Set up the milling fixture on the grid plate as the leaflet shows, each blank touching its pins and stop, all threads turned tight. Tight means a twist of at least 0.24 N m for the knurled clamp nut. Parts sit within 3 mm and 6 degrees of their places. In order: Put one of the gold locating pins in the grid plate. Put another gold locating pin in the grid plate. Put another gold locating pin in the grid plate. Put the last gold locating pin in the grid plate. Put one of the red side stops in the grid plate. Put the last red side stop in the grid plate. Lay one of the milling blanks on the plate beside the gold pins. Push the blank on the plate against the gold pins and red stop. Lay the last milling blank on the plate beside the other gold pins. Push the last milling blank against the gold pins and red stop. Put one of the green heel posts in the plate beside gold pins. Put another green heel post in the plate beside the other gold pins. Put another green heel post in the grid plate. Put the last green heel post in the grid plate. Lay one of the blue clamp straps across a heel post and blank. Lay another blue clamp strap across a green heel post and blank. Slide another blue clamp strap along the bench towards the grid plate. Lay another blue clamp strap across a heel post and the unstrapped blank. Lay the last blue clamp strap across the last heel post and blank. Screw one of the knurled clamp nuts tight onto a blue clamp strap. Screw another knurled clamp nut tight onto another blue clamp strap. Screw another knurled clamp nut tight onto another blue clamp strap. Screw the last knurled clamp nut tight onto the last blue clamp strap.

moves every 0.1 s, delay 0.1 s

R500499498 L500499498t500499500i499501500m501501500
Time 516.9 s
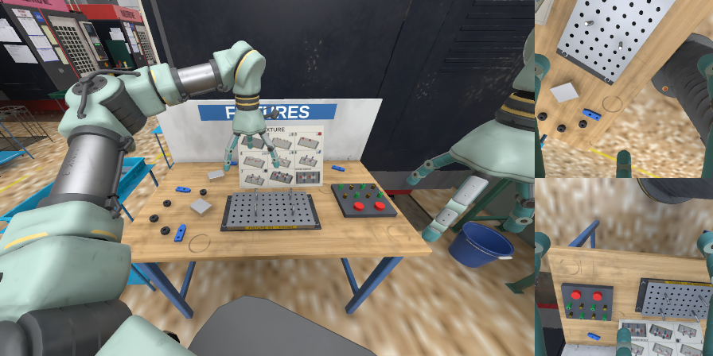C539 R581557299500600500408500540142t500418647i571541647m429541647e628522252 L491571364500600500592500460142t500582647i571459647m429459647e429525332 E524538

R503499494500499500500 L504499496500498500500t500491500i492505500m508505500
R508500487500498500500 L511499492500496500500t500488500i490506500m510506500
R517502475500496500500 L522501485500492500500t500489500i490505500m510505500
R525506464500494500500 L533504477500488500500t500492500i491505500m509505500
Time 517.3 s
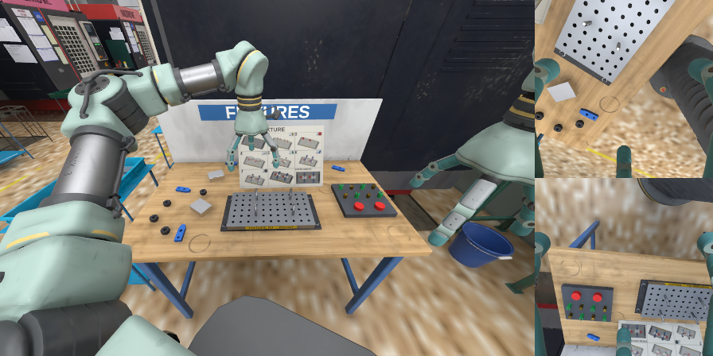C539 R584557295500600500407500538142t500418647i571541647m429541647e630523248 L494571361500600500594500465125t500570647i561465647m439465647e431525332 E524538

R530514457500493500500 L540510472500484500500t500494500i490506500m510505500
R532524455500492500500 L543516471500481500500t500495500i490506500m510506500
R528537459500490500500 L539524474500480500500t500495500i491506500m509506500
R522547467500489500500 L534529478500480500500t500493500i490506500m510506500
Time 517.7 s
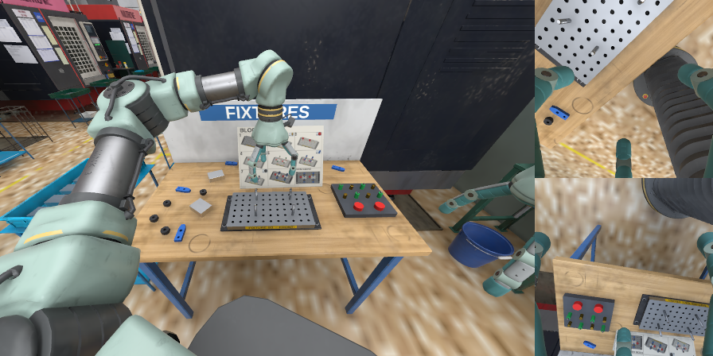C539 R595565281500600500404500528142t500418647i571541647m429541647e639530232 L509577353500600500599500486102t500563647i550472647m450471647e441529336 E524538

R515555477500488500500 L526535483500479500500t500492500i490506500m510506500
R508558486500489500500 L519539486500479500500t500492500i490505500m510506500
R503561492500490500500 L513545490500479499500t500492500i490506500m510506500
R500562496500491500500 L508550492500480499500t500491500i489506500m511506500
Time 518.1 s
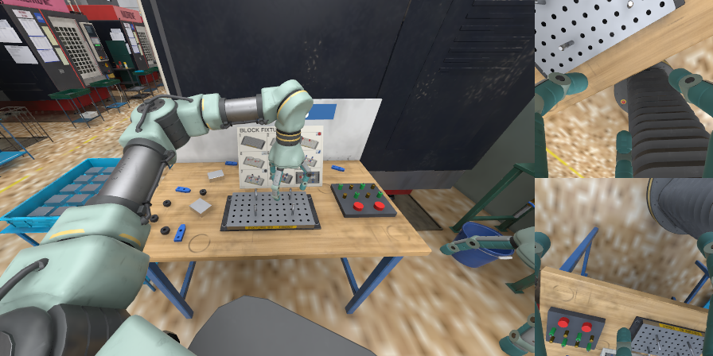C539 R599586275500600500401500514142t500418647i571541647m429541647e644543223 L517591347499600500599501511078t500553647i538478647m462478647e447538340 E524538

R499561498500492500500 L504552495500481499500t500492500i489506500m511506500
R498558499500493500500 L501551497500483500500t500489500i489506500m511506500e503542504
R498548499500494500500 L500544499500486500500t500488500i489506500m511506500
R499535499500495500500 L499533499500490500500t500488500i495503500m505503500
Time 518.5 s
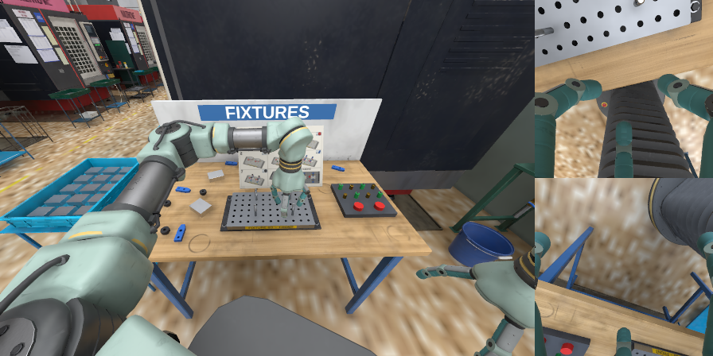C539 R599606274499600500400499506142t500418647i571541647m429541647e645552222 L518607346500600500595500531054t500543647i527484647m473485647e448549341 E524538

R499521500 L499519499501494500500t500487500i495503500m505503500
L498508499t500487500
Lt500496498i492505497m508505497
Lt500488494i483510491m517510491
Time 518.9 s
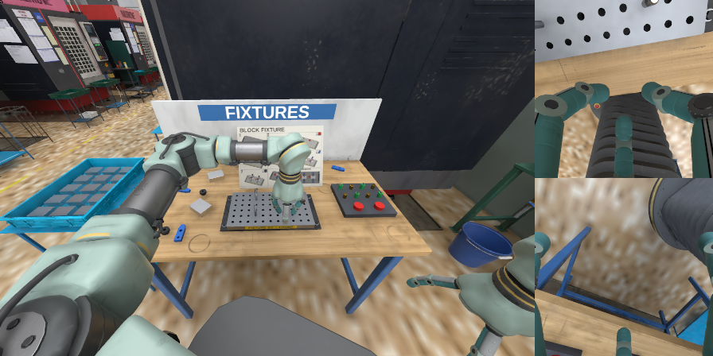C539 R599613274499600500400499502142t500418647i571541647m429541647e645557221 L518614346500600500593500538032t500526647i520489647m480489647e448556341 E524538

L499499499t500497500i501500500m499500500
hold
hold
R499498499
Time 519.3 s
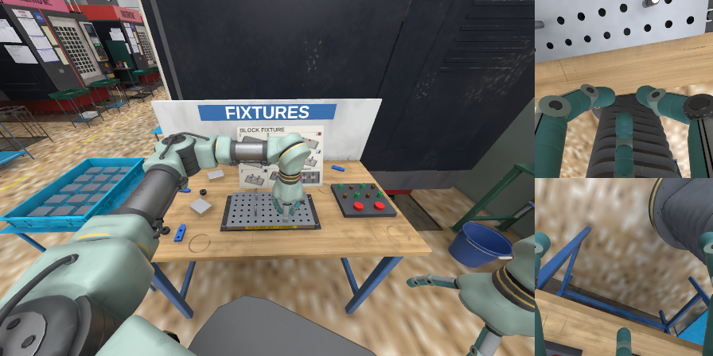C539 R599613274499600500400499503142t500418647i571541647m429541647e645557221 L518614346500600500593500537028t500523646i519489646m481490646e448556341 E524538

R498497498 L498498498
hold
hold
L499498499
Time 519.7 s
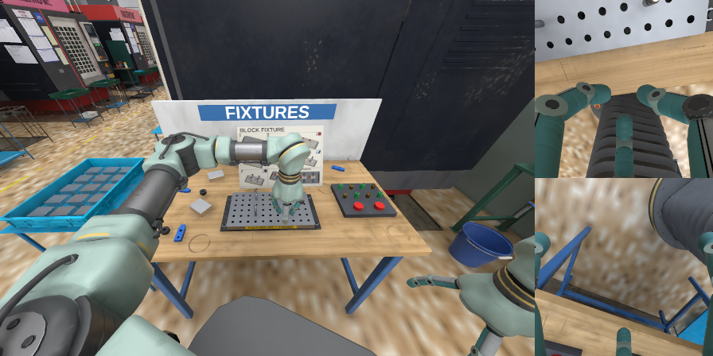C539 R599613274499600500400499503142t500418647i571541647m429541647e645557221 L518614346500600500593500537030t500523647i520489646m480489646e448556341 E524538

hold
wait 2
B504496501
B510490503
B516483505
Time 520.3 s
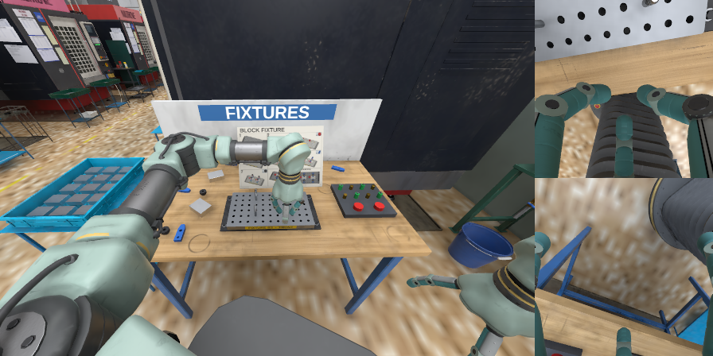C538 R600612274500600500400500503142t500418647i571541647m429541647e647557222 L519614346500600500593500537030t500523647i520489646m480489646e450556342 E524538

B522476507
B529469509
R503500499500500500500 B534464511
B538460512
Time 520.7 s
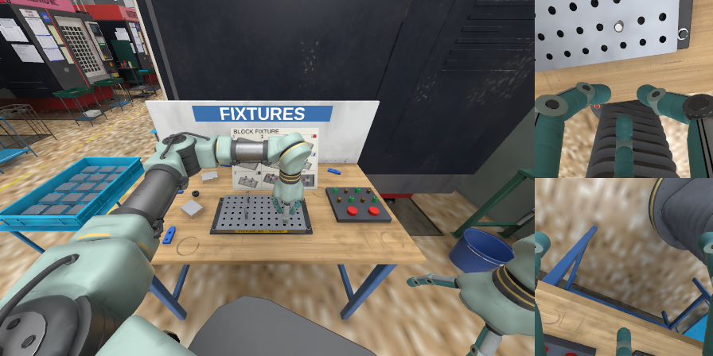C539 R600613275500600500400500503142t500418647i571541647m429541647e646557222 L519614346500600500593500537030t500523647i520489646m480489646e449556341 E524538

B542456513
B545453514
B547451515
B548450515
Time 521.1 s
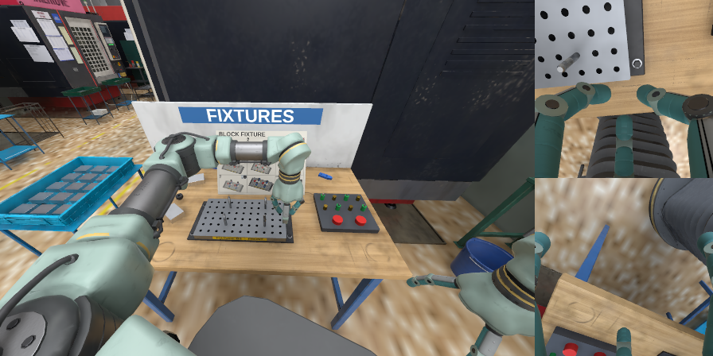C539 R599613275500600500400500502142t500418647i571541647m429541647e646557222 L519614346500600500593500537030t500523647i520489646m480489646e449556341 E524538

B549449515
B548450515
B547451515
B544454514
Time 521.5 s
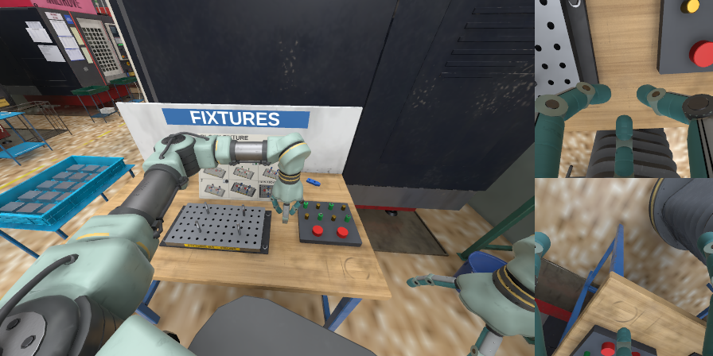C539 R599613274500600500400500502142t500418647i571541647m429541647e645557221 L518614346499600500593501537030t500523647i520489646m480489646e448556341 E524538

B541457513
B537461512
B532466510
R497498499 B527472508
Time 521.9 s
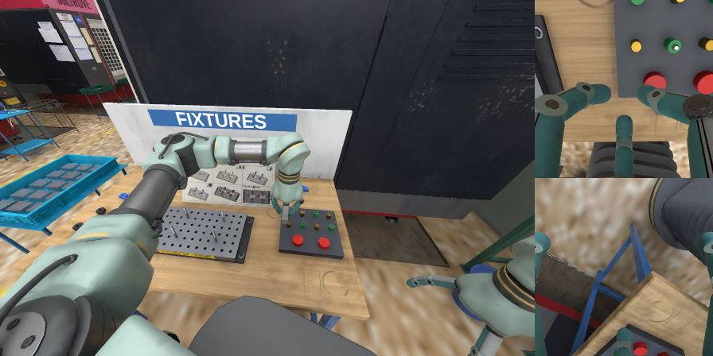C539 R599613274500600500400500502142t500418647i571541647m429541647e642557220 L518614346499600500593501537030t500523647i520489646m480489646e445556340 E524538

B521478506
B515485505
B508492503
hold
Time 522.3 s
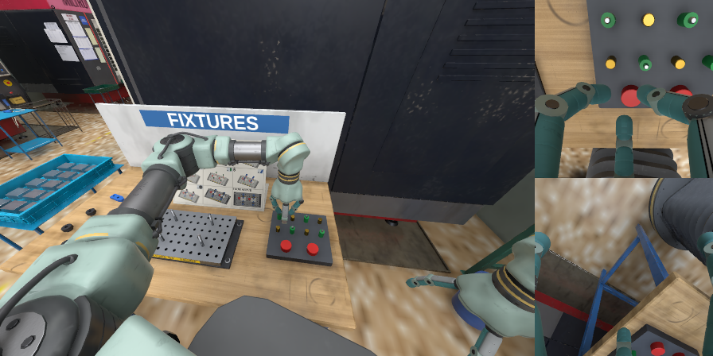C539 R598613274500600500400500502142t500418647i571541647m429541647e643557221 L517614346499600500593501537030t500523647i520489646m480489646e446556340 E524538

hold
hold
hold
hold
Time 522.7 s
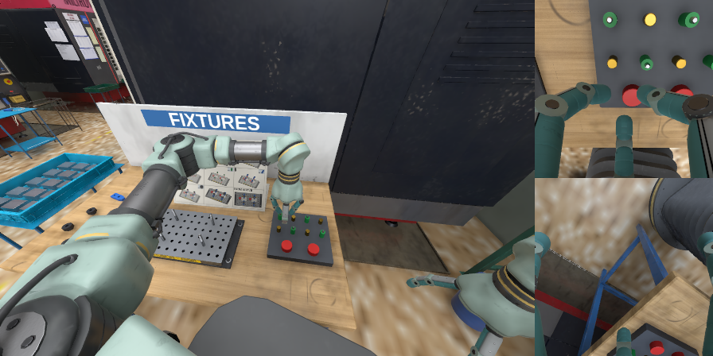C539 R599613274500600500400500502142t500418647i571541647m429541647e646557222 L518614346500600500593500537030t500523647i520489646m480489646e448556341 E524538

hold
hold
hold
hold
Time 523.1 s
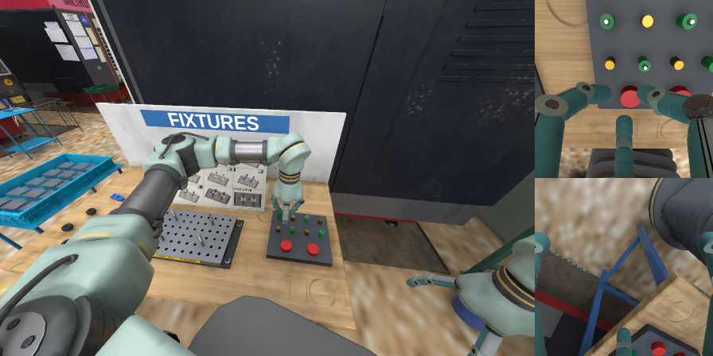C539 R599613274500600500400500502142t500418647i571541647m429541647e645557221 L518614346499600500593501537030t500523647i520489646m480489646e448556341 E524538

L495504500
L494512501
L494524501
L496532500
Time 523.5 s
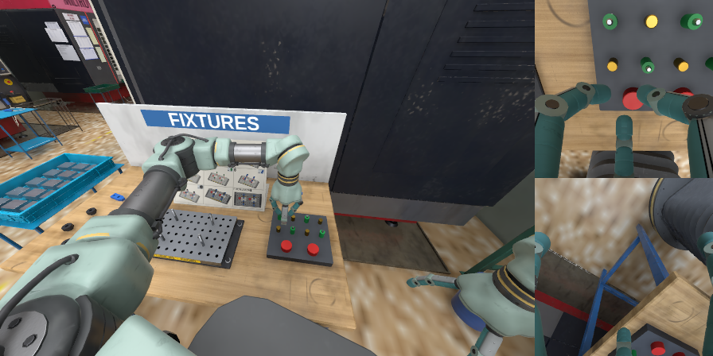C539 R599613274500600500400500502142t500418647i571541647m429541647e645557222 L517617346499600500593500537030t500523647i520489646m480489646e447557341 E524538

L498531500
L499524499500500499500
L499513499
hold
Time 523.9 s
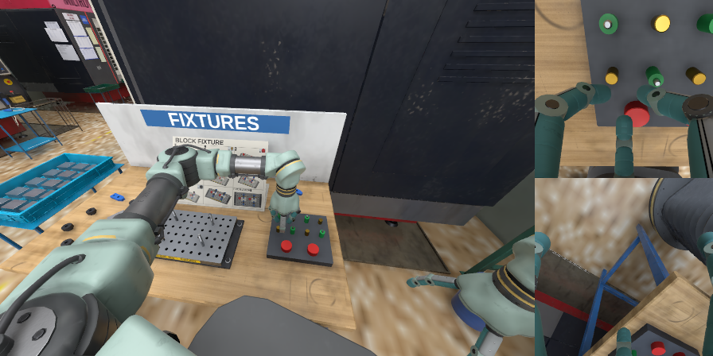C539 R599613274500600500400500502142t500418647i571541647m429541647e645557222 L517627346500600500593500537030t500523647i520489646m480489646e447564340 E524538

hold
hold
L497491500
L493485501
L483486505
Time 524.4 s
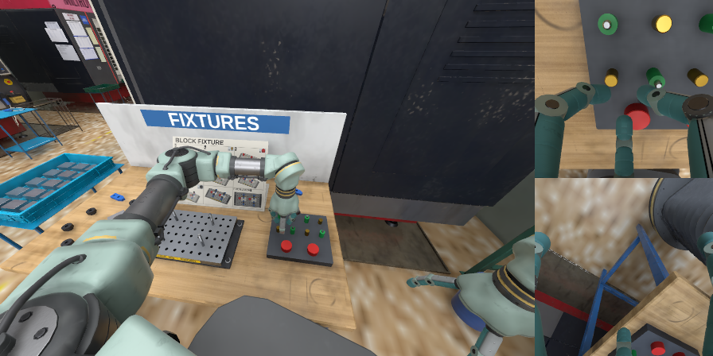C539 R599613274500600500400500502142t500418647i571541647m429541647e645557222 L516627347500600500593500537030t500523647i520489646m480489646e446564340 E524538

L474494508
L475505508
L484511505
L493511501
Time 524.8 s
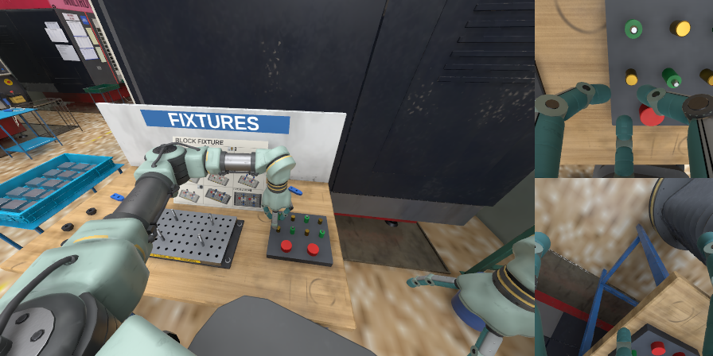C539 R599613274500600500400500502142t500418647i571541647m429541647e645557222 L510625349500600500593500538030t500523647i520489646m480489646e440563340 E524538

hold
hold
hold
hold
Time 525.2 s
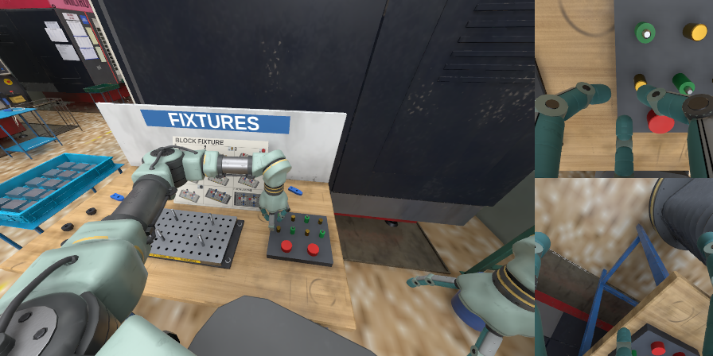C539 R599613274500600500400500502142t500418647i571541647m429541647e645557222 L508628349500600500593500537030t500523647i520489646m480489646e438564339 E524538

L499505499
L499512500
L499519500
L500521500
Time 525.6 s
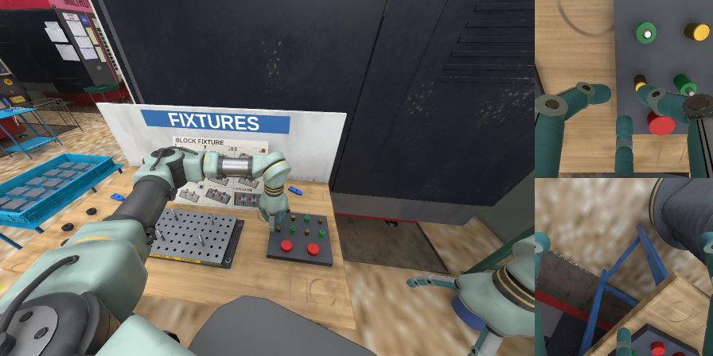C539 R599613274500600500400500502142t500418647i571541647m429541647e645557222 L508631350500600500593500537030t500523647i520489646m480489646e439566339 E524538

L500519499
L499514499
L498510497
Lt500502501
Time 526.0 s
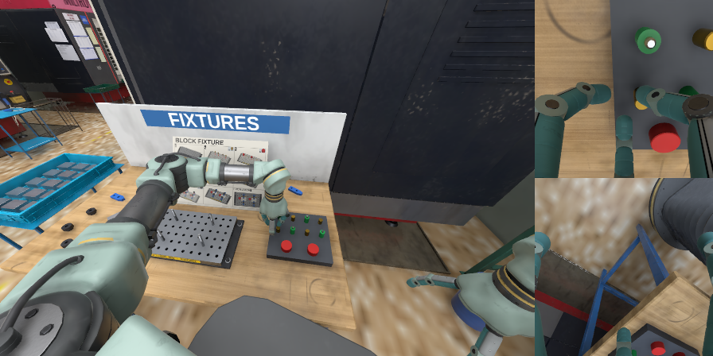C539 R599613274500600500400500502142t500418647i571541647m429541647e645557222 L509637350501600500593499538031t500523646i520489646m480489646e439570339 E524538

hold
Lt500499500
hold
Li496502500m504502500
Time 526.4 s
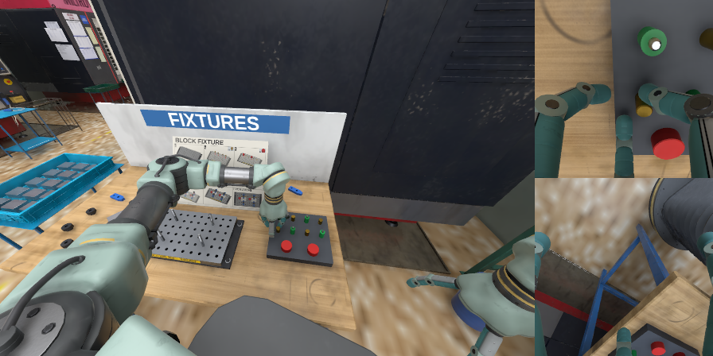C539 R599613274500600500400500502142t500418647i571541647m429541647e645557221 L508638350500600500593499538032t500525647i520489646m480489646e439570338 E524538

L499499498500499500500
L499499498500498500500i496502500m504502500
Li496502500m505502500
L499499498500498500500i496502500m504502500
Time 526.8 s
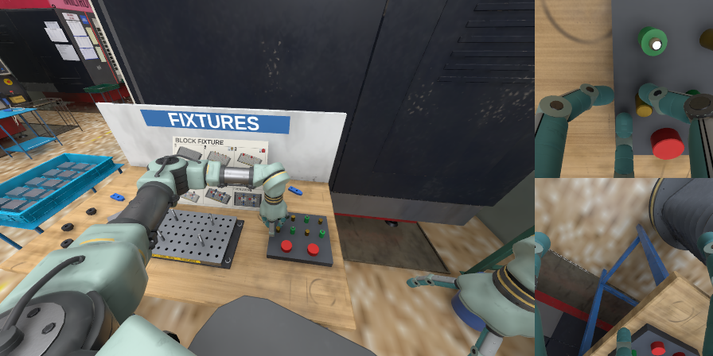C539 R599613274500600500400500502142t500418647i571541647m429541647e645557221 L508638350501600501592499539026t500525647i517491647m483491647e439570338 E524538

Li496502500m504502500
L499499498499498501500i495502500m504503500
L499498498499498501500i495503500m504503500
L499498498500498500500i495503500m505503500
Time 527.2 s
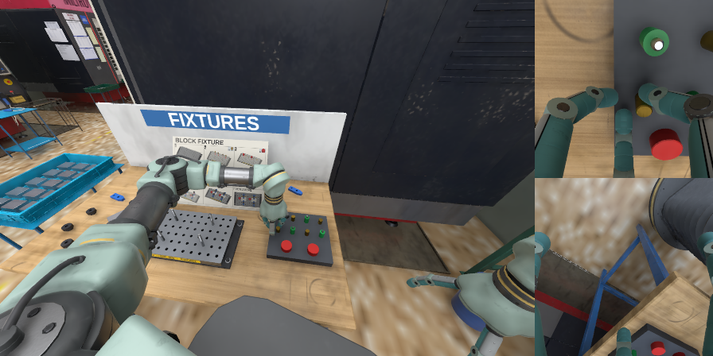C539 R599613274500600500400500502142t500418647i571541647m429541647e645557222 L508638350500600500591500541019t500525647i512493647m488493647e439570339 E524538

L499495498i495503500m505502500
L499492498500499500500i495503500m505503500
L499486499i495503500m505503500
L499481499t500494498i496502497m504502497
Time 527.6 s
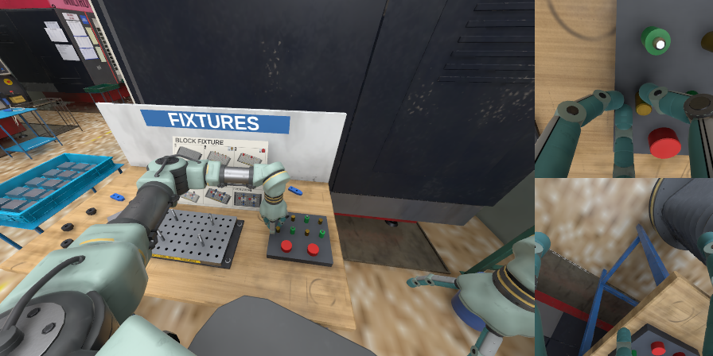C539 R599613274500600500400500502142t500418647i571541647m429541647e645557221 L508637349500600500590500543012t500526648i507496647m493496647e439570338 E524538

L499477499t500489496i491505493m510505493
L499472499t500484494i483509488m517509488
L499461499
L496451500500499500500t500503503i499497502m501498502
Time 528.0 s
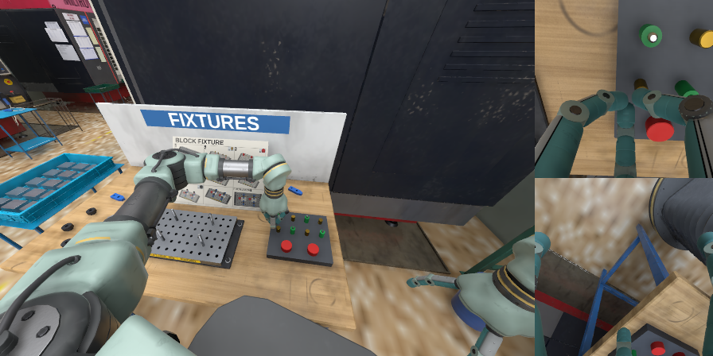C539 R599613274500600500400500502142t500418647i571541647m429541647e645557222 L508630349500600500590500543001t500515644i506500645m494500645e439565339 E524538

L482453501500497500500t500502504i499497502m501497502
L465463502500494500500t500500503i499497501m501497501
L448479502500492500500t500496500
L438490504500492500500t500494500
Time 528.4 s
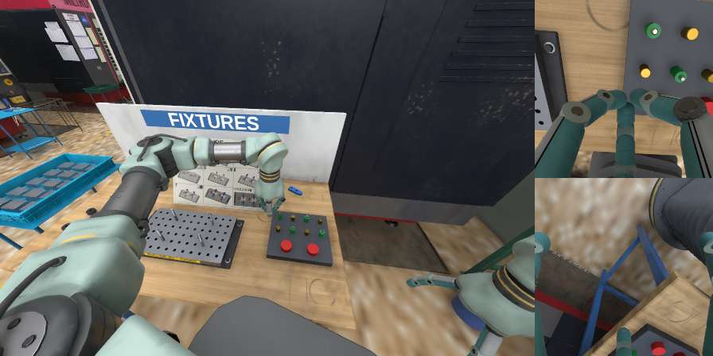C539 R599613274500600500400500502142t500418647i571541647m429541647e645557222 L501614350500600500588500547003t500515647i507498648m493498648e428555337 E524538

L433497504500492500500t500494500
L433499504500492500500t500495500
L433499504500492500500t500494500m503501499
L434499504500493500500t500496497i493503496m507503496
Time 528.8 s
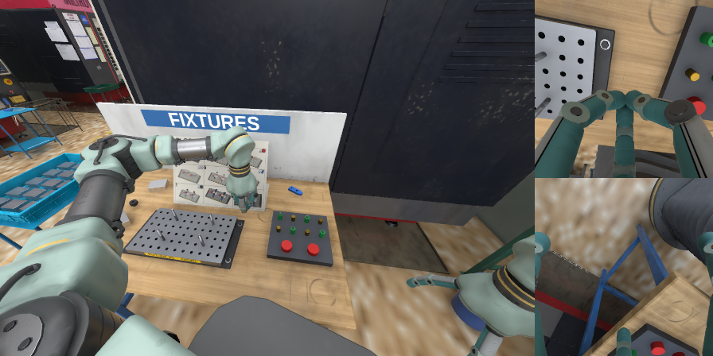C539 R599613274500600500400500502142t500418647i571541647m429541647e646557222 L478612352501600500583499556000t500509647i507497648m493497648e408554328 E524538

L433499504500493500500t500496497i492504496m508504496
L436501504500493501500t500496497
L445511503500492501500m507504496
L459524502500493501500i494504496
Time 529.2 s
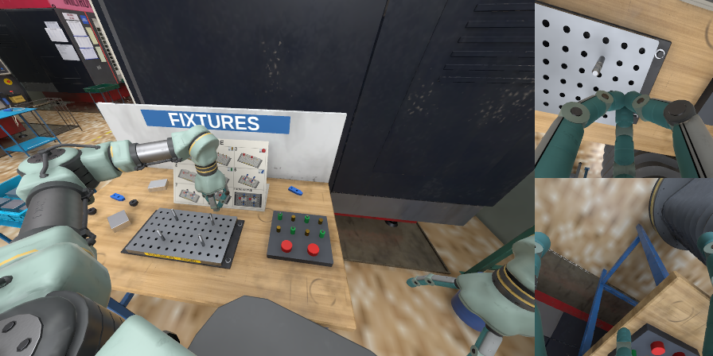C539 R599613274500600500400500502142t500418647i571541647m429541647e646557222 L454613354501600500578499563000t500509647i506497647m494497648e392555316 E524538

L476535501500495500500
L490539500m506503496
L498535499i494503497
L501527499m506503497
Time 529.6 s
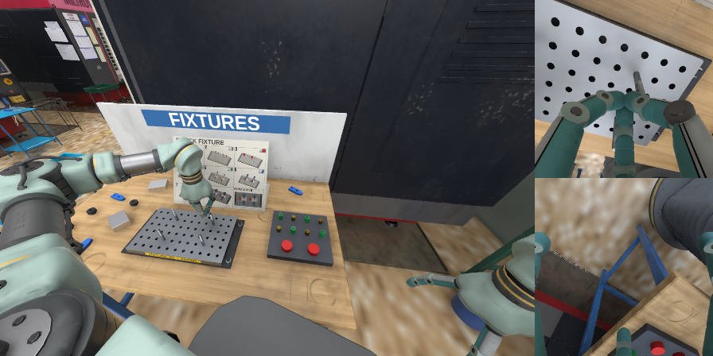C539 R599613275500600500400500502142t500418647i571541647m429541647e646557222 L446623354501600500574500567000t500509647i506497647m494497647e389558313 E524538

L502516498t500494498i492505495m508505495
L502507497i491505495m509505495
Lt500496499i494504497m506504497
Lt500496498
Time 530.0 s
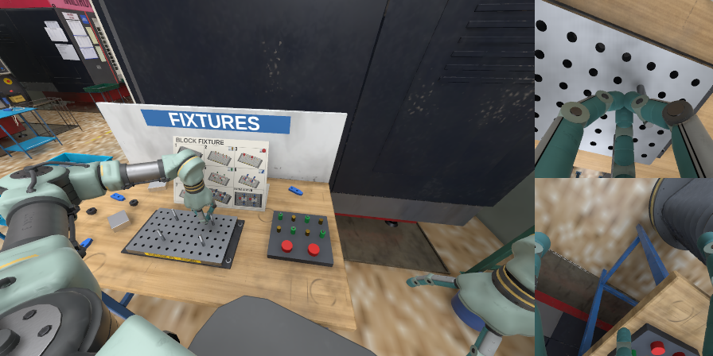C539 R599613274500600500400500502142t500418647i571541647m429541647e646557222 L446631354501600501574499567000t500508647i506497647m494497647e389560312 E524538

hold
L502497497t500496498i495503497m505503497
L502489497t500501499i500501498m500501498
L503478497t500509499i509495499m491495499
L506463497500502500500t500514499i515492499m486492499
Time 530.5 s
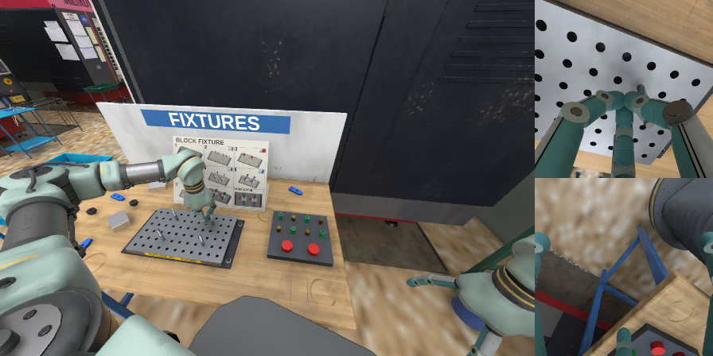C539 R599613274500600500400500502142t500418647i571541647m429541647e646557222 L446631354500600500574499568000t500509647i507497647m493497647e389560312 E524538

L512454496500503500500t500514500i514492500m486492500
L529462495500505500500t500510500m491495500
L546477494500507501500t500504500i503497500
L559492494499508501500t500500501m499499500
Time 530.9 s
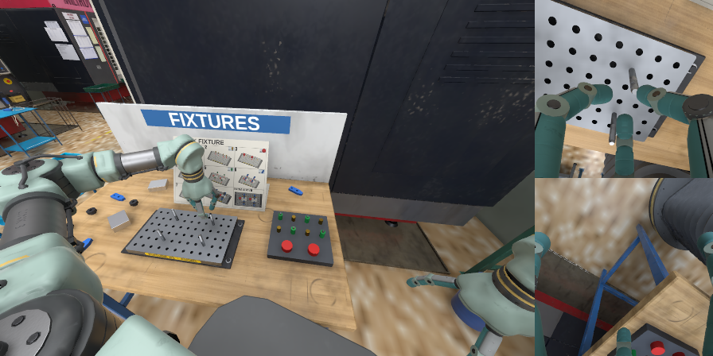C539 R599613274500600500400500502142t500418647i571541647m429541647e646557222 L450618354501600501576499565031t500524646i520489646m480489646e391557314 E524538

L564497493499508500500t500498500
L566499493500508500500i499500500m501500500
L565498492500508500500
L565498492500508500500
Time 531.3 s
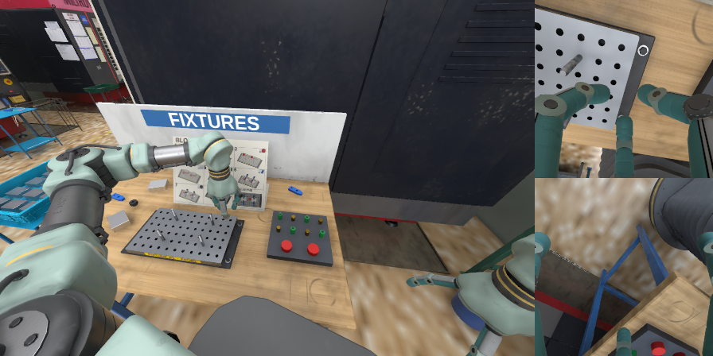C539 R599613274500600500400500502142t500418647i571541647m429541647e646557222 L471616352500600500582500558032t500524647i521488646m479489646e406557326 E524538

L565498492500508500500
L566499492500508500500
L566499492500508500500
L565499492500508499500
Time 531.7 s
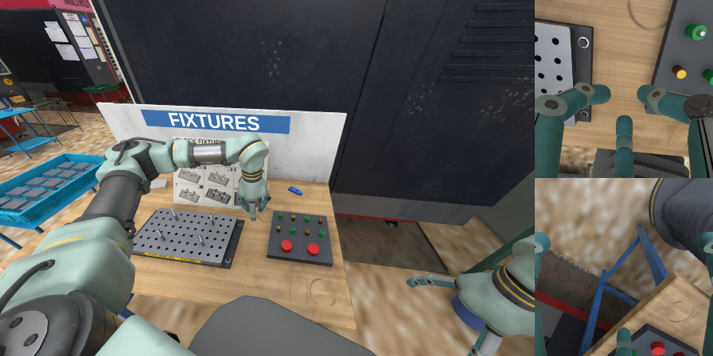C539 R599613274500600500400500502142t500418647i571541647m429541647e646557222 L495616350499600500587501549031t500523646i520488646m480489646e426557336 E524538

L565498492500508499500
L565498492501508499500
L564499493501508500500
L560500493500508500500
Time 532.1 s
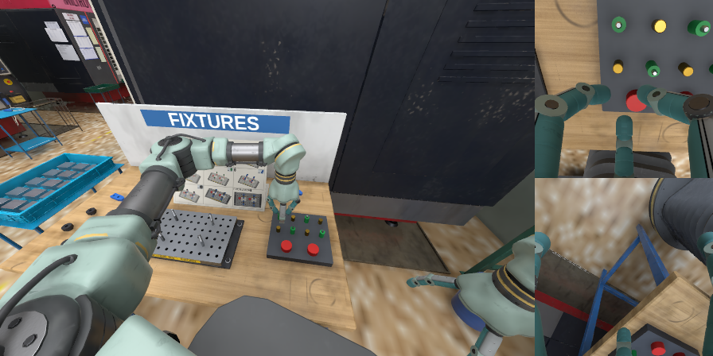C539 R599613274500600500400500502142t500418647i571541647m429541647e645557222 L519616347499600499592501540031t500523646i520488646m480489646e449557341 E524538

L553503494500508500500
L537514495500506499500
L521527497501504499500
L507532498
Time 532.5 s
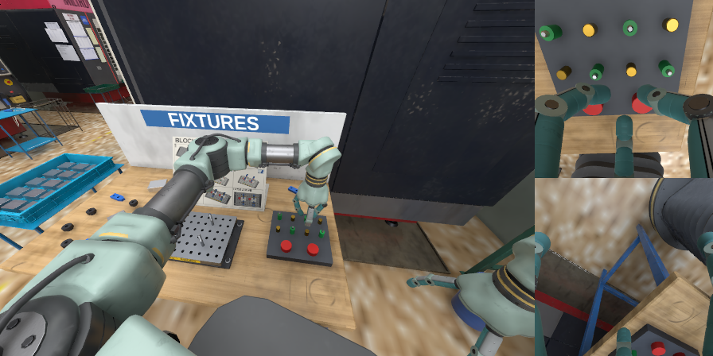C539 R599613274500600500400500502142t500418647i571541647m429541647e645557222 L539619345499600499595501531031t500523646i520488646m480489646e470559340 E524538

L501527500
L499516499
hold
hold
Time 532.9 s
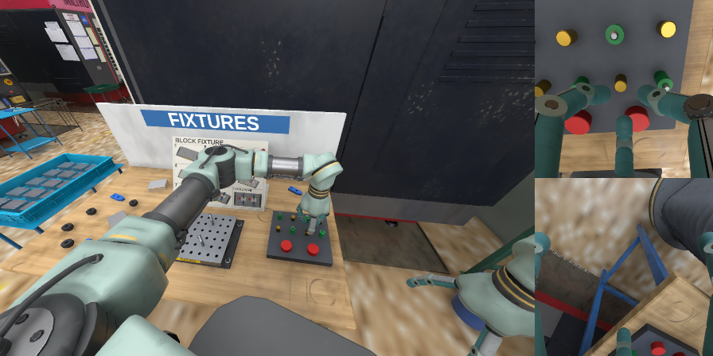C539 R599613274500600500400500502142t500418647i571541647m429541647e645557222 L541628345499600500595501530031t500523646i520488646m480489646e471564339 E524538

hold
hold
hold
hold
L498498500
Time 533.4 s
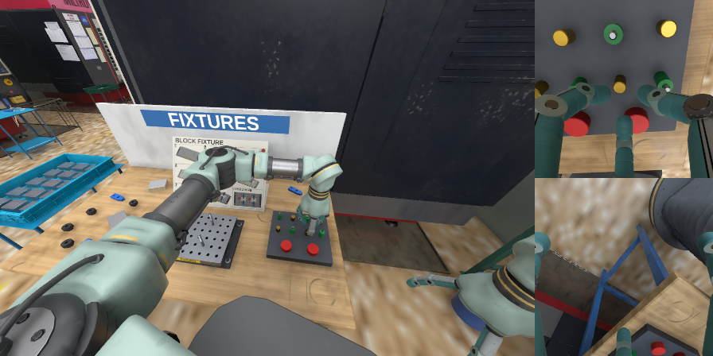C539 R599613274500600500400500502142t500418647i571541647m429541647e645557222 L541628345499600500595501530031t500523646i520488646m480489646e471564340 E524538

L497498500
hold
L498499500
hold
hold
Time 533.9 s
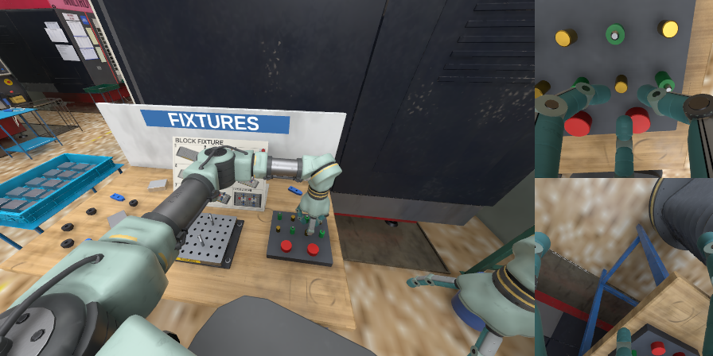C539 R599613274500600500400500502142t500418647i571541647m429541647e645557222 L540628345499600500595501530031t500523646i520488646m480489646e470564340 E524538

hold
L498505499
L497512500
L497519500
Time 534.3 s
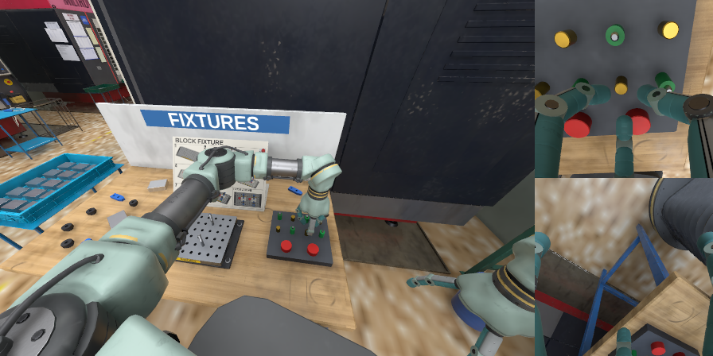C539 R599613274500600500400500502142t500418647i571541647m429541647e645557222 L540629345499600500595501530031t500523646i520488646m480489646e470564340 E524538

L497521500
L498519499
L499515499
L499508499
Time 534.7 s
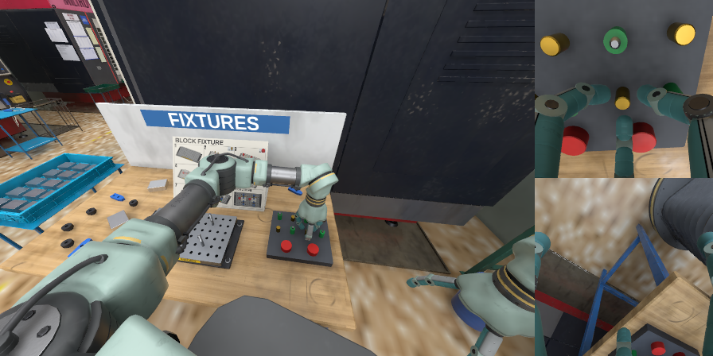C539 R599613274500600500400500502142t500418647i571541647m429541647e645557222 L540637346499600500595501530031t500523646i520488646m480489646e470569339 E524538

hold
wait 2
L498499500500501500500t500495500i496502500m504502500
L498499500500502500500
L499499500500502500500t500495500i496502500
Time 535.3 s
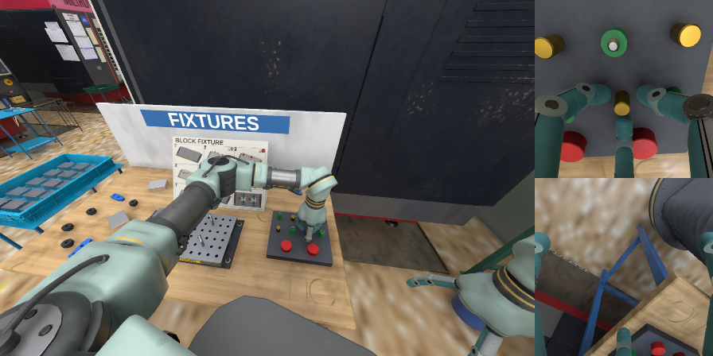C539 R599613274500600500400500502142t500418647i571541647m429541647e645557222 L540639346499600500596501529027t500521647i518489646m481490646e470570339 E524538

L499498499500502500500t500495500i496503500m504502500
L499498499500502500500t500495500i496502500m504502500
L499498499500502500500t500495500i496503500m504502500
L499499499500502499500t500495500i496503500m504502500
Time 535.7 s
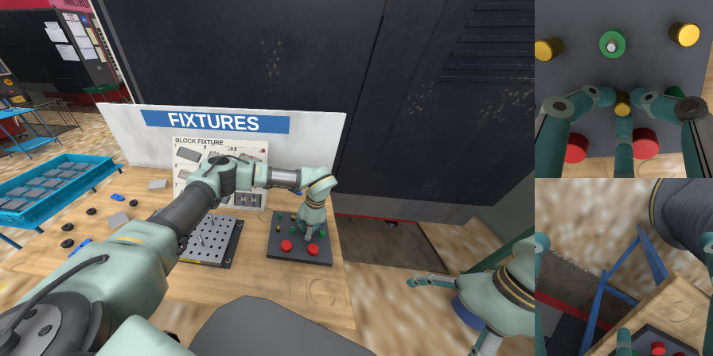C539 R599613274500600500400500502142t500418647i571541647m429541647e645557222 L540638346499600500596501527017t500515647i515491647m485492646e471570339 E524538

L499498499500502499500t500500499i500501500m504502500
L498495499t500498499i497502498m503502499
L498492499500501500500t500493496i490506494m508505495
L499486500t500490495i487507492m511506493
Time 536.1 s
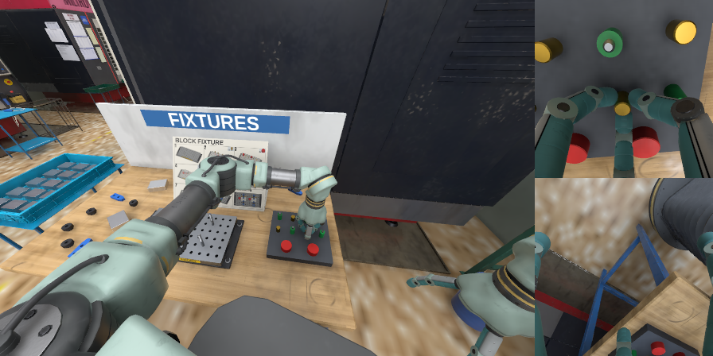C539 R599613274500600500400500502142t500418647i571541647m429541647e645557222 L540638346500600500597500525013t500514647i513493647m488493647e470569339 E524538

L499482499i488506494
L498478499t500491496
L494476500500501500500
L483472501500502500500e486485504
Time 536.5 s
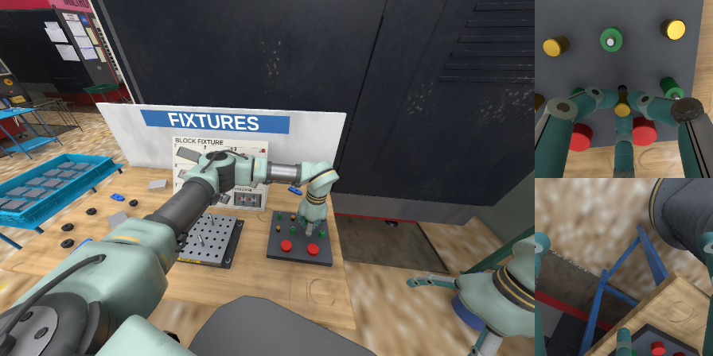C539 R599613274500600500400500502142t500418647i571541647m429541647e645557222 L540632345499600500597501524011t500512646i513493646m488493646e470565340 E524538

L470471503500503500500e473484505
L455477504499504500500e458490504
L445486505500504500500e449492503
L439495505500504500500
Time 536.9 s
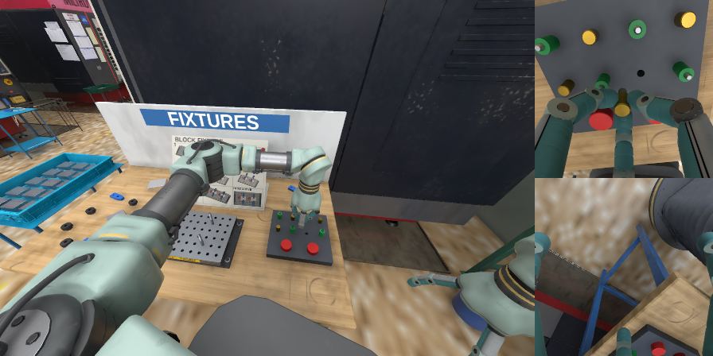C539 R599612274500600500400500502142t500418647i571541647m429541647e645556222 L531623347499600500598500521011t500512646i513492646m488493646e461560341 E524538

L437501505500504500500
L438498506499504500500
L438498506500504501500i488507493
L438499505500504501500
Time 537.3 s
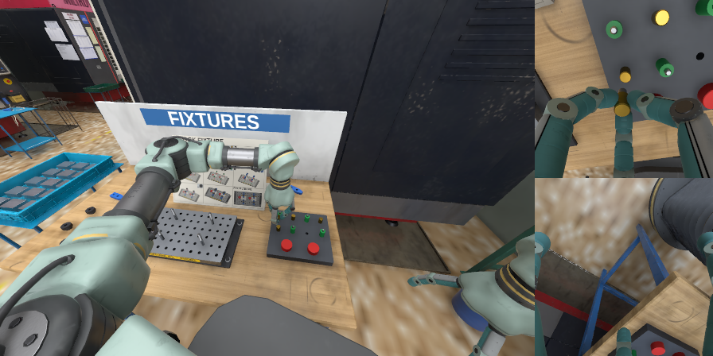C539 R599611274500600500400500502142t500418647i571541647m429541647e645556222 L510621349500600500599500516011t500512646i513492646m488493646e440558340 E524538

L438499505500504500500
L438499505499503500500i489507494
L437499505500503500500
L438499505500504501500
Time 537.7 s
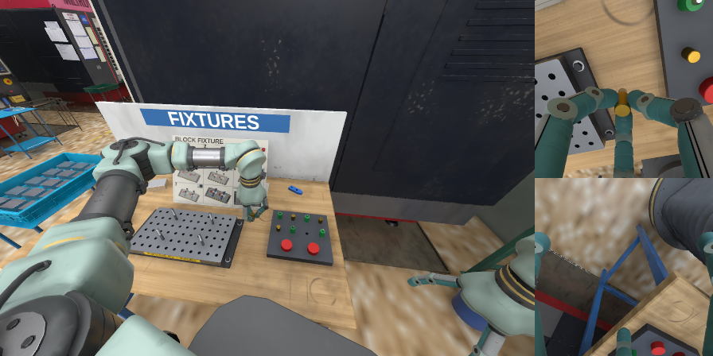C539 R599612274500600500400500502142t500418647i571541647m429541647e646556222 L488622351500600500599500511011t500512646i512493646m488493646e419557334 E524538

L440500505500504500500
L446508505500504500500
L455516504500503500500
L471521502500503501500
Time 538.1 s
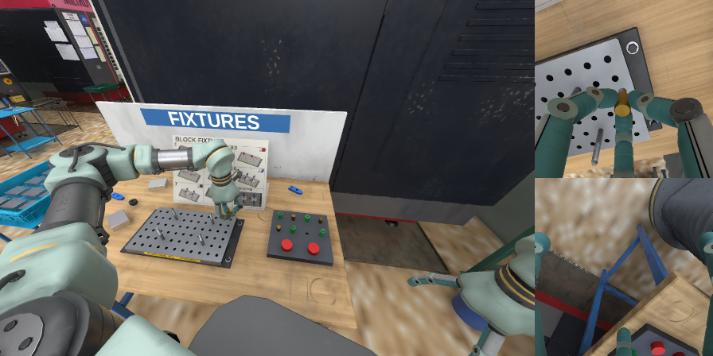C539 R599612274500600500400500502142t500418647i571541647m429541647e646556222 L464623353500600500600500506011t500512646i513493646m488493646e400557322 E524538

L485520501
L496513499
L499505499
hold
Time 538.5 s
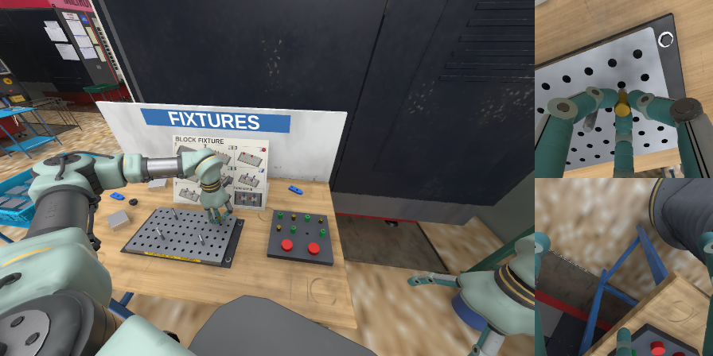C539 R599612274500600500400500502142t500418647i571541647m429541647e646556222 L459630354499600500600501504011t500512646i513493646m488493646e398559321 E524538

hold
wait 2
L501499499
L502499499
hold
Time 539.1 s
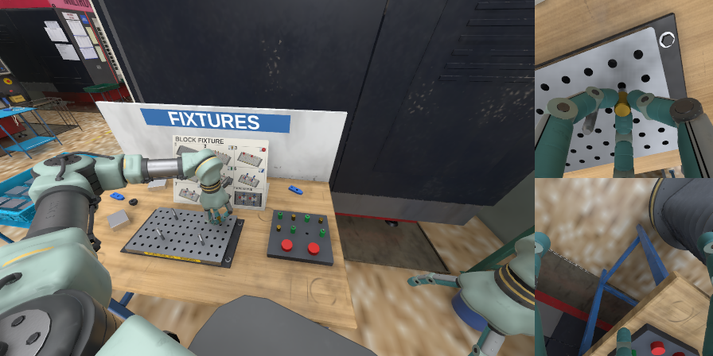C539 R599612274500600500400500502142t500418647i571541647m429541647e646556222 L459630354499600500600501504011t500512646i513493646m488493646e398559321 E524538

L501498498
hold
hold
hold
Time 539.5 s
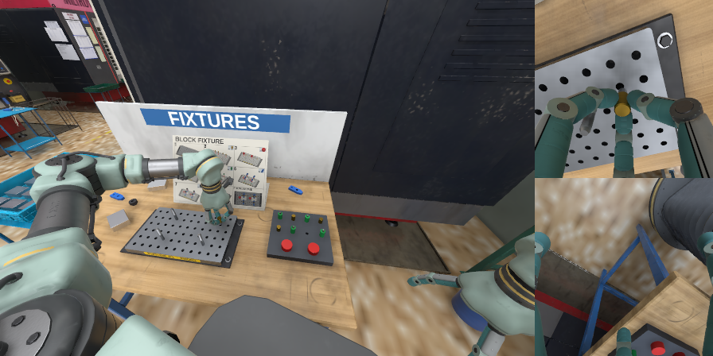C539 R599612274500600500400500502142t500418647i571541647m429541647e646556222 L459630353499600500600501504011t500512646i513493646m488493646e398559321 E524538

L498501501500501499500
L497503502500500498500
L497505502500500498500
L498505500
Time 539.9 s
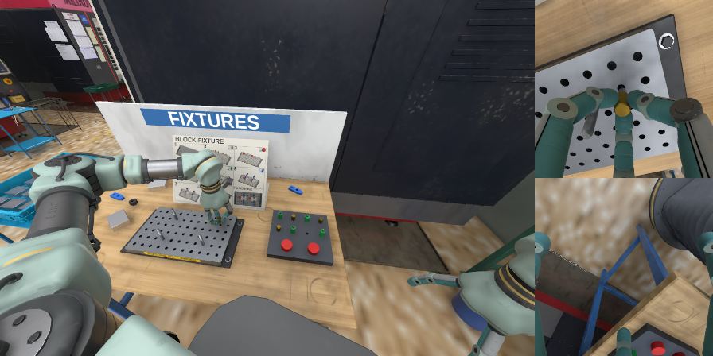C539 R599612274500600500400500502142t500418647i571541647m429541647e646556222 L459631354501600500600499504011t500512646i513493646m488493646e397559320 E524538

L499505499
L500506499
L500508499
L500509499
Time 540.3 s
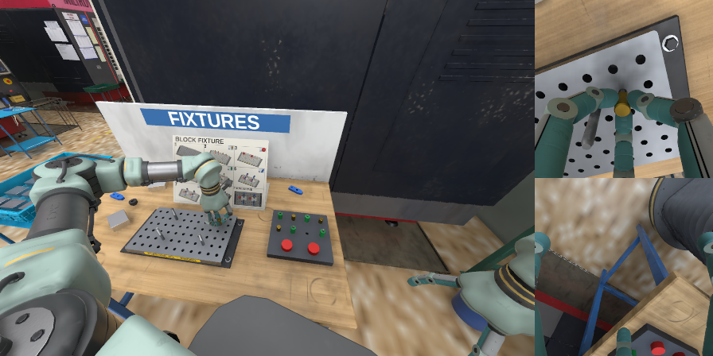C539 R599612274500600500400500502142t500418647i571541647m429541647e646556222 L458634354501600500600499504011t500512646i513493646m488493646e397560320 E524538

L500506499
L500503499
hold
R500499499
hold
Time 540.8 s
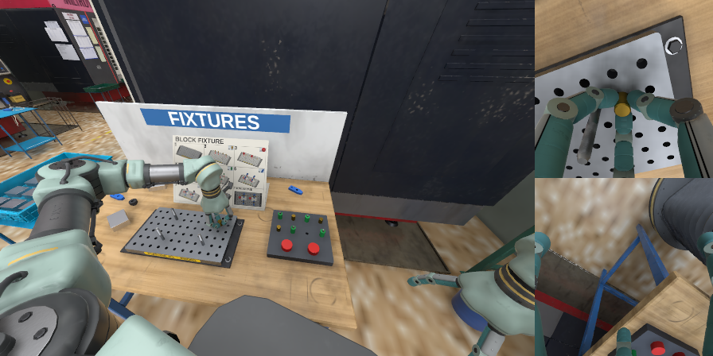C539 R599612274500600500400500502142t500418647i571541647m429541647e646556222 L458636354501600500600499504011t500512646i513493646m488493646e398561320 E524538

Lt500494498i491505496m507505496
L500499499500498500500t500498499i497502499m503502499
L500499499500496500500t500501500i501500500m499500500
L500499499500495500500t500502500i502499500m498499500
L500497499500495500500t500503500i503498500m497498500
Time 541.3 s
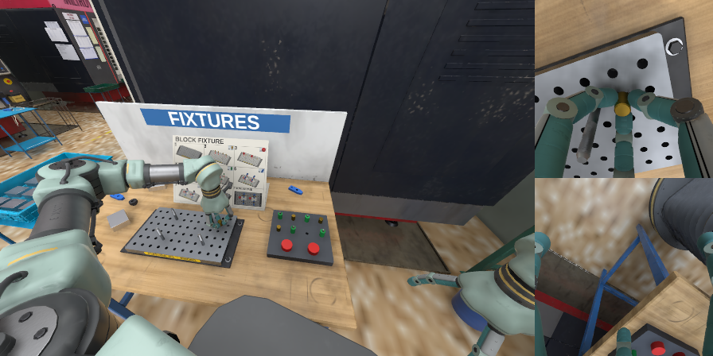C539 R599612275500600500400500502142t500418647i571541647m429541647e646556222 L458636354501600500600499507014t500514646i514492647m487493646e398561320 E524538

L501490499t500504500i503498500m497498500
L504481499t500508500i506497500m494496500
L515472499500501500500i504497500
L528469500500502500500t500505500i503498500
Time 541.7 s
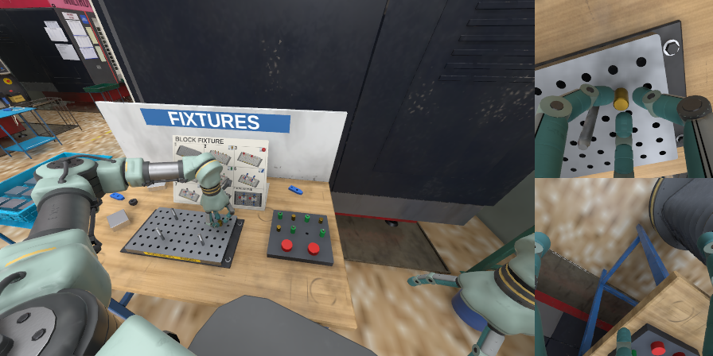C539 R599612274500600500400500502142t500418647i571541647m429541647e646556222 L459632354501600500599499510025t500520646i518490646m483490646e398560320 E524538

L544476501500503500500
L554486502500503500500
L560495502500503501500
L562497502
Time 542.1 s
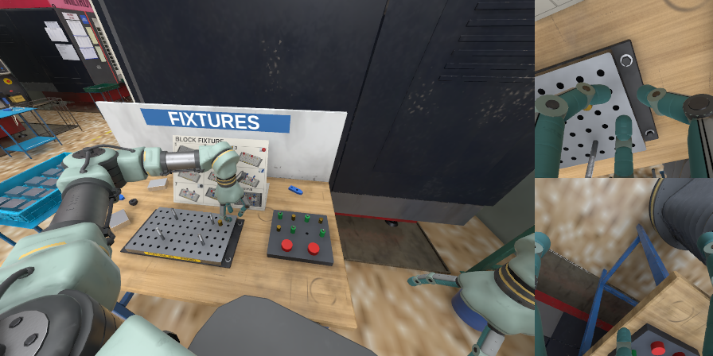C539 R599612275500600500400500502142t500418647i571541647m429541647e646556222 L475625355501600500600499507030t500523646i520488647m480488646e407558327 E524538

L562498501501502500500
L562498501501503499500
L561499501
L561499501500503500500
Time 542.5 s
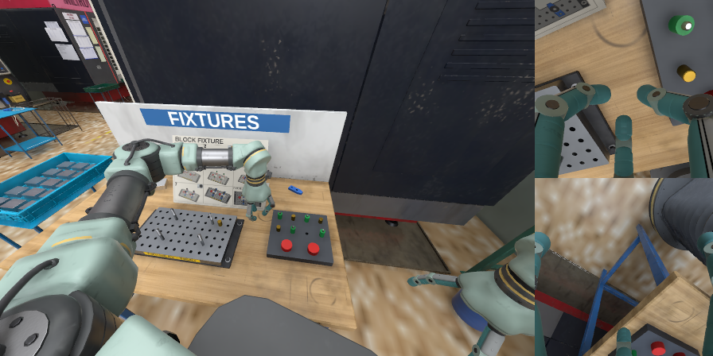C539 R599612274500600500400500502142t500418647i571541647m429541647e645556222 L497625356501600500600499503030t500523646i520488647m480488646e426558336 E524538

L561499501500503500500
L562499501500503500500
L561499502
L561498502501502500500
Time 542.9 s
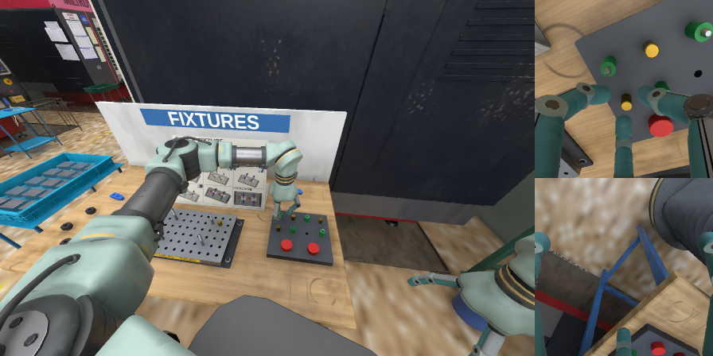C539 R599612274500600500400500502142t500418647i571541647m429541647e645556222 L520625357500600499600500500030t500523646i520488647m480488646e448559341 E524538

L561498502501503500500
L560498501501503499500
L557499501501503499500
L552500501
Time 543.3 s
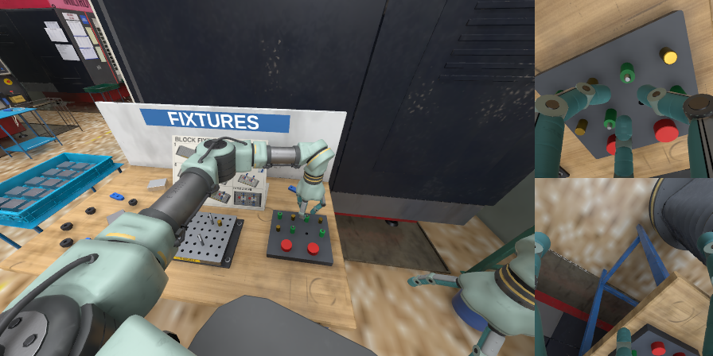C539 R599612274500600500400500502142t500418647i571541647m429541647e645556222 L544625358500600500600500497030t500523646i520488647m480488646e476559339 E524538

L538504501500502500500
L523507500
L508507500
hold
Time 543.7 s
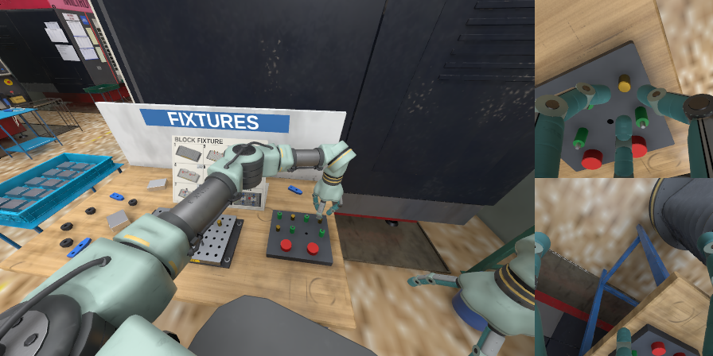C539 R599612274500600500400500502142t500418647i571541647m429541647e645556222 L555627359499600499600501495030t500523646i520488647m480488646e489560335 E524538

L498499500501500499500
hold
hold
L498505498
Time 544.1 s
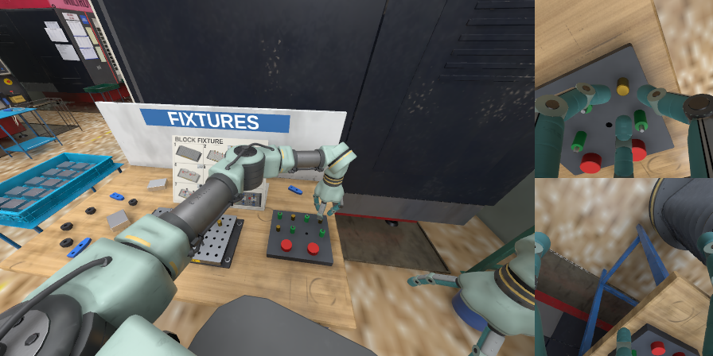C539 R599612274500600500400500502142t500418647i571541647m429541647e645556222 L555627359500600500600500495030t500523646i520488647m480488646e489560335 E524538

L498512498
L497519498
L497521499
L498519499
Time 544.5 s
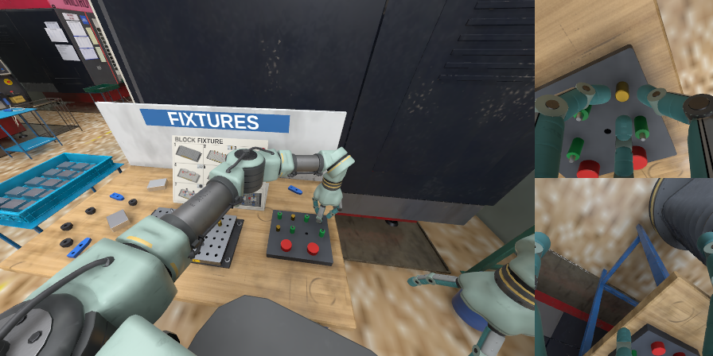C539 R599612274500600500400500502142t500418647i571541647m429541647e645556222 L555632359500600500600500495030t500523646i520488647m480488646e489563335 E524538

L498515499
L499508499
hold
hold
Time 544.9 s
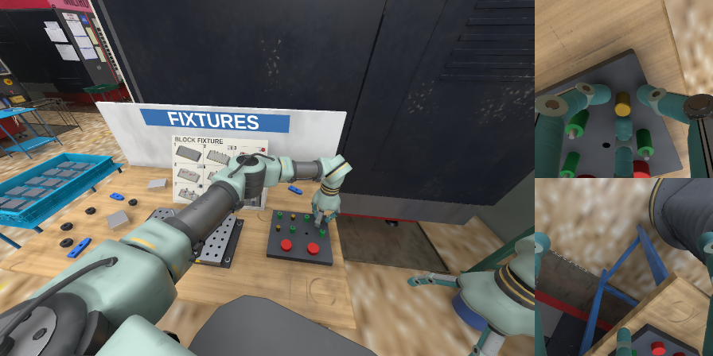C539 R599612274500600500400500502142t500418647i571541647m429541647e645556222 L555637359500600500600500495030t500523646i520488647m480488646e489566334 E524538

hold
hold
hold
L497498499
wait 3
Lt500496500i497502500m503502500
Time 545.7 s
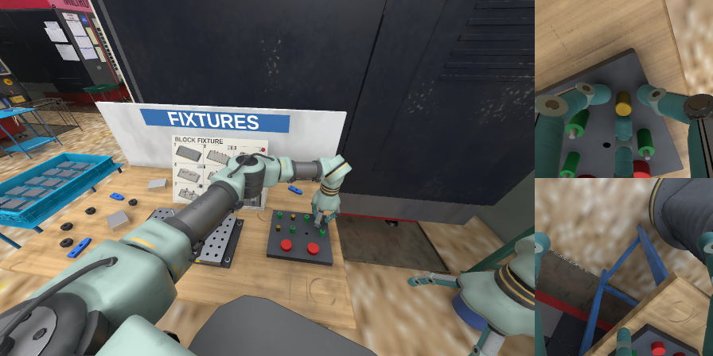C539 R599612274500600500400500502142t500418647i571541647m429541647e645556222 L555637359500600500600500495030t500523646i520488647m480488646e489566334 E524538

L498499499500499500500t500495500i496503500
L498499499500498500500m503502500
Lt500495500i496503500m504502500
L498499499500498500500t500495500i495502500
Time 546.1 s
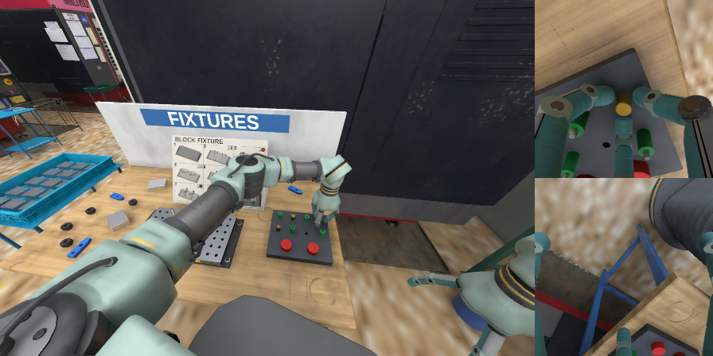C539 R599612274500600500400500502142t500418647i571541647m429541647e645556222 L555637359500600500600500496022t500519646i517491647m483490646e489566334 E524538

L498499499500498500500t500495500i495502500m504502500
L498498499500497500500t500495500i495502500m504502500
Lt500501500i499500500m504502500
L499495499m504502500
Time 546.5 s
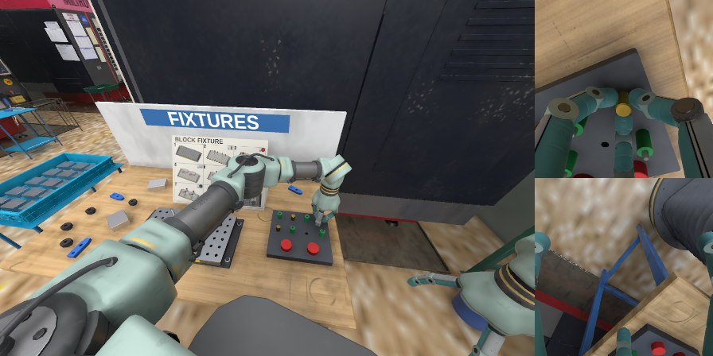C539 R599612274500600500400500502142t500418647i571541647m429541647e645556222 L554637359500600500600500499014t500514647i513492648m487492647e489566334 E524538

L499491499t500495498i494503497m503502498
L499486499t500490496i488507494m509505495
L498482499t500488495i486508492m511506493
L497477499t500490496
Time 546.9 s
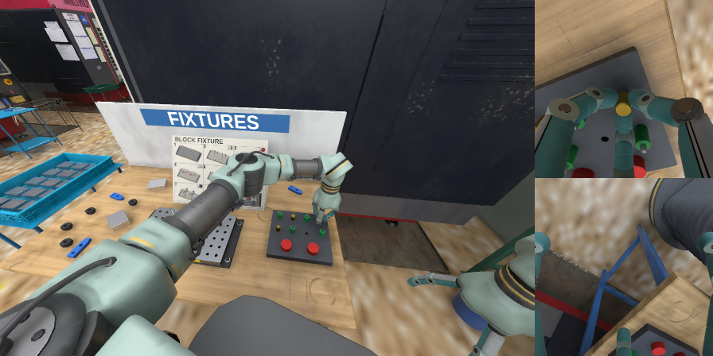C539 R599612274500600500400500502142t500418647i571541647m429541647e645556222 L555634359500600500600500500011t500513647i512492647m488493646e489565334 E524538

L496473499
L490463499i488508493
L482455500
L467454500e465475510
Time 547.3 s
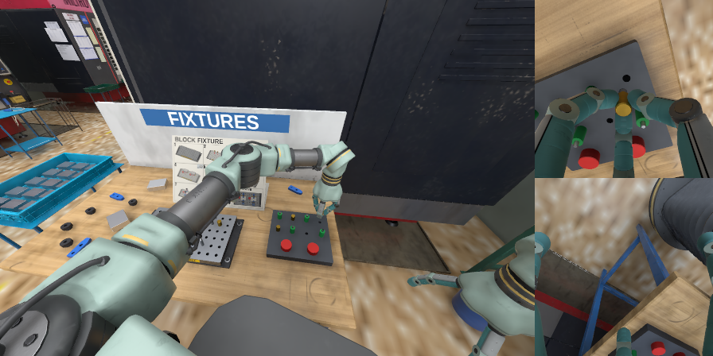C539 R599612274500600500400500502142t500418647i571541647m429541647e645556222 L552622359500600500600500500011t500513647i512492647m488493646e484556336 E524538

L453462500
L441476500499501500500t500490495i487508492m512507493
L436486500t500489494i485509491m513507492
L434494499t500490495i487508493m512506494
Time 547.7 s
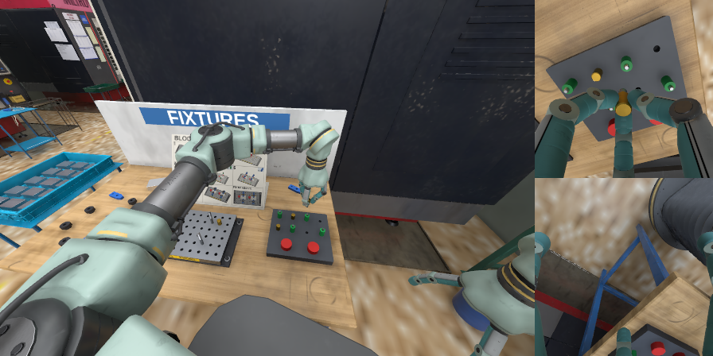C539 R599610274500600500400500502142t500418647i571541647m429541647e645555222 L534610359500600500600500499011t500513647i511492647m489493646e465549341 E524538

L434498499500501500500m512506493
L434499500t500489494i485509491m513508492
L434499500t500490495i487509492m511507493
L434499500t500491496i487508493m511506494
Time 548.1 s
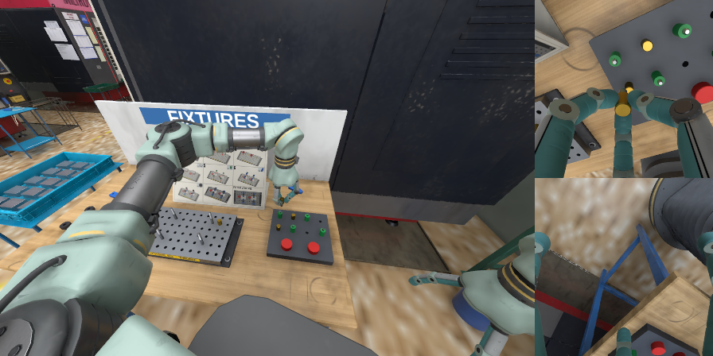C539 R599610274500600500400500502142t500418647i571541647m429541647e645555222 L513610359501600501600499498011t500512646i511492647m489493646e447548341 E524538

L434499500
L434499500
L434499500500501501500
L434498499
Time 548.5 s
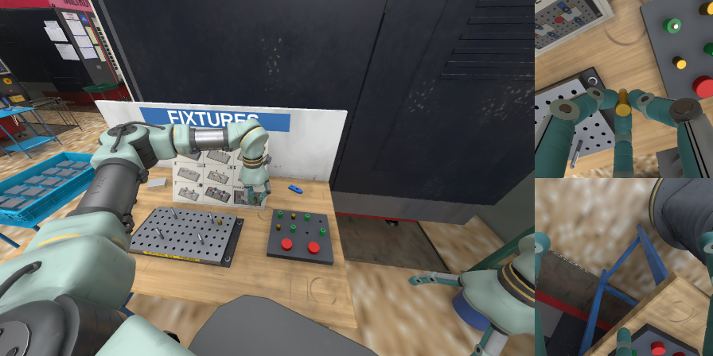C539 R599610274500600500400500502142t500418647i571541647m429541647e646555222 L487610359501600500600499498011t500513647i511492647m489493646e420548334 E524538

L435499499
L435499499499501500500
L435499500
L434499500
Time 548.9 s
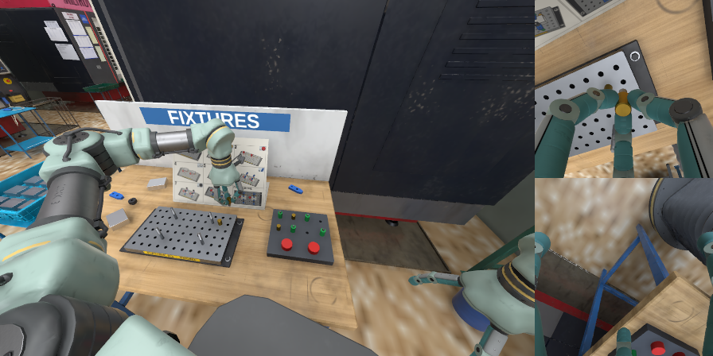C539 R599610274500600500400500502142t500418647i571541647m429541647e646556222 L466610359500600500600500497011t500513647i511492647m489493646e406548327 E524538

L435498500
L435498499
L436501499500501501500
L438509499
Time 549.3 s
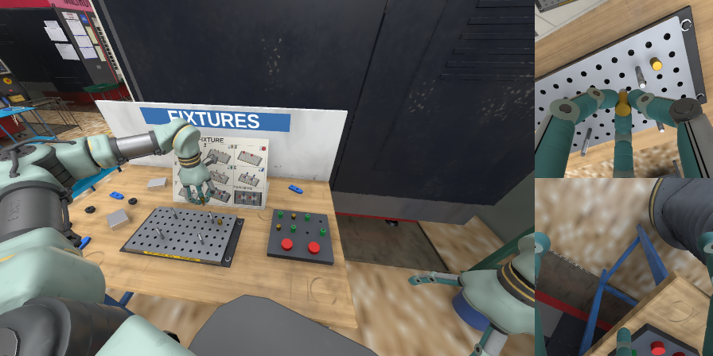C539 R599610274500600500400500502142t500418647i571541647m429541647e646556222 L440611359501600500600499496011t500513647i511492647m489493646e388550311 E524538

L442519500
L454533499
L468541499500501500500
L484538499
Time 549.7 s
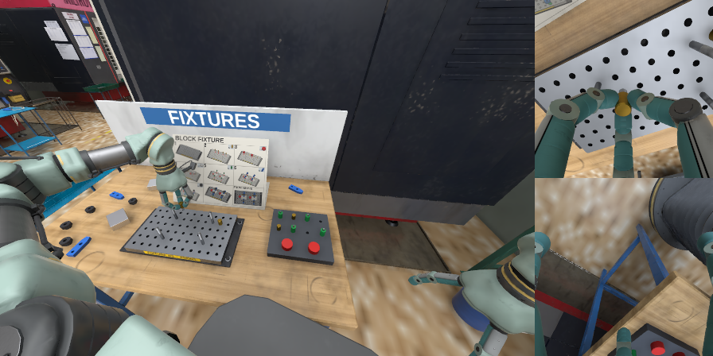C539 R599610275500600500400500502142t500418647i571541647m429541647e646556222 L424619360500600499600500495011t500513647i511492647m489493646e382553304 E524538

L493529499
L499515499501500500500t499489494i485508491m512506493e502499503
Lt499490495i487507493m510505495
Lt499490495
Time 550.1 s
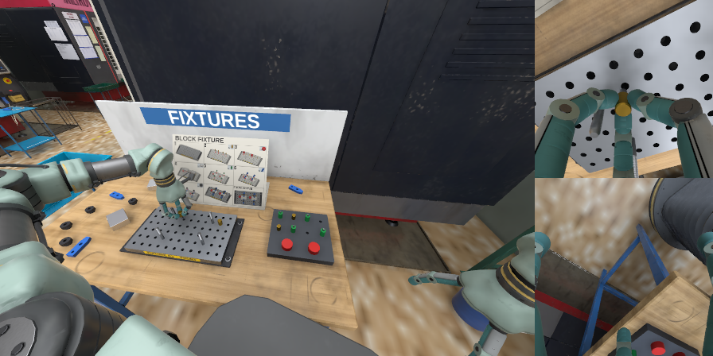C539 R599611275500600500400500502142t500418647i571541647m429541647e646556222 L421630359500600500600500495011t500512646i511492647m488493646e381556302 E524538

Lt499491495m511505494
hold
hold
hold
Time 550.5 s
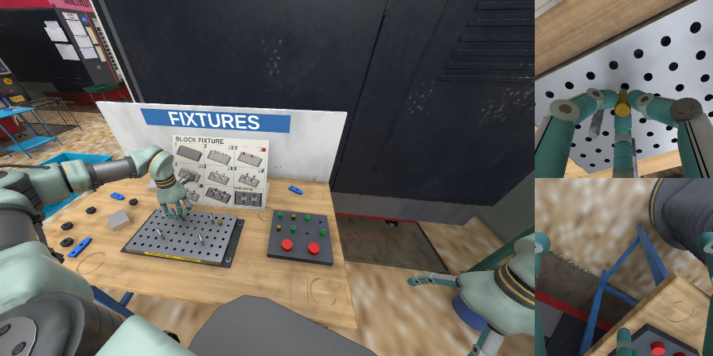C539 R599612275500600500400500502142t500418647i571541647m429541647e646556222 L421630360500600500600500495011t500512646i511492647m488492646e381556303 E524538

L501498499
L502498499
hold
hold
hold
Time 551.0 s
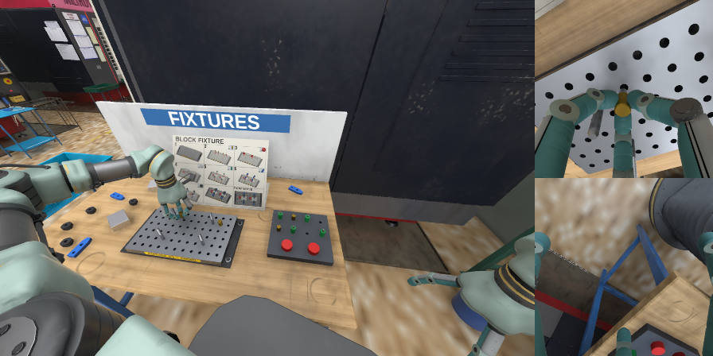C539 R599612275500600500400500502142t500418647i571541647m429541647e646556222 L421630360500600500600500495011t500512646i511492647m488492646e381556303 E524538

L501500499501500501500
L502503498502500501500
L502504498
L501505498
L500505499
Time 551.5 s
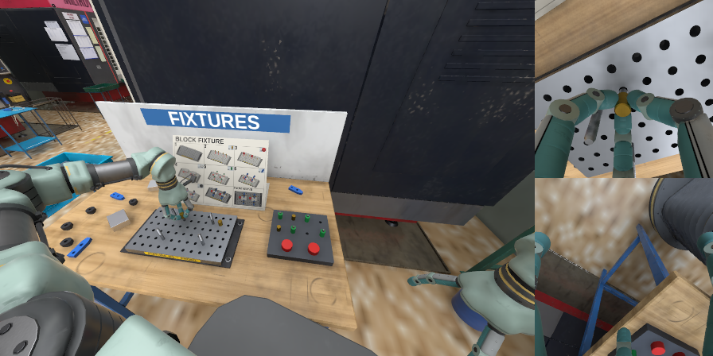C539 R599612275500600500400500502142t500418647i571541647m429541647e646556222 L422632360499600502600501495011t500512646i511492647m488492646e381556303 E524538

L500506499
L500508499
L500508498
L501506498
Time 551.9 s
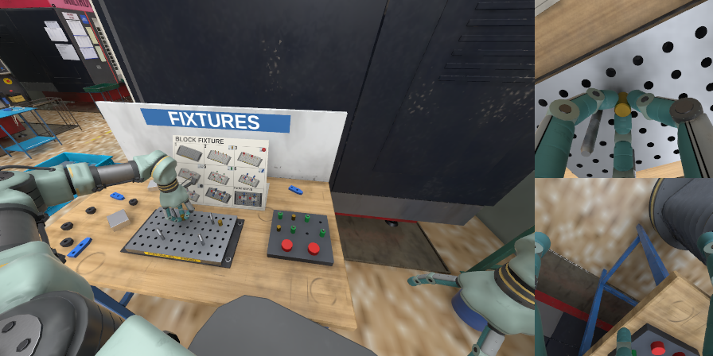C539 R599612275500600500400500502142t500418647i571541647m429541647e646556222 L422635360500600502600501495011t500512646i511492647m488492646e382557303 E524538

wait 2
L500499499t499491496i486508492m512506494
Lt499491496i487508492m512505494
Lt499494497i490506495m509504496
L500499499500498500500t500498499i497502499m503501499
L500498499500496500500t500501500i501500500m499500500
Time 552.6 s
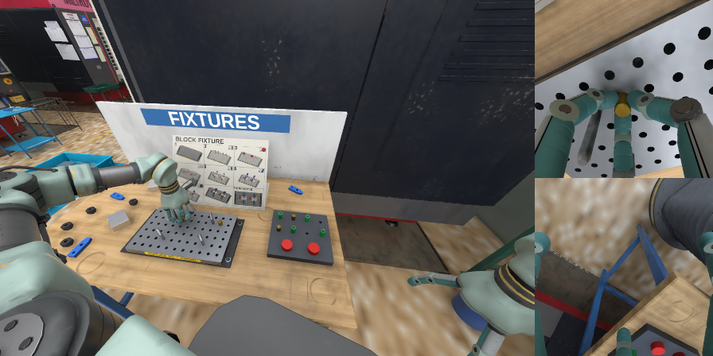C539 R599612275500600500400500502142t500418647i571541647m429541647e646556222 L422636360500600502600501495011t500512646i511492647m488492646e382557304 E524538

L500498499500495500500t500502500i502499500m498499500
L500497499500495500500t500503500i503498500m497498500
L501489499t500504500i503498500m497498500
L503478499500501500500t500508500i507497500m494497500
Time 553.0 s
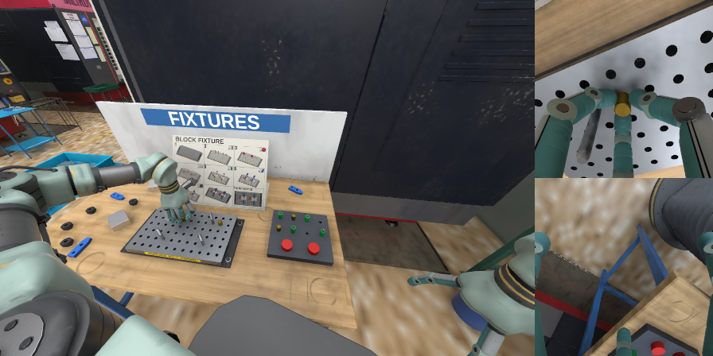C539 R599612275500600500400500502142t500418647i571541647m429541647e646556222 L422636360499600501600501500017t500515646i514490647m486490646e382557303 E524538

L511463499501505500500i506498499m495498500
L522454499500508500500
L537458500500510500500t500502500
L550468500499512500500i501500500m499500500
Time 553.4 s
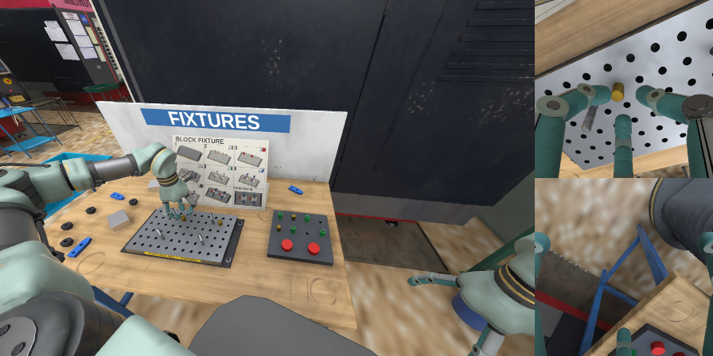C539 R599612275500600500400500502142t500418647i571541647m429541647e646556222 L426623360500600502600500494030t500522646i520488646m481488647e383554305 E524538

L560482500499512500500
L565491501500512500500
L567497500500511500500
L568498500500510500500
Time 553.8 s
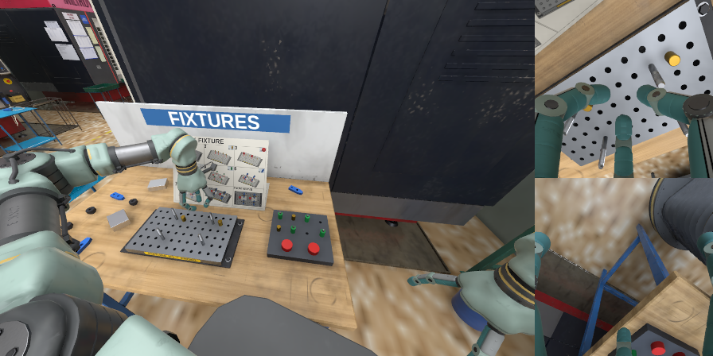C539 R599612275500600500400500502142t500418647i571541647m429541647e646556222 L447617360500600501598501480031t500523646i520488646m480488647e394552317 E524538

L568498500500510500500e549494537
L567499500500509500500
L567499500500509499500
L567499500500509499500
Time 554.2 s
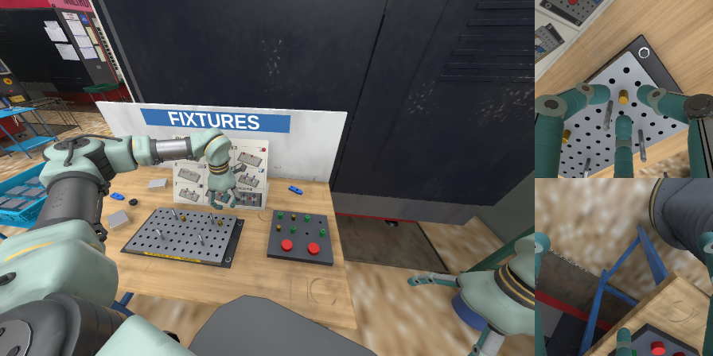C539 R599612274500600500400500502142t500418647i571541647m429541647e646556222 L472617361499600501595501468031t500523646i520488646m480488647e412551330 E524538

L567499500500510499500
L567498501500510500500
L567498501500510500500
L567498501500510500500
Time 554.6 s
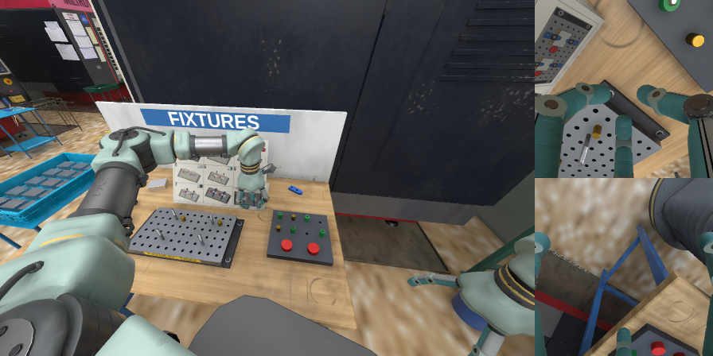C539 R599612274500600500400500502142t500418647i571541647m429541647e646556222 L493617361500600501591500458031t500523646i520488646m480488647e427551337 E524538

L566499500500510499500
L563501500500510499500
L554510500500510499500
L543520500500509499500
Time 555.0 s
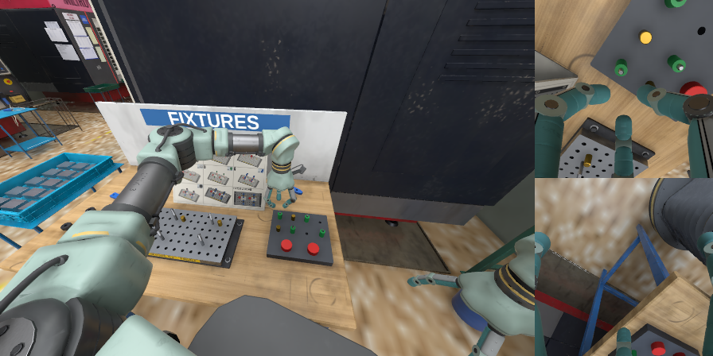C539 R599612274500600500400500502142t500418647i571541647m429541647e645556222 L519618362500600500584500446031t500523646i520488646m480488647e455551341 E524538

L526525500500507500500
L513523500500505499500
L503515499
hold
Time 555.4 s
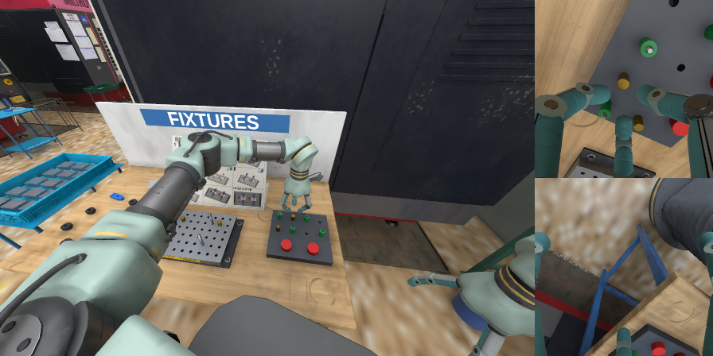C539 R599612274500600500400500502142t500418647i571541647m429541647e645556222 L529626363500600499579500439031t500523646i520488646m480488647e462556341 E524538

L498501499501501500500
hold
hold
L499498499
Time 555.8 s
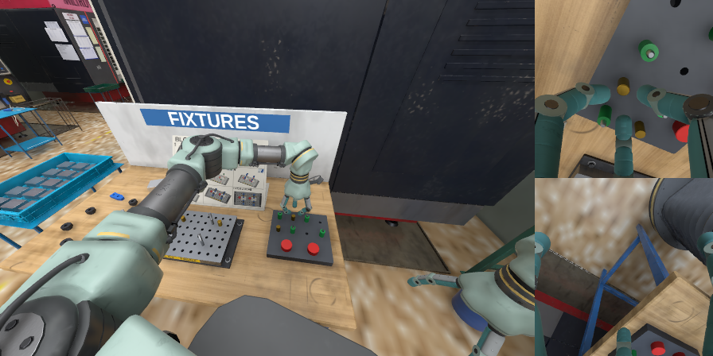C539 R599612274500600500400500502142t500418647i571541647m429541647e645556222 L529627363500600500579500438031t500523646i520488646m480488647e462557341 E524538

hold
L498498499
L497499499
hold
L498499499
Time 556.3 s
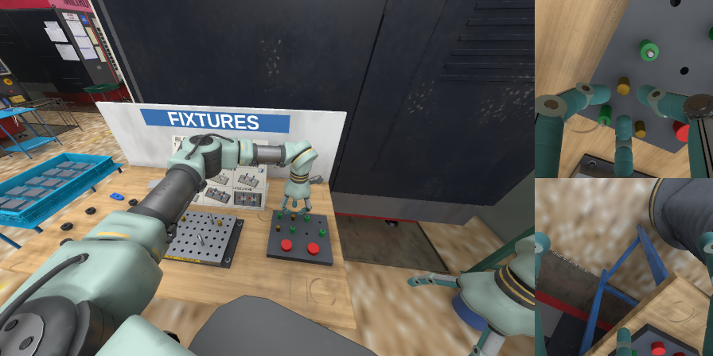C539 R599612274500600500400500502142t500418647i571541647m429541647e645556222 L529627362500600500579500438031t500523646i520488646m480488647e462556341 E524538

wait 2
L499505499
L498512499
L498519499
L498521499
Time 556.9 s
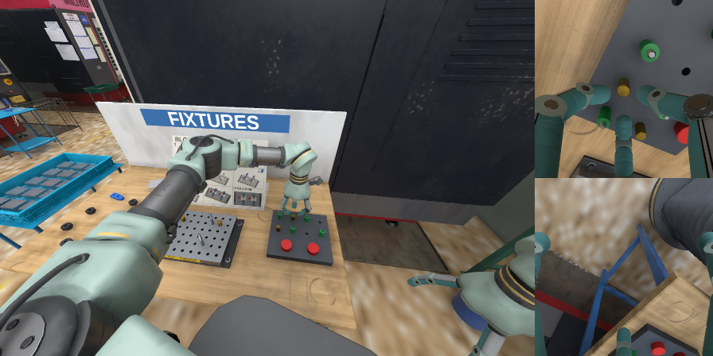C539 R599612274500600500400500502142t500418647i571541647m429541647e645556222 L529630362500600500579500438031t500523646i520488646m480488647e462559341 E524538

L499519499
L499514499
L499508499
hold
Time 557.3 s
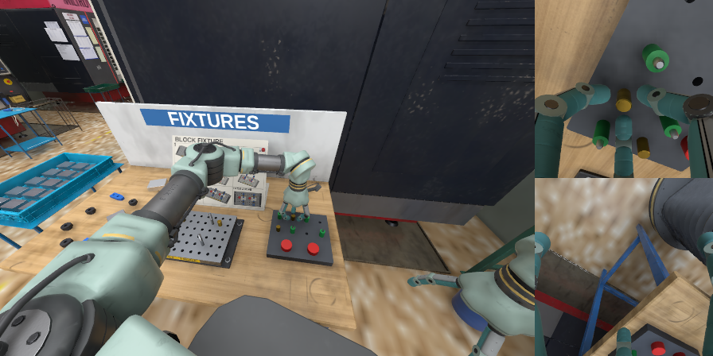C539 R599612274500600500400500502142t500418647i571541647m429541647e645556222 L529636362500600500579500438031t500523646i520488646m480488647e463562341 E524538

hold
hold
L499498500500499500500t500496500i497502500m503502500
L499498500500498500500i496502500m504503500
Lt500496500i496502500
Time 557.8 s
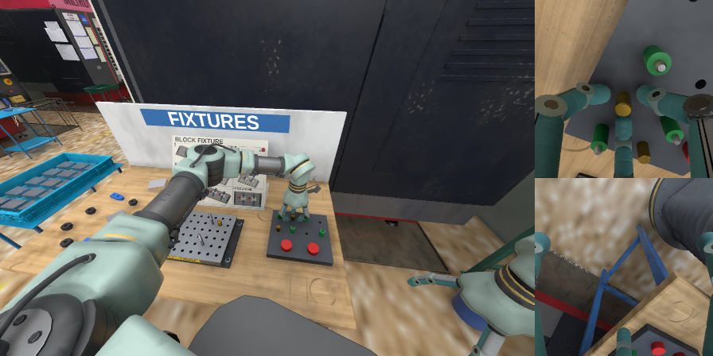C539 R599612274500600500400500502142t500418647i571541647m429541647e645556222 L529637362500600500579500439028t500521646i519489646m481489647e463563341 E524538

L499499499500498499500t500496500i496502500m504503500
L498499499500498499500t500496500i496503500m504502500
L498499499500498500500t500496500i496503500m504502500
L499498499500498500500t500496500i496503500m505502500
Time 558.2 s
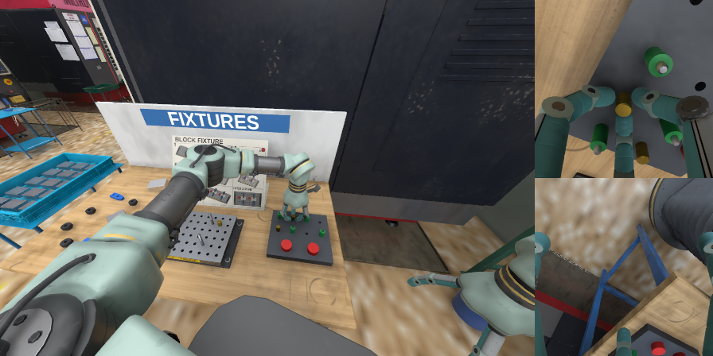C539 R599612274500600500400500502142t500418647i571541647m429541647e645556222 L529637362500600500581500441017t500516646i515492647m486492647e462563341 E524538

L499498499500498500500t500495500i496502500m505503500
L499495499t500498499i497501498m503502498
L498492499t500494496i491505494m509505494
L499486499t500489494i485509491m514509491
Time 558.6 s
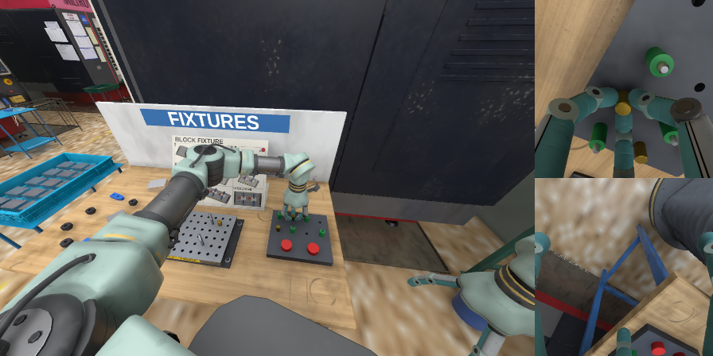C539 R599612274500600500400500502142t500418647i571541647m429541647e645556222 L529637362500600500582500442013t500514647i513492647m488493648e462563341 E524538

L499482499t500488494i484509491m516509490
L499477499
L498473499
L499461499500499500500
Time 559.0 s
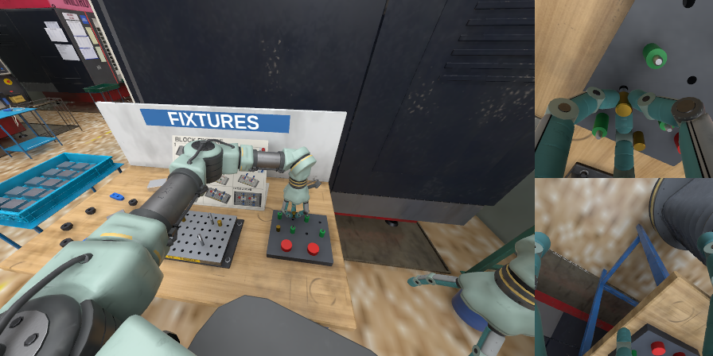C539 R599612274500600500400500502142t500418647i571541647m429541647e645556222 L529631362500600500582500442011t500513646i512493646m489494646e462558341 E524538

L497452499500498500500
L491453500500496500500
L483463499500494500500
L475478499500490500500
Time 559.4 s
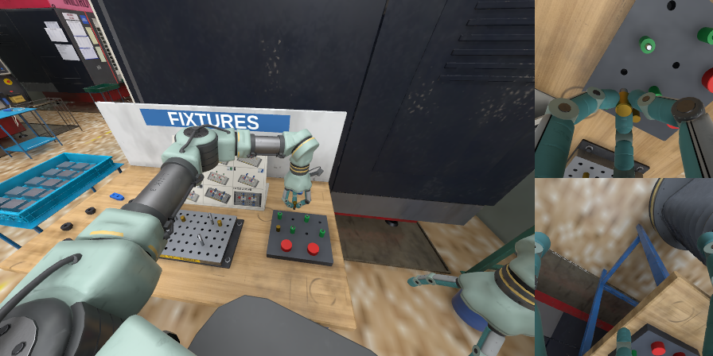C539 R599612274500600500400500502142t500418647i571541647m429541647e645556222 L527615362500600500584500445010t500513646i512493646m489494646e458548341 E524538

L469489499500487500500e473500500
L457496500500484500500
L446499499500483500500
L438499499499482500500
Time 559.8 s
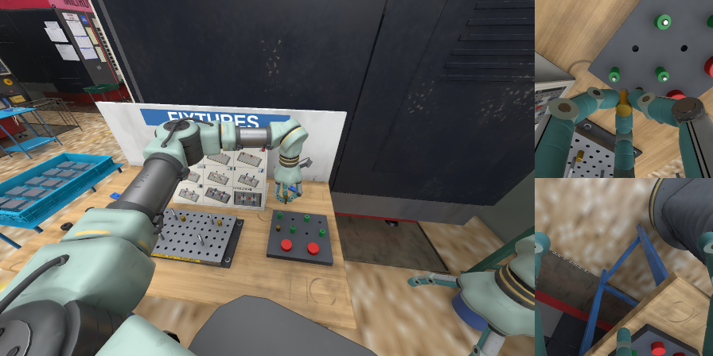C539 R599612274500600500400500502142t500418647i571541647m429541647e645556222 L515611362500600500591500459010t500513646i512493646m489494646e445548340 E524538

L434499499499482500500
L433499499500481500500
L432499499500481501500
L433499498500481501500
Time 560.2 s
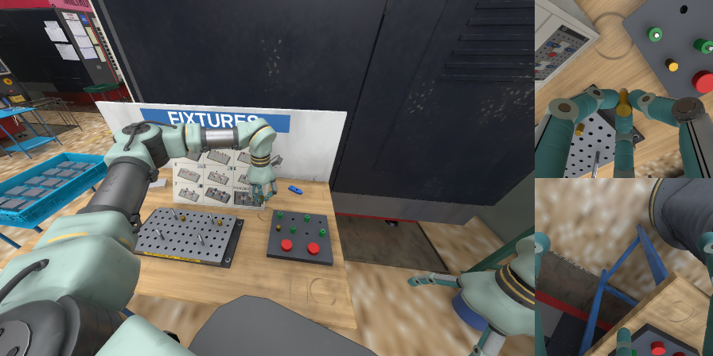C539 R599611274500600500400500502142t500418647i571541647m429541647e646556222 L495611362501600500598499478010t500513646i512493646m489494646e429548337 E524538

L433498499500481500500
L434498499500481500500
L434499499500481500500
L434499498500481501500i486509491
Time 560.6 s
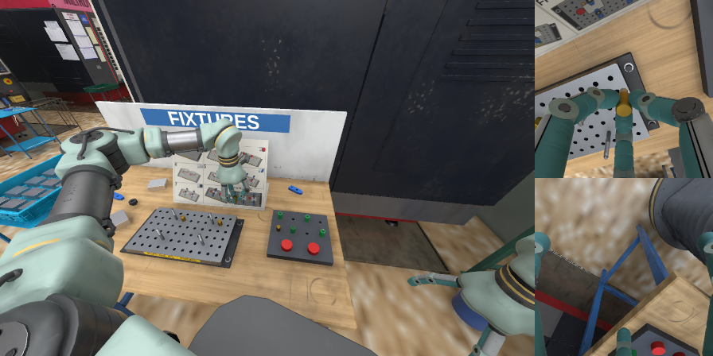C539 R599611274500600500400500502142t500418647i571541647m429541647e646556222 L468611362501600500600499505010t500513646i512493646m489494646e404550325 E524538

L434499498500481501500
L434498498500481500500
L434498499500481500500
L434499499500481500500
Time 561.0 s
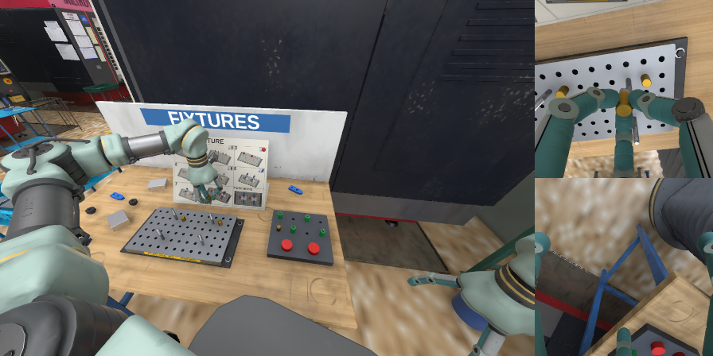C539 R599611274500600500400500502142t500418647i571541647m429541647e646556222 L448611362500600500597500526010t500513646i512494646m489494646e393551316 E524538

L434499499500481501500
L436499499500482501500
L441498499500483501500
L453499498500484500500
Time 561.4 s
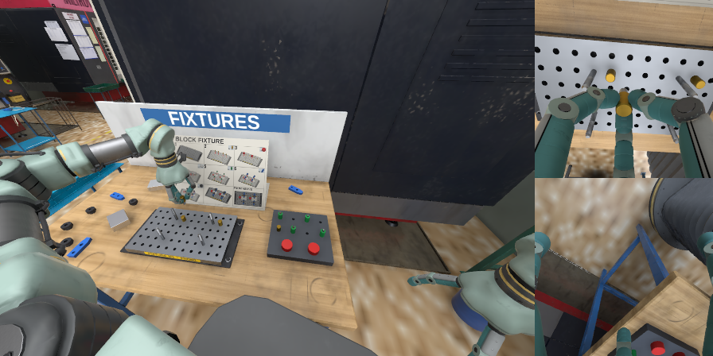C539 R599611275500600500400500502142t500418647i571541647m429541647e646556222 L421612362500600500587500550010t500513646i512494646m489494646e381553302 E524538

L464501498500486500500
L474511499500488500500
L481523499500491501500
L489533499500494501500
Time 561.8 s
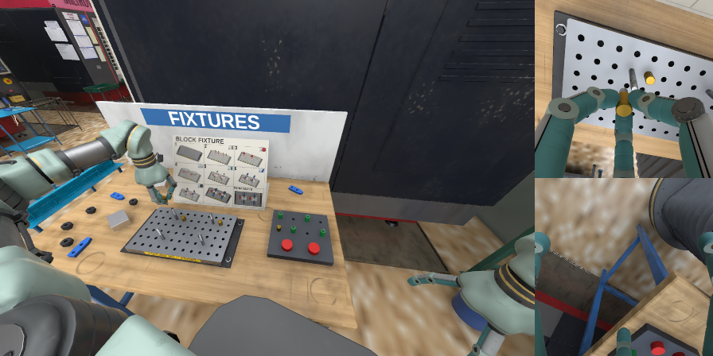C539 R599611275500600500400500502142t500418647i571541647m429541647e646556222 L409613362501600500578499563010t500513646i512494646m489494646e378554298 E524538

L495537498
L499534498
L501527498
L501515499
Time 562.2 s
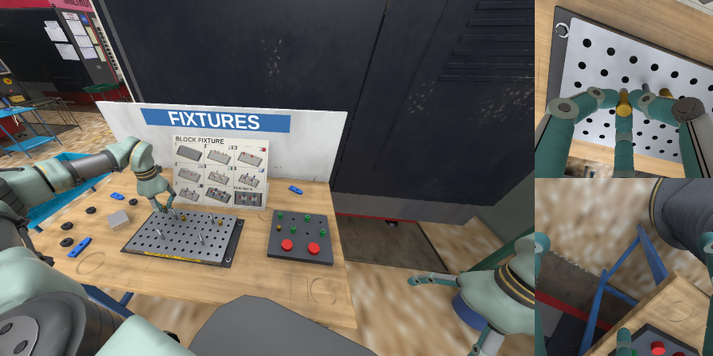C539 R599611275500600500400500502142t500418647i571541647m429541647e646556222 L406627362500600500574500567010t500513646i512494646m489494646e378556298 E524538

hold
hold
hold
hold
hold
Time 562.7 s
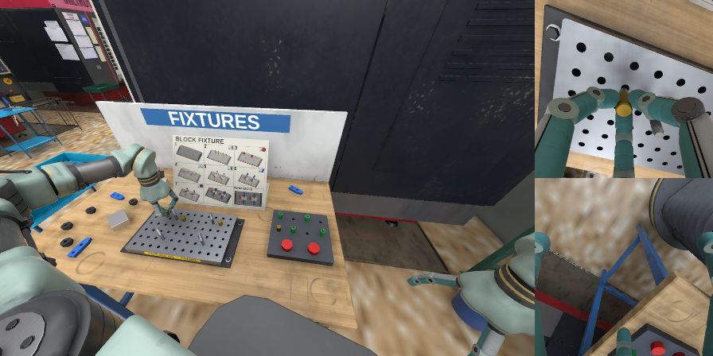C539 R599611275500600500400500502142t500418647i571541647m429541647e646556222 L406630362500600500574500567010t500513646i512494646m489494646e378557298 E524538

L502498499
hold
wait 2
L501501498501500499500
L501504497501500498500
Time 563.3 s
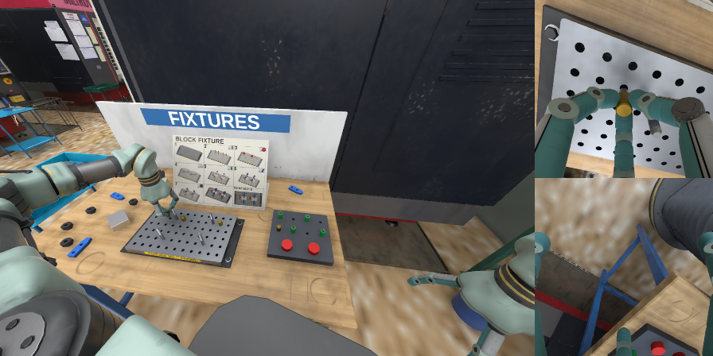C539 R599611275500600500400500502142t500418647i571541647m429541647e646556222 L406630362500600500574500567010t500513646i512494646m489494646e378557298 E524538

L500505497
L500505498
L500505499
L501506499
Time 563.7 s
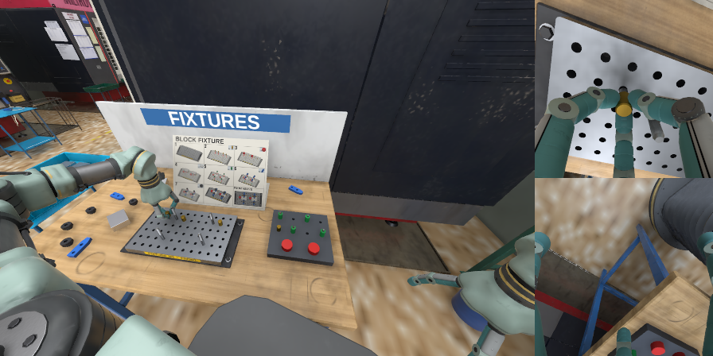C539 R599611275500600500400500502142t500418647i571541647m429541647e646556222 L407632361502600501574498567010t500513646i512494646m489494646e378557298 E524538

L501508499
L501508498
L500506498
hold
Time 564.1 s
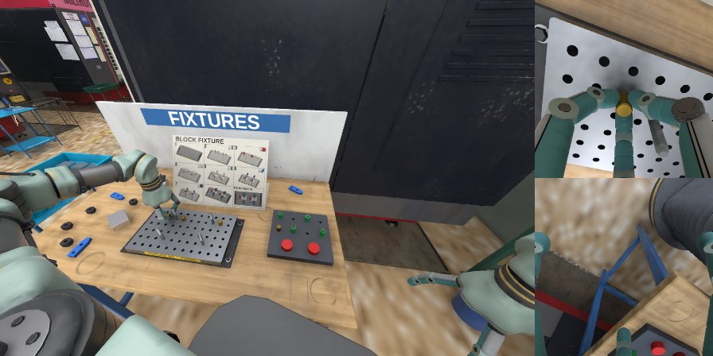C539 R599611275500600500400500502142t500418647i571541647m429541647e646556222 L407636361502600501574498567010t500513646i512494646m489494646e379558298 E524538

hold
hold
L501499499500498500500t500494497i493505496m507504496
L501499499500496500500t500501500i499500500m501500500
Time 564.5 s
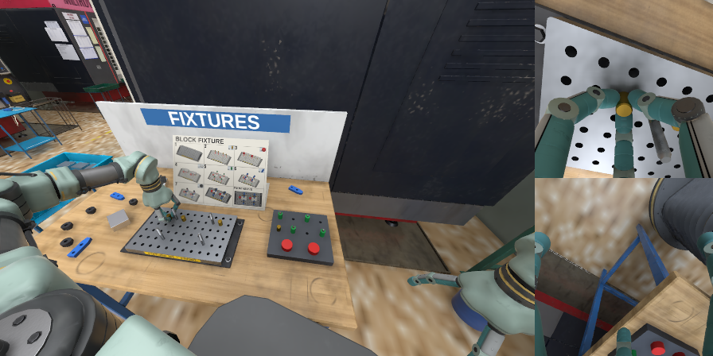C539 R599611275500600500400500502142t500418647i571541647m429541647e646556222 L407636362502600501574498567011t500513646i512494646m489494646e378558298 E524538

L501498499500495500500t500502500i501499500m499499500
L500497499500495500500t500503500i502499500m498499500
L500489499t500503500i503498500m497499500
L500479499t500507500i506496500m492496500
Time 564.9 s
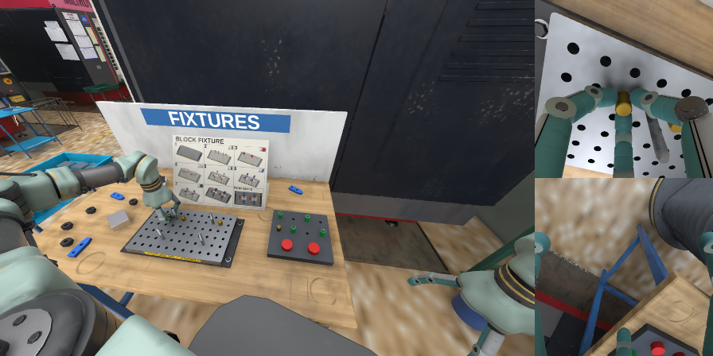C539 R599611275500600500400500502142t500418647i571541647m429541647e646556222 L407635362502600501570498571017t500517646i515492646m487492646e378558298 E524538

L501462498
L505452497
L521455496
L539468495
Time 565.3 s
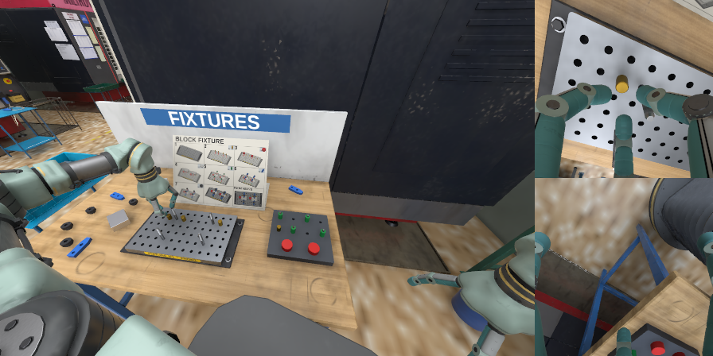C539 R599611275500600500400500502142t500418647i571541647m429541647e646556222 L408623361502600501570498572029t500522646i520489646m480489646e377556297 E524538

L555483493500501501500e514494522
Re501498501 L562492492e519494527
L565497491e523495530
L565499491500501500500e527496532
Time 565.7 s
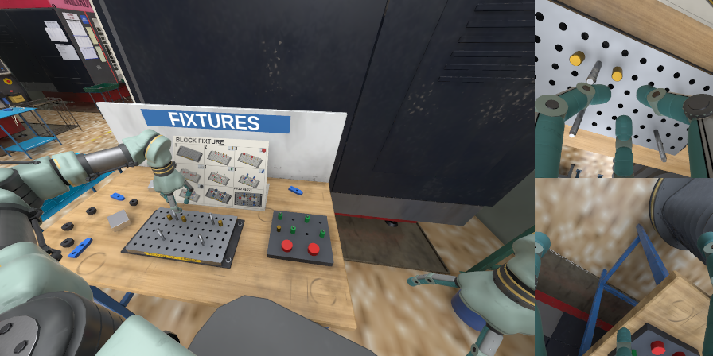C539 R599612275500600500400500502142t500418647i571541647m429541647e646557222 L426618359501600501570499571030t500523646i520489646m480488646e381555302 E524538

L565498491500502500500
L565498491
L565498491
L565499491499501500500
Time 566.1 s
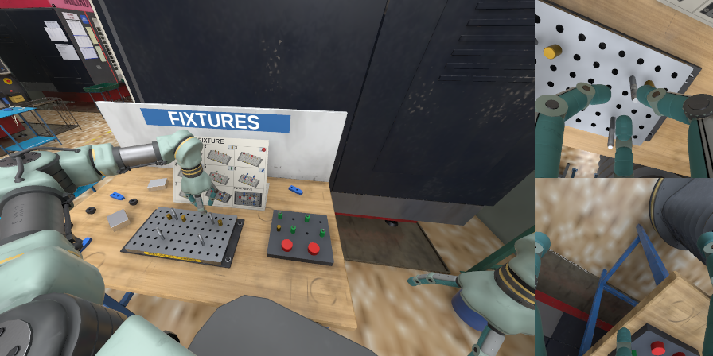C539 R599612275500600500400500502142t500418647i571541647m429541647e646556222 L453617356500600501572499570030t500523646i520489646m480488646e394553317 E524538

L565499491
L565499491
L564499491500501499500
L564498492
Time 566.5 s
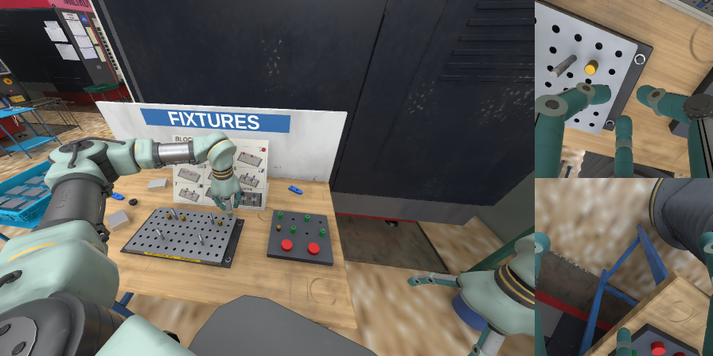C539 R599612274500600500400500502142t500418647i571541647m429541647e646556222 L476617354500600500572500569030t500523646i520489646m480488646e410553329 E524538

L564498492500502500500
L564499491
L564499491
L562501492500501500500
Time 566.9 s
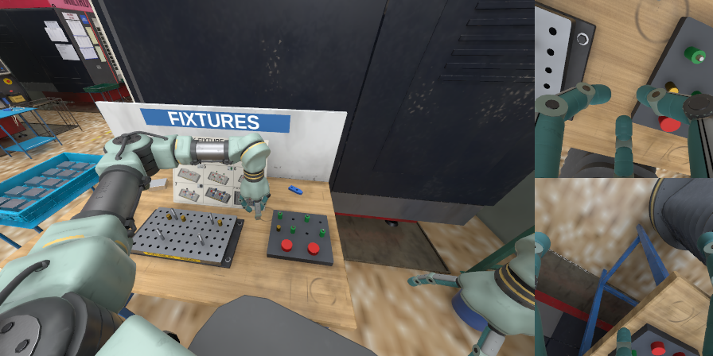C539 R599612274500600500400500502142t500418647i571541647m429541647e646556222 L496617351500600500573500568030t500523646i520489646m480488646e425554336 E524538

L550510493
L534520495
L517525497
L505523498
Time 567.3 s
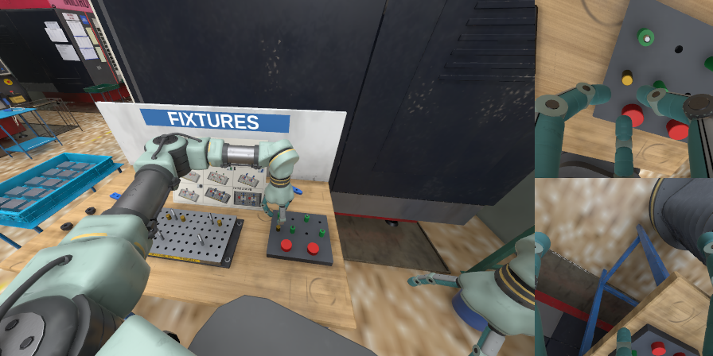C539 R599612274500600500400500502142t500418647i571541647m429541647e645556222 L514623349499600500574501567030t500523646i520489646m480488646e444558341 E524538

L499515499
L498506499501501499500
hold
L499499499
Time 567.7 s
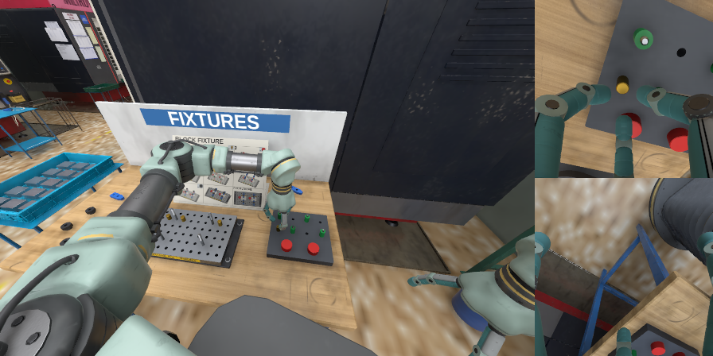C539 R599612274500600500400500502142t500418647i571541647m429541647e645556222 L514627349500600500574500567030t500523646i520489646m480488646e444560340 E524538

hold
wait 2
L498499500
hold
L498499500
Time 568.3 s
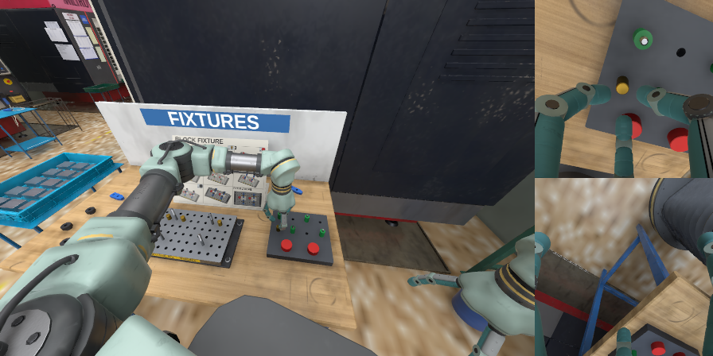C539 R599612274500600500400500502142t500418647i571541647m429541647e645556222 L514627350500600501575500567030t500523646i520489646m480488646e444560340 E524538

hold
hold
L498506499
L498512499
L498519498
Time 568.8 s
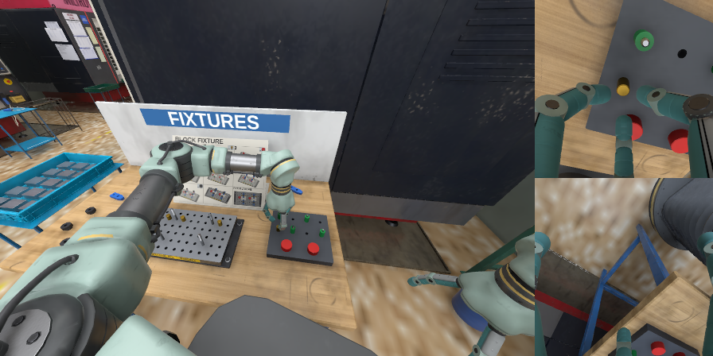C539 R599612274500600500400500502142t500418647i571541647m429541647e645556222 L513629350500600500575500567030t500523646i520489646m480488646e444562340 E524538

L499520499
L499519499
L499515499
L499508499
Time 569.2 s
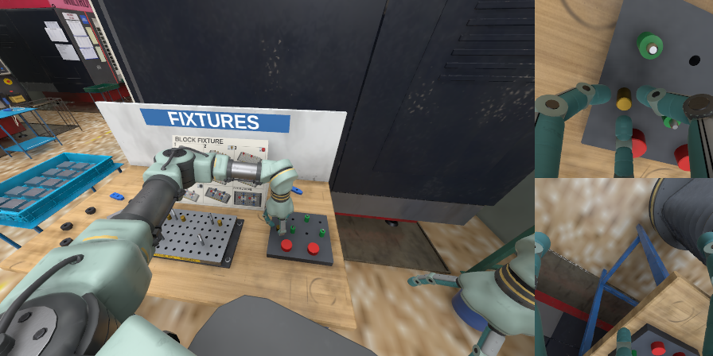C539 R599612274500600500400500502142t500418647i571541647m429541647e645556222 L513636349500600500575500567030t500523646i520489646m480488646e444565340 E524538

L499503499
hold
hold
Lt500496500i496502500m504502500
L499499499500501500500
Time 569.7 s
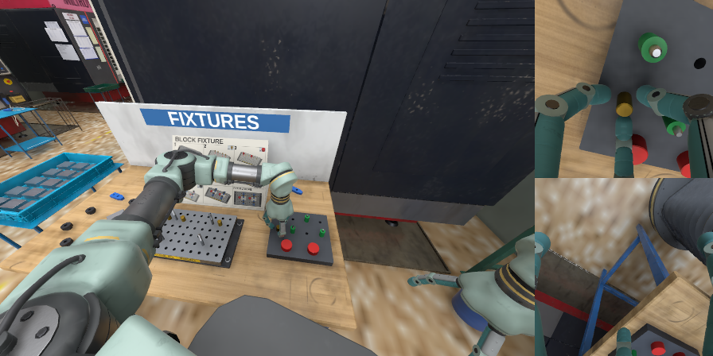C539 R599612274500600500400500502142t500418647i571541647m429541647e645556222 L513637349500600500575500567029t500522646i519489646m480489646e444567340 E524538

L499499499500502500500i496502500
L499499499500502500500t500496500i496502500m504502500
L499498500500502500500i496502500m504502500
L499498500500502500500t500496500i496502500m504502500
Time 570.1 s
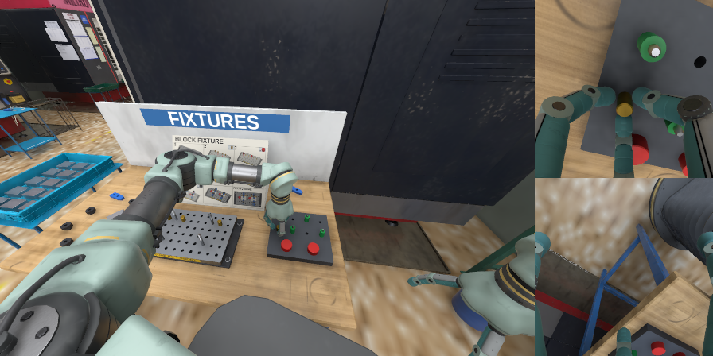C539 R599612274500600500400500502142t500418647i571541647m429541647e645556222 L513637349500600500576500565018t500517646i514491647m485491646e444566340 E524538

L499498499500502500500t500496500i496503500m504502500
L499498499500502500500t500496500i496503500m504503500
L499495499t500501500i499501500m501501500
L499492499t500496498i493504496m507504496
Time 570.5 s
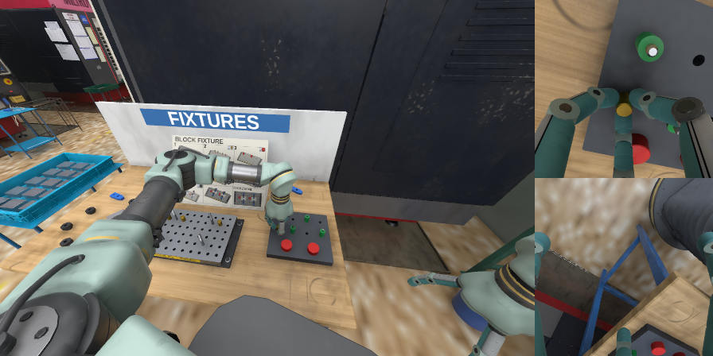C539 R599612274500600500400500502142t500418647i571541647m429541647e645556222 L513637349500600500578500563013t500515647i512493647m487492647e444566340 E524538

L499487499t500490495i487507492m513508492
L499482499t500487493i484509490m516509490
L499478499
L499473499
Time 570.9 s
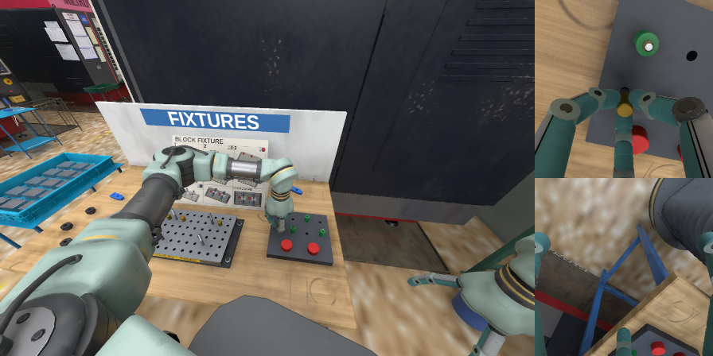C539 R599612274500600500400500502142t500418647i571541647m429541647e645556222 L513632349500600500578500563010t500514646i511494646m489493646e444563340 E524538

L499463499m514509491
L497452500
L483452501
L467461502
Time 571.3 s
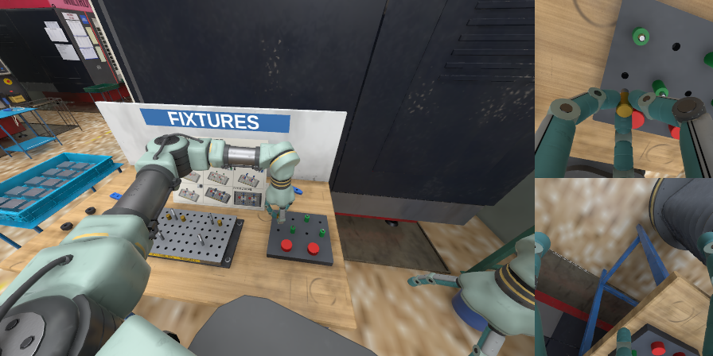C539 R599612274500600500400500502142t500418647i571541647m429541647e645556222 L512617350500600501578500563010t500514646i511494646m489493646e442554340 E524538

L450477504500499500500
L440489505
L435497506499498500500
L435499506
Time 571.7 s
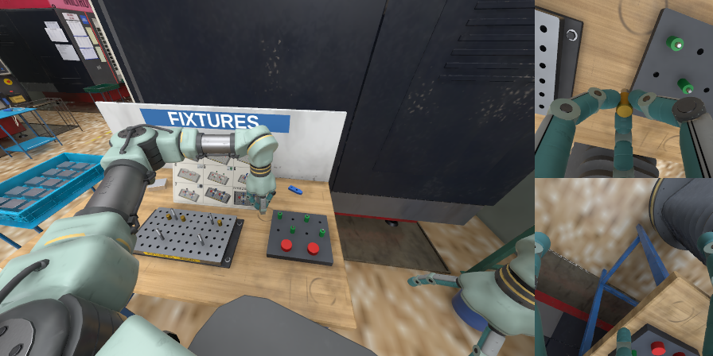C539 R599612274500600500400500502142t500418647i571541647m429541647e645556222 L495612351500600501577500564010t500514646i511494646m489493646e429550337 E524538

L435499506
L436499505500499500500
L436499505
L436499506
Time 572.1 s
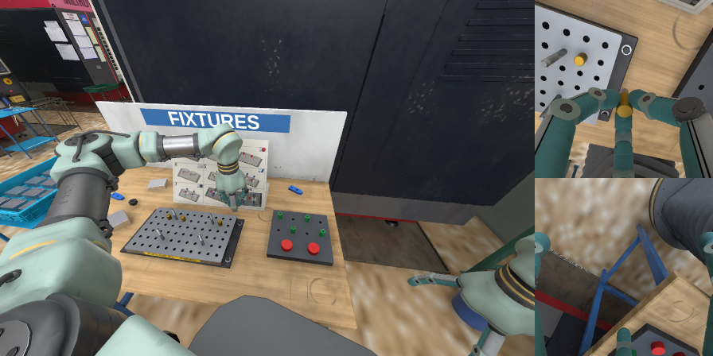C539 R599612274500600500400500502142t500418647i571541647m429541647e646556222 L473612353501600500576500565010t500514646i511494646m489493646e409550328 E524538

L435499506500499501500
L438501506500498501500
L449512504
L464525503i485508491m514510491
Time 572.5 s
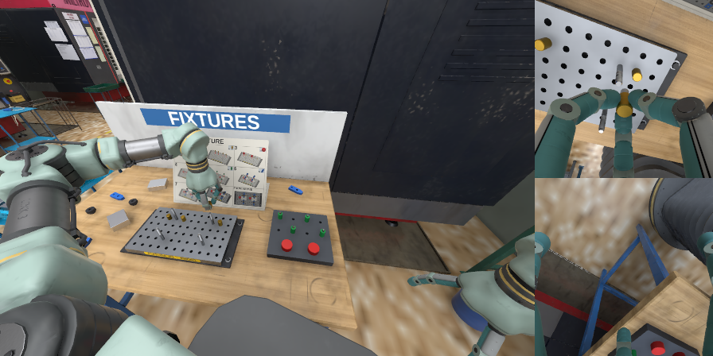C539 R599612274500600500400500502142t500418647i571541647m429541647e646556222 L448613356500600500575500567010t500514646i511494646m489493646e391552314 E524538

L481536500
L492539500
L499534499
L500525499
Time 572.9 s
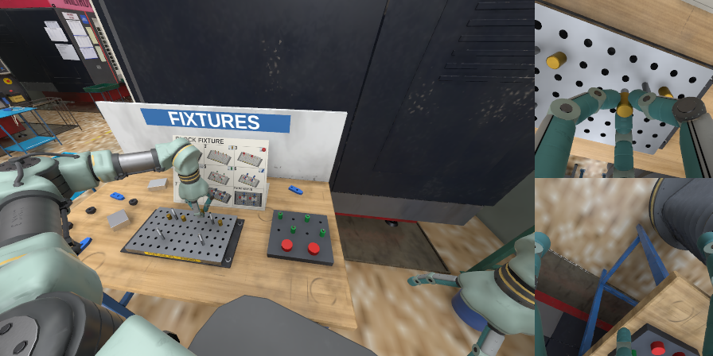C539 R599612275500600500400500502142t500418647i571541647m429541647e646556222 L443626357500600500575500567010t500514646i511494646m488493646e389556312 E524538

L501514498
hold
hold
hold
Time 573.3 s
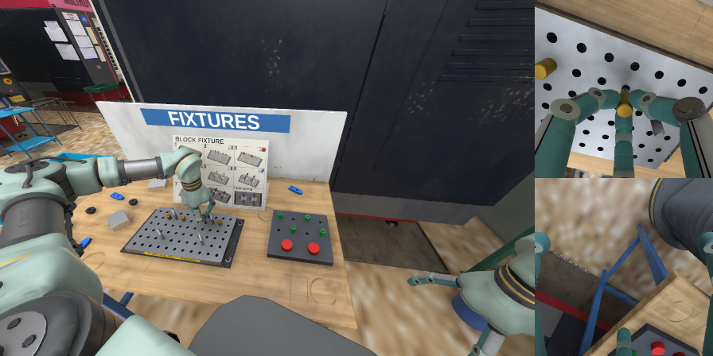C539 R599612274500600500400500502142t500418647i571541647m429541647e646556222 L443630356500600500575500567010t500514646i511494646m488493646e389557313 E524538

hold
hold
hold
L501498499
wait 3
L501501499
L501503499
L501505499
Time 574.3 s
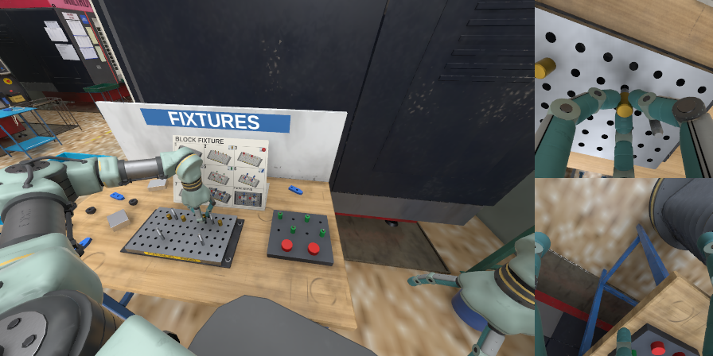C539 R599612274500600500400500502142t500418647i571541647m429541647e646556222 L443630357500600500575500567010t500514646i511494646m488493646e389557313 E524538

L500504499
L500505499
L500506499
L500508499
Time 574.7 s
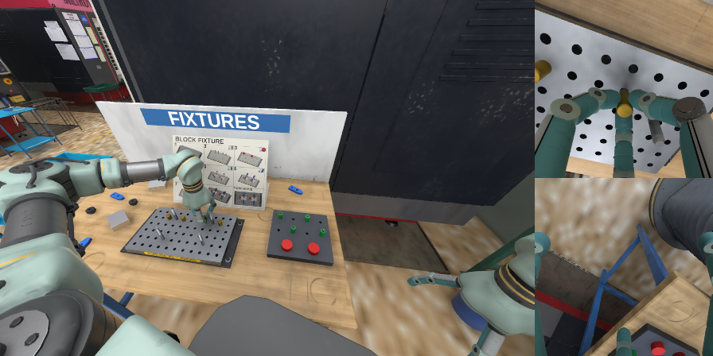C539 R599612274500600500400500502142t500418647i571541647m429541647e646556222 L443633357500600500575500567010t500514646i511494646m488493646e390558313 E524538

L500509499
hold
hold
hold
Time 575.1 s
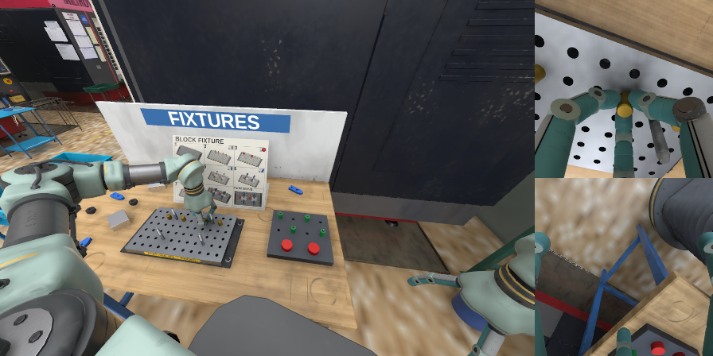C539 R599612274500600500400500502142t500418647i571541647m429541647e646556222 L443636357500600500575500567010t500514646i511494646m488493646e390559313 E524538

L500499498500498500500t500492496i489506493m510508493
L500498499500496500500t500497499i496502498m504503498
L500498499500494500500t500501500i501500500m499500500
L500497499500494500500t500502500i502499500m498499500
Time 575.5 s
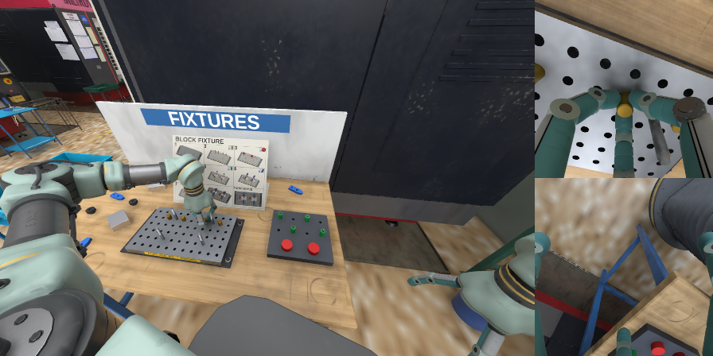C539 R599612275500600500400500502142t500418647i571541647m429541647e646556222 L443636357500600500573500568011t500514646i511494646m488493646e390559313 E524538

L500490499t500503500i503498500m498498500
L501480498t500504500i503498500m497498500
L502465498t500512500i511493500m490494500e499487501
L506455497t500516500i515491500m485492500e501483500
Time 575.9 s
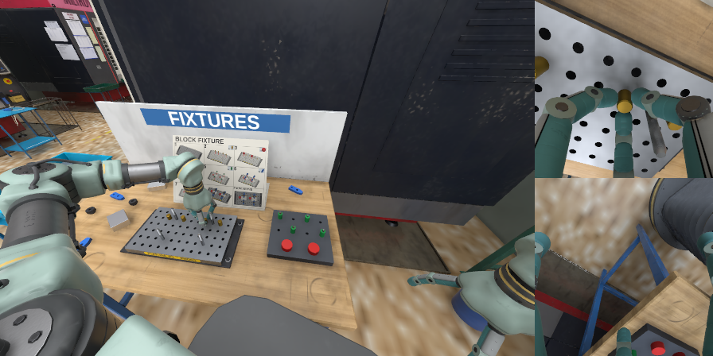C539 R599612274500600500400500502142t500418647i571541647m429541647e646556222 L443632356500600500570500572020t500519646i515492646m485491646e390557313 E524538

L519453493500501500500
L534459488
L548474484500502500500i504498500
L555487481
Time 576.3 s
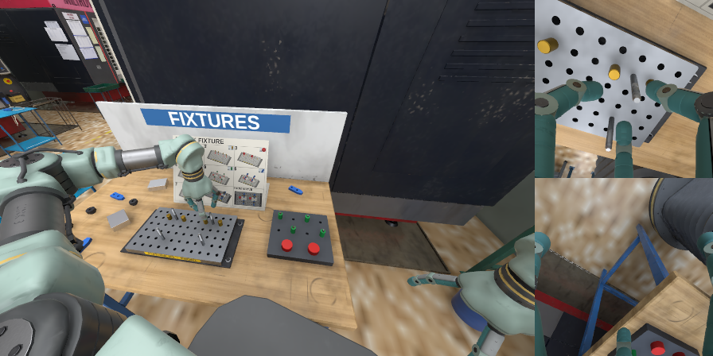C539 R599612275500600500400500502142t500418647i571541647m429541647e646556222 L451617354500600500570500571050t500533646i528483646m471484646e394552317 E524538

L559496480500502500500
L560498479
L560499479
L559499480500501500500
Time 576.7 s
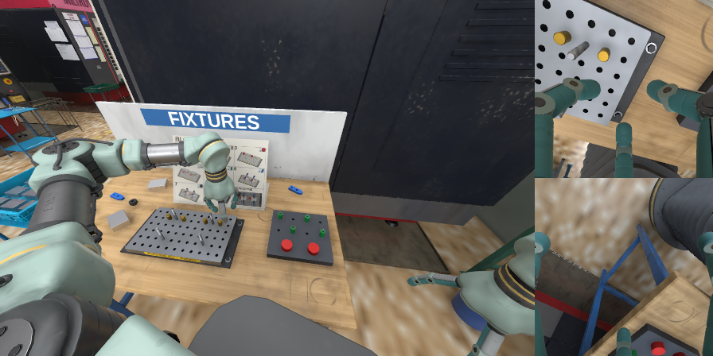C539 R599612274500600500400500502142t500418647i571541647m429541647e646556222 L472615347500600500572500570052t500534646i530483646m471483646e407552327 E524538

L559499480
L559499480500501500500
L559498480500501499500e556500521
L559499480500502499500
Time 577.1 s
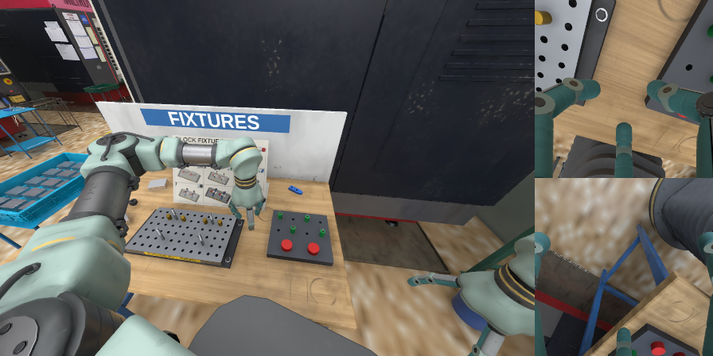C539 R599612274500600500400500502142t500418647i571541647m429541647e646556222 L494615341499600500572500569052t500534646i530483646m471483646e426553336 E524538

L559500480
L556504480
L544516484500501500500
L529529489
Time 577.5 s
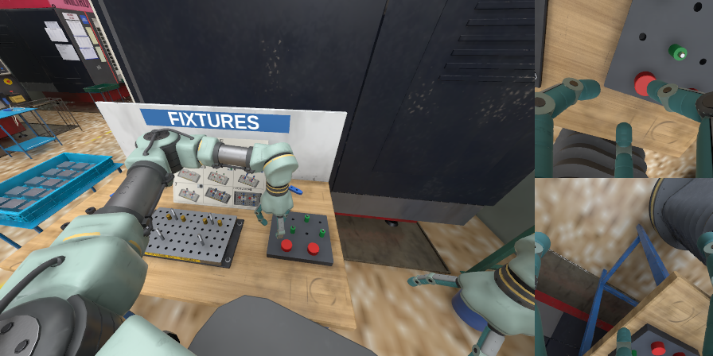C539 R599612274500600500400500502142t500418647i571541647m429541647e645556222 L514616334500600500574500568052t500534646i530483646m471483646e447554341 E524538

L514532494500501499500
L504526498
L499514499
hold
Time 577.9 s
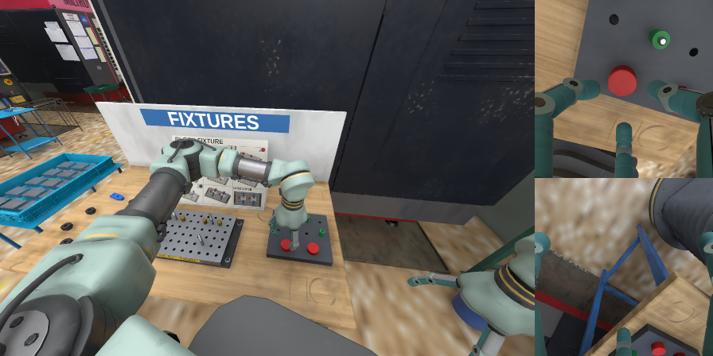C539 R599612274500600500400500502142t500418647i571541647m429541647e645556222 L520626332500600500574500567052t500534646i530483646m471483646e450560341 E524538

L499501499
hold
hold
hold
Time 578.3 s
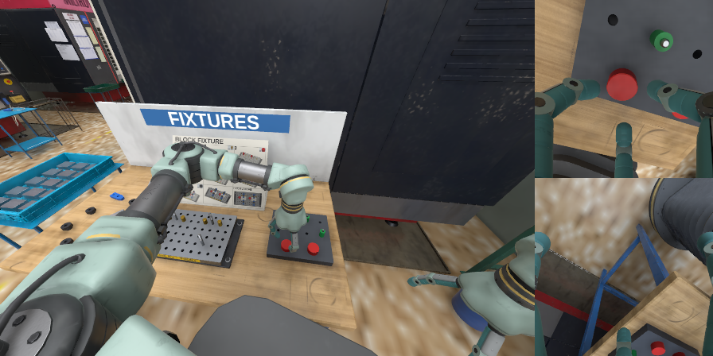C539 R599612274500600500400500502142t500418647i571541647m429541647e645556222 L520628332500600500574500567052t500534646i530483646m471483646e451561341 E524538

hold
L498498500
L497498500
hold
L498499499
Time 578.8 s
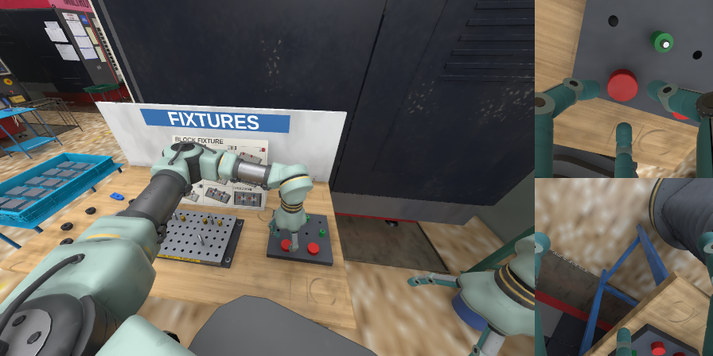C539 R599612274500600500400500502142t500418647i571541647m429541647e645556222 L520628332500600500574500567052t500534646i530483646m471483646e450561341 E524538

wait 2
L499506499
L499512499
L499519499
L499521499
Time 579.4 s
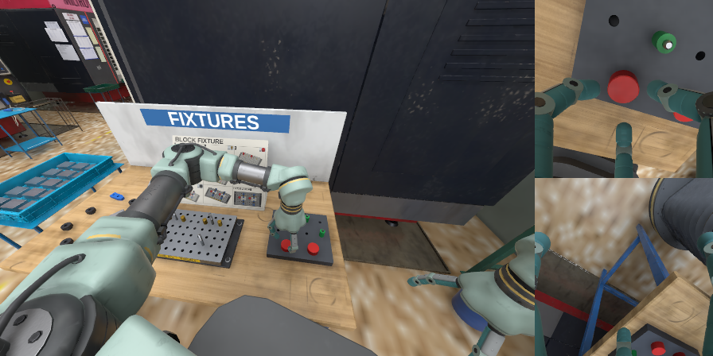C539 R599612274500600500400500502142t500418647i571541647m429541647e645556222 L520631332500600500574500567052t500534646i530483646m471483646e450564341 E524538

L498520499
L498515499
L499508499
hold
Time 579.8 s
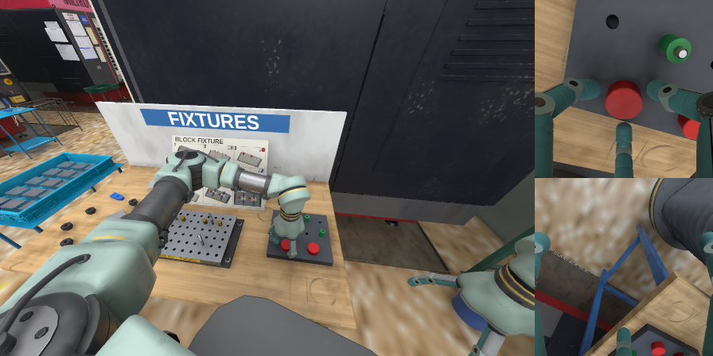C539 R599612274500600500400500502142t500418647i571541647m429541647e645556222 L520637332500600500574500567052t500534646i530483646m471483646e450567340 E524538

hold
hold
Lt500496500i496502500m504502500
L499499499500499500500
L499499499500498500500i496502500m504502500
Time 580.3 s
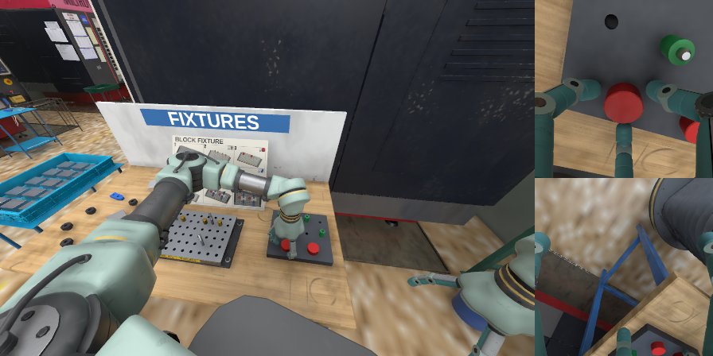C539 R599612274500600500400500502142t500418647i571541647m429541647e645556222 L520638332500600500574500567046t500531646i527484646m473485646e450568340 E524538

L499499499500498500500t500496500i496502500m504502500
L499499500500498500500i496502500m504502500
L499498500500498500500t500496500i496502500m504502500
L499498499500497500500t500496500i497502500m504502500
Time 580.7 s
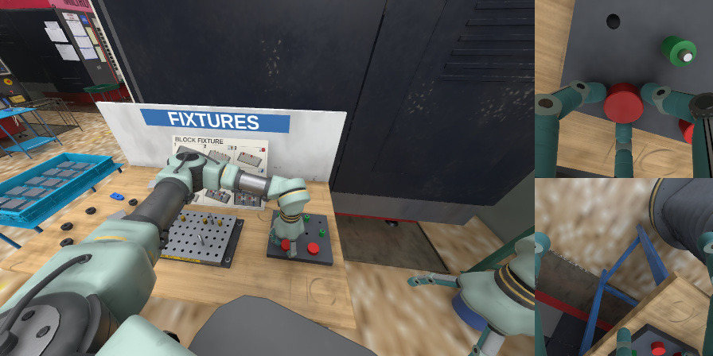C539 R599612274500600500400500502142t500418647i571541647m429541647e645556222 L520638332500600500572500569037t500527646i523486646m477487646e451568340 E524538

L499498499i496502500m504502500
L499495499t500499500i497502499m503502499
L499492499t500493497i489506495m510506495
L499486499t500486494i482510491m518510491
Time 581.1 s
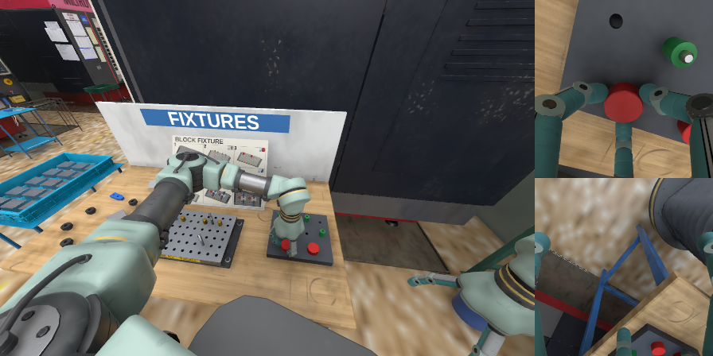C539 R599612274500600500400500502142t500418647i571541647m429541647e645556222 L520637332500600500571500570035t500526647i522487647m478487647e451568340 E524538

L499482500t500484493i480511489m520511489
L498478500500499500500i481511490m519511490
L496474500500497500500t500486494
L488466501500495500500
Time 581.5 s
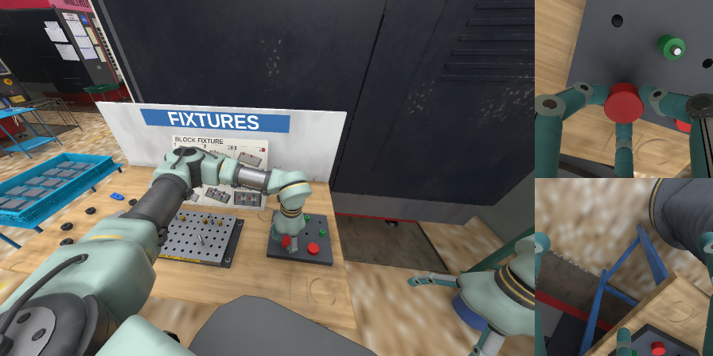C539 R599612274500600500400500502142t500418647i571541647m429541647e645556222 L520631332500600500571500571032t500524646i521488646m480488646e450565341 E524538

L479460504500493500500
L464464507500491500500
L452474509500489500500
L443486511500489500500
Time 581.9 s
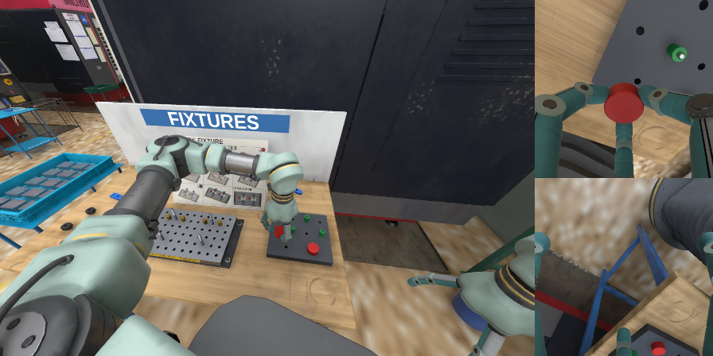C539 R599612274500600500400500502142t500418647i571541647m429541647e645556222 L509618334500600500562500578032t500524646i521488646m479488646e438556340 E524538

L439493512500490500500
L438498512500491500500
L438499512500492500500
L439499512500491501500
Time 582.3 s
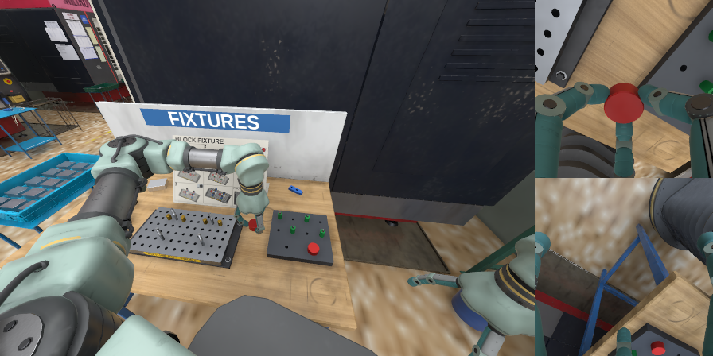C539 R599612274500600500400500502142t500418647i571541647m429541647e646556222 L490617338500600500554500584032t500524646i521488646m479488646e422555335 E524538

L439498512500491501500
L439498512500491501500
L438498512500492500500
L438499512500492500500
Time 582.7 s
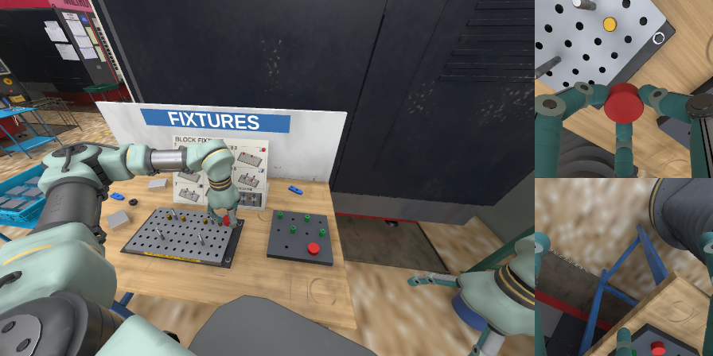C539 R599612274500600500400500502142t500418647i571541647m429541647e646556222 L465617344500600500543500590032t500524646i521488646m479488646e398555321 E524538

L439499512500491500500
L441502512500490500500
L445507511500489501500
L454520509500490501500
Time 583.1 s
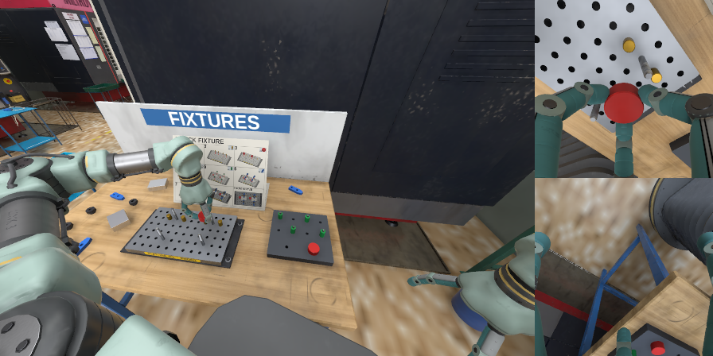C539 R599612275500600500400500502142t500418647i571541647m429541647e646556222 L444618348500600500532500595032t500524646i521488646m479488646e386555309 E524538

L466530506501492501500
L480532503501494500500
L491525501501496500500
L498513499500498500500
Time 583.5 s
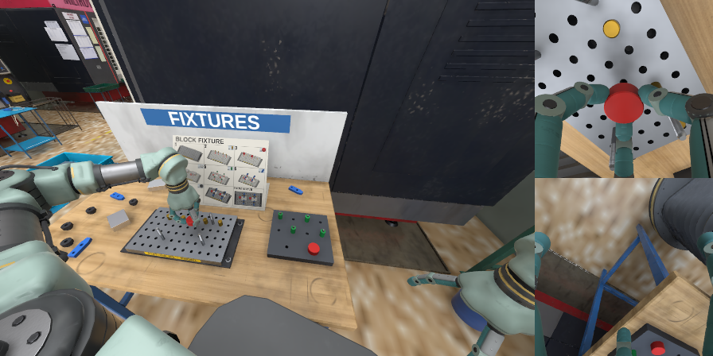C539 R599612275500600500400500502142t500418647i571541647m429541647e646556222 L435628350500600500524500597032t500524646i521488646m480488646e383557304 E524538

hold
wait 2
L500498499
L500499499
L501501499501500500500
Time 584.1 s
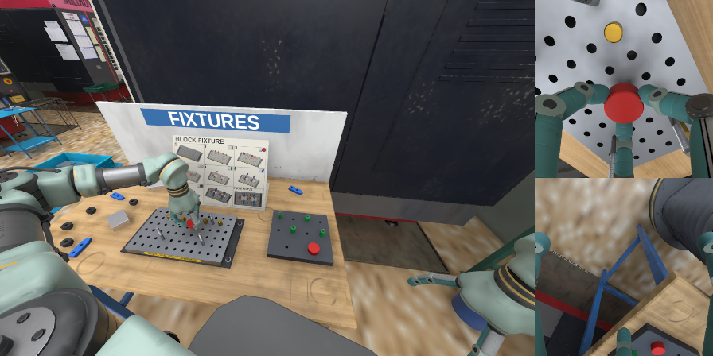C539 R599612275500600500400500502142t500418647i571541647m429541647e646556222 L435631350500600500523500597032t500524646i521488646m480488646e382558304 E524538

L502503498
L502504498501500500500
L502504499
L501505499
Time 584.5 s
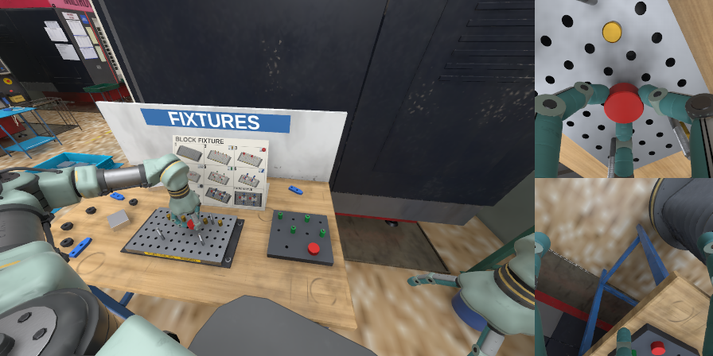C539 R599612275500600500400500502142t500418647i571541647m429541647e646556222 L435632350500600501523499597032t500524646i521488646m480488646e383559304 E524538

L500506499
L500507499
L500508499
hold
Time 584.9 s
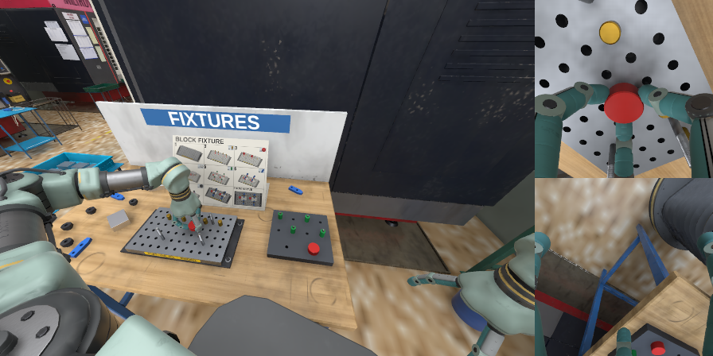C539 R599612275500600500400500502142t500418647i571541647m429541647e646556222 L435635350500600501523499597032t500524646i521488646m479488646e383559305 E524538

hold
hold
L500499499501502500500t500489495i486508493m514508493
L500499499501504500500t500496498i495503498m505503498
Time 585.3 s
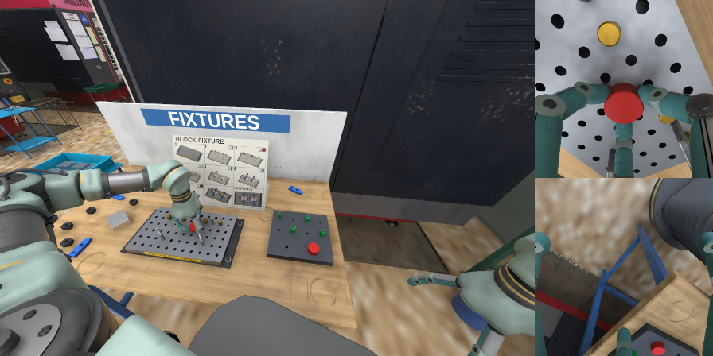C539 R599612275500600500400500502142t500418647i571541647m429541647e646556222 L435637350500600501523499597032t500524646i521488646m480488646e383560305 E524538

L500498499500505500500t500501500i501500500m499500500
L500497499500505500500t500502500i502499500m498499500
L500490499t500503500i503499500m498498500
L501480499t500504500i503498500m497498500
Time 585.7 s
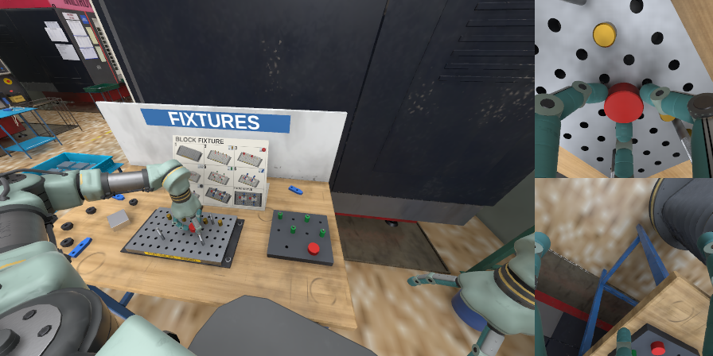C539 R599612275500600500400500502142t500418647i571541647m429541647e646556222 L435636350500600501529499596037t500527646i523487646m477487646e383559305 E524538

L503465498t500506500i505497500m494496500
L509455497500499500500i505497500
L525457494500498500500t500504500
L541466491t500502501e519491525
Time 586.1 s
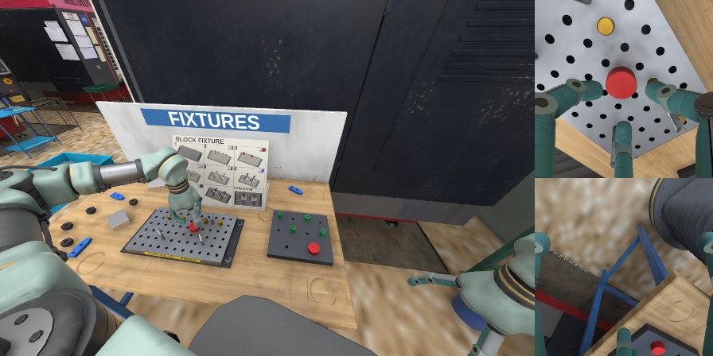C539 R599612275500600500400500502142t500418647i571541647m429541647e646556222 L437624350500600502528498596049t500532646i528484646m472484646e382557304 E524538

L555481488499498501500e529494535
L560491487499497500500m499500500e536496539
L562497486e540500539
L562498486500498500500
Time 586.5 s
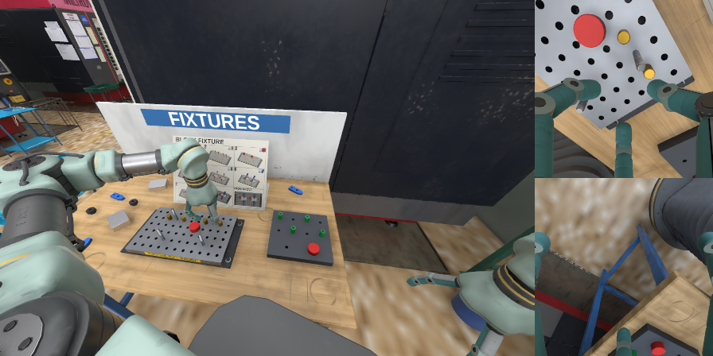C539 R599612275500600500400500502142t500418647i571541647m429541647e646556222 L456618346500600501525499597051t500534647i529483646m471483646e391555314 E524538

L562498486500498500500
L562499486500498500500
L562499486500497499500
L562499486
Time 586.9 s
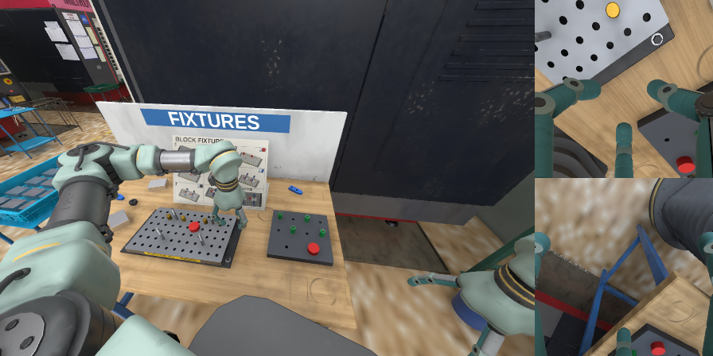C539 R599612274500600500400500502142t500418647i571541647m429541647e646556222 L478618342499600501523499597052t500534647i529483646m471483646e407556327 E524538

L562499486500498500500
L562499486500498500500
L562499487500497500500
L561499487
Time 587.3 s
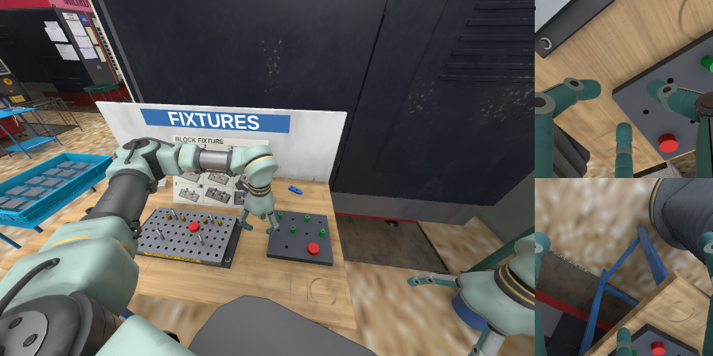C539 R599612274500600500400500502142t500418647i571541647m429541647e645556222 L503618337499600501520499598052t500534647i529483646m471483646e434558339 E524538

L561498487500498499500
L561498486500498499500
L562498486500498499500
L560501487500498499500
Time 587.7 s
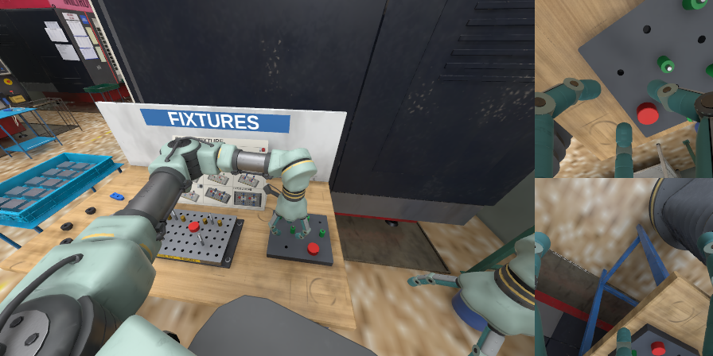C539 R599612274500600500400500502142t500418647i571541647m429541647e645556222 L523618333499600500517500599052t500534647i529483646m471483646e450559341 E524538

L551511489500498499500
L538521491500497500500
L521526494
L508523498
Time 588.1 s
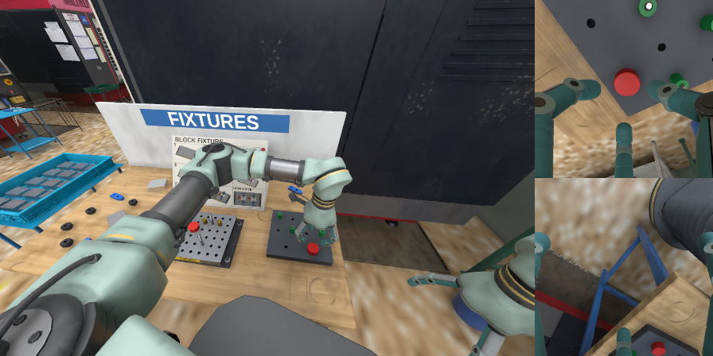C539 R599612274500600500400500503142t500418647i571541647m429541647e645556222 L541624329499600500514500599052t500534647i529483646m471483646e472563340 E524538

L500514499500500499500
L498506500
hold
hold
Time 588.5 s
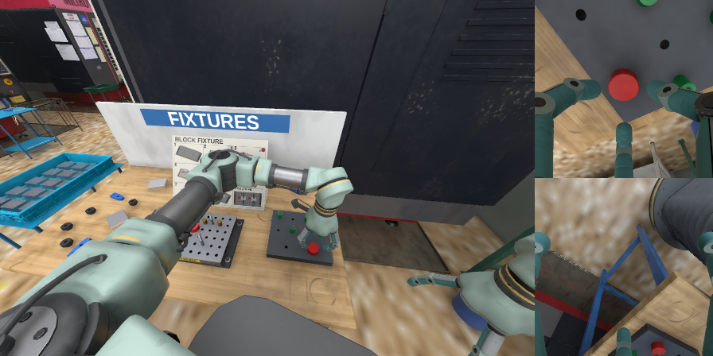C539 R599612274500600500400500502142t500418647i571541647m429541647e645556222 L542628329500600500514500599052t500534647i529483646m471483646e473566339 E524538

hold
L499505499
L498512499
L498519499
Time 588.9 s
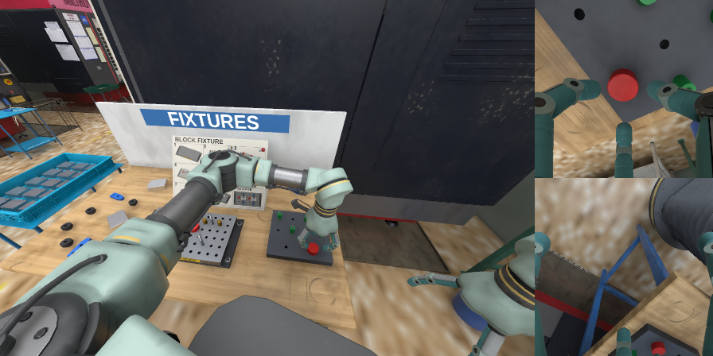C539 R599612274500600500400500502142t500418647i571541647m429541647e645556222 L542630329500600500514500599052t500534647i529483646m471483646e472567339 E524538

L498520499
L499518499
L499514499
L499508499
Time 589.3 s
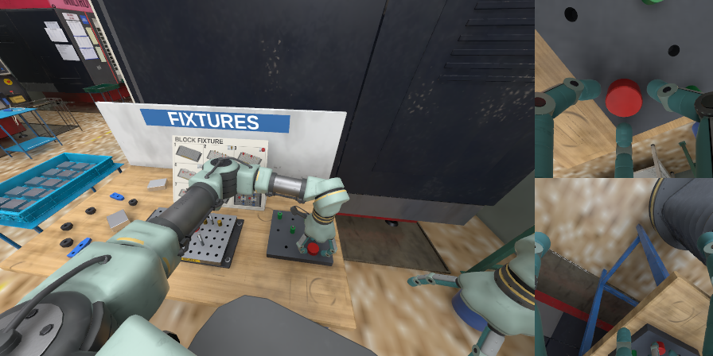C539 R599612274500600500400500502142t500418647i571541647m429541647e645556222 L542636329500600500514500599052t500534647i529483646m471483646e472571338 E524538

hold
hold
hold
L499499500500501500500t500495500i497501501m503501501
Li497502501m504502501
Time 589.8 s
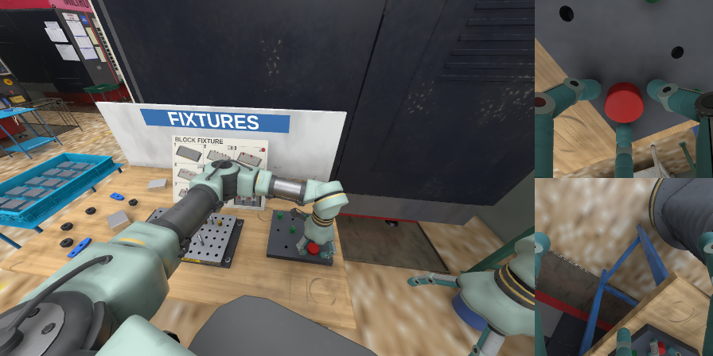C539 R599612274500600500400500502142t500418647i571541647m429541647e645556222 L542638329500600500514500599051t500533647i529483646m471483646e472573338 E524538

L499498500500502500500t500494500i496502500m504502500
L499498499500502500500t500494500i495503500m505503500
L499498499500502500500t500494500i495503500m505503500
L498499499500502500500t500494500i496503500m505503500
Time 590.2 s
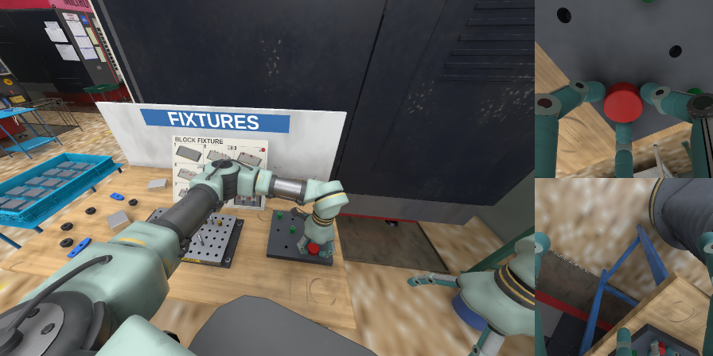C539 R599612274500600500400500502142t500418647i571541647m429541647e645556222 L542638329499600500516500599038t500525647i524486647m476486647e473572338 E524538

L498499499500502499500t500500499i495503500m505503500
L498498499500502499500t500500499i500500499m502501499
L499495499t500492497i492505496m508505496
L499492500500501500500t500485494i484509492m515508492
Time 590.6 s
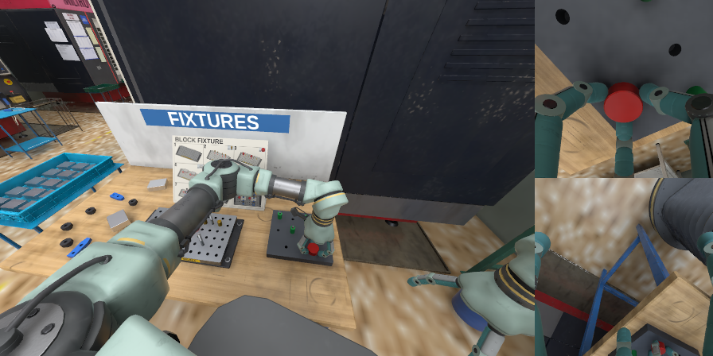C539 R599612274500600500400500502142t500418647i571541647m429541647e645556222 L542638329500600500519500598034t500525647i523487647m479488647e472572338 E524538

L499486500t500481492i478512489m521511489
L499482499i479513489
L498476499t500483493
L497471499
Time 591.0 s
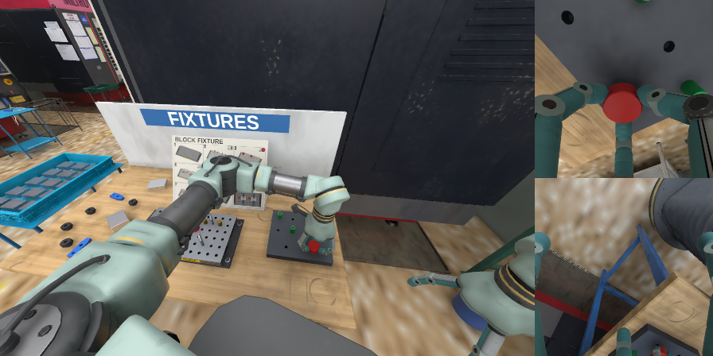C539 R599612274500600500400500502142t500418647i571541647m429541647e645556222 L542633329500600500519500598032t500523646i522487646m480488646e472570339 E524538

L491461501m520512489
L484452502
L471450504
L458455505500501500500
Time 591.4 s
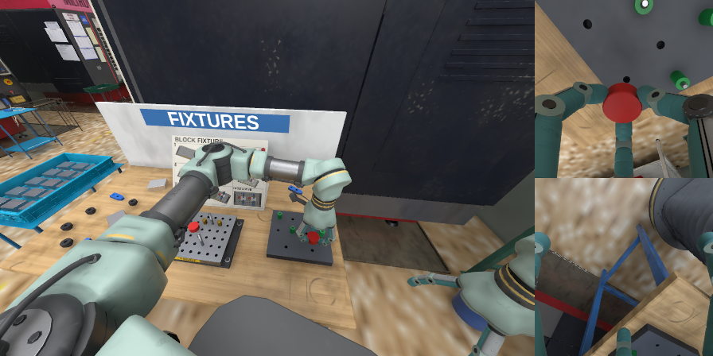C539 R599612274500600500400500502142t500418647i571541647m429541647e645556222 L539620330500600500519500598032t500523646i522487646m480488646e470561340 E524538

L446467507
L439479508
L435490508
L434496509
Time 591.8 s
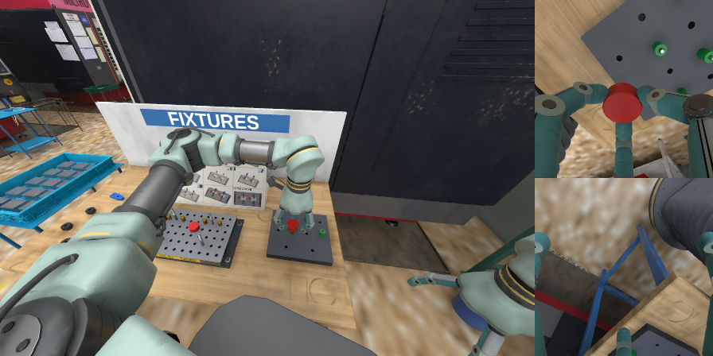C539 R599612274500600500400500502142t500418647i571541647m429541647e645556222 L520609332500600500520500598032t500523646i522487646m480488646e453553341 E524538

L436498508
L441499508500501501500
L454499506
L467499504
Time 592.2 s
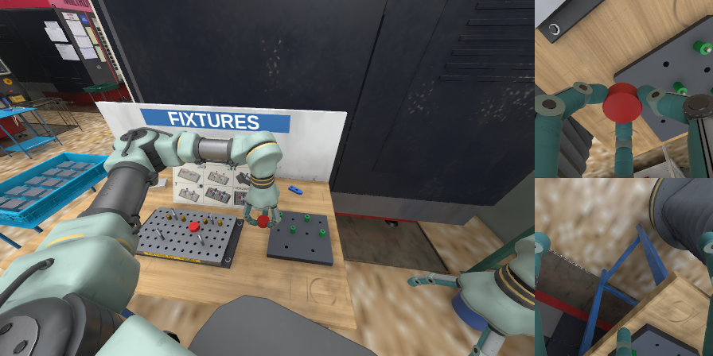C539 R599612274500600500400500502142t500418647i571541647m429541647e646556222 L498609335500600500520500598032t500523646i522487646m480488646e430552338 E524538

L482498501
hold
hold
hold
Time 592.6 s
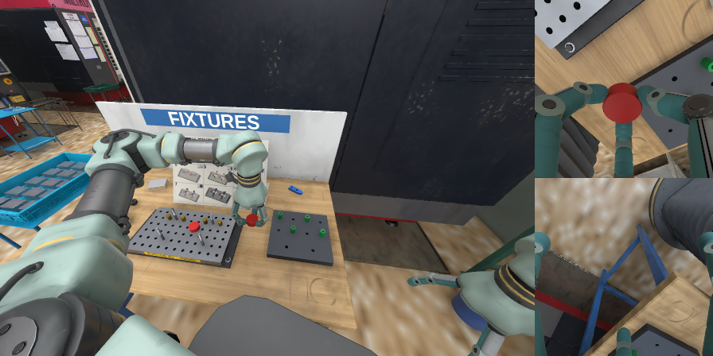C539 R599612274500600500400500502142t500418647i571541647m429541647e646556222 L492609336500600500521500598032t500523646i522487646m480488646e422551335 E524538

hold
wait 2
B499502499
B497508497
Li480514489m520511489 B493517494
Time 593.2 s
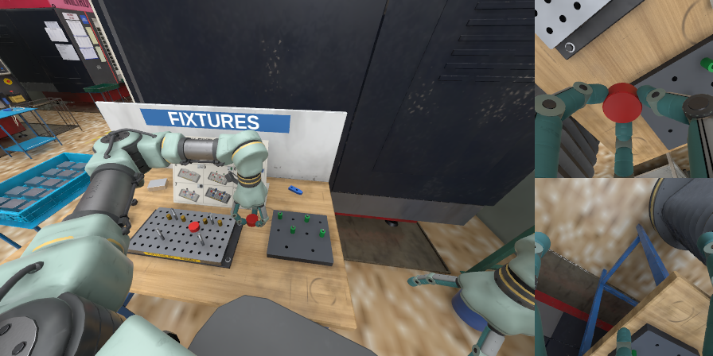C539 R599612274500600500400500502142t500418647i571541647m429541647e645556222 L492609336499600500521500598032t500523646i522487646m480488646e421551335 E524538

B489526491
B485535488
L495499499500500499500 B482542485
B479549483
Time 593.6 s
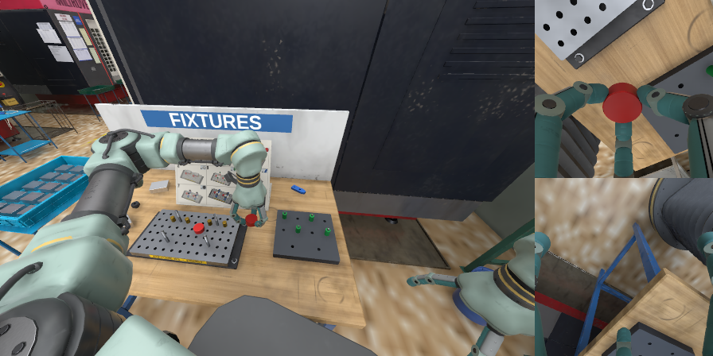C539 R598612274500600500400500502142t500418647i571541647m429541647e641556221 L491609336499600500521500598032t500523646i522487646m480488646e417551335 E524538

B477554481
L500498500 B475559479
B474562477
B473564477
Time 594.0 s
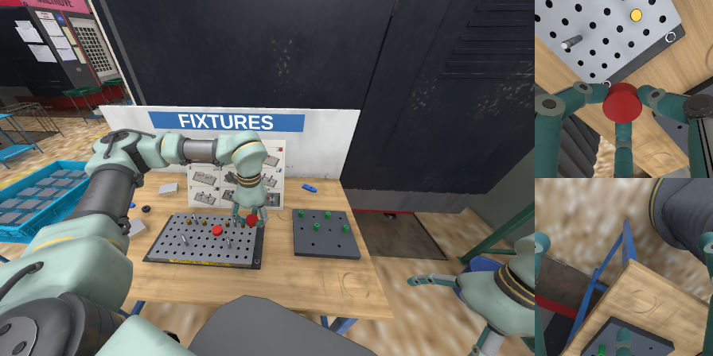C539 R599612274500600500400500502142t500418647i571541647m429541647e641556221 L492609336500600500521500598032t500523646i522487646m480488646e418551335 E524538

B473565477
B473565477
B474563478
B476559479
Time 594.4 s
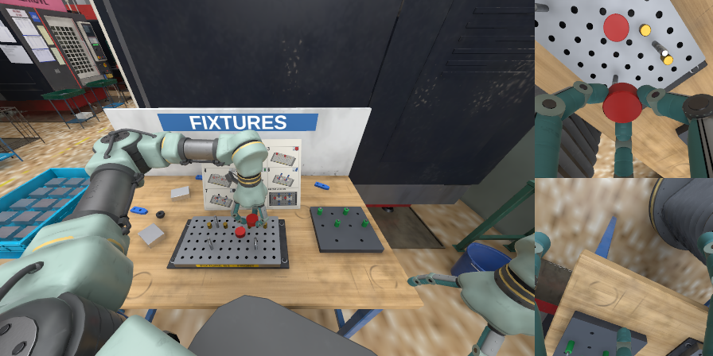C539 R599612274500600500400500502142t500418647i571541647m429541647e646556222 L492609336500600500521500598032t500523646i522487646m480488646e422551335 E524538

B478554481
B480549483
B482542485
B485535487
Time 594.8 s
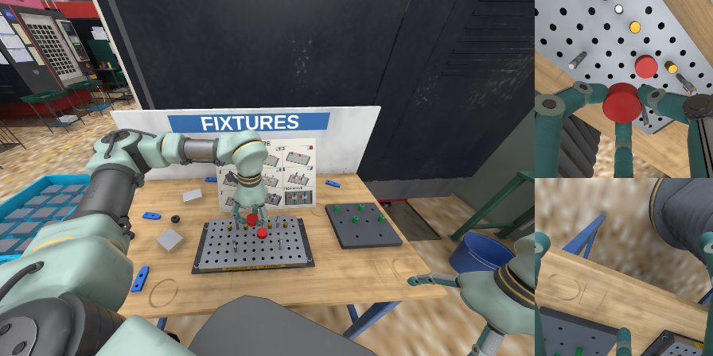C539 R600612275500600500400500502142t500418647i571541647m429541647e644556221 L492609337500600500521500598032t500523646i522487646m480488646e421551335 E524538

B488526491
B492518494
B496508497
hold
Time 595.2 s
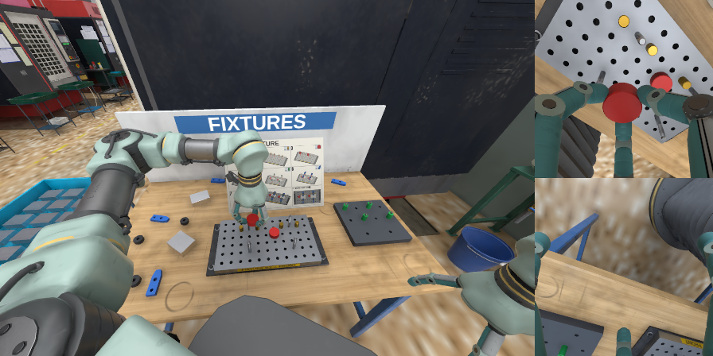C539 R600611274500600500400500502142t500418647i571541647m429541647e647556222 L493609336500600500521500598032t500523646i522487646m480488646e424551335 E524538

hold
hold
hold
hold
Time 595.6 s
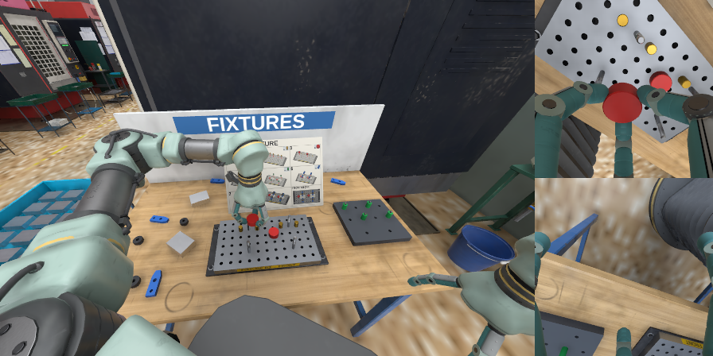C539 R599612274500600500400500503142t500418647i571541647m429541647e645556222 L492609336499600500521500598032t500523646i522487646m480488646e421551335 E524538

hold
hold
hold
hold
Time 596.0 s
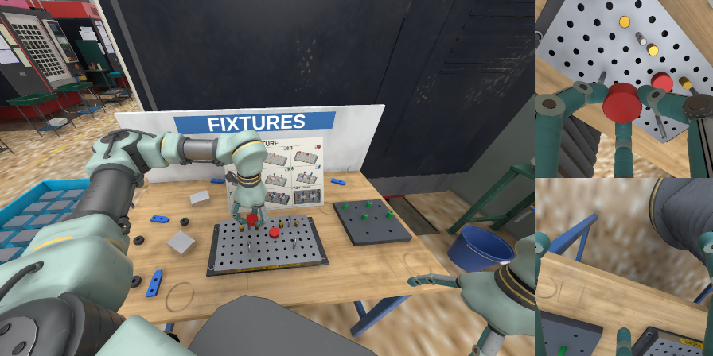C539 R599612274500600500400500502142t500418647i571541647m429541647e646556222 L492609336500600500521500598032t500523646i522487646m480488646e422551335 E524538

hold
hold
L492499500500499500500
L483500502500497500500
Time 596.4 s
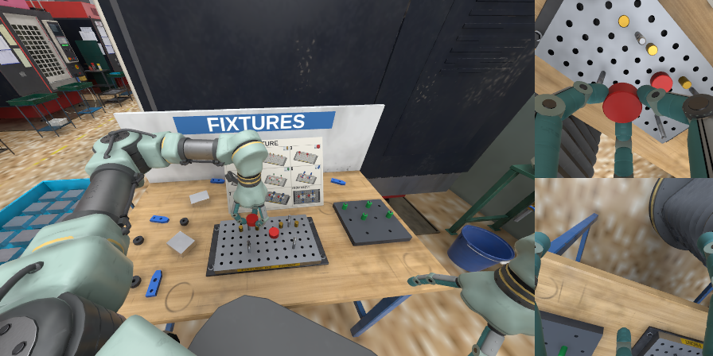C539 R599612274500600500400500502142t500418647i571541647m429541647e645556222 L492609336500600500521500598032t500523646i522487646m480488646e422551335 E524538

L470504504500495500500
L462510505500493500500
L459522506500490500500
L462533506500489500500
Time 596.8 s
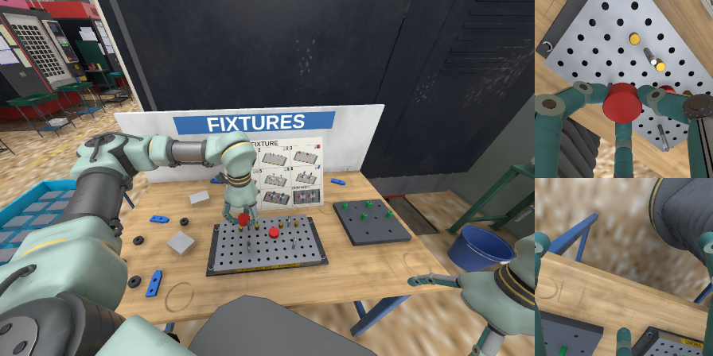C539 R599612274500600500400500502142t500418647i571541647m429541647e645556222 L481611338500600500514500599032t500523646i522487646m480488646e410554329 E524538

L472541504500489500500
L483541502500491500500
L493534500501493500500
L498524499501495500500
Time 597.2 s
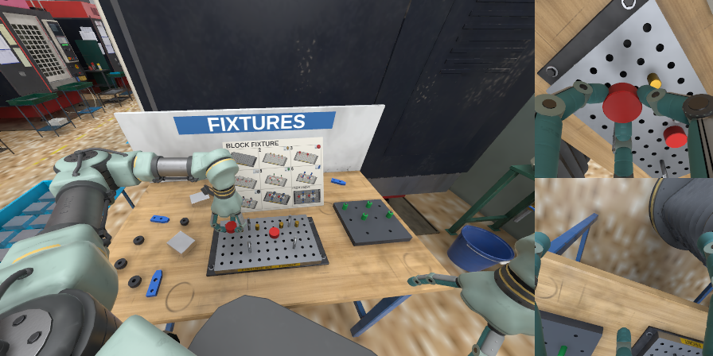C539 R599612274500600500400500502142t500418647i571541647m429541647e646556222 L473624340500600500503500600032t500523646i522487646m480488646e404560325 E524538

L500512499
L500504499
Lm519512490
hold
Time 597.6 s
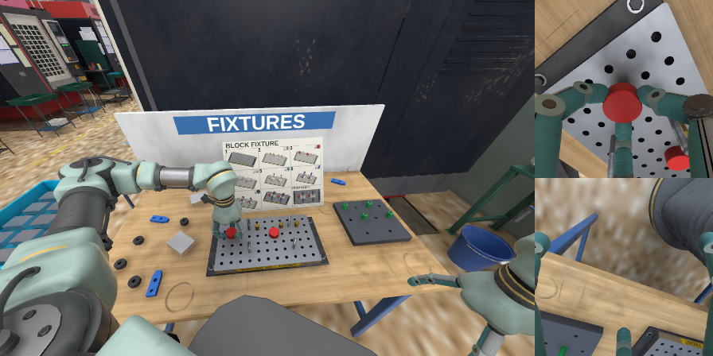C539 R599612274500600500400500502142t500418647i571541647m429541647e646556222 L472631340500600500498500600032t500523646i522487646m480488646e404563325 E524538

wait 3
L501498498
hold
hold
L500498499
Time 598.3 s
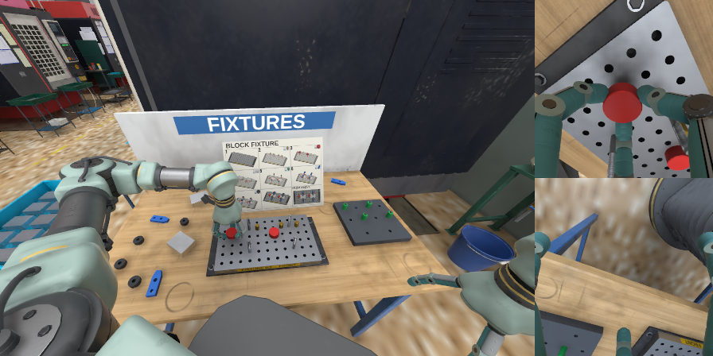C539 R599612274500600500400500502142t500418647i571541647m429541647e646556222 L472631340500600500498500600032t500523646i522487646m480488646e404563325 E524538

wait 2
L500500500
L500502501
L499504501
L499504500
L499505499
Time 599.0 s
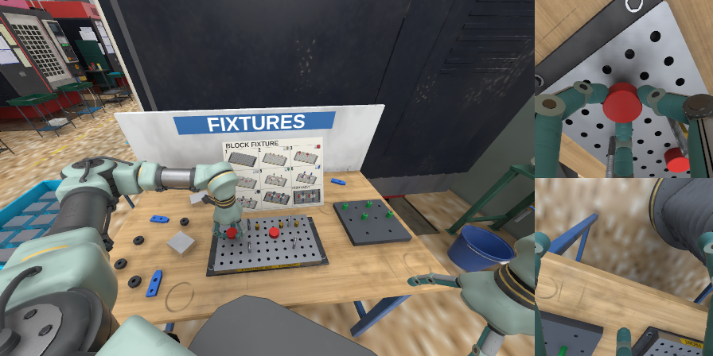C539 R599612274500600500400500502142t500418647i571541647m429541647e646556222 L472632340500600500498500600032t500523646i522487646m480488646e404564325 E524538

L500506499
L500508498
L500508499
L500505499
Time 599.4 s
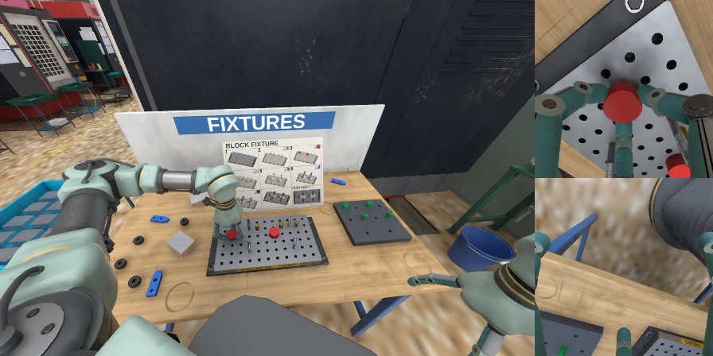C539 R599612274500600500400500502142t500418647i571541647m429541647e646556222 L472635340500600500498500600032t500523646i522487646m480488646e404565325 E524538

hold
hold
hold
L499499499500502501500t500487495i484511492m515509493
L499498499500504501500t500496499i495504498m505503498
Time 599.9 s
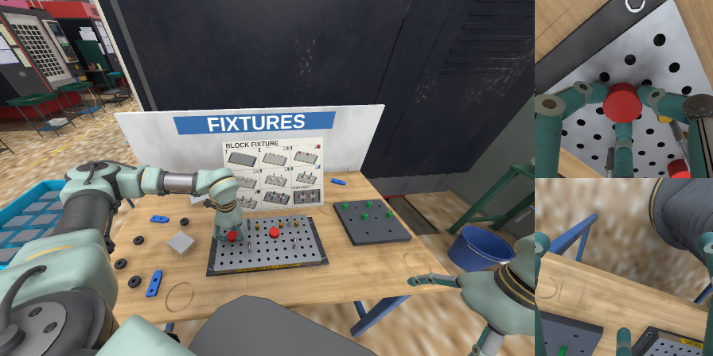C539 R599612274500600500400500502142t500418647i571541647m429541647e646556222 L472636340500600500498500600032t500523646i522487646m480488646e405566325 E524538

L500498499500505500500t500501500i501500500m499500500
L500496499500505500500t500502500i502499500m498499500
L498490499500506500500t500503500i502499500m498498500
L494482498500506500500t500504500i503498500m497498500
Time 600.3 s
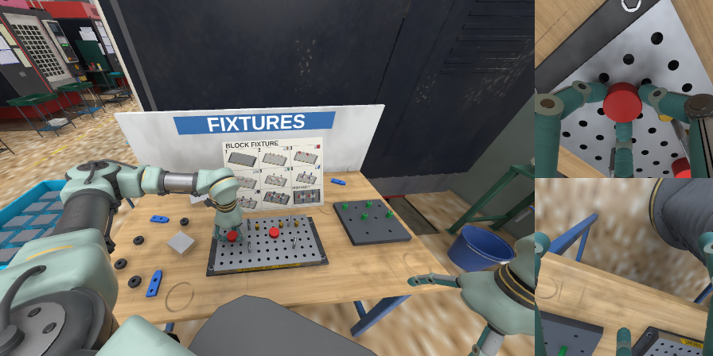C539 R599612274500600500400500502142t500418647i571541647m429541647e646556222 L472636340499600500503500600036t500525647i524486647m478487646e405566325 E524538

L485479497500508500500t500512500i510494500m490494500
L474480494500511500500t500519500i516490500m483491500
L460487492500513500500t500523500i519489500m480489500
L449493491500514499500
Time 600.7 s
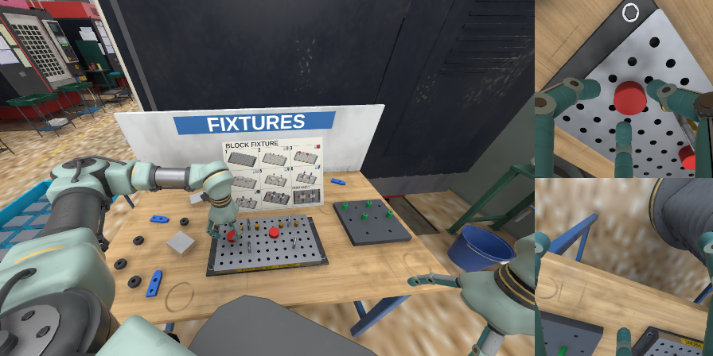C539 R599612274500600500400500502142t500418647i571541647m429541647e645556222 L468630339499600500513500599058t500537647i532481647m469482647e400562322 E524538

L441498490500514499500
L438499489500514500500
L437499488500515500500
L439499488499515500500m499499500
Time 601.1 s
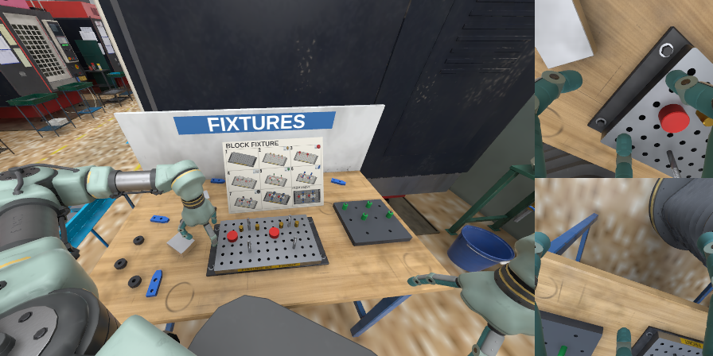C539 R599612274500600500400500502142t500418647i571541647m429541647e646556222 L446629336500600501533499595089t500553647i546474647m455474647e381558303 E524538

L447499490499514500500
L458500492500512501500
L472504495500509501500
L483508496500506500500
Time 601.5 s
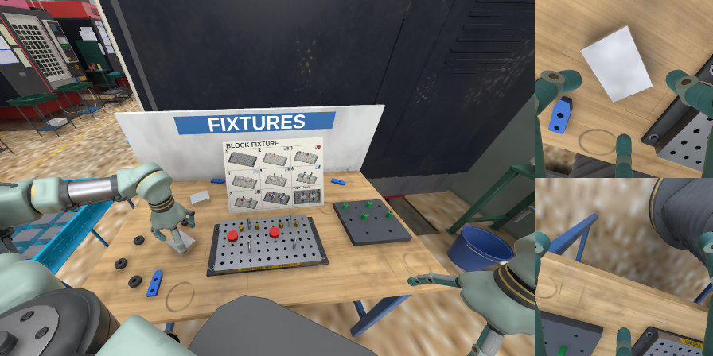C539 R599612275500600500400500502142t500418647i571541647m429541647e646556222 L428629333500600500548500588090t500553647i546473647m454474647e373556289 E524538

L491507498
hold
hold
hold
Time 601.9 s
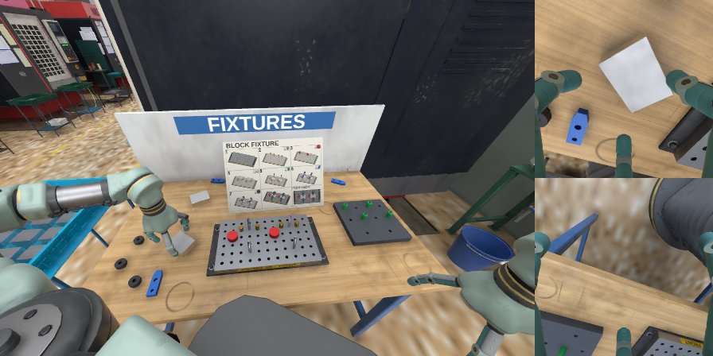C539 R599612275500600500400500502142t500418647i571541647m429541647e646556222 L424631332501600500551500586090t500553647i546473647m454474647e372556287 E524538

Lt500509500i493504500m507504500
hold
hold
hold
hold
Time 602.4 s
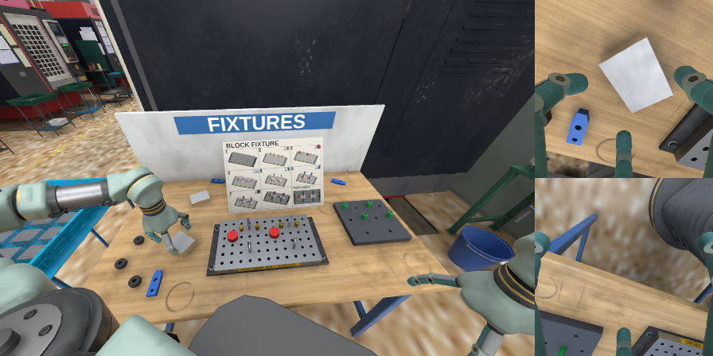C539 R599612275500600500400500502142t500418647i571541647m429541647e646556222 L424631332500600500551500586086t500561647i540477647m460477647e372556287 E524538

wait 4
L500505499
L500512499
L500519498
L500521498
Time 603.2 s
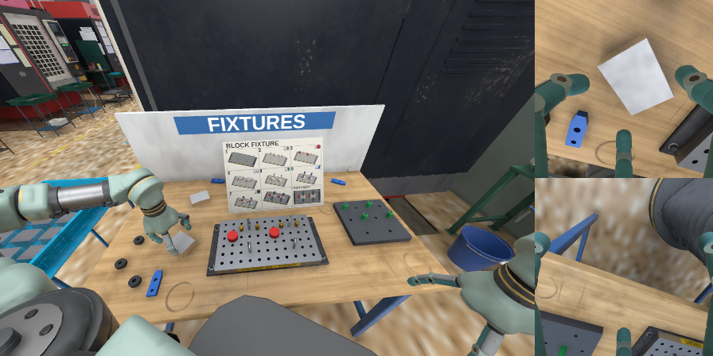C539 R599612275500600500400500502142t500418647i571541647m429541647e646556222 L424633333500600500551500586085t500562647i539477647m461477647e373556288 E524538

L500518499
L500514499
L500508499
hold
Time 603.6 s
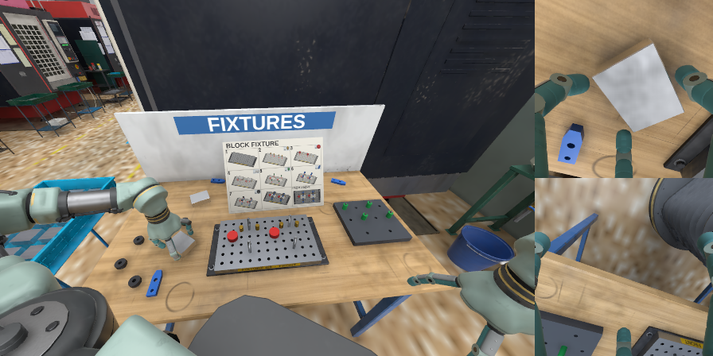C539 R599612275500600500400500502142t500418647i571541647m429541647e646556222 L424641332501600500551500586085t500562647i539477647m461477647e374557290 E524538

hold
hold
Lt500489500i492505500m507504500
Li493504501
Li493504500m507504500
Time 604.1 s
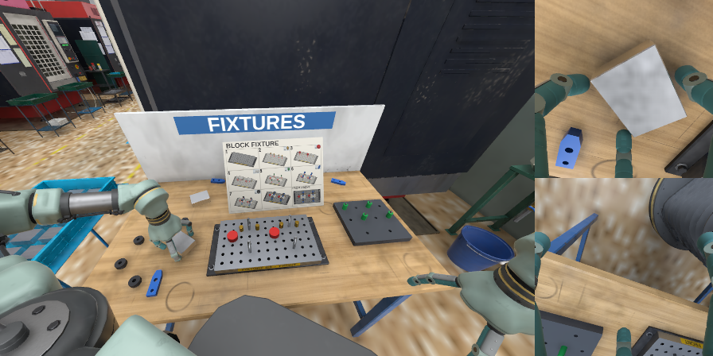C539 R599612275500600500400500502142t500418647i571541647m429541647e646556222 L424641332501600500551500586077t500557647i536479647m464479647e374557290 E524538

Lt500492499i493504500m506504500
Lt500490498i492505499m506504500
Lt500488498i494505499m504504500
Lt500487498i498504500m502503501
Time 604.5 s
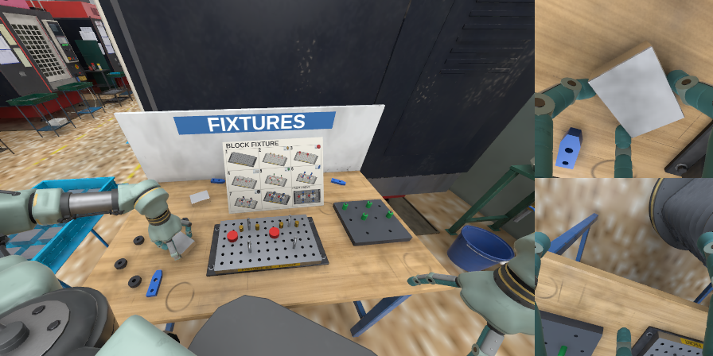C539 R599612275500600500400500502142t500418647i571541647m429541647e646556222 L424641332500600500551500586068t500553646i530481647m469481647e374557290 E524538

Lt500486499i500505500m501504501
Lt500485499i500505500m500504500
Lt500487500i500505500m499504500
hold
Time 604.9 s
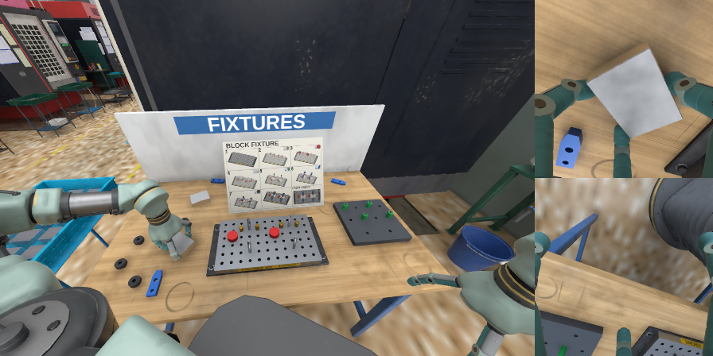C539 R599612275500600500400500502142t500418647i571541647m429541647e646556222 L424641332500600500551500586067t500550646i531479648m469479648e374557290 E524538

hold
L500496499
L500492499
L501485499501499500500
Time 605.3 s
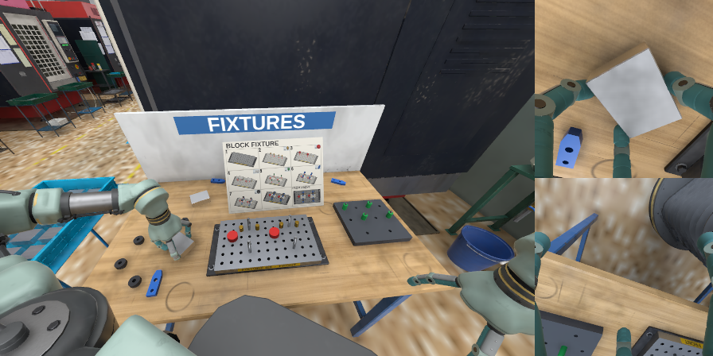C539 R599612275500600500400500502142t500418647i571541647m429541647e646556222 L424641332500600499551500586068t500550647i531479648m469479648e374557290 E524538

L502476499501497500500
L506464499501495500500
L511453499500493500500
L523448498500492500500
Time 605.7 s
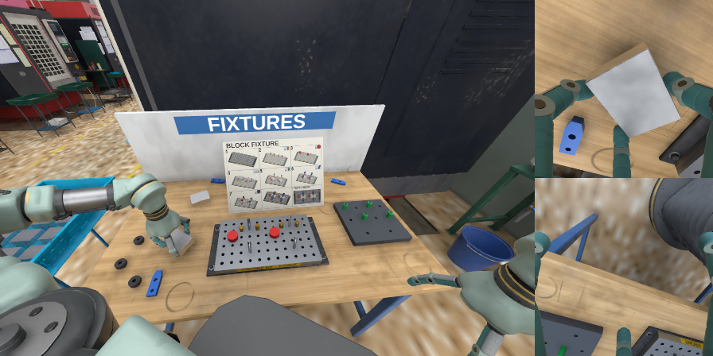C539 R599612275500600500400500502142t500418647i571541647m429541647e646556222 L425634332500600500548500588068t500549647i531478648m469478649e373556288 E524538

L534450499500491500500
L546460499500489500500
Re501500501 L554471499500487500500e528498546
L559482498500487500500e535497552
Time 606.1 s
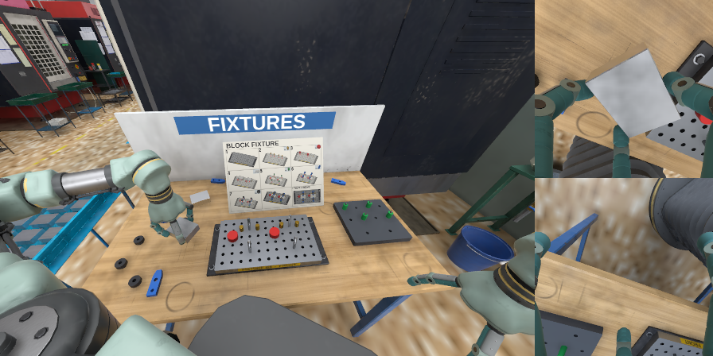C539 R599612275500600500400500502142t500418647i571541647m429541647e646556222 L438617333500600500536500593068t500549647i531478648m469478649e379556299 E524538

L561490498500489500500e541497554
L562496498500490500500e546500553
L562498498500491500500e551503550
L563498498500491500500e555502548
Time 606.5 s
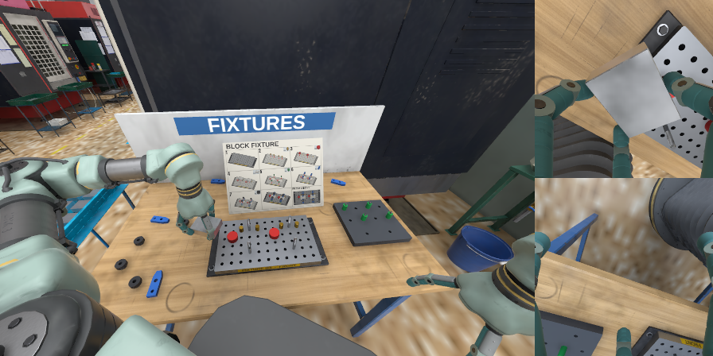C539 R599612275500600500400500502142t500418647i571541647m429541647e646557222 L457614332500600500524500597068t500549647i531478648m469478649e389556313 E524538

L562497498500491499500
L558497498500492499500
L552498498500492499500
L538503499501494500500
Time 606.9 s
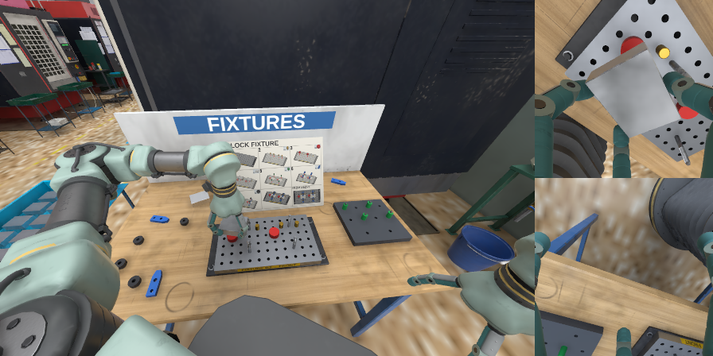C539 R599612274500600500400500502142t500418647i571541647m429541647e646556222 L479614332500600500514500599068t500549647i531478648m469478649e409556328 E524538

L523507499501495500500
L510506499
hold
hold
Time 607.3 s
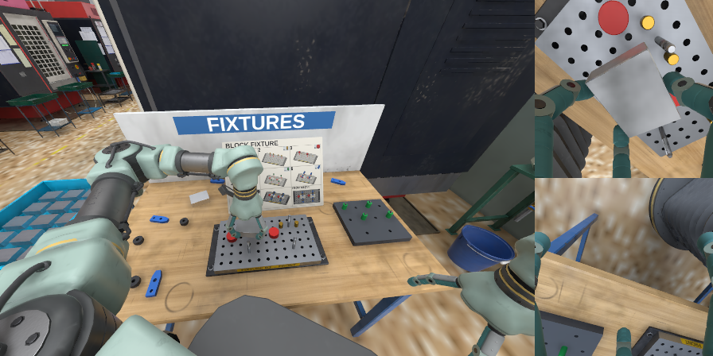C539 R599612274500600500400500502142t500418647i571541647m429541647e645556222 L489616332500600500507500600068t500549647i531478648m469478649e419558334 E524538

hold
hold
L499503500499500499500
L498509501498500499500
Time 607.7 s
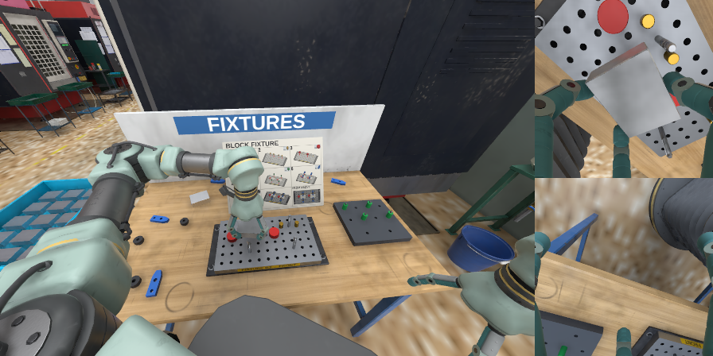C539 R599612274500600500400500502142t500418647i571541647m429541647e646556222 L490616332500600500507500600068t500549647i531478648m469478649e419558334 E524538

L498515501
L498518501
L499522500
L500525499
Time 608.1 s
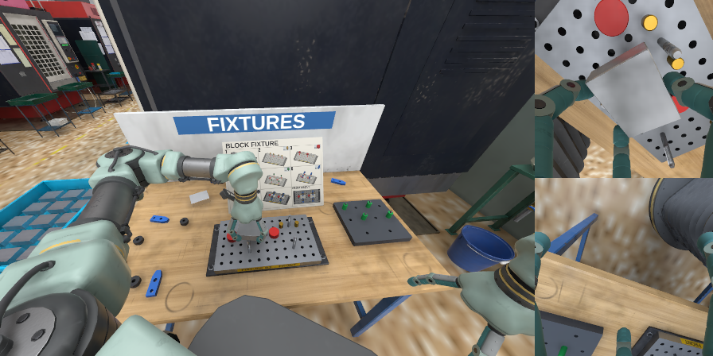C539 R599612274500600500400500502142t500418647i571541647m429541647e646556222 L489622333501600498507502600068t500549647i531478648m469478649e418563333 E524538

L500525498500501500500
L500522499
L499516499
L499511499
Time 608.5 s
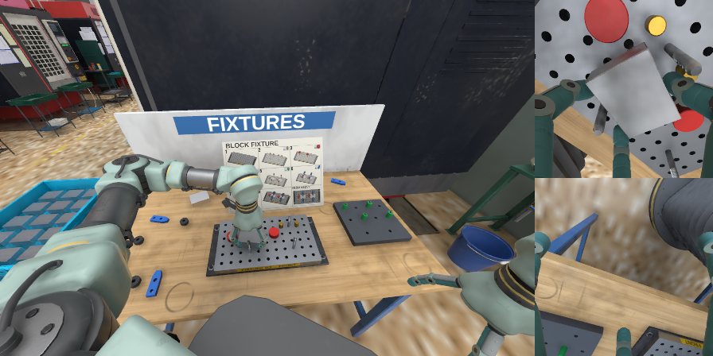C539 R599612274500600500400500502142t500418647i571541647m429541647e646556222 L489631333500600498508502600068t500549647i531478648m469478649e419567333 E524538

L499505499
hold
hold
L500498499t500511500i502505498m499504498
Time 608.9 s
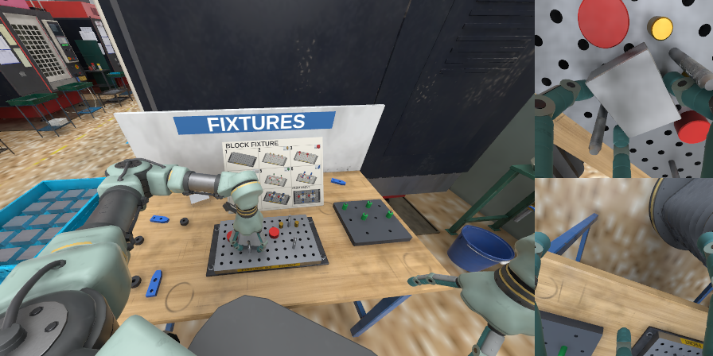C539 R599612274500600500400500502142t500418647i571541647m429541647e646556222 L489634333501600498508502600068t500549647i531478648m469478649e419569332 E524538

Lt500515499i505506498m497506498
Lt500515498i506506498m495507498
Lt500509499i504506498m497507498
Lt500499500i500503498m500505498
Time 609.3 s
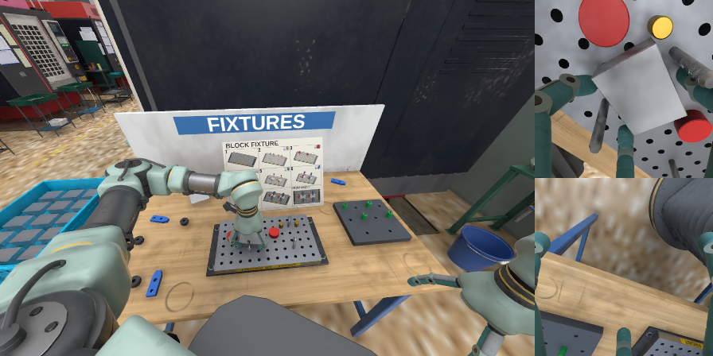C539 R599612274500600500400500502142t500418647i571541647m429541647e646556222 L489634333501600498508502600078t500564646i536485646m465485646e419569333 E524538

Lt500494502i495499500m505501499
L500500500t500489502i494496501m508496500
Lt500491501m508495501
Lt500493500i499498501m504495501
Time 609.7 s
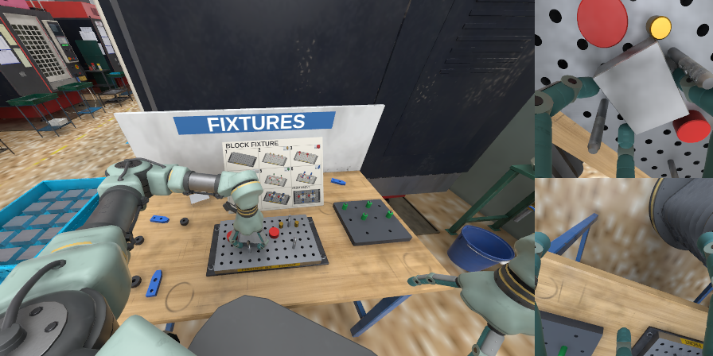C539 R599612274500600500400500502142t500418647i571541647m429541647e646556222 L489634333501600498508502600068t500557648i531482646m472483646e419569332 E524538

Lt500497499m499498501
L499498498t500502499m497500500
Lt500507499i501502500m497501500
L499499499t500510499m498501500
Lt500505500i500501500
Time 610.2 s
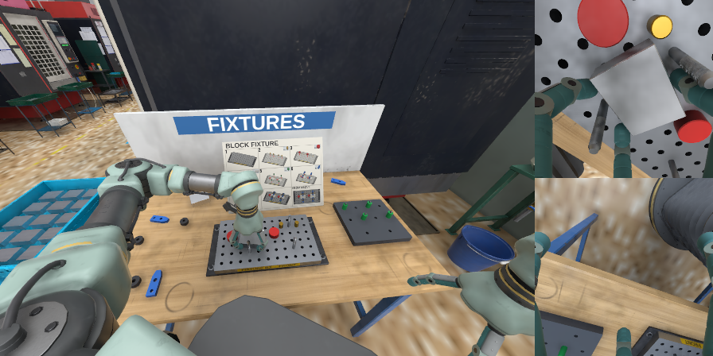C539 R599612274500600500400500502142t500418647i571541647m429541647e646556222 L489634333501600498508502600071t500559647i531482647m470481646e419569333 E524538

Lt500499500
L499500500t500494501i499499499
Lt500493501i498499499
L499500500t500497500
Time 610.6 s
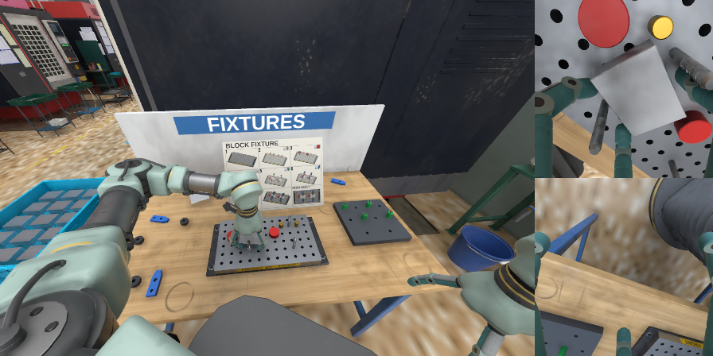C539 R599612274500600500400500502142t500418647i571541647m429541647e646556222 L489634333501600498508502600072t500560647i531482647m470482646e419569333 E524538

Lt500501500i500501500m499501500
Lm498502501
hold
Li501501501m498503500
L499494499m500503499
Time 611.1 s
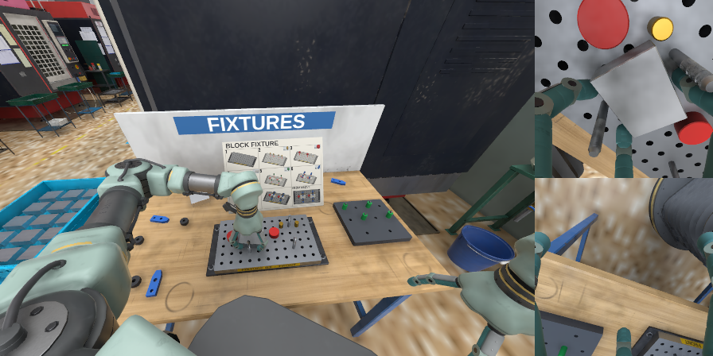C539 R599612274500600500400500502142t500418647i571541647m429541647e646556222 L489635333501600498508502600071t500559647i530482646m468482647e419569332 E524538

L499486499m501502499
L500481498500503500500m503500499
L501483495500508500500m504498499
L501489493500515500500m502498500
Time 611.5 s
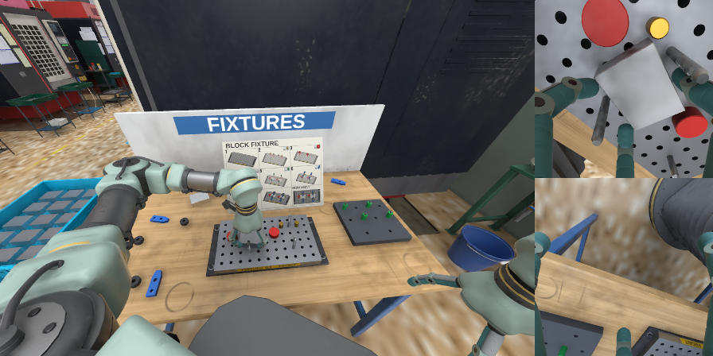C539 R599612274500600500400500502142t500418647i571541647m429541647e646556222 L489631333501600498508502600071t500559647i531482647m469484646e418567333 E524538

L501495491500520500500m500499501
L501498490501522500500t500499500m498500501
L501499489501523500500
L501499489501523500500
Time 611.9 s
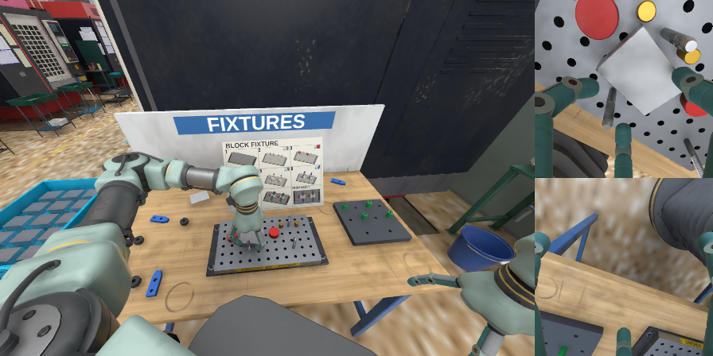C539 R599612274500600500400500502142t500418647i571541647m429541647e646556222 L490629330500600498530502596070t500559647i531483647m470482647e419565333 E524538

L501499489500524499500
L501499489500524499500
L501499489501524500500
L502500490501522500500
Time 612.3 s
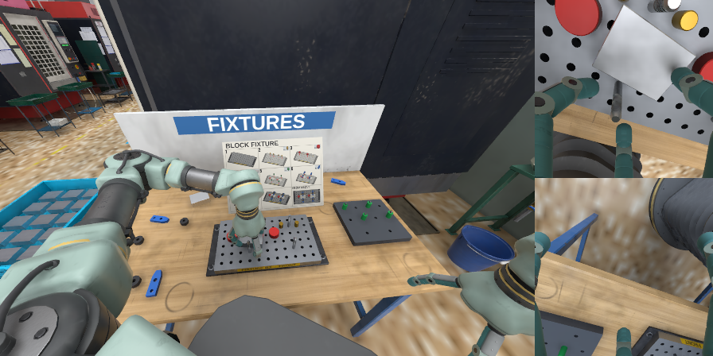C539 R599612274500600500400500502142t500418647i571541647m429541647e646556222 L490629326500600499559501581070t500558647i531483647m469482647e421563334 E524538

L501502490501521500500
L501508493500516500500
L500516496
L499518501500500500500
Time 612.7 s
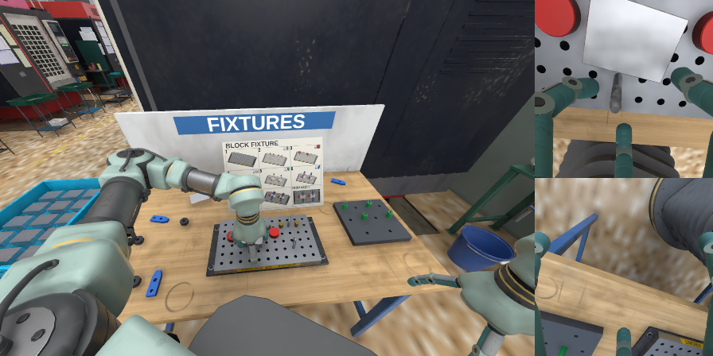C539 R599612274500600500400500502142t500418647i571541647m429541647e645556222 L491631323500600500577500564070t500558647i531483647m469482647e422564335 E524538

L499512505500492500500
L498504507500488500500
L498500508500486500500
L498499509501486500500
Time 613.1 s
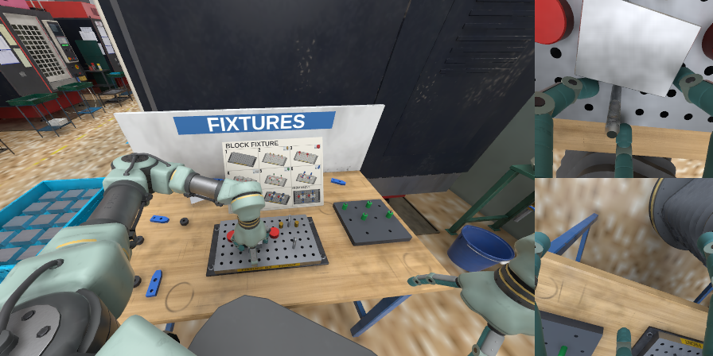C539 R599612274500600500400500502142t500418647i571541647m429541647e646556222 L491635325500600500572500569070t500558647i531483647m469482647e422566334 E524538

L498499509501486500500t500500499
L498498509500487500500t500501499
L498499509500487499500t500502499
L500499507500485499500t500503499i500500499
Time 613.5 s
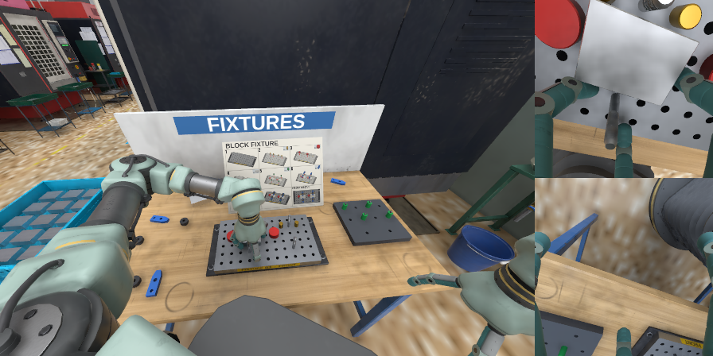C539 R599612274500600500400500502142t500418647i571541647m429541647e645556222 L490635329500600500558500581071t500559646i531482647m469482647e421567334 E524538

L503499503501483500500t500502500
L505499500500484500500t500500501i501502499
L505499499t500498502i502503499
L504499499500496500500t500495502i501501500
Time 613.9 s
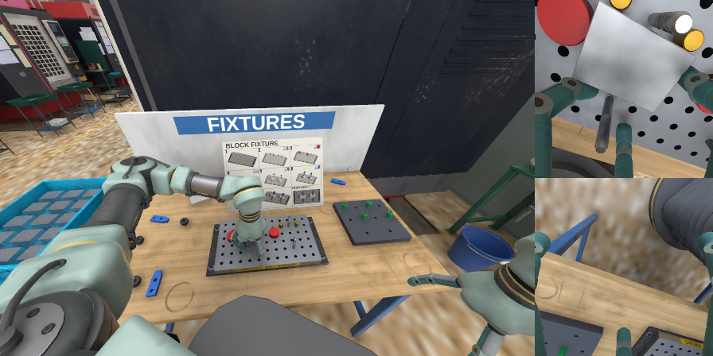C539 R599612274500600500400500502142t500418647i571541647m429541647e646556222 L491635330500600500543500590072t500562646i531482646m469482647e422568334 E524538

L505499499t500494502i500499501
L505496499t500494501
L503490499t500499499
L501483499t500502498
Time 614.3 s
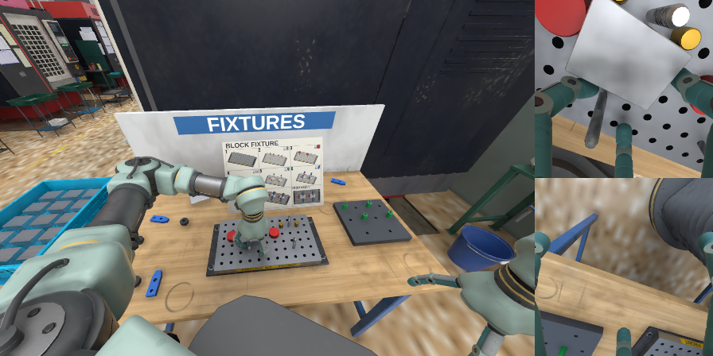C539 R599612274500600500400500502142t500418647i571541647m429541647e646556222 L494634330500600500540500592068t500555648i531482647m469482647e424568335 E524538

L499477499
L499479499
L499486499t500501500
hold
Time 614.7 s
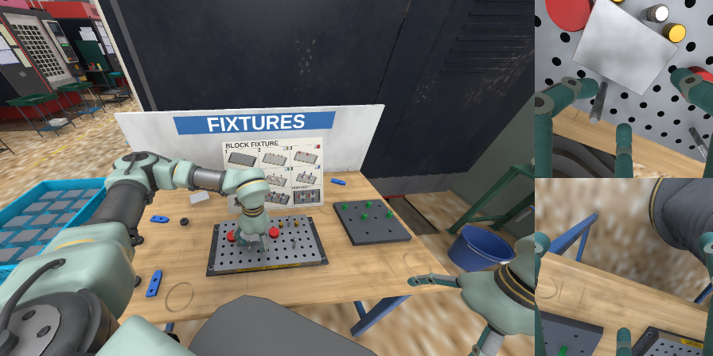C539 R599612274500600500400500502142t500418647i571541647m429541647e645556222 L494628330500600500540500592070t500557647i531482647m469482647e423565335 E524538

hold
hold
L499489500500498500500
L496480502500495500500
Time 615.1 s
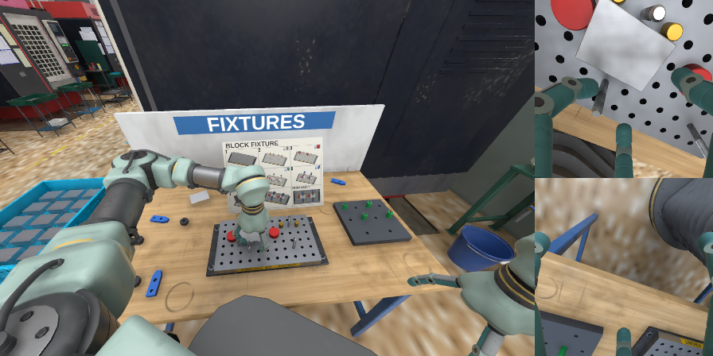C539 R599612274500600500400500502142t500418647i571541647m429541647e646556222 L494627330500600500540500592070t500558647i531482647m469482647e423564335 E524538

L489473508500492500500
L481474515500490500500
L473481524500488500500
L466489530500487500500
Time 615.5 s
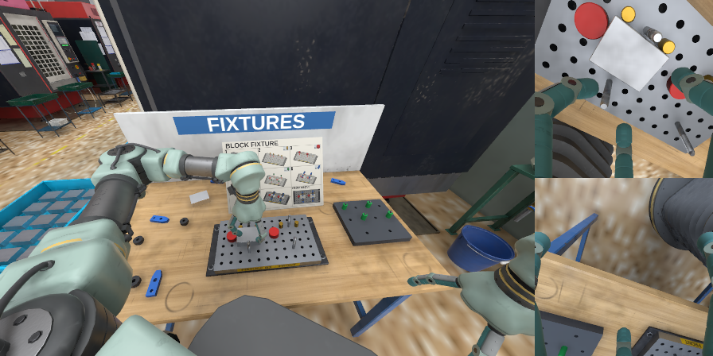C539 R599612274500600500400500502142t500418647i571541647m429541647e645556222 L488618335500600500529500596070t500558647i531482647m469482647e417559333 E524538

L458496537500485500500
L453498541500485500500
L450499544500484500500
L449499544501485500500
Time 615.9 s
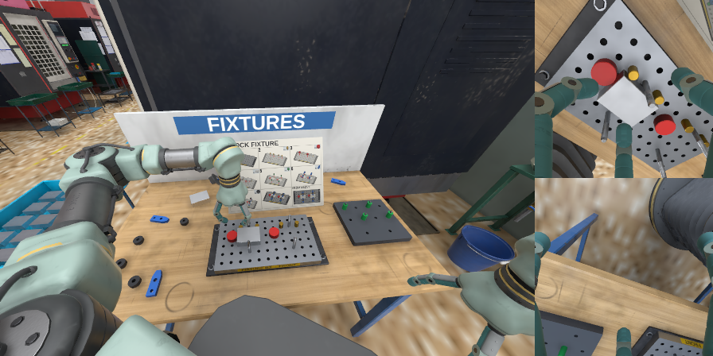C539 R599612274500600500400500502142t500418647i571541647m429541647e646556222 L475617347500600500513500599070t500558647i531482647m469482647e408558328 E524538

L449499545501485500500
L449499545501485501500e485494490
L450499545500485501500
L450498544500484500500
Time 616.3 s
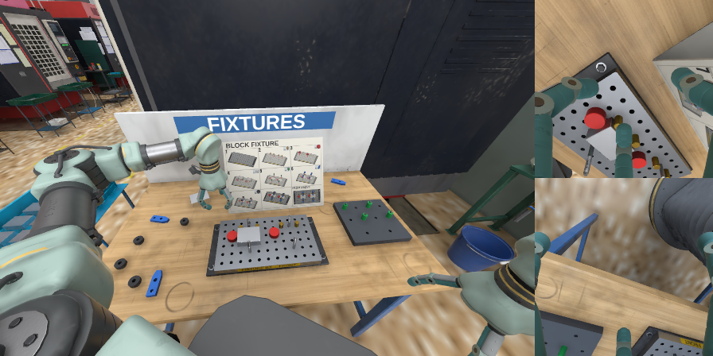C539 R599612274500600500400500502142t500418647i571541647m429541647e646556222 L457617364500600500494500600070t500558647i531482647m469482647e400557322 E524538

L451499543501484500500
L452499542501484500500
L459503537501485501500
L466508530501484501500
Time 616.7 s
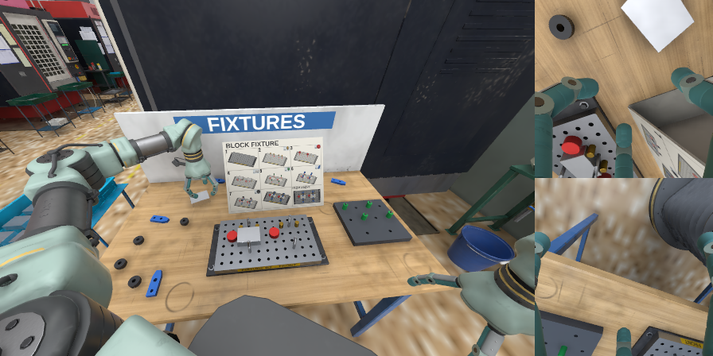C539 R599612274500600500400500502142t500418647i571541647m429541647e646556222 L437618381501600499472501596070t500558647i531482647m469482647e399556321 E524538

L473520524501486501500
L478530519501487501500
L485533512501490500500
L493528506501493500500
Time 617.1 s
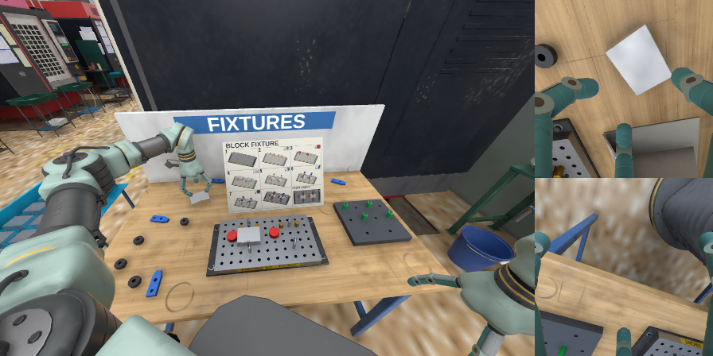C539 R599612274500600500400500502142t500418647i571541647m429541647e646556222 L429627389500600500457500590070t500558647i531482647m469482647e402560324 E524538

L497517501
hold
L501500498500499500500
L501498498
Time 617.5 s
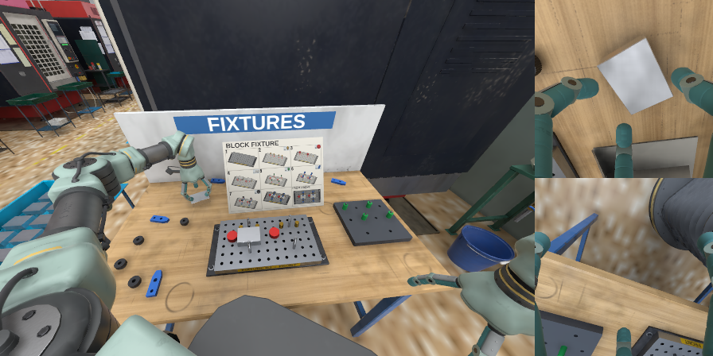C539 R599612274500600500400500502142t500418647i571541647m429541647e646556222 L428632390500600500454500589070t500558647i531482647m469482647e403562324 E524538

hold
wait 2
L501497498
hold
L501497498
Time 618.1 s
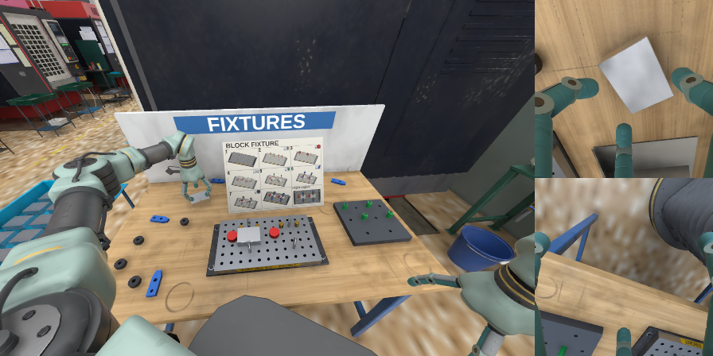C539 R599612274500600500400500502142t500418647i571541647m429541647e646556222 L428632389500600500453500588070t500558647i531482647m469482647e403562324 E524538

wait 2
Lt500504500i507496500m493496500
hold
Li507496500m493496500
hold
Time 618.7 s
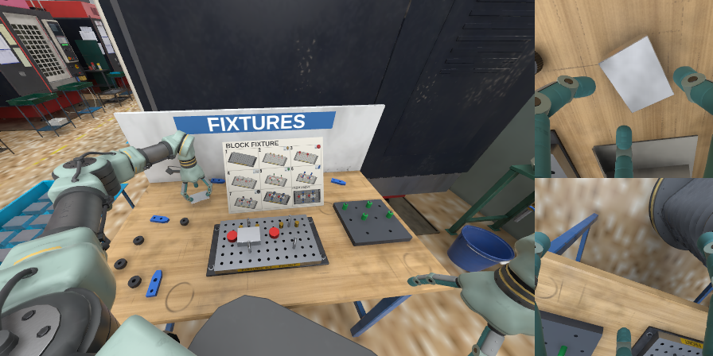C539 R599612274500600500400500502142t500418647i571541647m429541647e646556222 L428631389500600500453500588079t500561647i536480647m465480647e403562324 E524538

hold
hold
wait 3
L500505499
L499511499
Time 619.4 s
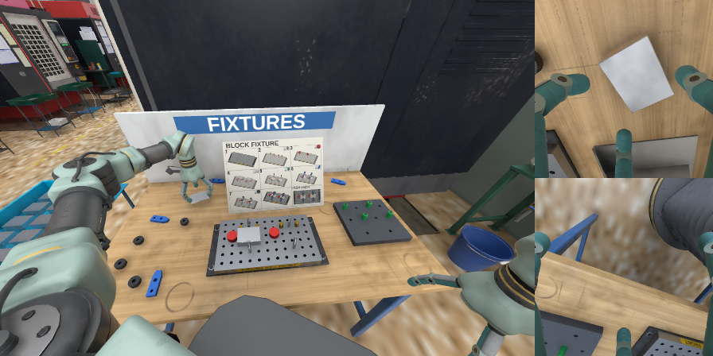C539 R599612274500600500400500502142t500418647i571541647m429541647e646556222 L428631389500600500453500588085t500562647i539478647m461478647e403562324 E524538

L499518499
L500520499
L500519499
L500514499
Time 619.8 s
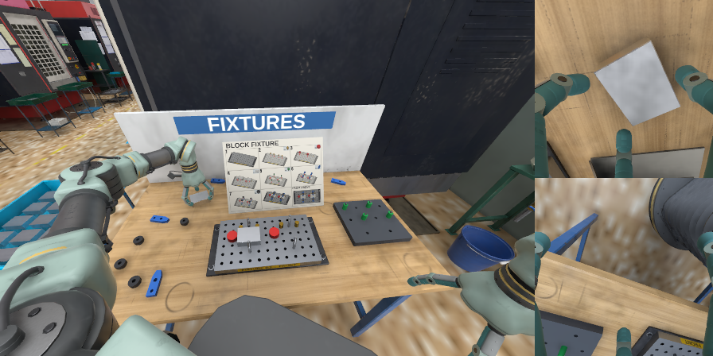C539 R599612274500600500400500502142t500418647i571541647m429541647e646556222 L428639390500600500453500588085t500562647i539478647m461478647e404566324 E524538

hold
L500502498
hold
hold
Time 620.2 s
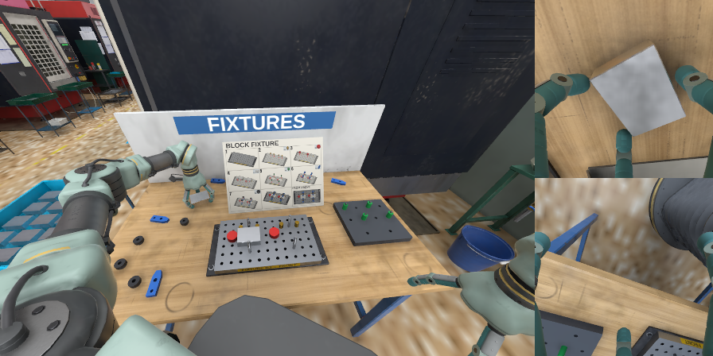C539 R599612274500600500400500502142t500418647i571541647m429541647e646556222 L428641390500600500453500588085t500562647i539478647m461478647e404567324 E524538

hold
Lt500489500i492504500m508504500
Li493504500m507504500
Li493504500m507504500
Lt500493499i493504500m507504500
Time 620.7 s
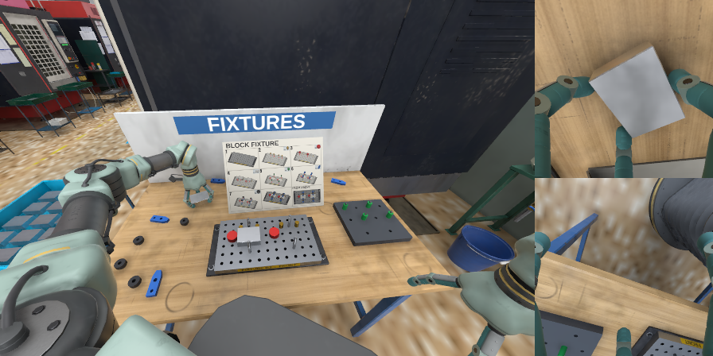C539 R599612274500600500400500502142t500418647i571541647m429541647e646556222 L428641389500600500453500588071t500554647i533480647m467480647e404567324 E524538

Lt500490499i494504500
Lt500488499i496504500
Lt500486499i499504500m502504500
Lt500485499i500504500m500504500
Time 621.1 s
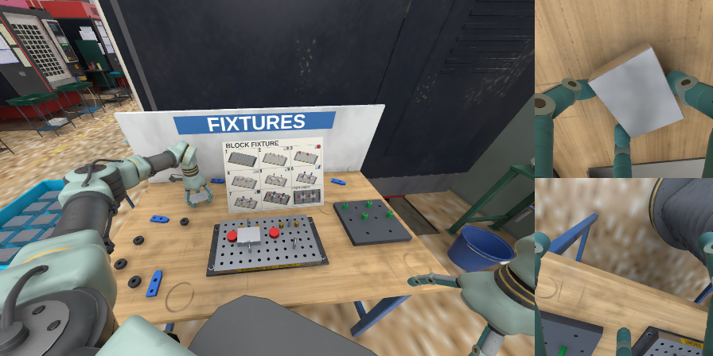C539 R599612274500600500400500502142t500418647i571541647m429541647e646556222 L428641389500600500453500588067t500552646i531480648m470480648e404567324 E524538

Lt500484499i500504500m499505500
Li501504500m499505500
hold
hold
L501495499
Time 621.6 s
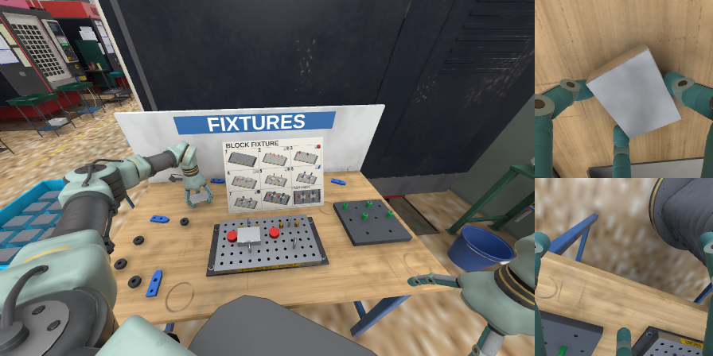C539 R599612274500600500400500502142t500418647i571541647m429541647e646556222 L428641389500600500453500588067t500549647i531478648m469478648e404567324 E524538

L501491499
L501484498501502500500
L500475497501505500500
L501461494501508500500
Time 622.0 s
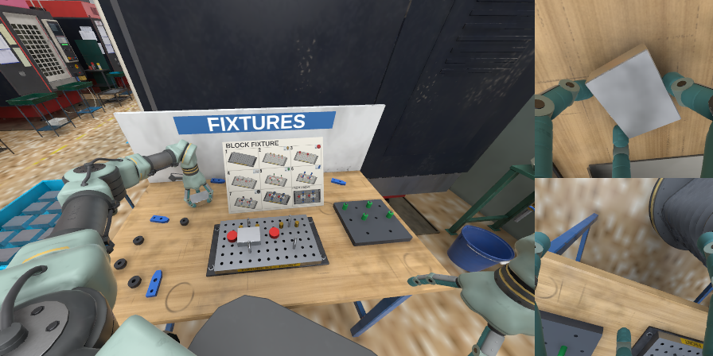C539 R599612274500600500400500502142t500418647i571541647m429541647e646556221 L428640389500600500454500589068t500549647i531478648m469478648e404566324 E524538

L502449489500511500500
L504443480500514500500
L505444470500516501500
L507452458500517500500
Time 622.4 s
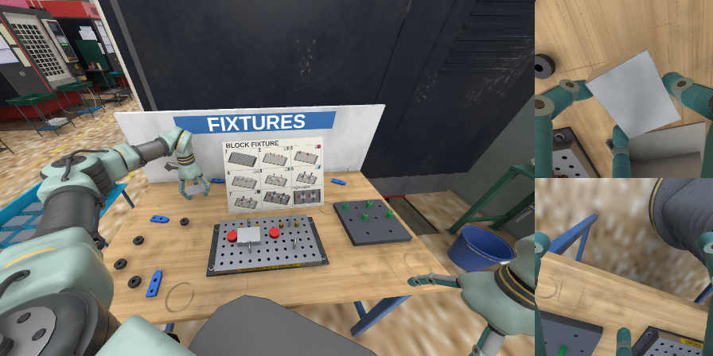C539 R599612274500600500400500502142t500418647i571541647m429541647e646556221 L429622385500600500468500595068t500549647i531478648m469478648e397557320 E524538

L509461449500518500500
L510473442500518500500
L511483439500517500500
L511491439499515500500
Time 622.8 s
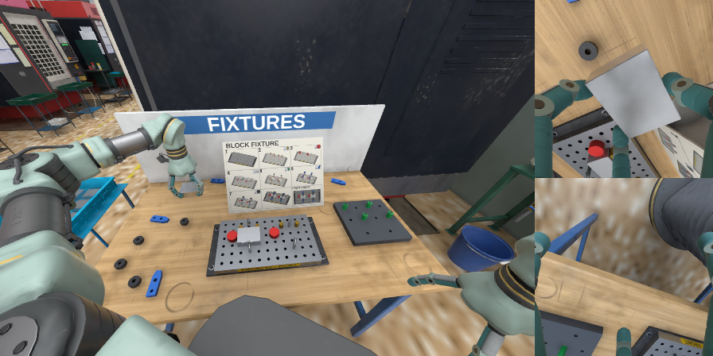C539 R599612274500600500400500502142t500418647i571541647m429541647e646556222 L432610367500600501489499599068t500549647i531477648m469478648e387553310 E524538

L511495443499513500500
L509497454499510500500
L506498467499507500500
L503498481
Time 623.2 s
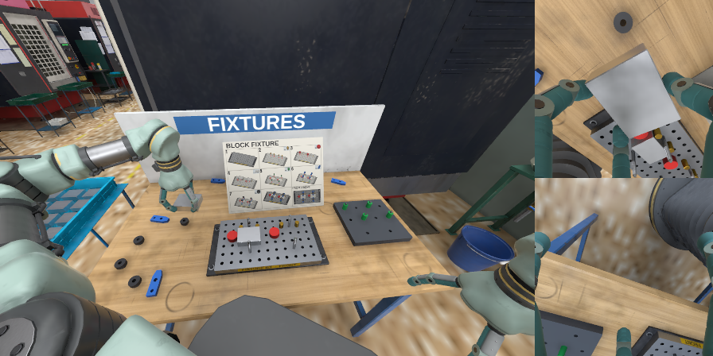C539 R599612275500600500400500502142t500418647i571541647m429541647e646556222 L435608349500600501505499600068t500549647i531477648m469478648e381554303 E524538

hold
L501498497
hold
hold
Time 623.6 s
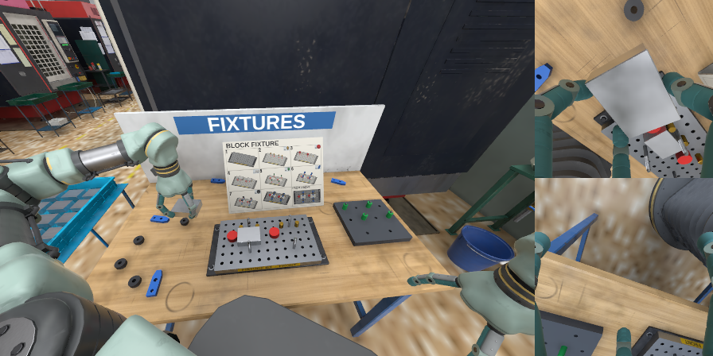C539 R599612275500600500400500502142t500418647i571541647m429541647e646556222 L436608346500600500507500600068t500549647i531477648m469478648e381554302 E524538

hold
B502495500
B505486500
B509475499
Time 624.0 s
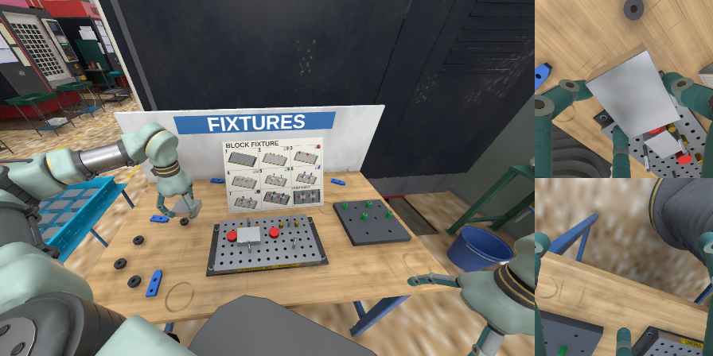C539 R600611274501600500400501502142t500418647i571541647m429541647e648556222 L436609346500600500506500600068t500549647i531477648m469478648e383554302 E524538

B512466499
B515457498
B518450498
B521444498
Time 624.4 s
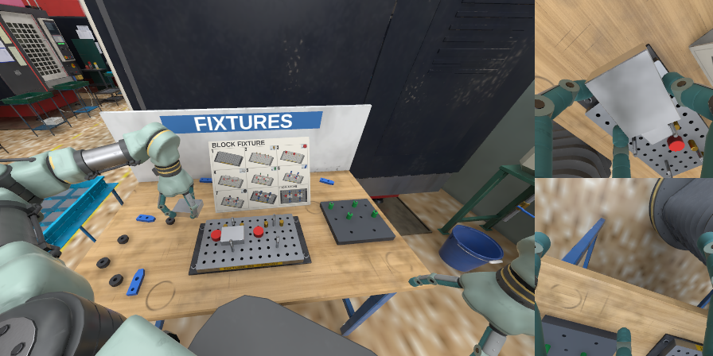C539 R600612274500600500400500503142t500418647i571541647m429541647e647556221 L437608346500600500507500600068t500549647i531477648m469478648e382554303 E524538

B522440499
B523437499
B523435498
L501497498501500500500 B523436498
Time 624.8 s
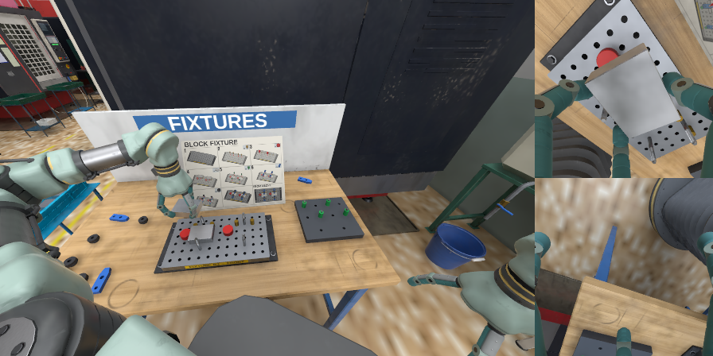C539 R600612274500600500400500502142t500418647i571541647m429541647e646556222 L436609346500600500507500600068t500549647i531477648m469478648e381554302 E524538

L501497498 B522439498
B521443498
B518448498
B516455499
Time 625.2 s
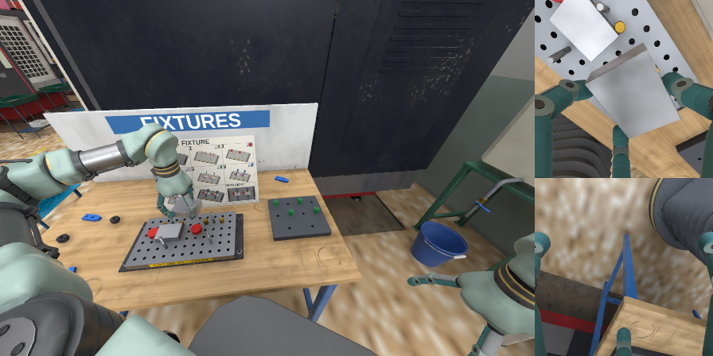C539 R599612275500600500400500502142t500418647i571541647m429541647e642556222 L435608346500600500507500600068t500549647i531477648m469478648e377554302 E524538

B513463499
B510472499
B507482499
hold
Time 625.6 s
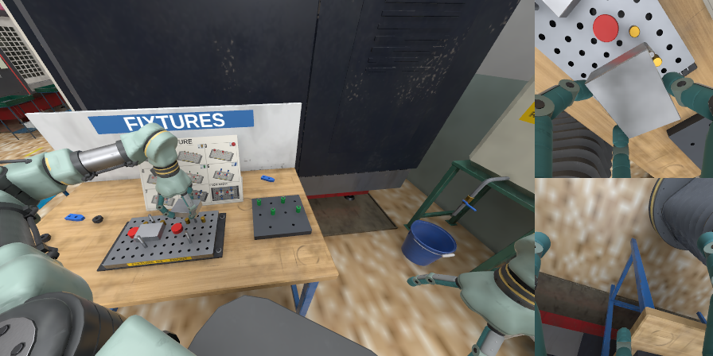C539 R599612274499600500400499502142t500418647i571541647m429541647e643556222 L435608346499600500507500600068t500549647i531477648m469478648e378554302 E524538

hold
L496499500500500499500
hold
hold
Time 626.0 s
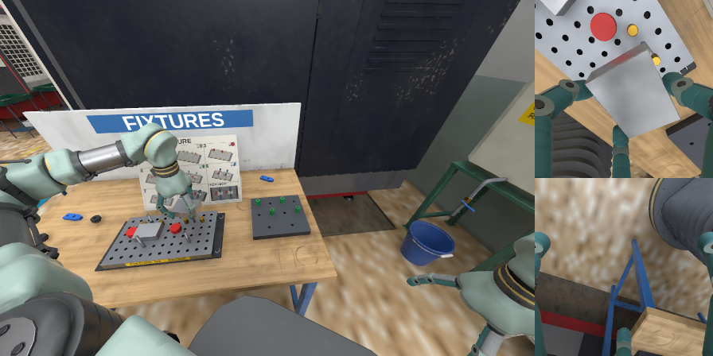C539 R600611274500600500400500502142t500418647i571541647m429541647e647556222 L436609346500600500507500600068t500549647i531477648m469478648e382554301 E524538

hold
hold
hold
hold
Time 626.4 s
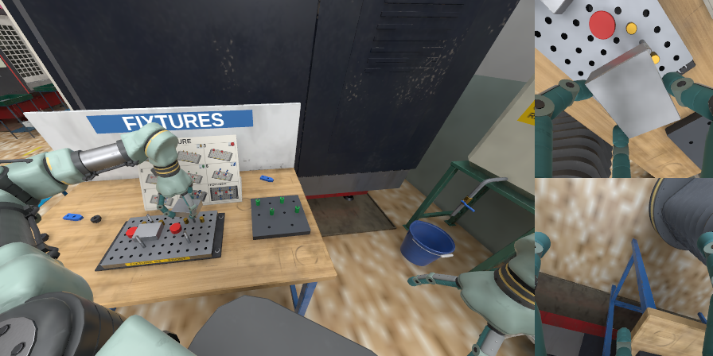C539 R599612275500600500400500503142t500418647i571541647m429541647e645556222 L436608346500600500507500600068t500549647i531477648m469478648e380554302 E524538

L499498498
hold
hold
L501498493
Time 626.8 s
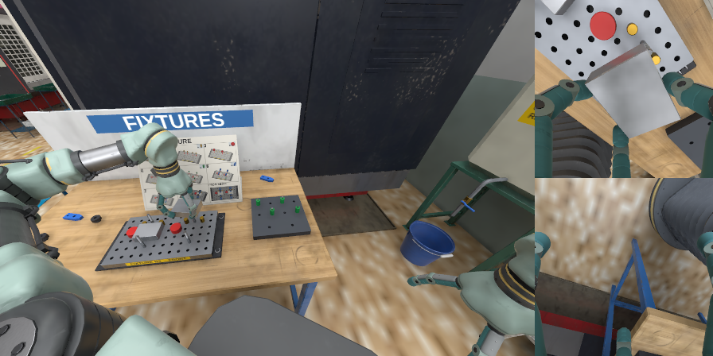C539 R599612274500600500400500502142t500418647i571541647m429541647e646556222 L436609346500600500507500600068t500549647i531477648m469478648e381554302 E524538

L501501488
L500509485
L500516486
L500518491500499500500
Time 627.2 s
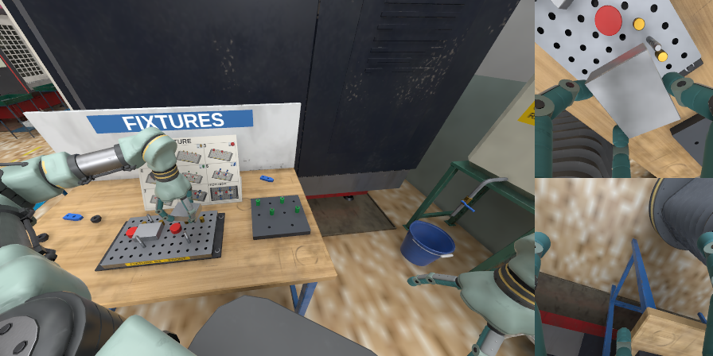C539 R599612275500600500400500502142t500418647i571541647m429541647e646556222 L436611343500600500507500600068t500549647i531477648m469478648e379554300 E524538

L501514495
L500508498
hold
hold
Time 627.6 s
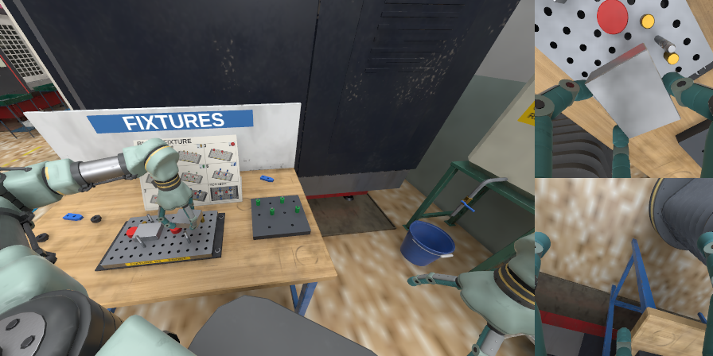C539 R599612275500600500400500502142t500418647i571541647m429541647e646556222 L436617341500600500506500600068t500549647i531477648m469478648e379556299 E524538

hold
L501502500
L501508501499500501500
L500514501
L500518500
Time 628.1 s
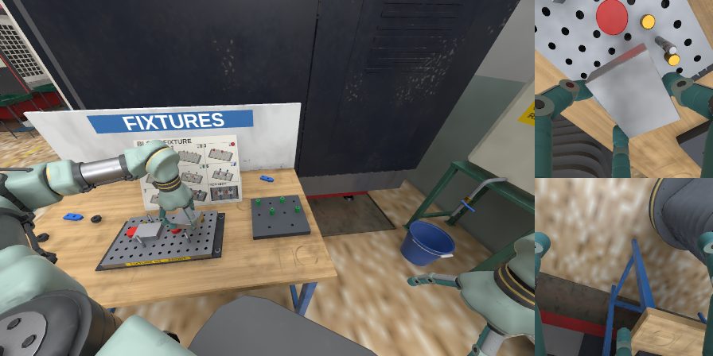C539 R599612275500600500400500502142t500418647i571541647m429541647e646556222 L436619342500600499506501600068t500549647i531477648m469478648e380556300 E524538

L500522499
L500525498
L500524498
L500520498
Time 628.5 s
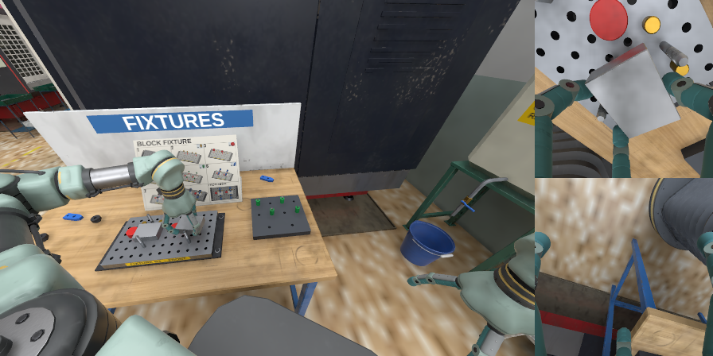C539 R599612275500600500400500502142t500418647i571541647m429541647e646556222 L436628342499600498506502600068t500549647i531477648m469478648e380558301 E524538

L501515499
L501510499
L500505499
hold
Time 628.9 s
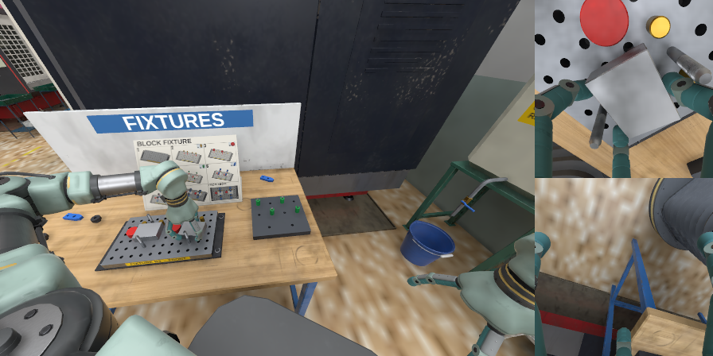C539 R599612275500600500400500502142t500418647i571541647m429541647e646556222 L436634342499600499506502600068t500549647i531477648m469478648e381559302 E524538

hold
hold
Lt500511500i500506498m499505498
Lt500515499i503508498m496507498
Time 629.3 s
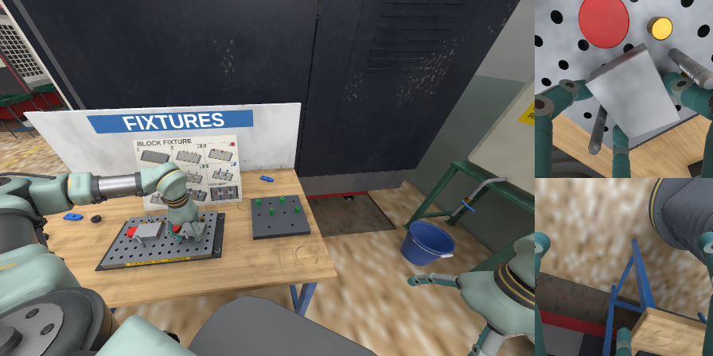C539 R599612275500600500400500502142t500418647i571541647m429541647e646556222 L436634342499600499506501600068t500551647i531478648m469478648e381559302 E524538

Lt500515498m495507498
Lt500510499i502507498m497506498
Lt500499500i500504498m500504498
Lt500493501i497500499m504500499
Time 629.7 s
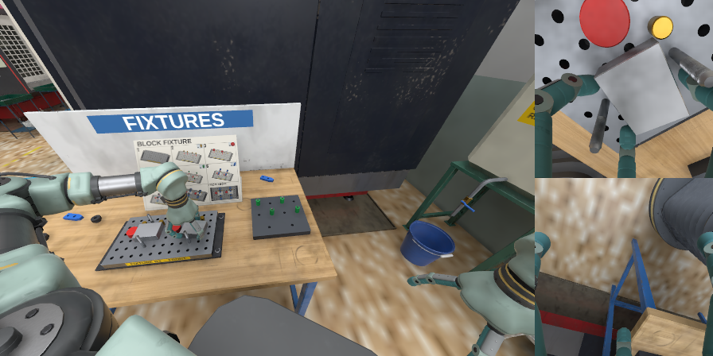C539 R599612275500600500400500502142t500418647i571541647m429541647e646556222 L436634342499600499506501600076t500564646i533487645m465486645e380559302 E524538

L501499499t500487501i495495500m505497500
Lt500492501i495493501m506494501
Lt500493501i499496501m503496502
Lt500497501i501499501m503498502
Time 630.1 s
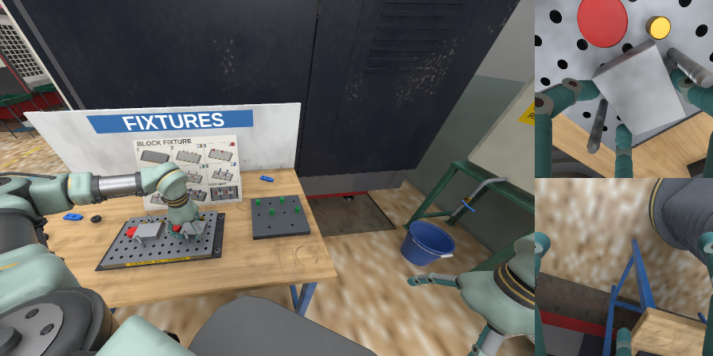C539 R599612275500600500400500502142t500418647i571541647m429541647e646556222 L436634342499600499506501600068t500556647i529481646m470481646e381559302 E524538

Lt500501501i502501501m499500501
Lt500505500m497503500
Lt500508499i501501500
Lt500504499m498502499
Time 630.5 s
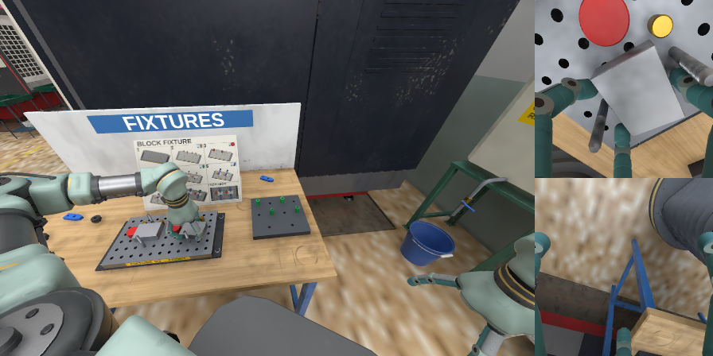C539 R599612275500600500400500502142t500418647i571541647m429541647e646556222 L436634341499600499506501600072t500559648i531482647m469482647e381559302 E524538

L500499500t500500499
Lt500497500m500501499
L500492499
L500484499i500501500
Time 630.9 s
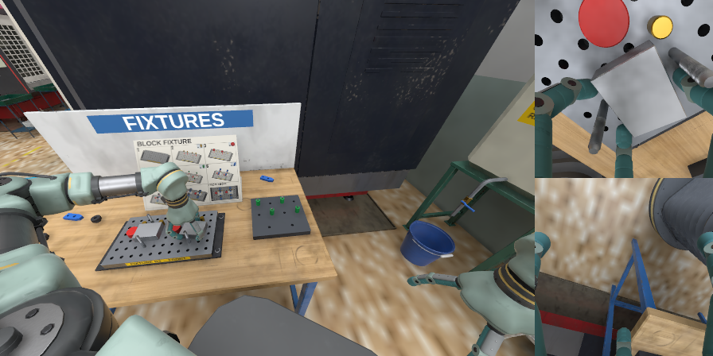C539 R599612275500600500400500502142t500418647i571541647m429541647e646556222 L436634342499600499506501600071t500559647i531482647m469482646e381559302 E524538

L501481497500504500500m501501500
L501484495500510500500
L501490492500516500500
L501495491500521499500m500499500
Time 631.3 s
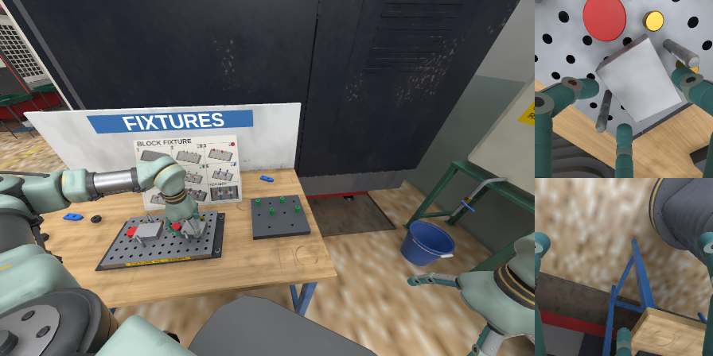C539 R599612275500600500400500502142t500418647i571541647m429541647e646556222 L436629341499600499513501599070t500558647i531482647m469483646e380558301 E524538

L502498489500523499500
L502499489500523500500
L502500489501523500500
L502500489501523500500
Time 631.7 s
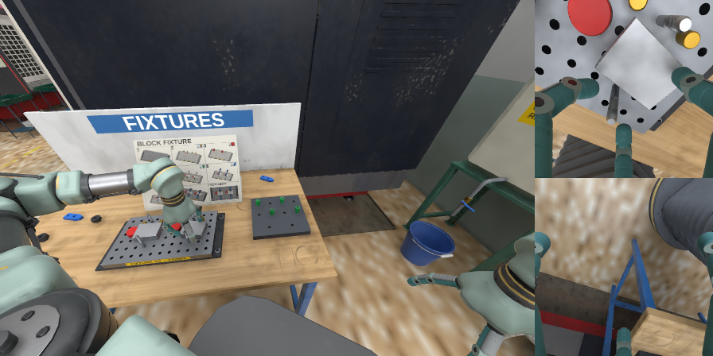C539 R599612275500600500400500502142t500418647i571541647m429541647e646556222 L437628337500600499540501592070t500558647i531482647m469482646e379558299 E524538

L502500489500524500500
L501499489500523500500
L501500490500522499500
L501502491501520499500
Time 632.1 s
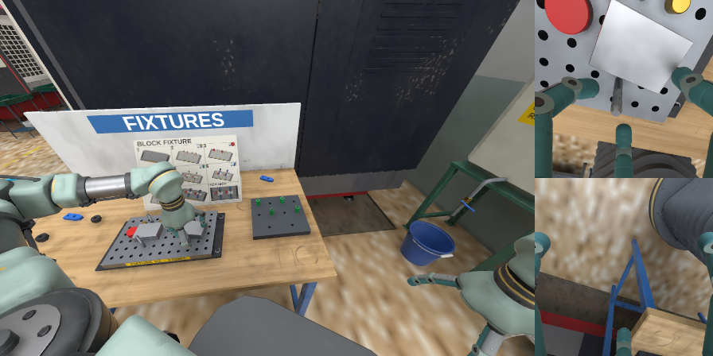C539 R599612275500600500400500502142t500418647i571541647m429541647e646556222 L437629334500600500567500574070t500558647i531482647m469482646e378558298 E524538

L501509493500515500500
L501517496500507500500
L500517501500498500500
L499510505500491500500
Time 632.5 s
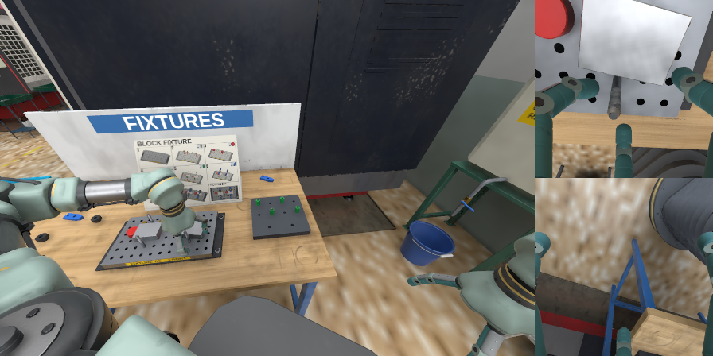C539 R599612275500600500400500502142t500418647i571541647m429541647e646556222 L437634332500600500575500566070t500558647i531482647m469482646e378559298 E524538

L499503507500488500500
L499499508500487500500
L499498509501486500500t500499499
L498498509501486500500
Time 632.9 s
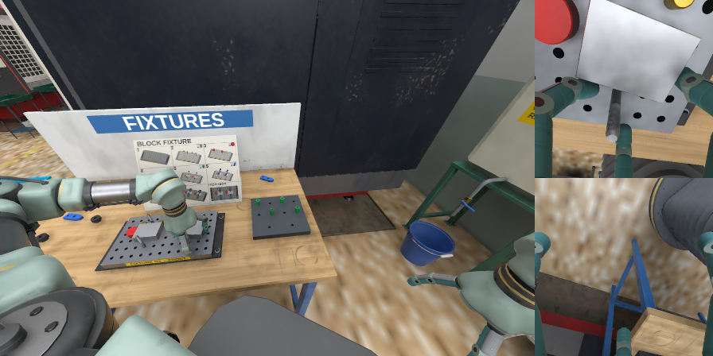C539 R599612275500600500400500502142t500418647i571541647m429541647e646556222 L437635335500600500566500575070t500559647i531482647m469482646e379559299 E524538

L498499509500486500500t500500499
L499499509500487500500t500501499
L502499506500485500500t500502500
L505498502501483500500t500502501
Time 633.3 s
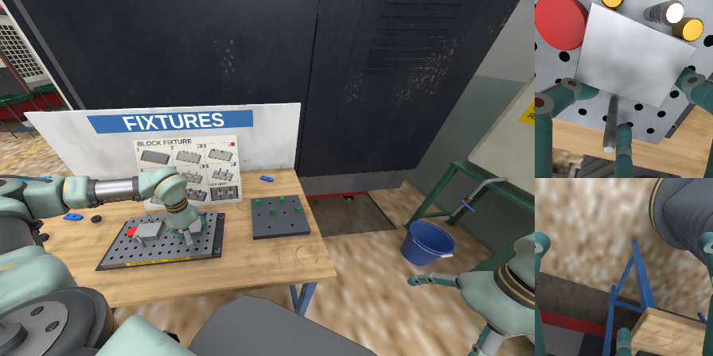C539 R599612275500600500400500502142t500418647i571541647m429541647e646556222 L437635339500600500550500586071t500559646i530481647m469482646e380559301 E524538

L506499499500486500500t500500502i502502501
L505499498500492500500t500498502i502502500
L504499498t500496502i501500500e503498506
L505498498t500496501i499499500
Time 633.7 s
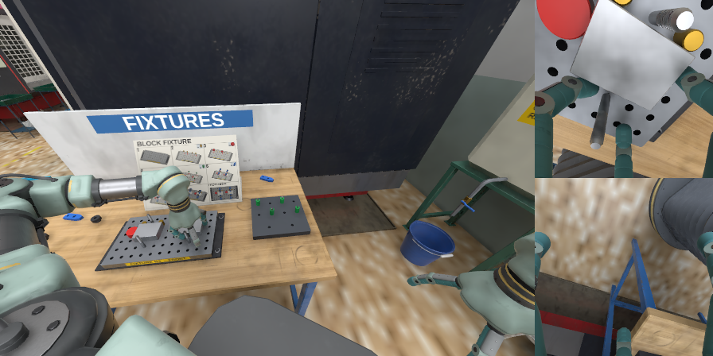C539 R599612275500600500400500502142t500418647i571541647m429541647e646556222 L439635339500600500539500592071t500559648i532483647m469482646e381560302 E524538

L505494499t500497499i499499500
L504489499
L502482499t500501499
L500477499t500502499
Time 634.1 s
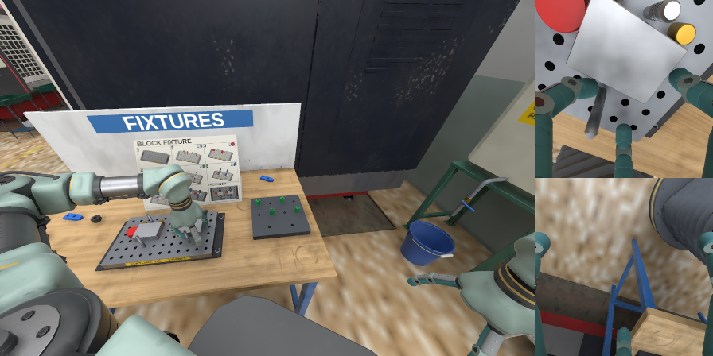C539 R599612275500600500400500502142t500418647i571541647m429541647e646556222 L440633339500600500539500592069t500556647i531482647m469482646e381559303 E524538

L500480499
L500488499
L500495499
hold
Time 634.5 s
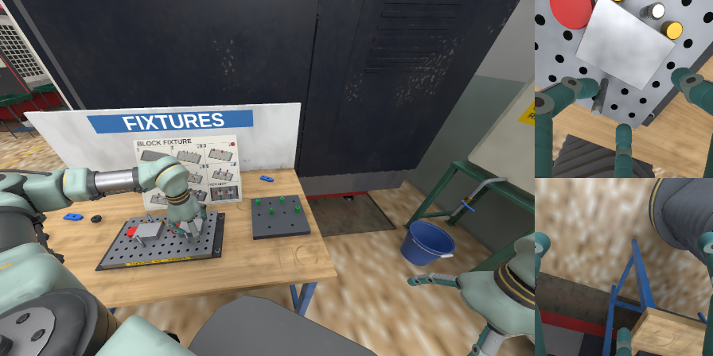C539 R599612275500600500400500502142t500418647i571541647m429541647e646556222 L440627339500600500539500592070t500558646i531482647m469482646e381558302 E524538

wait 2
L502490500500502500500t500496500i498501500m501501500
L506482502500505500500t500488500i491505500m508505500
L519482510500512500500t500486500i490505500m509506500
L533489518500518500500t500488500i495503500m505503500
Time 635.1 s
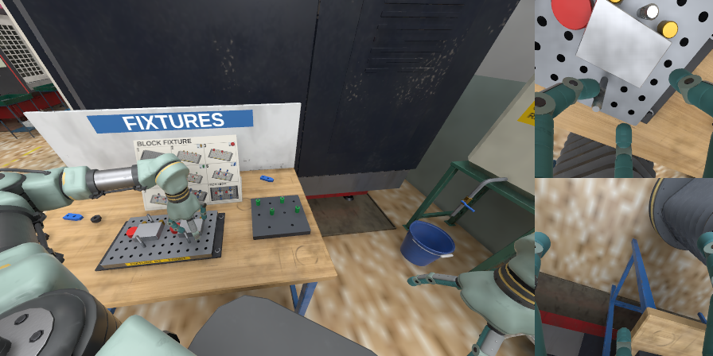C539 R599612275500600500400500502142t500418647i571541647m429541647e646556222 L441623339500600500542500591059t500550647i527485647m473484646e382557304 E524538

L546495526500524500500t500488500i496502499m504502500
L554498531500526500500t500488500i498501500
L558499532500527500500t500488500e553497548
L558499532501527500500t500488500
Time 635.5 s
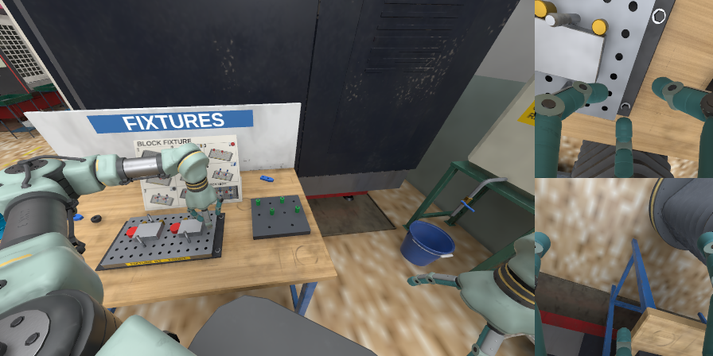C539 R599612275500600500400500502142t500418647i571541647m429541647e646556222 L458622349500600500566500575041t500535647i522487647m478487646e397557320 E524538

L558498532501527500500t500498499i496502498m504502499
L557498532501527499500t500494497i490506495m510506496
L558498532500527499500t500498500i498501500m501501500
L557499533501527500500t500492499i494504498m506503498
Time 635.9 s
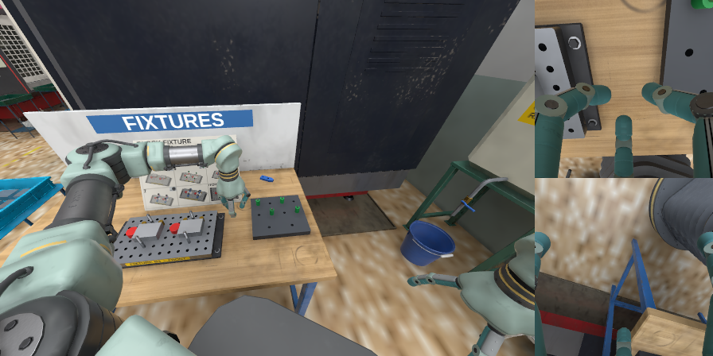C539 R599612274500600500400500502142t500418647i571541647m429541647e646556222 L476622360500600500585500552030t500528645i518490645m482489645e412556330 E524538

L558499533501527500500t500488497i489506495m510506495
L557498533501527500500t500501501i504498501m497498501
L557498533500527499500t500504502i509495503m492495503
L556498532501527499500
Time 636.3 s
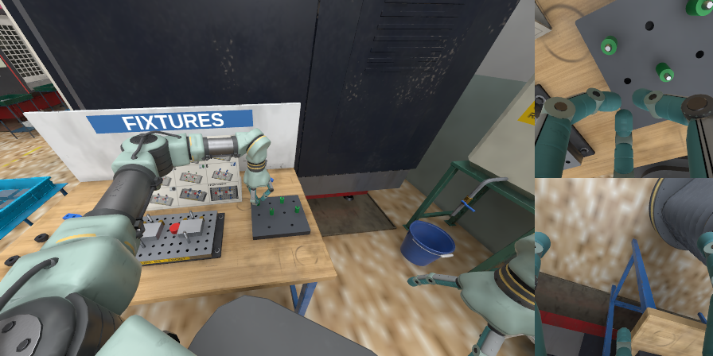C539 R599612274500600500400500502142t500418647i571541647m429541647e645556222 L496622372500600500598500521013t500518644i510494642m489494642e435554339 E524538

L552500529501526499500t500502501
L545502525501524500500
L529509517501517500500
L515514509501511499500
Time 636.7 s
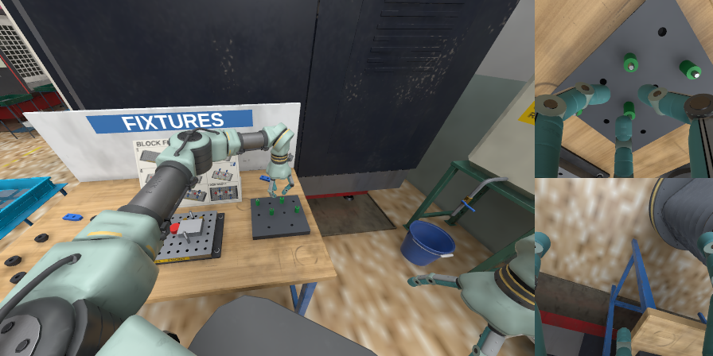C539 R599612274500600500400500502142t500418647i571541647m429541647e645556222 L515622383500600499599500489032t500524647i521488646m480488646e459554341 E524538

L503512503
hold
hold
L498499499500500500500
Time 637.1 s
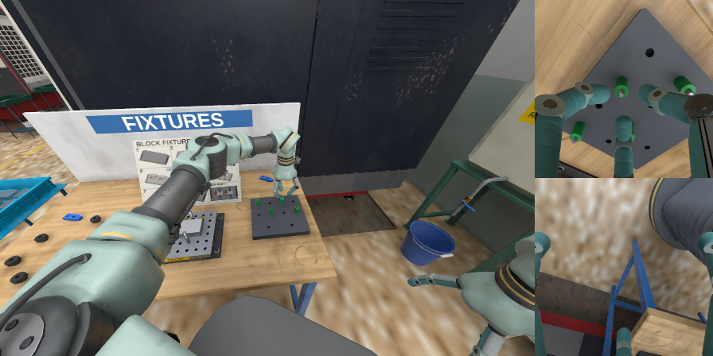C539 R599612274500600500400500502142t500418647i571541647m429541647e645556221 L520627386500600500598500479032t500524647i521488646m479488646e465557341 E524538

hold
hold
L498505498
L497512498
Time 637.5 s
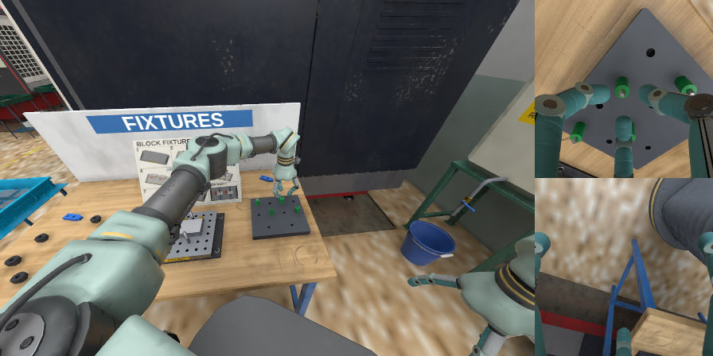C539 R599612274500600500400500502142t500418647i571541647m429541647e645556222 L519627386500600500598500479032t500524647i521488646m479488646e465557341 E524538

L497519498
L498521499
L499519499
L499514499
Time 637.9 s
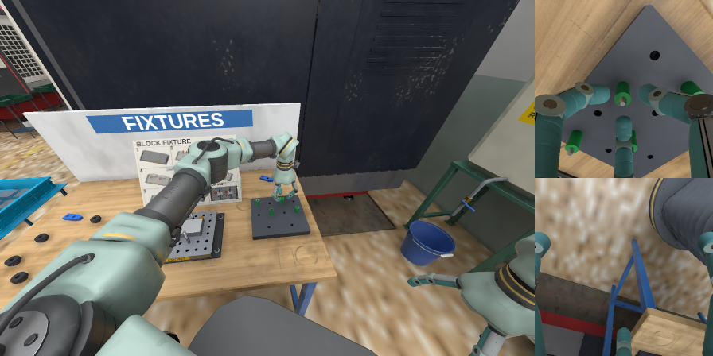C539 R599612274500600500400500502142t500418647i571541647m429541647e645556222 L519633386500600500598500479032t500524647i521488646m479488646e466561341 E524538

hold
L498502498
hold
hold
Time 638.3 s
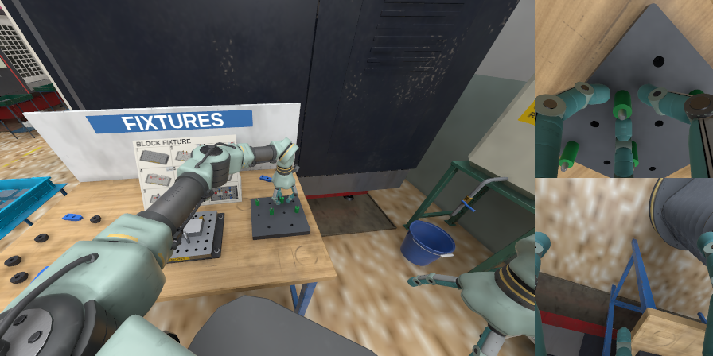C539 R599612274500600500400500502142t500418647i571541647m429541647e645556221 L519637386500600500598500479032t500524647i521488646m479488646e466563340 E524538

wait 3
L498499499
hold
L497499499
hold
hold
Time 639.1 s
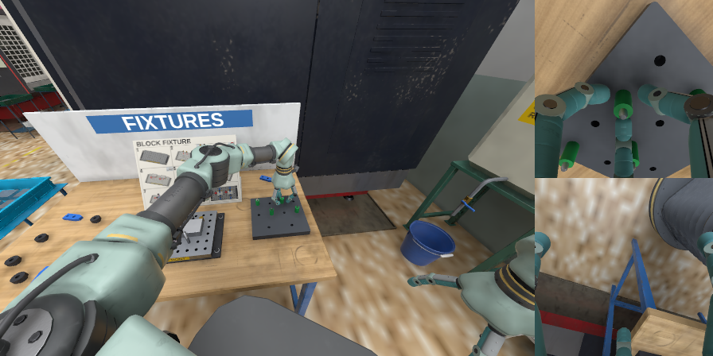C539 R599612274500600500400500502142t500418647i571541647m429541647e645556222 L519637386500600500598500479032t500524647i521488646m479488646e466563340 E524538

hold
L499499499500501500500t500496500i497501500m503502500
Lt500495500i497502500
L499499498500502500500t500495500i497502500m503502500
L499498498500502500500t500495500i497502500m504502500
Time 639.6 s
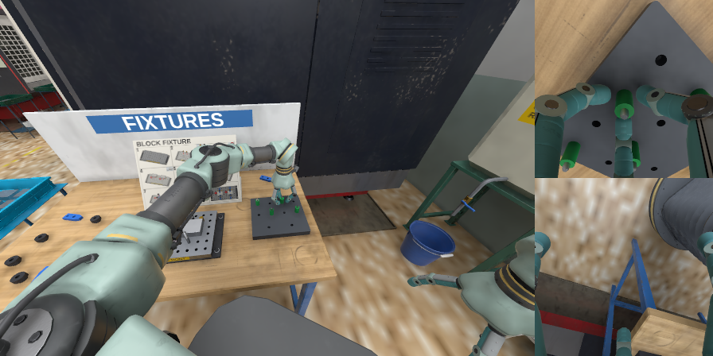C539 R599612274500600500400500502142t500418647i571541647m429541647e645556222 L519637386500600500598500478026t500520647i519489646m482489646e466563340 E524538

L499498499500502500500t500495500i497502500m503502500
L499498499500502500500t500495500i497502500m504502500
L499498499500502500500t500495500i496502500m504502500
L498498499500502500500t500497500m504502500
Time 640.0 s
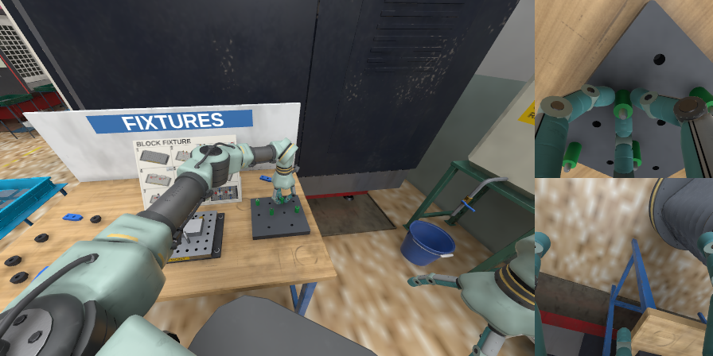C539 R599612274500600500400500502142t500418647i571541647m429541647e645556221 L519637386500600500597500475017t500515647i516491646m485491646e466563340 E524538

L498495499t500500499i496502500m504503500
L498492499t500495497i495503497m505503497
L498486499t500489495i489507494m511507493
L498482498t500485493i485509490m516509490
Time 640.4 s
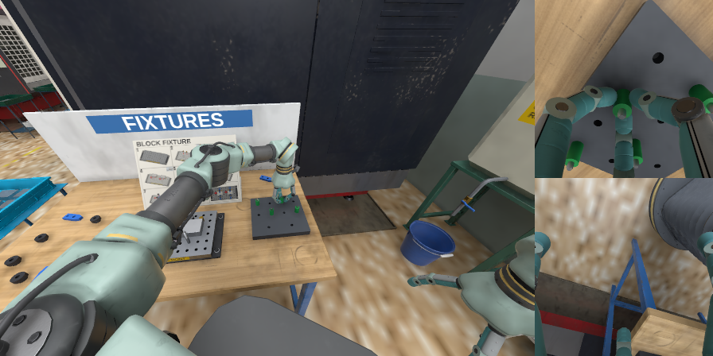C539 R599612274500600500400500502142t500418647i571541647m429541647e645556221 L519635386500600500597500474014t500514646i514492646m487492647e466562340 E524538

L498478498501502500500
L495475497500504500500t500488494
L486471496500506500500
L474471493500507500500
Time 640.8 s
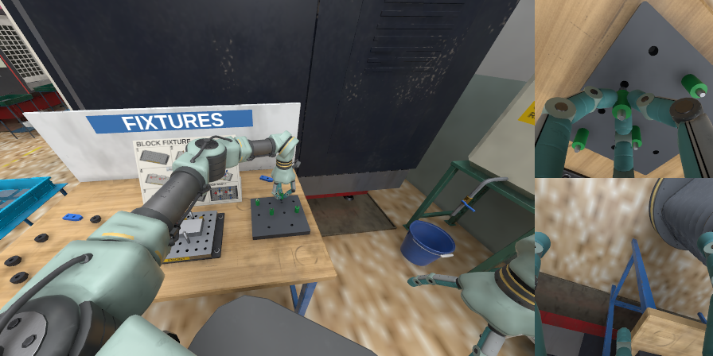C539 R599612274500600500400500502142t500418647i571541647m429541647e645556221 L518628385500600500596500471012t500513646i513492646m488492646e462556341 E524538

L461478490500509500500
L451487487500511500500
L443495486499512500500
L439498486499511499500
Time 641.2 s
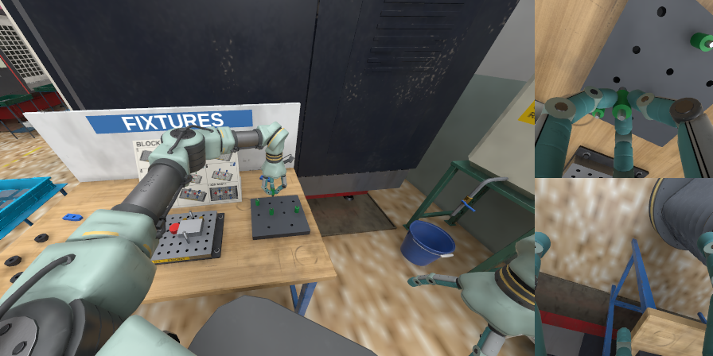C539 R599612274500600500400500502142t500418647i571541647m429541647e645556221 L504621382500600501592500460012t500513646i513492646m488492646e444551340 E524538

L437499485499511500500
L437499484500511500500
L437498484500511500500
L437499484500511500500
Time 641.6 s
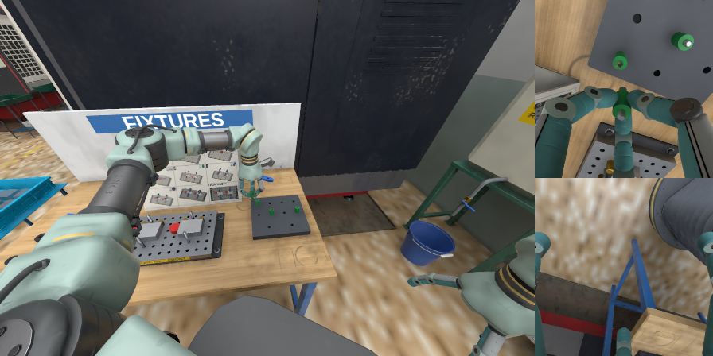C539 R599612274500600500400500502142t500418647i571541647m429541647e646556221 L485621378500600500586500449012t500513646i513492646m488492646e428550337 E524538

L437499485500511500500
L438498485500511500500
L438499485499510500500
L438499484499510501500
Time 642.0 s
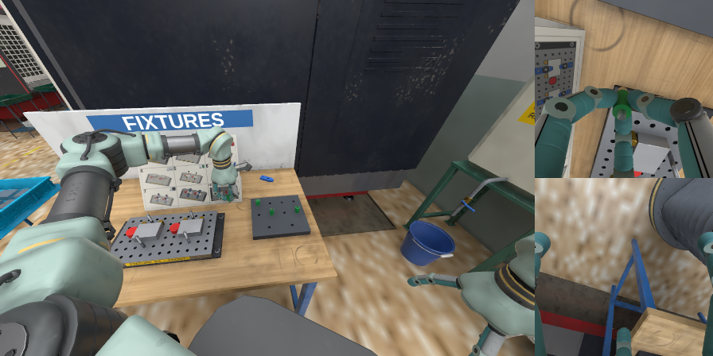C539 R599612274500600500400500502142t500418647i571541647m429541647e646556222 L460621372501600501577500437012t500513646i513492646m488492646e404550325 E524538

L441499485500511501500
L445500486500511501500
L454507488500510500500
L464516490500509500500
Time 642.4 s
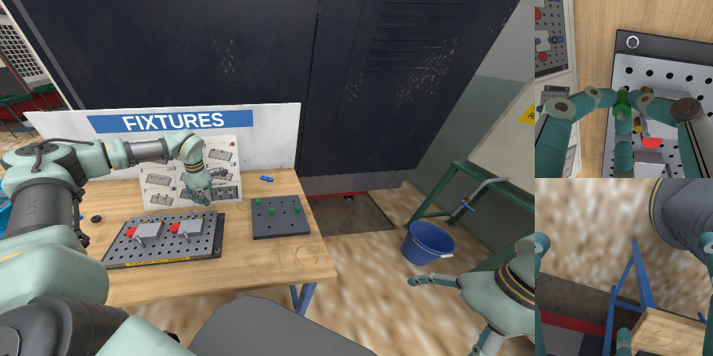C539 R599612274500600500400500502142t500418647i571541647m429541647e646556222 L441621368500600500569500428012t500513646i513492646m488492646e393551316 E524538

L478521493500507500500
L489520497500505501500
L496513499
hold
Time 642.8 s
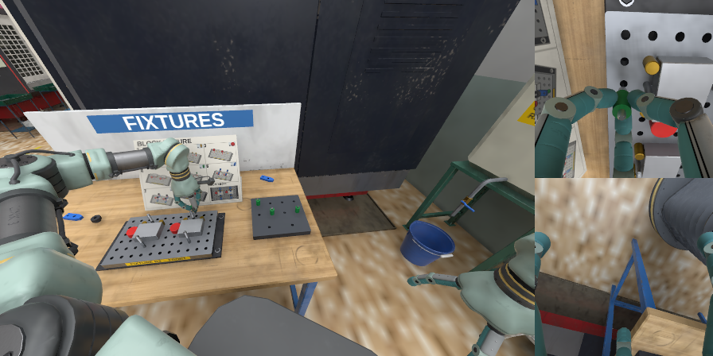C539 R599612275500600500400500502142t500418647i571541647m429541647e646556222 L431629365500600500562500421012t500513646i513492646m488492646e388554311 E524538

Li486510491
L501498498
hold
hold
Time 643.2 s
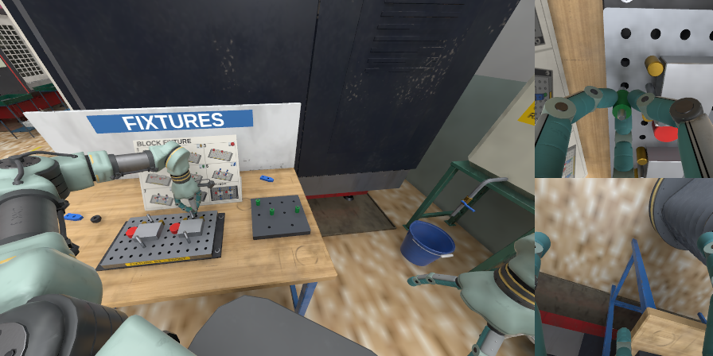C539 R599612274500600500400500502142t500418647i571541647m429541647e646556222 L431630365500600500562500421012t500513646i513492646m488492646e388554311 E524538

L501500498
L503502497501500501500
L503504496
L502504497
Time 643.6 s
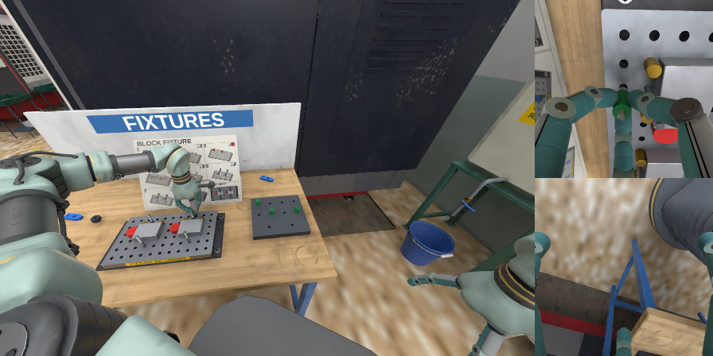C539 R599612274500600500400500502142t500418647i571541647m429541647e646556222 L432631365499600500561501421012t500513646i513492646m488492646e388554311 E524538

L500505498
L500506499
L500508499
L500509499
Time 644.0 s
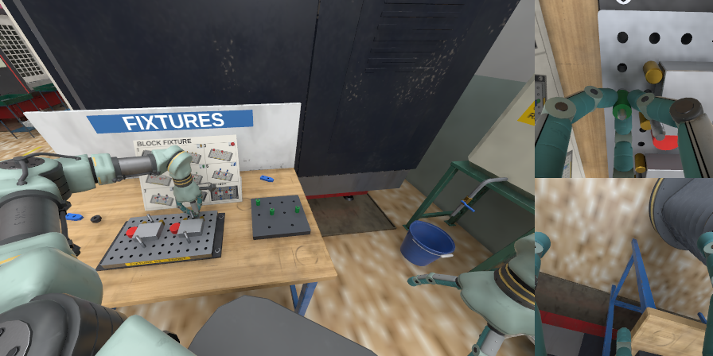C539 R599612274500600500400500502142t500418647i571541647m429541647e646556222 L432634365499600501561501421012t500513646i513492646m488492646e389555312 E524538

hold
hold
hold
L500499498500499500500t500491496i489507494m511508493
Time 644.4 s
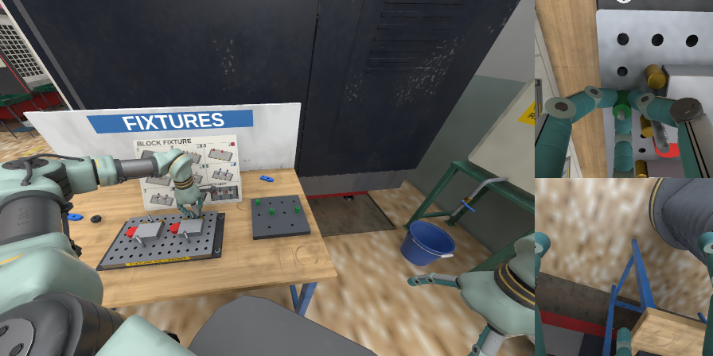C539 R599612274500600500400500502142t500418647i571541647m429541647e646556222 L432635365499600501562501421012t500513646i513492646m488492646e389555312 E524538

L500499499500497500500t500497499i496503498m504503498
L500498499500495500500t500501500i501500500m499500500
L500497499500494500500t500502500i502499500m498499500
L500490498t500503500i502498500m497498500
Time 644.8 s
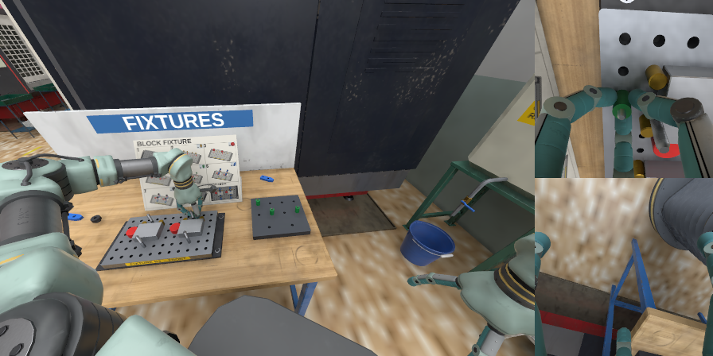C539 R599612275500600500400500502142t500418647i571541647m429541647e646556222 L432635365499600501565501424016t500514647i515492646m487492646e389555312 E524538

L502481499t500504500i503498500m497498500
L512471502t500509500i507496500m494497500
L525467506i505497500
L541475511500500500500m496498500
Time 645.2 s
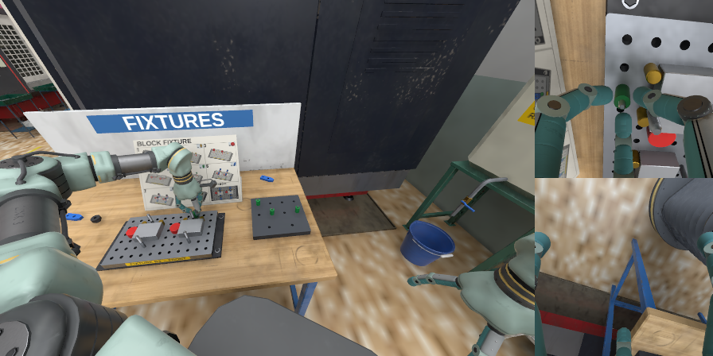C539 R599612274500600500400500502142t500418647i571541647m429541647e646556222 L434629365499600501567501425027t500521647i520489646m482489646e389554312 E524538

L553487514
L560496517499499500500
L562498517m499500500
L561499517500499499500
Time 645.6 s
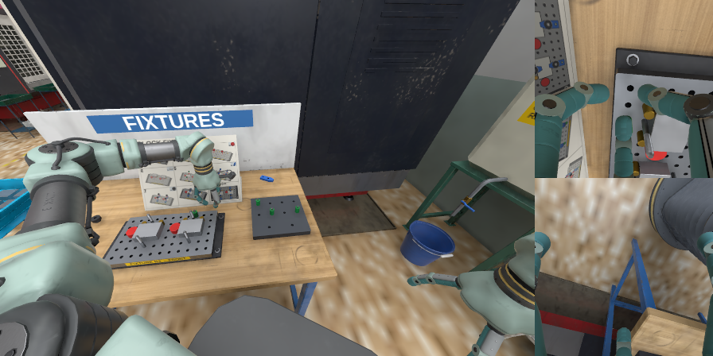C539 R599612275500600500400500502142t500418647i571541647m429541647e646556222 L452624371499600500567501426033t500524647i521488646m479488646e400552322 E524538

L561498516
L561498516
L561498516
L558499516
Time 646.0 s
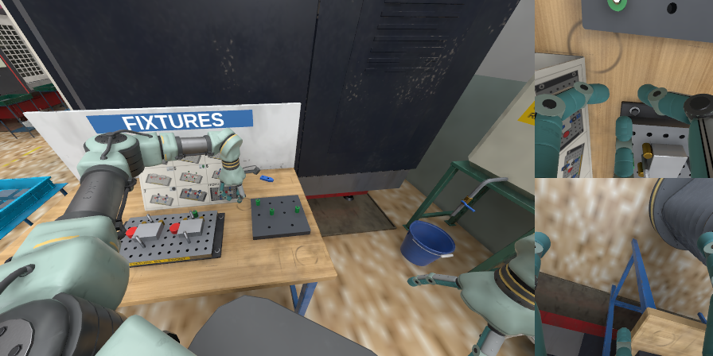C539 R599612274500600500400500502142t500418647i571541647m429541647e646556222 L474624377499600500568500426033t500524647i521488646m479488646e417552333 E524538

L553499514
L538504510
L523507505500499499500
L509507502
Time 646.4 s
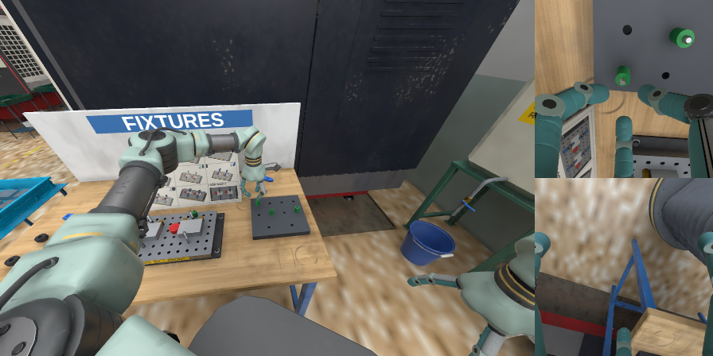C539 R599612274500600500400500502142t500418647i571541647m429541647e645556222 L491625382499600500568500426033t500524647i521488646m479488646e435552339 E524538

hold
hold
hold
hold
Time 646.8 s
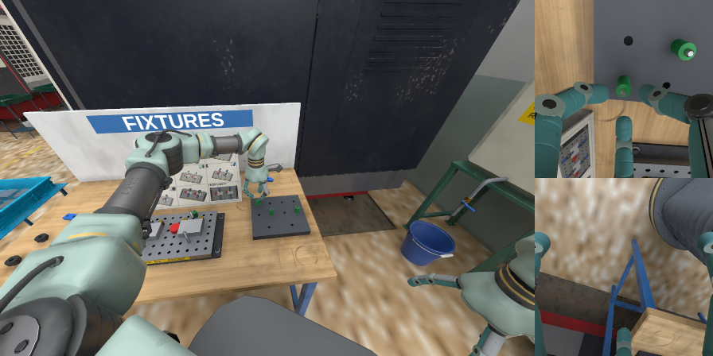C539 R599612274500600500400500502142t500418647i571541647m429541647e646556222 L493627383500600500568500427033t500524647i521488646m479488646e438554340 E524538

L499505499
L498512498
L498519498
L498520499
L499518499
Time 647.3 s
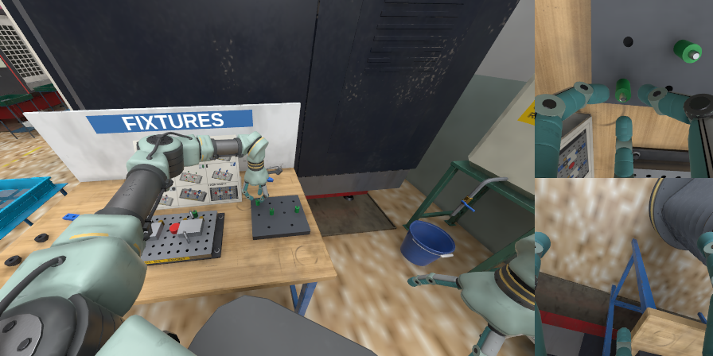C539 R599612274500600500400500502142t500418647i571541647m429541647e645556222 L493631383500600499568499427033t500524647i521488646m479488646e438556340 E524538

L499514499
L500508499
hold
hold
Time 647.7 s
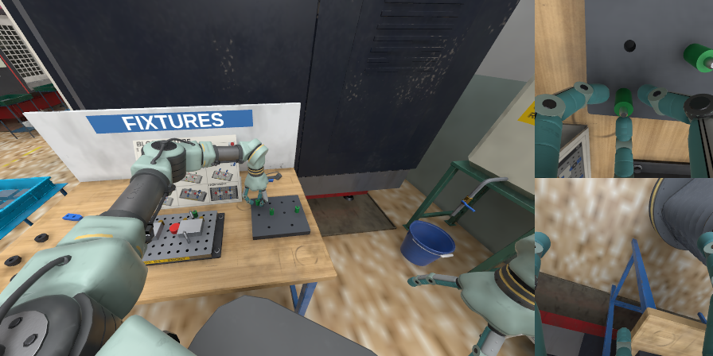C539 R599612274500600500400500502142t500418647i571541647m429541647e645556222 L493637383500600499568499427033t500524647i521488646m479488646e439560340 E524538

hold
L499498499500501500500t500496500i497502500m503502500
L499498499500502500500t500495500m504502500
Lt500495500i497502500
L499499499501502500500t500495500i496502500m504502500
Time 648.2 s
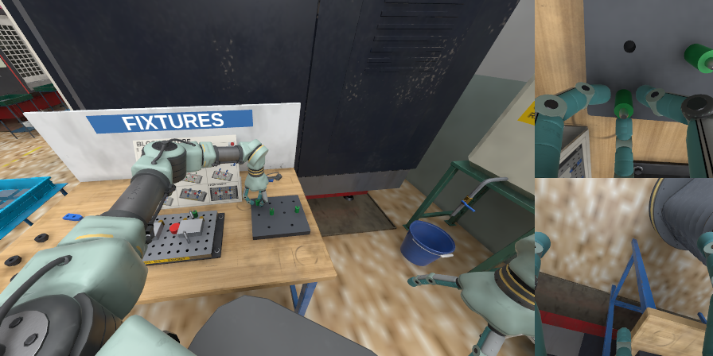C539 R599612274500600500400500502142t500418647i571541647m429541647e645556222 L493637383500600499567499426028t500521647i520489646m481489646e439560340 E524538

L499499499501502500500t500495500m504502500
L499499499500503500500t500495500i496502500m504502500
L499498499t500495500i496502500m504502500
L500497499500502500500t500499500i496502500m504502500
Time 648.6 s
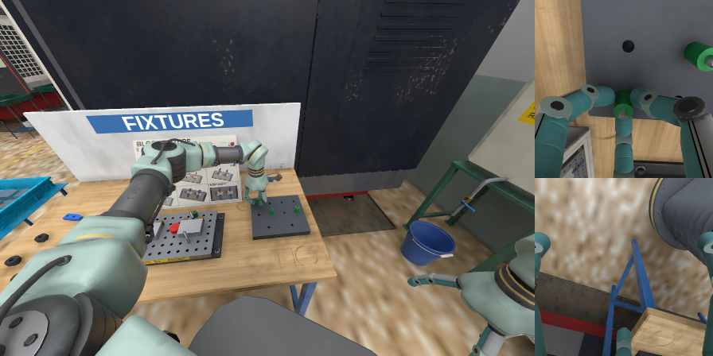C539 R599612274500600500400500502142t500418647i571541647m429541647e645556222 L493637383500600500565500424017t500515647i515491646m486491646e439560340 E524538

L499495499i496502500m500501500
L499492499t500495498i496502498m504503498
L499486499t500490495i491506494m510506494
L499482498t500485493i486509491m517509490
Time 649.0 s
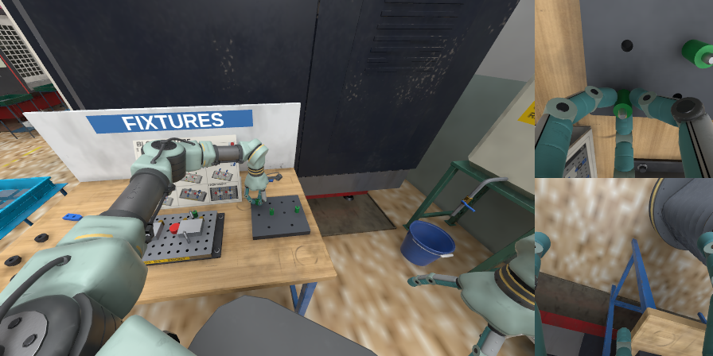C539 R599612274500600500400500502142t500418647i571541647m429541647e645556221 L492636383500600500564500423015t500515647i514492647m486492647e439559340 E524538

L498477498t500486493i486509491m517509490
L495473498
L484467495
L470463492500501500500t500488494
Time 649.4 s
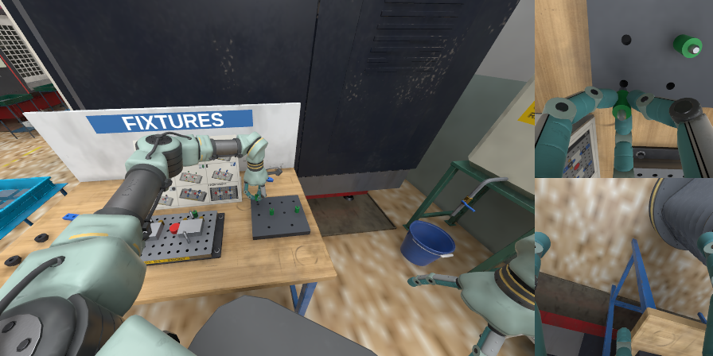C539 R599612274500600500400500502142t500418647i571541647m429541647e645556221 L492627382500600500564500423012t500512646i513492646m487492646e436553339 E524538

L453471488
L441483486
L434494485
L434498485
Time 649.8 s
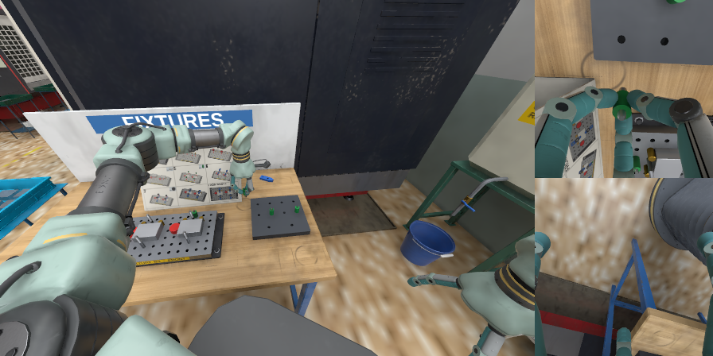C539 R599612274500600500400500502142t500418647i571541647m429541647e645556222 L478619379500600500563500423012t500512646i513492646m487492646e423548335 E524538

L434499485500501500500
L434499484
L434498484
L434498484
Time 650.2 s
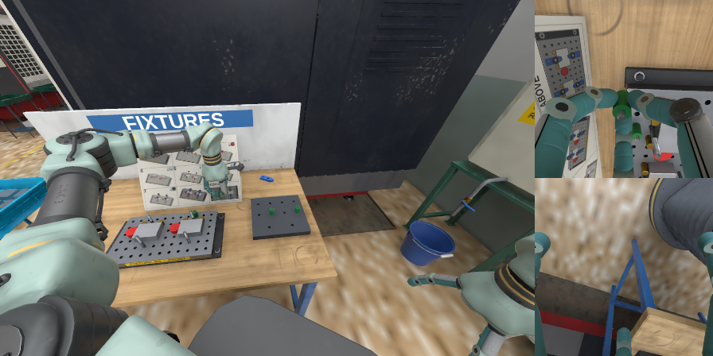C539 R599612274500600500400500502142t500418647i571541647m429541647e646556222 L451618373501600501563500422012t500512646i513492646m487492646e399549322 E524538

L434499484
L435499484499501500500
L435499484
L435498484
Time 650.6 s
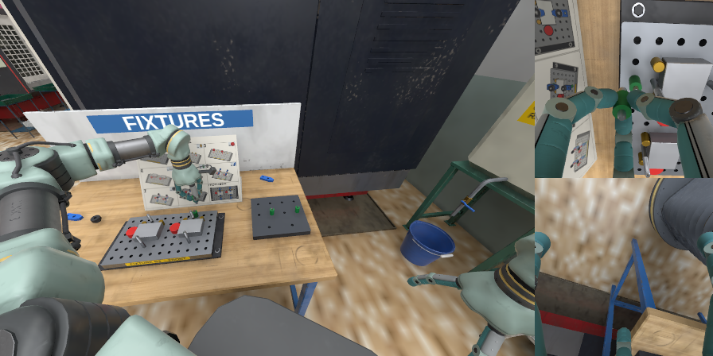C539 R599612274500600500400500502142t500418647i571541647m429541647e646556222 L428619368501600500562499422012t500512646i513492646m487492646e386551309 E524538

L434498485
L436501484500501501500
L443512486
L454523488
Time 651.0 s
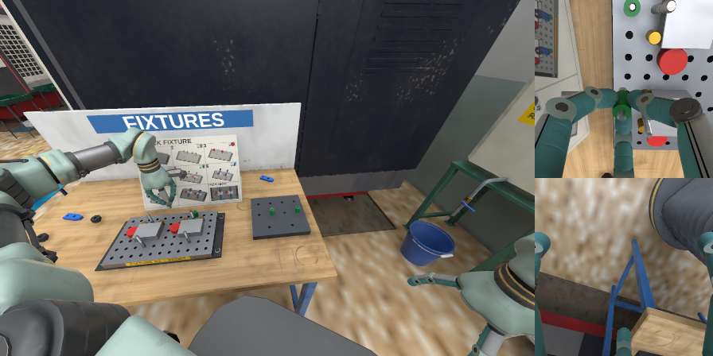C539 R599612275500600500400500502142t500418647i571541647m429541647e646556222 L407619364501600500562499421012t500512646i513492646m487492646e379554299 E524538

L471528492
L486525496
L496515498
hold
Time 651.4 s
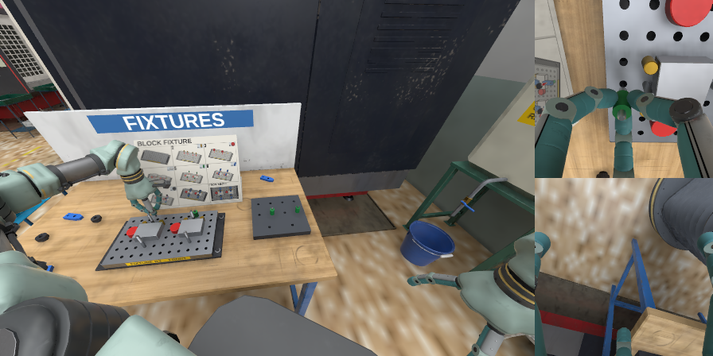C539 R600612275500600500400500502142t500418647i571541647m429541647e646556222 L395628361500600499561499421012t500512646i513492646m487492646e376556294 E524538

hold
hold
hold
hold
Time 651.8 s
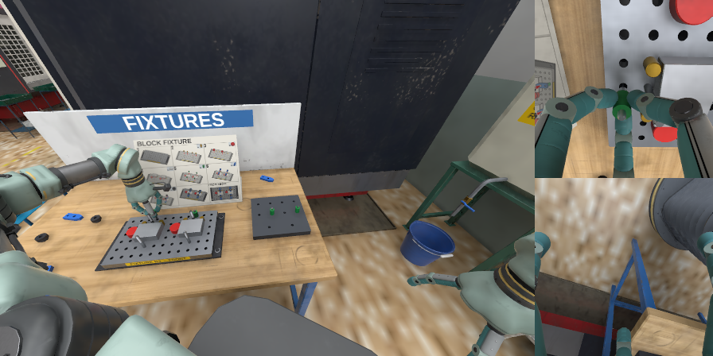C539 R599612275500600500400500502142t500418647i571541647m429541647e646556222 L394630361500600500561500421012t500512646i513492646m487492646e376557294 E524538

L502498499
hold
hold
hold
hold
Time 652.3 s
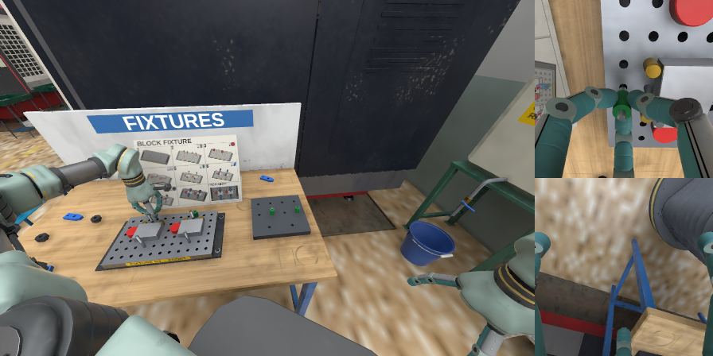C539 R599612275500600500400500502142t500418647i571541647m429541647e646556222 L394630361500600500561500421012t500512646i513492646m487492646e376557294 E524538

L501500498501500501500
L501502498502500502500
L501504497
L501504498
L501505498
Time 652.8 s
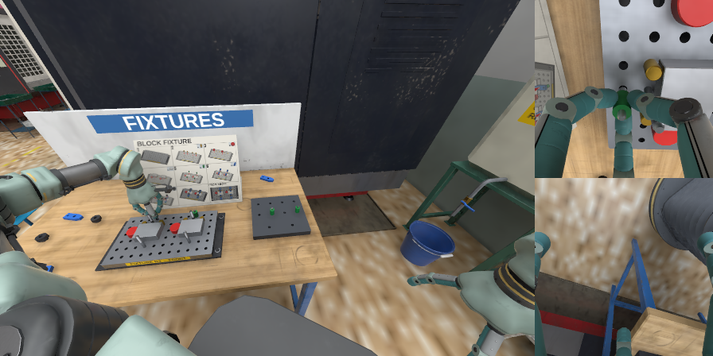C539 R599612275500600500400500502142t500418647i571541647m429541647e646556222 L395631360498600501561502421012t500512646i513492646m487492646e376557293 E524538

L501506499
L501508499
L500508499
hold
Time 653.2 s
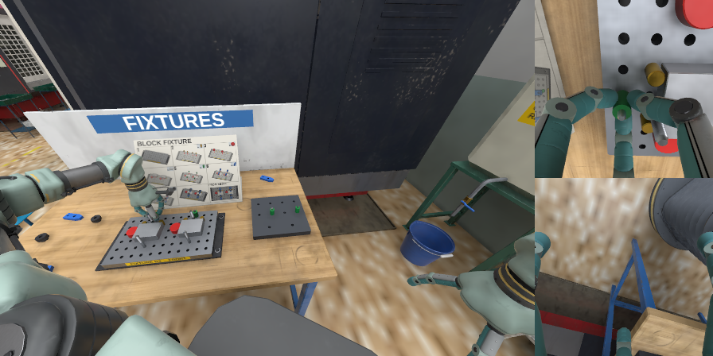C539 R599612275500600500400500502142t500418647i571541647m429541647e646556222 L395634360498600501561502421012t500512646i513492646m487492646e376557294 E524538

L501501498
hold
hold
L500499499500498500500t500491496i489507494m512508493
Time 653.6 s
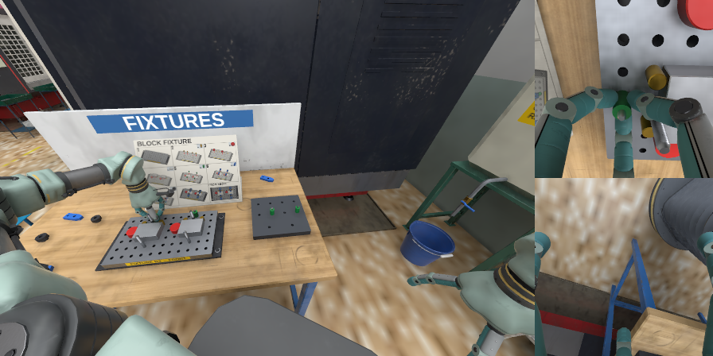C539 R599612275500600500400500502142t500418647i571541647m429541647e646556222 L395635360498600501561502421012t500512646i513492646m487492646e376557294 E524538

L501498499500496500500t500497499i496502498m504503498
L501498499500495500500t500501500i501500500m499500500
L501496499500495500500t500502500i502499500m498499500
L501489499t500503500i503499500m498498500
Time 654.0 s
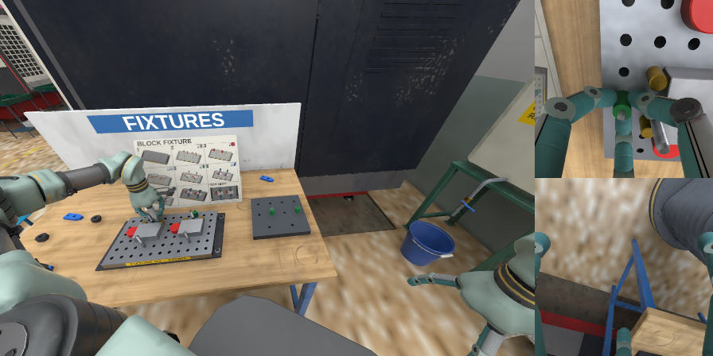C539 R599612275500600500400500502142t500418647i571541647m429541647e646556222 L395635360498600501565502424015t500514647i514491646m486492647e376557294 E524538

L503479499t500504500i503498500m497498500
L510465500t500509500i506496500m493496500
L519456500i505497500
L535458501500501500500t500506500m496498500
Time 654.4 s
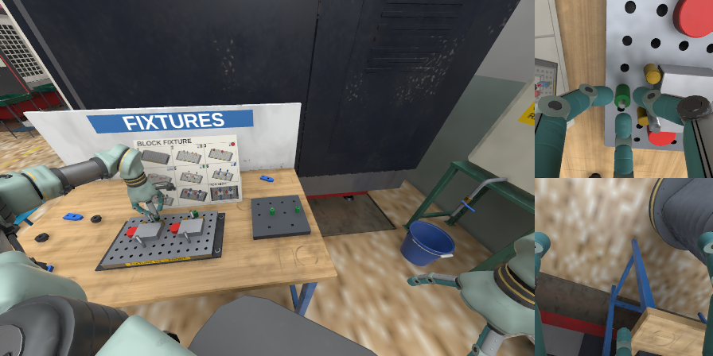C539 R599612275500600500400500502142t500418647i571541647m429541647e646556222 L397627361498600501566502425027t500521647i519489646m481489647e376557294 E524538

L549466503
L559480504e519488528
L563490505500501500500e523486532
L565496504
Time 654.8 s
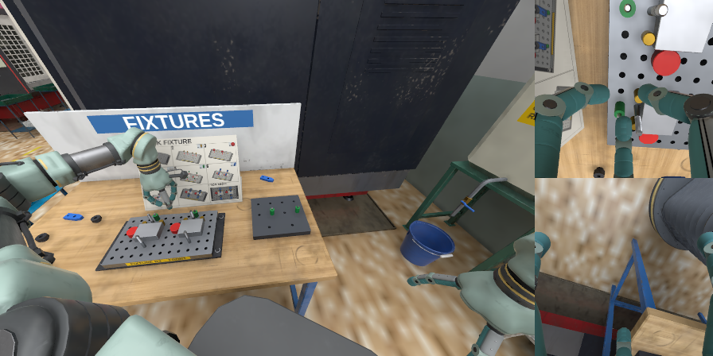C539 R599612275500600500400500502142t500418647i571541647m429541647e646557222 L414617362498600501566502425033t500525647i521488646m479487647e379554299 E524538

L565498504
L565498503499501499500
L565498504
L565498504
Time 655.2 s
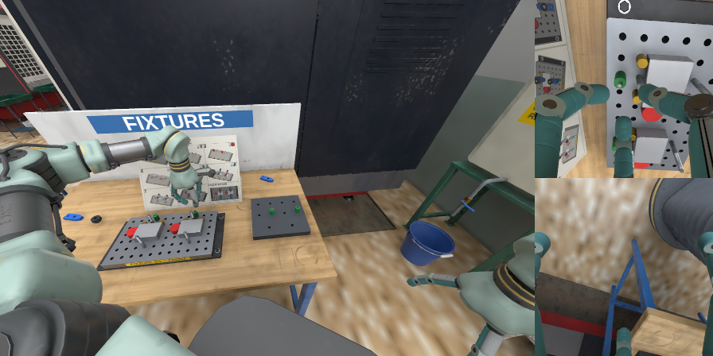C539 R599612275500600500400500502142t500418647i571541647m429541647e646557222 L437617364498600501565501424033t500525647i521488646m479487647e388550311 E524538

L565499504
L565499504500501499500
L565499504
L565498504
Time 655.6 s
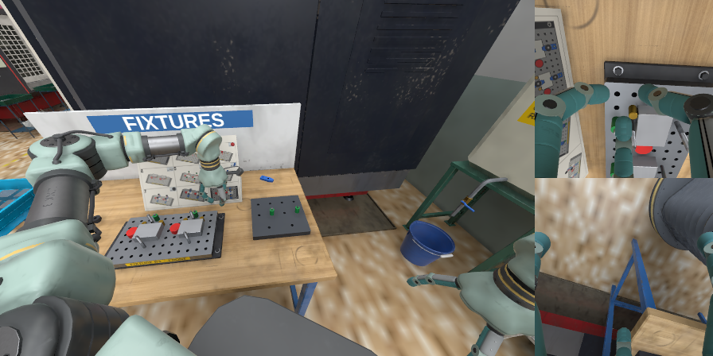C539 R599612274500600500400500502142t500418647i571541647m429541647e646556222 L463617366499600500564501423033t500525647i521488646m479487647e406548326 E524538

L565498504
L565498504500501500500
L564499504
L564499504501501499500
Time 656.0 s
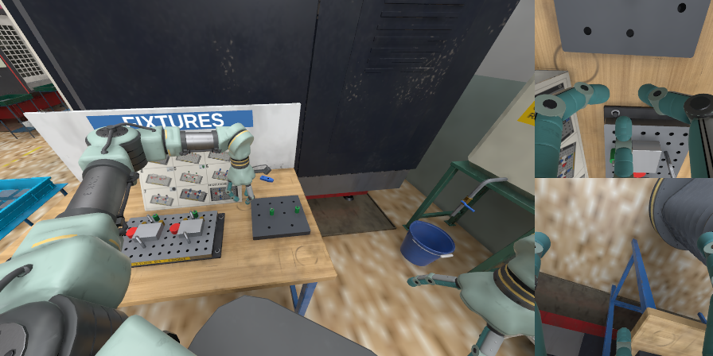C539 R599612274500600500400500502142t500418647i571541647m429541647e646556222 L487617368499600500563501423033t500525647i521488646m479487647e425548336 E524538

L564499504501501499500
L564498504
L564498504500501499500
L564499504500501499500
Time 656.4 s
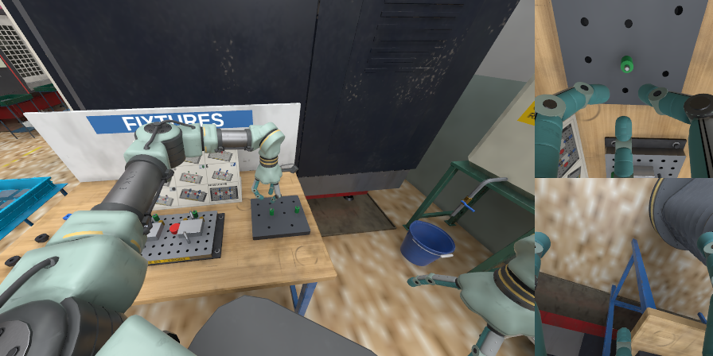C539 R599612274500600500400500502142t500418647i571541647m429541647e645556222 L510617370499600500563500422033t500525647i521488646m479487647e447548341 E524538

L562501504
L556510504
L546520503500501499500
L529525501
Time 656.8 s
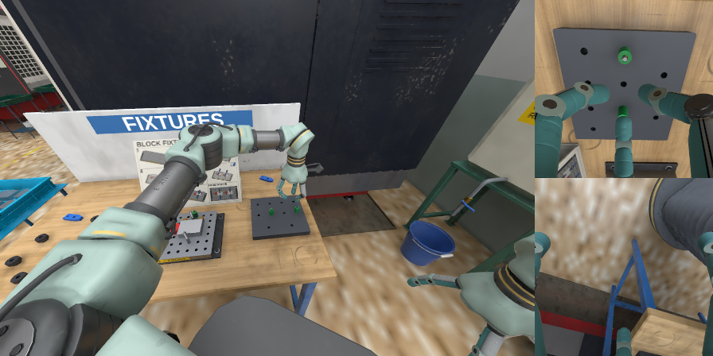C539 R599612274500600500400500502142t500418647i571541647m429541647e645556222 L529619372500600500562500422033t500525647i521488646m479487647e463550341 E524538

L513523500
L502514500
hold
hold
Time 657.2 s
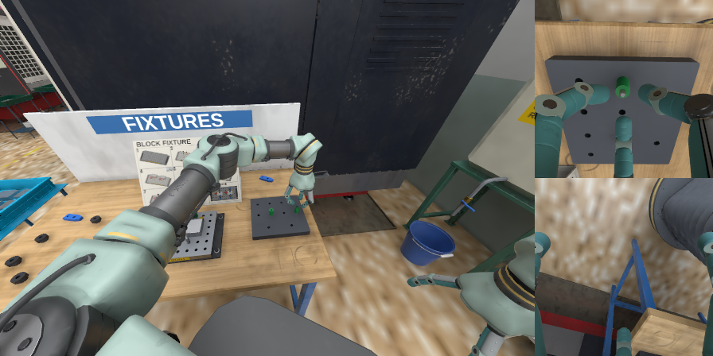C539 R599612274500600500400500502142t500418647i571541647m429541647e645556222 L534627372500600499561499421033t500525647i521488646m479487647e472556340 E524538

hold
L499499499
L499500499
L498505499
L497512499
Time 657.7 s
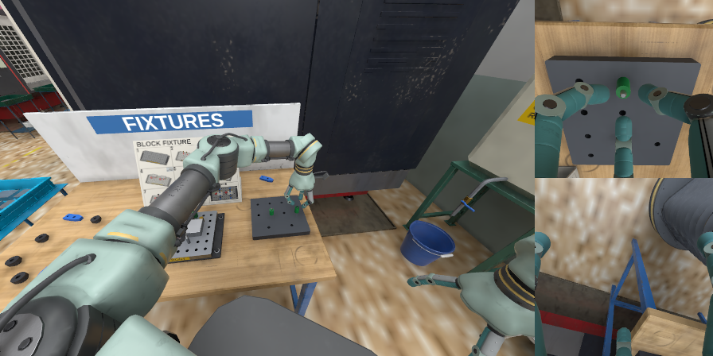C539 R599612274500600500400500502142t500418647i571541647m429541647e645556222 L534627373500600500561499421033t500525647i521488646m479487647e472556340 E524538

L496518499
L496521499
L498519499
L498515499
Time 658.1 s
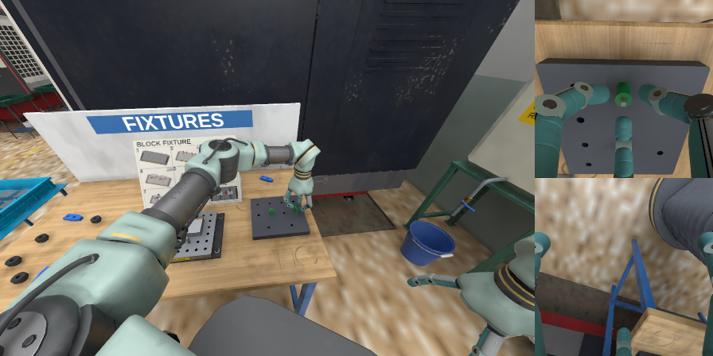C539 R599612274500600500400500502142t500418647i571541647m429541647e645556222 L534634373500600499562499421033t500525647i521488646m479487647e473561339 E524538

L499508499
hold
hold
hold
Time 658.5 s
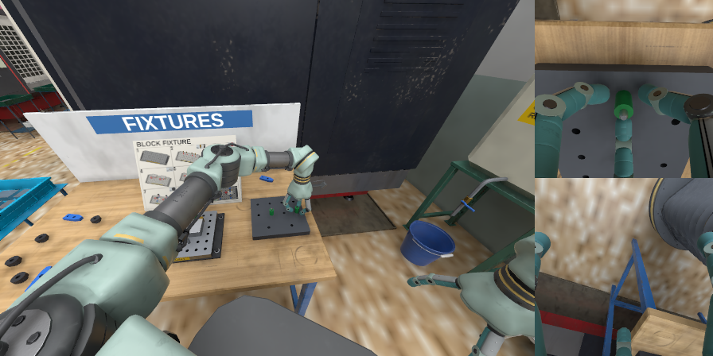C539 R599612274500600500400500502142t500418647i571541647m429541647e645556221 L534637373500600499561499421033t500525647i521488646m479487647e473562339 E524538

hold
hold
L498499499
L497499499
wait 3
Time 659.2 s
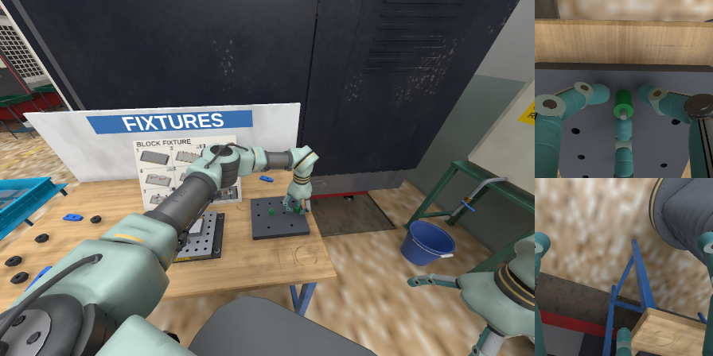C539 R599612274500600500400500502142t500418647i571541647m429541647e645556222 L533637372500600500561499421033t500525647i521488646m479487647e472562339 E524538

Lt500495500i498502501m503502500
L498498499500499500500t500494500i497502501m504503500
L498498499501498500500t500494500i496502500m504503500
Lt500494500i495503500m504503500
L498499499500498500500t500494500i495503500m504502500
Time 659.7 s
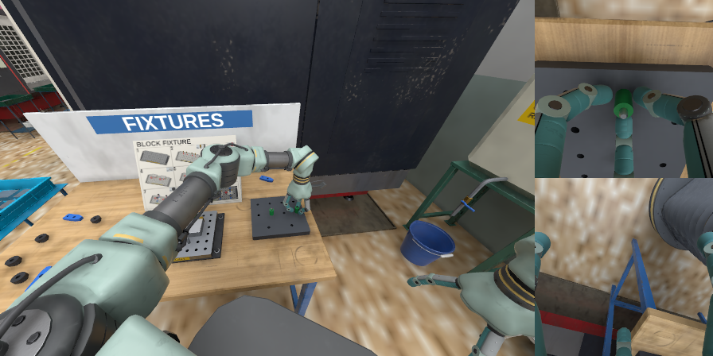C539 R599612274500600500400500502142t500418647i571541647m429541647e645556222 L533637372500600500563500422022t500518647i517490647m483490647e472562339 E524538

L498499499500498500500t500494500i495503500m505502500
L499499499500497500500i495503500m505502500
L499498499t500500499i499501499m505503500
L498495500t500497499i497502499m501501500
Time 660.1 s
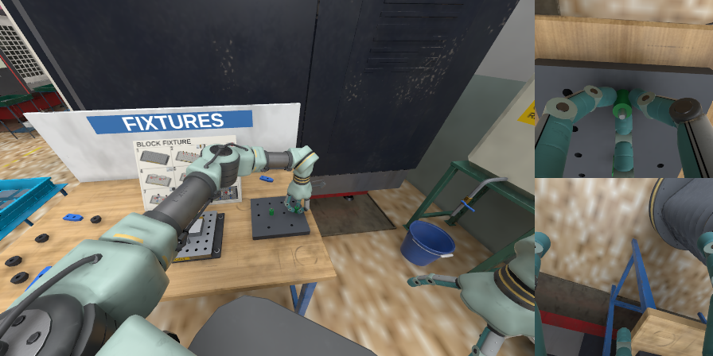C539 R599612274500600500400500502142t500418647i571541647m429541647e645556222 L533637372500600500565500424015t500514648i514492648m487492647e472562339 E524538

L498492500t500492497i491505496m507504496
L498486499t500487494i485508492m512507492
L499482499i486508492
L499477499t500490495
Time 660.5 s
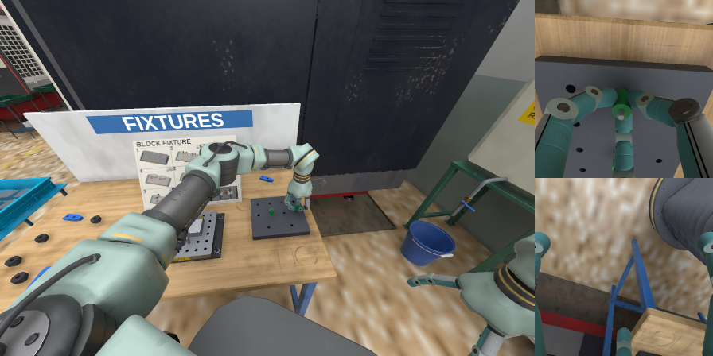C539 R599612274500600500400500502142t500418647i571541647m429541647e645556221 L533634372500600500565500424013t500513647i513492647m488493647e472561339 E524538

L498473499500499500500
L497464498500498500500i488508493
L495458497500496500500t500490495i487509492m513507493
L490464494500493500500t500488494i485510491m514508492
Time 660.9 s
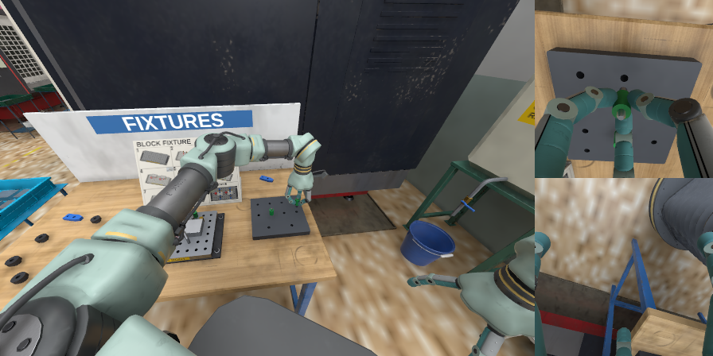C539 R599612274500600500400500502142t500418647i571541647m429541647e645556221 L533624372500600500566500425012t500512647i513492647m488493646e471555340 E524538

L483477491499490500500t500487494i484511490m516509491
L473489488500488500500t500487493i483511489m516509490
L464495484500486500500
L453498479500483500500
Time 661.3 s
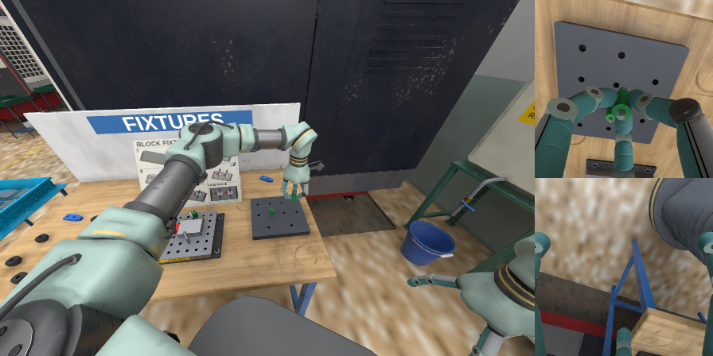C539 R599612274500600500400500502142t500418647i571541647m429541647e645556222 L525616369500600500576500435012t500512647i513492647m488493646e460548341 E524538

L445499475499480500500
L440499473499479500500
L438499472500478500500
L439499472500478500500
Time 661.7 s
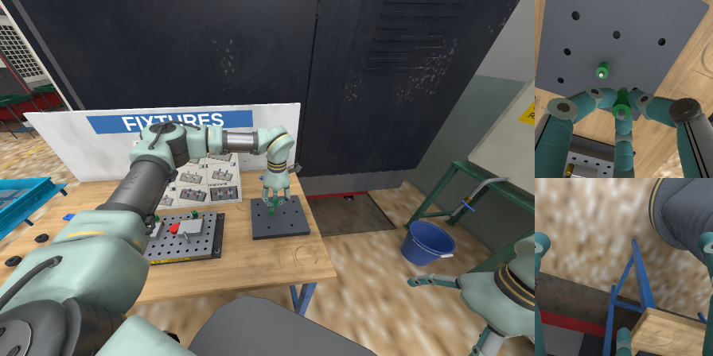C539 R599612274500600500400500502142t500418647i571541647m429541647e645556221 L508616361500600500589500454012t500512647i513492647m488493646e443548340 E524538

L439499471500478500500
L440499472499478500500
L440499472499478500500
L440498472499478500500
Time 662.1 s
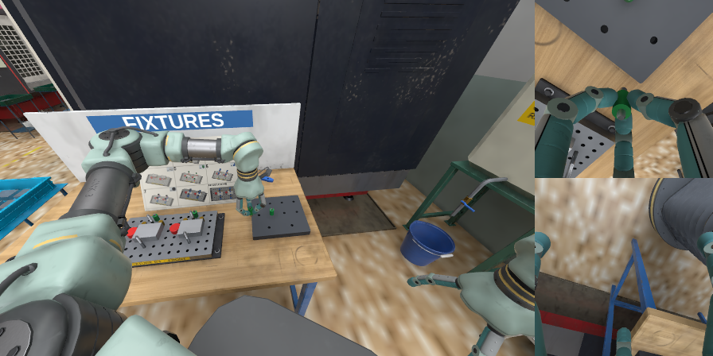C539 R599612274500600500400500502142t500418647i571541647m429541647e646556222 L484616350501600500599499483012t500512647i513492647m488493646e415550332 E524538

L439499471500478500500
L439499471500479501500
L440499472500479501500
L440498472499478501500
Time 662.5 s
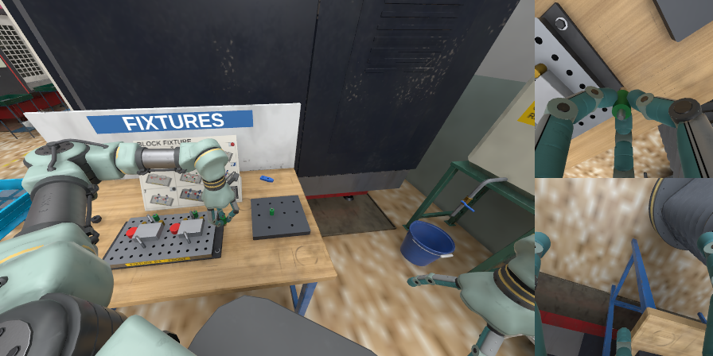C539 R599612274500600500400500502142t500418647i571541647m429541647e646557222 L462616340500600501600500510012t500512647i513492647m488493646e395552318 E524538

L442498473499478500500
L447499475500481500500
L456499478500484500500
L466502483500486501500
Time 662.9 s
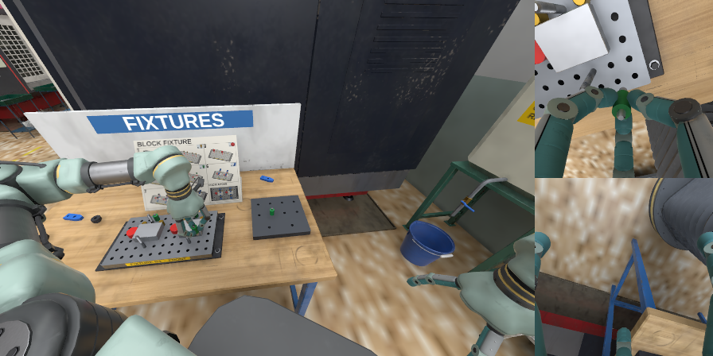C539 R599612275500600500400500502142t500418647i571541647m429541647e646557222 L443617331501600501594499534012t500512647i513492647m488493646e379555300 E524538

L475507488500488501500
L485520493500491501500
L493530496500494500500
L498532498
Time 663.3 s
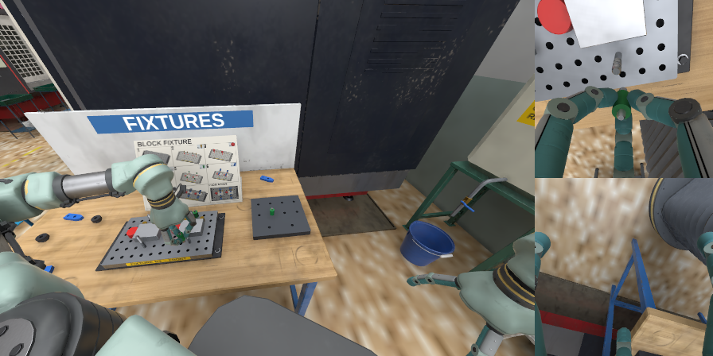C539 R599612275500600500400500502142t500418647i571541647m429541647e646557222 L436621328500600500589500545012t500512647i513492647m488493646e375556293 E524538

L499526498500499500500
L500515498
L500506498t500489495i485510491m514507492
Lt500491496i488509493m512506494
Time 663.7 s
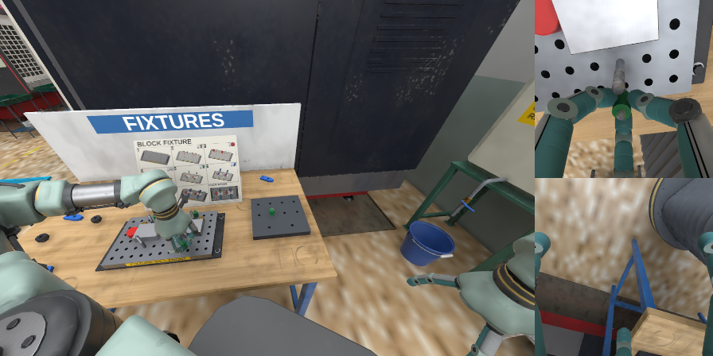C539 R599612275500600500400500502142t500418647i571541647m429541647e646557222 L436630328500600500589500546012t500512647i513492647m488493646e376557293 E524538

L500499499
hold
Li487508493
hold
L501498499
hold
L502498499
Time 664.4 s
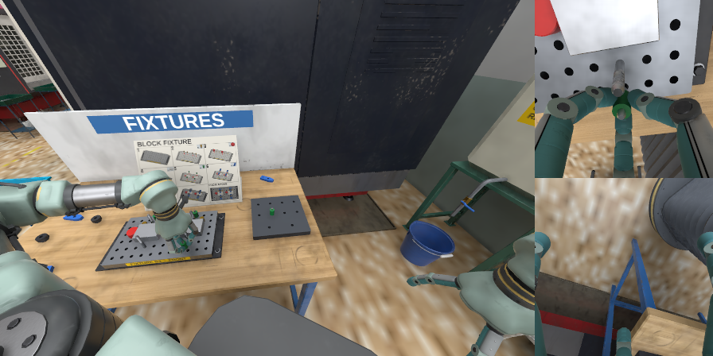C539 R599612275500600500400500502142t500418647i571541647m429541647e646557222 L436630328500600500589500546013t500513647i514492647m488493646e376557294 E524538

hold
hold
hold
L500501499500500502500
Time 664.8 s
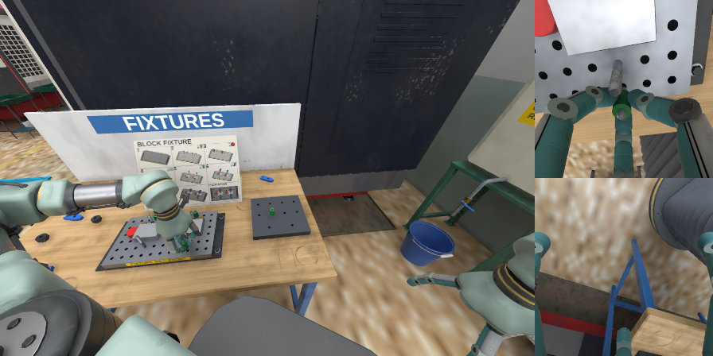C539 R599612275500600500400500502142t500418647i571541647m429541647e646557222 L436630328500600500589500546013t500513647i514492647m488493646e376557294 E524538

L500503499500500503500
L500505499
L501505499
L500505499
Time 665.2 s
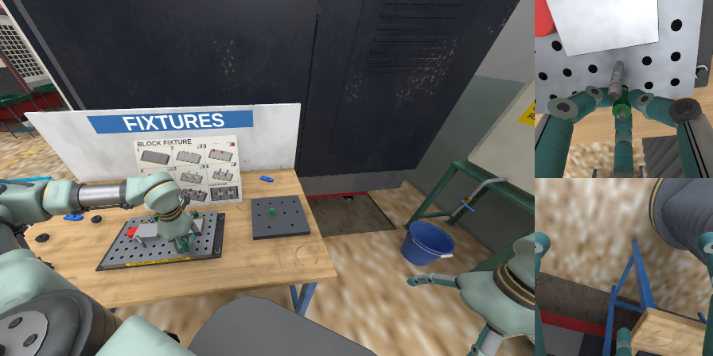C539 R599612275500600500400500502142t500418647i571541647m429541647e646557222 L436632328497600500589502546013t500513647i514492647m488493646e377557296 E524538

L500506499
L500508499
L500508499
L500505499
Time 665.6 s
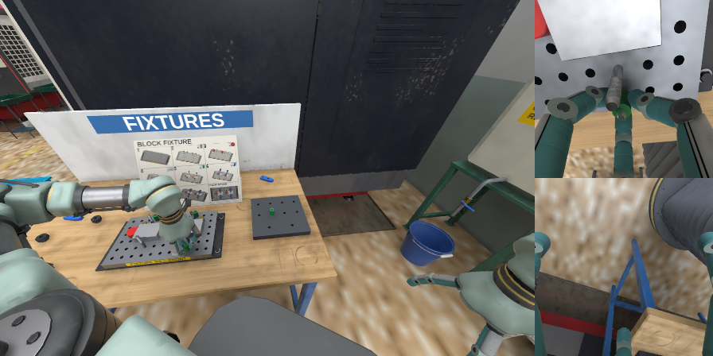C539 R599612275500600500400500502142t500418647i571541647m429541647e646557222 L436635328497600500589502546013t500513647i514492647m488493646e377558296 E524538

L500502499
hold
Lt500489495i486509492m514507492
Lt500488494i484510490m515508491
L500500499500499500500t500490495i487508492m512507493
L500499499500498500500t500497499i496503498m504502498
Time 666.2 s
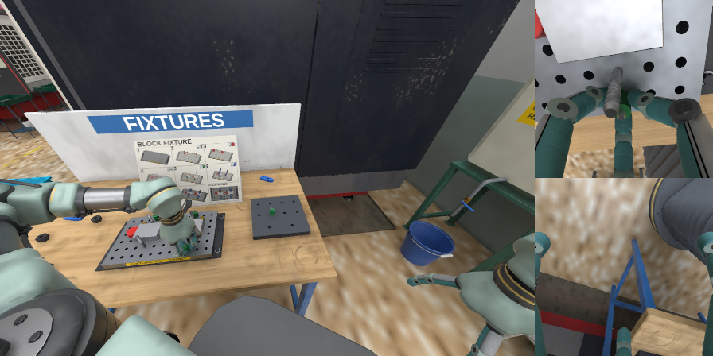C539 R599612275500600500400500502142t500418647i571541647m429541647e646557222 L436636328497600500589502546012t500513647i513492647m488493646e377558297 E524538

L500499499500496500500t500501500i501500500m499500500
L500499499500495500500t500502500i502499500m498499500
L500497499500495500500t500503500i503498500m497499500
L500489498500496500500t500504500i503498500m496498500
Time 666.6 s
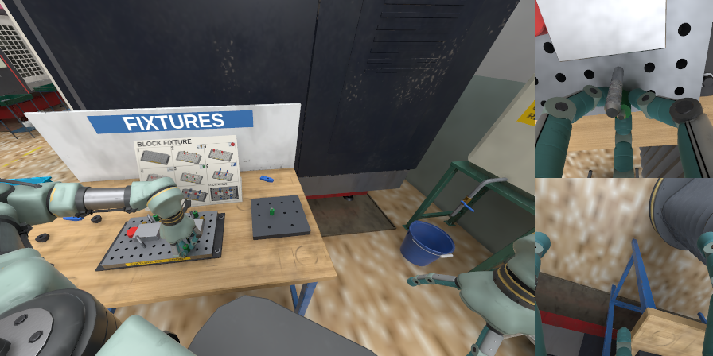C539 R599612275500600500400500502142t500418647i571541647m429541647e646557222 L436636328497600500586502551017t500515647i516491647m486491647e377558297 E524538

L500478499t500510500i507496500m492496500
L503462500500497500500i505497500m494497500
L507451503501495500500
L518452509501491500500
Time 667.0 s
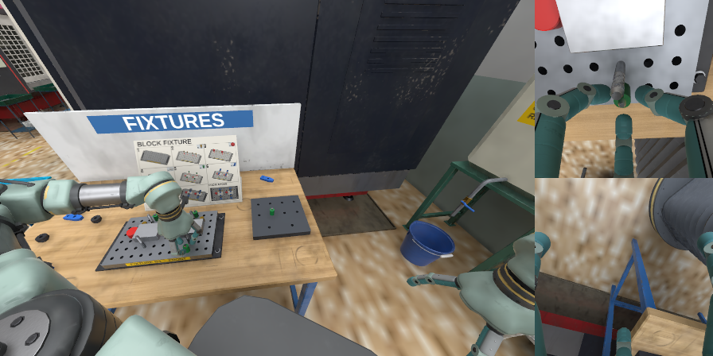C539 R599612275500600500400500502142t500418647i571541647m429541647e646557222 L436629328497600500585502553031t500523647i521488647m480489646e377557296 E524538

L530462516500489500500
L543477524500488500500e534491546
L551489529500487500500e543490552
L556495531500487499500
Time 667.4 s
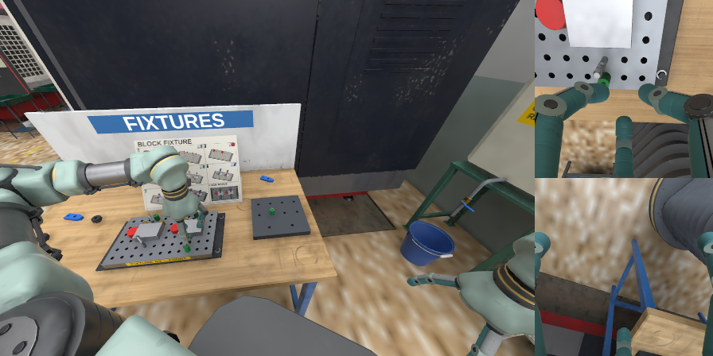C539 R599612275500600500400500502142t500418647i571541647m429541647e646557222 L448615335498600500576502565034t500525647i522488647m479488647e387553310 E524538

L558498531500488499500
L558498531500488499500
L558499532501489499500
L558499532501488499500
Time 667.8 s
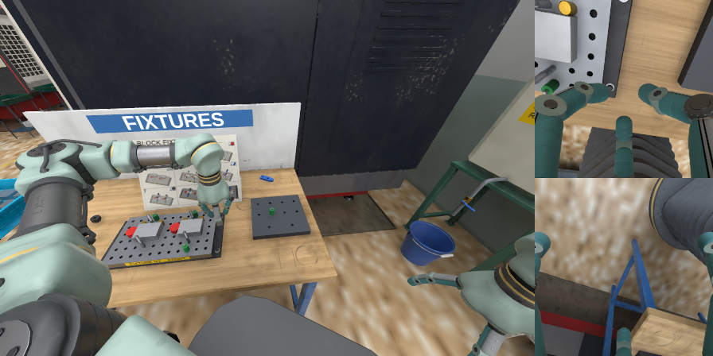C539 R599611274500600500400500502142t500418647i571541647m429541647e646556222 L466614345498600499567502575034t500525647i522488647m479488647e400551322 E524538

L559499532501488499500
L558499532501488499500
L557499532501489499500
L553499530501488499500
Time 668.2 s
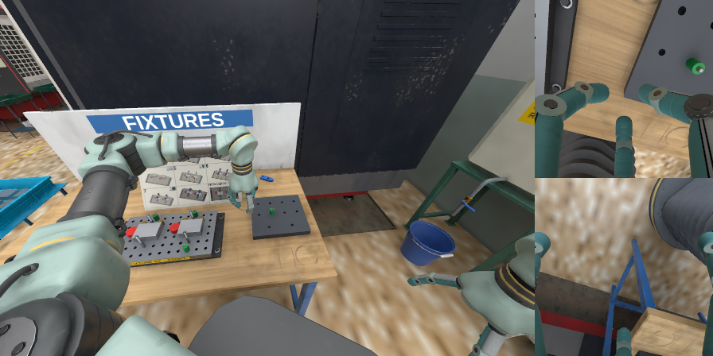C539 R599612274500600500400500502142t500418647i571541647m429541647e646556222 L489614359499600499553501585034t500525647i522488647m479488647e426552336 E524538

L548503526501488499500
L537515520501489499500
L526527514501491499500
L513531507
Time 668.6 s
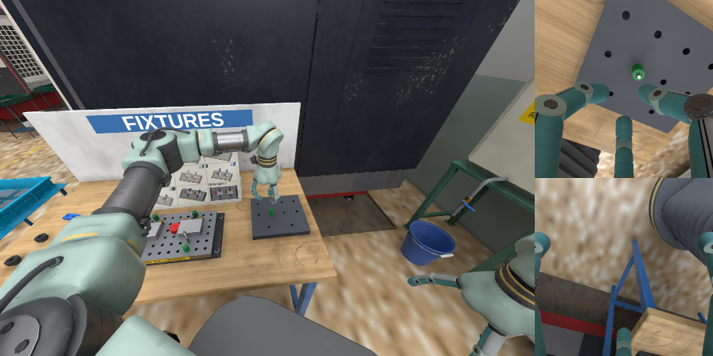C539 R599612274500600500400500502142t500418647i571541647m429541647e645556222 L506617368500600500541501591034t500525647i522488647m479488647e442556340 E524538

L504527503
L500516500
L499507499
hold
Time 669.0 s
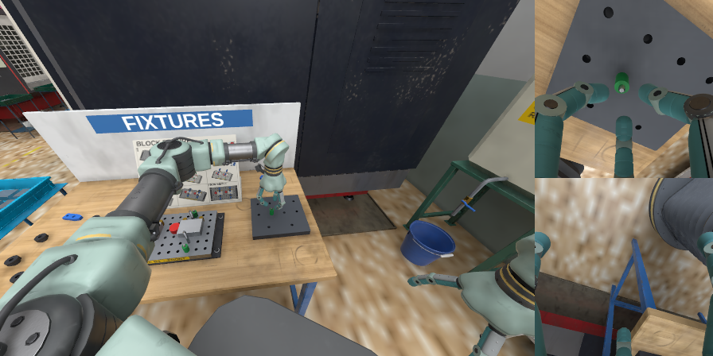C539 R599611274500600500400500502142t500418647i571541647m429541647e645556221 L508626369500600500538500593034t500525647i522488647m479488647e444560340 E524538

hold
hold
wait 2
L498498499
L497498499
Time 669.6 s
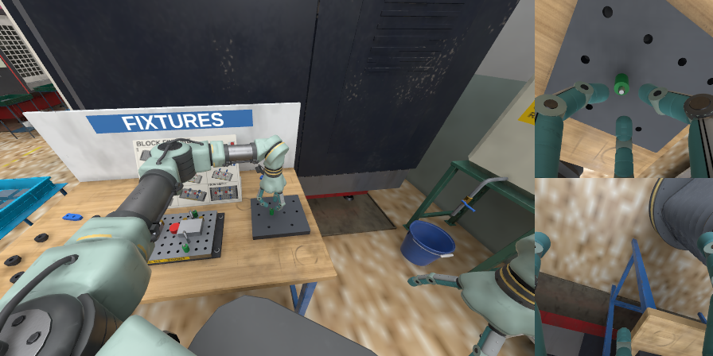C539 R599612274500600500400500502142t500418647i571541647m429541647e645556222 L508627369500600500538500593034t500525647i522488647m479488647e444560340 E524538

hold
hold
hold
L499506499
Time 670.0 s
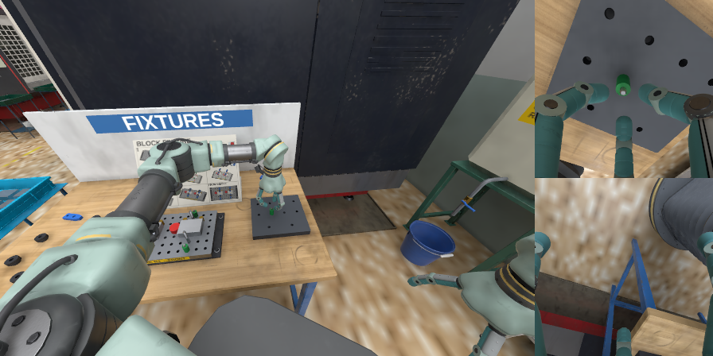C539 R599612274500600500400500502142t500418647i571541647m429541647e645556222 L508626369500600500538500593034t500525647i522488647m479488647e443560340 E524538

L499512499
L499519499
L499521499
L499519499
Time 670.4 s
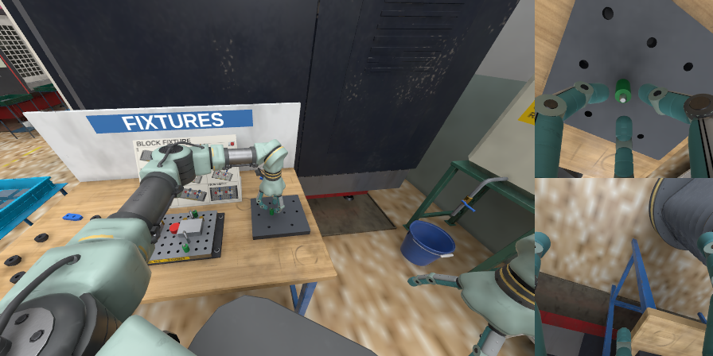C539 R599612274500600500400500502142t500418647i571541647m429541647e645556222 L508632369500600500538500593034t500525647i522488647m479488647e444564340 E524538

L499514499
L499508499
hold
hold
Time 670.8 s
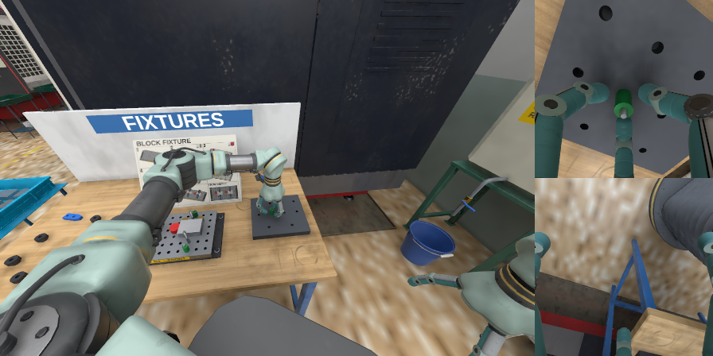C539 R599612274500600500400500502142t500418647i571541647m429541647e645556222 L508637369500600500538500593034t500525647i522488647m479488647e444566340 E524538

hold
L499498499500499500500t500494499i495503499m504502500
hold
L499498499500498500500t500494500i495503500m504502500
L499499499500498500500t500495500i496502500m504502500
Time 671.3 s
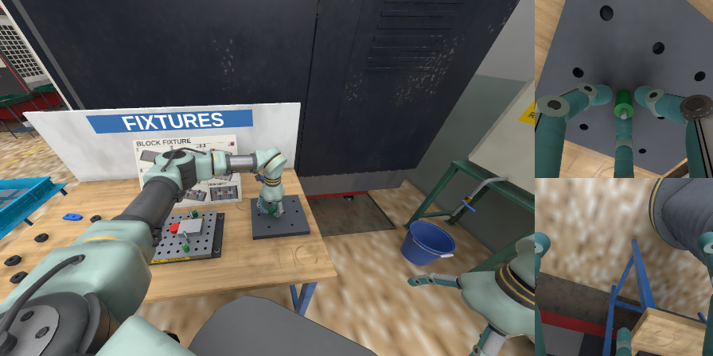C539 R599612274500600500400500502142t500418647i571541647m429541647e645556222 L508637369500600500537500593024t500519646i518490646m482490647e444566340 E524538

L499499499500498500500t500496500i496502500m504502500
L499499499500498500500t500495500i495503500m504503500
L500498499500498500500t500495500i496503500m504503500
L500498499500498500500t500500499i499500500m504503500
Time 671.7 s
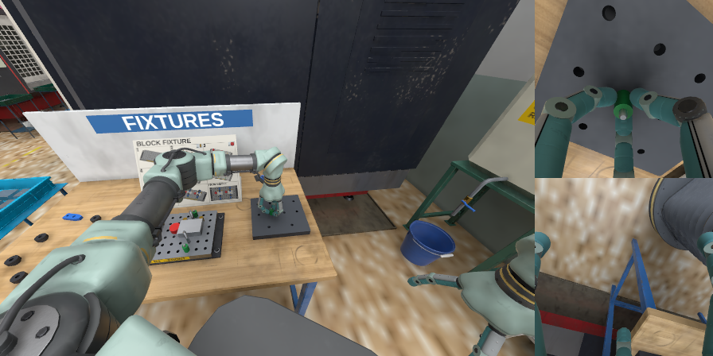C539 R599612274500600500400500502142t500418647i571541647m429541647e645556222 L508636369500600500534500594015t500515647i514492647m486492647e444566340 E524538

L500495499t500497499i496502498m503502499
L499492499500499500500t500492496i489506494m509505495
L499486499t500489496i487508493m512506493
L499482499t500490495
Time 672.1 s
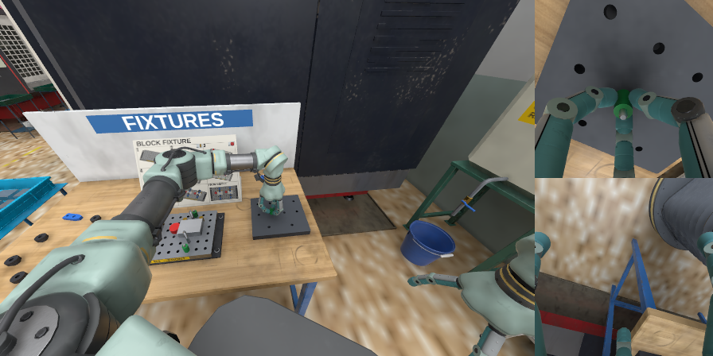C539 R599612274500600500400500502142t500418647i571541647m429541647e645556222 L508635369500600500533500594013t500514647i513492647m487493647e444566340 E524538

L499477499
L498473499t500490495i486508492m512507492
L496461498500496500500t500489494i485509491m514508491
L493452496500493500500t500488494i483510490m516509491
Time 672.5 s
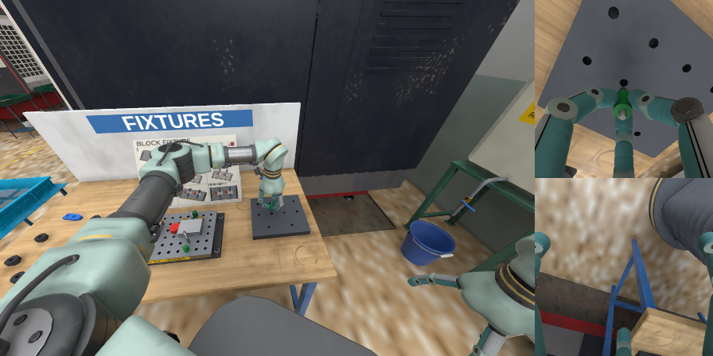C539 R599612274500600500400500502142t500418647i571541647m429541647e645556222 L507627369500600500533500594013t500513646i513492647m487493646e443562340 E524538

L485454493500491500500
L477464489500490500500
L470479487500487500500
L467488486500484500500
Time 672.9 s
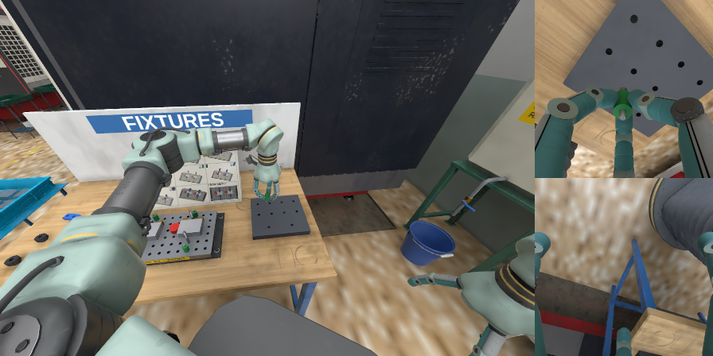C539 R599612274500600500400500502142t500418647i571541647m429541647e645556222 L501612366500600501519499598012t500513646i513492647m488493646e435552339 E524538

L459495483500483500500
L450497479499483500500
L443499475499483500500
L439499474500482500500
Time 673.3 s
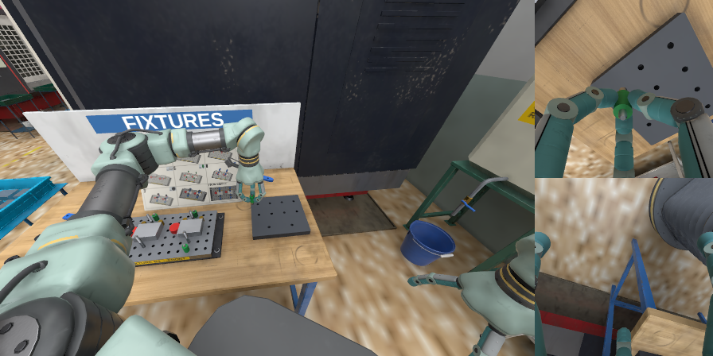C539 R599612274500600500400500502142t500418647i571541647m429541647e645556221 L487611361500600500501500600012t500513646i513492647m488493646e423553335 E524538

L438499473500482500500
L438499474500482501500
L439499474499482501500
L440499474499482500500
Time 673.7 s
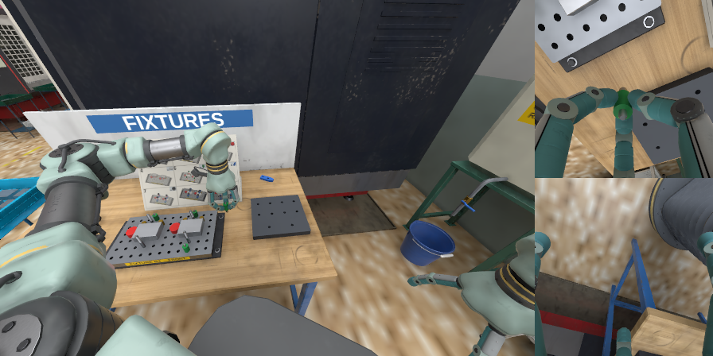C539 R599611274500600500400500502142t500418647i571541647m429541647e646556222 L462611351500600501476499597012t500513646i513492647m488493646e398554321 E524538

L440498473499482500500
L439498473500482500500i484511490m516508490
L439498473500482501500
L439499474500483501500
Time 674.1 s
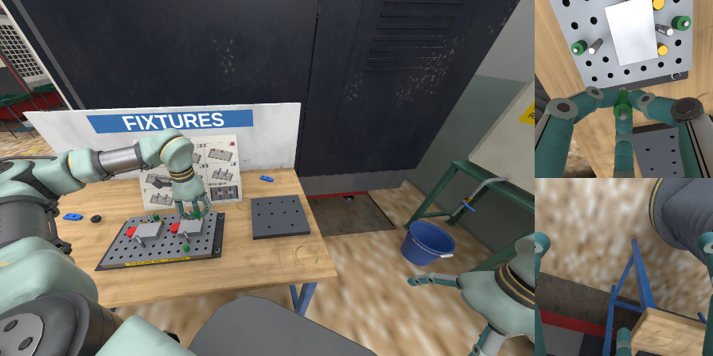C539 R599611274500600500400500502142t500418647i571541647m429541647e646556222 L441611341500600500454500589012t500513646i513493647m488493646e381555303 E524538

L440499474500483500500
L440499474500482500500
L442498474500482500500
L444498475499483501500
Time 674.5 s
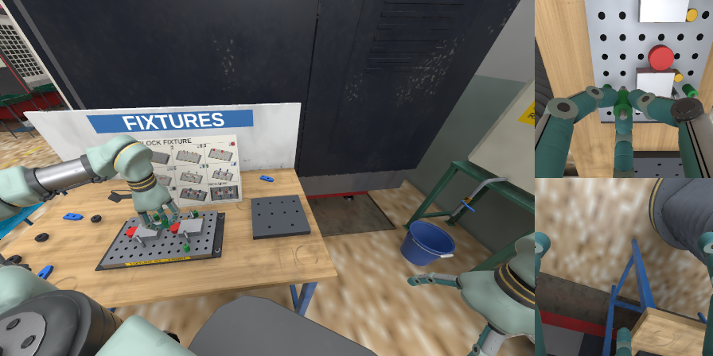C539 R599611275500600500400500502142t500418647i571541647m429541647e646556222 L422611333500600500438500579012t500513646i513493647m488493646e372555287 E524538

L453500479500483501500
L463503483500483501500
L470511486500485500500
L473520488500488500500e495505477
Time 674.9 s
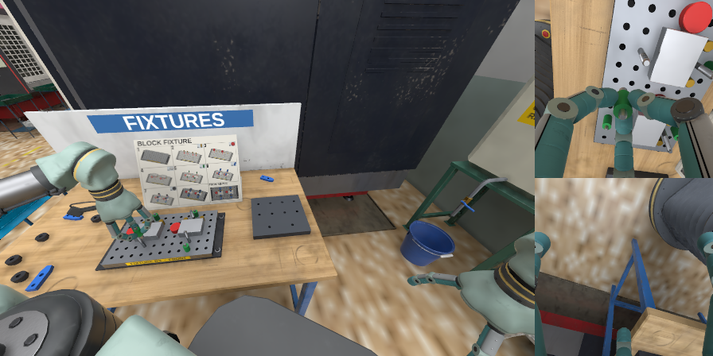C539 R600611275500600500400500502142t500418647i571541647m429541647e646556222 L404612326500600500422500562012t500513646i513493647m488493646e366554267 E524538

L480532491500491500500
L489539494500493500500t500492496i488508493m511505494
L496536497500495500500t500491496i487508493
L499528498t500490495i486509491m513507492
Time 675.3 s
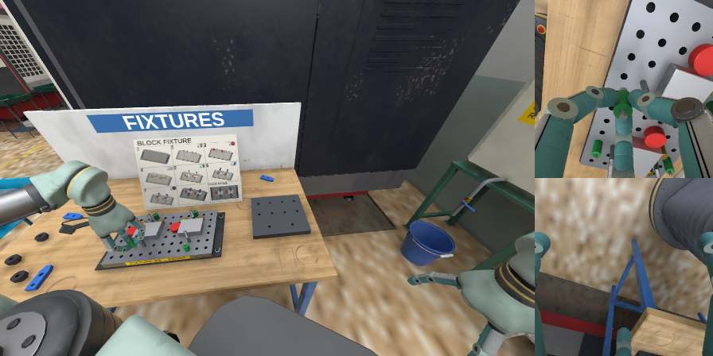C539 R600611275500600500400500502142t500418647i571541647m429541647e646556223 L399625324500600500416500554013t500513646i513493647m488493646e366556263 E524538

L501515499t500488494i484510490m515508491
L501506498m516508491
Lt500492496i488508493m511505494
hold
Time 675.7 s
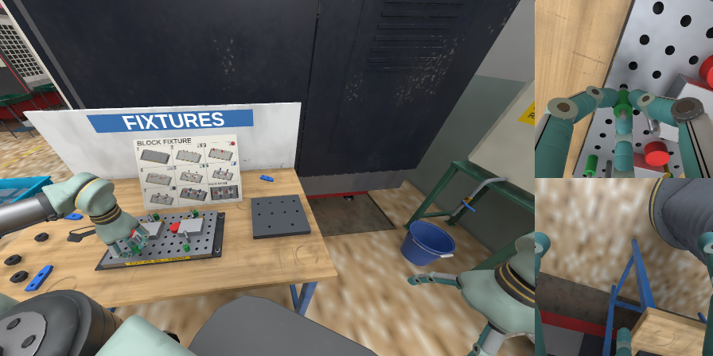C539 R599611275500600500400500502142t500418647i571541647m429541647e646556222 L399629324500600500415500553012t500514646i513493646m488493646e366556263 E524538

L500498499
hold
L500501500500500501500
L501504500500500502500
L501506500
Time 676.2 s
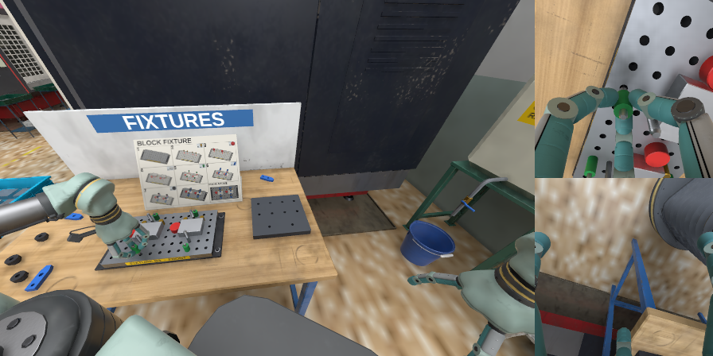C539 R600611275500600500400500502142t500418647i571541647m429541647e646556222 L399630324499600500415499553013t500514646i513493646m488493646e366556264 E524538

L501507499
L500509499e501504503
L500510498e502505505
L500507499e501505503
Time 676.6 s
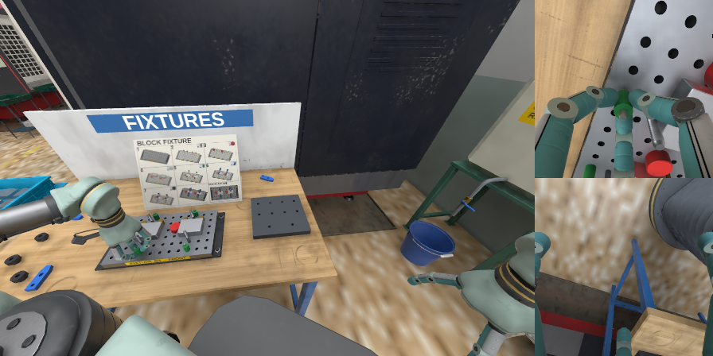C539 R599611275500600500400500502142t500418647i571541647m429541647e646556222 L399634324498600499415499553013t500514646i513493646m488493646e366557265 E524538

hold
hold
hold
hold
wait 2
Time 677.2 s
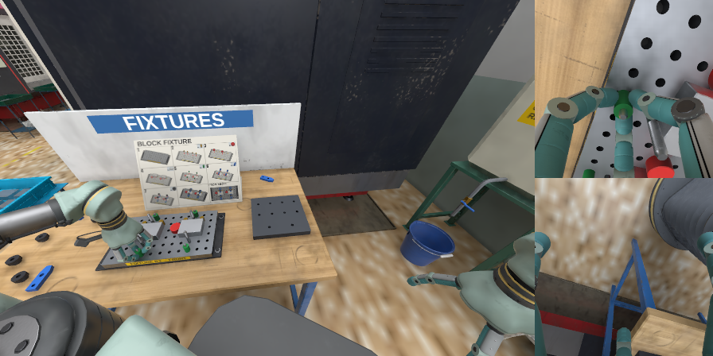C539 R600612275500600500400500502142t500418647i571541647m429541647e646556222 L399635324498600500415499553013t500514646i513493646m488493646e366559265 E524538

L501499498
L502499498
hold
L501499499
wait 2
L501499499500502500500t500495498i494504497m505503497
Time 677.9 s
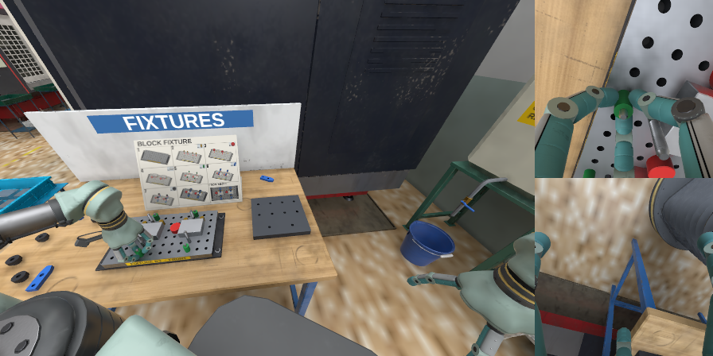C539 R600612275500600500400500502142t500418647i571541647m429541647e646556222 L399635324498600500415499553013t500514646i513493646m488493646e366559265 E524538

L501498499500504500500t500501500i499500500m501500500
L500498499500505500500t500502500i501499500m499499500
L500497499500505500500t500503500i502499500m498498500
L500489499t500503500i503498500m497498500
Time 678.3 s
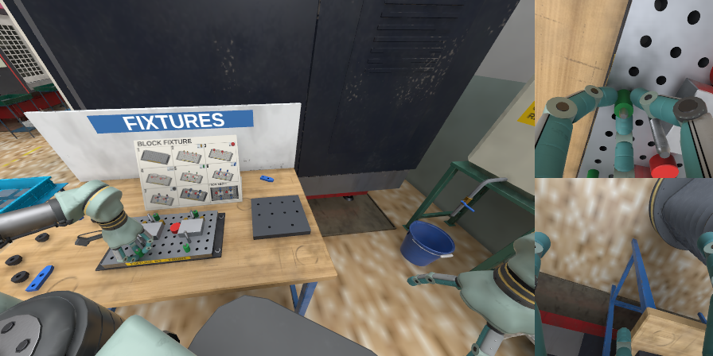C539 R600612275500600500400500502142t500418647i571541647m429541647e646556222 L399635324498600500418499557016t500516647i515492647m486493646e366558265 E524538

L500477499t500507500i507496500m493496500
L499461499500495500500t500515500i513492500m486492500
L495452498500488500500t500522500i518489500m481489500
L485459496500476500500t500524500i521487500m479488501e499498489
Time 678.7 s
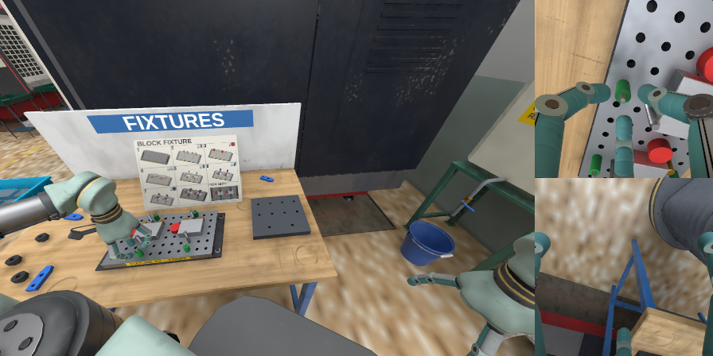C539 R599612275500600500400500502142t500418647i571541647m429541647e646556222 L398624324498600500416499554046t500532647i527485647m474485646e366556263 E524538

L473474494500466500500m485491500e498502483
L457488493500456500500e498505479
L445495491501451500500e498505474
L437499490501447500500e499507474
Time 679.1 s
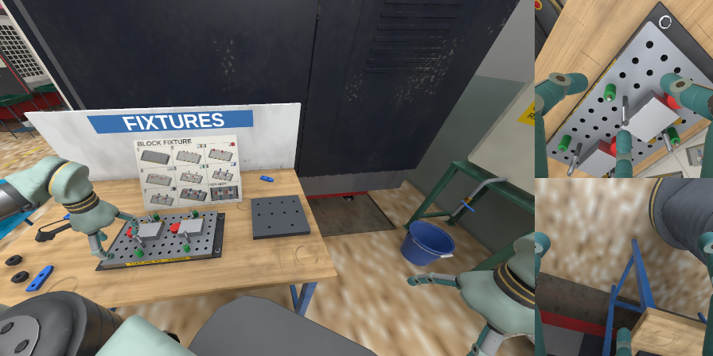C539 R599612275500600500400500502142t500418647i571541647m429541647e646556222 L385617322499600499400499508079t500548647i541476647m459476647e365557255 E524538

L434499489500445500500e500509480
L433499489500444500500
L433499489500444501500
L434500489500444501500
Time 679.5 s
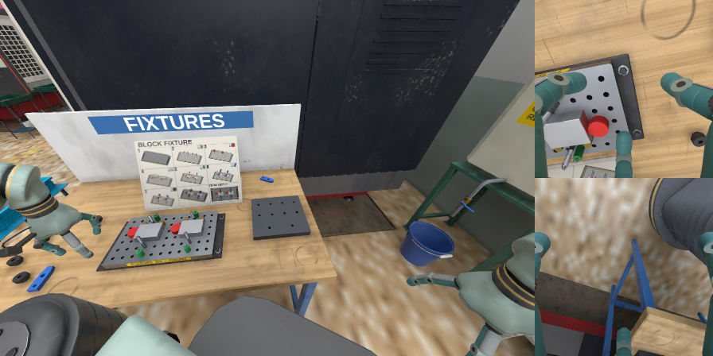C538 R600613275500600500400500502142t500418647i571541647m429541647e646557223 L361619318500600499418500442080t500548647i542476647m459476646e365561249 E524538

L434498489500445501500e500506503
L435498489501446501500e500507507
L439499489501448501500e500507512
L449504491500452501500e501507515
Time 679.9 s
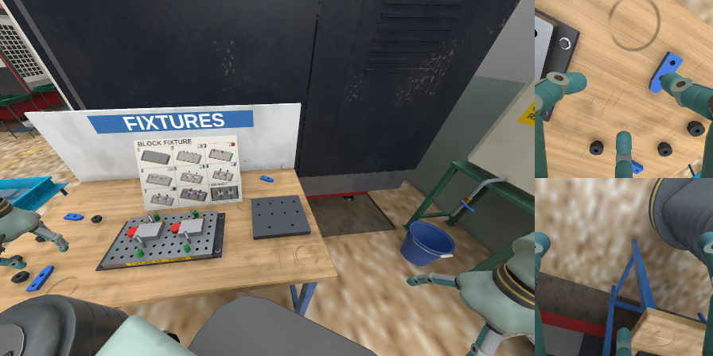C539 R600612275500600500400500503142t500418647i571541647m429541647e646556222 L340618315501600499465500406080t500548647i542476647m459476646e365562249 E524538

L462513493500457501500
L478526495500470501500
L491534498500483501500
L498534498
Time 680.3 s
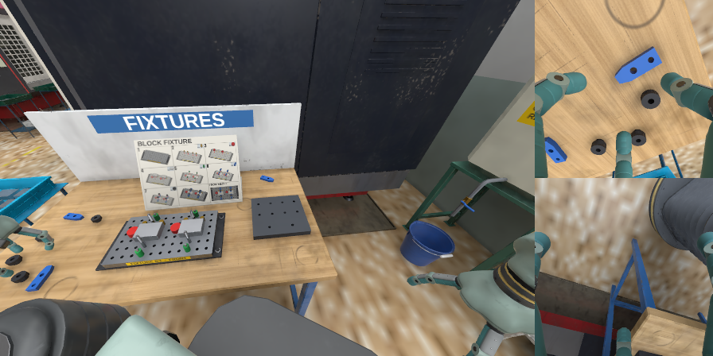C539 R600612275500600500400500502142t500418647i571541647m429541647e646556222 L328626313501600499515499401080t500548647i542476647m459476646e366567254 E524538

L500527499
L501516498
L501506499501500500500
hold
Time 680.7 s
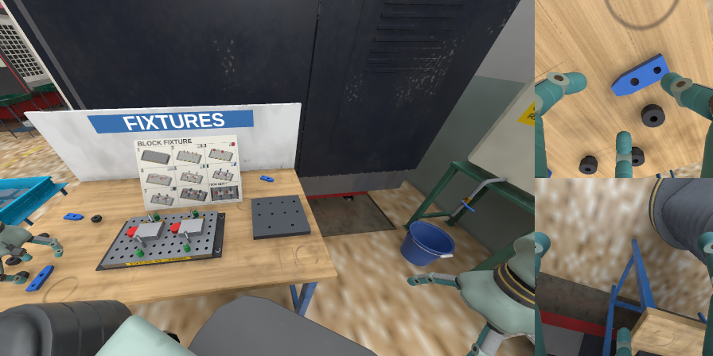C539 R600612275500600500400500502142t500418647i571541647m429541647e646556222 L328634313500600499516499401080t500548647i542476647m459476646e366571255 E524538

hold
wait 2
Lt500512500i493504500m506504500
Li495503501m504503501
Lt500511499i495503501m504502501
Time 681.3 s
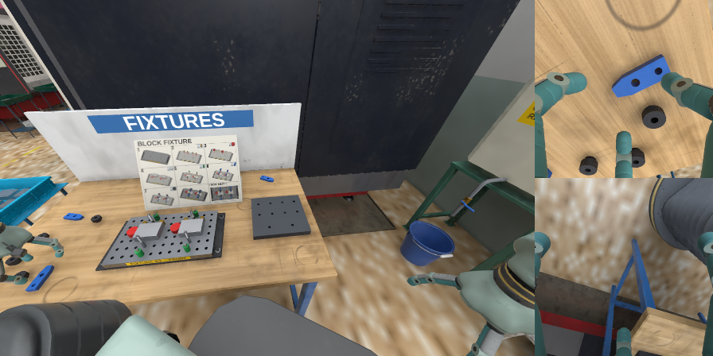C539 R600612275500600500400500502142t500418647i571541647m429541647e646556222 L328634313501600500516500401080t500550647i541476647m460477646e366571255 E524538

Lt500508500i495503501m504502501
Li494503500m505503501
Lt500504500i494504500m505503500
Lt500505500i494504500m506503500
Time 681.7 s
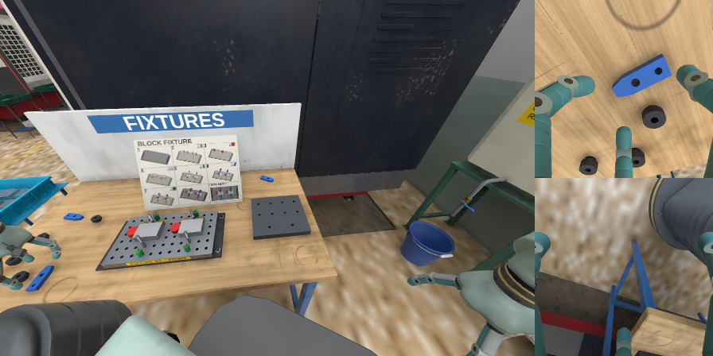C539 R600612275500600500400500502142t500418647i571541647m429541647e646556222 L328634313501600500516500401079t500564647i534480648m465480648e366571255 E524538

Li494503500m506503500
Lt500504500i494503500m506503500
Lt500504500i494503499m506503500
Lt500504500i494504499m506504499
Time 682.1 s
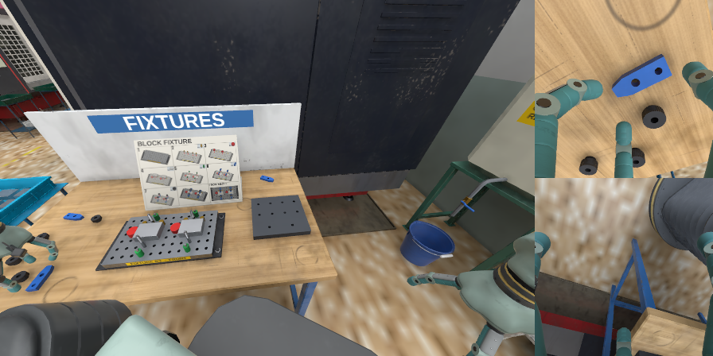C539 R600612275500600500400500502142t500418647i571541647m429541647e646556222 L328634313501600500516500401072t500569647i527484648m472484648e366571255 E524538

Lt500504500i495503499m506504499
Lt500503500m505503499
L500499498t500502500
L500505499i499501500
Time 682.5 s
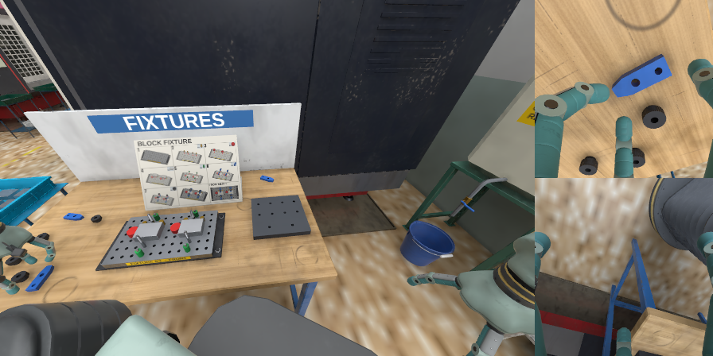C539 R600612275500600500400500502142t500418647i571541647m429541647e646556222 L328634313501600500516500401066t500574647i521488647m479488647e366571255 E524538

L499511499
L499517499e503513504
L500520499
L500519499
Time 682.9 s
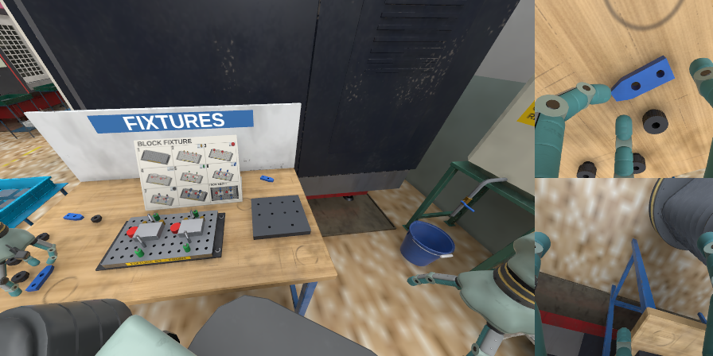C539 R600612275500600500400500502142t500418647i571541647m429541647e646556223 L327637313501600500516500401065t500575647i520489647m480488647e367573256 E524538

L501514499
L501507499
hold
hold
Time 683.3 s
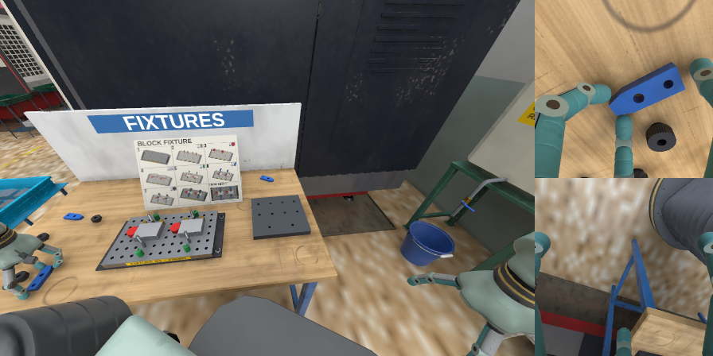C539 R600612275500600500400500502142t500418647i571541647m429541647e646556222 L327644313501600500516500401065t500575647i520489647m480488647e368576256 E524538

hold
Lt500485500i495503500m504503500
hold
Lt500486500i495503500m504503500
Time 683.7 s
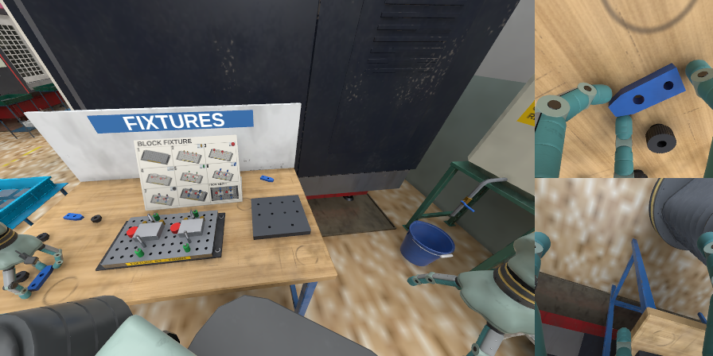C539 R600612275500600500400500502142t500418647i571541647m429541647e646556222 L327644313501600500516500401057t500567647i518490647m482490647e367576256 E524538

Lt500496500i495503500m505502500
Lt500493500i495503498m505502498
Lt500488500i489506494m511506494
Lt500483499i483509489m516509490
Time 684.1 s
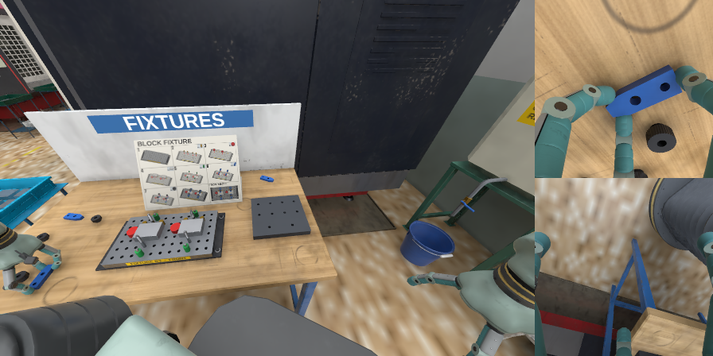C539 R600612275500600500400500502142t500418647i571541647m429541647e646556223 L327644313501600500516500401049t500560647i516491647m484490647e367576256 E524538

Lt500483499i482510489m517510490
hold
Li483509491
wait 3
L500498499
L500496499
L500494499
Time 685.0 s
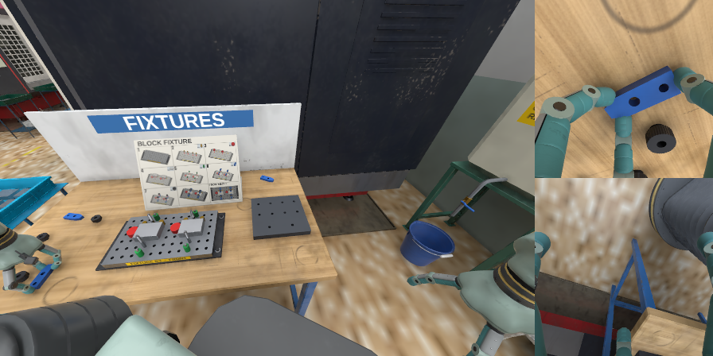C539 R600612275500600500400500502142t500418647i571541647m429541647e646556222 L327644313501600500516500401047t500558646i515491647m484490646e367576256 E524538

L501488499500502500500
L502481499500507500500
L504469500500516500500
L509456502500525500500
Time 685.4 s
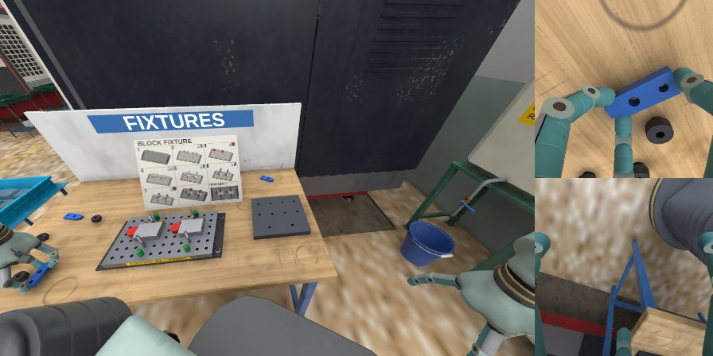C539 R600612275500600500400500502142t500418647i571541647m429541647e646556222 L327640313501600500511500401047t500558646i515491647m484490646e367574256 E524538

L517449505500532500500
L528449509500536500500e497474493
L537458513500540500500i482509490m516509491e498479496
L545468516500545500500e499485499
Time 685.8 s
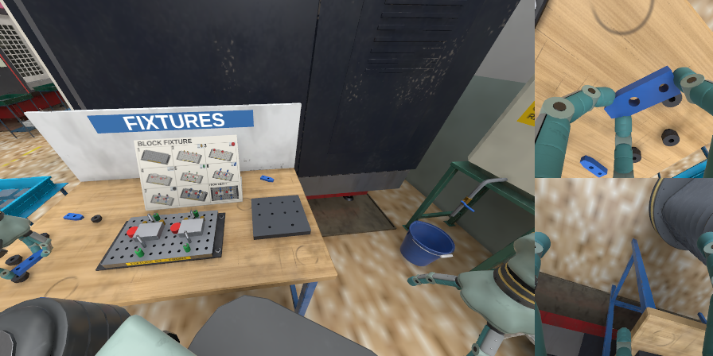C539 R600612275500600500400500502142t500418647i571541647m429541647e646557222 L334623316500600500472500404047t500558646i515491647m484490646e365565253 E524538

L551480518500547500500
L556488520500544500500
L559494521500540500500
L561497522500537500500
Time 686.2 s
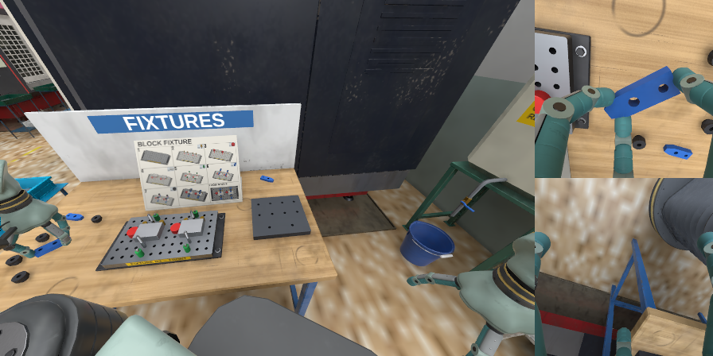C539 R600612275500600500400500502142t500418647i571541647m429541647e646557222 L355617324500600500421499438047t500558646i515490647m484490646e365560254 E524538

L561498522500536499500
L561498522500536499500e503499528
L561498521500538499500
L561498521500542500500
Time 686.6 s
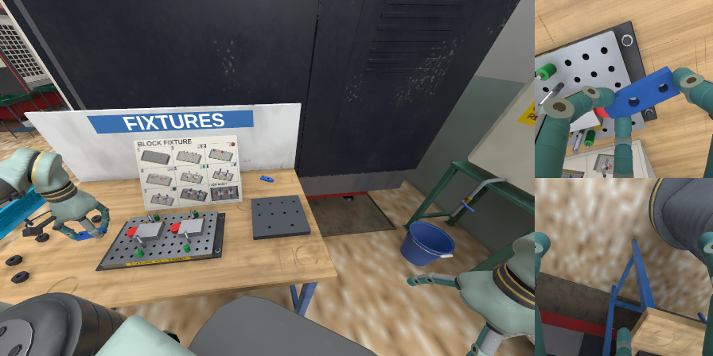C539 R600612275500600500400500502142t500418647i571541647m429541647e646556222 L374617331500600500404500474047t500558646i515490647m484490646e365558260 E524538

L561498521500546500500m517509491
L561498522500549500500
L561498522500550499500
L561498522500550499500
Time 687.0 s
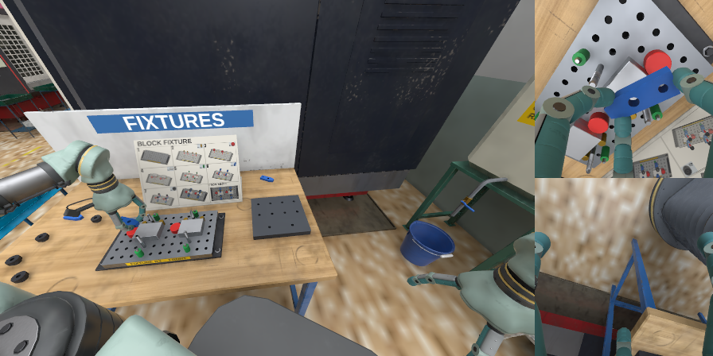C539 R600612275500600500400500502142t500418647i571541647m429541647e646556222 L396616340499600500405499531047t500558646i515490647m484490646e368556273 E524538

L561498522500550499500
L561498522501550500500
L559497521501549500500
L556498519501547500500
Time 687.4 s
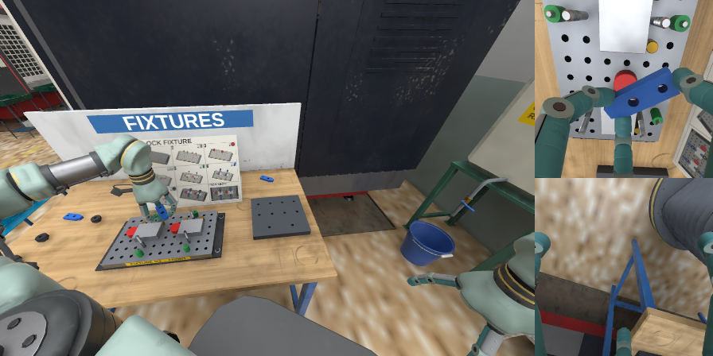C539 R599612275500600500400500502142t500418647i571541647m429541647e646556222 L417616348500600500441500581047t500557646i516491647m483490647e374555290 E524538

Re501500501 L545500515500540500500t500487500i481507490m519507490e524498538
L530505510500530499500
L516506505500519499500
hold
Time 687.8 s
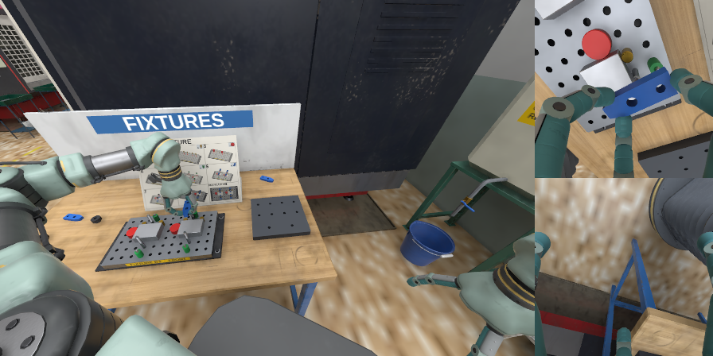C539 R599612274500600500400500502142t500418647i571541647m429541647e646557222 L432619354500600500486500599047t500556646i515490647m483490647e382556304 E524538

hold
L500498498501500500500i481507490m520507490
hold
L500498499
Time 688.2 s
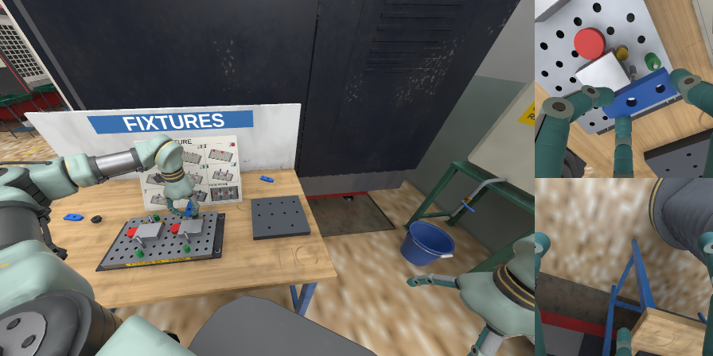C539 R599612274500600500400500502142t500418647i571541647m429541647e646557222 L433619354500600500489500599047t500555647i516490647m483489647e383556304 E524538

L500499501
L499501503
L499503504500500501500
L499504503
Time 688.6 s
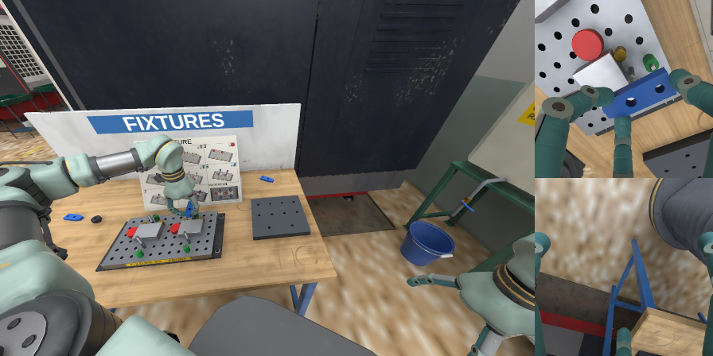C539 R599612275500600500400500502142t500418647i571541647m429541647e646557222 L433620355500600500489500599047t500555647i516490647m483489647e383556305 E524538

L500504501t500489500i480506490m520506490
L500505499
L500508498
L500513498
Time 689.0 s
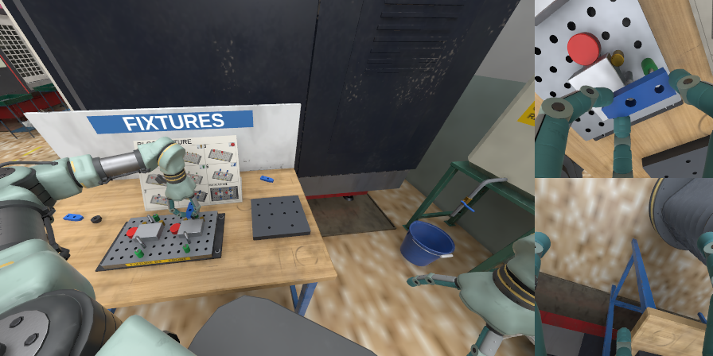C539 R599612274500600500400500502142t500418647i571541647m429541647e646557222 L432623356499600500488500599047t500555647i516489647m484488647e383557306 E524538

L500515498
L500514499
L500511499
L500508498t500491500
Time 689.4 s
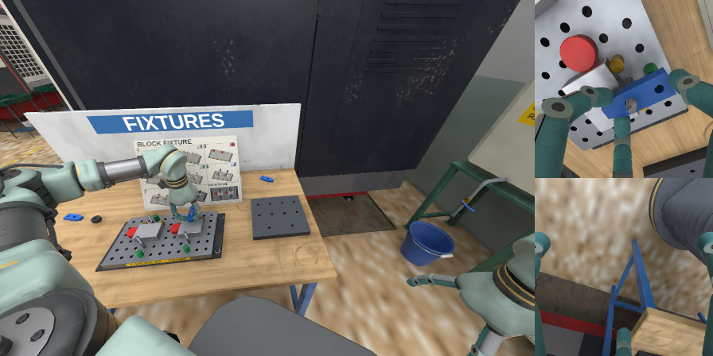C539 R599612274500600500400500502142t500418647i571541647m429541647e646557222 L432629356499600500489500599047t500555647i516489647m484488647e384558306 E524538

L500505498
hold
hold
hold
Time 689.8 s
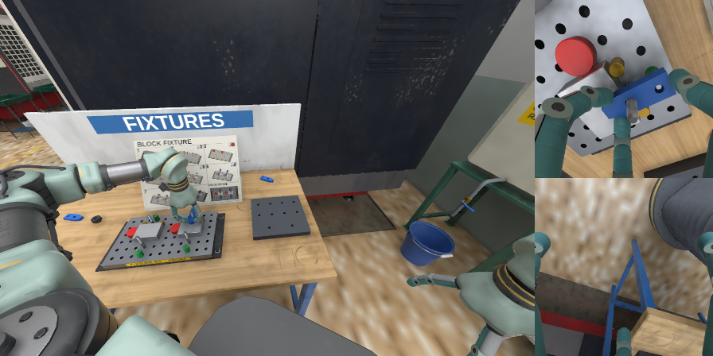C539 R599612274500600500400500502142t500418647i571541647m429541647e646557222 L432630355499600500488500599047t500555647i516489647m484488647e384559306 E524538

hold
Lt500510499i503498500m497498500
Lt500512498i504498500m496498500
Lt500512498i504497500m496497500
Lt500506500
L500499499t500501501i501500500m500501500
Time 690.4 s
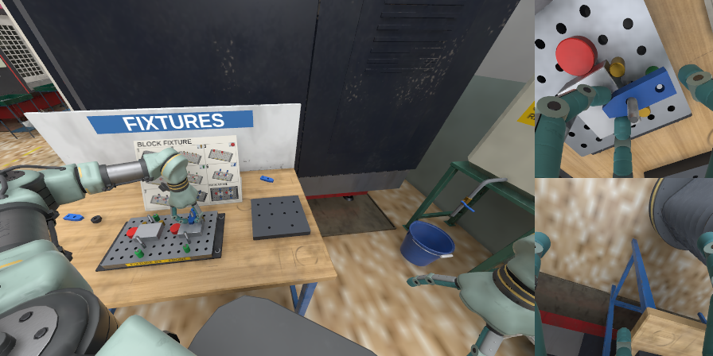C539 R599612275500600500400500502142t500418647i571541647m429541647e646557222 L432630355499600500488500599059t500566645i519487647m480487647e384559306 E524538

Li500502500
Lt500501501m501502500
hold
Lt500503501m500501500
Lt500503500
Lt500504500
Lt500504500
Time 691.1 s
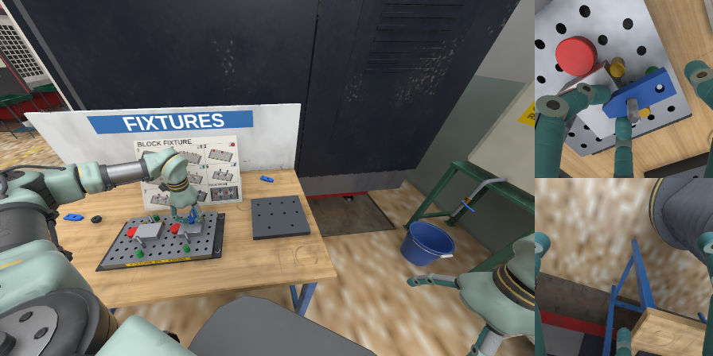C539 R599612275500600500400500502142t500418647i571541647m429541647e646557222 L432630356499600500488500599062t500571647i520488647m480488647e384559306 E524538

Lt500504500
L501498499500498500500
L501494499500487500500
L500489499500474500500
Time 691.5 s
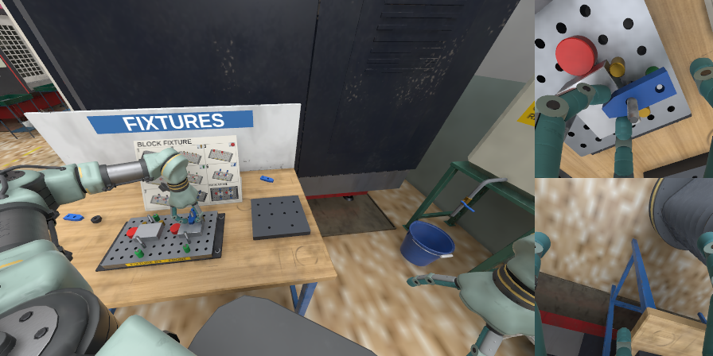C539 R599612275500600500400500502142t500418647i571541647m429541647e646557222 L433630356499600500484500599065t500575647i520488647m480488647e384559306 E524538

L500483499501461500500
L500480499501452500500
L500478499500447500500
L500478499500444500500
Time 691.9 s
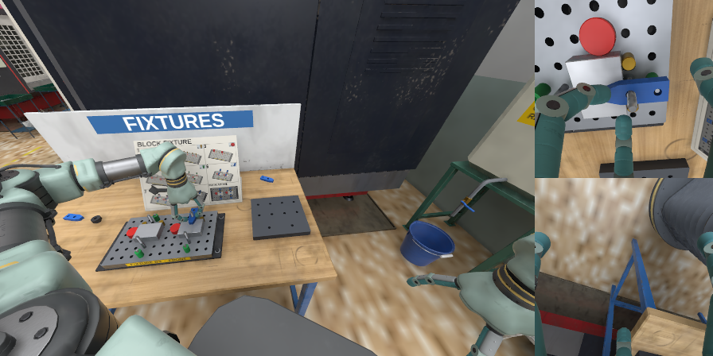C539 R599612275500600500400500502142t500418647i571541647m429541647e646557222 L432624356499600500435499576065t500576647i520488647m480488647e383558305 E524538

L500477499500444500500
L500478499500446500500
Re501500501 L500481499500452500500e501494502
L500485499500461500500
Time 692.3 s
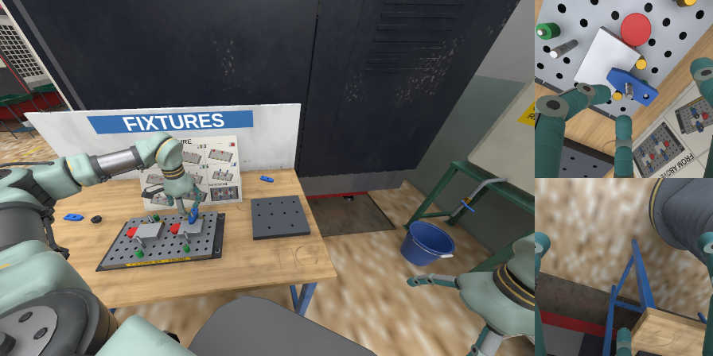C539 R599612275500600500400500502142t500418647i571541647m429541647e646557222 L432617356500600500402500520065t500576647i520488647m480488647e383557305 E524538

L501490499500476500500
hold
hold
L500498499
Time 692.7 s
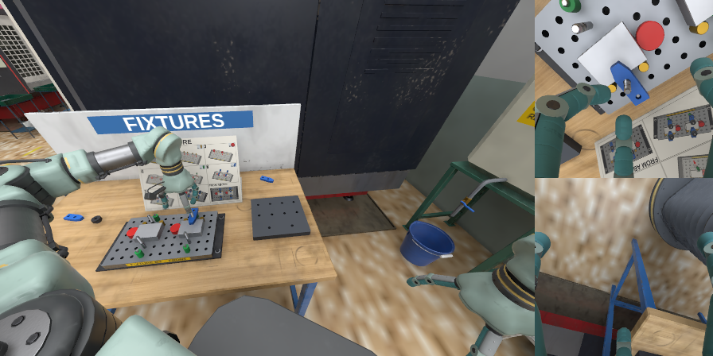C539 R599613275500600500400500502142t500418647i571541647m429541647e646557222 L433615356500600499400500499065t500576647i520488647m480488647e383556305 E524538

hold
B500500499
B501501492
L500499498 B503503479
B506506464
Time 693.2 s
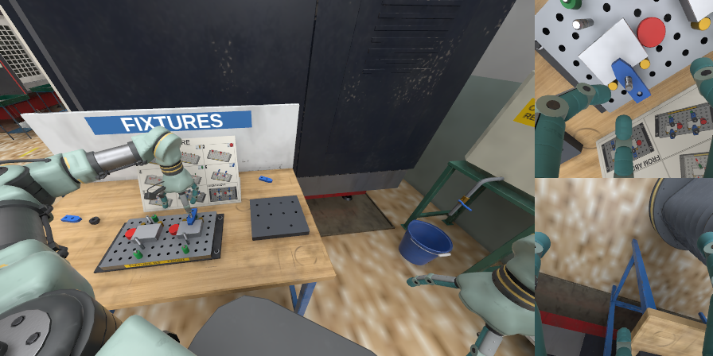C538 R599613275500600500400500502142t500418647i571541647m429541647e646557222 L432614356500600500400500499065t500576647i520488647m480488647e383556306 E524538

B509508451
B511509440
B512510432
B512511427
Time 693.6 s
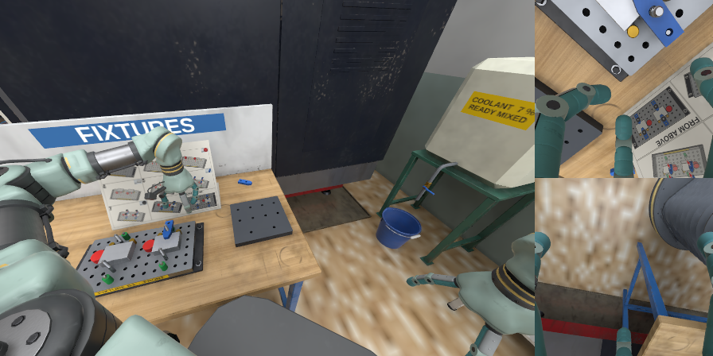C539 R600613275500600500400500502142t500418647i571541647m429541647e646557222 L433615356500600499400500499065t500576647i520488647m480488647e384556305 E524538

B512511426
B512511428
B511510434
B510509443
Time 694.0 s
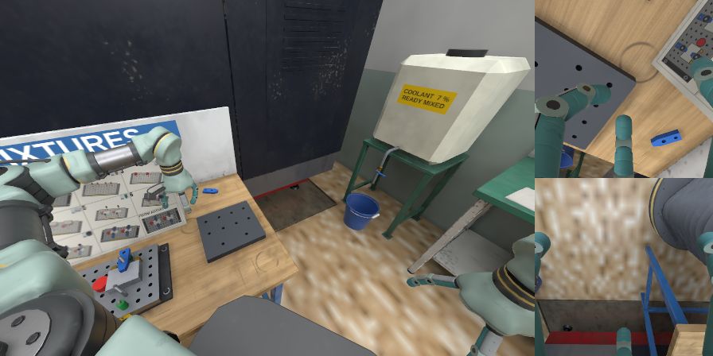C539 R599613274500600500400500502142t500418647i571541647m429541647e646557222 L432615356500600499400500499065t500576647i520488647m480488647e383556305 E524538

B508507455
B506505468
B503502483
hold
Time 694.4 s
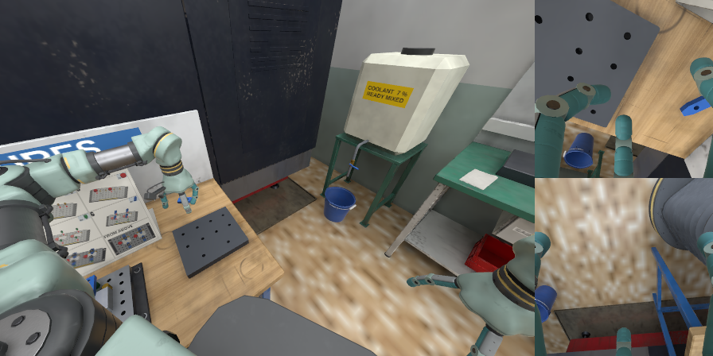C539 R599613274500600500400500502142t500418647i571541647m429541647e646557221 L432615355500600499400500499065t500576647i520488647m480488647e383556305 E524538

hold
hold
hold
hold
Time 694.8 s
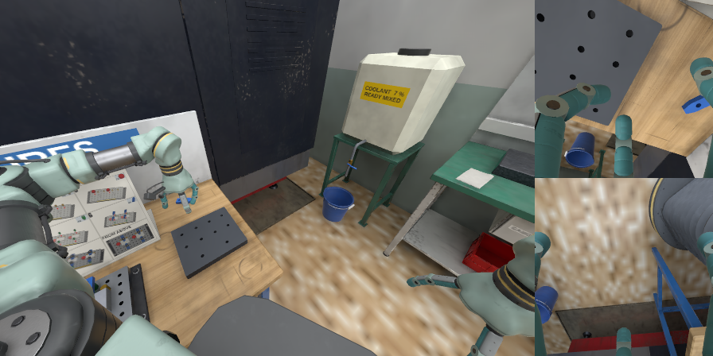C539 R599613275500600500400500502142t500418647i571541647m429541647e646557222 L432614356500600500400500499065t500576647i520488647m480488647e383556306 E524538

E503500
E519502
E547506
E581510
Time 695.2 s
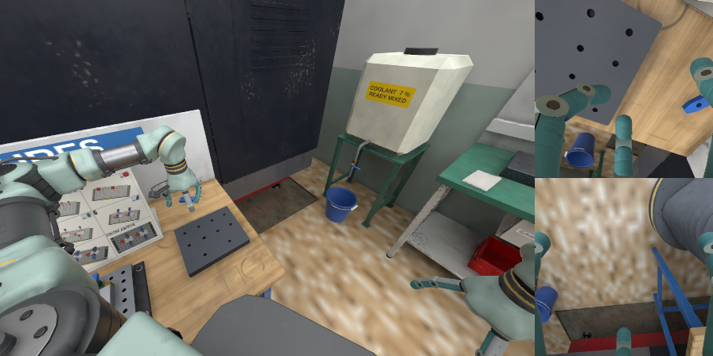C539 R601613271500600500400500506142t500418647i571541647m429541647e646557216 L437615358500600499400500503065t500576647i520488647m480488647e386556310 E526538

E612513
E635516
E644517
E640517
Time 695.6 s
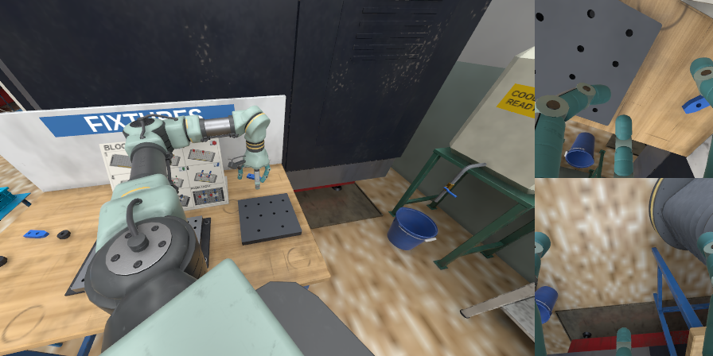C542 R611611223500600500414500551142t500418647i571541647m429541647e626556154 L505613375499600500412500548065t500576647i520488647m480488647e437555355 E553541

E622514
E593511
E556507
hold
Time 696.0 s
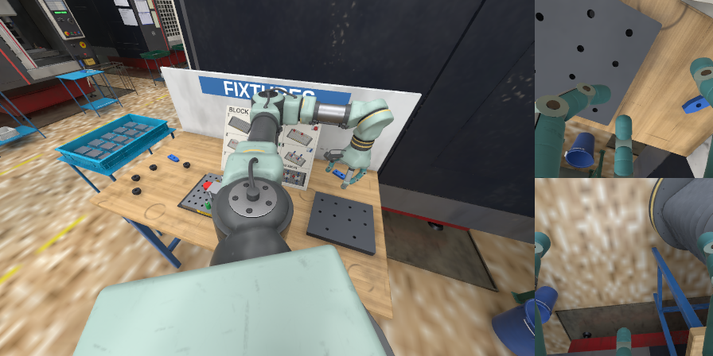C545 R595610170500600500451500587142t500418647i571541647m429541647e574554103 L580612355499600500448500586065t500576647i520488647m480488647e512553371 E583545

hold
hold
hold
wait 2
L504498507
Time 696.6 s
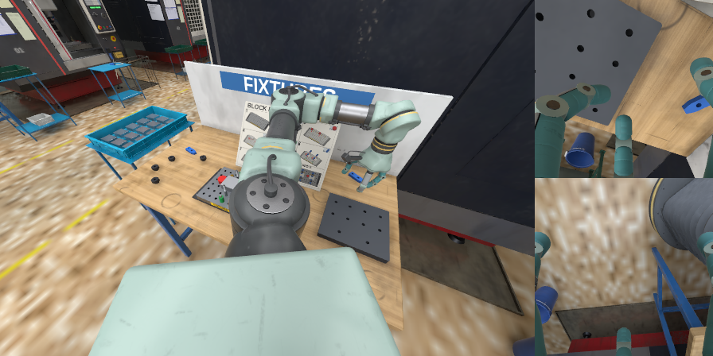C546 R593610167500600500454500589142t500418647i571541647m429541647e569554101 L584612352499600500451500587065t500576647i520488647m480488647e516553371 E585545

L511498517500499500500
L521498531
L528499541500498500500
L534500549
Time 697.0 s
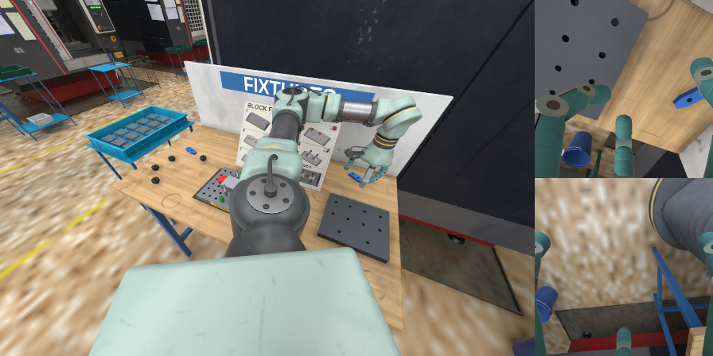C546 R593610167500600500454500589142t500418647i571541647m429541647e570554101 L589611359499600500450500587065t500576647i520488647m480488647e519553371 E585545

L536502553501498499500
L535510552501497499500
L532520548501497499500
L525535537501497499500
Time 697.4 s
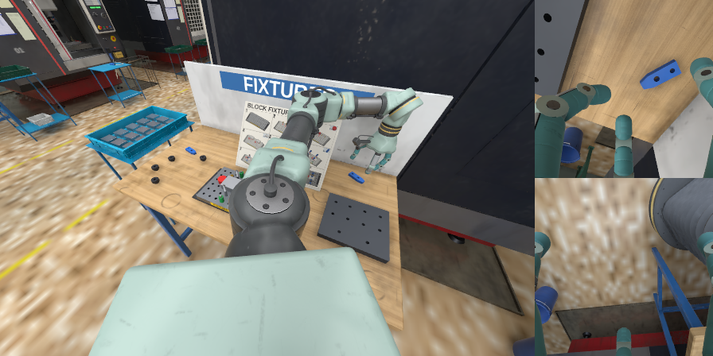C546 R593610167500600500454500589142t500418647i571541647m429541647e569554100 L602614378499600499448500585065t500576647i520488647m480488647e530554368 E585545

L518544526
L509541514501498499500
L503531506
L500516501
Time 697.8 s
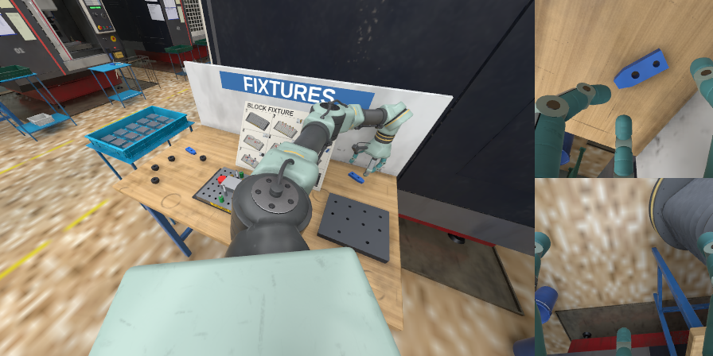C546 R593610167500600500454500589142t500418647i571541647m429541647e569554100 L608630387500600499445500584065t500576647i520488647m480488647e542561362 E585545

L499506499
L499500499
hold
hold
hold
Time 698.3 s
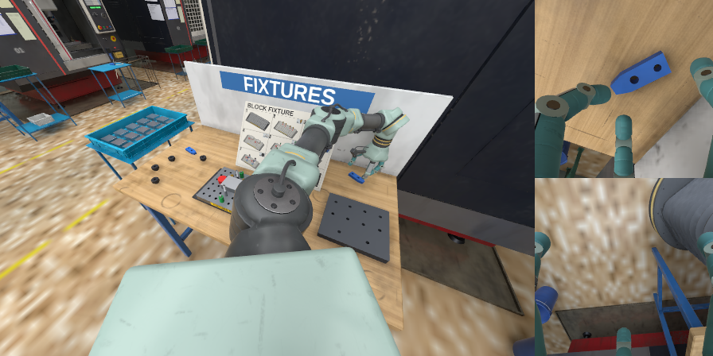C546 R593609167500600500454500589142t500418647i571541647m429541647e569554100 L608632387500600500445500584065t500576647i520488647m480488647e543562362 E585545

hold
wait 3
L498504498
L497510497
L497517497
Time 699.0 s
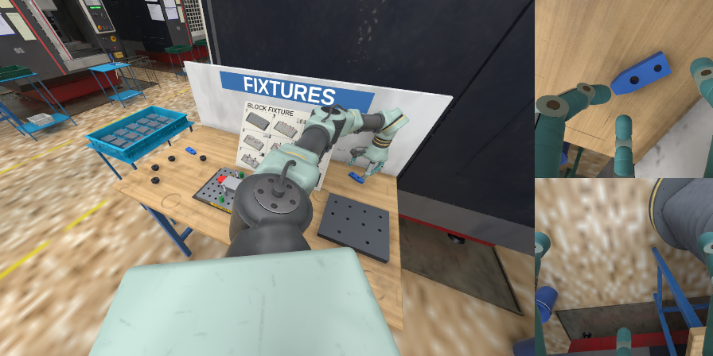C546 R593610167500600500454500589142t500418647i571541647m429541647e569554100 L608633387500600500445500584065t500576647i520488647m480488647e543563362 E585545

L498520498
L499518499
L499514499
L499507499
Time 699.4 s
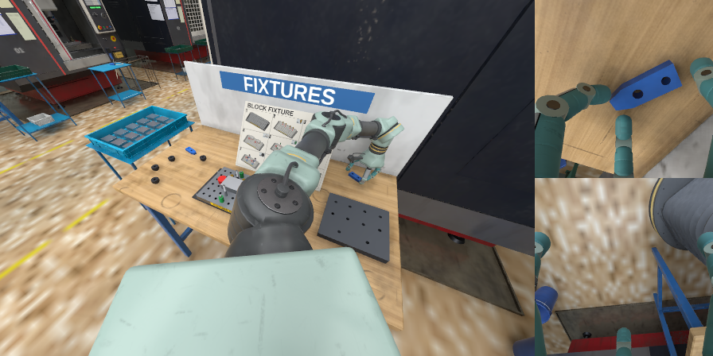C546 R593610167500600500454500589142t500418647i571541647m429541647e569554100 L608640387500600500445500584065t500576647i520488647m480488647e543566361 E585545

hold
hold
hold
Lt500484500i495503500m505503500
hold
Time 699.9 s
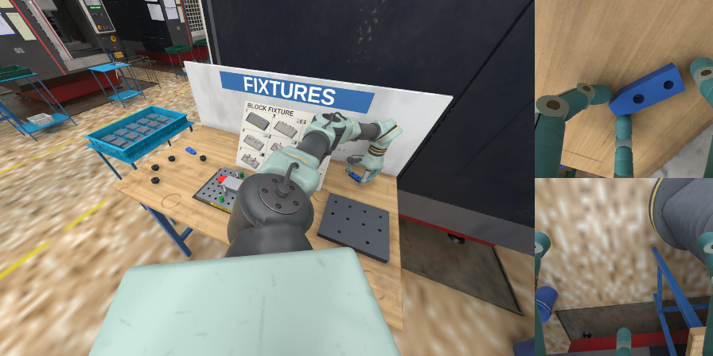C546 R593610167500600500454500589142t500418647i571541647m429541647e569554100 L608641387500600500445500584065t500575647i520488647m480488647e544567361 E585545

Lt500486500i495503500m505503500
Lt500496500i495503500m505503500
Lt500492500i493504497m507504497
Lt500486499i487508492m513508492
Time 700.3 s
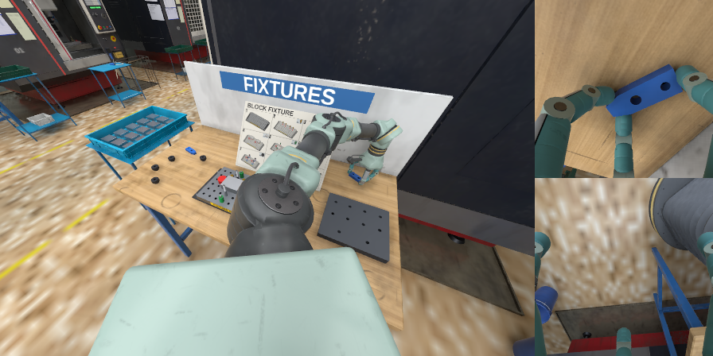C546 R593610167500600500454500589142t500418647i571541647m429541647e569554100 L608641387500600500445500584050t500561647i516491648m484491648e544567361 E585545

Lt500481499i482511488m518510488
Lt500483499
L499495499i483510490m517510490
L499491498500501500500m516510491
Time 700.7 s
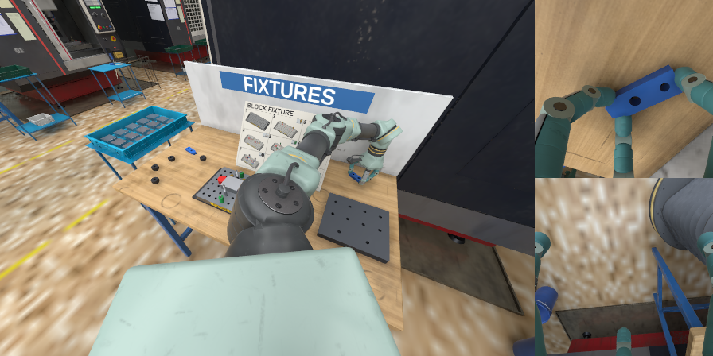C546 R593610167500600500454500589142t500418647i571541647m429541647e569554100 L608642387500600500445500584047t500559646i515491647m485491646e544567361 E585545

L499483498500506500500
L499475498500514500500
L499461496501526500500
L499449491501536500500
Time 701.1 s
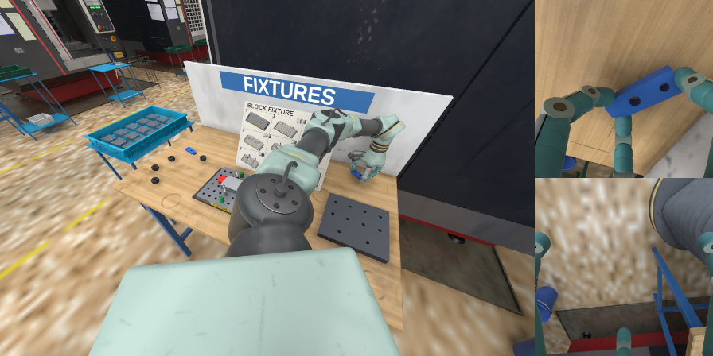C546 R593609167500600500454500589142t500418647i571541647m429541647e569554100 L608636387500600499454501589047t500559646i515490647m485490647e543565362 E585545

L499442482500544500500
L499443474500548500500
L499452467500549500500
L499463463500549500500
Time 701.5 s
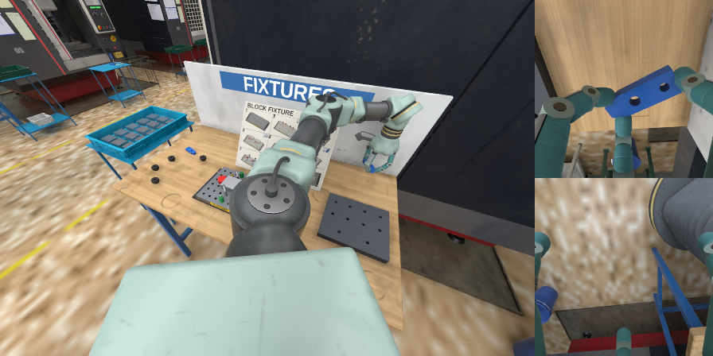C546 R593609167500600500454500589142t500418647i571541647m429541647e569554100 L608617380500600500507500600047t500559646i515490647m485490647e539555364 E585545

L499473458500549501500t500484500i483509490m517509490
L499480454500550501500
L499486448500551500500
L499491442500550500500
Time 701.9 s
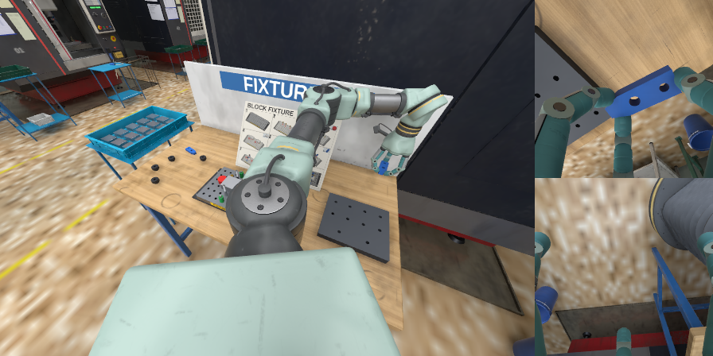C546 R593610167500600500454500589142t500418647i571541647m429541647e569554100 L608607363500600500569500572048t500559646i515490647m485490646e537549365 E585545

L499495437500548500500
L499497434499547500500e517492492
L500498433499546500500e520492490
L500497434499546500500e523493488
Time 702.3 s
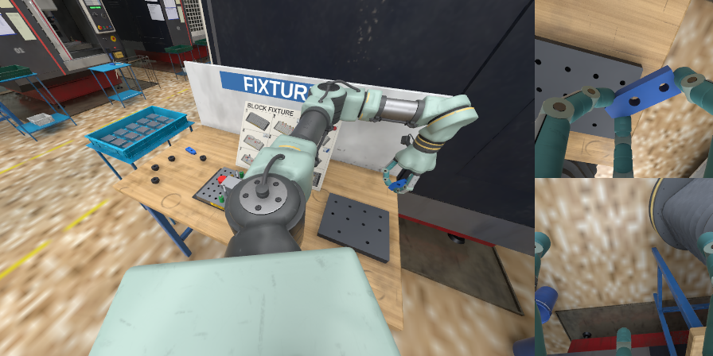C546 R593609167500600500454500589142t500418647i571541647m429541647e569554100 L609607341500600500598500520048t500559646i515490647m485490646e541547363 E585545

L499498437500547500500
L499497441500548500500
L499498445500550500500
L499498448499551500500
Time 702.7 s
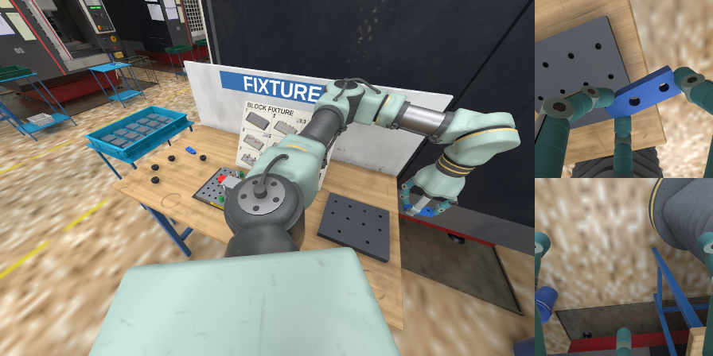C546 R593609167500600500454500589142t500418647i571541647m429541647e569554101 L609606321500600501595500469048t500559646i515490647m485490646e548545360 E585545

L499499450499553500500
L499498450499553500500
L499498450500554500500
L499498450500553500500
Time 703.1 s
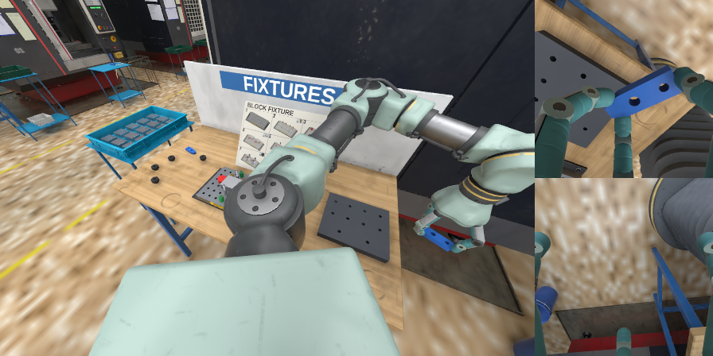C546 R593609167500600500454500589142t500418647i571541647m429541647e569554101 L609606301500600500549500413048t500559646i515490647m485490646e560542351 E585545

L499498450500554500500
L499498450499553500500
L499498450499554500500
L499498450499553500500i482509490m518509491
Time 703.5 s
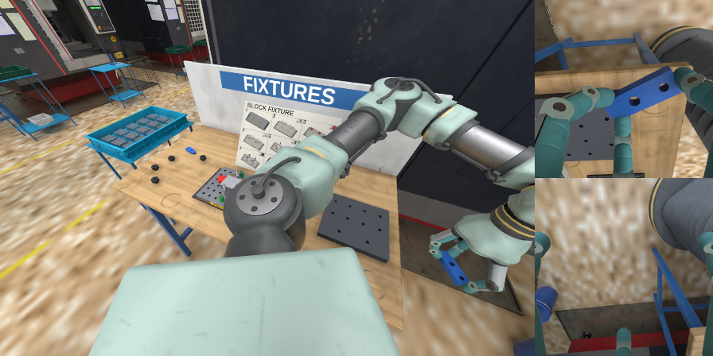C546 R593609167500600500454500589142t500418647i571541647m429541647e569554101 L609606283500600500484500401048t500559646i515490647m485490646e570539341 E585545

L499498451499553500500
L499498453500551500500
L499499461500543500500
L499499470499533500500
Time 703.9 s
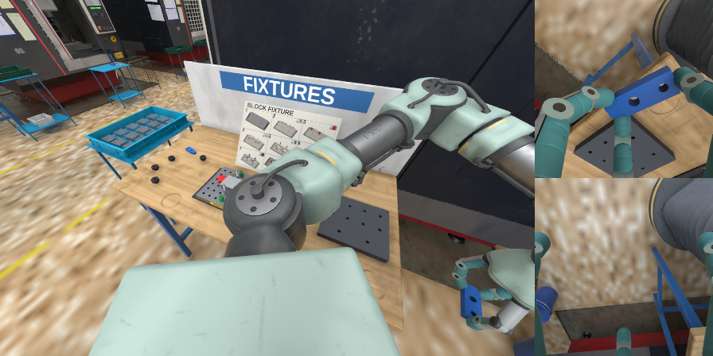C546 R593609167500600500454500589142t500418647i571541647m429541647e569554101 L609606268500600501434500425048t500558646i515489647m484489647e577536332 E585545

L499499484499519500500
L499498494
hold
hold
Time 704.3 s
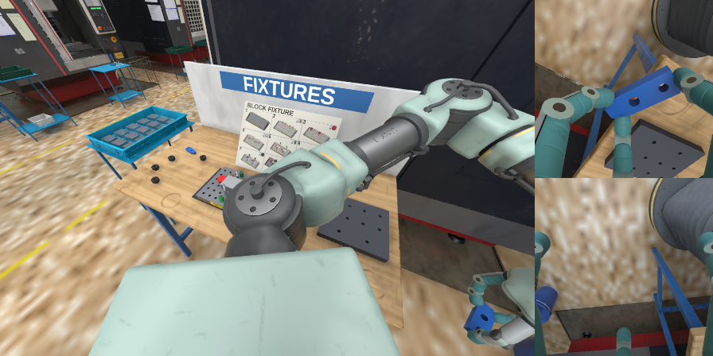C546 R593609167500600500454500589142t500418647i571541647m429541647e569554101 L609606262500600500418500442048t500558646i515489647m484489647e581535325 E585545

hold
Lm519509490
hold
L499499501
L499499502
hold
L498499502
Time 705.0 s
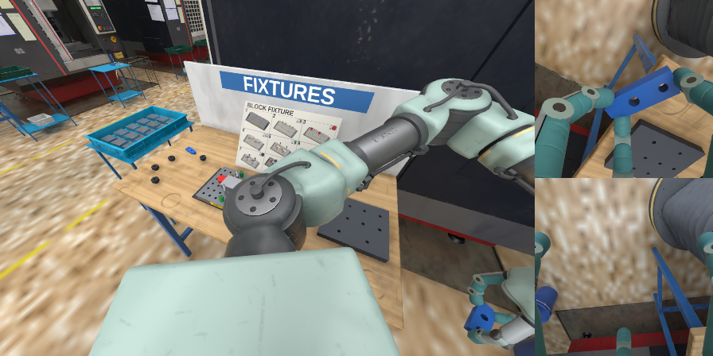C546 R593609167500600500454500589142t500418647i571541647m429541647e569554101 L609606262500600500418500442048t500558647i515489647m485489647e581535325 E585545

hold
hold
hold
B497502503
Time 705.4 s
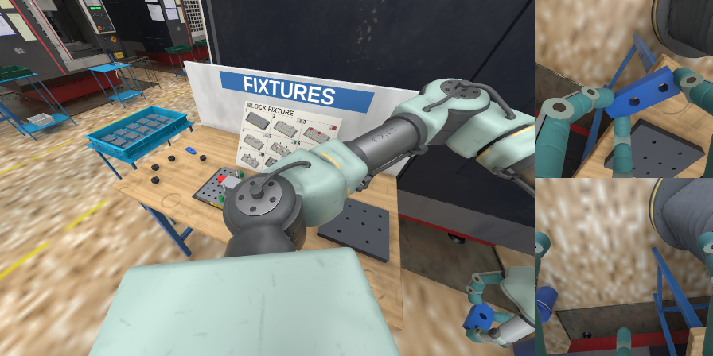C546 R593609167500600500454500589142t500418647i571541647m429541647e569554101 L609606262500600500418500442048t500558647i515489647m485489647e580535326 E585545

B488507512
B474514524
B462521536
B453526545
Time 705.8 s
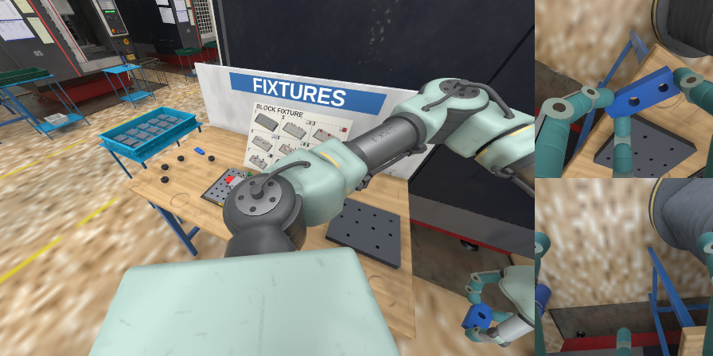C545 R591610168499600501454499589142t500418647i571541647m429541647e566554103 L607607263499600500419500442048t500558647i515489647m485489647e577535328 E585545

B448528549
Li482509490m519508489 B448528549
B453526545
B461521538
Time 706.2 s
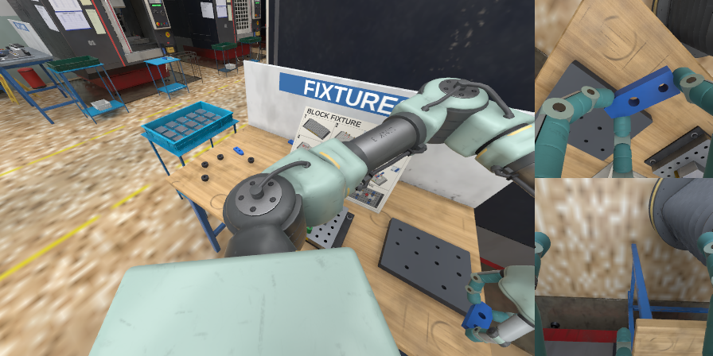C546 R593608166500600500454500589142t500418647i571541647m429541647e570554099 L610606262500600499418500442048t500558647i515489647m485489647e582535324 E585545

B472515527
B485508515
B494506508
B492513513
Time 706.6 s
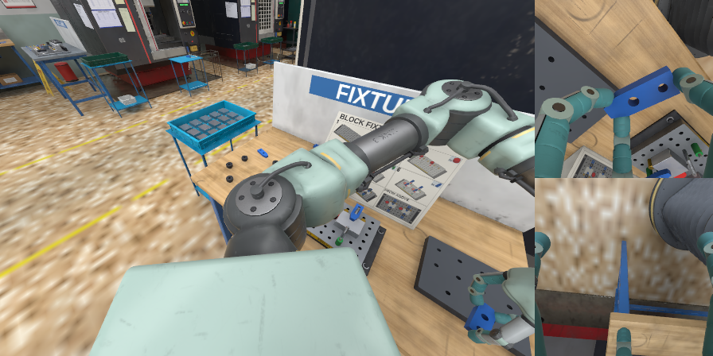C546 R594609166500600500454500589142t500418647i571541647m429541647e571554101 L610606262500600500418500442048t500558647i515489647m485489647e582535325 E585545

B484525525
B476537537
B470545545
Li481508490 B466550549
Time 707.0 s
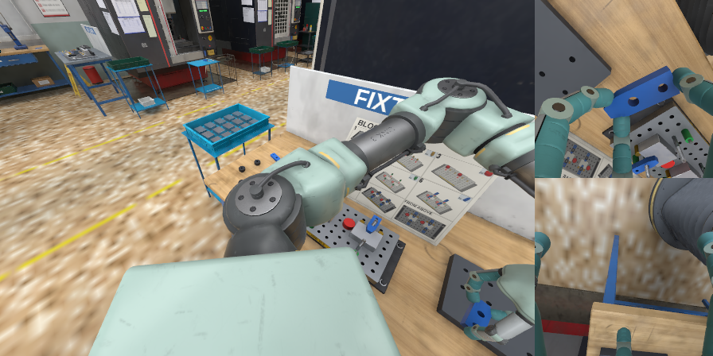C545 R591610169499600501454499589142t500418647i571541647m429541647e567554101 L608607264499600501419500442048t500558647i515489647m485488646e581535326 E585545

B466549549
B470544545
B476535537
B483525526
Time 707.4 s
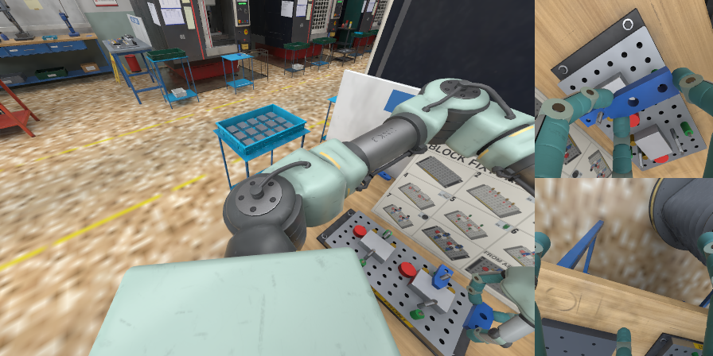C546 R593608166500600499454501589142t500418647i571541647m429541647e570554098 L610606261500600499418500442048t500557647i515488647m485488647e582535323 E585545

B491513513
hold
hold
hold
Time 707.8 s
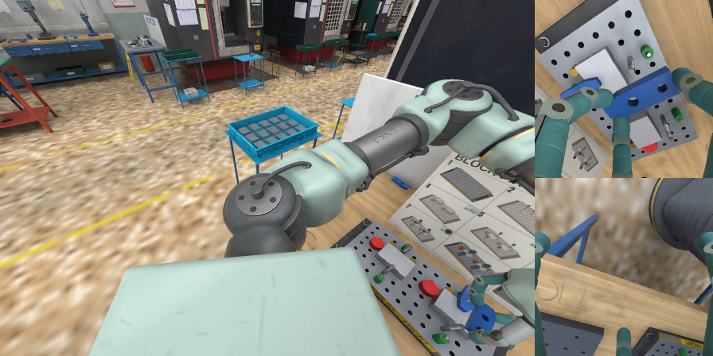C546 R594609166500600500454500589142t500418647i571541647m429541647e569554100 L610606261500600500418500442048t500557647i515488647m485488647e582535324 E585545

hold
hold
hold
hold
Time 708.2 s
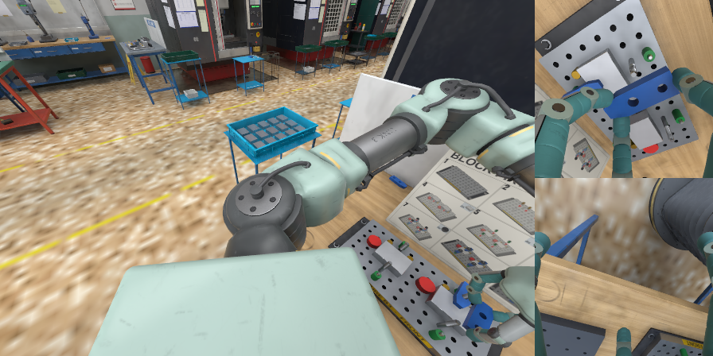C546 R593609167500600500454500589142t500418647i571541647m429541647e569554101 L609606262500600500418500442048t500557647i515488647m485488647e580535326 E585545

hold
hold
hold
hold
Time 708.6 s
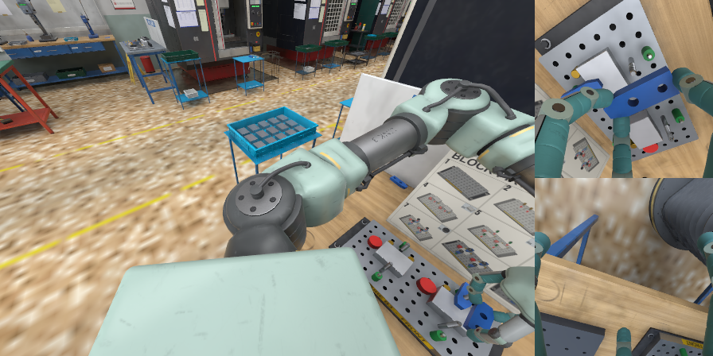C546 R593609167500600500454500589142t500418647i571541647m429541647e569554101 L609606262500600500418500442048t500557647i515488647m485488647e580535326 E585545

hold
E491500
E468502
E436504
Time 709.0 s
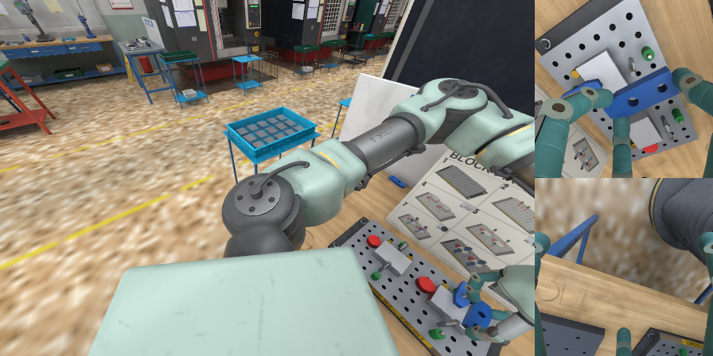C546 R595609170500600500451500587142t500418647i571541647m429541647e574554103 L608606266500600500421500439048t500557647i515488647m485488647e577535328 E583545

E402507
E375509
E356511
E350511
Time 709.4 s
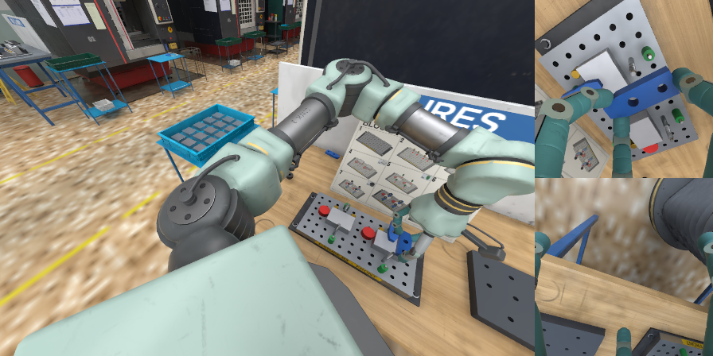C547 R610608210500600500421500562142t500418647i571541647m429541647e615553140 L585605303500600500450500413048t500557647i515488647m485488647e532534349 E560547

E354511
E371510
E397508
Lt500487500m520508490 E432505
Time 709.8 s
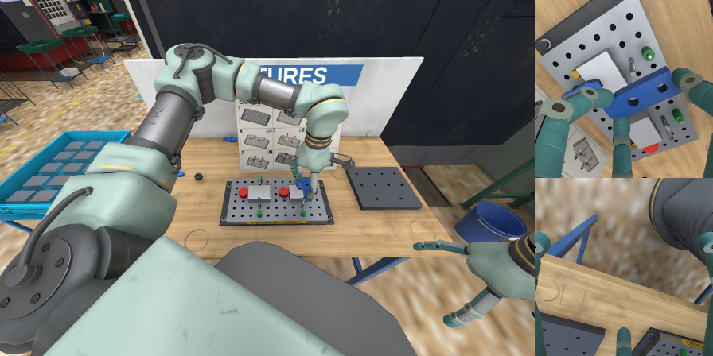C550 R598607278500600500400500501142t500418647i571541647m429541647e645552226 L521604337500600500513500401048t500557647i515488647m485488647e452533341 E523550

hold
hold
hold
hold
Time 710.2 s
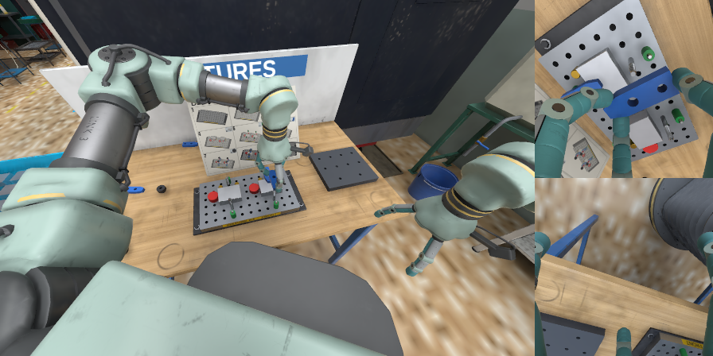C551 R591607290500600500401500488142t500418647i571541647m429541647e644552244 L507604339500600500526500403048t500557647i515488647m485488647e438533334 E515550

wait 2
L499499499
L500503499
L500509498
L500516498
L499521498
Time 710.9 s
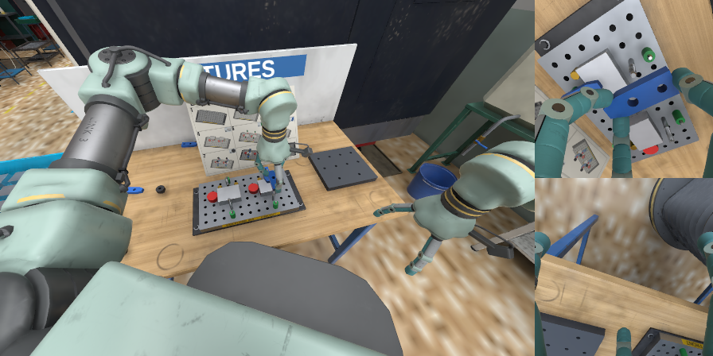C551 R591607290500600500401500488142t500418647i571541647m429541647e644552244 L508606339500600500526500403048t500557647i515488647m485488647e438534334 E515550

L499520499
L499516499
L499508499
hold
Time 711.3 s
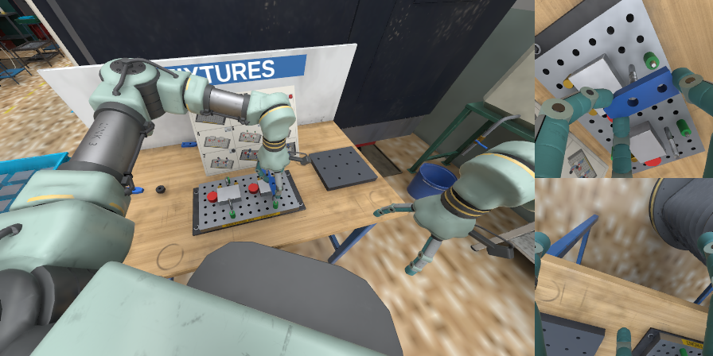C551 R591607290500600500401500488142t500418647i571541647m429541647e644552244 L508613338500600500526500403048t500557647i515488647m485488647e439539335 E515550

L499499499
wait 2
L499501498500501499500
L500503497
L500505496
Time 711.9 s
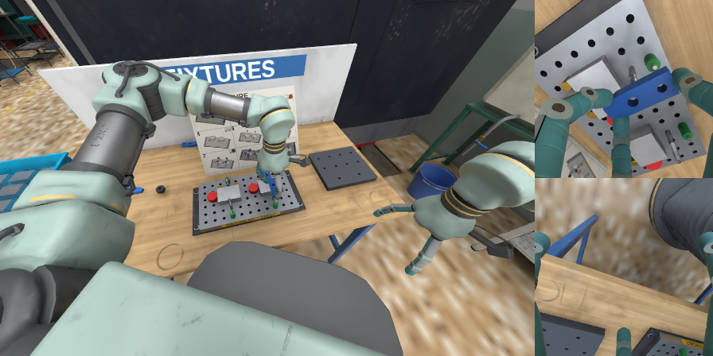C551 R591607290500600500401500488142t500418647i571541647m429541647e644552244 L508614338500600500525500403048t500557647i515488647m485488647e439540335 E515550

L500505498
L499506498
L499508499
L499512499
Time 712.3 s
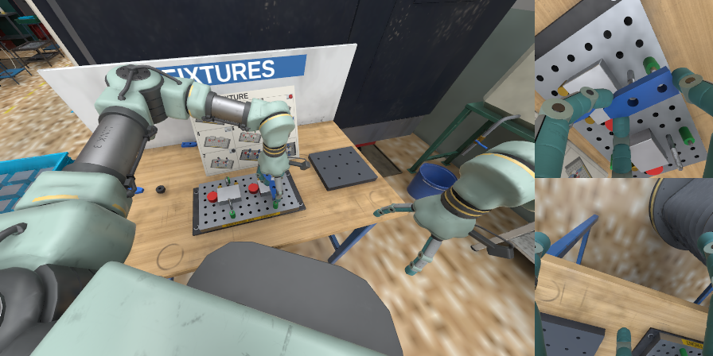C551 R591607290500600500401500488142t500418647i571541647m429541647e644552244 L508617338501600500525500403048t500557647i515488647m485488647e439542335 E515550

L499515499
L499514499
L499512499
L499509499
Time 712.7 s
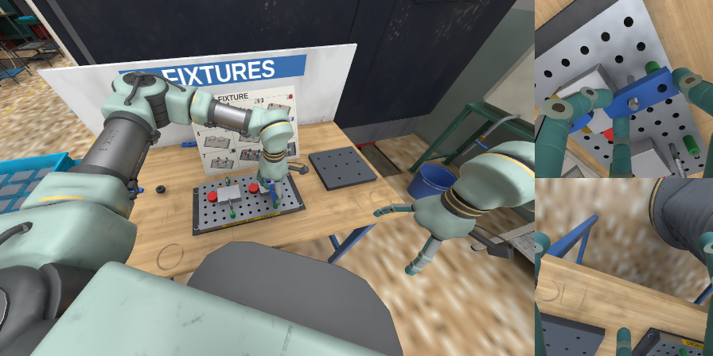C551 R591607290500600500401500488142t500418647i571541647m429541647e644552244 L508622338501600500525500403048t500557647i515488647m485488647e440545336 E515550

L499507499t500488500i480508490
hold
L499501499
hold
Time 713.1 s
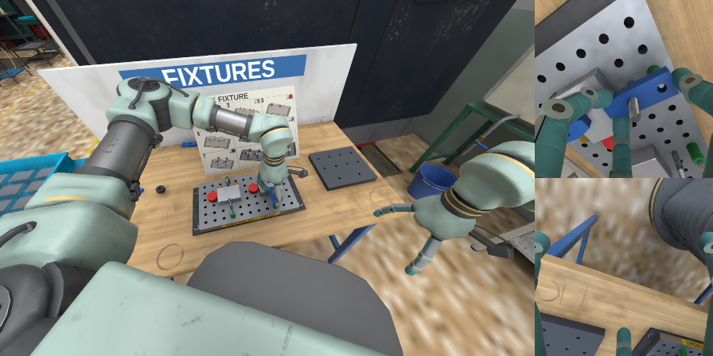C551 R591607290500600500401500488142t500418647i571541647m429541647e644552244 L508625338501600500525500403048t500557647i515488647m485488647e440547336 E515550

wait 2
Lt500508499i503498500m497498500
Lt500512498i504498500m496498500
Lt500512498
Li503498500m497498500
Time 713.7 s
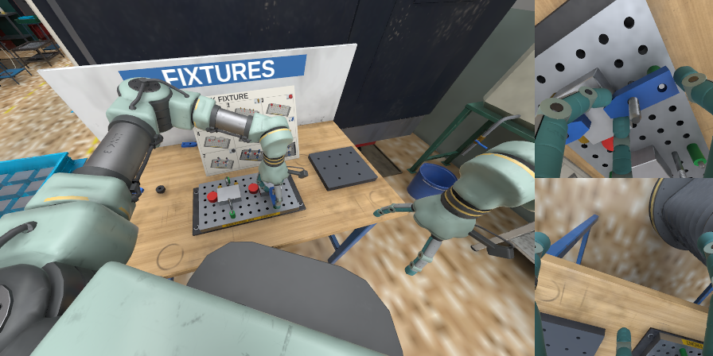C551 R591607290500600500401500488142t500418647i571541647m429541647e644552244 L508625338501600500525500403058t500566646i517486647m482486647e440547336 E515550

Lt500501501i501501500m499500500
Li500502500m500502500
L498499499501500500500t500499502i500503500
Lt500501501m500502500
Lt500502501i501501500
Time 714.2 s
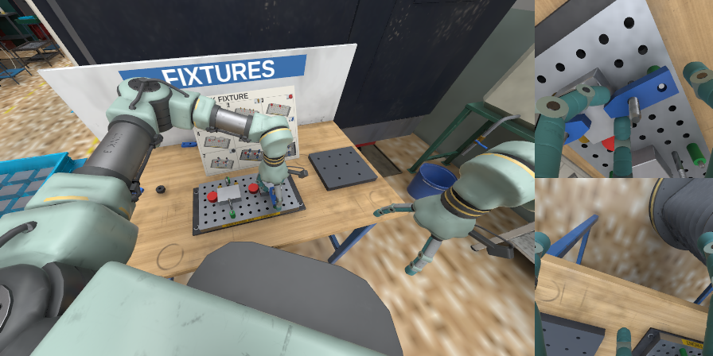C551 R591607290500600500401500488142t500418647i571541647m429541647e644552244 L508625338501600500525500403060t500569647i519488647m481487647e440547336 E515550

L499499499t500504500m500501500
Lt500504500
Lt500504500
hold
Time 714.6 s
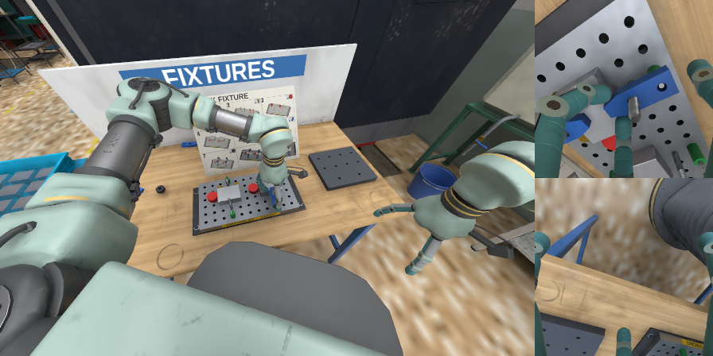C551 R591607290500600500401500488142t500418647i571541647m429541647e644552244 L508625338501600501525501403064t500574647i520488647m481488647e440547336 E515550

L499498499
L499491499
L499484499
L499479499
L499480499
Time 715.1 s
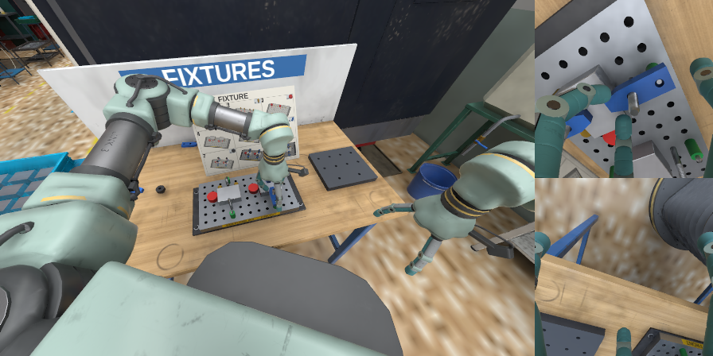C551 R591607290500600500401500488142t500418647i571541647m429541647e644552244 L508622338501600501525500403065t500575647i520488647m481488647e440545336 E515550

L499486499
hold
L499497500
hold
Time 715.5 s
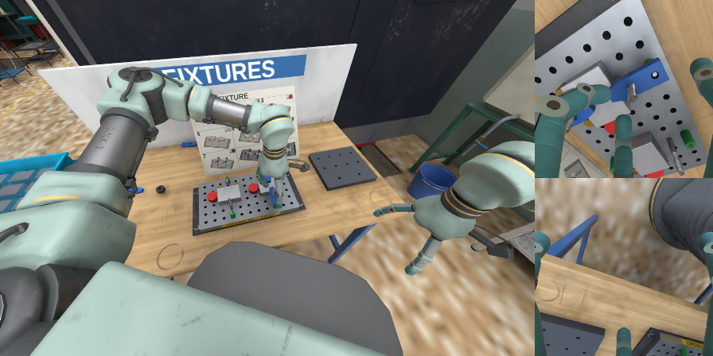C551 R591607290500600500401500488142t500418647i571541647m429541647e644552244 L508618338501600501525500403065t500575647i520488647m481488647e439542336 E515550

hold
L495490500500494500500t500487500i496503500m504503500
L489483500500487500500t500485500i495503500
L478483502500476500500t500486500i495503500m505503500
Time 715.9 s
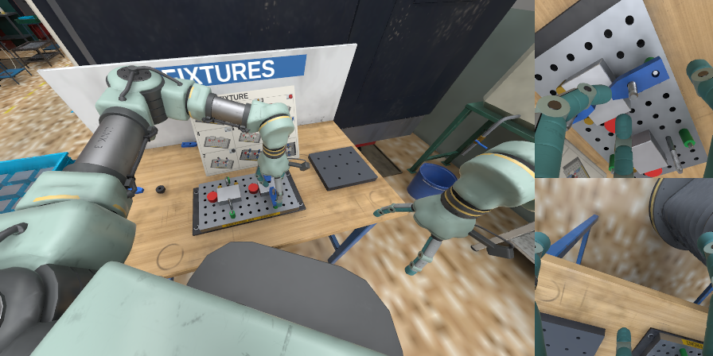C551 R591607290500600500401500488142t500418647i571541647m429541647e644552244 L507615338501600501531501405054t500565647i517490647m483490647e438540335 E515550

L466489504500467500500t500490499i494503499m505503499
L451495507500459500500t500492500i495503500m505503500
L440498509500455500500t500493500i495503500m504503500
L434499510500453500500t500494500i495503500m504502500
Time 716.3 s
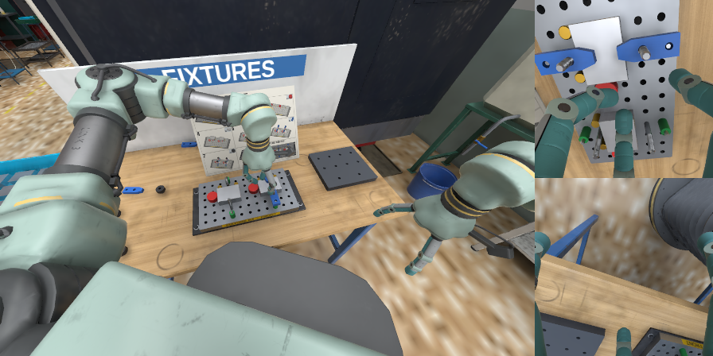C551 R591607290500600500401500488142t500418647i571541647m429541647e644552244 L495613340500600501565500424039t500555647i512493647m488493647e428540333 E515550

L433499510500453500500t500495500i495503500m505503500
L433499510500452500500t500495500i495503500m505503500
L433499510500452500500t500495500i495503500m505503500
L433499510500452500500t500495500m505502500
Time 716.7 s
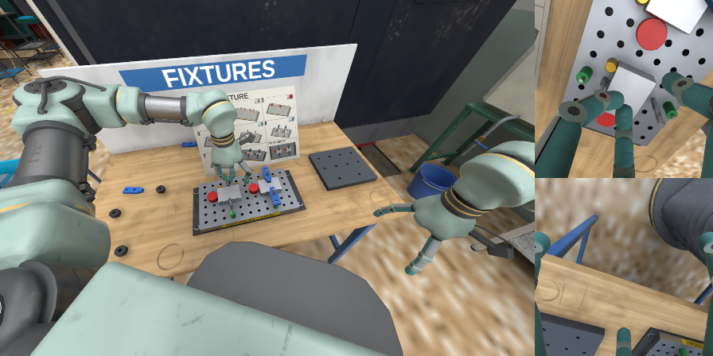C551 R591607290500600500401500488142t500418647i571541647m429541647e645552244 L468613344500600501598500481026t500547647i507496648m493496647e402544321 E515550

L433499510500452500500t500495500m504502499
L434499513499450500500t500495500
L436499516499448501500t500495500
L441499522500447501500t500495500
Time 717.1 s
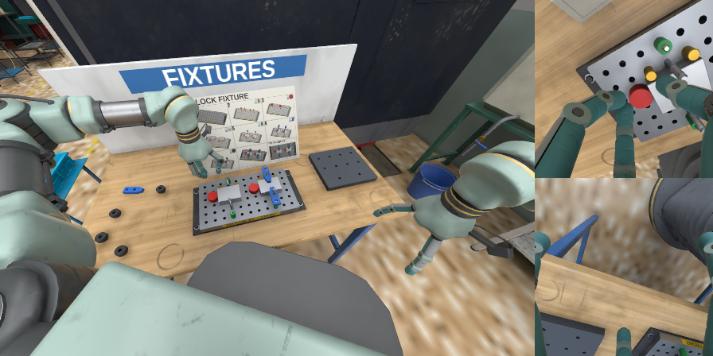C551 R591607290500600500401500488142t500418647i571541647m429541647e645552245 L445613349501600500591500542021t500541647i507497648m493497648e387546309 E515550

L447499527501447500500t500495500
L452499535504449495500t500494500
L455499542508452490500t500494500
L460499549511455487500t500494500
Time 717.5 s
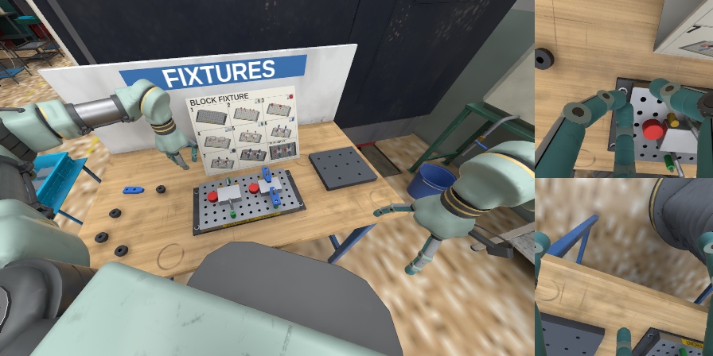C551 R591607290500600500401500488142t500418647i571541647m429541647e645552244 L428613359503600503554496584017t500535647i507497648m493497648e382548304 E515550

L466498554513456485500t500494500
L474498559514457485500t500494500
L480499562514457486500t500494500
L485499563514458486500t500494500
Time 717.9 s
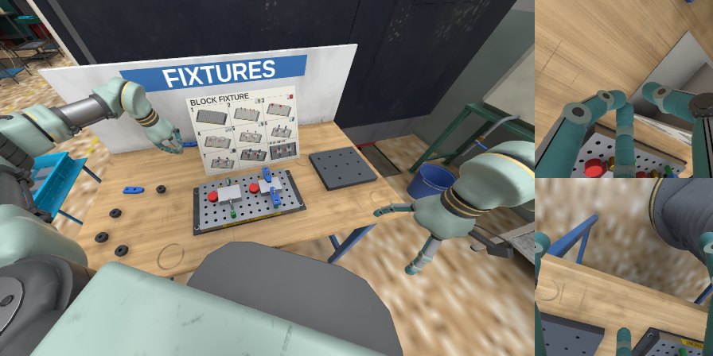C551 R591607290500600500401500488142t500418647i571541647m429541647e645552245 L416613383515596526493475597011t500527647i507498648m493498648e381552302 E515550

L488499562514459486500t500494500
L489500557514458486500t500494500
L491503549514458486500t500494500e516511516
L493513540513461487500t500494500
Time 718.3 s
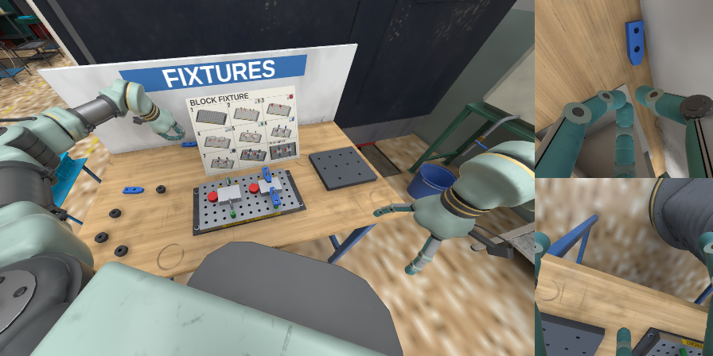C551 R591607290500600500401500488142t500418647i571541647m429541647e645552244 L411613402512588545447467578007t500520647i507498648m493498648e385556306 E515550

L496522532512467489500t500494500
L499527521509474491500t500494500
L501525511507481493500t500494500
L501515503504488496500t500494500
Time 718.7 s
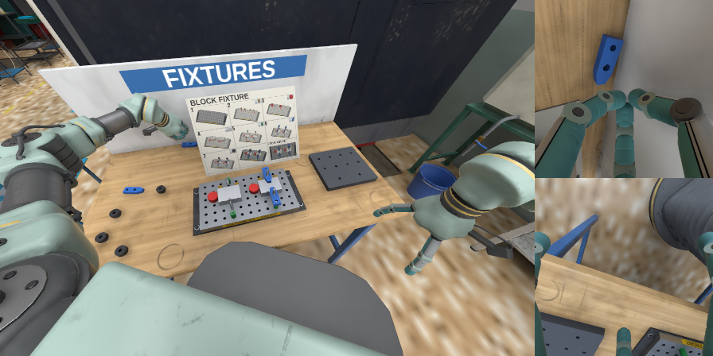C551 R591607290500600500401500488142t500418647i571541647m429541647e645552244 L409622414502580560416469545001t500512647i507498648m493498648e390563311 E515550

Lt500494500
Lt500493499
Lt500495498i493503496m507503497
Lt500496497m507504496
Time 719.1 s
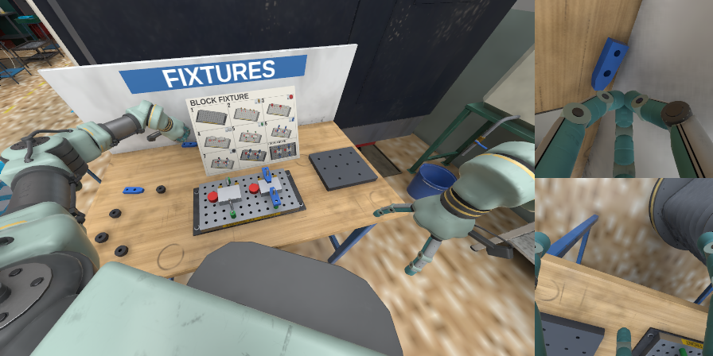C551 R591607290500600500401500488142t500418647i571541647m429541647e645552244 L409624414500579561413470540000t500508648i506496649m493496648e390564311 E515550

hold
Lt500495498i493504496m507504496
Lt500495498
L502498498
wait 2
L500498499
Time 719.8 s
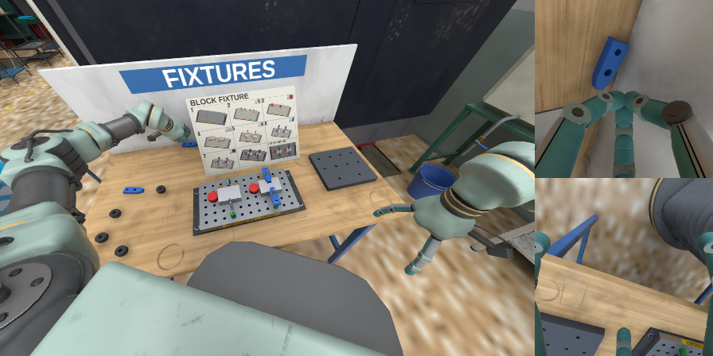C551 R591607290500600500401500488142t500418647i571541647m429541647e645552244 L409624414500579561414470540000t500508647i506497648m494497648e390564311 E515550

Li494504496
Lm506504496
L501502501
L501508505
L501515509
L501520511
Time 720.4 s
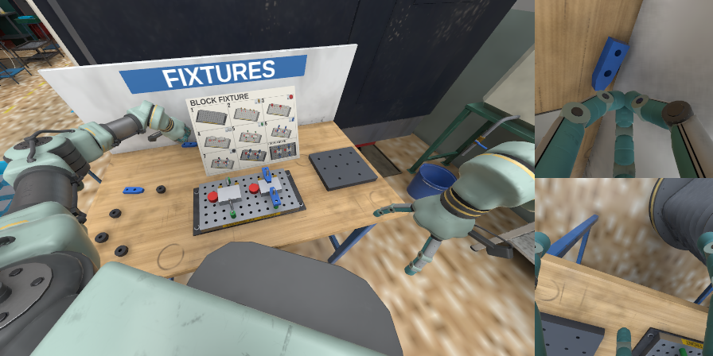C551 R591607290500600500401500488142t500418647i571541647m429541647e645552244 L409625415500579561414470540000t500508647i506497648m494497647e391565312 E515550

L501521510
L501519506
L501513502
L500510499i494503496
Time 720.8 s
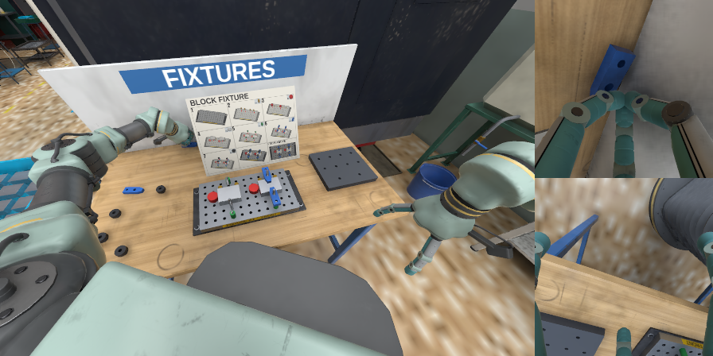C551 R591607290500600500401500488142t500418647i571541647m429541647e645552244 L409633419501579561414470540000t500508647i506497648m494497647e397569315 E515550

L500505499m505503496
hold
Li495504497
Lt500496498
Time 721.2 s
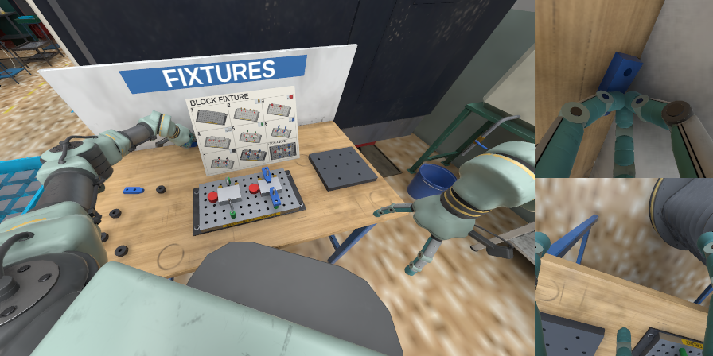C551 R591607290500600500401500488142t500418647i571541647m429541647e645552244 L409636419500579561414469540000t500508647i506497647m493497647e398571316 E515550

Lm505504497
Li495503497
L500500496
L500500491i496503497
L498500483
L497500476t500496497
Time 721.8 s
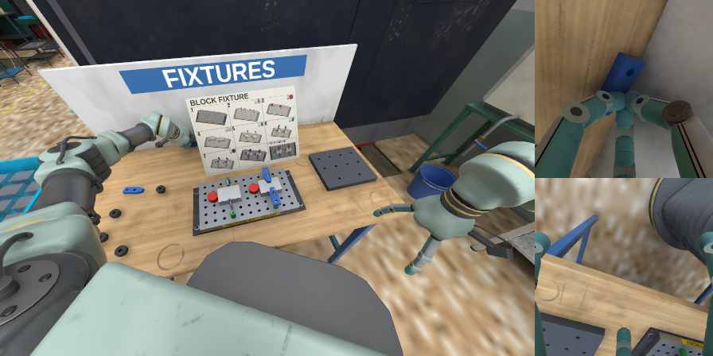C551 R591607290500600500401500488142t500418647i571541647m429541647e645552244 L409636418500579561414469540000t500508647i505497647m493497647e397571315 E515550

L495500471
L495499470t500497498i496502498
L495499469m505503497
L495499469i497502498
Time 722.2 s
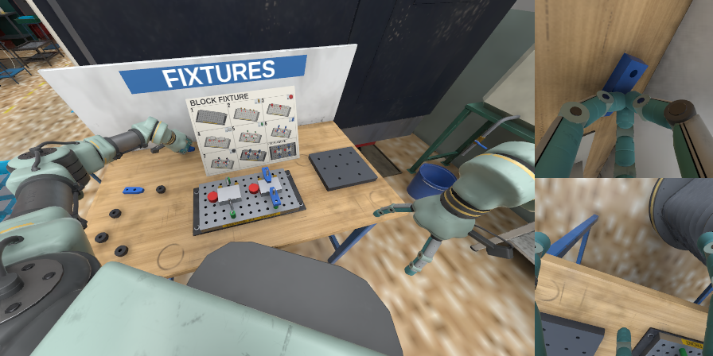C551 R591607290500600500401500488142t500418647i571541647m429541647e645552244 L408636408500579561414469540000t500509647i505498646m493498647e387569306 E515550

L496499469
L496499470
L496499470
L496499470
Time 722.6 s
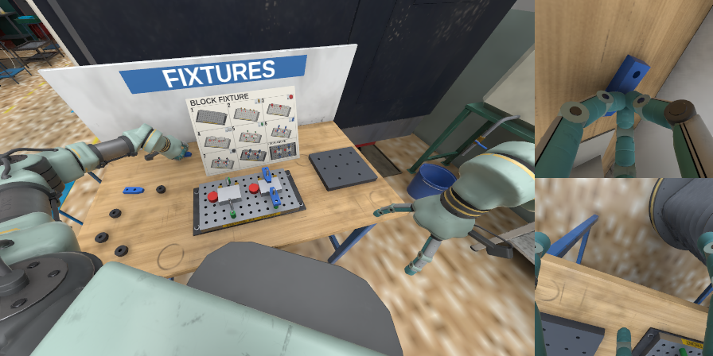C551 R591607290500600500401500488142t500418647i571541647m429541647e645552244 L406636398500579561414469540000t500509647i506498646m493498647e382567301 E515550

L496499471m504503497
L496498472
L497498475
L498498480
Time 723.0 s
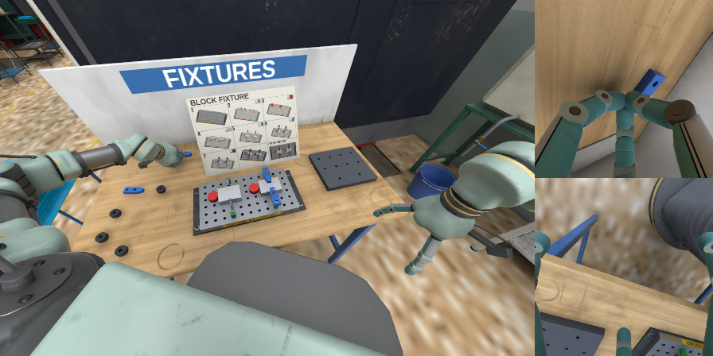C551 R591607290500600500401500488142t500418647i571541647m429541647e645552245 L405636387500579561414469540000t500509647i506497646m493498646e375564292 E515550

L499498487
L499498493
hold
hold
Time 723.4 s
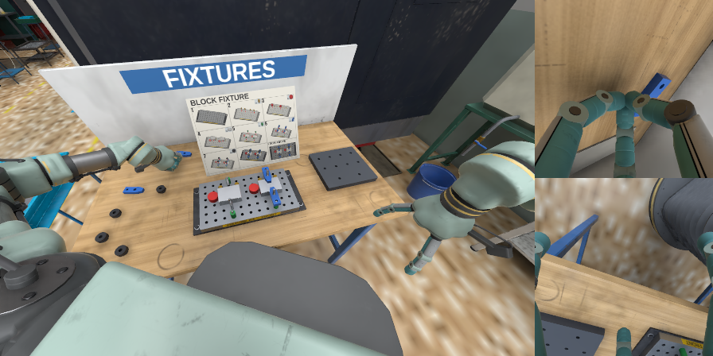C551 R591607290500600500401500488142t500418647i571541647m429541647e645552245 L404636384500579561414470540000t500509647i506497646m493498646e374563290 E515550

hold
L501490500498493496500
L501482502496486492500
L502479509493480489500
L501485516492477487500e513500521
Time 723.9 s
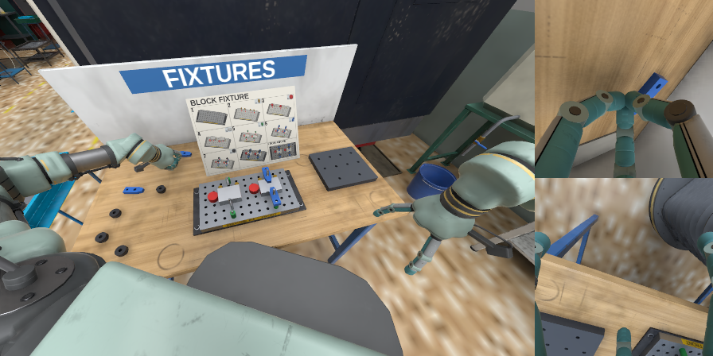C551 R591607290500600500401500488142t500418647i571541647m429541647e645552245 L404633385499581559408476532000t500509647i506497646m493498646e375562291 E515550

L502491525491475486500
L501496531491474485500t500496498
L502498535491473485500
L502498535491472485500
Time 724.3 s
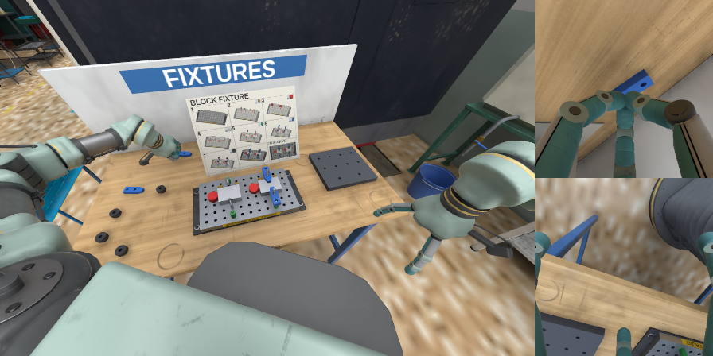C551 R591607290500600500401500488142t500418647i571541647m429541647e645552245 L404630394497587549400495503000t500509647i506497646m493498646e382564302 E515550

L502497535491472485500
L502498533491473485500
L502501528493477487500
L501505521495482490500
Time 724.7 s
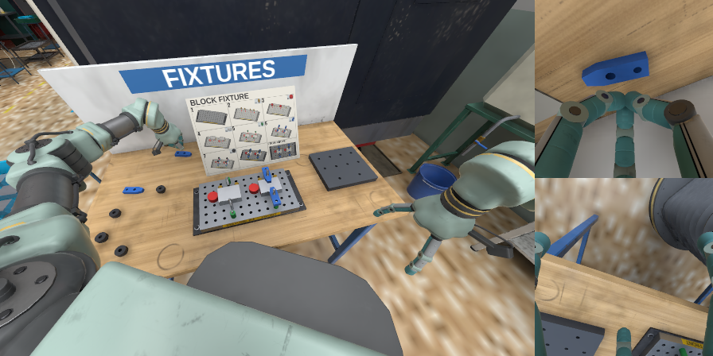C551 R591607290500600500401500488142t500418647i571541647m429541647e645552244 L405630405499592539404511473000t500509647i506497646m493497646e393566313 E515550

L500511511497489495500
L500515504
L499515496m505503498
L499512489
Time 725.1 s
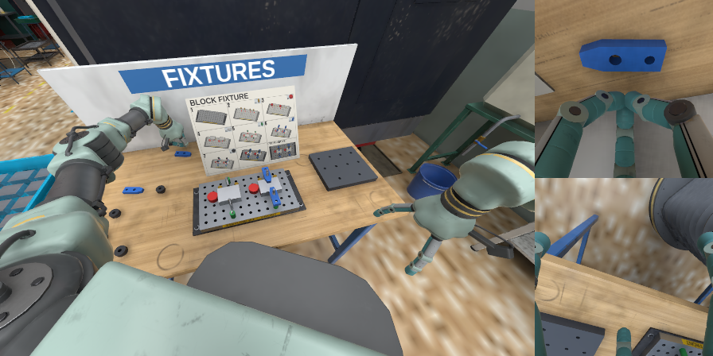C551 R591607290500600500401500488142t500418647i571541647m429541647e645552244 L405635411502594534411517457000t500509647i506497646m493497646e404569320 E515550

L499506483
L499502479
L499499477
L499499476t500494497i494504496m507504495
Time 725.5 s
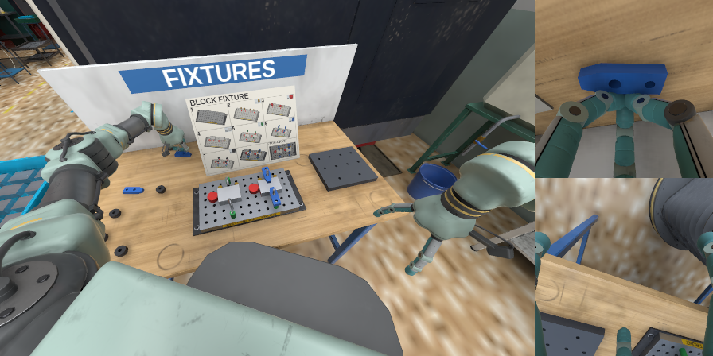C551 R591607290500600500401500488142t500418647i571541647m429541647e645552244 L405638406501594534411517457000t500509647i506497647m493497647e397570315 E515550

L500499476t500490495i488507492m513507492
L499499476t500493497i491505495m509505495
L499499477m509505495
L499497478
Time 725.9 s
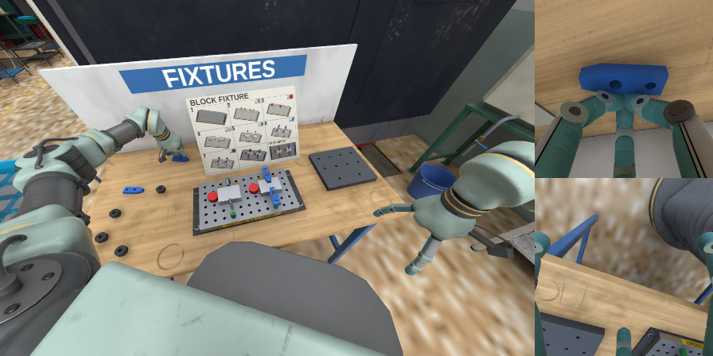C551 R591607290500600500401500488142t500418647i571541647m429541647e645552244 L404638397501594534411517457000t500508646i506497646m494497647e389569308 E515550

L500490484m510505495
L500482491t500493497i491505495
L501476498
L501476502t500491496i488506494m512506494
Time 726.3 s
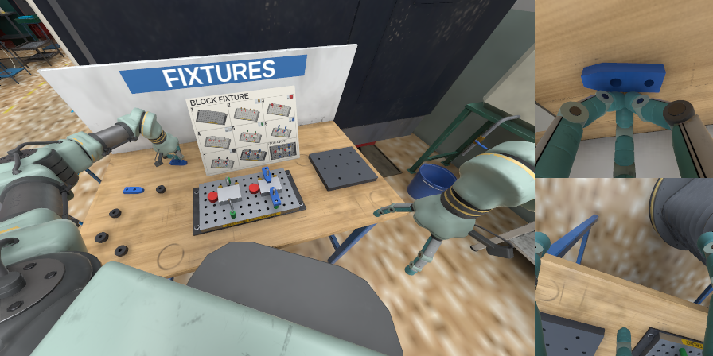C551 R591607290500600500401500488142t500418647i571541647m429541647e645552244 L404636393501594534411517457000t500508647i506497647m494497647e386567305 E515550

L501483502t500490495i486507493m514507492
Lt500489494i485508491m515508491
Lt500488493i484509489m517509489
Lt500487493i482510488m519510488
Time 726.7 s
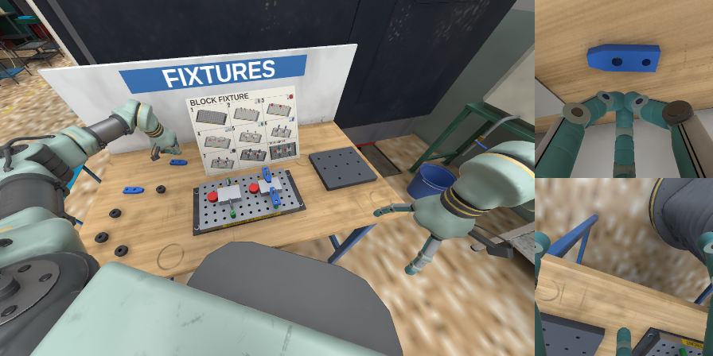C551 R591607290500600500401500488142t500418647i571541647m429541647e645552244 L404630394502594534411517457000t500507647i505497647m494498647e385565305 E515550

Lt500489494i485508490m516508490
L500497499t500493496i490506493m510506493
L501490499499501500500t500505499i501499498m499499498
L501484498497504501500t500525501i522487501m478487501
L506483494490516503500t500535500i533481500m467481500
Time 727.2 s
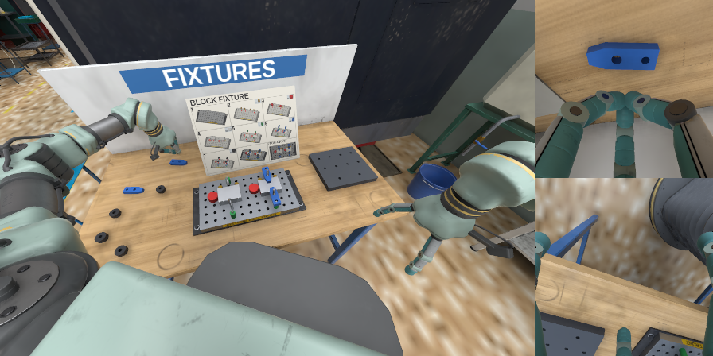C551 R591607290500600500401500488142t500418647i571541647m429541647e645552244 L404627393502594533411516458009t500515647i509495646m490495647e386564306 E515550

L511488489483529506500t500528500i534481500m467481500
L515494486477538507500t500519499
L515500485477538508500i510494499
L511507489483527506500
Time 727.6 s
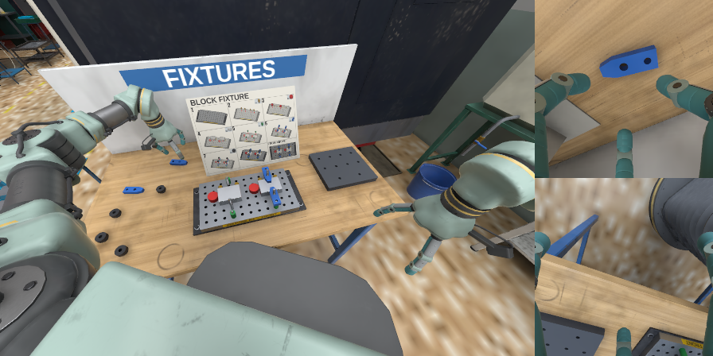C551 R591607290500600500401500488142t500418647i571541647m429541647e645552245 L408625390503599512401505488076t500545647i541477647m459478647e391561312 E515550

L505511494491515503500m499499500
L501509497i499500500m501499500
Li499500500
hold
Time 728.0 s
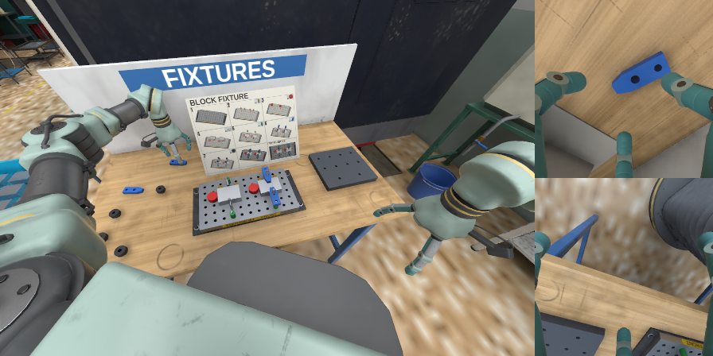C551 R591607290500600500401500488142t500418647i571541647m429541647e645552244 L409629387501600500400501507081t500548647i542476647m458476647e398560318 E515550

L500499498
L501499499500500501500
hold
hold
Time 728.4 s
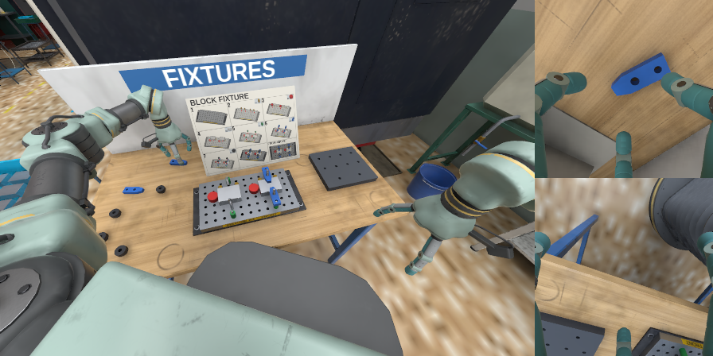C551 R591607290500600500401500488142t500418647i571541647m429541647e645552244 L409629387500600500400500507081t500548647i542476647m458476647e398560318 E515550

L500498498t500511500i493504500m507504500
Lt500512499i495502501m505503501
Lt500511499i496502501m505503501
Lt500507500i496502501m505503501
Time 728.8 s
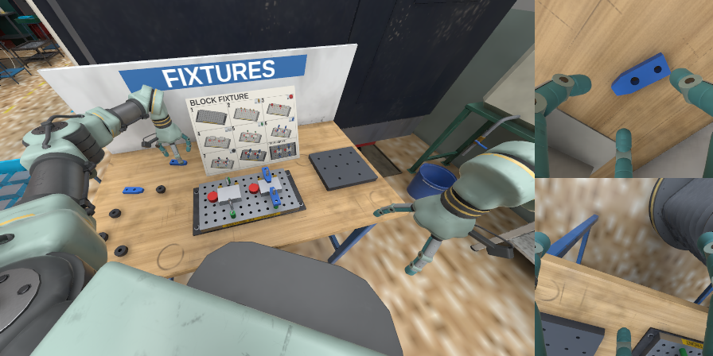C551 R591607290500600500401500488142t500418647i571541647m429541647e645552244 L409629387500600500400500507080t500558646i537478647m463478647e398560318 E515550

Li495503500m505503500
Lt500503500i495503500m506504500
Lt500504500i495503500m506504500
Li495503500m506503500
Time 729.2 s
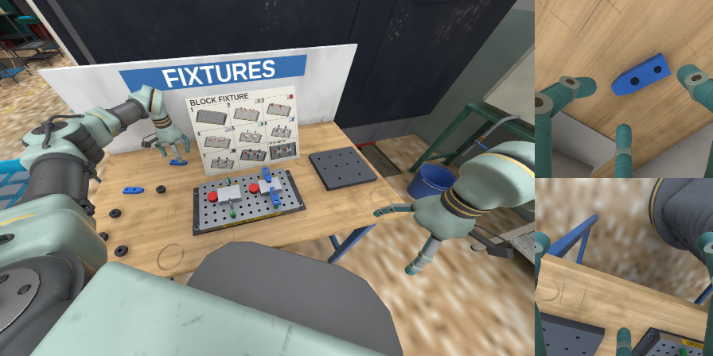C551 R591607290500600500401500488142t500418647i571541647m429541647e645552244 L409629387500600500400500507076t500564646i533481648m468482648e398560318 E515550

Li495503500m506503500
Lt500503500i495503500m506503499
Li495503499m506504499
Lt500503500i494503499m506504499
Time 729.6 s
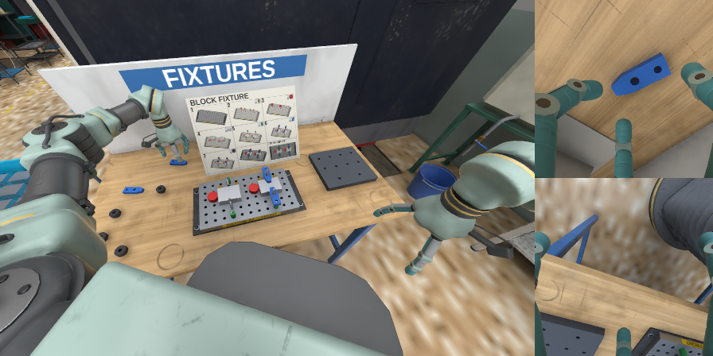C551 R591607290500600500401500488142t500418647i571541647m429541647e645552244 L409629387500600500400500507068t500568646i526485647m476486647e398560318 E515550

Lt500503500i494503499
L500500499i495503500m502501500
L501505499t500503500
L501511499t500503500
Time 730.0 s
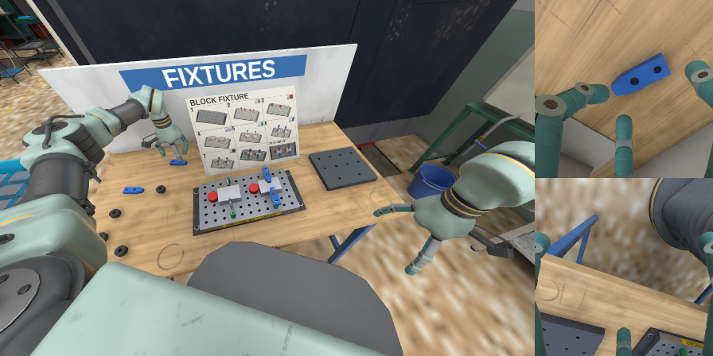C551 R591607290500600500401500488142t500418647i571541647m429541647e645552244 L409630387500600500400500507063t500571646i520488647m480488647e398561318 E515550

L501517499t500503500
L501521498t500502500
L501519498
L500514498
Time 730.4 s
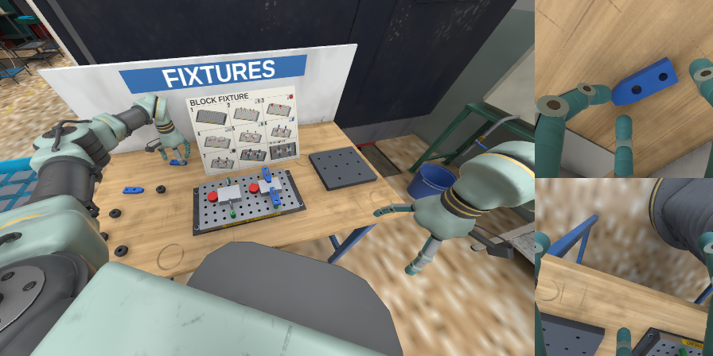C551 R591607290500600500401500488142t500418647i571541647m429541647e645552244 L410637387500600499400500507064t500575646i519489647m480488647e400564318 E515550

L500507499
hold
hold
hold
Lt500484500i495503500m505503500
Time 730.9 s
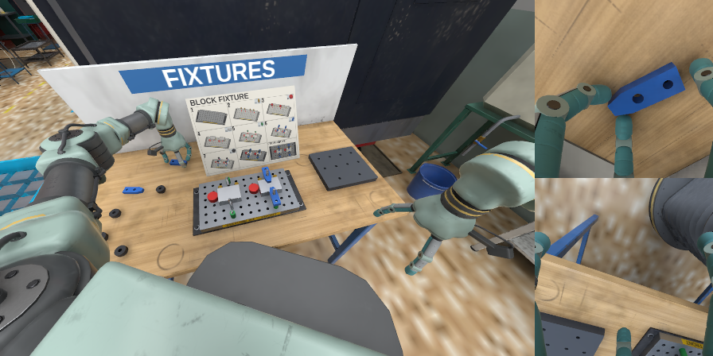C551 R591607290500600500401500488142t500418647i571541647m429541647e645552244 L409639387500600500400500507064t500575646i519489647m480488647e400566319 E515550

hold
Lt500486500i495503500m505503500
Lt500496500
Lt500492500i492504496m507504496
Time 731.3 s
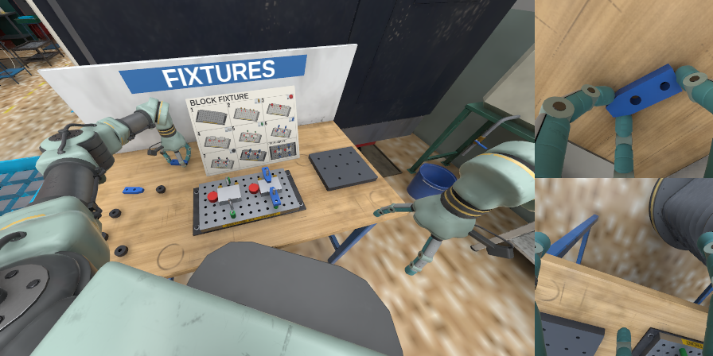C551 R591607290500600500401500488142t500418647i571541647m429541647e645552244 L410639387500600500400500507050t500561646i516490648m483490648e400566319 E515550

Lt500486500i486508492m514508492
Lt500482499i482511489m518510489
Li483510490
hold
Lt500484500
Lm517510491
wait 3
L501496498
L501494498
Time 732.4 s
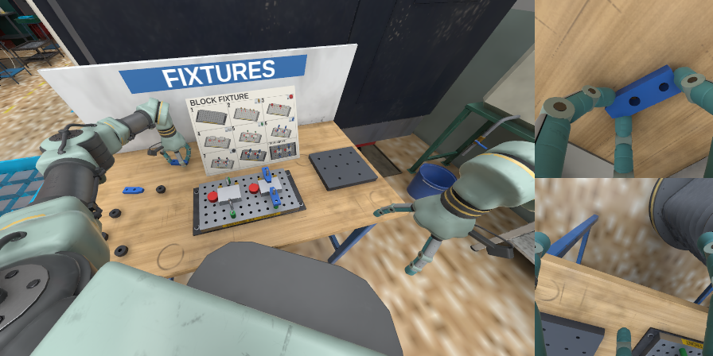C551 R591607290500600500401500488142t500418647i571541647m429541647e645552244 L410639387500600500400500507047t500559646i515491647m484491646e400566318 E515550

L500488499i483510490m518509490
L500480499
L500466498
L500451498
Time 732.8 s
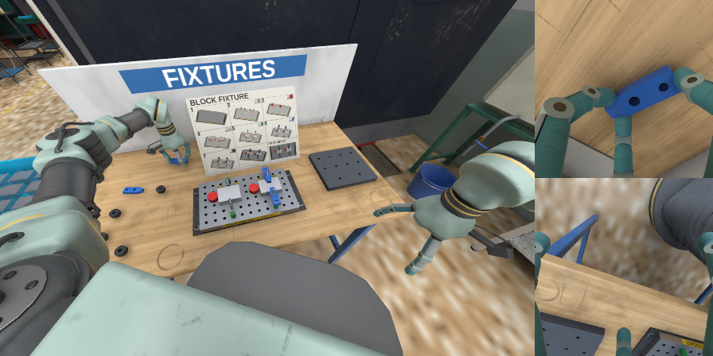C551 R591607290500600500401500488142t500418647i571541647m429541647e645552244 L410635387500600500400500507047t500559646i515490647m484490647e399563318 E515550

L501439498500502500500
L503433497500506500500
L510438492500513500500
L521451483500522500500
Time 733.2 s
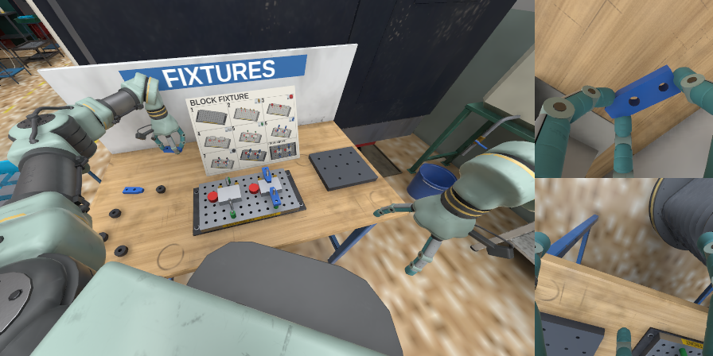C551 R591607290500600500401500488142t500418647i571541647m429541647e645552244 L410614387500600500401500511047t500559646i515490647m484490647e396551317 E515550

L534468474500528500500i483509490m518509490
L544484466500529500500
L551494461499529500500
L554498458499528500500
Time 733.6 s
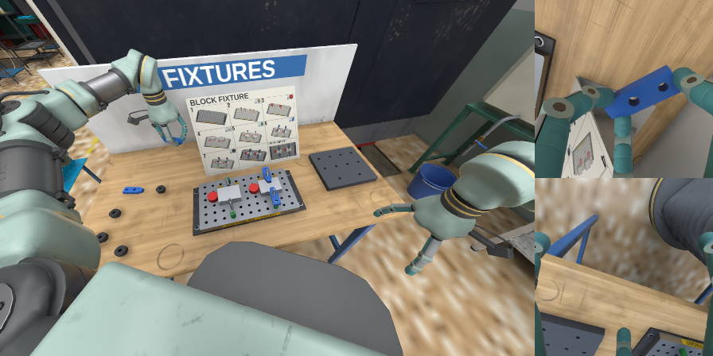C551 R591607290500600500401500488142t500418647i571541647m429541647e645552244 L422604378500600500409500542047t500558646i515490647m485490647e392548313 E515550

L555498458499529500500
L555498458500528500500e505496504
L555498458500529499500
L555498458500528499500
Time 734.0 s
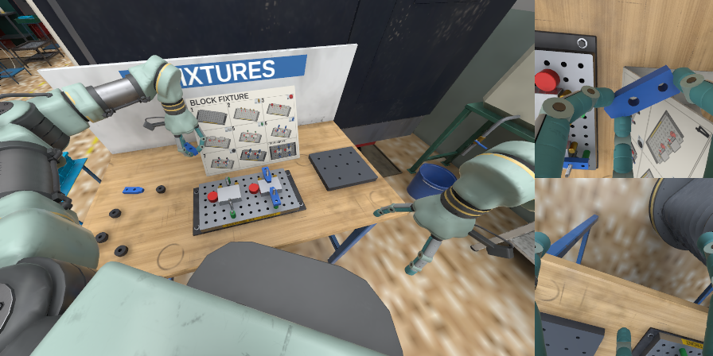C551 R591607290500600500401500488142t500418647i571541647m429541647e645552244 L439604365499600500427499568047t500558646i515490647m485490647e392547313 E515550

L554498459499528499500
L552499460499527500500
L545504465499525500500
L533514474500521500500
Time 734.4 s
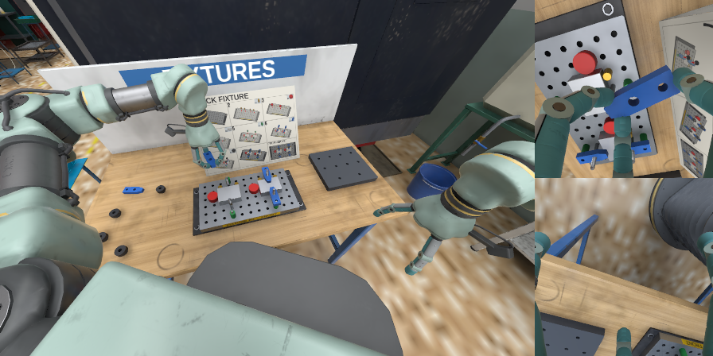C551 R591607290500600500401500488142t500418647i571541647m429541647e645552244 L459604351500600500455500589047t500558646i515490647m485489647e397547318 E515550

L520522484500515499500i482509490m517508490
L508525492
L502520497
L499511499500500500500
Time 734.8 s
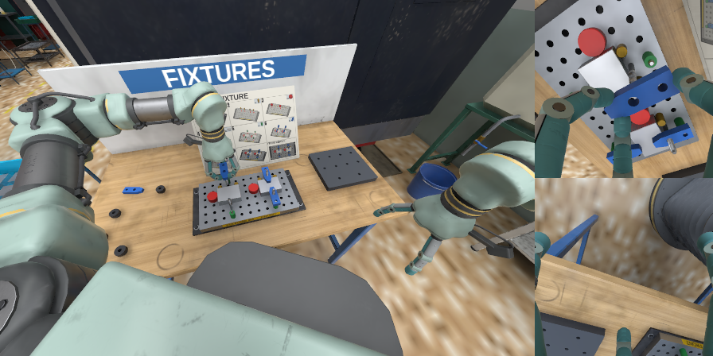C551 R591607290500600500401500488142t500418647i571541647m429541647e644552244 L468612344500600500475500597048t500558646i515489647m484489646e401551321 E515550

hold
hold
hold
L500501500501501501500
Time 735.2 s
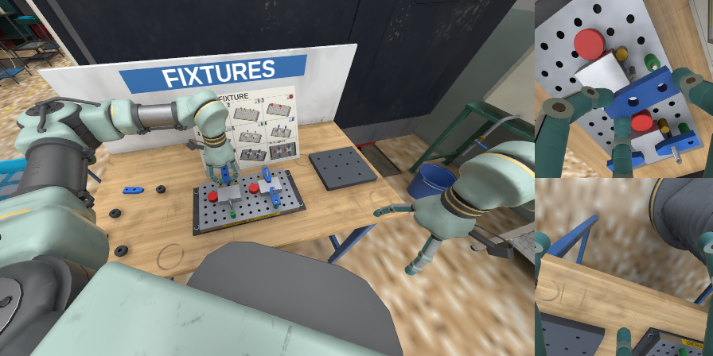C551 R591607290500600500401500488142t500418647i571541647m429541647e645552244 L468614344500600500475500597048t500558646i515489647m484489646e402552321 E515550

L499504501501502502500
L499506501
L499505501
L500506500
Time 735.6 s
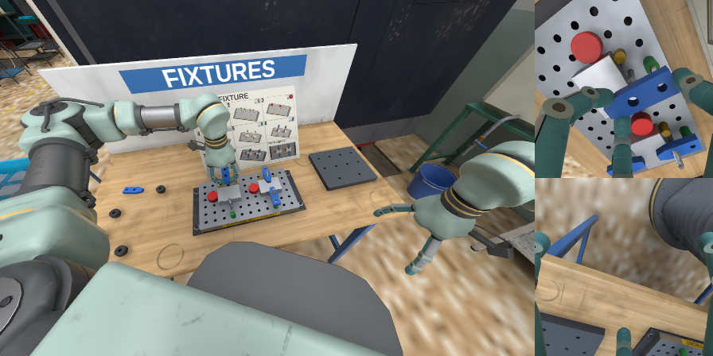C551 R591607290500600500401500488142t500418647i571541647m429541647e645552244 L468616345498600500476499597048t500558646i515489647m484489646e402552322 E515550

L500507499
L500511498
L499514499i482508490m518508491
L499514499
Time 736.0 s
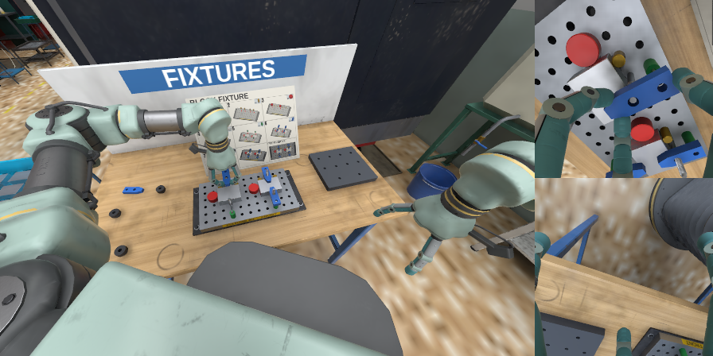C551 R591607290500600500401500488142t500418647i571541647m429541647e645552244 L468620345498600500476499597048t500558646i515489647m484489646e403555322 E515550

L500512499
L500509499
L500508499
hold
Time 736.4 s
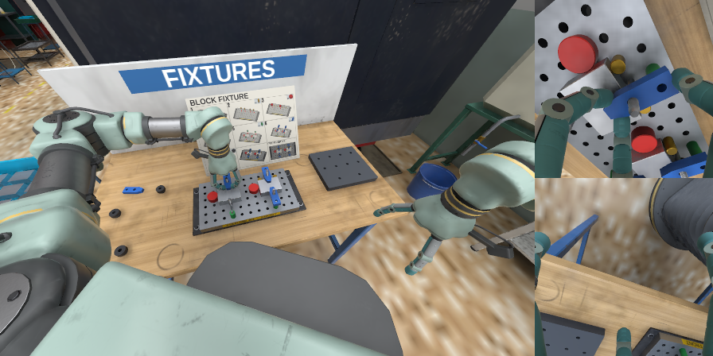C551 R591607290500600500401500488142t500418647i571541647m429541647e645552244 L468624345498600500476499597048t500557647i515488647m484488647e403557322 E515550

hold
hold
hold
Lt500508499i504498499m497498500
Lt500511498m496498500
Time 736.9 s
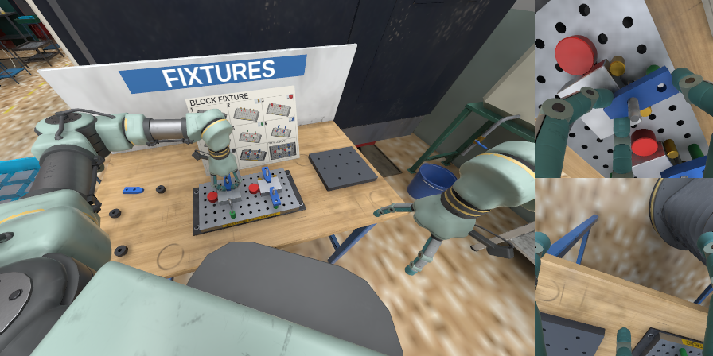C551 R591607290500600500401500488142t500418647i571541647m429541647e645552244 L468625345498600500476499597049t500558647i515488647m484488647e403558322 E515550

Lt500512498m496498500
Lt500507499i503497500
Lt500501501i502500501m500501500
Lt500499502i501502501m500502500
hold
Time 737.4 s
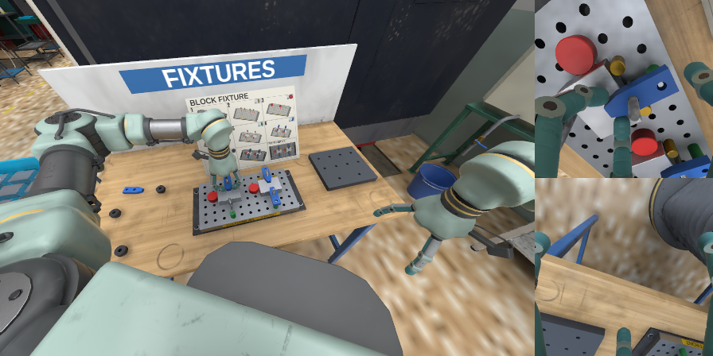C551 R591607290500600500401500488142t500418647i571541647m429541647e645552244 L468625345498600500476499597062t500569645i520486646m480487647e403557322 E515550

Lt500501501
Lt500503500
Lt500503500i500501500
Lt500504500
hold
Lt500503500
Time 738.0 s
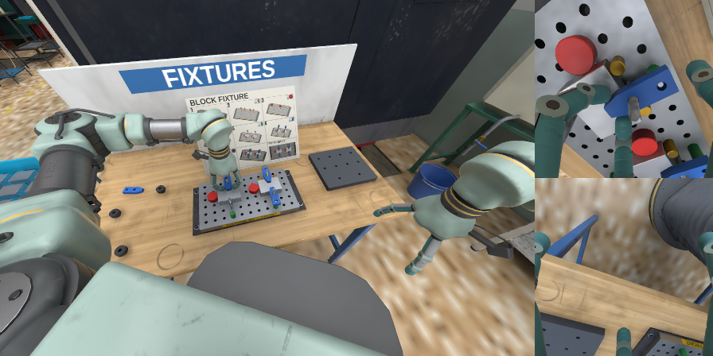C551 R591607290500600500401500488142t500418647i571541647m429541647e645552244 L468625345498600500476499597064t500574647i520489647m480488647e403557322 E515550

hold
hold
L499500499
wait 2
L499499499
Lm500501500
hold
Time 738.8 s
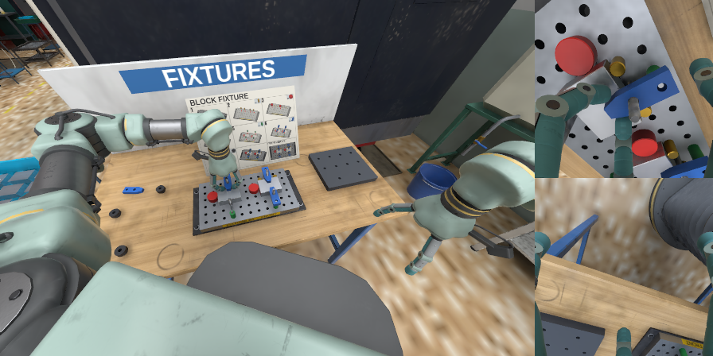C551 R591607290500600500401500488142t500418647i571541647m429541647e645552244 L468625345498600500476499597064t500575647i520489647m480489647e403558322 E515550

Lm499502500
L499494499500499500500
L498486499500496500500
L494474499500492500500m500499500
L486465500501489499500
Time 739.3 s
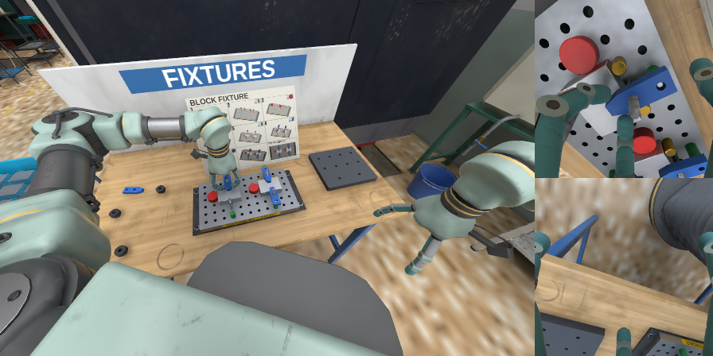C551 R591607290500600500401500488142t500418647i571541647m429541647e645552244 L467623345498600500474499596064t500575647i520489647m480490647e402557322 E515550

L478464500501487499500
L474472500500486500500
L471483500500485500500
L466491501500483500500
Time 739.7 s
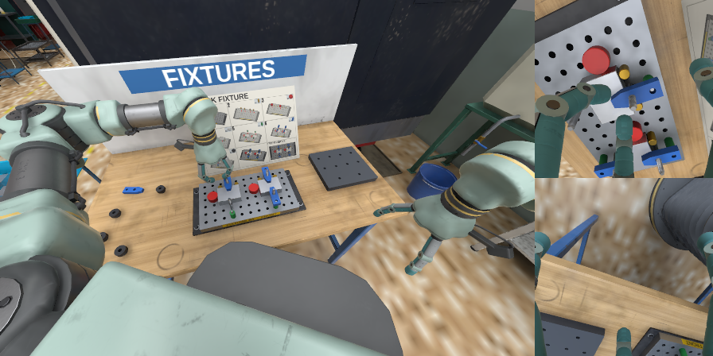C551 R591607290500600500401500488142t500418647i571541647m429541647e645552245 L459611345499600500456499590065t500575647i520489647m480489647e395551317 E515550

L457495502500481500500
L447497502500480500500
L439499502500480500500
L436499502500480500500
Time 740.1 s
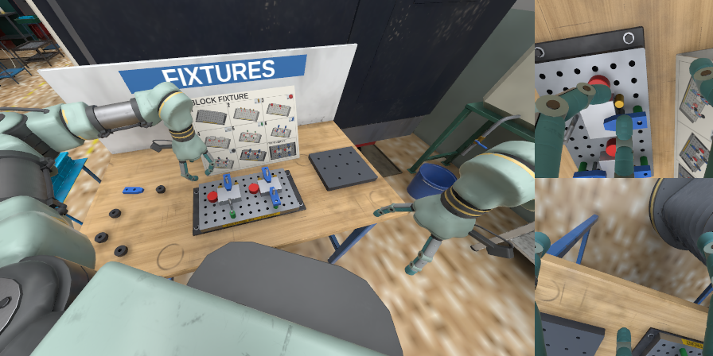C551 R591607290500600500401500488142t500418647i571541647m429541647e645552244 L441610346499600500436499577065t500575647i520489647m480489647e384551306 E515550

L435499502500480500500
L436499502500480500500
L436499502500480500500
L436499502500480500500
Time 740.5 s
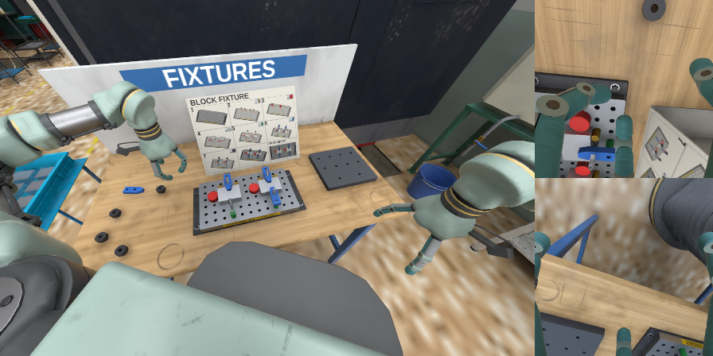C551 R591607290500600500401500488142t500418647i571541647m429541647e645552245 L418611347499600500419500559065t500575647i520489647m480489647e374551292 E515550

L437498502500480500500
L439499502500480500500
L445500501500480501500
L454502501501480501500
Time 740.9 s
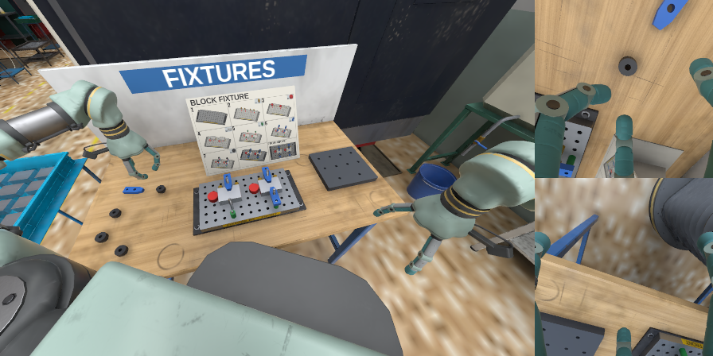C551 R591607290500600500401500488142t500418647i571541647m429541647e645552245 L396611349500600499407500536065t500575647i520489647m480489647e370551283 E515550

L463507501501481501500
L467513501501483500500
L470524500500484500500
L474535500500484500500
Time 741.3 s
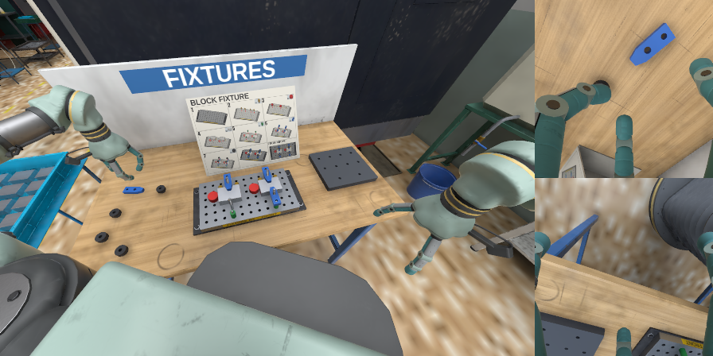C551 R591607290500600500401500488142t500418647i571541647m429541647e645552245 L383616349500600500401500515065t500575647i520489647m480489647e368551280 E515550

L481539499500485500500
L490533499501489500500
L496521499501493500500
L500509499
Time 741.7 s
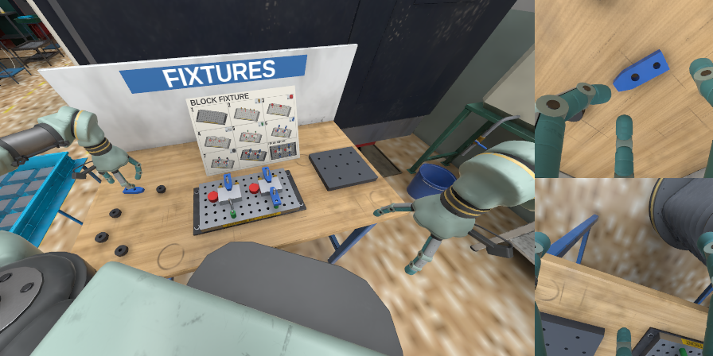C551 R591607290500600500401500488142t500418647i571541647m429541647e645552245 L378628349501600500400501500065t500575647i520489647m480489647e369553281 E515550

L501502499500498501500
hold
L501498499500500500500
L501498499
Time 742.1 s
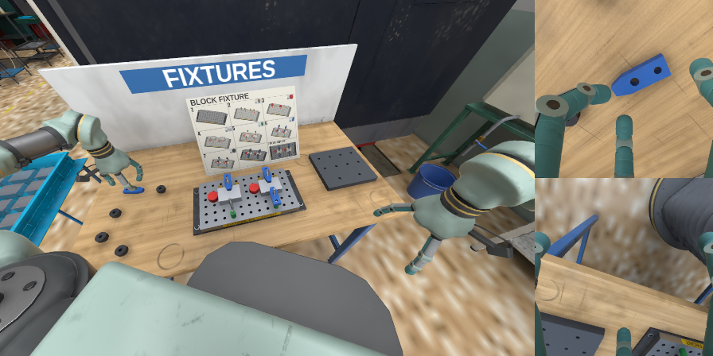C551 R591607290500600500401500488142t500418647i571541647m429541647e645552245 L378629349500600500400500498065t500575647i520489647m480489647e369553281 E515550

hold
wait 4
L502498499
hold
hold
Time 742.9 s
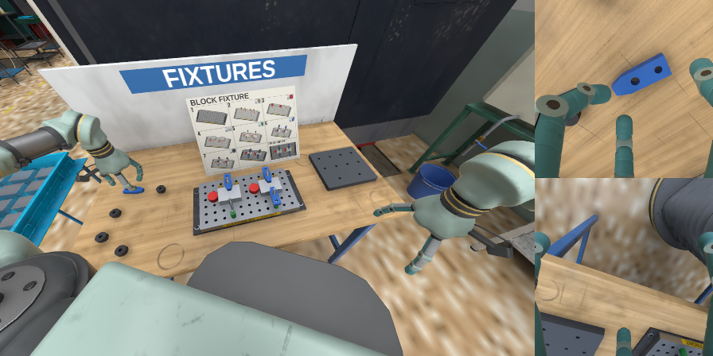C551 R591607290500600500401500488142t500418647i571541647m429541647e645552245 L378629349500600500400500498065t500575647i520489647m480489647e369553281 E515550

hold
L500504499
L500511499
L500518498
L500520498
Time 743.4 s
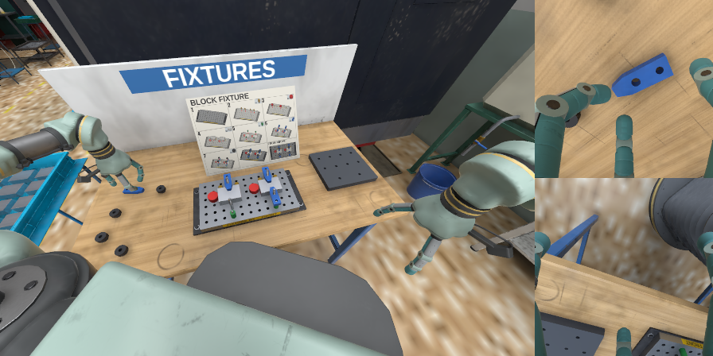C551 R591607290500600500401500488142t500418647i571541647m429541647e645552245 L378632349501600500400501498065t500575647i520489647m480489647e369554282 E515550

L500518498
L500514499
hold
L501502499
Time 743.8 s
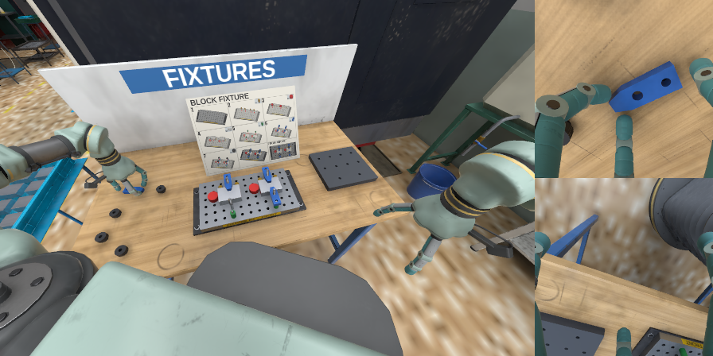C551 R591607290500600500401500488142t500418647i571541647m429541647e645552245 L378638349500600499400500498065t500575647i520489647m480489647e370555283 E515550

hold
hold
Lt500484500i495503500m505502500
hold
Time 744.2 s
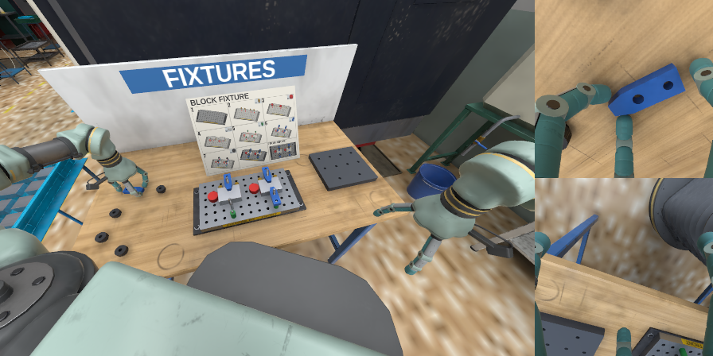C551 R591607290500600500401500488142t500418647i571541647m429541647e645552245 L378639349501600500400501498064t500574647i520489647m480489647e370555283 E515550

Lt500486500i495503500m505502500
Lt500496500i495503500m505503500
Lt500492500i493504497m506504497
Lt500486500i487507493m512508493
Lt500481499i482510489m517510489
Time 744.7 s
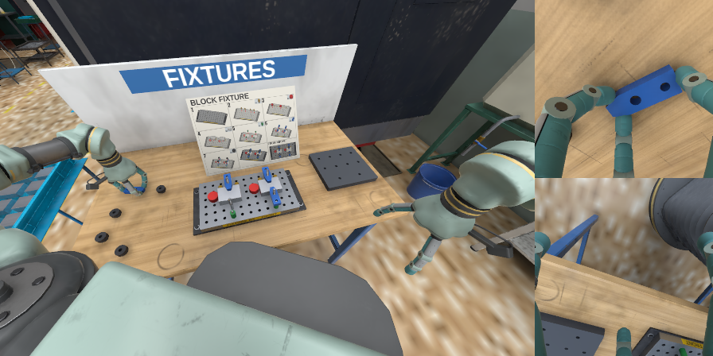C551 R591607290500600500401500488142t500418647i571541647m429541647e645552245 L378639349501600500400501498048t500560647i515491647m484490647e370555283 E515550

Lt500483499
L501495499m517510490
L501491499500502501500i484510490
L501484499500508501500
L502476499500517500500
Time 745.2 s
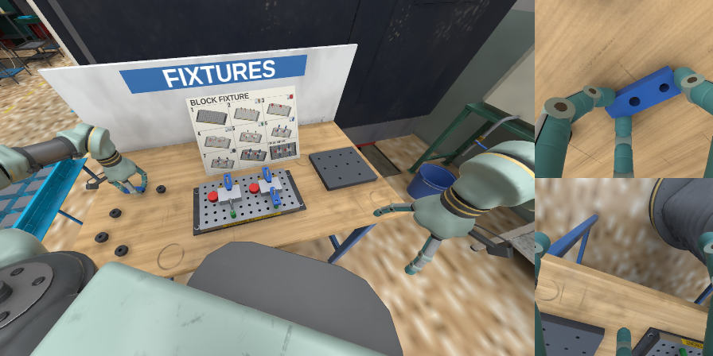C551 R591607290500600500401500488142t500418647i571541647m429541647e645552245 L378638349500600499400500500047t500559646i515491647m484490647e370555283 E515550

L504464498500529500500
L508455497500540500500
L516452495500547500500
L524455494500549500500
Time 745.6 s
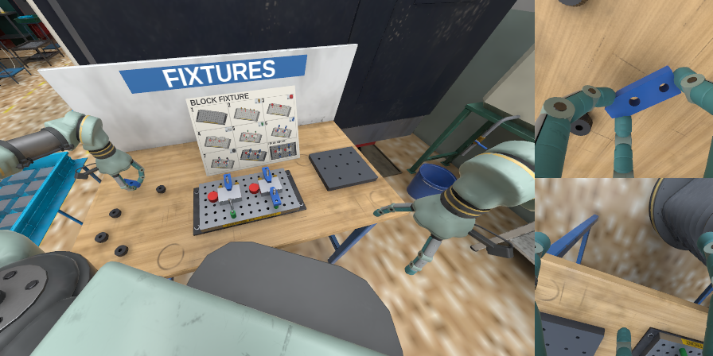C551 R591607290500600500401500488142t500418647i571541647m429541647e645552245 L380625349500600500407500537047t500559646i515491647m484490647e369552280 E515550

L529464493500550500500
L531473492500551500500
L535482491500551500500i483510490m517510490
L540487490500551500500
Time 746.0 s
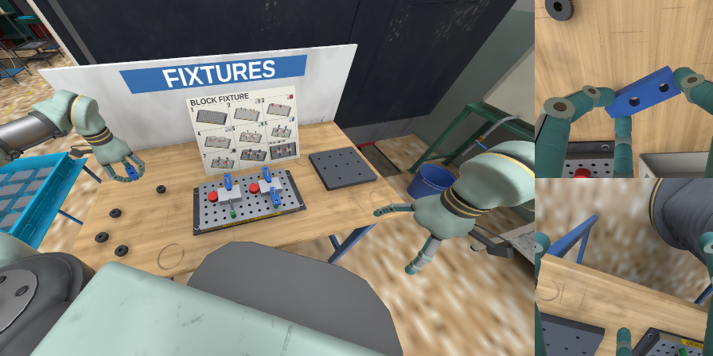C551 R591607290500600500401500488142t500418647i571541647m429541647e645552245 L390614347500600500446500584047t500559646i515491647m484490647e368551280 E515550

L547492489500551500500
L552495487500552500500
L557497487500552499500
L558498486500552499500
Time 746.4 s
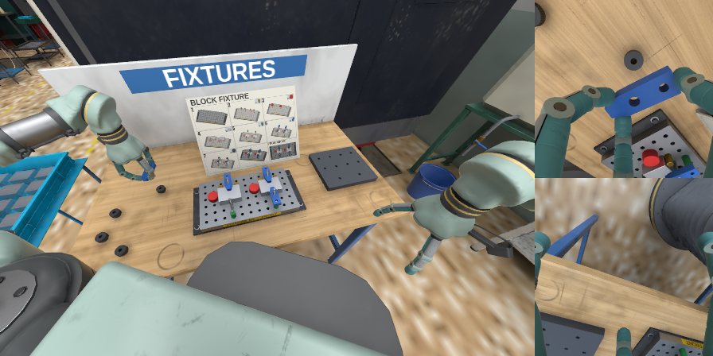C551 R591607290500600500401500488142t500418647i571541647m429541647e645552245 L406611343499600500507500600047t500559646i515491647m484490647e370551284 E515550

L556498486500551500500
L552498487500551500500
L548498488500551500500
Re501500501 L544498489499551499500e517488527
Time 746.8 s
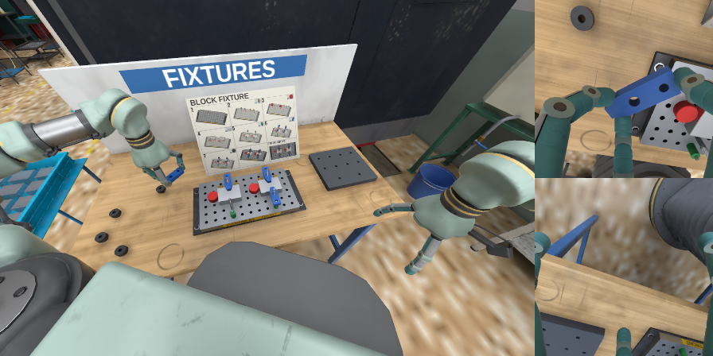C551 R591607290500600500401500488142t500418647i571541647m429541647e645552245 L424611339499600500559500580047t500559646i515491647m484490647e373552290 E515550

Re500500502 L541498490499552499500t500484500i483509490m517509491e518485527
L540497491500552499500
L540499490500552500500
L541498490500552500500
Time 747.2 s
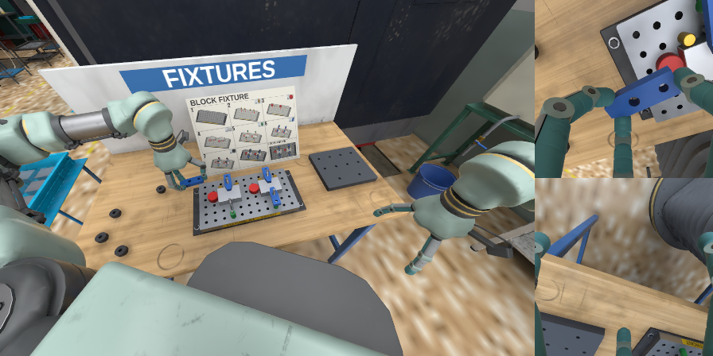C551 R591607290500600500401500488142t500418647i571541647m429541647e645551245 L439611336500600500596500528047t500558646i515490647m484490647e379549300 E515550

L541498489500553500500
L540498490500553499500
L540498490500552499500
L540498490500552499500
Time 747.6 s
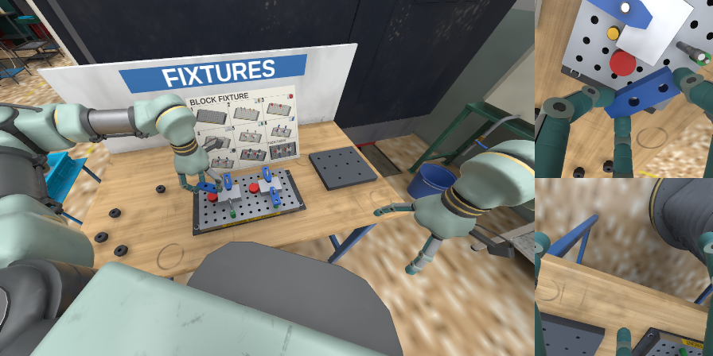C551 R591607290500600500401500488142t500418647i571541647m429541647e645551245 L455611333500600500590501456047t500558646i515490647m485489647e390547312 E515550

L539498490500552500500
L535499491500551500500
L526504493500542500500
L517507495500532499500
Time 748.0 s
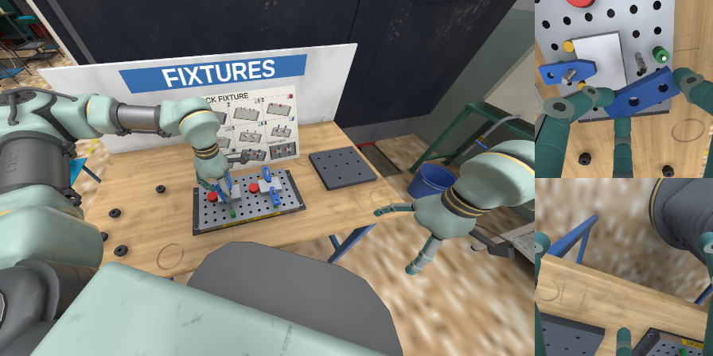C551 R591607290500600500401500488142t500418647i571541647m429541647e645551245 L469611330499600500546501411047t500558646i515490647m485489647e401544321 E515550

L508506497500518499500
hold
Li482509490m517509490
L499499499
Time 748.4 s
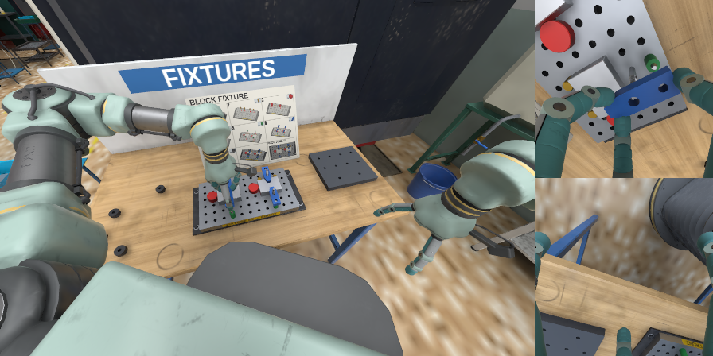C551 R591607290500600500401500488142t500418647i571541647m429541647e645551244 L472613329500600500526500403047t500558646i515490647m485489647e403545322 E515550

hold
hold
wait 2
L498499499
hold
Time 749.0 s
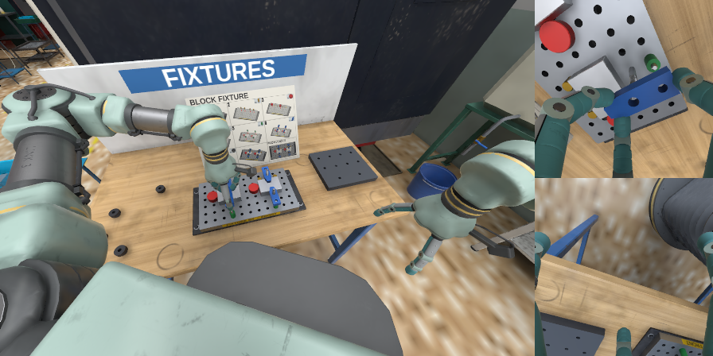C551 R591607290500600500401500488142t500418647i571541647m429541647e645551244 L472613329500600500526500403048t500558646i515489647m484489647e402545322 E515550

hold
hold
L501501498499501500500
L502504497
L501505497
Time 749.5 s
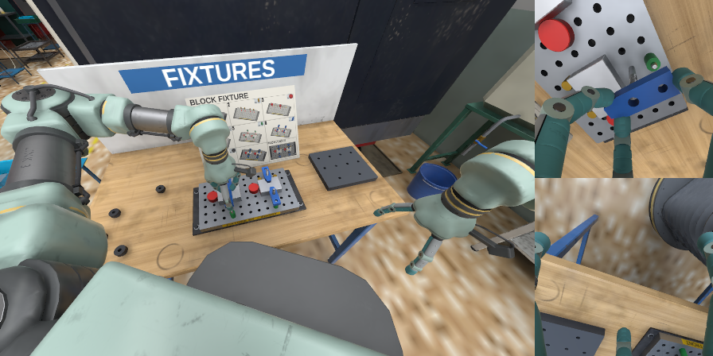C551 R591607290500600500401500488142t500418647i571541647m429541647e645551244 L472614329500600500526500403048t500558647i515489647m484489647e402545322 E515550

L500505498
L500506498
L500508498
L500511499
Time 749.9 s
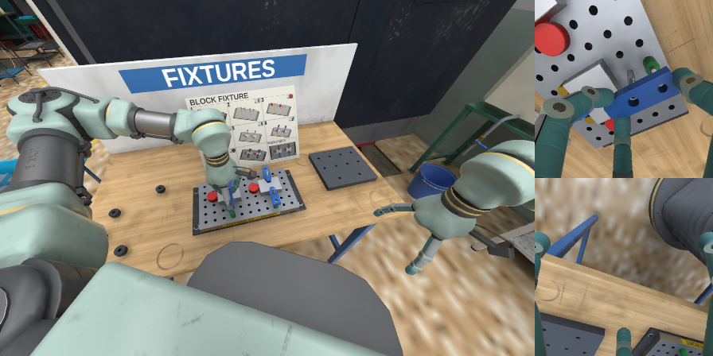C551 R591607290500600500401500488142t500418647i571541647m429541647e645551244 L472617328500600499525499403048t500558647i515489647m484489647e403547322 E515550

L500514499
L499515499
L499513499
L499510499i482508490
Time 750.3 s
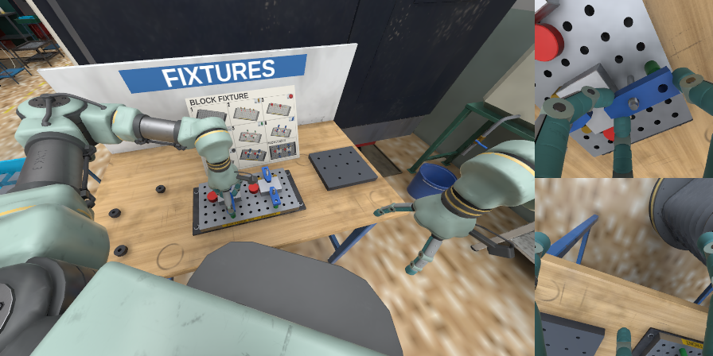C551 R591607290500600500401500488142t500418647i571541647m429541647e645551244 L472621328500600499525499403048t500558647i515489647m484489647e403549322 E515550

L500507499
hold
L500501499
hold
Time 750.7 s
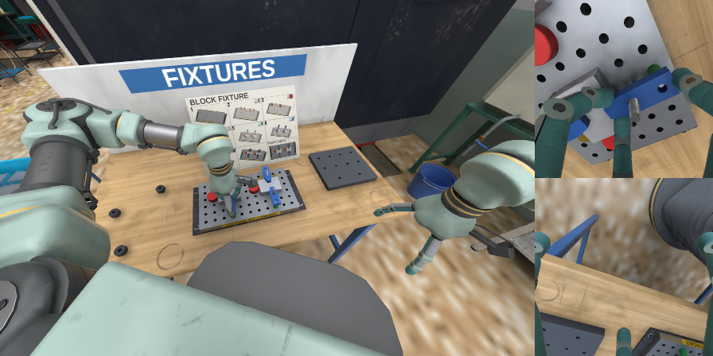C551 R591607290500600500401500488142t500418647i571541647m429541647e645551244 L472625328500600499525499403048t500557647i514489647m484489647e403551323 E515550

hold
Lt500486500i482509490m519509490
Lt500507500i502499500m498499500
Lt500510499i503498499m496498500
Lt500512498i503498499m496498500
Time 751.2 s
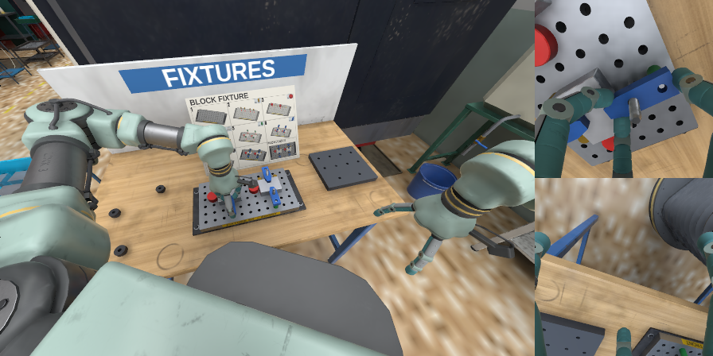C551 R591607290500600500401500488142t500418647i571541647m429541647e645551244 L472625328500600500525500403049t500558647i515489647m484488647e403551323 E515550

Lt500509499i503497500m497498500
Lt500503500i502499500m499500500
Lt500500501i502501500m501501500
Lt500500501i501502500m501502500
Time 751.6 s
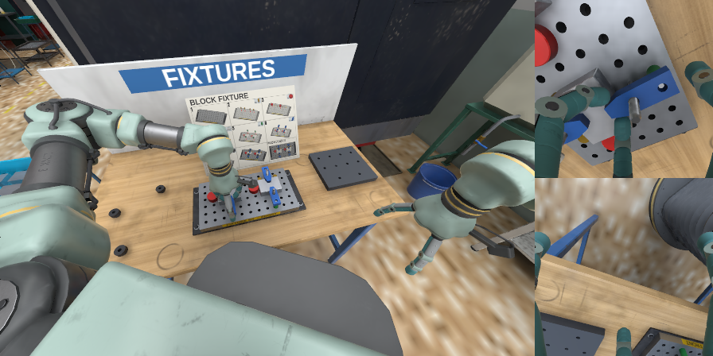C551 R591607290500600500401500488142t500418647i571541647m429541647e645551244 L472625328500600500525499403062t500570646i519487646m480487647e403551323 E515550

Lt500501501
Lt500502501m500501500
Lt500503500
Lt500504500
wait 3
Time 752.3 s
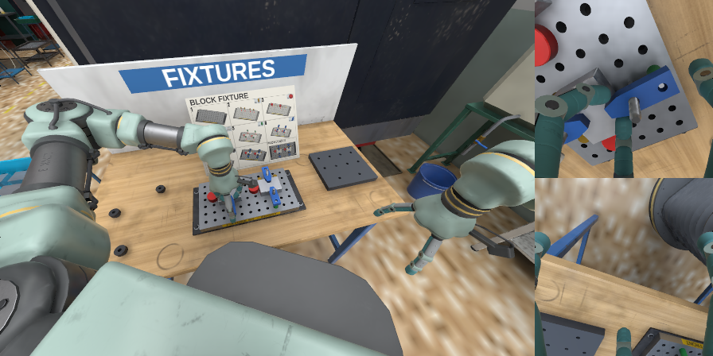C551 R591607290500600500401500488142t500418647i571541647m429541647e645551245 L472625328500600500525499403065t500575647i520488646m480488647e403551323 E515550

L497490499501495500500
L494481499501487500500
L483477498500476500500
L471481497500468500500
L456488496500463500500
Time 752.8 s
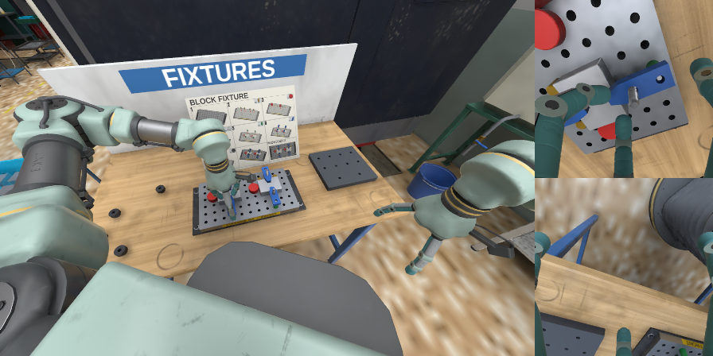C551 R591607290500600500401500488142t500418647i571541647m429541647e644551244 L470620328500600500538500408065t500575647i520488646m480488647e401549321 E515550

L445494496500460500500
L437498496500458500500
L434499495500457500500
L433499494500456501500
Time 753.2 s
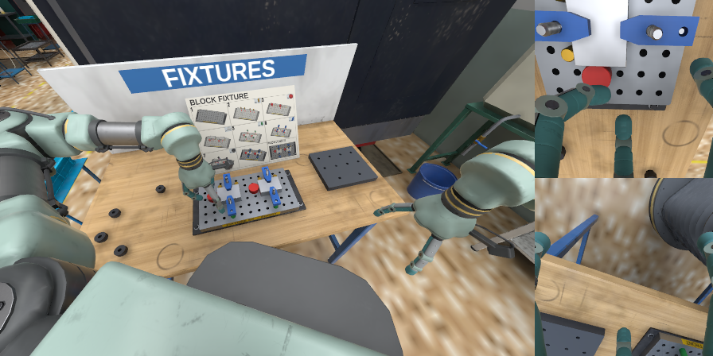C551 R591607290500600500401500488142t500418647i571541647m429541647e645551244 L450617327501600500581500441065t500575647i520488646m480488647e381550302 E515550

L434499493500455501500
L436499488500452501500
L438499481500451500500
L441499471500453500500
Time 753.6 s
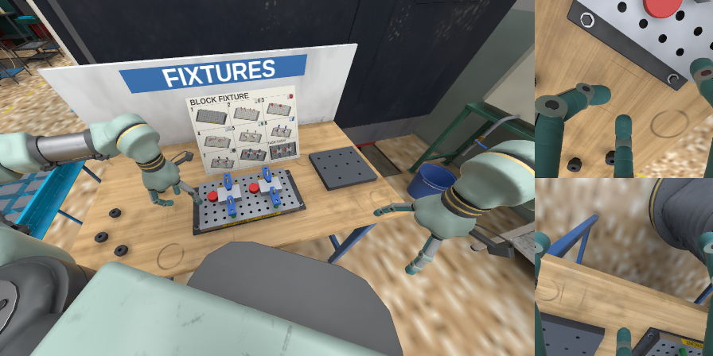C551 R591607290500600500401500488142t500418647i571541647m429541647e645551245 L426617324500600500600500495065t500575647i520488646m480488647e368551280 E515550

L445498464500457500500
L451498456500459501500
L456499451500460501500
L461500449500460501500
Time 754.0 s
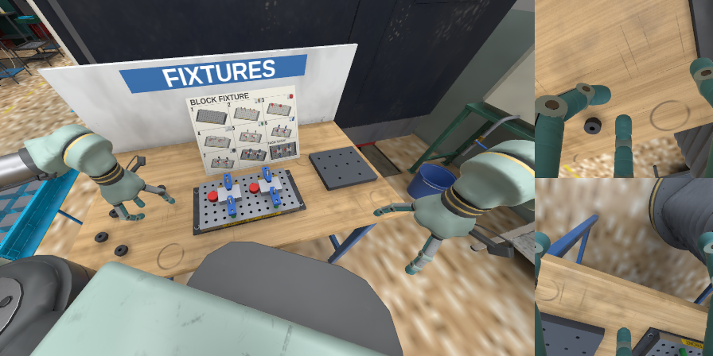C551 R591607290500600500401500488142t500418647i571541647m429541647e645551245 L407617311500600500588500548065t500575647i520488646m480488647e362550253 E515550

L466502451500460500500
L472511458500461500500
L479520467500465500500
L487525480499472500500e505529474
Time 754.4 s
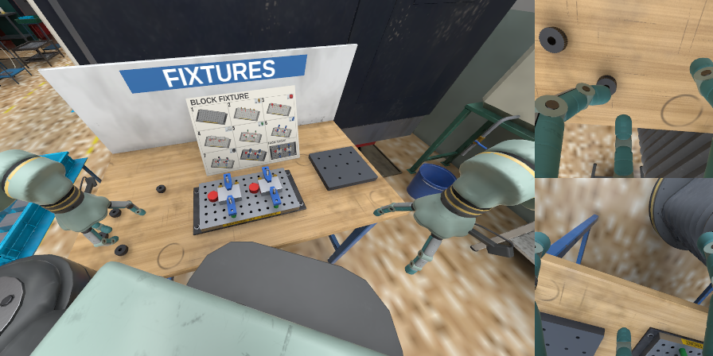C551 R591607291500600500401500488142t500418647i571541647m429541647e645551245 L396619297500600501559499581065t500575647i520488646m480488647e362550235 E515550

L493523490499480500500
L498515497500489500500
hold
hold
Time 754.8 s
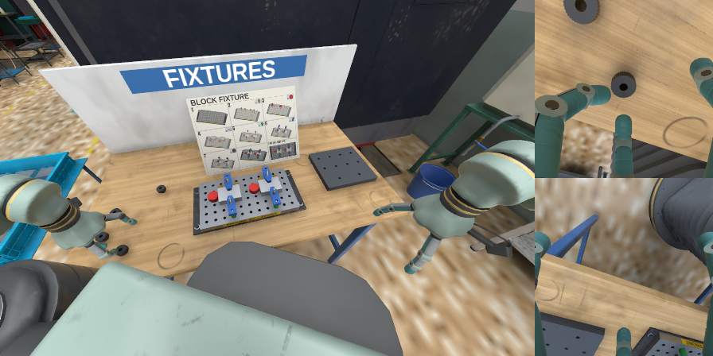C551 R592607291500600500401500488142t500418647i571541647m429541647e645552245 L392628292500600500534500594065t500575647i520488646m480488647e364558228 E515550

hold
hold
hold
Lt500485503i505498500m496498500
hold
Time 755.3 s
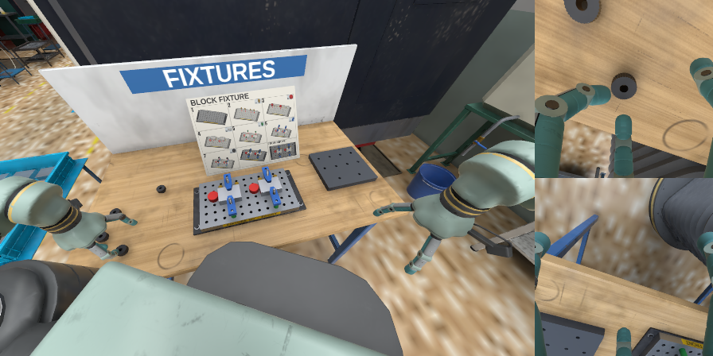C551 R591607291500600500401500488142t500418647i571541647m429541647e645552245 L392628291500600500533500594063t500572648i520488646m480488647e364558228 E515550

Lt500485502i505497500m495498499
Lt500485501i504498500m496498500
Lt500485500
Lt500485499
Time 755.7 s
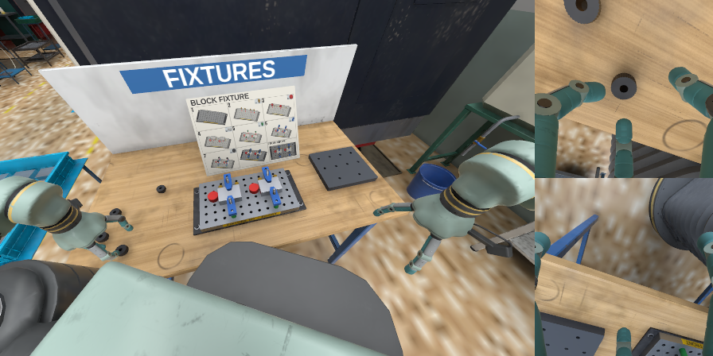C551 R591607291500600500401500488142t500418647i571541647m429541647e645552245 L392628291500600500533500594057t500551650i526485646m475486646e364558228 E515550

Lt500485499
Lt500486498
Lt500489497
Lt500493498
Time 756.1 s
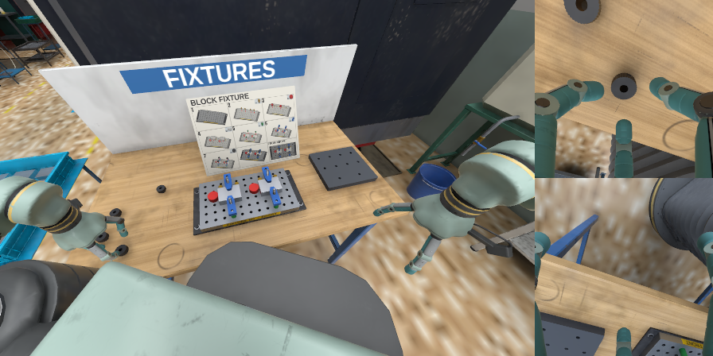C551 R591607291500600500401500488142t500418647i571541647m429541647e645552245 L392628291500600500533500594047t500535648i526485646m474485647e364558228 E515550

Lt500497499
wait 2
L500505499t500501500i501499500m498499500
L500512498
L500519498
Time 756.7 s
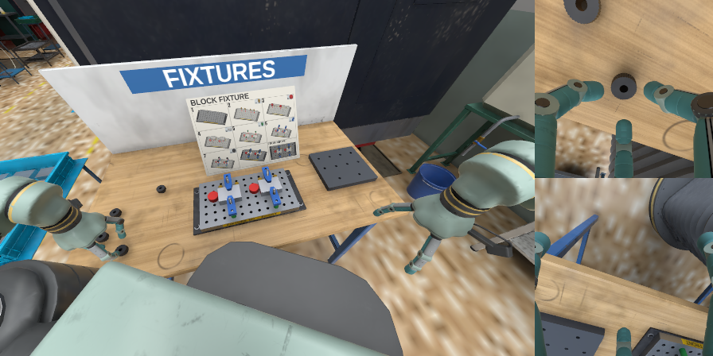C551 R591607291500600500401500488142t500418647i571541647m429541647e645552245 L392629291500600500533500594046t500531647i527484646m474485647e364559228 E515550

L500521499
L501519499
L501514499
L500507499
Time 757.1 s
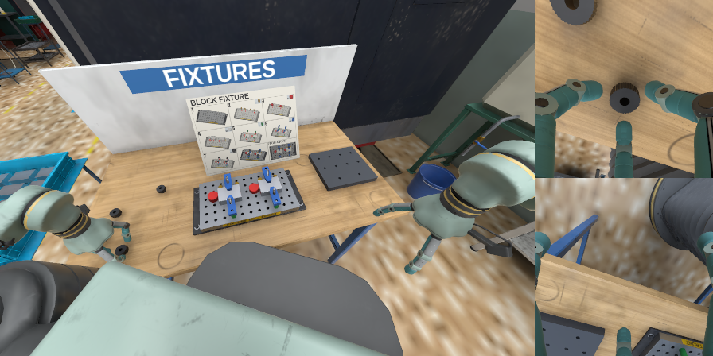C551 R591607291500600500401500488142t500418647i571541647m429541647e645552245 L392636291500600500533500594047t500531647i527484646m473484647e364560229 E515550

L500502499
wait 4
L501499499
hold
hold
hold
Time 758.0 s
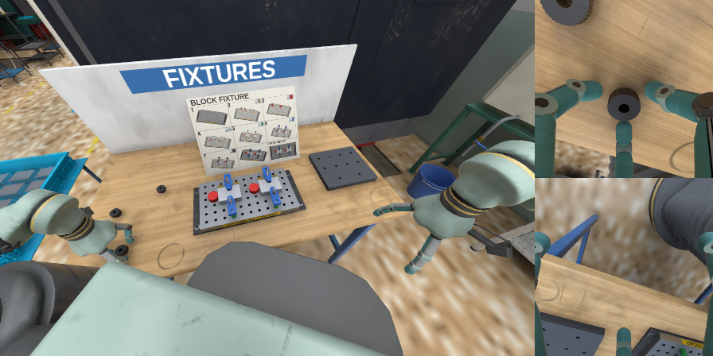C551 R591607291500600500401500488142t500418647i571541647m429541647e645552245 L392638291500600500533500594047t500531647i527484646m473484647e364560229 E515550

L500499499500499500500t500496500i497502500m504502500
L500499499500498500500t500495500i496502500m505503500
Lt500495500i496502500e501505501
L500498499500498500500t500495500i496502500m505503500
L500498499500498500500t500495500i496503500m505503500
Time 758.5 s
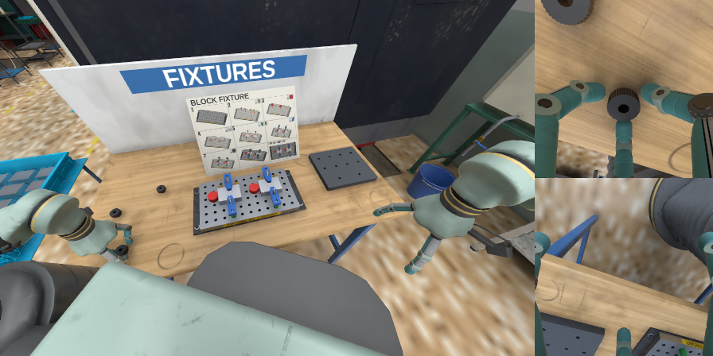C551 R591607291500600500401500488142t500418647i571541647m429541647e645552245 L392638291500600500532500595038t500526647i524486646m477487647e364562229 E515550

L500498499500498500500t500495500i496503500m505503500
L501499499500498500500t500495500i496503500m505503500
L501498499500498500500t500499500i496502500m502501500
L500496499t500497499i497502499m504502498
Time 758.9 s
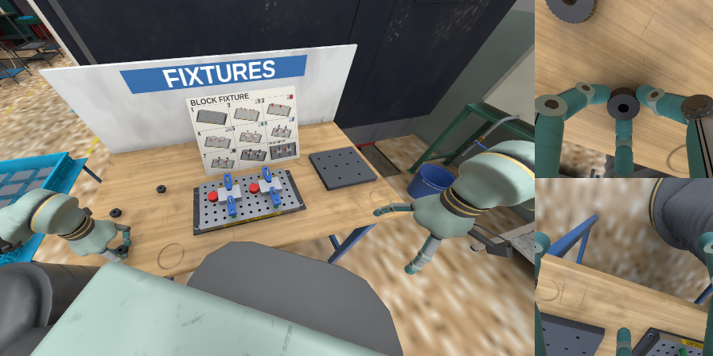C551 R591607291500600500401500488142t500418647i571541647m429541647e645552245 L392638291500600500529500596028t500522647i520489647m481489647e364562229 E515550

L500492499t500491496i489506495m511507494
L500485499t500487494i485508492m516509491
L501476499m515509492
L501461499m514509493
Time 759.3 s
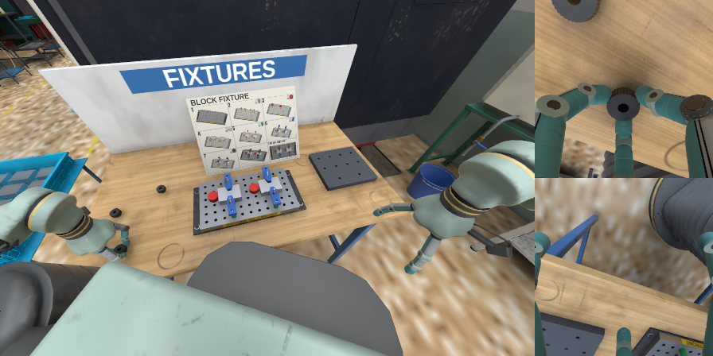C551 R591607291500600500401500488142t500418647i571541647m429541647e645552245 L392636291500600500528500596026t500521647i519489646m482490646e364561229 E515550

L501448499500499501500t500487494i485509492m516510491e499486497
L504440503500495501500t500485493i483510490m518511490e498488504
L510441510500489500500t500484492i481511489m520512488
L521456524500482500500m520512489
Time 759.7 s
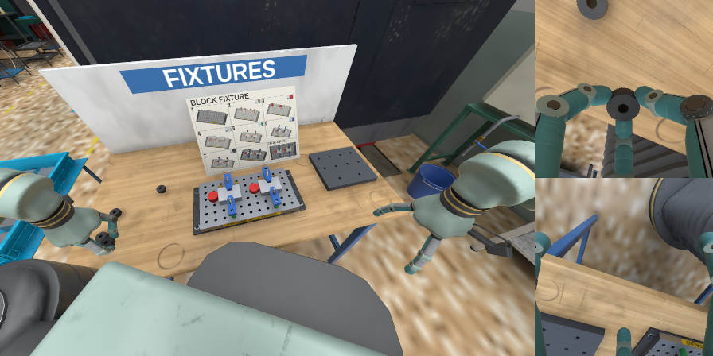C551 R591607291500600500401500488142t500418647i571541647m429541647e645551245 L393617292499600500525500597025t500520646i518489646m482490646e363556229 E515550

L531474537500477500500t500484493i482511490
L539489547500475500500
L542496550500476500500
L545498549500478500500
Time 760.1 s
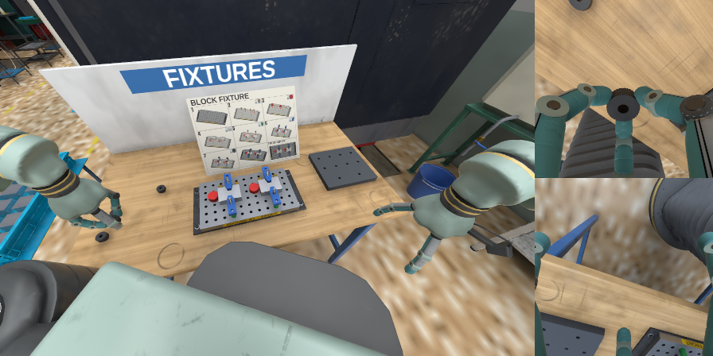C551 R592607291500600500401500488142t500418647i571541647m429541647e645551245 L404608306500600500498500600025t500520646i518489646m482490646e362554253 E515550

L548499545500479500500
L553498539500478500500
L557498533501477500500
L561498526501474499500e531486567
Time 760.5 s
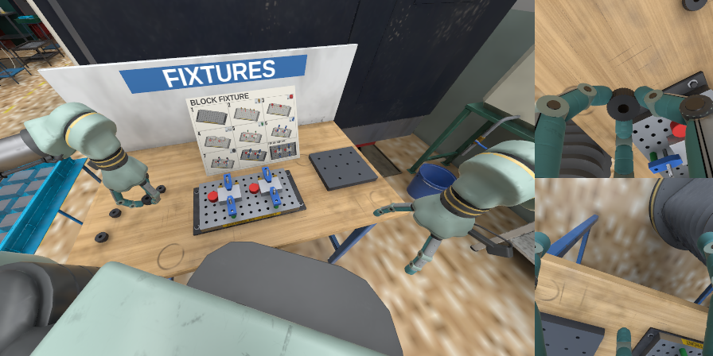C551 R591607290500600500401500488142t500418647i571541647m429541647e645551245 L421608322499600499471501596025t500520646i518489646m483490646e368549281 E515550

L563499521501471499500e535486564
L565498514500470500500
L566498509500471500500
L567498505500473500500
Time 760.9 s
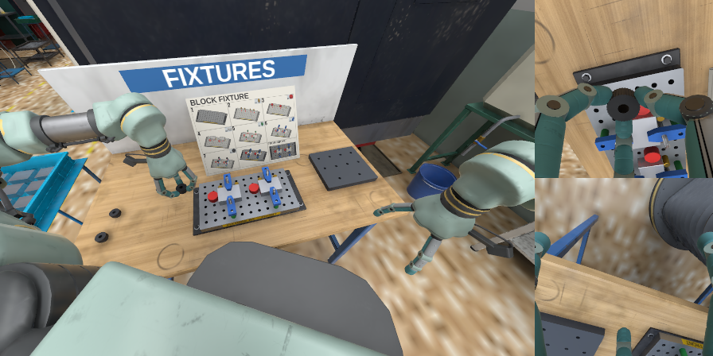C551 R591607290500600500401500488142t500418647i571541647m429541647e645551245 L444608329499600499441500581025t500520646i518489646m483490646e382545303 E515550

L566499504501474499500
L566499504501474499500
L566499505500474499500
L567498505500474500500
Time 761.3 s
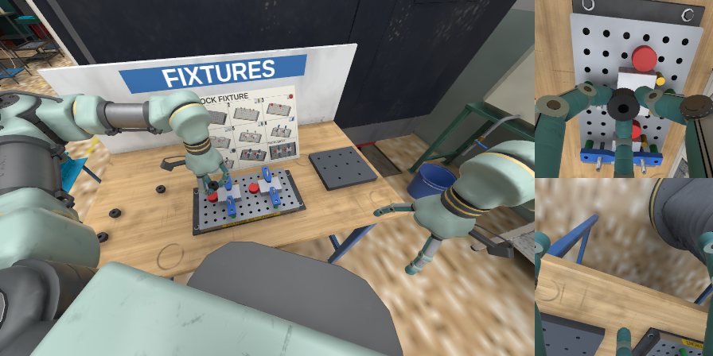C551 R591607290500600500401500488142t500418647i571541647m429541647e645551245 L468608331500600500418500558025t500520646i518489646m483490646e401546321 E515550

L567498505500474500500
L566498504501474500500
L565499504501474499500e564507524
L560500503500476499500e560507519
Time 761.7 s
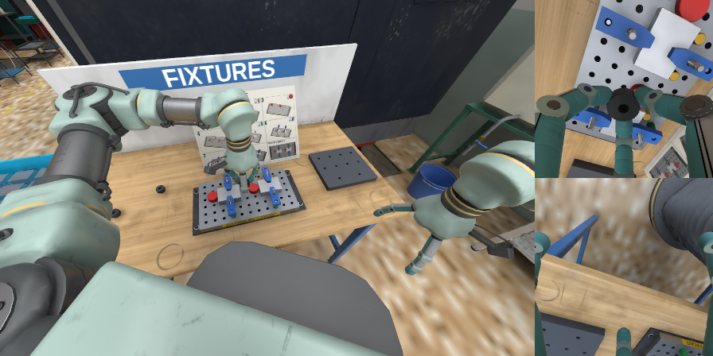C551 R591607290500600500401500488142t500418647i571541647m429541647e644551244 L489608333499600499405499533025t500520646i518489646m483490646e419548330 E515550

L552502503500478499500e553506513
L534510502500485499500e535511507
L516514501501492499500e517513502
L502512500
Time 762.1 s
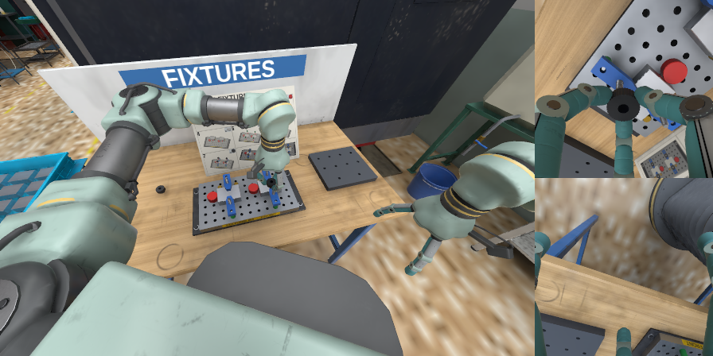C551 R591607290500600500401500488142t500418647i571541647m429541647e644551244 L509610335500600499400500505025t500520646i518489646m483490646e438551336 E515550

hold
L497502499
hold
hold
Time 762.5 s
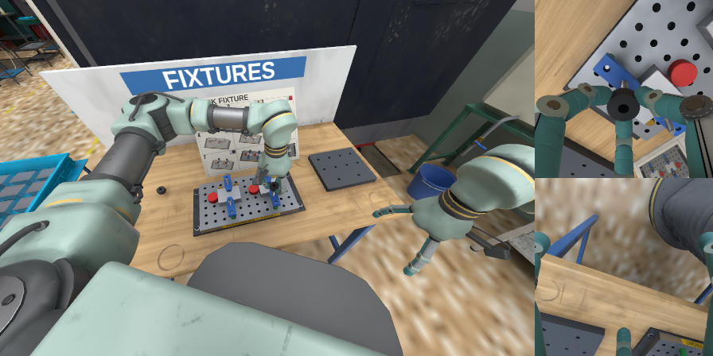C551 R591608290500600500401500488142t500418647i571541647m429541647e645552244 L509614335500600500400500504025t500520646i518489646m483490646e439555336 E515550

hold
hold
hold
L498498499
hold
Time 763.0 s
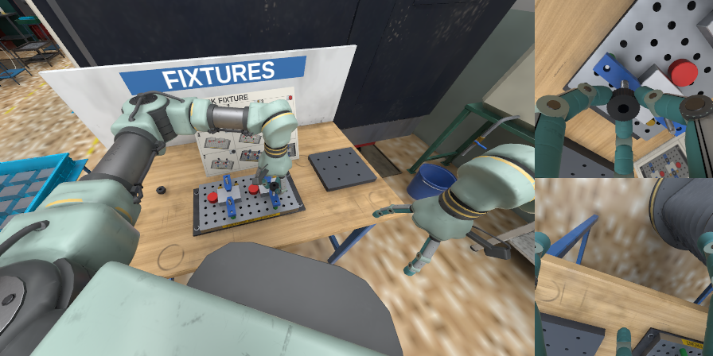C551 R591608290500600500401500488142t500418647i571541647m429541647e644552244 L509614335500600500400500504025t500520646i518489646m483490646e438554336 E515550

hold
hold
L498502500499500501500
L498504500499500502500
L499506499499500502500
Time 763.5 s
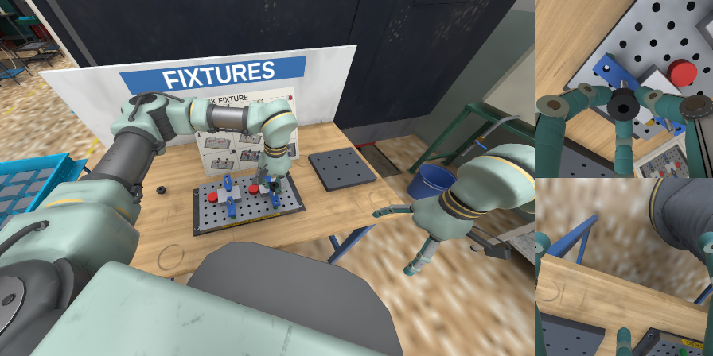C551 R591608290500600500401500488142t500418647i571541647m429541647e644552244 L509614335500600500400500504025t500520646i518489646m483490646e438554336 E515550

L499506499500499502500
L499508499500495501500
L498509499500490500500
L498510499500486500500t500484492i482512490
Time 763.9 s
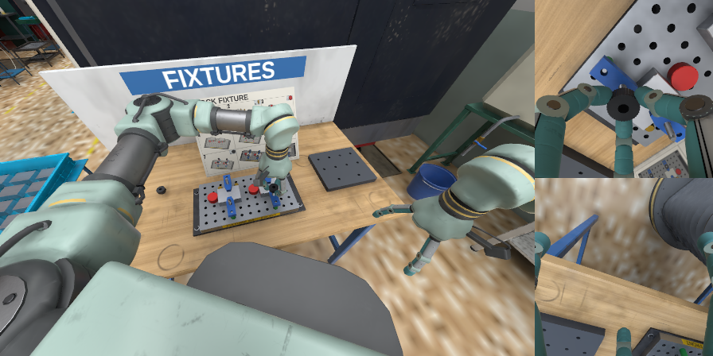C551 R591608290500600500401500488142t500418647i571541647m429541647e644552244 L509618335497600499400497501025t500520646i518489646m483490646e439557336 E515550

L498510499500485500500
L499507499500490500500
L499503499
hold
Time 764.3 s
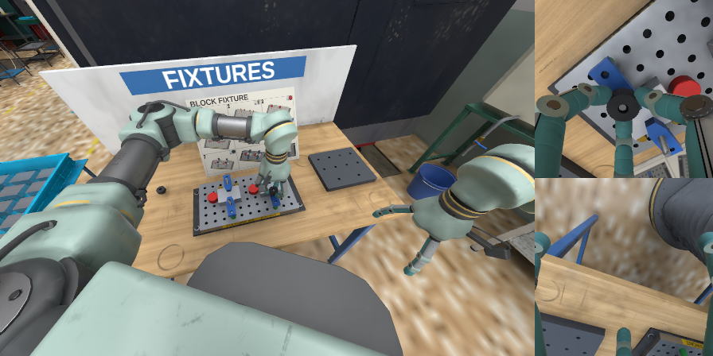C551 R591608290500600500401500488142t500418647i571541647m429541647e644552244 L509621335498600498401498485025t500520646i519489646m483490646e439560335 E515550

hold
L499499499500523500500
L499499499500547500500
L499499498500565500500
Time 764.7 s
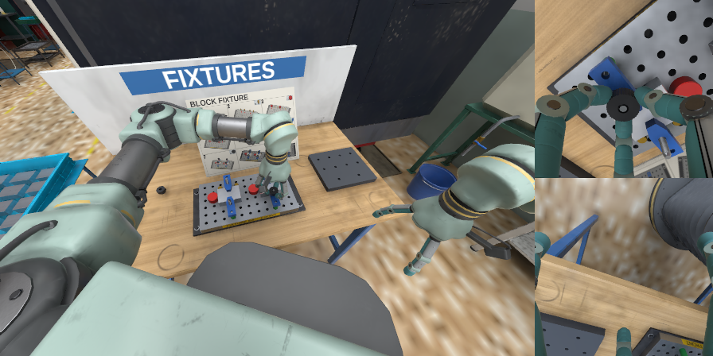C551 R591608290500600500401500488142t500418647i571541647m429541647e644552244 L509621335498600499400498491025t500520646i518489646m483490646e439560335 E515550

L499499498500569500500
L499499498500570500500
L499499498500570500500
L499499498500570500500
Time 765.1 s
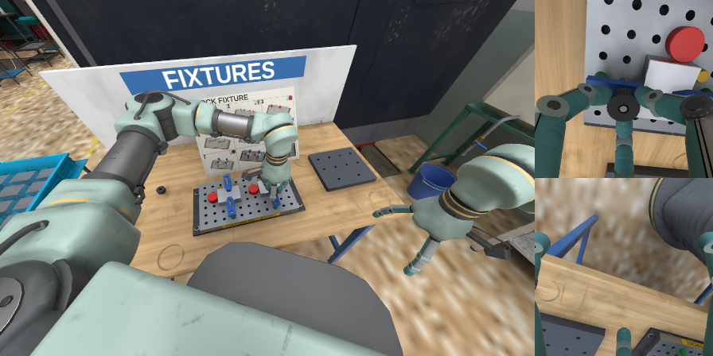C551 R591608290500600500401500488142t500418647i571541647m429541647e644552244 L509621335498600501426498567025t500520646i518489646m482490646e440553336 E515550

L499499498500569500500
L499499498500569500500
L499499497500569500500
L499499497500570500500
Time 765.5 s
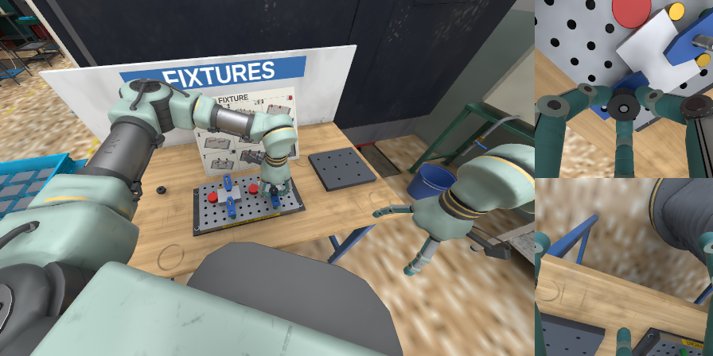C551 R591608290500600500401500488142t500418647i571541647m429541647e644552244 L509622335499600502513498599025t500521646i518490646m482491646e441545336 E515550

L498499498500570500500
L498499498500570500500
L498499498500569500500
L498499498500569500500
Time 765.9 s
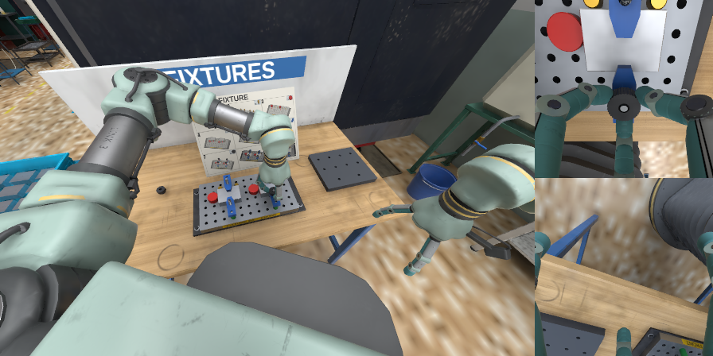C551 R591608290500600500401500488142t500418647i571541647m429541647e644552244 L509622335501600502577498563025t500521646i519490646m483491646e441541336 E515550

L498499498500570500500
L498499498500570500500m518511490
L498499498500570500500
L498499498500569500500
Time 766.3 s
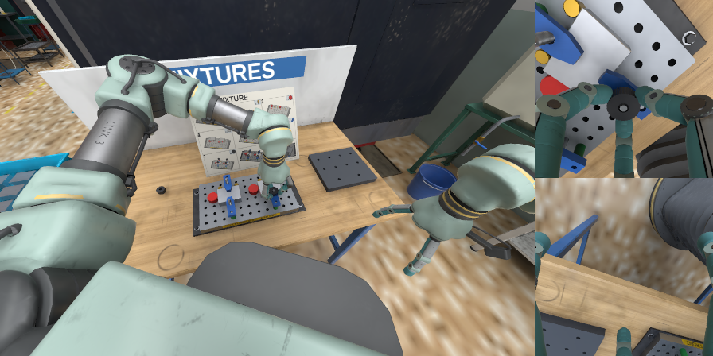C551 R591608290500600500401500488142t500418647i571541647m429541647e644552244 L509622335502600501596498472025t500521646i519490646m483490646e442536335 E515550

L498499499500570500500
L498499499500570500500
L498499499499570500500
L498499499499569500500e509491499
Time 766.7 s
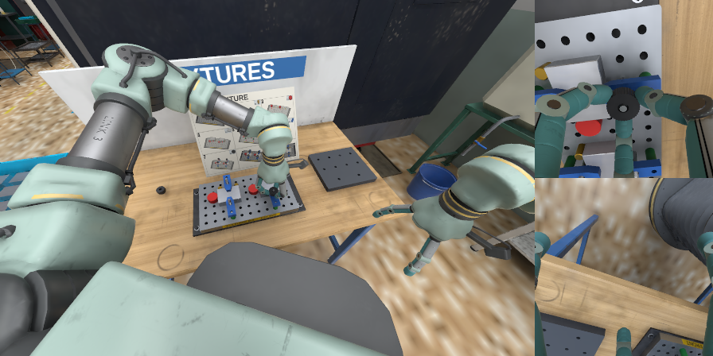C551 R591608290500600500401500488142t500418647i571541647m429541647e644552244 L508622335502600499551498414025t500521646i519490646m483490646e443533334 E515550

L498499499500569500500
L498499499500569500500
L499499499500566500500
L498499499499546500500
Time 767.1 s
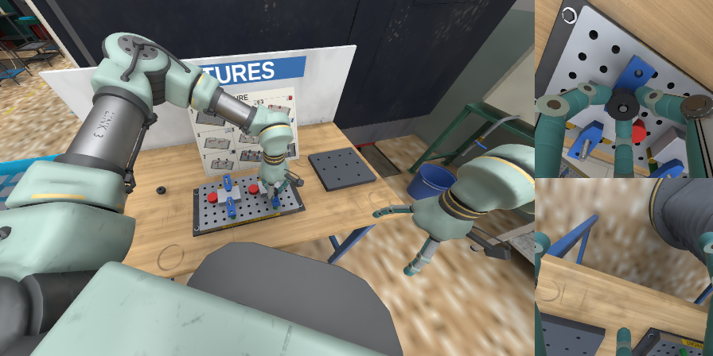C551 R591609290500600500401500488142t500418647i571541647m429541647e644552244 L508622335500600498459498409025t500520646i519489646m483490646e446529334 E515550

L498499499500523500500
hold
L498499498500501500500
hold
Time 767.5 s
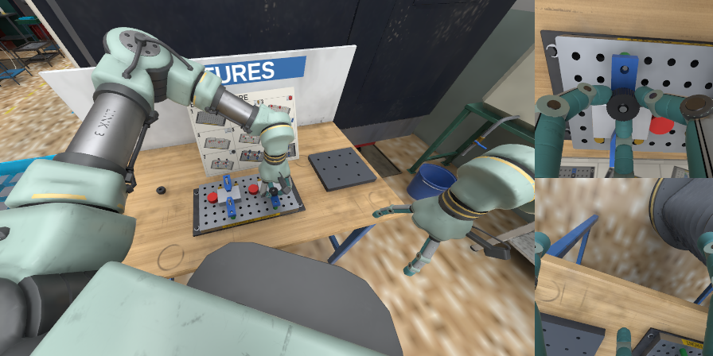C551 R591609290500600500401500488142t500418647i571541647m429541647e644552244 L508622335500600498433498425025t500520646i519489646m483490646e447528334 E515550

hold
L498499499500497500500t500488495i486510493m514509493
L498499499500492500500t500496499i495503498m505503498
L498499499500472500500t500501500i501500500m499500500
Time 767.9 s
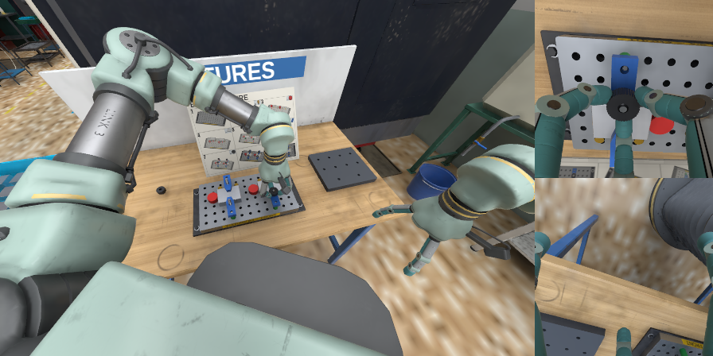C551 R591609290500600500401500488142t500418647i571541647m429541647e644552244 L508622335500600498435498424026t500521646i519489646m483490646e447528334 E515550

L498499498499451500500t500502500i501499500m498499500
L498499499500436500500t500503500i502498500m497499500
L498500499500432500500t500504500i502498500m497499500
L499499499500431500500
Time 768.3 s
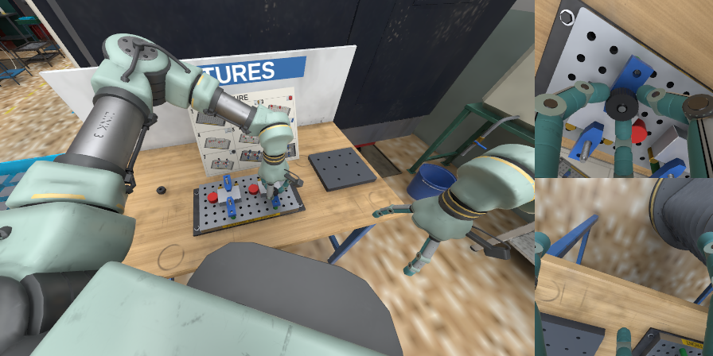C551 R591608290500600500401500488142t500418647i571541647m429541647e644552244 L508622335501600498498498400033t500524647i522488647m480488647e445531334 E515550

L499499499500431500500e496508501
L499499499500430500500m498499500
L499499499500430500500t500501500
L499499499500430500500
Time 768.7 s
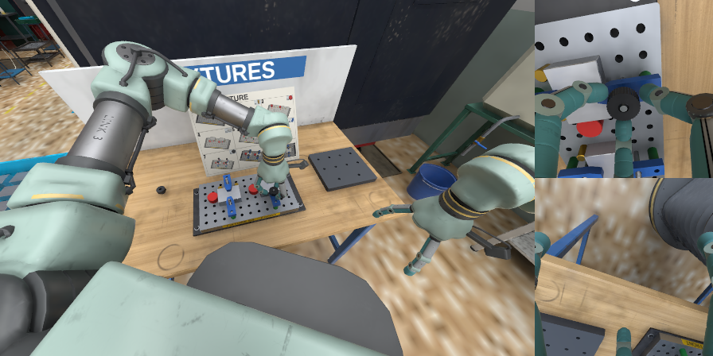C551 R591608290500600500401500488142t500418647i571541647m429541647e644552244 L508622335502600499566498425036t500526646i523487647m478487647e443532335 E515550

L499498499501431500500
L499499499501431500500
L499499499501430500500
L499499499500430500500
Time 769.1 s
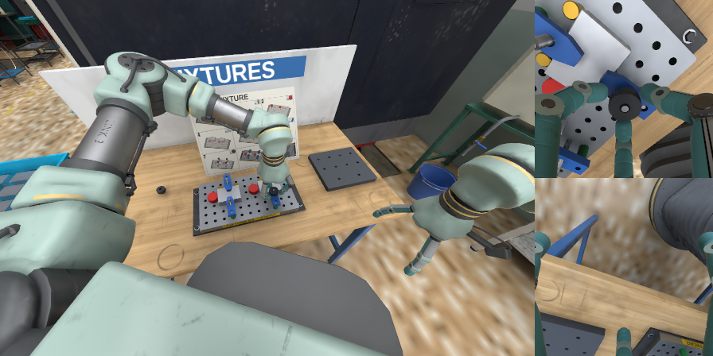C551 R591608290500600500401500488142t500418647i571541647m429541647e644552244 L508622335502600502599498512037t500527647i523487647m477486647e441537335 E515550

L499499499500430500500
L500499499500431500500
L499499499500431500500
L499499499500431500500
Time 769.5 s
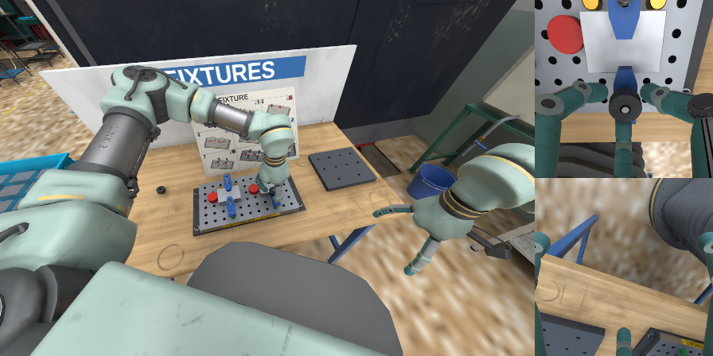C551 R591608290500600500401500488142t500418647i571541647m429541647e644552244 L508622335500600502556498583037t500527647i523487647m477486647e441543336 E515550

L499499499501430500500
L500499499501430500500
L500499499501430500500e501516501
L499499499500431500500
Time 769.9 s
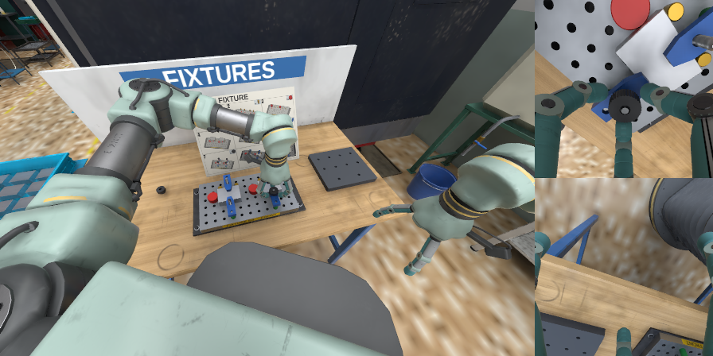C551 R591608290500600500401500488142t500418647i571541647m429541647e644552244 L509622335498600502473498596037t500527647i523487647m477486647e441549336 E515550

L499499499500431500500
L499499499500431500500
L499499499500431500500
L499499499500431500500
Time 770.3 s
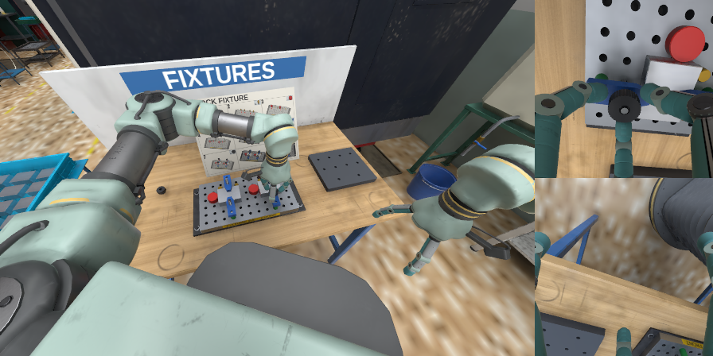C551 R591609290500600500401500488142t500418647i571541647m429541647e644552244 L509622335497600499410498543037t500527647i523487647m477486647e440555336 E515550

L499499500500434500500
L499499500501454500500
L498499499501477500500
hold
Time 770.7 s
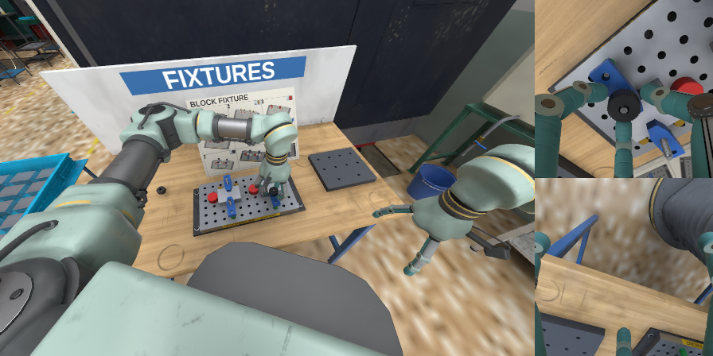C551 R591608290500600500401500488142t500418647i571541647m429541647e644552244 L509622335498600498402498483037t500527647i523487647m477486647e439561335 E515550

L499499499
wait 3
Lt500495500i496502500m505503500
L499499499500501500500
L499499499500503500500t500495500i496502500m505503500
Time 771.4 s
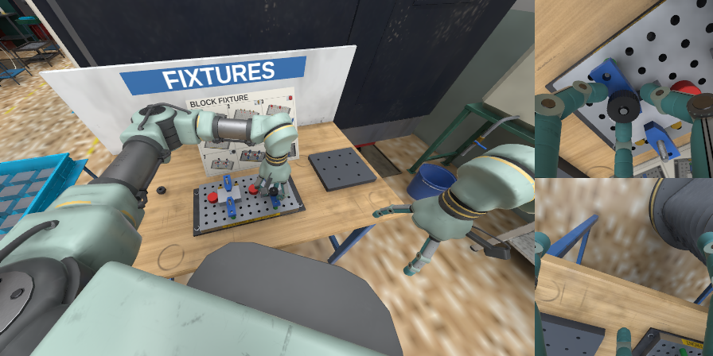C551 R591608290500600500401500488142t500418647i571541647m429541647e644552244 L509622335498600499402498482036t500526647i522487647m478487647e439561335 E515550

L499499499500507500500t500495500i495502500m500501499
L499499499500526500500t500499500i499500500m503502499
L499499499500546500500t500494497i492505496m511506495
L499499499499561500500t500489494i487509492m518509492
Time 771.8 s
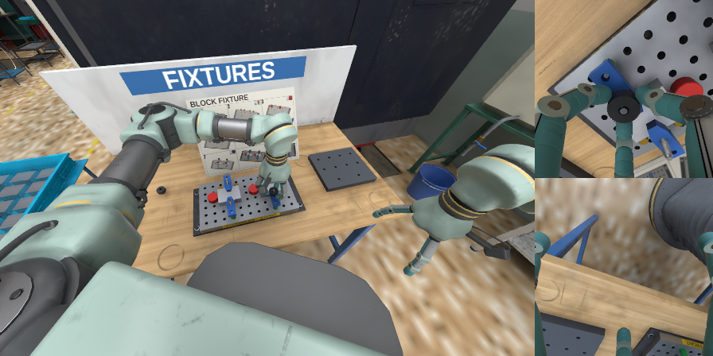C551 R591608290500600500401500488142t500418647i571541647m429541647e644552244 L509622335497600499400497501029t500522647i519488647m479489647e440559336 E515550

L499498499499566500500t500489495i486509492
Re499500503 L499498498500568500500i487509493e503478501
L499498498500568499500m516506493
L498498498500568500500
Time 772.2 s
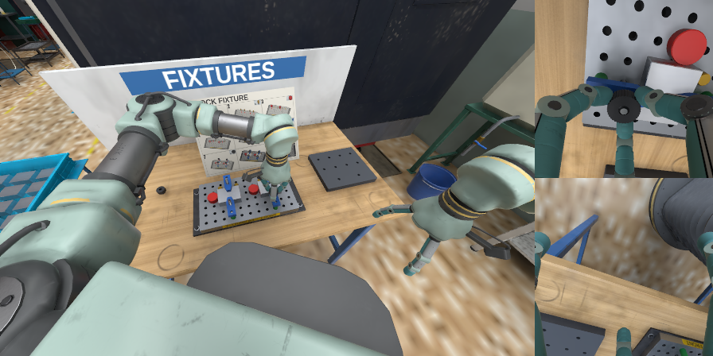C551 R591608290500600500401500488142t500418647i571541647m429541647e644552244 L509622335497600501432498573026t500521646i518489646m481490646e441551336 E515550

L498498498500568500500
L498498498500568500500t500489495m517507492
L498498498500567500500t500487494i485510492m519508491
L498498498500567500500t500485493i483511490m521509489
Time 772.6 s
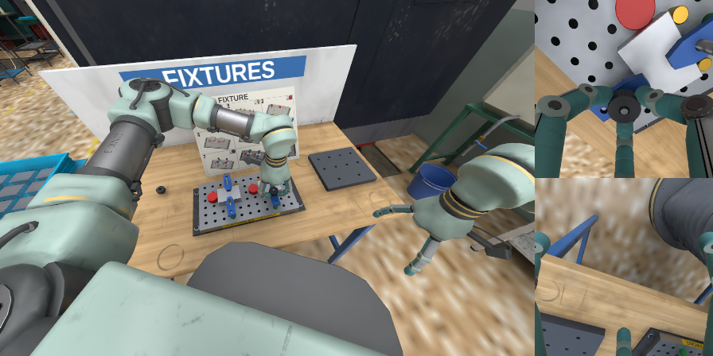C551 R591608290500600500401500488142t500418647i571541647m429541647e644552244 L509622335499600502498498600026t500521646i518490646m481490646e441546336 E515550

L498498498500568500500t500484493i482512490
L498498499500568500500
L498498499500568500500
L498498499500567500500
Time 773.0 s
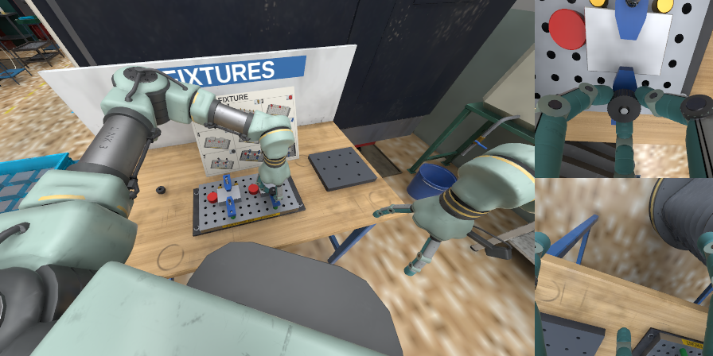C551 R591608290500600500401500488142t500418647i571541647m429541647e644552244 L509622335501600502580498560025t500521646i518490646m482490646e441540335 E515550

L498498499500567500500
L498498499500568500500
L498498499500568500500
L499498499500568500500e507488499
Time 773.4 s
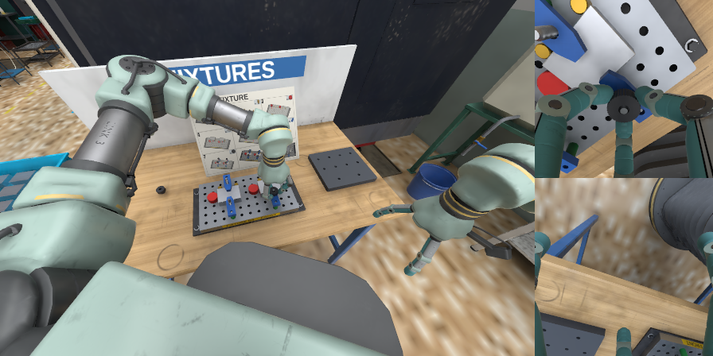C551 R591608290500600500401500488142t500418647i571541647m429541647e644552244 L509622335502600501598498481025t500521646i519491646m482490646e442536335 E515550

L499498499500568500500i480511489
L499498499500568500500
L499498499500568500500t500490496i486508493m514506494
L498498499500567500500
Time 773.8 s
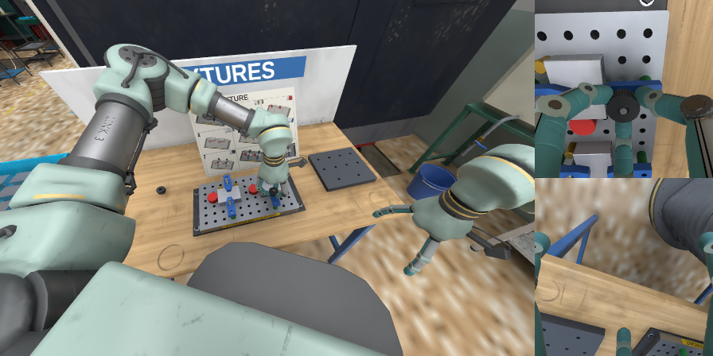C551 R591608290500600500401500488142t500418647i571541647m429541647e644552244 L509622335502600499552498414025t500520646i519490646m482489646e444532335 E515550

L499498499500568500500t500489495i485509492m515507493
L499498499500568500500t500490495i486508493m514507493
L499498499500568500500
L499498499500567499500
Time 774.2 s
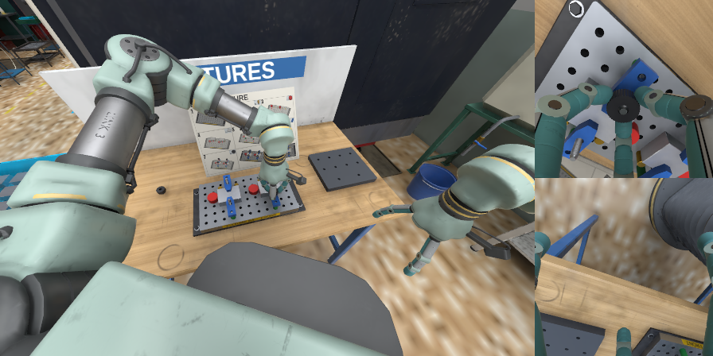C551 R591608290500600500401500488142t500418647i571541647m429541647e644552244 L509622335500600498471498404026t500520646i518490646m482489647e447529334 E515550

L499498499500564500500
L499498499500545500500
hold
hold
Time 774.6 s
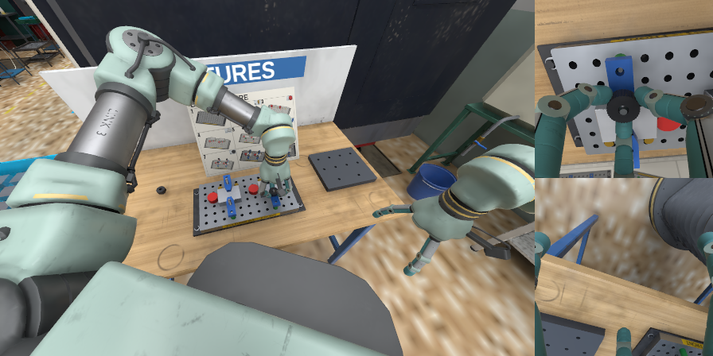C551 R591608290500600500401500488142t500418647i571541647m429541647e644552244 L509622335499600498417498444026t500520646i518489646m482489647e448527334 E515550

hold
hold
L499498499500498500500t500495498i493505497m508503497
L499498499500493500500t500499500i499500500m501500500
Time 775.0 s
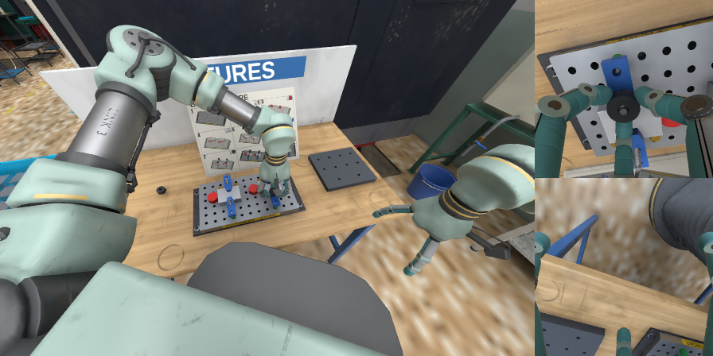C551 R591608290500600500401500488142t500418647i571541647m429541647e644552244 L509622335499600498416498445026t500521646i518490646m482489647e448527334 E515550

L499498499500474500500t500501500i501499500m499499500
L498498499500453500500t500502500i502498500m498499500
L498499499500438500500t500504499i503498499m497499499e494506501
L498499499500434500500
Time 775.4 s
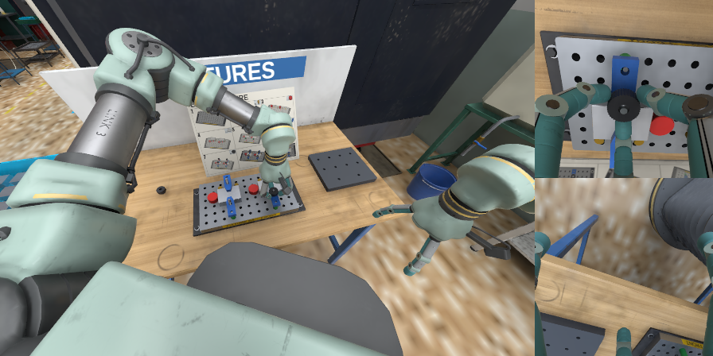C551 R591608290500600500401500488142t500418647i571541647m429541647e644552244 L509622335500600498450498413032t500524646i521488647m479488647e447529334 E515550

L499499499500433499500t500502500i502499500m497498500
L499499499500433499500t500501500m498499500
L498499499500432500500
L498499498500432500500t500501500i501499500
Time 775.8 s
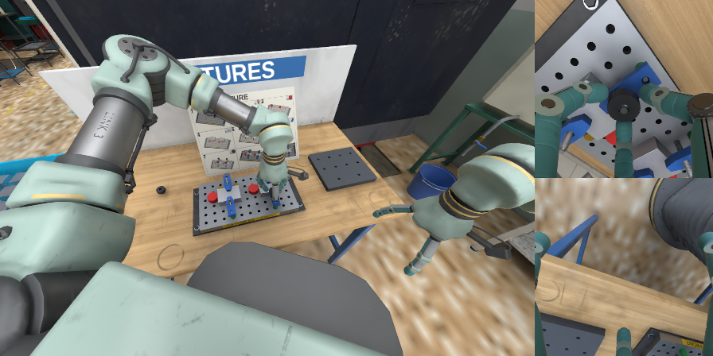C551 R591608290500600500401500488142t500418647i571541647m429541647e644552244 L509622335502600498520498402036t500526646i523487646m477487647e445530334 E515550

L498499498500432500500t500501501
L499499498500432500500
L499499499500432500500
L499499499500433500500
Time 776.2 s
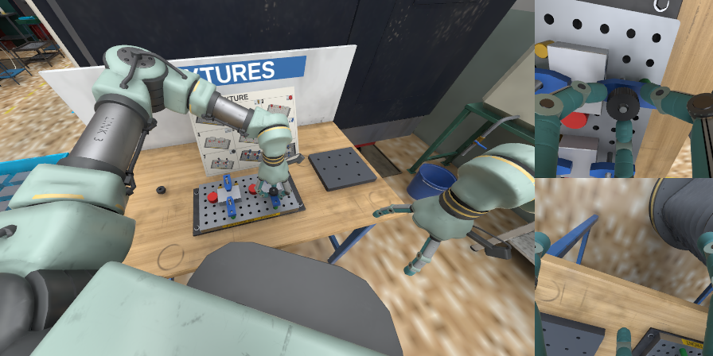C551 R591608290500600500401500488142t500418647i571541647m429541647e644552244 L509622335502600500586498450038t500527647i523486646m477487647e443534335 E515550

L499499499500433500500
L499499499500433500500
L499499499500432500500
L499499499501432500500
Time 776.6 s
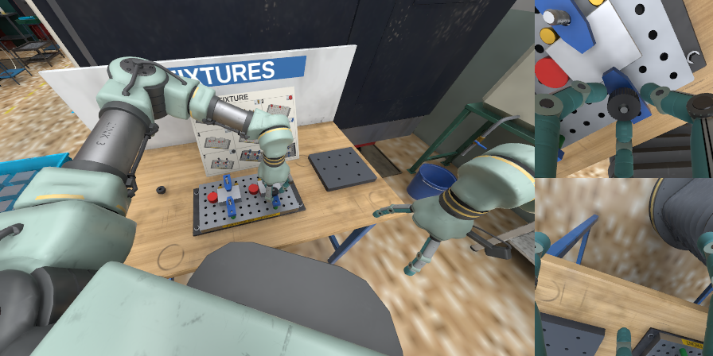C551 R591608290500600500401500488142t500418647i571541647m429541647e644552244 L509622335502600502592498540038t500527647i524486646m477487647e441539336 E515550

L499499499501432500500e502510501
L499499499500433500500
L499499499500433500500
L499499499500432500500
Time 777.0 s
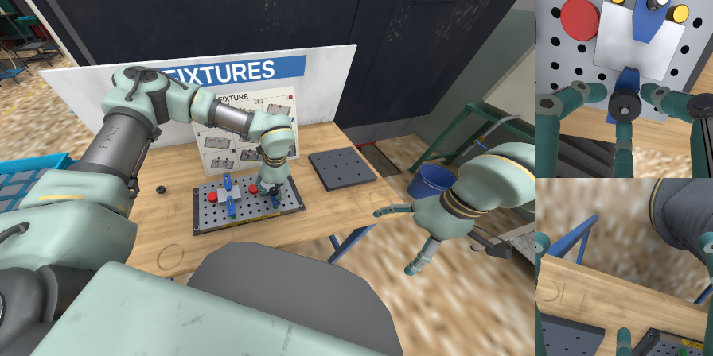C551 R591607290500600500401500488142t500418647i571541647m429541647e644551244 L509621335500600502532498595038t500527647i524486646m477487647e441543336 E515550

L499499500500432500500
L499499499500432500500
L499499500500433500500
L499499499500433500500
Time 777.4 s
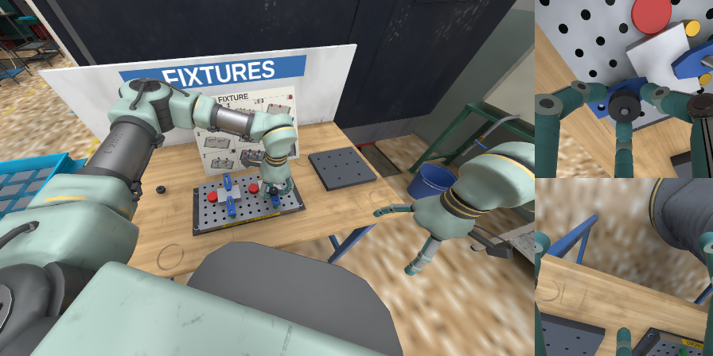C551 R591607290500600500401500488142t500418647i571541647m429541647e644551244 L509621335498600501460498592038t500527647i524486646m477487647e441547336 E515550

L499499499500433500500
L499499499500432500500
L499499499500432500500
L499499499500436500500
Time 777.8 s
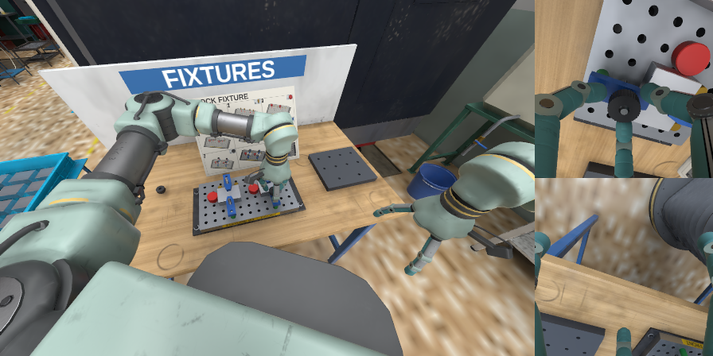C551 R591607290500600500401500488142t500418647i571541647m429541647e644551244 L509621335498600499405498532038t500527647i524486646m477487647e440554336 E515550

L499499500500456500500
L498499500500478500500
hold
hold
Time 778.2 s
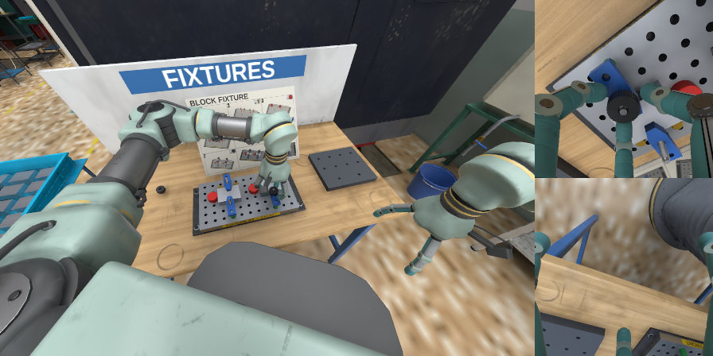C551 R591607290500600500401500488142t500418647i571541647m429541647e644551244 L508621335498600498402498482038t500527647i524486646m477487647e439559335 E515550

hold
L499499499501501500500t500495500i497502500m504502500
L499499499501502500500i496502500
L500498499500503500500t500494500i496502500m504502500
L500498499500507500500t500494500i496502500m504502500
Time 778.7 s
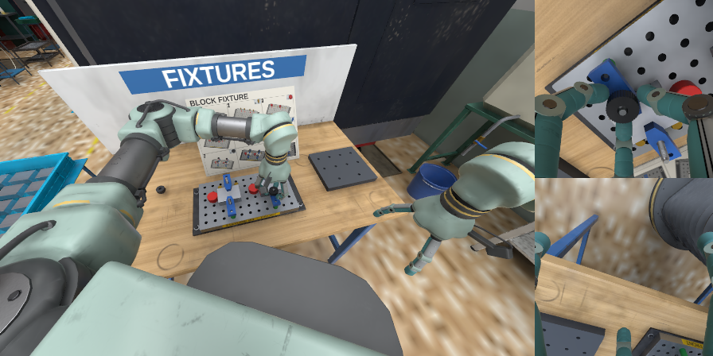C551 R591607290500600500401500488142t500418647i571541647m429541647e644551244 L508621335498600499401498484030t500522647i520488646m479488647e439559335 E515550

L499499499500525500500t500494500i496502500m500500499
L499499499500546500500t500500499i499501500m500500499
L499499499500561500500t500493496i493505496m509504496
L500499499500567500500t500488494i486509493m517509493
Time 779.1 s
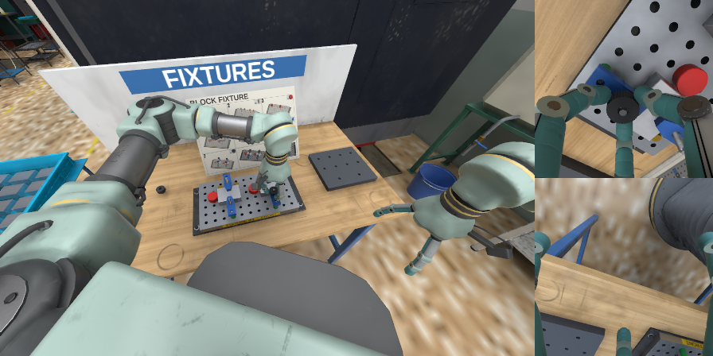C551 R591607290500600500401500488142t500418647i571541647m429541647e644551244 L509621335497600500405497530028t500520647i518488647m479489646e440555336 E515550

L499499499500568500500t500487495i487509493
L499498499500568500500
L499498498500567500500
L499498498499567500500
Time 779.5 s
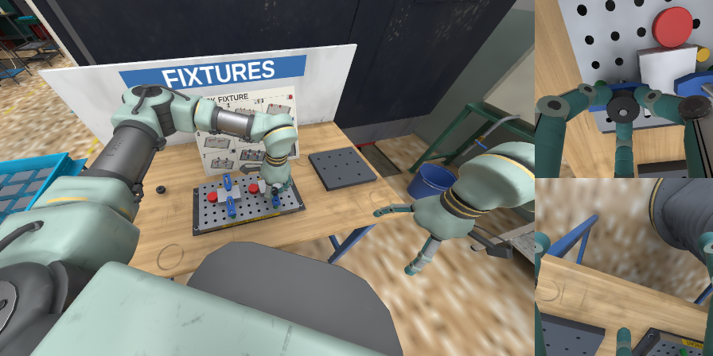C551 R591608290500600500401500488142t500418647i571541647m429541647e644551244 L508622335498600502458497591026t500520647i518489646m481489646e441549336 E515550

L499499498499568500500t500487494i486509493m516508493e503483500
L499499498500568500500t500485493i484510491m518509491
L498498498500568500500t500483492i482511490m520510490
L498499498500567500500t500482491i481511489m520511489
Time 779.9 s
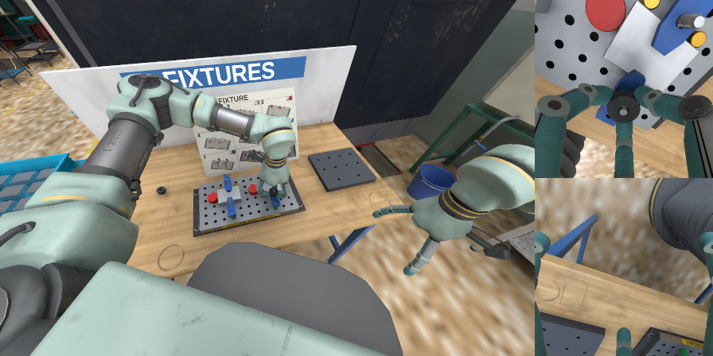C551 R591609290500600500401500488142t500418647i571541647m429541647e644552244 L509623335500600503540498592025t500520647i518490646m481490646e441544336 E515550

L498499498500567500500
L498498498500568500500
L498498498500568500500
L498498498500568500500
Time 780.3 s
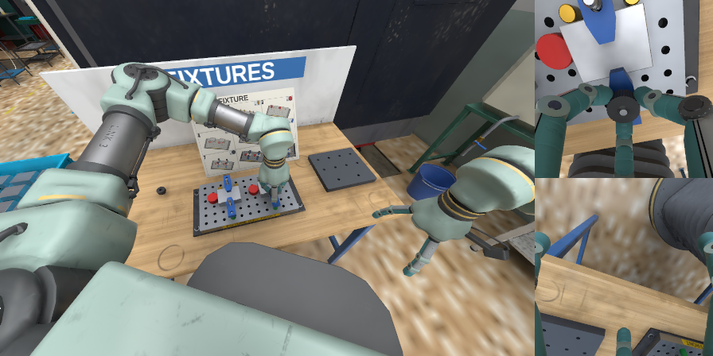C551 R591609290500600500401500488142t500418647i571541647m429541647e644552244 L509623335502600502595498532025t500520647i518490646m481490646e441539335 E515550

L498499498500567500500
L497498498500567500500
L497498499500567500500
L498498499500568500500
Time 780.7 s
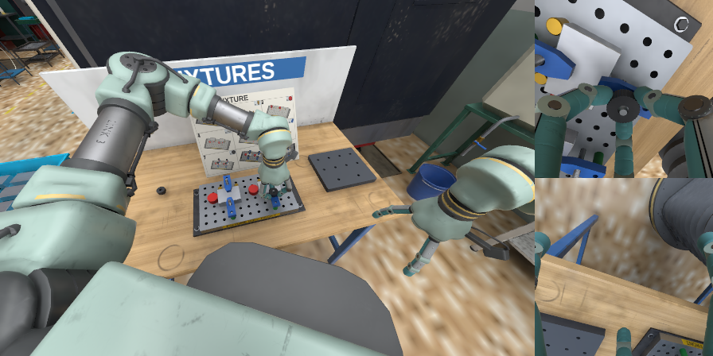C551 R591609290500600500401500488142t500418647i571541647m429541647e644552244 L509623335503600500587498451025t500520647i518490646m482490646e442535335 E515550

L498498499500568501500
L498498499500568500500
L498498499500567500500
L498498500500567500500
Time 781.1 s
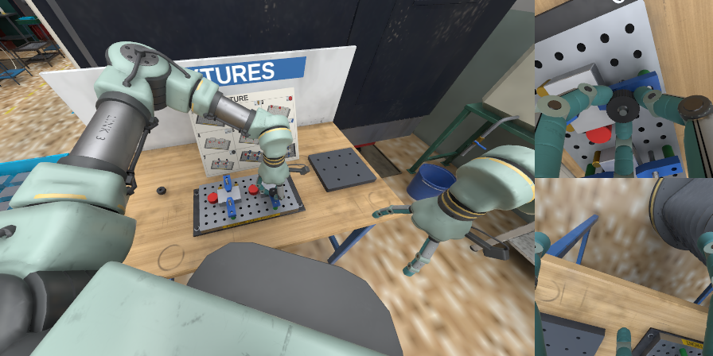C551 R591609290500600500401500488142t500418647i571541647m429541647e644552244 L509623335502600498522498403025t500519647i518490646m482489646e444532335 E515550

L498498500500568500500t500486493i484510491m516510491
L498498500500568500500t500487494i485508492m514509493
L498498500500568500500t500485493i484510491m516510491
L499498499500564500500t500487494i485509492m514509493
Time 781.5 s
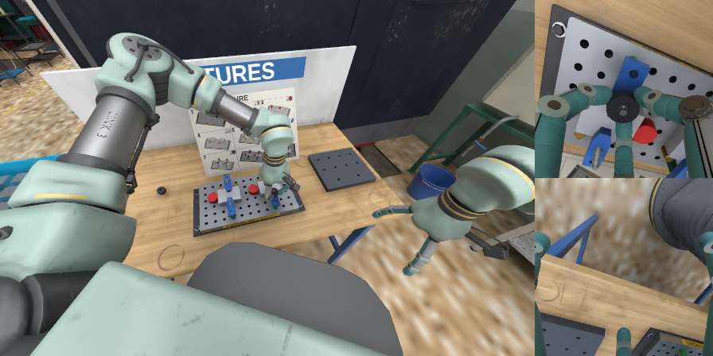C551 R591609290500600500401500488142t500418647i571541647m429541647e644552244 L508623335500600497443498418025t500519647i518489646m482489646e447529334 E515550

L499499499500544500500t500485493i483510491m516510492
L499498499500522500500t500487494i485509492m514509493
Lt500488495i487508493
hold
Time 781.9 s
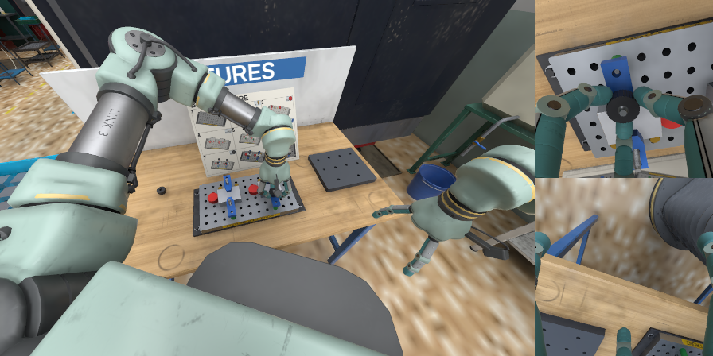C551 R591609290500600500401500488142t500418647i571541647m429541647e644552244 L508623335498600498416497446026t500519647i518489646m481489646e449528334 E515550

hold
L499498499500498499500t500491496i490506495m510506495
L499498499500493499500t500497499i496502499m504502499
L499499499500474500500t500501500i501500500m499500500
L499499500500453500500t500502500i502499500m498499500
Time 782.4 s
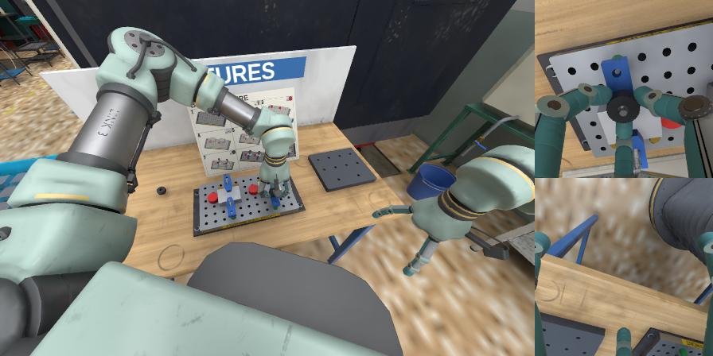C551 R591609290500600500401500488142t500418647i571541647m429541647e644552244 L509623335499600498419498442027t500520647i519489647m481489647e448528334 E515550

L498499499500438500500t500503500i502498500m497499500e496507501
L498499499500434500500t500503500i503497500m496498500
L498499499500433500500t500505499i504497500m497499500
L499499499500432500500i502499500
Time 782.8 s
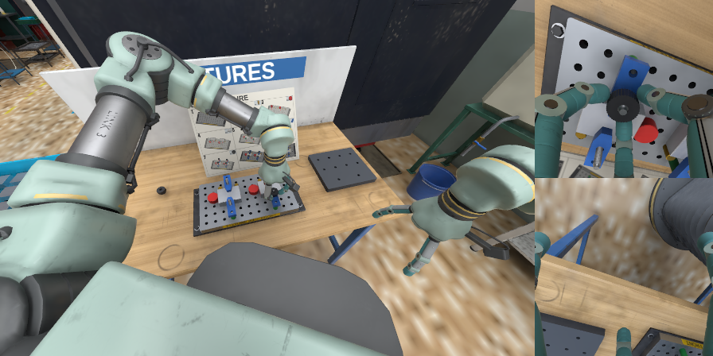C551 R591609290500600500401500488142t500418647i571541647m429541647e644552244 L509623335501600497478498402035t500524647i522487647m477487647e446530334 E515550

L498499499500432500500t500502500
L499499499500433500500
L498499499500433500500
L499499499501433500500
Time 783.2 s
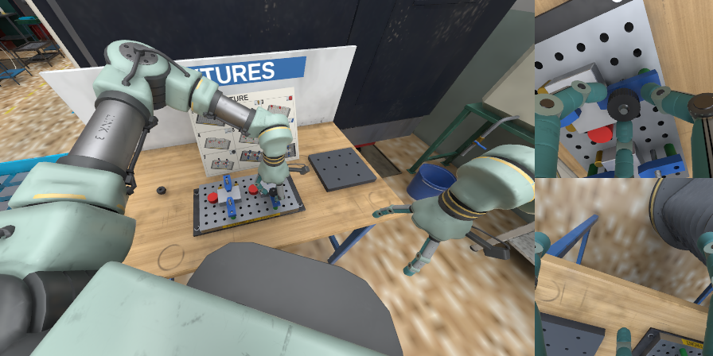C551 R591609290500600500401500488142t500418647i571541647m429541647e644552244 L508623335502600498549498413039t500527647i524486647m476487647e444533335 E515550

L499499499501432500500
L499499498500432500500e498509501
L499499499500432500500
L499499499500433500500
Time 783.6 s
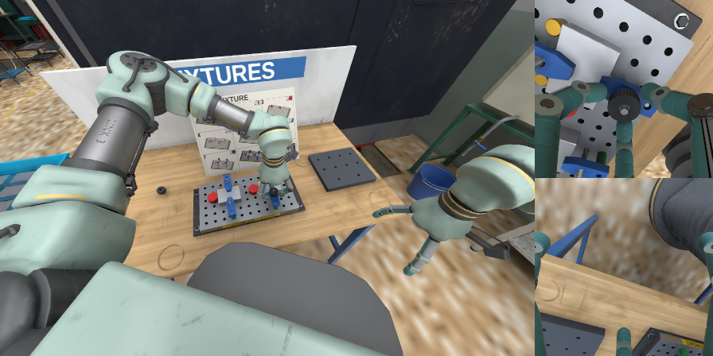C551 R591608290500600500401500488142t500418647i571541647m429541647e644552244 L509623335502600501599498488038t500527647i524486647m476487647e442536335 E515550

L499499499500433500500
L499499499500433500500
L499499499501432500500
L499499499501432500500
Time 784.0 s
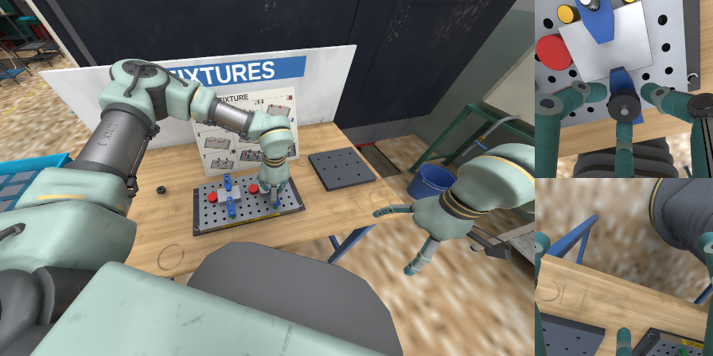C551 R591608290500600500401500488142t500418647i571541647m429541647e644552244 L509622335501600502576498565038t500527647i524486647m476487647e442541336 E515550

L499499499500432500500
L499499499500433500500
L499499499500433500500
L499499499500433500500
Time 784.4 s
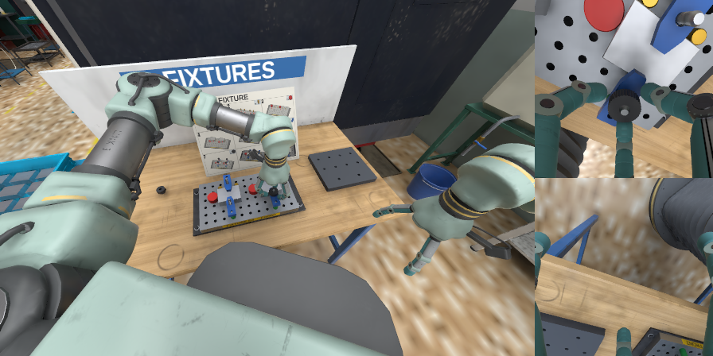C551 R591608290500600500401500488142t500418647i571541647m429541647e644552244 L509622335499600502512498599038t500527647i524486647m476487647e441545336 E515550

L499499499500432500500
L499498500500432500500
L499499499500433500500
L499499499500433500500e498517499
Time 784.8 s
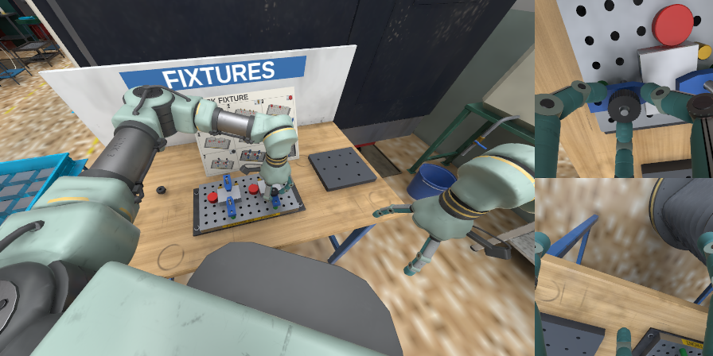C551 R591608290500600500401500488142t500418647i571541647m429541647e644552244 L509622335498600500434498576038t500527647i524486647m476487647e441551336 E515550

L499499499501433500500
L499498500501436500500
L498500499500456500500
L498499499500478500500
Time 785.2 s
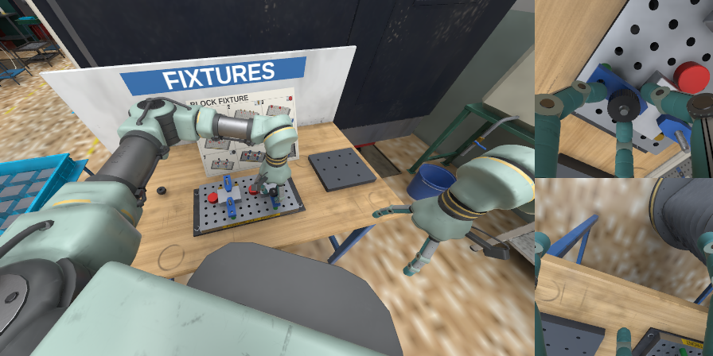C551 R591609290500600500401500488142t500418647i571541647m429541647e644552244 L509623335498600499400498495038t500527647i524486647m476487647e439560335 E515550

hold
L499499499500499500500
hold
Lt500495500i496502500m504502500
L499499499500501500500t500494500m505502500
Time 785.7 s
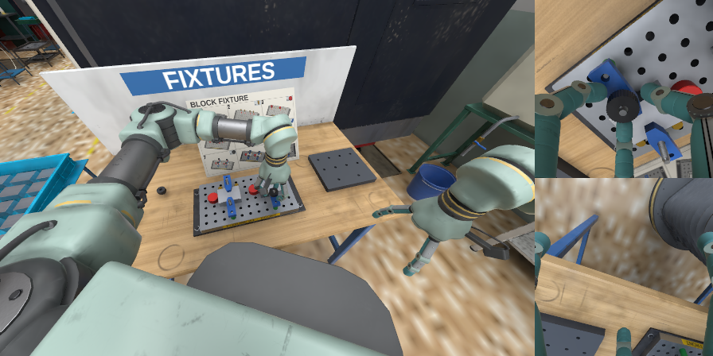C551 R591609290500600500401500488142t500418647i571541647m429541647e644552244 L508623335498600498401498484038t500527647i524486647m476487647e439560335 E515550

L499499499500502500500t500494500i496503500
L499499499500503500500t500494500i496503500m505502500
L499498499500507500500t500497500i496503500m501500500
L499499499500525500500t500496498i495503498m505503498
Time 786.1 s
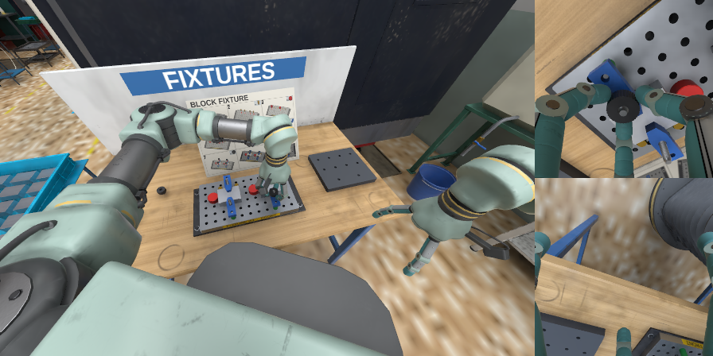C551 R591609290500600500401500488142t500418647i571541647m429541647e644552244 L508623335498600498401498486029t500521647i520489647m480489647e439560335 E515550

L499499499500546500500t500490495i488507494m513507493
L499499499500561499500t500488494i486509492m517509492
L499499499500566499500m516508492
L499498499500567500500
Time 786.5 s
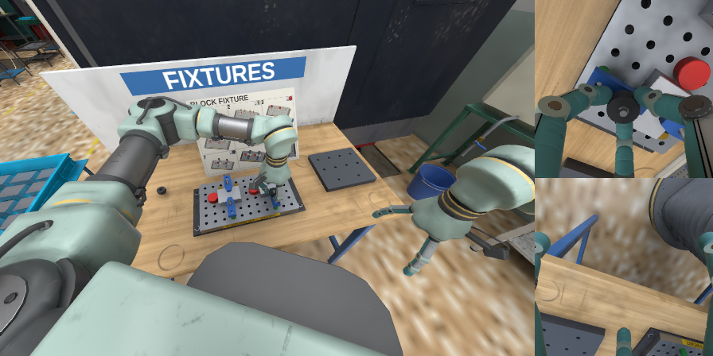C551 R591609290500600500401500488142t500418647i571541647m429541647e644552244 L508623335497600499405498531026t500520647i518489646m480490646e440556336 E515550

L499498499500568500500
L499498499500568500500
L499498498500568500500
L499498498500567500500
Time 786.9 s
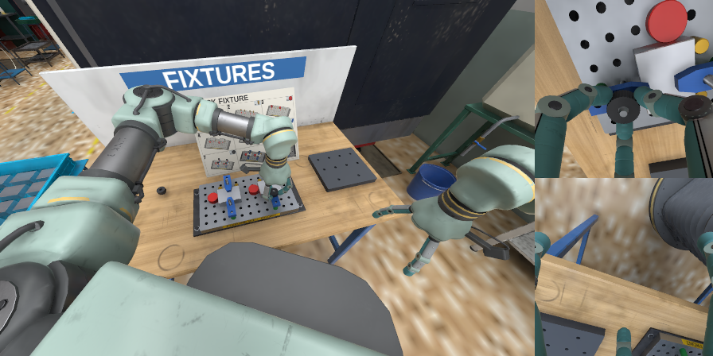C551 R591609290500600500401500488142t500418647i571541647m429541647e644552244 L508623335498600502469498595026t500520646i518489646m481490646e441548336 E515550

L499498498500567500500
L499498498500567500500t500487494i485509492m517508492e503483499
L499498498500568500500t500485493i483510491m519509490
L498498498500568500500t500483492i481511489m521510489
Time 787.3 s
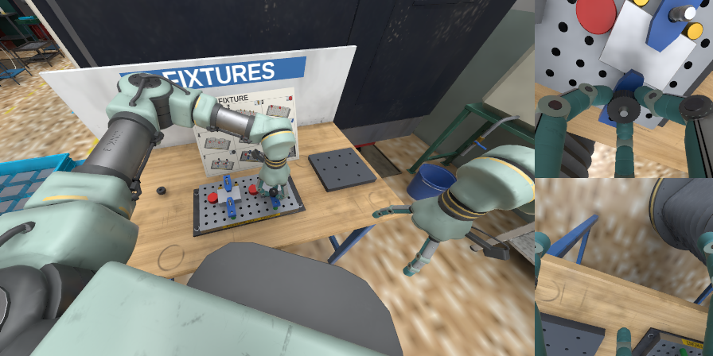C551 R591609290500600500401500488142t500418647i571541647m429541647e644552244 L509623335499600503540498592026t500520647i518490646m481490646e441544336 E515550

L498498498500567500500
L498498498500567500500
L498498499499567500500
L498498499499568500500
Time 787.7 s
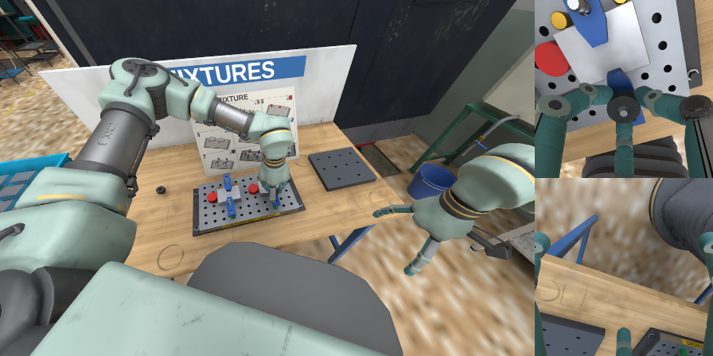C551 R591608290500600500401500488142t500418647i571541647m429541647e644552244 L509623335502600502598498522025t500520647i518490646m482490646e442537335 E515550

L498498499500568500500
L498498499500567500500
L498498499500567500500
L498498499500567500500
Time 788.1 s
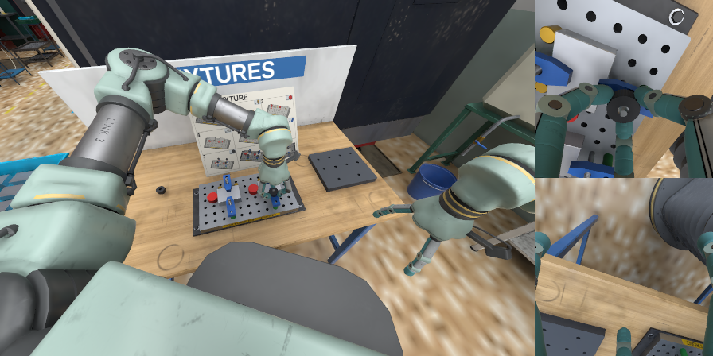C551 R591608290500600500401500488142t500418647i571541647m429541647e644552244 L509623335502600500582498442025t500520646i518490646m482490646e443533335 E515550

L498498499500568500500
L498498499500568500500
L498498500500567500500
L498498500500567500500t500485493i482509490m517510491
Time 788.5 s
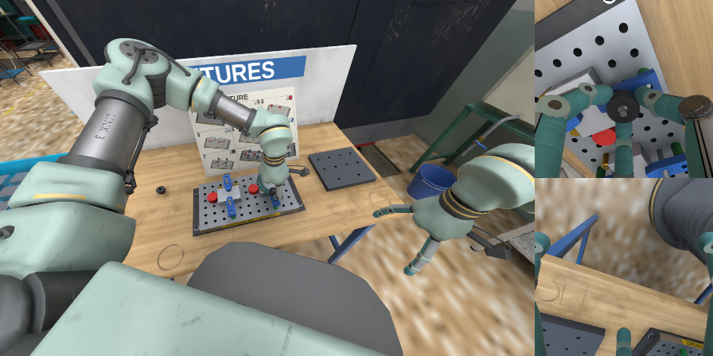C551 R591608290500600500401500488142t500418647i571541647m429541647e644552244 L509623335501600498512498401025t500520646i519490646m482489646e445530334 E515550

L498498500500567500500t500484492i480510488m519512489e510489498
L499498500500568500500t500489495i486507493m513508494
L499498500500564500500t500487494i484509491m515509492
L499498500500545500500t500489495i486508493m513508493
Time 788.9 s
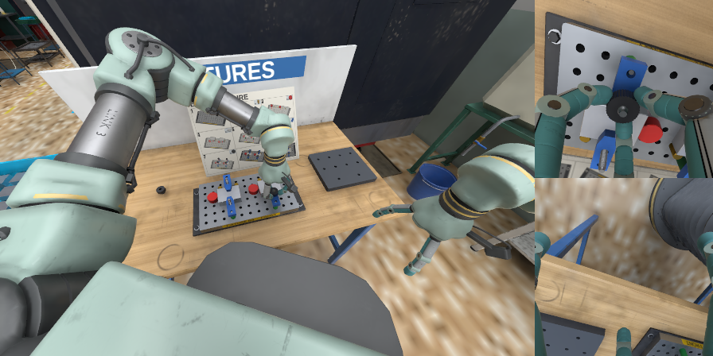C551 R591608290500600500401500488142t500418647i571541647m429541647e644552244 L508623335499600497435498424026t500520646i518489646m481490646e449527334 E515550

hold
hold
Lt500487494i484509492m516509492
Lt500485493i482510490m518510490
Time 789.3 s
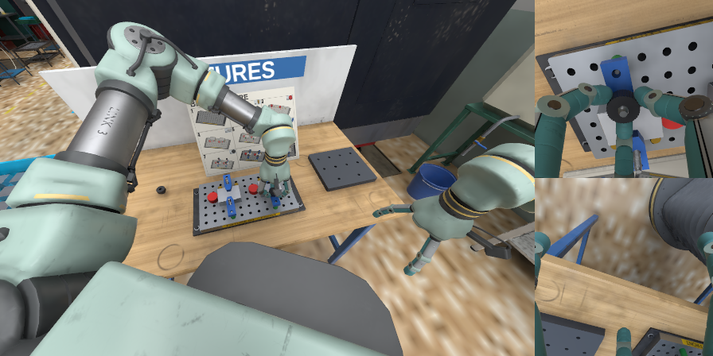C551 R591608290500600500401500488142t500418647i571541647m429541647e644552244 L509623335499600498416497446026t500520646i519490646m481490646e449526334 E515550

Lt500488495i486508493m514508493
L499498499500498500500t500496498i495503498m505503498
L499498499500493500500t500501500i501500500m499500500
L499498499500473500500t500502500i502499500m498499500
L498498499500451499500t500503500i502498500m497499500
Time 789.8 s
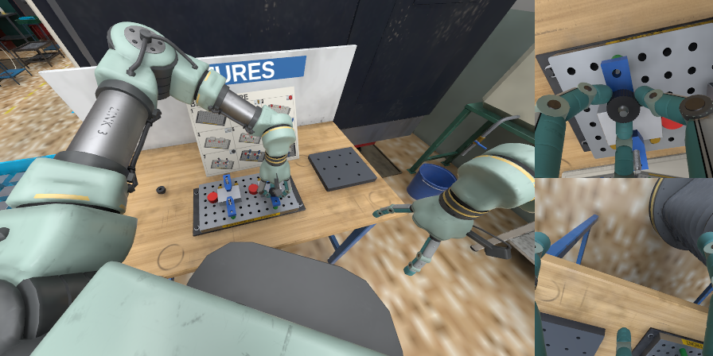C551 R591608290500600500401500488142t500418647i571541647m429541647e644552244 L509623335498600497417497444028t500521647i520490646m481489647e449526334 E515550

L498499499500435500500t500504500i503497500m496498500
L498499499500430500500
L499499499500429500500t500503500m499499500
L499499499501429500500
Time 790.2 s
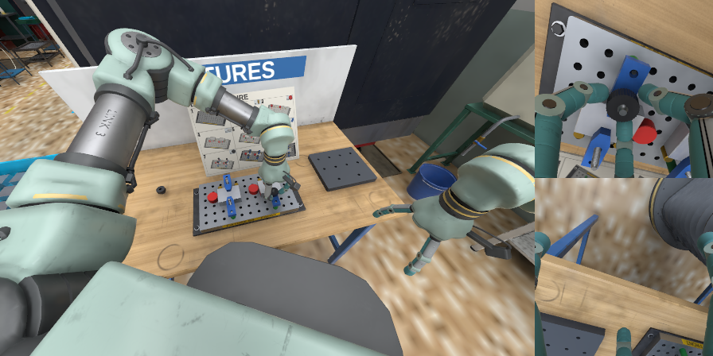C551 R591608290500600500401500488142t500418647i571541647m429541647e644552244 L509623335501600497482497402037t500526647i523487647m477487647e446529334 E515550

L498499499500429500500
L498499499500429500500m500499500
L499499499500430500500
L499499498500430500500
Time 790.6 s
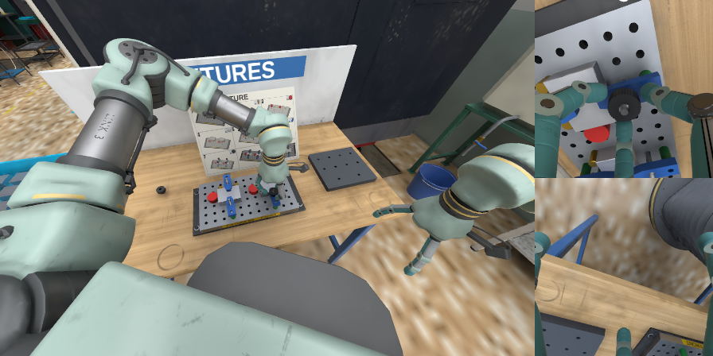C551 R591608290500600500401500488142t500418647i571541647m429541647e644552244 L508623335502600499564498424038t500527647i523487647m477487647e443533335 E515550

L499499499501429500500
L499499499501429500500
L499499499500429500500
L499499499500429500500
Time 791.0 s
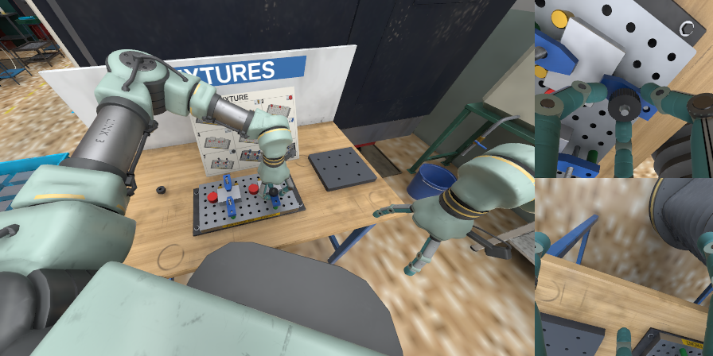C551 R591608290500600500401500488142t500418647i571541647m429541647e644552244 L509623335502600501599498489038t500527647i523487647m477486647e442536335 E515550

L499499499500429500500
L499499499500429500500e501510501
L499499499500429500500
L499499499500429500500
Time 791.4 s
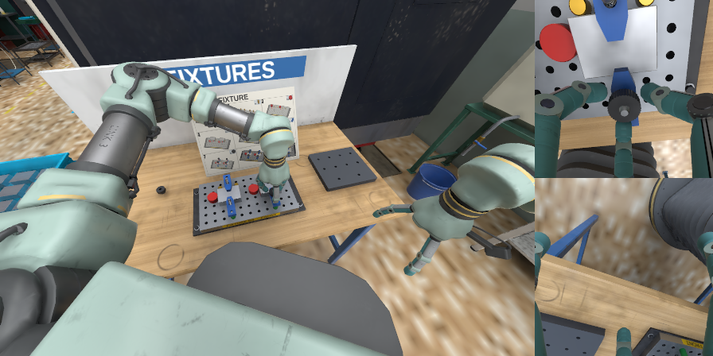C551 R591608290500600500401500488142t500418647i571541647m429541647e644552244 L509623335501600502572498569038t500527647i523487647m477486647e442540336 E515550

L499498499501430500500
L499499499501430500500
L499499499500429500500
L499499499500429500500
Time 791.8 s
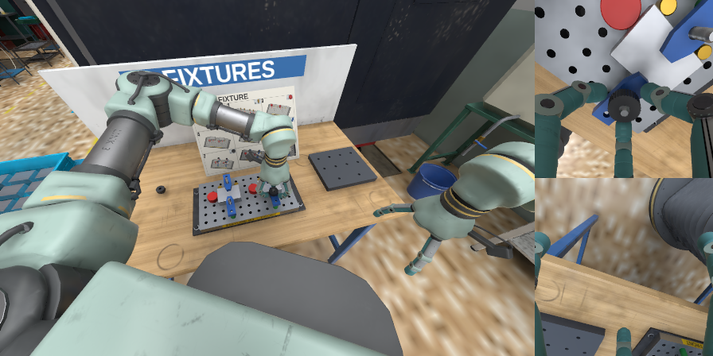C551 R591607290500600500401500488142t500418647i571541647m429541647e644551244 L509622335499600502493498600038t500527647i523487647m477486647e441544336 E515550

L499499500500429500500
L499499499500430500500
L499499499500430500500
L499499499500433500500
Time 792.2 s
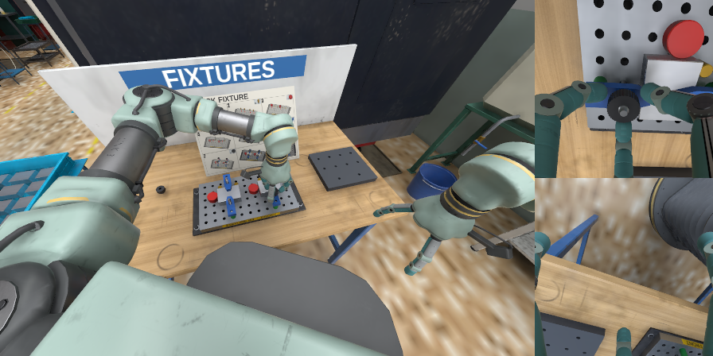C551 R591608290500600500401500488142t500418647i571541647m429541647e644551244 L509622335497600500419498558038t500527647i523487647m477486647e441551336 E515550

L499499500500453500500
hold
L498499499
hold
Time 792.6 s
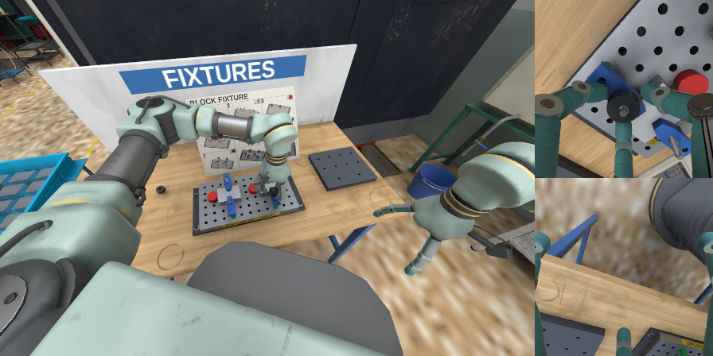C551 R591608290500600500401500488142t500418647i571541647m429541647e644551244 L509622335498600498400498500038t500527647i523487647m477486647e440557336 E515550

hold
Lt500495500i496502500m504502500
L499499499500501500500m504503500
L499499499500502500500t500495500i496502500m504503500
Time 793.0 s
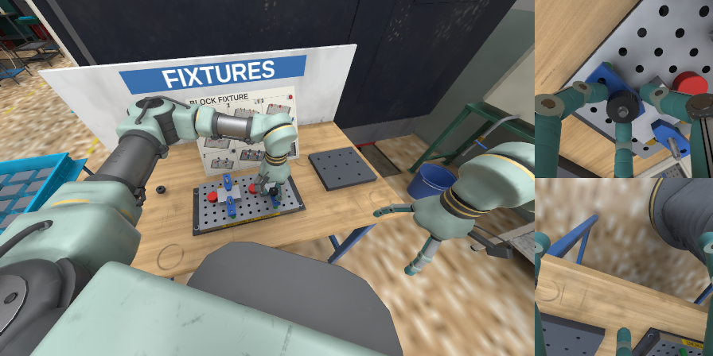C551 R591608290500600500401500488142t500418647i571541647m429541647e644551244 L508622335498600498400498500032t500523647i521488647m479488647e439557336 E515550

L499498499500507500500t500495500i496503500m505503500
L499498499500527500500t500495500i498501500m500500499
L499499499500549500500t500495498i494504497m507504497
L499499499500564500500t500485492i480512489m521511488
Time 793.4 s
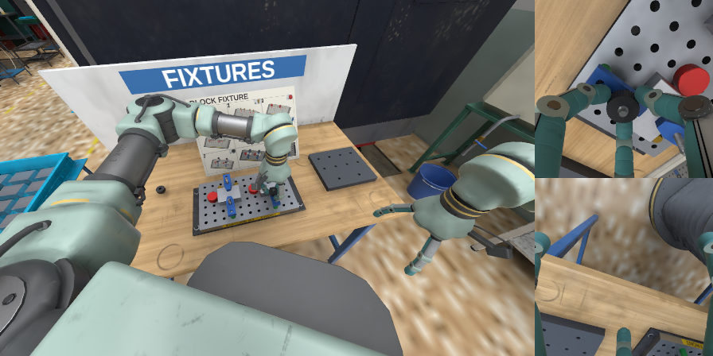C551 R591608290500600500401500488142t500418647i571541647m429541647e644551244 L508622335497600499402498519029t500521647i520488647m479489647e440556336 E515550

L500499499500569499500t500480488i475516483m528515483
L500498499500571499500t500481490i476515485m527514484
L499498498500571499500i476514485
L499498498500571500500
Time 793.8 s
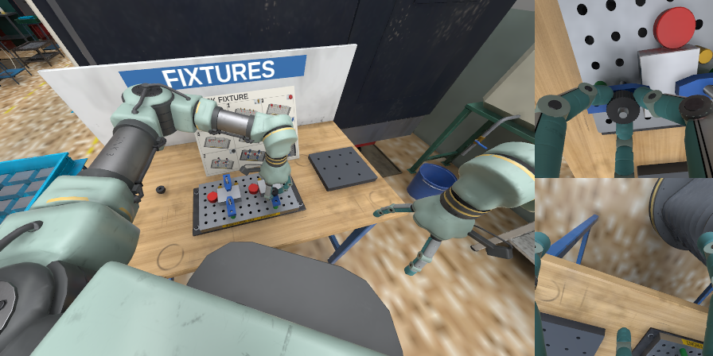C551 R591608290500600500401500488142t500418647i571541647m429541647e644551244 L509622335498600501459498591025t500519646i518490646m481490646e441548336 E515550

L499498498500571500500t500479489i473515483m529515482
L499498498500571500500t500476486i470516479m532516478e504480499
L498498498500571500500t500473484i467518476m534518475
L498498498500571500500
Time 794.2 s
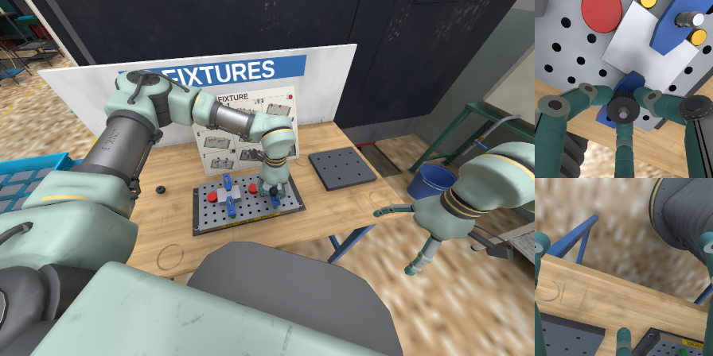C551 R591607290500600500401500488142t500418647i571541647m429541647e644551244 L509622335500600502544498590025t500519646i518490646m481490646e442541335 E515550

L498498498500571500500
L498498498500571500500
L498498498500571500500
L497498498500570500500
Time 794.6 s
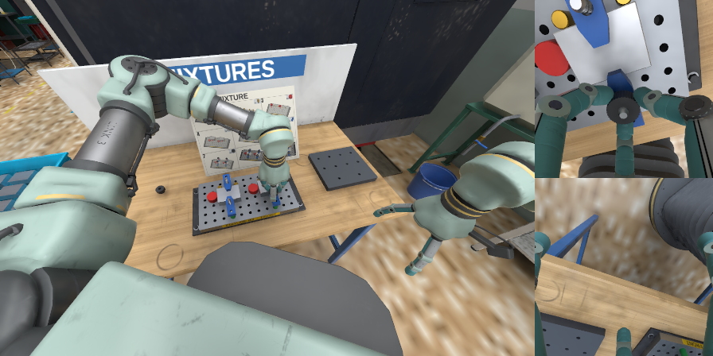C551 R591607290500600500401500488142t500418647i571541647m429541647e644551244 L509622335502600502597498524025t500519646i517490646m480491646e442536335 E515550

L497498498500567500500m536516475
L497498498500546500500
L497498498500523500500
hold
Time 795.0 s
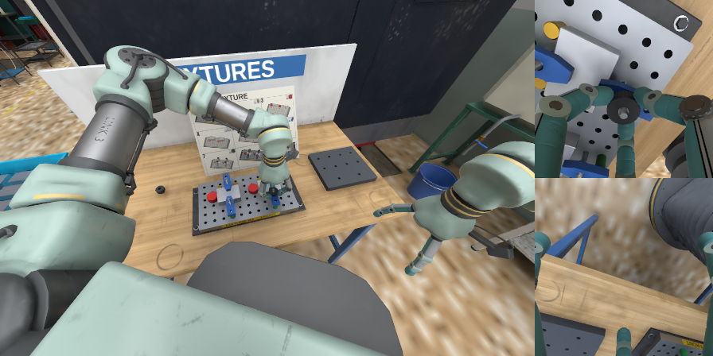C551 R591607290500600500401500488142t500418647i571541647m429541647e644551244 L509622335503600501593498463025t500519646i517490646m480491646e443534335 E515550

hold
Lm536515475
L497498498500501500500
L497498498500507500500
L497498498500513500500
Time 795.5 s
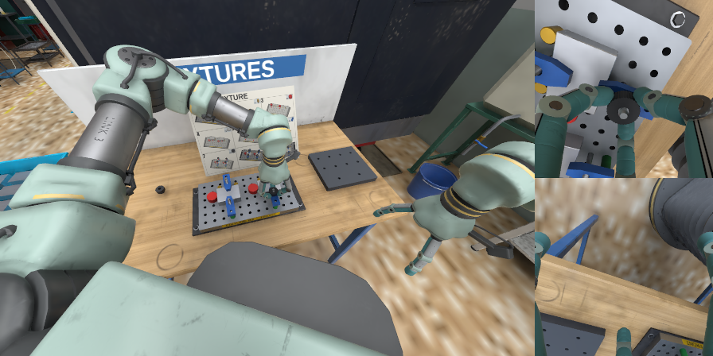C551 R591607290500600500401500488142t500418647i571541647m429541647e644551244 L509622335503600501591498460025t500519646i517490646m480491646e443534335 E515550

L496498498500517500500m537514476
L496498498500518501500
L496498498500518501500
L496498499500517501500
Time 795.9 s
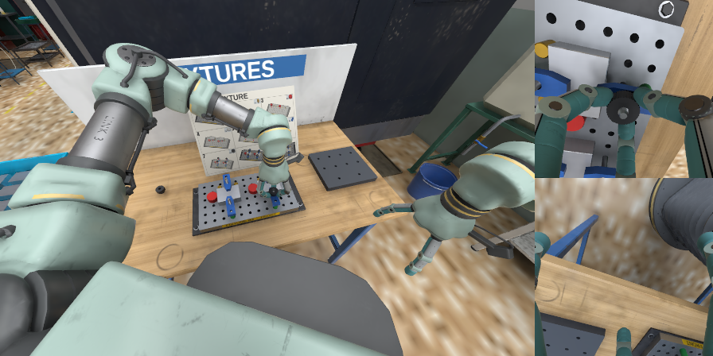C551 R591607290500600500401500488142t500418647i571541647m429541647e644551244 L509622335503600500581498441025t500519646i517488646m480492646e443533335 E515550

L496498499500512500500i469520476m538512475
hold
Li470523476m539508476
hold
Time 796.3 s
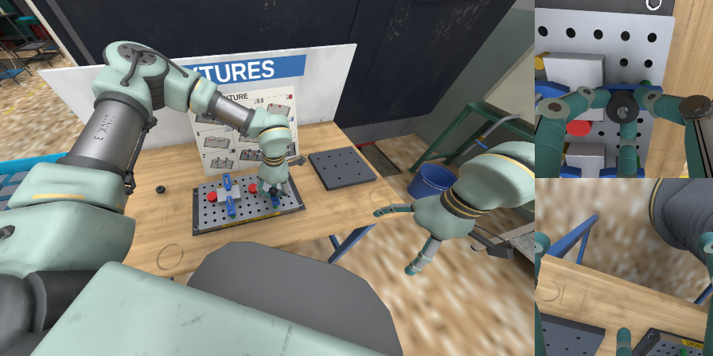C551 R591607290500600500401500488142t500418647i571541647m429541647e644551244 L509622335503600500574498433024t500518646i516487646m480494646e443532335 E515550

Lt499474485i471524476
L497498500500501500500t499474485m539507476
L497498500500504500500
L497498500500508500500t499474485i471525476m540506476
L497498500500511500500
L497498500500512500500t499475485i472526475m540505475
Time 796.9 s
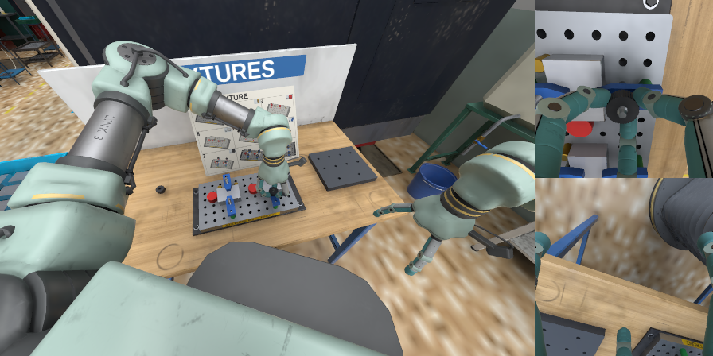C551 R591607290500600500401500488142t500418647i571541647m429541647e644551244 L509622335503600500570498428024t500518646i516487646m480494646e443532335 E515550

L497498500500512500500
L497498500500511501500
L497498500500508501500t499475485i472527475m540503475
hold
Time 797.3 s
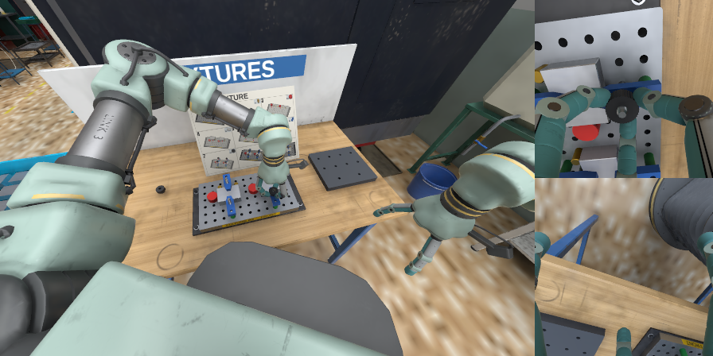C551 R591607290500600500401500488142t500418647i571541647m429541647e644551244 L509622335502600499559498419024t500518645i517487646m481494646e444532335 E515550

L498498501500502500500
Lt499475485i472529474m540503475
L498498500
Lt499474485m534513477
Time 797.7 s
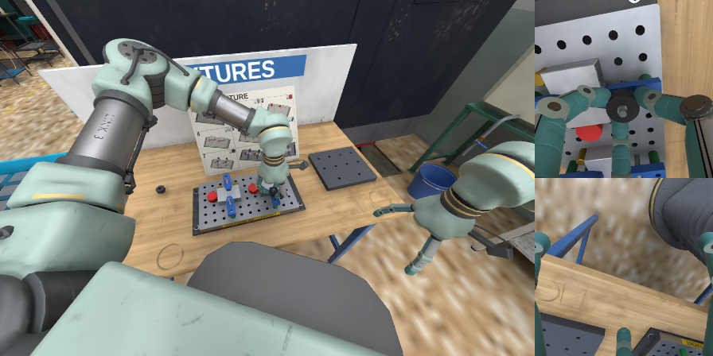C551 R591607290500600500401500488142t500418647i571541647m429541647e644551244 L509622335502600499557498418025t500519646i517488646m486485645e444532335 E515550

L498498500500505500500
L498498500500509500500t499474485i470525475m532515478
L498498500500512500500
L498498500500513500500
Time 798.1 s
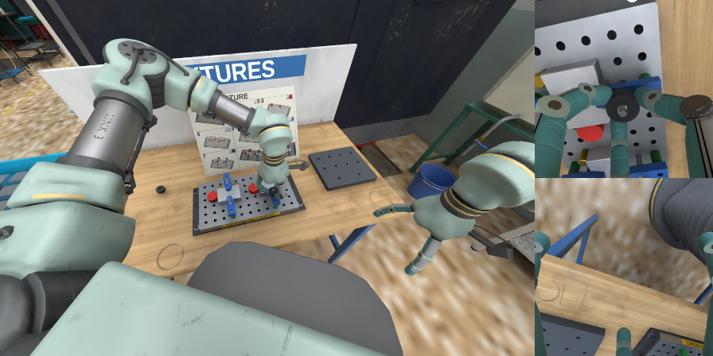C551 R591607290500600500401500488142t500418647i571541647m429541647e644551244 L508622335502600499552498415025t500519646i518489646m486486645e444531335 E515550

L498498500500513500500
L498498500500513500500m532515478
hold
hold
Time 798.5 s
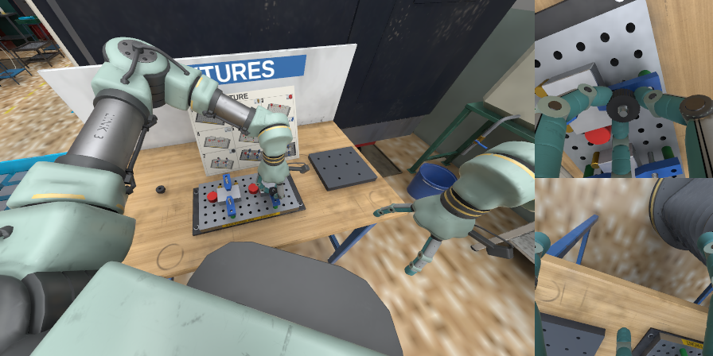C551 R591607290500600500401500488142t500418647i571541647m429541647e644551244 L508622335502600498541498409024t500520646i517489646m484487646e444531335 E515550

L498498499501503500500
hold
hold
L498498499500503500500
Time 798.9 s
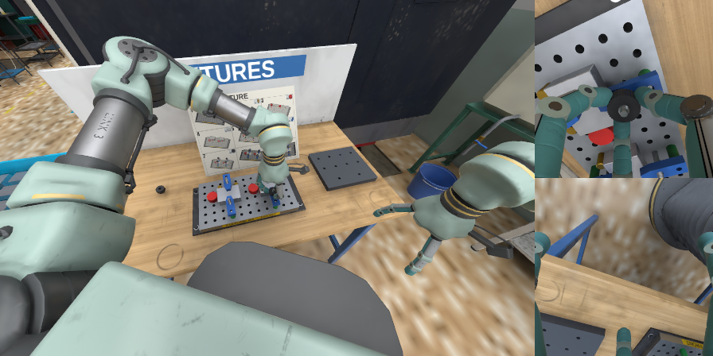C551 R591607290500600500401500488142t500418647i571541647m429541647e644551244 L508622335502600499538498407024t500520646i517489646m484488646e444531334 E515550

L498498499500504500500i473527475m533514477
L498498499500505500500
L498498499500505500500
hold
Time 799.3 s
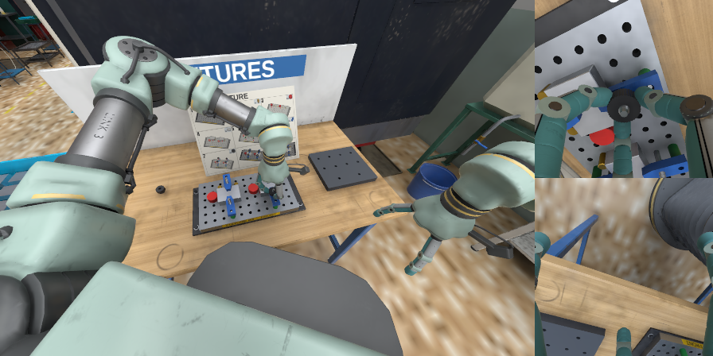C551 R591607290500600500401500488142t500418647i571541647m429541647e644551244 L508622335502600498535498406024t500520646i517489646m483489646e445531334 E515550

L498498499500503500500
hold
hold
Lt499472484i474528475m533514477
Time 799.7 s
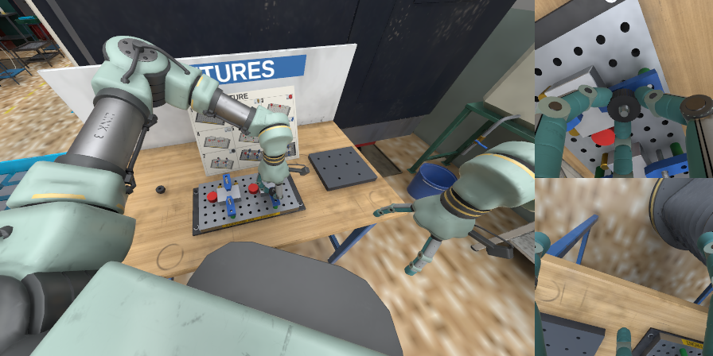C551 R591607290500600500401500488142t500418647i571541647m429541647e644551244 L508622335502600498533498406024t500520646i517489646m483489646e445531334 E515550

Lt500478489i476520482m526512485
L498498499500500500500t500492497i492508496m510504496
L498498499500498500500t500501500i501500500m500499500
L498498498500496500500t500502500i502500500m499499500
L498498498500495500500t500503500i503499500m498498500
Lt500503499i503499499m497498499
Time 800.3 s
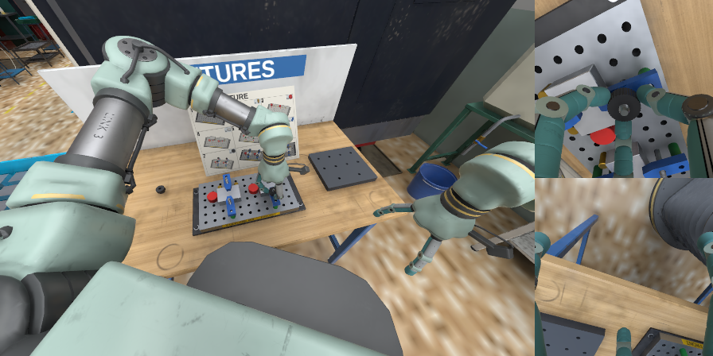C551 R591607290500600500401500488142t500418647i571541647m429541647e644551244 L508622335502600498536498407030t500523647i519487646m481488646e445531334 E515550

L499499499t500508500i508497500m493496500
Lm493497500
hold
Li503500500
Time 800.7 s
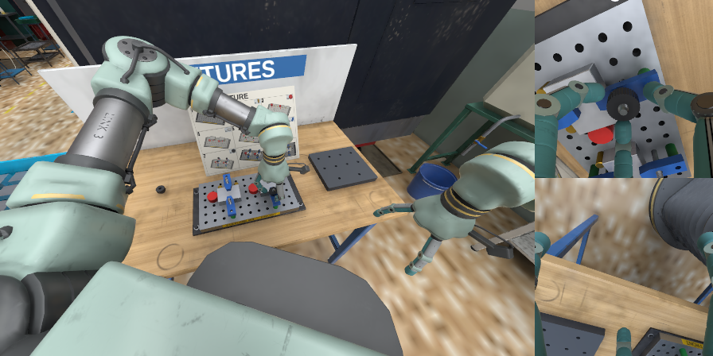C551 R591607290500600500401500488142t500418647i571541647m429541647e644551244 L508622335502600498538498408045t500531647i526484646m474485646e445531334 E515550

L499497499
L497490499500496500500
L494480499500492500500
L483474498501486500500
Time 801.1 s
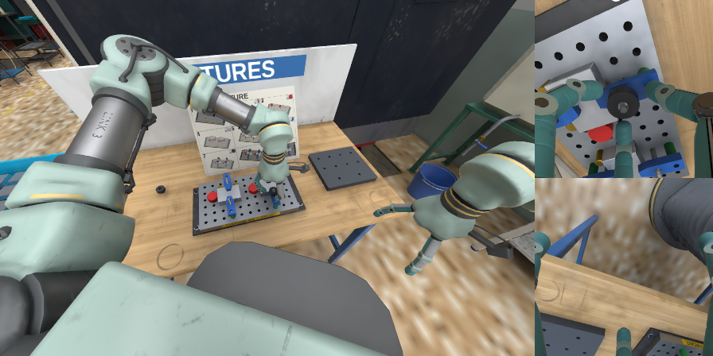C551 R591607290500600500401500488142t500418647i571541647m429541647e644551244 L508619335501600498542498409047t500531647i527484646m473484646e443529334 E515550

L471473496500482500500
L456480495500477500500
L447489495500474500500
L439497494500473500500
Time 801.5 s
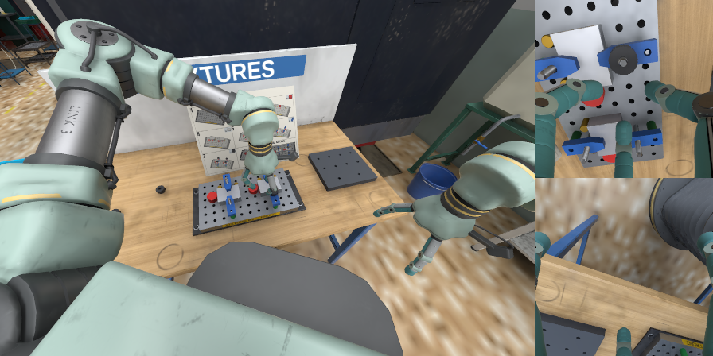C551 R591607290500600500401500488142t500418647i571541647m429541647e644551244 L497612334502600499561498421047t500531647i528484646m473484646e434525331 E515550

L435499494500474500500
L433499493500474500500e439504473
L433499493499474501500e438510469
L433499493499474501500e437517464
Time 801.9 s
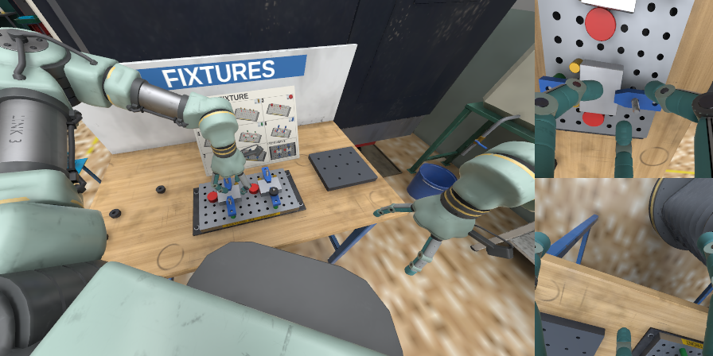C551 R591607290500600500401500488142t500418647i571541647m429541647e645551244 L472612332502600500586498448047t500531647i528484646m473484646e406526320 E515550

L433499493499474501500e438525459
L433499493500474501500e440527453
L433499493500474501500e445530449
L434499494500475501500e450530446
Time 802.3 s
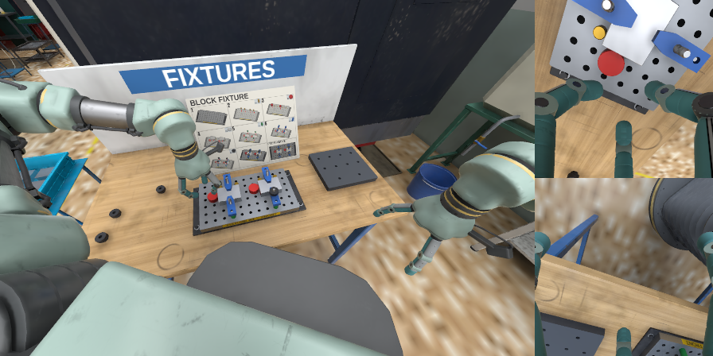C551 R591607290500600500401500488142t500418647i571541647m429541647e645551244 L451612330502600500597498475047t500531647i528484646m473484646e389533308 E515550

L434499494500475501500
L434499493500475501500
L434499493500474501500
L434499493500474501500
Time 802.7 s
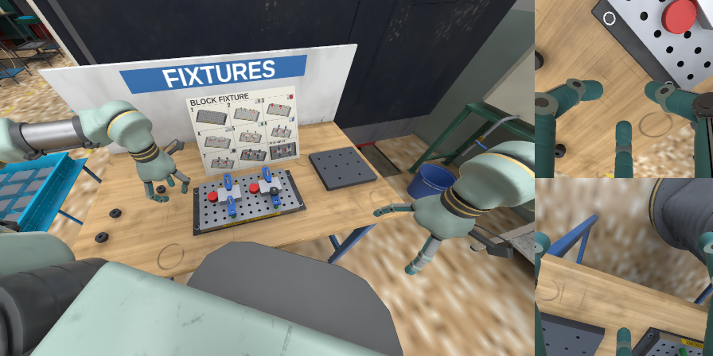C551 R591607290500600500401500488142t500418647i571541647m429541647e645551245 L424612328502600500599498510047t500531647i528484646m473484646e369547282 E515550

L434499494500474502500
L434499494500474502500
L434498494500474501500
L434498493500474501500e494518465
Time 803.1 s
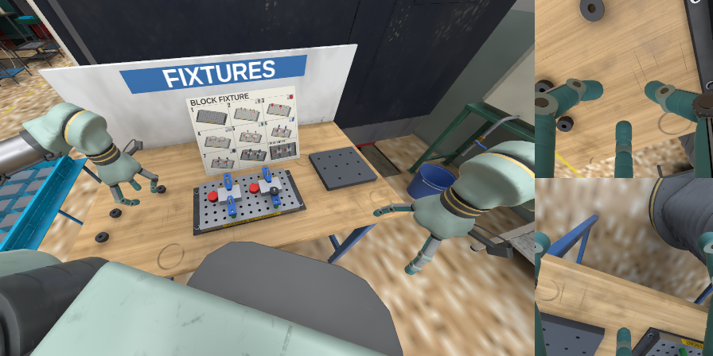C551 R591607290500600500401500488142t500418647i571541647m429541647e645551245 L403612326501600500593499538047t500531647i528484646m473484646e365555269 E515550

L435499493499473501500e497517473
L441504494499471501500
L449511495500470501500
L459525496500472502500
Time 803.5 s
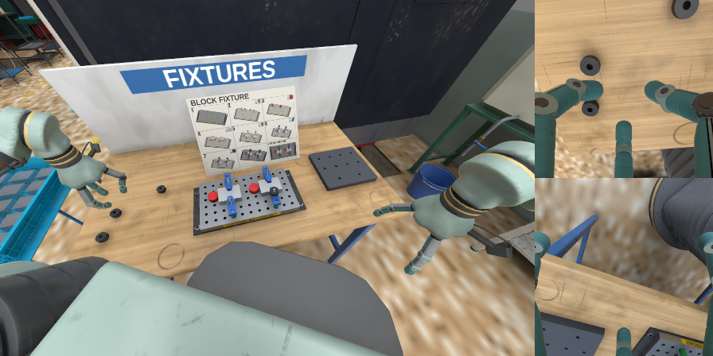C551 R591607290500600500401500488142t500418647i571541647m429541647e645551245 L378614324501600500571499571047t500531647i528484646m473484646e363563255 E515550

L468536497500477502500
L481536498500483501500
L491528498500488501500
L498516499500493501500
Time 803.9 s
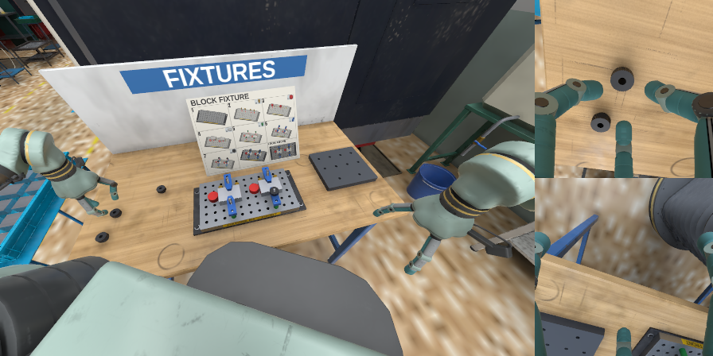C551 R591607290500600500401500488142t500418647i571541647m429541647e645551245 L370626323500600500551500586047t500531647i528484646m473484646e363566253 E515550

L500506499
hold
L501498499501500500500
hold
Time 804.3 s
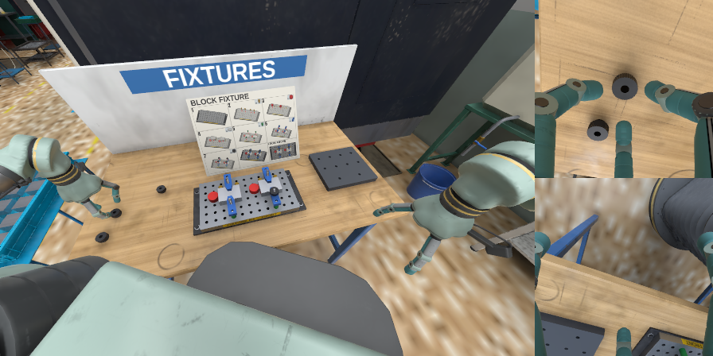C551 R591607290500600500401500488142t500418647i571541647m429541647e645551245 L369628323500600500549501587047t500531647i528484646m473484646e363566253 E515550

hold
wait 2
L502498498
L502497498
hold
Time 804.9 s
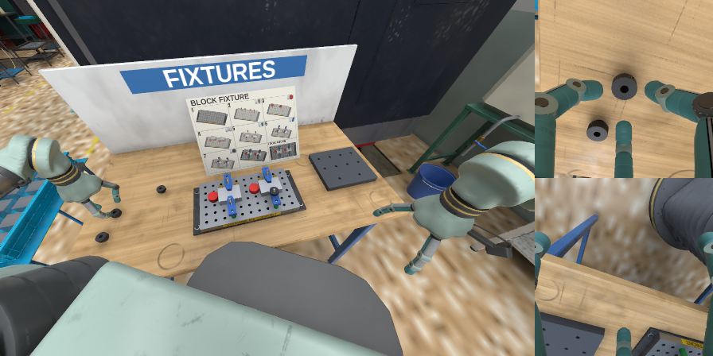C551 R591607290500600500401500488142t500418647i571541647m429541647e645551245 L370628323500600500549500587047t500531647i528484646m473484646e363566253 E515550

L501498499
hold
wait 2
L500504499e499493503
L500511499e499492504
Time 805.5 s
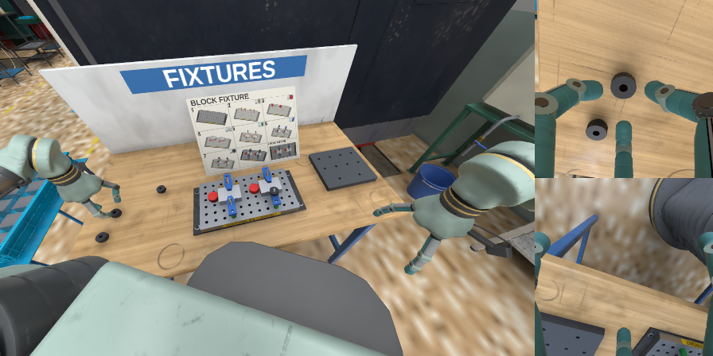C551 R591607290500600500401500488142t500418647i571541647m429541647e645551245 L370628323500600500549500587047t500531647i528484646m473484646e363566253 E515550

L500518499e499491505
L501521498e499492505
L501519498e500494507
L500514498e500496506
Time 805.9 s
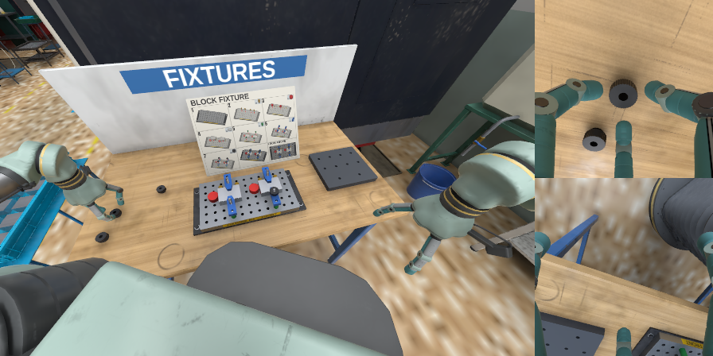C551 R591607290500600500401500488142t500418647i571541647m429541647e645551245 L370635323500600500549500587047t500531647i528484646m473484646e363563254 E515550

L500506499e500496504
Le500498503
L501499499
hold
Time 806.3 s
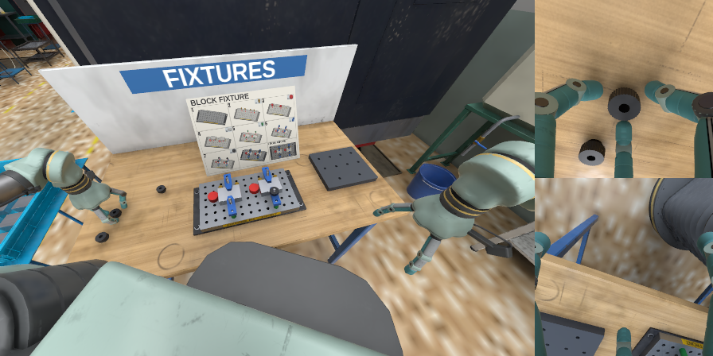C551 R591607290500600500401500488142t500418647i571541647m429541647e645551245 L370638323500600500549500587047t500531647i528484646m473484646e363562255 E515550

hold
L500499499500499500500t500496500i497502500m503502500
Lt500495500i496502500m504502500
L500498499500498500500t500495500e500495504
L501498499500498500500t500495500i496502500m504502500e500494505
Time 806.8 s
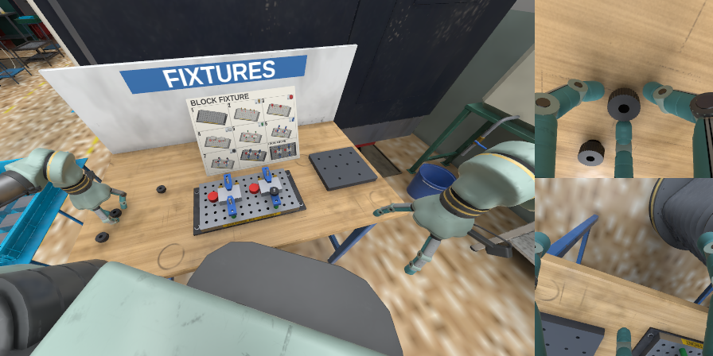C551 R591607290500600500401500488142t500418647i571541647m429541647e645551245 L370638323500600500548500588040t500528647i525486646m476486646e363562255 E515550

L501498499500498500500t500495500i496502500m504502500e500495504
L501499499500498500500t500495500i496502500m503502500e500498502
L500498499500498500500t500495500i496502500m504502500e500500501
L500497499500498500500t500501500i496502500m504502500e500500502
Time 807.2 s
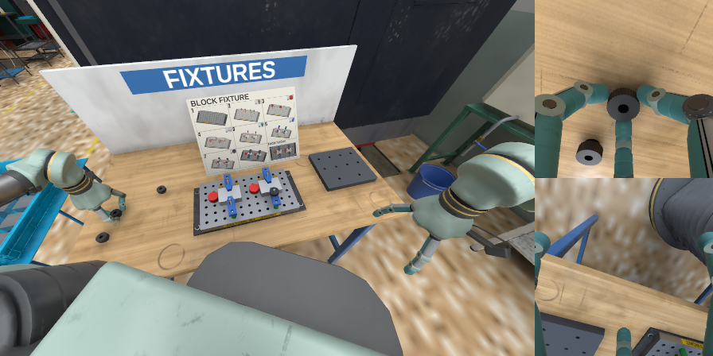C551 R591608290500600500401500488142t500418647i571541647m429541647e645552245 L370639323500600500546500589031t500523647i521488646m479488646e363561256 E515550

L500495499t500499500i499501500m501501500e500499502
L501491499501498500500t500492497i492505496m508505496e500499501
L502484499501495500500t500485494i484509492m515509492
L503476498500489500500t500483492i480511489m520511489
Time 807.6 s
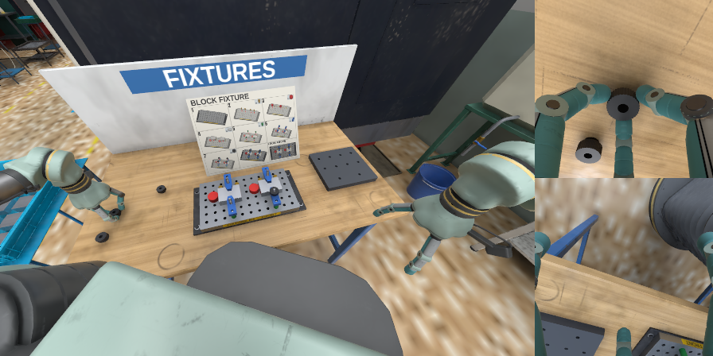C551 R591607290500600500401500488142t500418647i571541647m429541647e645551245 L370637323500600500544500590028t500521647i520489646m481489646e363561255 E515550

L507463500500481500500
L513452502500473500500
L523449505500470501500
L533453507499469500500e501495515
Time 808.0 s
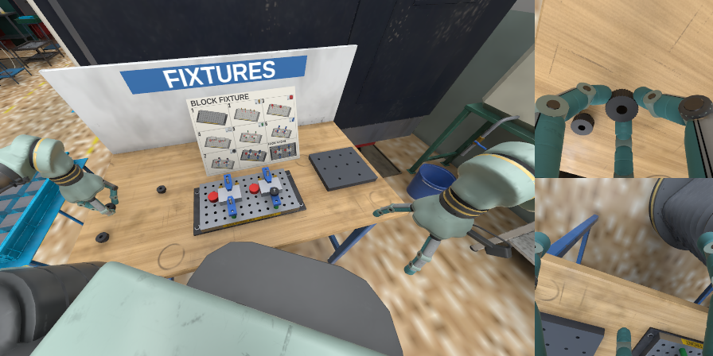C551 R592608290500600500401500488142t500418647i571541647m429541647e645551245 L372626324500600500525500597026t500519646i519489646m481489646e363560254 E515550

L539464508499465500500e502495521
L542474509500459500500e504496526
L548484511500456500500
L555491512500456500500
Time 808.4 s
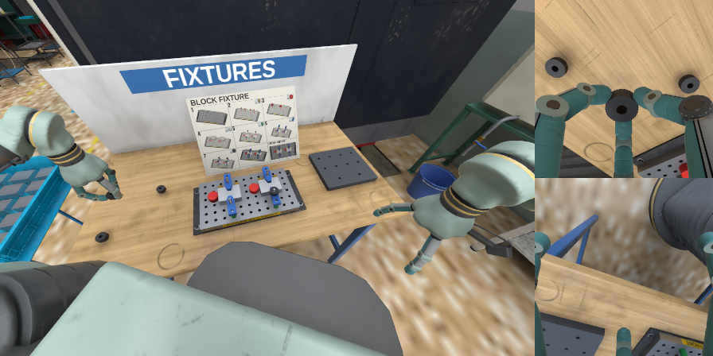C551 R591607290500600500401500488142t500418647i571541647m429541647e645551245 L386612327500600500475500597026t500519646i519489646m481489646e363557262 E515550

L561495514500459500500
L563497514500462500500
L564498514500463500500
L564498514500464499500
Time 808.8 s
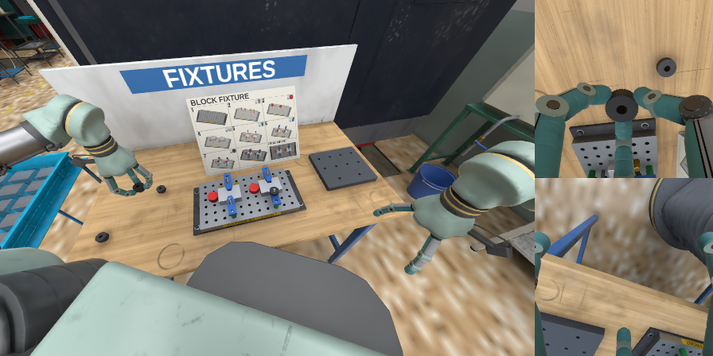C551 R591607290500600500401500488142t500418647i571541647m429541647e645551245 L408610333499600500432500573026t500519646i519489646m481489646e367550278 E515550

L564498514500464499500
L564498514500464499500e532477554
L564499514500464499500
L564498514501464500500
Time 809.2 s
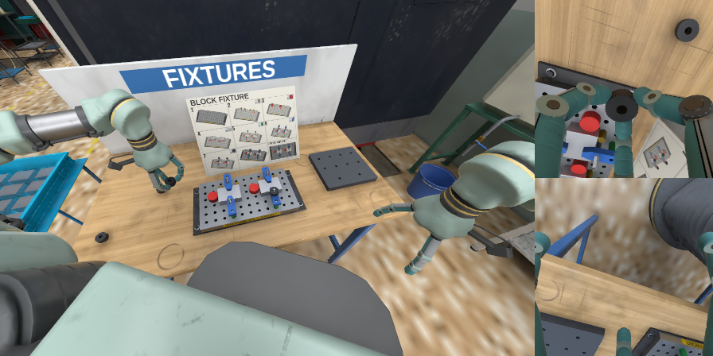C551 R591607290500600500401500488142t500418647i571541647m429541647e645551245 L430610338500600499407500537026t500519646i519489646m481489646e378541297 E515550

L564498514501464500500
L564498514501464499500
L561498514500465499500t500486493i480510489
L555499513500467499500
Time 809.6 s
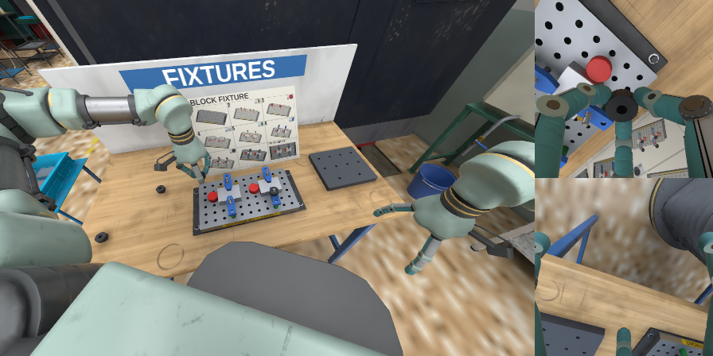C551 R591607290500600500401500488142t500418647i571541647m429541647e645551245 L453610344500600500400499494026t500519646i519489646m481489646e393539314 E515550

L540503509500474499500
L524507504501481499500
L510507501501489500500
hold
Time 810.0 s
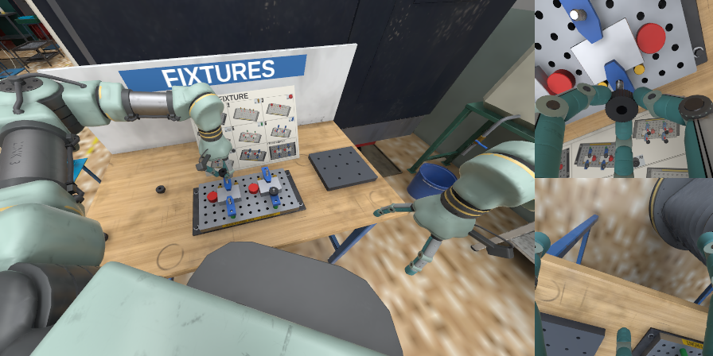C551 R591607290500600500401500488142t500418647i571541647m429541647e644551244 L466612347500600499406500466026t500519646i519489646m481489646e401541321 E515550

hold
L499498499500500499500
Li480511489m520510489
hold
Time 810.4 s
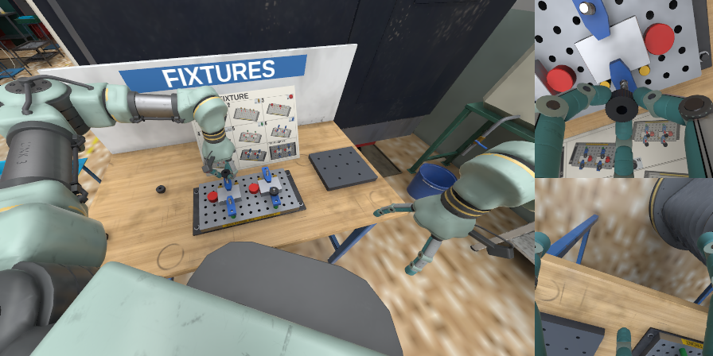C551 R591607290500600500401500488142t500418647i571541647m429541647e645551244 L467613347500600500408500462026t500519646i519489646m481489646e403542322 E515550

L500499499
hold
L499499499
L499499499
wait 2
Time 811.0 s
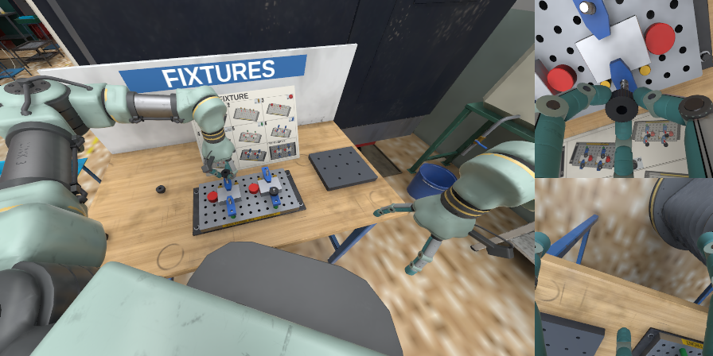C551 R591607290500600500401500488142t500418647i571541647m429541647e645551244 L467613347500600500407500462026t500519646i519489646m481489646e402542321 E515550

hold
L498502498499500500500
L497505497
L497506498499500501500e503500502
L499506498
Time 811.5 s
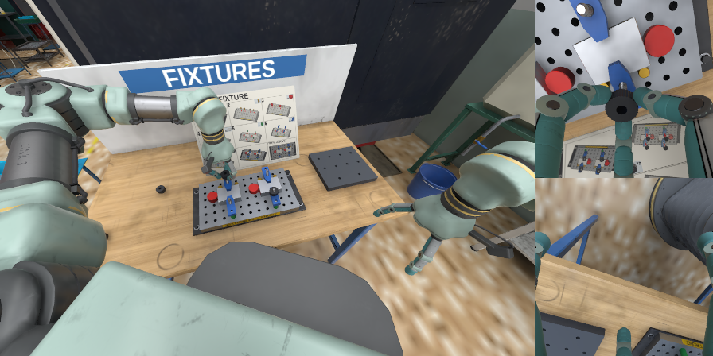C551 R591607290500600500401500488142t500418647i571541647m429541647e645551244 L467614347500600499407500462026t500519646i519489646m481489646e402542321 E515550

L500507499500499500500
L500509499500498500500
L499511499500497500500
L500511499500496500500t500487494m521510489
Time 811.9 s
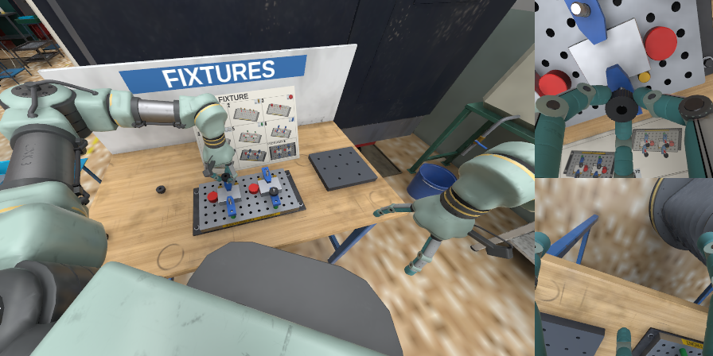C551 R591607290500600500401500488142t500418647i571541647m429541647e645551244 L466618347500600498408499461026t500519646i519489646m481489646e403543322 E515550

L500507498
hold
L499499498
hold
hold
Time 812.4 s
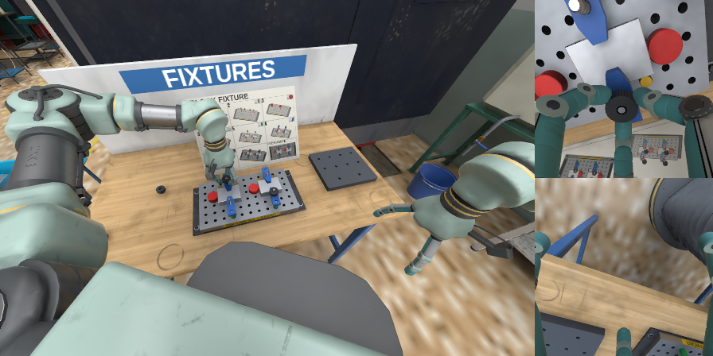C551 R591607290500600500401500488142t500418647i571541647m429541647e645551244 L466620347500600499409499458026t500519646i519489646m481488646e403545322 E515550

L499499499500524500500
L499499499500548500500
L499499499500566500500
L500499499500570500500e509487504
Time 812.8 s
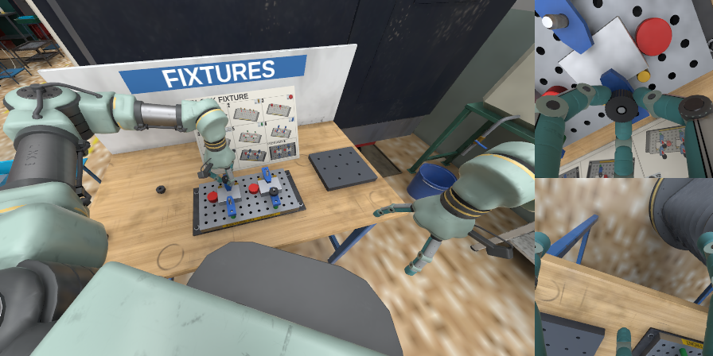C551 R591607290500600500401500488142t500418647i571541647m429541647e645551244 L466621347500600499400500502026t500519646i519488646m481489646e403544322 E515550

L500499499500570500500
L500499499500570500500
L500499499500570500500
L500499499500571501500i480510489m521508489
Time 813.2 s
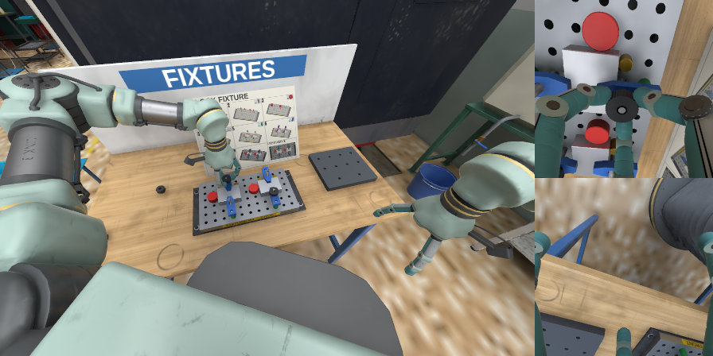C551 R591607290500600500401500488142t500418647i571541647m429541647e645551244 L467620348499600500437500578026t500519646i519488646m481489646e405539322 E515550

L500499499500571501500e508489503
L500499499500570500500
L500499498500570500500
L500499498500570500500
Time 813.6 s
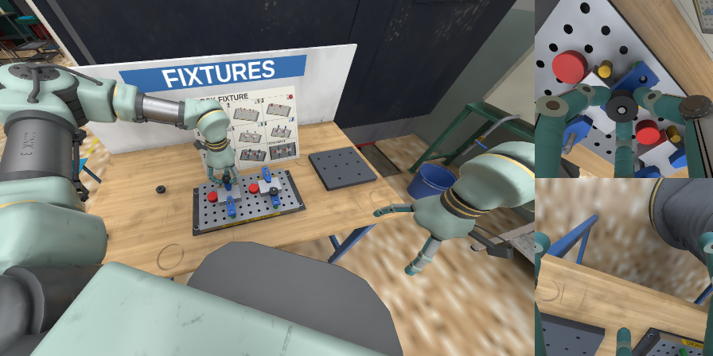C551 R591607290500600500401500488142t500418647i571541647m429541647e644551244 L467621348499600501508500600026t500519646i518488646m481489646e406536323 E515550

L500499498500570500500e508489502
L500499498500570500500i480511489m522508488
L500499498500571500500
L500499498500571500500e501502501
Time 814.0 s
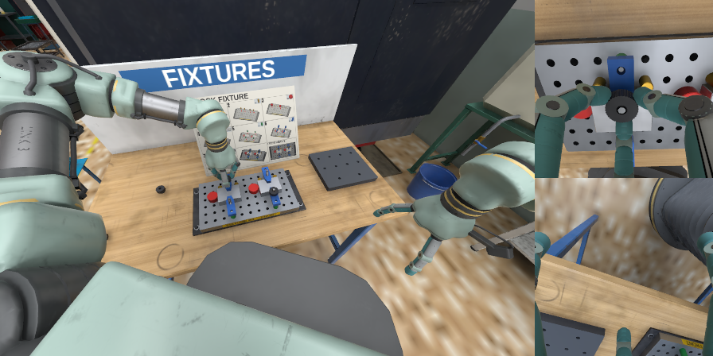C551 R591607290500600500401500488142t500418647i571541647m429541647e644551244 L467621348500600501587500549026t500519646i519488646m481489646e408532323 E515550

L499499498500571500500
L499499498500570500500
L499499498500570500500
L499499498500570500500
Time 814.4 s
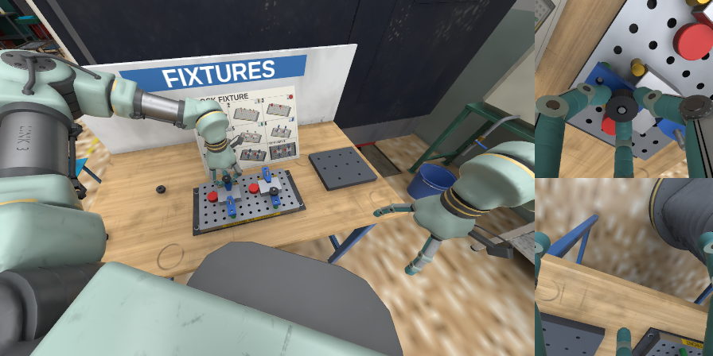C551 R591607290500600500401500488142t500418647i571541647m429541647e645551244 L468621347500600501594500465026t500519646i519489646m482489646e408532323 E515550

L499499498500570499500e500501500
L499499498500570499500
L498499498500571499500
L498499498500571500500e501502501
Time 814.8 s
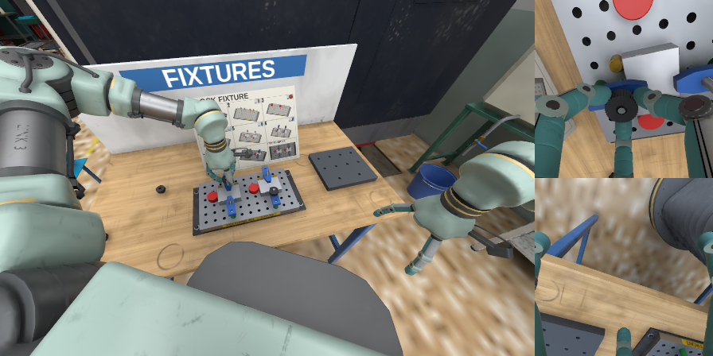C551 R591607290500600500401500488142t500418647i571541647m429541647e645551244 L467621347502600500534499406026t500519646i519489646m482489646e407531322 E515550

L499499499500570500500
L499499499500566500500
L499499499500546500500
L499499499500524500500
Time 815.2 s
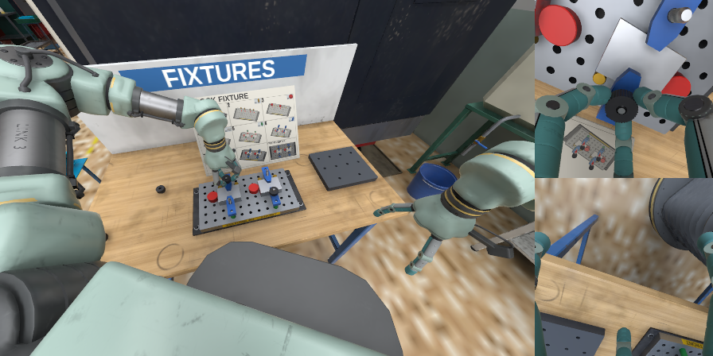C551 R591607290500600500401500488142t500418647i571541647m429541647e645551244 L467620347501600499463499407026t500519646i519489646m481489646e407531322 E515550

hold
Lt500488495m522507489
hold
Lt500491496i484508492m516506492
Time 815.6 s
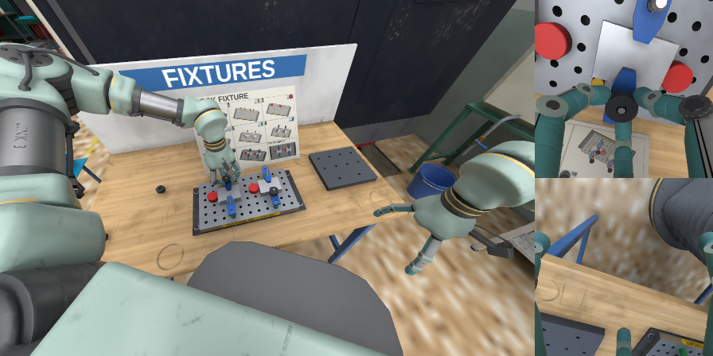C551 R591607290500600500401500488142t500418647i571541647m429541647e645551244 L467621347501600499452499412026t500519646i519489646m482488646e408530323 E515550

L500499498500498500500t500497499i494503498m506503498
L500499498500492500500t500501500i500499500m499500500
L500499498500473500500t500502500i501499500m498500500
L500500499500452500500t500503500i502498500m498499500e493516500
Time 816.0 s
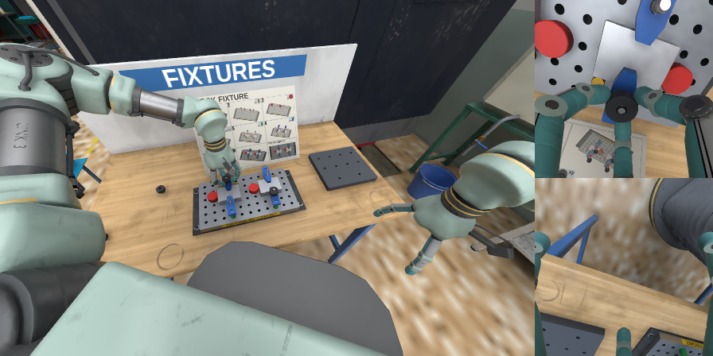C551 R591607290500600500401500488142t500418647i571541647m429541647e645551244 L467620347501600499458499409029t500520646i520488646m480487646e408530323 E515550

L499500499500437500500t500504500i502498500m498499500
L499499499500432500500t500503500m498499500
L499498499500430500500t500502500i501500500m499500500
L500498500501430500500t500502500
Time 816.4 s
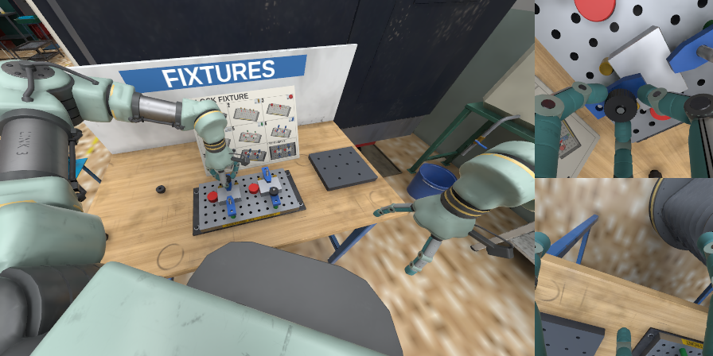C551 R591607290500600500401500488142t500418647i571541647m429541647e645551244 L467621347501600500541499409035t500524646i523486647m478486646e405536322 E515550

L500499499501430500500t500502500
L500499499500431500500
L500499499500431500500t500501500m499500500
L500499500500431500500t500501500i501500500
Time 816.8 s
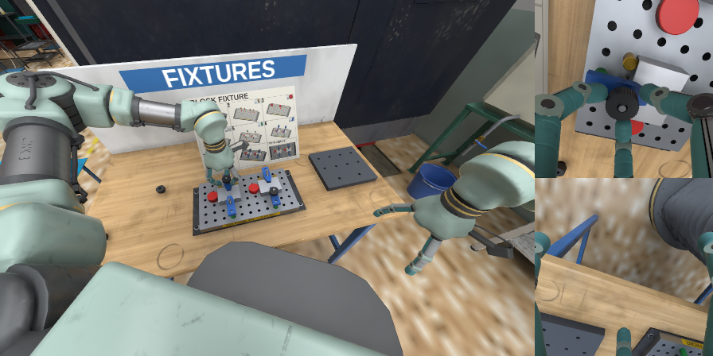C551 R591607290500600500401500488142t500418647i571541647m429541647e645551244 L467621347501600501596499471037t500526646i523487647m477486646e403540322 E515550

L500499499500430500500
L499499499500430500500
L500499499500431500500
L500499499500431500500e502507502
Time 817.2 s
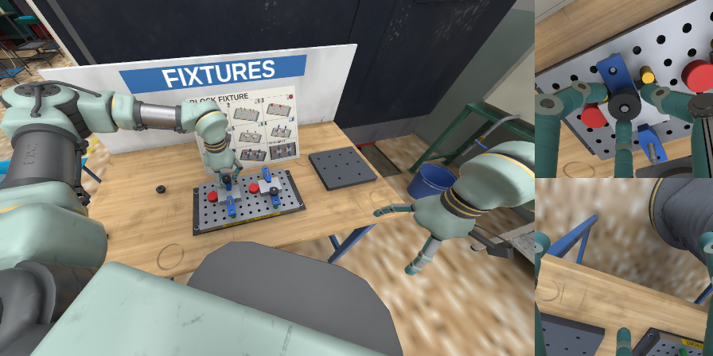C551 R591607290500600500401500488142t500418647i571541647m429541647e645551244 L467621347500600501584499554038t500527646i524486647m477486646e403544322 E515550

L500499499500431500500
L500498499500430500500
L500499499500430500500
L500499499500430501500
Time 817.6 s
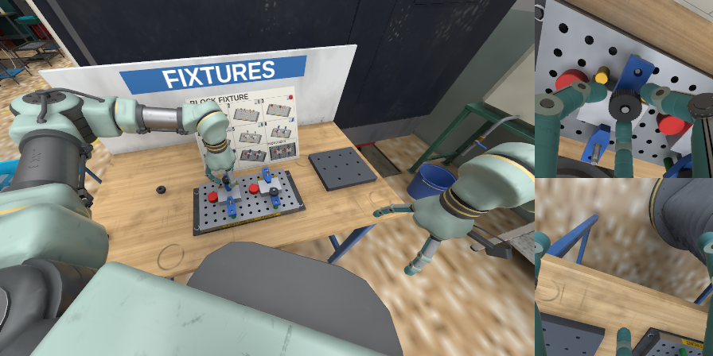C551 R591608290500600500401500488142t500418647i571541647m429541647e645551244 L467621347499600501525500597038t500527646i524486647m477486646e403547322 E515550

L499499500500431501500
L500499499500431500500
L500499499500431500500
L499499499500431500500
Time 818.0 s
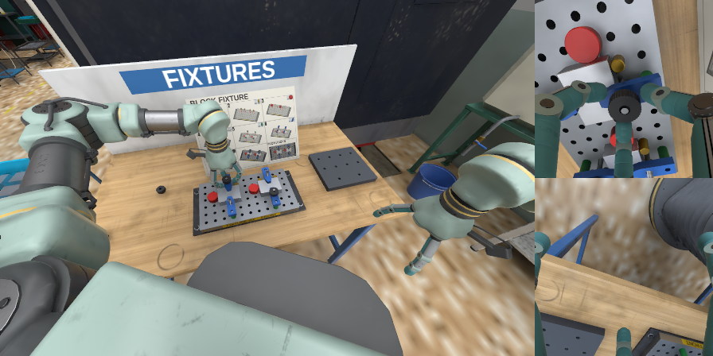C551 R591608290500600500401500488142t500418647i571541647m429541647e645551244 L467621347499600499443500582038t500527646i524486647m477486646e403552322 E515550

L499499500500430500500
L499499500500430500500
L500499499500430500500e502513500
L500499499500435500500
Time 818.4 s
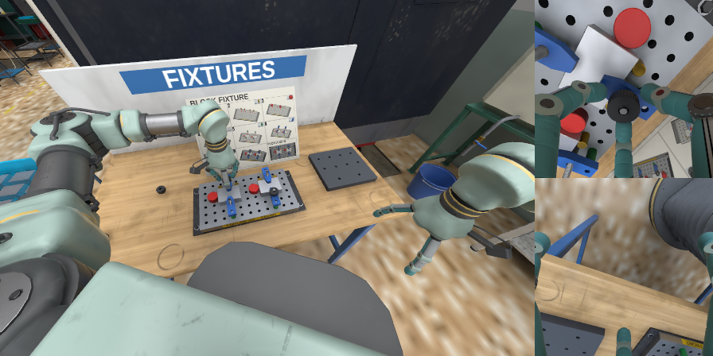C551 R591608290500600500401500488142t500418647i571541647m429541647e645551244 L467621347500600498400500499038t500527646i524486647m477486646e402558321 E515550

L500499499500455500500
L500498499500477500500
hold
hold
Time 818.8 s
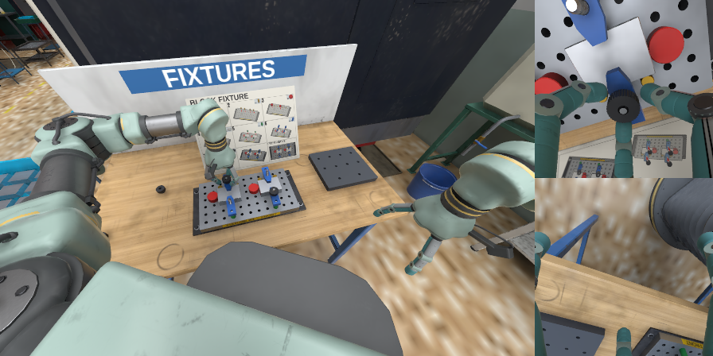C551 R591607290500600500401500488142t500418647i571541647m429541647e645551244 L467621347500600498409500460038t500527646i524486647m477486646e402560321 E515550

hold
L499499499500501500500t500497500i496502500m503502500
L499499499500502500500t500496500
L499499499500503500500t500496500i496502500m503502500
L500499499500507500500t500496500i496503500m504502500
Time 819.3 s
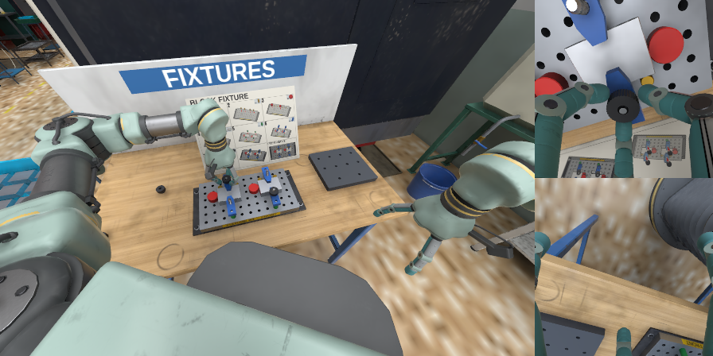C551 R591607290500600500401500488142t500418647i571541647m429541647e645551244 L467621347500600498408499461032t500524646i521488647m479488646e402560321 E515550

L500499499501527500500t500496500i496503500m504502500
L500499499501549500500t500496500i500500499m499500500
L500499499500564500500t500497499i495503498m504502498
L500499499500569500500t500491496i487508494m513507494
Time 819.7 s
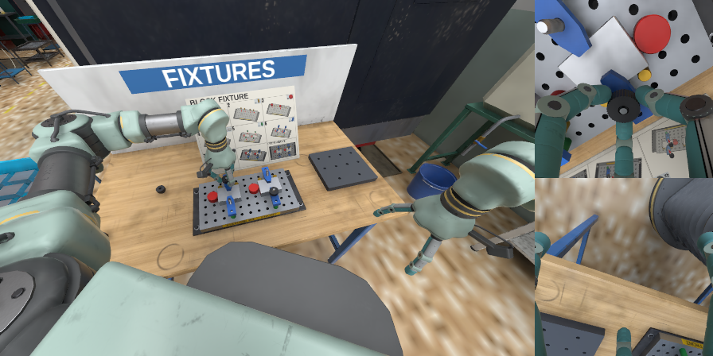C551 R591607290500600500401500488142t500418647i571541647m429541647e645551244 L467621347499600499400499498029t500521647i519488647m479489647e402558321 E515550

L500499499500571500500t500486493i480512489m521511489
L500498499500571500500t500485493i481512489m521510489e503484503
L500498499500571500500
L500498499500571500500
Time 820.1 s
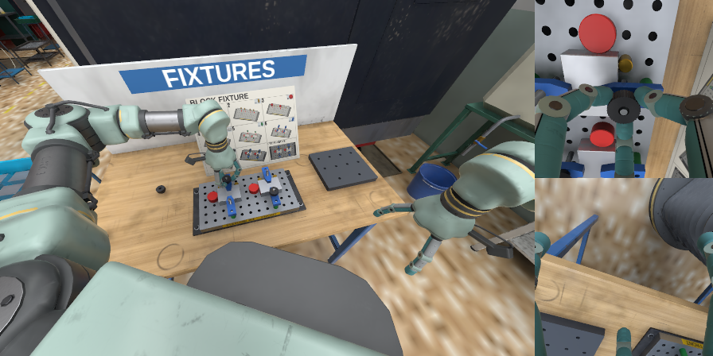C551 R591607290500600500401500488142t500418647i571541647m429541647e645551244 L467621347499600500443500582025t500520646i517490646m481490646e403552322 E515550

L500498498500571500500
L500498498500571500500
L500498498500571500500
L500498498500571500500
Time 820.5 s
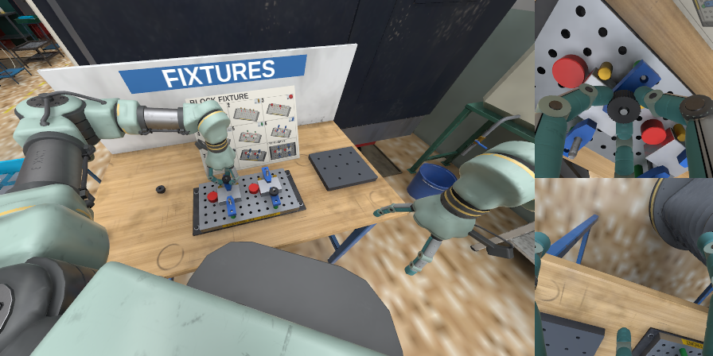C551 R591607290500600500401500488142t500418647i571541647m429541647e645551244 L467621347499600501527500596025t500520646i518490646m481490646e403548322 E515550

L499498498500571500500e503486501
L499498498500570500500
L499498498500570500500
L499498498500571500500
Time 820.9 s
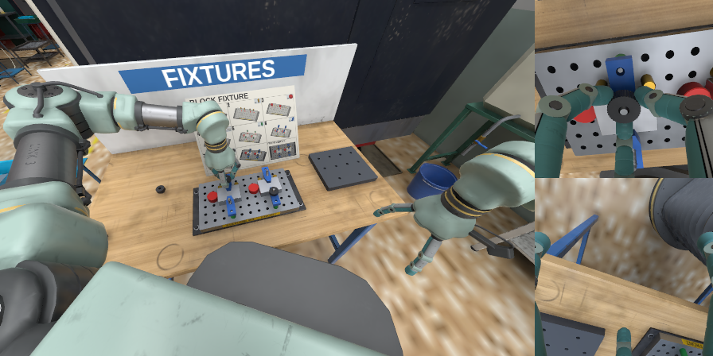C551 R591607290500600500401500488142t500418647i571541647m429541647e644551244 L467621347500600502586500551025t500520646i518490646m481490646e403544322 E515550

L499498498500571500500
L499498498500571500500
L499498498500571500500
L499498499500571500500
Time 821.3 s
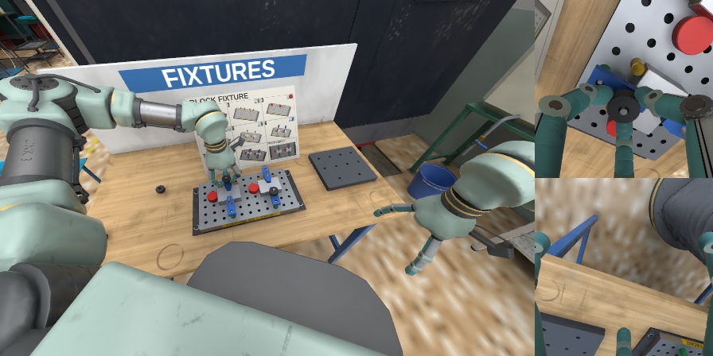C551 R591607290500600500401500488142t500418647i571541647m429541647e645551244 L467621347501600501594500467025t500520646i518490646m482490646e404540322 E515550

L499498499500571500500
L499498499500570500500e506488502
L499498499500571500500
L499498499500571500500
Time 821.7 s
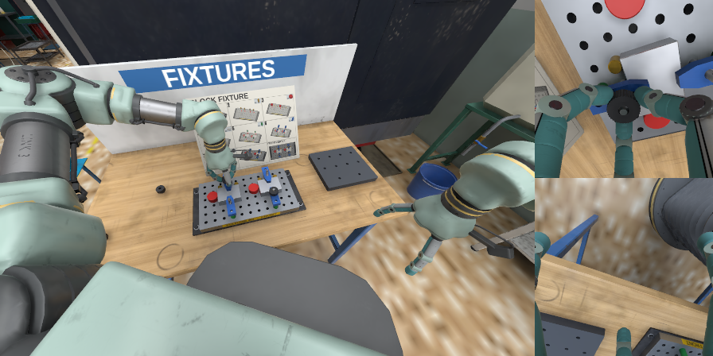C551 R591607290500600500401500488142t500418647i571541647m429541647e645551244 L467621347502600500535499406025t500520646i518490646m482490646e405537322 E515550

L499498499500571500500
L499498499500567500500
L499498499500546500500
L499498499500523500500
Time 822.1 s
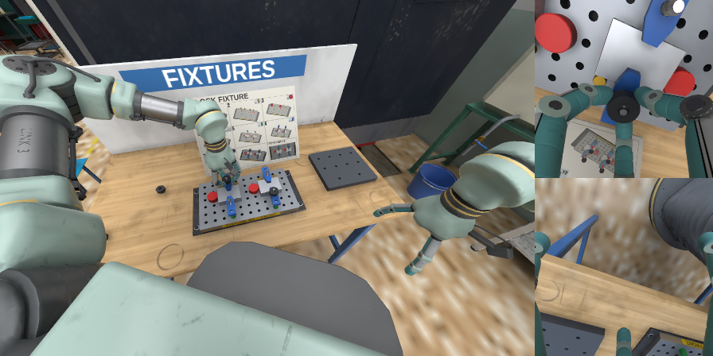C551 R591607290500600500401500488142t500418647i571541647m429541647e644551244 L467621347501600499448499414025t500520646i518490646m482490646e407533323 E515550

hold
hold
hold
L499498499500498500500t500489495i485508493m515507493
L499498499500493500500t500496498i495503498m505503498
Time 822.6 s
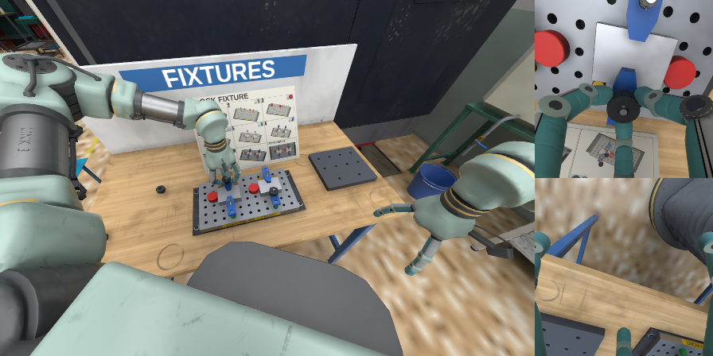C551 R591607290500600500401500488142t500418647i571541647m429541647e644551244 L467621347501600498444499417025t500520646i518490646m482490646e407533323 E515550

L499498499500474500500t500501500i501500500m499500500
L499498499500453500500t500502500i501499500m498499500
L499499499500439501500t500503500i502498500m497499500
L500499499500434501500t500504500i502497500m496499500
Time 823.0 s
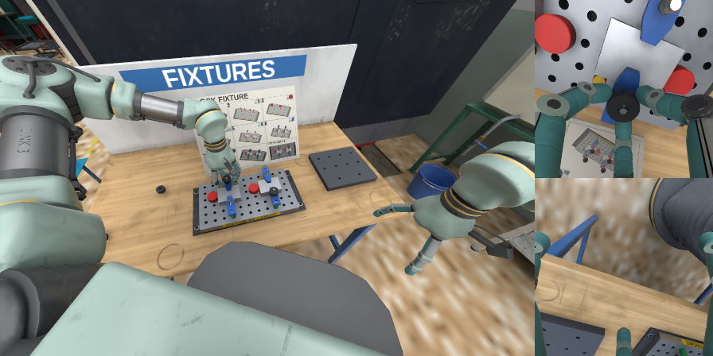C551 R591607290500600500401500488142t500418647i571541647m429541647e645551244 L467621347501600499468499405029t500522646i521490647m480488646e406534323 E515550

L500499499500433500500i501498499m497499500e500507501
L500499498501432500500i502498499m499499500
L499499499501432500500t500501500i501499500m499499500
L499499499500432500500t500501500
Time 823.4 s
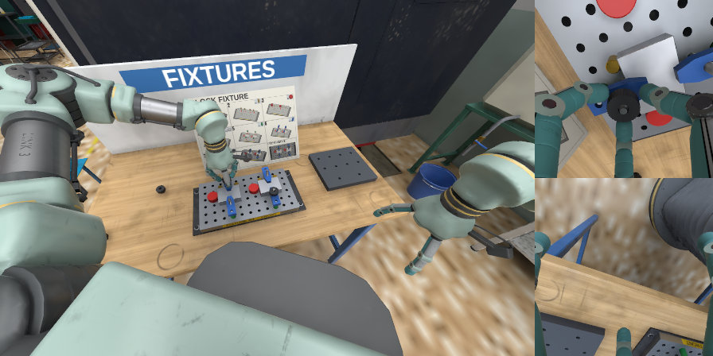C551 R591607290500600500401500488142t500418647i571541647m429541647e645551244 L467621347501600500557500418036t500526646i523487646m477487646e405538322 E515550

L499499499500433500500
L500499499500433500500
L500499498500433500500
L500498498500432500500
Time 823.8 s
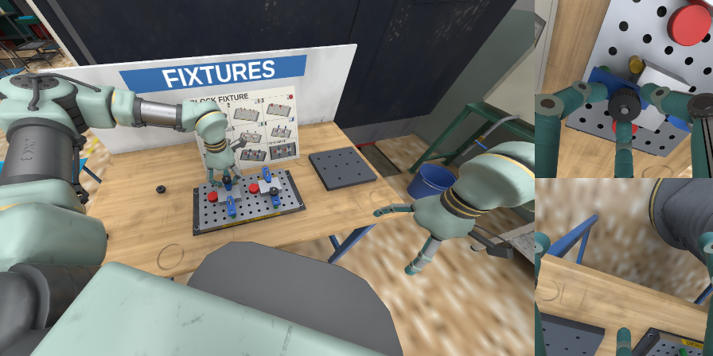C551 R591607290500600500401500488142t500418647i571541647m429541647e645551244 L467621347501600501599500487038t500527646i523487647m477486646e404542322 E515550

L500498499500432500500
L500499499501433500500
L500499499501433500500e503507502
L500499498500433500500
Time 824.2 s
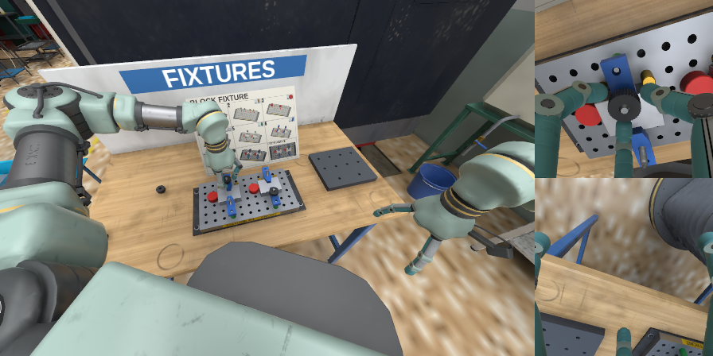C551 R591607290500600500401500488142t500418647i571541647m429541647e645551244 L467621347500600501576499564038t500527646i523487647m477486646e403545322 E515550

L500498499500433500500
L499499499500432500500
L499499499500432500500
L500499500500432500500
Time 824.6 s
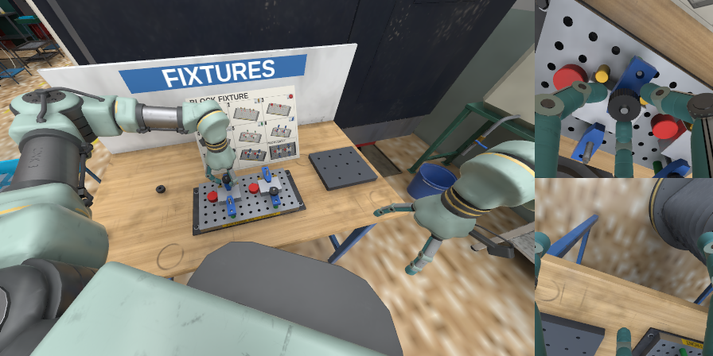C551 R591607290500600500401500488142t500418647i571541647m429541647e645551244 L467621347499600501504499600038t500527646i523487647m477486646e403548322 E515550

L500499499500433500500
L500499499500433500500
L499499499500433500500
L499499499500433500500
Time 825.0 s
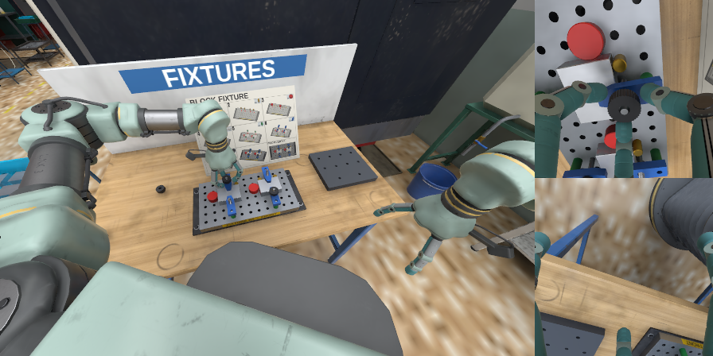C551 R591607290500600500401500488142t500418647i571541647m429541647e645551244 L467621347499600500428500570038t500527646i523487647m477486646e402553322 E515550

L499499499500433500500
L500499499500433500500
L500499499500432500500e500511499
L500499499500436500500
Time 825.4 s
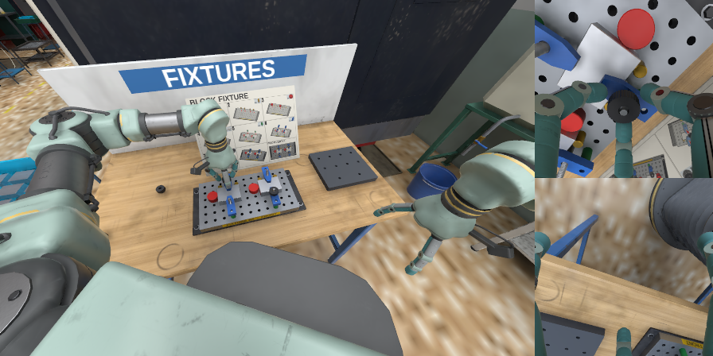C551 R591607290500600500401500488142t500418647i571541647m429541647e645551244 L467621347500600499400500494038t500527646i523487647m477486646e402558321 E515550

L499498499500456500500
L499499499500478500500
hold
hold
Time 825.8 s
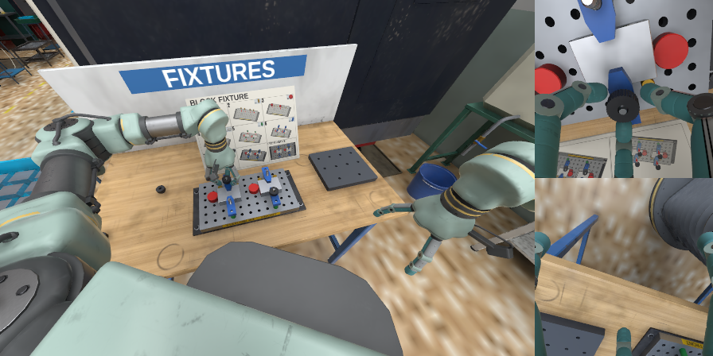C551 R591607290500600500401500488142t500418647i571541647m429541647e645551244 L467621347500600499415500447038t500527646i523487647m477486646e402560321 E515550

hold
L500499499500501500500t500496500i496502500m503502500
L500499499500502500500t500495500m504502500
L500499499500503500500t500495500i495503500m504502500
L500499499500507500500t500495500i495503500m504502500
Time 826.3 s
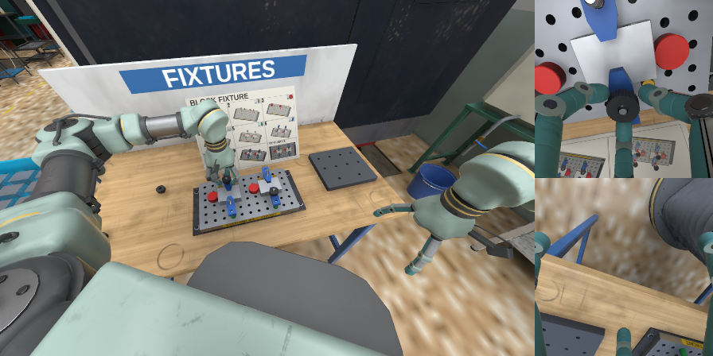C551 R591607290500600500401500488142t500418647i571541647m429541647e645551244 L467621347500600499415500448031t500523646i520488647m479488646e402560321 E515550

L500499499500525500500t500495500i499500500m504502500
L500499499500546500500t500497499i496503498m503502499
L500499499500561500500t500492496i489508494m511506495
L500499499500566500500t500486493i482512490m518509490
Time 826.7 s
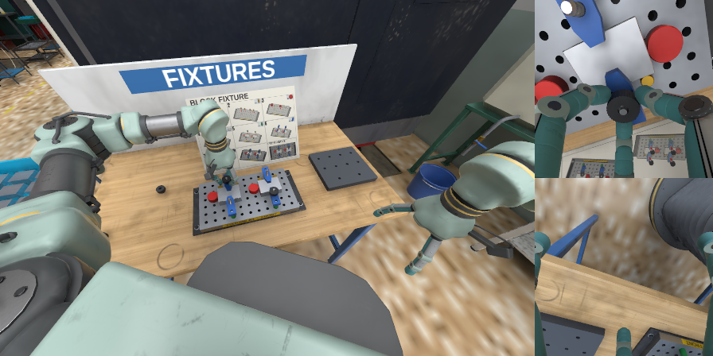C551 R591607290500600500401500488142t500418647i571541647m429541647e645551244 L467621347500600498404499472028t500521647i519488647m480489647e402559321 E515550

L500499499500567500500t500489495i486510493m515507493
L500498499500567500500
L499498498500567500500i486509493
L499498498500567500500
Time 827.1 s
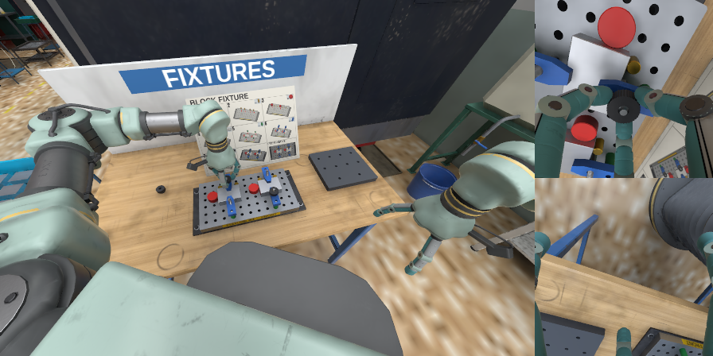C551 R591607290500600500401500488142t500418647i571541647m429541647e645551244 L467621347499600499420499560026t500520646i518489646m481490646e403553322 E515550

Re500499502 L500498498500568500500e503485502
L500498498500568500500t500488494i486510492m515507492
L500498498500567500500t500487494i484511491m517508491
L499498498500567500500t500488495i486510493m515507493
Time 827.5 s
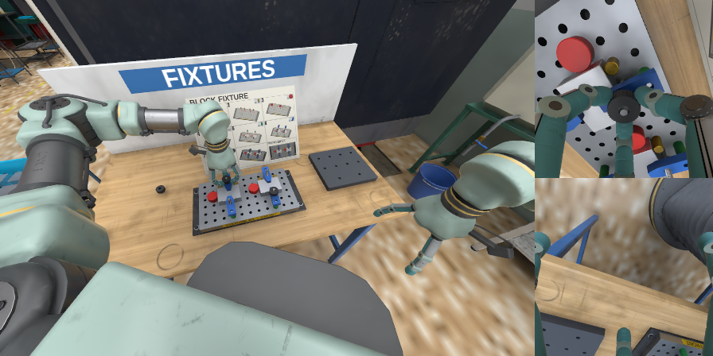C551 R591607290500600500401500488142t500418647i571541647m429541647e645550244 L467621347498600500491499600026t500521646i518489646m481490646e403548322 E515550

L499498498500567500500t500486494i484510491m517508492
L499498499500568500500t500485493i482511490m519509490
L499498499500567500500t500484492i481512489m520509489
L499498498500567500500e503487501
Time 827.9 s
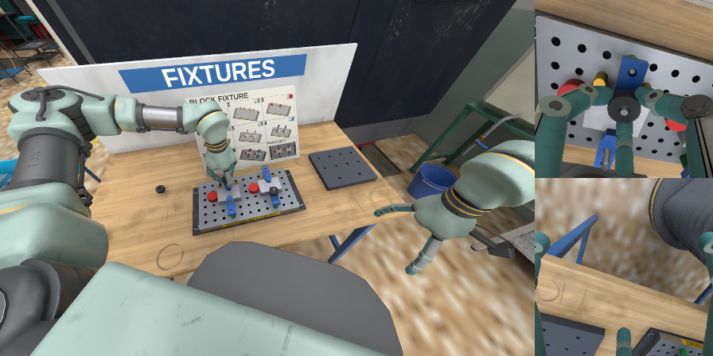C551 R591607290500600500401500488142t500418647i571541647m429541647e644550244 L467621347499600501559499581026t500521646i518490646m481490646e403545322 E515550

L499498498500567500500
L499498498500568500500
L499498499500568500500
L499498499500567500500
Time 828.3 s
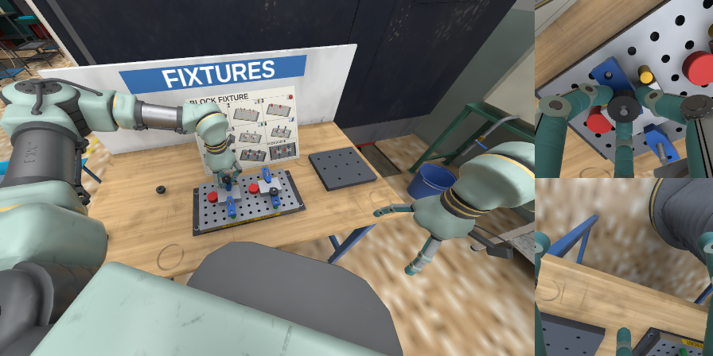C551 R591607290500600500401500488142t500418647i571541647m429541647e645551244 L467622347500600502600500500025t500521646i518490646m482490646e404541322 E515550

L499498499500567500500
L499498499500567500500
L499498499500567500500
L499498499500567500500
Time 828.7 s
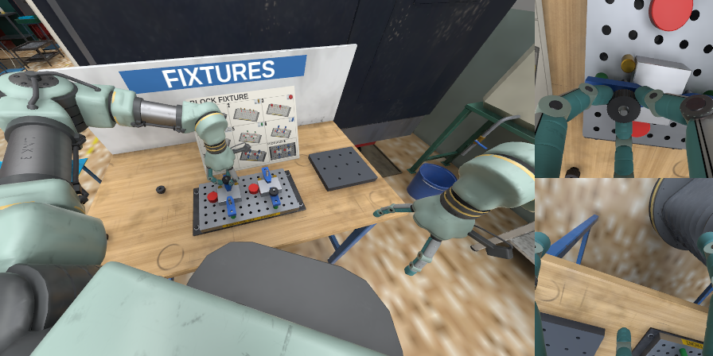C551 R591607290500600500401500488142t500418647i571541647m429541647e645551244 L467622347501600501575500434025t500520646i518490646m482490646e404539322 E515550

L499498499500567500500
L499498499500568500500m518510490e509488503
L499498499500568500500
L499498499500564500500t500489495i486509493m512507494
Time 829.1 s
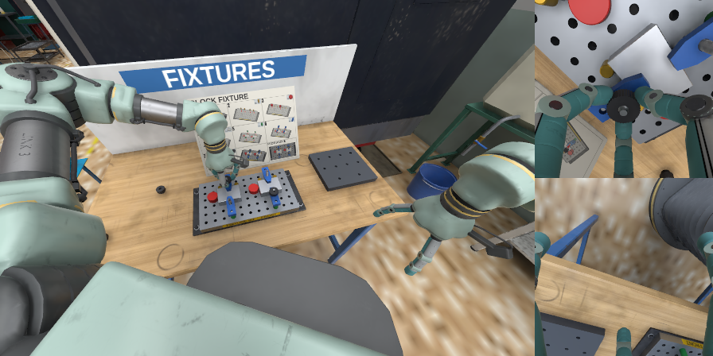C551 R591607290500600500401500488142t500418647i571541647m429541647e645551244 L467622347502600500501499400025t500520646i518490646m482489646e406536322 E515550

L499498499500544500500
L499498499500522501500m513507494
hold
hold
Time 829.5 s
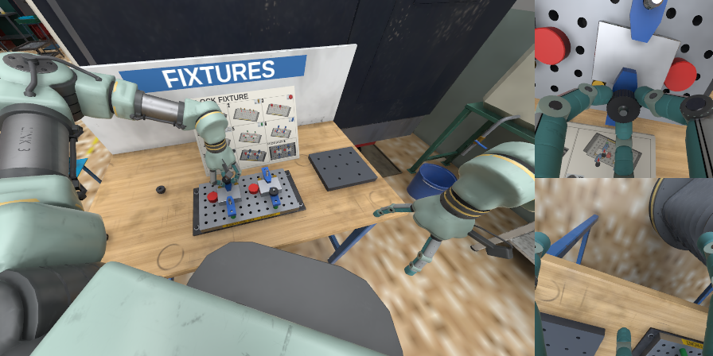C551 R591607290500600500401500488142t500418647i571541647m429541647e644551244 L467622347501600499445499417026t500520646i518490647m482489646e408533323 E515550

hold
L499498499500498500500t500495498i493505497m507504497
L499498499500493500500t500499500i499500500m500501500
L499498499500474500500t500501500i501499500m499499500
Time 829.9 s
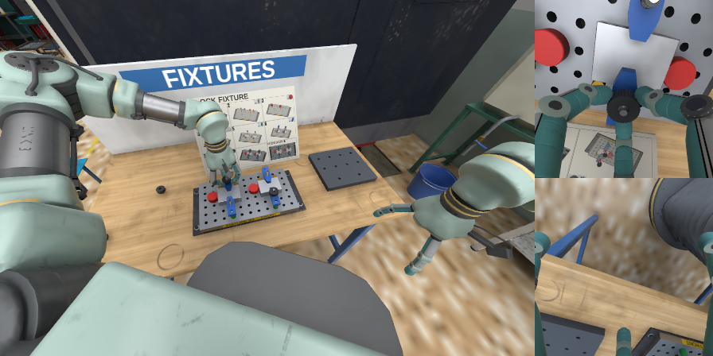C551 R591607290500600500401500488142t500418647i571541647m429541647e644551244 L467622347500600499446499416027t500521646i519489647m481489646e408533323 E515550

L499499499500453500500t500503500i502499500m497499500
L500499499501439500500t500504500i502498500m497498500
L500499498500434500500m497499500
L500499499500433500500i501498500m499499500
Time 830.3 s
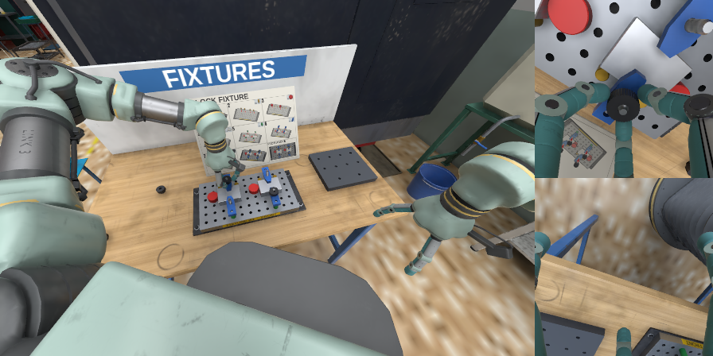C551 R591607290500600500401500488142t500418647i571541647m429541647e645551244 L467622347501600499499499400033t500525647i522488647m479487646e406535323 E515550

L499499499500432500500t500501500i502499500m499500500
L499499499501432500500t500501500i502499499m499500500
L499499498501433500500t500501500
L500499499501433500500t500501500m499499500e500507501
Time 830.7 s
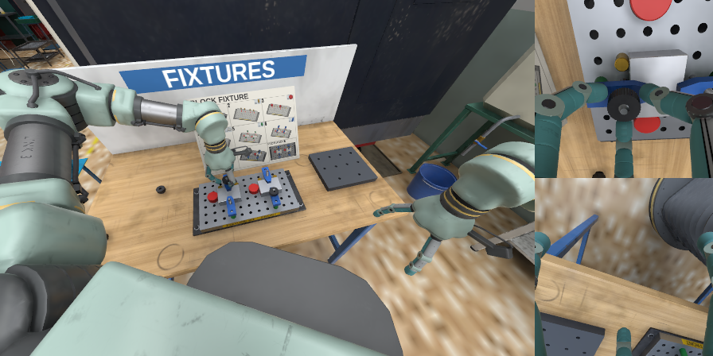C551 R591607290500600500401500488142t500418647i571541647m429541647e645551244 L467622347501600500573500432037t500526647i523487647m477487646e405538322 E515550

L500499499500433500500
L500498499500433500500
L500498499500433500500
L499499499500433500500
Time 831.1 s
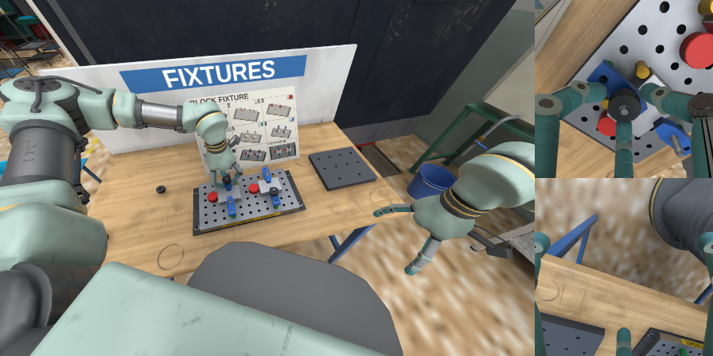C551 R591607290500600500401500488142t500418647i571541647m429541647e645551244 L467622347500600501600500508038t500527647i524486646m477486646e404541322 E515550

L500499499500432500500
L500499499500432500500
L500499499500433500500
L500499499501433500500
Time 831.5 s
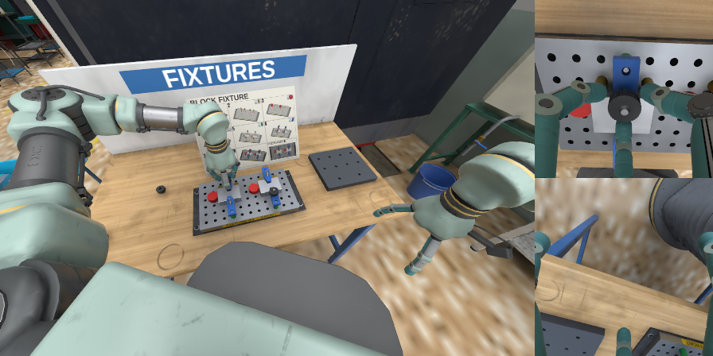C551 R591607290500600500401500488142t500418647i571541647m429541647e645551244 L467622347499600501552500585038t500527647i524486646m477486646e403547322 E515550

L500499499501433500500e501510501
L500499499500433500500
L499499499500433500500
L499499499500433500500
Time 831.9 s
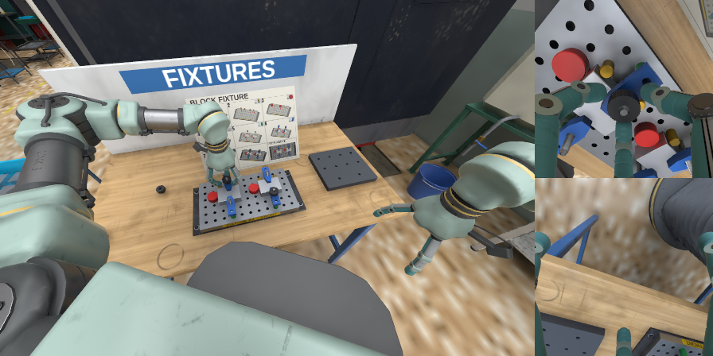C551 R591607290500600500401500488142t500418647i571541647m429541647e645551244 L467622347499600500472500596038t500527647i524486646m477486646e403550322 E515550

L499499499500433500500
L500499499500433500500
L500499499500433500500e501511500
L500498499500432500500
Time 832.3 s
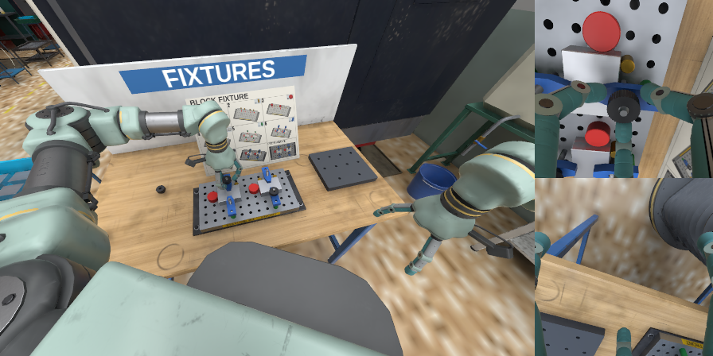C551 R591607290500600500401500488142t500418647i571541647m429541647e645551244 L467622347499600499410500545038t500527647i524486646m477486646e402555322 E515550

L499498499500432500500
L499499499500433500500
L499499499500437500500
L500499499500456500500
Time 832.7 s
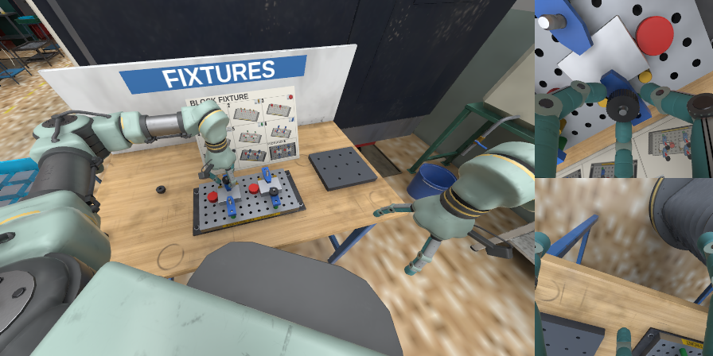C551 R591607290500600500401500488142t500418647i571541647m429541647e645551244 L467622347500600499407500465038t500527647i524486646m477486646e402560321 E515550

L500499499500478500500
hold
hold
hold
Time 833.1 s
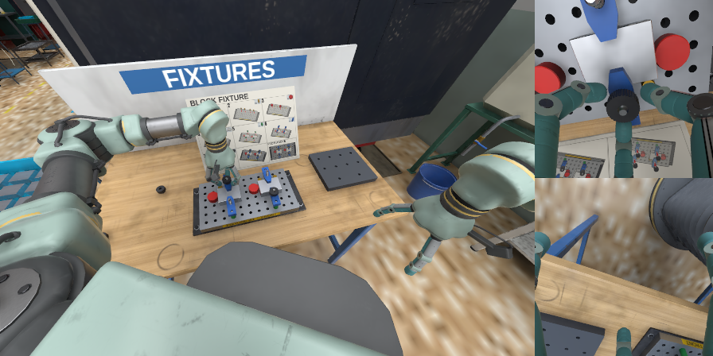C551 R591607290500600500401500488142t500418647i571541647m429541647e645551244 L467622347500600498415499447038t500527647i524486646m477486646e402561321 E515550

Lt500495500i496502500m504502500
L499499499500501500500
L499499499500502500500t500495500m504502500
L499499499500507500500t500495500i496502500m504503500
L500498499500526500500t500495500i496502500m504503500
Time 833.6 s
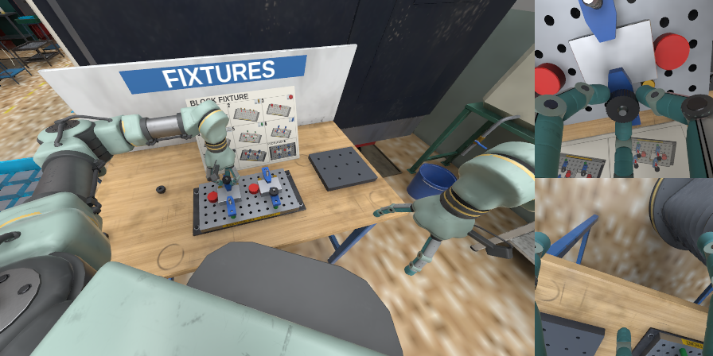C551 R591607290500600500401500488142t500418647i571541647m429541647e645551244 L467622347500600498414499449030t500522647i520488646m480488647e402561321 E515550

L500498499500547500500t500499500i499501500m501501500
L500499499500561500500t500493497i492506496m509504496
L500499499500566500500t500487494i485510492m517508491e504485504
L500499499500567500500t500483491i481513488m521511487
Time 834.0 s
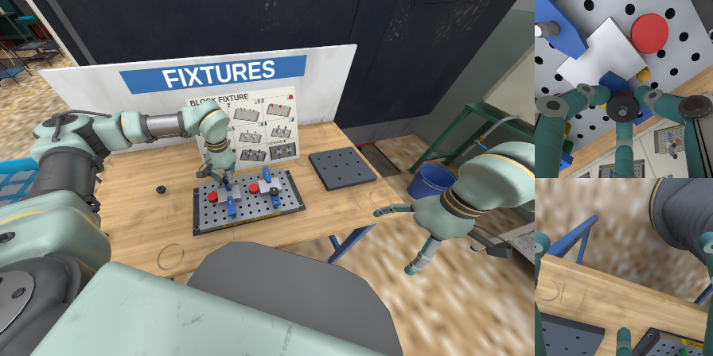C551 R591607290500600500401500488142t500418647i571541647m429541647e645551244 L467622347499600499400499502027t500520647i519488646m481489647e402558321 E515550

L500499498500567500500t500484492i482512489m520510488
L500498498500567500500m520510489
L500498498500568500500
L500498498500568500500i483512490
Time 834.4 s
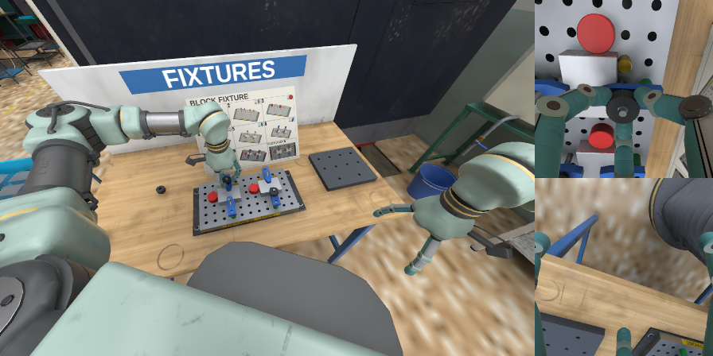C551 R591608290500600500401500488142t500418647i571541647m429541647e645551244 L467622347498600500442499582025t500519646i518489646m482490646e403552322 E515550

L499498498500567500500
L499498498500567500500e503485501
L499498498500567500500
L499498498500567500500
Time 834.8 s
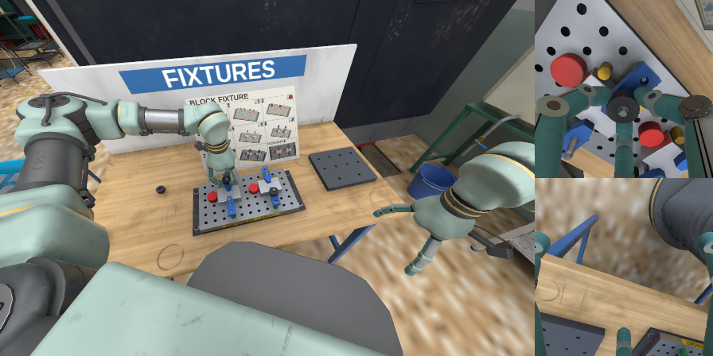C551 R591607290500600500401500488142t500418647i571541647m429541647e644550244 L467621347499600501522499598025t500520646i518489646m482490646e403547322 E515550

L499498498499567500500
L499498498499568500500
L498498498500568500500
L498498498500567500500
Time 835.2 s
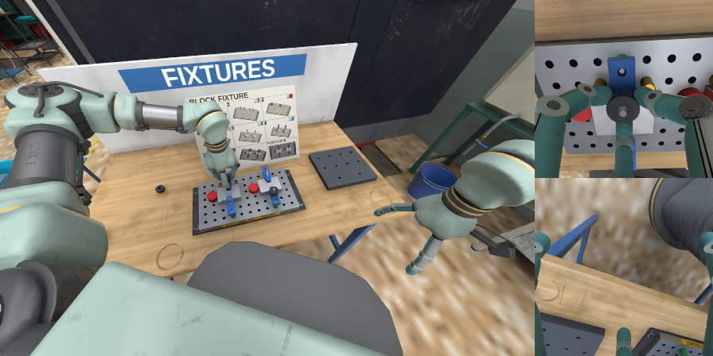C551 R591606290500600500401500488142t500418647i571541647m429541647e644550244 L467621347500600501587500549025t500520646i518489646m482490646e403543322 E515550

L498498499500567500500
L498498499500567500500
L498498499500568500500e503488501
L498498499500567500500
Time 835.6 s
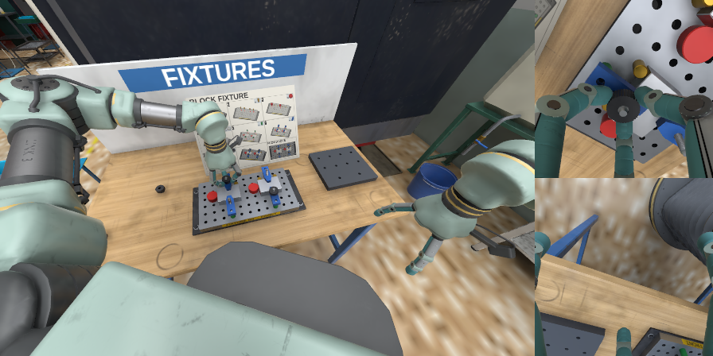C551 R591607290500600500401500488142t500418647i571541647m429541647e644550244 L467621347501600501595499469025t500520646i519490646m482490646e404540322 E515550

L499498499500567500500
L499498499500567500500
L499498500500568500500
L499498500500568500500
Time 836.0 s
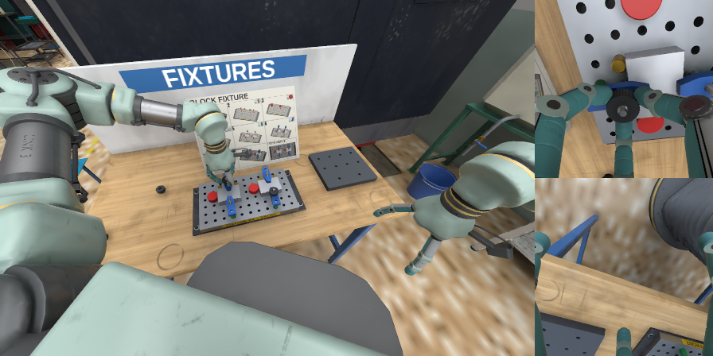C551 R591607290500600500401500488142t500418647i571541647m429541647e645551244 L467622347501600500541499409025t500520646i519490646m482490646e405537322 E515550

L499498500500567500500
L499498499500567500500e507488502
L499498499500563500500
L500498499500545500500
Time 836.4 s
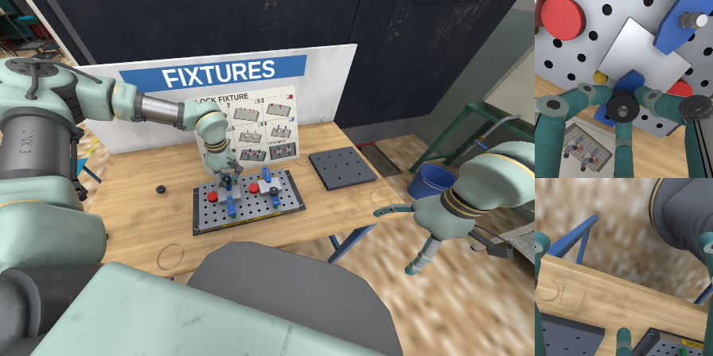C551 R591607290500600500401500488142t500418647i571541647m429541647e645551244 L467622347501600499461499408025t500520646i519489646m482490646e407533323 E515550

L500498499
hold
hold
hold
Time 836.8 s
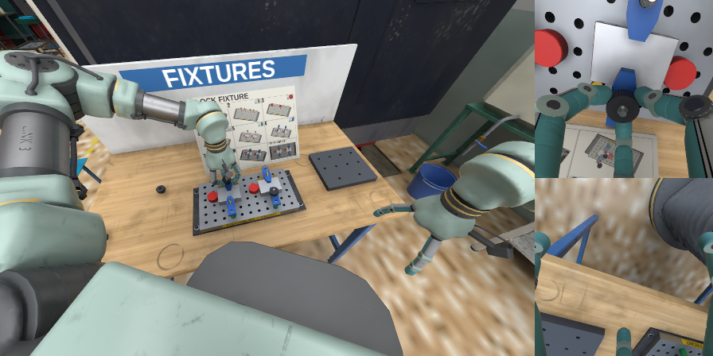C551 R591607290500600500401500488142t500418647i571541647m429541647e645551244 L467622347500600498444499417025t500520646i519489646m482490646e408532323 E515550

hold
hold
L500497499
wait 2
L500497499501499500500t500492497i490506496m510505496
L500497499501493500500t500499500i499500500m501500500
L500497499500474500500t500501500i501499500m499499500
L500497499500453500500t500502499i502499499m498499499
L500498499500439500500t500503499i503498499m497499499
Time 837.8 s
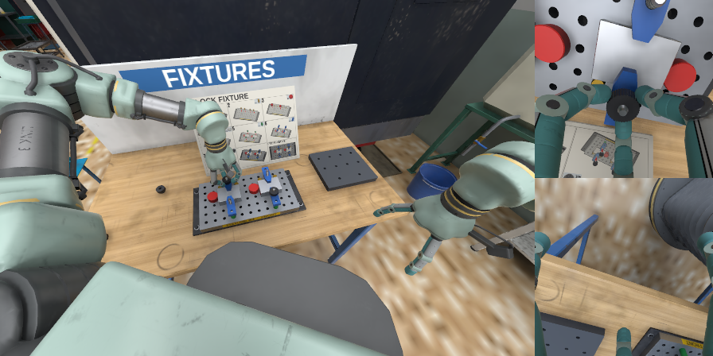C551 R591607290500600500401500488142t500418647i571541647m429541647e645551244 L467622347501600499460499408029t500522647i520489646m481488647e407533323 E515550

L499499499500434500500t500503500m497499500
L499500498500433500500t500502500
L499499499500432500500t500503500
L499499498500432500500i500499501m499500500
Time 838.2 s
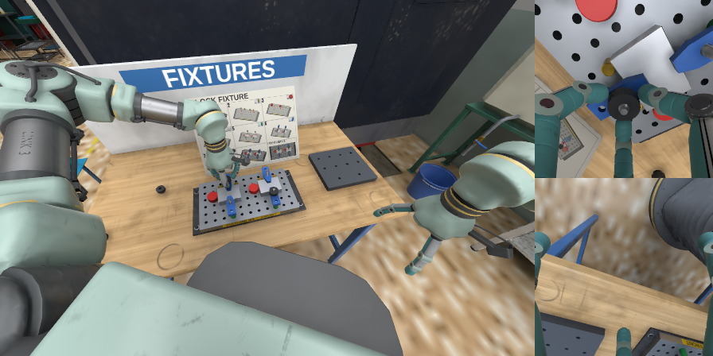C551 R591607290500600500401500488142t500418647i571541647m429541647e645551244 L467622347501600500539499408035t500525647i523487646m478487646e405537322 E515550

L500498499501432500500m499500500e500508501
L500499498501433500500
L500499499500433500500
L500499499500433500500
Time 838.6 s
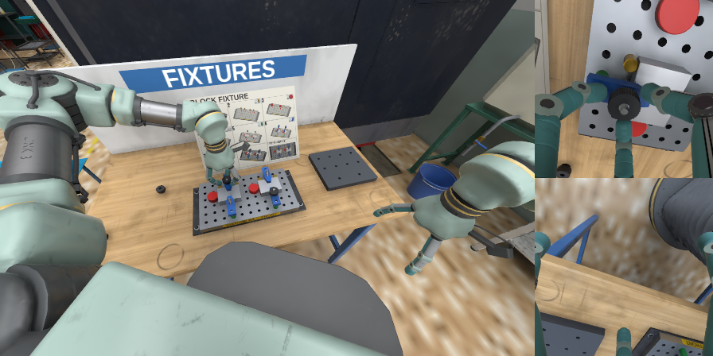C551 R591607290500600500401500488142t500418647i571541647m429541647e645551244 L467621347501600501591500458037t500527646i523486646m477487646e404539322 E515550

L499499499500432500500
L499499499500432500500
L499499499500433500500
L500499499500433500500i501500500e502507502
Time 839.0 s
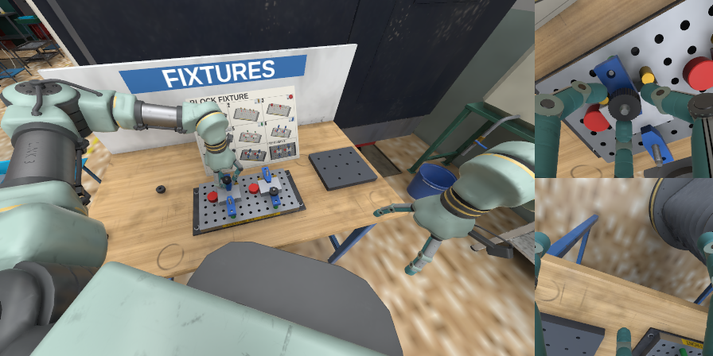C551 R591607290500600500401500488142t500418647i571541647m429541647e645551244 L467622347500600501588500548037t500527646i523486647m477487646e403544322 E515550

L500499499500433500500
L501498499500432500500
L500499499500432500500
L500499499500433501500
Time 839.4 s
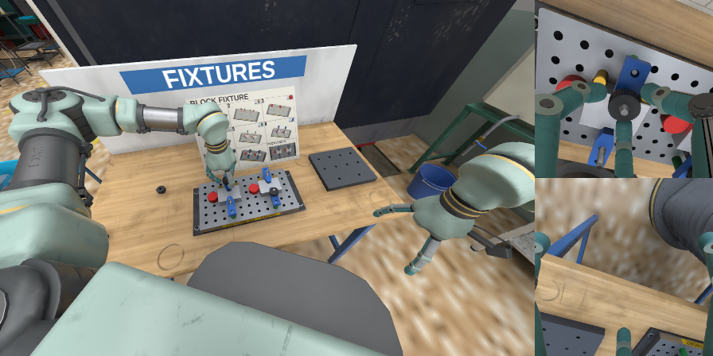C551 R591608290500600500401500488142t500418647i571541647m429541647e645551244 L467622347499600501534500594038t500527646i524486647m477487646e403547322 E515550

L499499499500433501500
L500499499500433500500
L500499499501432500500
L500499499500432500500
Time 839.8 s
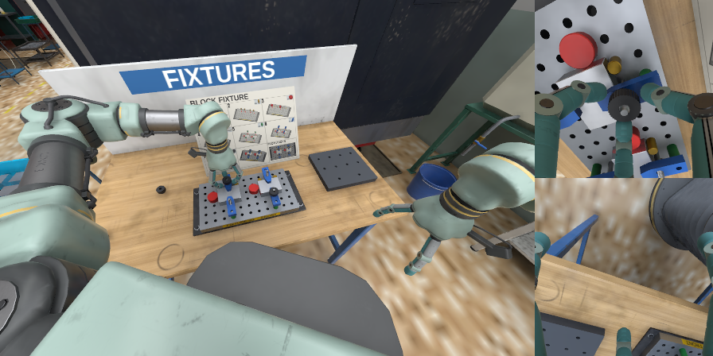C551 R591608290500600500401500488142t500418647i571541647m429541647e645551244 L467622347499600500444500583038t500527646i524486647m477487646e403553322 E515550

L499499499500433500500
L499499499500433500500
L499499499500433500500e500512499
L500499499500433500500
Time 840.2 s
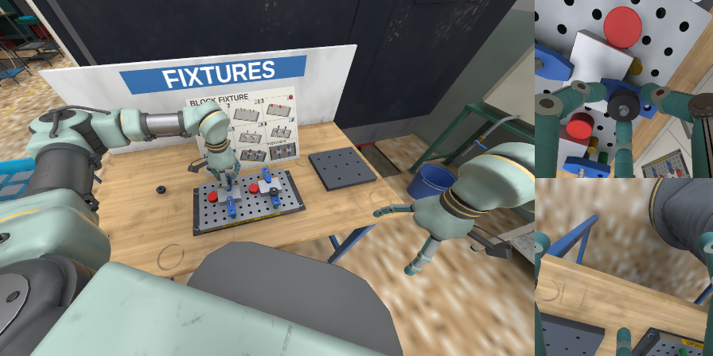C551 R591608290500600500401500488142t500418647i571541647m429541647e645551244 L467622347499600499401500514038t500527646i524486647m477487646e402558321 E515550

L500499499500436500500
L500498499500456500500
L499498499500478500500
hold
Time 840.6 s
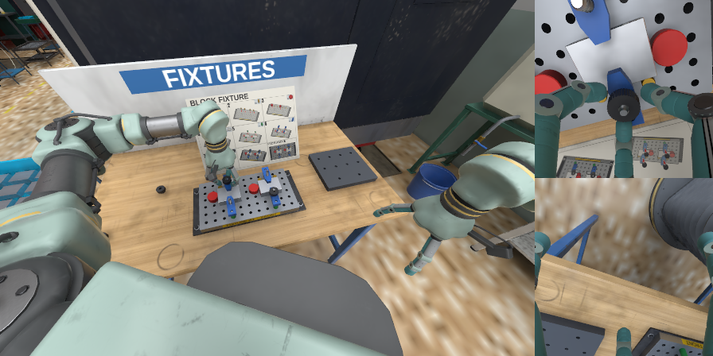C551 R591607290500600500401500488142t500418647i571541647m429541647e645551244 L467622347500600499413500451038t500527646i524486647m477487646e402560321 E515550

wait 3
L500499499
L500500499
hold
hold
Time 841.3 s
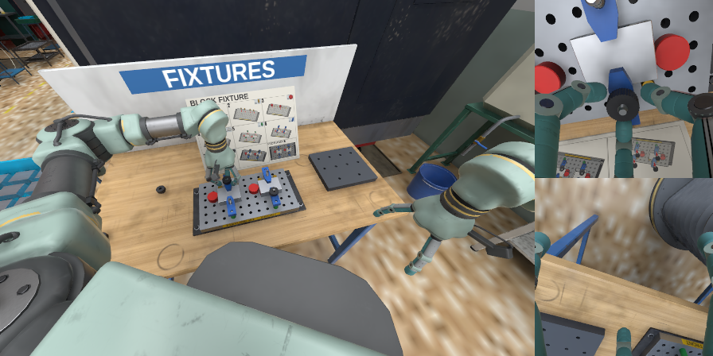C551 R591607290500600500401500488142t500418647i571541647m429541647e645551244 L467622347500600498415499447038t500527646i524486647m477487646e402561321 E515550

hold
Lt500496500i496502500m503502500
L500499499500501500500m504502500
L500499499500502500500t500496500i496502500
L500499499500507500500t500496500i496503500m504502500
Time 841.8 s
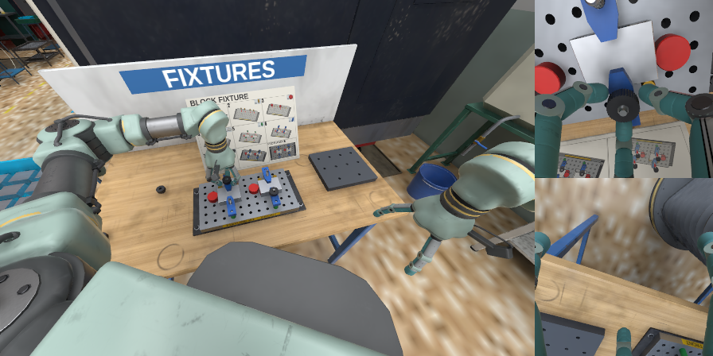C551 R591607290500600500401500488142t500418647i571541647m429541647e645551244 L467622347500600498415499447032t500524646i521488647m480488646e402561321 E515550

L500499499500525500500t500496500i496503500m504502500
L499499499500545500500t500501500i499501500m501500500
L499499498500560500500t500490495i487508493m513507493
L499499499500565500500t500480489i475515483m526514483
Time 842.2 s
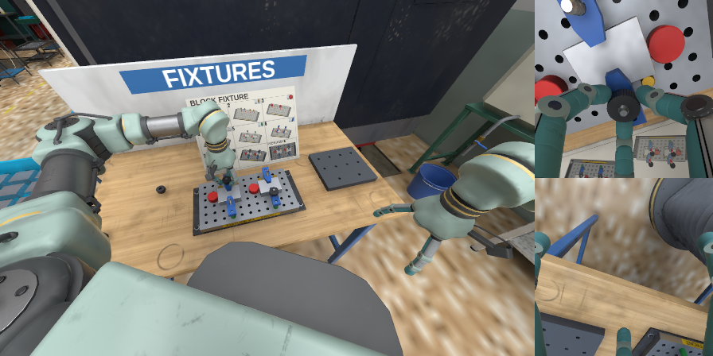C551 R591607290500600500401500488142t500418647i571541647m429541647e645551244 L467622347500600498402499480029t500522647i519488647m480489647e402558321 E515550

L500499498500566500500t500473485i467520474m534518475e502484503
L500498499500565500500i468520476
L500498498500565500500
L500498498500566500500
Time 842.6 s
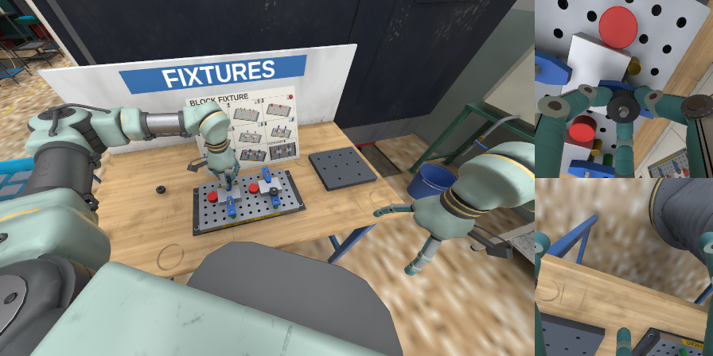C551 R591607290500600500401500488142t500418647i571541647m429541647e645551244 L467622347499600499418499557024t500520645i517489646m482491645e403553322 E515550

L500498498500566500500i469520477
L499498498500566500500
L499498498500566500500
L499498498500566500500
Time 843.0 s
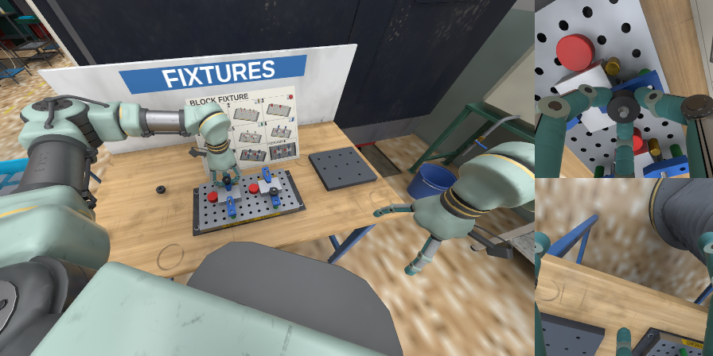C551 R591607290500600500401500488142t500418647i571541647m429541647e645551244 L467622347498600500475499597024t500520645i517489646m482491645e403550322 E515550

L499498498500566500500
L499498498500566500500e503486501
L499498498500566500500
L499498498500566500500i470521477m534515476
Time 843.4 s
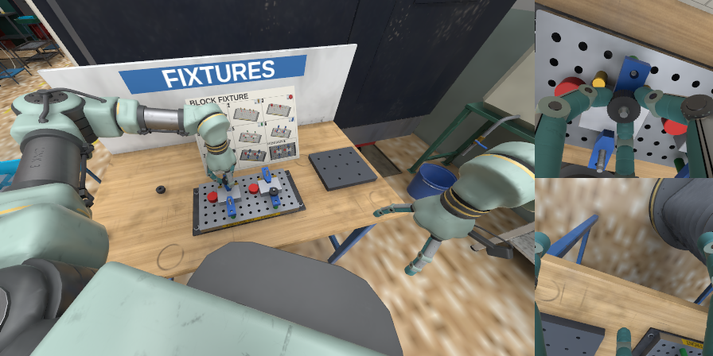C551 R591607290500600500401500488142t500418647i571541647m429541647e645551244 L467622347499600502562499578024t500520645i516488645m481492645e403544322 E515550

L499498498499566500500
L500498498499562500500i474524477m537511476
L499498498500543500500
L499498498500522500500
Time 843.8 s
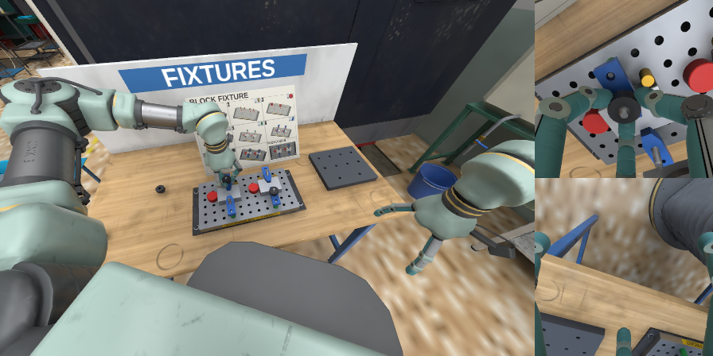C551 R591607290500600500401500488142t500418647i571541647m429541647e645550244 L467622347500600501598499520024t500520645i516488645m481492645e404541322 E515550

hold
hold
hold
L499498498500505500500
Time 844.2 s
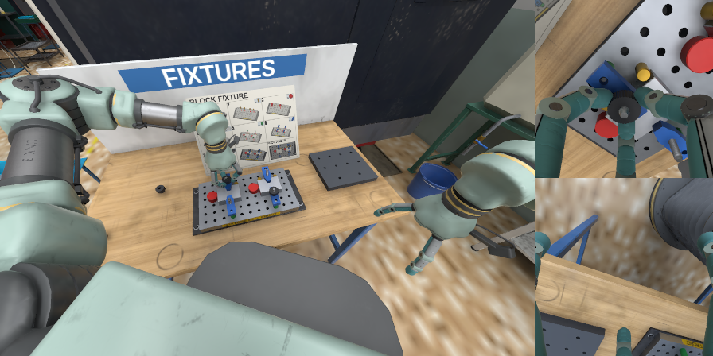C551 R591607290500600500401500488142t500418647i571541647m429541647e644550244 L467622347501600501600499501024t500520645i516488645m481492645e404541322 E515550

L499498498500511500500i473524477m537511475
L499498498500514500500
L499498498500515500500
L499498498500515500500t499475485i474525477
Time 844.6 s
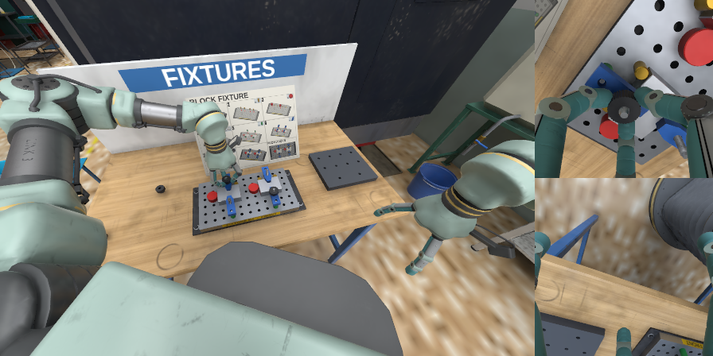C551 R591607290500600500401500488142t500418647i571541647m429541647e644550244 L467622347501600501599499489024t500520645i516488645m481492645e404541322 E515550

L499498498500515500500
L499498498500511500500t499475485i474526477m538510475
hold
hold
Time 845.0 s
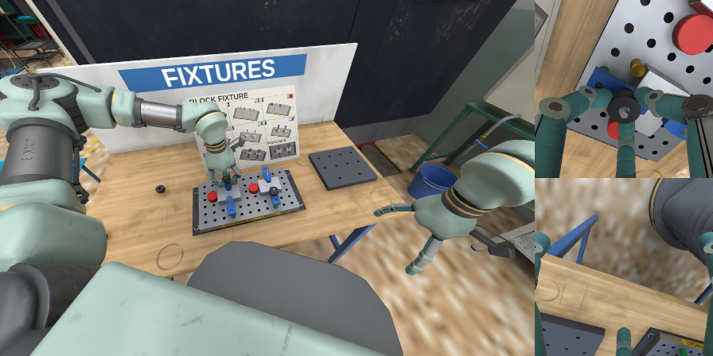C551 R591607290500600500401500488142t500418647i571541647m429541647e644550244 L467622347501600501597499475024t500520645i516488645m481492645e404540322 E515550

hold
L499498498500502500500t499474486i475527477m538509476
L499498498500503500500
L499498498501504500500
L499498498501504500500t499474486m539508475
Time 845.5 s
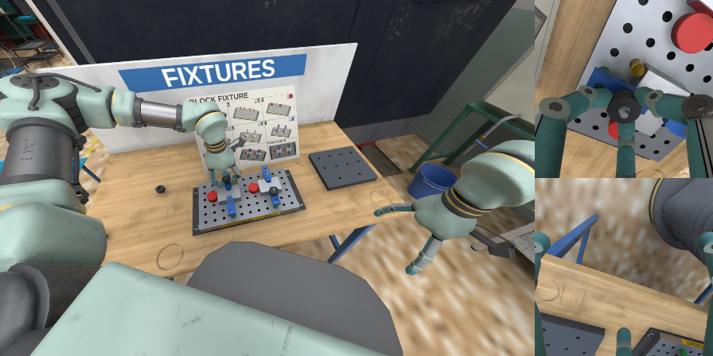C551 R591607290500600500401500488142t500418647i571541647m429541647e644550244 L467622347501600501596499473024t500520645i516488645m481492645e404540322 E515550

hold
Lt499474485i475528476
hold
Lt499474485m539507475
Lt499474486i476529477
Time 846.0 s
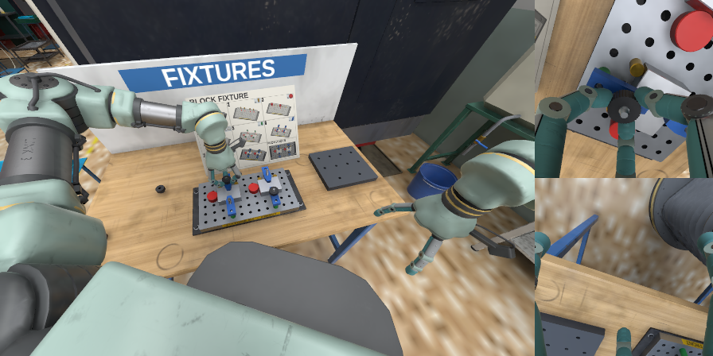C551 R591607290500600500401500488142t500418647i571541647m429541647e645550244 L467622347501600501596499471024t500520645i516488646m481492645e404540322 E515550

Lt499474486
L499498498500502501500t499474485
L499498498500503501500t499474485i475529476m539507475
L499498498500504500500t499474485
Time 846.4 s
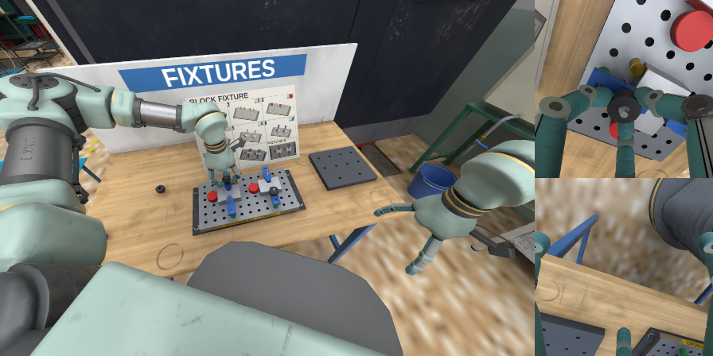C551 R591607290500600500401500488142t500418647i571541647m429541647e645550244 L467622347501600501596499471025t500520645i516489646m481492645e404540322 E515550

L499498498500504500500t499474485
Lt499474485
L499498498500503500500t499474485m539506475
Lt499474485i476529476
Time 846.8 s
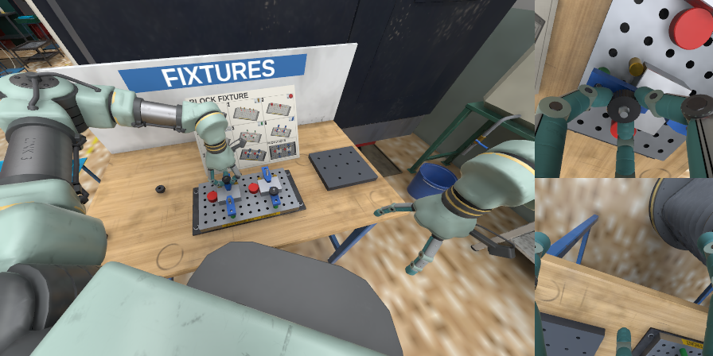C551 R591607290500600500401500488142t500418647i571541647m429541647e645550244 L467622347501600501595499468025t500520645i516489646m481492645e404540322 E515550

Lt498474486i476530476
Lt498474486
Lt498474486m539506475
L499498498500502500500t498474485
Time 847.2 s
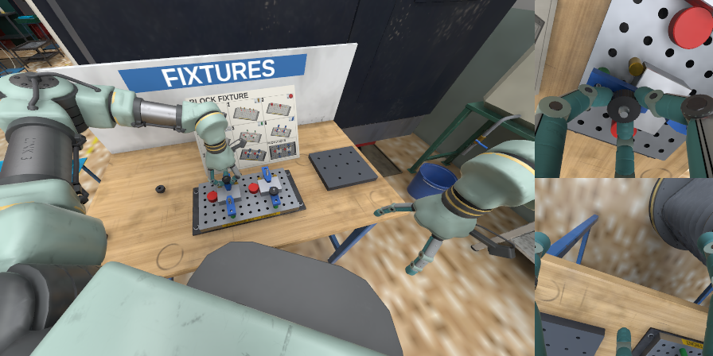C551 R591607290500600500401500488142t500418647i571541647m429541647e645550244 L467622347501600501595499468025t500520645i517489646m482491645e404540322 E515550

L499498498500503500500t498474485
L499498498500504500500t498474485
L499498499500504500500t498474485
L499498498500504500500t498474485
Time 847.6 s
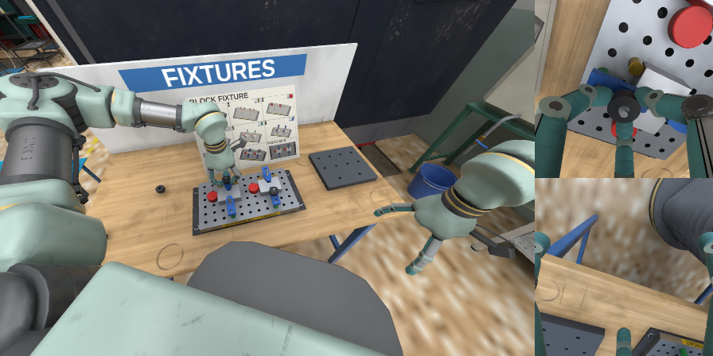C551 R591607290500600500401500488142t500418647i571541647m429541647e645550244 L467622347501600501594499466025t500520645i517489646m482490645e404540322 E515550

Lt498474485
Lt498474485
Lt498474485
Lt498474485
Lt499480489i478523481m532509481
L499498498500500500500t500493497i492508496m511503496
L499498498500498500500t500501500i501500500m500499500
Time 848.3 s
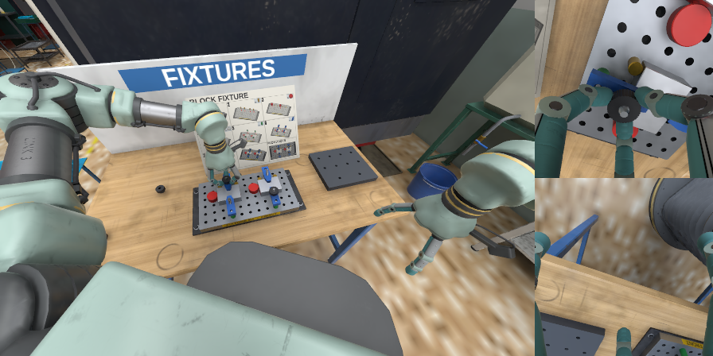C551 R591607290500600500401500488142t500418647i571541647m429541647e644550244 L467622347501600501594499465025t500520645i517489646m482490646e404540322 E515550

L499498498500496500500t500502500i502499500m499498500
L499498498500495500500t500503500i503499500m498497500
Lt500503500i503499500m497497500
Lt500508500i508497500m493496500
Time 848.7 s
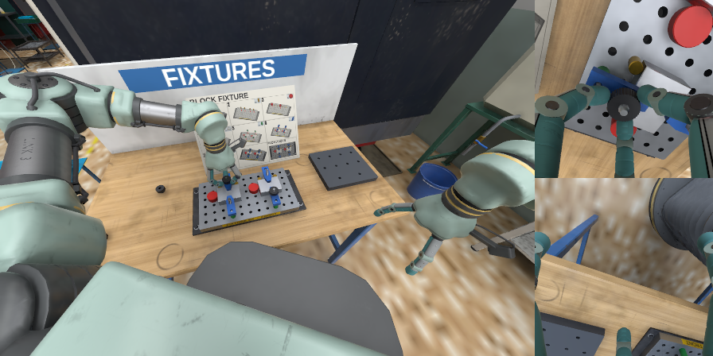C551 R591607290500600500401500488142t500418647i571541647m429541647e645550244 L467621347501600501595499469032t500524646i520487647m480489646e404540322 E515550

L500499500t500506500m494496500
Li505498500
hold
L500497499500499500500t500501501
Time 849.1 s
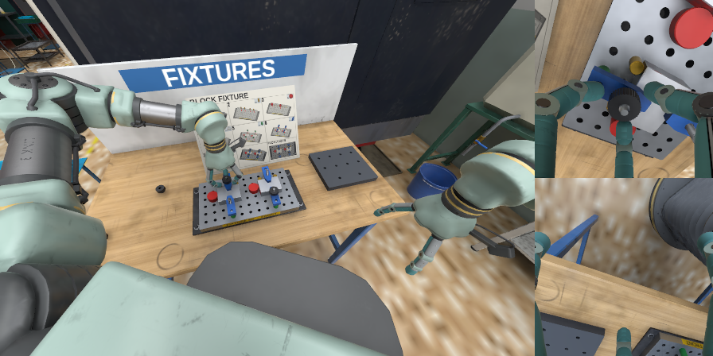C551 R591607290500600500401500488142t500418647i571541647m429541647e645550244 L467621347501600501595499470045t500531646i527484647m473485646e404540322 E515550

L498490499500496500500
L495481499500491500500
L485474499500484500500m500500501
L473472499500478500500
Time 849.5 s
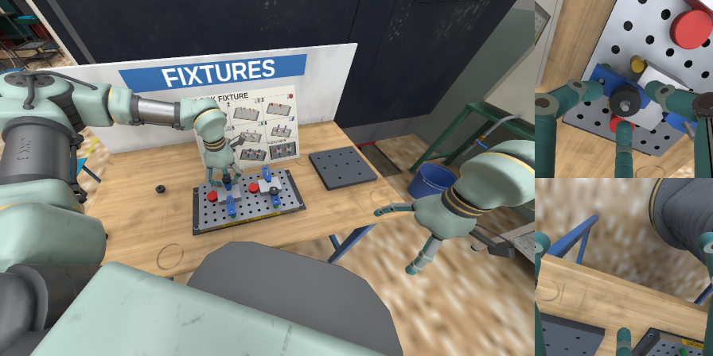C551 R591607290500600500401500488142t500418647i571541647m429541647e645550244 L466618347501600501597499477047t500532647i527484647m473485646e402538320 E515550

L458480500500473500500e471492477
L447489500500471500500e466498472
L439496501500470501500e463505468
L436499501499470501500e464509466
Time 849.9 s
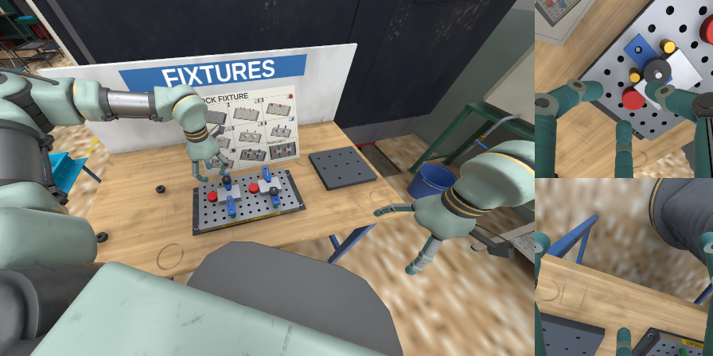C551 R591607290500600500401500488142t500418647i571541647m429541647e645551244 L451612348501600501600499509047t500532647i527484647m473485647e389537310 E515550

L435499501499471501500
L435499501500471500500
L435499501500471500500
L436500500500470500500
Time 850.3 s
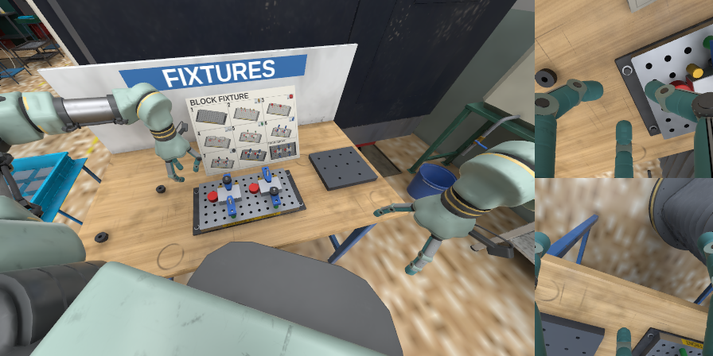C551 R591607290500600500401500488142t500418647i571541647m429541647e645550244 L428612349501600501590499545047t500532647i527484647m473485647e377541296 E515550

L440505500500467501500
L446512500500465501500
L457526500499467501500
L468536500499472501500
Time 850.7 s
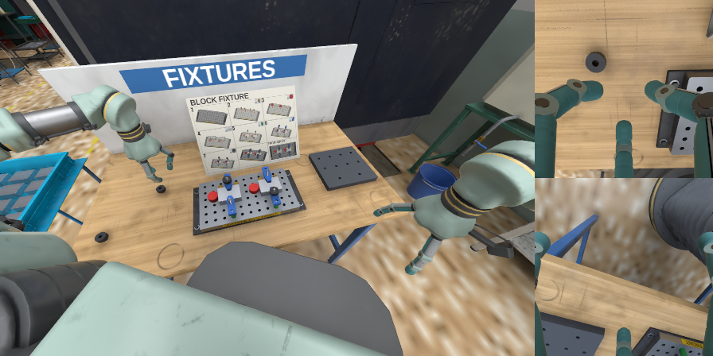C551 R591607290500600500401500488142t500418647i571541647m429541647e645550245 L409614349501600501568499573047t500532647i527484647m473485647e372545289 E515550

L481536500500479501500
L491528499501485501500
L498515499
L501505498500497500500
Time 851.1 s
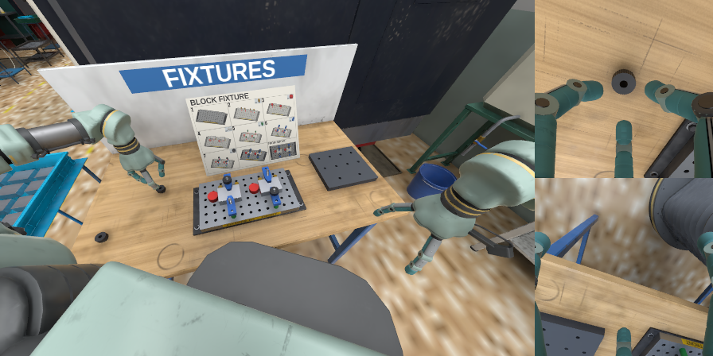C551 R591607290500600500401500488142t500418647i571541647m429541647e645550245 L400627349500600500542500591047t500532647i527484647m473485647e372549287 E515550

hold
hold
hold
hold
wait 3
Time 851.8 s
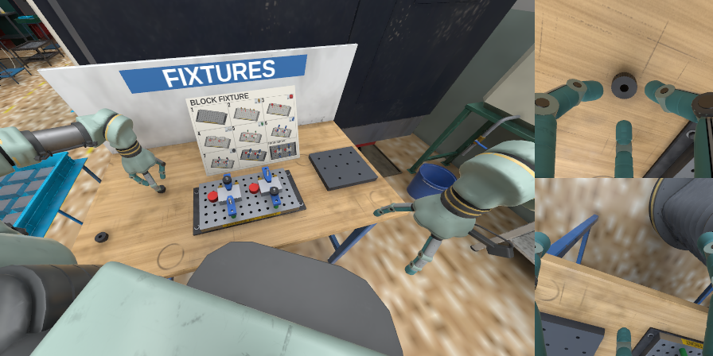C551 R591607290500600500401500488142t500418647i571541647m429541647e645550245 L400628349500600500541500591047t500532647i527484647m473485647e372549287 E515550

hold
L501504499
L501511499
L500518499
L500520499
L500518499
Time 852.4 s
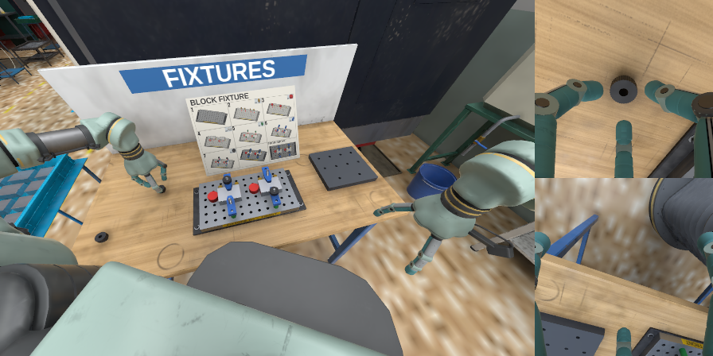C551 R591607290500600500401500488142t500418647i571541647m429541647e645550245 L400633349500600500541500591047t500532647i527484647m473485647e372550289 E515550

L501514499e503500508
L501507499e503499506
Le502498504
hold
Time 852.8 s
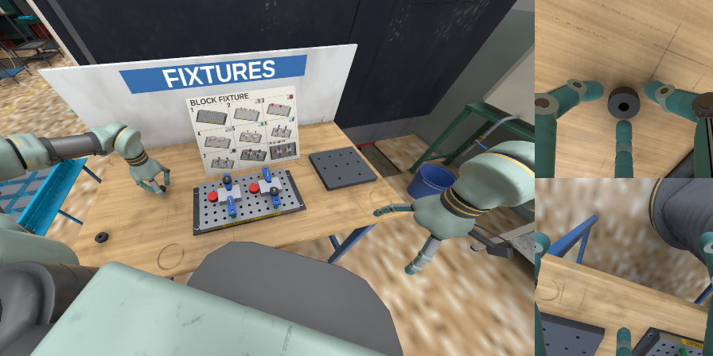C551 R591607290500600500401500488142t500418647i571541647m429541647e645551245 L400638349500600500542500591047t500532647i527484647m473485647e373551290 E515550

hold
L500499499500499500500t500495500i496502500m504502500
L500499499500498500500t500494500i496503500m505503500
Lt500494500i496503500m505503500
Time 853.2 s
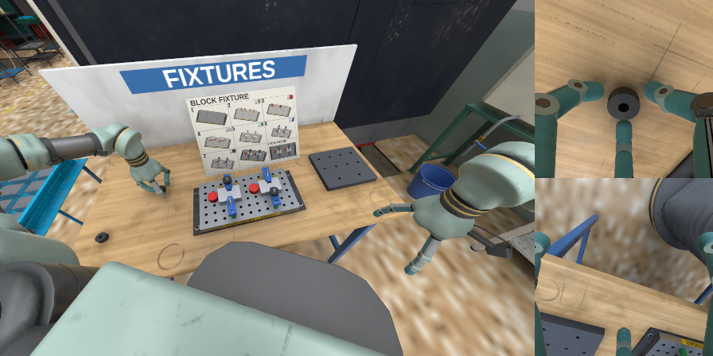C551 R591607290500600500401500488142t500418647i571541647m429541647e645551245 L400638349500600500541500591040t500528647i525486647m476486647e373551290 E515550

L501498499501498500500t500494500i496503500m505503500
L501498499501498500500t500494500i496502500m505503500
L500498499500498500500t500494500i496502500m505503500
L500498499500498500500t500494500i495502500m505503500
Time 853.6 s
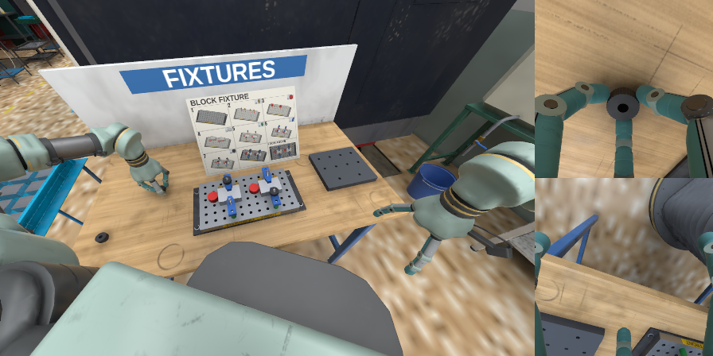C551 R591607290500600500401500488142t500418647i571541647m429541647e645551245 L400638349500600500539500592030t500522647i521488647m480489647e373551290 E515550

L500498499500498500500t500496498i496502498m505503497
L500496498t500491495i488507494m513507493
L500492498500498500500t500485492i481512489m520512488
L501484499500496500500t500483492i480512489m521512488
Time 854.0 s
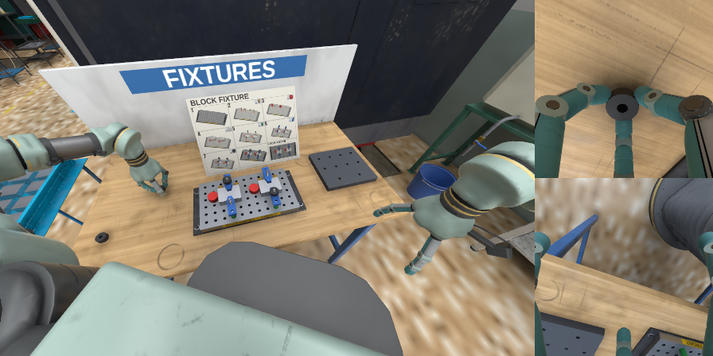C551 R591607290500600500401500488142t500418647i571541647m429541647e645551245 L400638349500600500537500593026t500520647i519489646m482489647e373551290 E515550

L503476499500491500500
L507462500500484500500
L514451500500478500500
L525448501500476500500
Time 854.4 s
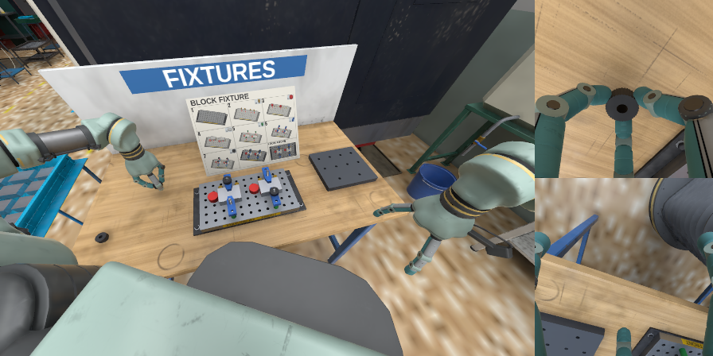C551 R591607290500600500401500488142t500418647i571541647m429541647e645551245 L402626349500600500520500598025t500519646i519489646m482490646e372549288 E515550

L536452501500474501500
L545463502500468501500
L551474503500461500500e519486529
L557485503499459500500e523485533
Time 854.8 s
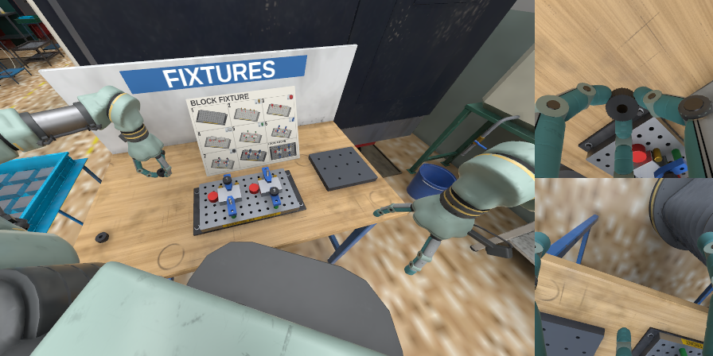C551 R591607290500600500401500488142t500418647i571541647m429541647e645551245 L416612351499600500482500598025t500519646i519489646m482490646e375544294 E515550

L562492503500462500500
L565496503500467500500
L566498503500469500500
L566498503500470499500
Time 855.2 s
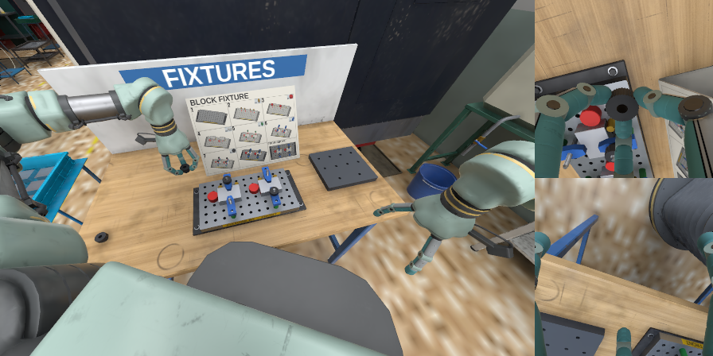C551 R591607290500600500401500488142t500418647i571541647m429541647e645551245 L439610352499600500442500581025t500519646i519489646m482490646e386541307 E515550

L566498503500470499500
L565499503500470499500
L565499504500470500500
L565499504500471500500
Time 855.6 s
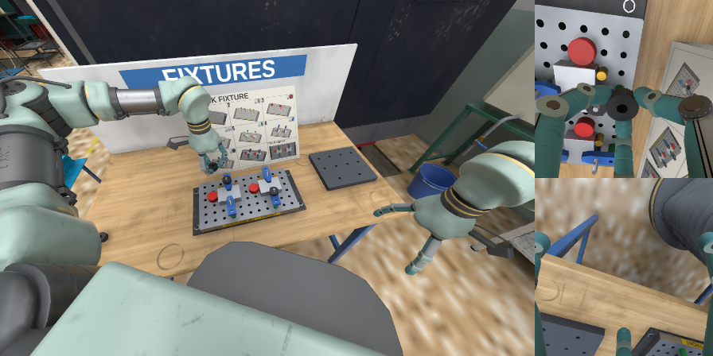C551 R591607290500600500401500488142t500418647i571541647m429541647e645550244 L462610354500600499416500555025t500519646i519489646m482490646e401541320 E515550

L566498503501471500500e555501531
L565498503501471499500
L565498503501470499500
L562499503500471499500
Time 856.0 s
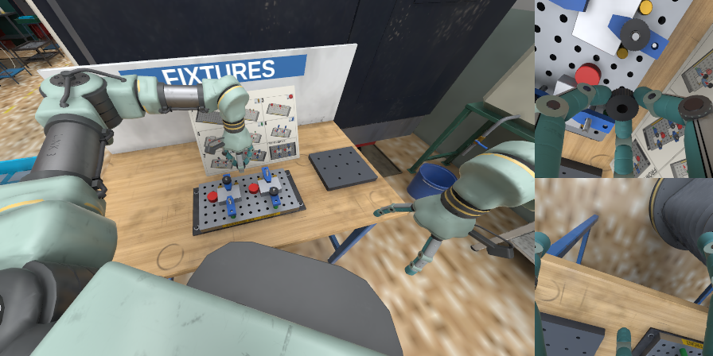C551 R591607290500600500401500488142t500418647i571541647m429541647e644550244 L483610355500600500404500526025t500519646i519489646m482490646e415541328 E515550

L557499502500474500500
L541503502500479500500
L525507500500484500500
L510507500
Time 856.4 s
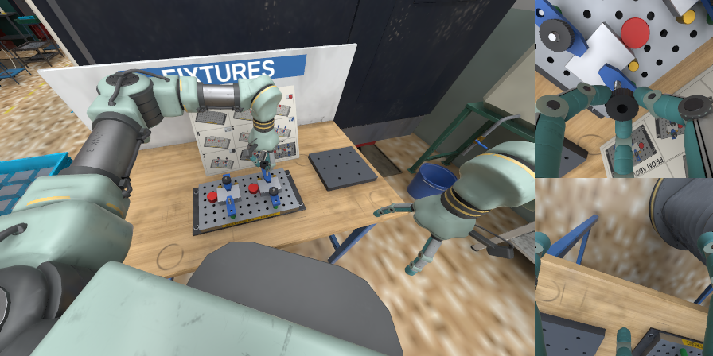C551 R591607290500600500401500488142t500418647i571541647m429541647e644551244 L501611356499600499400499496025t500519646i519489646m482490646e434544335 E515550

L503503500501496499500
hold
hold
hold
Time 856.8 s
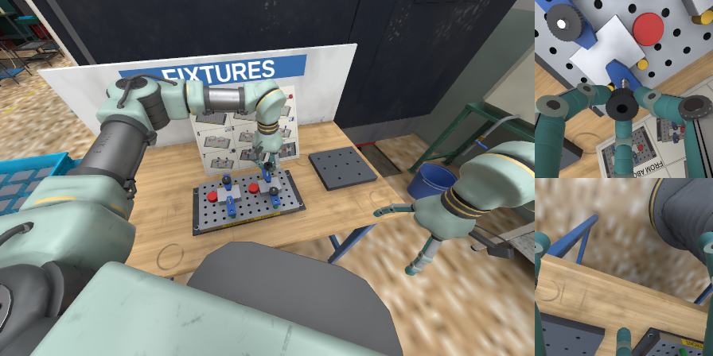C551 R591607290500600500401500488142t500418647i571541647m429541647e644551244 L504613357500600500400500490025t500519646i519489646m482490646e437546335 E515550

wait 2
L498498499
L497498498
hold
L498499499
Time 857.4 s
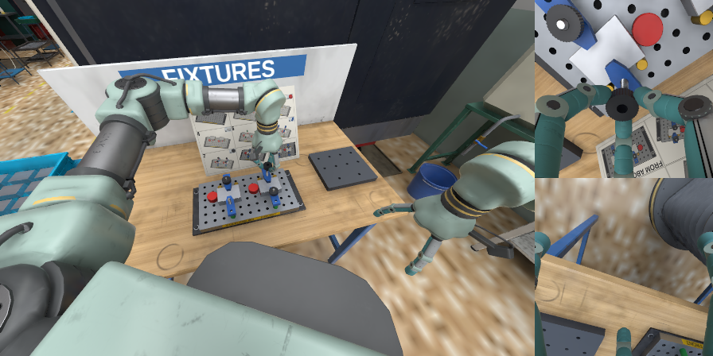C551 R591607290500600500401500488142t500418647i571541647m429541647e644551244 L503613357500600500400500490025t500519646i519489646m482490646e436546335 E515550

hold
hold
hold
L499502499499500500500
L498505499498500501500
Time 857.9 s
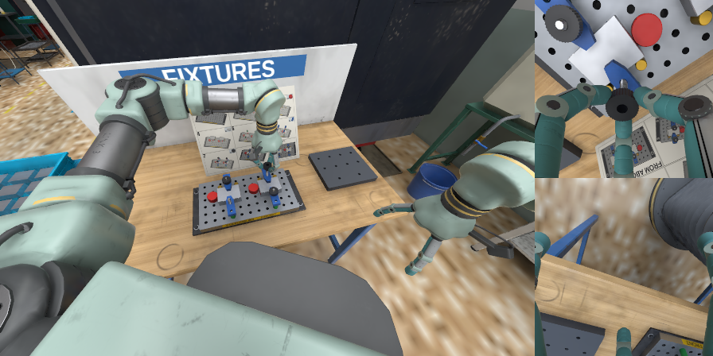C551 R591607290500600500401500488142t500418647i571541647m429541647e644551244 L503613357500600500400500490025t500519646i519489646m482490646e436546335 E515550

L498506499
L498506500499499500500
L499507499500492500500
L499509499500484500500
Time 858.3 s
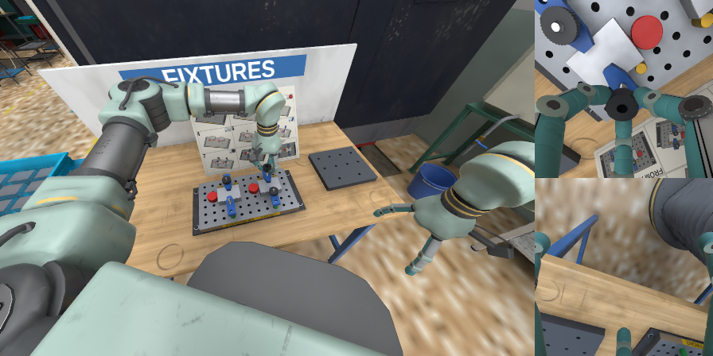C551 R591607290500600500401500488142t500418647i571541647m429541647e644551244 L503616357499600498401499489025t500519646i519489646m482490646e437548335 E515550

L499511498500478500500
L499511499500477500500
L499507499500484500500
L499502499
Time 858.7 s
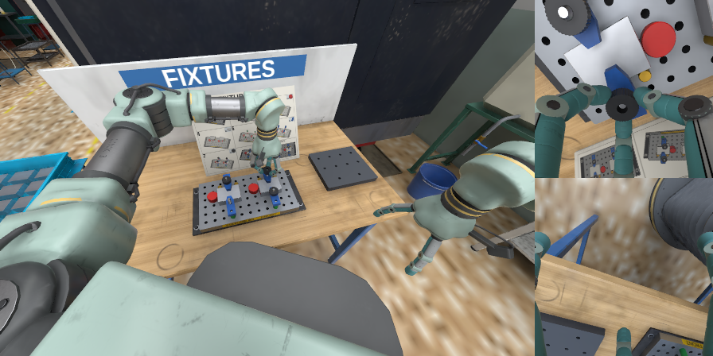C551 R591607290500600500401500488142t500418647i571541647m429541647e644551244 L503620357500600498406499465025t500519646i519489646m482490646e437552335 E515550

hold
hold
L499499499500524499500
L499499499500548499500
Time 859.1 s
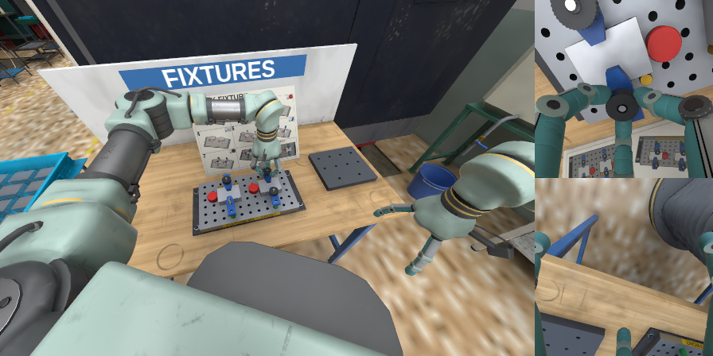C551 R591607290500600500401500488142t500418647i571541647m429541647e644551244 L503620357500600498408499461025t500519646i519489646m483489646e436552335 E515550

L500499499500565500500t500485493i481513489
L500499500500568500500
L500499500500569500500
L500499500500570500500
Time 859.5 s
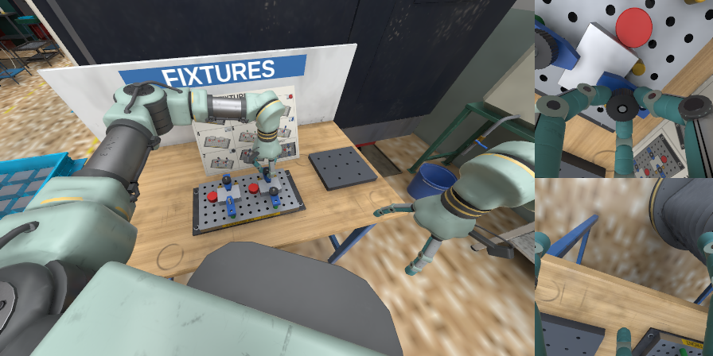C551 R591607290500600500401500488142t500418647i571541647m429541647e644551244 L503620357499600498407499537025t500519646i519489646m482490646e438548336 E515550

L500499499500570500500
L500499499500570500500
L500499499500569500500
L500499499500569500500
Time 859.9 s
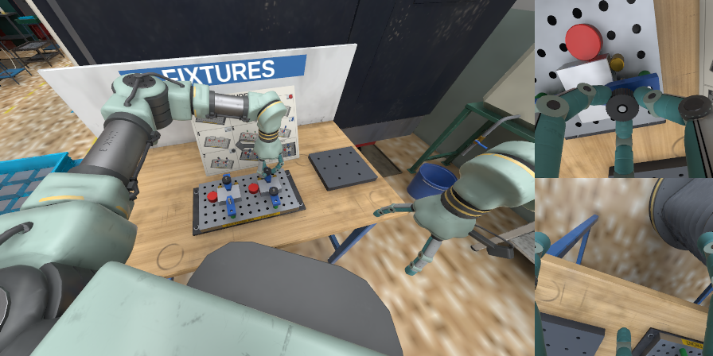C551 R591607290500600500401500488142t500418647i571541647m429541647e644551244 L503620357498600500468499595025t500519646i519489646m482490646e440543336 E515550

L500499499500570500500
L500499499500570500500
L500499499500570499500
L500499499500570499500
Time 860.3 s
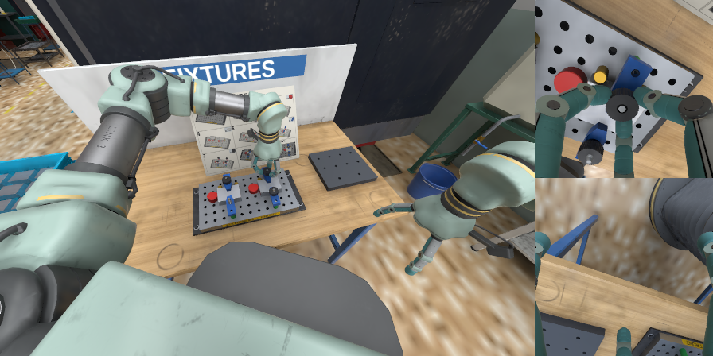C551 R591607290500600500401500488142t500418647i571541647m429541647e644551244 L504620357498600501550500586025t500519646i519489646m482490646e440540336 E515550

L499499499500570500500
L500499499501570500500
L500499499500569500500
L499499499500569499500
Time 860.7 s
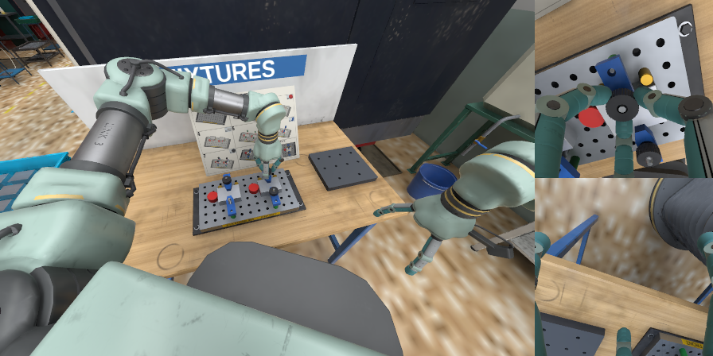C551 R591607290500600500401500488142t500418647i571541647m429541647e644551244 L504620357500600502598500518025t500519646i519489646m482490646e440537335 E515550

L499499499500570499500
L499499499500570499500i481514489m521510489
L499499499500570500500
L499499499500569500500
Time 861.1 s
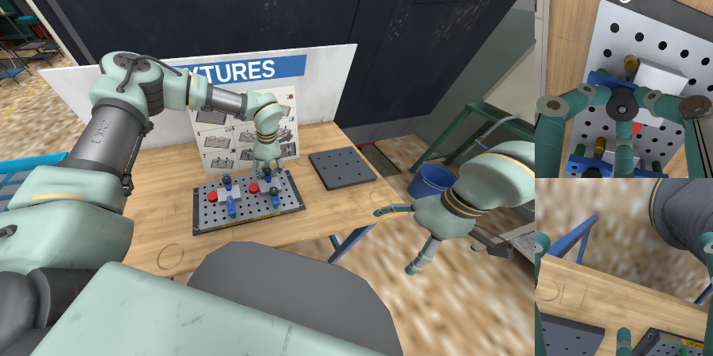C551 R591607290500600500401500488142t500418647i571541647m429541647e645551244 L503620357502600501578499437025t500519646i519489646m482490646e440535335 E515550

L499499499500570500500
L499499499500570499500
L499499499500570499500
L499499499500566499500
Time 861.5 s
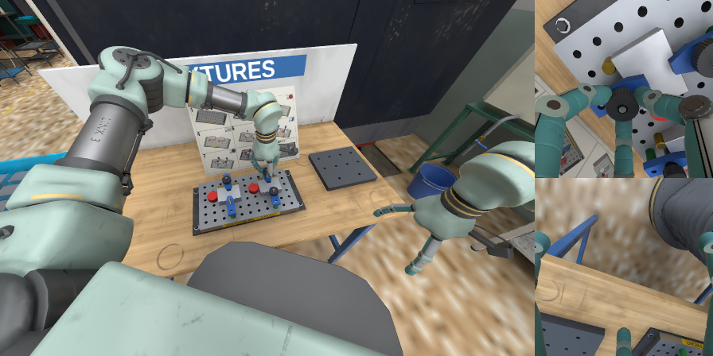C551 R591607290500600500401500488142t500418647i571541647m429541647e644551244 L503620357502600499514499401025t500519646i519489646m482490646e440534335 E515550

L499499499500546500500
hold
hold
L500499499500501500500
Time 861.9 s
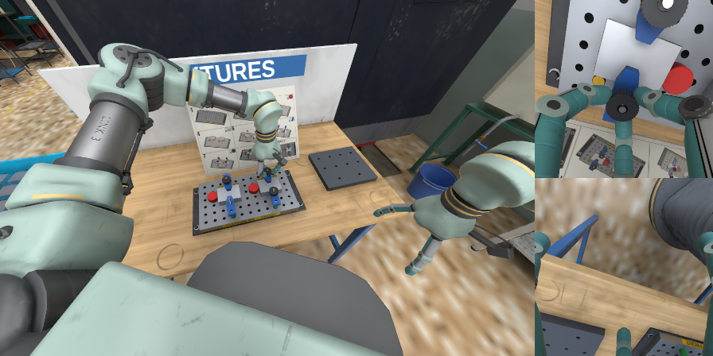C551 R591607290500600500401500488142t500418647i571541647m429541647e644551244 L503620357501600498454499411025t500519646i519489646m482490646e441533334 E515550

hold
hold
L500499498500498500500t500488495i485510492m516508492
L500499498500492500500t500496499i495504498m506503498
L500499498500473500500t500501500i501500500m499500500e501500500
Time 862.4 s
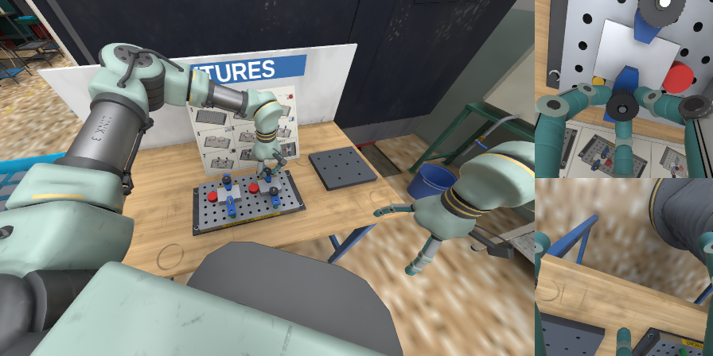C551 R591607290500600500401500488142t500418647i571541647m429541647e644551244 L503620357501600498455499411026t500520646i519489646m482489646e441533334 E515550

L499499499500452500500t500502500i502499500m498499500
L499500499500437500500t500503500i503498500m498499500
L499500499500431500500t500504500i503497500m497499500
L499499499501430500500t500505500i503497500m496499500
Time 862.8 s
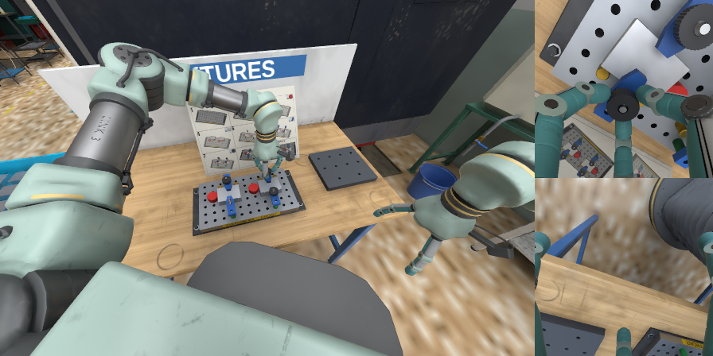C551 R591607290500600500401500488142t500418647i571541647m429541647e644551244 L503621357502600499500499400031t500523647i521488646m480488647e441533335 E515550

L499499499501430500500i501499500m497499500
L499499499501431500500
L499499499500430499500
L499499499500430499500
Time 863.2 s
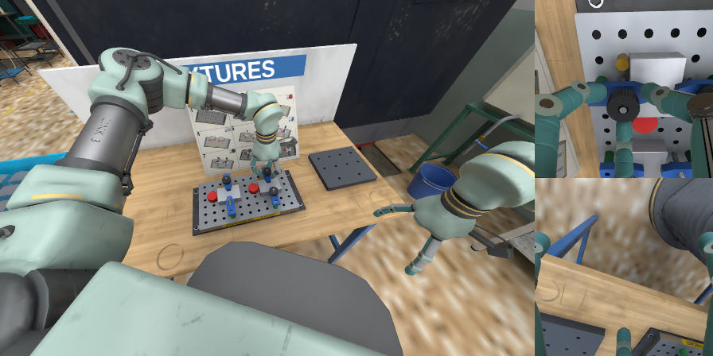C551 R591607290500600500401500488142t500418647i571541647m429541647e644551244 L503621357501600501582500443039t500528647i523486646m476487647e440536335 E515550

L499498499500430500500
L499499499500431500500
L499499499500431500500
L499499499500431500500
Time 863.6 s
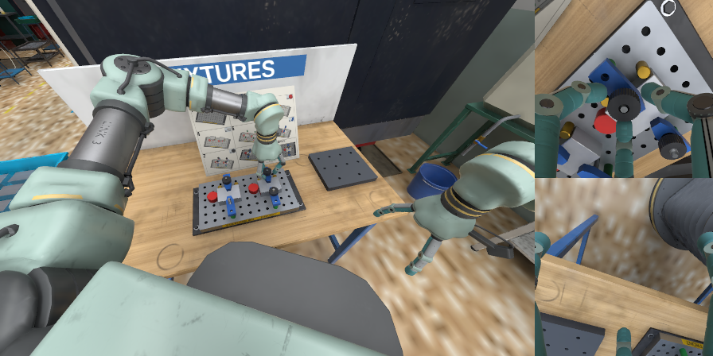C551 R591607290500600500401500488142t500418647i571541647m429541647e644551244 L503621357500600502599499515039t500528647i523486646m476487647e439537335 E515550

L499498499500430500500
L499499499500430500500
L499499499500430500500
L499499500500431500500
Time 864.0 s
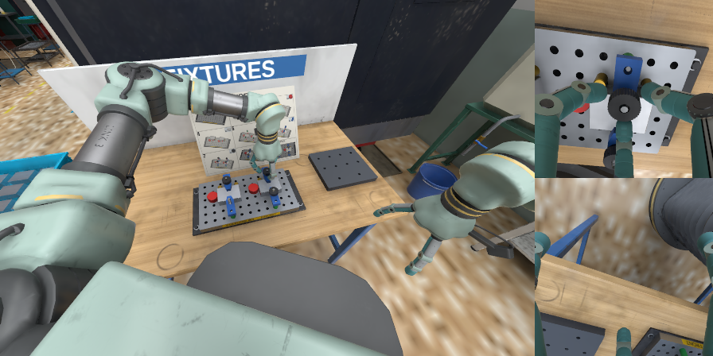C551 R591607290500600500401500488142t500418647i571541647m429541647e644551244 L503621357499600501543500590039t500528647i523486646m476487647e439541335 E515550

L499499500500431500500e502508501
L499499499500431500500
L499499499500430501500
L499499499500430501500
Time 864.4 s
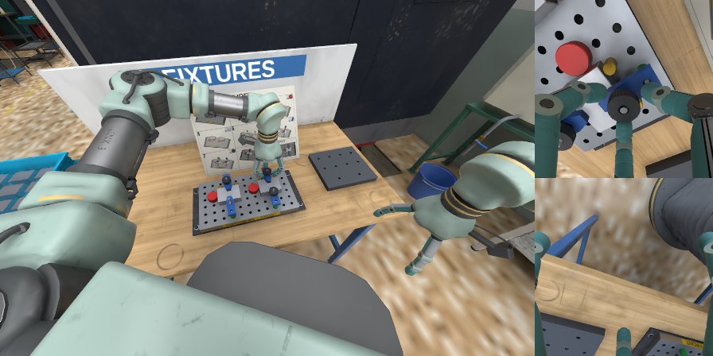C551 R591607290500600500401500488142t500418647i571541647m429541647e644551244 L503621357498600500460500592039t500528647i523486646m476487647e439544336 E515550

L499499499500430500500
L499498500501431500500
L499499499500431500500
L499499499500431500500
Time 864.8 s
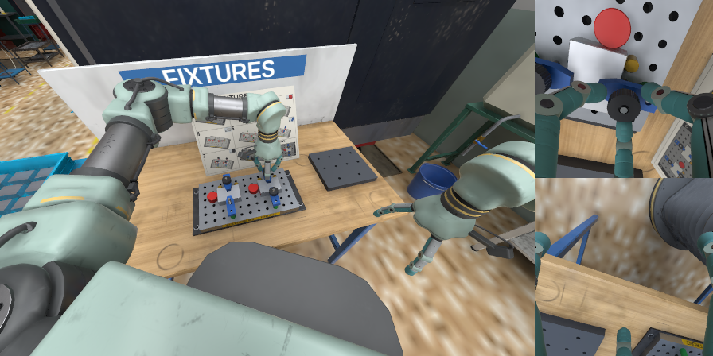C551 R591607290500600500401500488142t500418647i571541647m429541647e644551244 L503621357498600498404499530039t500528647i523486646m476487647e438549336 E515550

L499499499500435500500
L499499499500454500500
hold
hold
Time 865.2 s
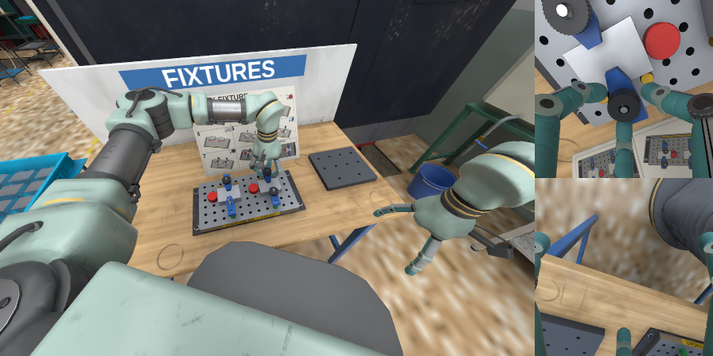C551 R591607290500600500401500488142t500418647i571541647m429541647e644551244 L503621357500600497408499461039t500528647i523486646m476487647e437553335 E515550

hold
hold
Lt500494500i496502501m505503500
L499499499500501500500i496502501
L499499499500502500500t500494500i496503500m505503500
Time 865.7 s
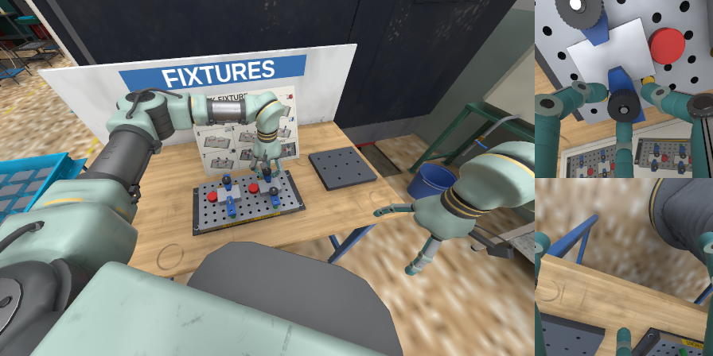C551 R591607290500600500401500488142t500418647i571541647m429541647e644551244 L503621357500600497409499459034t500525647i522487647m478488647e437553335 E515550

L499498499500507500500i495504499m505503499
L499498499500527500500t500499499i494504499m501500499
L499499499500549499500t500493497i492505496m509505496
L499499499500565499500t500487494i486509492m516508492
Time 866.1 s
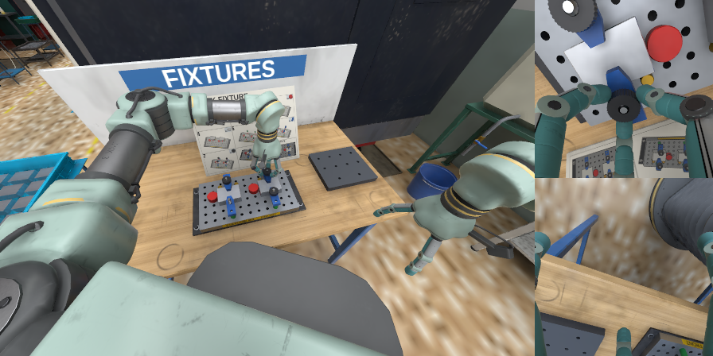C551 R591607290500600500401500488142t500418647i571541647m429541647e644551244 L503621357499600497403499477029t500522647i518489647m480489647e437551335 E515550

L499499499501570500500t500487494i486509492m517508492
L499498499501571500500t500488495m516508493
L500498499500571500500i487510493
L499498499500571500500t500487495i486510492m516508492
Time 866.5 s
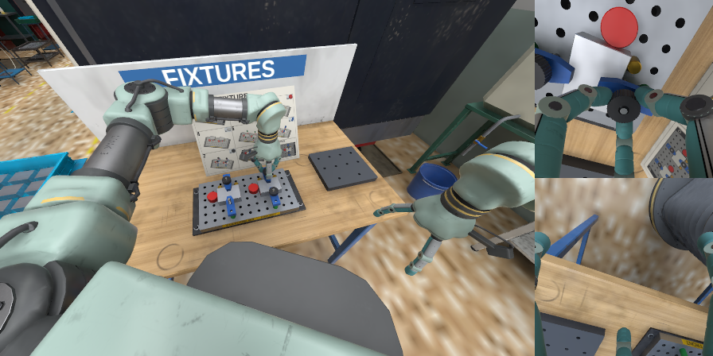C551 R591607290500600500401500488142t500418647i571541647m429541647e644551244 L503621357498600499419499558026t500521646i517489646m481490647e439546336 E515550

L499498499500572500500t500488495i487510493m515508492
L499498499500572500500
L499498499500571500500t500487495i486510492m516508492
L499498499500571500500t500488495i487510493m515507493
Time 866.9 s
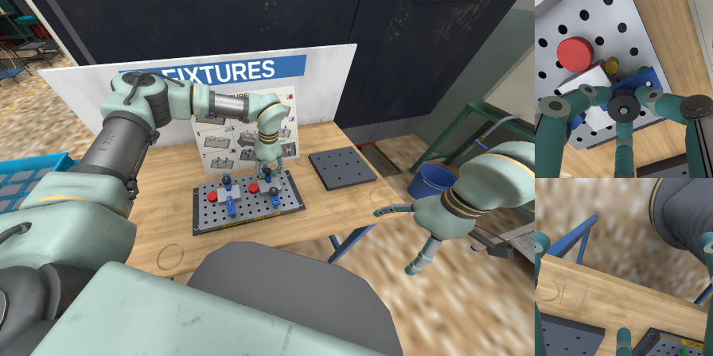C551 R591607290500600500401500488142t500418647i571541647m429541647e644551244 L503621357498600501494499600026t500521646i518489646m482490646e439542335 E515550

L499498499500571500500t500486494i485511491m517508491
L499498499500572500500t500488495i487510493m515508493
L499498499500572500500
L499498499500571500500t500487494i485511491m517509491
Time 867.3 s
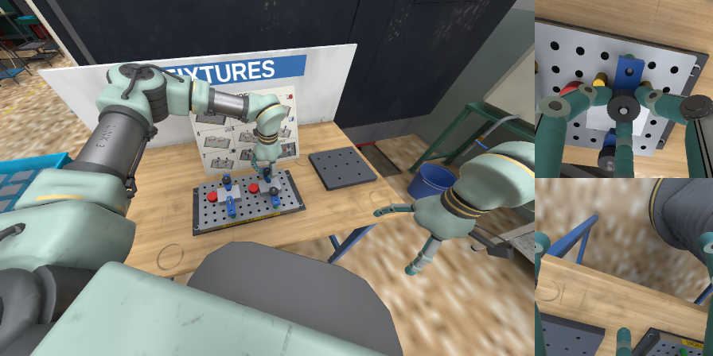C551 R591607290500600500401500488142t500418647i571541647m429541647e644551244 L503621357499600502573499568026t500521647i518489647m482490647e440539335 E515550

L499498499500571500500t500485493i483512490m519510490
L499498499500571500500t500487494i485511491m517509491
L499498499500572500500t500488495i487510493m515508493
L499498499500572500500t500487494i485511491m517509491
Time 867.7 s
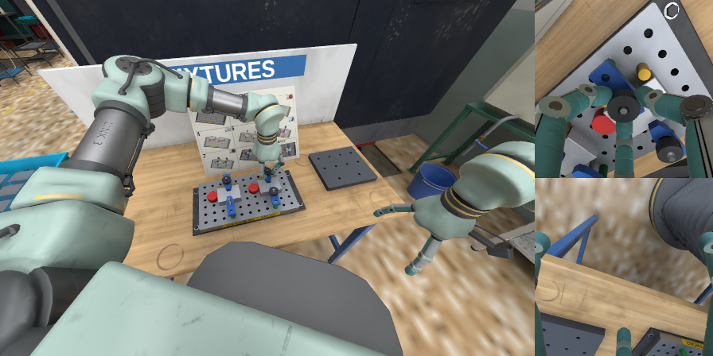C551 R591607290500600500401500488142t500418647i571541647m429541647e644551244 L503621357501600502599500488026t500520646i518489646m482490647e440537335 E515550

L499498500500571500500t500485493i483513490m519510490
L499498500500571500500t500484492i481514488m521511488
L499498500500571500500
L499498499500572500500
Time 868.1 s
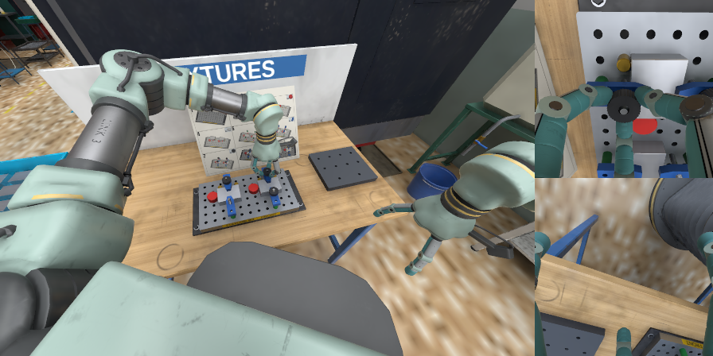C551 R591607290500600500401500488142t500418647i571541647m429541647e644551244 L503621357502600501562500422025t500520646i517489646m482490647e440535335 E515550

L499498499500572500500t500486494i485512491m518509491
L499498499500572500500t500484493i483513489m520510489
L499498499500567500500i482513488m521511488
L499498499500547500500t500483492
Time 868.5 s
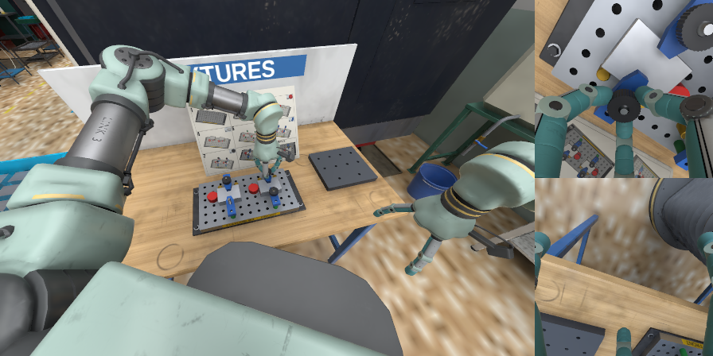C551 R591607290500600500401500488142t500418647i571541647m429541647e644551244 L503621357502600499479499402025t500521646i518489646m482490646e441534335 E515550

Lt500486494i485512491m518509491
Lt500488495i488510493m515507493
hold
Li487510493m515508493
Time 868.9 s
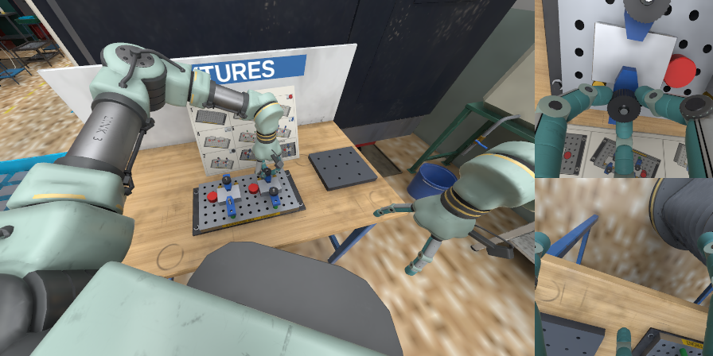C551 R591607290500600500401500488142t500418647i571541647m429541647e644551244 L503621357501600498442499419026t500521647i518490646m482490646e442533334 E515550

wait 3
L500497499
hold
hold
L500498499500499499500t500494498i493505497m508504497
L499498499500493500500t500499500i499500500m501500500
L499498499500473500500t500501500i501499500m499499500
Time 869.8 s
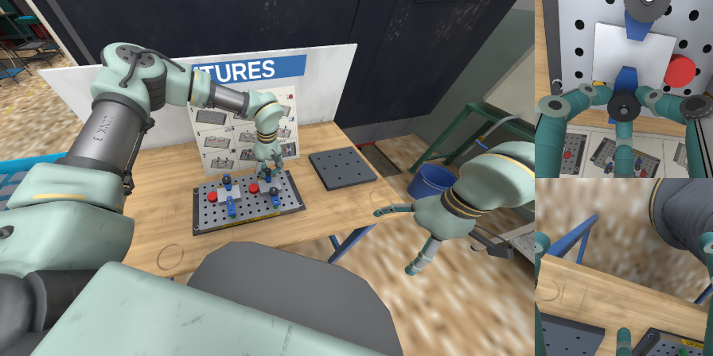C551 R591607290500600500401500488142t500418647i571541647m429541647e644551244 L503621357501600498443499418027t500521647i518490647m482490647e442533334 E515550

L499498499500450500500t500502500i502499500m498499500
L499499499500435500500t500503499i503498499m497499499e498502500
L499499498500430500500t500504499i504498499m496498499
L499499498500429500500i503498500
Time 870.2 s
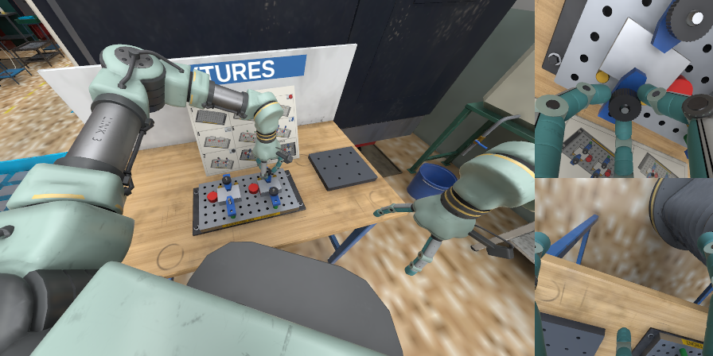C551 R591607290500600500401500488142t500418647i571541647m429541647e644551244 L503621357502600499488499401032t500524647i520488647m479488647e441534335 E515550

L499499498500429500500t500502500m498499500
L498499499500429500500
L498499499500429500500
L498499499501428500500
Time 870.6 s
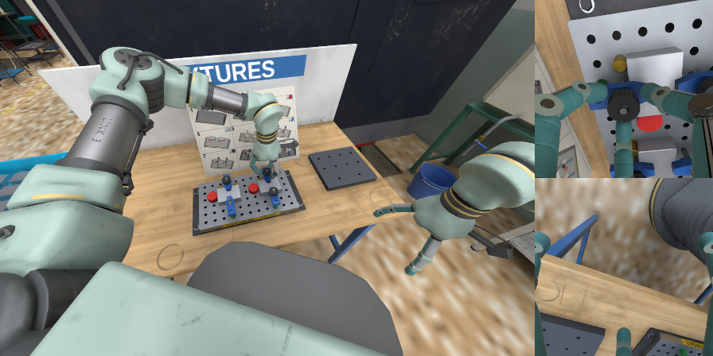C551 R591607290500600500401500488142t500418647i571541647m429541647e644551244 L503621357502600501568499427038t500527646i523487647m477487646e440535335 E515550

L499499499501428500500
L500499499501429500500
L499499499500429500500
L499499499500429500500
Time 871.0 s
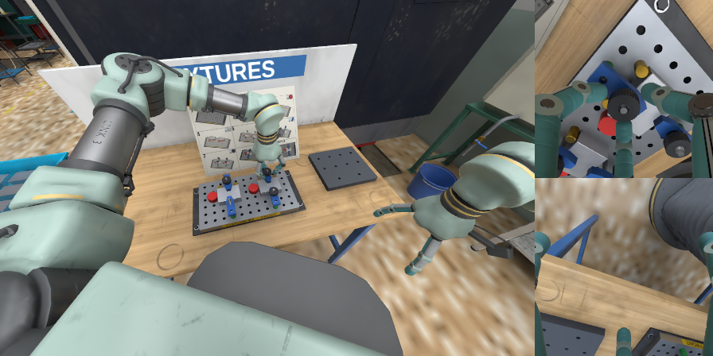C551 R591607290500600500401500488142t500418647i571541647m429541647e644551244 L503621357500600502600500506038t500527646i523487647m477487646e440537335 E515550

L499499499500428500500
L499499499501429500500
L499499499501429500500
L499499499500429500500
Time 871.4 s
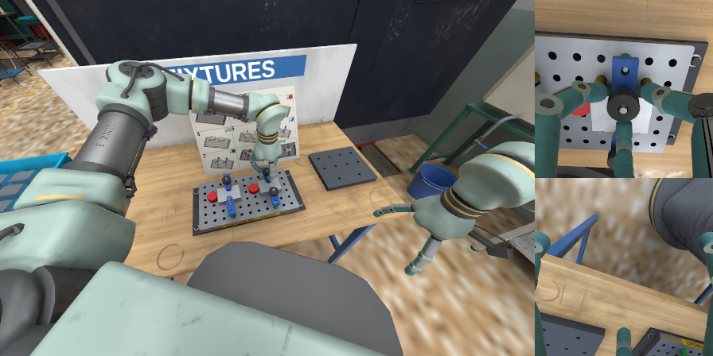C551 R591607290500600500401500488142t500418647i571541647m429541647e644551244 L503621357498600502549499587038t500527646i523487647m476487646e440541335 E515550

L499498499500429500500
L499499499500429500500
L499499499500429500500e501510501
L499499499500428500500
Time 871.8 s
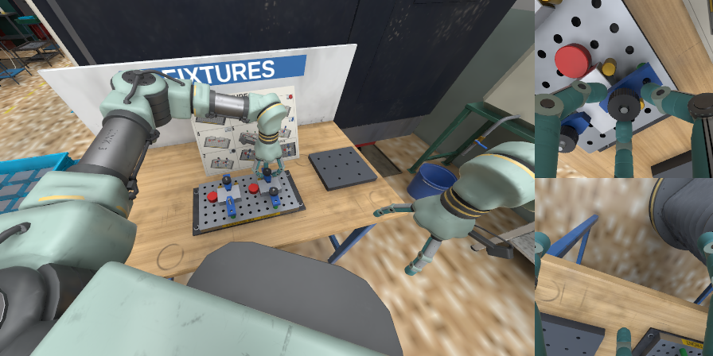C551 R591607290500600500401500488142t500418647i571541647m429541647e644551244 L503621357498600500465499594038t500527646i523487647m476487646e439545336 E515550

L499498499500428500500
L499499499501429500500
L498499499500429500500
L499499499500429500500
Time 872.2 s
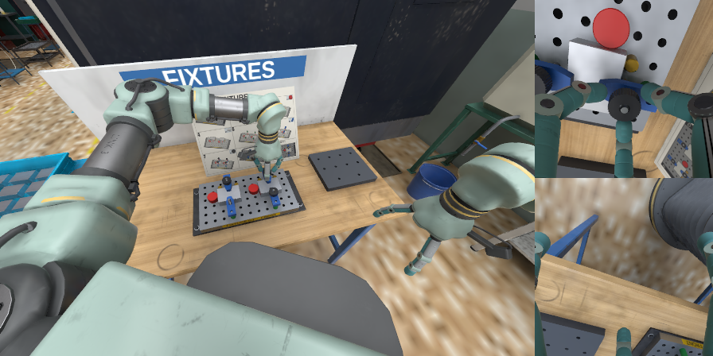C551 R591608290500600500401500488142t500418647i571541647m429541647e644551244 L503621357499600498405499532038t500527646i523487647m476487646e438549336 E515550

L499499499500433500500
L499499499500453500500
hold
hold
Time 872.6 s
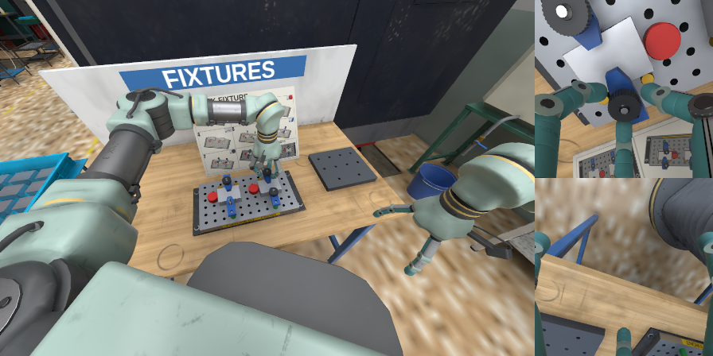C551 R591608290500600500401500488142t500418647i571541647m429541647e644551244 L503621357500600498407499464038t500527646i523487647m476487646e437553335 E515550

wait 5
L499499499
hold
hold
Lt500495500i496502500m504502500
L499499499500501500500
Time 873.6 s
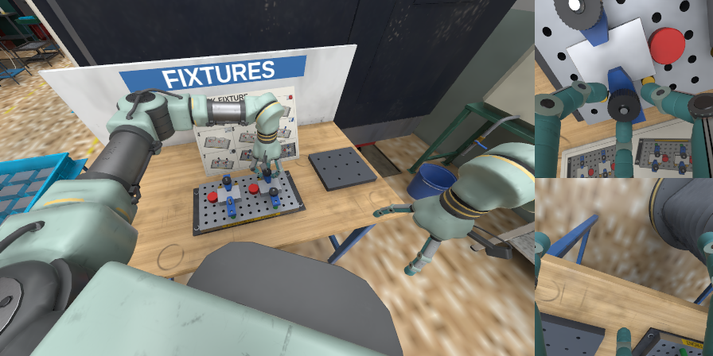C551 R591608290500600500401500488142t500418647i571541647m429541647e644551244 L503622357500600498409499459038t500527647i523487647m477487646e437553335 E515550

L499499499500502500500t500495500i496503500m504502500
L499499499500507500500t500495500i496503500m504502500
L499499499500527500500t500495500i496503500m504502500
L499499499500549500500t500497499i497502499m503502499
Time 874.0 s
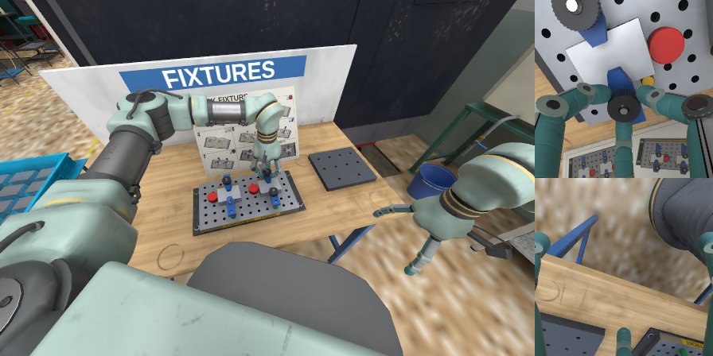C551 R591608290500600500401500488142t500418647i571541647m429541647e644551244 L503622357500600497407499462029t500522647i519489647m480488647e437553335 E515550

L499499499500565500500t500492496i489506495m511506495
L499499500500570500500t500486493i482511490m518510490
L499499499500571499500t500484492i480512488m521511488
L499499499500571499500
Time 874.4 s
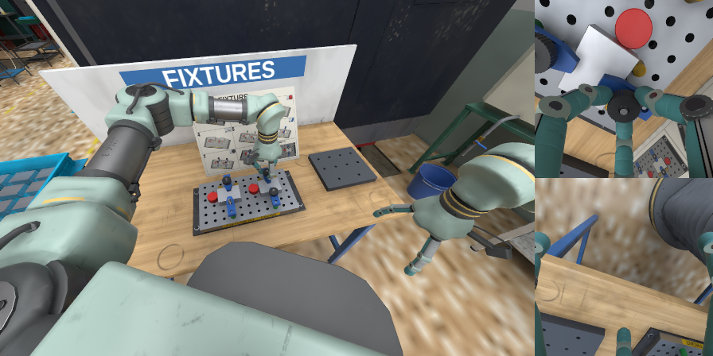C551 R591608290500600500401500488142t500418647i571541647m429541647e644551244 L503622357498600498408499540026t500520646i518489647m481490646e438548336 E515550

L499499499500571500500
L500498499500571500500
L500498499500572500500i482512489
L499498499500572500500
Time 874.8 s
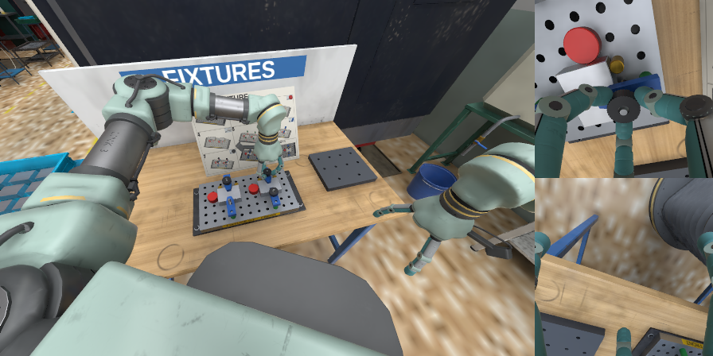C551 R591608290500600500401500488142t500418647i571541647m429541647e644551244 L503622357497600500472500596025t500520646i517489646m481490646e440544336 E515550

L499498499500572500500
L499498499500571499500
L499498499500571499500
L499498498500571499500
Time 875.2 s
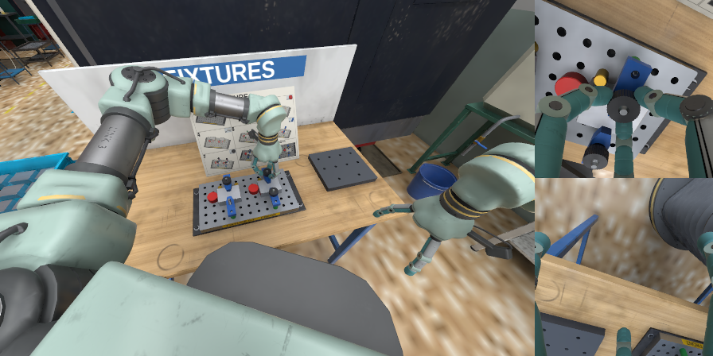C551 R591608290500600500401500488142t500418647i571541647m429541647e644551244 L503622357499600501557500582025t500520646i518489646m482489646e439540335 E515550

L499498499500571500500
L499499499500571500500
L499499499500571500500
L498498499500572500500
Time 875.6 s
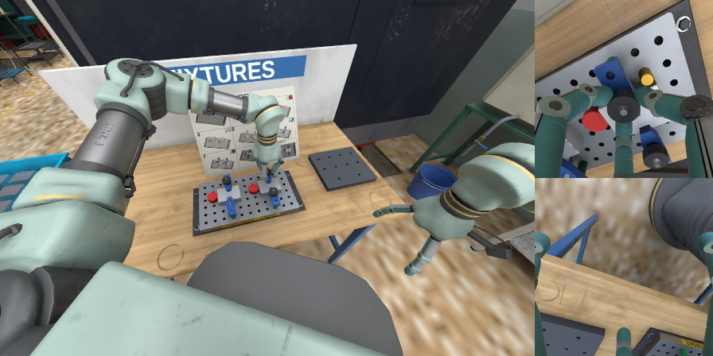C551 R591608290500600500401500488142t500418647i571541647m429541647e644551244 L503622357500600502600499509025t500520646i518490646m482489646e440538335 E515550

L498498499500572500500
L498499499500572500500
L498499499500571499500
L498498499500571499500
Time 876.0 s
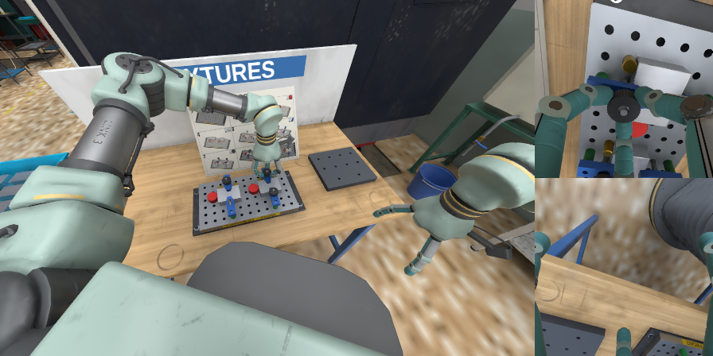C551 R591608290500600500401500488142t500418647i571541647m429541647e644551244 L503622357502600501570499428025t500520646i518490646m482489646e440536335 E515550

L498498499500571500500
L499498500500572500500
L499498500500572500500
L499498500500568500500
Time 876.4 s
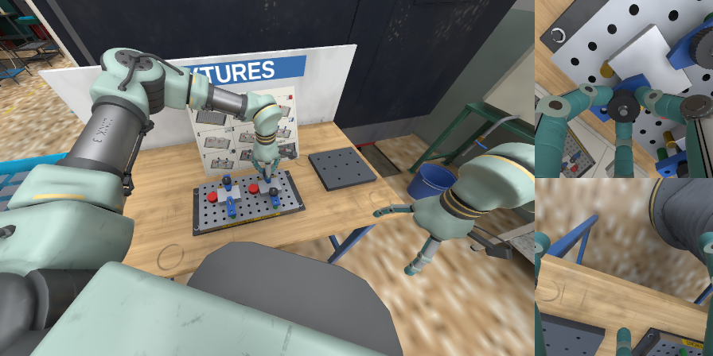C551 R591608290500600500401500488142t500418647i571541647m429541647e644551244 L503622357502600499489499401025t500520646i518490646m482490646e441534335 E515550

L499498499500547500500
hold
hold
hold
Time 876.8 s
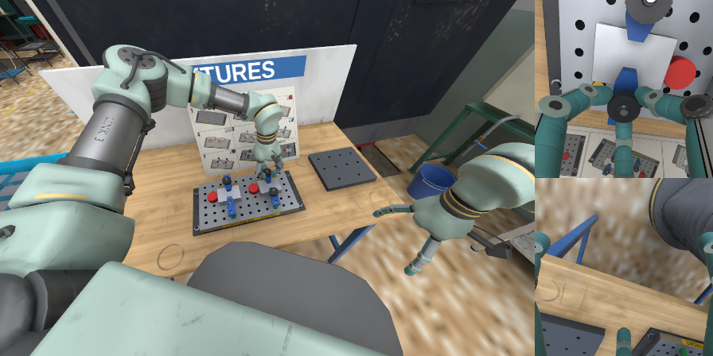C551 R591608290500600500401500488142t500418647i571541647m429541647e644551244 L503622357501600498441499419025t500520646i518490646m482490646e442534335 E515550

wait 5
L499498499500499500500t500492497i490506495m510505495
L499498499500493500500t500501500i499500500m501500500
L499498499501473500500t500502500i501499500m499499500
L499498499501450500500t500502500i502499500m498499500
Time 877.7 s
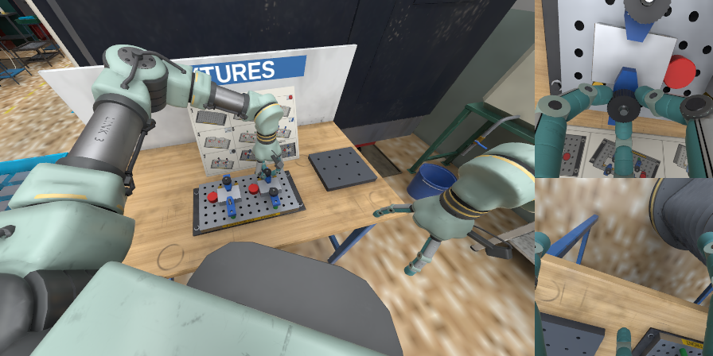C551 R591608290500600500401500488142t500418647i571541647m429541647e644551244 L503622357501600498443499418027t500521646i519490646m481489646e442534335 E515550

L499498499500435500500t500503500i503498500m497499500e499503500
L498499499500430499500m497499500
L498499499500429500500i502498500
L498499499500429500500t500502500i502499500
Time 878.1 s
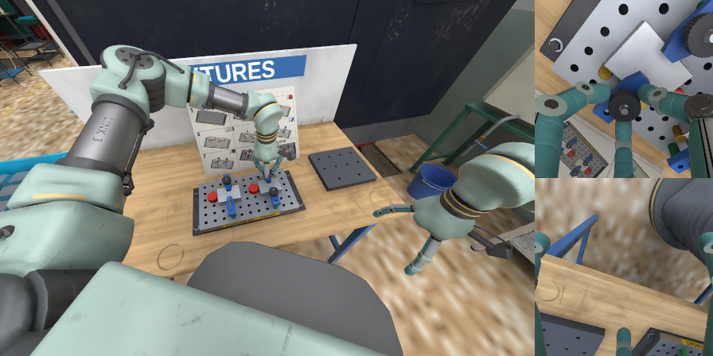C551 R591607290500600500401500488142t500418647i571541647m429541647e644551244 L503621357502600499509499400034t500525647i522488647m478487646e441534335 E515550

L499499499500429500500i501499500
L499499498500428500500i501499500m499500500
L499499498500428500500
L499499499500428500500
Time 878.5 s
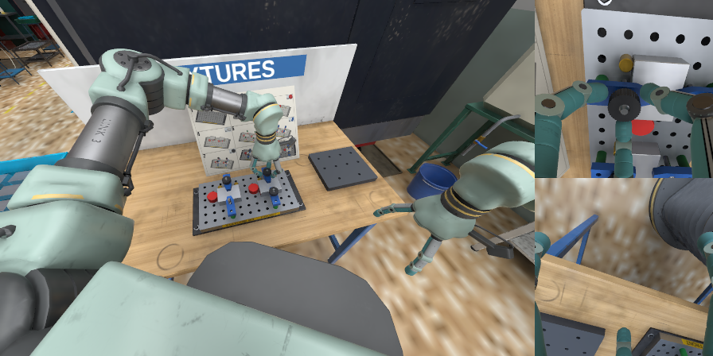C551 R591607290500600500401500488142t500418647i571541647m429541647e644551244 L503621357501600501588499453037t500527647i523487647m477487646e440536335 E515550

L500499499501429500500
L499499499501429500500
L499499499501429500500
L499499499500429500500e503506501
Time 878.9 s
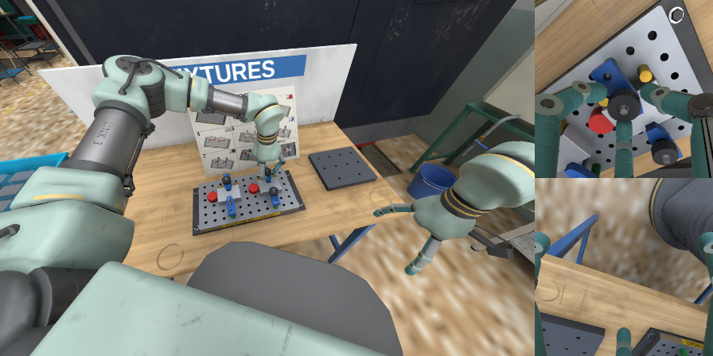C551 R591607290500600500401500488142t500418647i571541647m429541647e644551244 L503621357500600502596499528038t500527647i523486647m477487647e440538335 E515550

L499499499500429500500
L499499499500429500500
L499499499500428500500
L499499499500428500500
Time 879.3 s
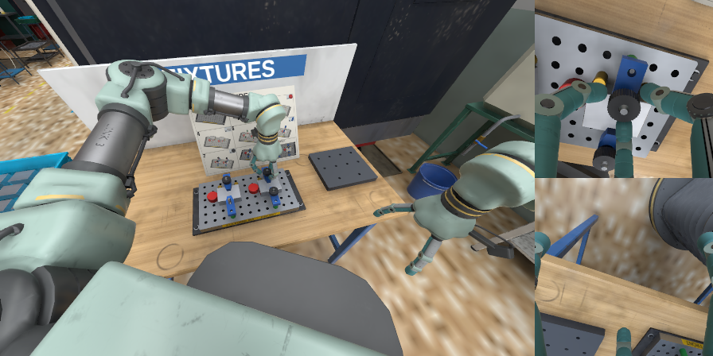C551 R591607290500600500401500488142t500418647i571541647m429541647e644550244 L503621357498600501540499592038t500527647i523486647m477487647e440540335 E515550

L499498499500428500500
L499498499500429500500
L499499500500429500500
L499499500500429500500
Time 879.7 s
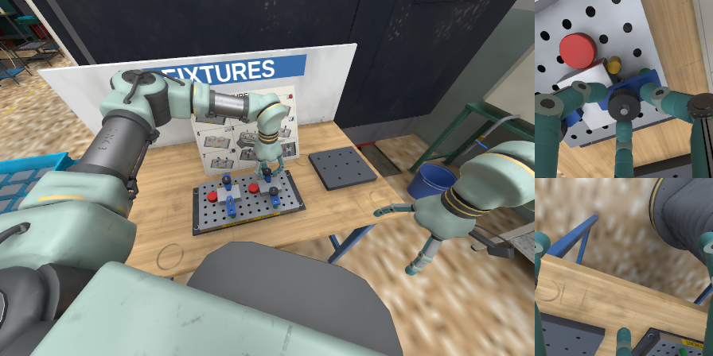C551 R591607290500600500401500488142t500418647i571541647m429541647e644550244 L503621357498600499454499589038t500527647i523486647m477487647e439544336 E515550

L499499499500429500500
L499499499500429500500
L499499499500429500500
L499499499500433500500
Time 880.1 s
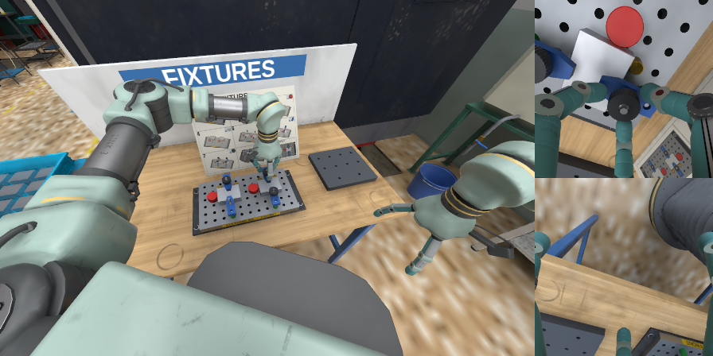C551 R591607290500600500401500488142t500418647i571541647m429541647e644550244 L503621357499600498401499511038t500527647i523486647m477487647e437550336 E515550

L499499499500453500500
L498499498500476500500
hold
hold
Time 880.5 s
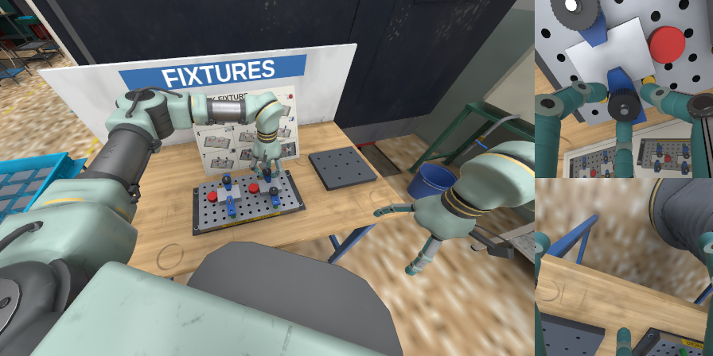C551 R591607290500600500401500488142t500418647i571541647m429541647e644550244 L503621357500600498409499459038t500527647i523486647m477487647e436552335 E515550

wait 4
L499500499
hold
hold
hold
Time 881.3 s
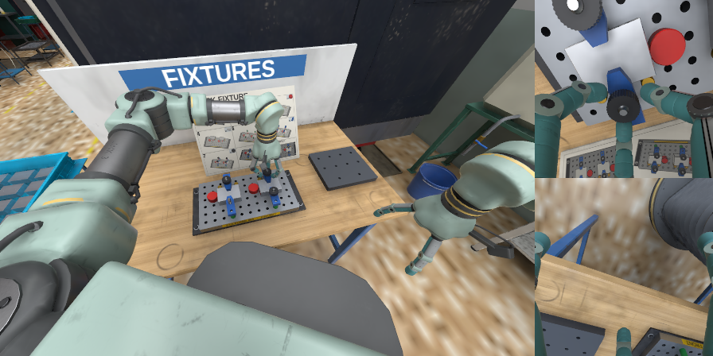C551 R591607290500600500401500488142t500418647i571541647m429541647e644550244 L503621357500600498409499459038t500527647i523486647m477487647e436552335 E515550

L499499499500501500500t500496500i496502500m504502500
Lt500495500i495503500
L499498499500502500500t500495500m504502500
L499498499500507500500t500495500i495503500m504502500
L499498499500527500500t500495500i499500500m501500500
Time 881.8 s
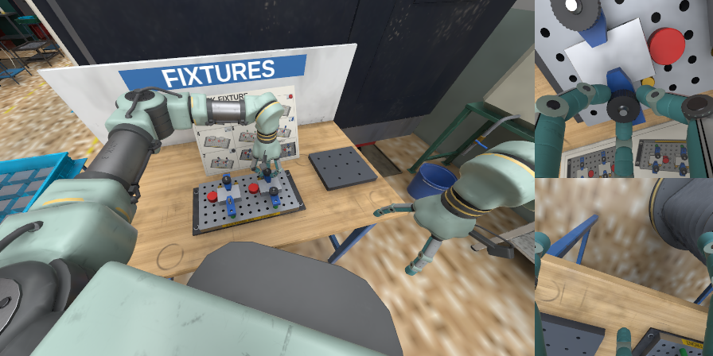C551 R591607290500600500401500488142t500418647i571541647m429541647e644550244 L503621357500600497407499462029t500522647i519489647m480489647e437552335 E515550

L499499499500549500500t500496498i494504497m505503497
L500499500500565500500t500491495i487509493m514507493
L500499499500570500500t500485492i480513488m521511489
L500498499500571499500i480513488m521511489
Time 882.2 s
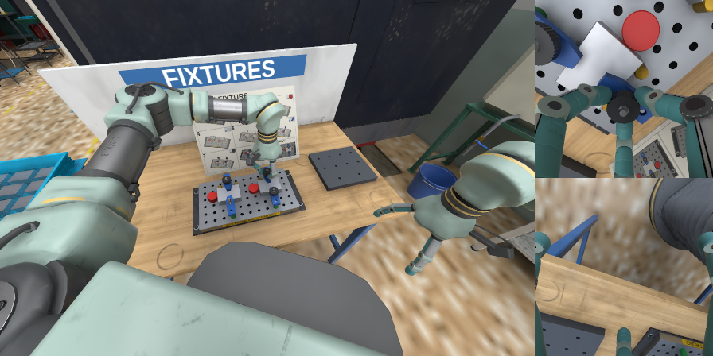C551 R591607290500600500401500488142t500418647i571541647m429541647e644550244 L503622357498600498404499529026t500520646i518489646m481490646e438548336 E515550

L499498499500571499500t500485493
L499498499500571499500e505486500
L499498499500572500500
L499498499500572500500
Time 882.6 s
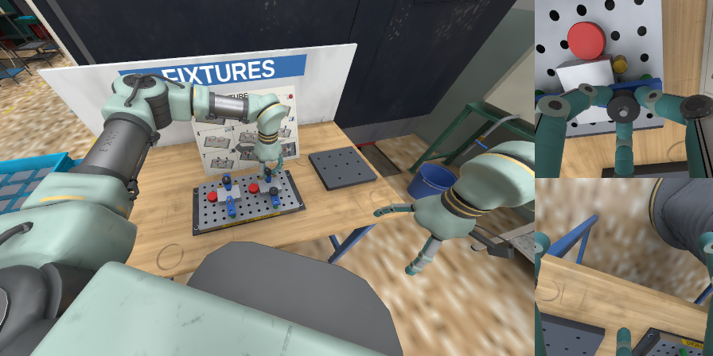C551 R591607290500600500401500488142t500418647i571541647m429541647e644550244 L503622357498600499462500592025t500520646i518490646m481490646e439543336 E515550

L499498498500571500500
L499498498500571500500
L499498498500571500500
L499498498500572500500
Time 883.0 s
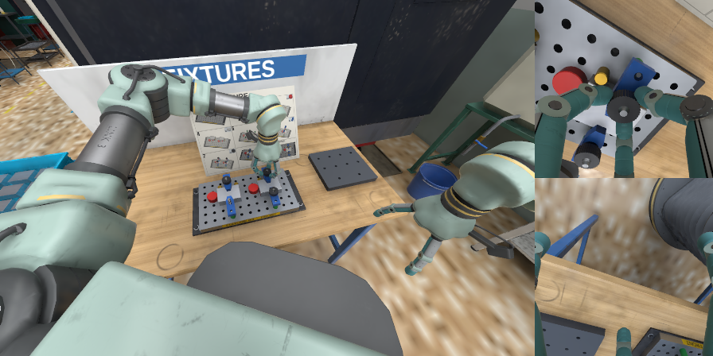C551 R591607290500600500401500488142t500418647i571541647m429541647e644551244 L503622357498600501547500588025t500520646i518490646m481490646e440540335 E515550

L499498499500571499500
L499498499500571499500
L498498499500571500500
L498498499500572500500
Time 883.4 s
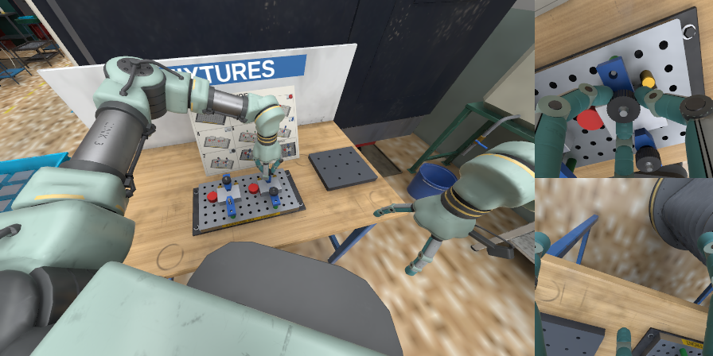C551 R591607290500600500401500488142t500418647i571541647m429541647e644551244 L503622357500600502595499531025t500520646i518490646m482490646e440538335 E515550

L499498499500572500500
L498498499500571500500
L498498499500571500500
L498498499500571500500
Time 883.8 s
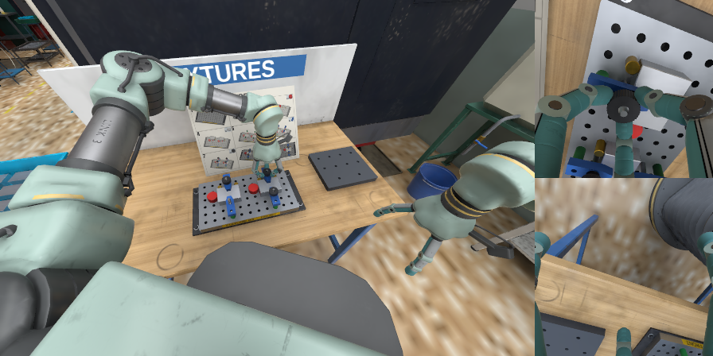C551 R591607290500600500401500488142t500418647i571541647m429541647e644551244 L503622357502600501584499446025t500520646i518490646m482490646e440536335 E515550

L499498499500571500500
L499498499500571500500
L499498499500572500500
L499498500500572500500
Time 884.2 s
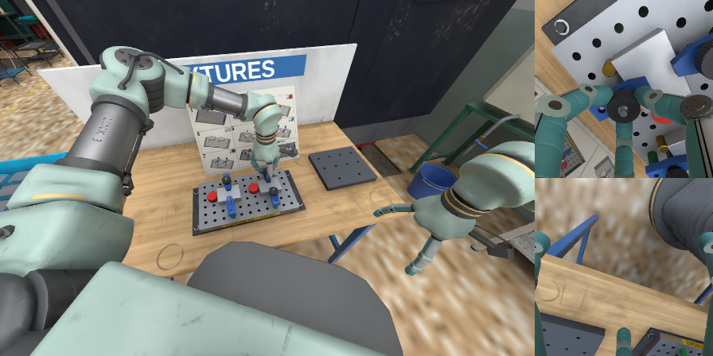C551 R591607290500600500401500488142t500418647i571541647m429541647e644551244 L503622357502600500512499401025t500520646i518490646m482490646e441534335 E515550

L499498500500568500500
L499498499500547500500
hold
L499498499500507500500
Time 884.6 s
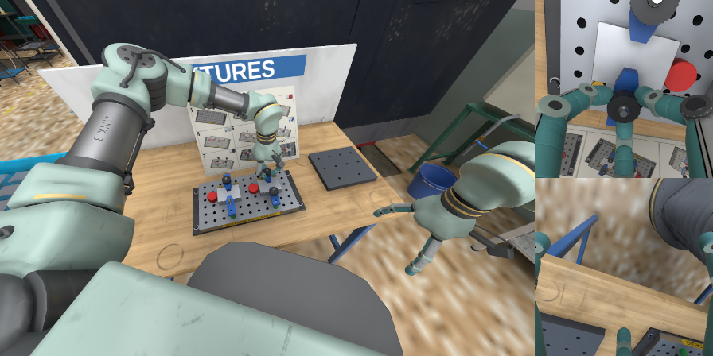C551 R591607290500600500401500488142t500418647i571541647m429541647e644551244 L503622357501600498442499418025t500520646i518490646m482490646e442533335 E515550

hold
hold
L499498499500498500500t500488495i485509492m515507493
L499498499500492500500t500496498i495503498m505503498
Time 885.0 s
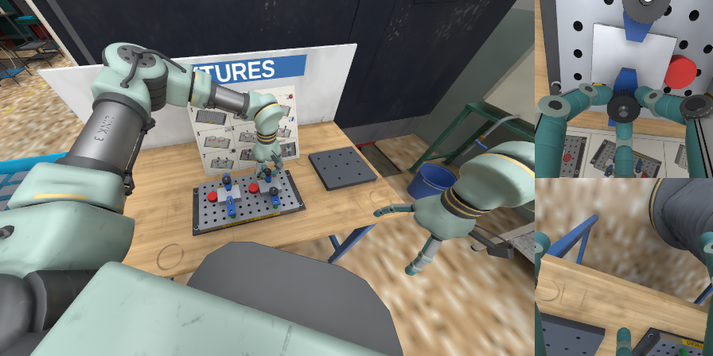C551 R591607290500600500401500488142t500418647i571541647m429541647e644551244 L503622357501600498442499419026t500520646i518490646m482490646e442533335 E515550

L499498499500472499500t500501500i501500500m499500500
L499498499500451499500t500502500i502499500m498499500
L499498499500435500500t500503500i502498500m497499500
L499499499500430500500t500503500i502497500m497499500e499501500
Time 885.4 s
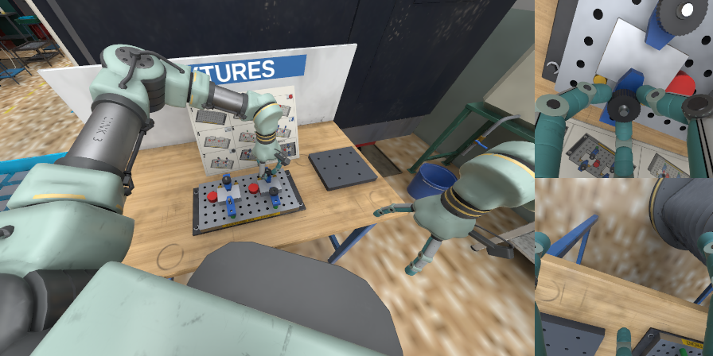C551 R591607290500600500401500488142t500418647i571541647m429541647e644551244 L503622357502600499487499401031t500523647i521489647m479488646e441534335 E515550

L498499499500429500500t500503500i502498500
L498499499500429500500
L499499499500429500500i502499500m499499500
L499499499500429500500t500501500
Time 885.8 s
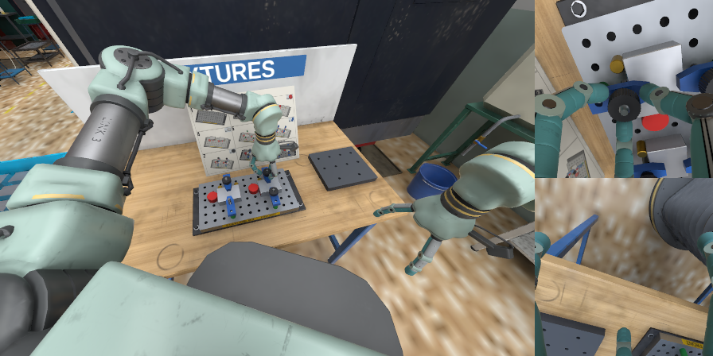C551 R591607290500600500401500488142t500418647i571541647m429541647e644551244 L503622357502600500560499420036t500526647i522487647m477487646e441534335 E515550

L499499498500429500500
L499499499500429500500
L499499499500429500500
L499499499500429500500
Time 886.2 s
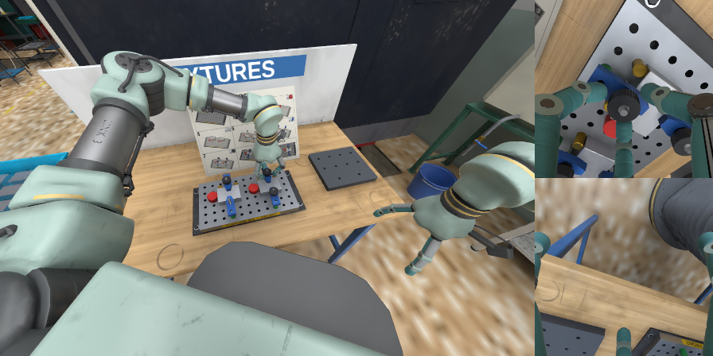C551 R591607290500600500401500488142t500418647i571541647m429541647e644551244 L503622357501600502600499495038t500527647i524487647m477487646e440536335 E515550

L499499499500428500500
L499499499500428500500
L499499499500429500500
L499499499500429500500
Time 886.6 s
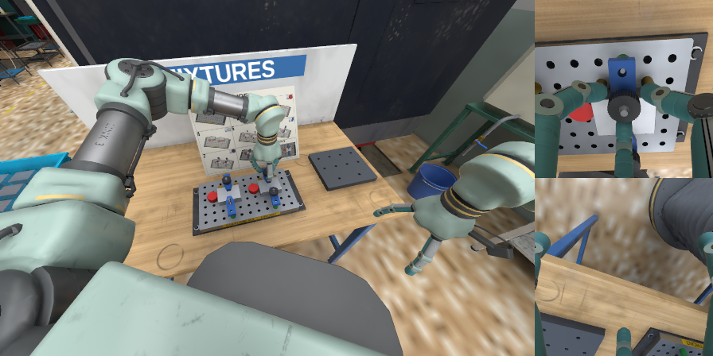C551 R591607290500600500401500488142t500418647i571541647m429541647e644551244 L503622357499600502567499574038t500527647i524487647m477487646e440539335 E515550

L499499499500429500500
L499498499500429501500
L499499499500429501500
L499499499500429500500
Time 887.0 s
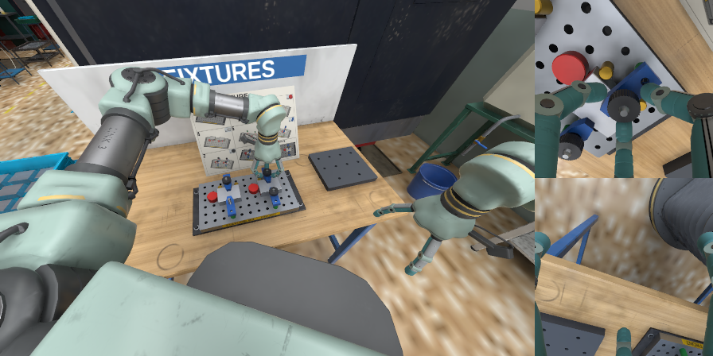C551 R591607290500600500401500488142t500418647i571541647m429541647e644551244 L503622357498600500486499599038t500527647i524487647m477487646e440542336 E515550

L499499499500429500500
L499499499500429500500
L499499499500429500500
L499499499500429500500
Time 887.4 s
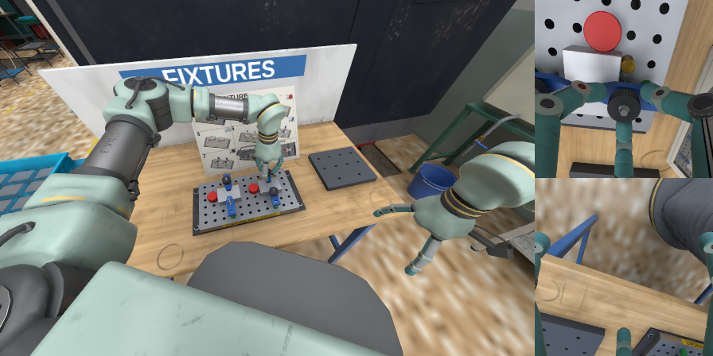C551 R591607290500600500401500488142t500418647i571541647m429541647e644551244 L503622357498600498415499553038t500527647i524487647m477487646e439546336 E515550

L498499499500429500500
L498499499500433500500e498510500
L499499499501453500500
hold
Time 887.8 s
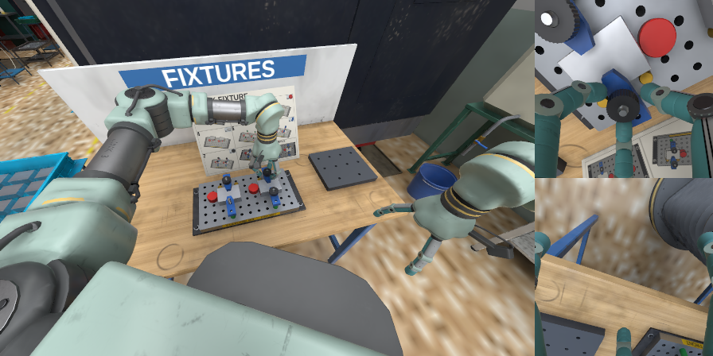C551 R591607290500600500401500488142t500418647i571541647m429541647e644550244 L503622357500600498406499466038t500527647i524487647m477487646e437551335 E515550

L499498499500493500500
hold
hold
L499499499500501500500t500496500i496502500m503502500
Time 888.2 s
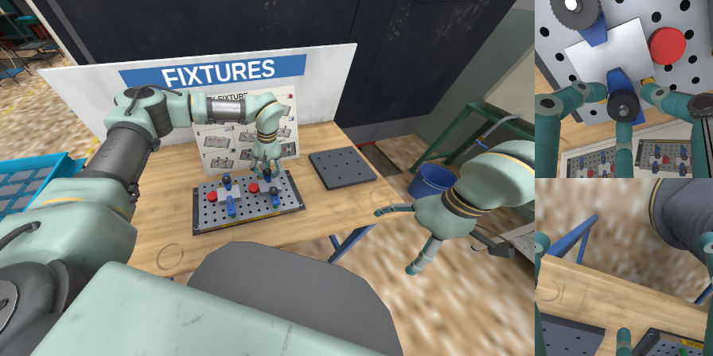C551 R591607290500600500401500488142t500418647i571541647m429541647e644550244 L503621357500600498408499460038t500527647i524487647m477487646e437551335 E515550

L499499499500502500500t500495500m504502500
L499499499500503500500t500495500i496502500m504502500
L499499499500507500500t500495500i495503500m504502500
L499499499500526500500t500499500i499501500m501500500
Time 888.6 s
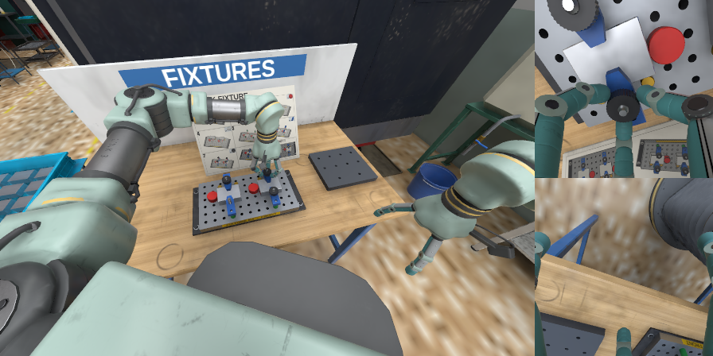C551 R591607290500600500401500488142t500418647i571541647m429541647e644550244 L503621357500600498407499462030t500522647i520488647m480488647e437551335 E515550

L499499499500548500500t500490495i486508493m513508493
L500499499500563500500t500480489i474515483m526514484
L500498499500568500500t500473484i467520475m534518475
L500498499500569499500t500475485
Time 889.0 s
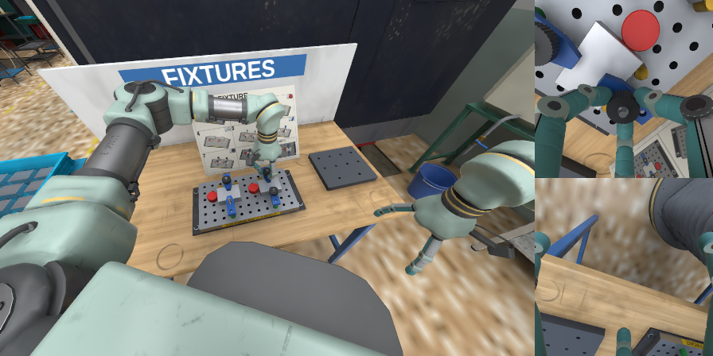C551 R591607290500600500401500488142t500418647i571541647m429541647e644550244 L503622357498600498404499529025t500519645i517489646m481491646e438547336 E515550

L499497499500570499500i469520477
L499497499500570499500
L499497498500570500500
L499497498500570500500
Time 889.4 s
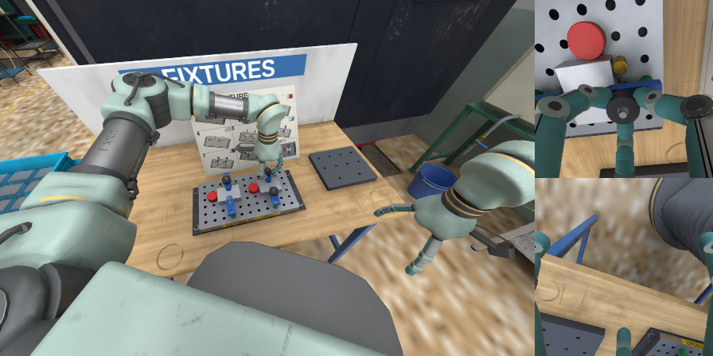C551 R591607290500600500401500488142t500418647i571541647m429541647e644550244 L503622357498600500460500591024t500519645i517489646m481491645e439543335 E515550

L499497498500569500500
L499497498500569500500i470520477m534515477
L499497498500569500500
L499497498500570500500
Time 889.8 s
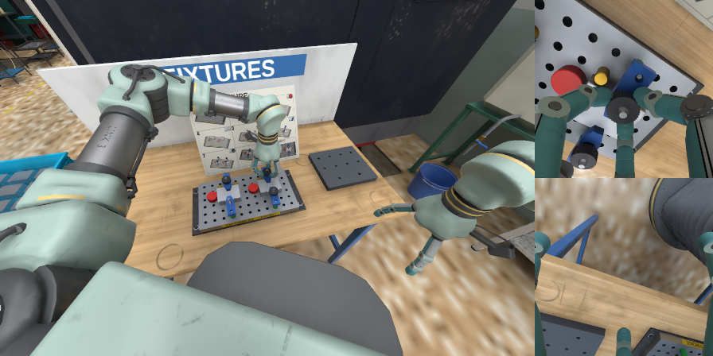C551 R591607290500600500401500488142t500418647i571541647m429541647e644550244 L503622357498600501543500591024t500519645i517489646m481491645e440540335 E515550

L498497498500570500500
L498497498500570500500
L498497498500569500500
L498497499500569499500
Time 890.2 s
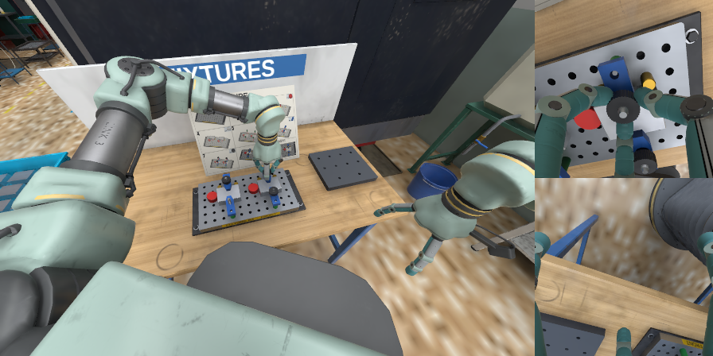C551 R591607290500600500401500488142t500418647i571541647m429541647e644550244 L503622357500600502596500526024t500519645i517490646m482491645e440537335 E515550

L498497499500566499500
L498497499500546500500
L498497499500523500500
hold
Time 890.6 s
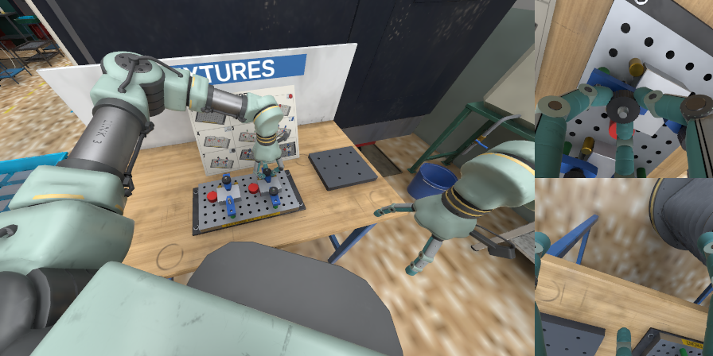C551 R591607290500600500401500488142t500418647i571541647m429541647e644550244 L503622357501600502595499468024t500519645i517489646m482491645e440536335 E515550

hold
hold
L498497499500506500500
L498497499500513500500
L498497499501518500500t500475486i470520476m534514476
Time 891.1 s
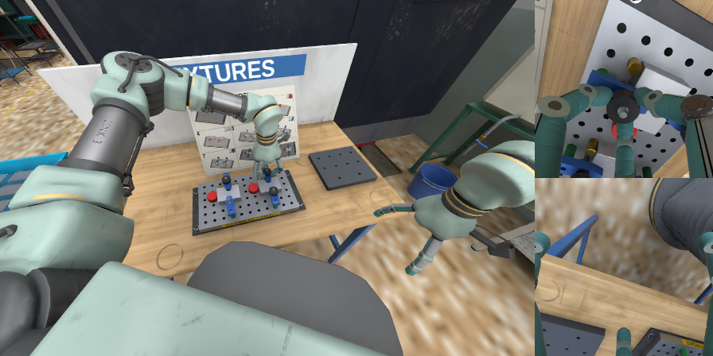C551 R591607290500600500401500488142t500418647i571541647m429541647e644550244 L503622357501600501592499462024t500519645i517489646m482491645e440536335 E515550

L498497499501519500500
L498497499500519500500
L498497500500517500500
L498497500500512500500
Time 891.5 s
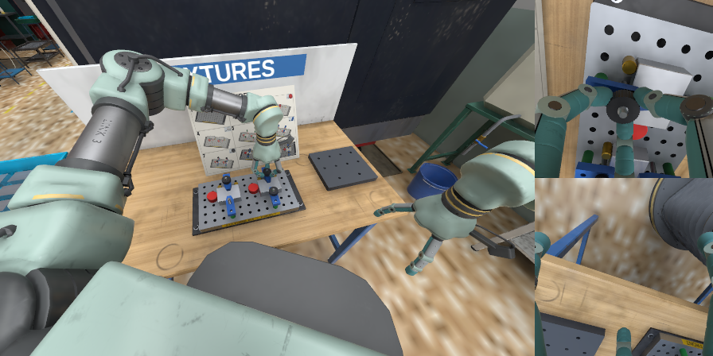C551 R591607290500600500401500488142t500418647i571541647m429541647e644550244 L503622357502600501581499442024t500519645i517489646m482491645e440535335 E515550

hold
Li471522476m535513476
hold
hold
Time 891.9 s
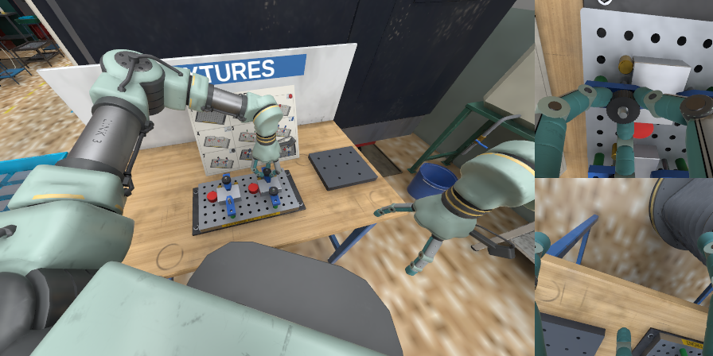C551 R591607290500600500401500488142t500418647i571541647m429541647e644550244 L503622357502600501577499436024t500519645i517489646m481491645e440535335 E515550

L498497499500505500500
L498497499500509500500
L498497499500512500500
L498497499500512500500
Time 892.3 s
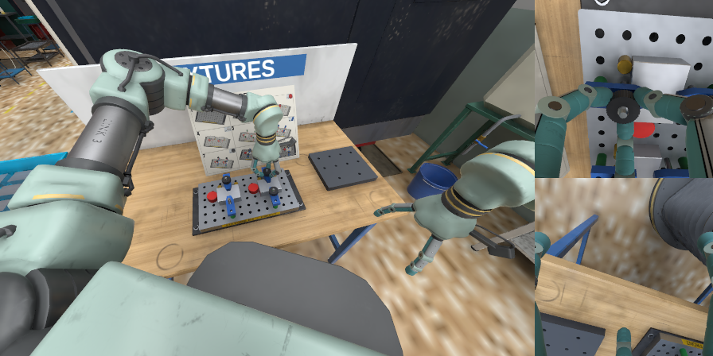C551 R591607290500600500401500488142t500418647i571541647m429541647e644550244 L503622356502600501572499431024t500519645i517489646m481491645e440535335 E515550

L498497499500512500500
L498497500501512500500i471523476m536512476
hold
L498497499500505500500
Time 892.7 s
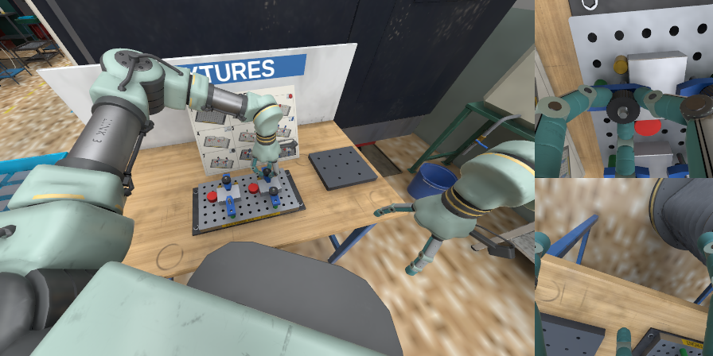C551 R591607290500600500401500488142t500418647i571541647m429541647e644550244 L503622356502600500563499423024t500519645i517488646m481491645e440535335 E515550

hold
hold
Lt499476486i472524476m537510476
hold
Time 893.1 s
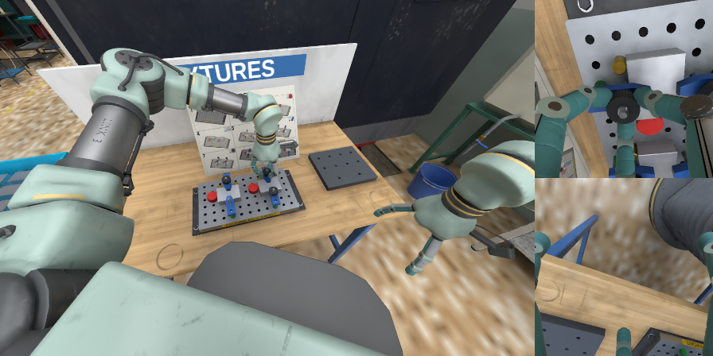C551 R591607290500600500401500488142t500418647i571541647m429541647e644550244 L503622356502600500560499420024t500519645i517488646m481491645e440535335 E515550

L498497500501505499500
L498497500501509499500
L498497500500512500500e503497500
L498497500500513500500
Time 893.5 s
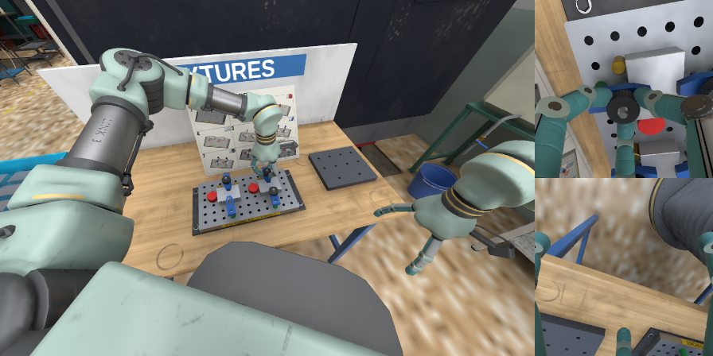C551 R591607290500600500401500488142t500418647i571541647m429541647e644550244 L503622357502600501557499418024t500519645i517489646m481491645e440535335 E515550

L498497500500513500500t499475486i473525476
L498497500501512500500
L498497500501509500500t499476486i473526476m538509475
hold
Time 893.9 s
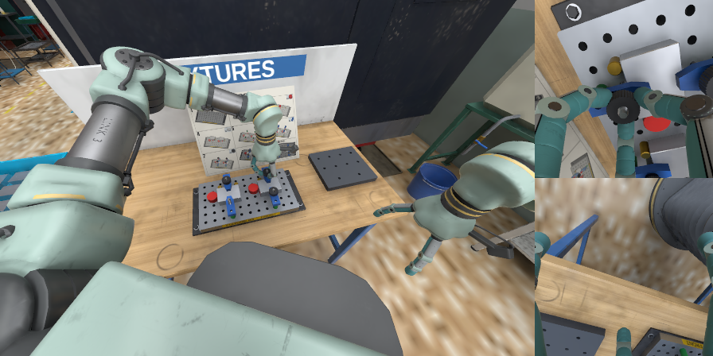C551 R591607290500600500401500488142t500418647i571541647m429541647e644551244 L503622357502600500543499410024t500519645i516488646m481492645e441534335 E515550

hold
hold
L498497500500503500500t499475486i474527476m538507475
hold
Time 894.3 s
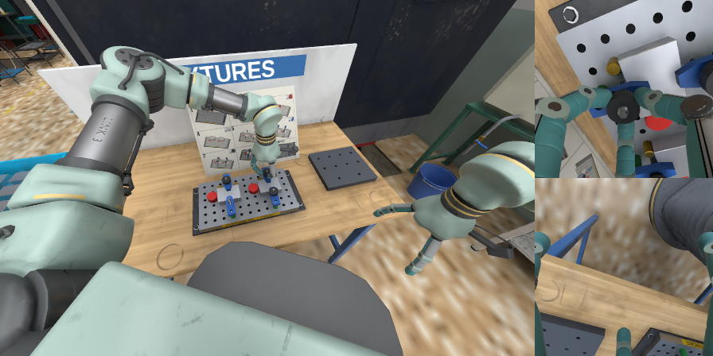C551 R591607290500600500401500488142t500418647i571541647m429541647e644551244 L503622357502600500542499409024t500519645i516488646m481492645e441534335 E515550

L498497500500504500500
L498497500500504500500
Lt499475486i474528476m539507475
Lt499475486
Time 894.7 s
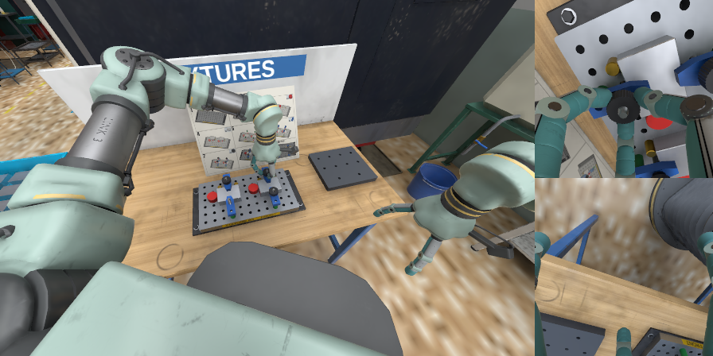C551 R591607290500600500401500488142t500418647i571541647m429541647e644551244 L503622357502600499538499408024t500519645i516488646m481492645e441534335 E515550

Lt499475486i475529476m539506475
Lt499475486
Lt499475486
Lt499481490i477521482m531509481
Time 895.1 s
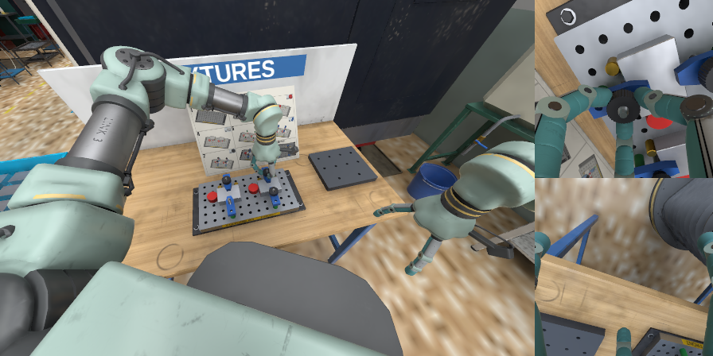C551 R591607290500600500401500488142t500418647i571541647m429541647e644551244 L503622357502600499538499408024t500520645i517489646m482490645e441534335 E515550

L498497499501500499500t500493497i492508496m511503496
L498497499501498500500t500501500i500499500m499500500
L498497499501496500500t500502500i502499500m498499500
L498498499500496500500t500502500i503499500m498498500
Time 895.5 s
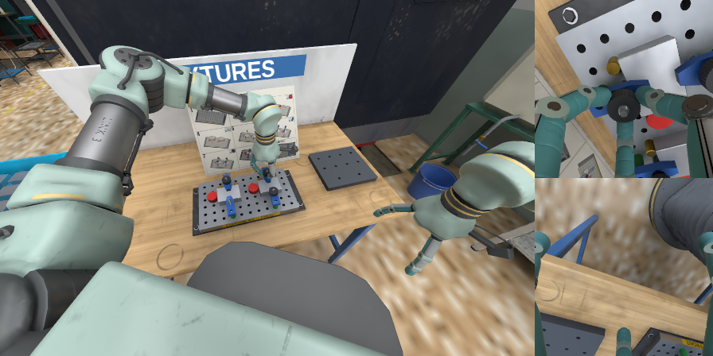C551 R591607290500600500401500488142t500418647i571541647m429541647e644551244 L503622357502600500541500409029t500522646i518487646m480490646e441534334 E515550

L499498499500497500500t500503500i503499500m497498500
L499499499t500508500i507497500m494496500
Lm494496500
Li506498500
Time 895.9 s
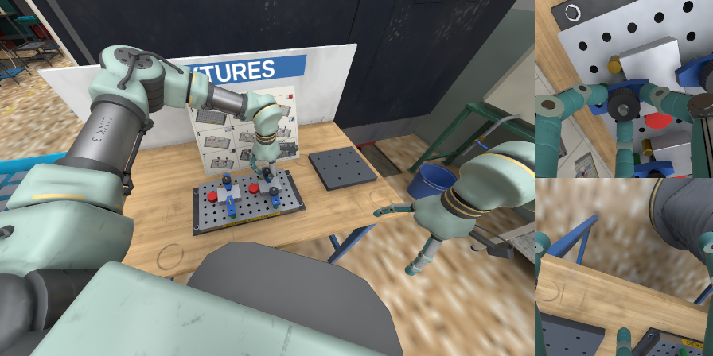C551 R591607290500600500401500488142t500418647i571541647m429541647e644551244 L503622357502600500543500410042t500529646i524485646m475487646e441534335 E515550

hold
L499498499500499500500i502500500
L498490498500497500500
L495481497500495500500
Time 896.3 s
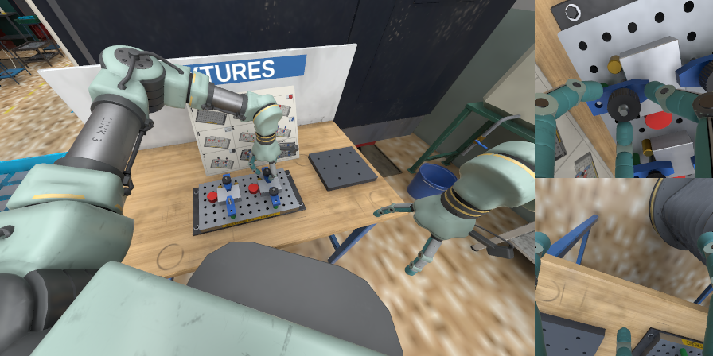C551 R591607290500600500401500488142t500418647i571541647m429541647e644551244 L503622357502600500544499410046t500531646i527484646m473485646e441534335 E515550

L487474494500493499500
L479473491500491499500
L474480488500488500500
L470489487500486500500
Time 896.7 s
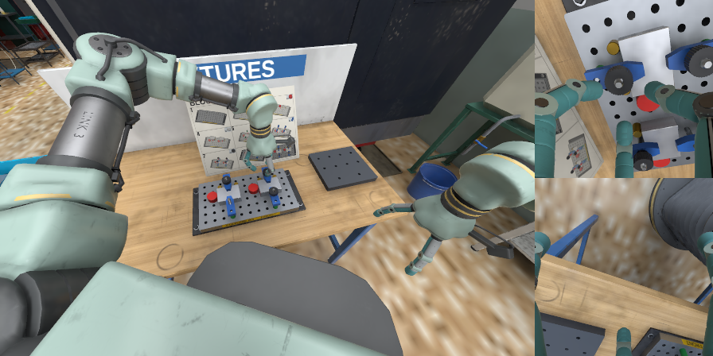C551 R591607290500600500401500488142t500418647i571541647m429541647e644551244 L498613355502600501552499415047t500531646i527484646m473485646e436529333 E515550

L462496484499484500500
L453498481499484500500
L445498477499483501500
L441499475500482501500
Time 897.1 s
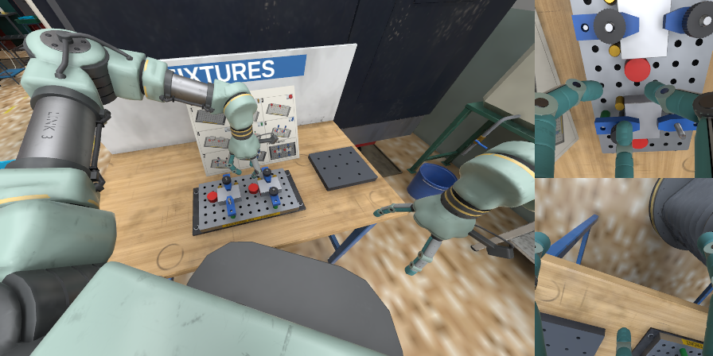C551 R591607290500600500401500488142t500418647i571541647m429541647e644551244 L484612349502600500567499426047t500531646i527484646m473485646e423527329 E515550

L439499474500482500500
L439499473500482500500
L439499473499482500500e443515463
L440499474499482501500e443523459
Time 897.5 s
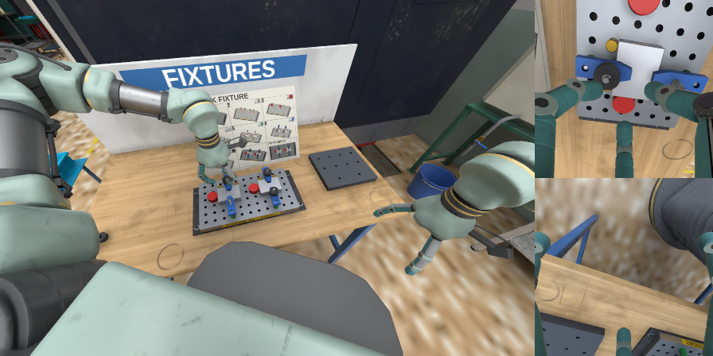C551 R591607290500600500401500488142t500418647i571541647m429541647e645551244 L460612339502600501584499445047t500531646i527484646m473485646e397530315 E515550

L440500474499481501500e445527454
L440499474500482501500e449530449
L440499474500482501500e454530445
L440498474500482501500
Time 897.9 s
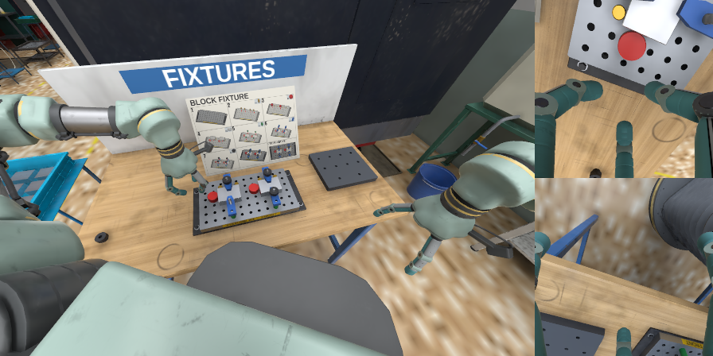C551 R591607290500600500401500488142t500418647i571541647m429541647e645551244 L442612331502600501593499463047t500531646i527484646m473485646e381537301 E515550

L440499474499481501500
L440499473499482501500
L440499474499482501500
L440499474500482501500
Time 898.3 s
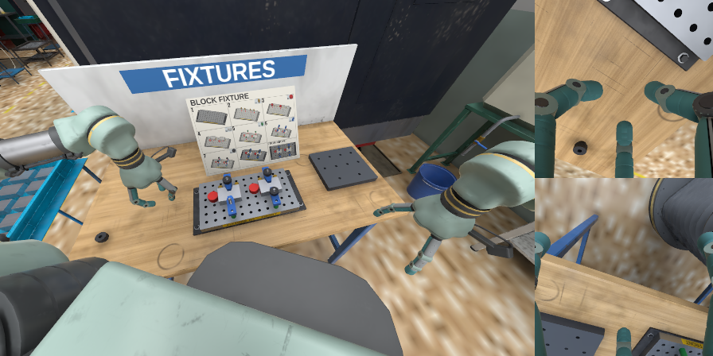C551 R591607290500600500401500488142t500418647i571541647m429541647e645551245 L417612321501600501599499488047t500531646i527484646m473485646e365553272 E515550

L440499474500481501500
L440499474500482501500
L440498474499482501500e497520446
L442498476499482501500
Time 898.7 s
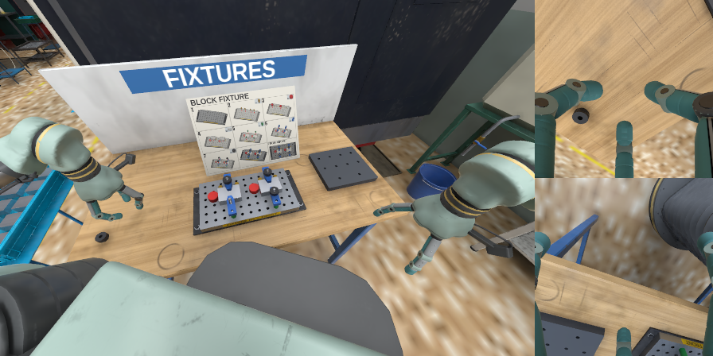C551 R591607290500600500401500488142t500418647i571541647m429541647e645551245 L396612312501600501599499511047t500531646i527484646m473485646e363563250 E515550

L451500479500482501500
L459502483500482501500
L467506485500484501500
L470511487500486501500
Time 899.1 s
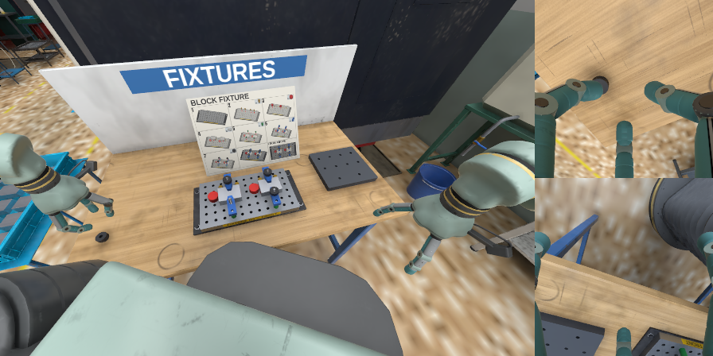C551 R591607291500600500401500488142t500418647i571541647m429541647e645551245 L381613306501600501595499531047t500531646i527484646m473485646e363566240 E515550

L474524488500487501500e505515484
L477534489499487501500e506520487
L485535493500489501500e506520492
L493528496500492500500e503510496
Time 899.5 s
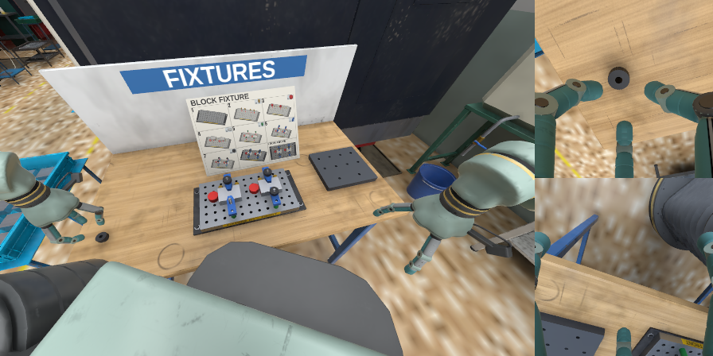C551 R591607291500600500401500488142t500418647i571541647m429541647e645551245 L372622302500600500589500546047t500531646i527484646m473485646e365570233 E515550

L498516498
L500506498500498500500
hold
hold
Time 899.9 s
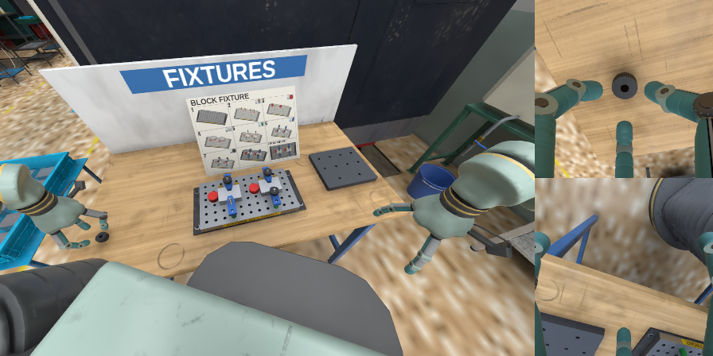C551 R591607291500600500401500488142t500418647i571541647m429541647e645551245 L370628301500600500586500551047t500531646i527484646m473485646e366573231 E515550

hold
hold
hold
L502498499
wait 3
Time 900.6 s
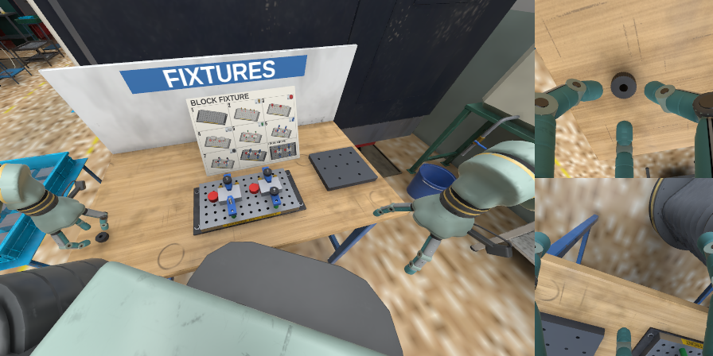C551 R591607291500600500401500488142t500418647i571541647m429541647e645551245 L371628301500600500586500551047t500531646i527484646m473485646e366573231 E515550

L500505499
L500512499
L500519499
L501521499e500501501
L501518499
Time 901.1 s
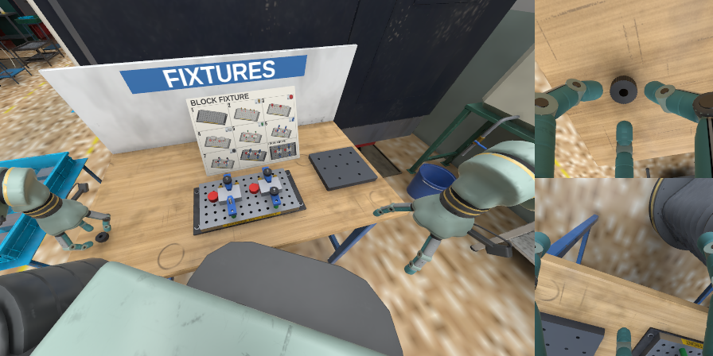C551 R591607291500600500401500488142t500418647i571541647m429541647e645551245 L371633302500600500586500551047t500531646i527484646m473485646e366574231 E515550

L501514499
L500508499
hold
hold
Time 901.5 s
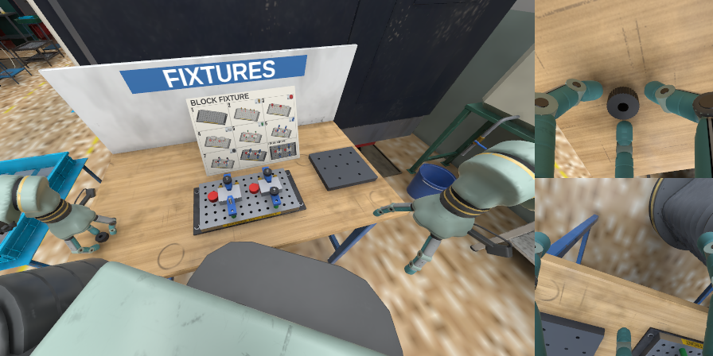C551 R591607291500600500401500488142t500418647i571541647m429541647e645551245 L371638302500600500586500551047t500531646i527484646m473485646e366574231 E515550

hold
L501498499500499500500t500497500i497502500m503501500
Lt500496500i496502500
L500498499500498500500i496502500m503501500
L500498499500498500500t500496500i496502500m503502500
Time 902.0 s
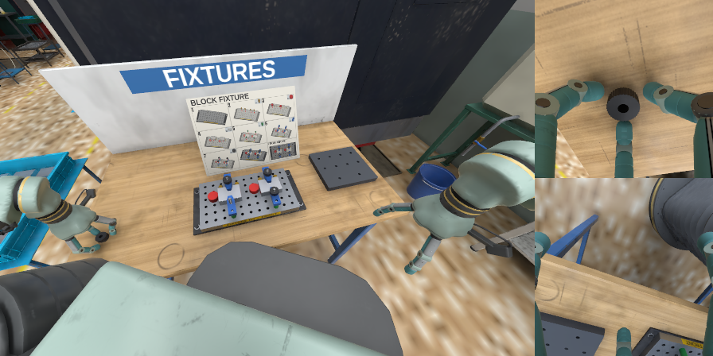C551 R591607291500600500401500488142t500418647i571541647m429541647e645551245 L371638302500600500586500552042t500529646i525485646m475486646e366574231 E515550

L500498499500498500500t500496500i496502500m503502500
L500499499500498500500i496502500m503502500
L500499499501498500500t500496500i496502500m503502500
L501498499501498500500t500496500i496503500m503502500
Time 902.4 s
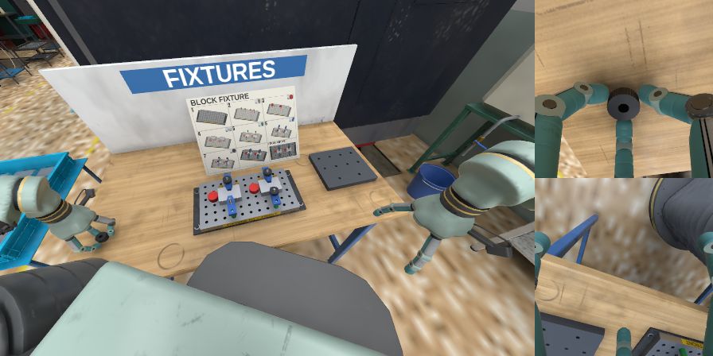C551 R591607291500600500401500488142t500418647i571541647m429541647e645551245 L371638302500600500584500554033t500524646i521488646m478488646e366574232 E515550

L501495499i496503500m503501500
L501492499500498501500t500502500i501500500m503502501
L501484499500494501500t500497499i495503498m504502499
L502475500500488500500t500490496i487508494m511506495e498494503
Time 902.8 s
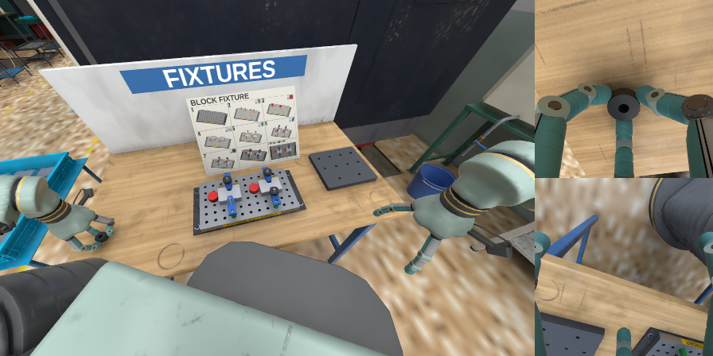C551 R591607291500600500401500488142t500418647i571541647m429541647e645551245 L371637302500600500583500555030t500523647i519488647m480489647e366574231 E515550

L507461502500479500500t500484494i481511490m516509491e497492506
L513450505500471500500t500488495i486509492m512507493e496491513
L523448510500466500500t500488494i485510491m514508492e494485520
L533454514500463500500t500486493i483511490m516509491
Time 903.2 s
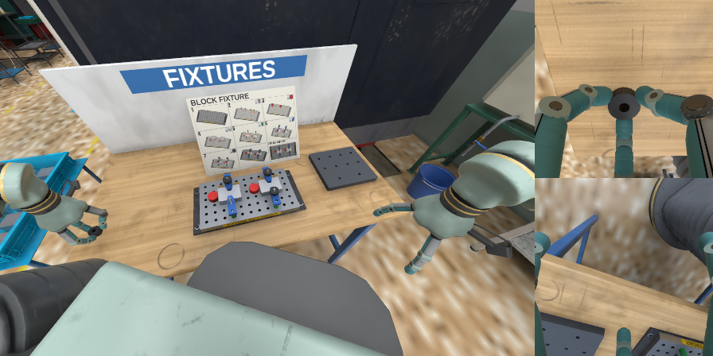C551 R592607291500600500401500488142t500418647i571541647m429541647e645551245 L373625303500600500569500573026t500521646i517489646m481490646e365572233 E515550

L542465519499458500500t500485493i482512489m518510490
L549476522499453500500
L555486525500453500500e501500553
L558493526500457500500
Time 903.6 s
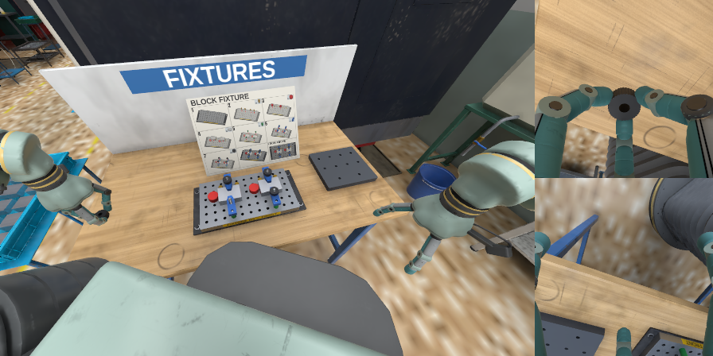C551 R591607291500600500401500488142t500418647i571541647m429541647e645551245 L389612310499600499517501598025t500521646i517489646m481490646e363568249 E515550

L557496525501462500500
L554497524501466499500
L551498522501468499500
L549498520500469499500
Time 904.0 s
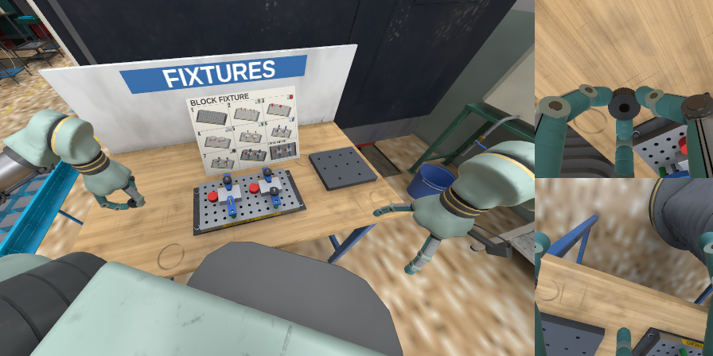C551 R591607290500600500401500488142t500418647i571541647m429541647e645551245 L406611319499600500476500597025t500521646i517489646m481490646e365564264 E515550

L549498518500468499500e516436553
L554498516500464499500e524445556
L561500513501461499500e533461560
L567500509501458498500e539476561
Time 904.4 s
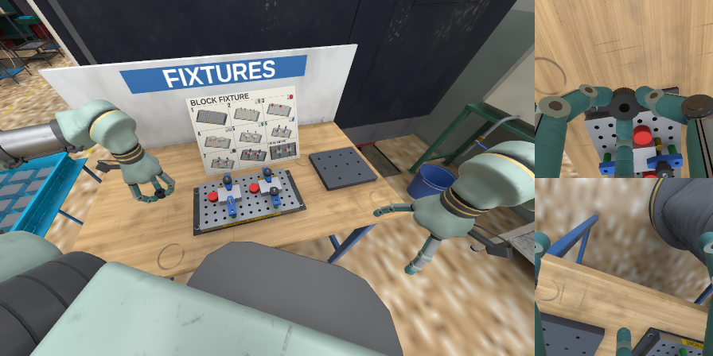C551 R591607290500600500401500488142t500418647i571541647m429541647e645551245 L424610326498600500440499580025t500521646i517489646m481490646e370544283 E515550

L570500505501456498500i483513489
L571499499500454498500
L570499494500453498500
L567500491500454498500
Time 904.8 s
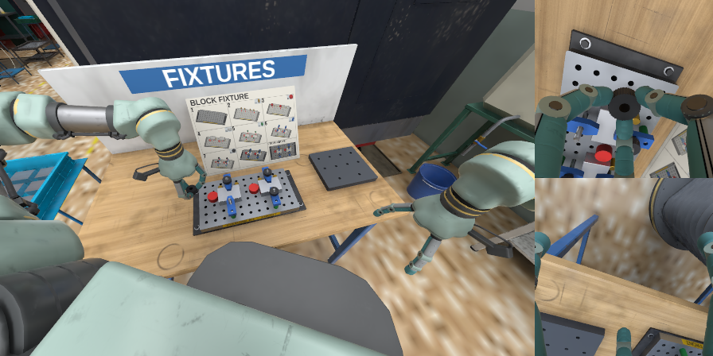C551 R591607290500600500401500488142t500418647i571541647m429541647e645551245 L447610329499600500408499539025t500521646i517490646m482490646e384536304 E515550

L562500491500457499500
L547504493500464499500
L530508495500472499500
L514507497500483499500
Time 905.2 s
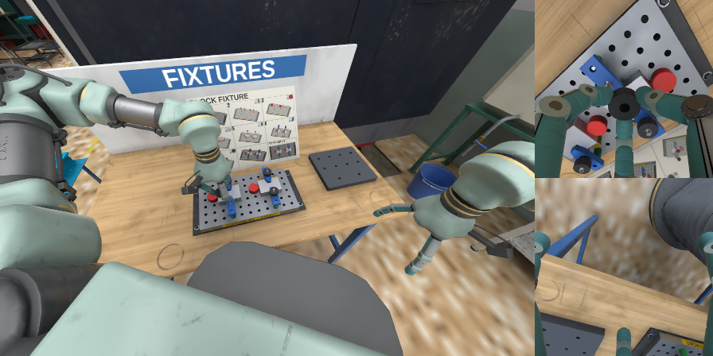C551 R591607290500600500401500488142t500418647i571541647m429541647e644551244 L469611326499600499401499487025t500521646i517490646m482490646e401536320 E515550

hold
hold
L499499499
hold
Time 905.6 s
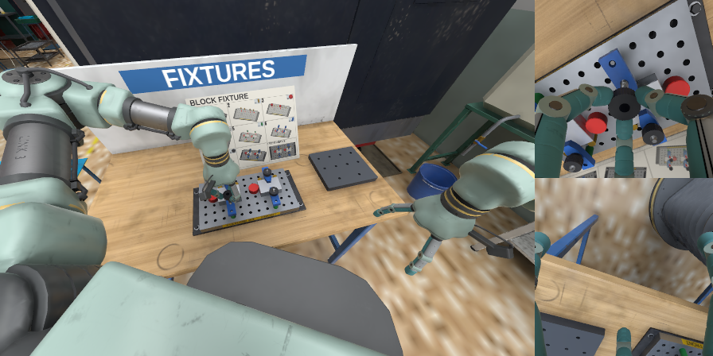C551 R591607290500600500401500488142t500418647i571541647m429541647e645551244 L473613326500600499404500472025t500521646i517490646m482490646e405538322 E515550

hold
hold
L499499499
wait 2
L499502499502500501500e502508502
L500505500503500503500e504514505
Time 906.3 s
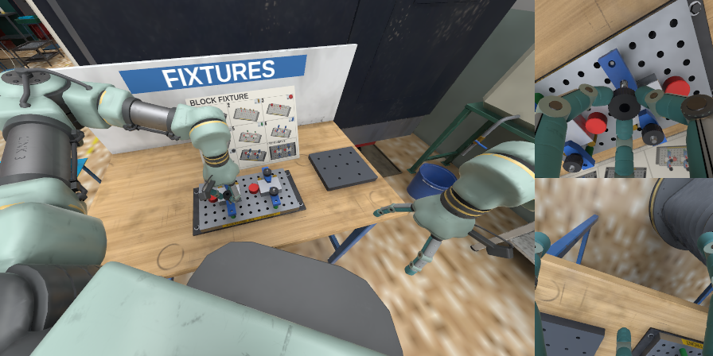C551 R591607290500600500401500488142t500418647i571541647m429541647e645551244 L473613326500600499404500472025t500521646i517490646m482490646e404538322 E515550

L500507500e505515505
L501506500i483513490
L500507499
L500510499e502511502
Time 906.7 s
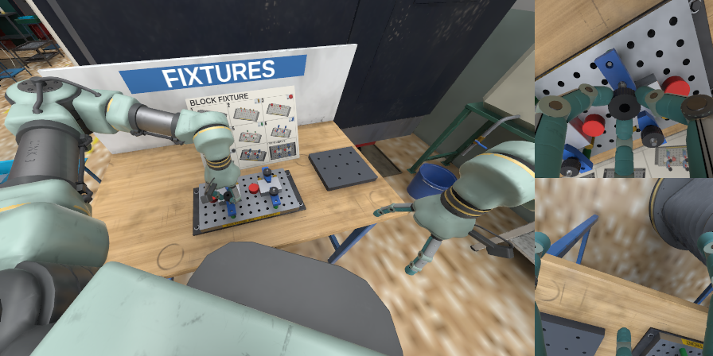C551 R591607290500600500401500488142t500418647i571541647m429541647e645551244 L473615326497600502404498472025t500521646i517490646m482490645e405542323 E515550

L499512500e499514501
L499511500e501513501
L499507500e501508501
Re499502503 Le502504501
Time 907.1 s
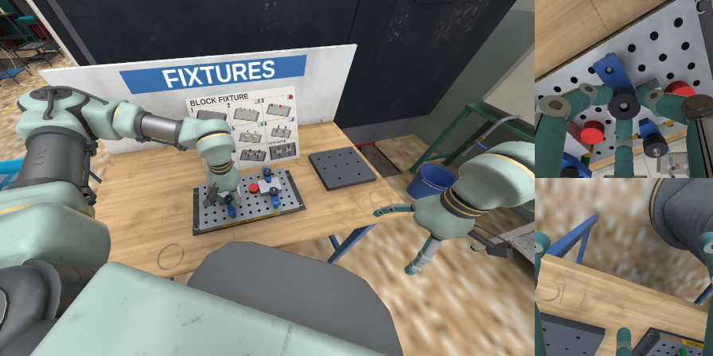C551 R591607290500600500401500488142t500418647i571541647m429541647e645551245 L473620326497600502404498472025t500521646i518490646m482490645e406547324 E515550

hold
Lm516511491
hold
L499501500500504500500
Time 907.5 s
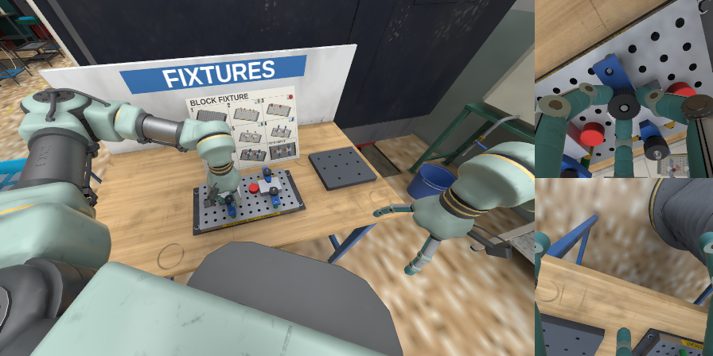C551 R591607290500600500401500488142t500418647i571541647m429541647e644551245 L473620326497600502404498472025t500521646i518490646m482490645e405547324 E515550

L499501500500523500500
L499501500500545500500
L499501500500561500500
L498501500500566499500e499486498
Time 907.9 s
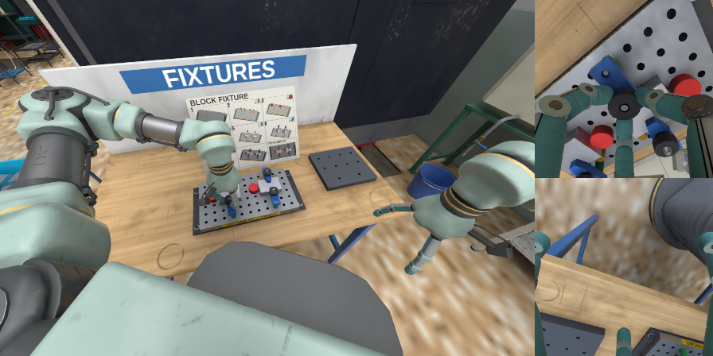C551 R591607290500600500401500488142t500418647i571541647m429541647e644551245 L473620326498600502400498505025t500521646i518490646m482490645e405545324 E515550

L498501500500568499500
L498501500500568499500
L498501500501568500500e501487499
L498501500501568500500
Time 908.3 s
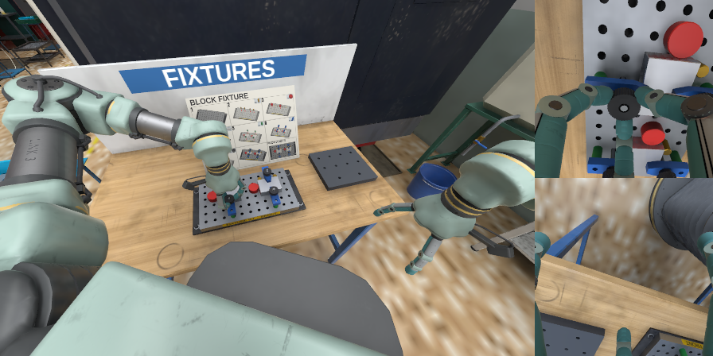C551 R591607290500600500401500488142t500418647i571541647m429541647e644551245 L473620326501600503436498577025t500521646i518490646m482490645e405539323 E515550

L498501501500568500500
L498501501500568500500e502486499
L499501501500568500500
L499501501500568500500
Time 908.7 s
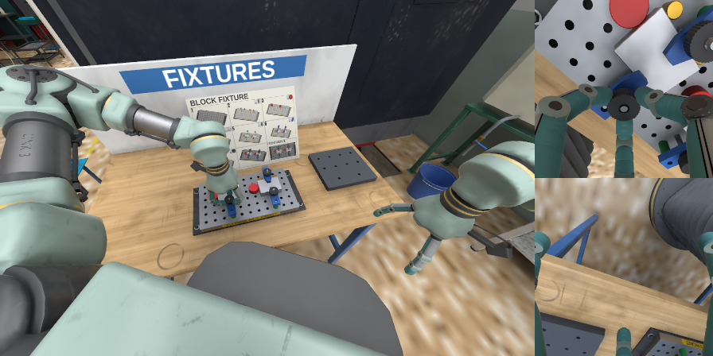C551 R591607290500600500401500488142t500418647i571541647m429541647e644551245 L472620326502600502514498599025t500520646i517489646m481490646e406535323 E515550

L499501501500568500500e506487501
L499501501500568500500
L499501501500568500500e505495502
L499501501500568500500t500485493i485515490m518510490e501505502
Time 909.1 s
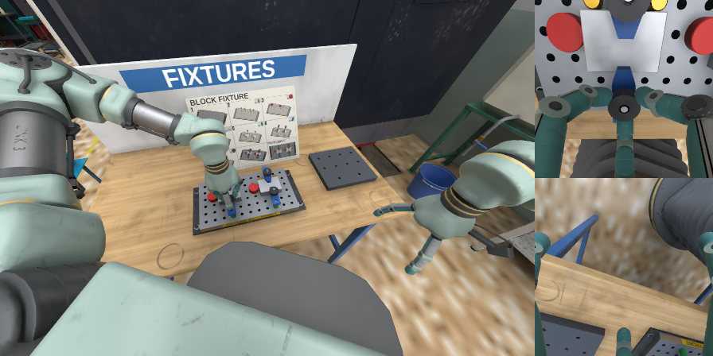C551 R591607290500600500401500488142t500418647i571541647m429541647e644551245 L473620326503600499583498556025t500520646i517489646m481491646e408530323 E515550

L499501501500568500500
L499501501500568500500e504503503
L500501501500568500500
L500501500499568500500
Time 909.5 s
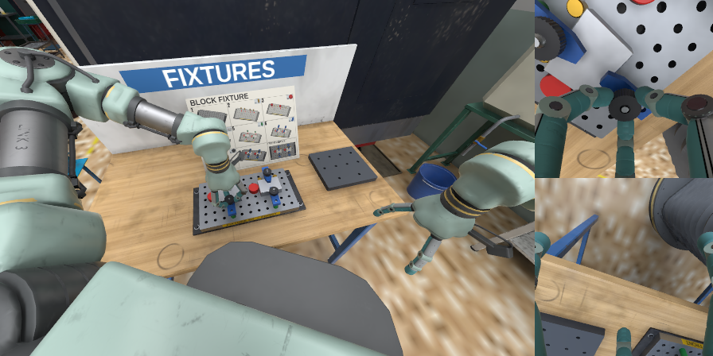C551 R591607290500600500401500488142t500418647i571541647m429541647e644551245 L473620326501600498599498487025t500521646i516490646m480491646e408531324 E515550

L500501500500568500500e505500503
L500501500500568500500
L500501500500568500500e503503503
L500501500500568500500
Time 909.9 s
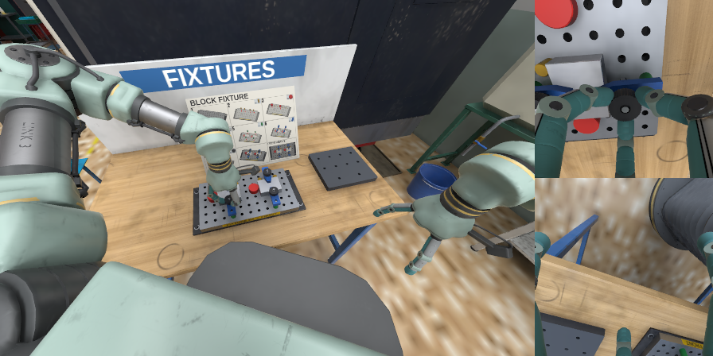C551 R591607290500600500401500488142t500418647i571541647m429541647e644551245 L473620326499600497557498418025t500521646i516490646m481491645e410531324 E515550

L499501500500568500500e506501503
L499501500500568500500e503501502
L499501499500568500500i485513491m519508491
L499501499500564500500
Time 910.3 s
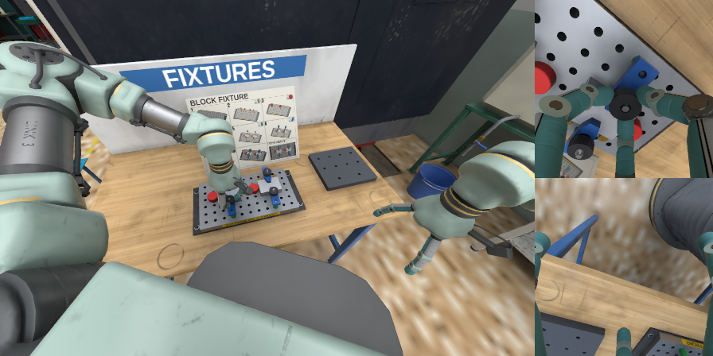C551 R591607290500600500401500488142t500418647i571541647m429541647e644551245 L473620326497600499468498405025t500522646i517491646m481491645e411530325 E515550

L499501499500545500500
hold
L499501500
hold
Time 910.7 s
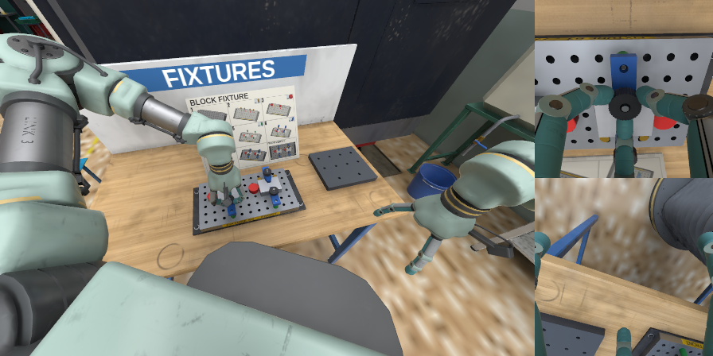C551 R591607290500600500401500488142t500418647i571541647m429541647e644551245 L473620326497600500427498432025t500522646i518491646m482491645e413528325 E515550

Lm517509491
Lt500488495i488510494m513507494
L499501500501499500500t500496498i496503498m504503498
L499501500501493500500t500501500i500499500m499500500
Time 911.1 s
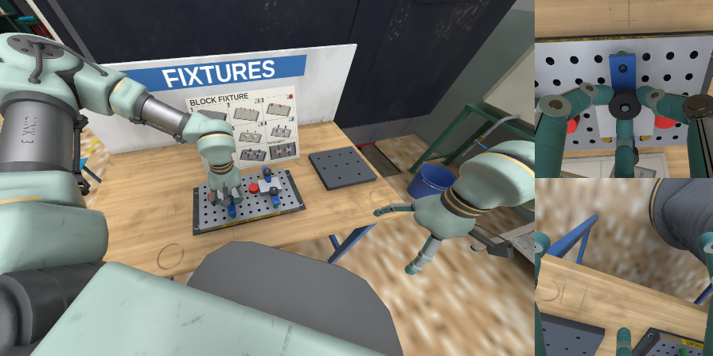C551 R591607290500600500401500488142t500418647i571541647m429541647e644551245 L473620326497600500427498432026t500522646i519491646m482491645e413528325 E515550

L499501499500473500500t500502500i501499500m498499500
L499501499500452500500t500503500i502498500m497498500
L499500499500437500500
L499499499500432500500
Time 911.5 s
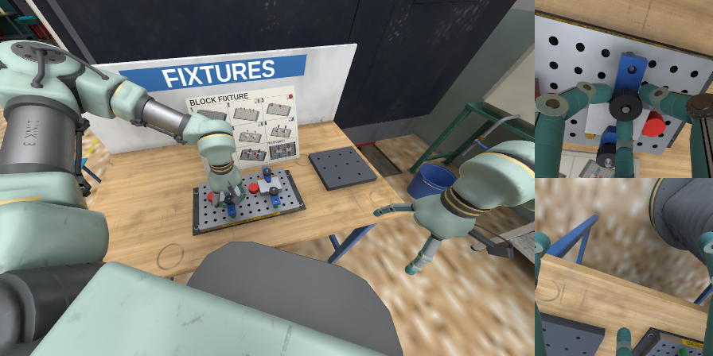C551 R591607290500600500401500488142t500418647i571541647m429541647e644551244 L473621326497600499466498406032t500526646i521489646m479489645e411531325 E515550

L499499499500430500500i502498500m499499500
L498499499500430500500i502498500m498498500
L499499499501430500500m498498501
L499499499501431500500
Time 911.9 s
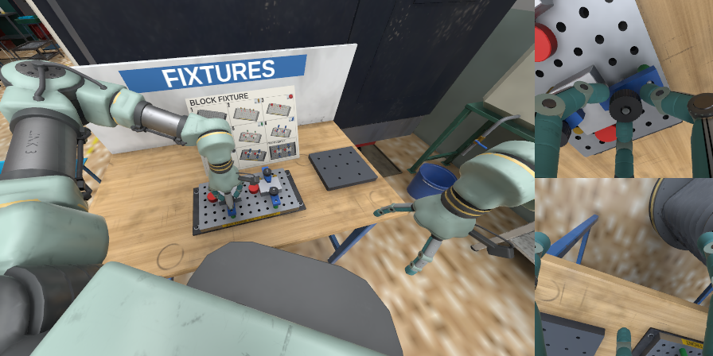C551 R591607290500600500401500488142t500418647i571541647m429541647e645551244 L473621326499600497540498408035t500526646i522488646m478488645e408536324 E515550

L499499499500431500500t500501501
L499499499500431500500i501499501e494513498
L499499499500431500500
L499499498500431500500
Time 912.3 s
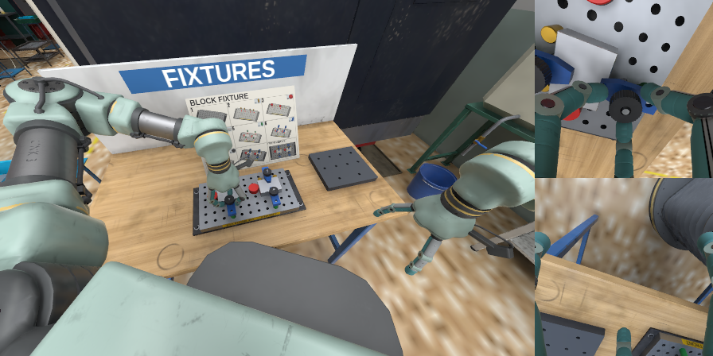C551 R591608290500600500401500488142t500418647i571541647m429541647e645551244 L473621326501600497598498480038t500527647i524487647m477487646e404543323 E515550

L499500498500430500500
L499499498500430500500
L500499499500431500500
L500499499500431500500
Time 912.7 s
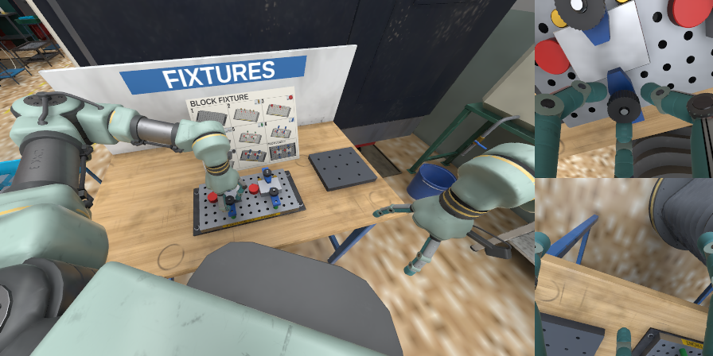C551 R591608290500600500401500488142t500418647i571541647m429541647e645551244 L473622326503600499579498561038t500527647i524486647m477487646e402549322 E515550

L500499499500431500500e501512500
L499499499500430500500
L499499499500431500500
L499498499500431500500
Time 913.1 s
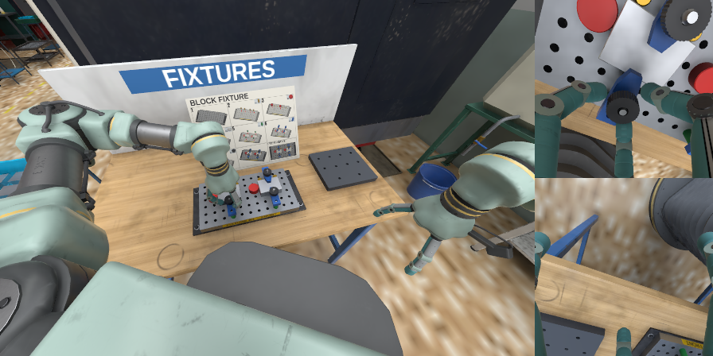C551 R591607290500600500401500488142t500418647i571541647m429541647e645551244 L473621326503600502505498600038t500527647i524486647m477487646e401553321 E515550

L500498498500431501500
L500499498500430501500
L500499499500430500500
L500499499500431500500
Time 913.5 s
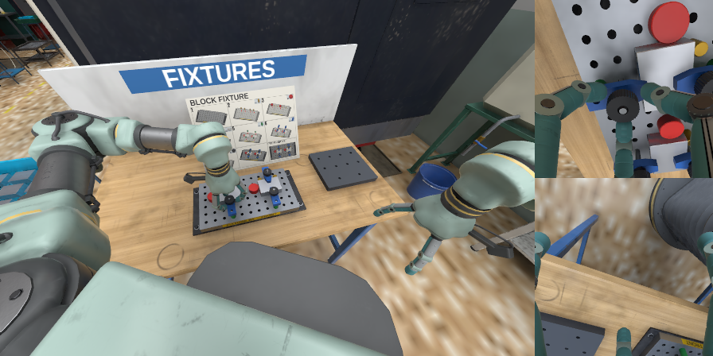C551 R591607290500600500401500488142t500418647i571541647m429541647e645551245 L473621326500600503428498569038t500527647i524486647m477487646e402559321 E515550

L500499499500431500500e504514501
L500499499500435500500
L500499499500454500500
hold
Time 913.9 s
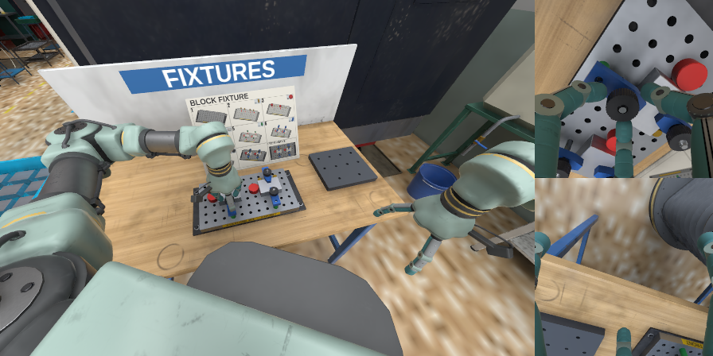C551 R591607290500600500401500488142t500418647i571541647m429541647e645551244 L473621326498600502400498499038t500527647i524486647m477487646e404564321 E515550

hold
hold
hold
Lt500494499i495503499m504502500
L499499499501501500500
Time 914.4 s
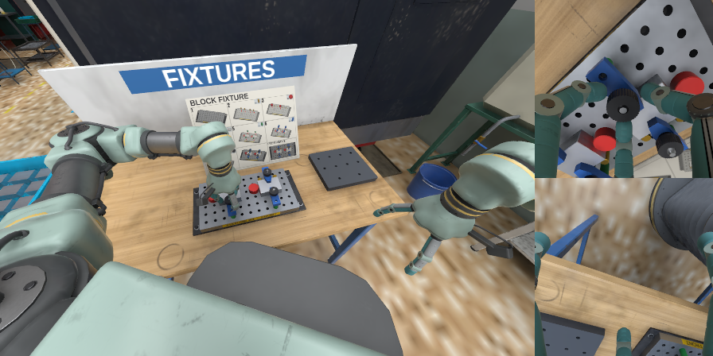C551 R591607290500600500401500488142t500418647i571541647m429541647e645551245 L473621326498600502400498493038t500527647i524486647m477487646e404565321 E515550

L499499499501502500500t500495500i495503500m504502500
L499499499500507500500t500496500i498501500m504502500
L500499500500527500500t500501500i501500500m504502500
L499499500500549500500t500499500i498502499m501501500
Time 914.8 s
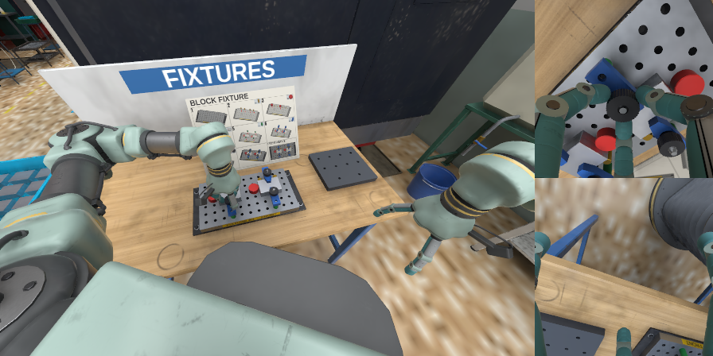C551 R591607290500600500401500488142t500418647i571541647m429541647e645551245 L472621326498600502400498499029t500522647i520488647m481489647e403564321 E515550

L499499499500565500500t500493497i490507495m508504496
L499499498500570500500t500487495i483510492m514507492
L499499499500571500500t500487494i482511491m517508491
L499499499500571500500t500490495i486510493m514506493e497483500
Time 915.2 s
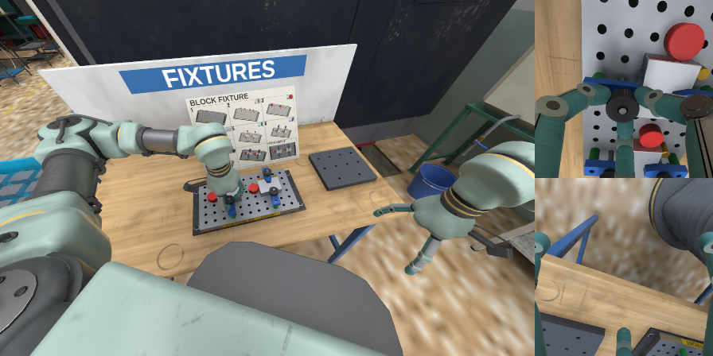C551 R591607290500600500401500488142t500418647i571541647m429541647e644551244 L473621326500600503428498569026t500520646i518488646m481491646e402560321 E515550

L499498499500571500500
L499498499500571500500t500489495i485512492m517507492
L499499499500571500500t500487494i483513490m519508490
L499498499500571500500t500485493i481514489m521509489
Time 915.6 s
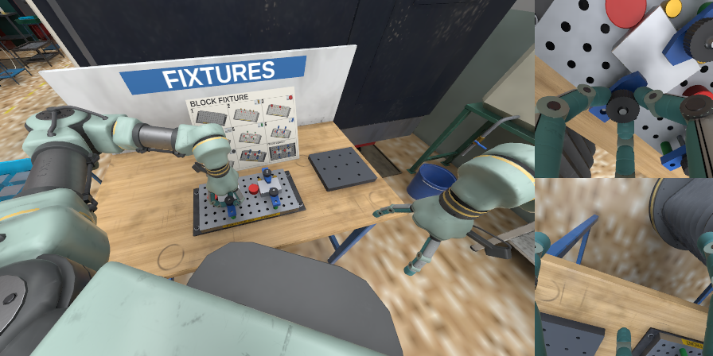C551 R591608290500600500401500488142t500418647i571541647m429541647e644551244 L473622326502600502507498600026t500520646i518488646m481491646e402555321 E515550

Re500499502 L499498499500571500500e502483502
L498498500500572499500
L498498500500572499500m521508489
L499498500500571500500
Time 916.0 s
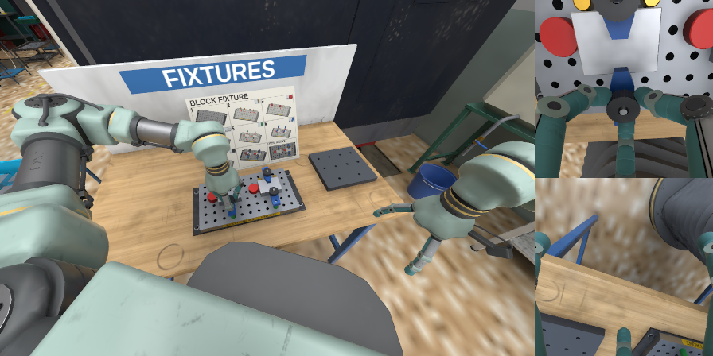C551 R591607290500600500401500488142t500418647i571541647m429541647e644550244 L473621326503600499582498558025t500520646i517488646m481492646e402548322 E515550

L499498500501571500500
L499498500500571500500e508482504
L499498500500571500500
L499498500500571500500
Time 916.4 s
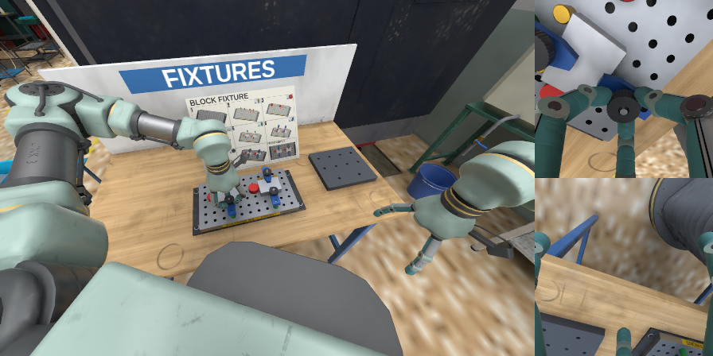C551 R591607290500600500401500488142t500418647i571541647m429541647e644550245 L473621326501600497593498464025t500520646i517489646m481492646e405541323 E515550

L499498500500571500500
L499498500500572500500
L499498500500572500500e512482504
L499499500500572500500
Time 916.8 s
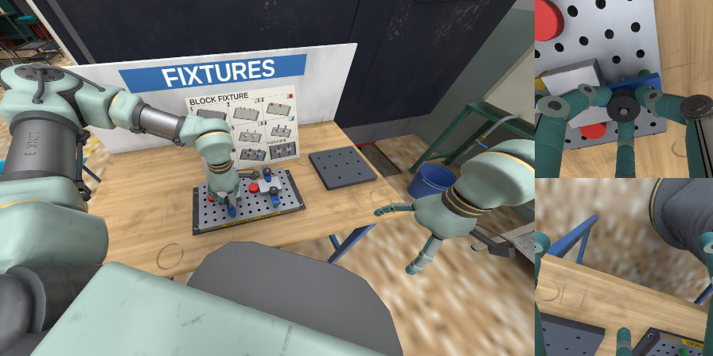C551 R591607290500600500401500488142t500418647i571541647m429541647e644550245 L473621326498600497531498405025t500520646i518489646m481492646e408536324 E515550

L499498500500571500500
L499499500500571500500
L500498500500571500500i482514489m520507490
L500498500500567500500
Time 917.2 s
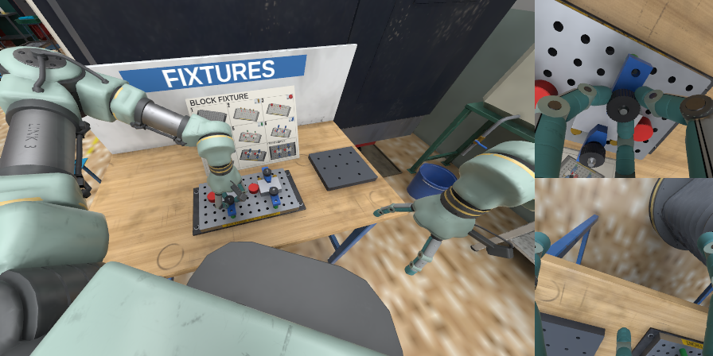C551 R591607290500600500401500488142t500418647i571541647m429541647e644550245 L472621326497600499447498415025t500520646i518489646m482492646e411530325 E515550

L500498500500547500500
L500498500500524500500
hold
hold
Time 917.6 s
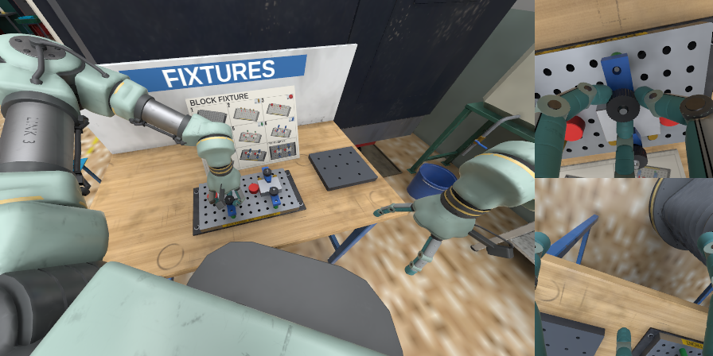C551 R591607290500600500401500488142t500418647i571541647m429541647e645550244 L473621326497600500417497444025t500520646i519490646m482491646e413528325 E515550

hold
L500498499501498500500t500488495i485510492m515506493
L500498499501493500500t500496498i495503498m505502498
L500498499501473500500t500501500i501500500m499500500
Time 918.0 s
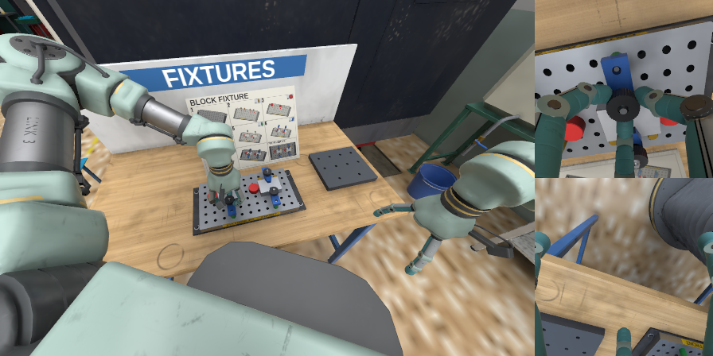C551 R591607290500600500401500488142t500418647i571541647m429541647e645550244 L473621326497600501419498442026t500521646i520490647m482491646e413528325 E515550

L500499499500452500500t500502500i501499500m498499500e496508501
L499499499500438500500t500502500i502498500m497498500
L499499499500433500500t500503500i502497500m497498500
L499499499500432500500
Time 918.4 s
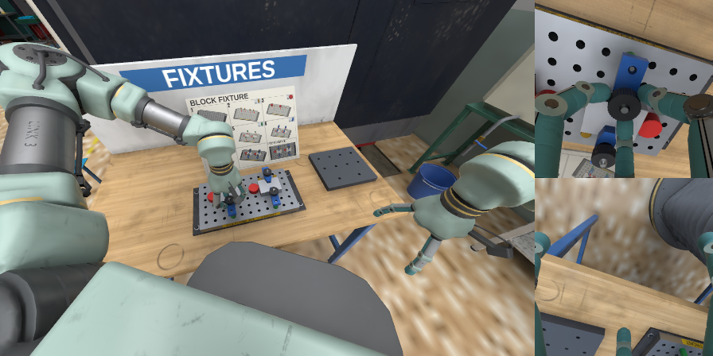C551 R591607290500600500401500488142t500418647i571541647m429541647e645550244 L473621326497600499472498404033t500524647i522488647m479489646e411532325 E515550

L499499499500431500500
L499499499500432500500t500501500m499499500
L499499499500432500500t500501500m499499500
L499499499501432500500m499498500
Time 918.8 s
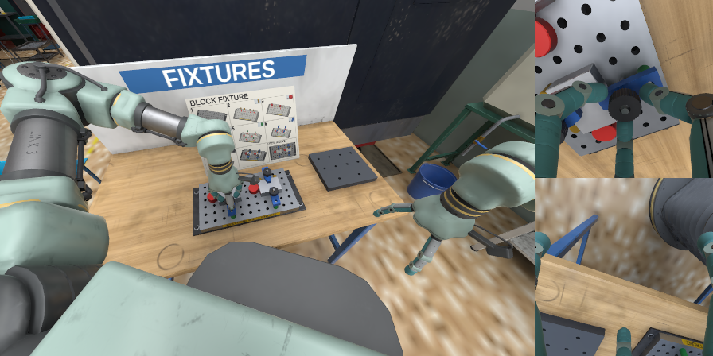C551 R591607290500600500401500488142t500418647i571541647m429541647e645550244 L473621326498600497544498410036t500526647i523487647m478488646e408536324 E515550

L499499499501432500500t500501500e491514497
L499499498500432500500
L499499499500431500500
L500499499500431500500
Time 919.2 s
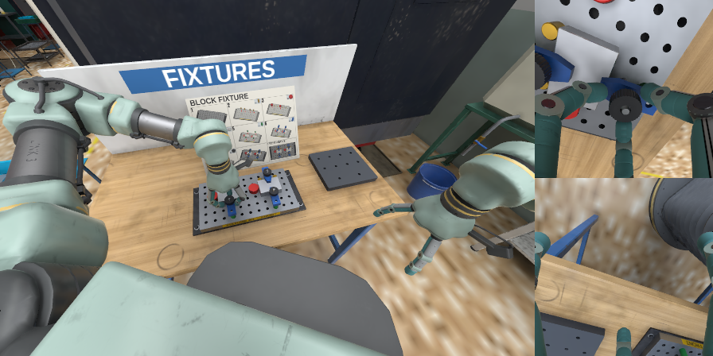C551 R591607290500600500401500488142t500418647i571541647m429541647e645550244 L473621326501600497596498473038t500527647i523487647m477486646e405542323 E515550

L499499499500432500500
L500499498500432500500e495514498
L500499498500432500500
L500499499500432500500
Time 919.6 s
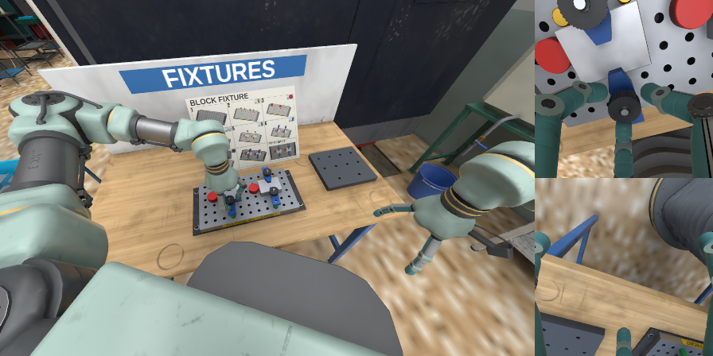C551 R591607290500600500401500488142t500418647i571541647m429541647e645550244 L473621326503600499584498554038t500527647i523487647m477486646e402547322 E515550

L499499499500432500500
L499499499500431500500
L500499498500431501500e501513501
Re499504501 L500499499500432501500
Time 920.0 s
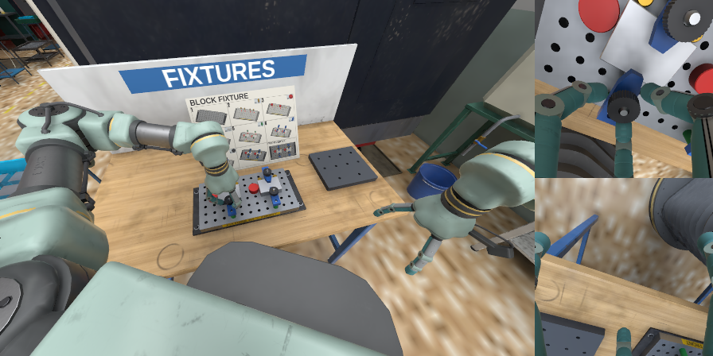C551 R591607290500600500401500488142t500418647i571541647m429541647e645550244 L472621326503600501504498600038t500527647i523487647m477486646e401554321 E515550

L501499499500432500500
L500500499500432500500e503514501
L500499499501432500500
L500498499500432500500
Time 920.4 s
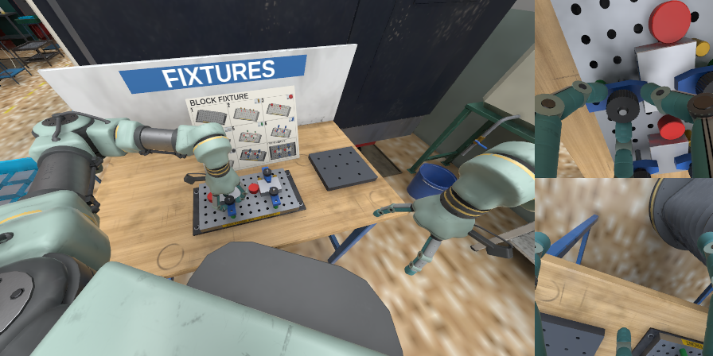C551 R591607290500600500401500488142t500418647i571541647m429541647e645551244 L473621326500600503428498570038t500527647i523487647m477486646e402559321 E515550

L500499499500432500500
L500499499500431500500
L500499499500435501500
L500499499500455500500
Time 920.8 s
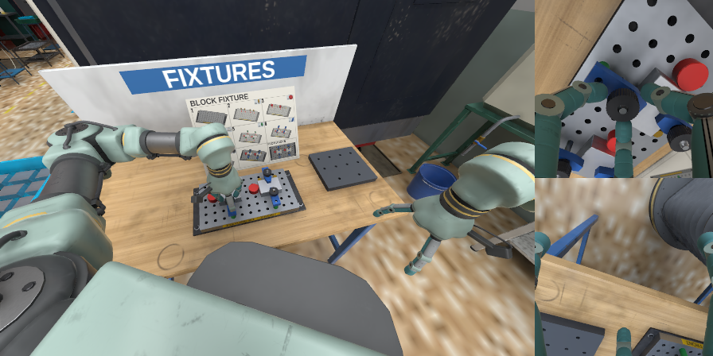C551 R591608290500600500401500488142t500418647i571541647m429541647e645551245 L473622326498600502400498493038t500527647i523487647m477486646e404565321 E515550

L499499499500478500500
hold
L499499499
hold
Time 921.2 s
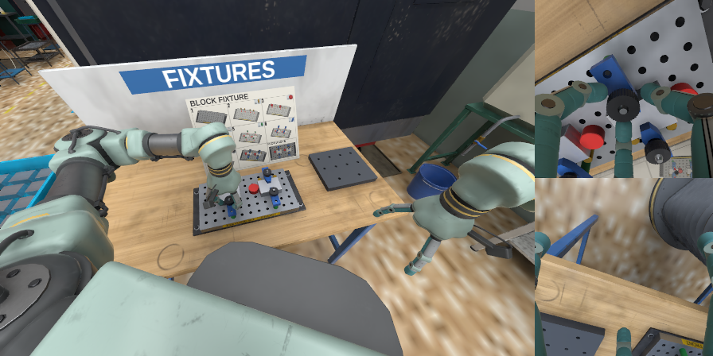C551 R591608290500600500401500488142t500418647i571541647m429541647e645551245 L473622326497600501403498474038t500527647i523487647m477486646e404567321 E515550

Lt500496500i496502500m503502500
Lt500495500i495503500m504502500
L500499499500501500500t500495500m504502500
L499499499500503500500t500495500m504502500
L499499499501507500500t500497500i500500499m504502500
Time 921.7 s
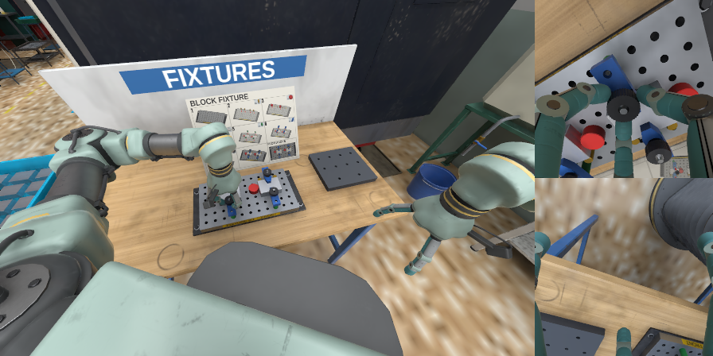C551 R591608290500600500401500488142t500418647i571541647m429541647e645551245 L473622326497600501403498475029t500522647i520489647m481488646e404567321 E515550

L499499499501526500500t500500499m504503500
L499499499500547500500t500494497i491506496m507504497
L500499499500562500500t500489495i484510493m512507493e498482502
L499499499500567500500t500488495i483511492m514506492
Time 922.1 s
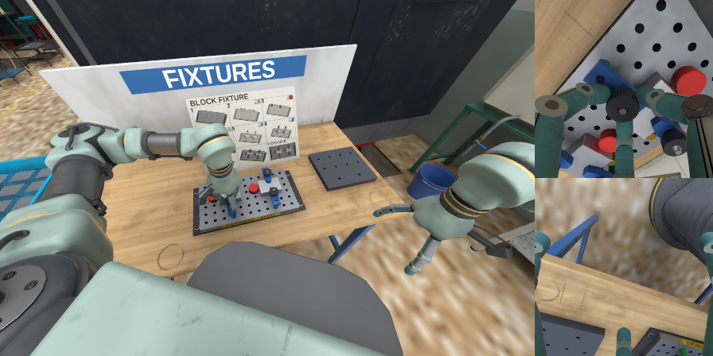C551 R591608290500600500401500488142t500418647i571541647m429541647e645551244 L473622326498600503401498512027t500521646i519488647m482490647e404565321 E515550

L499498499500568500500
L499498499500568500500
L499498499500568500500i486511493m515505493
L499498499500568500500
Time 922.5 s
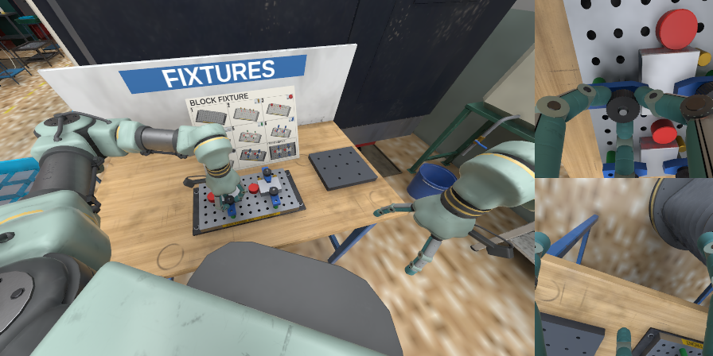C551 R591607290500600500401500488142t500418647i571541647m429541647e644551244 L473621326501600503443498582026t500520646i518488646m482491646e402558321 E515550

L499498499500568500500t500488495i485512492m516506492
L499499499500568500500t500487494i483513490m518507491e500483501
L499499499500568500500t500485494i481514489m520508490
L499498499500568500500t500485493i480514488m521508489
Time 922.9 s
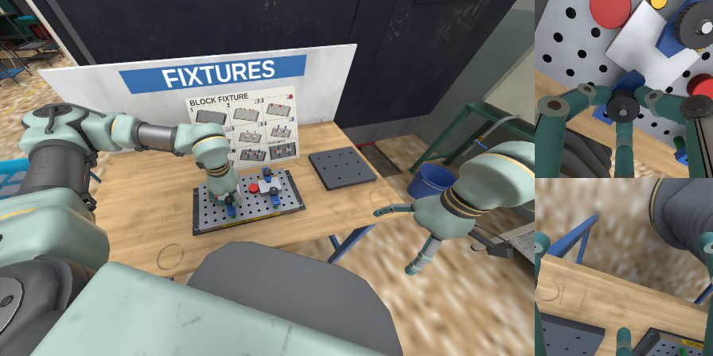C551 R591607290500600500401500488142t500418647i571541647m429541647e644551244 L473622326503600501533498594026t500520646i518489646m482490646e402552321 E515550

L499498500500568500500
L498498500500568500500
L498498500500568500500
L499498500500568500500
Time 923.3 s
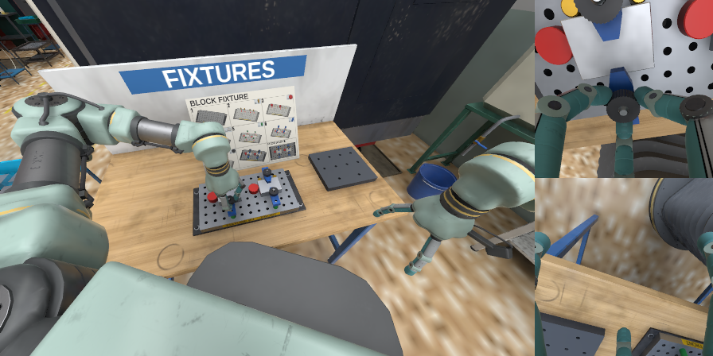C551 R591608290500600500401500488142t500418647i571541647m429541647e644551244 L473622326503600499588498548025t500520646i518489646m482490646e402548322 E515550

L499498500500568500500e508482504
L499498500500568500500
L499498500500568500500
L499499500500568500500
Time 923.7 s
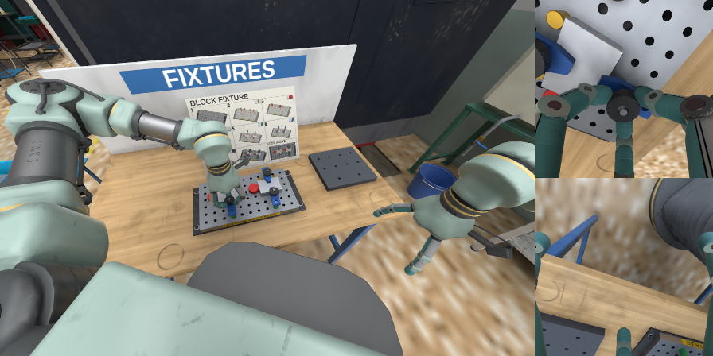C551 R591607290500600500401500488142t500418647i571541647m429541647e644551245 L473622326501600497594498467025t500520646i518489646m482490646e405542323 E515550

L499498500500568500500
L499498500500568500500
L500498500500568500500
L500498500500568500500
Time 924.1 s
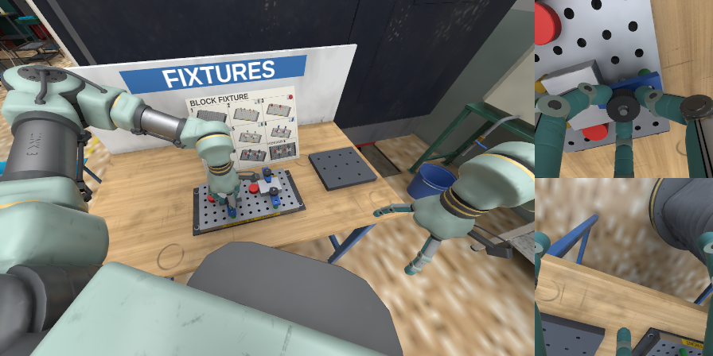C551 R591607290500600500401500488142t500418647i571541647m429541647e644551245 L472622326498600497528498404025t500520646i519490646m483490646e408536324 E515550

L500498500500569500500
L500498500500569500500t500486493i482512490m519506490e512482502
L500498500500568500500t500484493i480513489m520507489
L500498499500564500500
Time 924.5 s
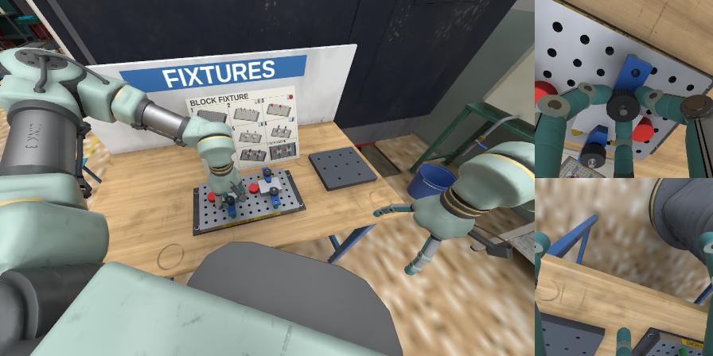C551 R591607290500600500401500488142t500418647i571541647m429541647e645551245 L472622326497600499447498415025t500520646i519490647m483490646e412530325 E515550

L500498499500545500500
hold
Lt500489496i485509493m514505494
L500498499501501500500
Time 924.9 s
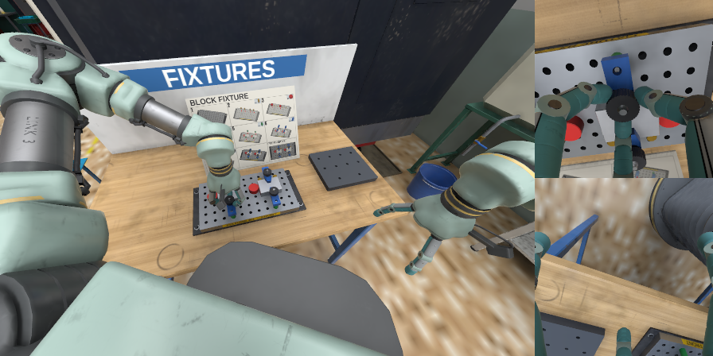C551 R591607290500600500401500488142t500418647i571541647m429541647e645551244 L472622326497600500419498442025t500520646i520490647m483489646e413528325 E515550

Li484510492
Lt500489495m514505493
Lt500492496i488507494m511504495
L500499499500498500500t500497499i496503499m504501499
L500499499500493500500t500501500i501500500m499500500
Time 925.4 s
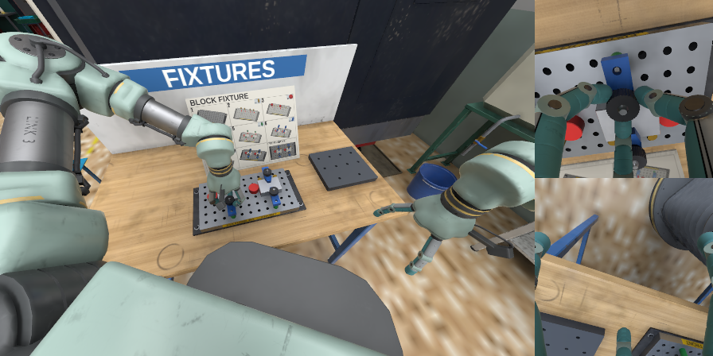C551 R591607290500600500401500488142t500418647i571541647m429541647e645551244 L473622326497600501418498442026t500521646i520490647m483489646e413528325 E515550

L500499499500473500500t500502500i502499500m498499500
L500499499500453500500t500503500i502498500m497498500
L499499499500438500500t500504500i503497500m497498500
L499499499500433500500t500504500m496498500
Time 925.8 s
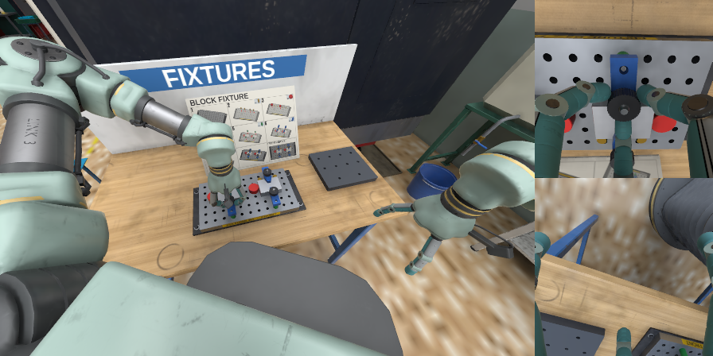C551 R591607290500600500401500488142t500418647i571541647m429541647e645551245 L473622326497600500437498422031t500524647i522489647m481488646e412529325 E515550

L499499499500432500500m497499500
L499499499500432500500t500501500e493513499
L499499499500433500500i500499499
L499499499500432500500
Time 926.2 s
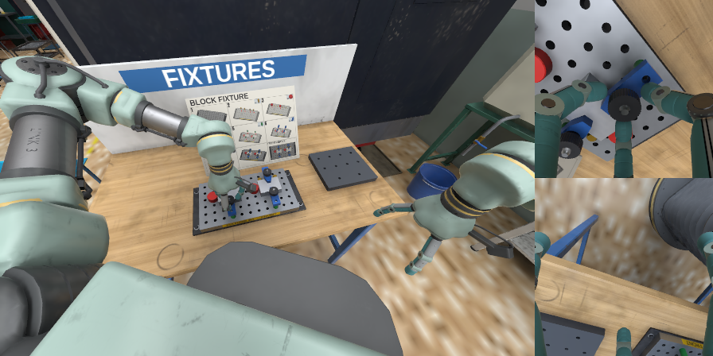C551 R591607290500600500401500488142t500418647i571541647m429541647e645551244 L473622326498600497526498403039t500527647i524487647m477486647e408536324 E515550

L499499499500432500500
L499499499500432500500
L499499499501432500500
L500499499501432500500
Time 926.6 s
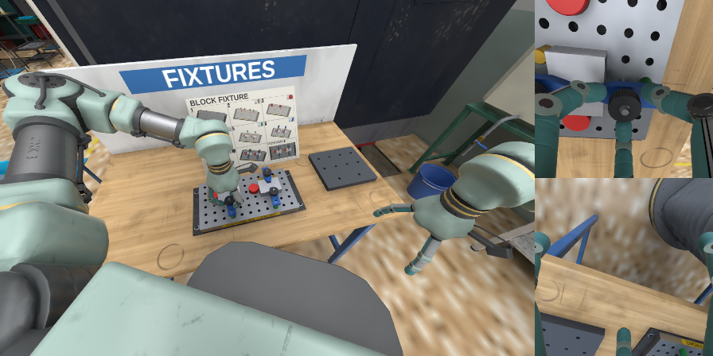C551 R591607290500600500401500488142t500418647i571541647m429541647e645551244 L472622326500600496584498445039t500527647i524486646m477486647e405541323 E515550

L500499498500432500500
L499499498500433500500e496512498
L499499499500433500500
L499499499500432500500
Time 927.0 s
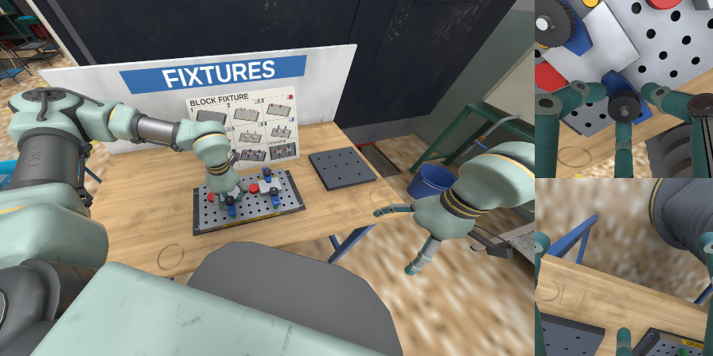C551 R591608290500600500401500488142t500418647i571541647m429541647e645551244 L473622326503600498593498536039t500527647i524486646m477486647e402547322 E515550

L500499499500432500500
L500499499500432500500
L500499499500432500500
L500499499500432500500
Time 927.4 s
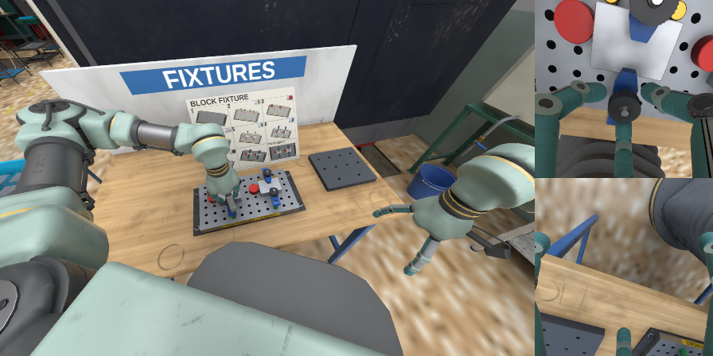C551 R591608290500600500401500488142t500418647i571541647m429541647e645552244 L473622326503600500545498589039t500527647i524486646m477486647e401552321 E515550

L500499498500432500500e503514501
L500499498500432500500
L500499498500432500500
L500498499500432500500
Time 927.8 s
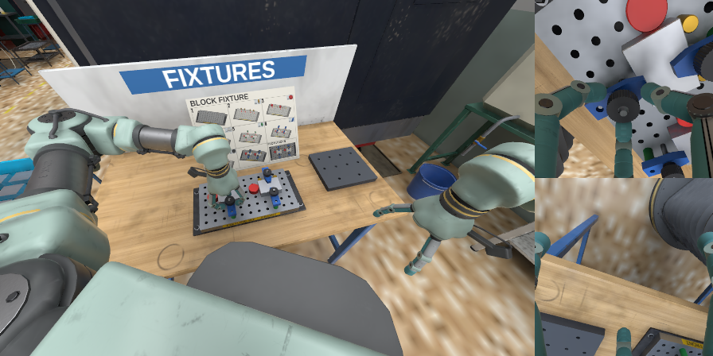C551 R591607290500600500401500488142t500418647i571541647m429541647e645551244 L473622326502600503464498593039t500527647i524486646m477486647e402557321 E515550

L499499499500432500500
L499500499500433500500e506514501
L499499499500433500500
L500499499500436500500
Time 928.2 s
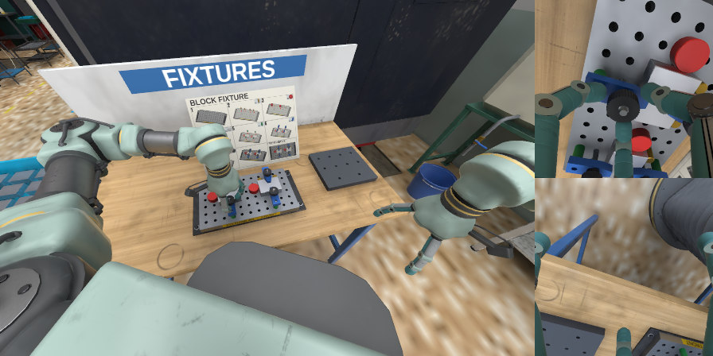C551 R591607290500600500401500488142t500418647i571541647m429541647e645551245 L472622326499600503403498525039t500527647i524486646m477486647e403563321 E515550

L500499499500455500500
hold
L499499499500494500500
hold
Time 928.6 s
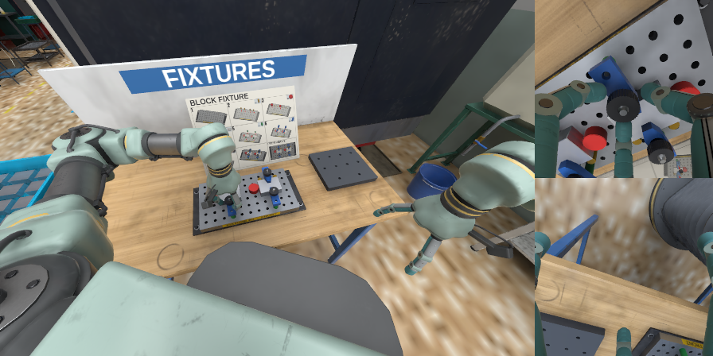C551 R591607290500600500401500488142t500418647i571541647m429541647e645551244 L473622326498600502403498477039t500527647i524486646m477486647e404566321 E515550

hold
Lt500495500i497502500m504502500
L500499499500501500500t500494500i496502500m504503500
L500499499500503500500t500494500m504503500
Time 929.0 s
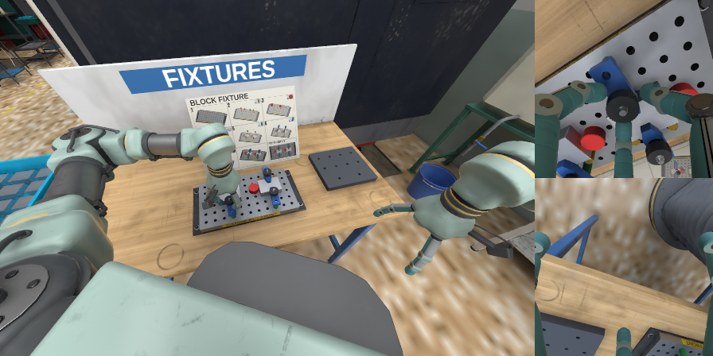C551 R591607290500600500401500488142t500418647i571541647m429541647e645551245 L472622326498600502403498476035t500525647i523487646m478487647e404566321 E515550

L500499499500507500500t500494500i496502500m504503500
L500499499500526500500t500496500m501500500
L499499499500547500500t500499499i499501500
L499499499500562500500t500492496i493505497m509504496
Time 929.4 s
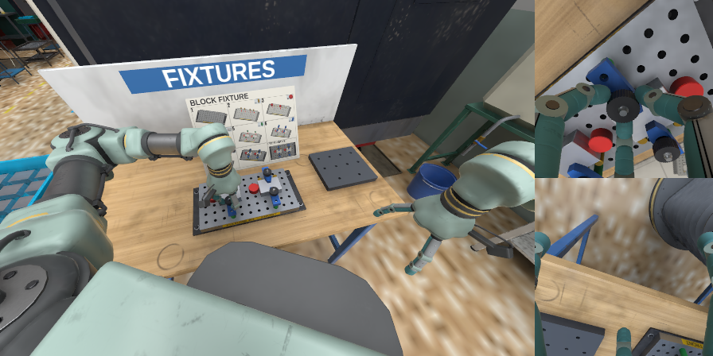C551 R591607290500600500401500488142t500418647i571541647m429541647e645551245 L473622326498600502400498504029t500521648i520488647m480489647e404564321 E515550

L500499499500567500500t500486494i486509493m517509492
L500498499500568500500m517509492
L500498499500568500500t500488495e497481501
L499498499500568500500t500487494i486509493m516509492
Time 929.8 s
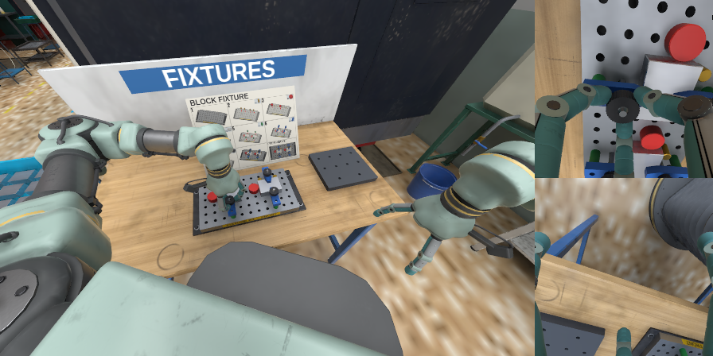C551 R591607290500600500401500488142t500418647i571541647m429541647e645551244 L473622326500600503428498569026t500519647i519489646m481490647e403560321 E515550

L499498499500568500500t500488494i487509493m515508492
L499498498500568500500
L499498498500568500500t500487494i486510492m518509491
L499498499500568500500t500485493i484511491m520510490
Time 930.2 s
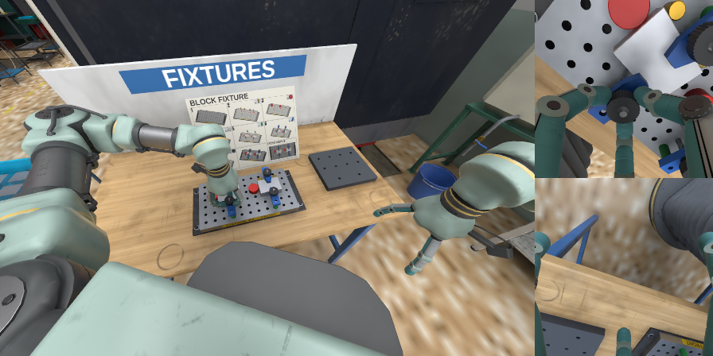C551 R591607290500600500401500488142t500418647i571541647m429541647e644551244 L473622326502600502504498600026t500520647i518489646m481490647e402554321 E515550

L499498499500568500500t500483492i482511490m522511488
L499498499500568500500e503483502
L499498499500568500500
L499498499500568500500
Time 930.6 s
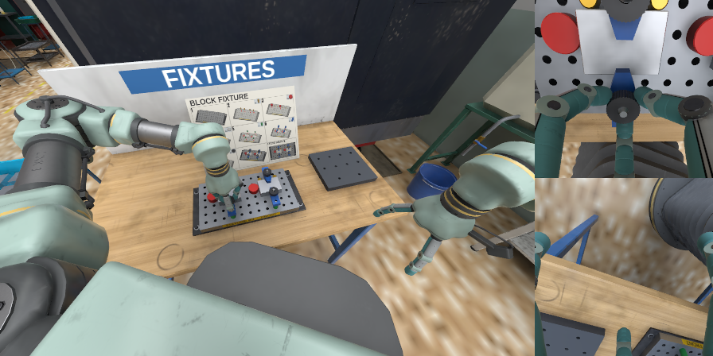C551 R591607290500600500401500488142t500418647i571541647m429541647e644551244 L473622326503600500577498564025t500520647i518489646m481490646e402550322 E515550

L498498499500568500500
L498498499500568500500
L499498499500568500500
L499498500500568500500
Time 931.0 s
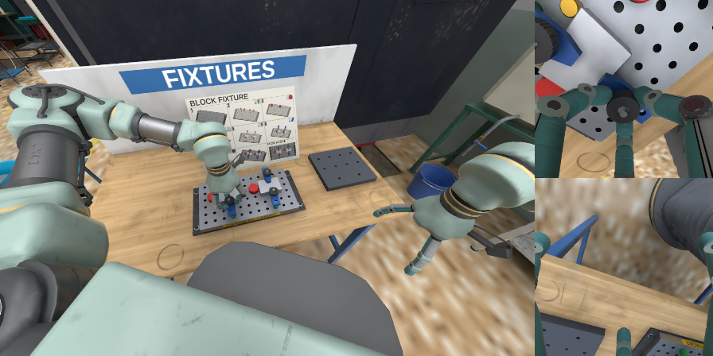C551 R591608290500600500401500488142t500418647i571541647m429541647e644551244 L473622326502600498599498485025t500520647i518489646m482490646e404544323 E515550

L499498500500568500500e510482504
L499498500500568500500
L499498500500568500500
L499498500500568500500
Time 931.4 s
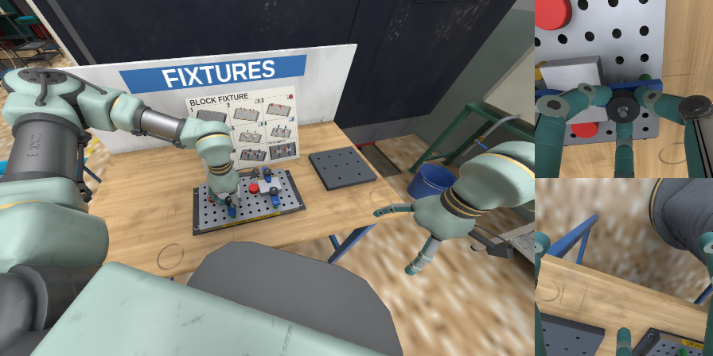C551 R591607290500600500401500488142t500418647i571541647m429541647e644551245 L473622326499600497555498417025t500520647i518489646m482490646e407538324 E515550

L499498500500568500500
L499498500500568500500
L499498500501568500500
L499498500501568500500e513482502
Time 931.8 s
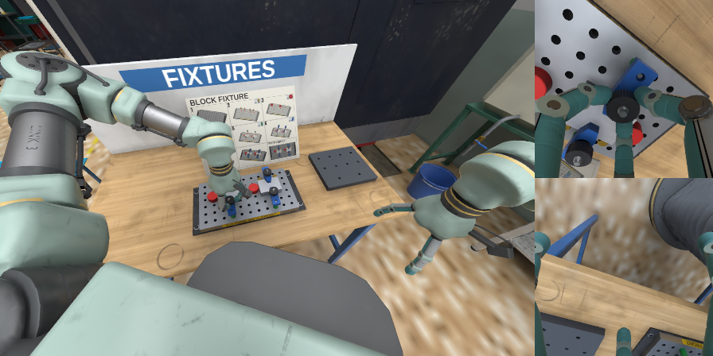C551 R591607290500600500401500488142t500418647i571541647m429541647e644551245 L472622326497600498475498403025t500520647i519489646m482490646e410533325 E515550

L500498500500565500500
L500498500500545500500
L500498500500523500500t500486494i484509492m517510491
Lt500487494i486508492m515508492
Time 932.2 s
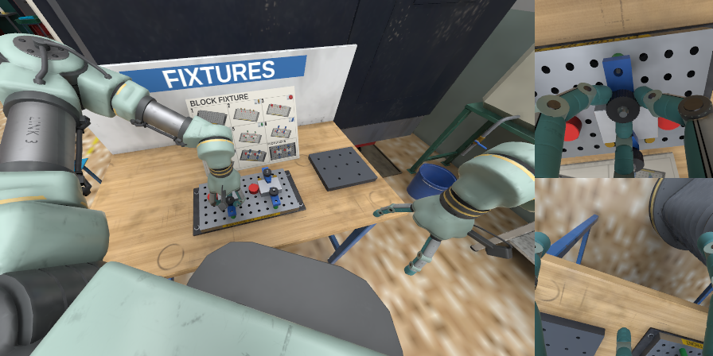C551 R591608290500600500401500488142t500418647i571541647m429541647e644551245 L472623326497600500419498441025t500520647i519489646m482490646e413528325 E515550

Lt500486494i484509492m517510491
Lt500484492i482511490m519511489
Lt500487494i485509492m515509492
L500498499500498500500t500496498i495503498m505503498
L500498499500492500500t500501500i501499500m499500500
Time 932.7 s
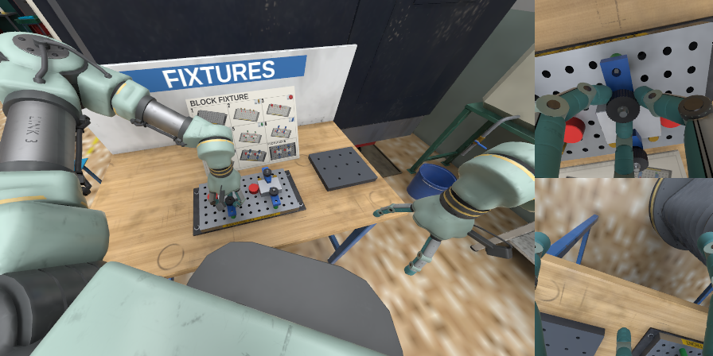C551 R591608290500600500401500488142t500418647i571541647m429541647e645551245 L473623326497600500417498444026t500520647i519489646m482490646e414528325 E515550

L500498499500473500500t500502500i502499500m498499500
L499498499501453500500t500503500i503498500m497498500
L499499499500438500500t500503500i503497500m496498500
L499499499500434500500t500505499i503497500m497498500
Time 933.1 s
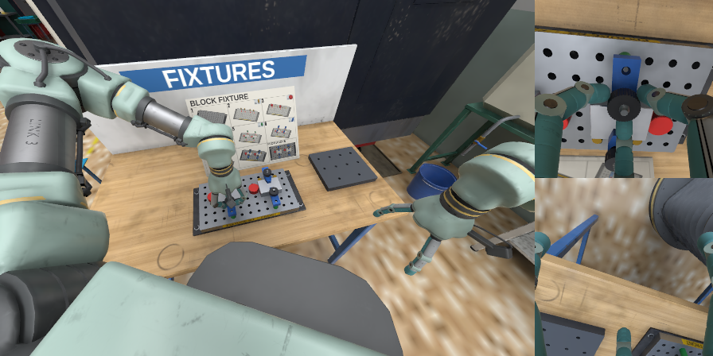C551 R591608290500600500401500488142t500418647i571541647m429541647e644551244 L473622326497600500444498417032t500524647i522488646m479489647e413529325 E515550

L499500499500432500500t500503499i501499500
L499499499500433500500t500502500m499499500
L499499499500432500500
L499499499500433500500
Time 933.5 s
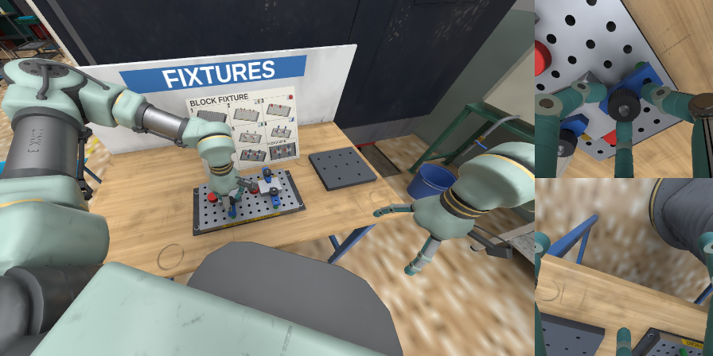C551 R591608290500600500401500488142t500418647i571541647m429541647e645551244 L473622326498600497523498403038t500528647i524486646m477487647e409535325 E515550

L499499499501432500500e491513497
L499499499501433500500
L499499499500433500500
L500499499500433500500
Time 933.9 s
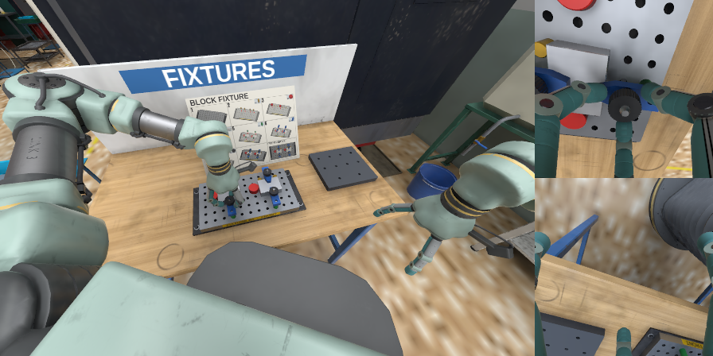C551 R591607290500600500401500488142t500418647i571541647m429541647e645551244 L472622326501600497592498461038t500528647i523487646m477487647e405541323 E515550

L500499498500432500500
L499499498500432500500
L499499498500432500500
L499499499500433500500e497513499
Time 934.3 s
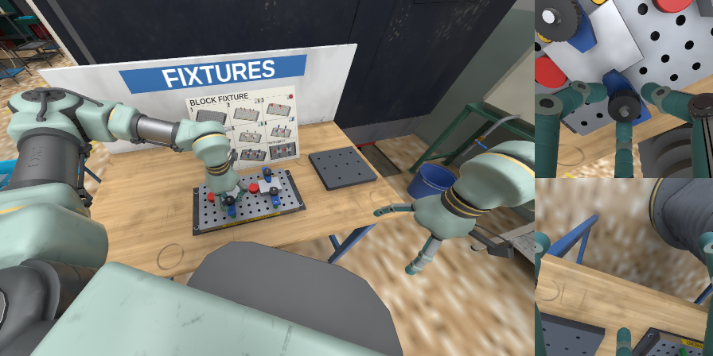C551 R591607290500600500401500488142t500418647i571541647m429541647e645551244 L472622326503600498594498533038t500528647i523487646m477487647e403546322 E515550

L500499499500433500500
L500499499500432500500
L500500499500432500500
L500499499500432500500
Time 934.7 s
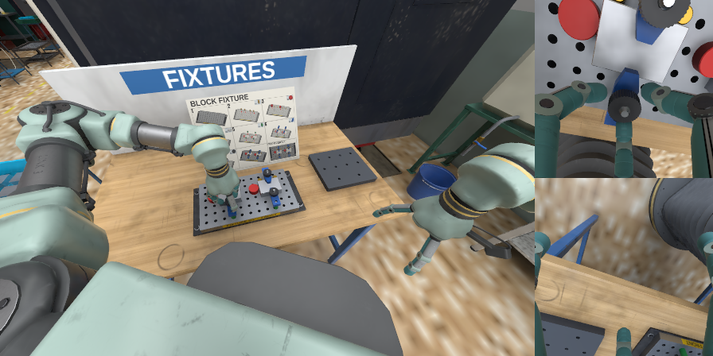C551 R591608290500600500401500488142t500418647i571541647m429541647e645552244 L473623326503600501539498592038t500528647i523487646m477487647e401552321 E515550

L500498499500433500500e503512501
L500499498500433500500
L500499499500433501500
L500499499500432500500
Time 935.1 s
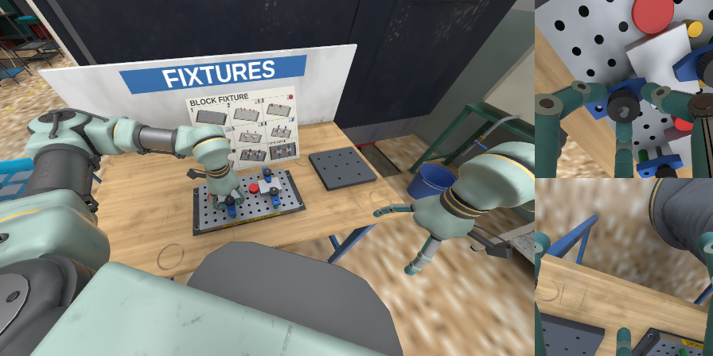C551 R591607290500600500401500488142t500418647i571541647m429541647e645551245 L473622326501600503448498586038t500528647i523487646m477487647e402557321 E515550

L500499499500432500500
L499499499500436500500
L499499499500456500500
L500499499500478500500
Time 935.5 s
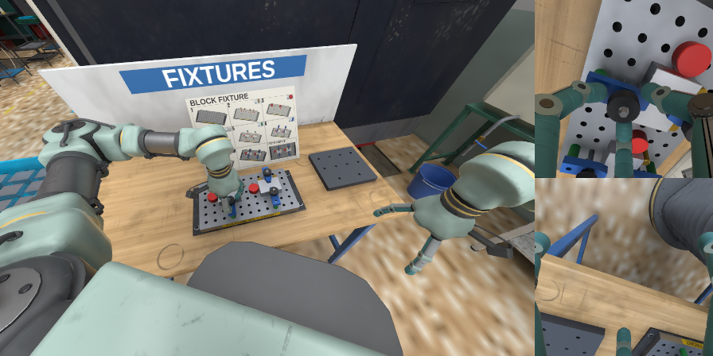C551 R591607290500600500401500488142t500418647i571541647m429541647e645551244 L472622326499600502404498527038t500528647i523487646m477487647e403563321 E515550

L500499499
hold
hold
L499499499500501500500t500494500i496502501m505503500
L499499499500502500500
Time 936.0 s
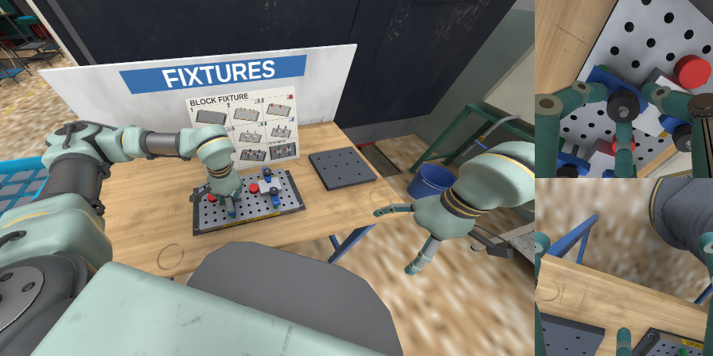C551 R591607290500600500401500488142t500418647i571541647m429541647e645551245 L473622326499600502402498521038t500527647i523487646m477487647e403564321 E515550

L500499499500503500500t500494500i496502500m505503500
L500498499500507500500t500494500i495503500m501500500
L500499499500525500500t500497499i499501499
L499499499501546500500t500489495i486508493m515508493e499486501
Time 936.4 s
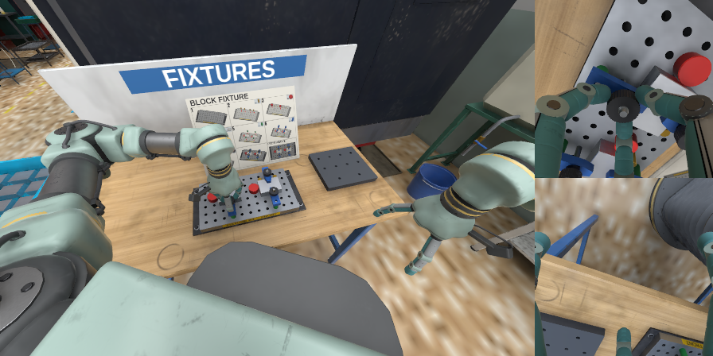C551 R591607290500600500401500488142t500418647i571541647m429541647e645551244 L473622326499600502404498527029t500521648i520488647m480489647e403563321 E515550

L500499499501561500500t500481490i477514486m526514485
L500498499500565500500t500480489i475515484m527515483
L500498499500566500500i476515485
L499498499500567500500m526514484
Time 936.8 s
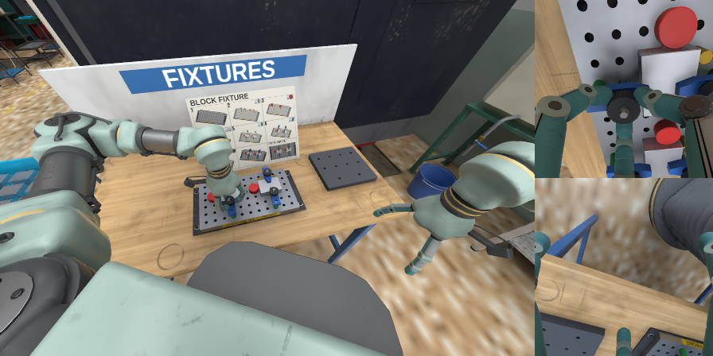C551 R591607290500600500401500488142t500418647i571541647m429541647e645551244 L473622326501600503454498589025t500519646i518489646m482490646e402557321 E515550

L499498499500567500500t500481490
L499498499500567500500
L499498499500567500500e502483502
L499498499500567500500i477514486
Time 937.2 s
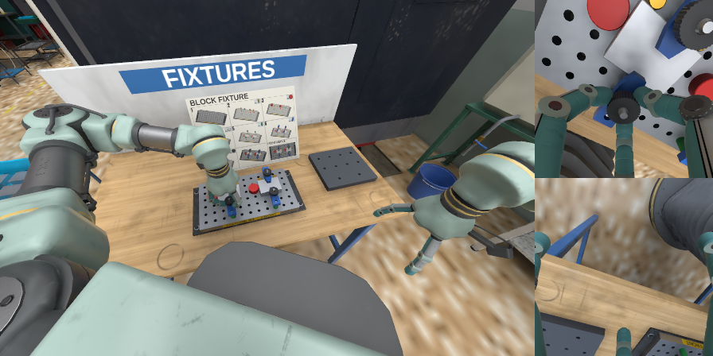C551 R591607290500600500401500488142t500418647i571541647m429541647e644551244 L473622326503600501535498594025t500520646i517489646m481490646e401552321 E515550

L499498499500567500500t500478488i474516483m529515481
L499498499500567500500t500475486i471518480m532517478
L499498498500567500500t500473484i469519476m535518474
L499498498500567500500
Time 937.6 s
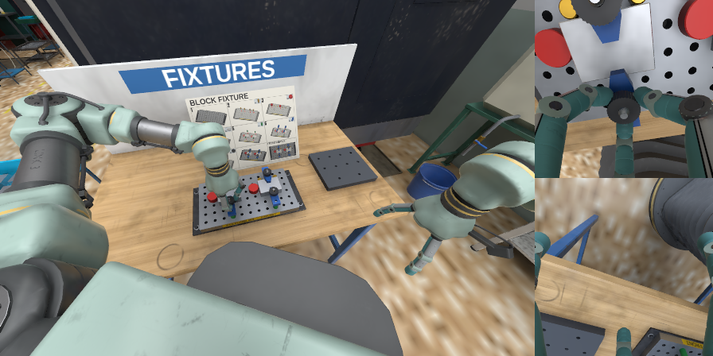C551 R591607290500600500401500488142t500418647i571541647m429541647e644551244 L473622326503600499593498537024t500519646i517490646m482490646e403547322 E515550

L499498499500567500500
L499498499500563500500e509483504
L499498499500544500500
hold
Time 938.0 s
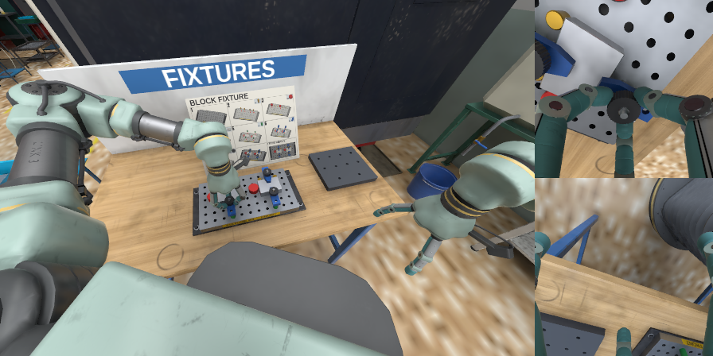C551 R591607290500600500401500488142t500418647i571541647m429541647e644551244 L473622326501600497593498465024t500519646i517490646m482490646e405542323 E515550

hold
L498498499500501500500
hold
hold
L498498499500524500500
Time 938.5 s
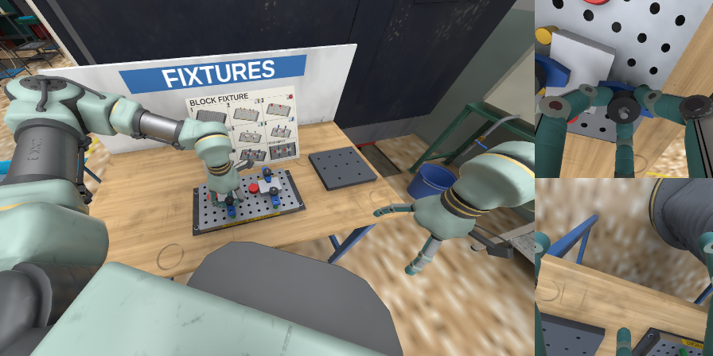C551 R591607290500600500401500488142t500418647i571541647m429541647e644551244 L473622326501600497591498459024t500519646i517490646m482490646e405541323 E515550

L498498499500544500500
L498498499500541500500
L498498499500522500500i470520477
hold
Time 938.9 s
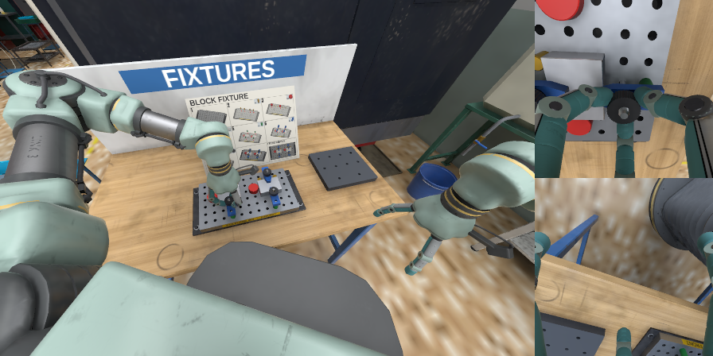C551 R591607290500600500401500488142t500418647i571541647m429541647e644551244 L473622326500600497570498429024t500520646i516489646m481491646e406539324 E515550

hold
hold
L498497499500505501500i471522477m536515474
L498497499500510501500
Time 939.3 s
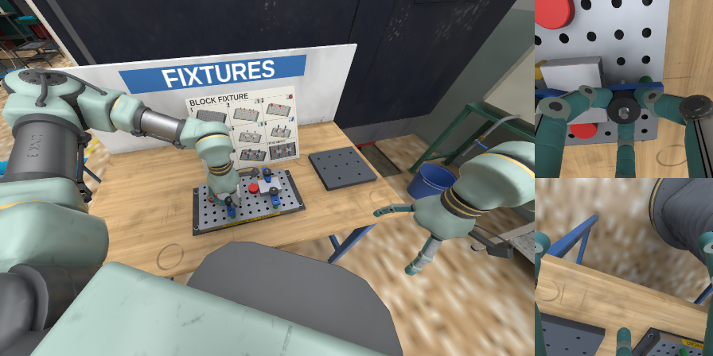C551 R591607290500600500401500488142t500418647i571541647m429541647e644551244 L473622326500600497565498424024t500520646i516489646m481492646e407539324 E515550

L498498499500514500500
L498498499500515500500
L498497499500516500500i472523477m537514474
L498497499500515500500
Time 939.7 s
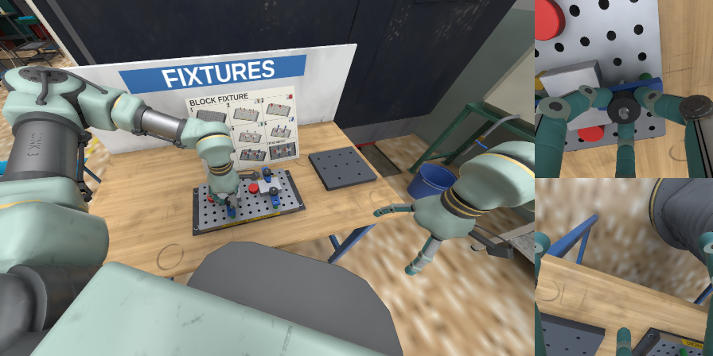C551 R591607290500600500401500488142t500418647i571541647m429541647e644551244 L473622326499600497551498414024t500519646i516488646m481492646e407538324 E515550

L498498499501510500500
L498498499501505500500
hold
Lt499473483i473524477m538513474
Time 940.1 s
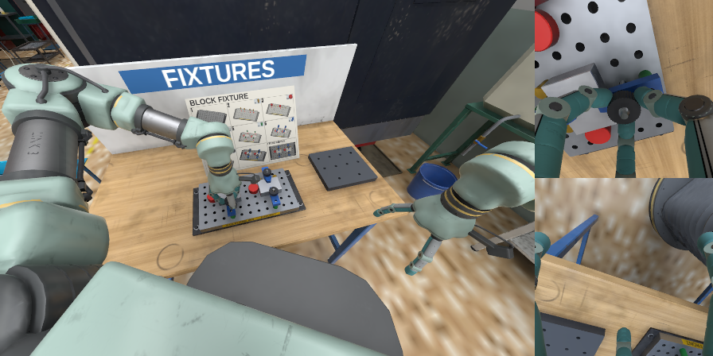C551 R591607290500600500401500488142t500418647i571541647m429541647e644551244 L473623326499600497543498410024t500519646i516488646m481492646e408537324 E515550

hold
L498497499500501500500
L498497499500504500500t499473484i473525477m538512474
L498497499500507500500
L498497499500508500500
L498497499500508500500t499473484i474526477
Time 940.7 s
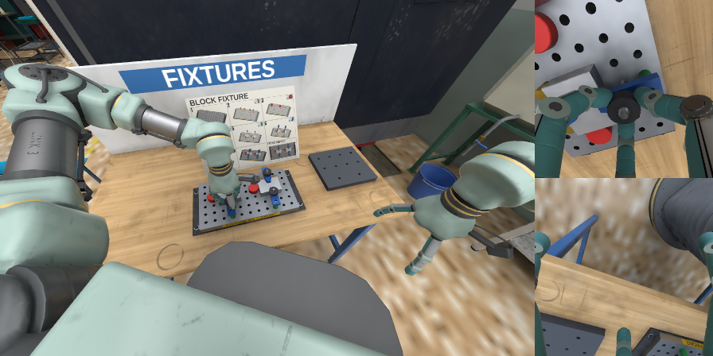C551 R591607290500600500401500488142t500418647i571541647m429541647e644551244 L473622326499600497539498408024t500519646i516488646m481492646e408537324 E515550

L498497499500506500500
hold
hold
Lt499473484i474527477m539511474
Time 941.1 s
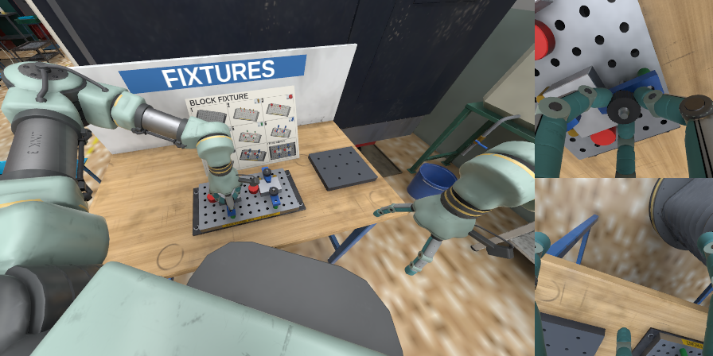C551 R591607290500600500401500488142t500418647i571541647m429541647e644551244 L473622325499600497534498406024t500519646i516488646m481492646e408537324 E515550

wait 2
L498498499500503501500
L498498499500504500500t499473484i475528477m539510474
L498497499500505500500t499473484
L498497499500505500500t499473484
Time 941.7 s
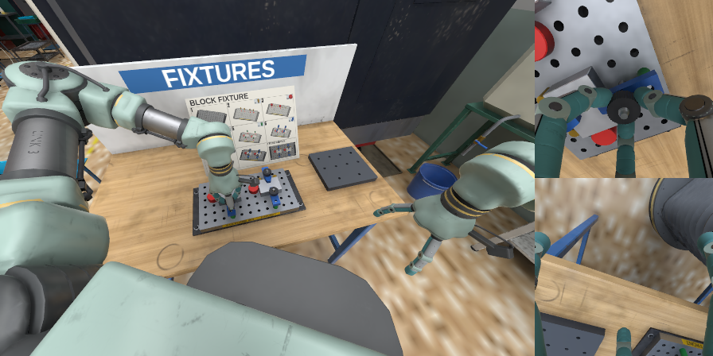C551 R591607290500600500401500488142t500418647i571541647m429541647e644551244 L473623325499600497532498405024t500519646i516488646m481492646e408536324 E515550

Lt499473484i475529477
Lt499473484m540509473
Lt499473484
Lt498473484
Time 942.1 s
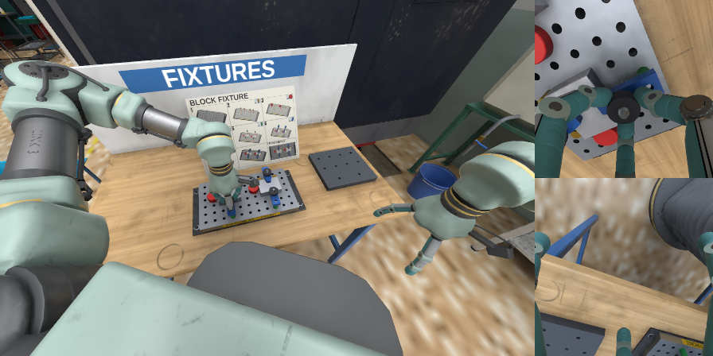C551 R591607290500600500401500488142t500418647i571541647m429541647e644551244 L473622325498600497529497404024t500519646i517488646m481491646e408536324 E515550

Lt498473484
Lt499479489i477522482m531511480
L498497500501500500500t500493497i492508496m512503496
L498497500501498500500t500501500i501500500m500499500
L498498499500496500500t500502500i502499500m499498500
L499498499500495500500t500502500i503499500m498497500
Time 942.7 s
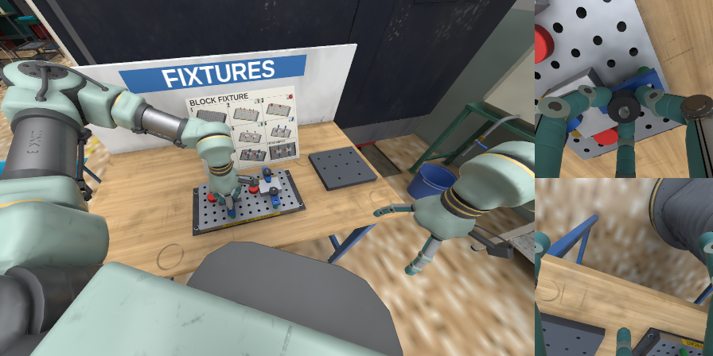C551 R591607290500600500401500488142t500418647i571541647m429541647e644551244 L472622326499600497531498405028t500522647i518487647m480491647e408536324 E515550

Lt500503499i503499499m497497499
Lt500509500i508497500m493495500
Lt500508500
Lm496496500
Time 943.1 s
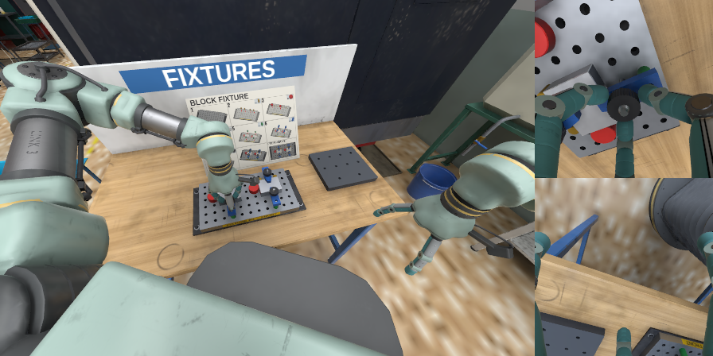C551 R591607290500600500401500488142t500418647i571541647m429541647e645551244 L473622326499600497534498406036t500526646i522486646m477488646e408536324 E515550

hold
L499498499500499500500t500504500i504498500m496497500
L499492499500497500500t500512500i510495500m490494500
L499483499500495500500
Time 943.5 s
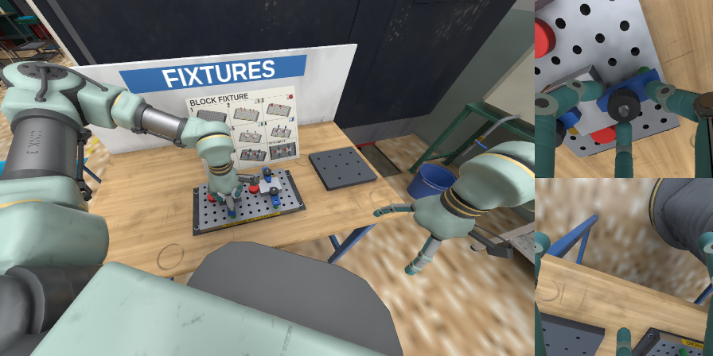C551 R591607290500600500401500488142t500418647i571541647m429541647e645551244 L473622326499600497535498406051t500534646i529483647m471484646e408536324 E515550

L498470499501491500500t500507500m493496500
L496460499501487500500
L492456500501484500500
L486457500501482500500
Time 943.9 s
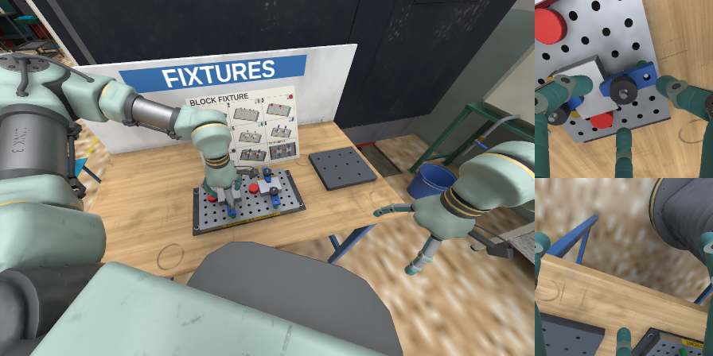C551 R591607290500600500401500488142t500418647i571541647m429541647e644551244 L472613326499600498544499410069t500543646i537479647m463479647e406532322 E515550

L477462502501481500500e475483478
L469468503501481499500e470488473
L462476504501481499500
L460483503501483500500
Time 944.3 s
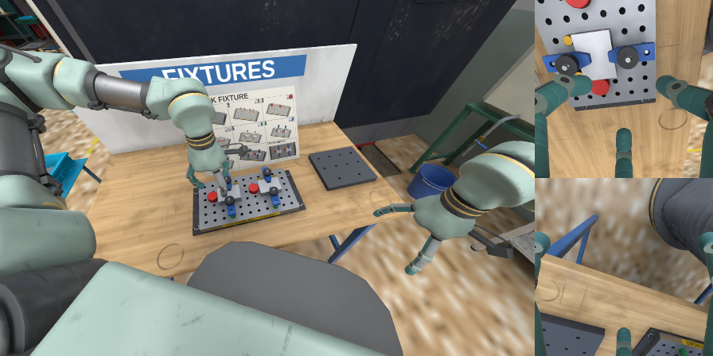C551 R591607290500600500401500488142t500418647i571541647m429541647e644551244 L465599327500600499563499422069t500543646i537479647m463479647e397526314 E515550

L465490503501487500500
L474495502501491501500
L486498501
hold
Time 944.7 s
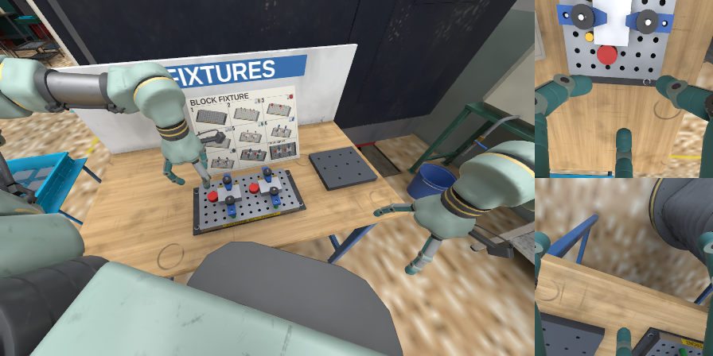C551 R591607290500600500401500488142t500418647i571541647m429541647e645551245 L452595328501600500576500435070t500543646i537479647m463479647e386528304 E515550

hold
L500499499500500500500
hold
hold
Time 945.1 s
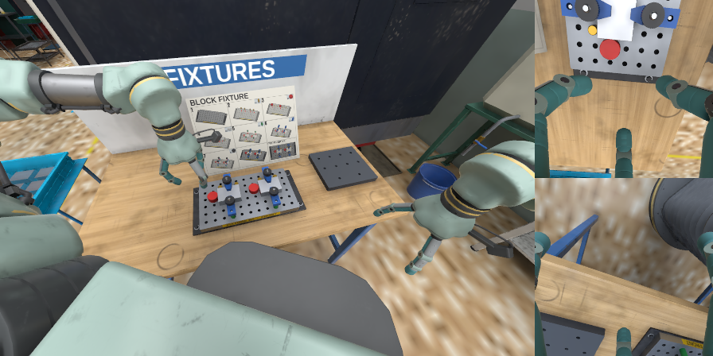C551 R591607290500600500401500488142t500418647i571541647m429541647e645551245 L451595328500600500577500436070t500543646i537479647m463479647e386528304 E515550

hold
hold
hold
hold
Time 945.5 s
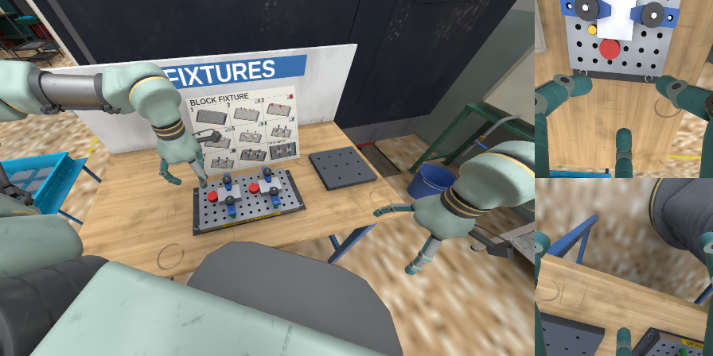C551 R591607290500600500401500488142t500418647i571541647m429541647e645551245 L451595328500600500577500436070t500543646i537479647m463479647e386528304 E515550

hold
hold
hold
hold
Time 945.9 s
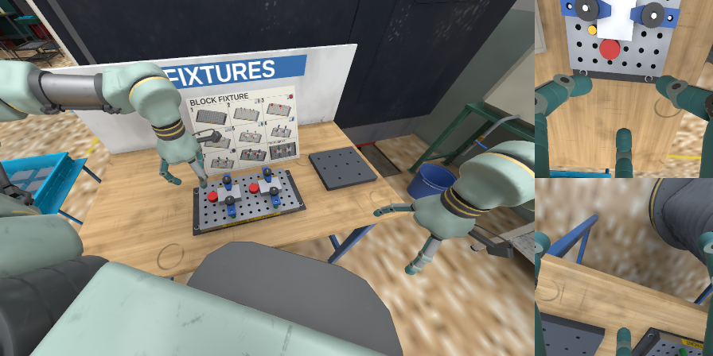C551 R591607290500600500401500488142t500418647i571541647m429541647e645551245 L451595328500600500577500436070t500543646i537479647m463479647e386528304 E515550

done
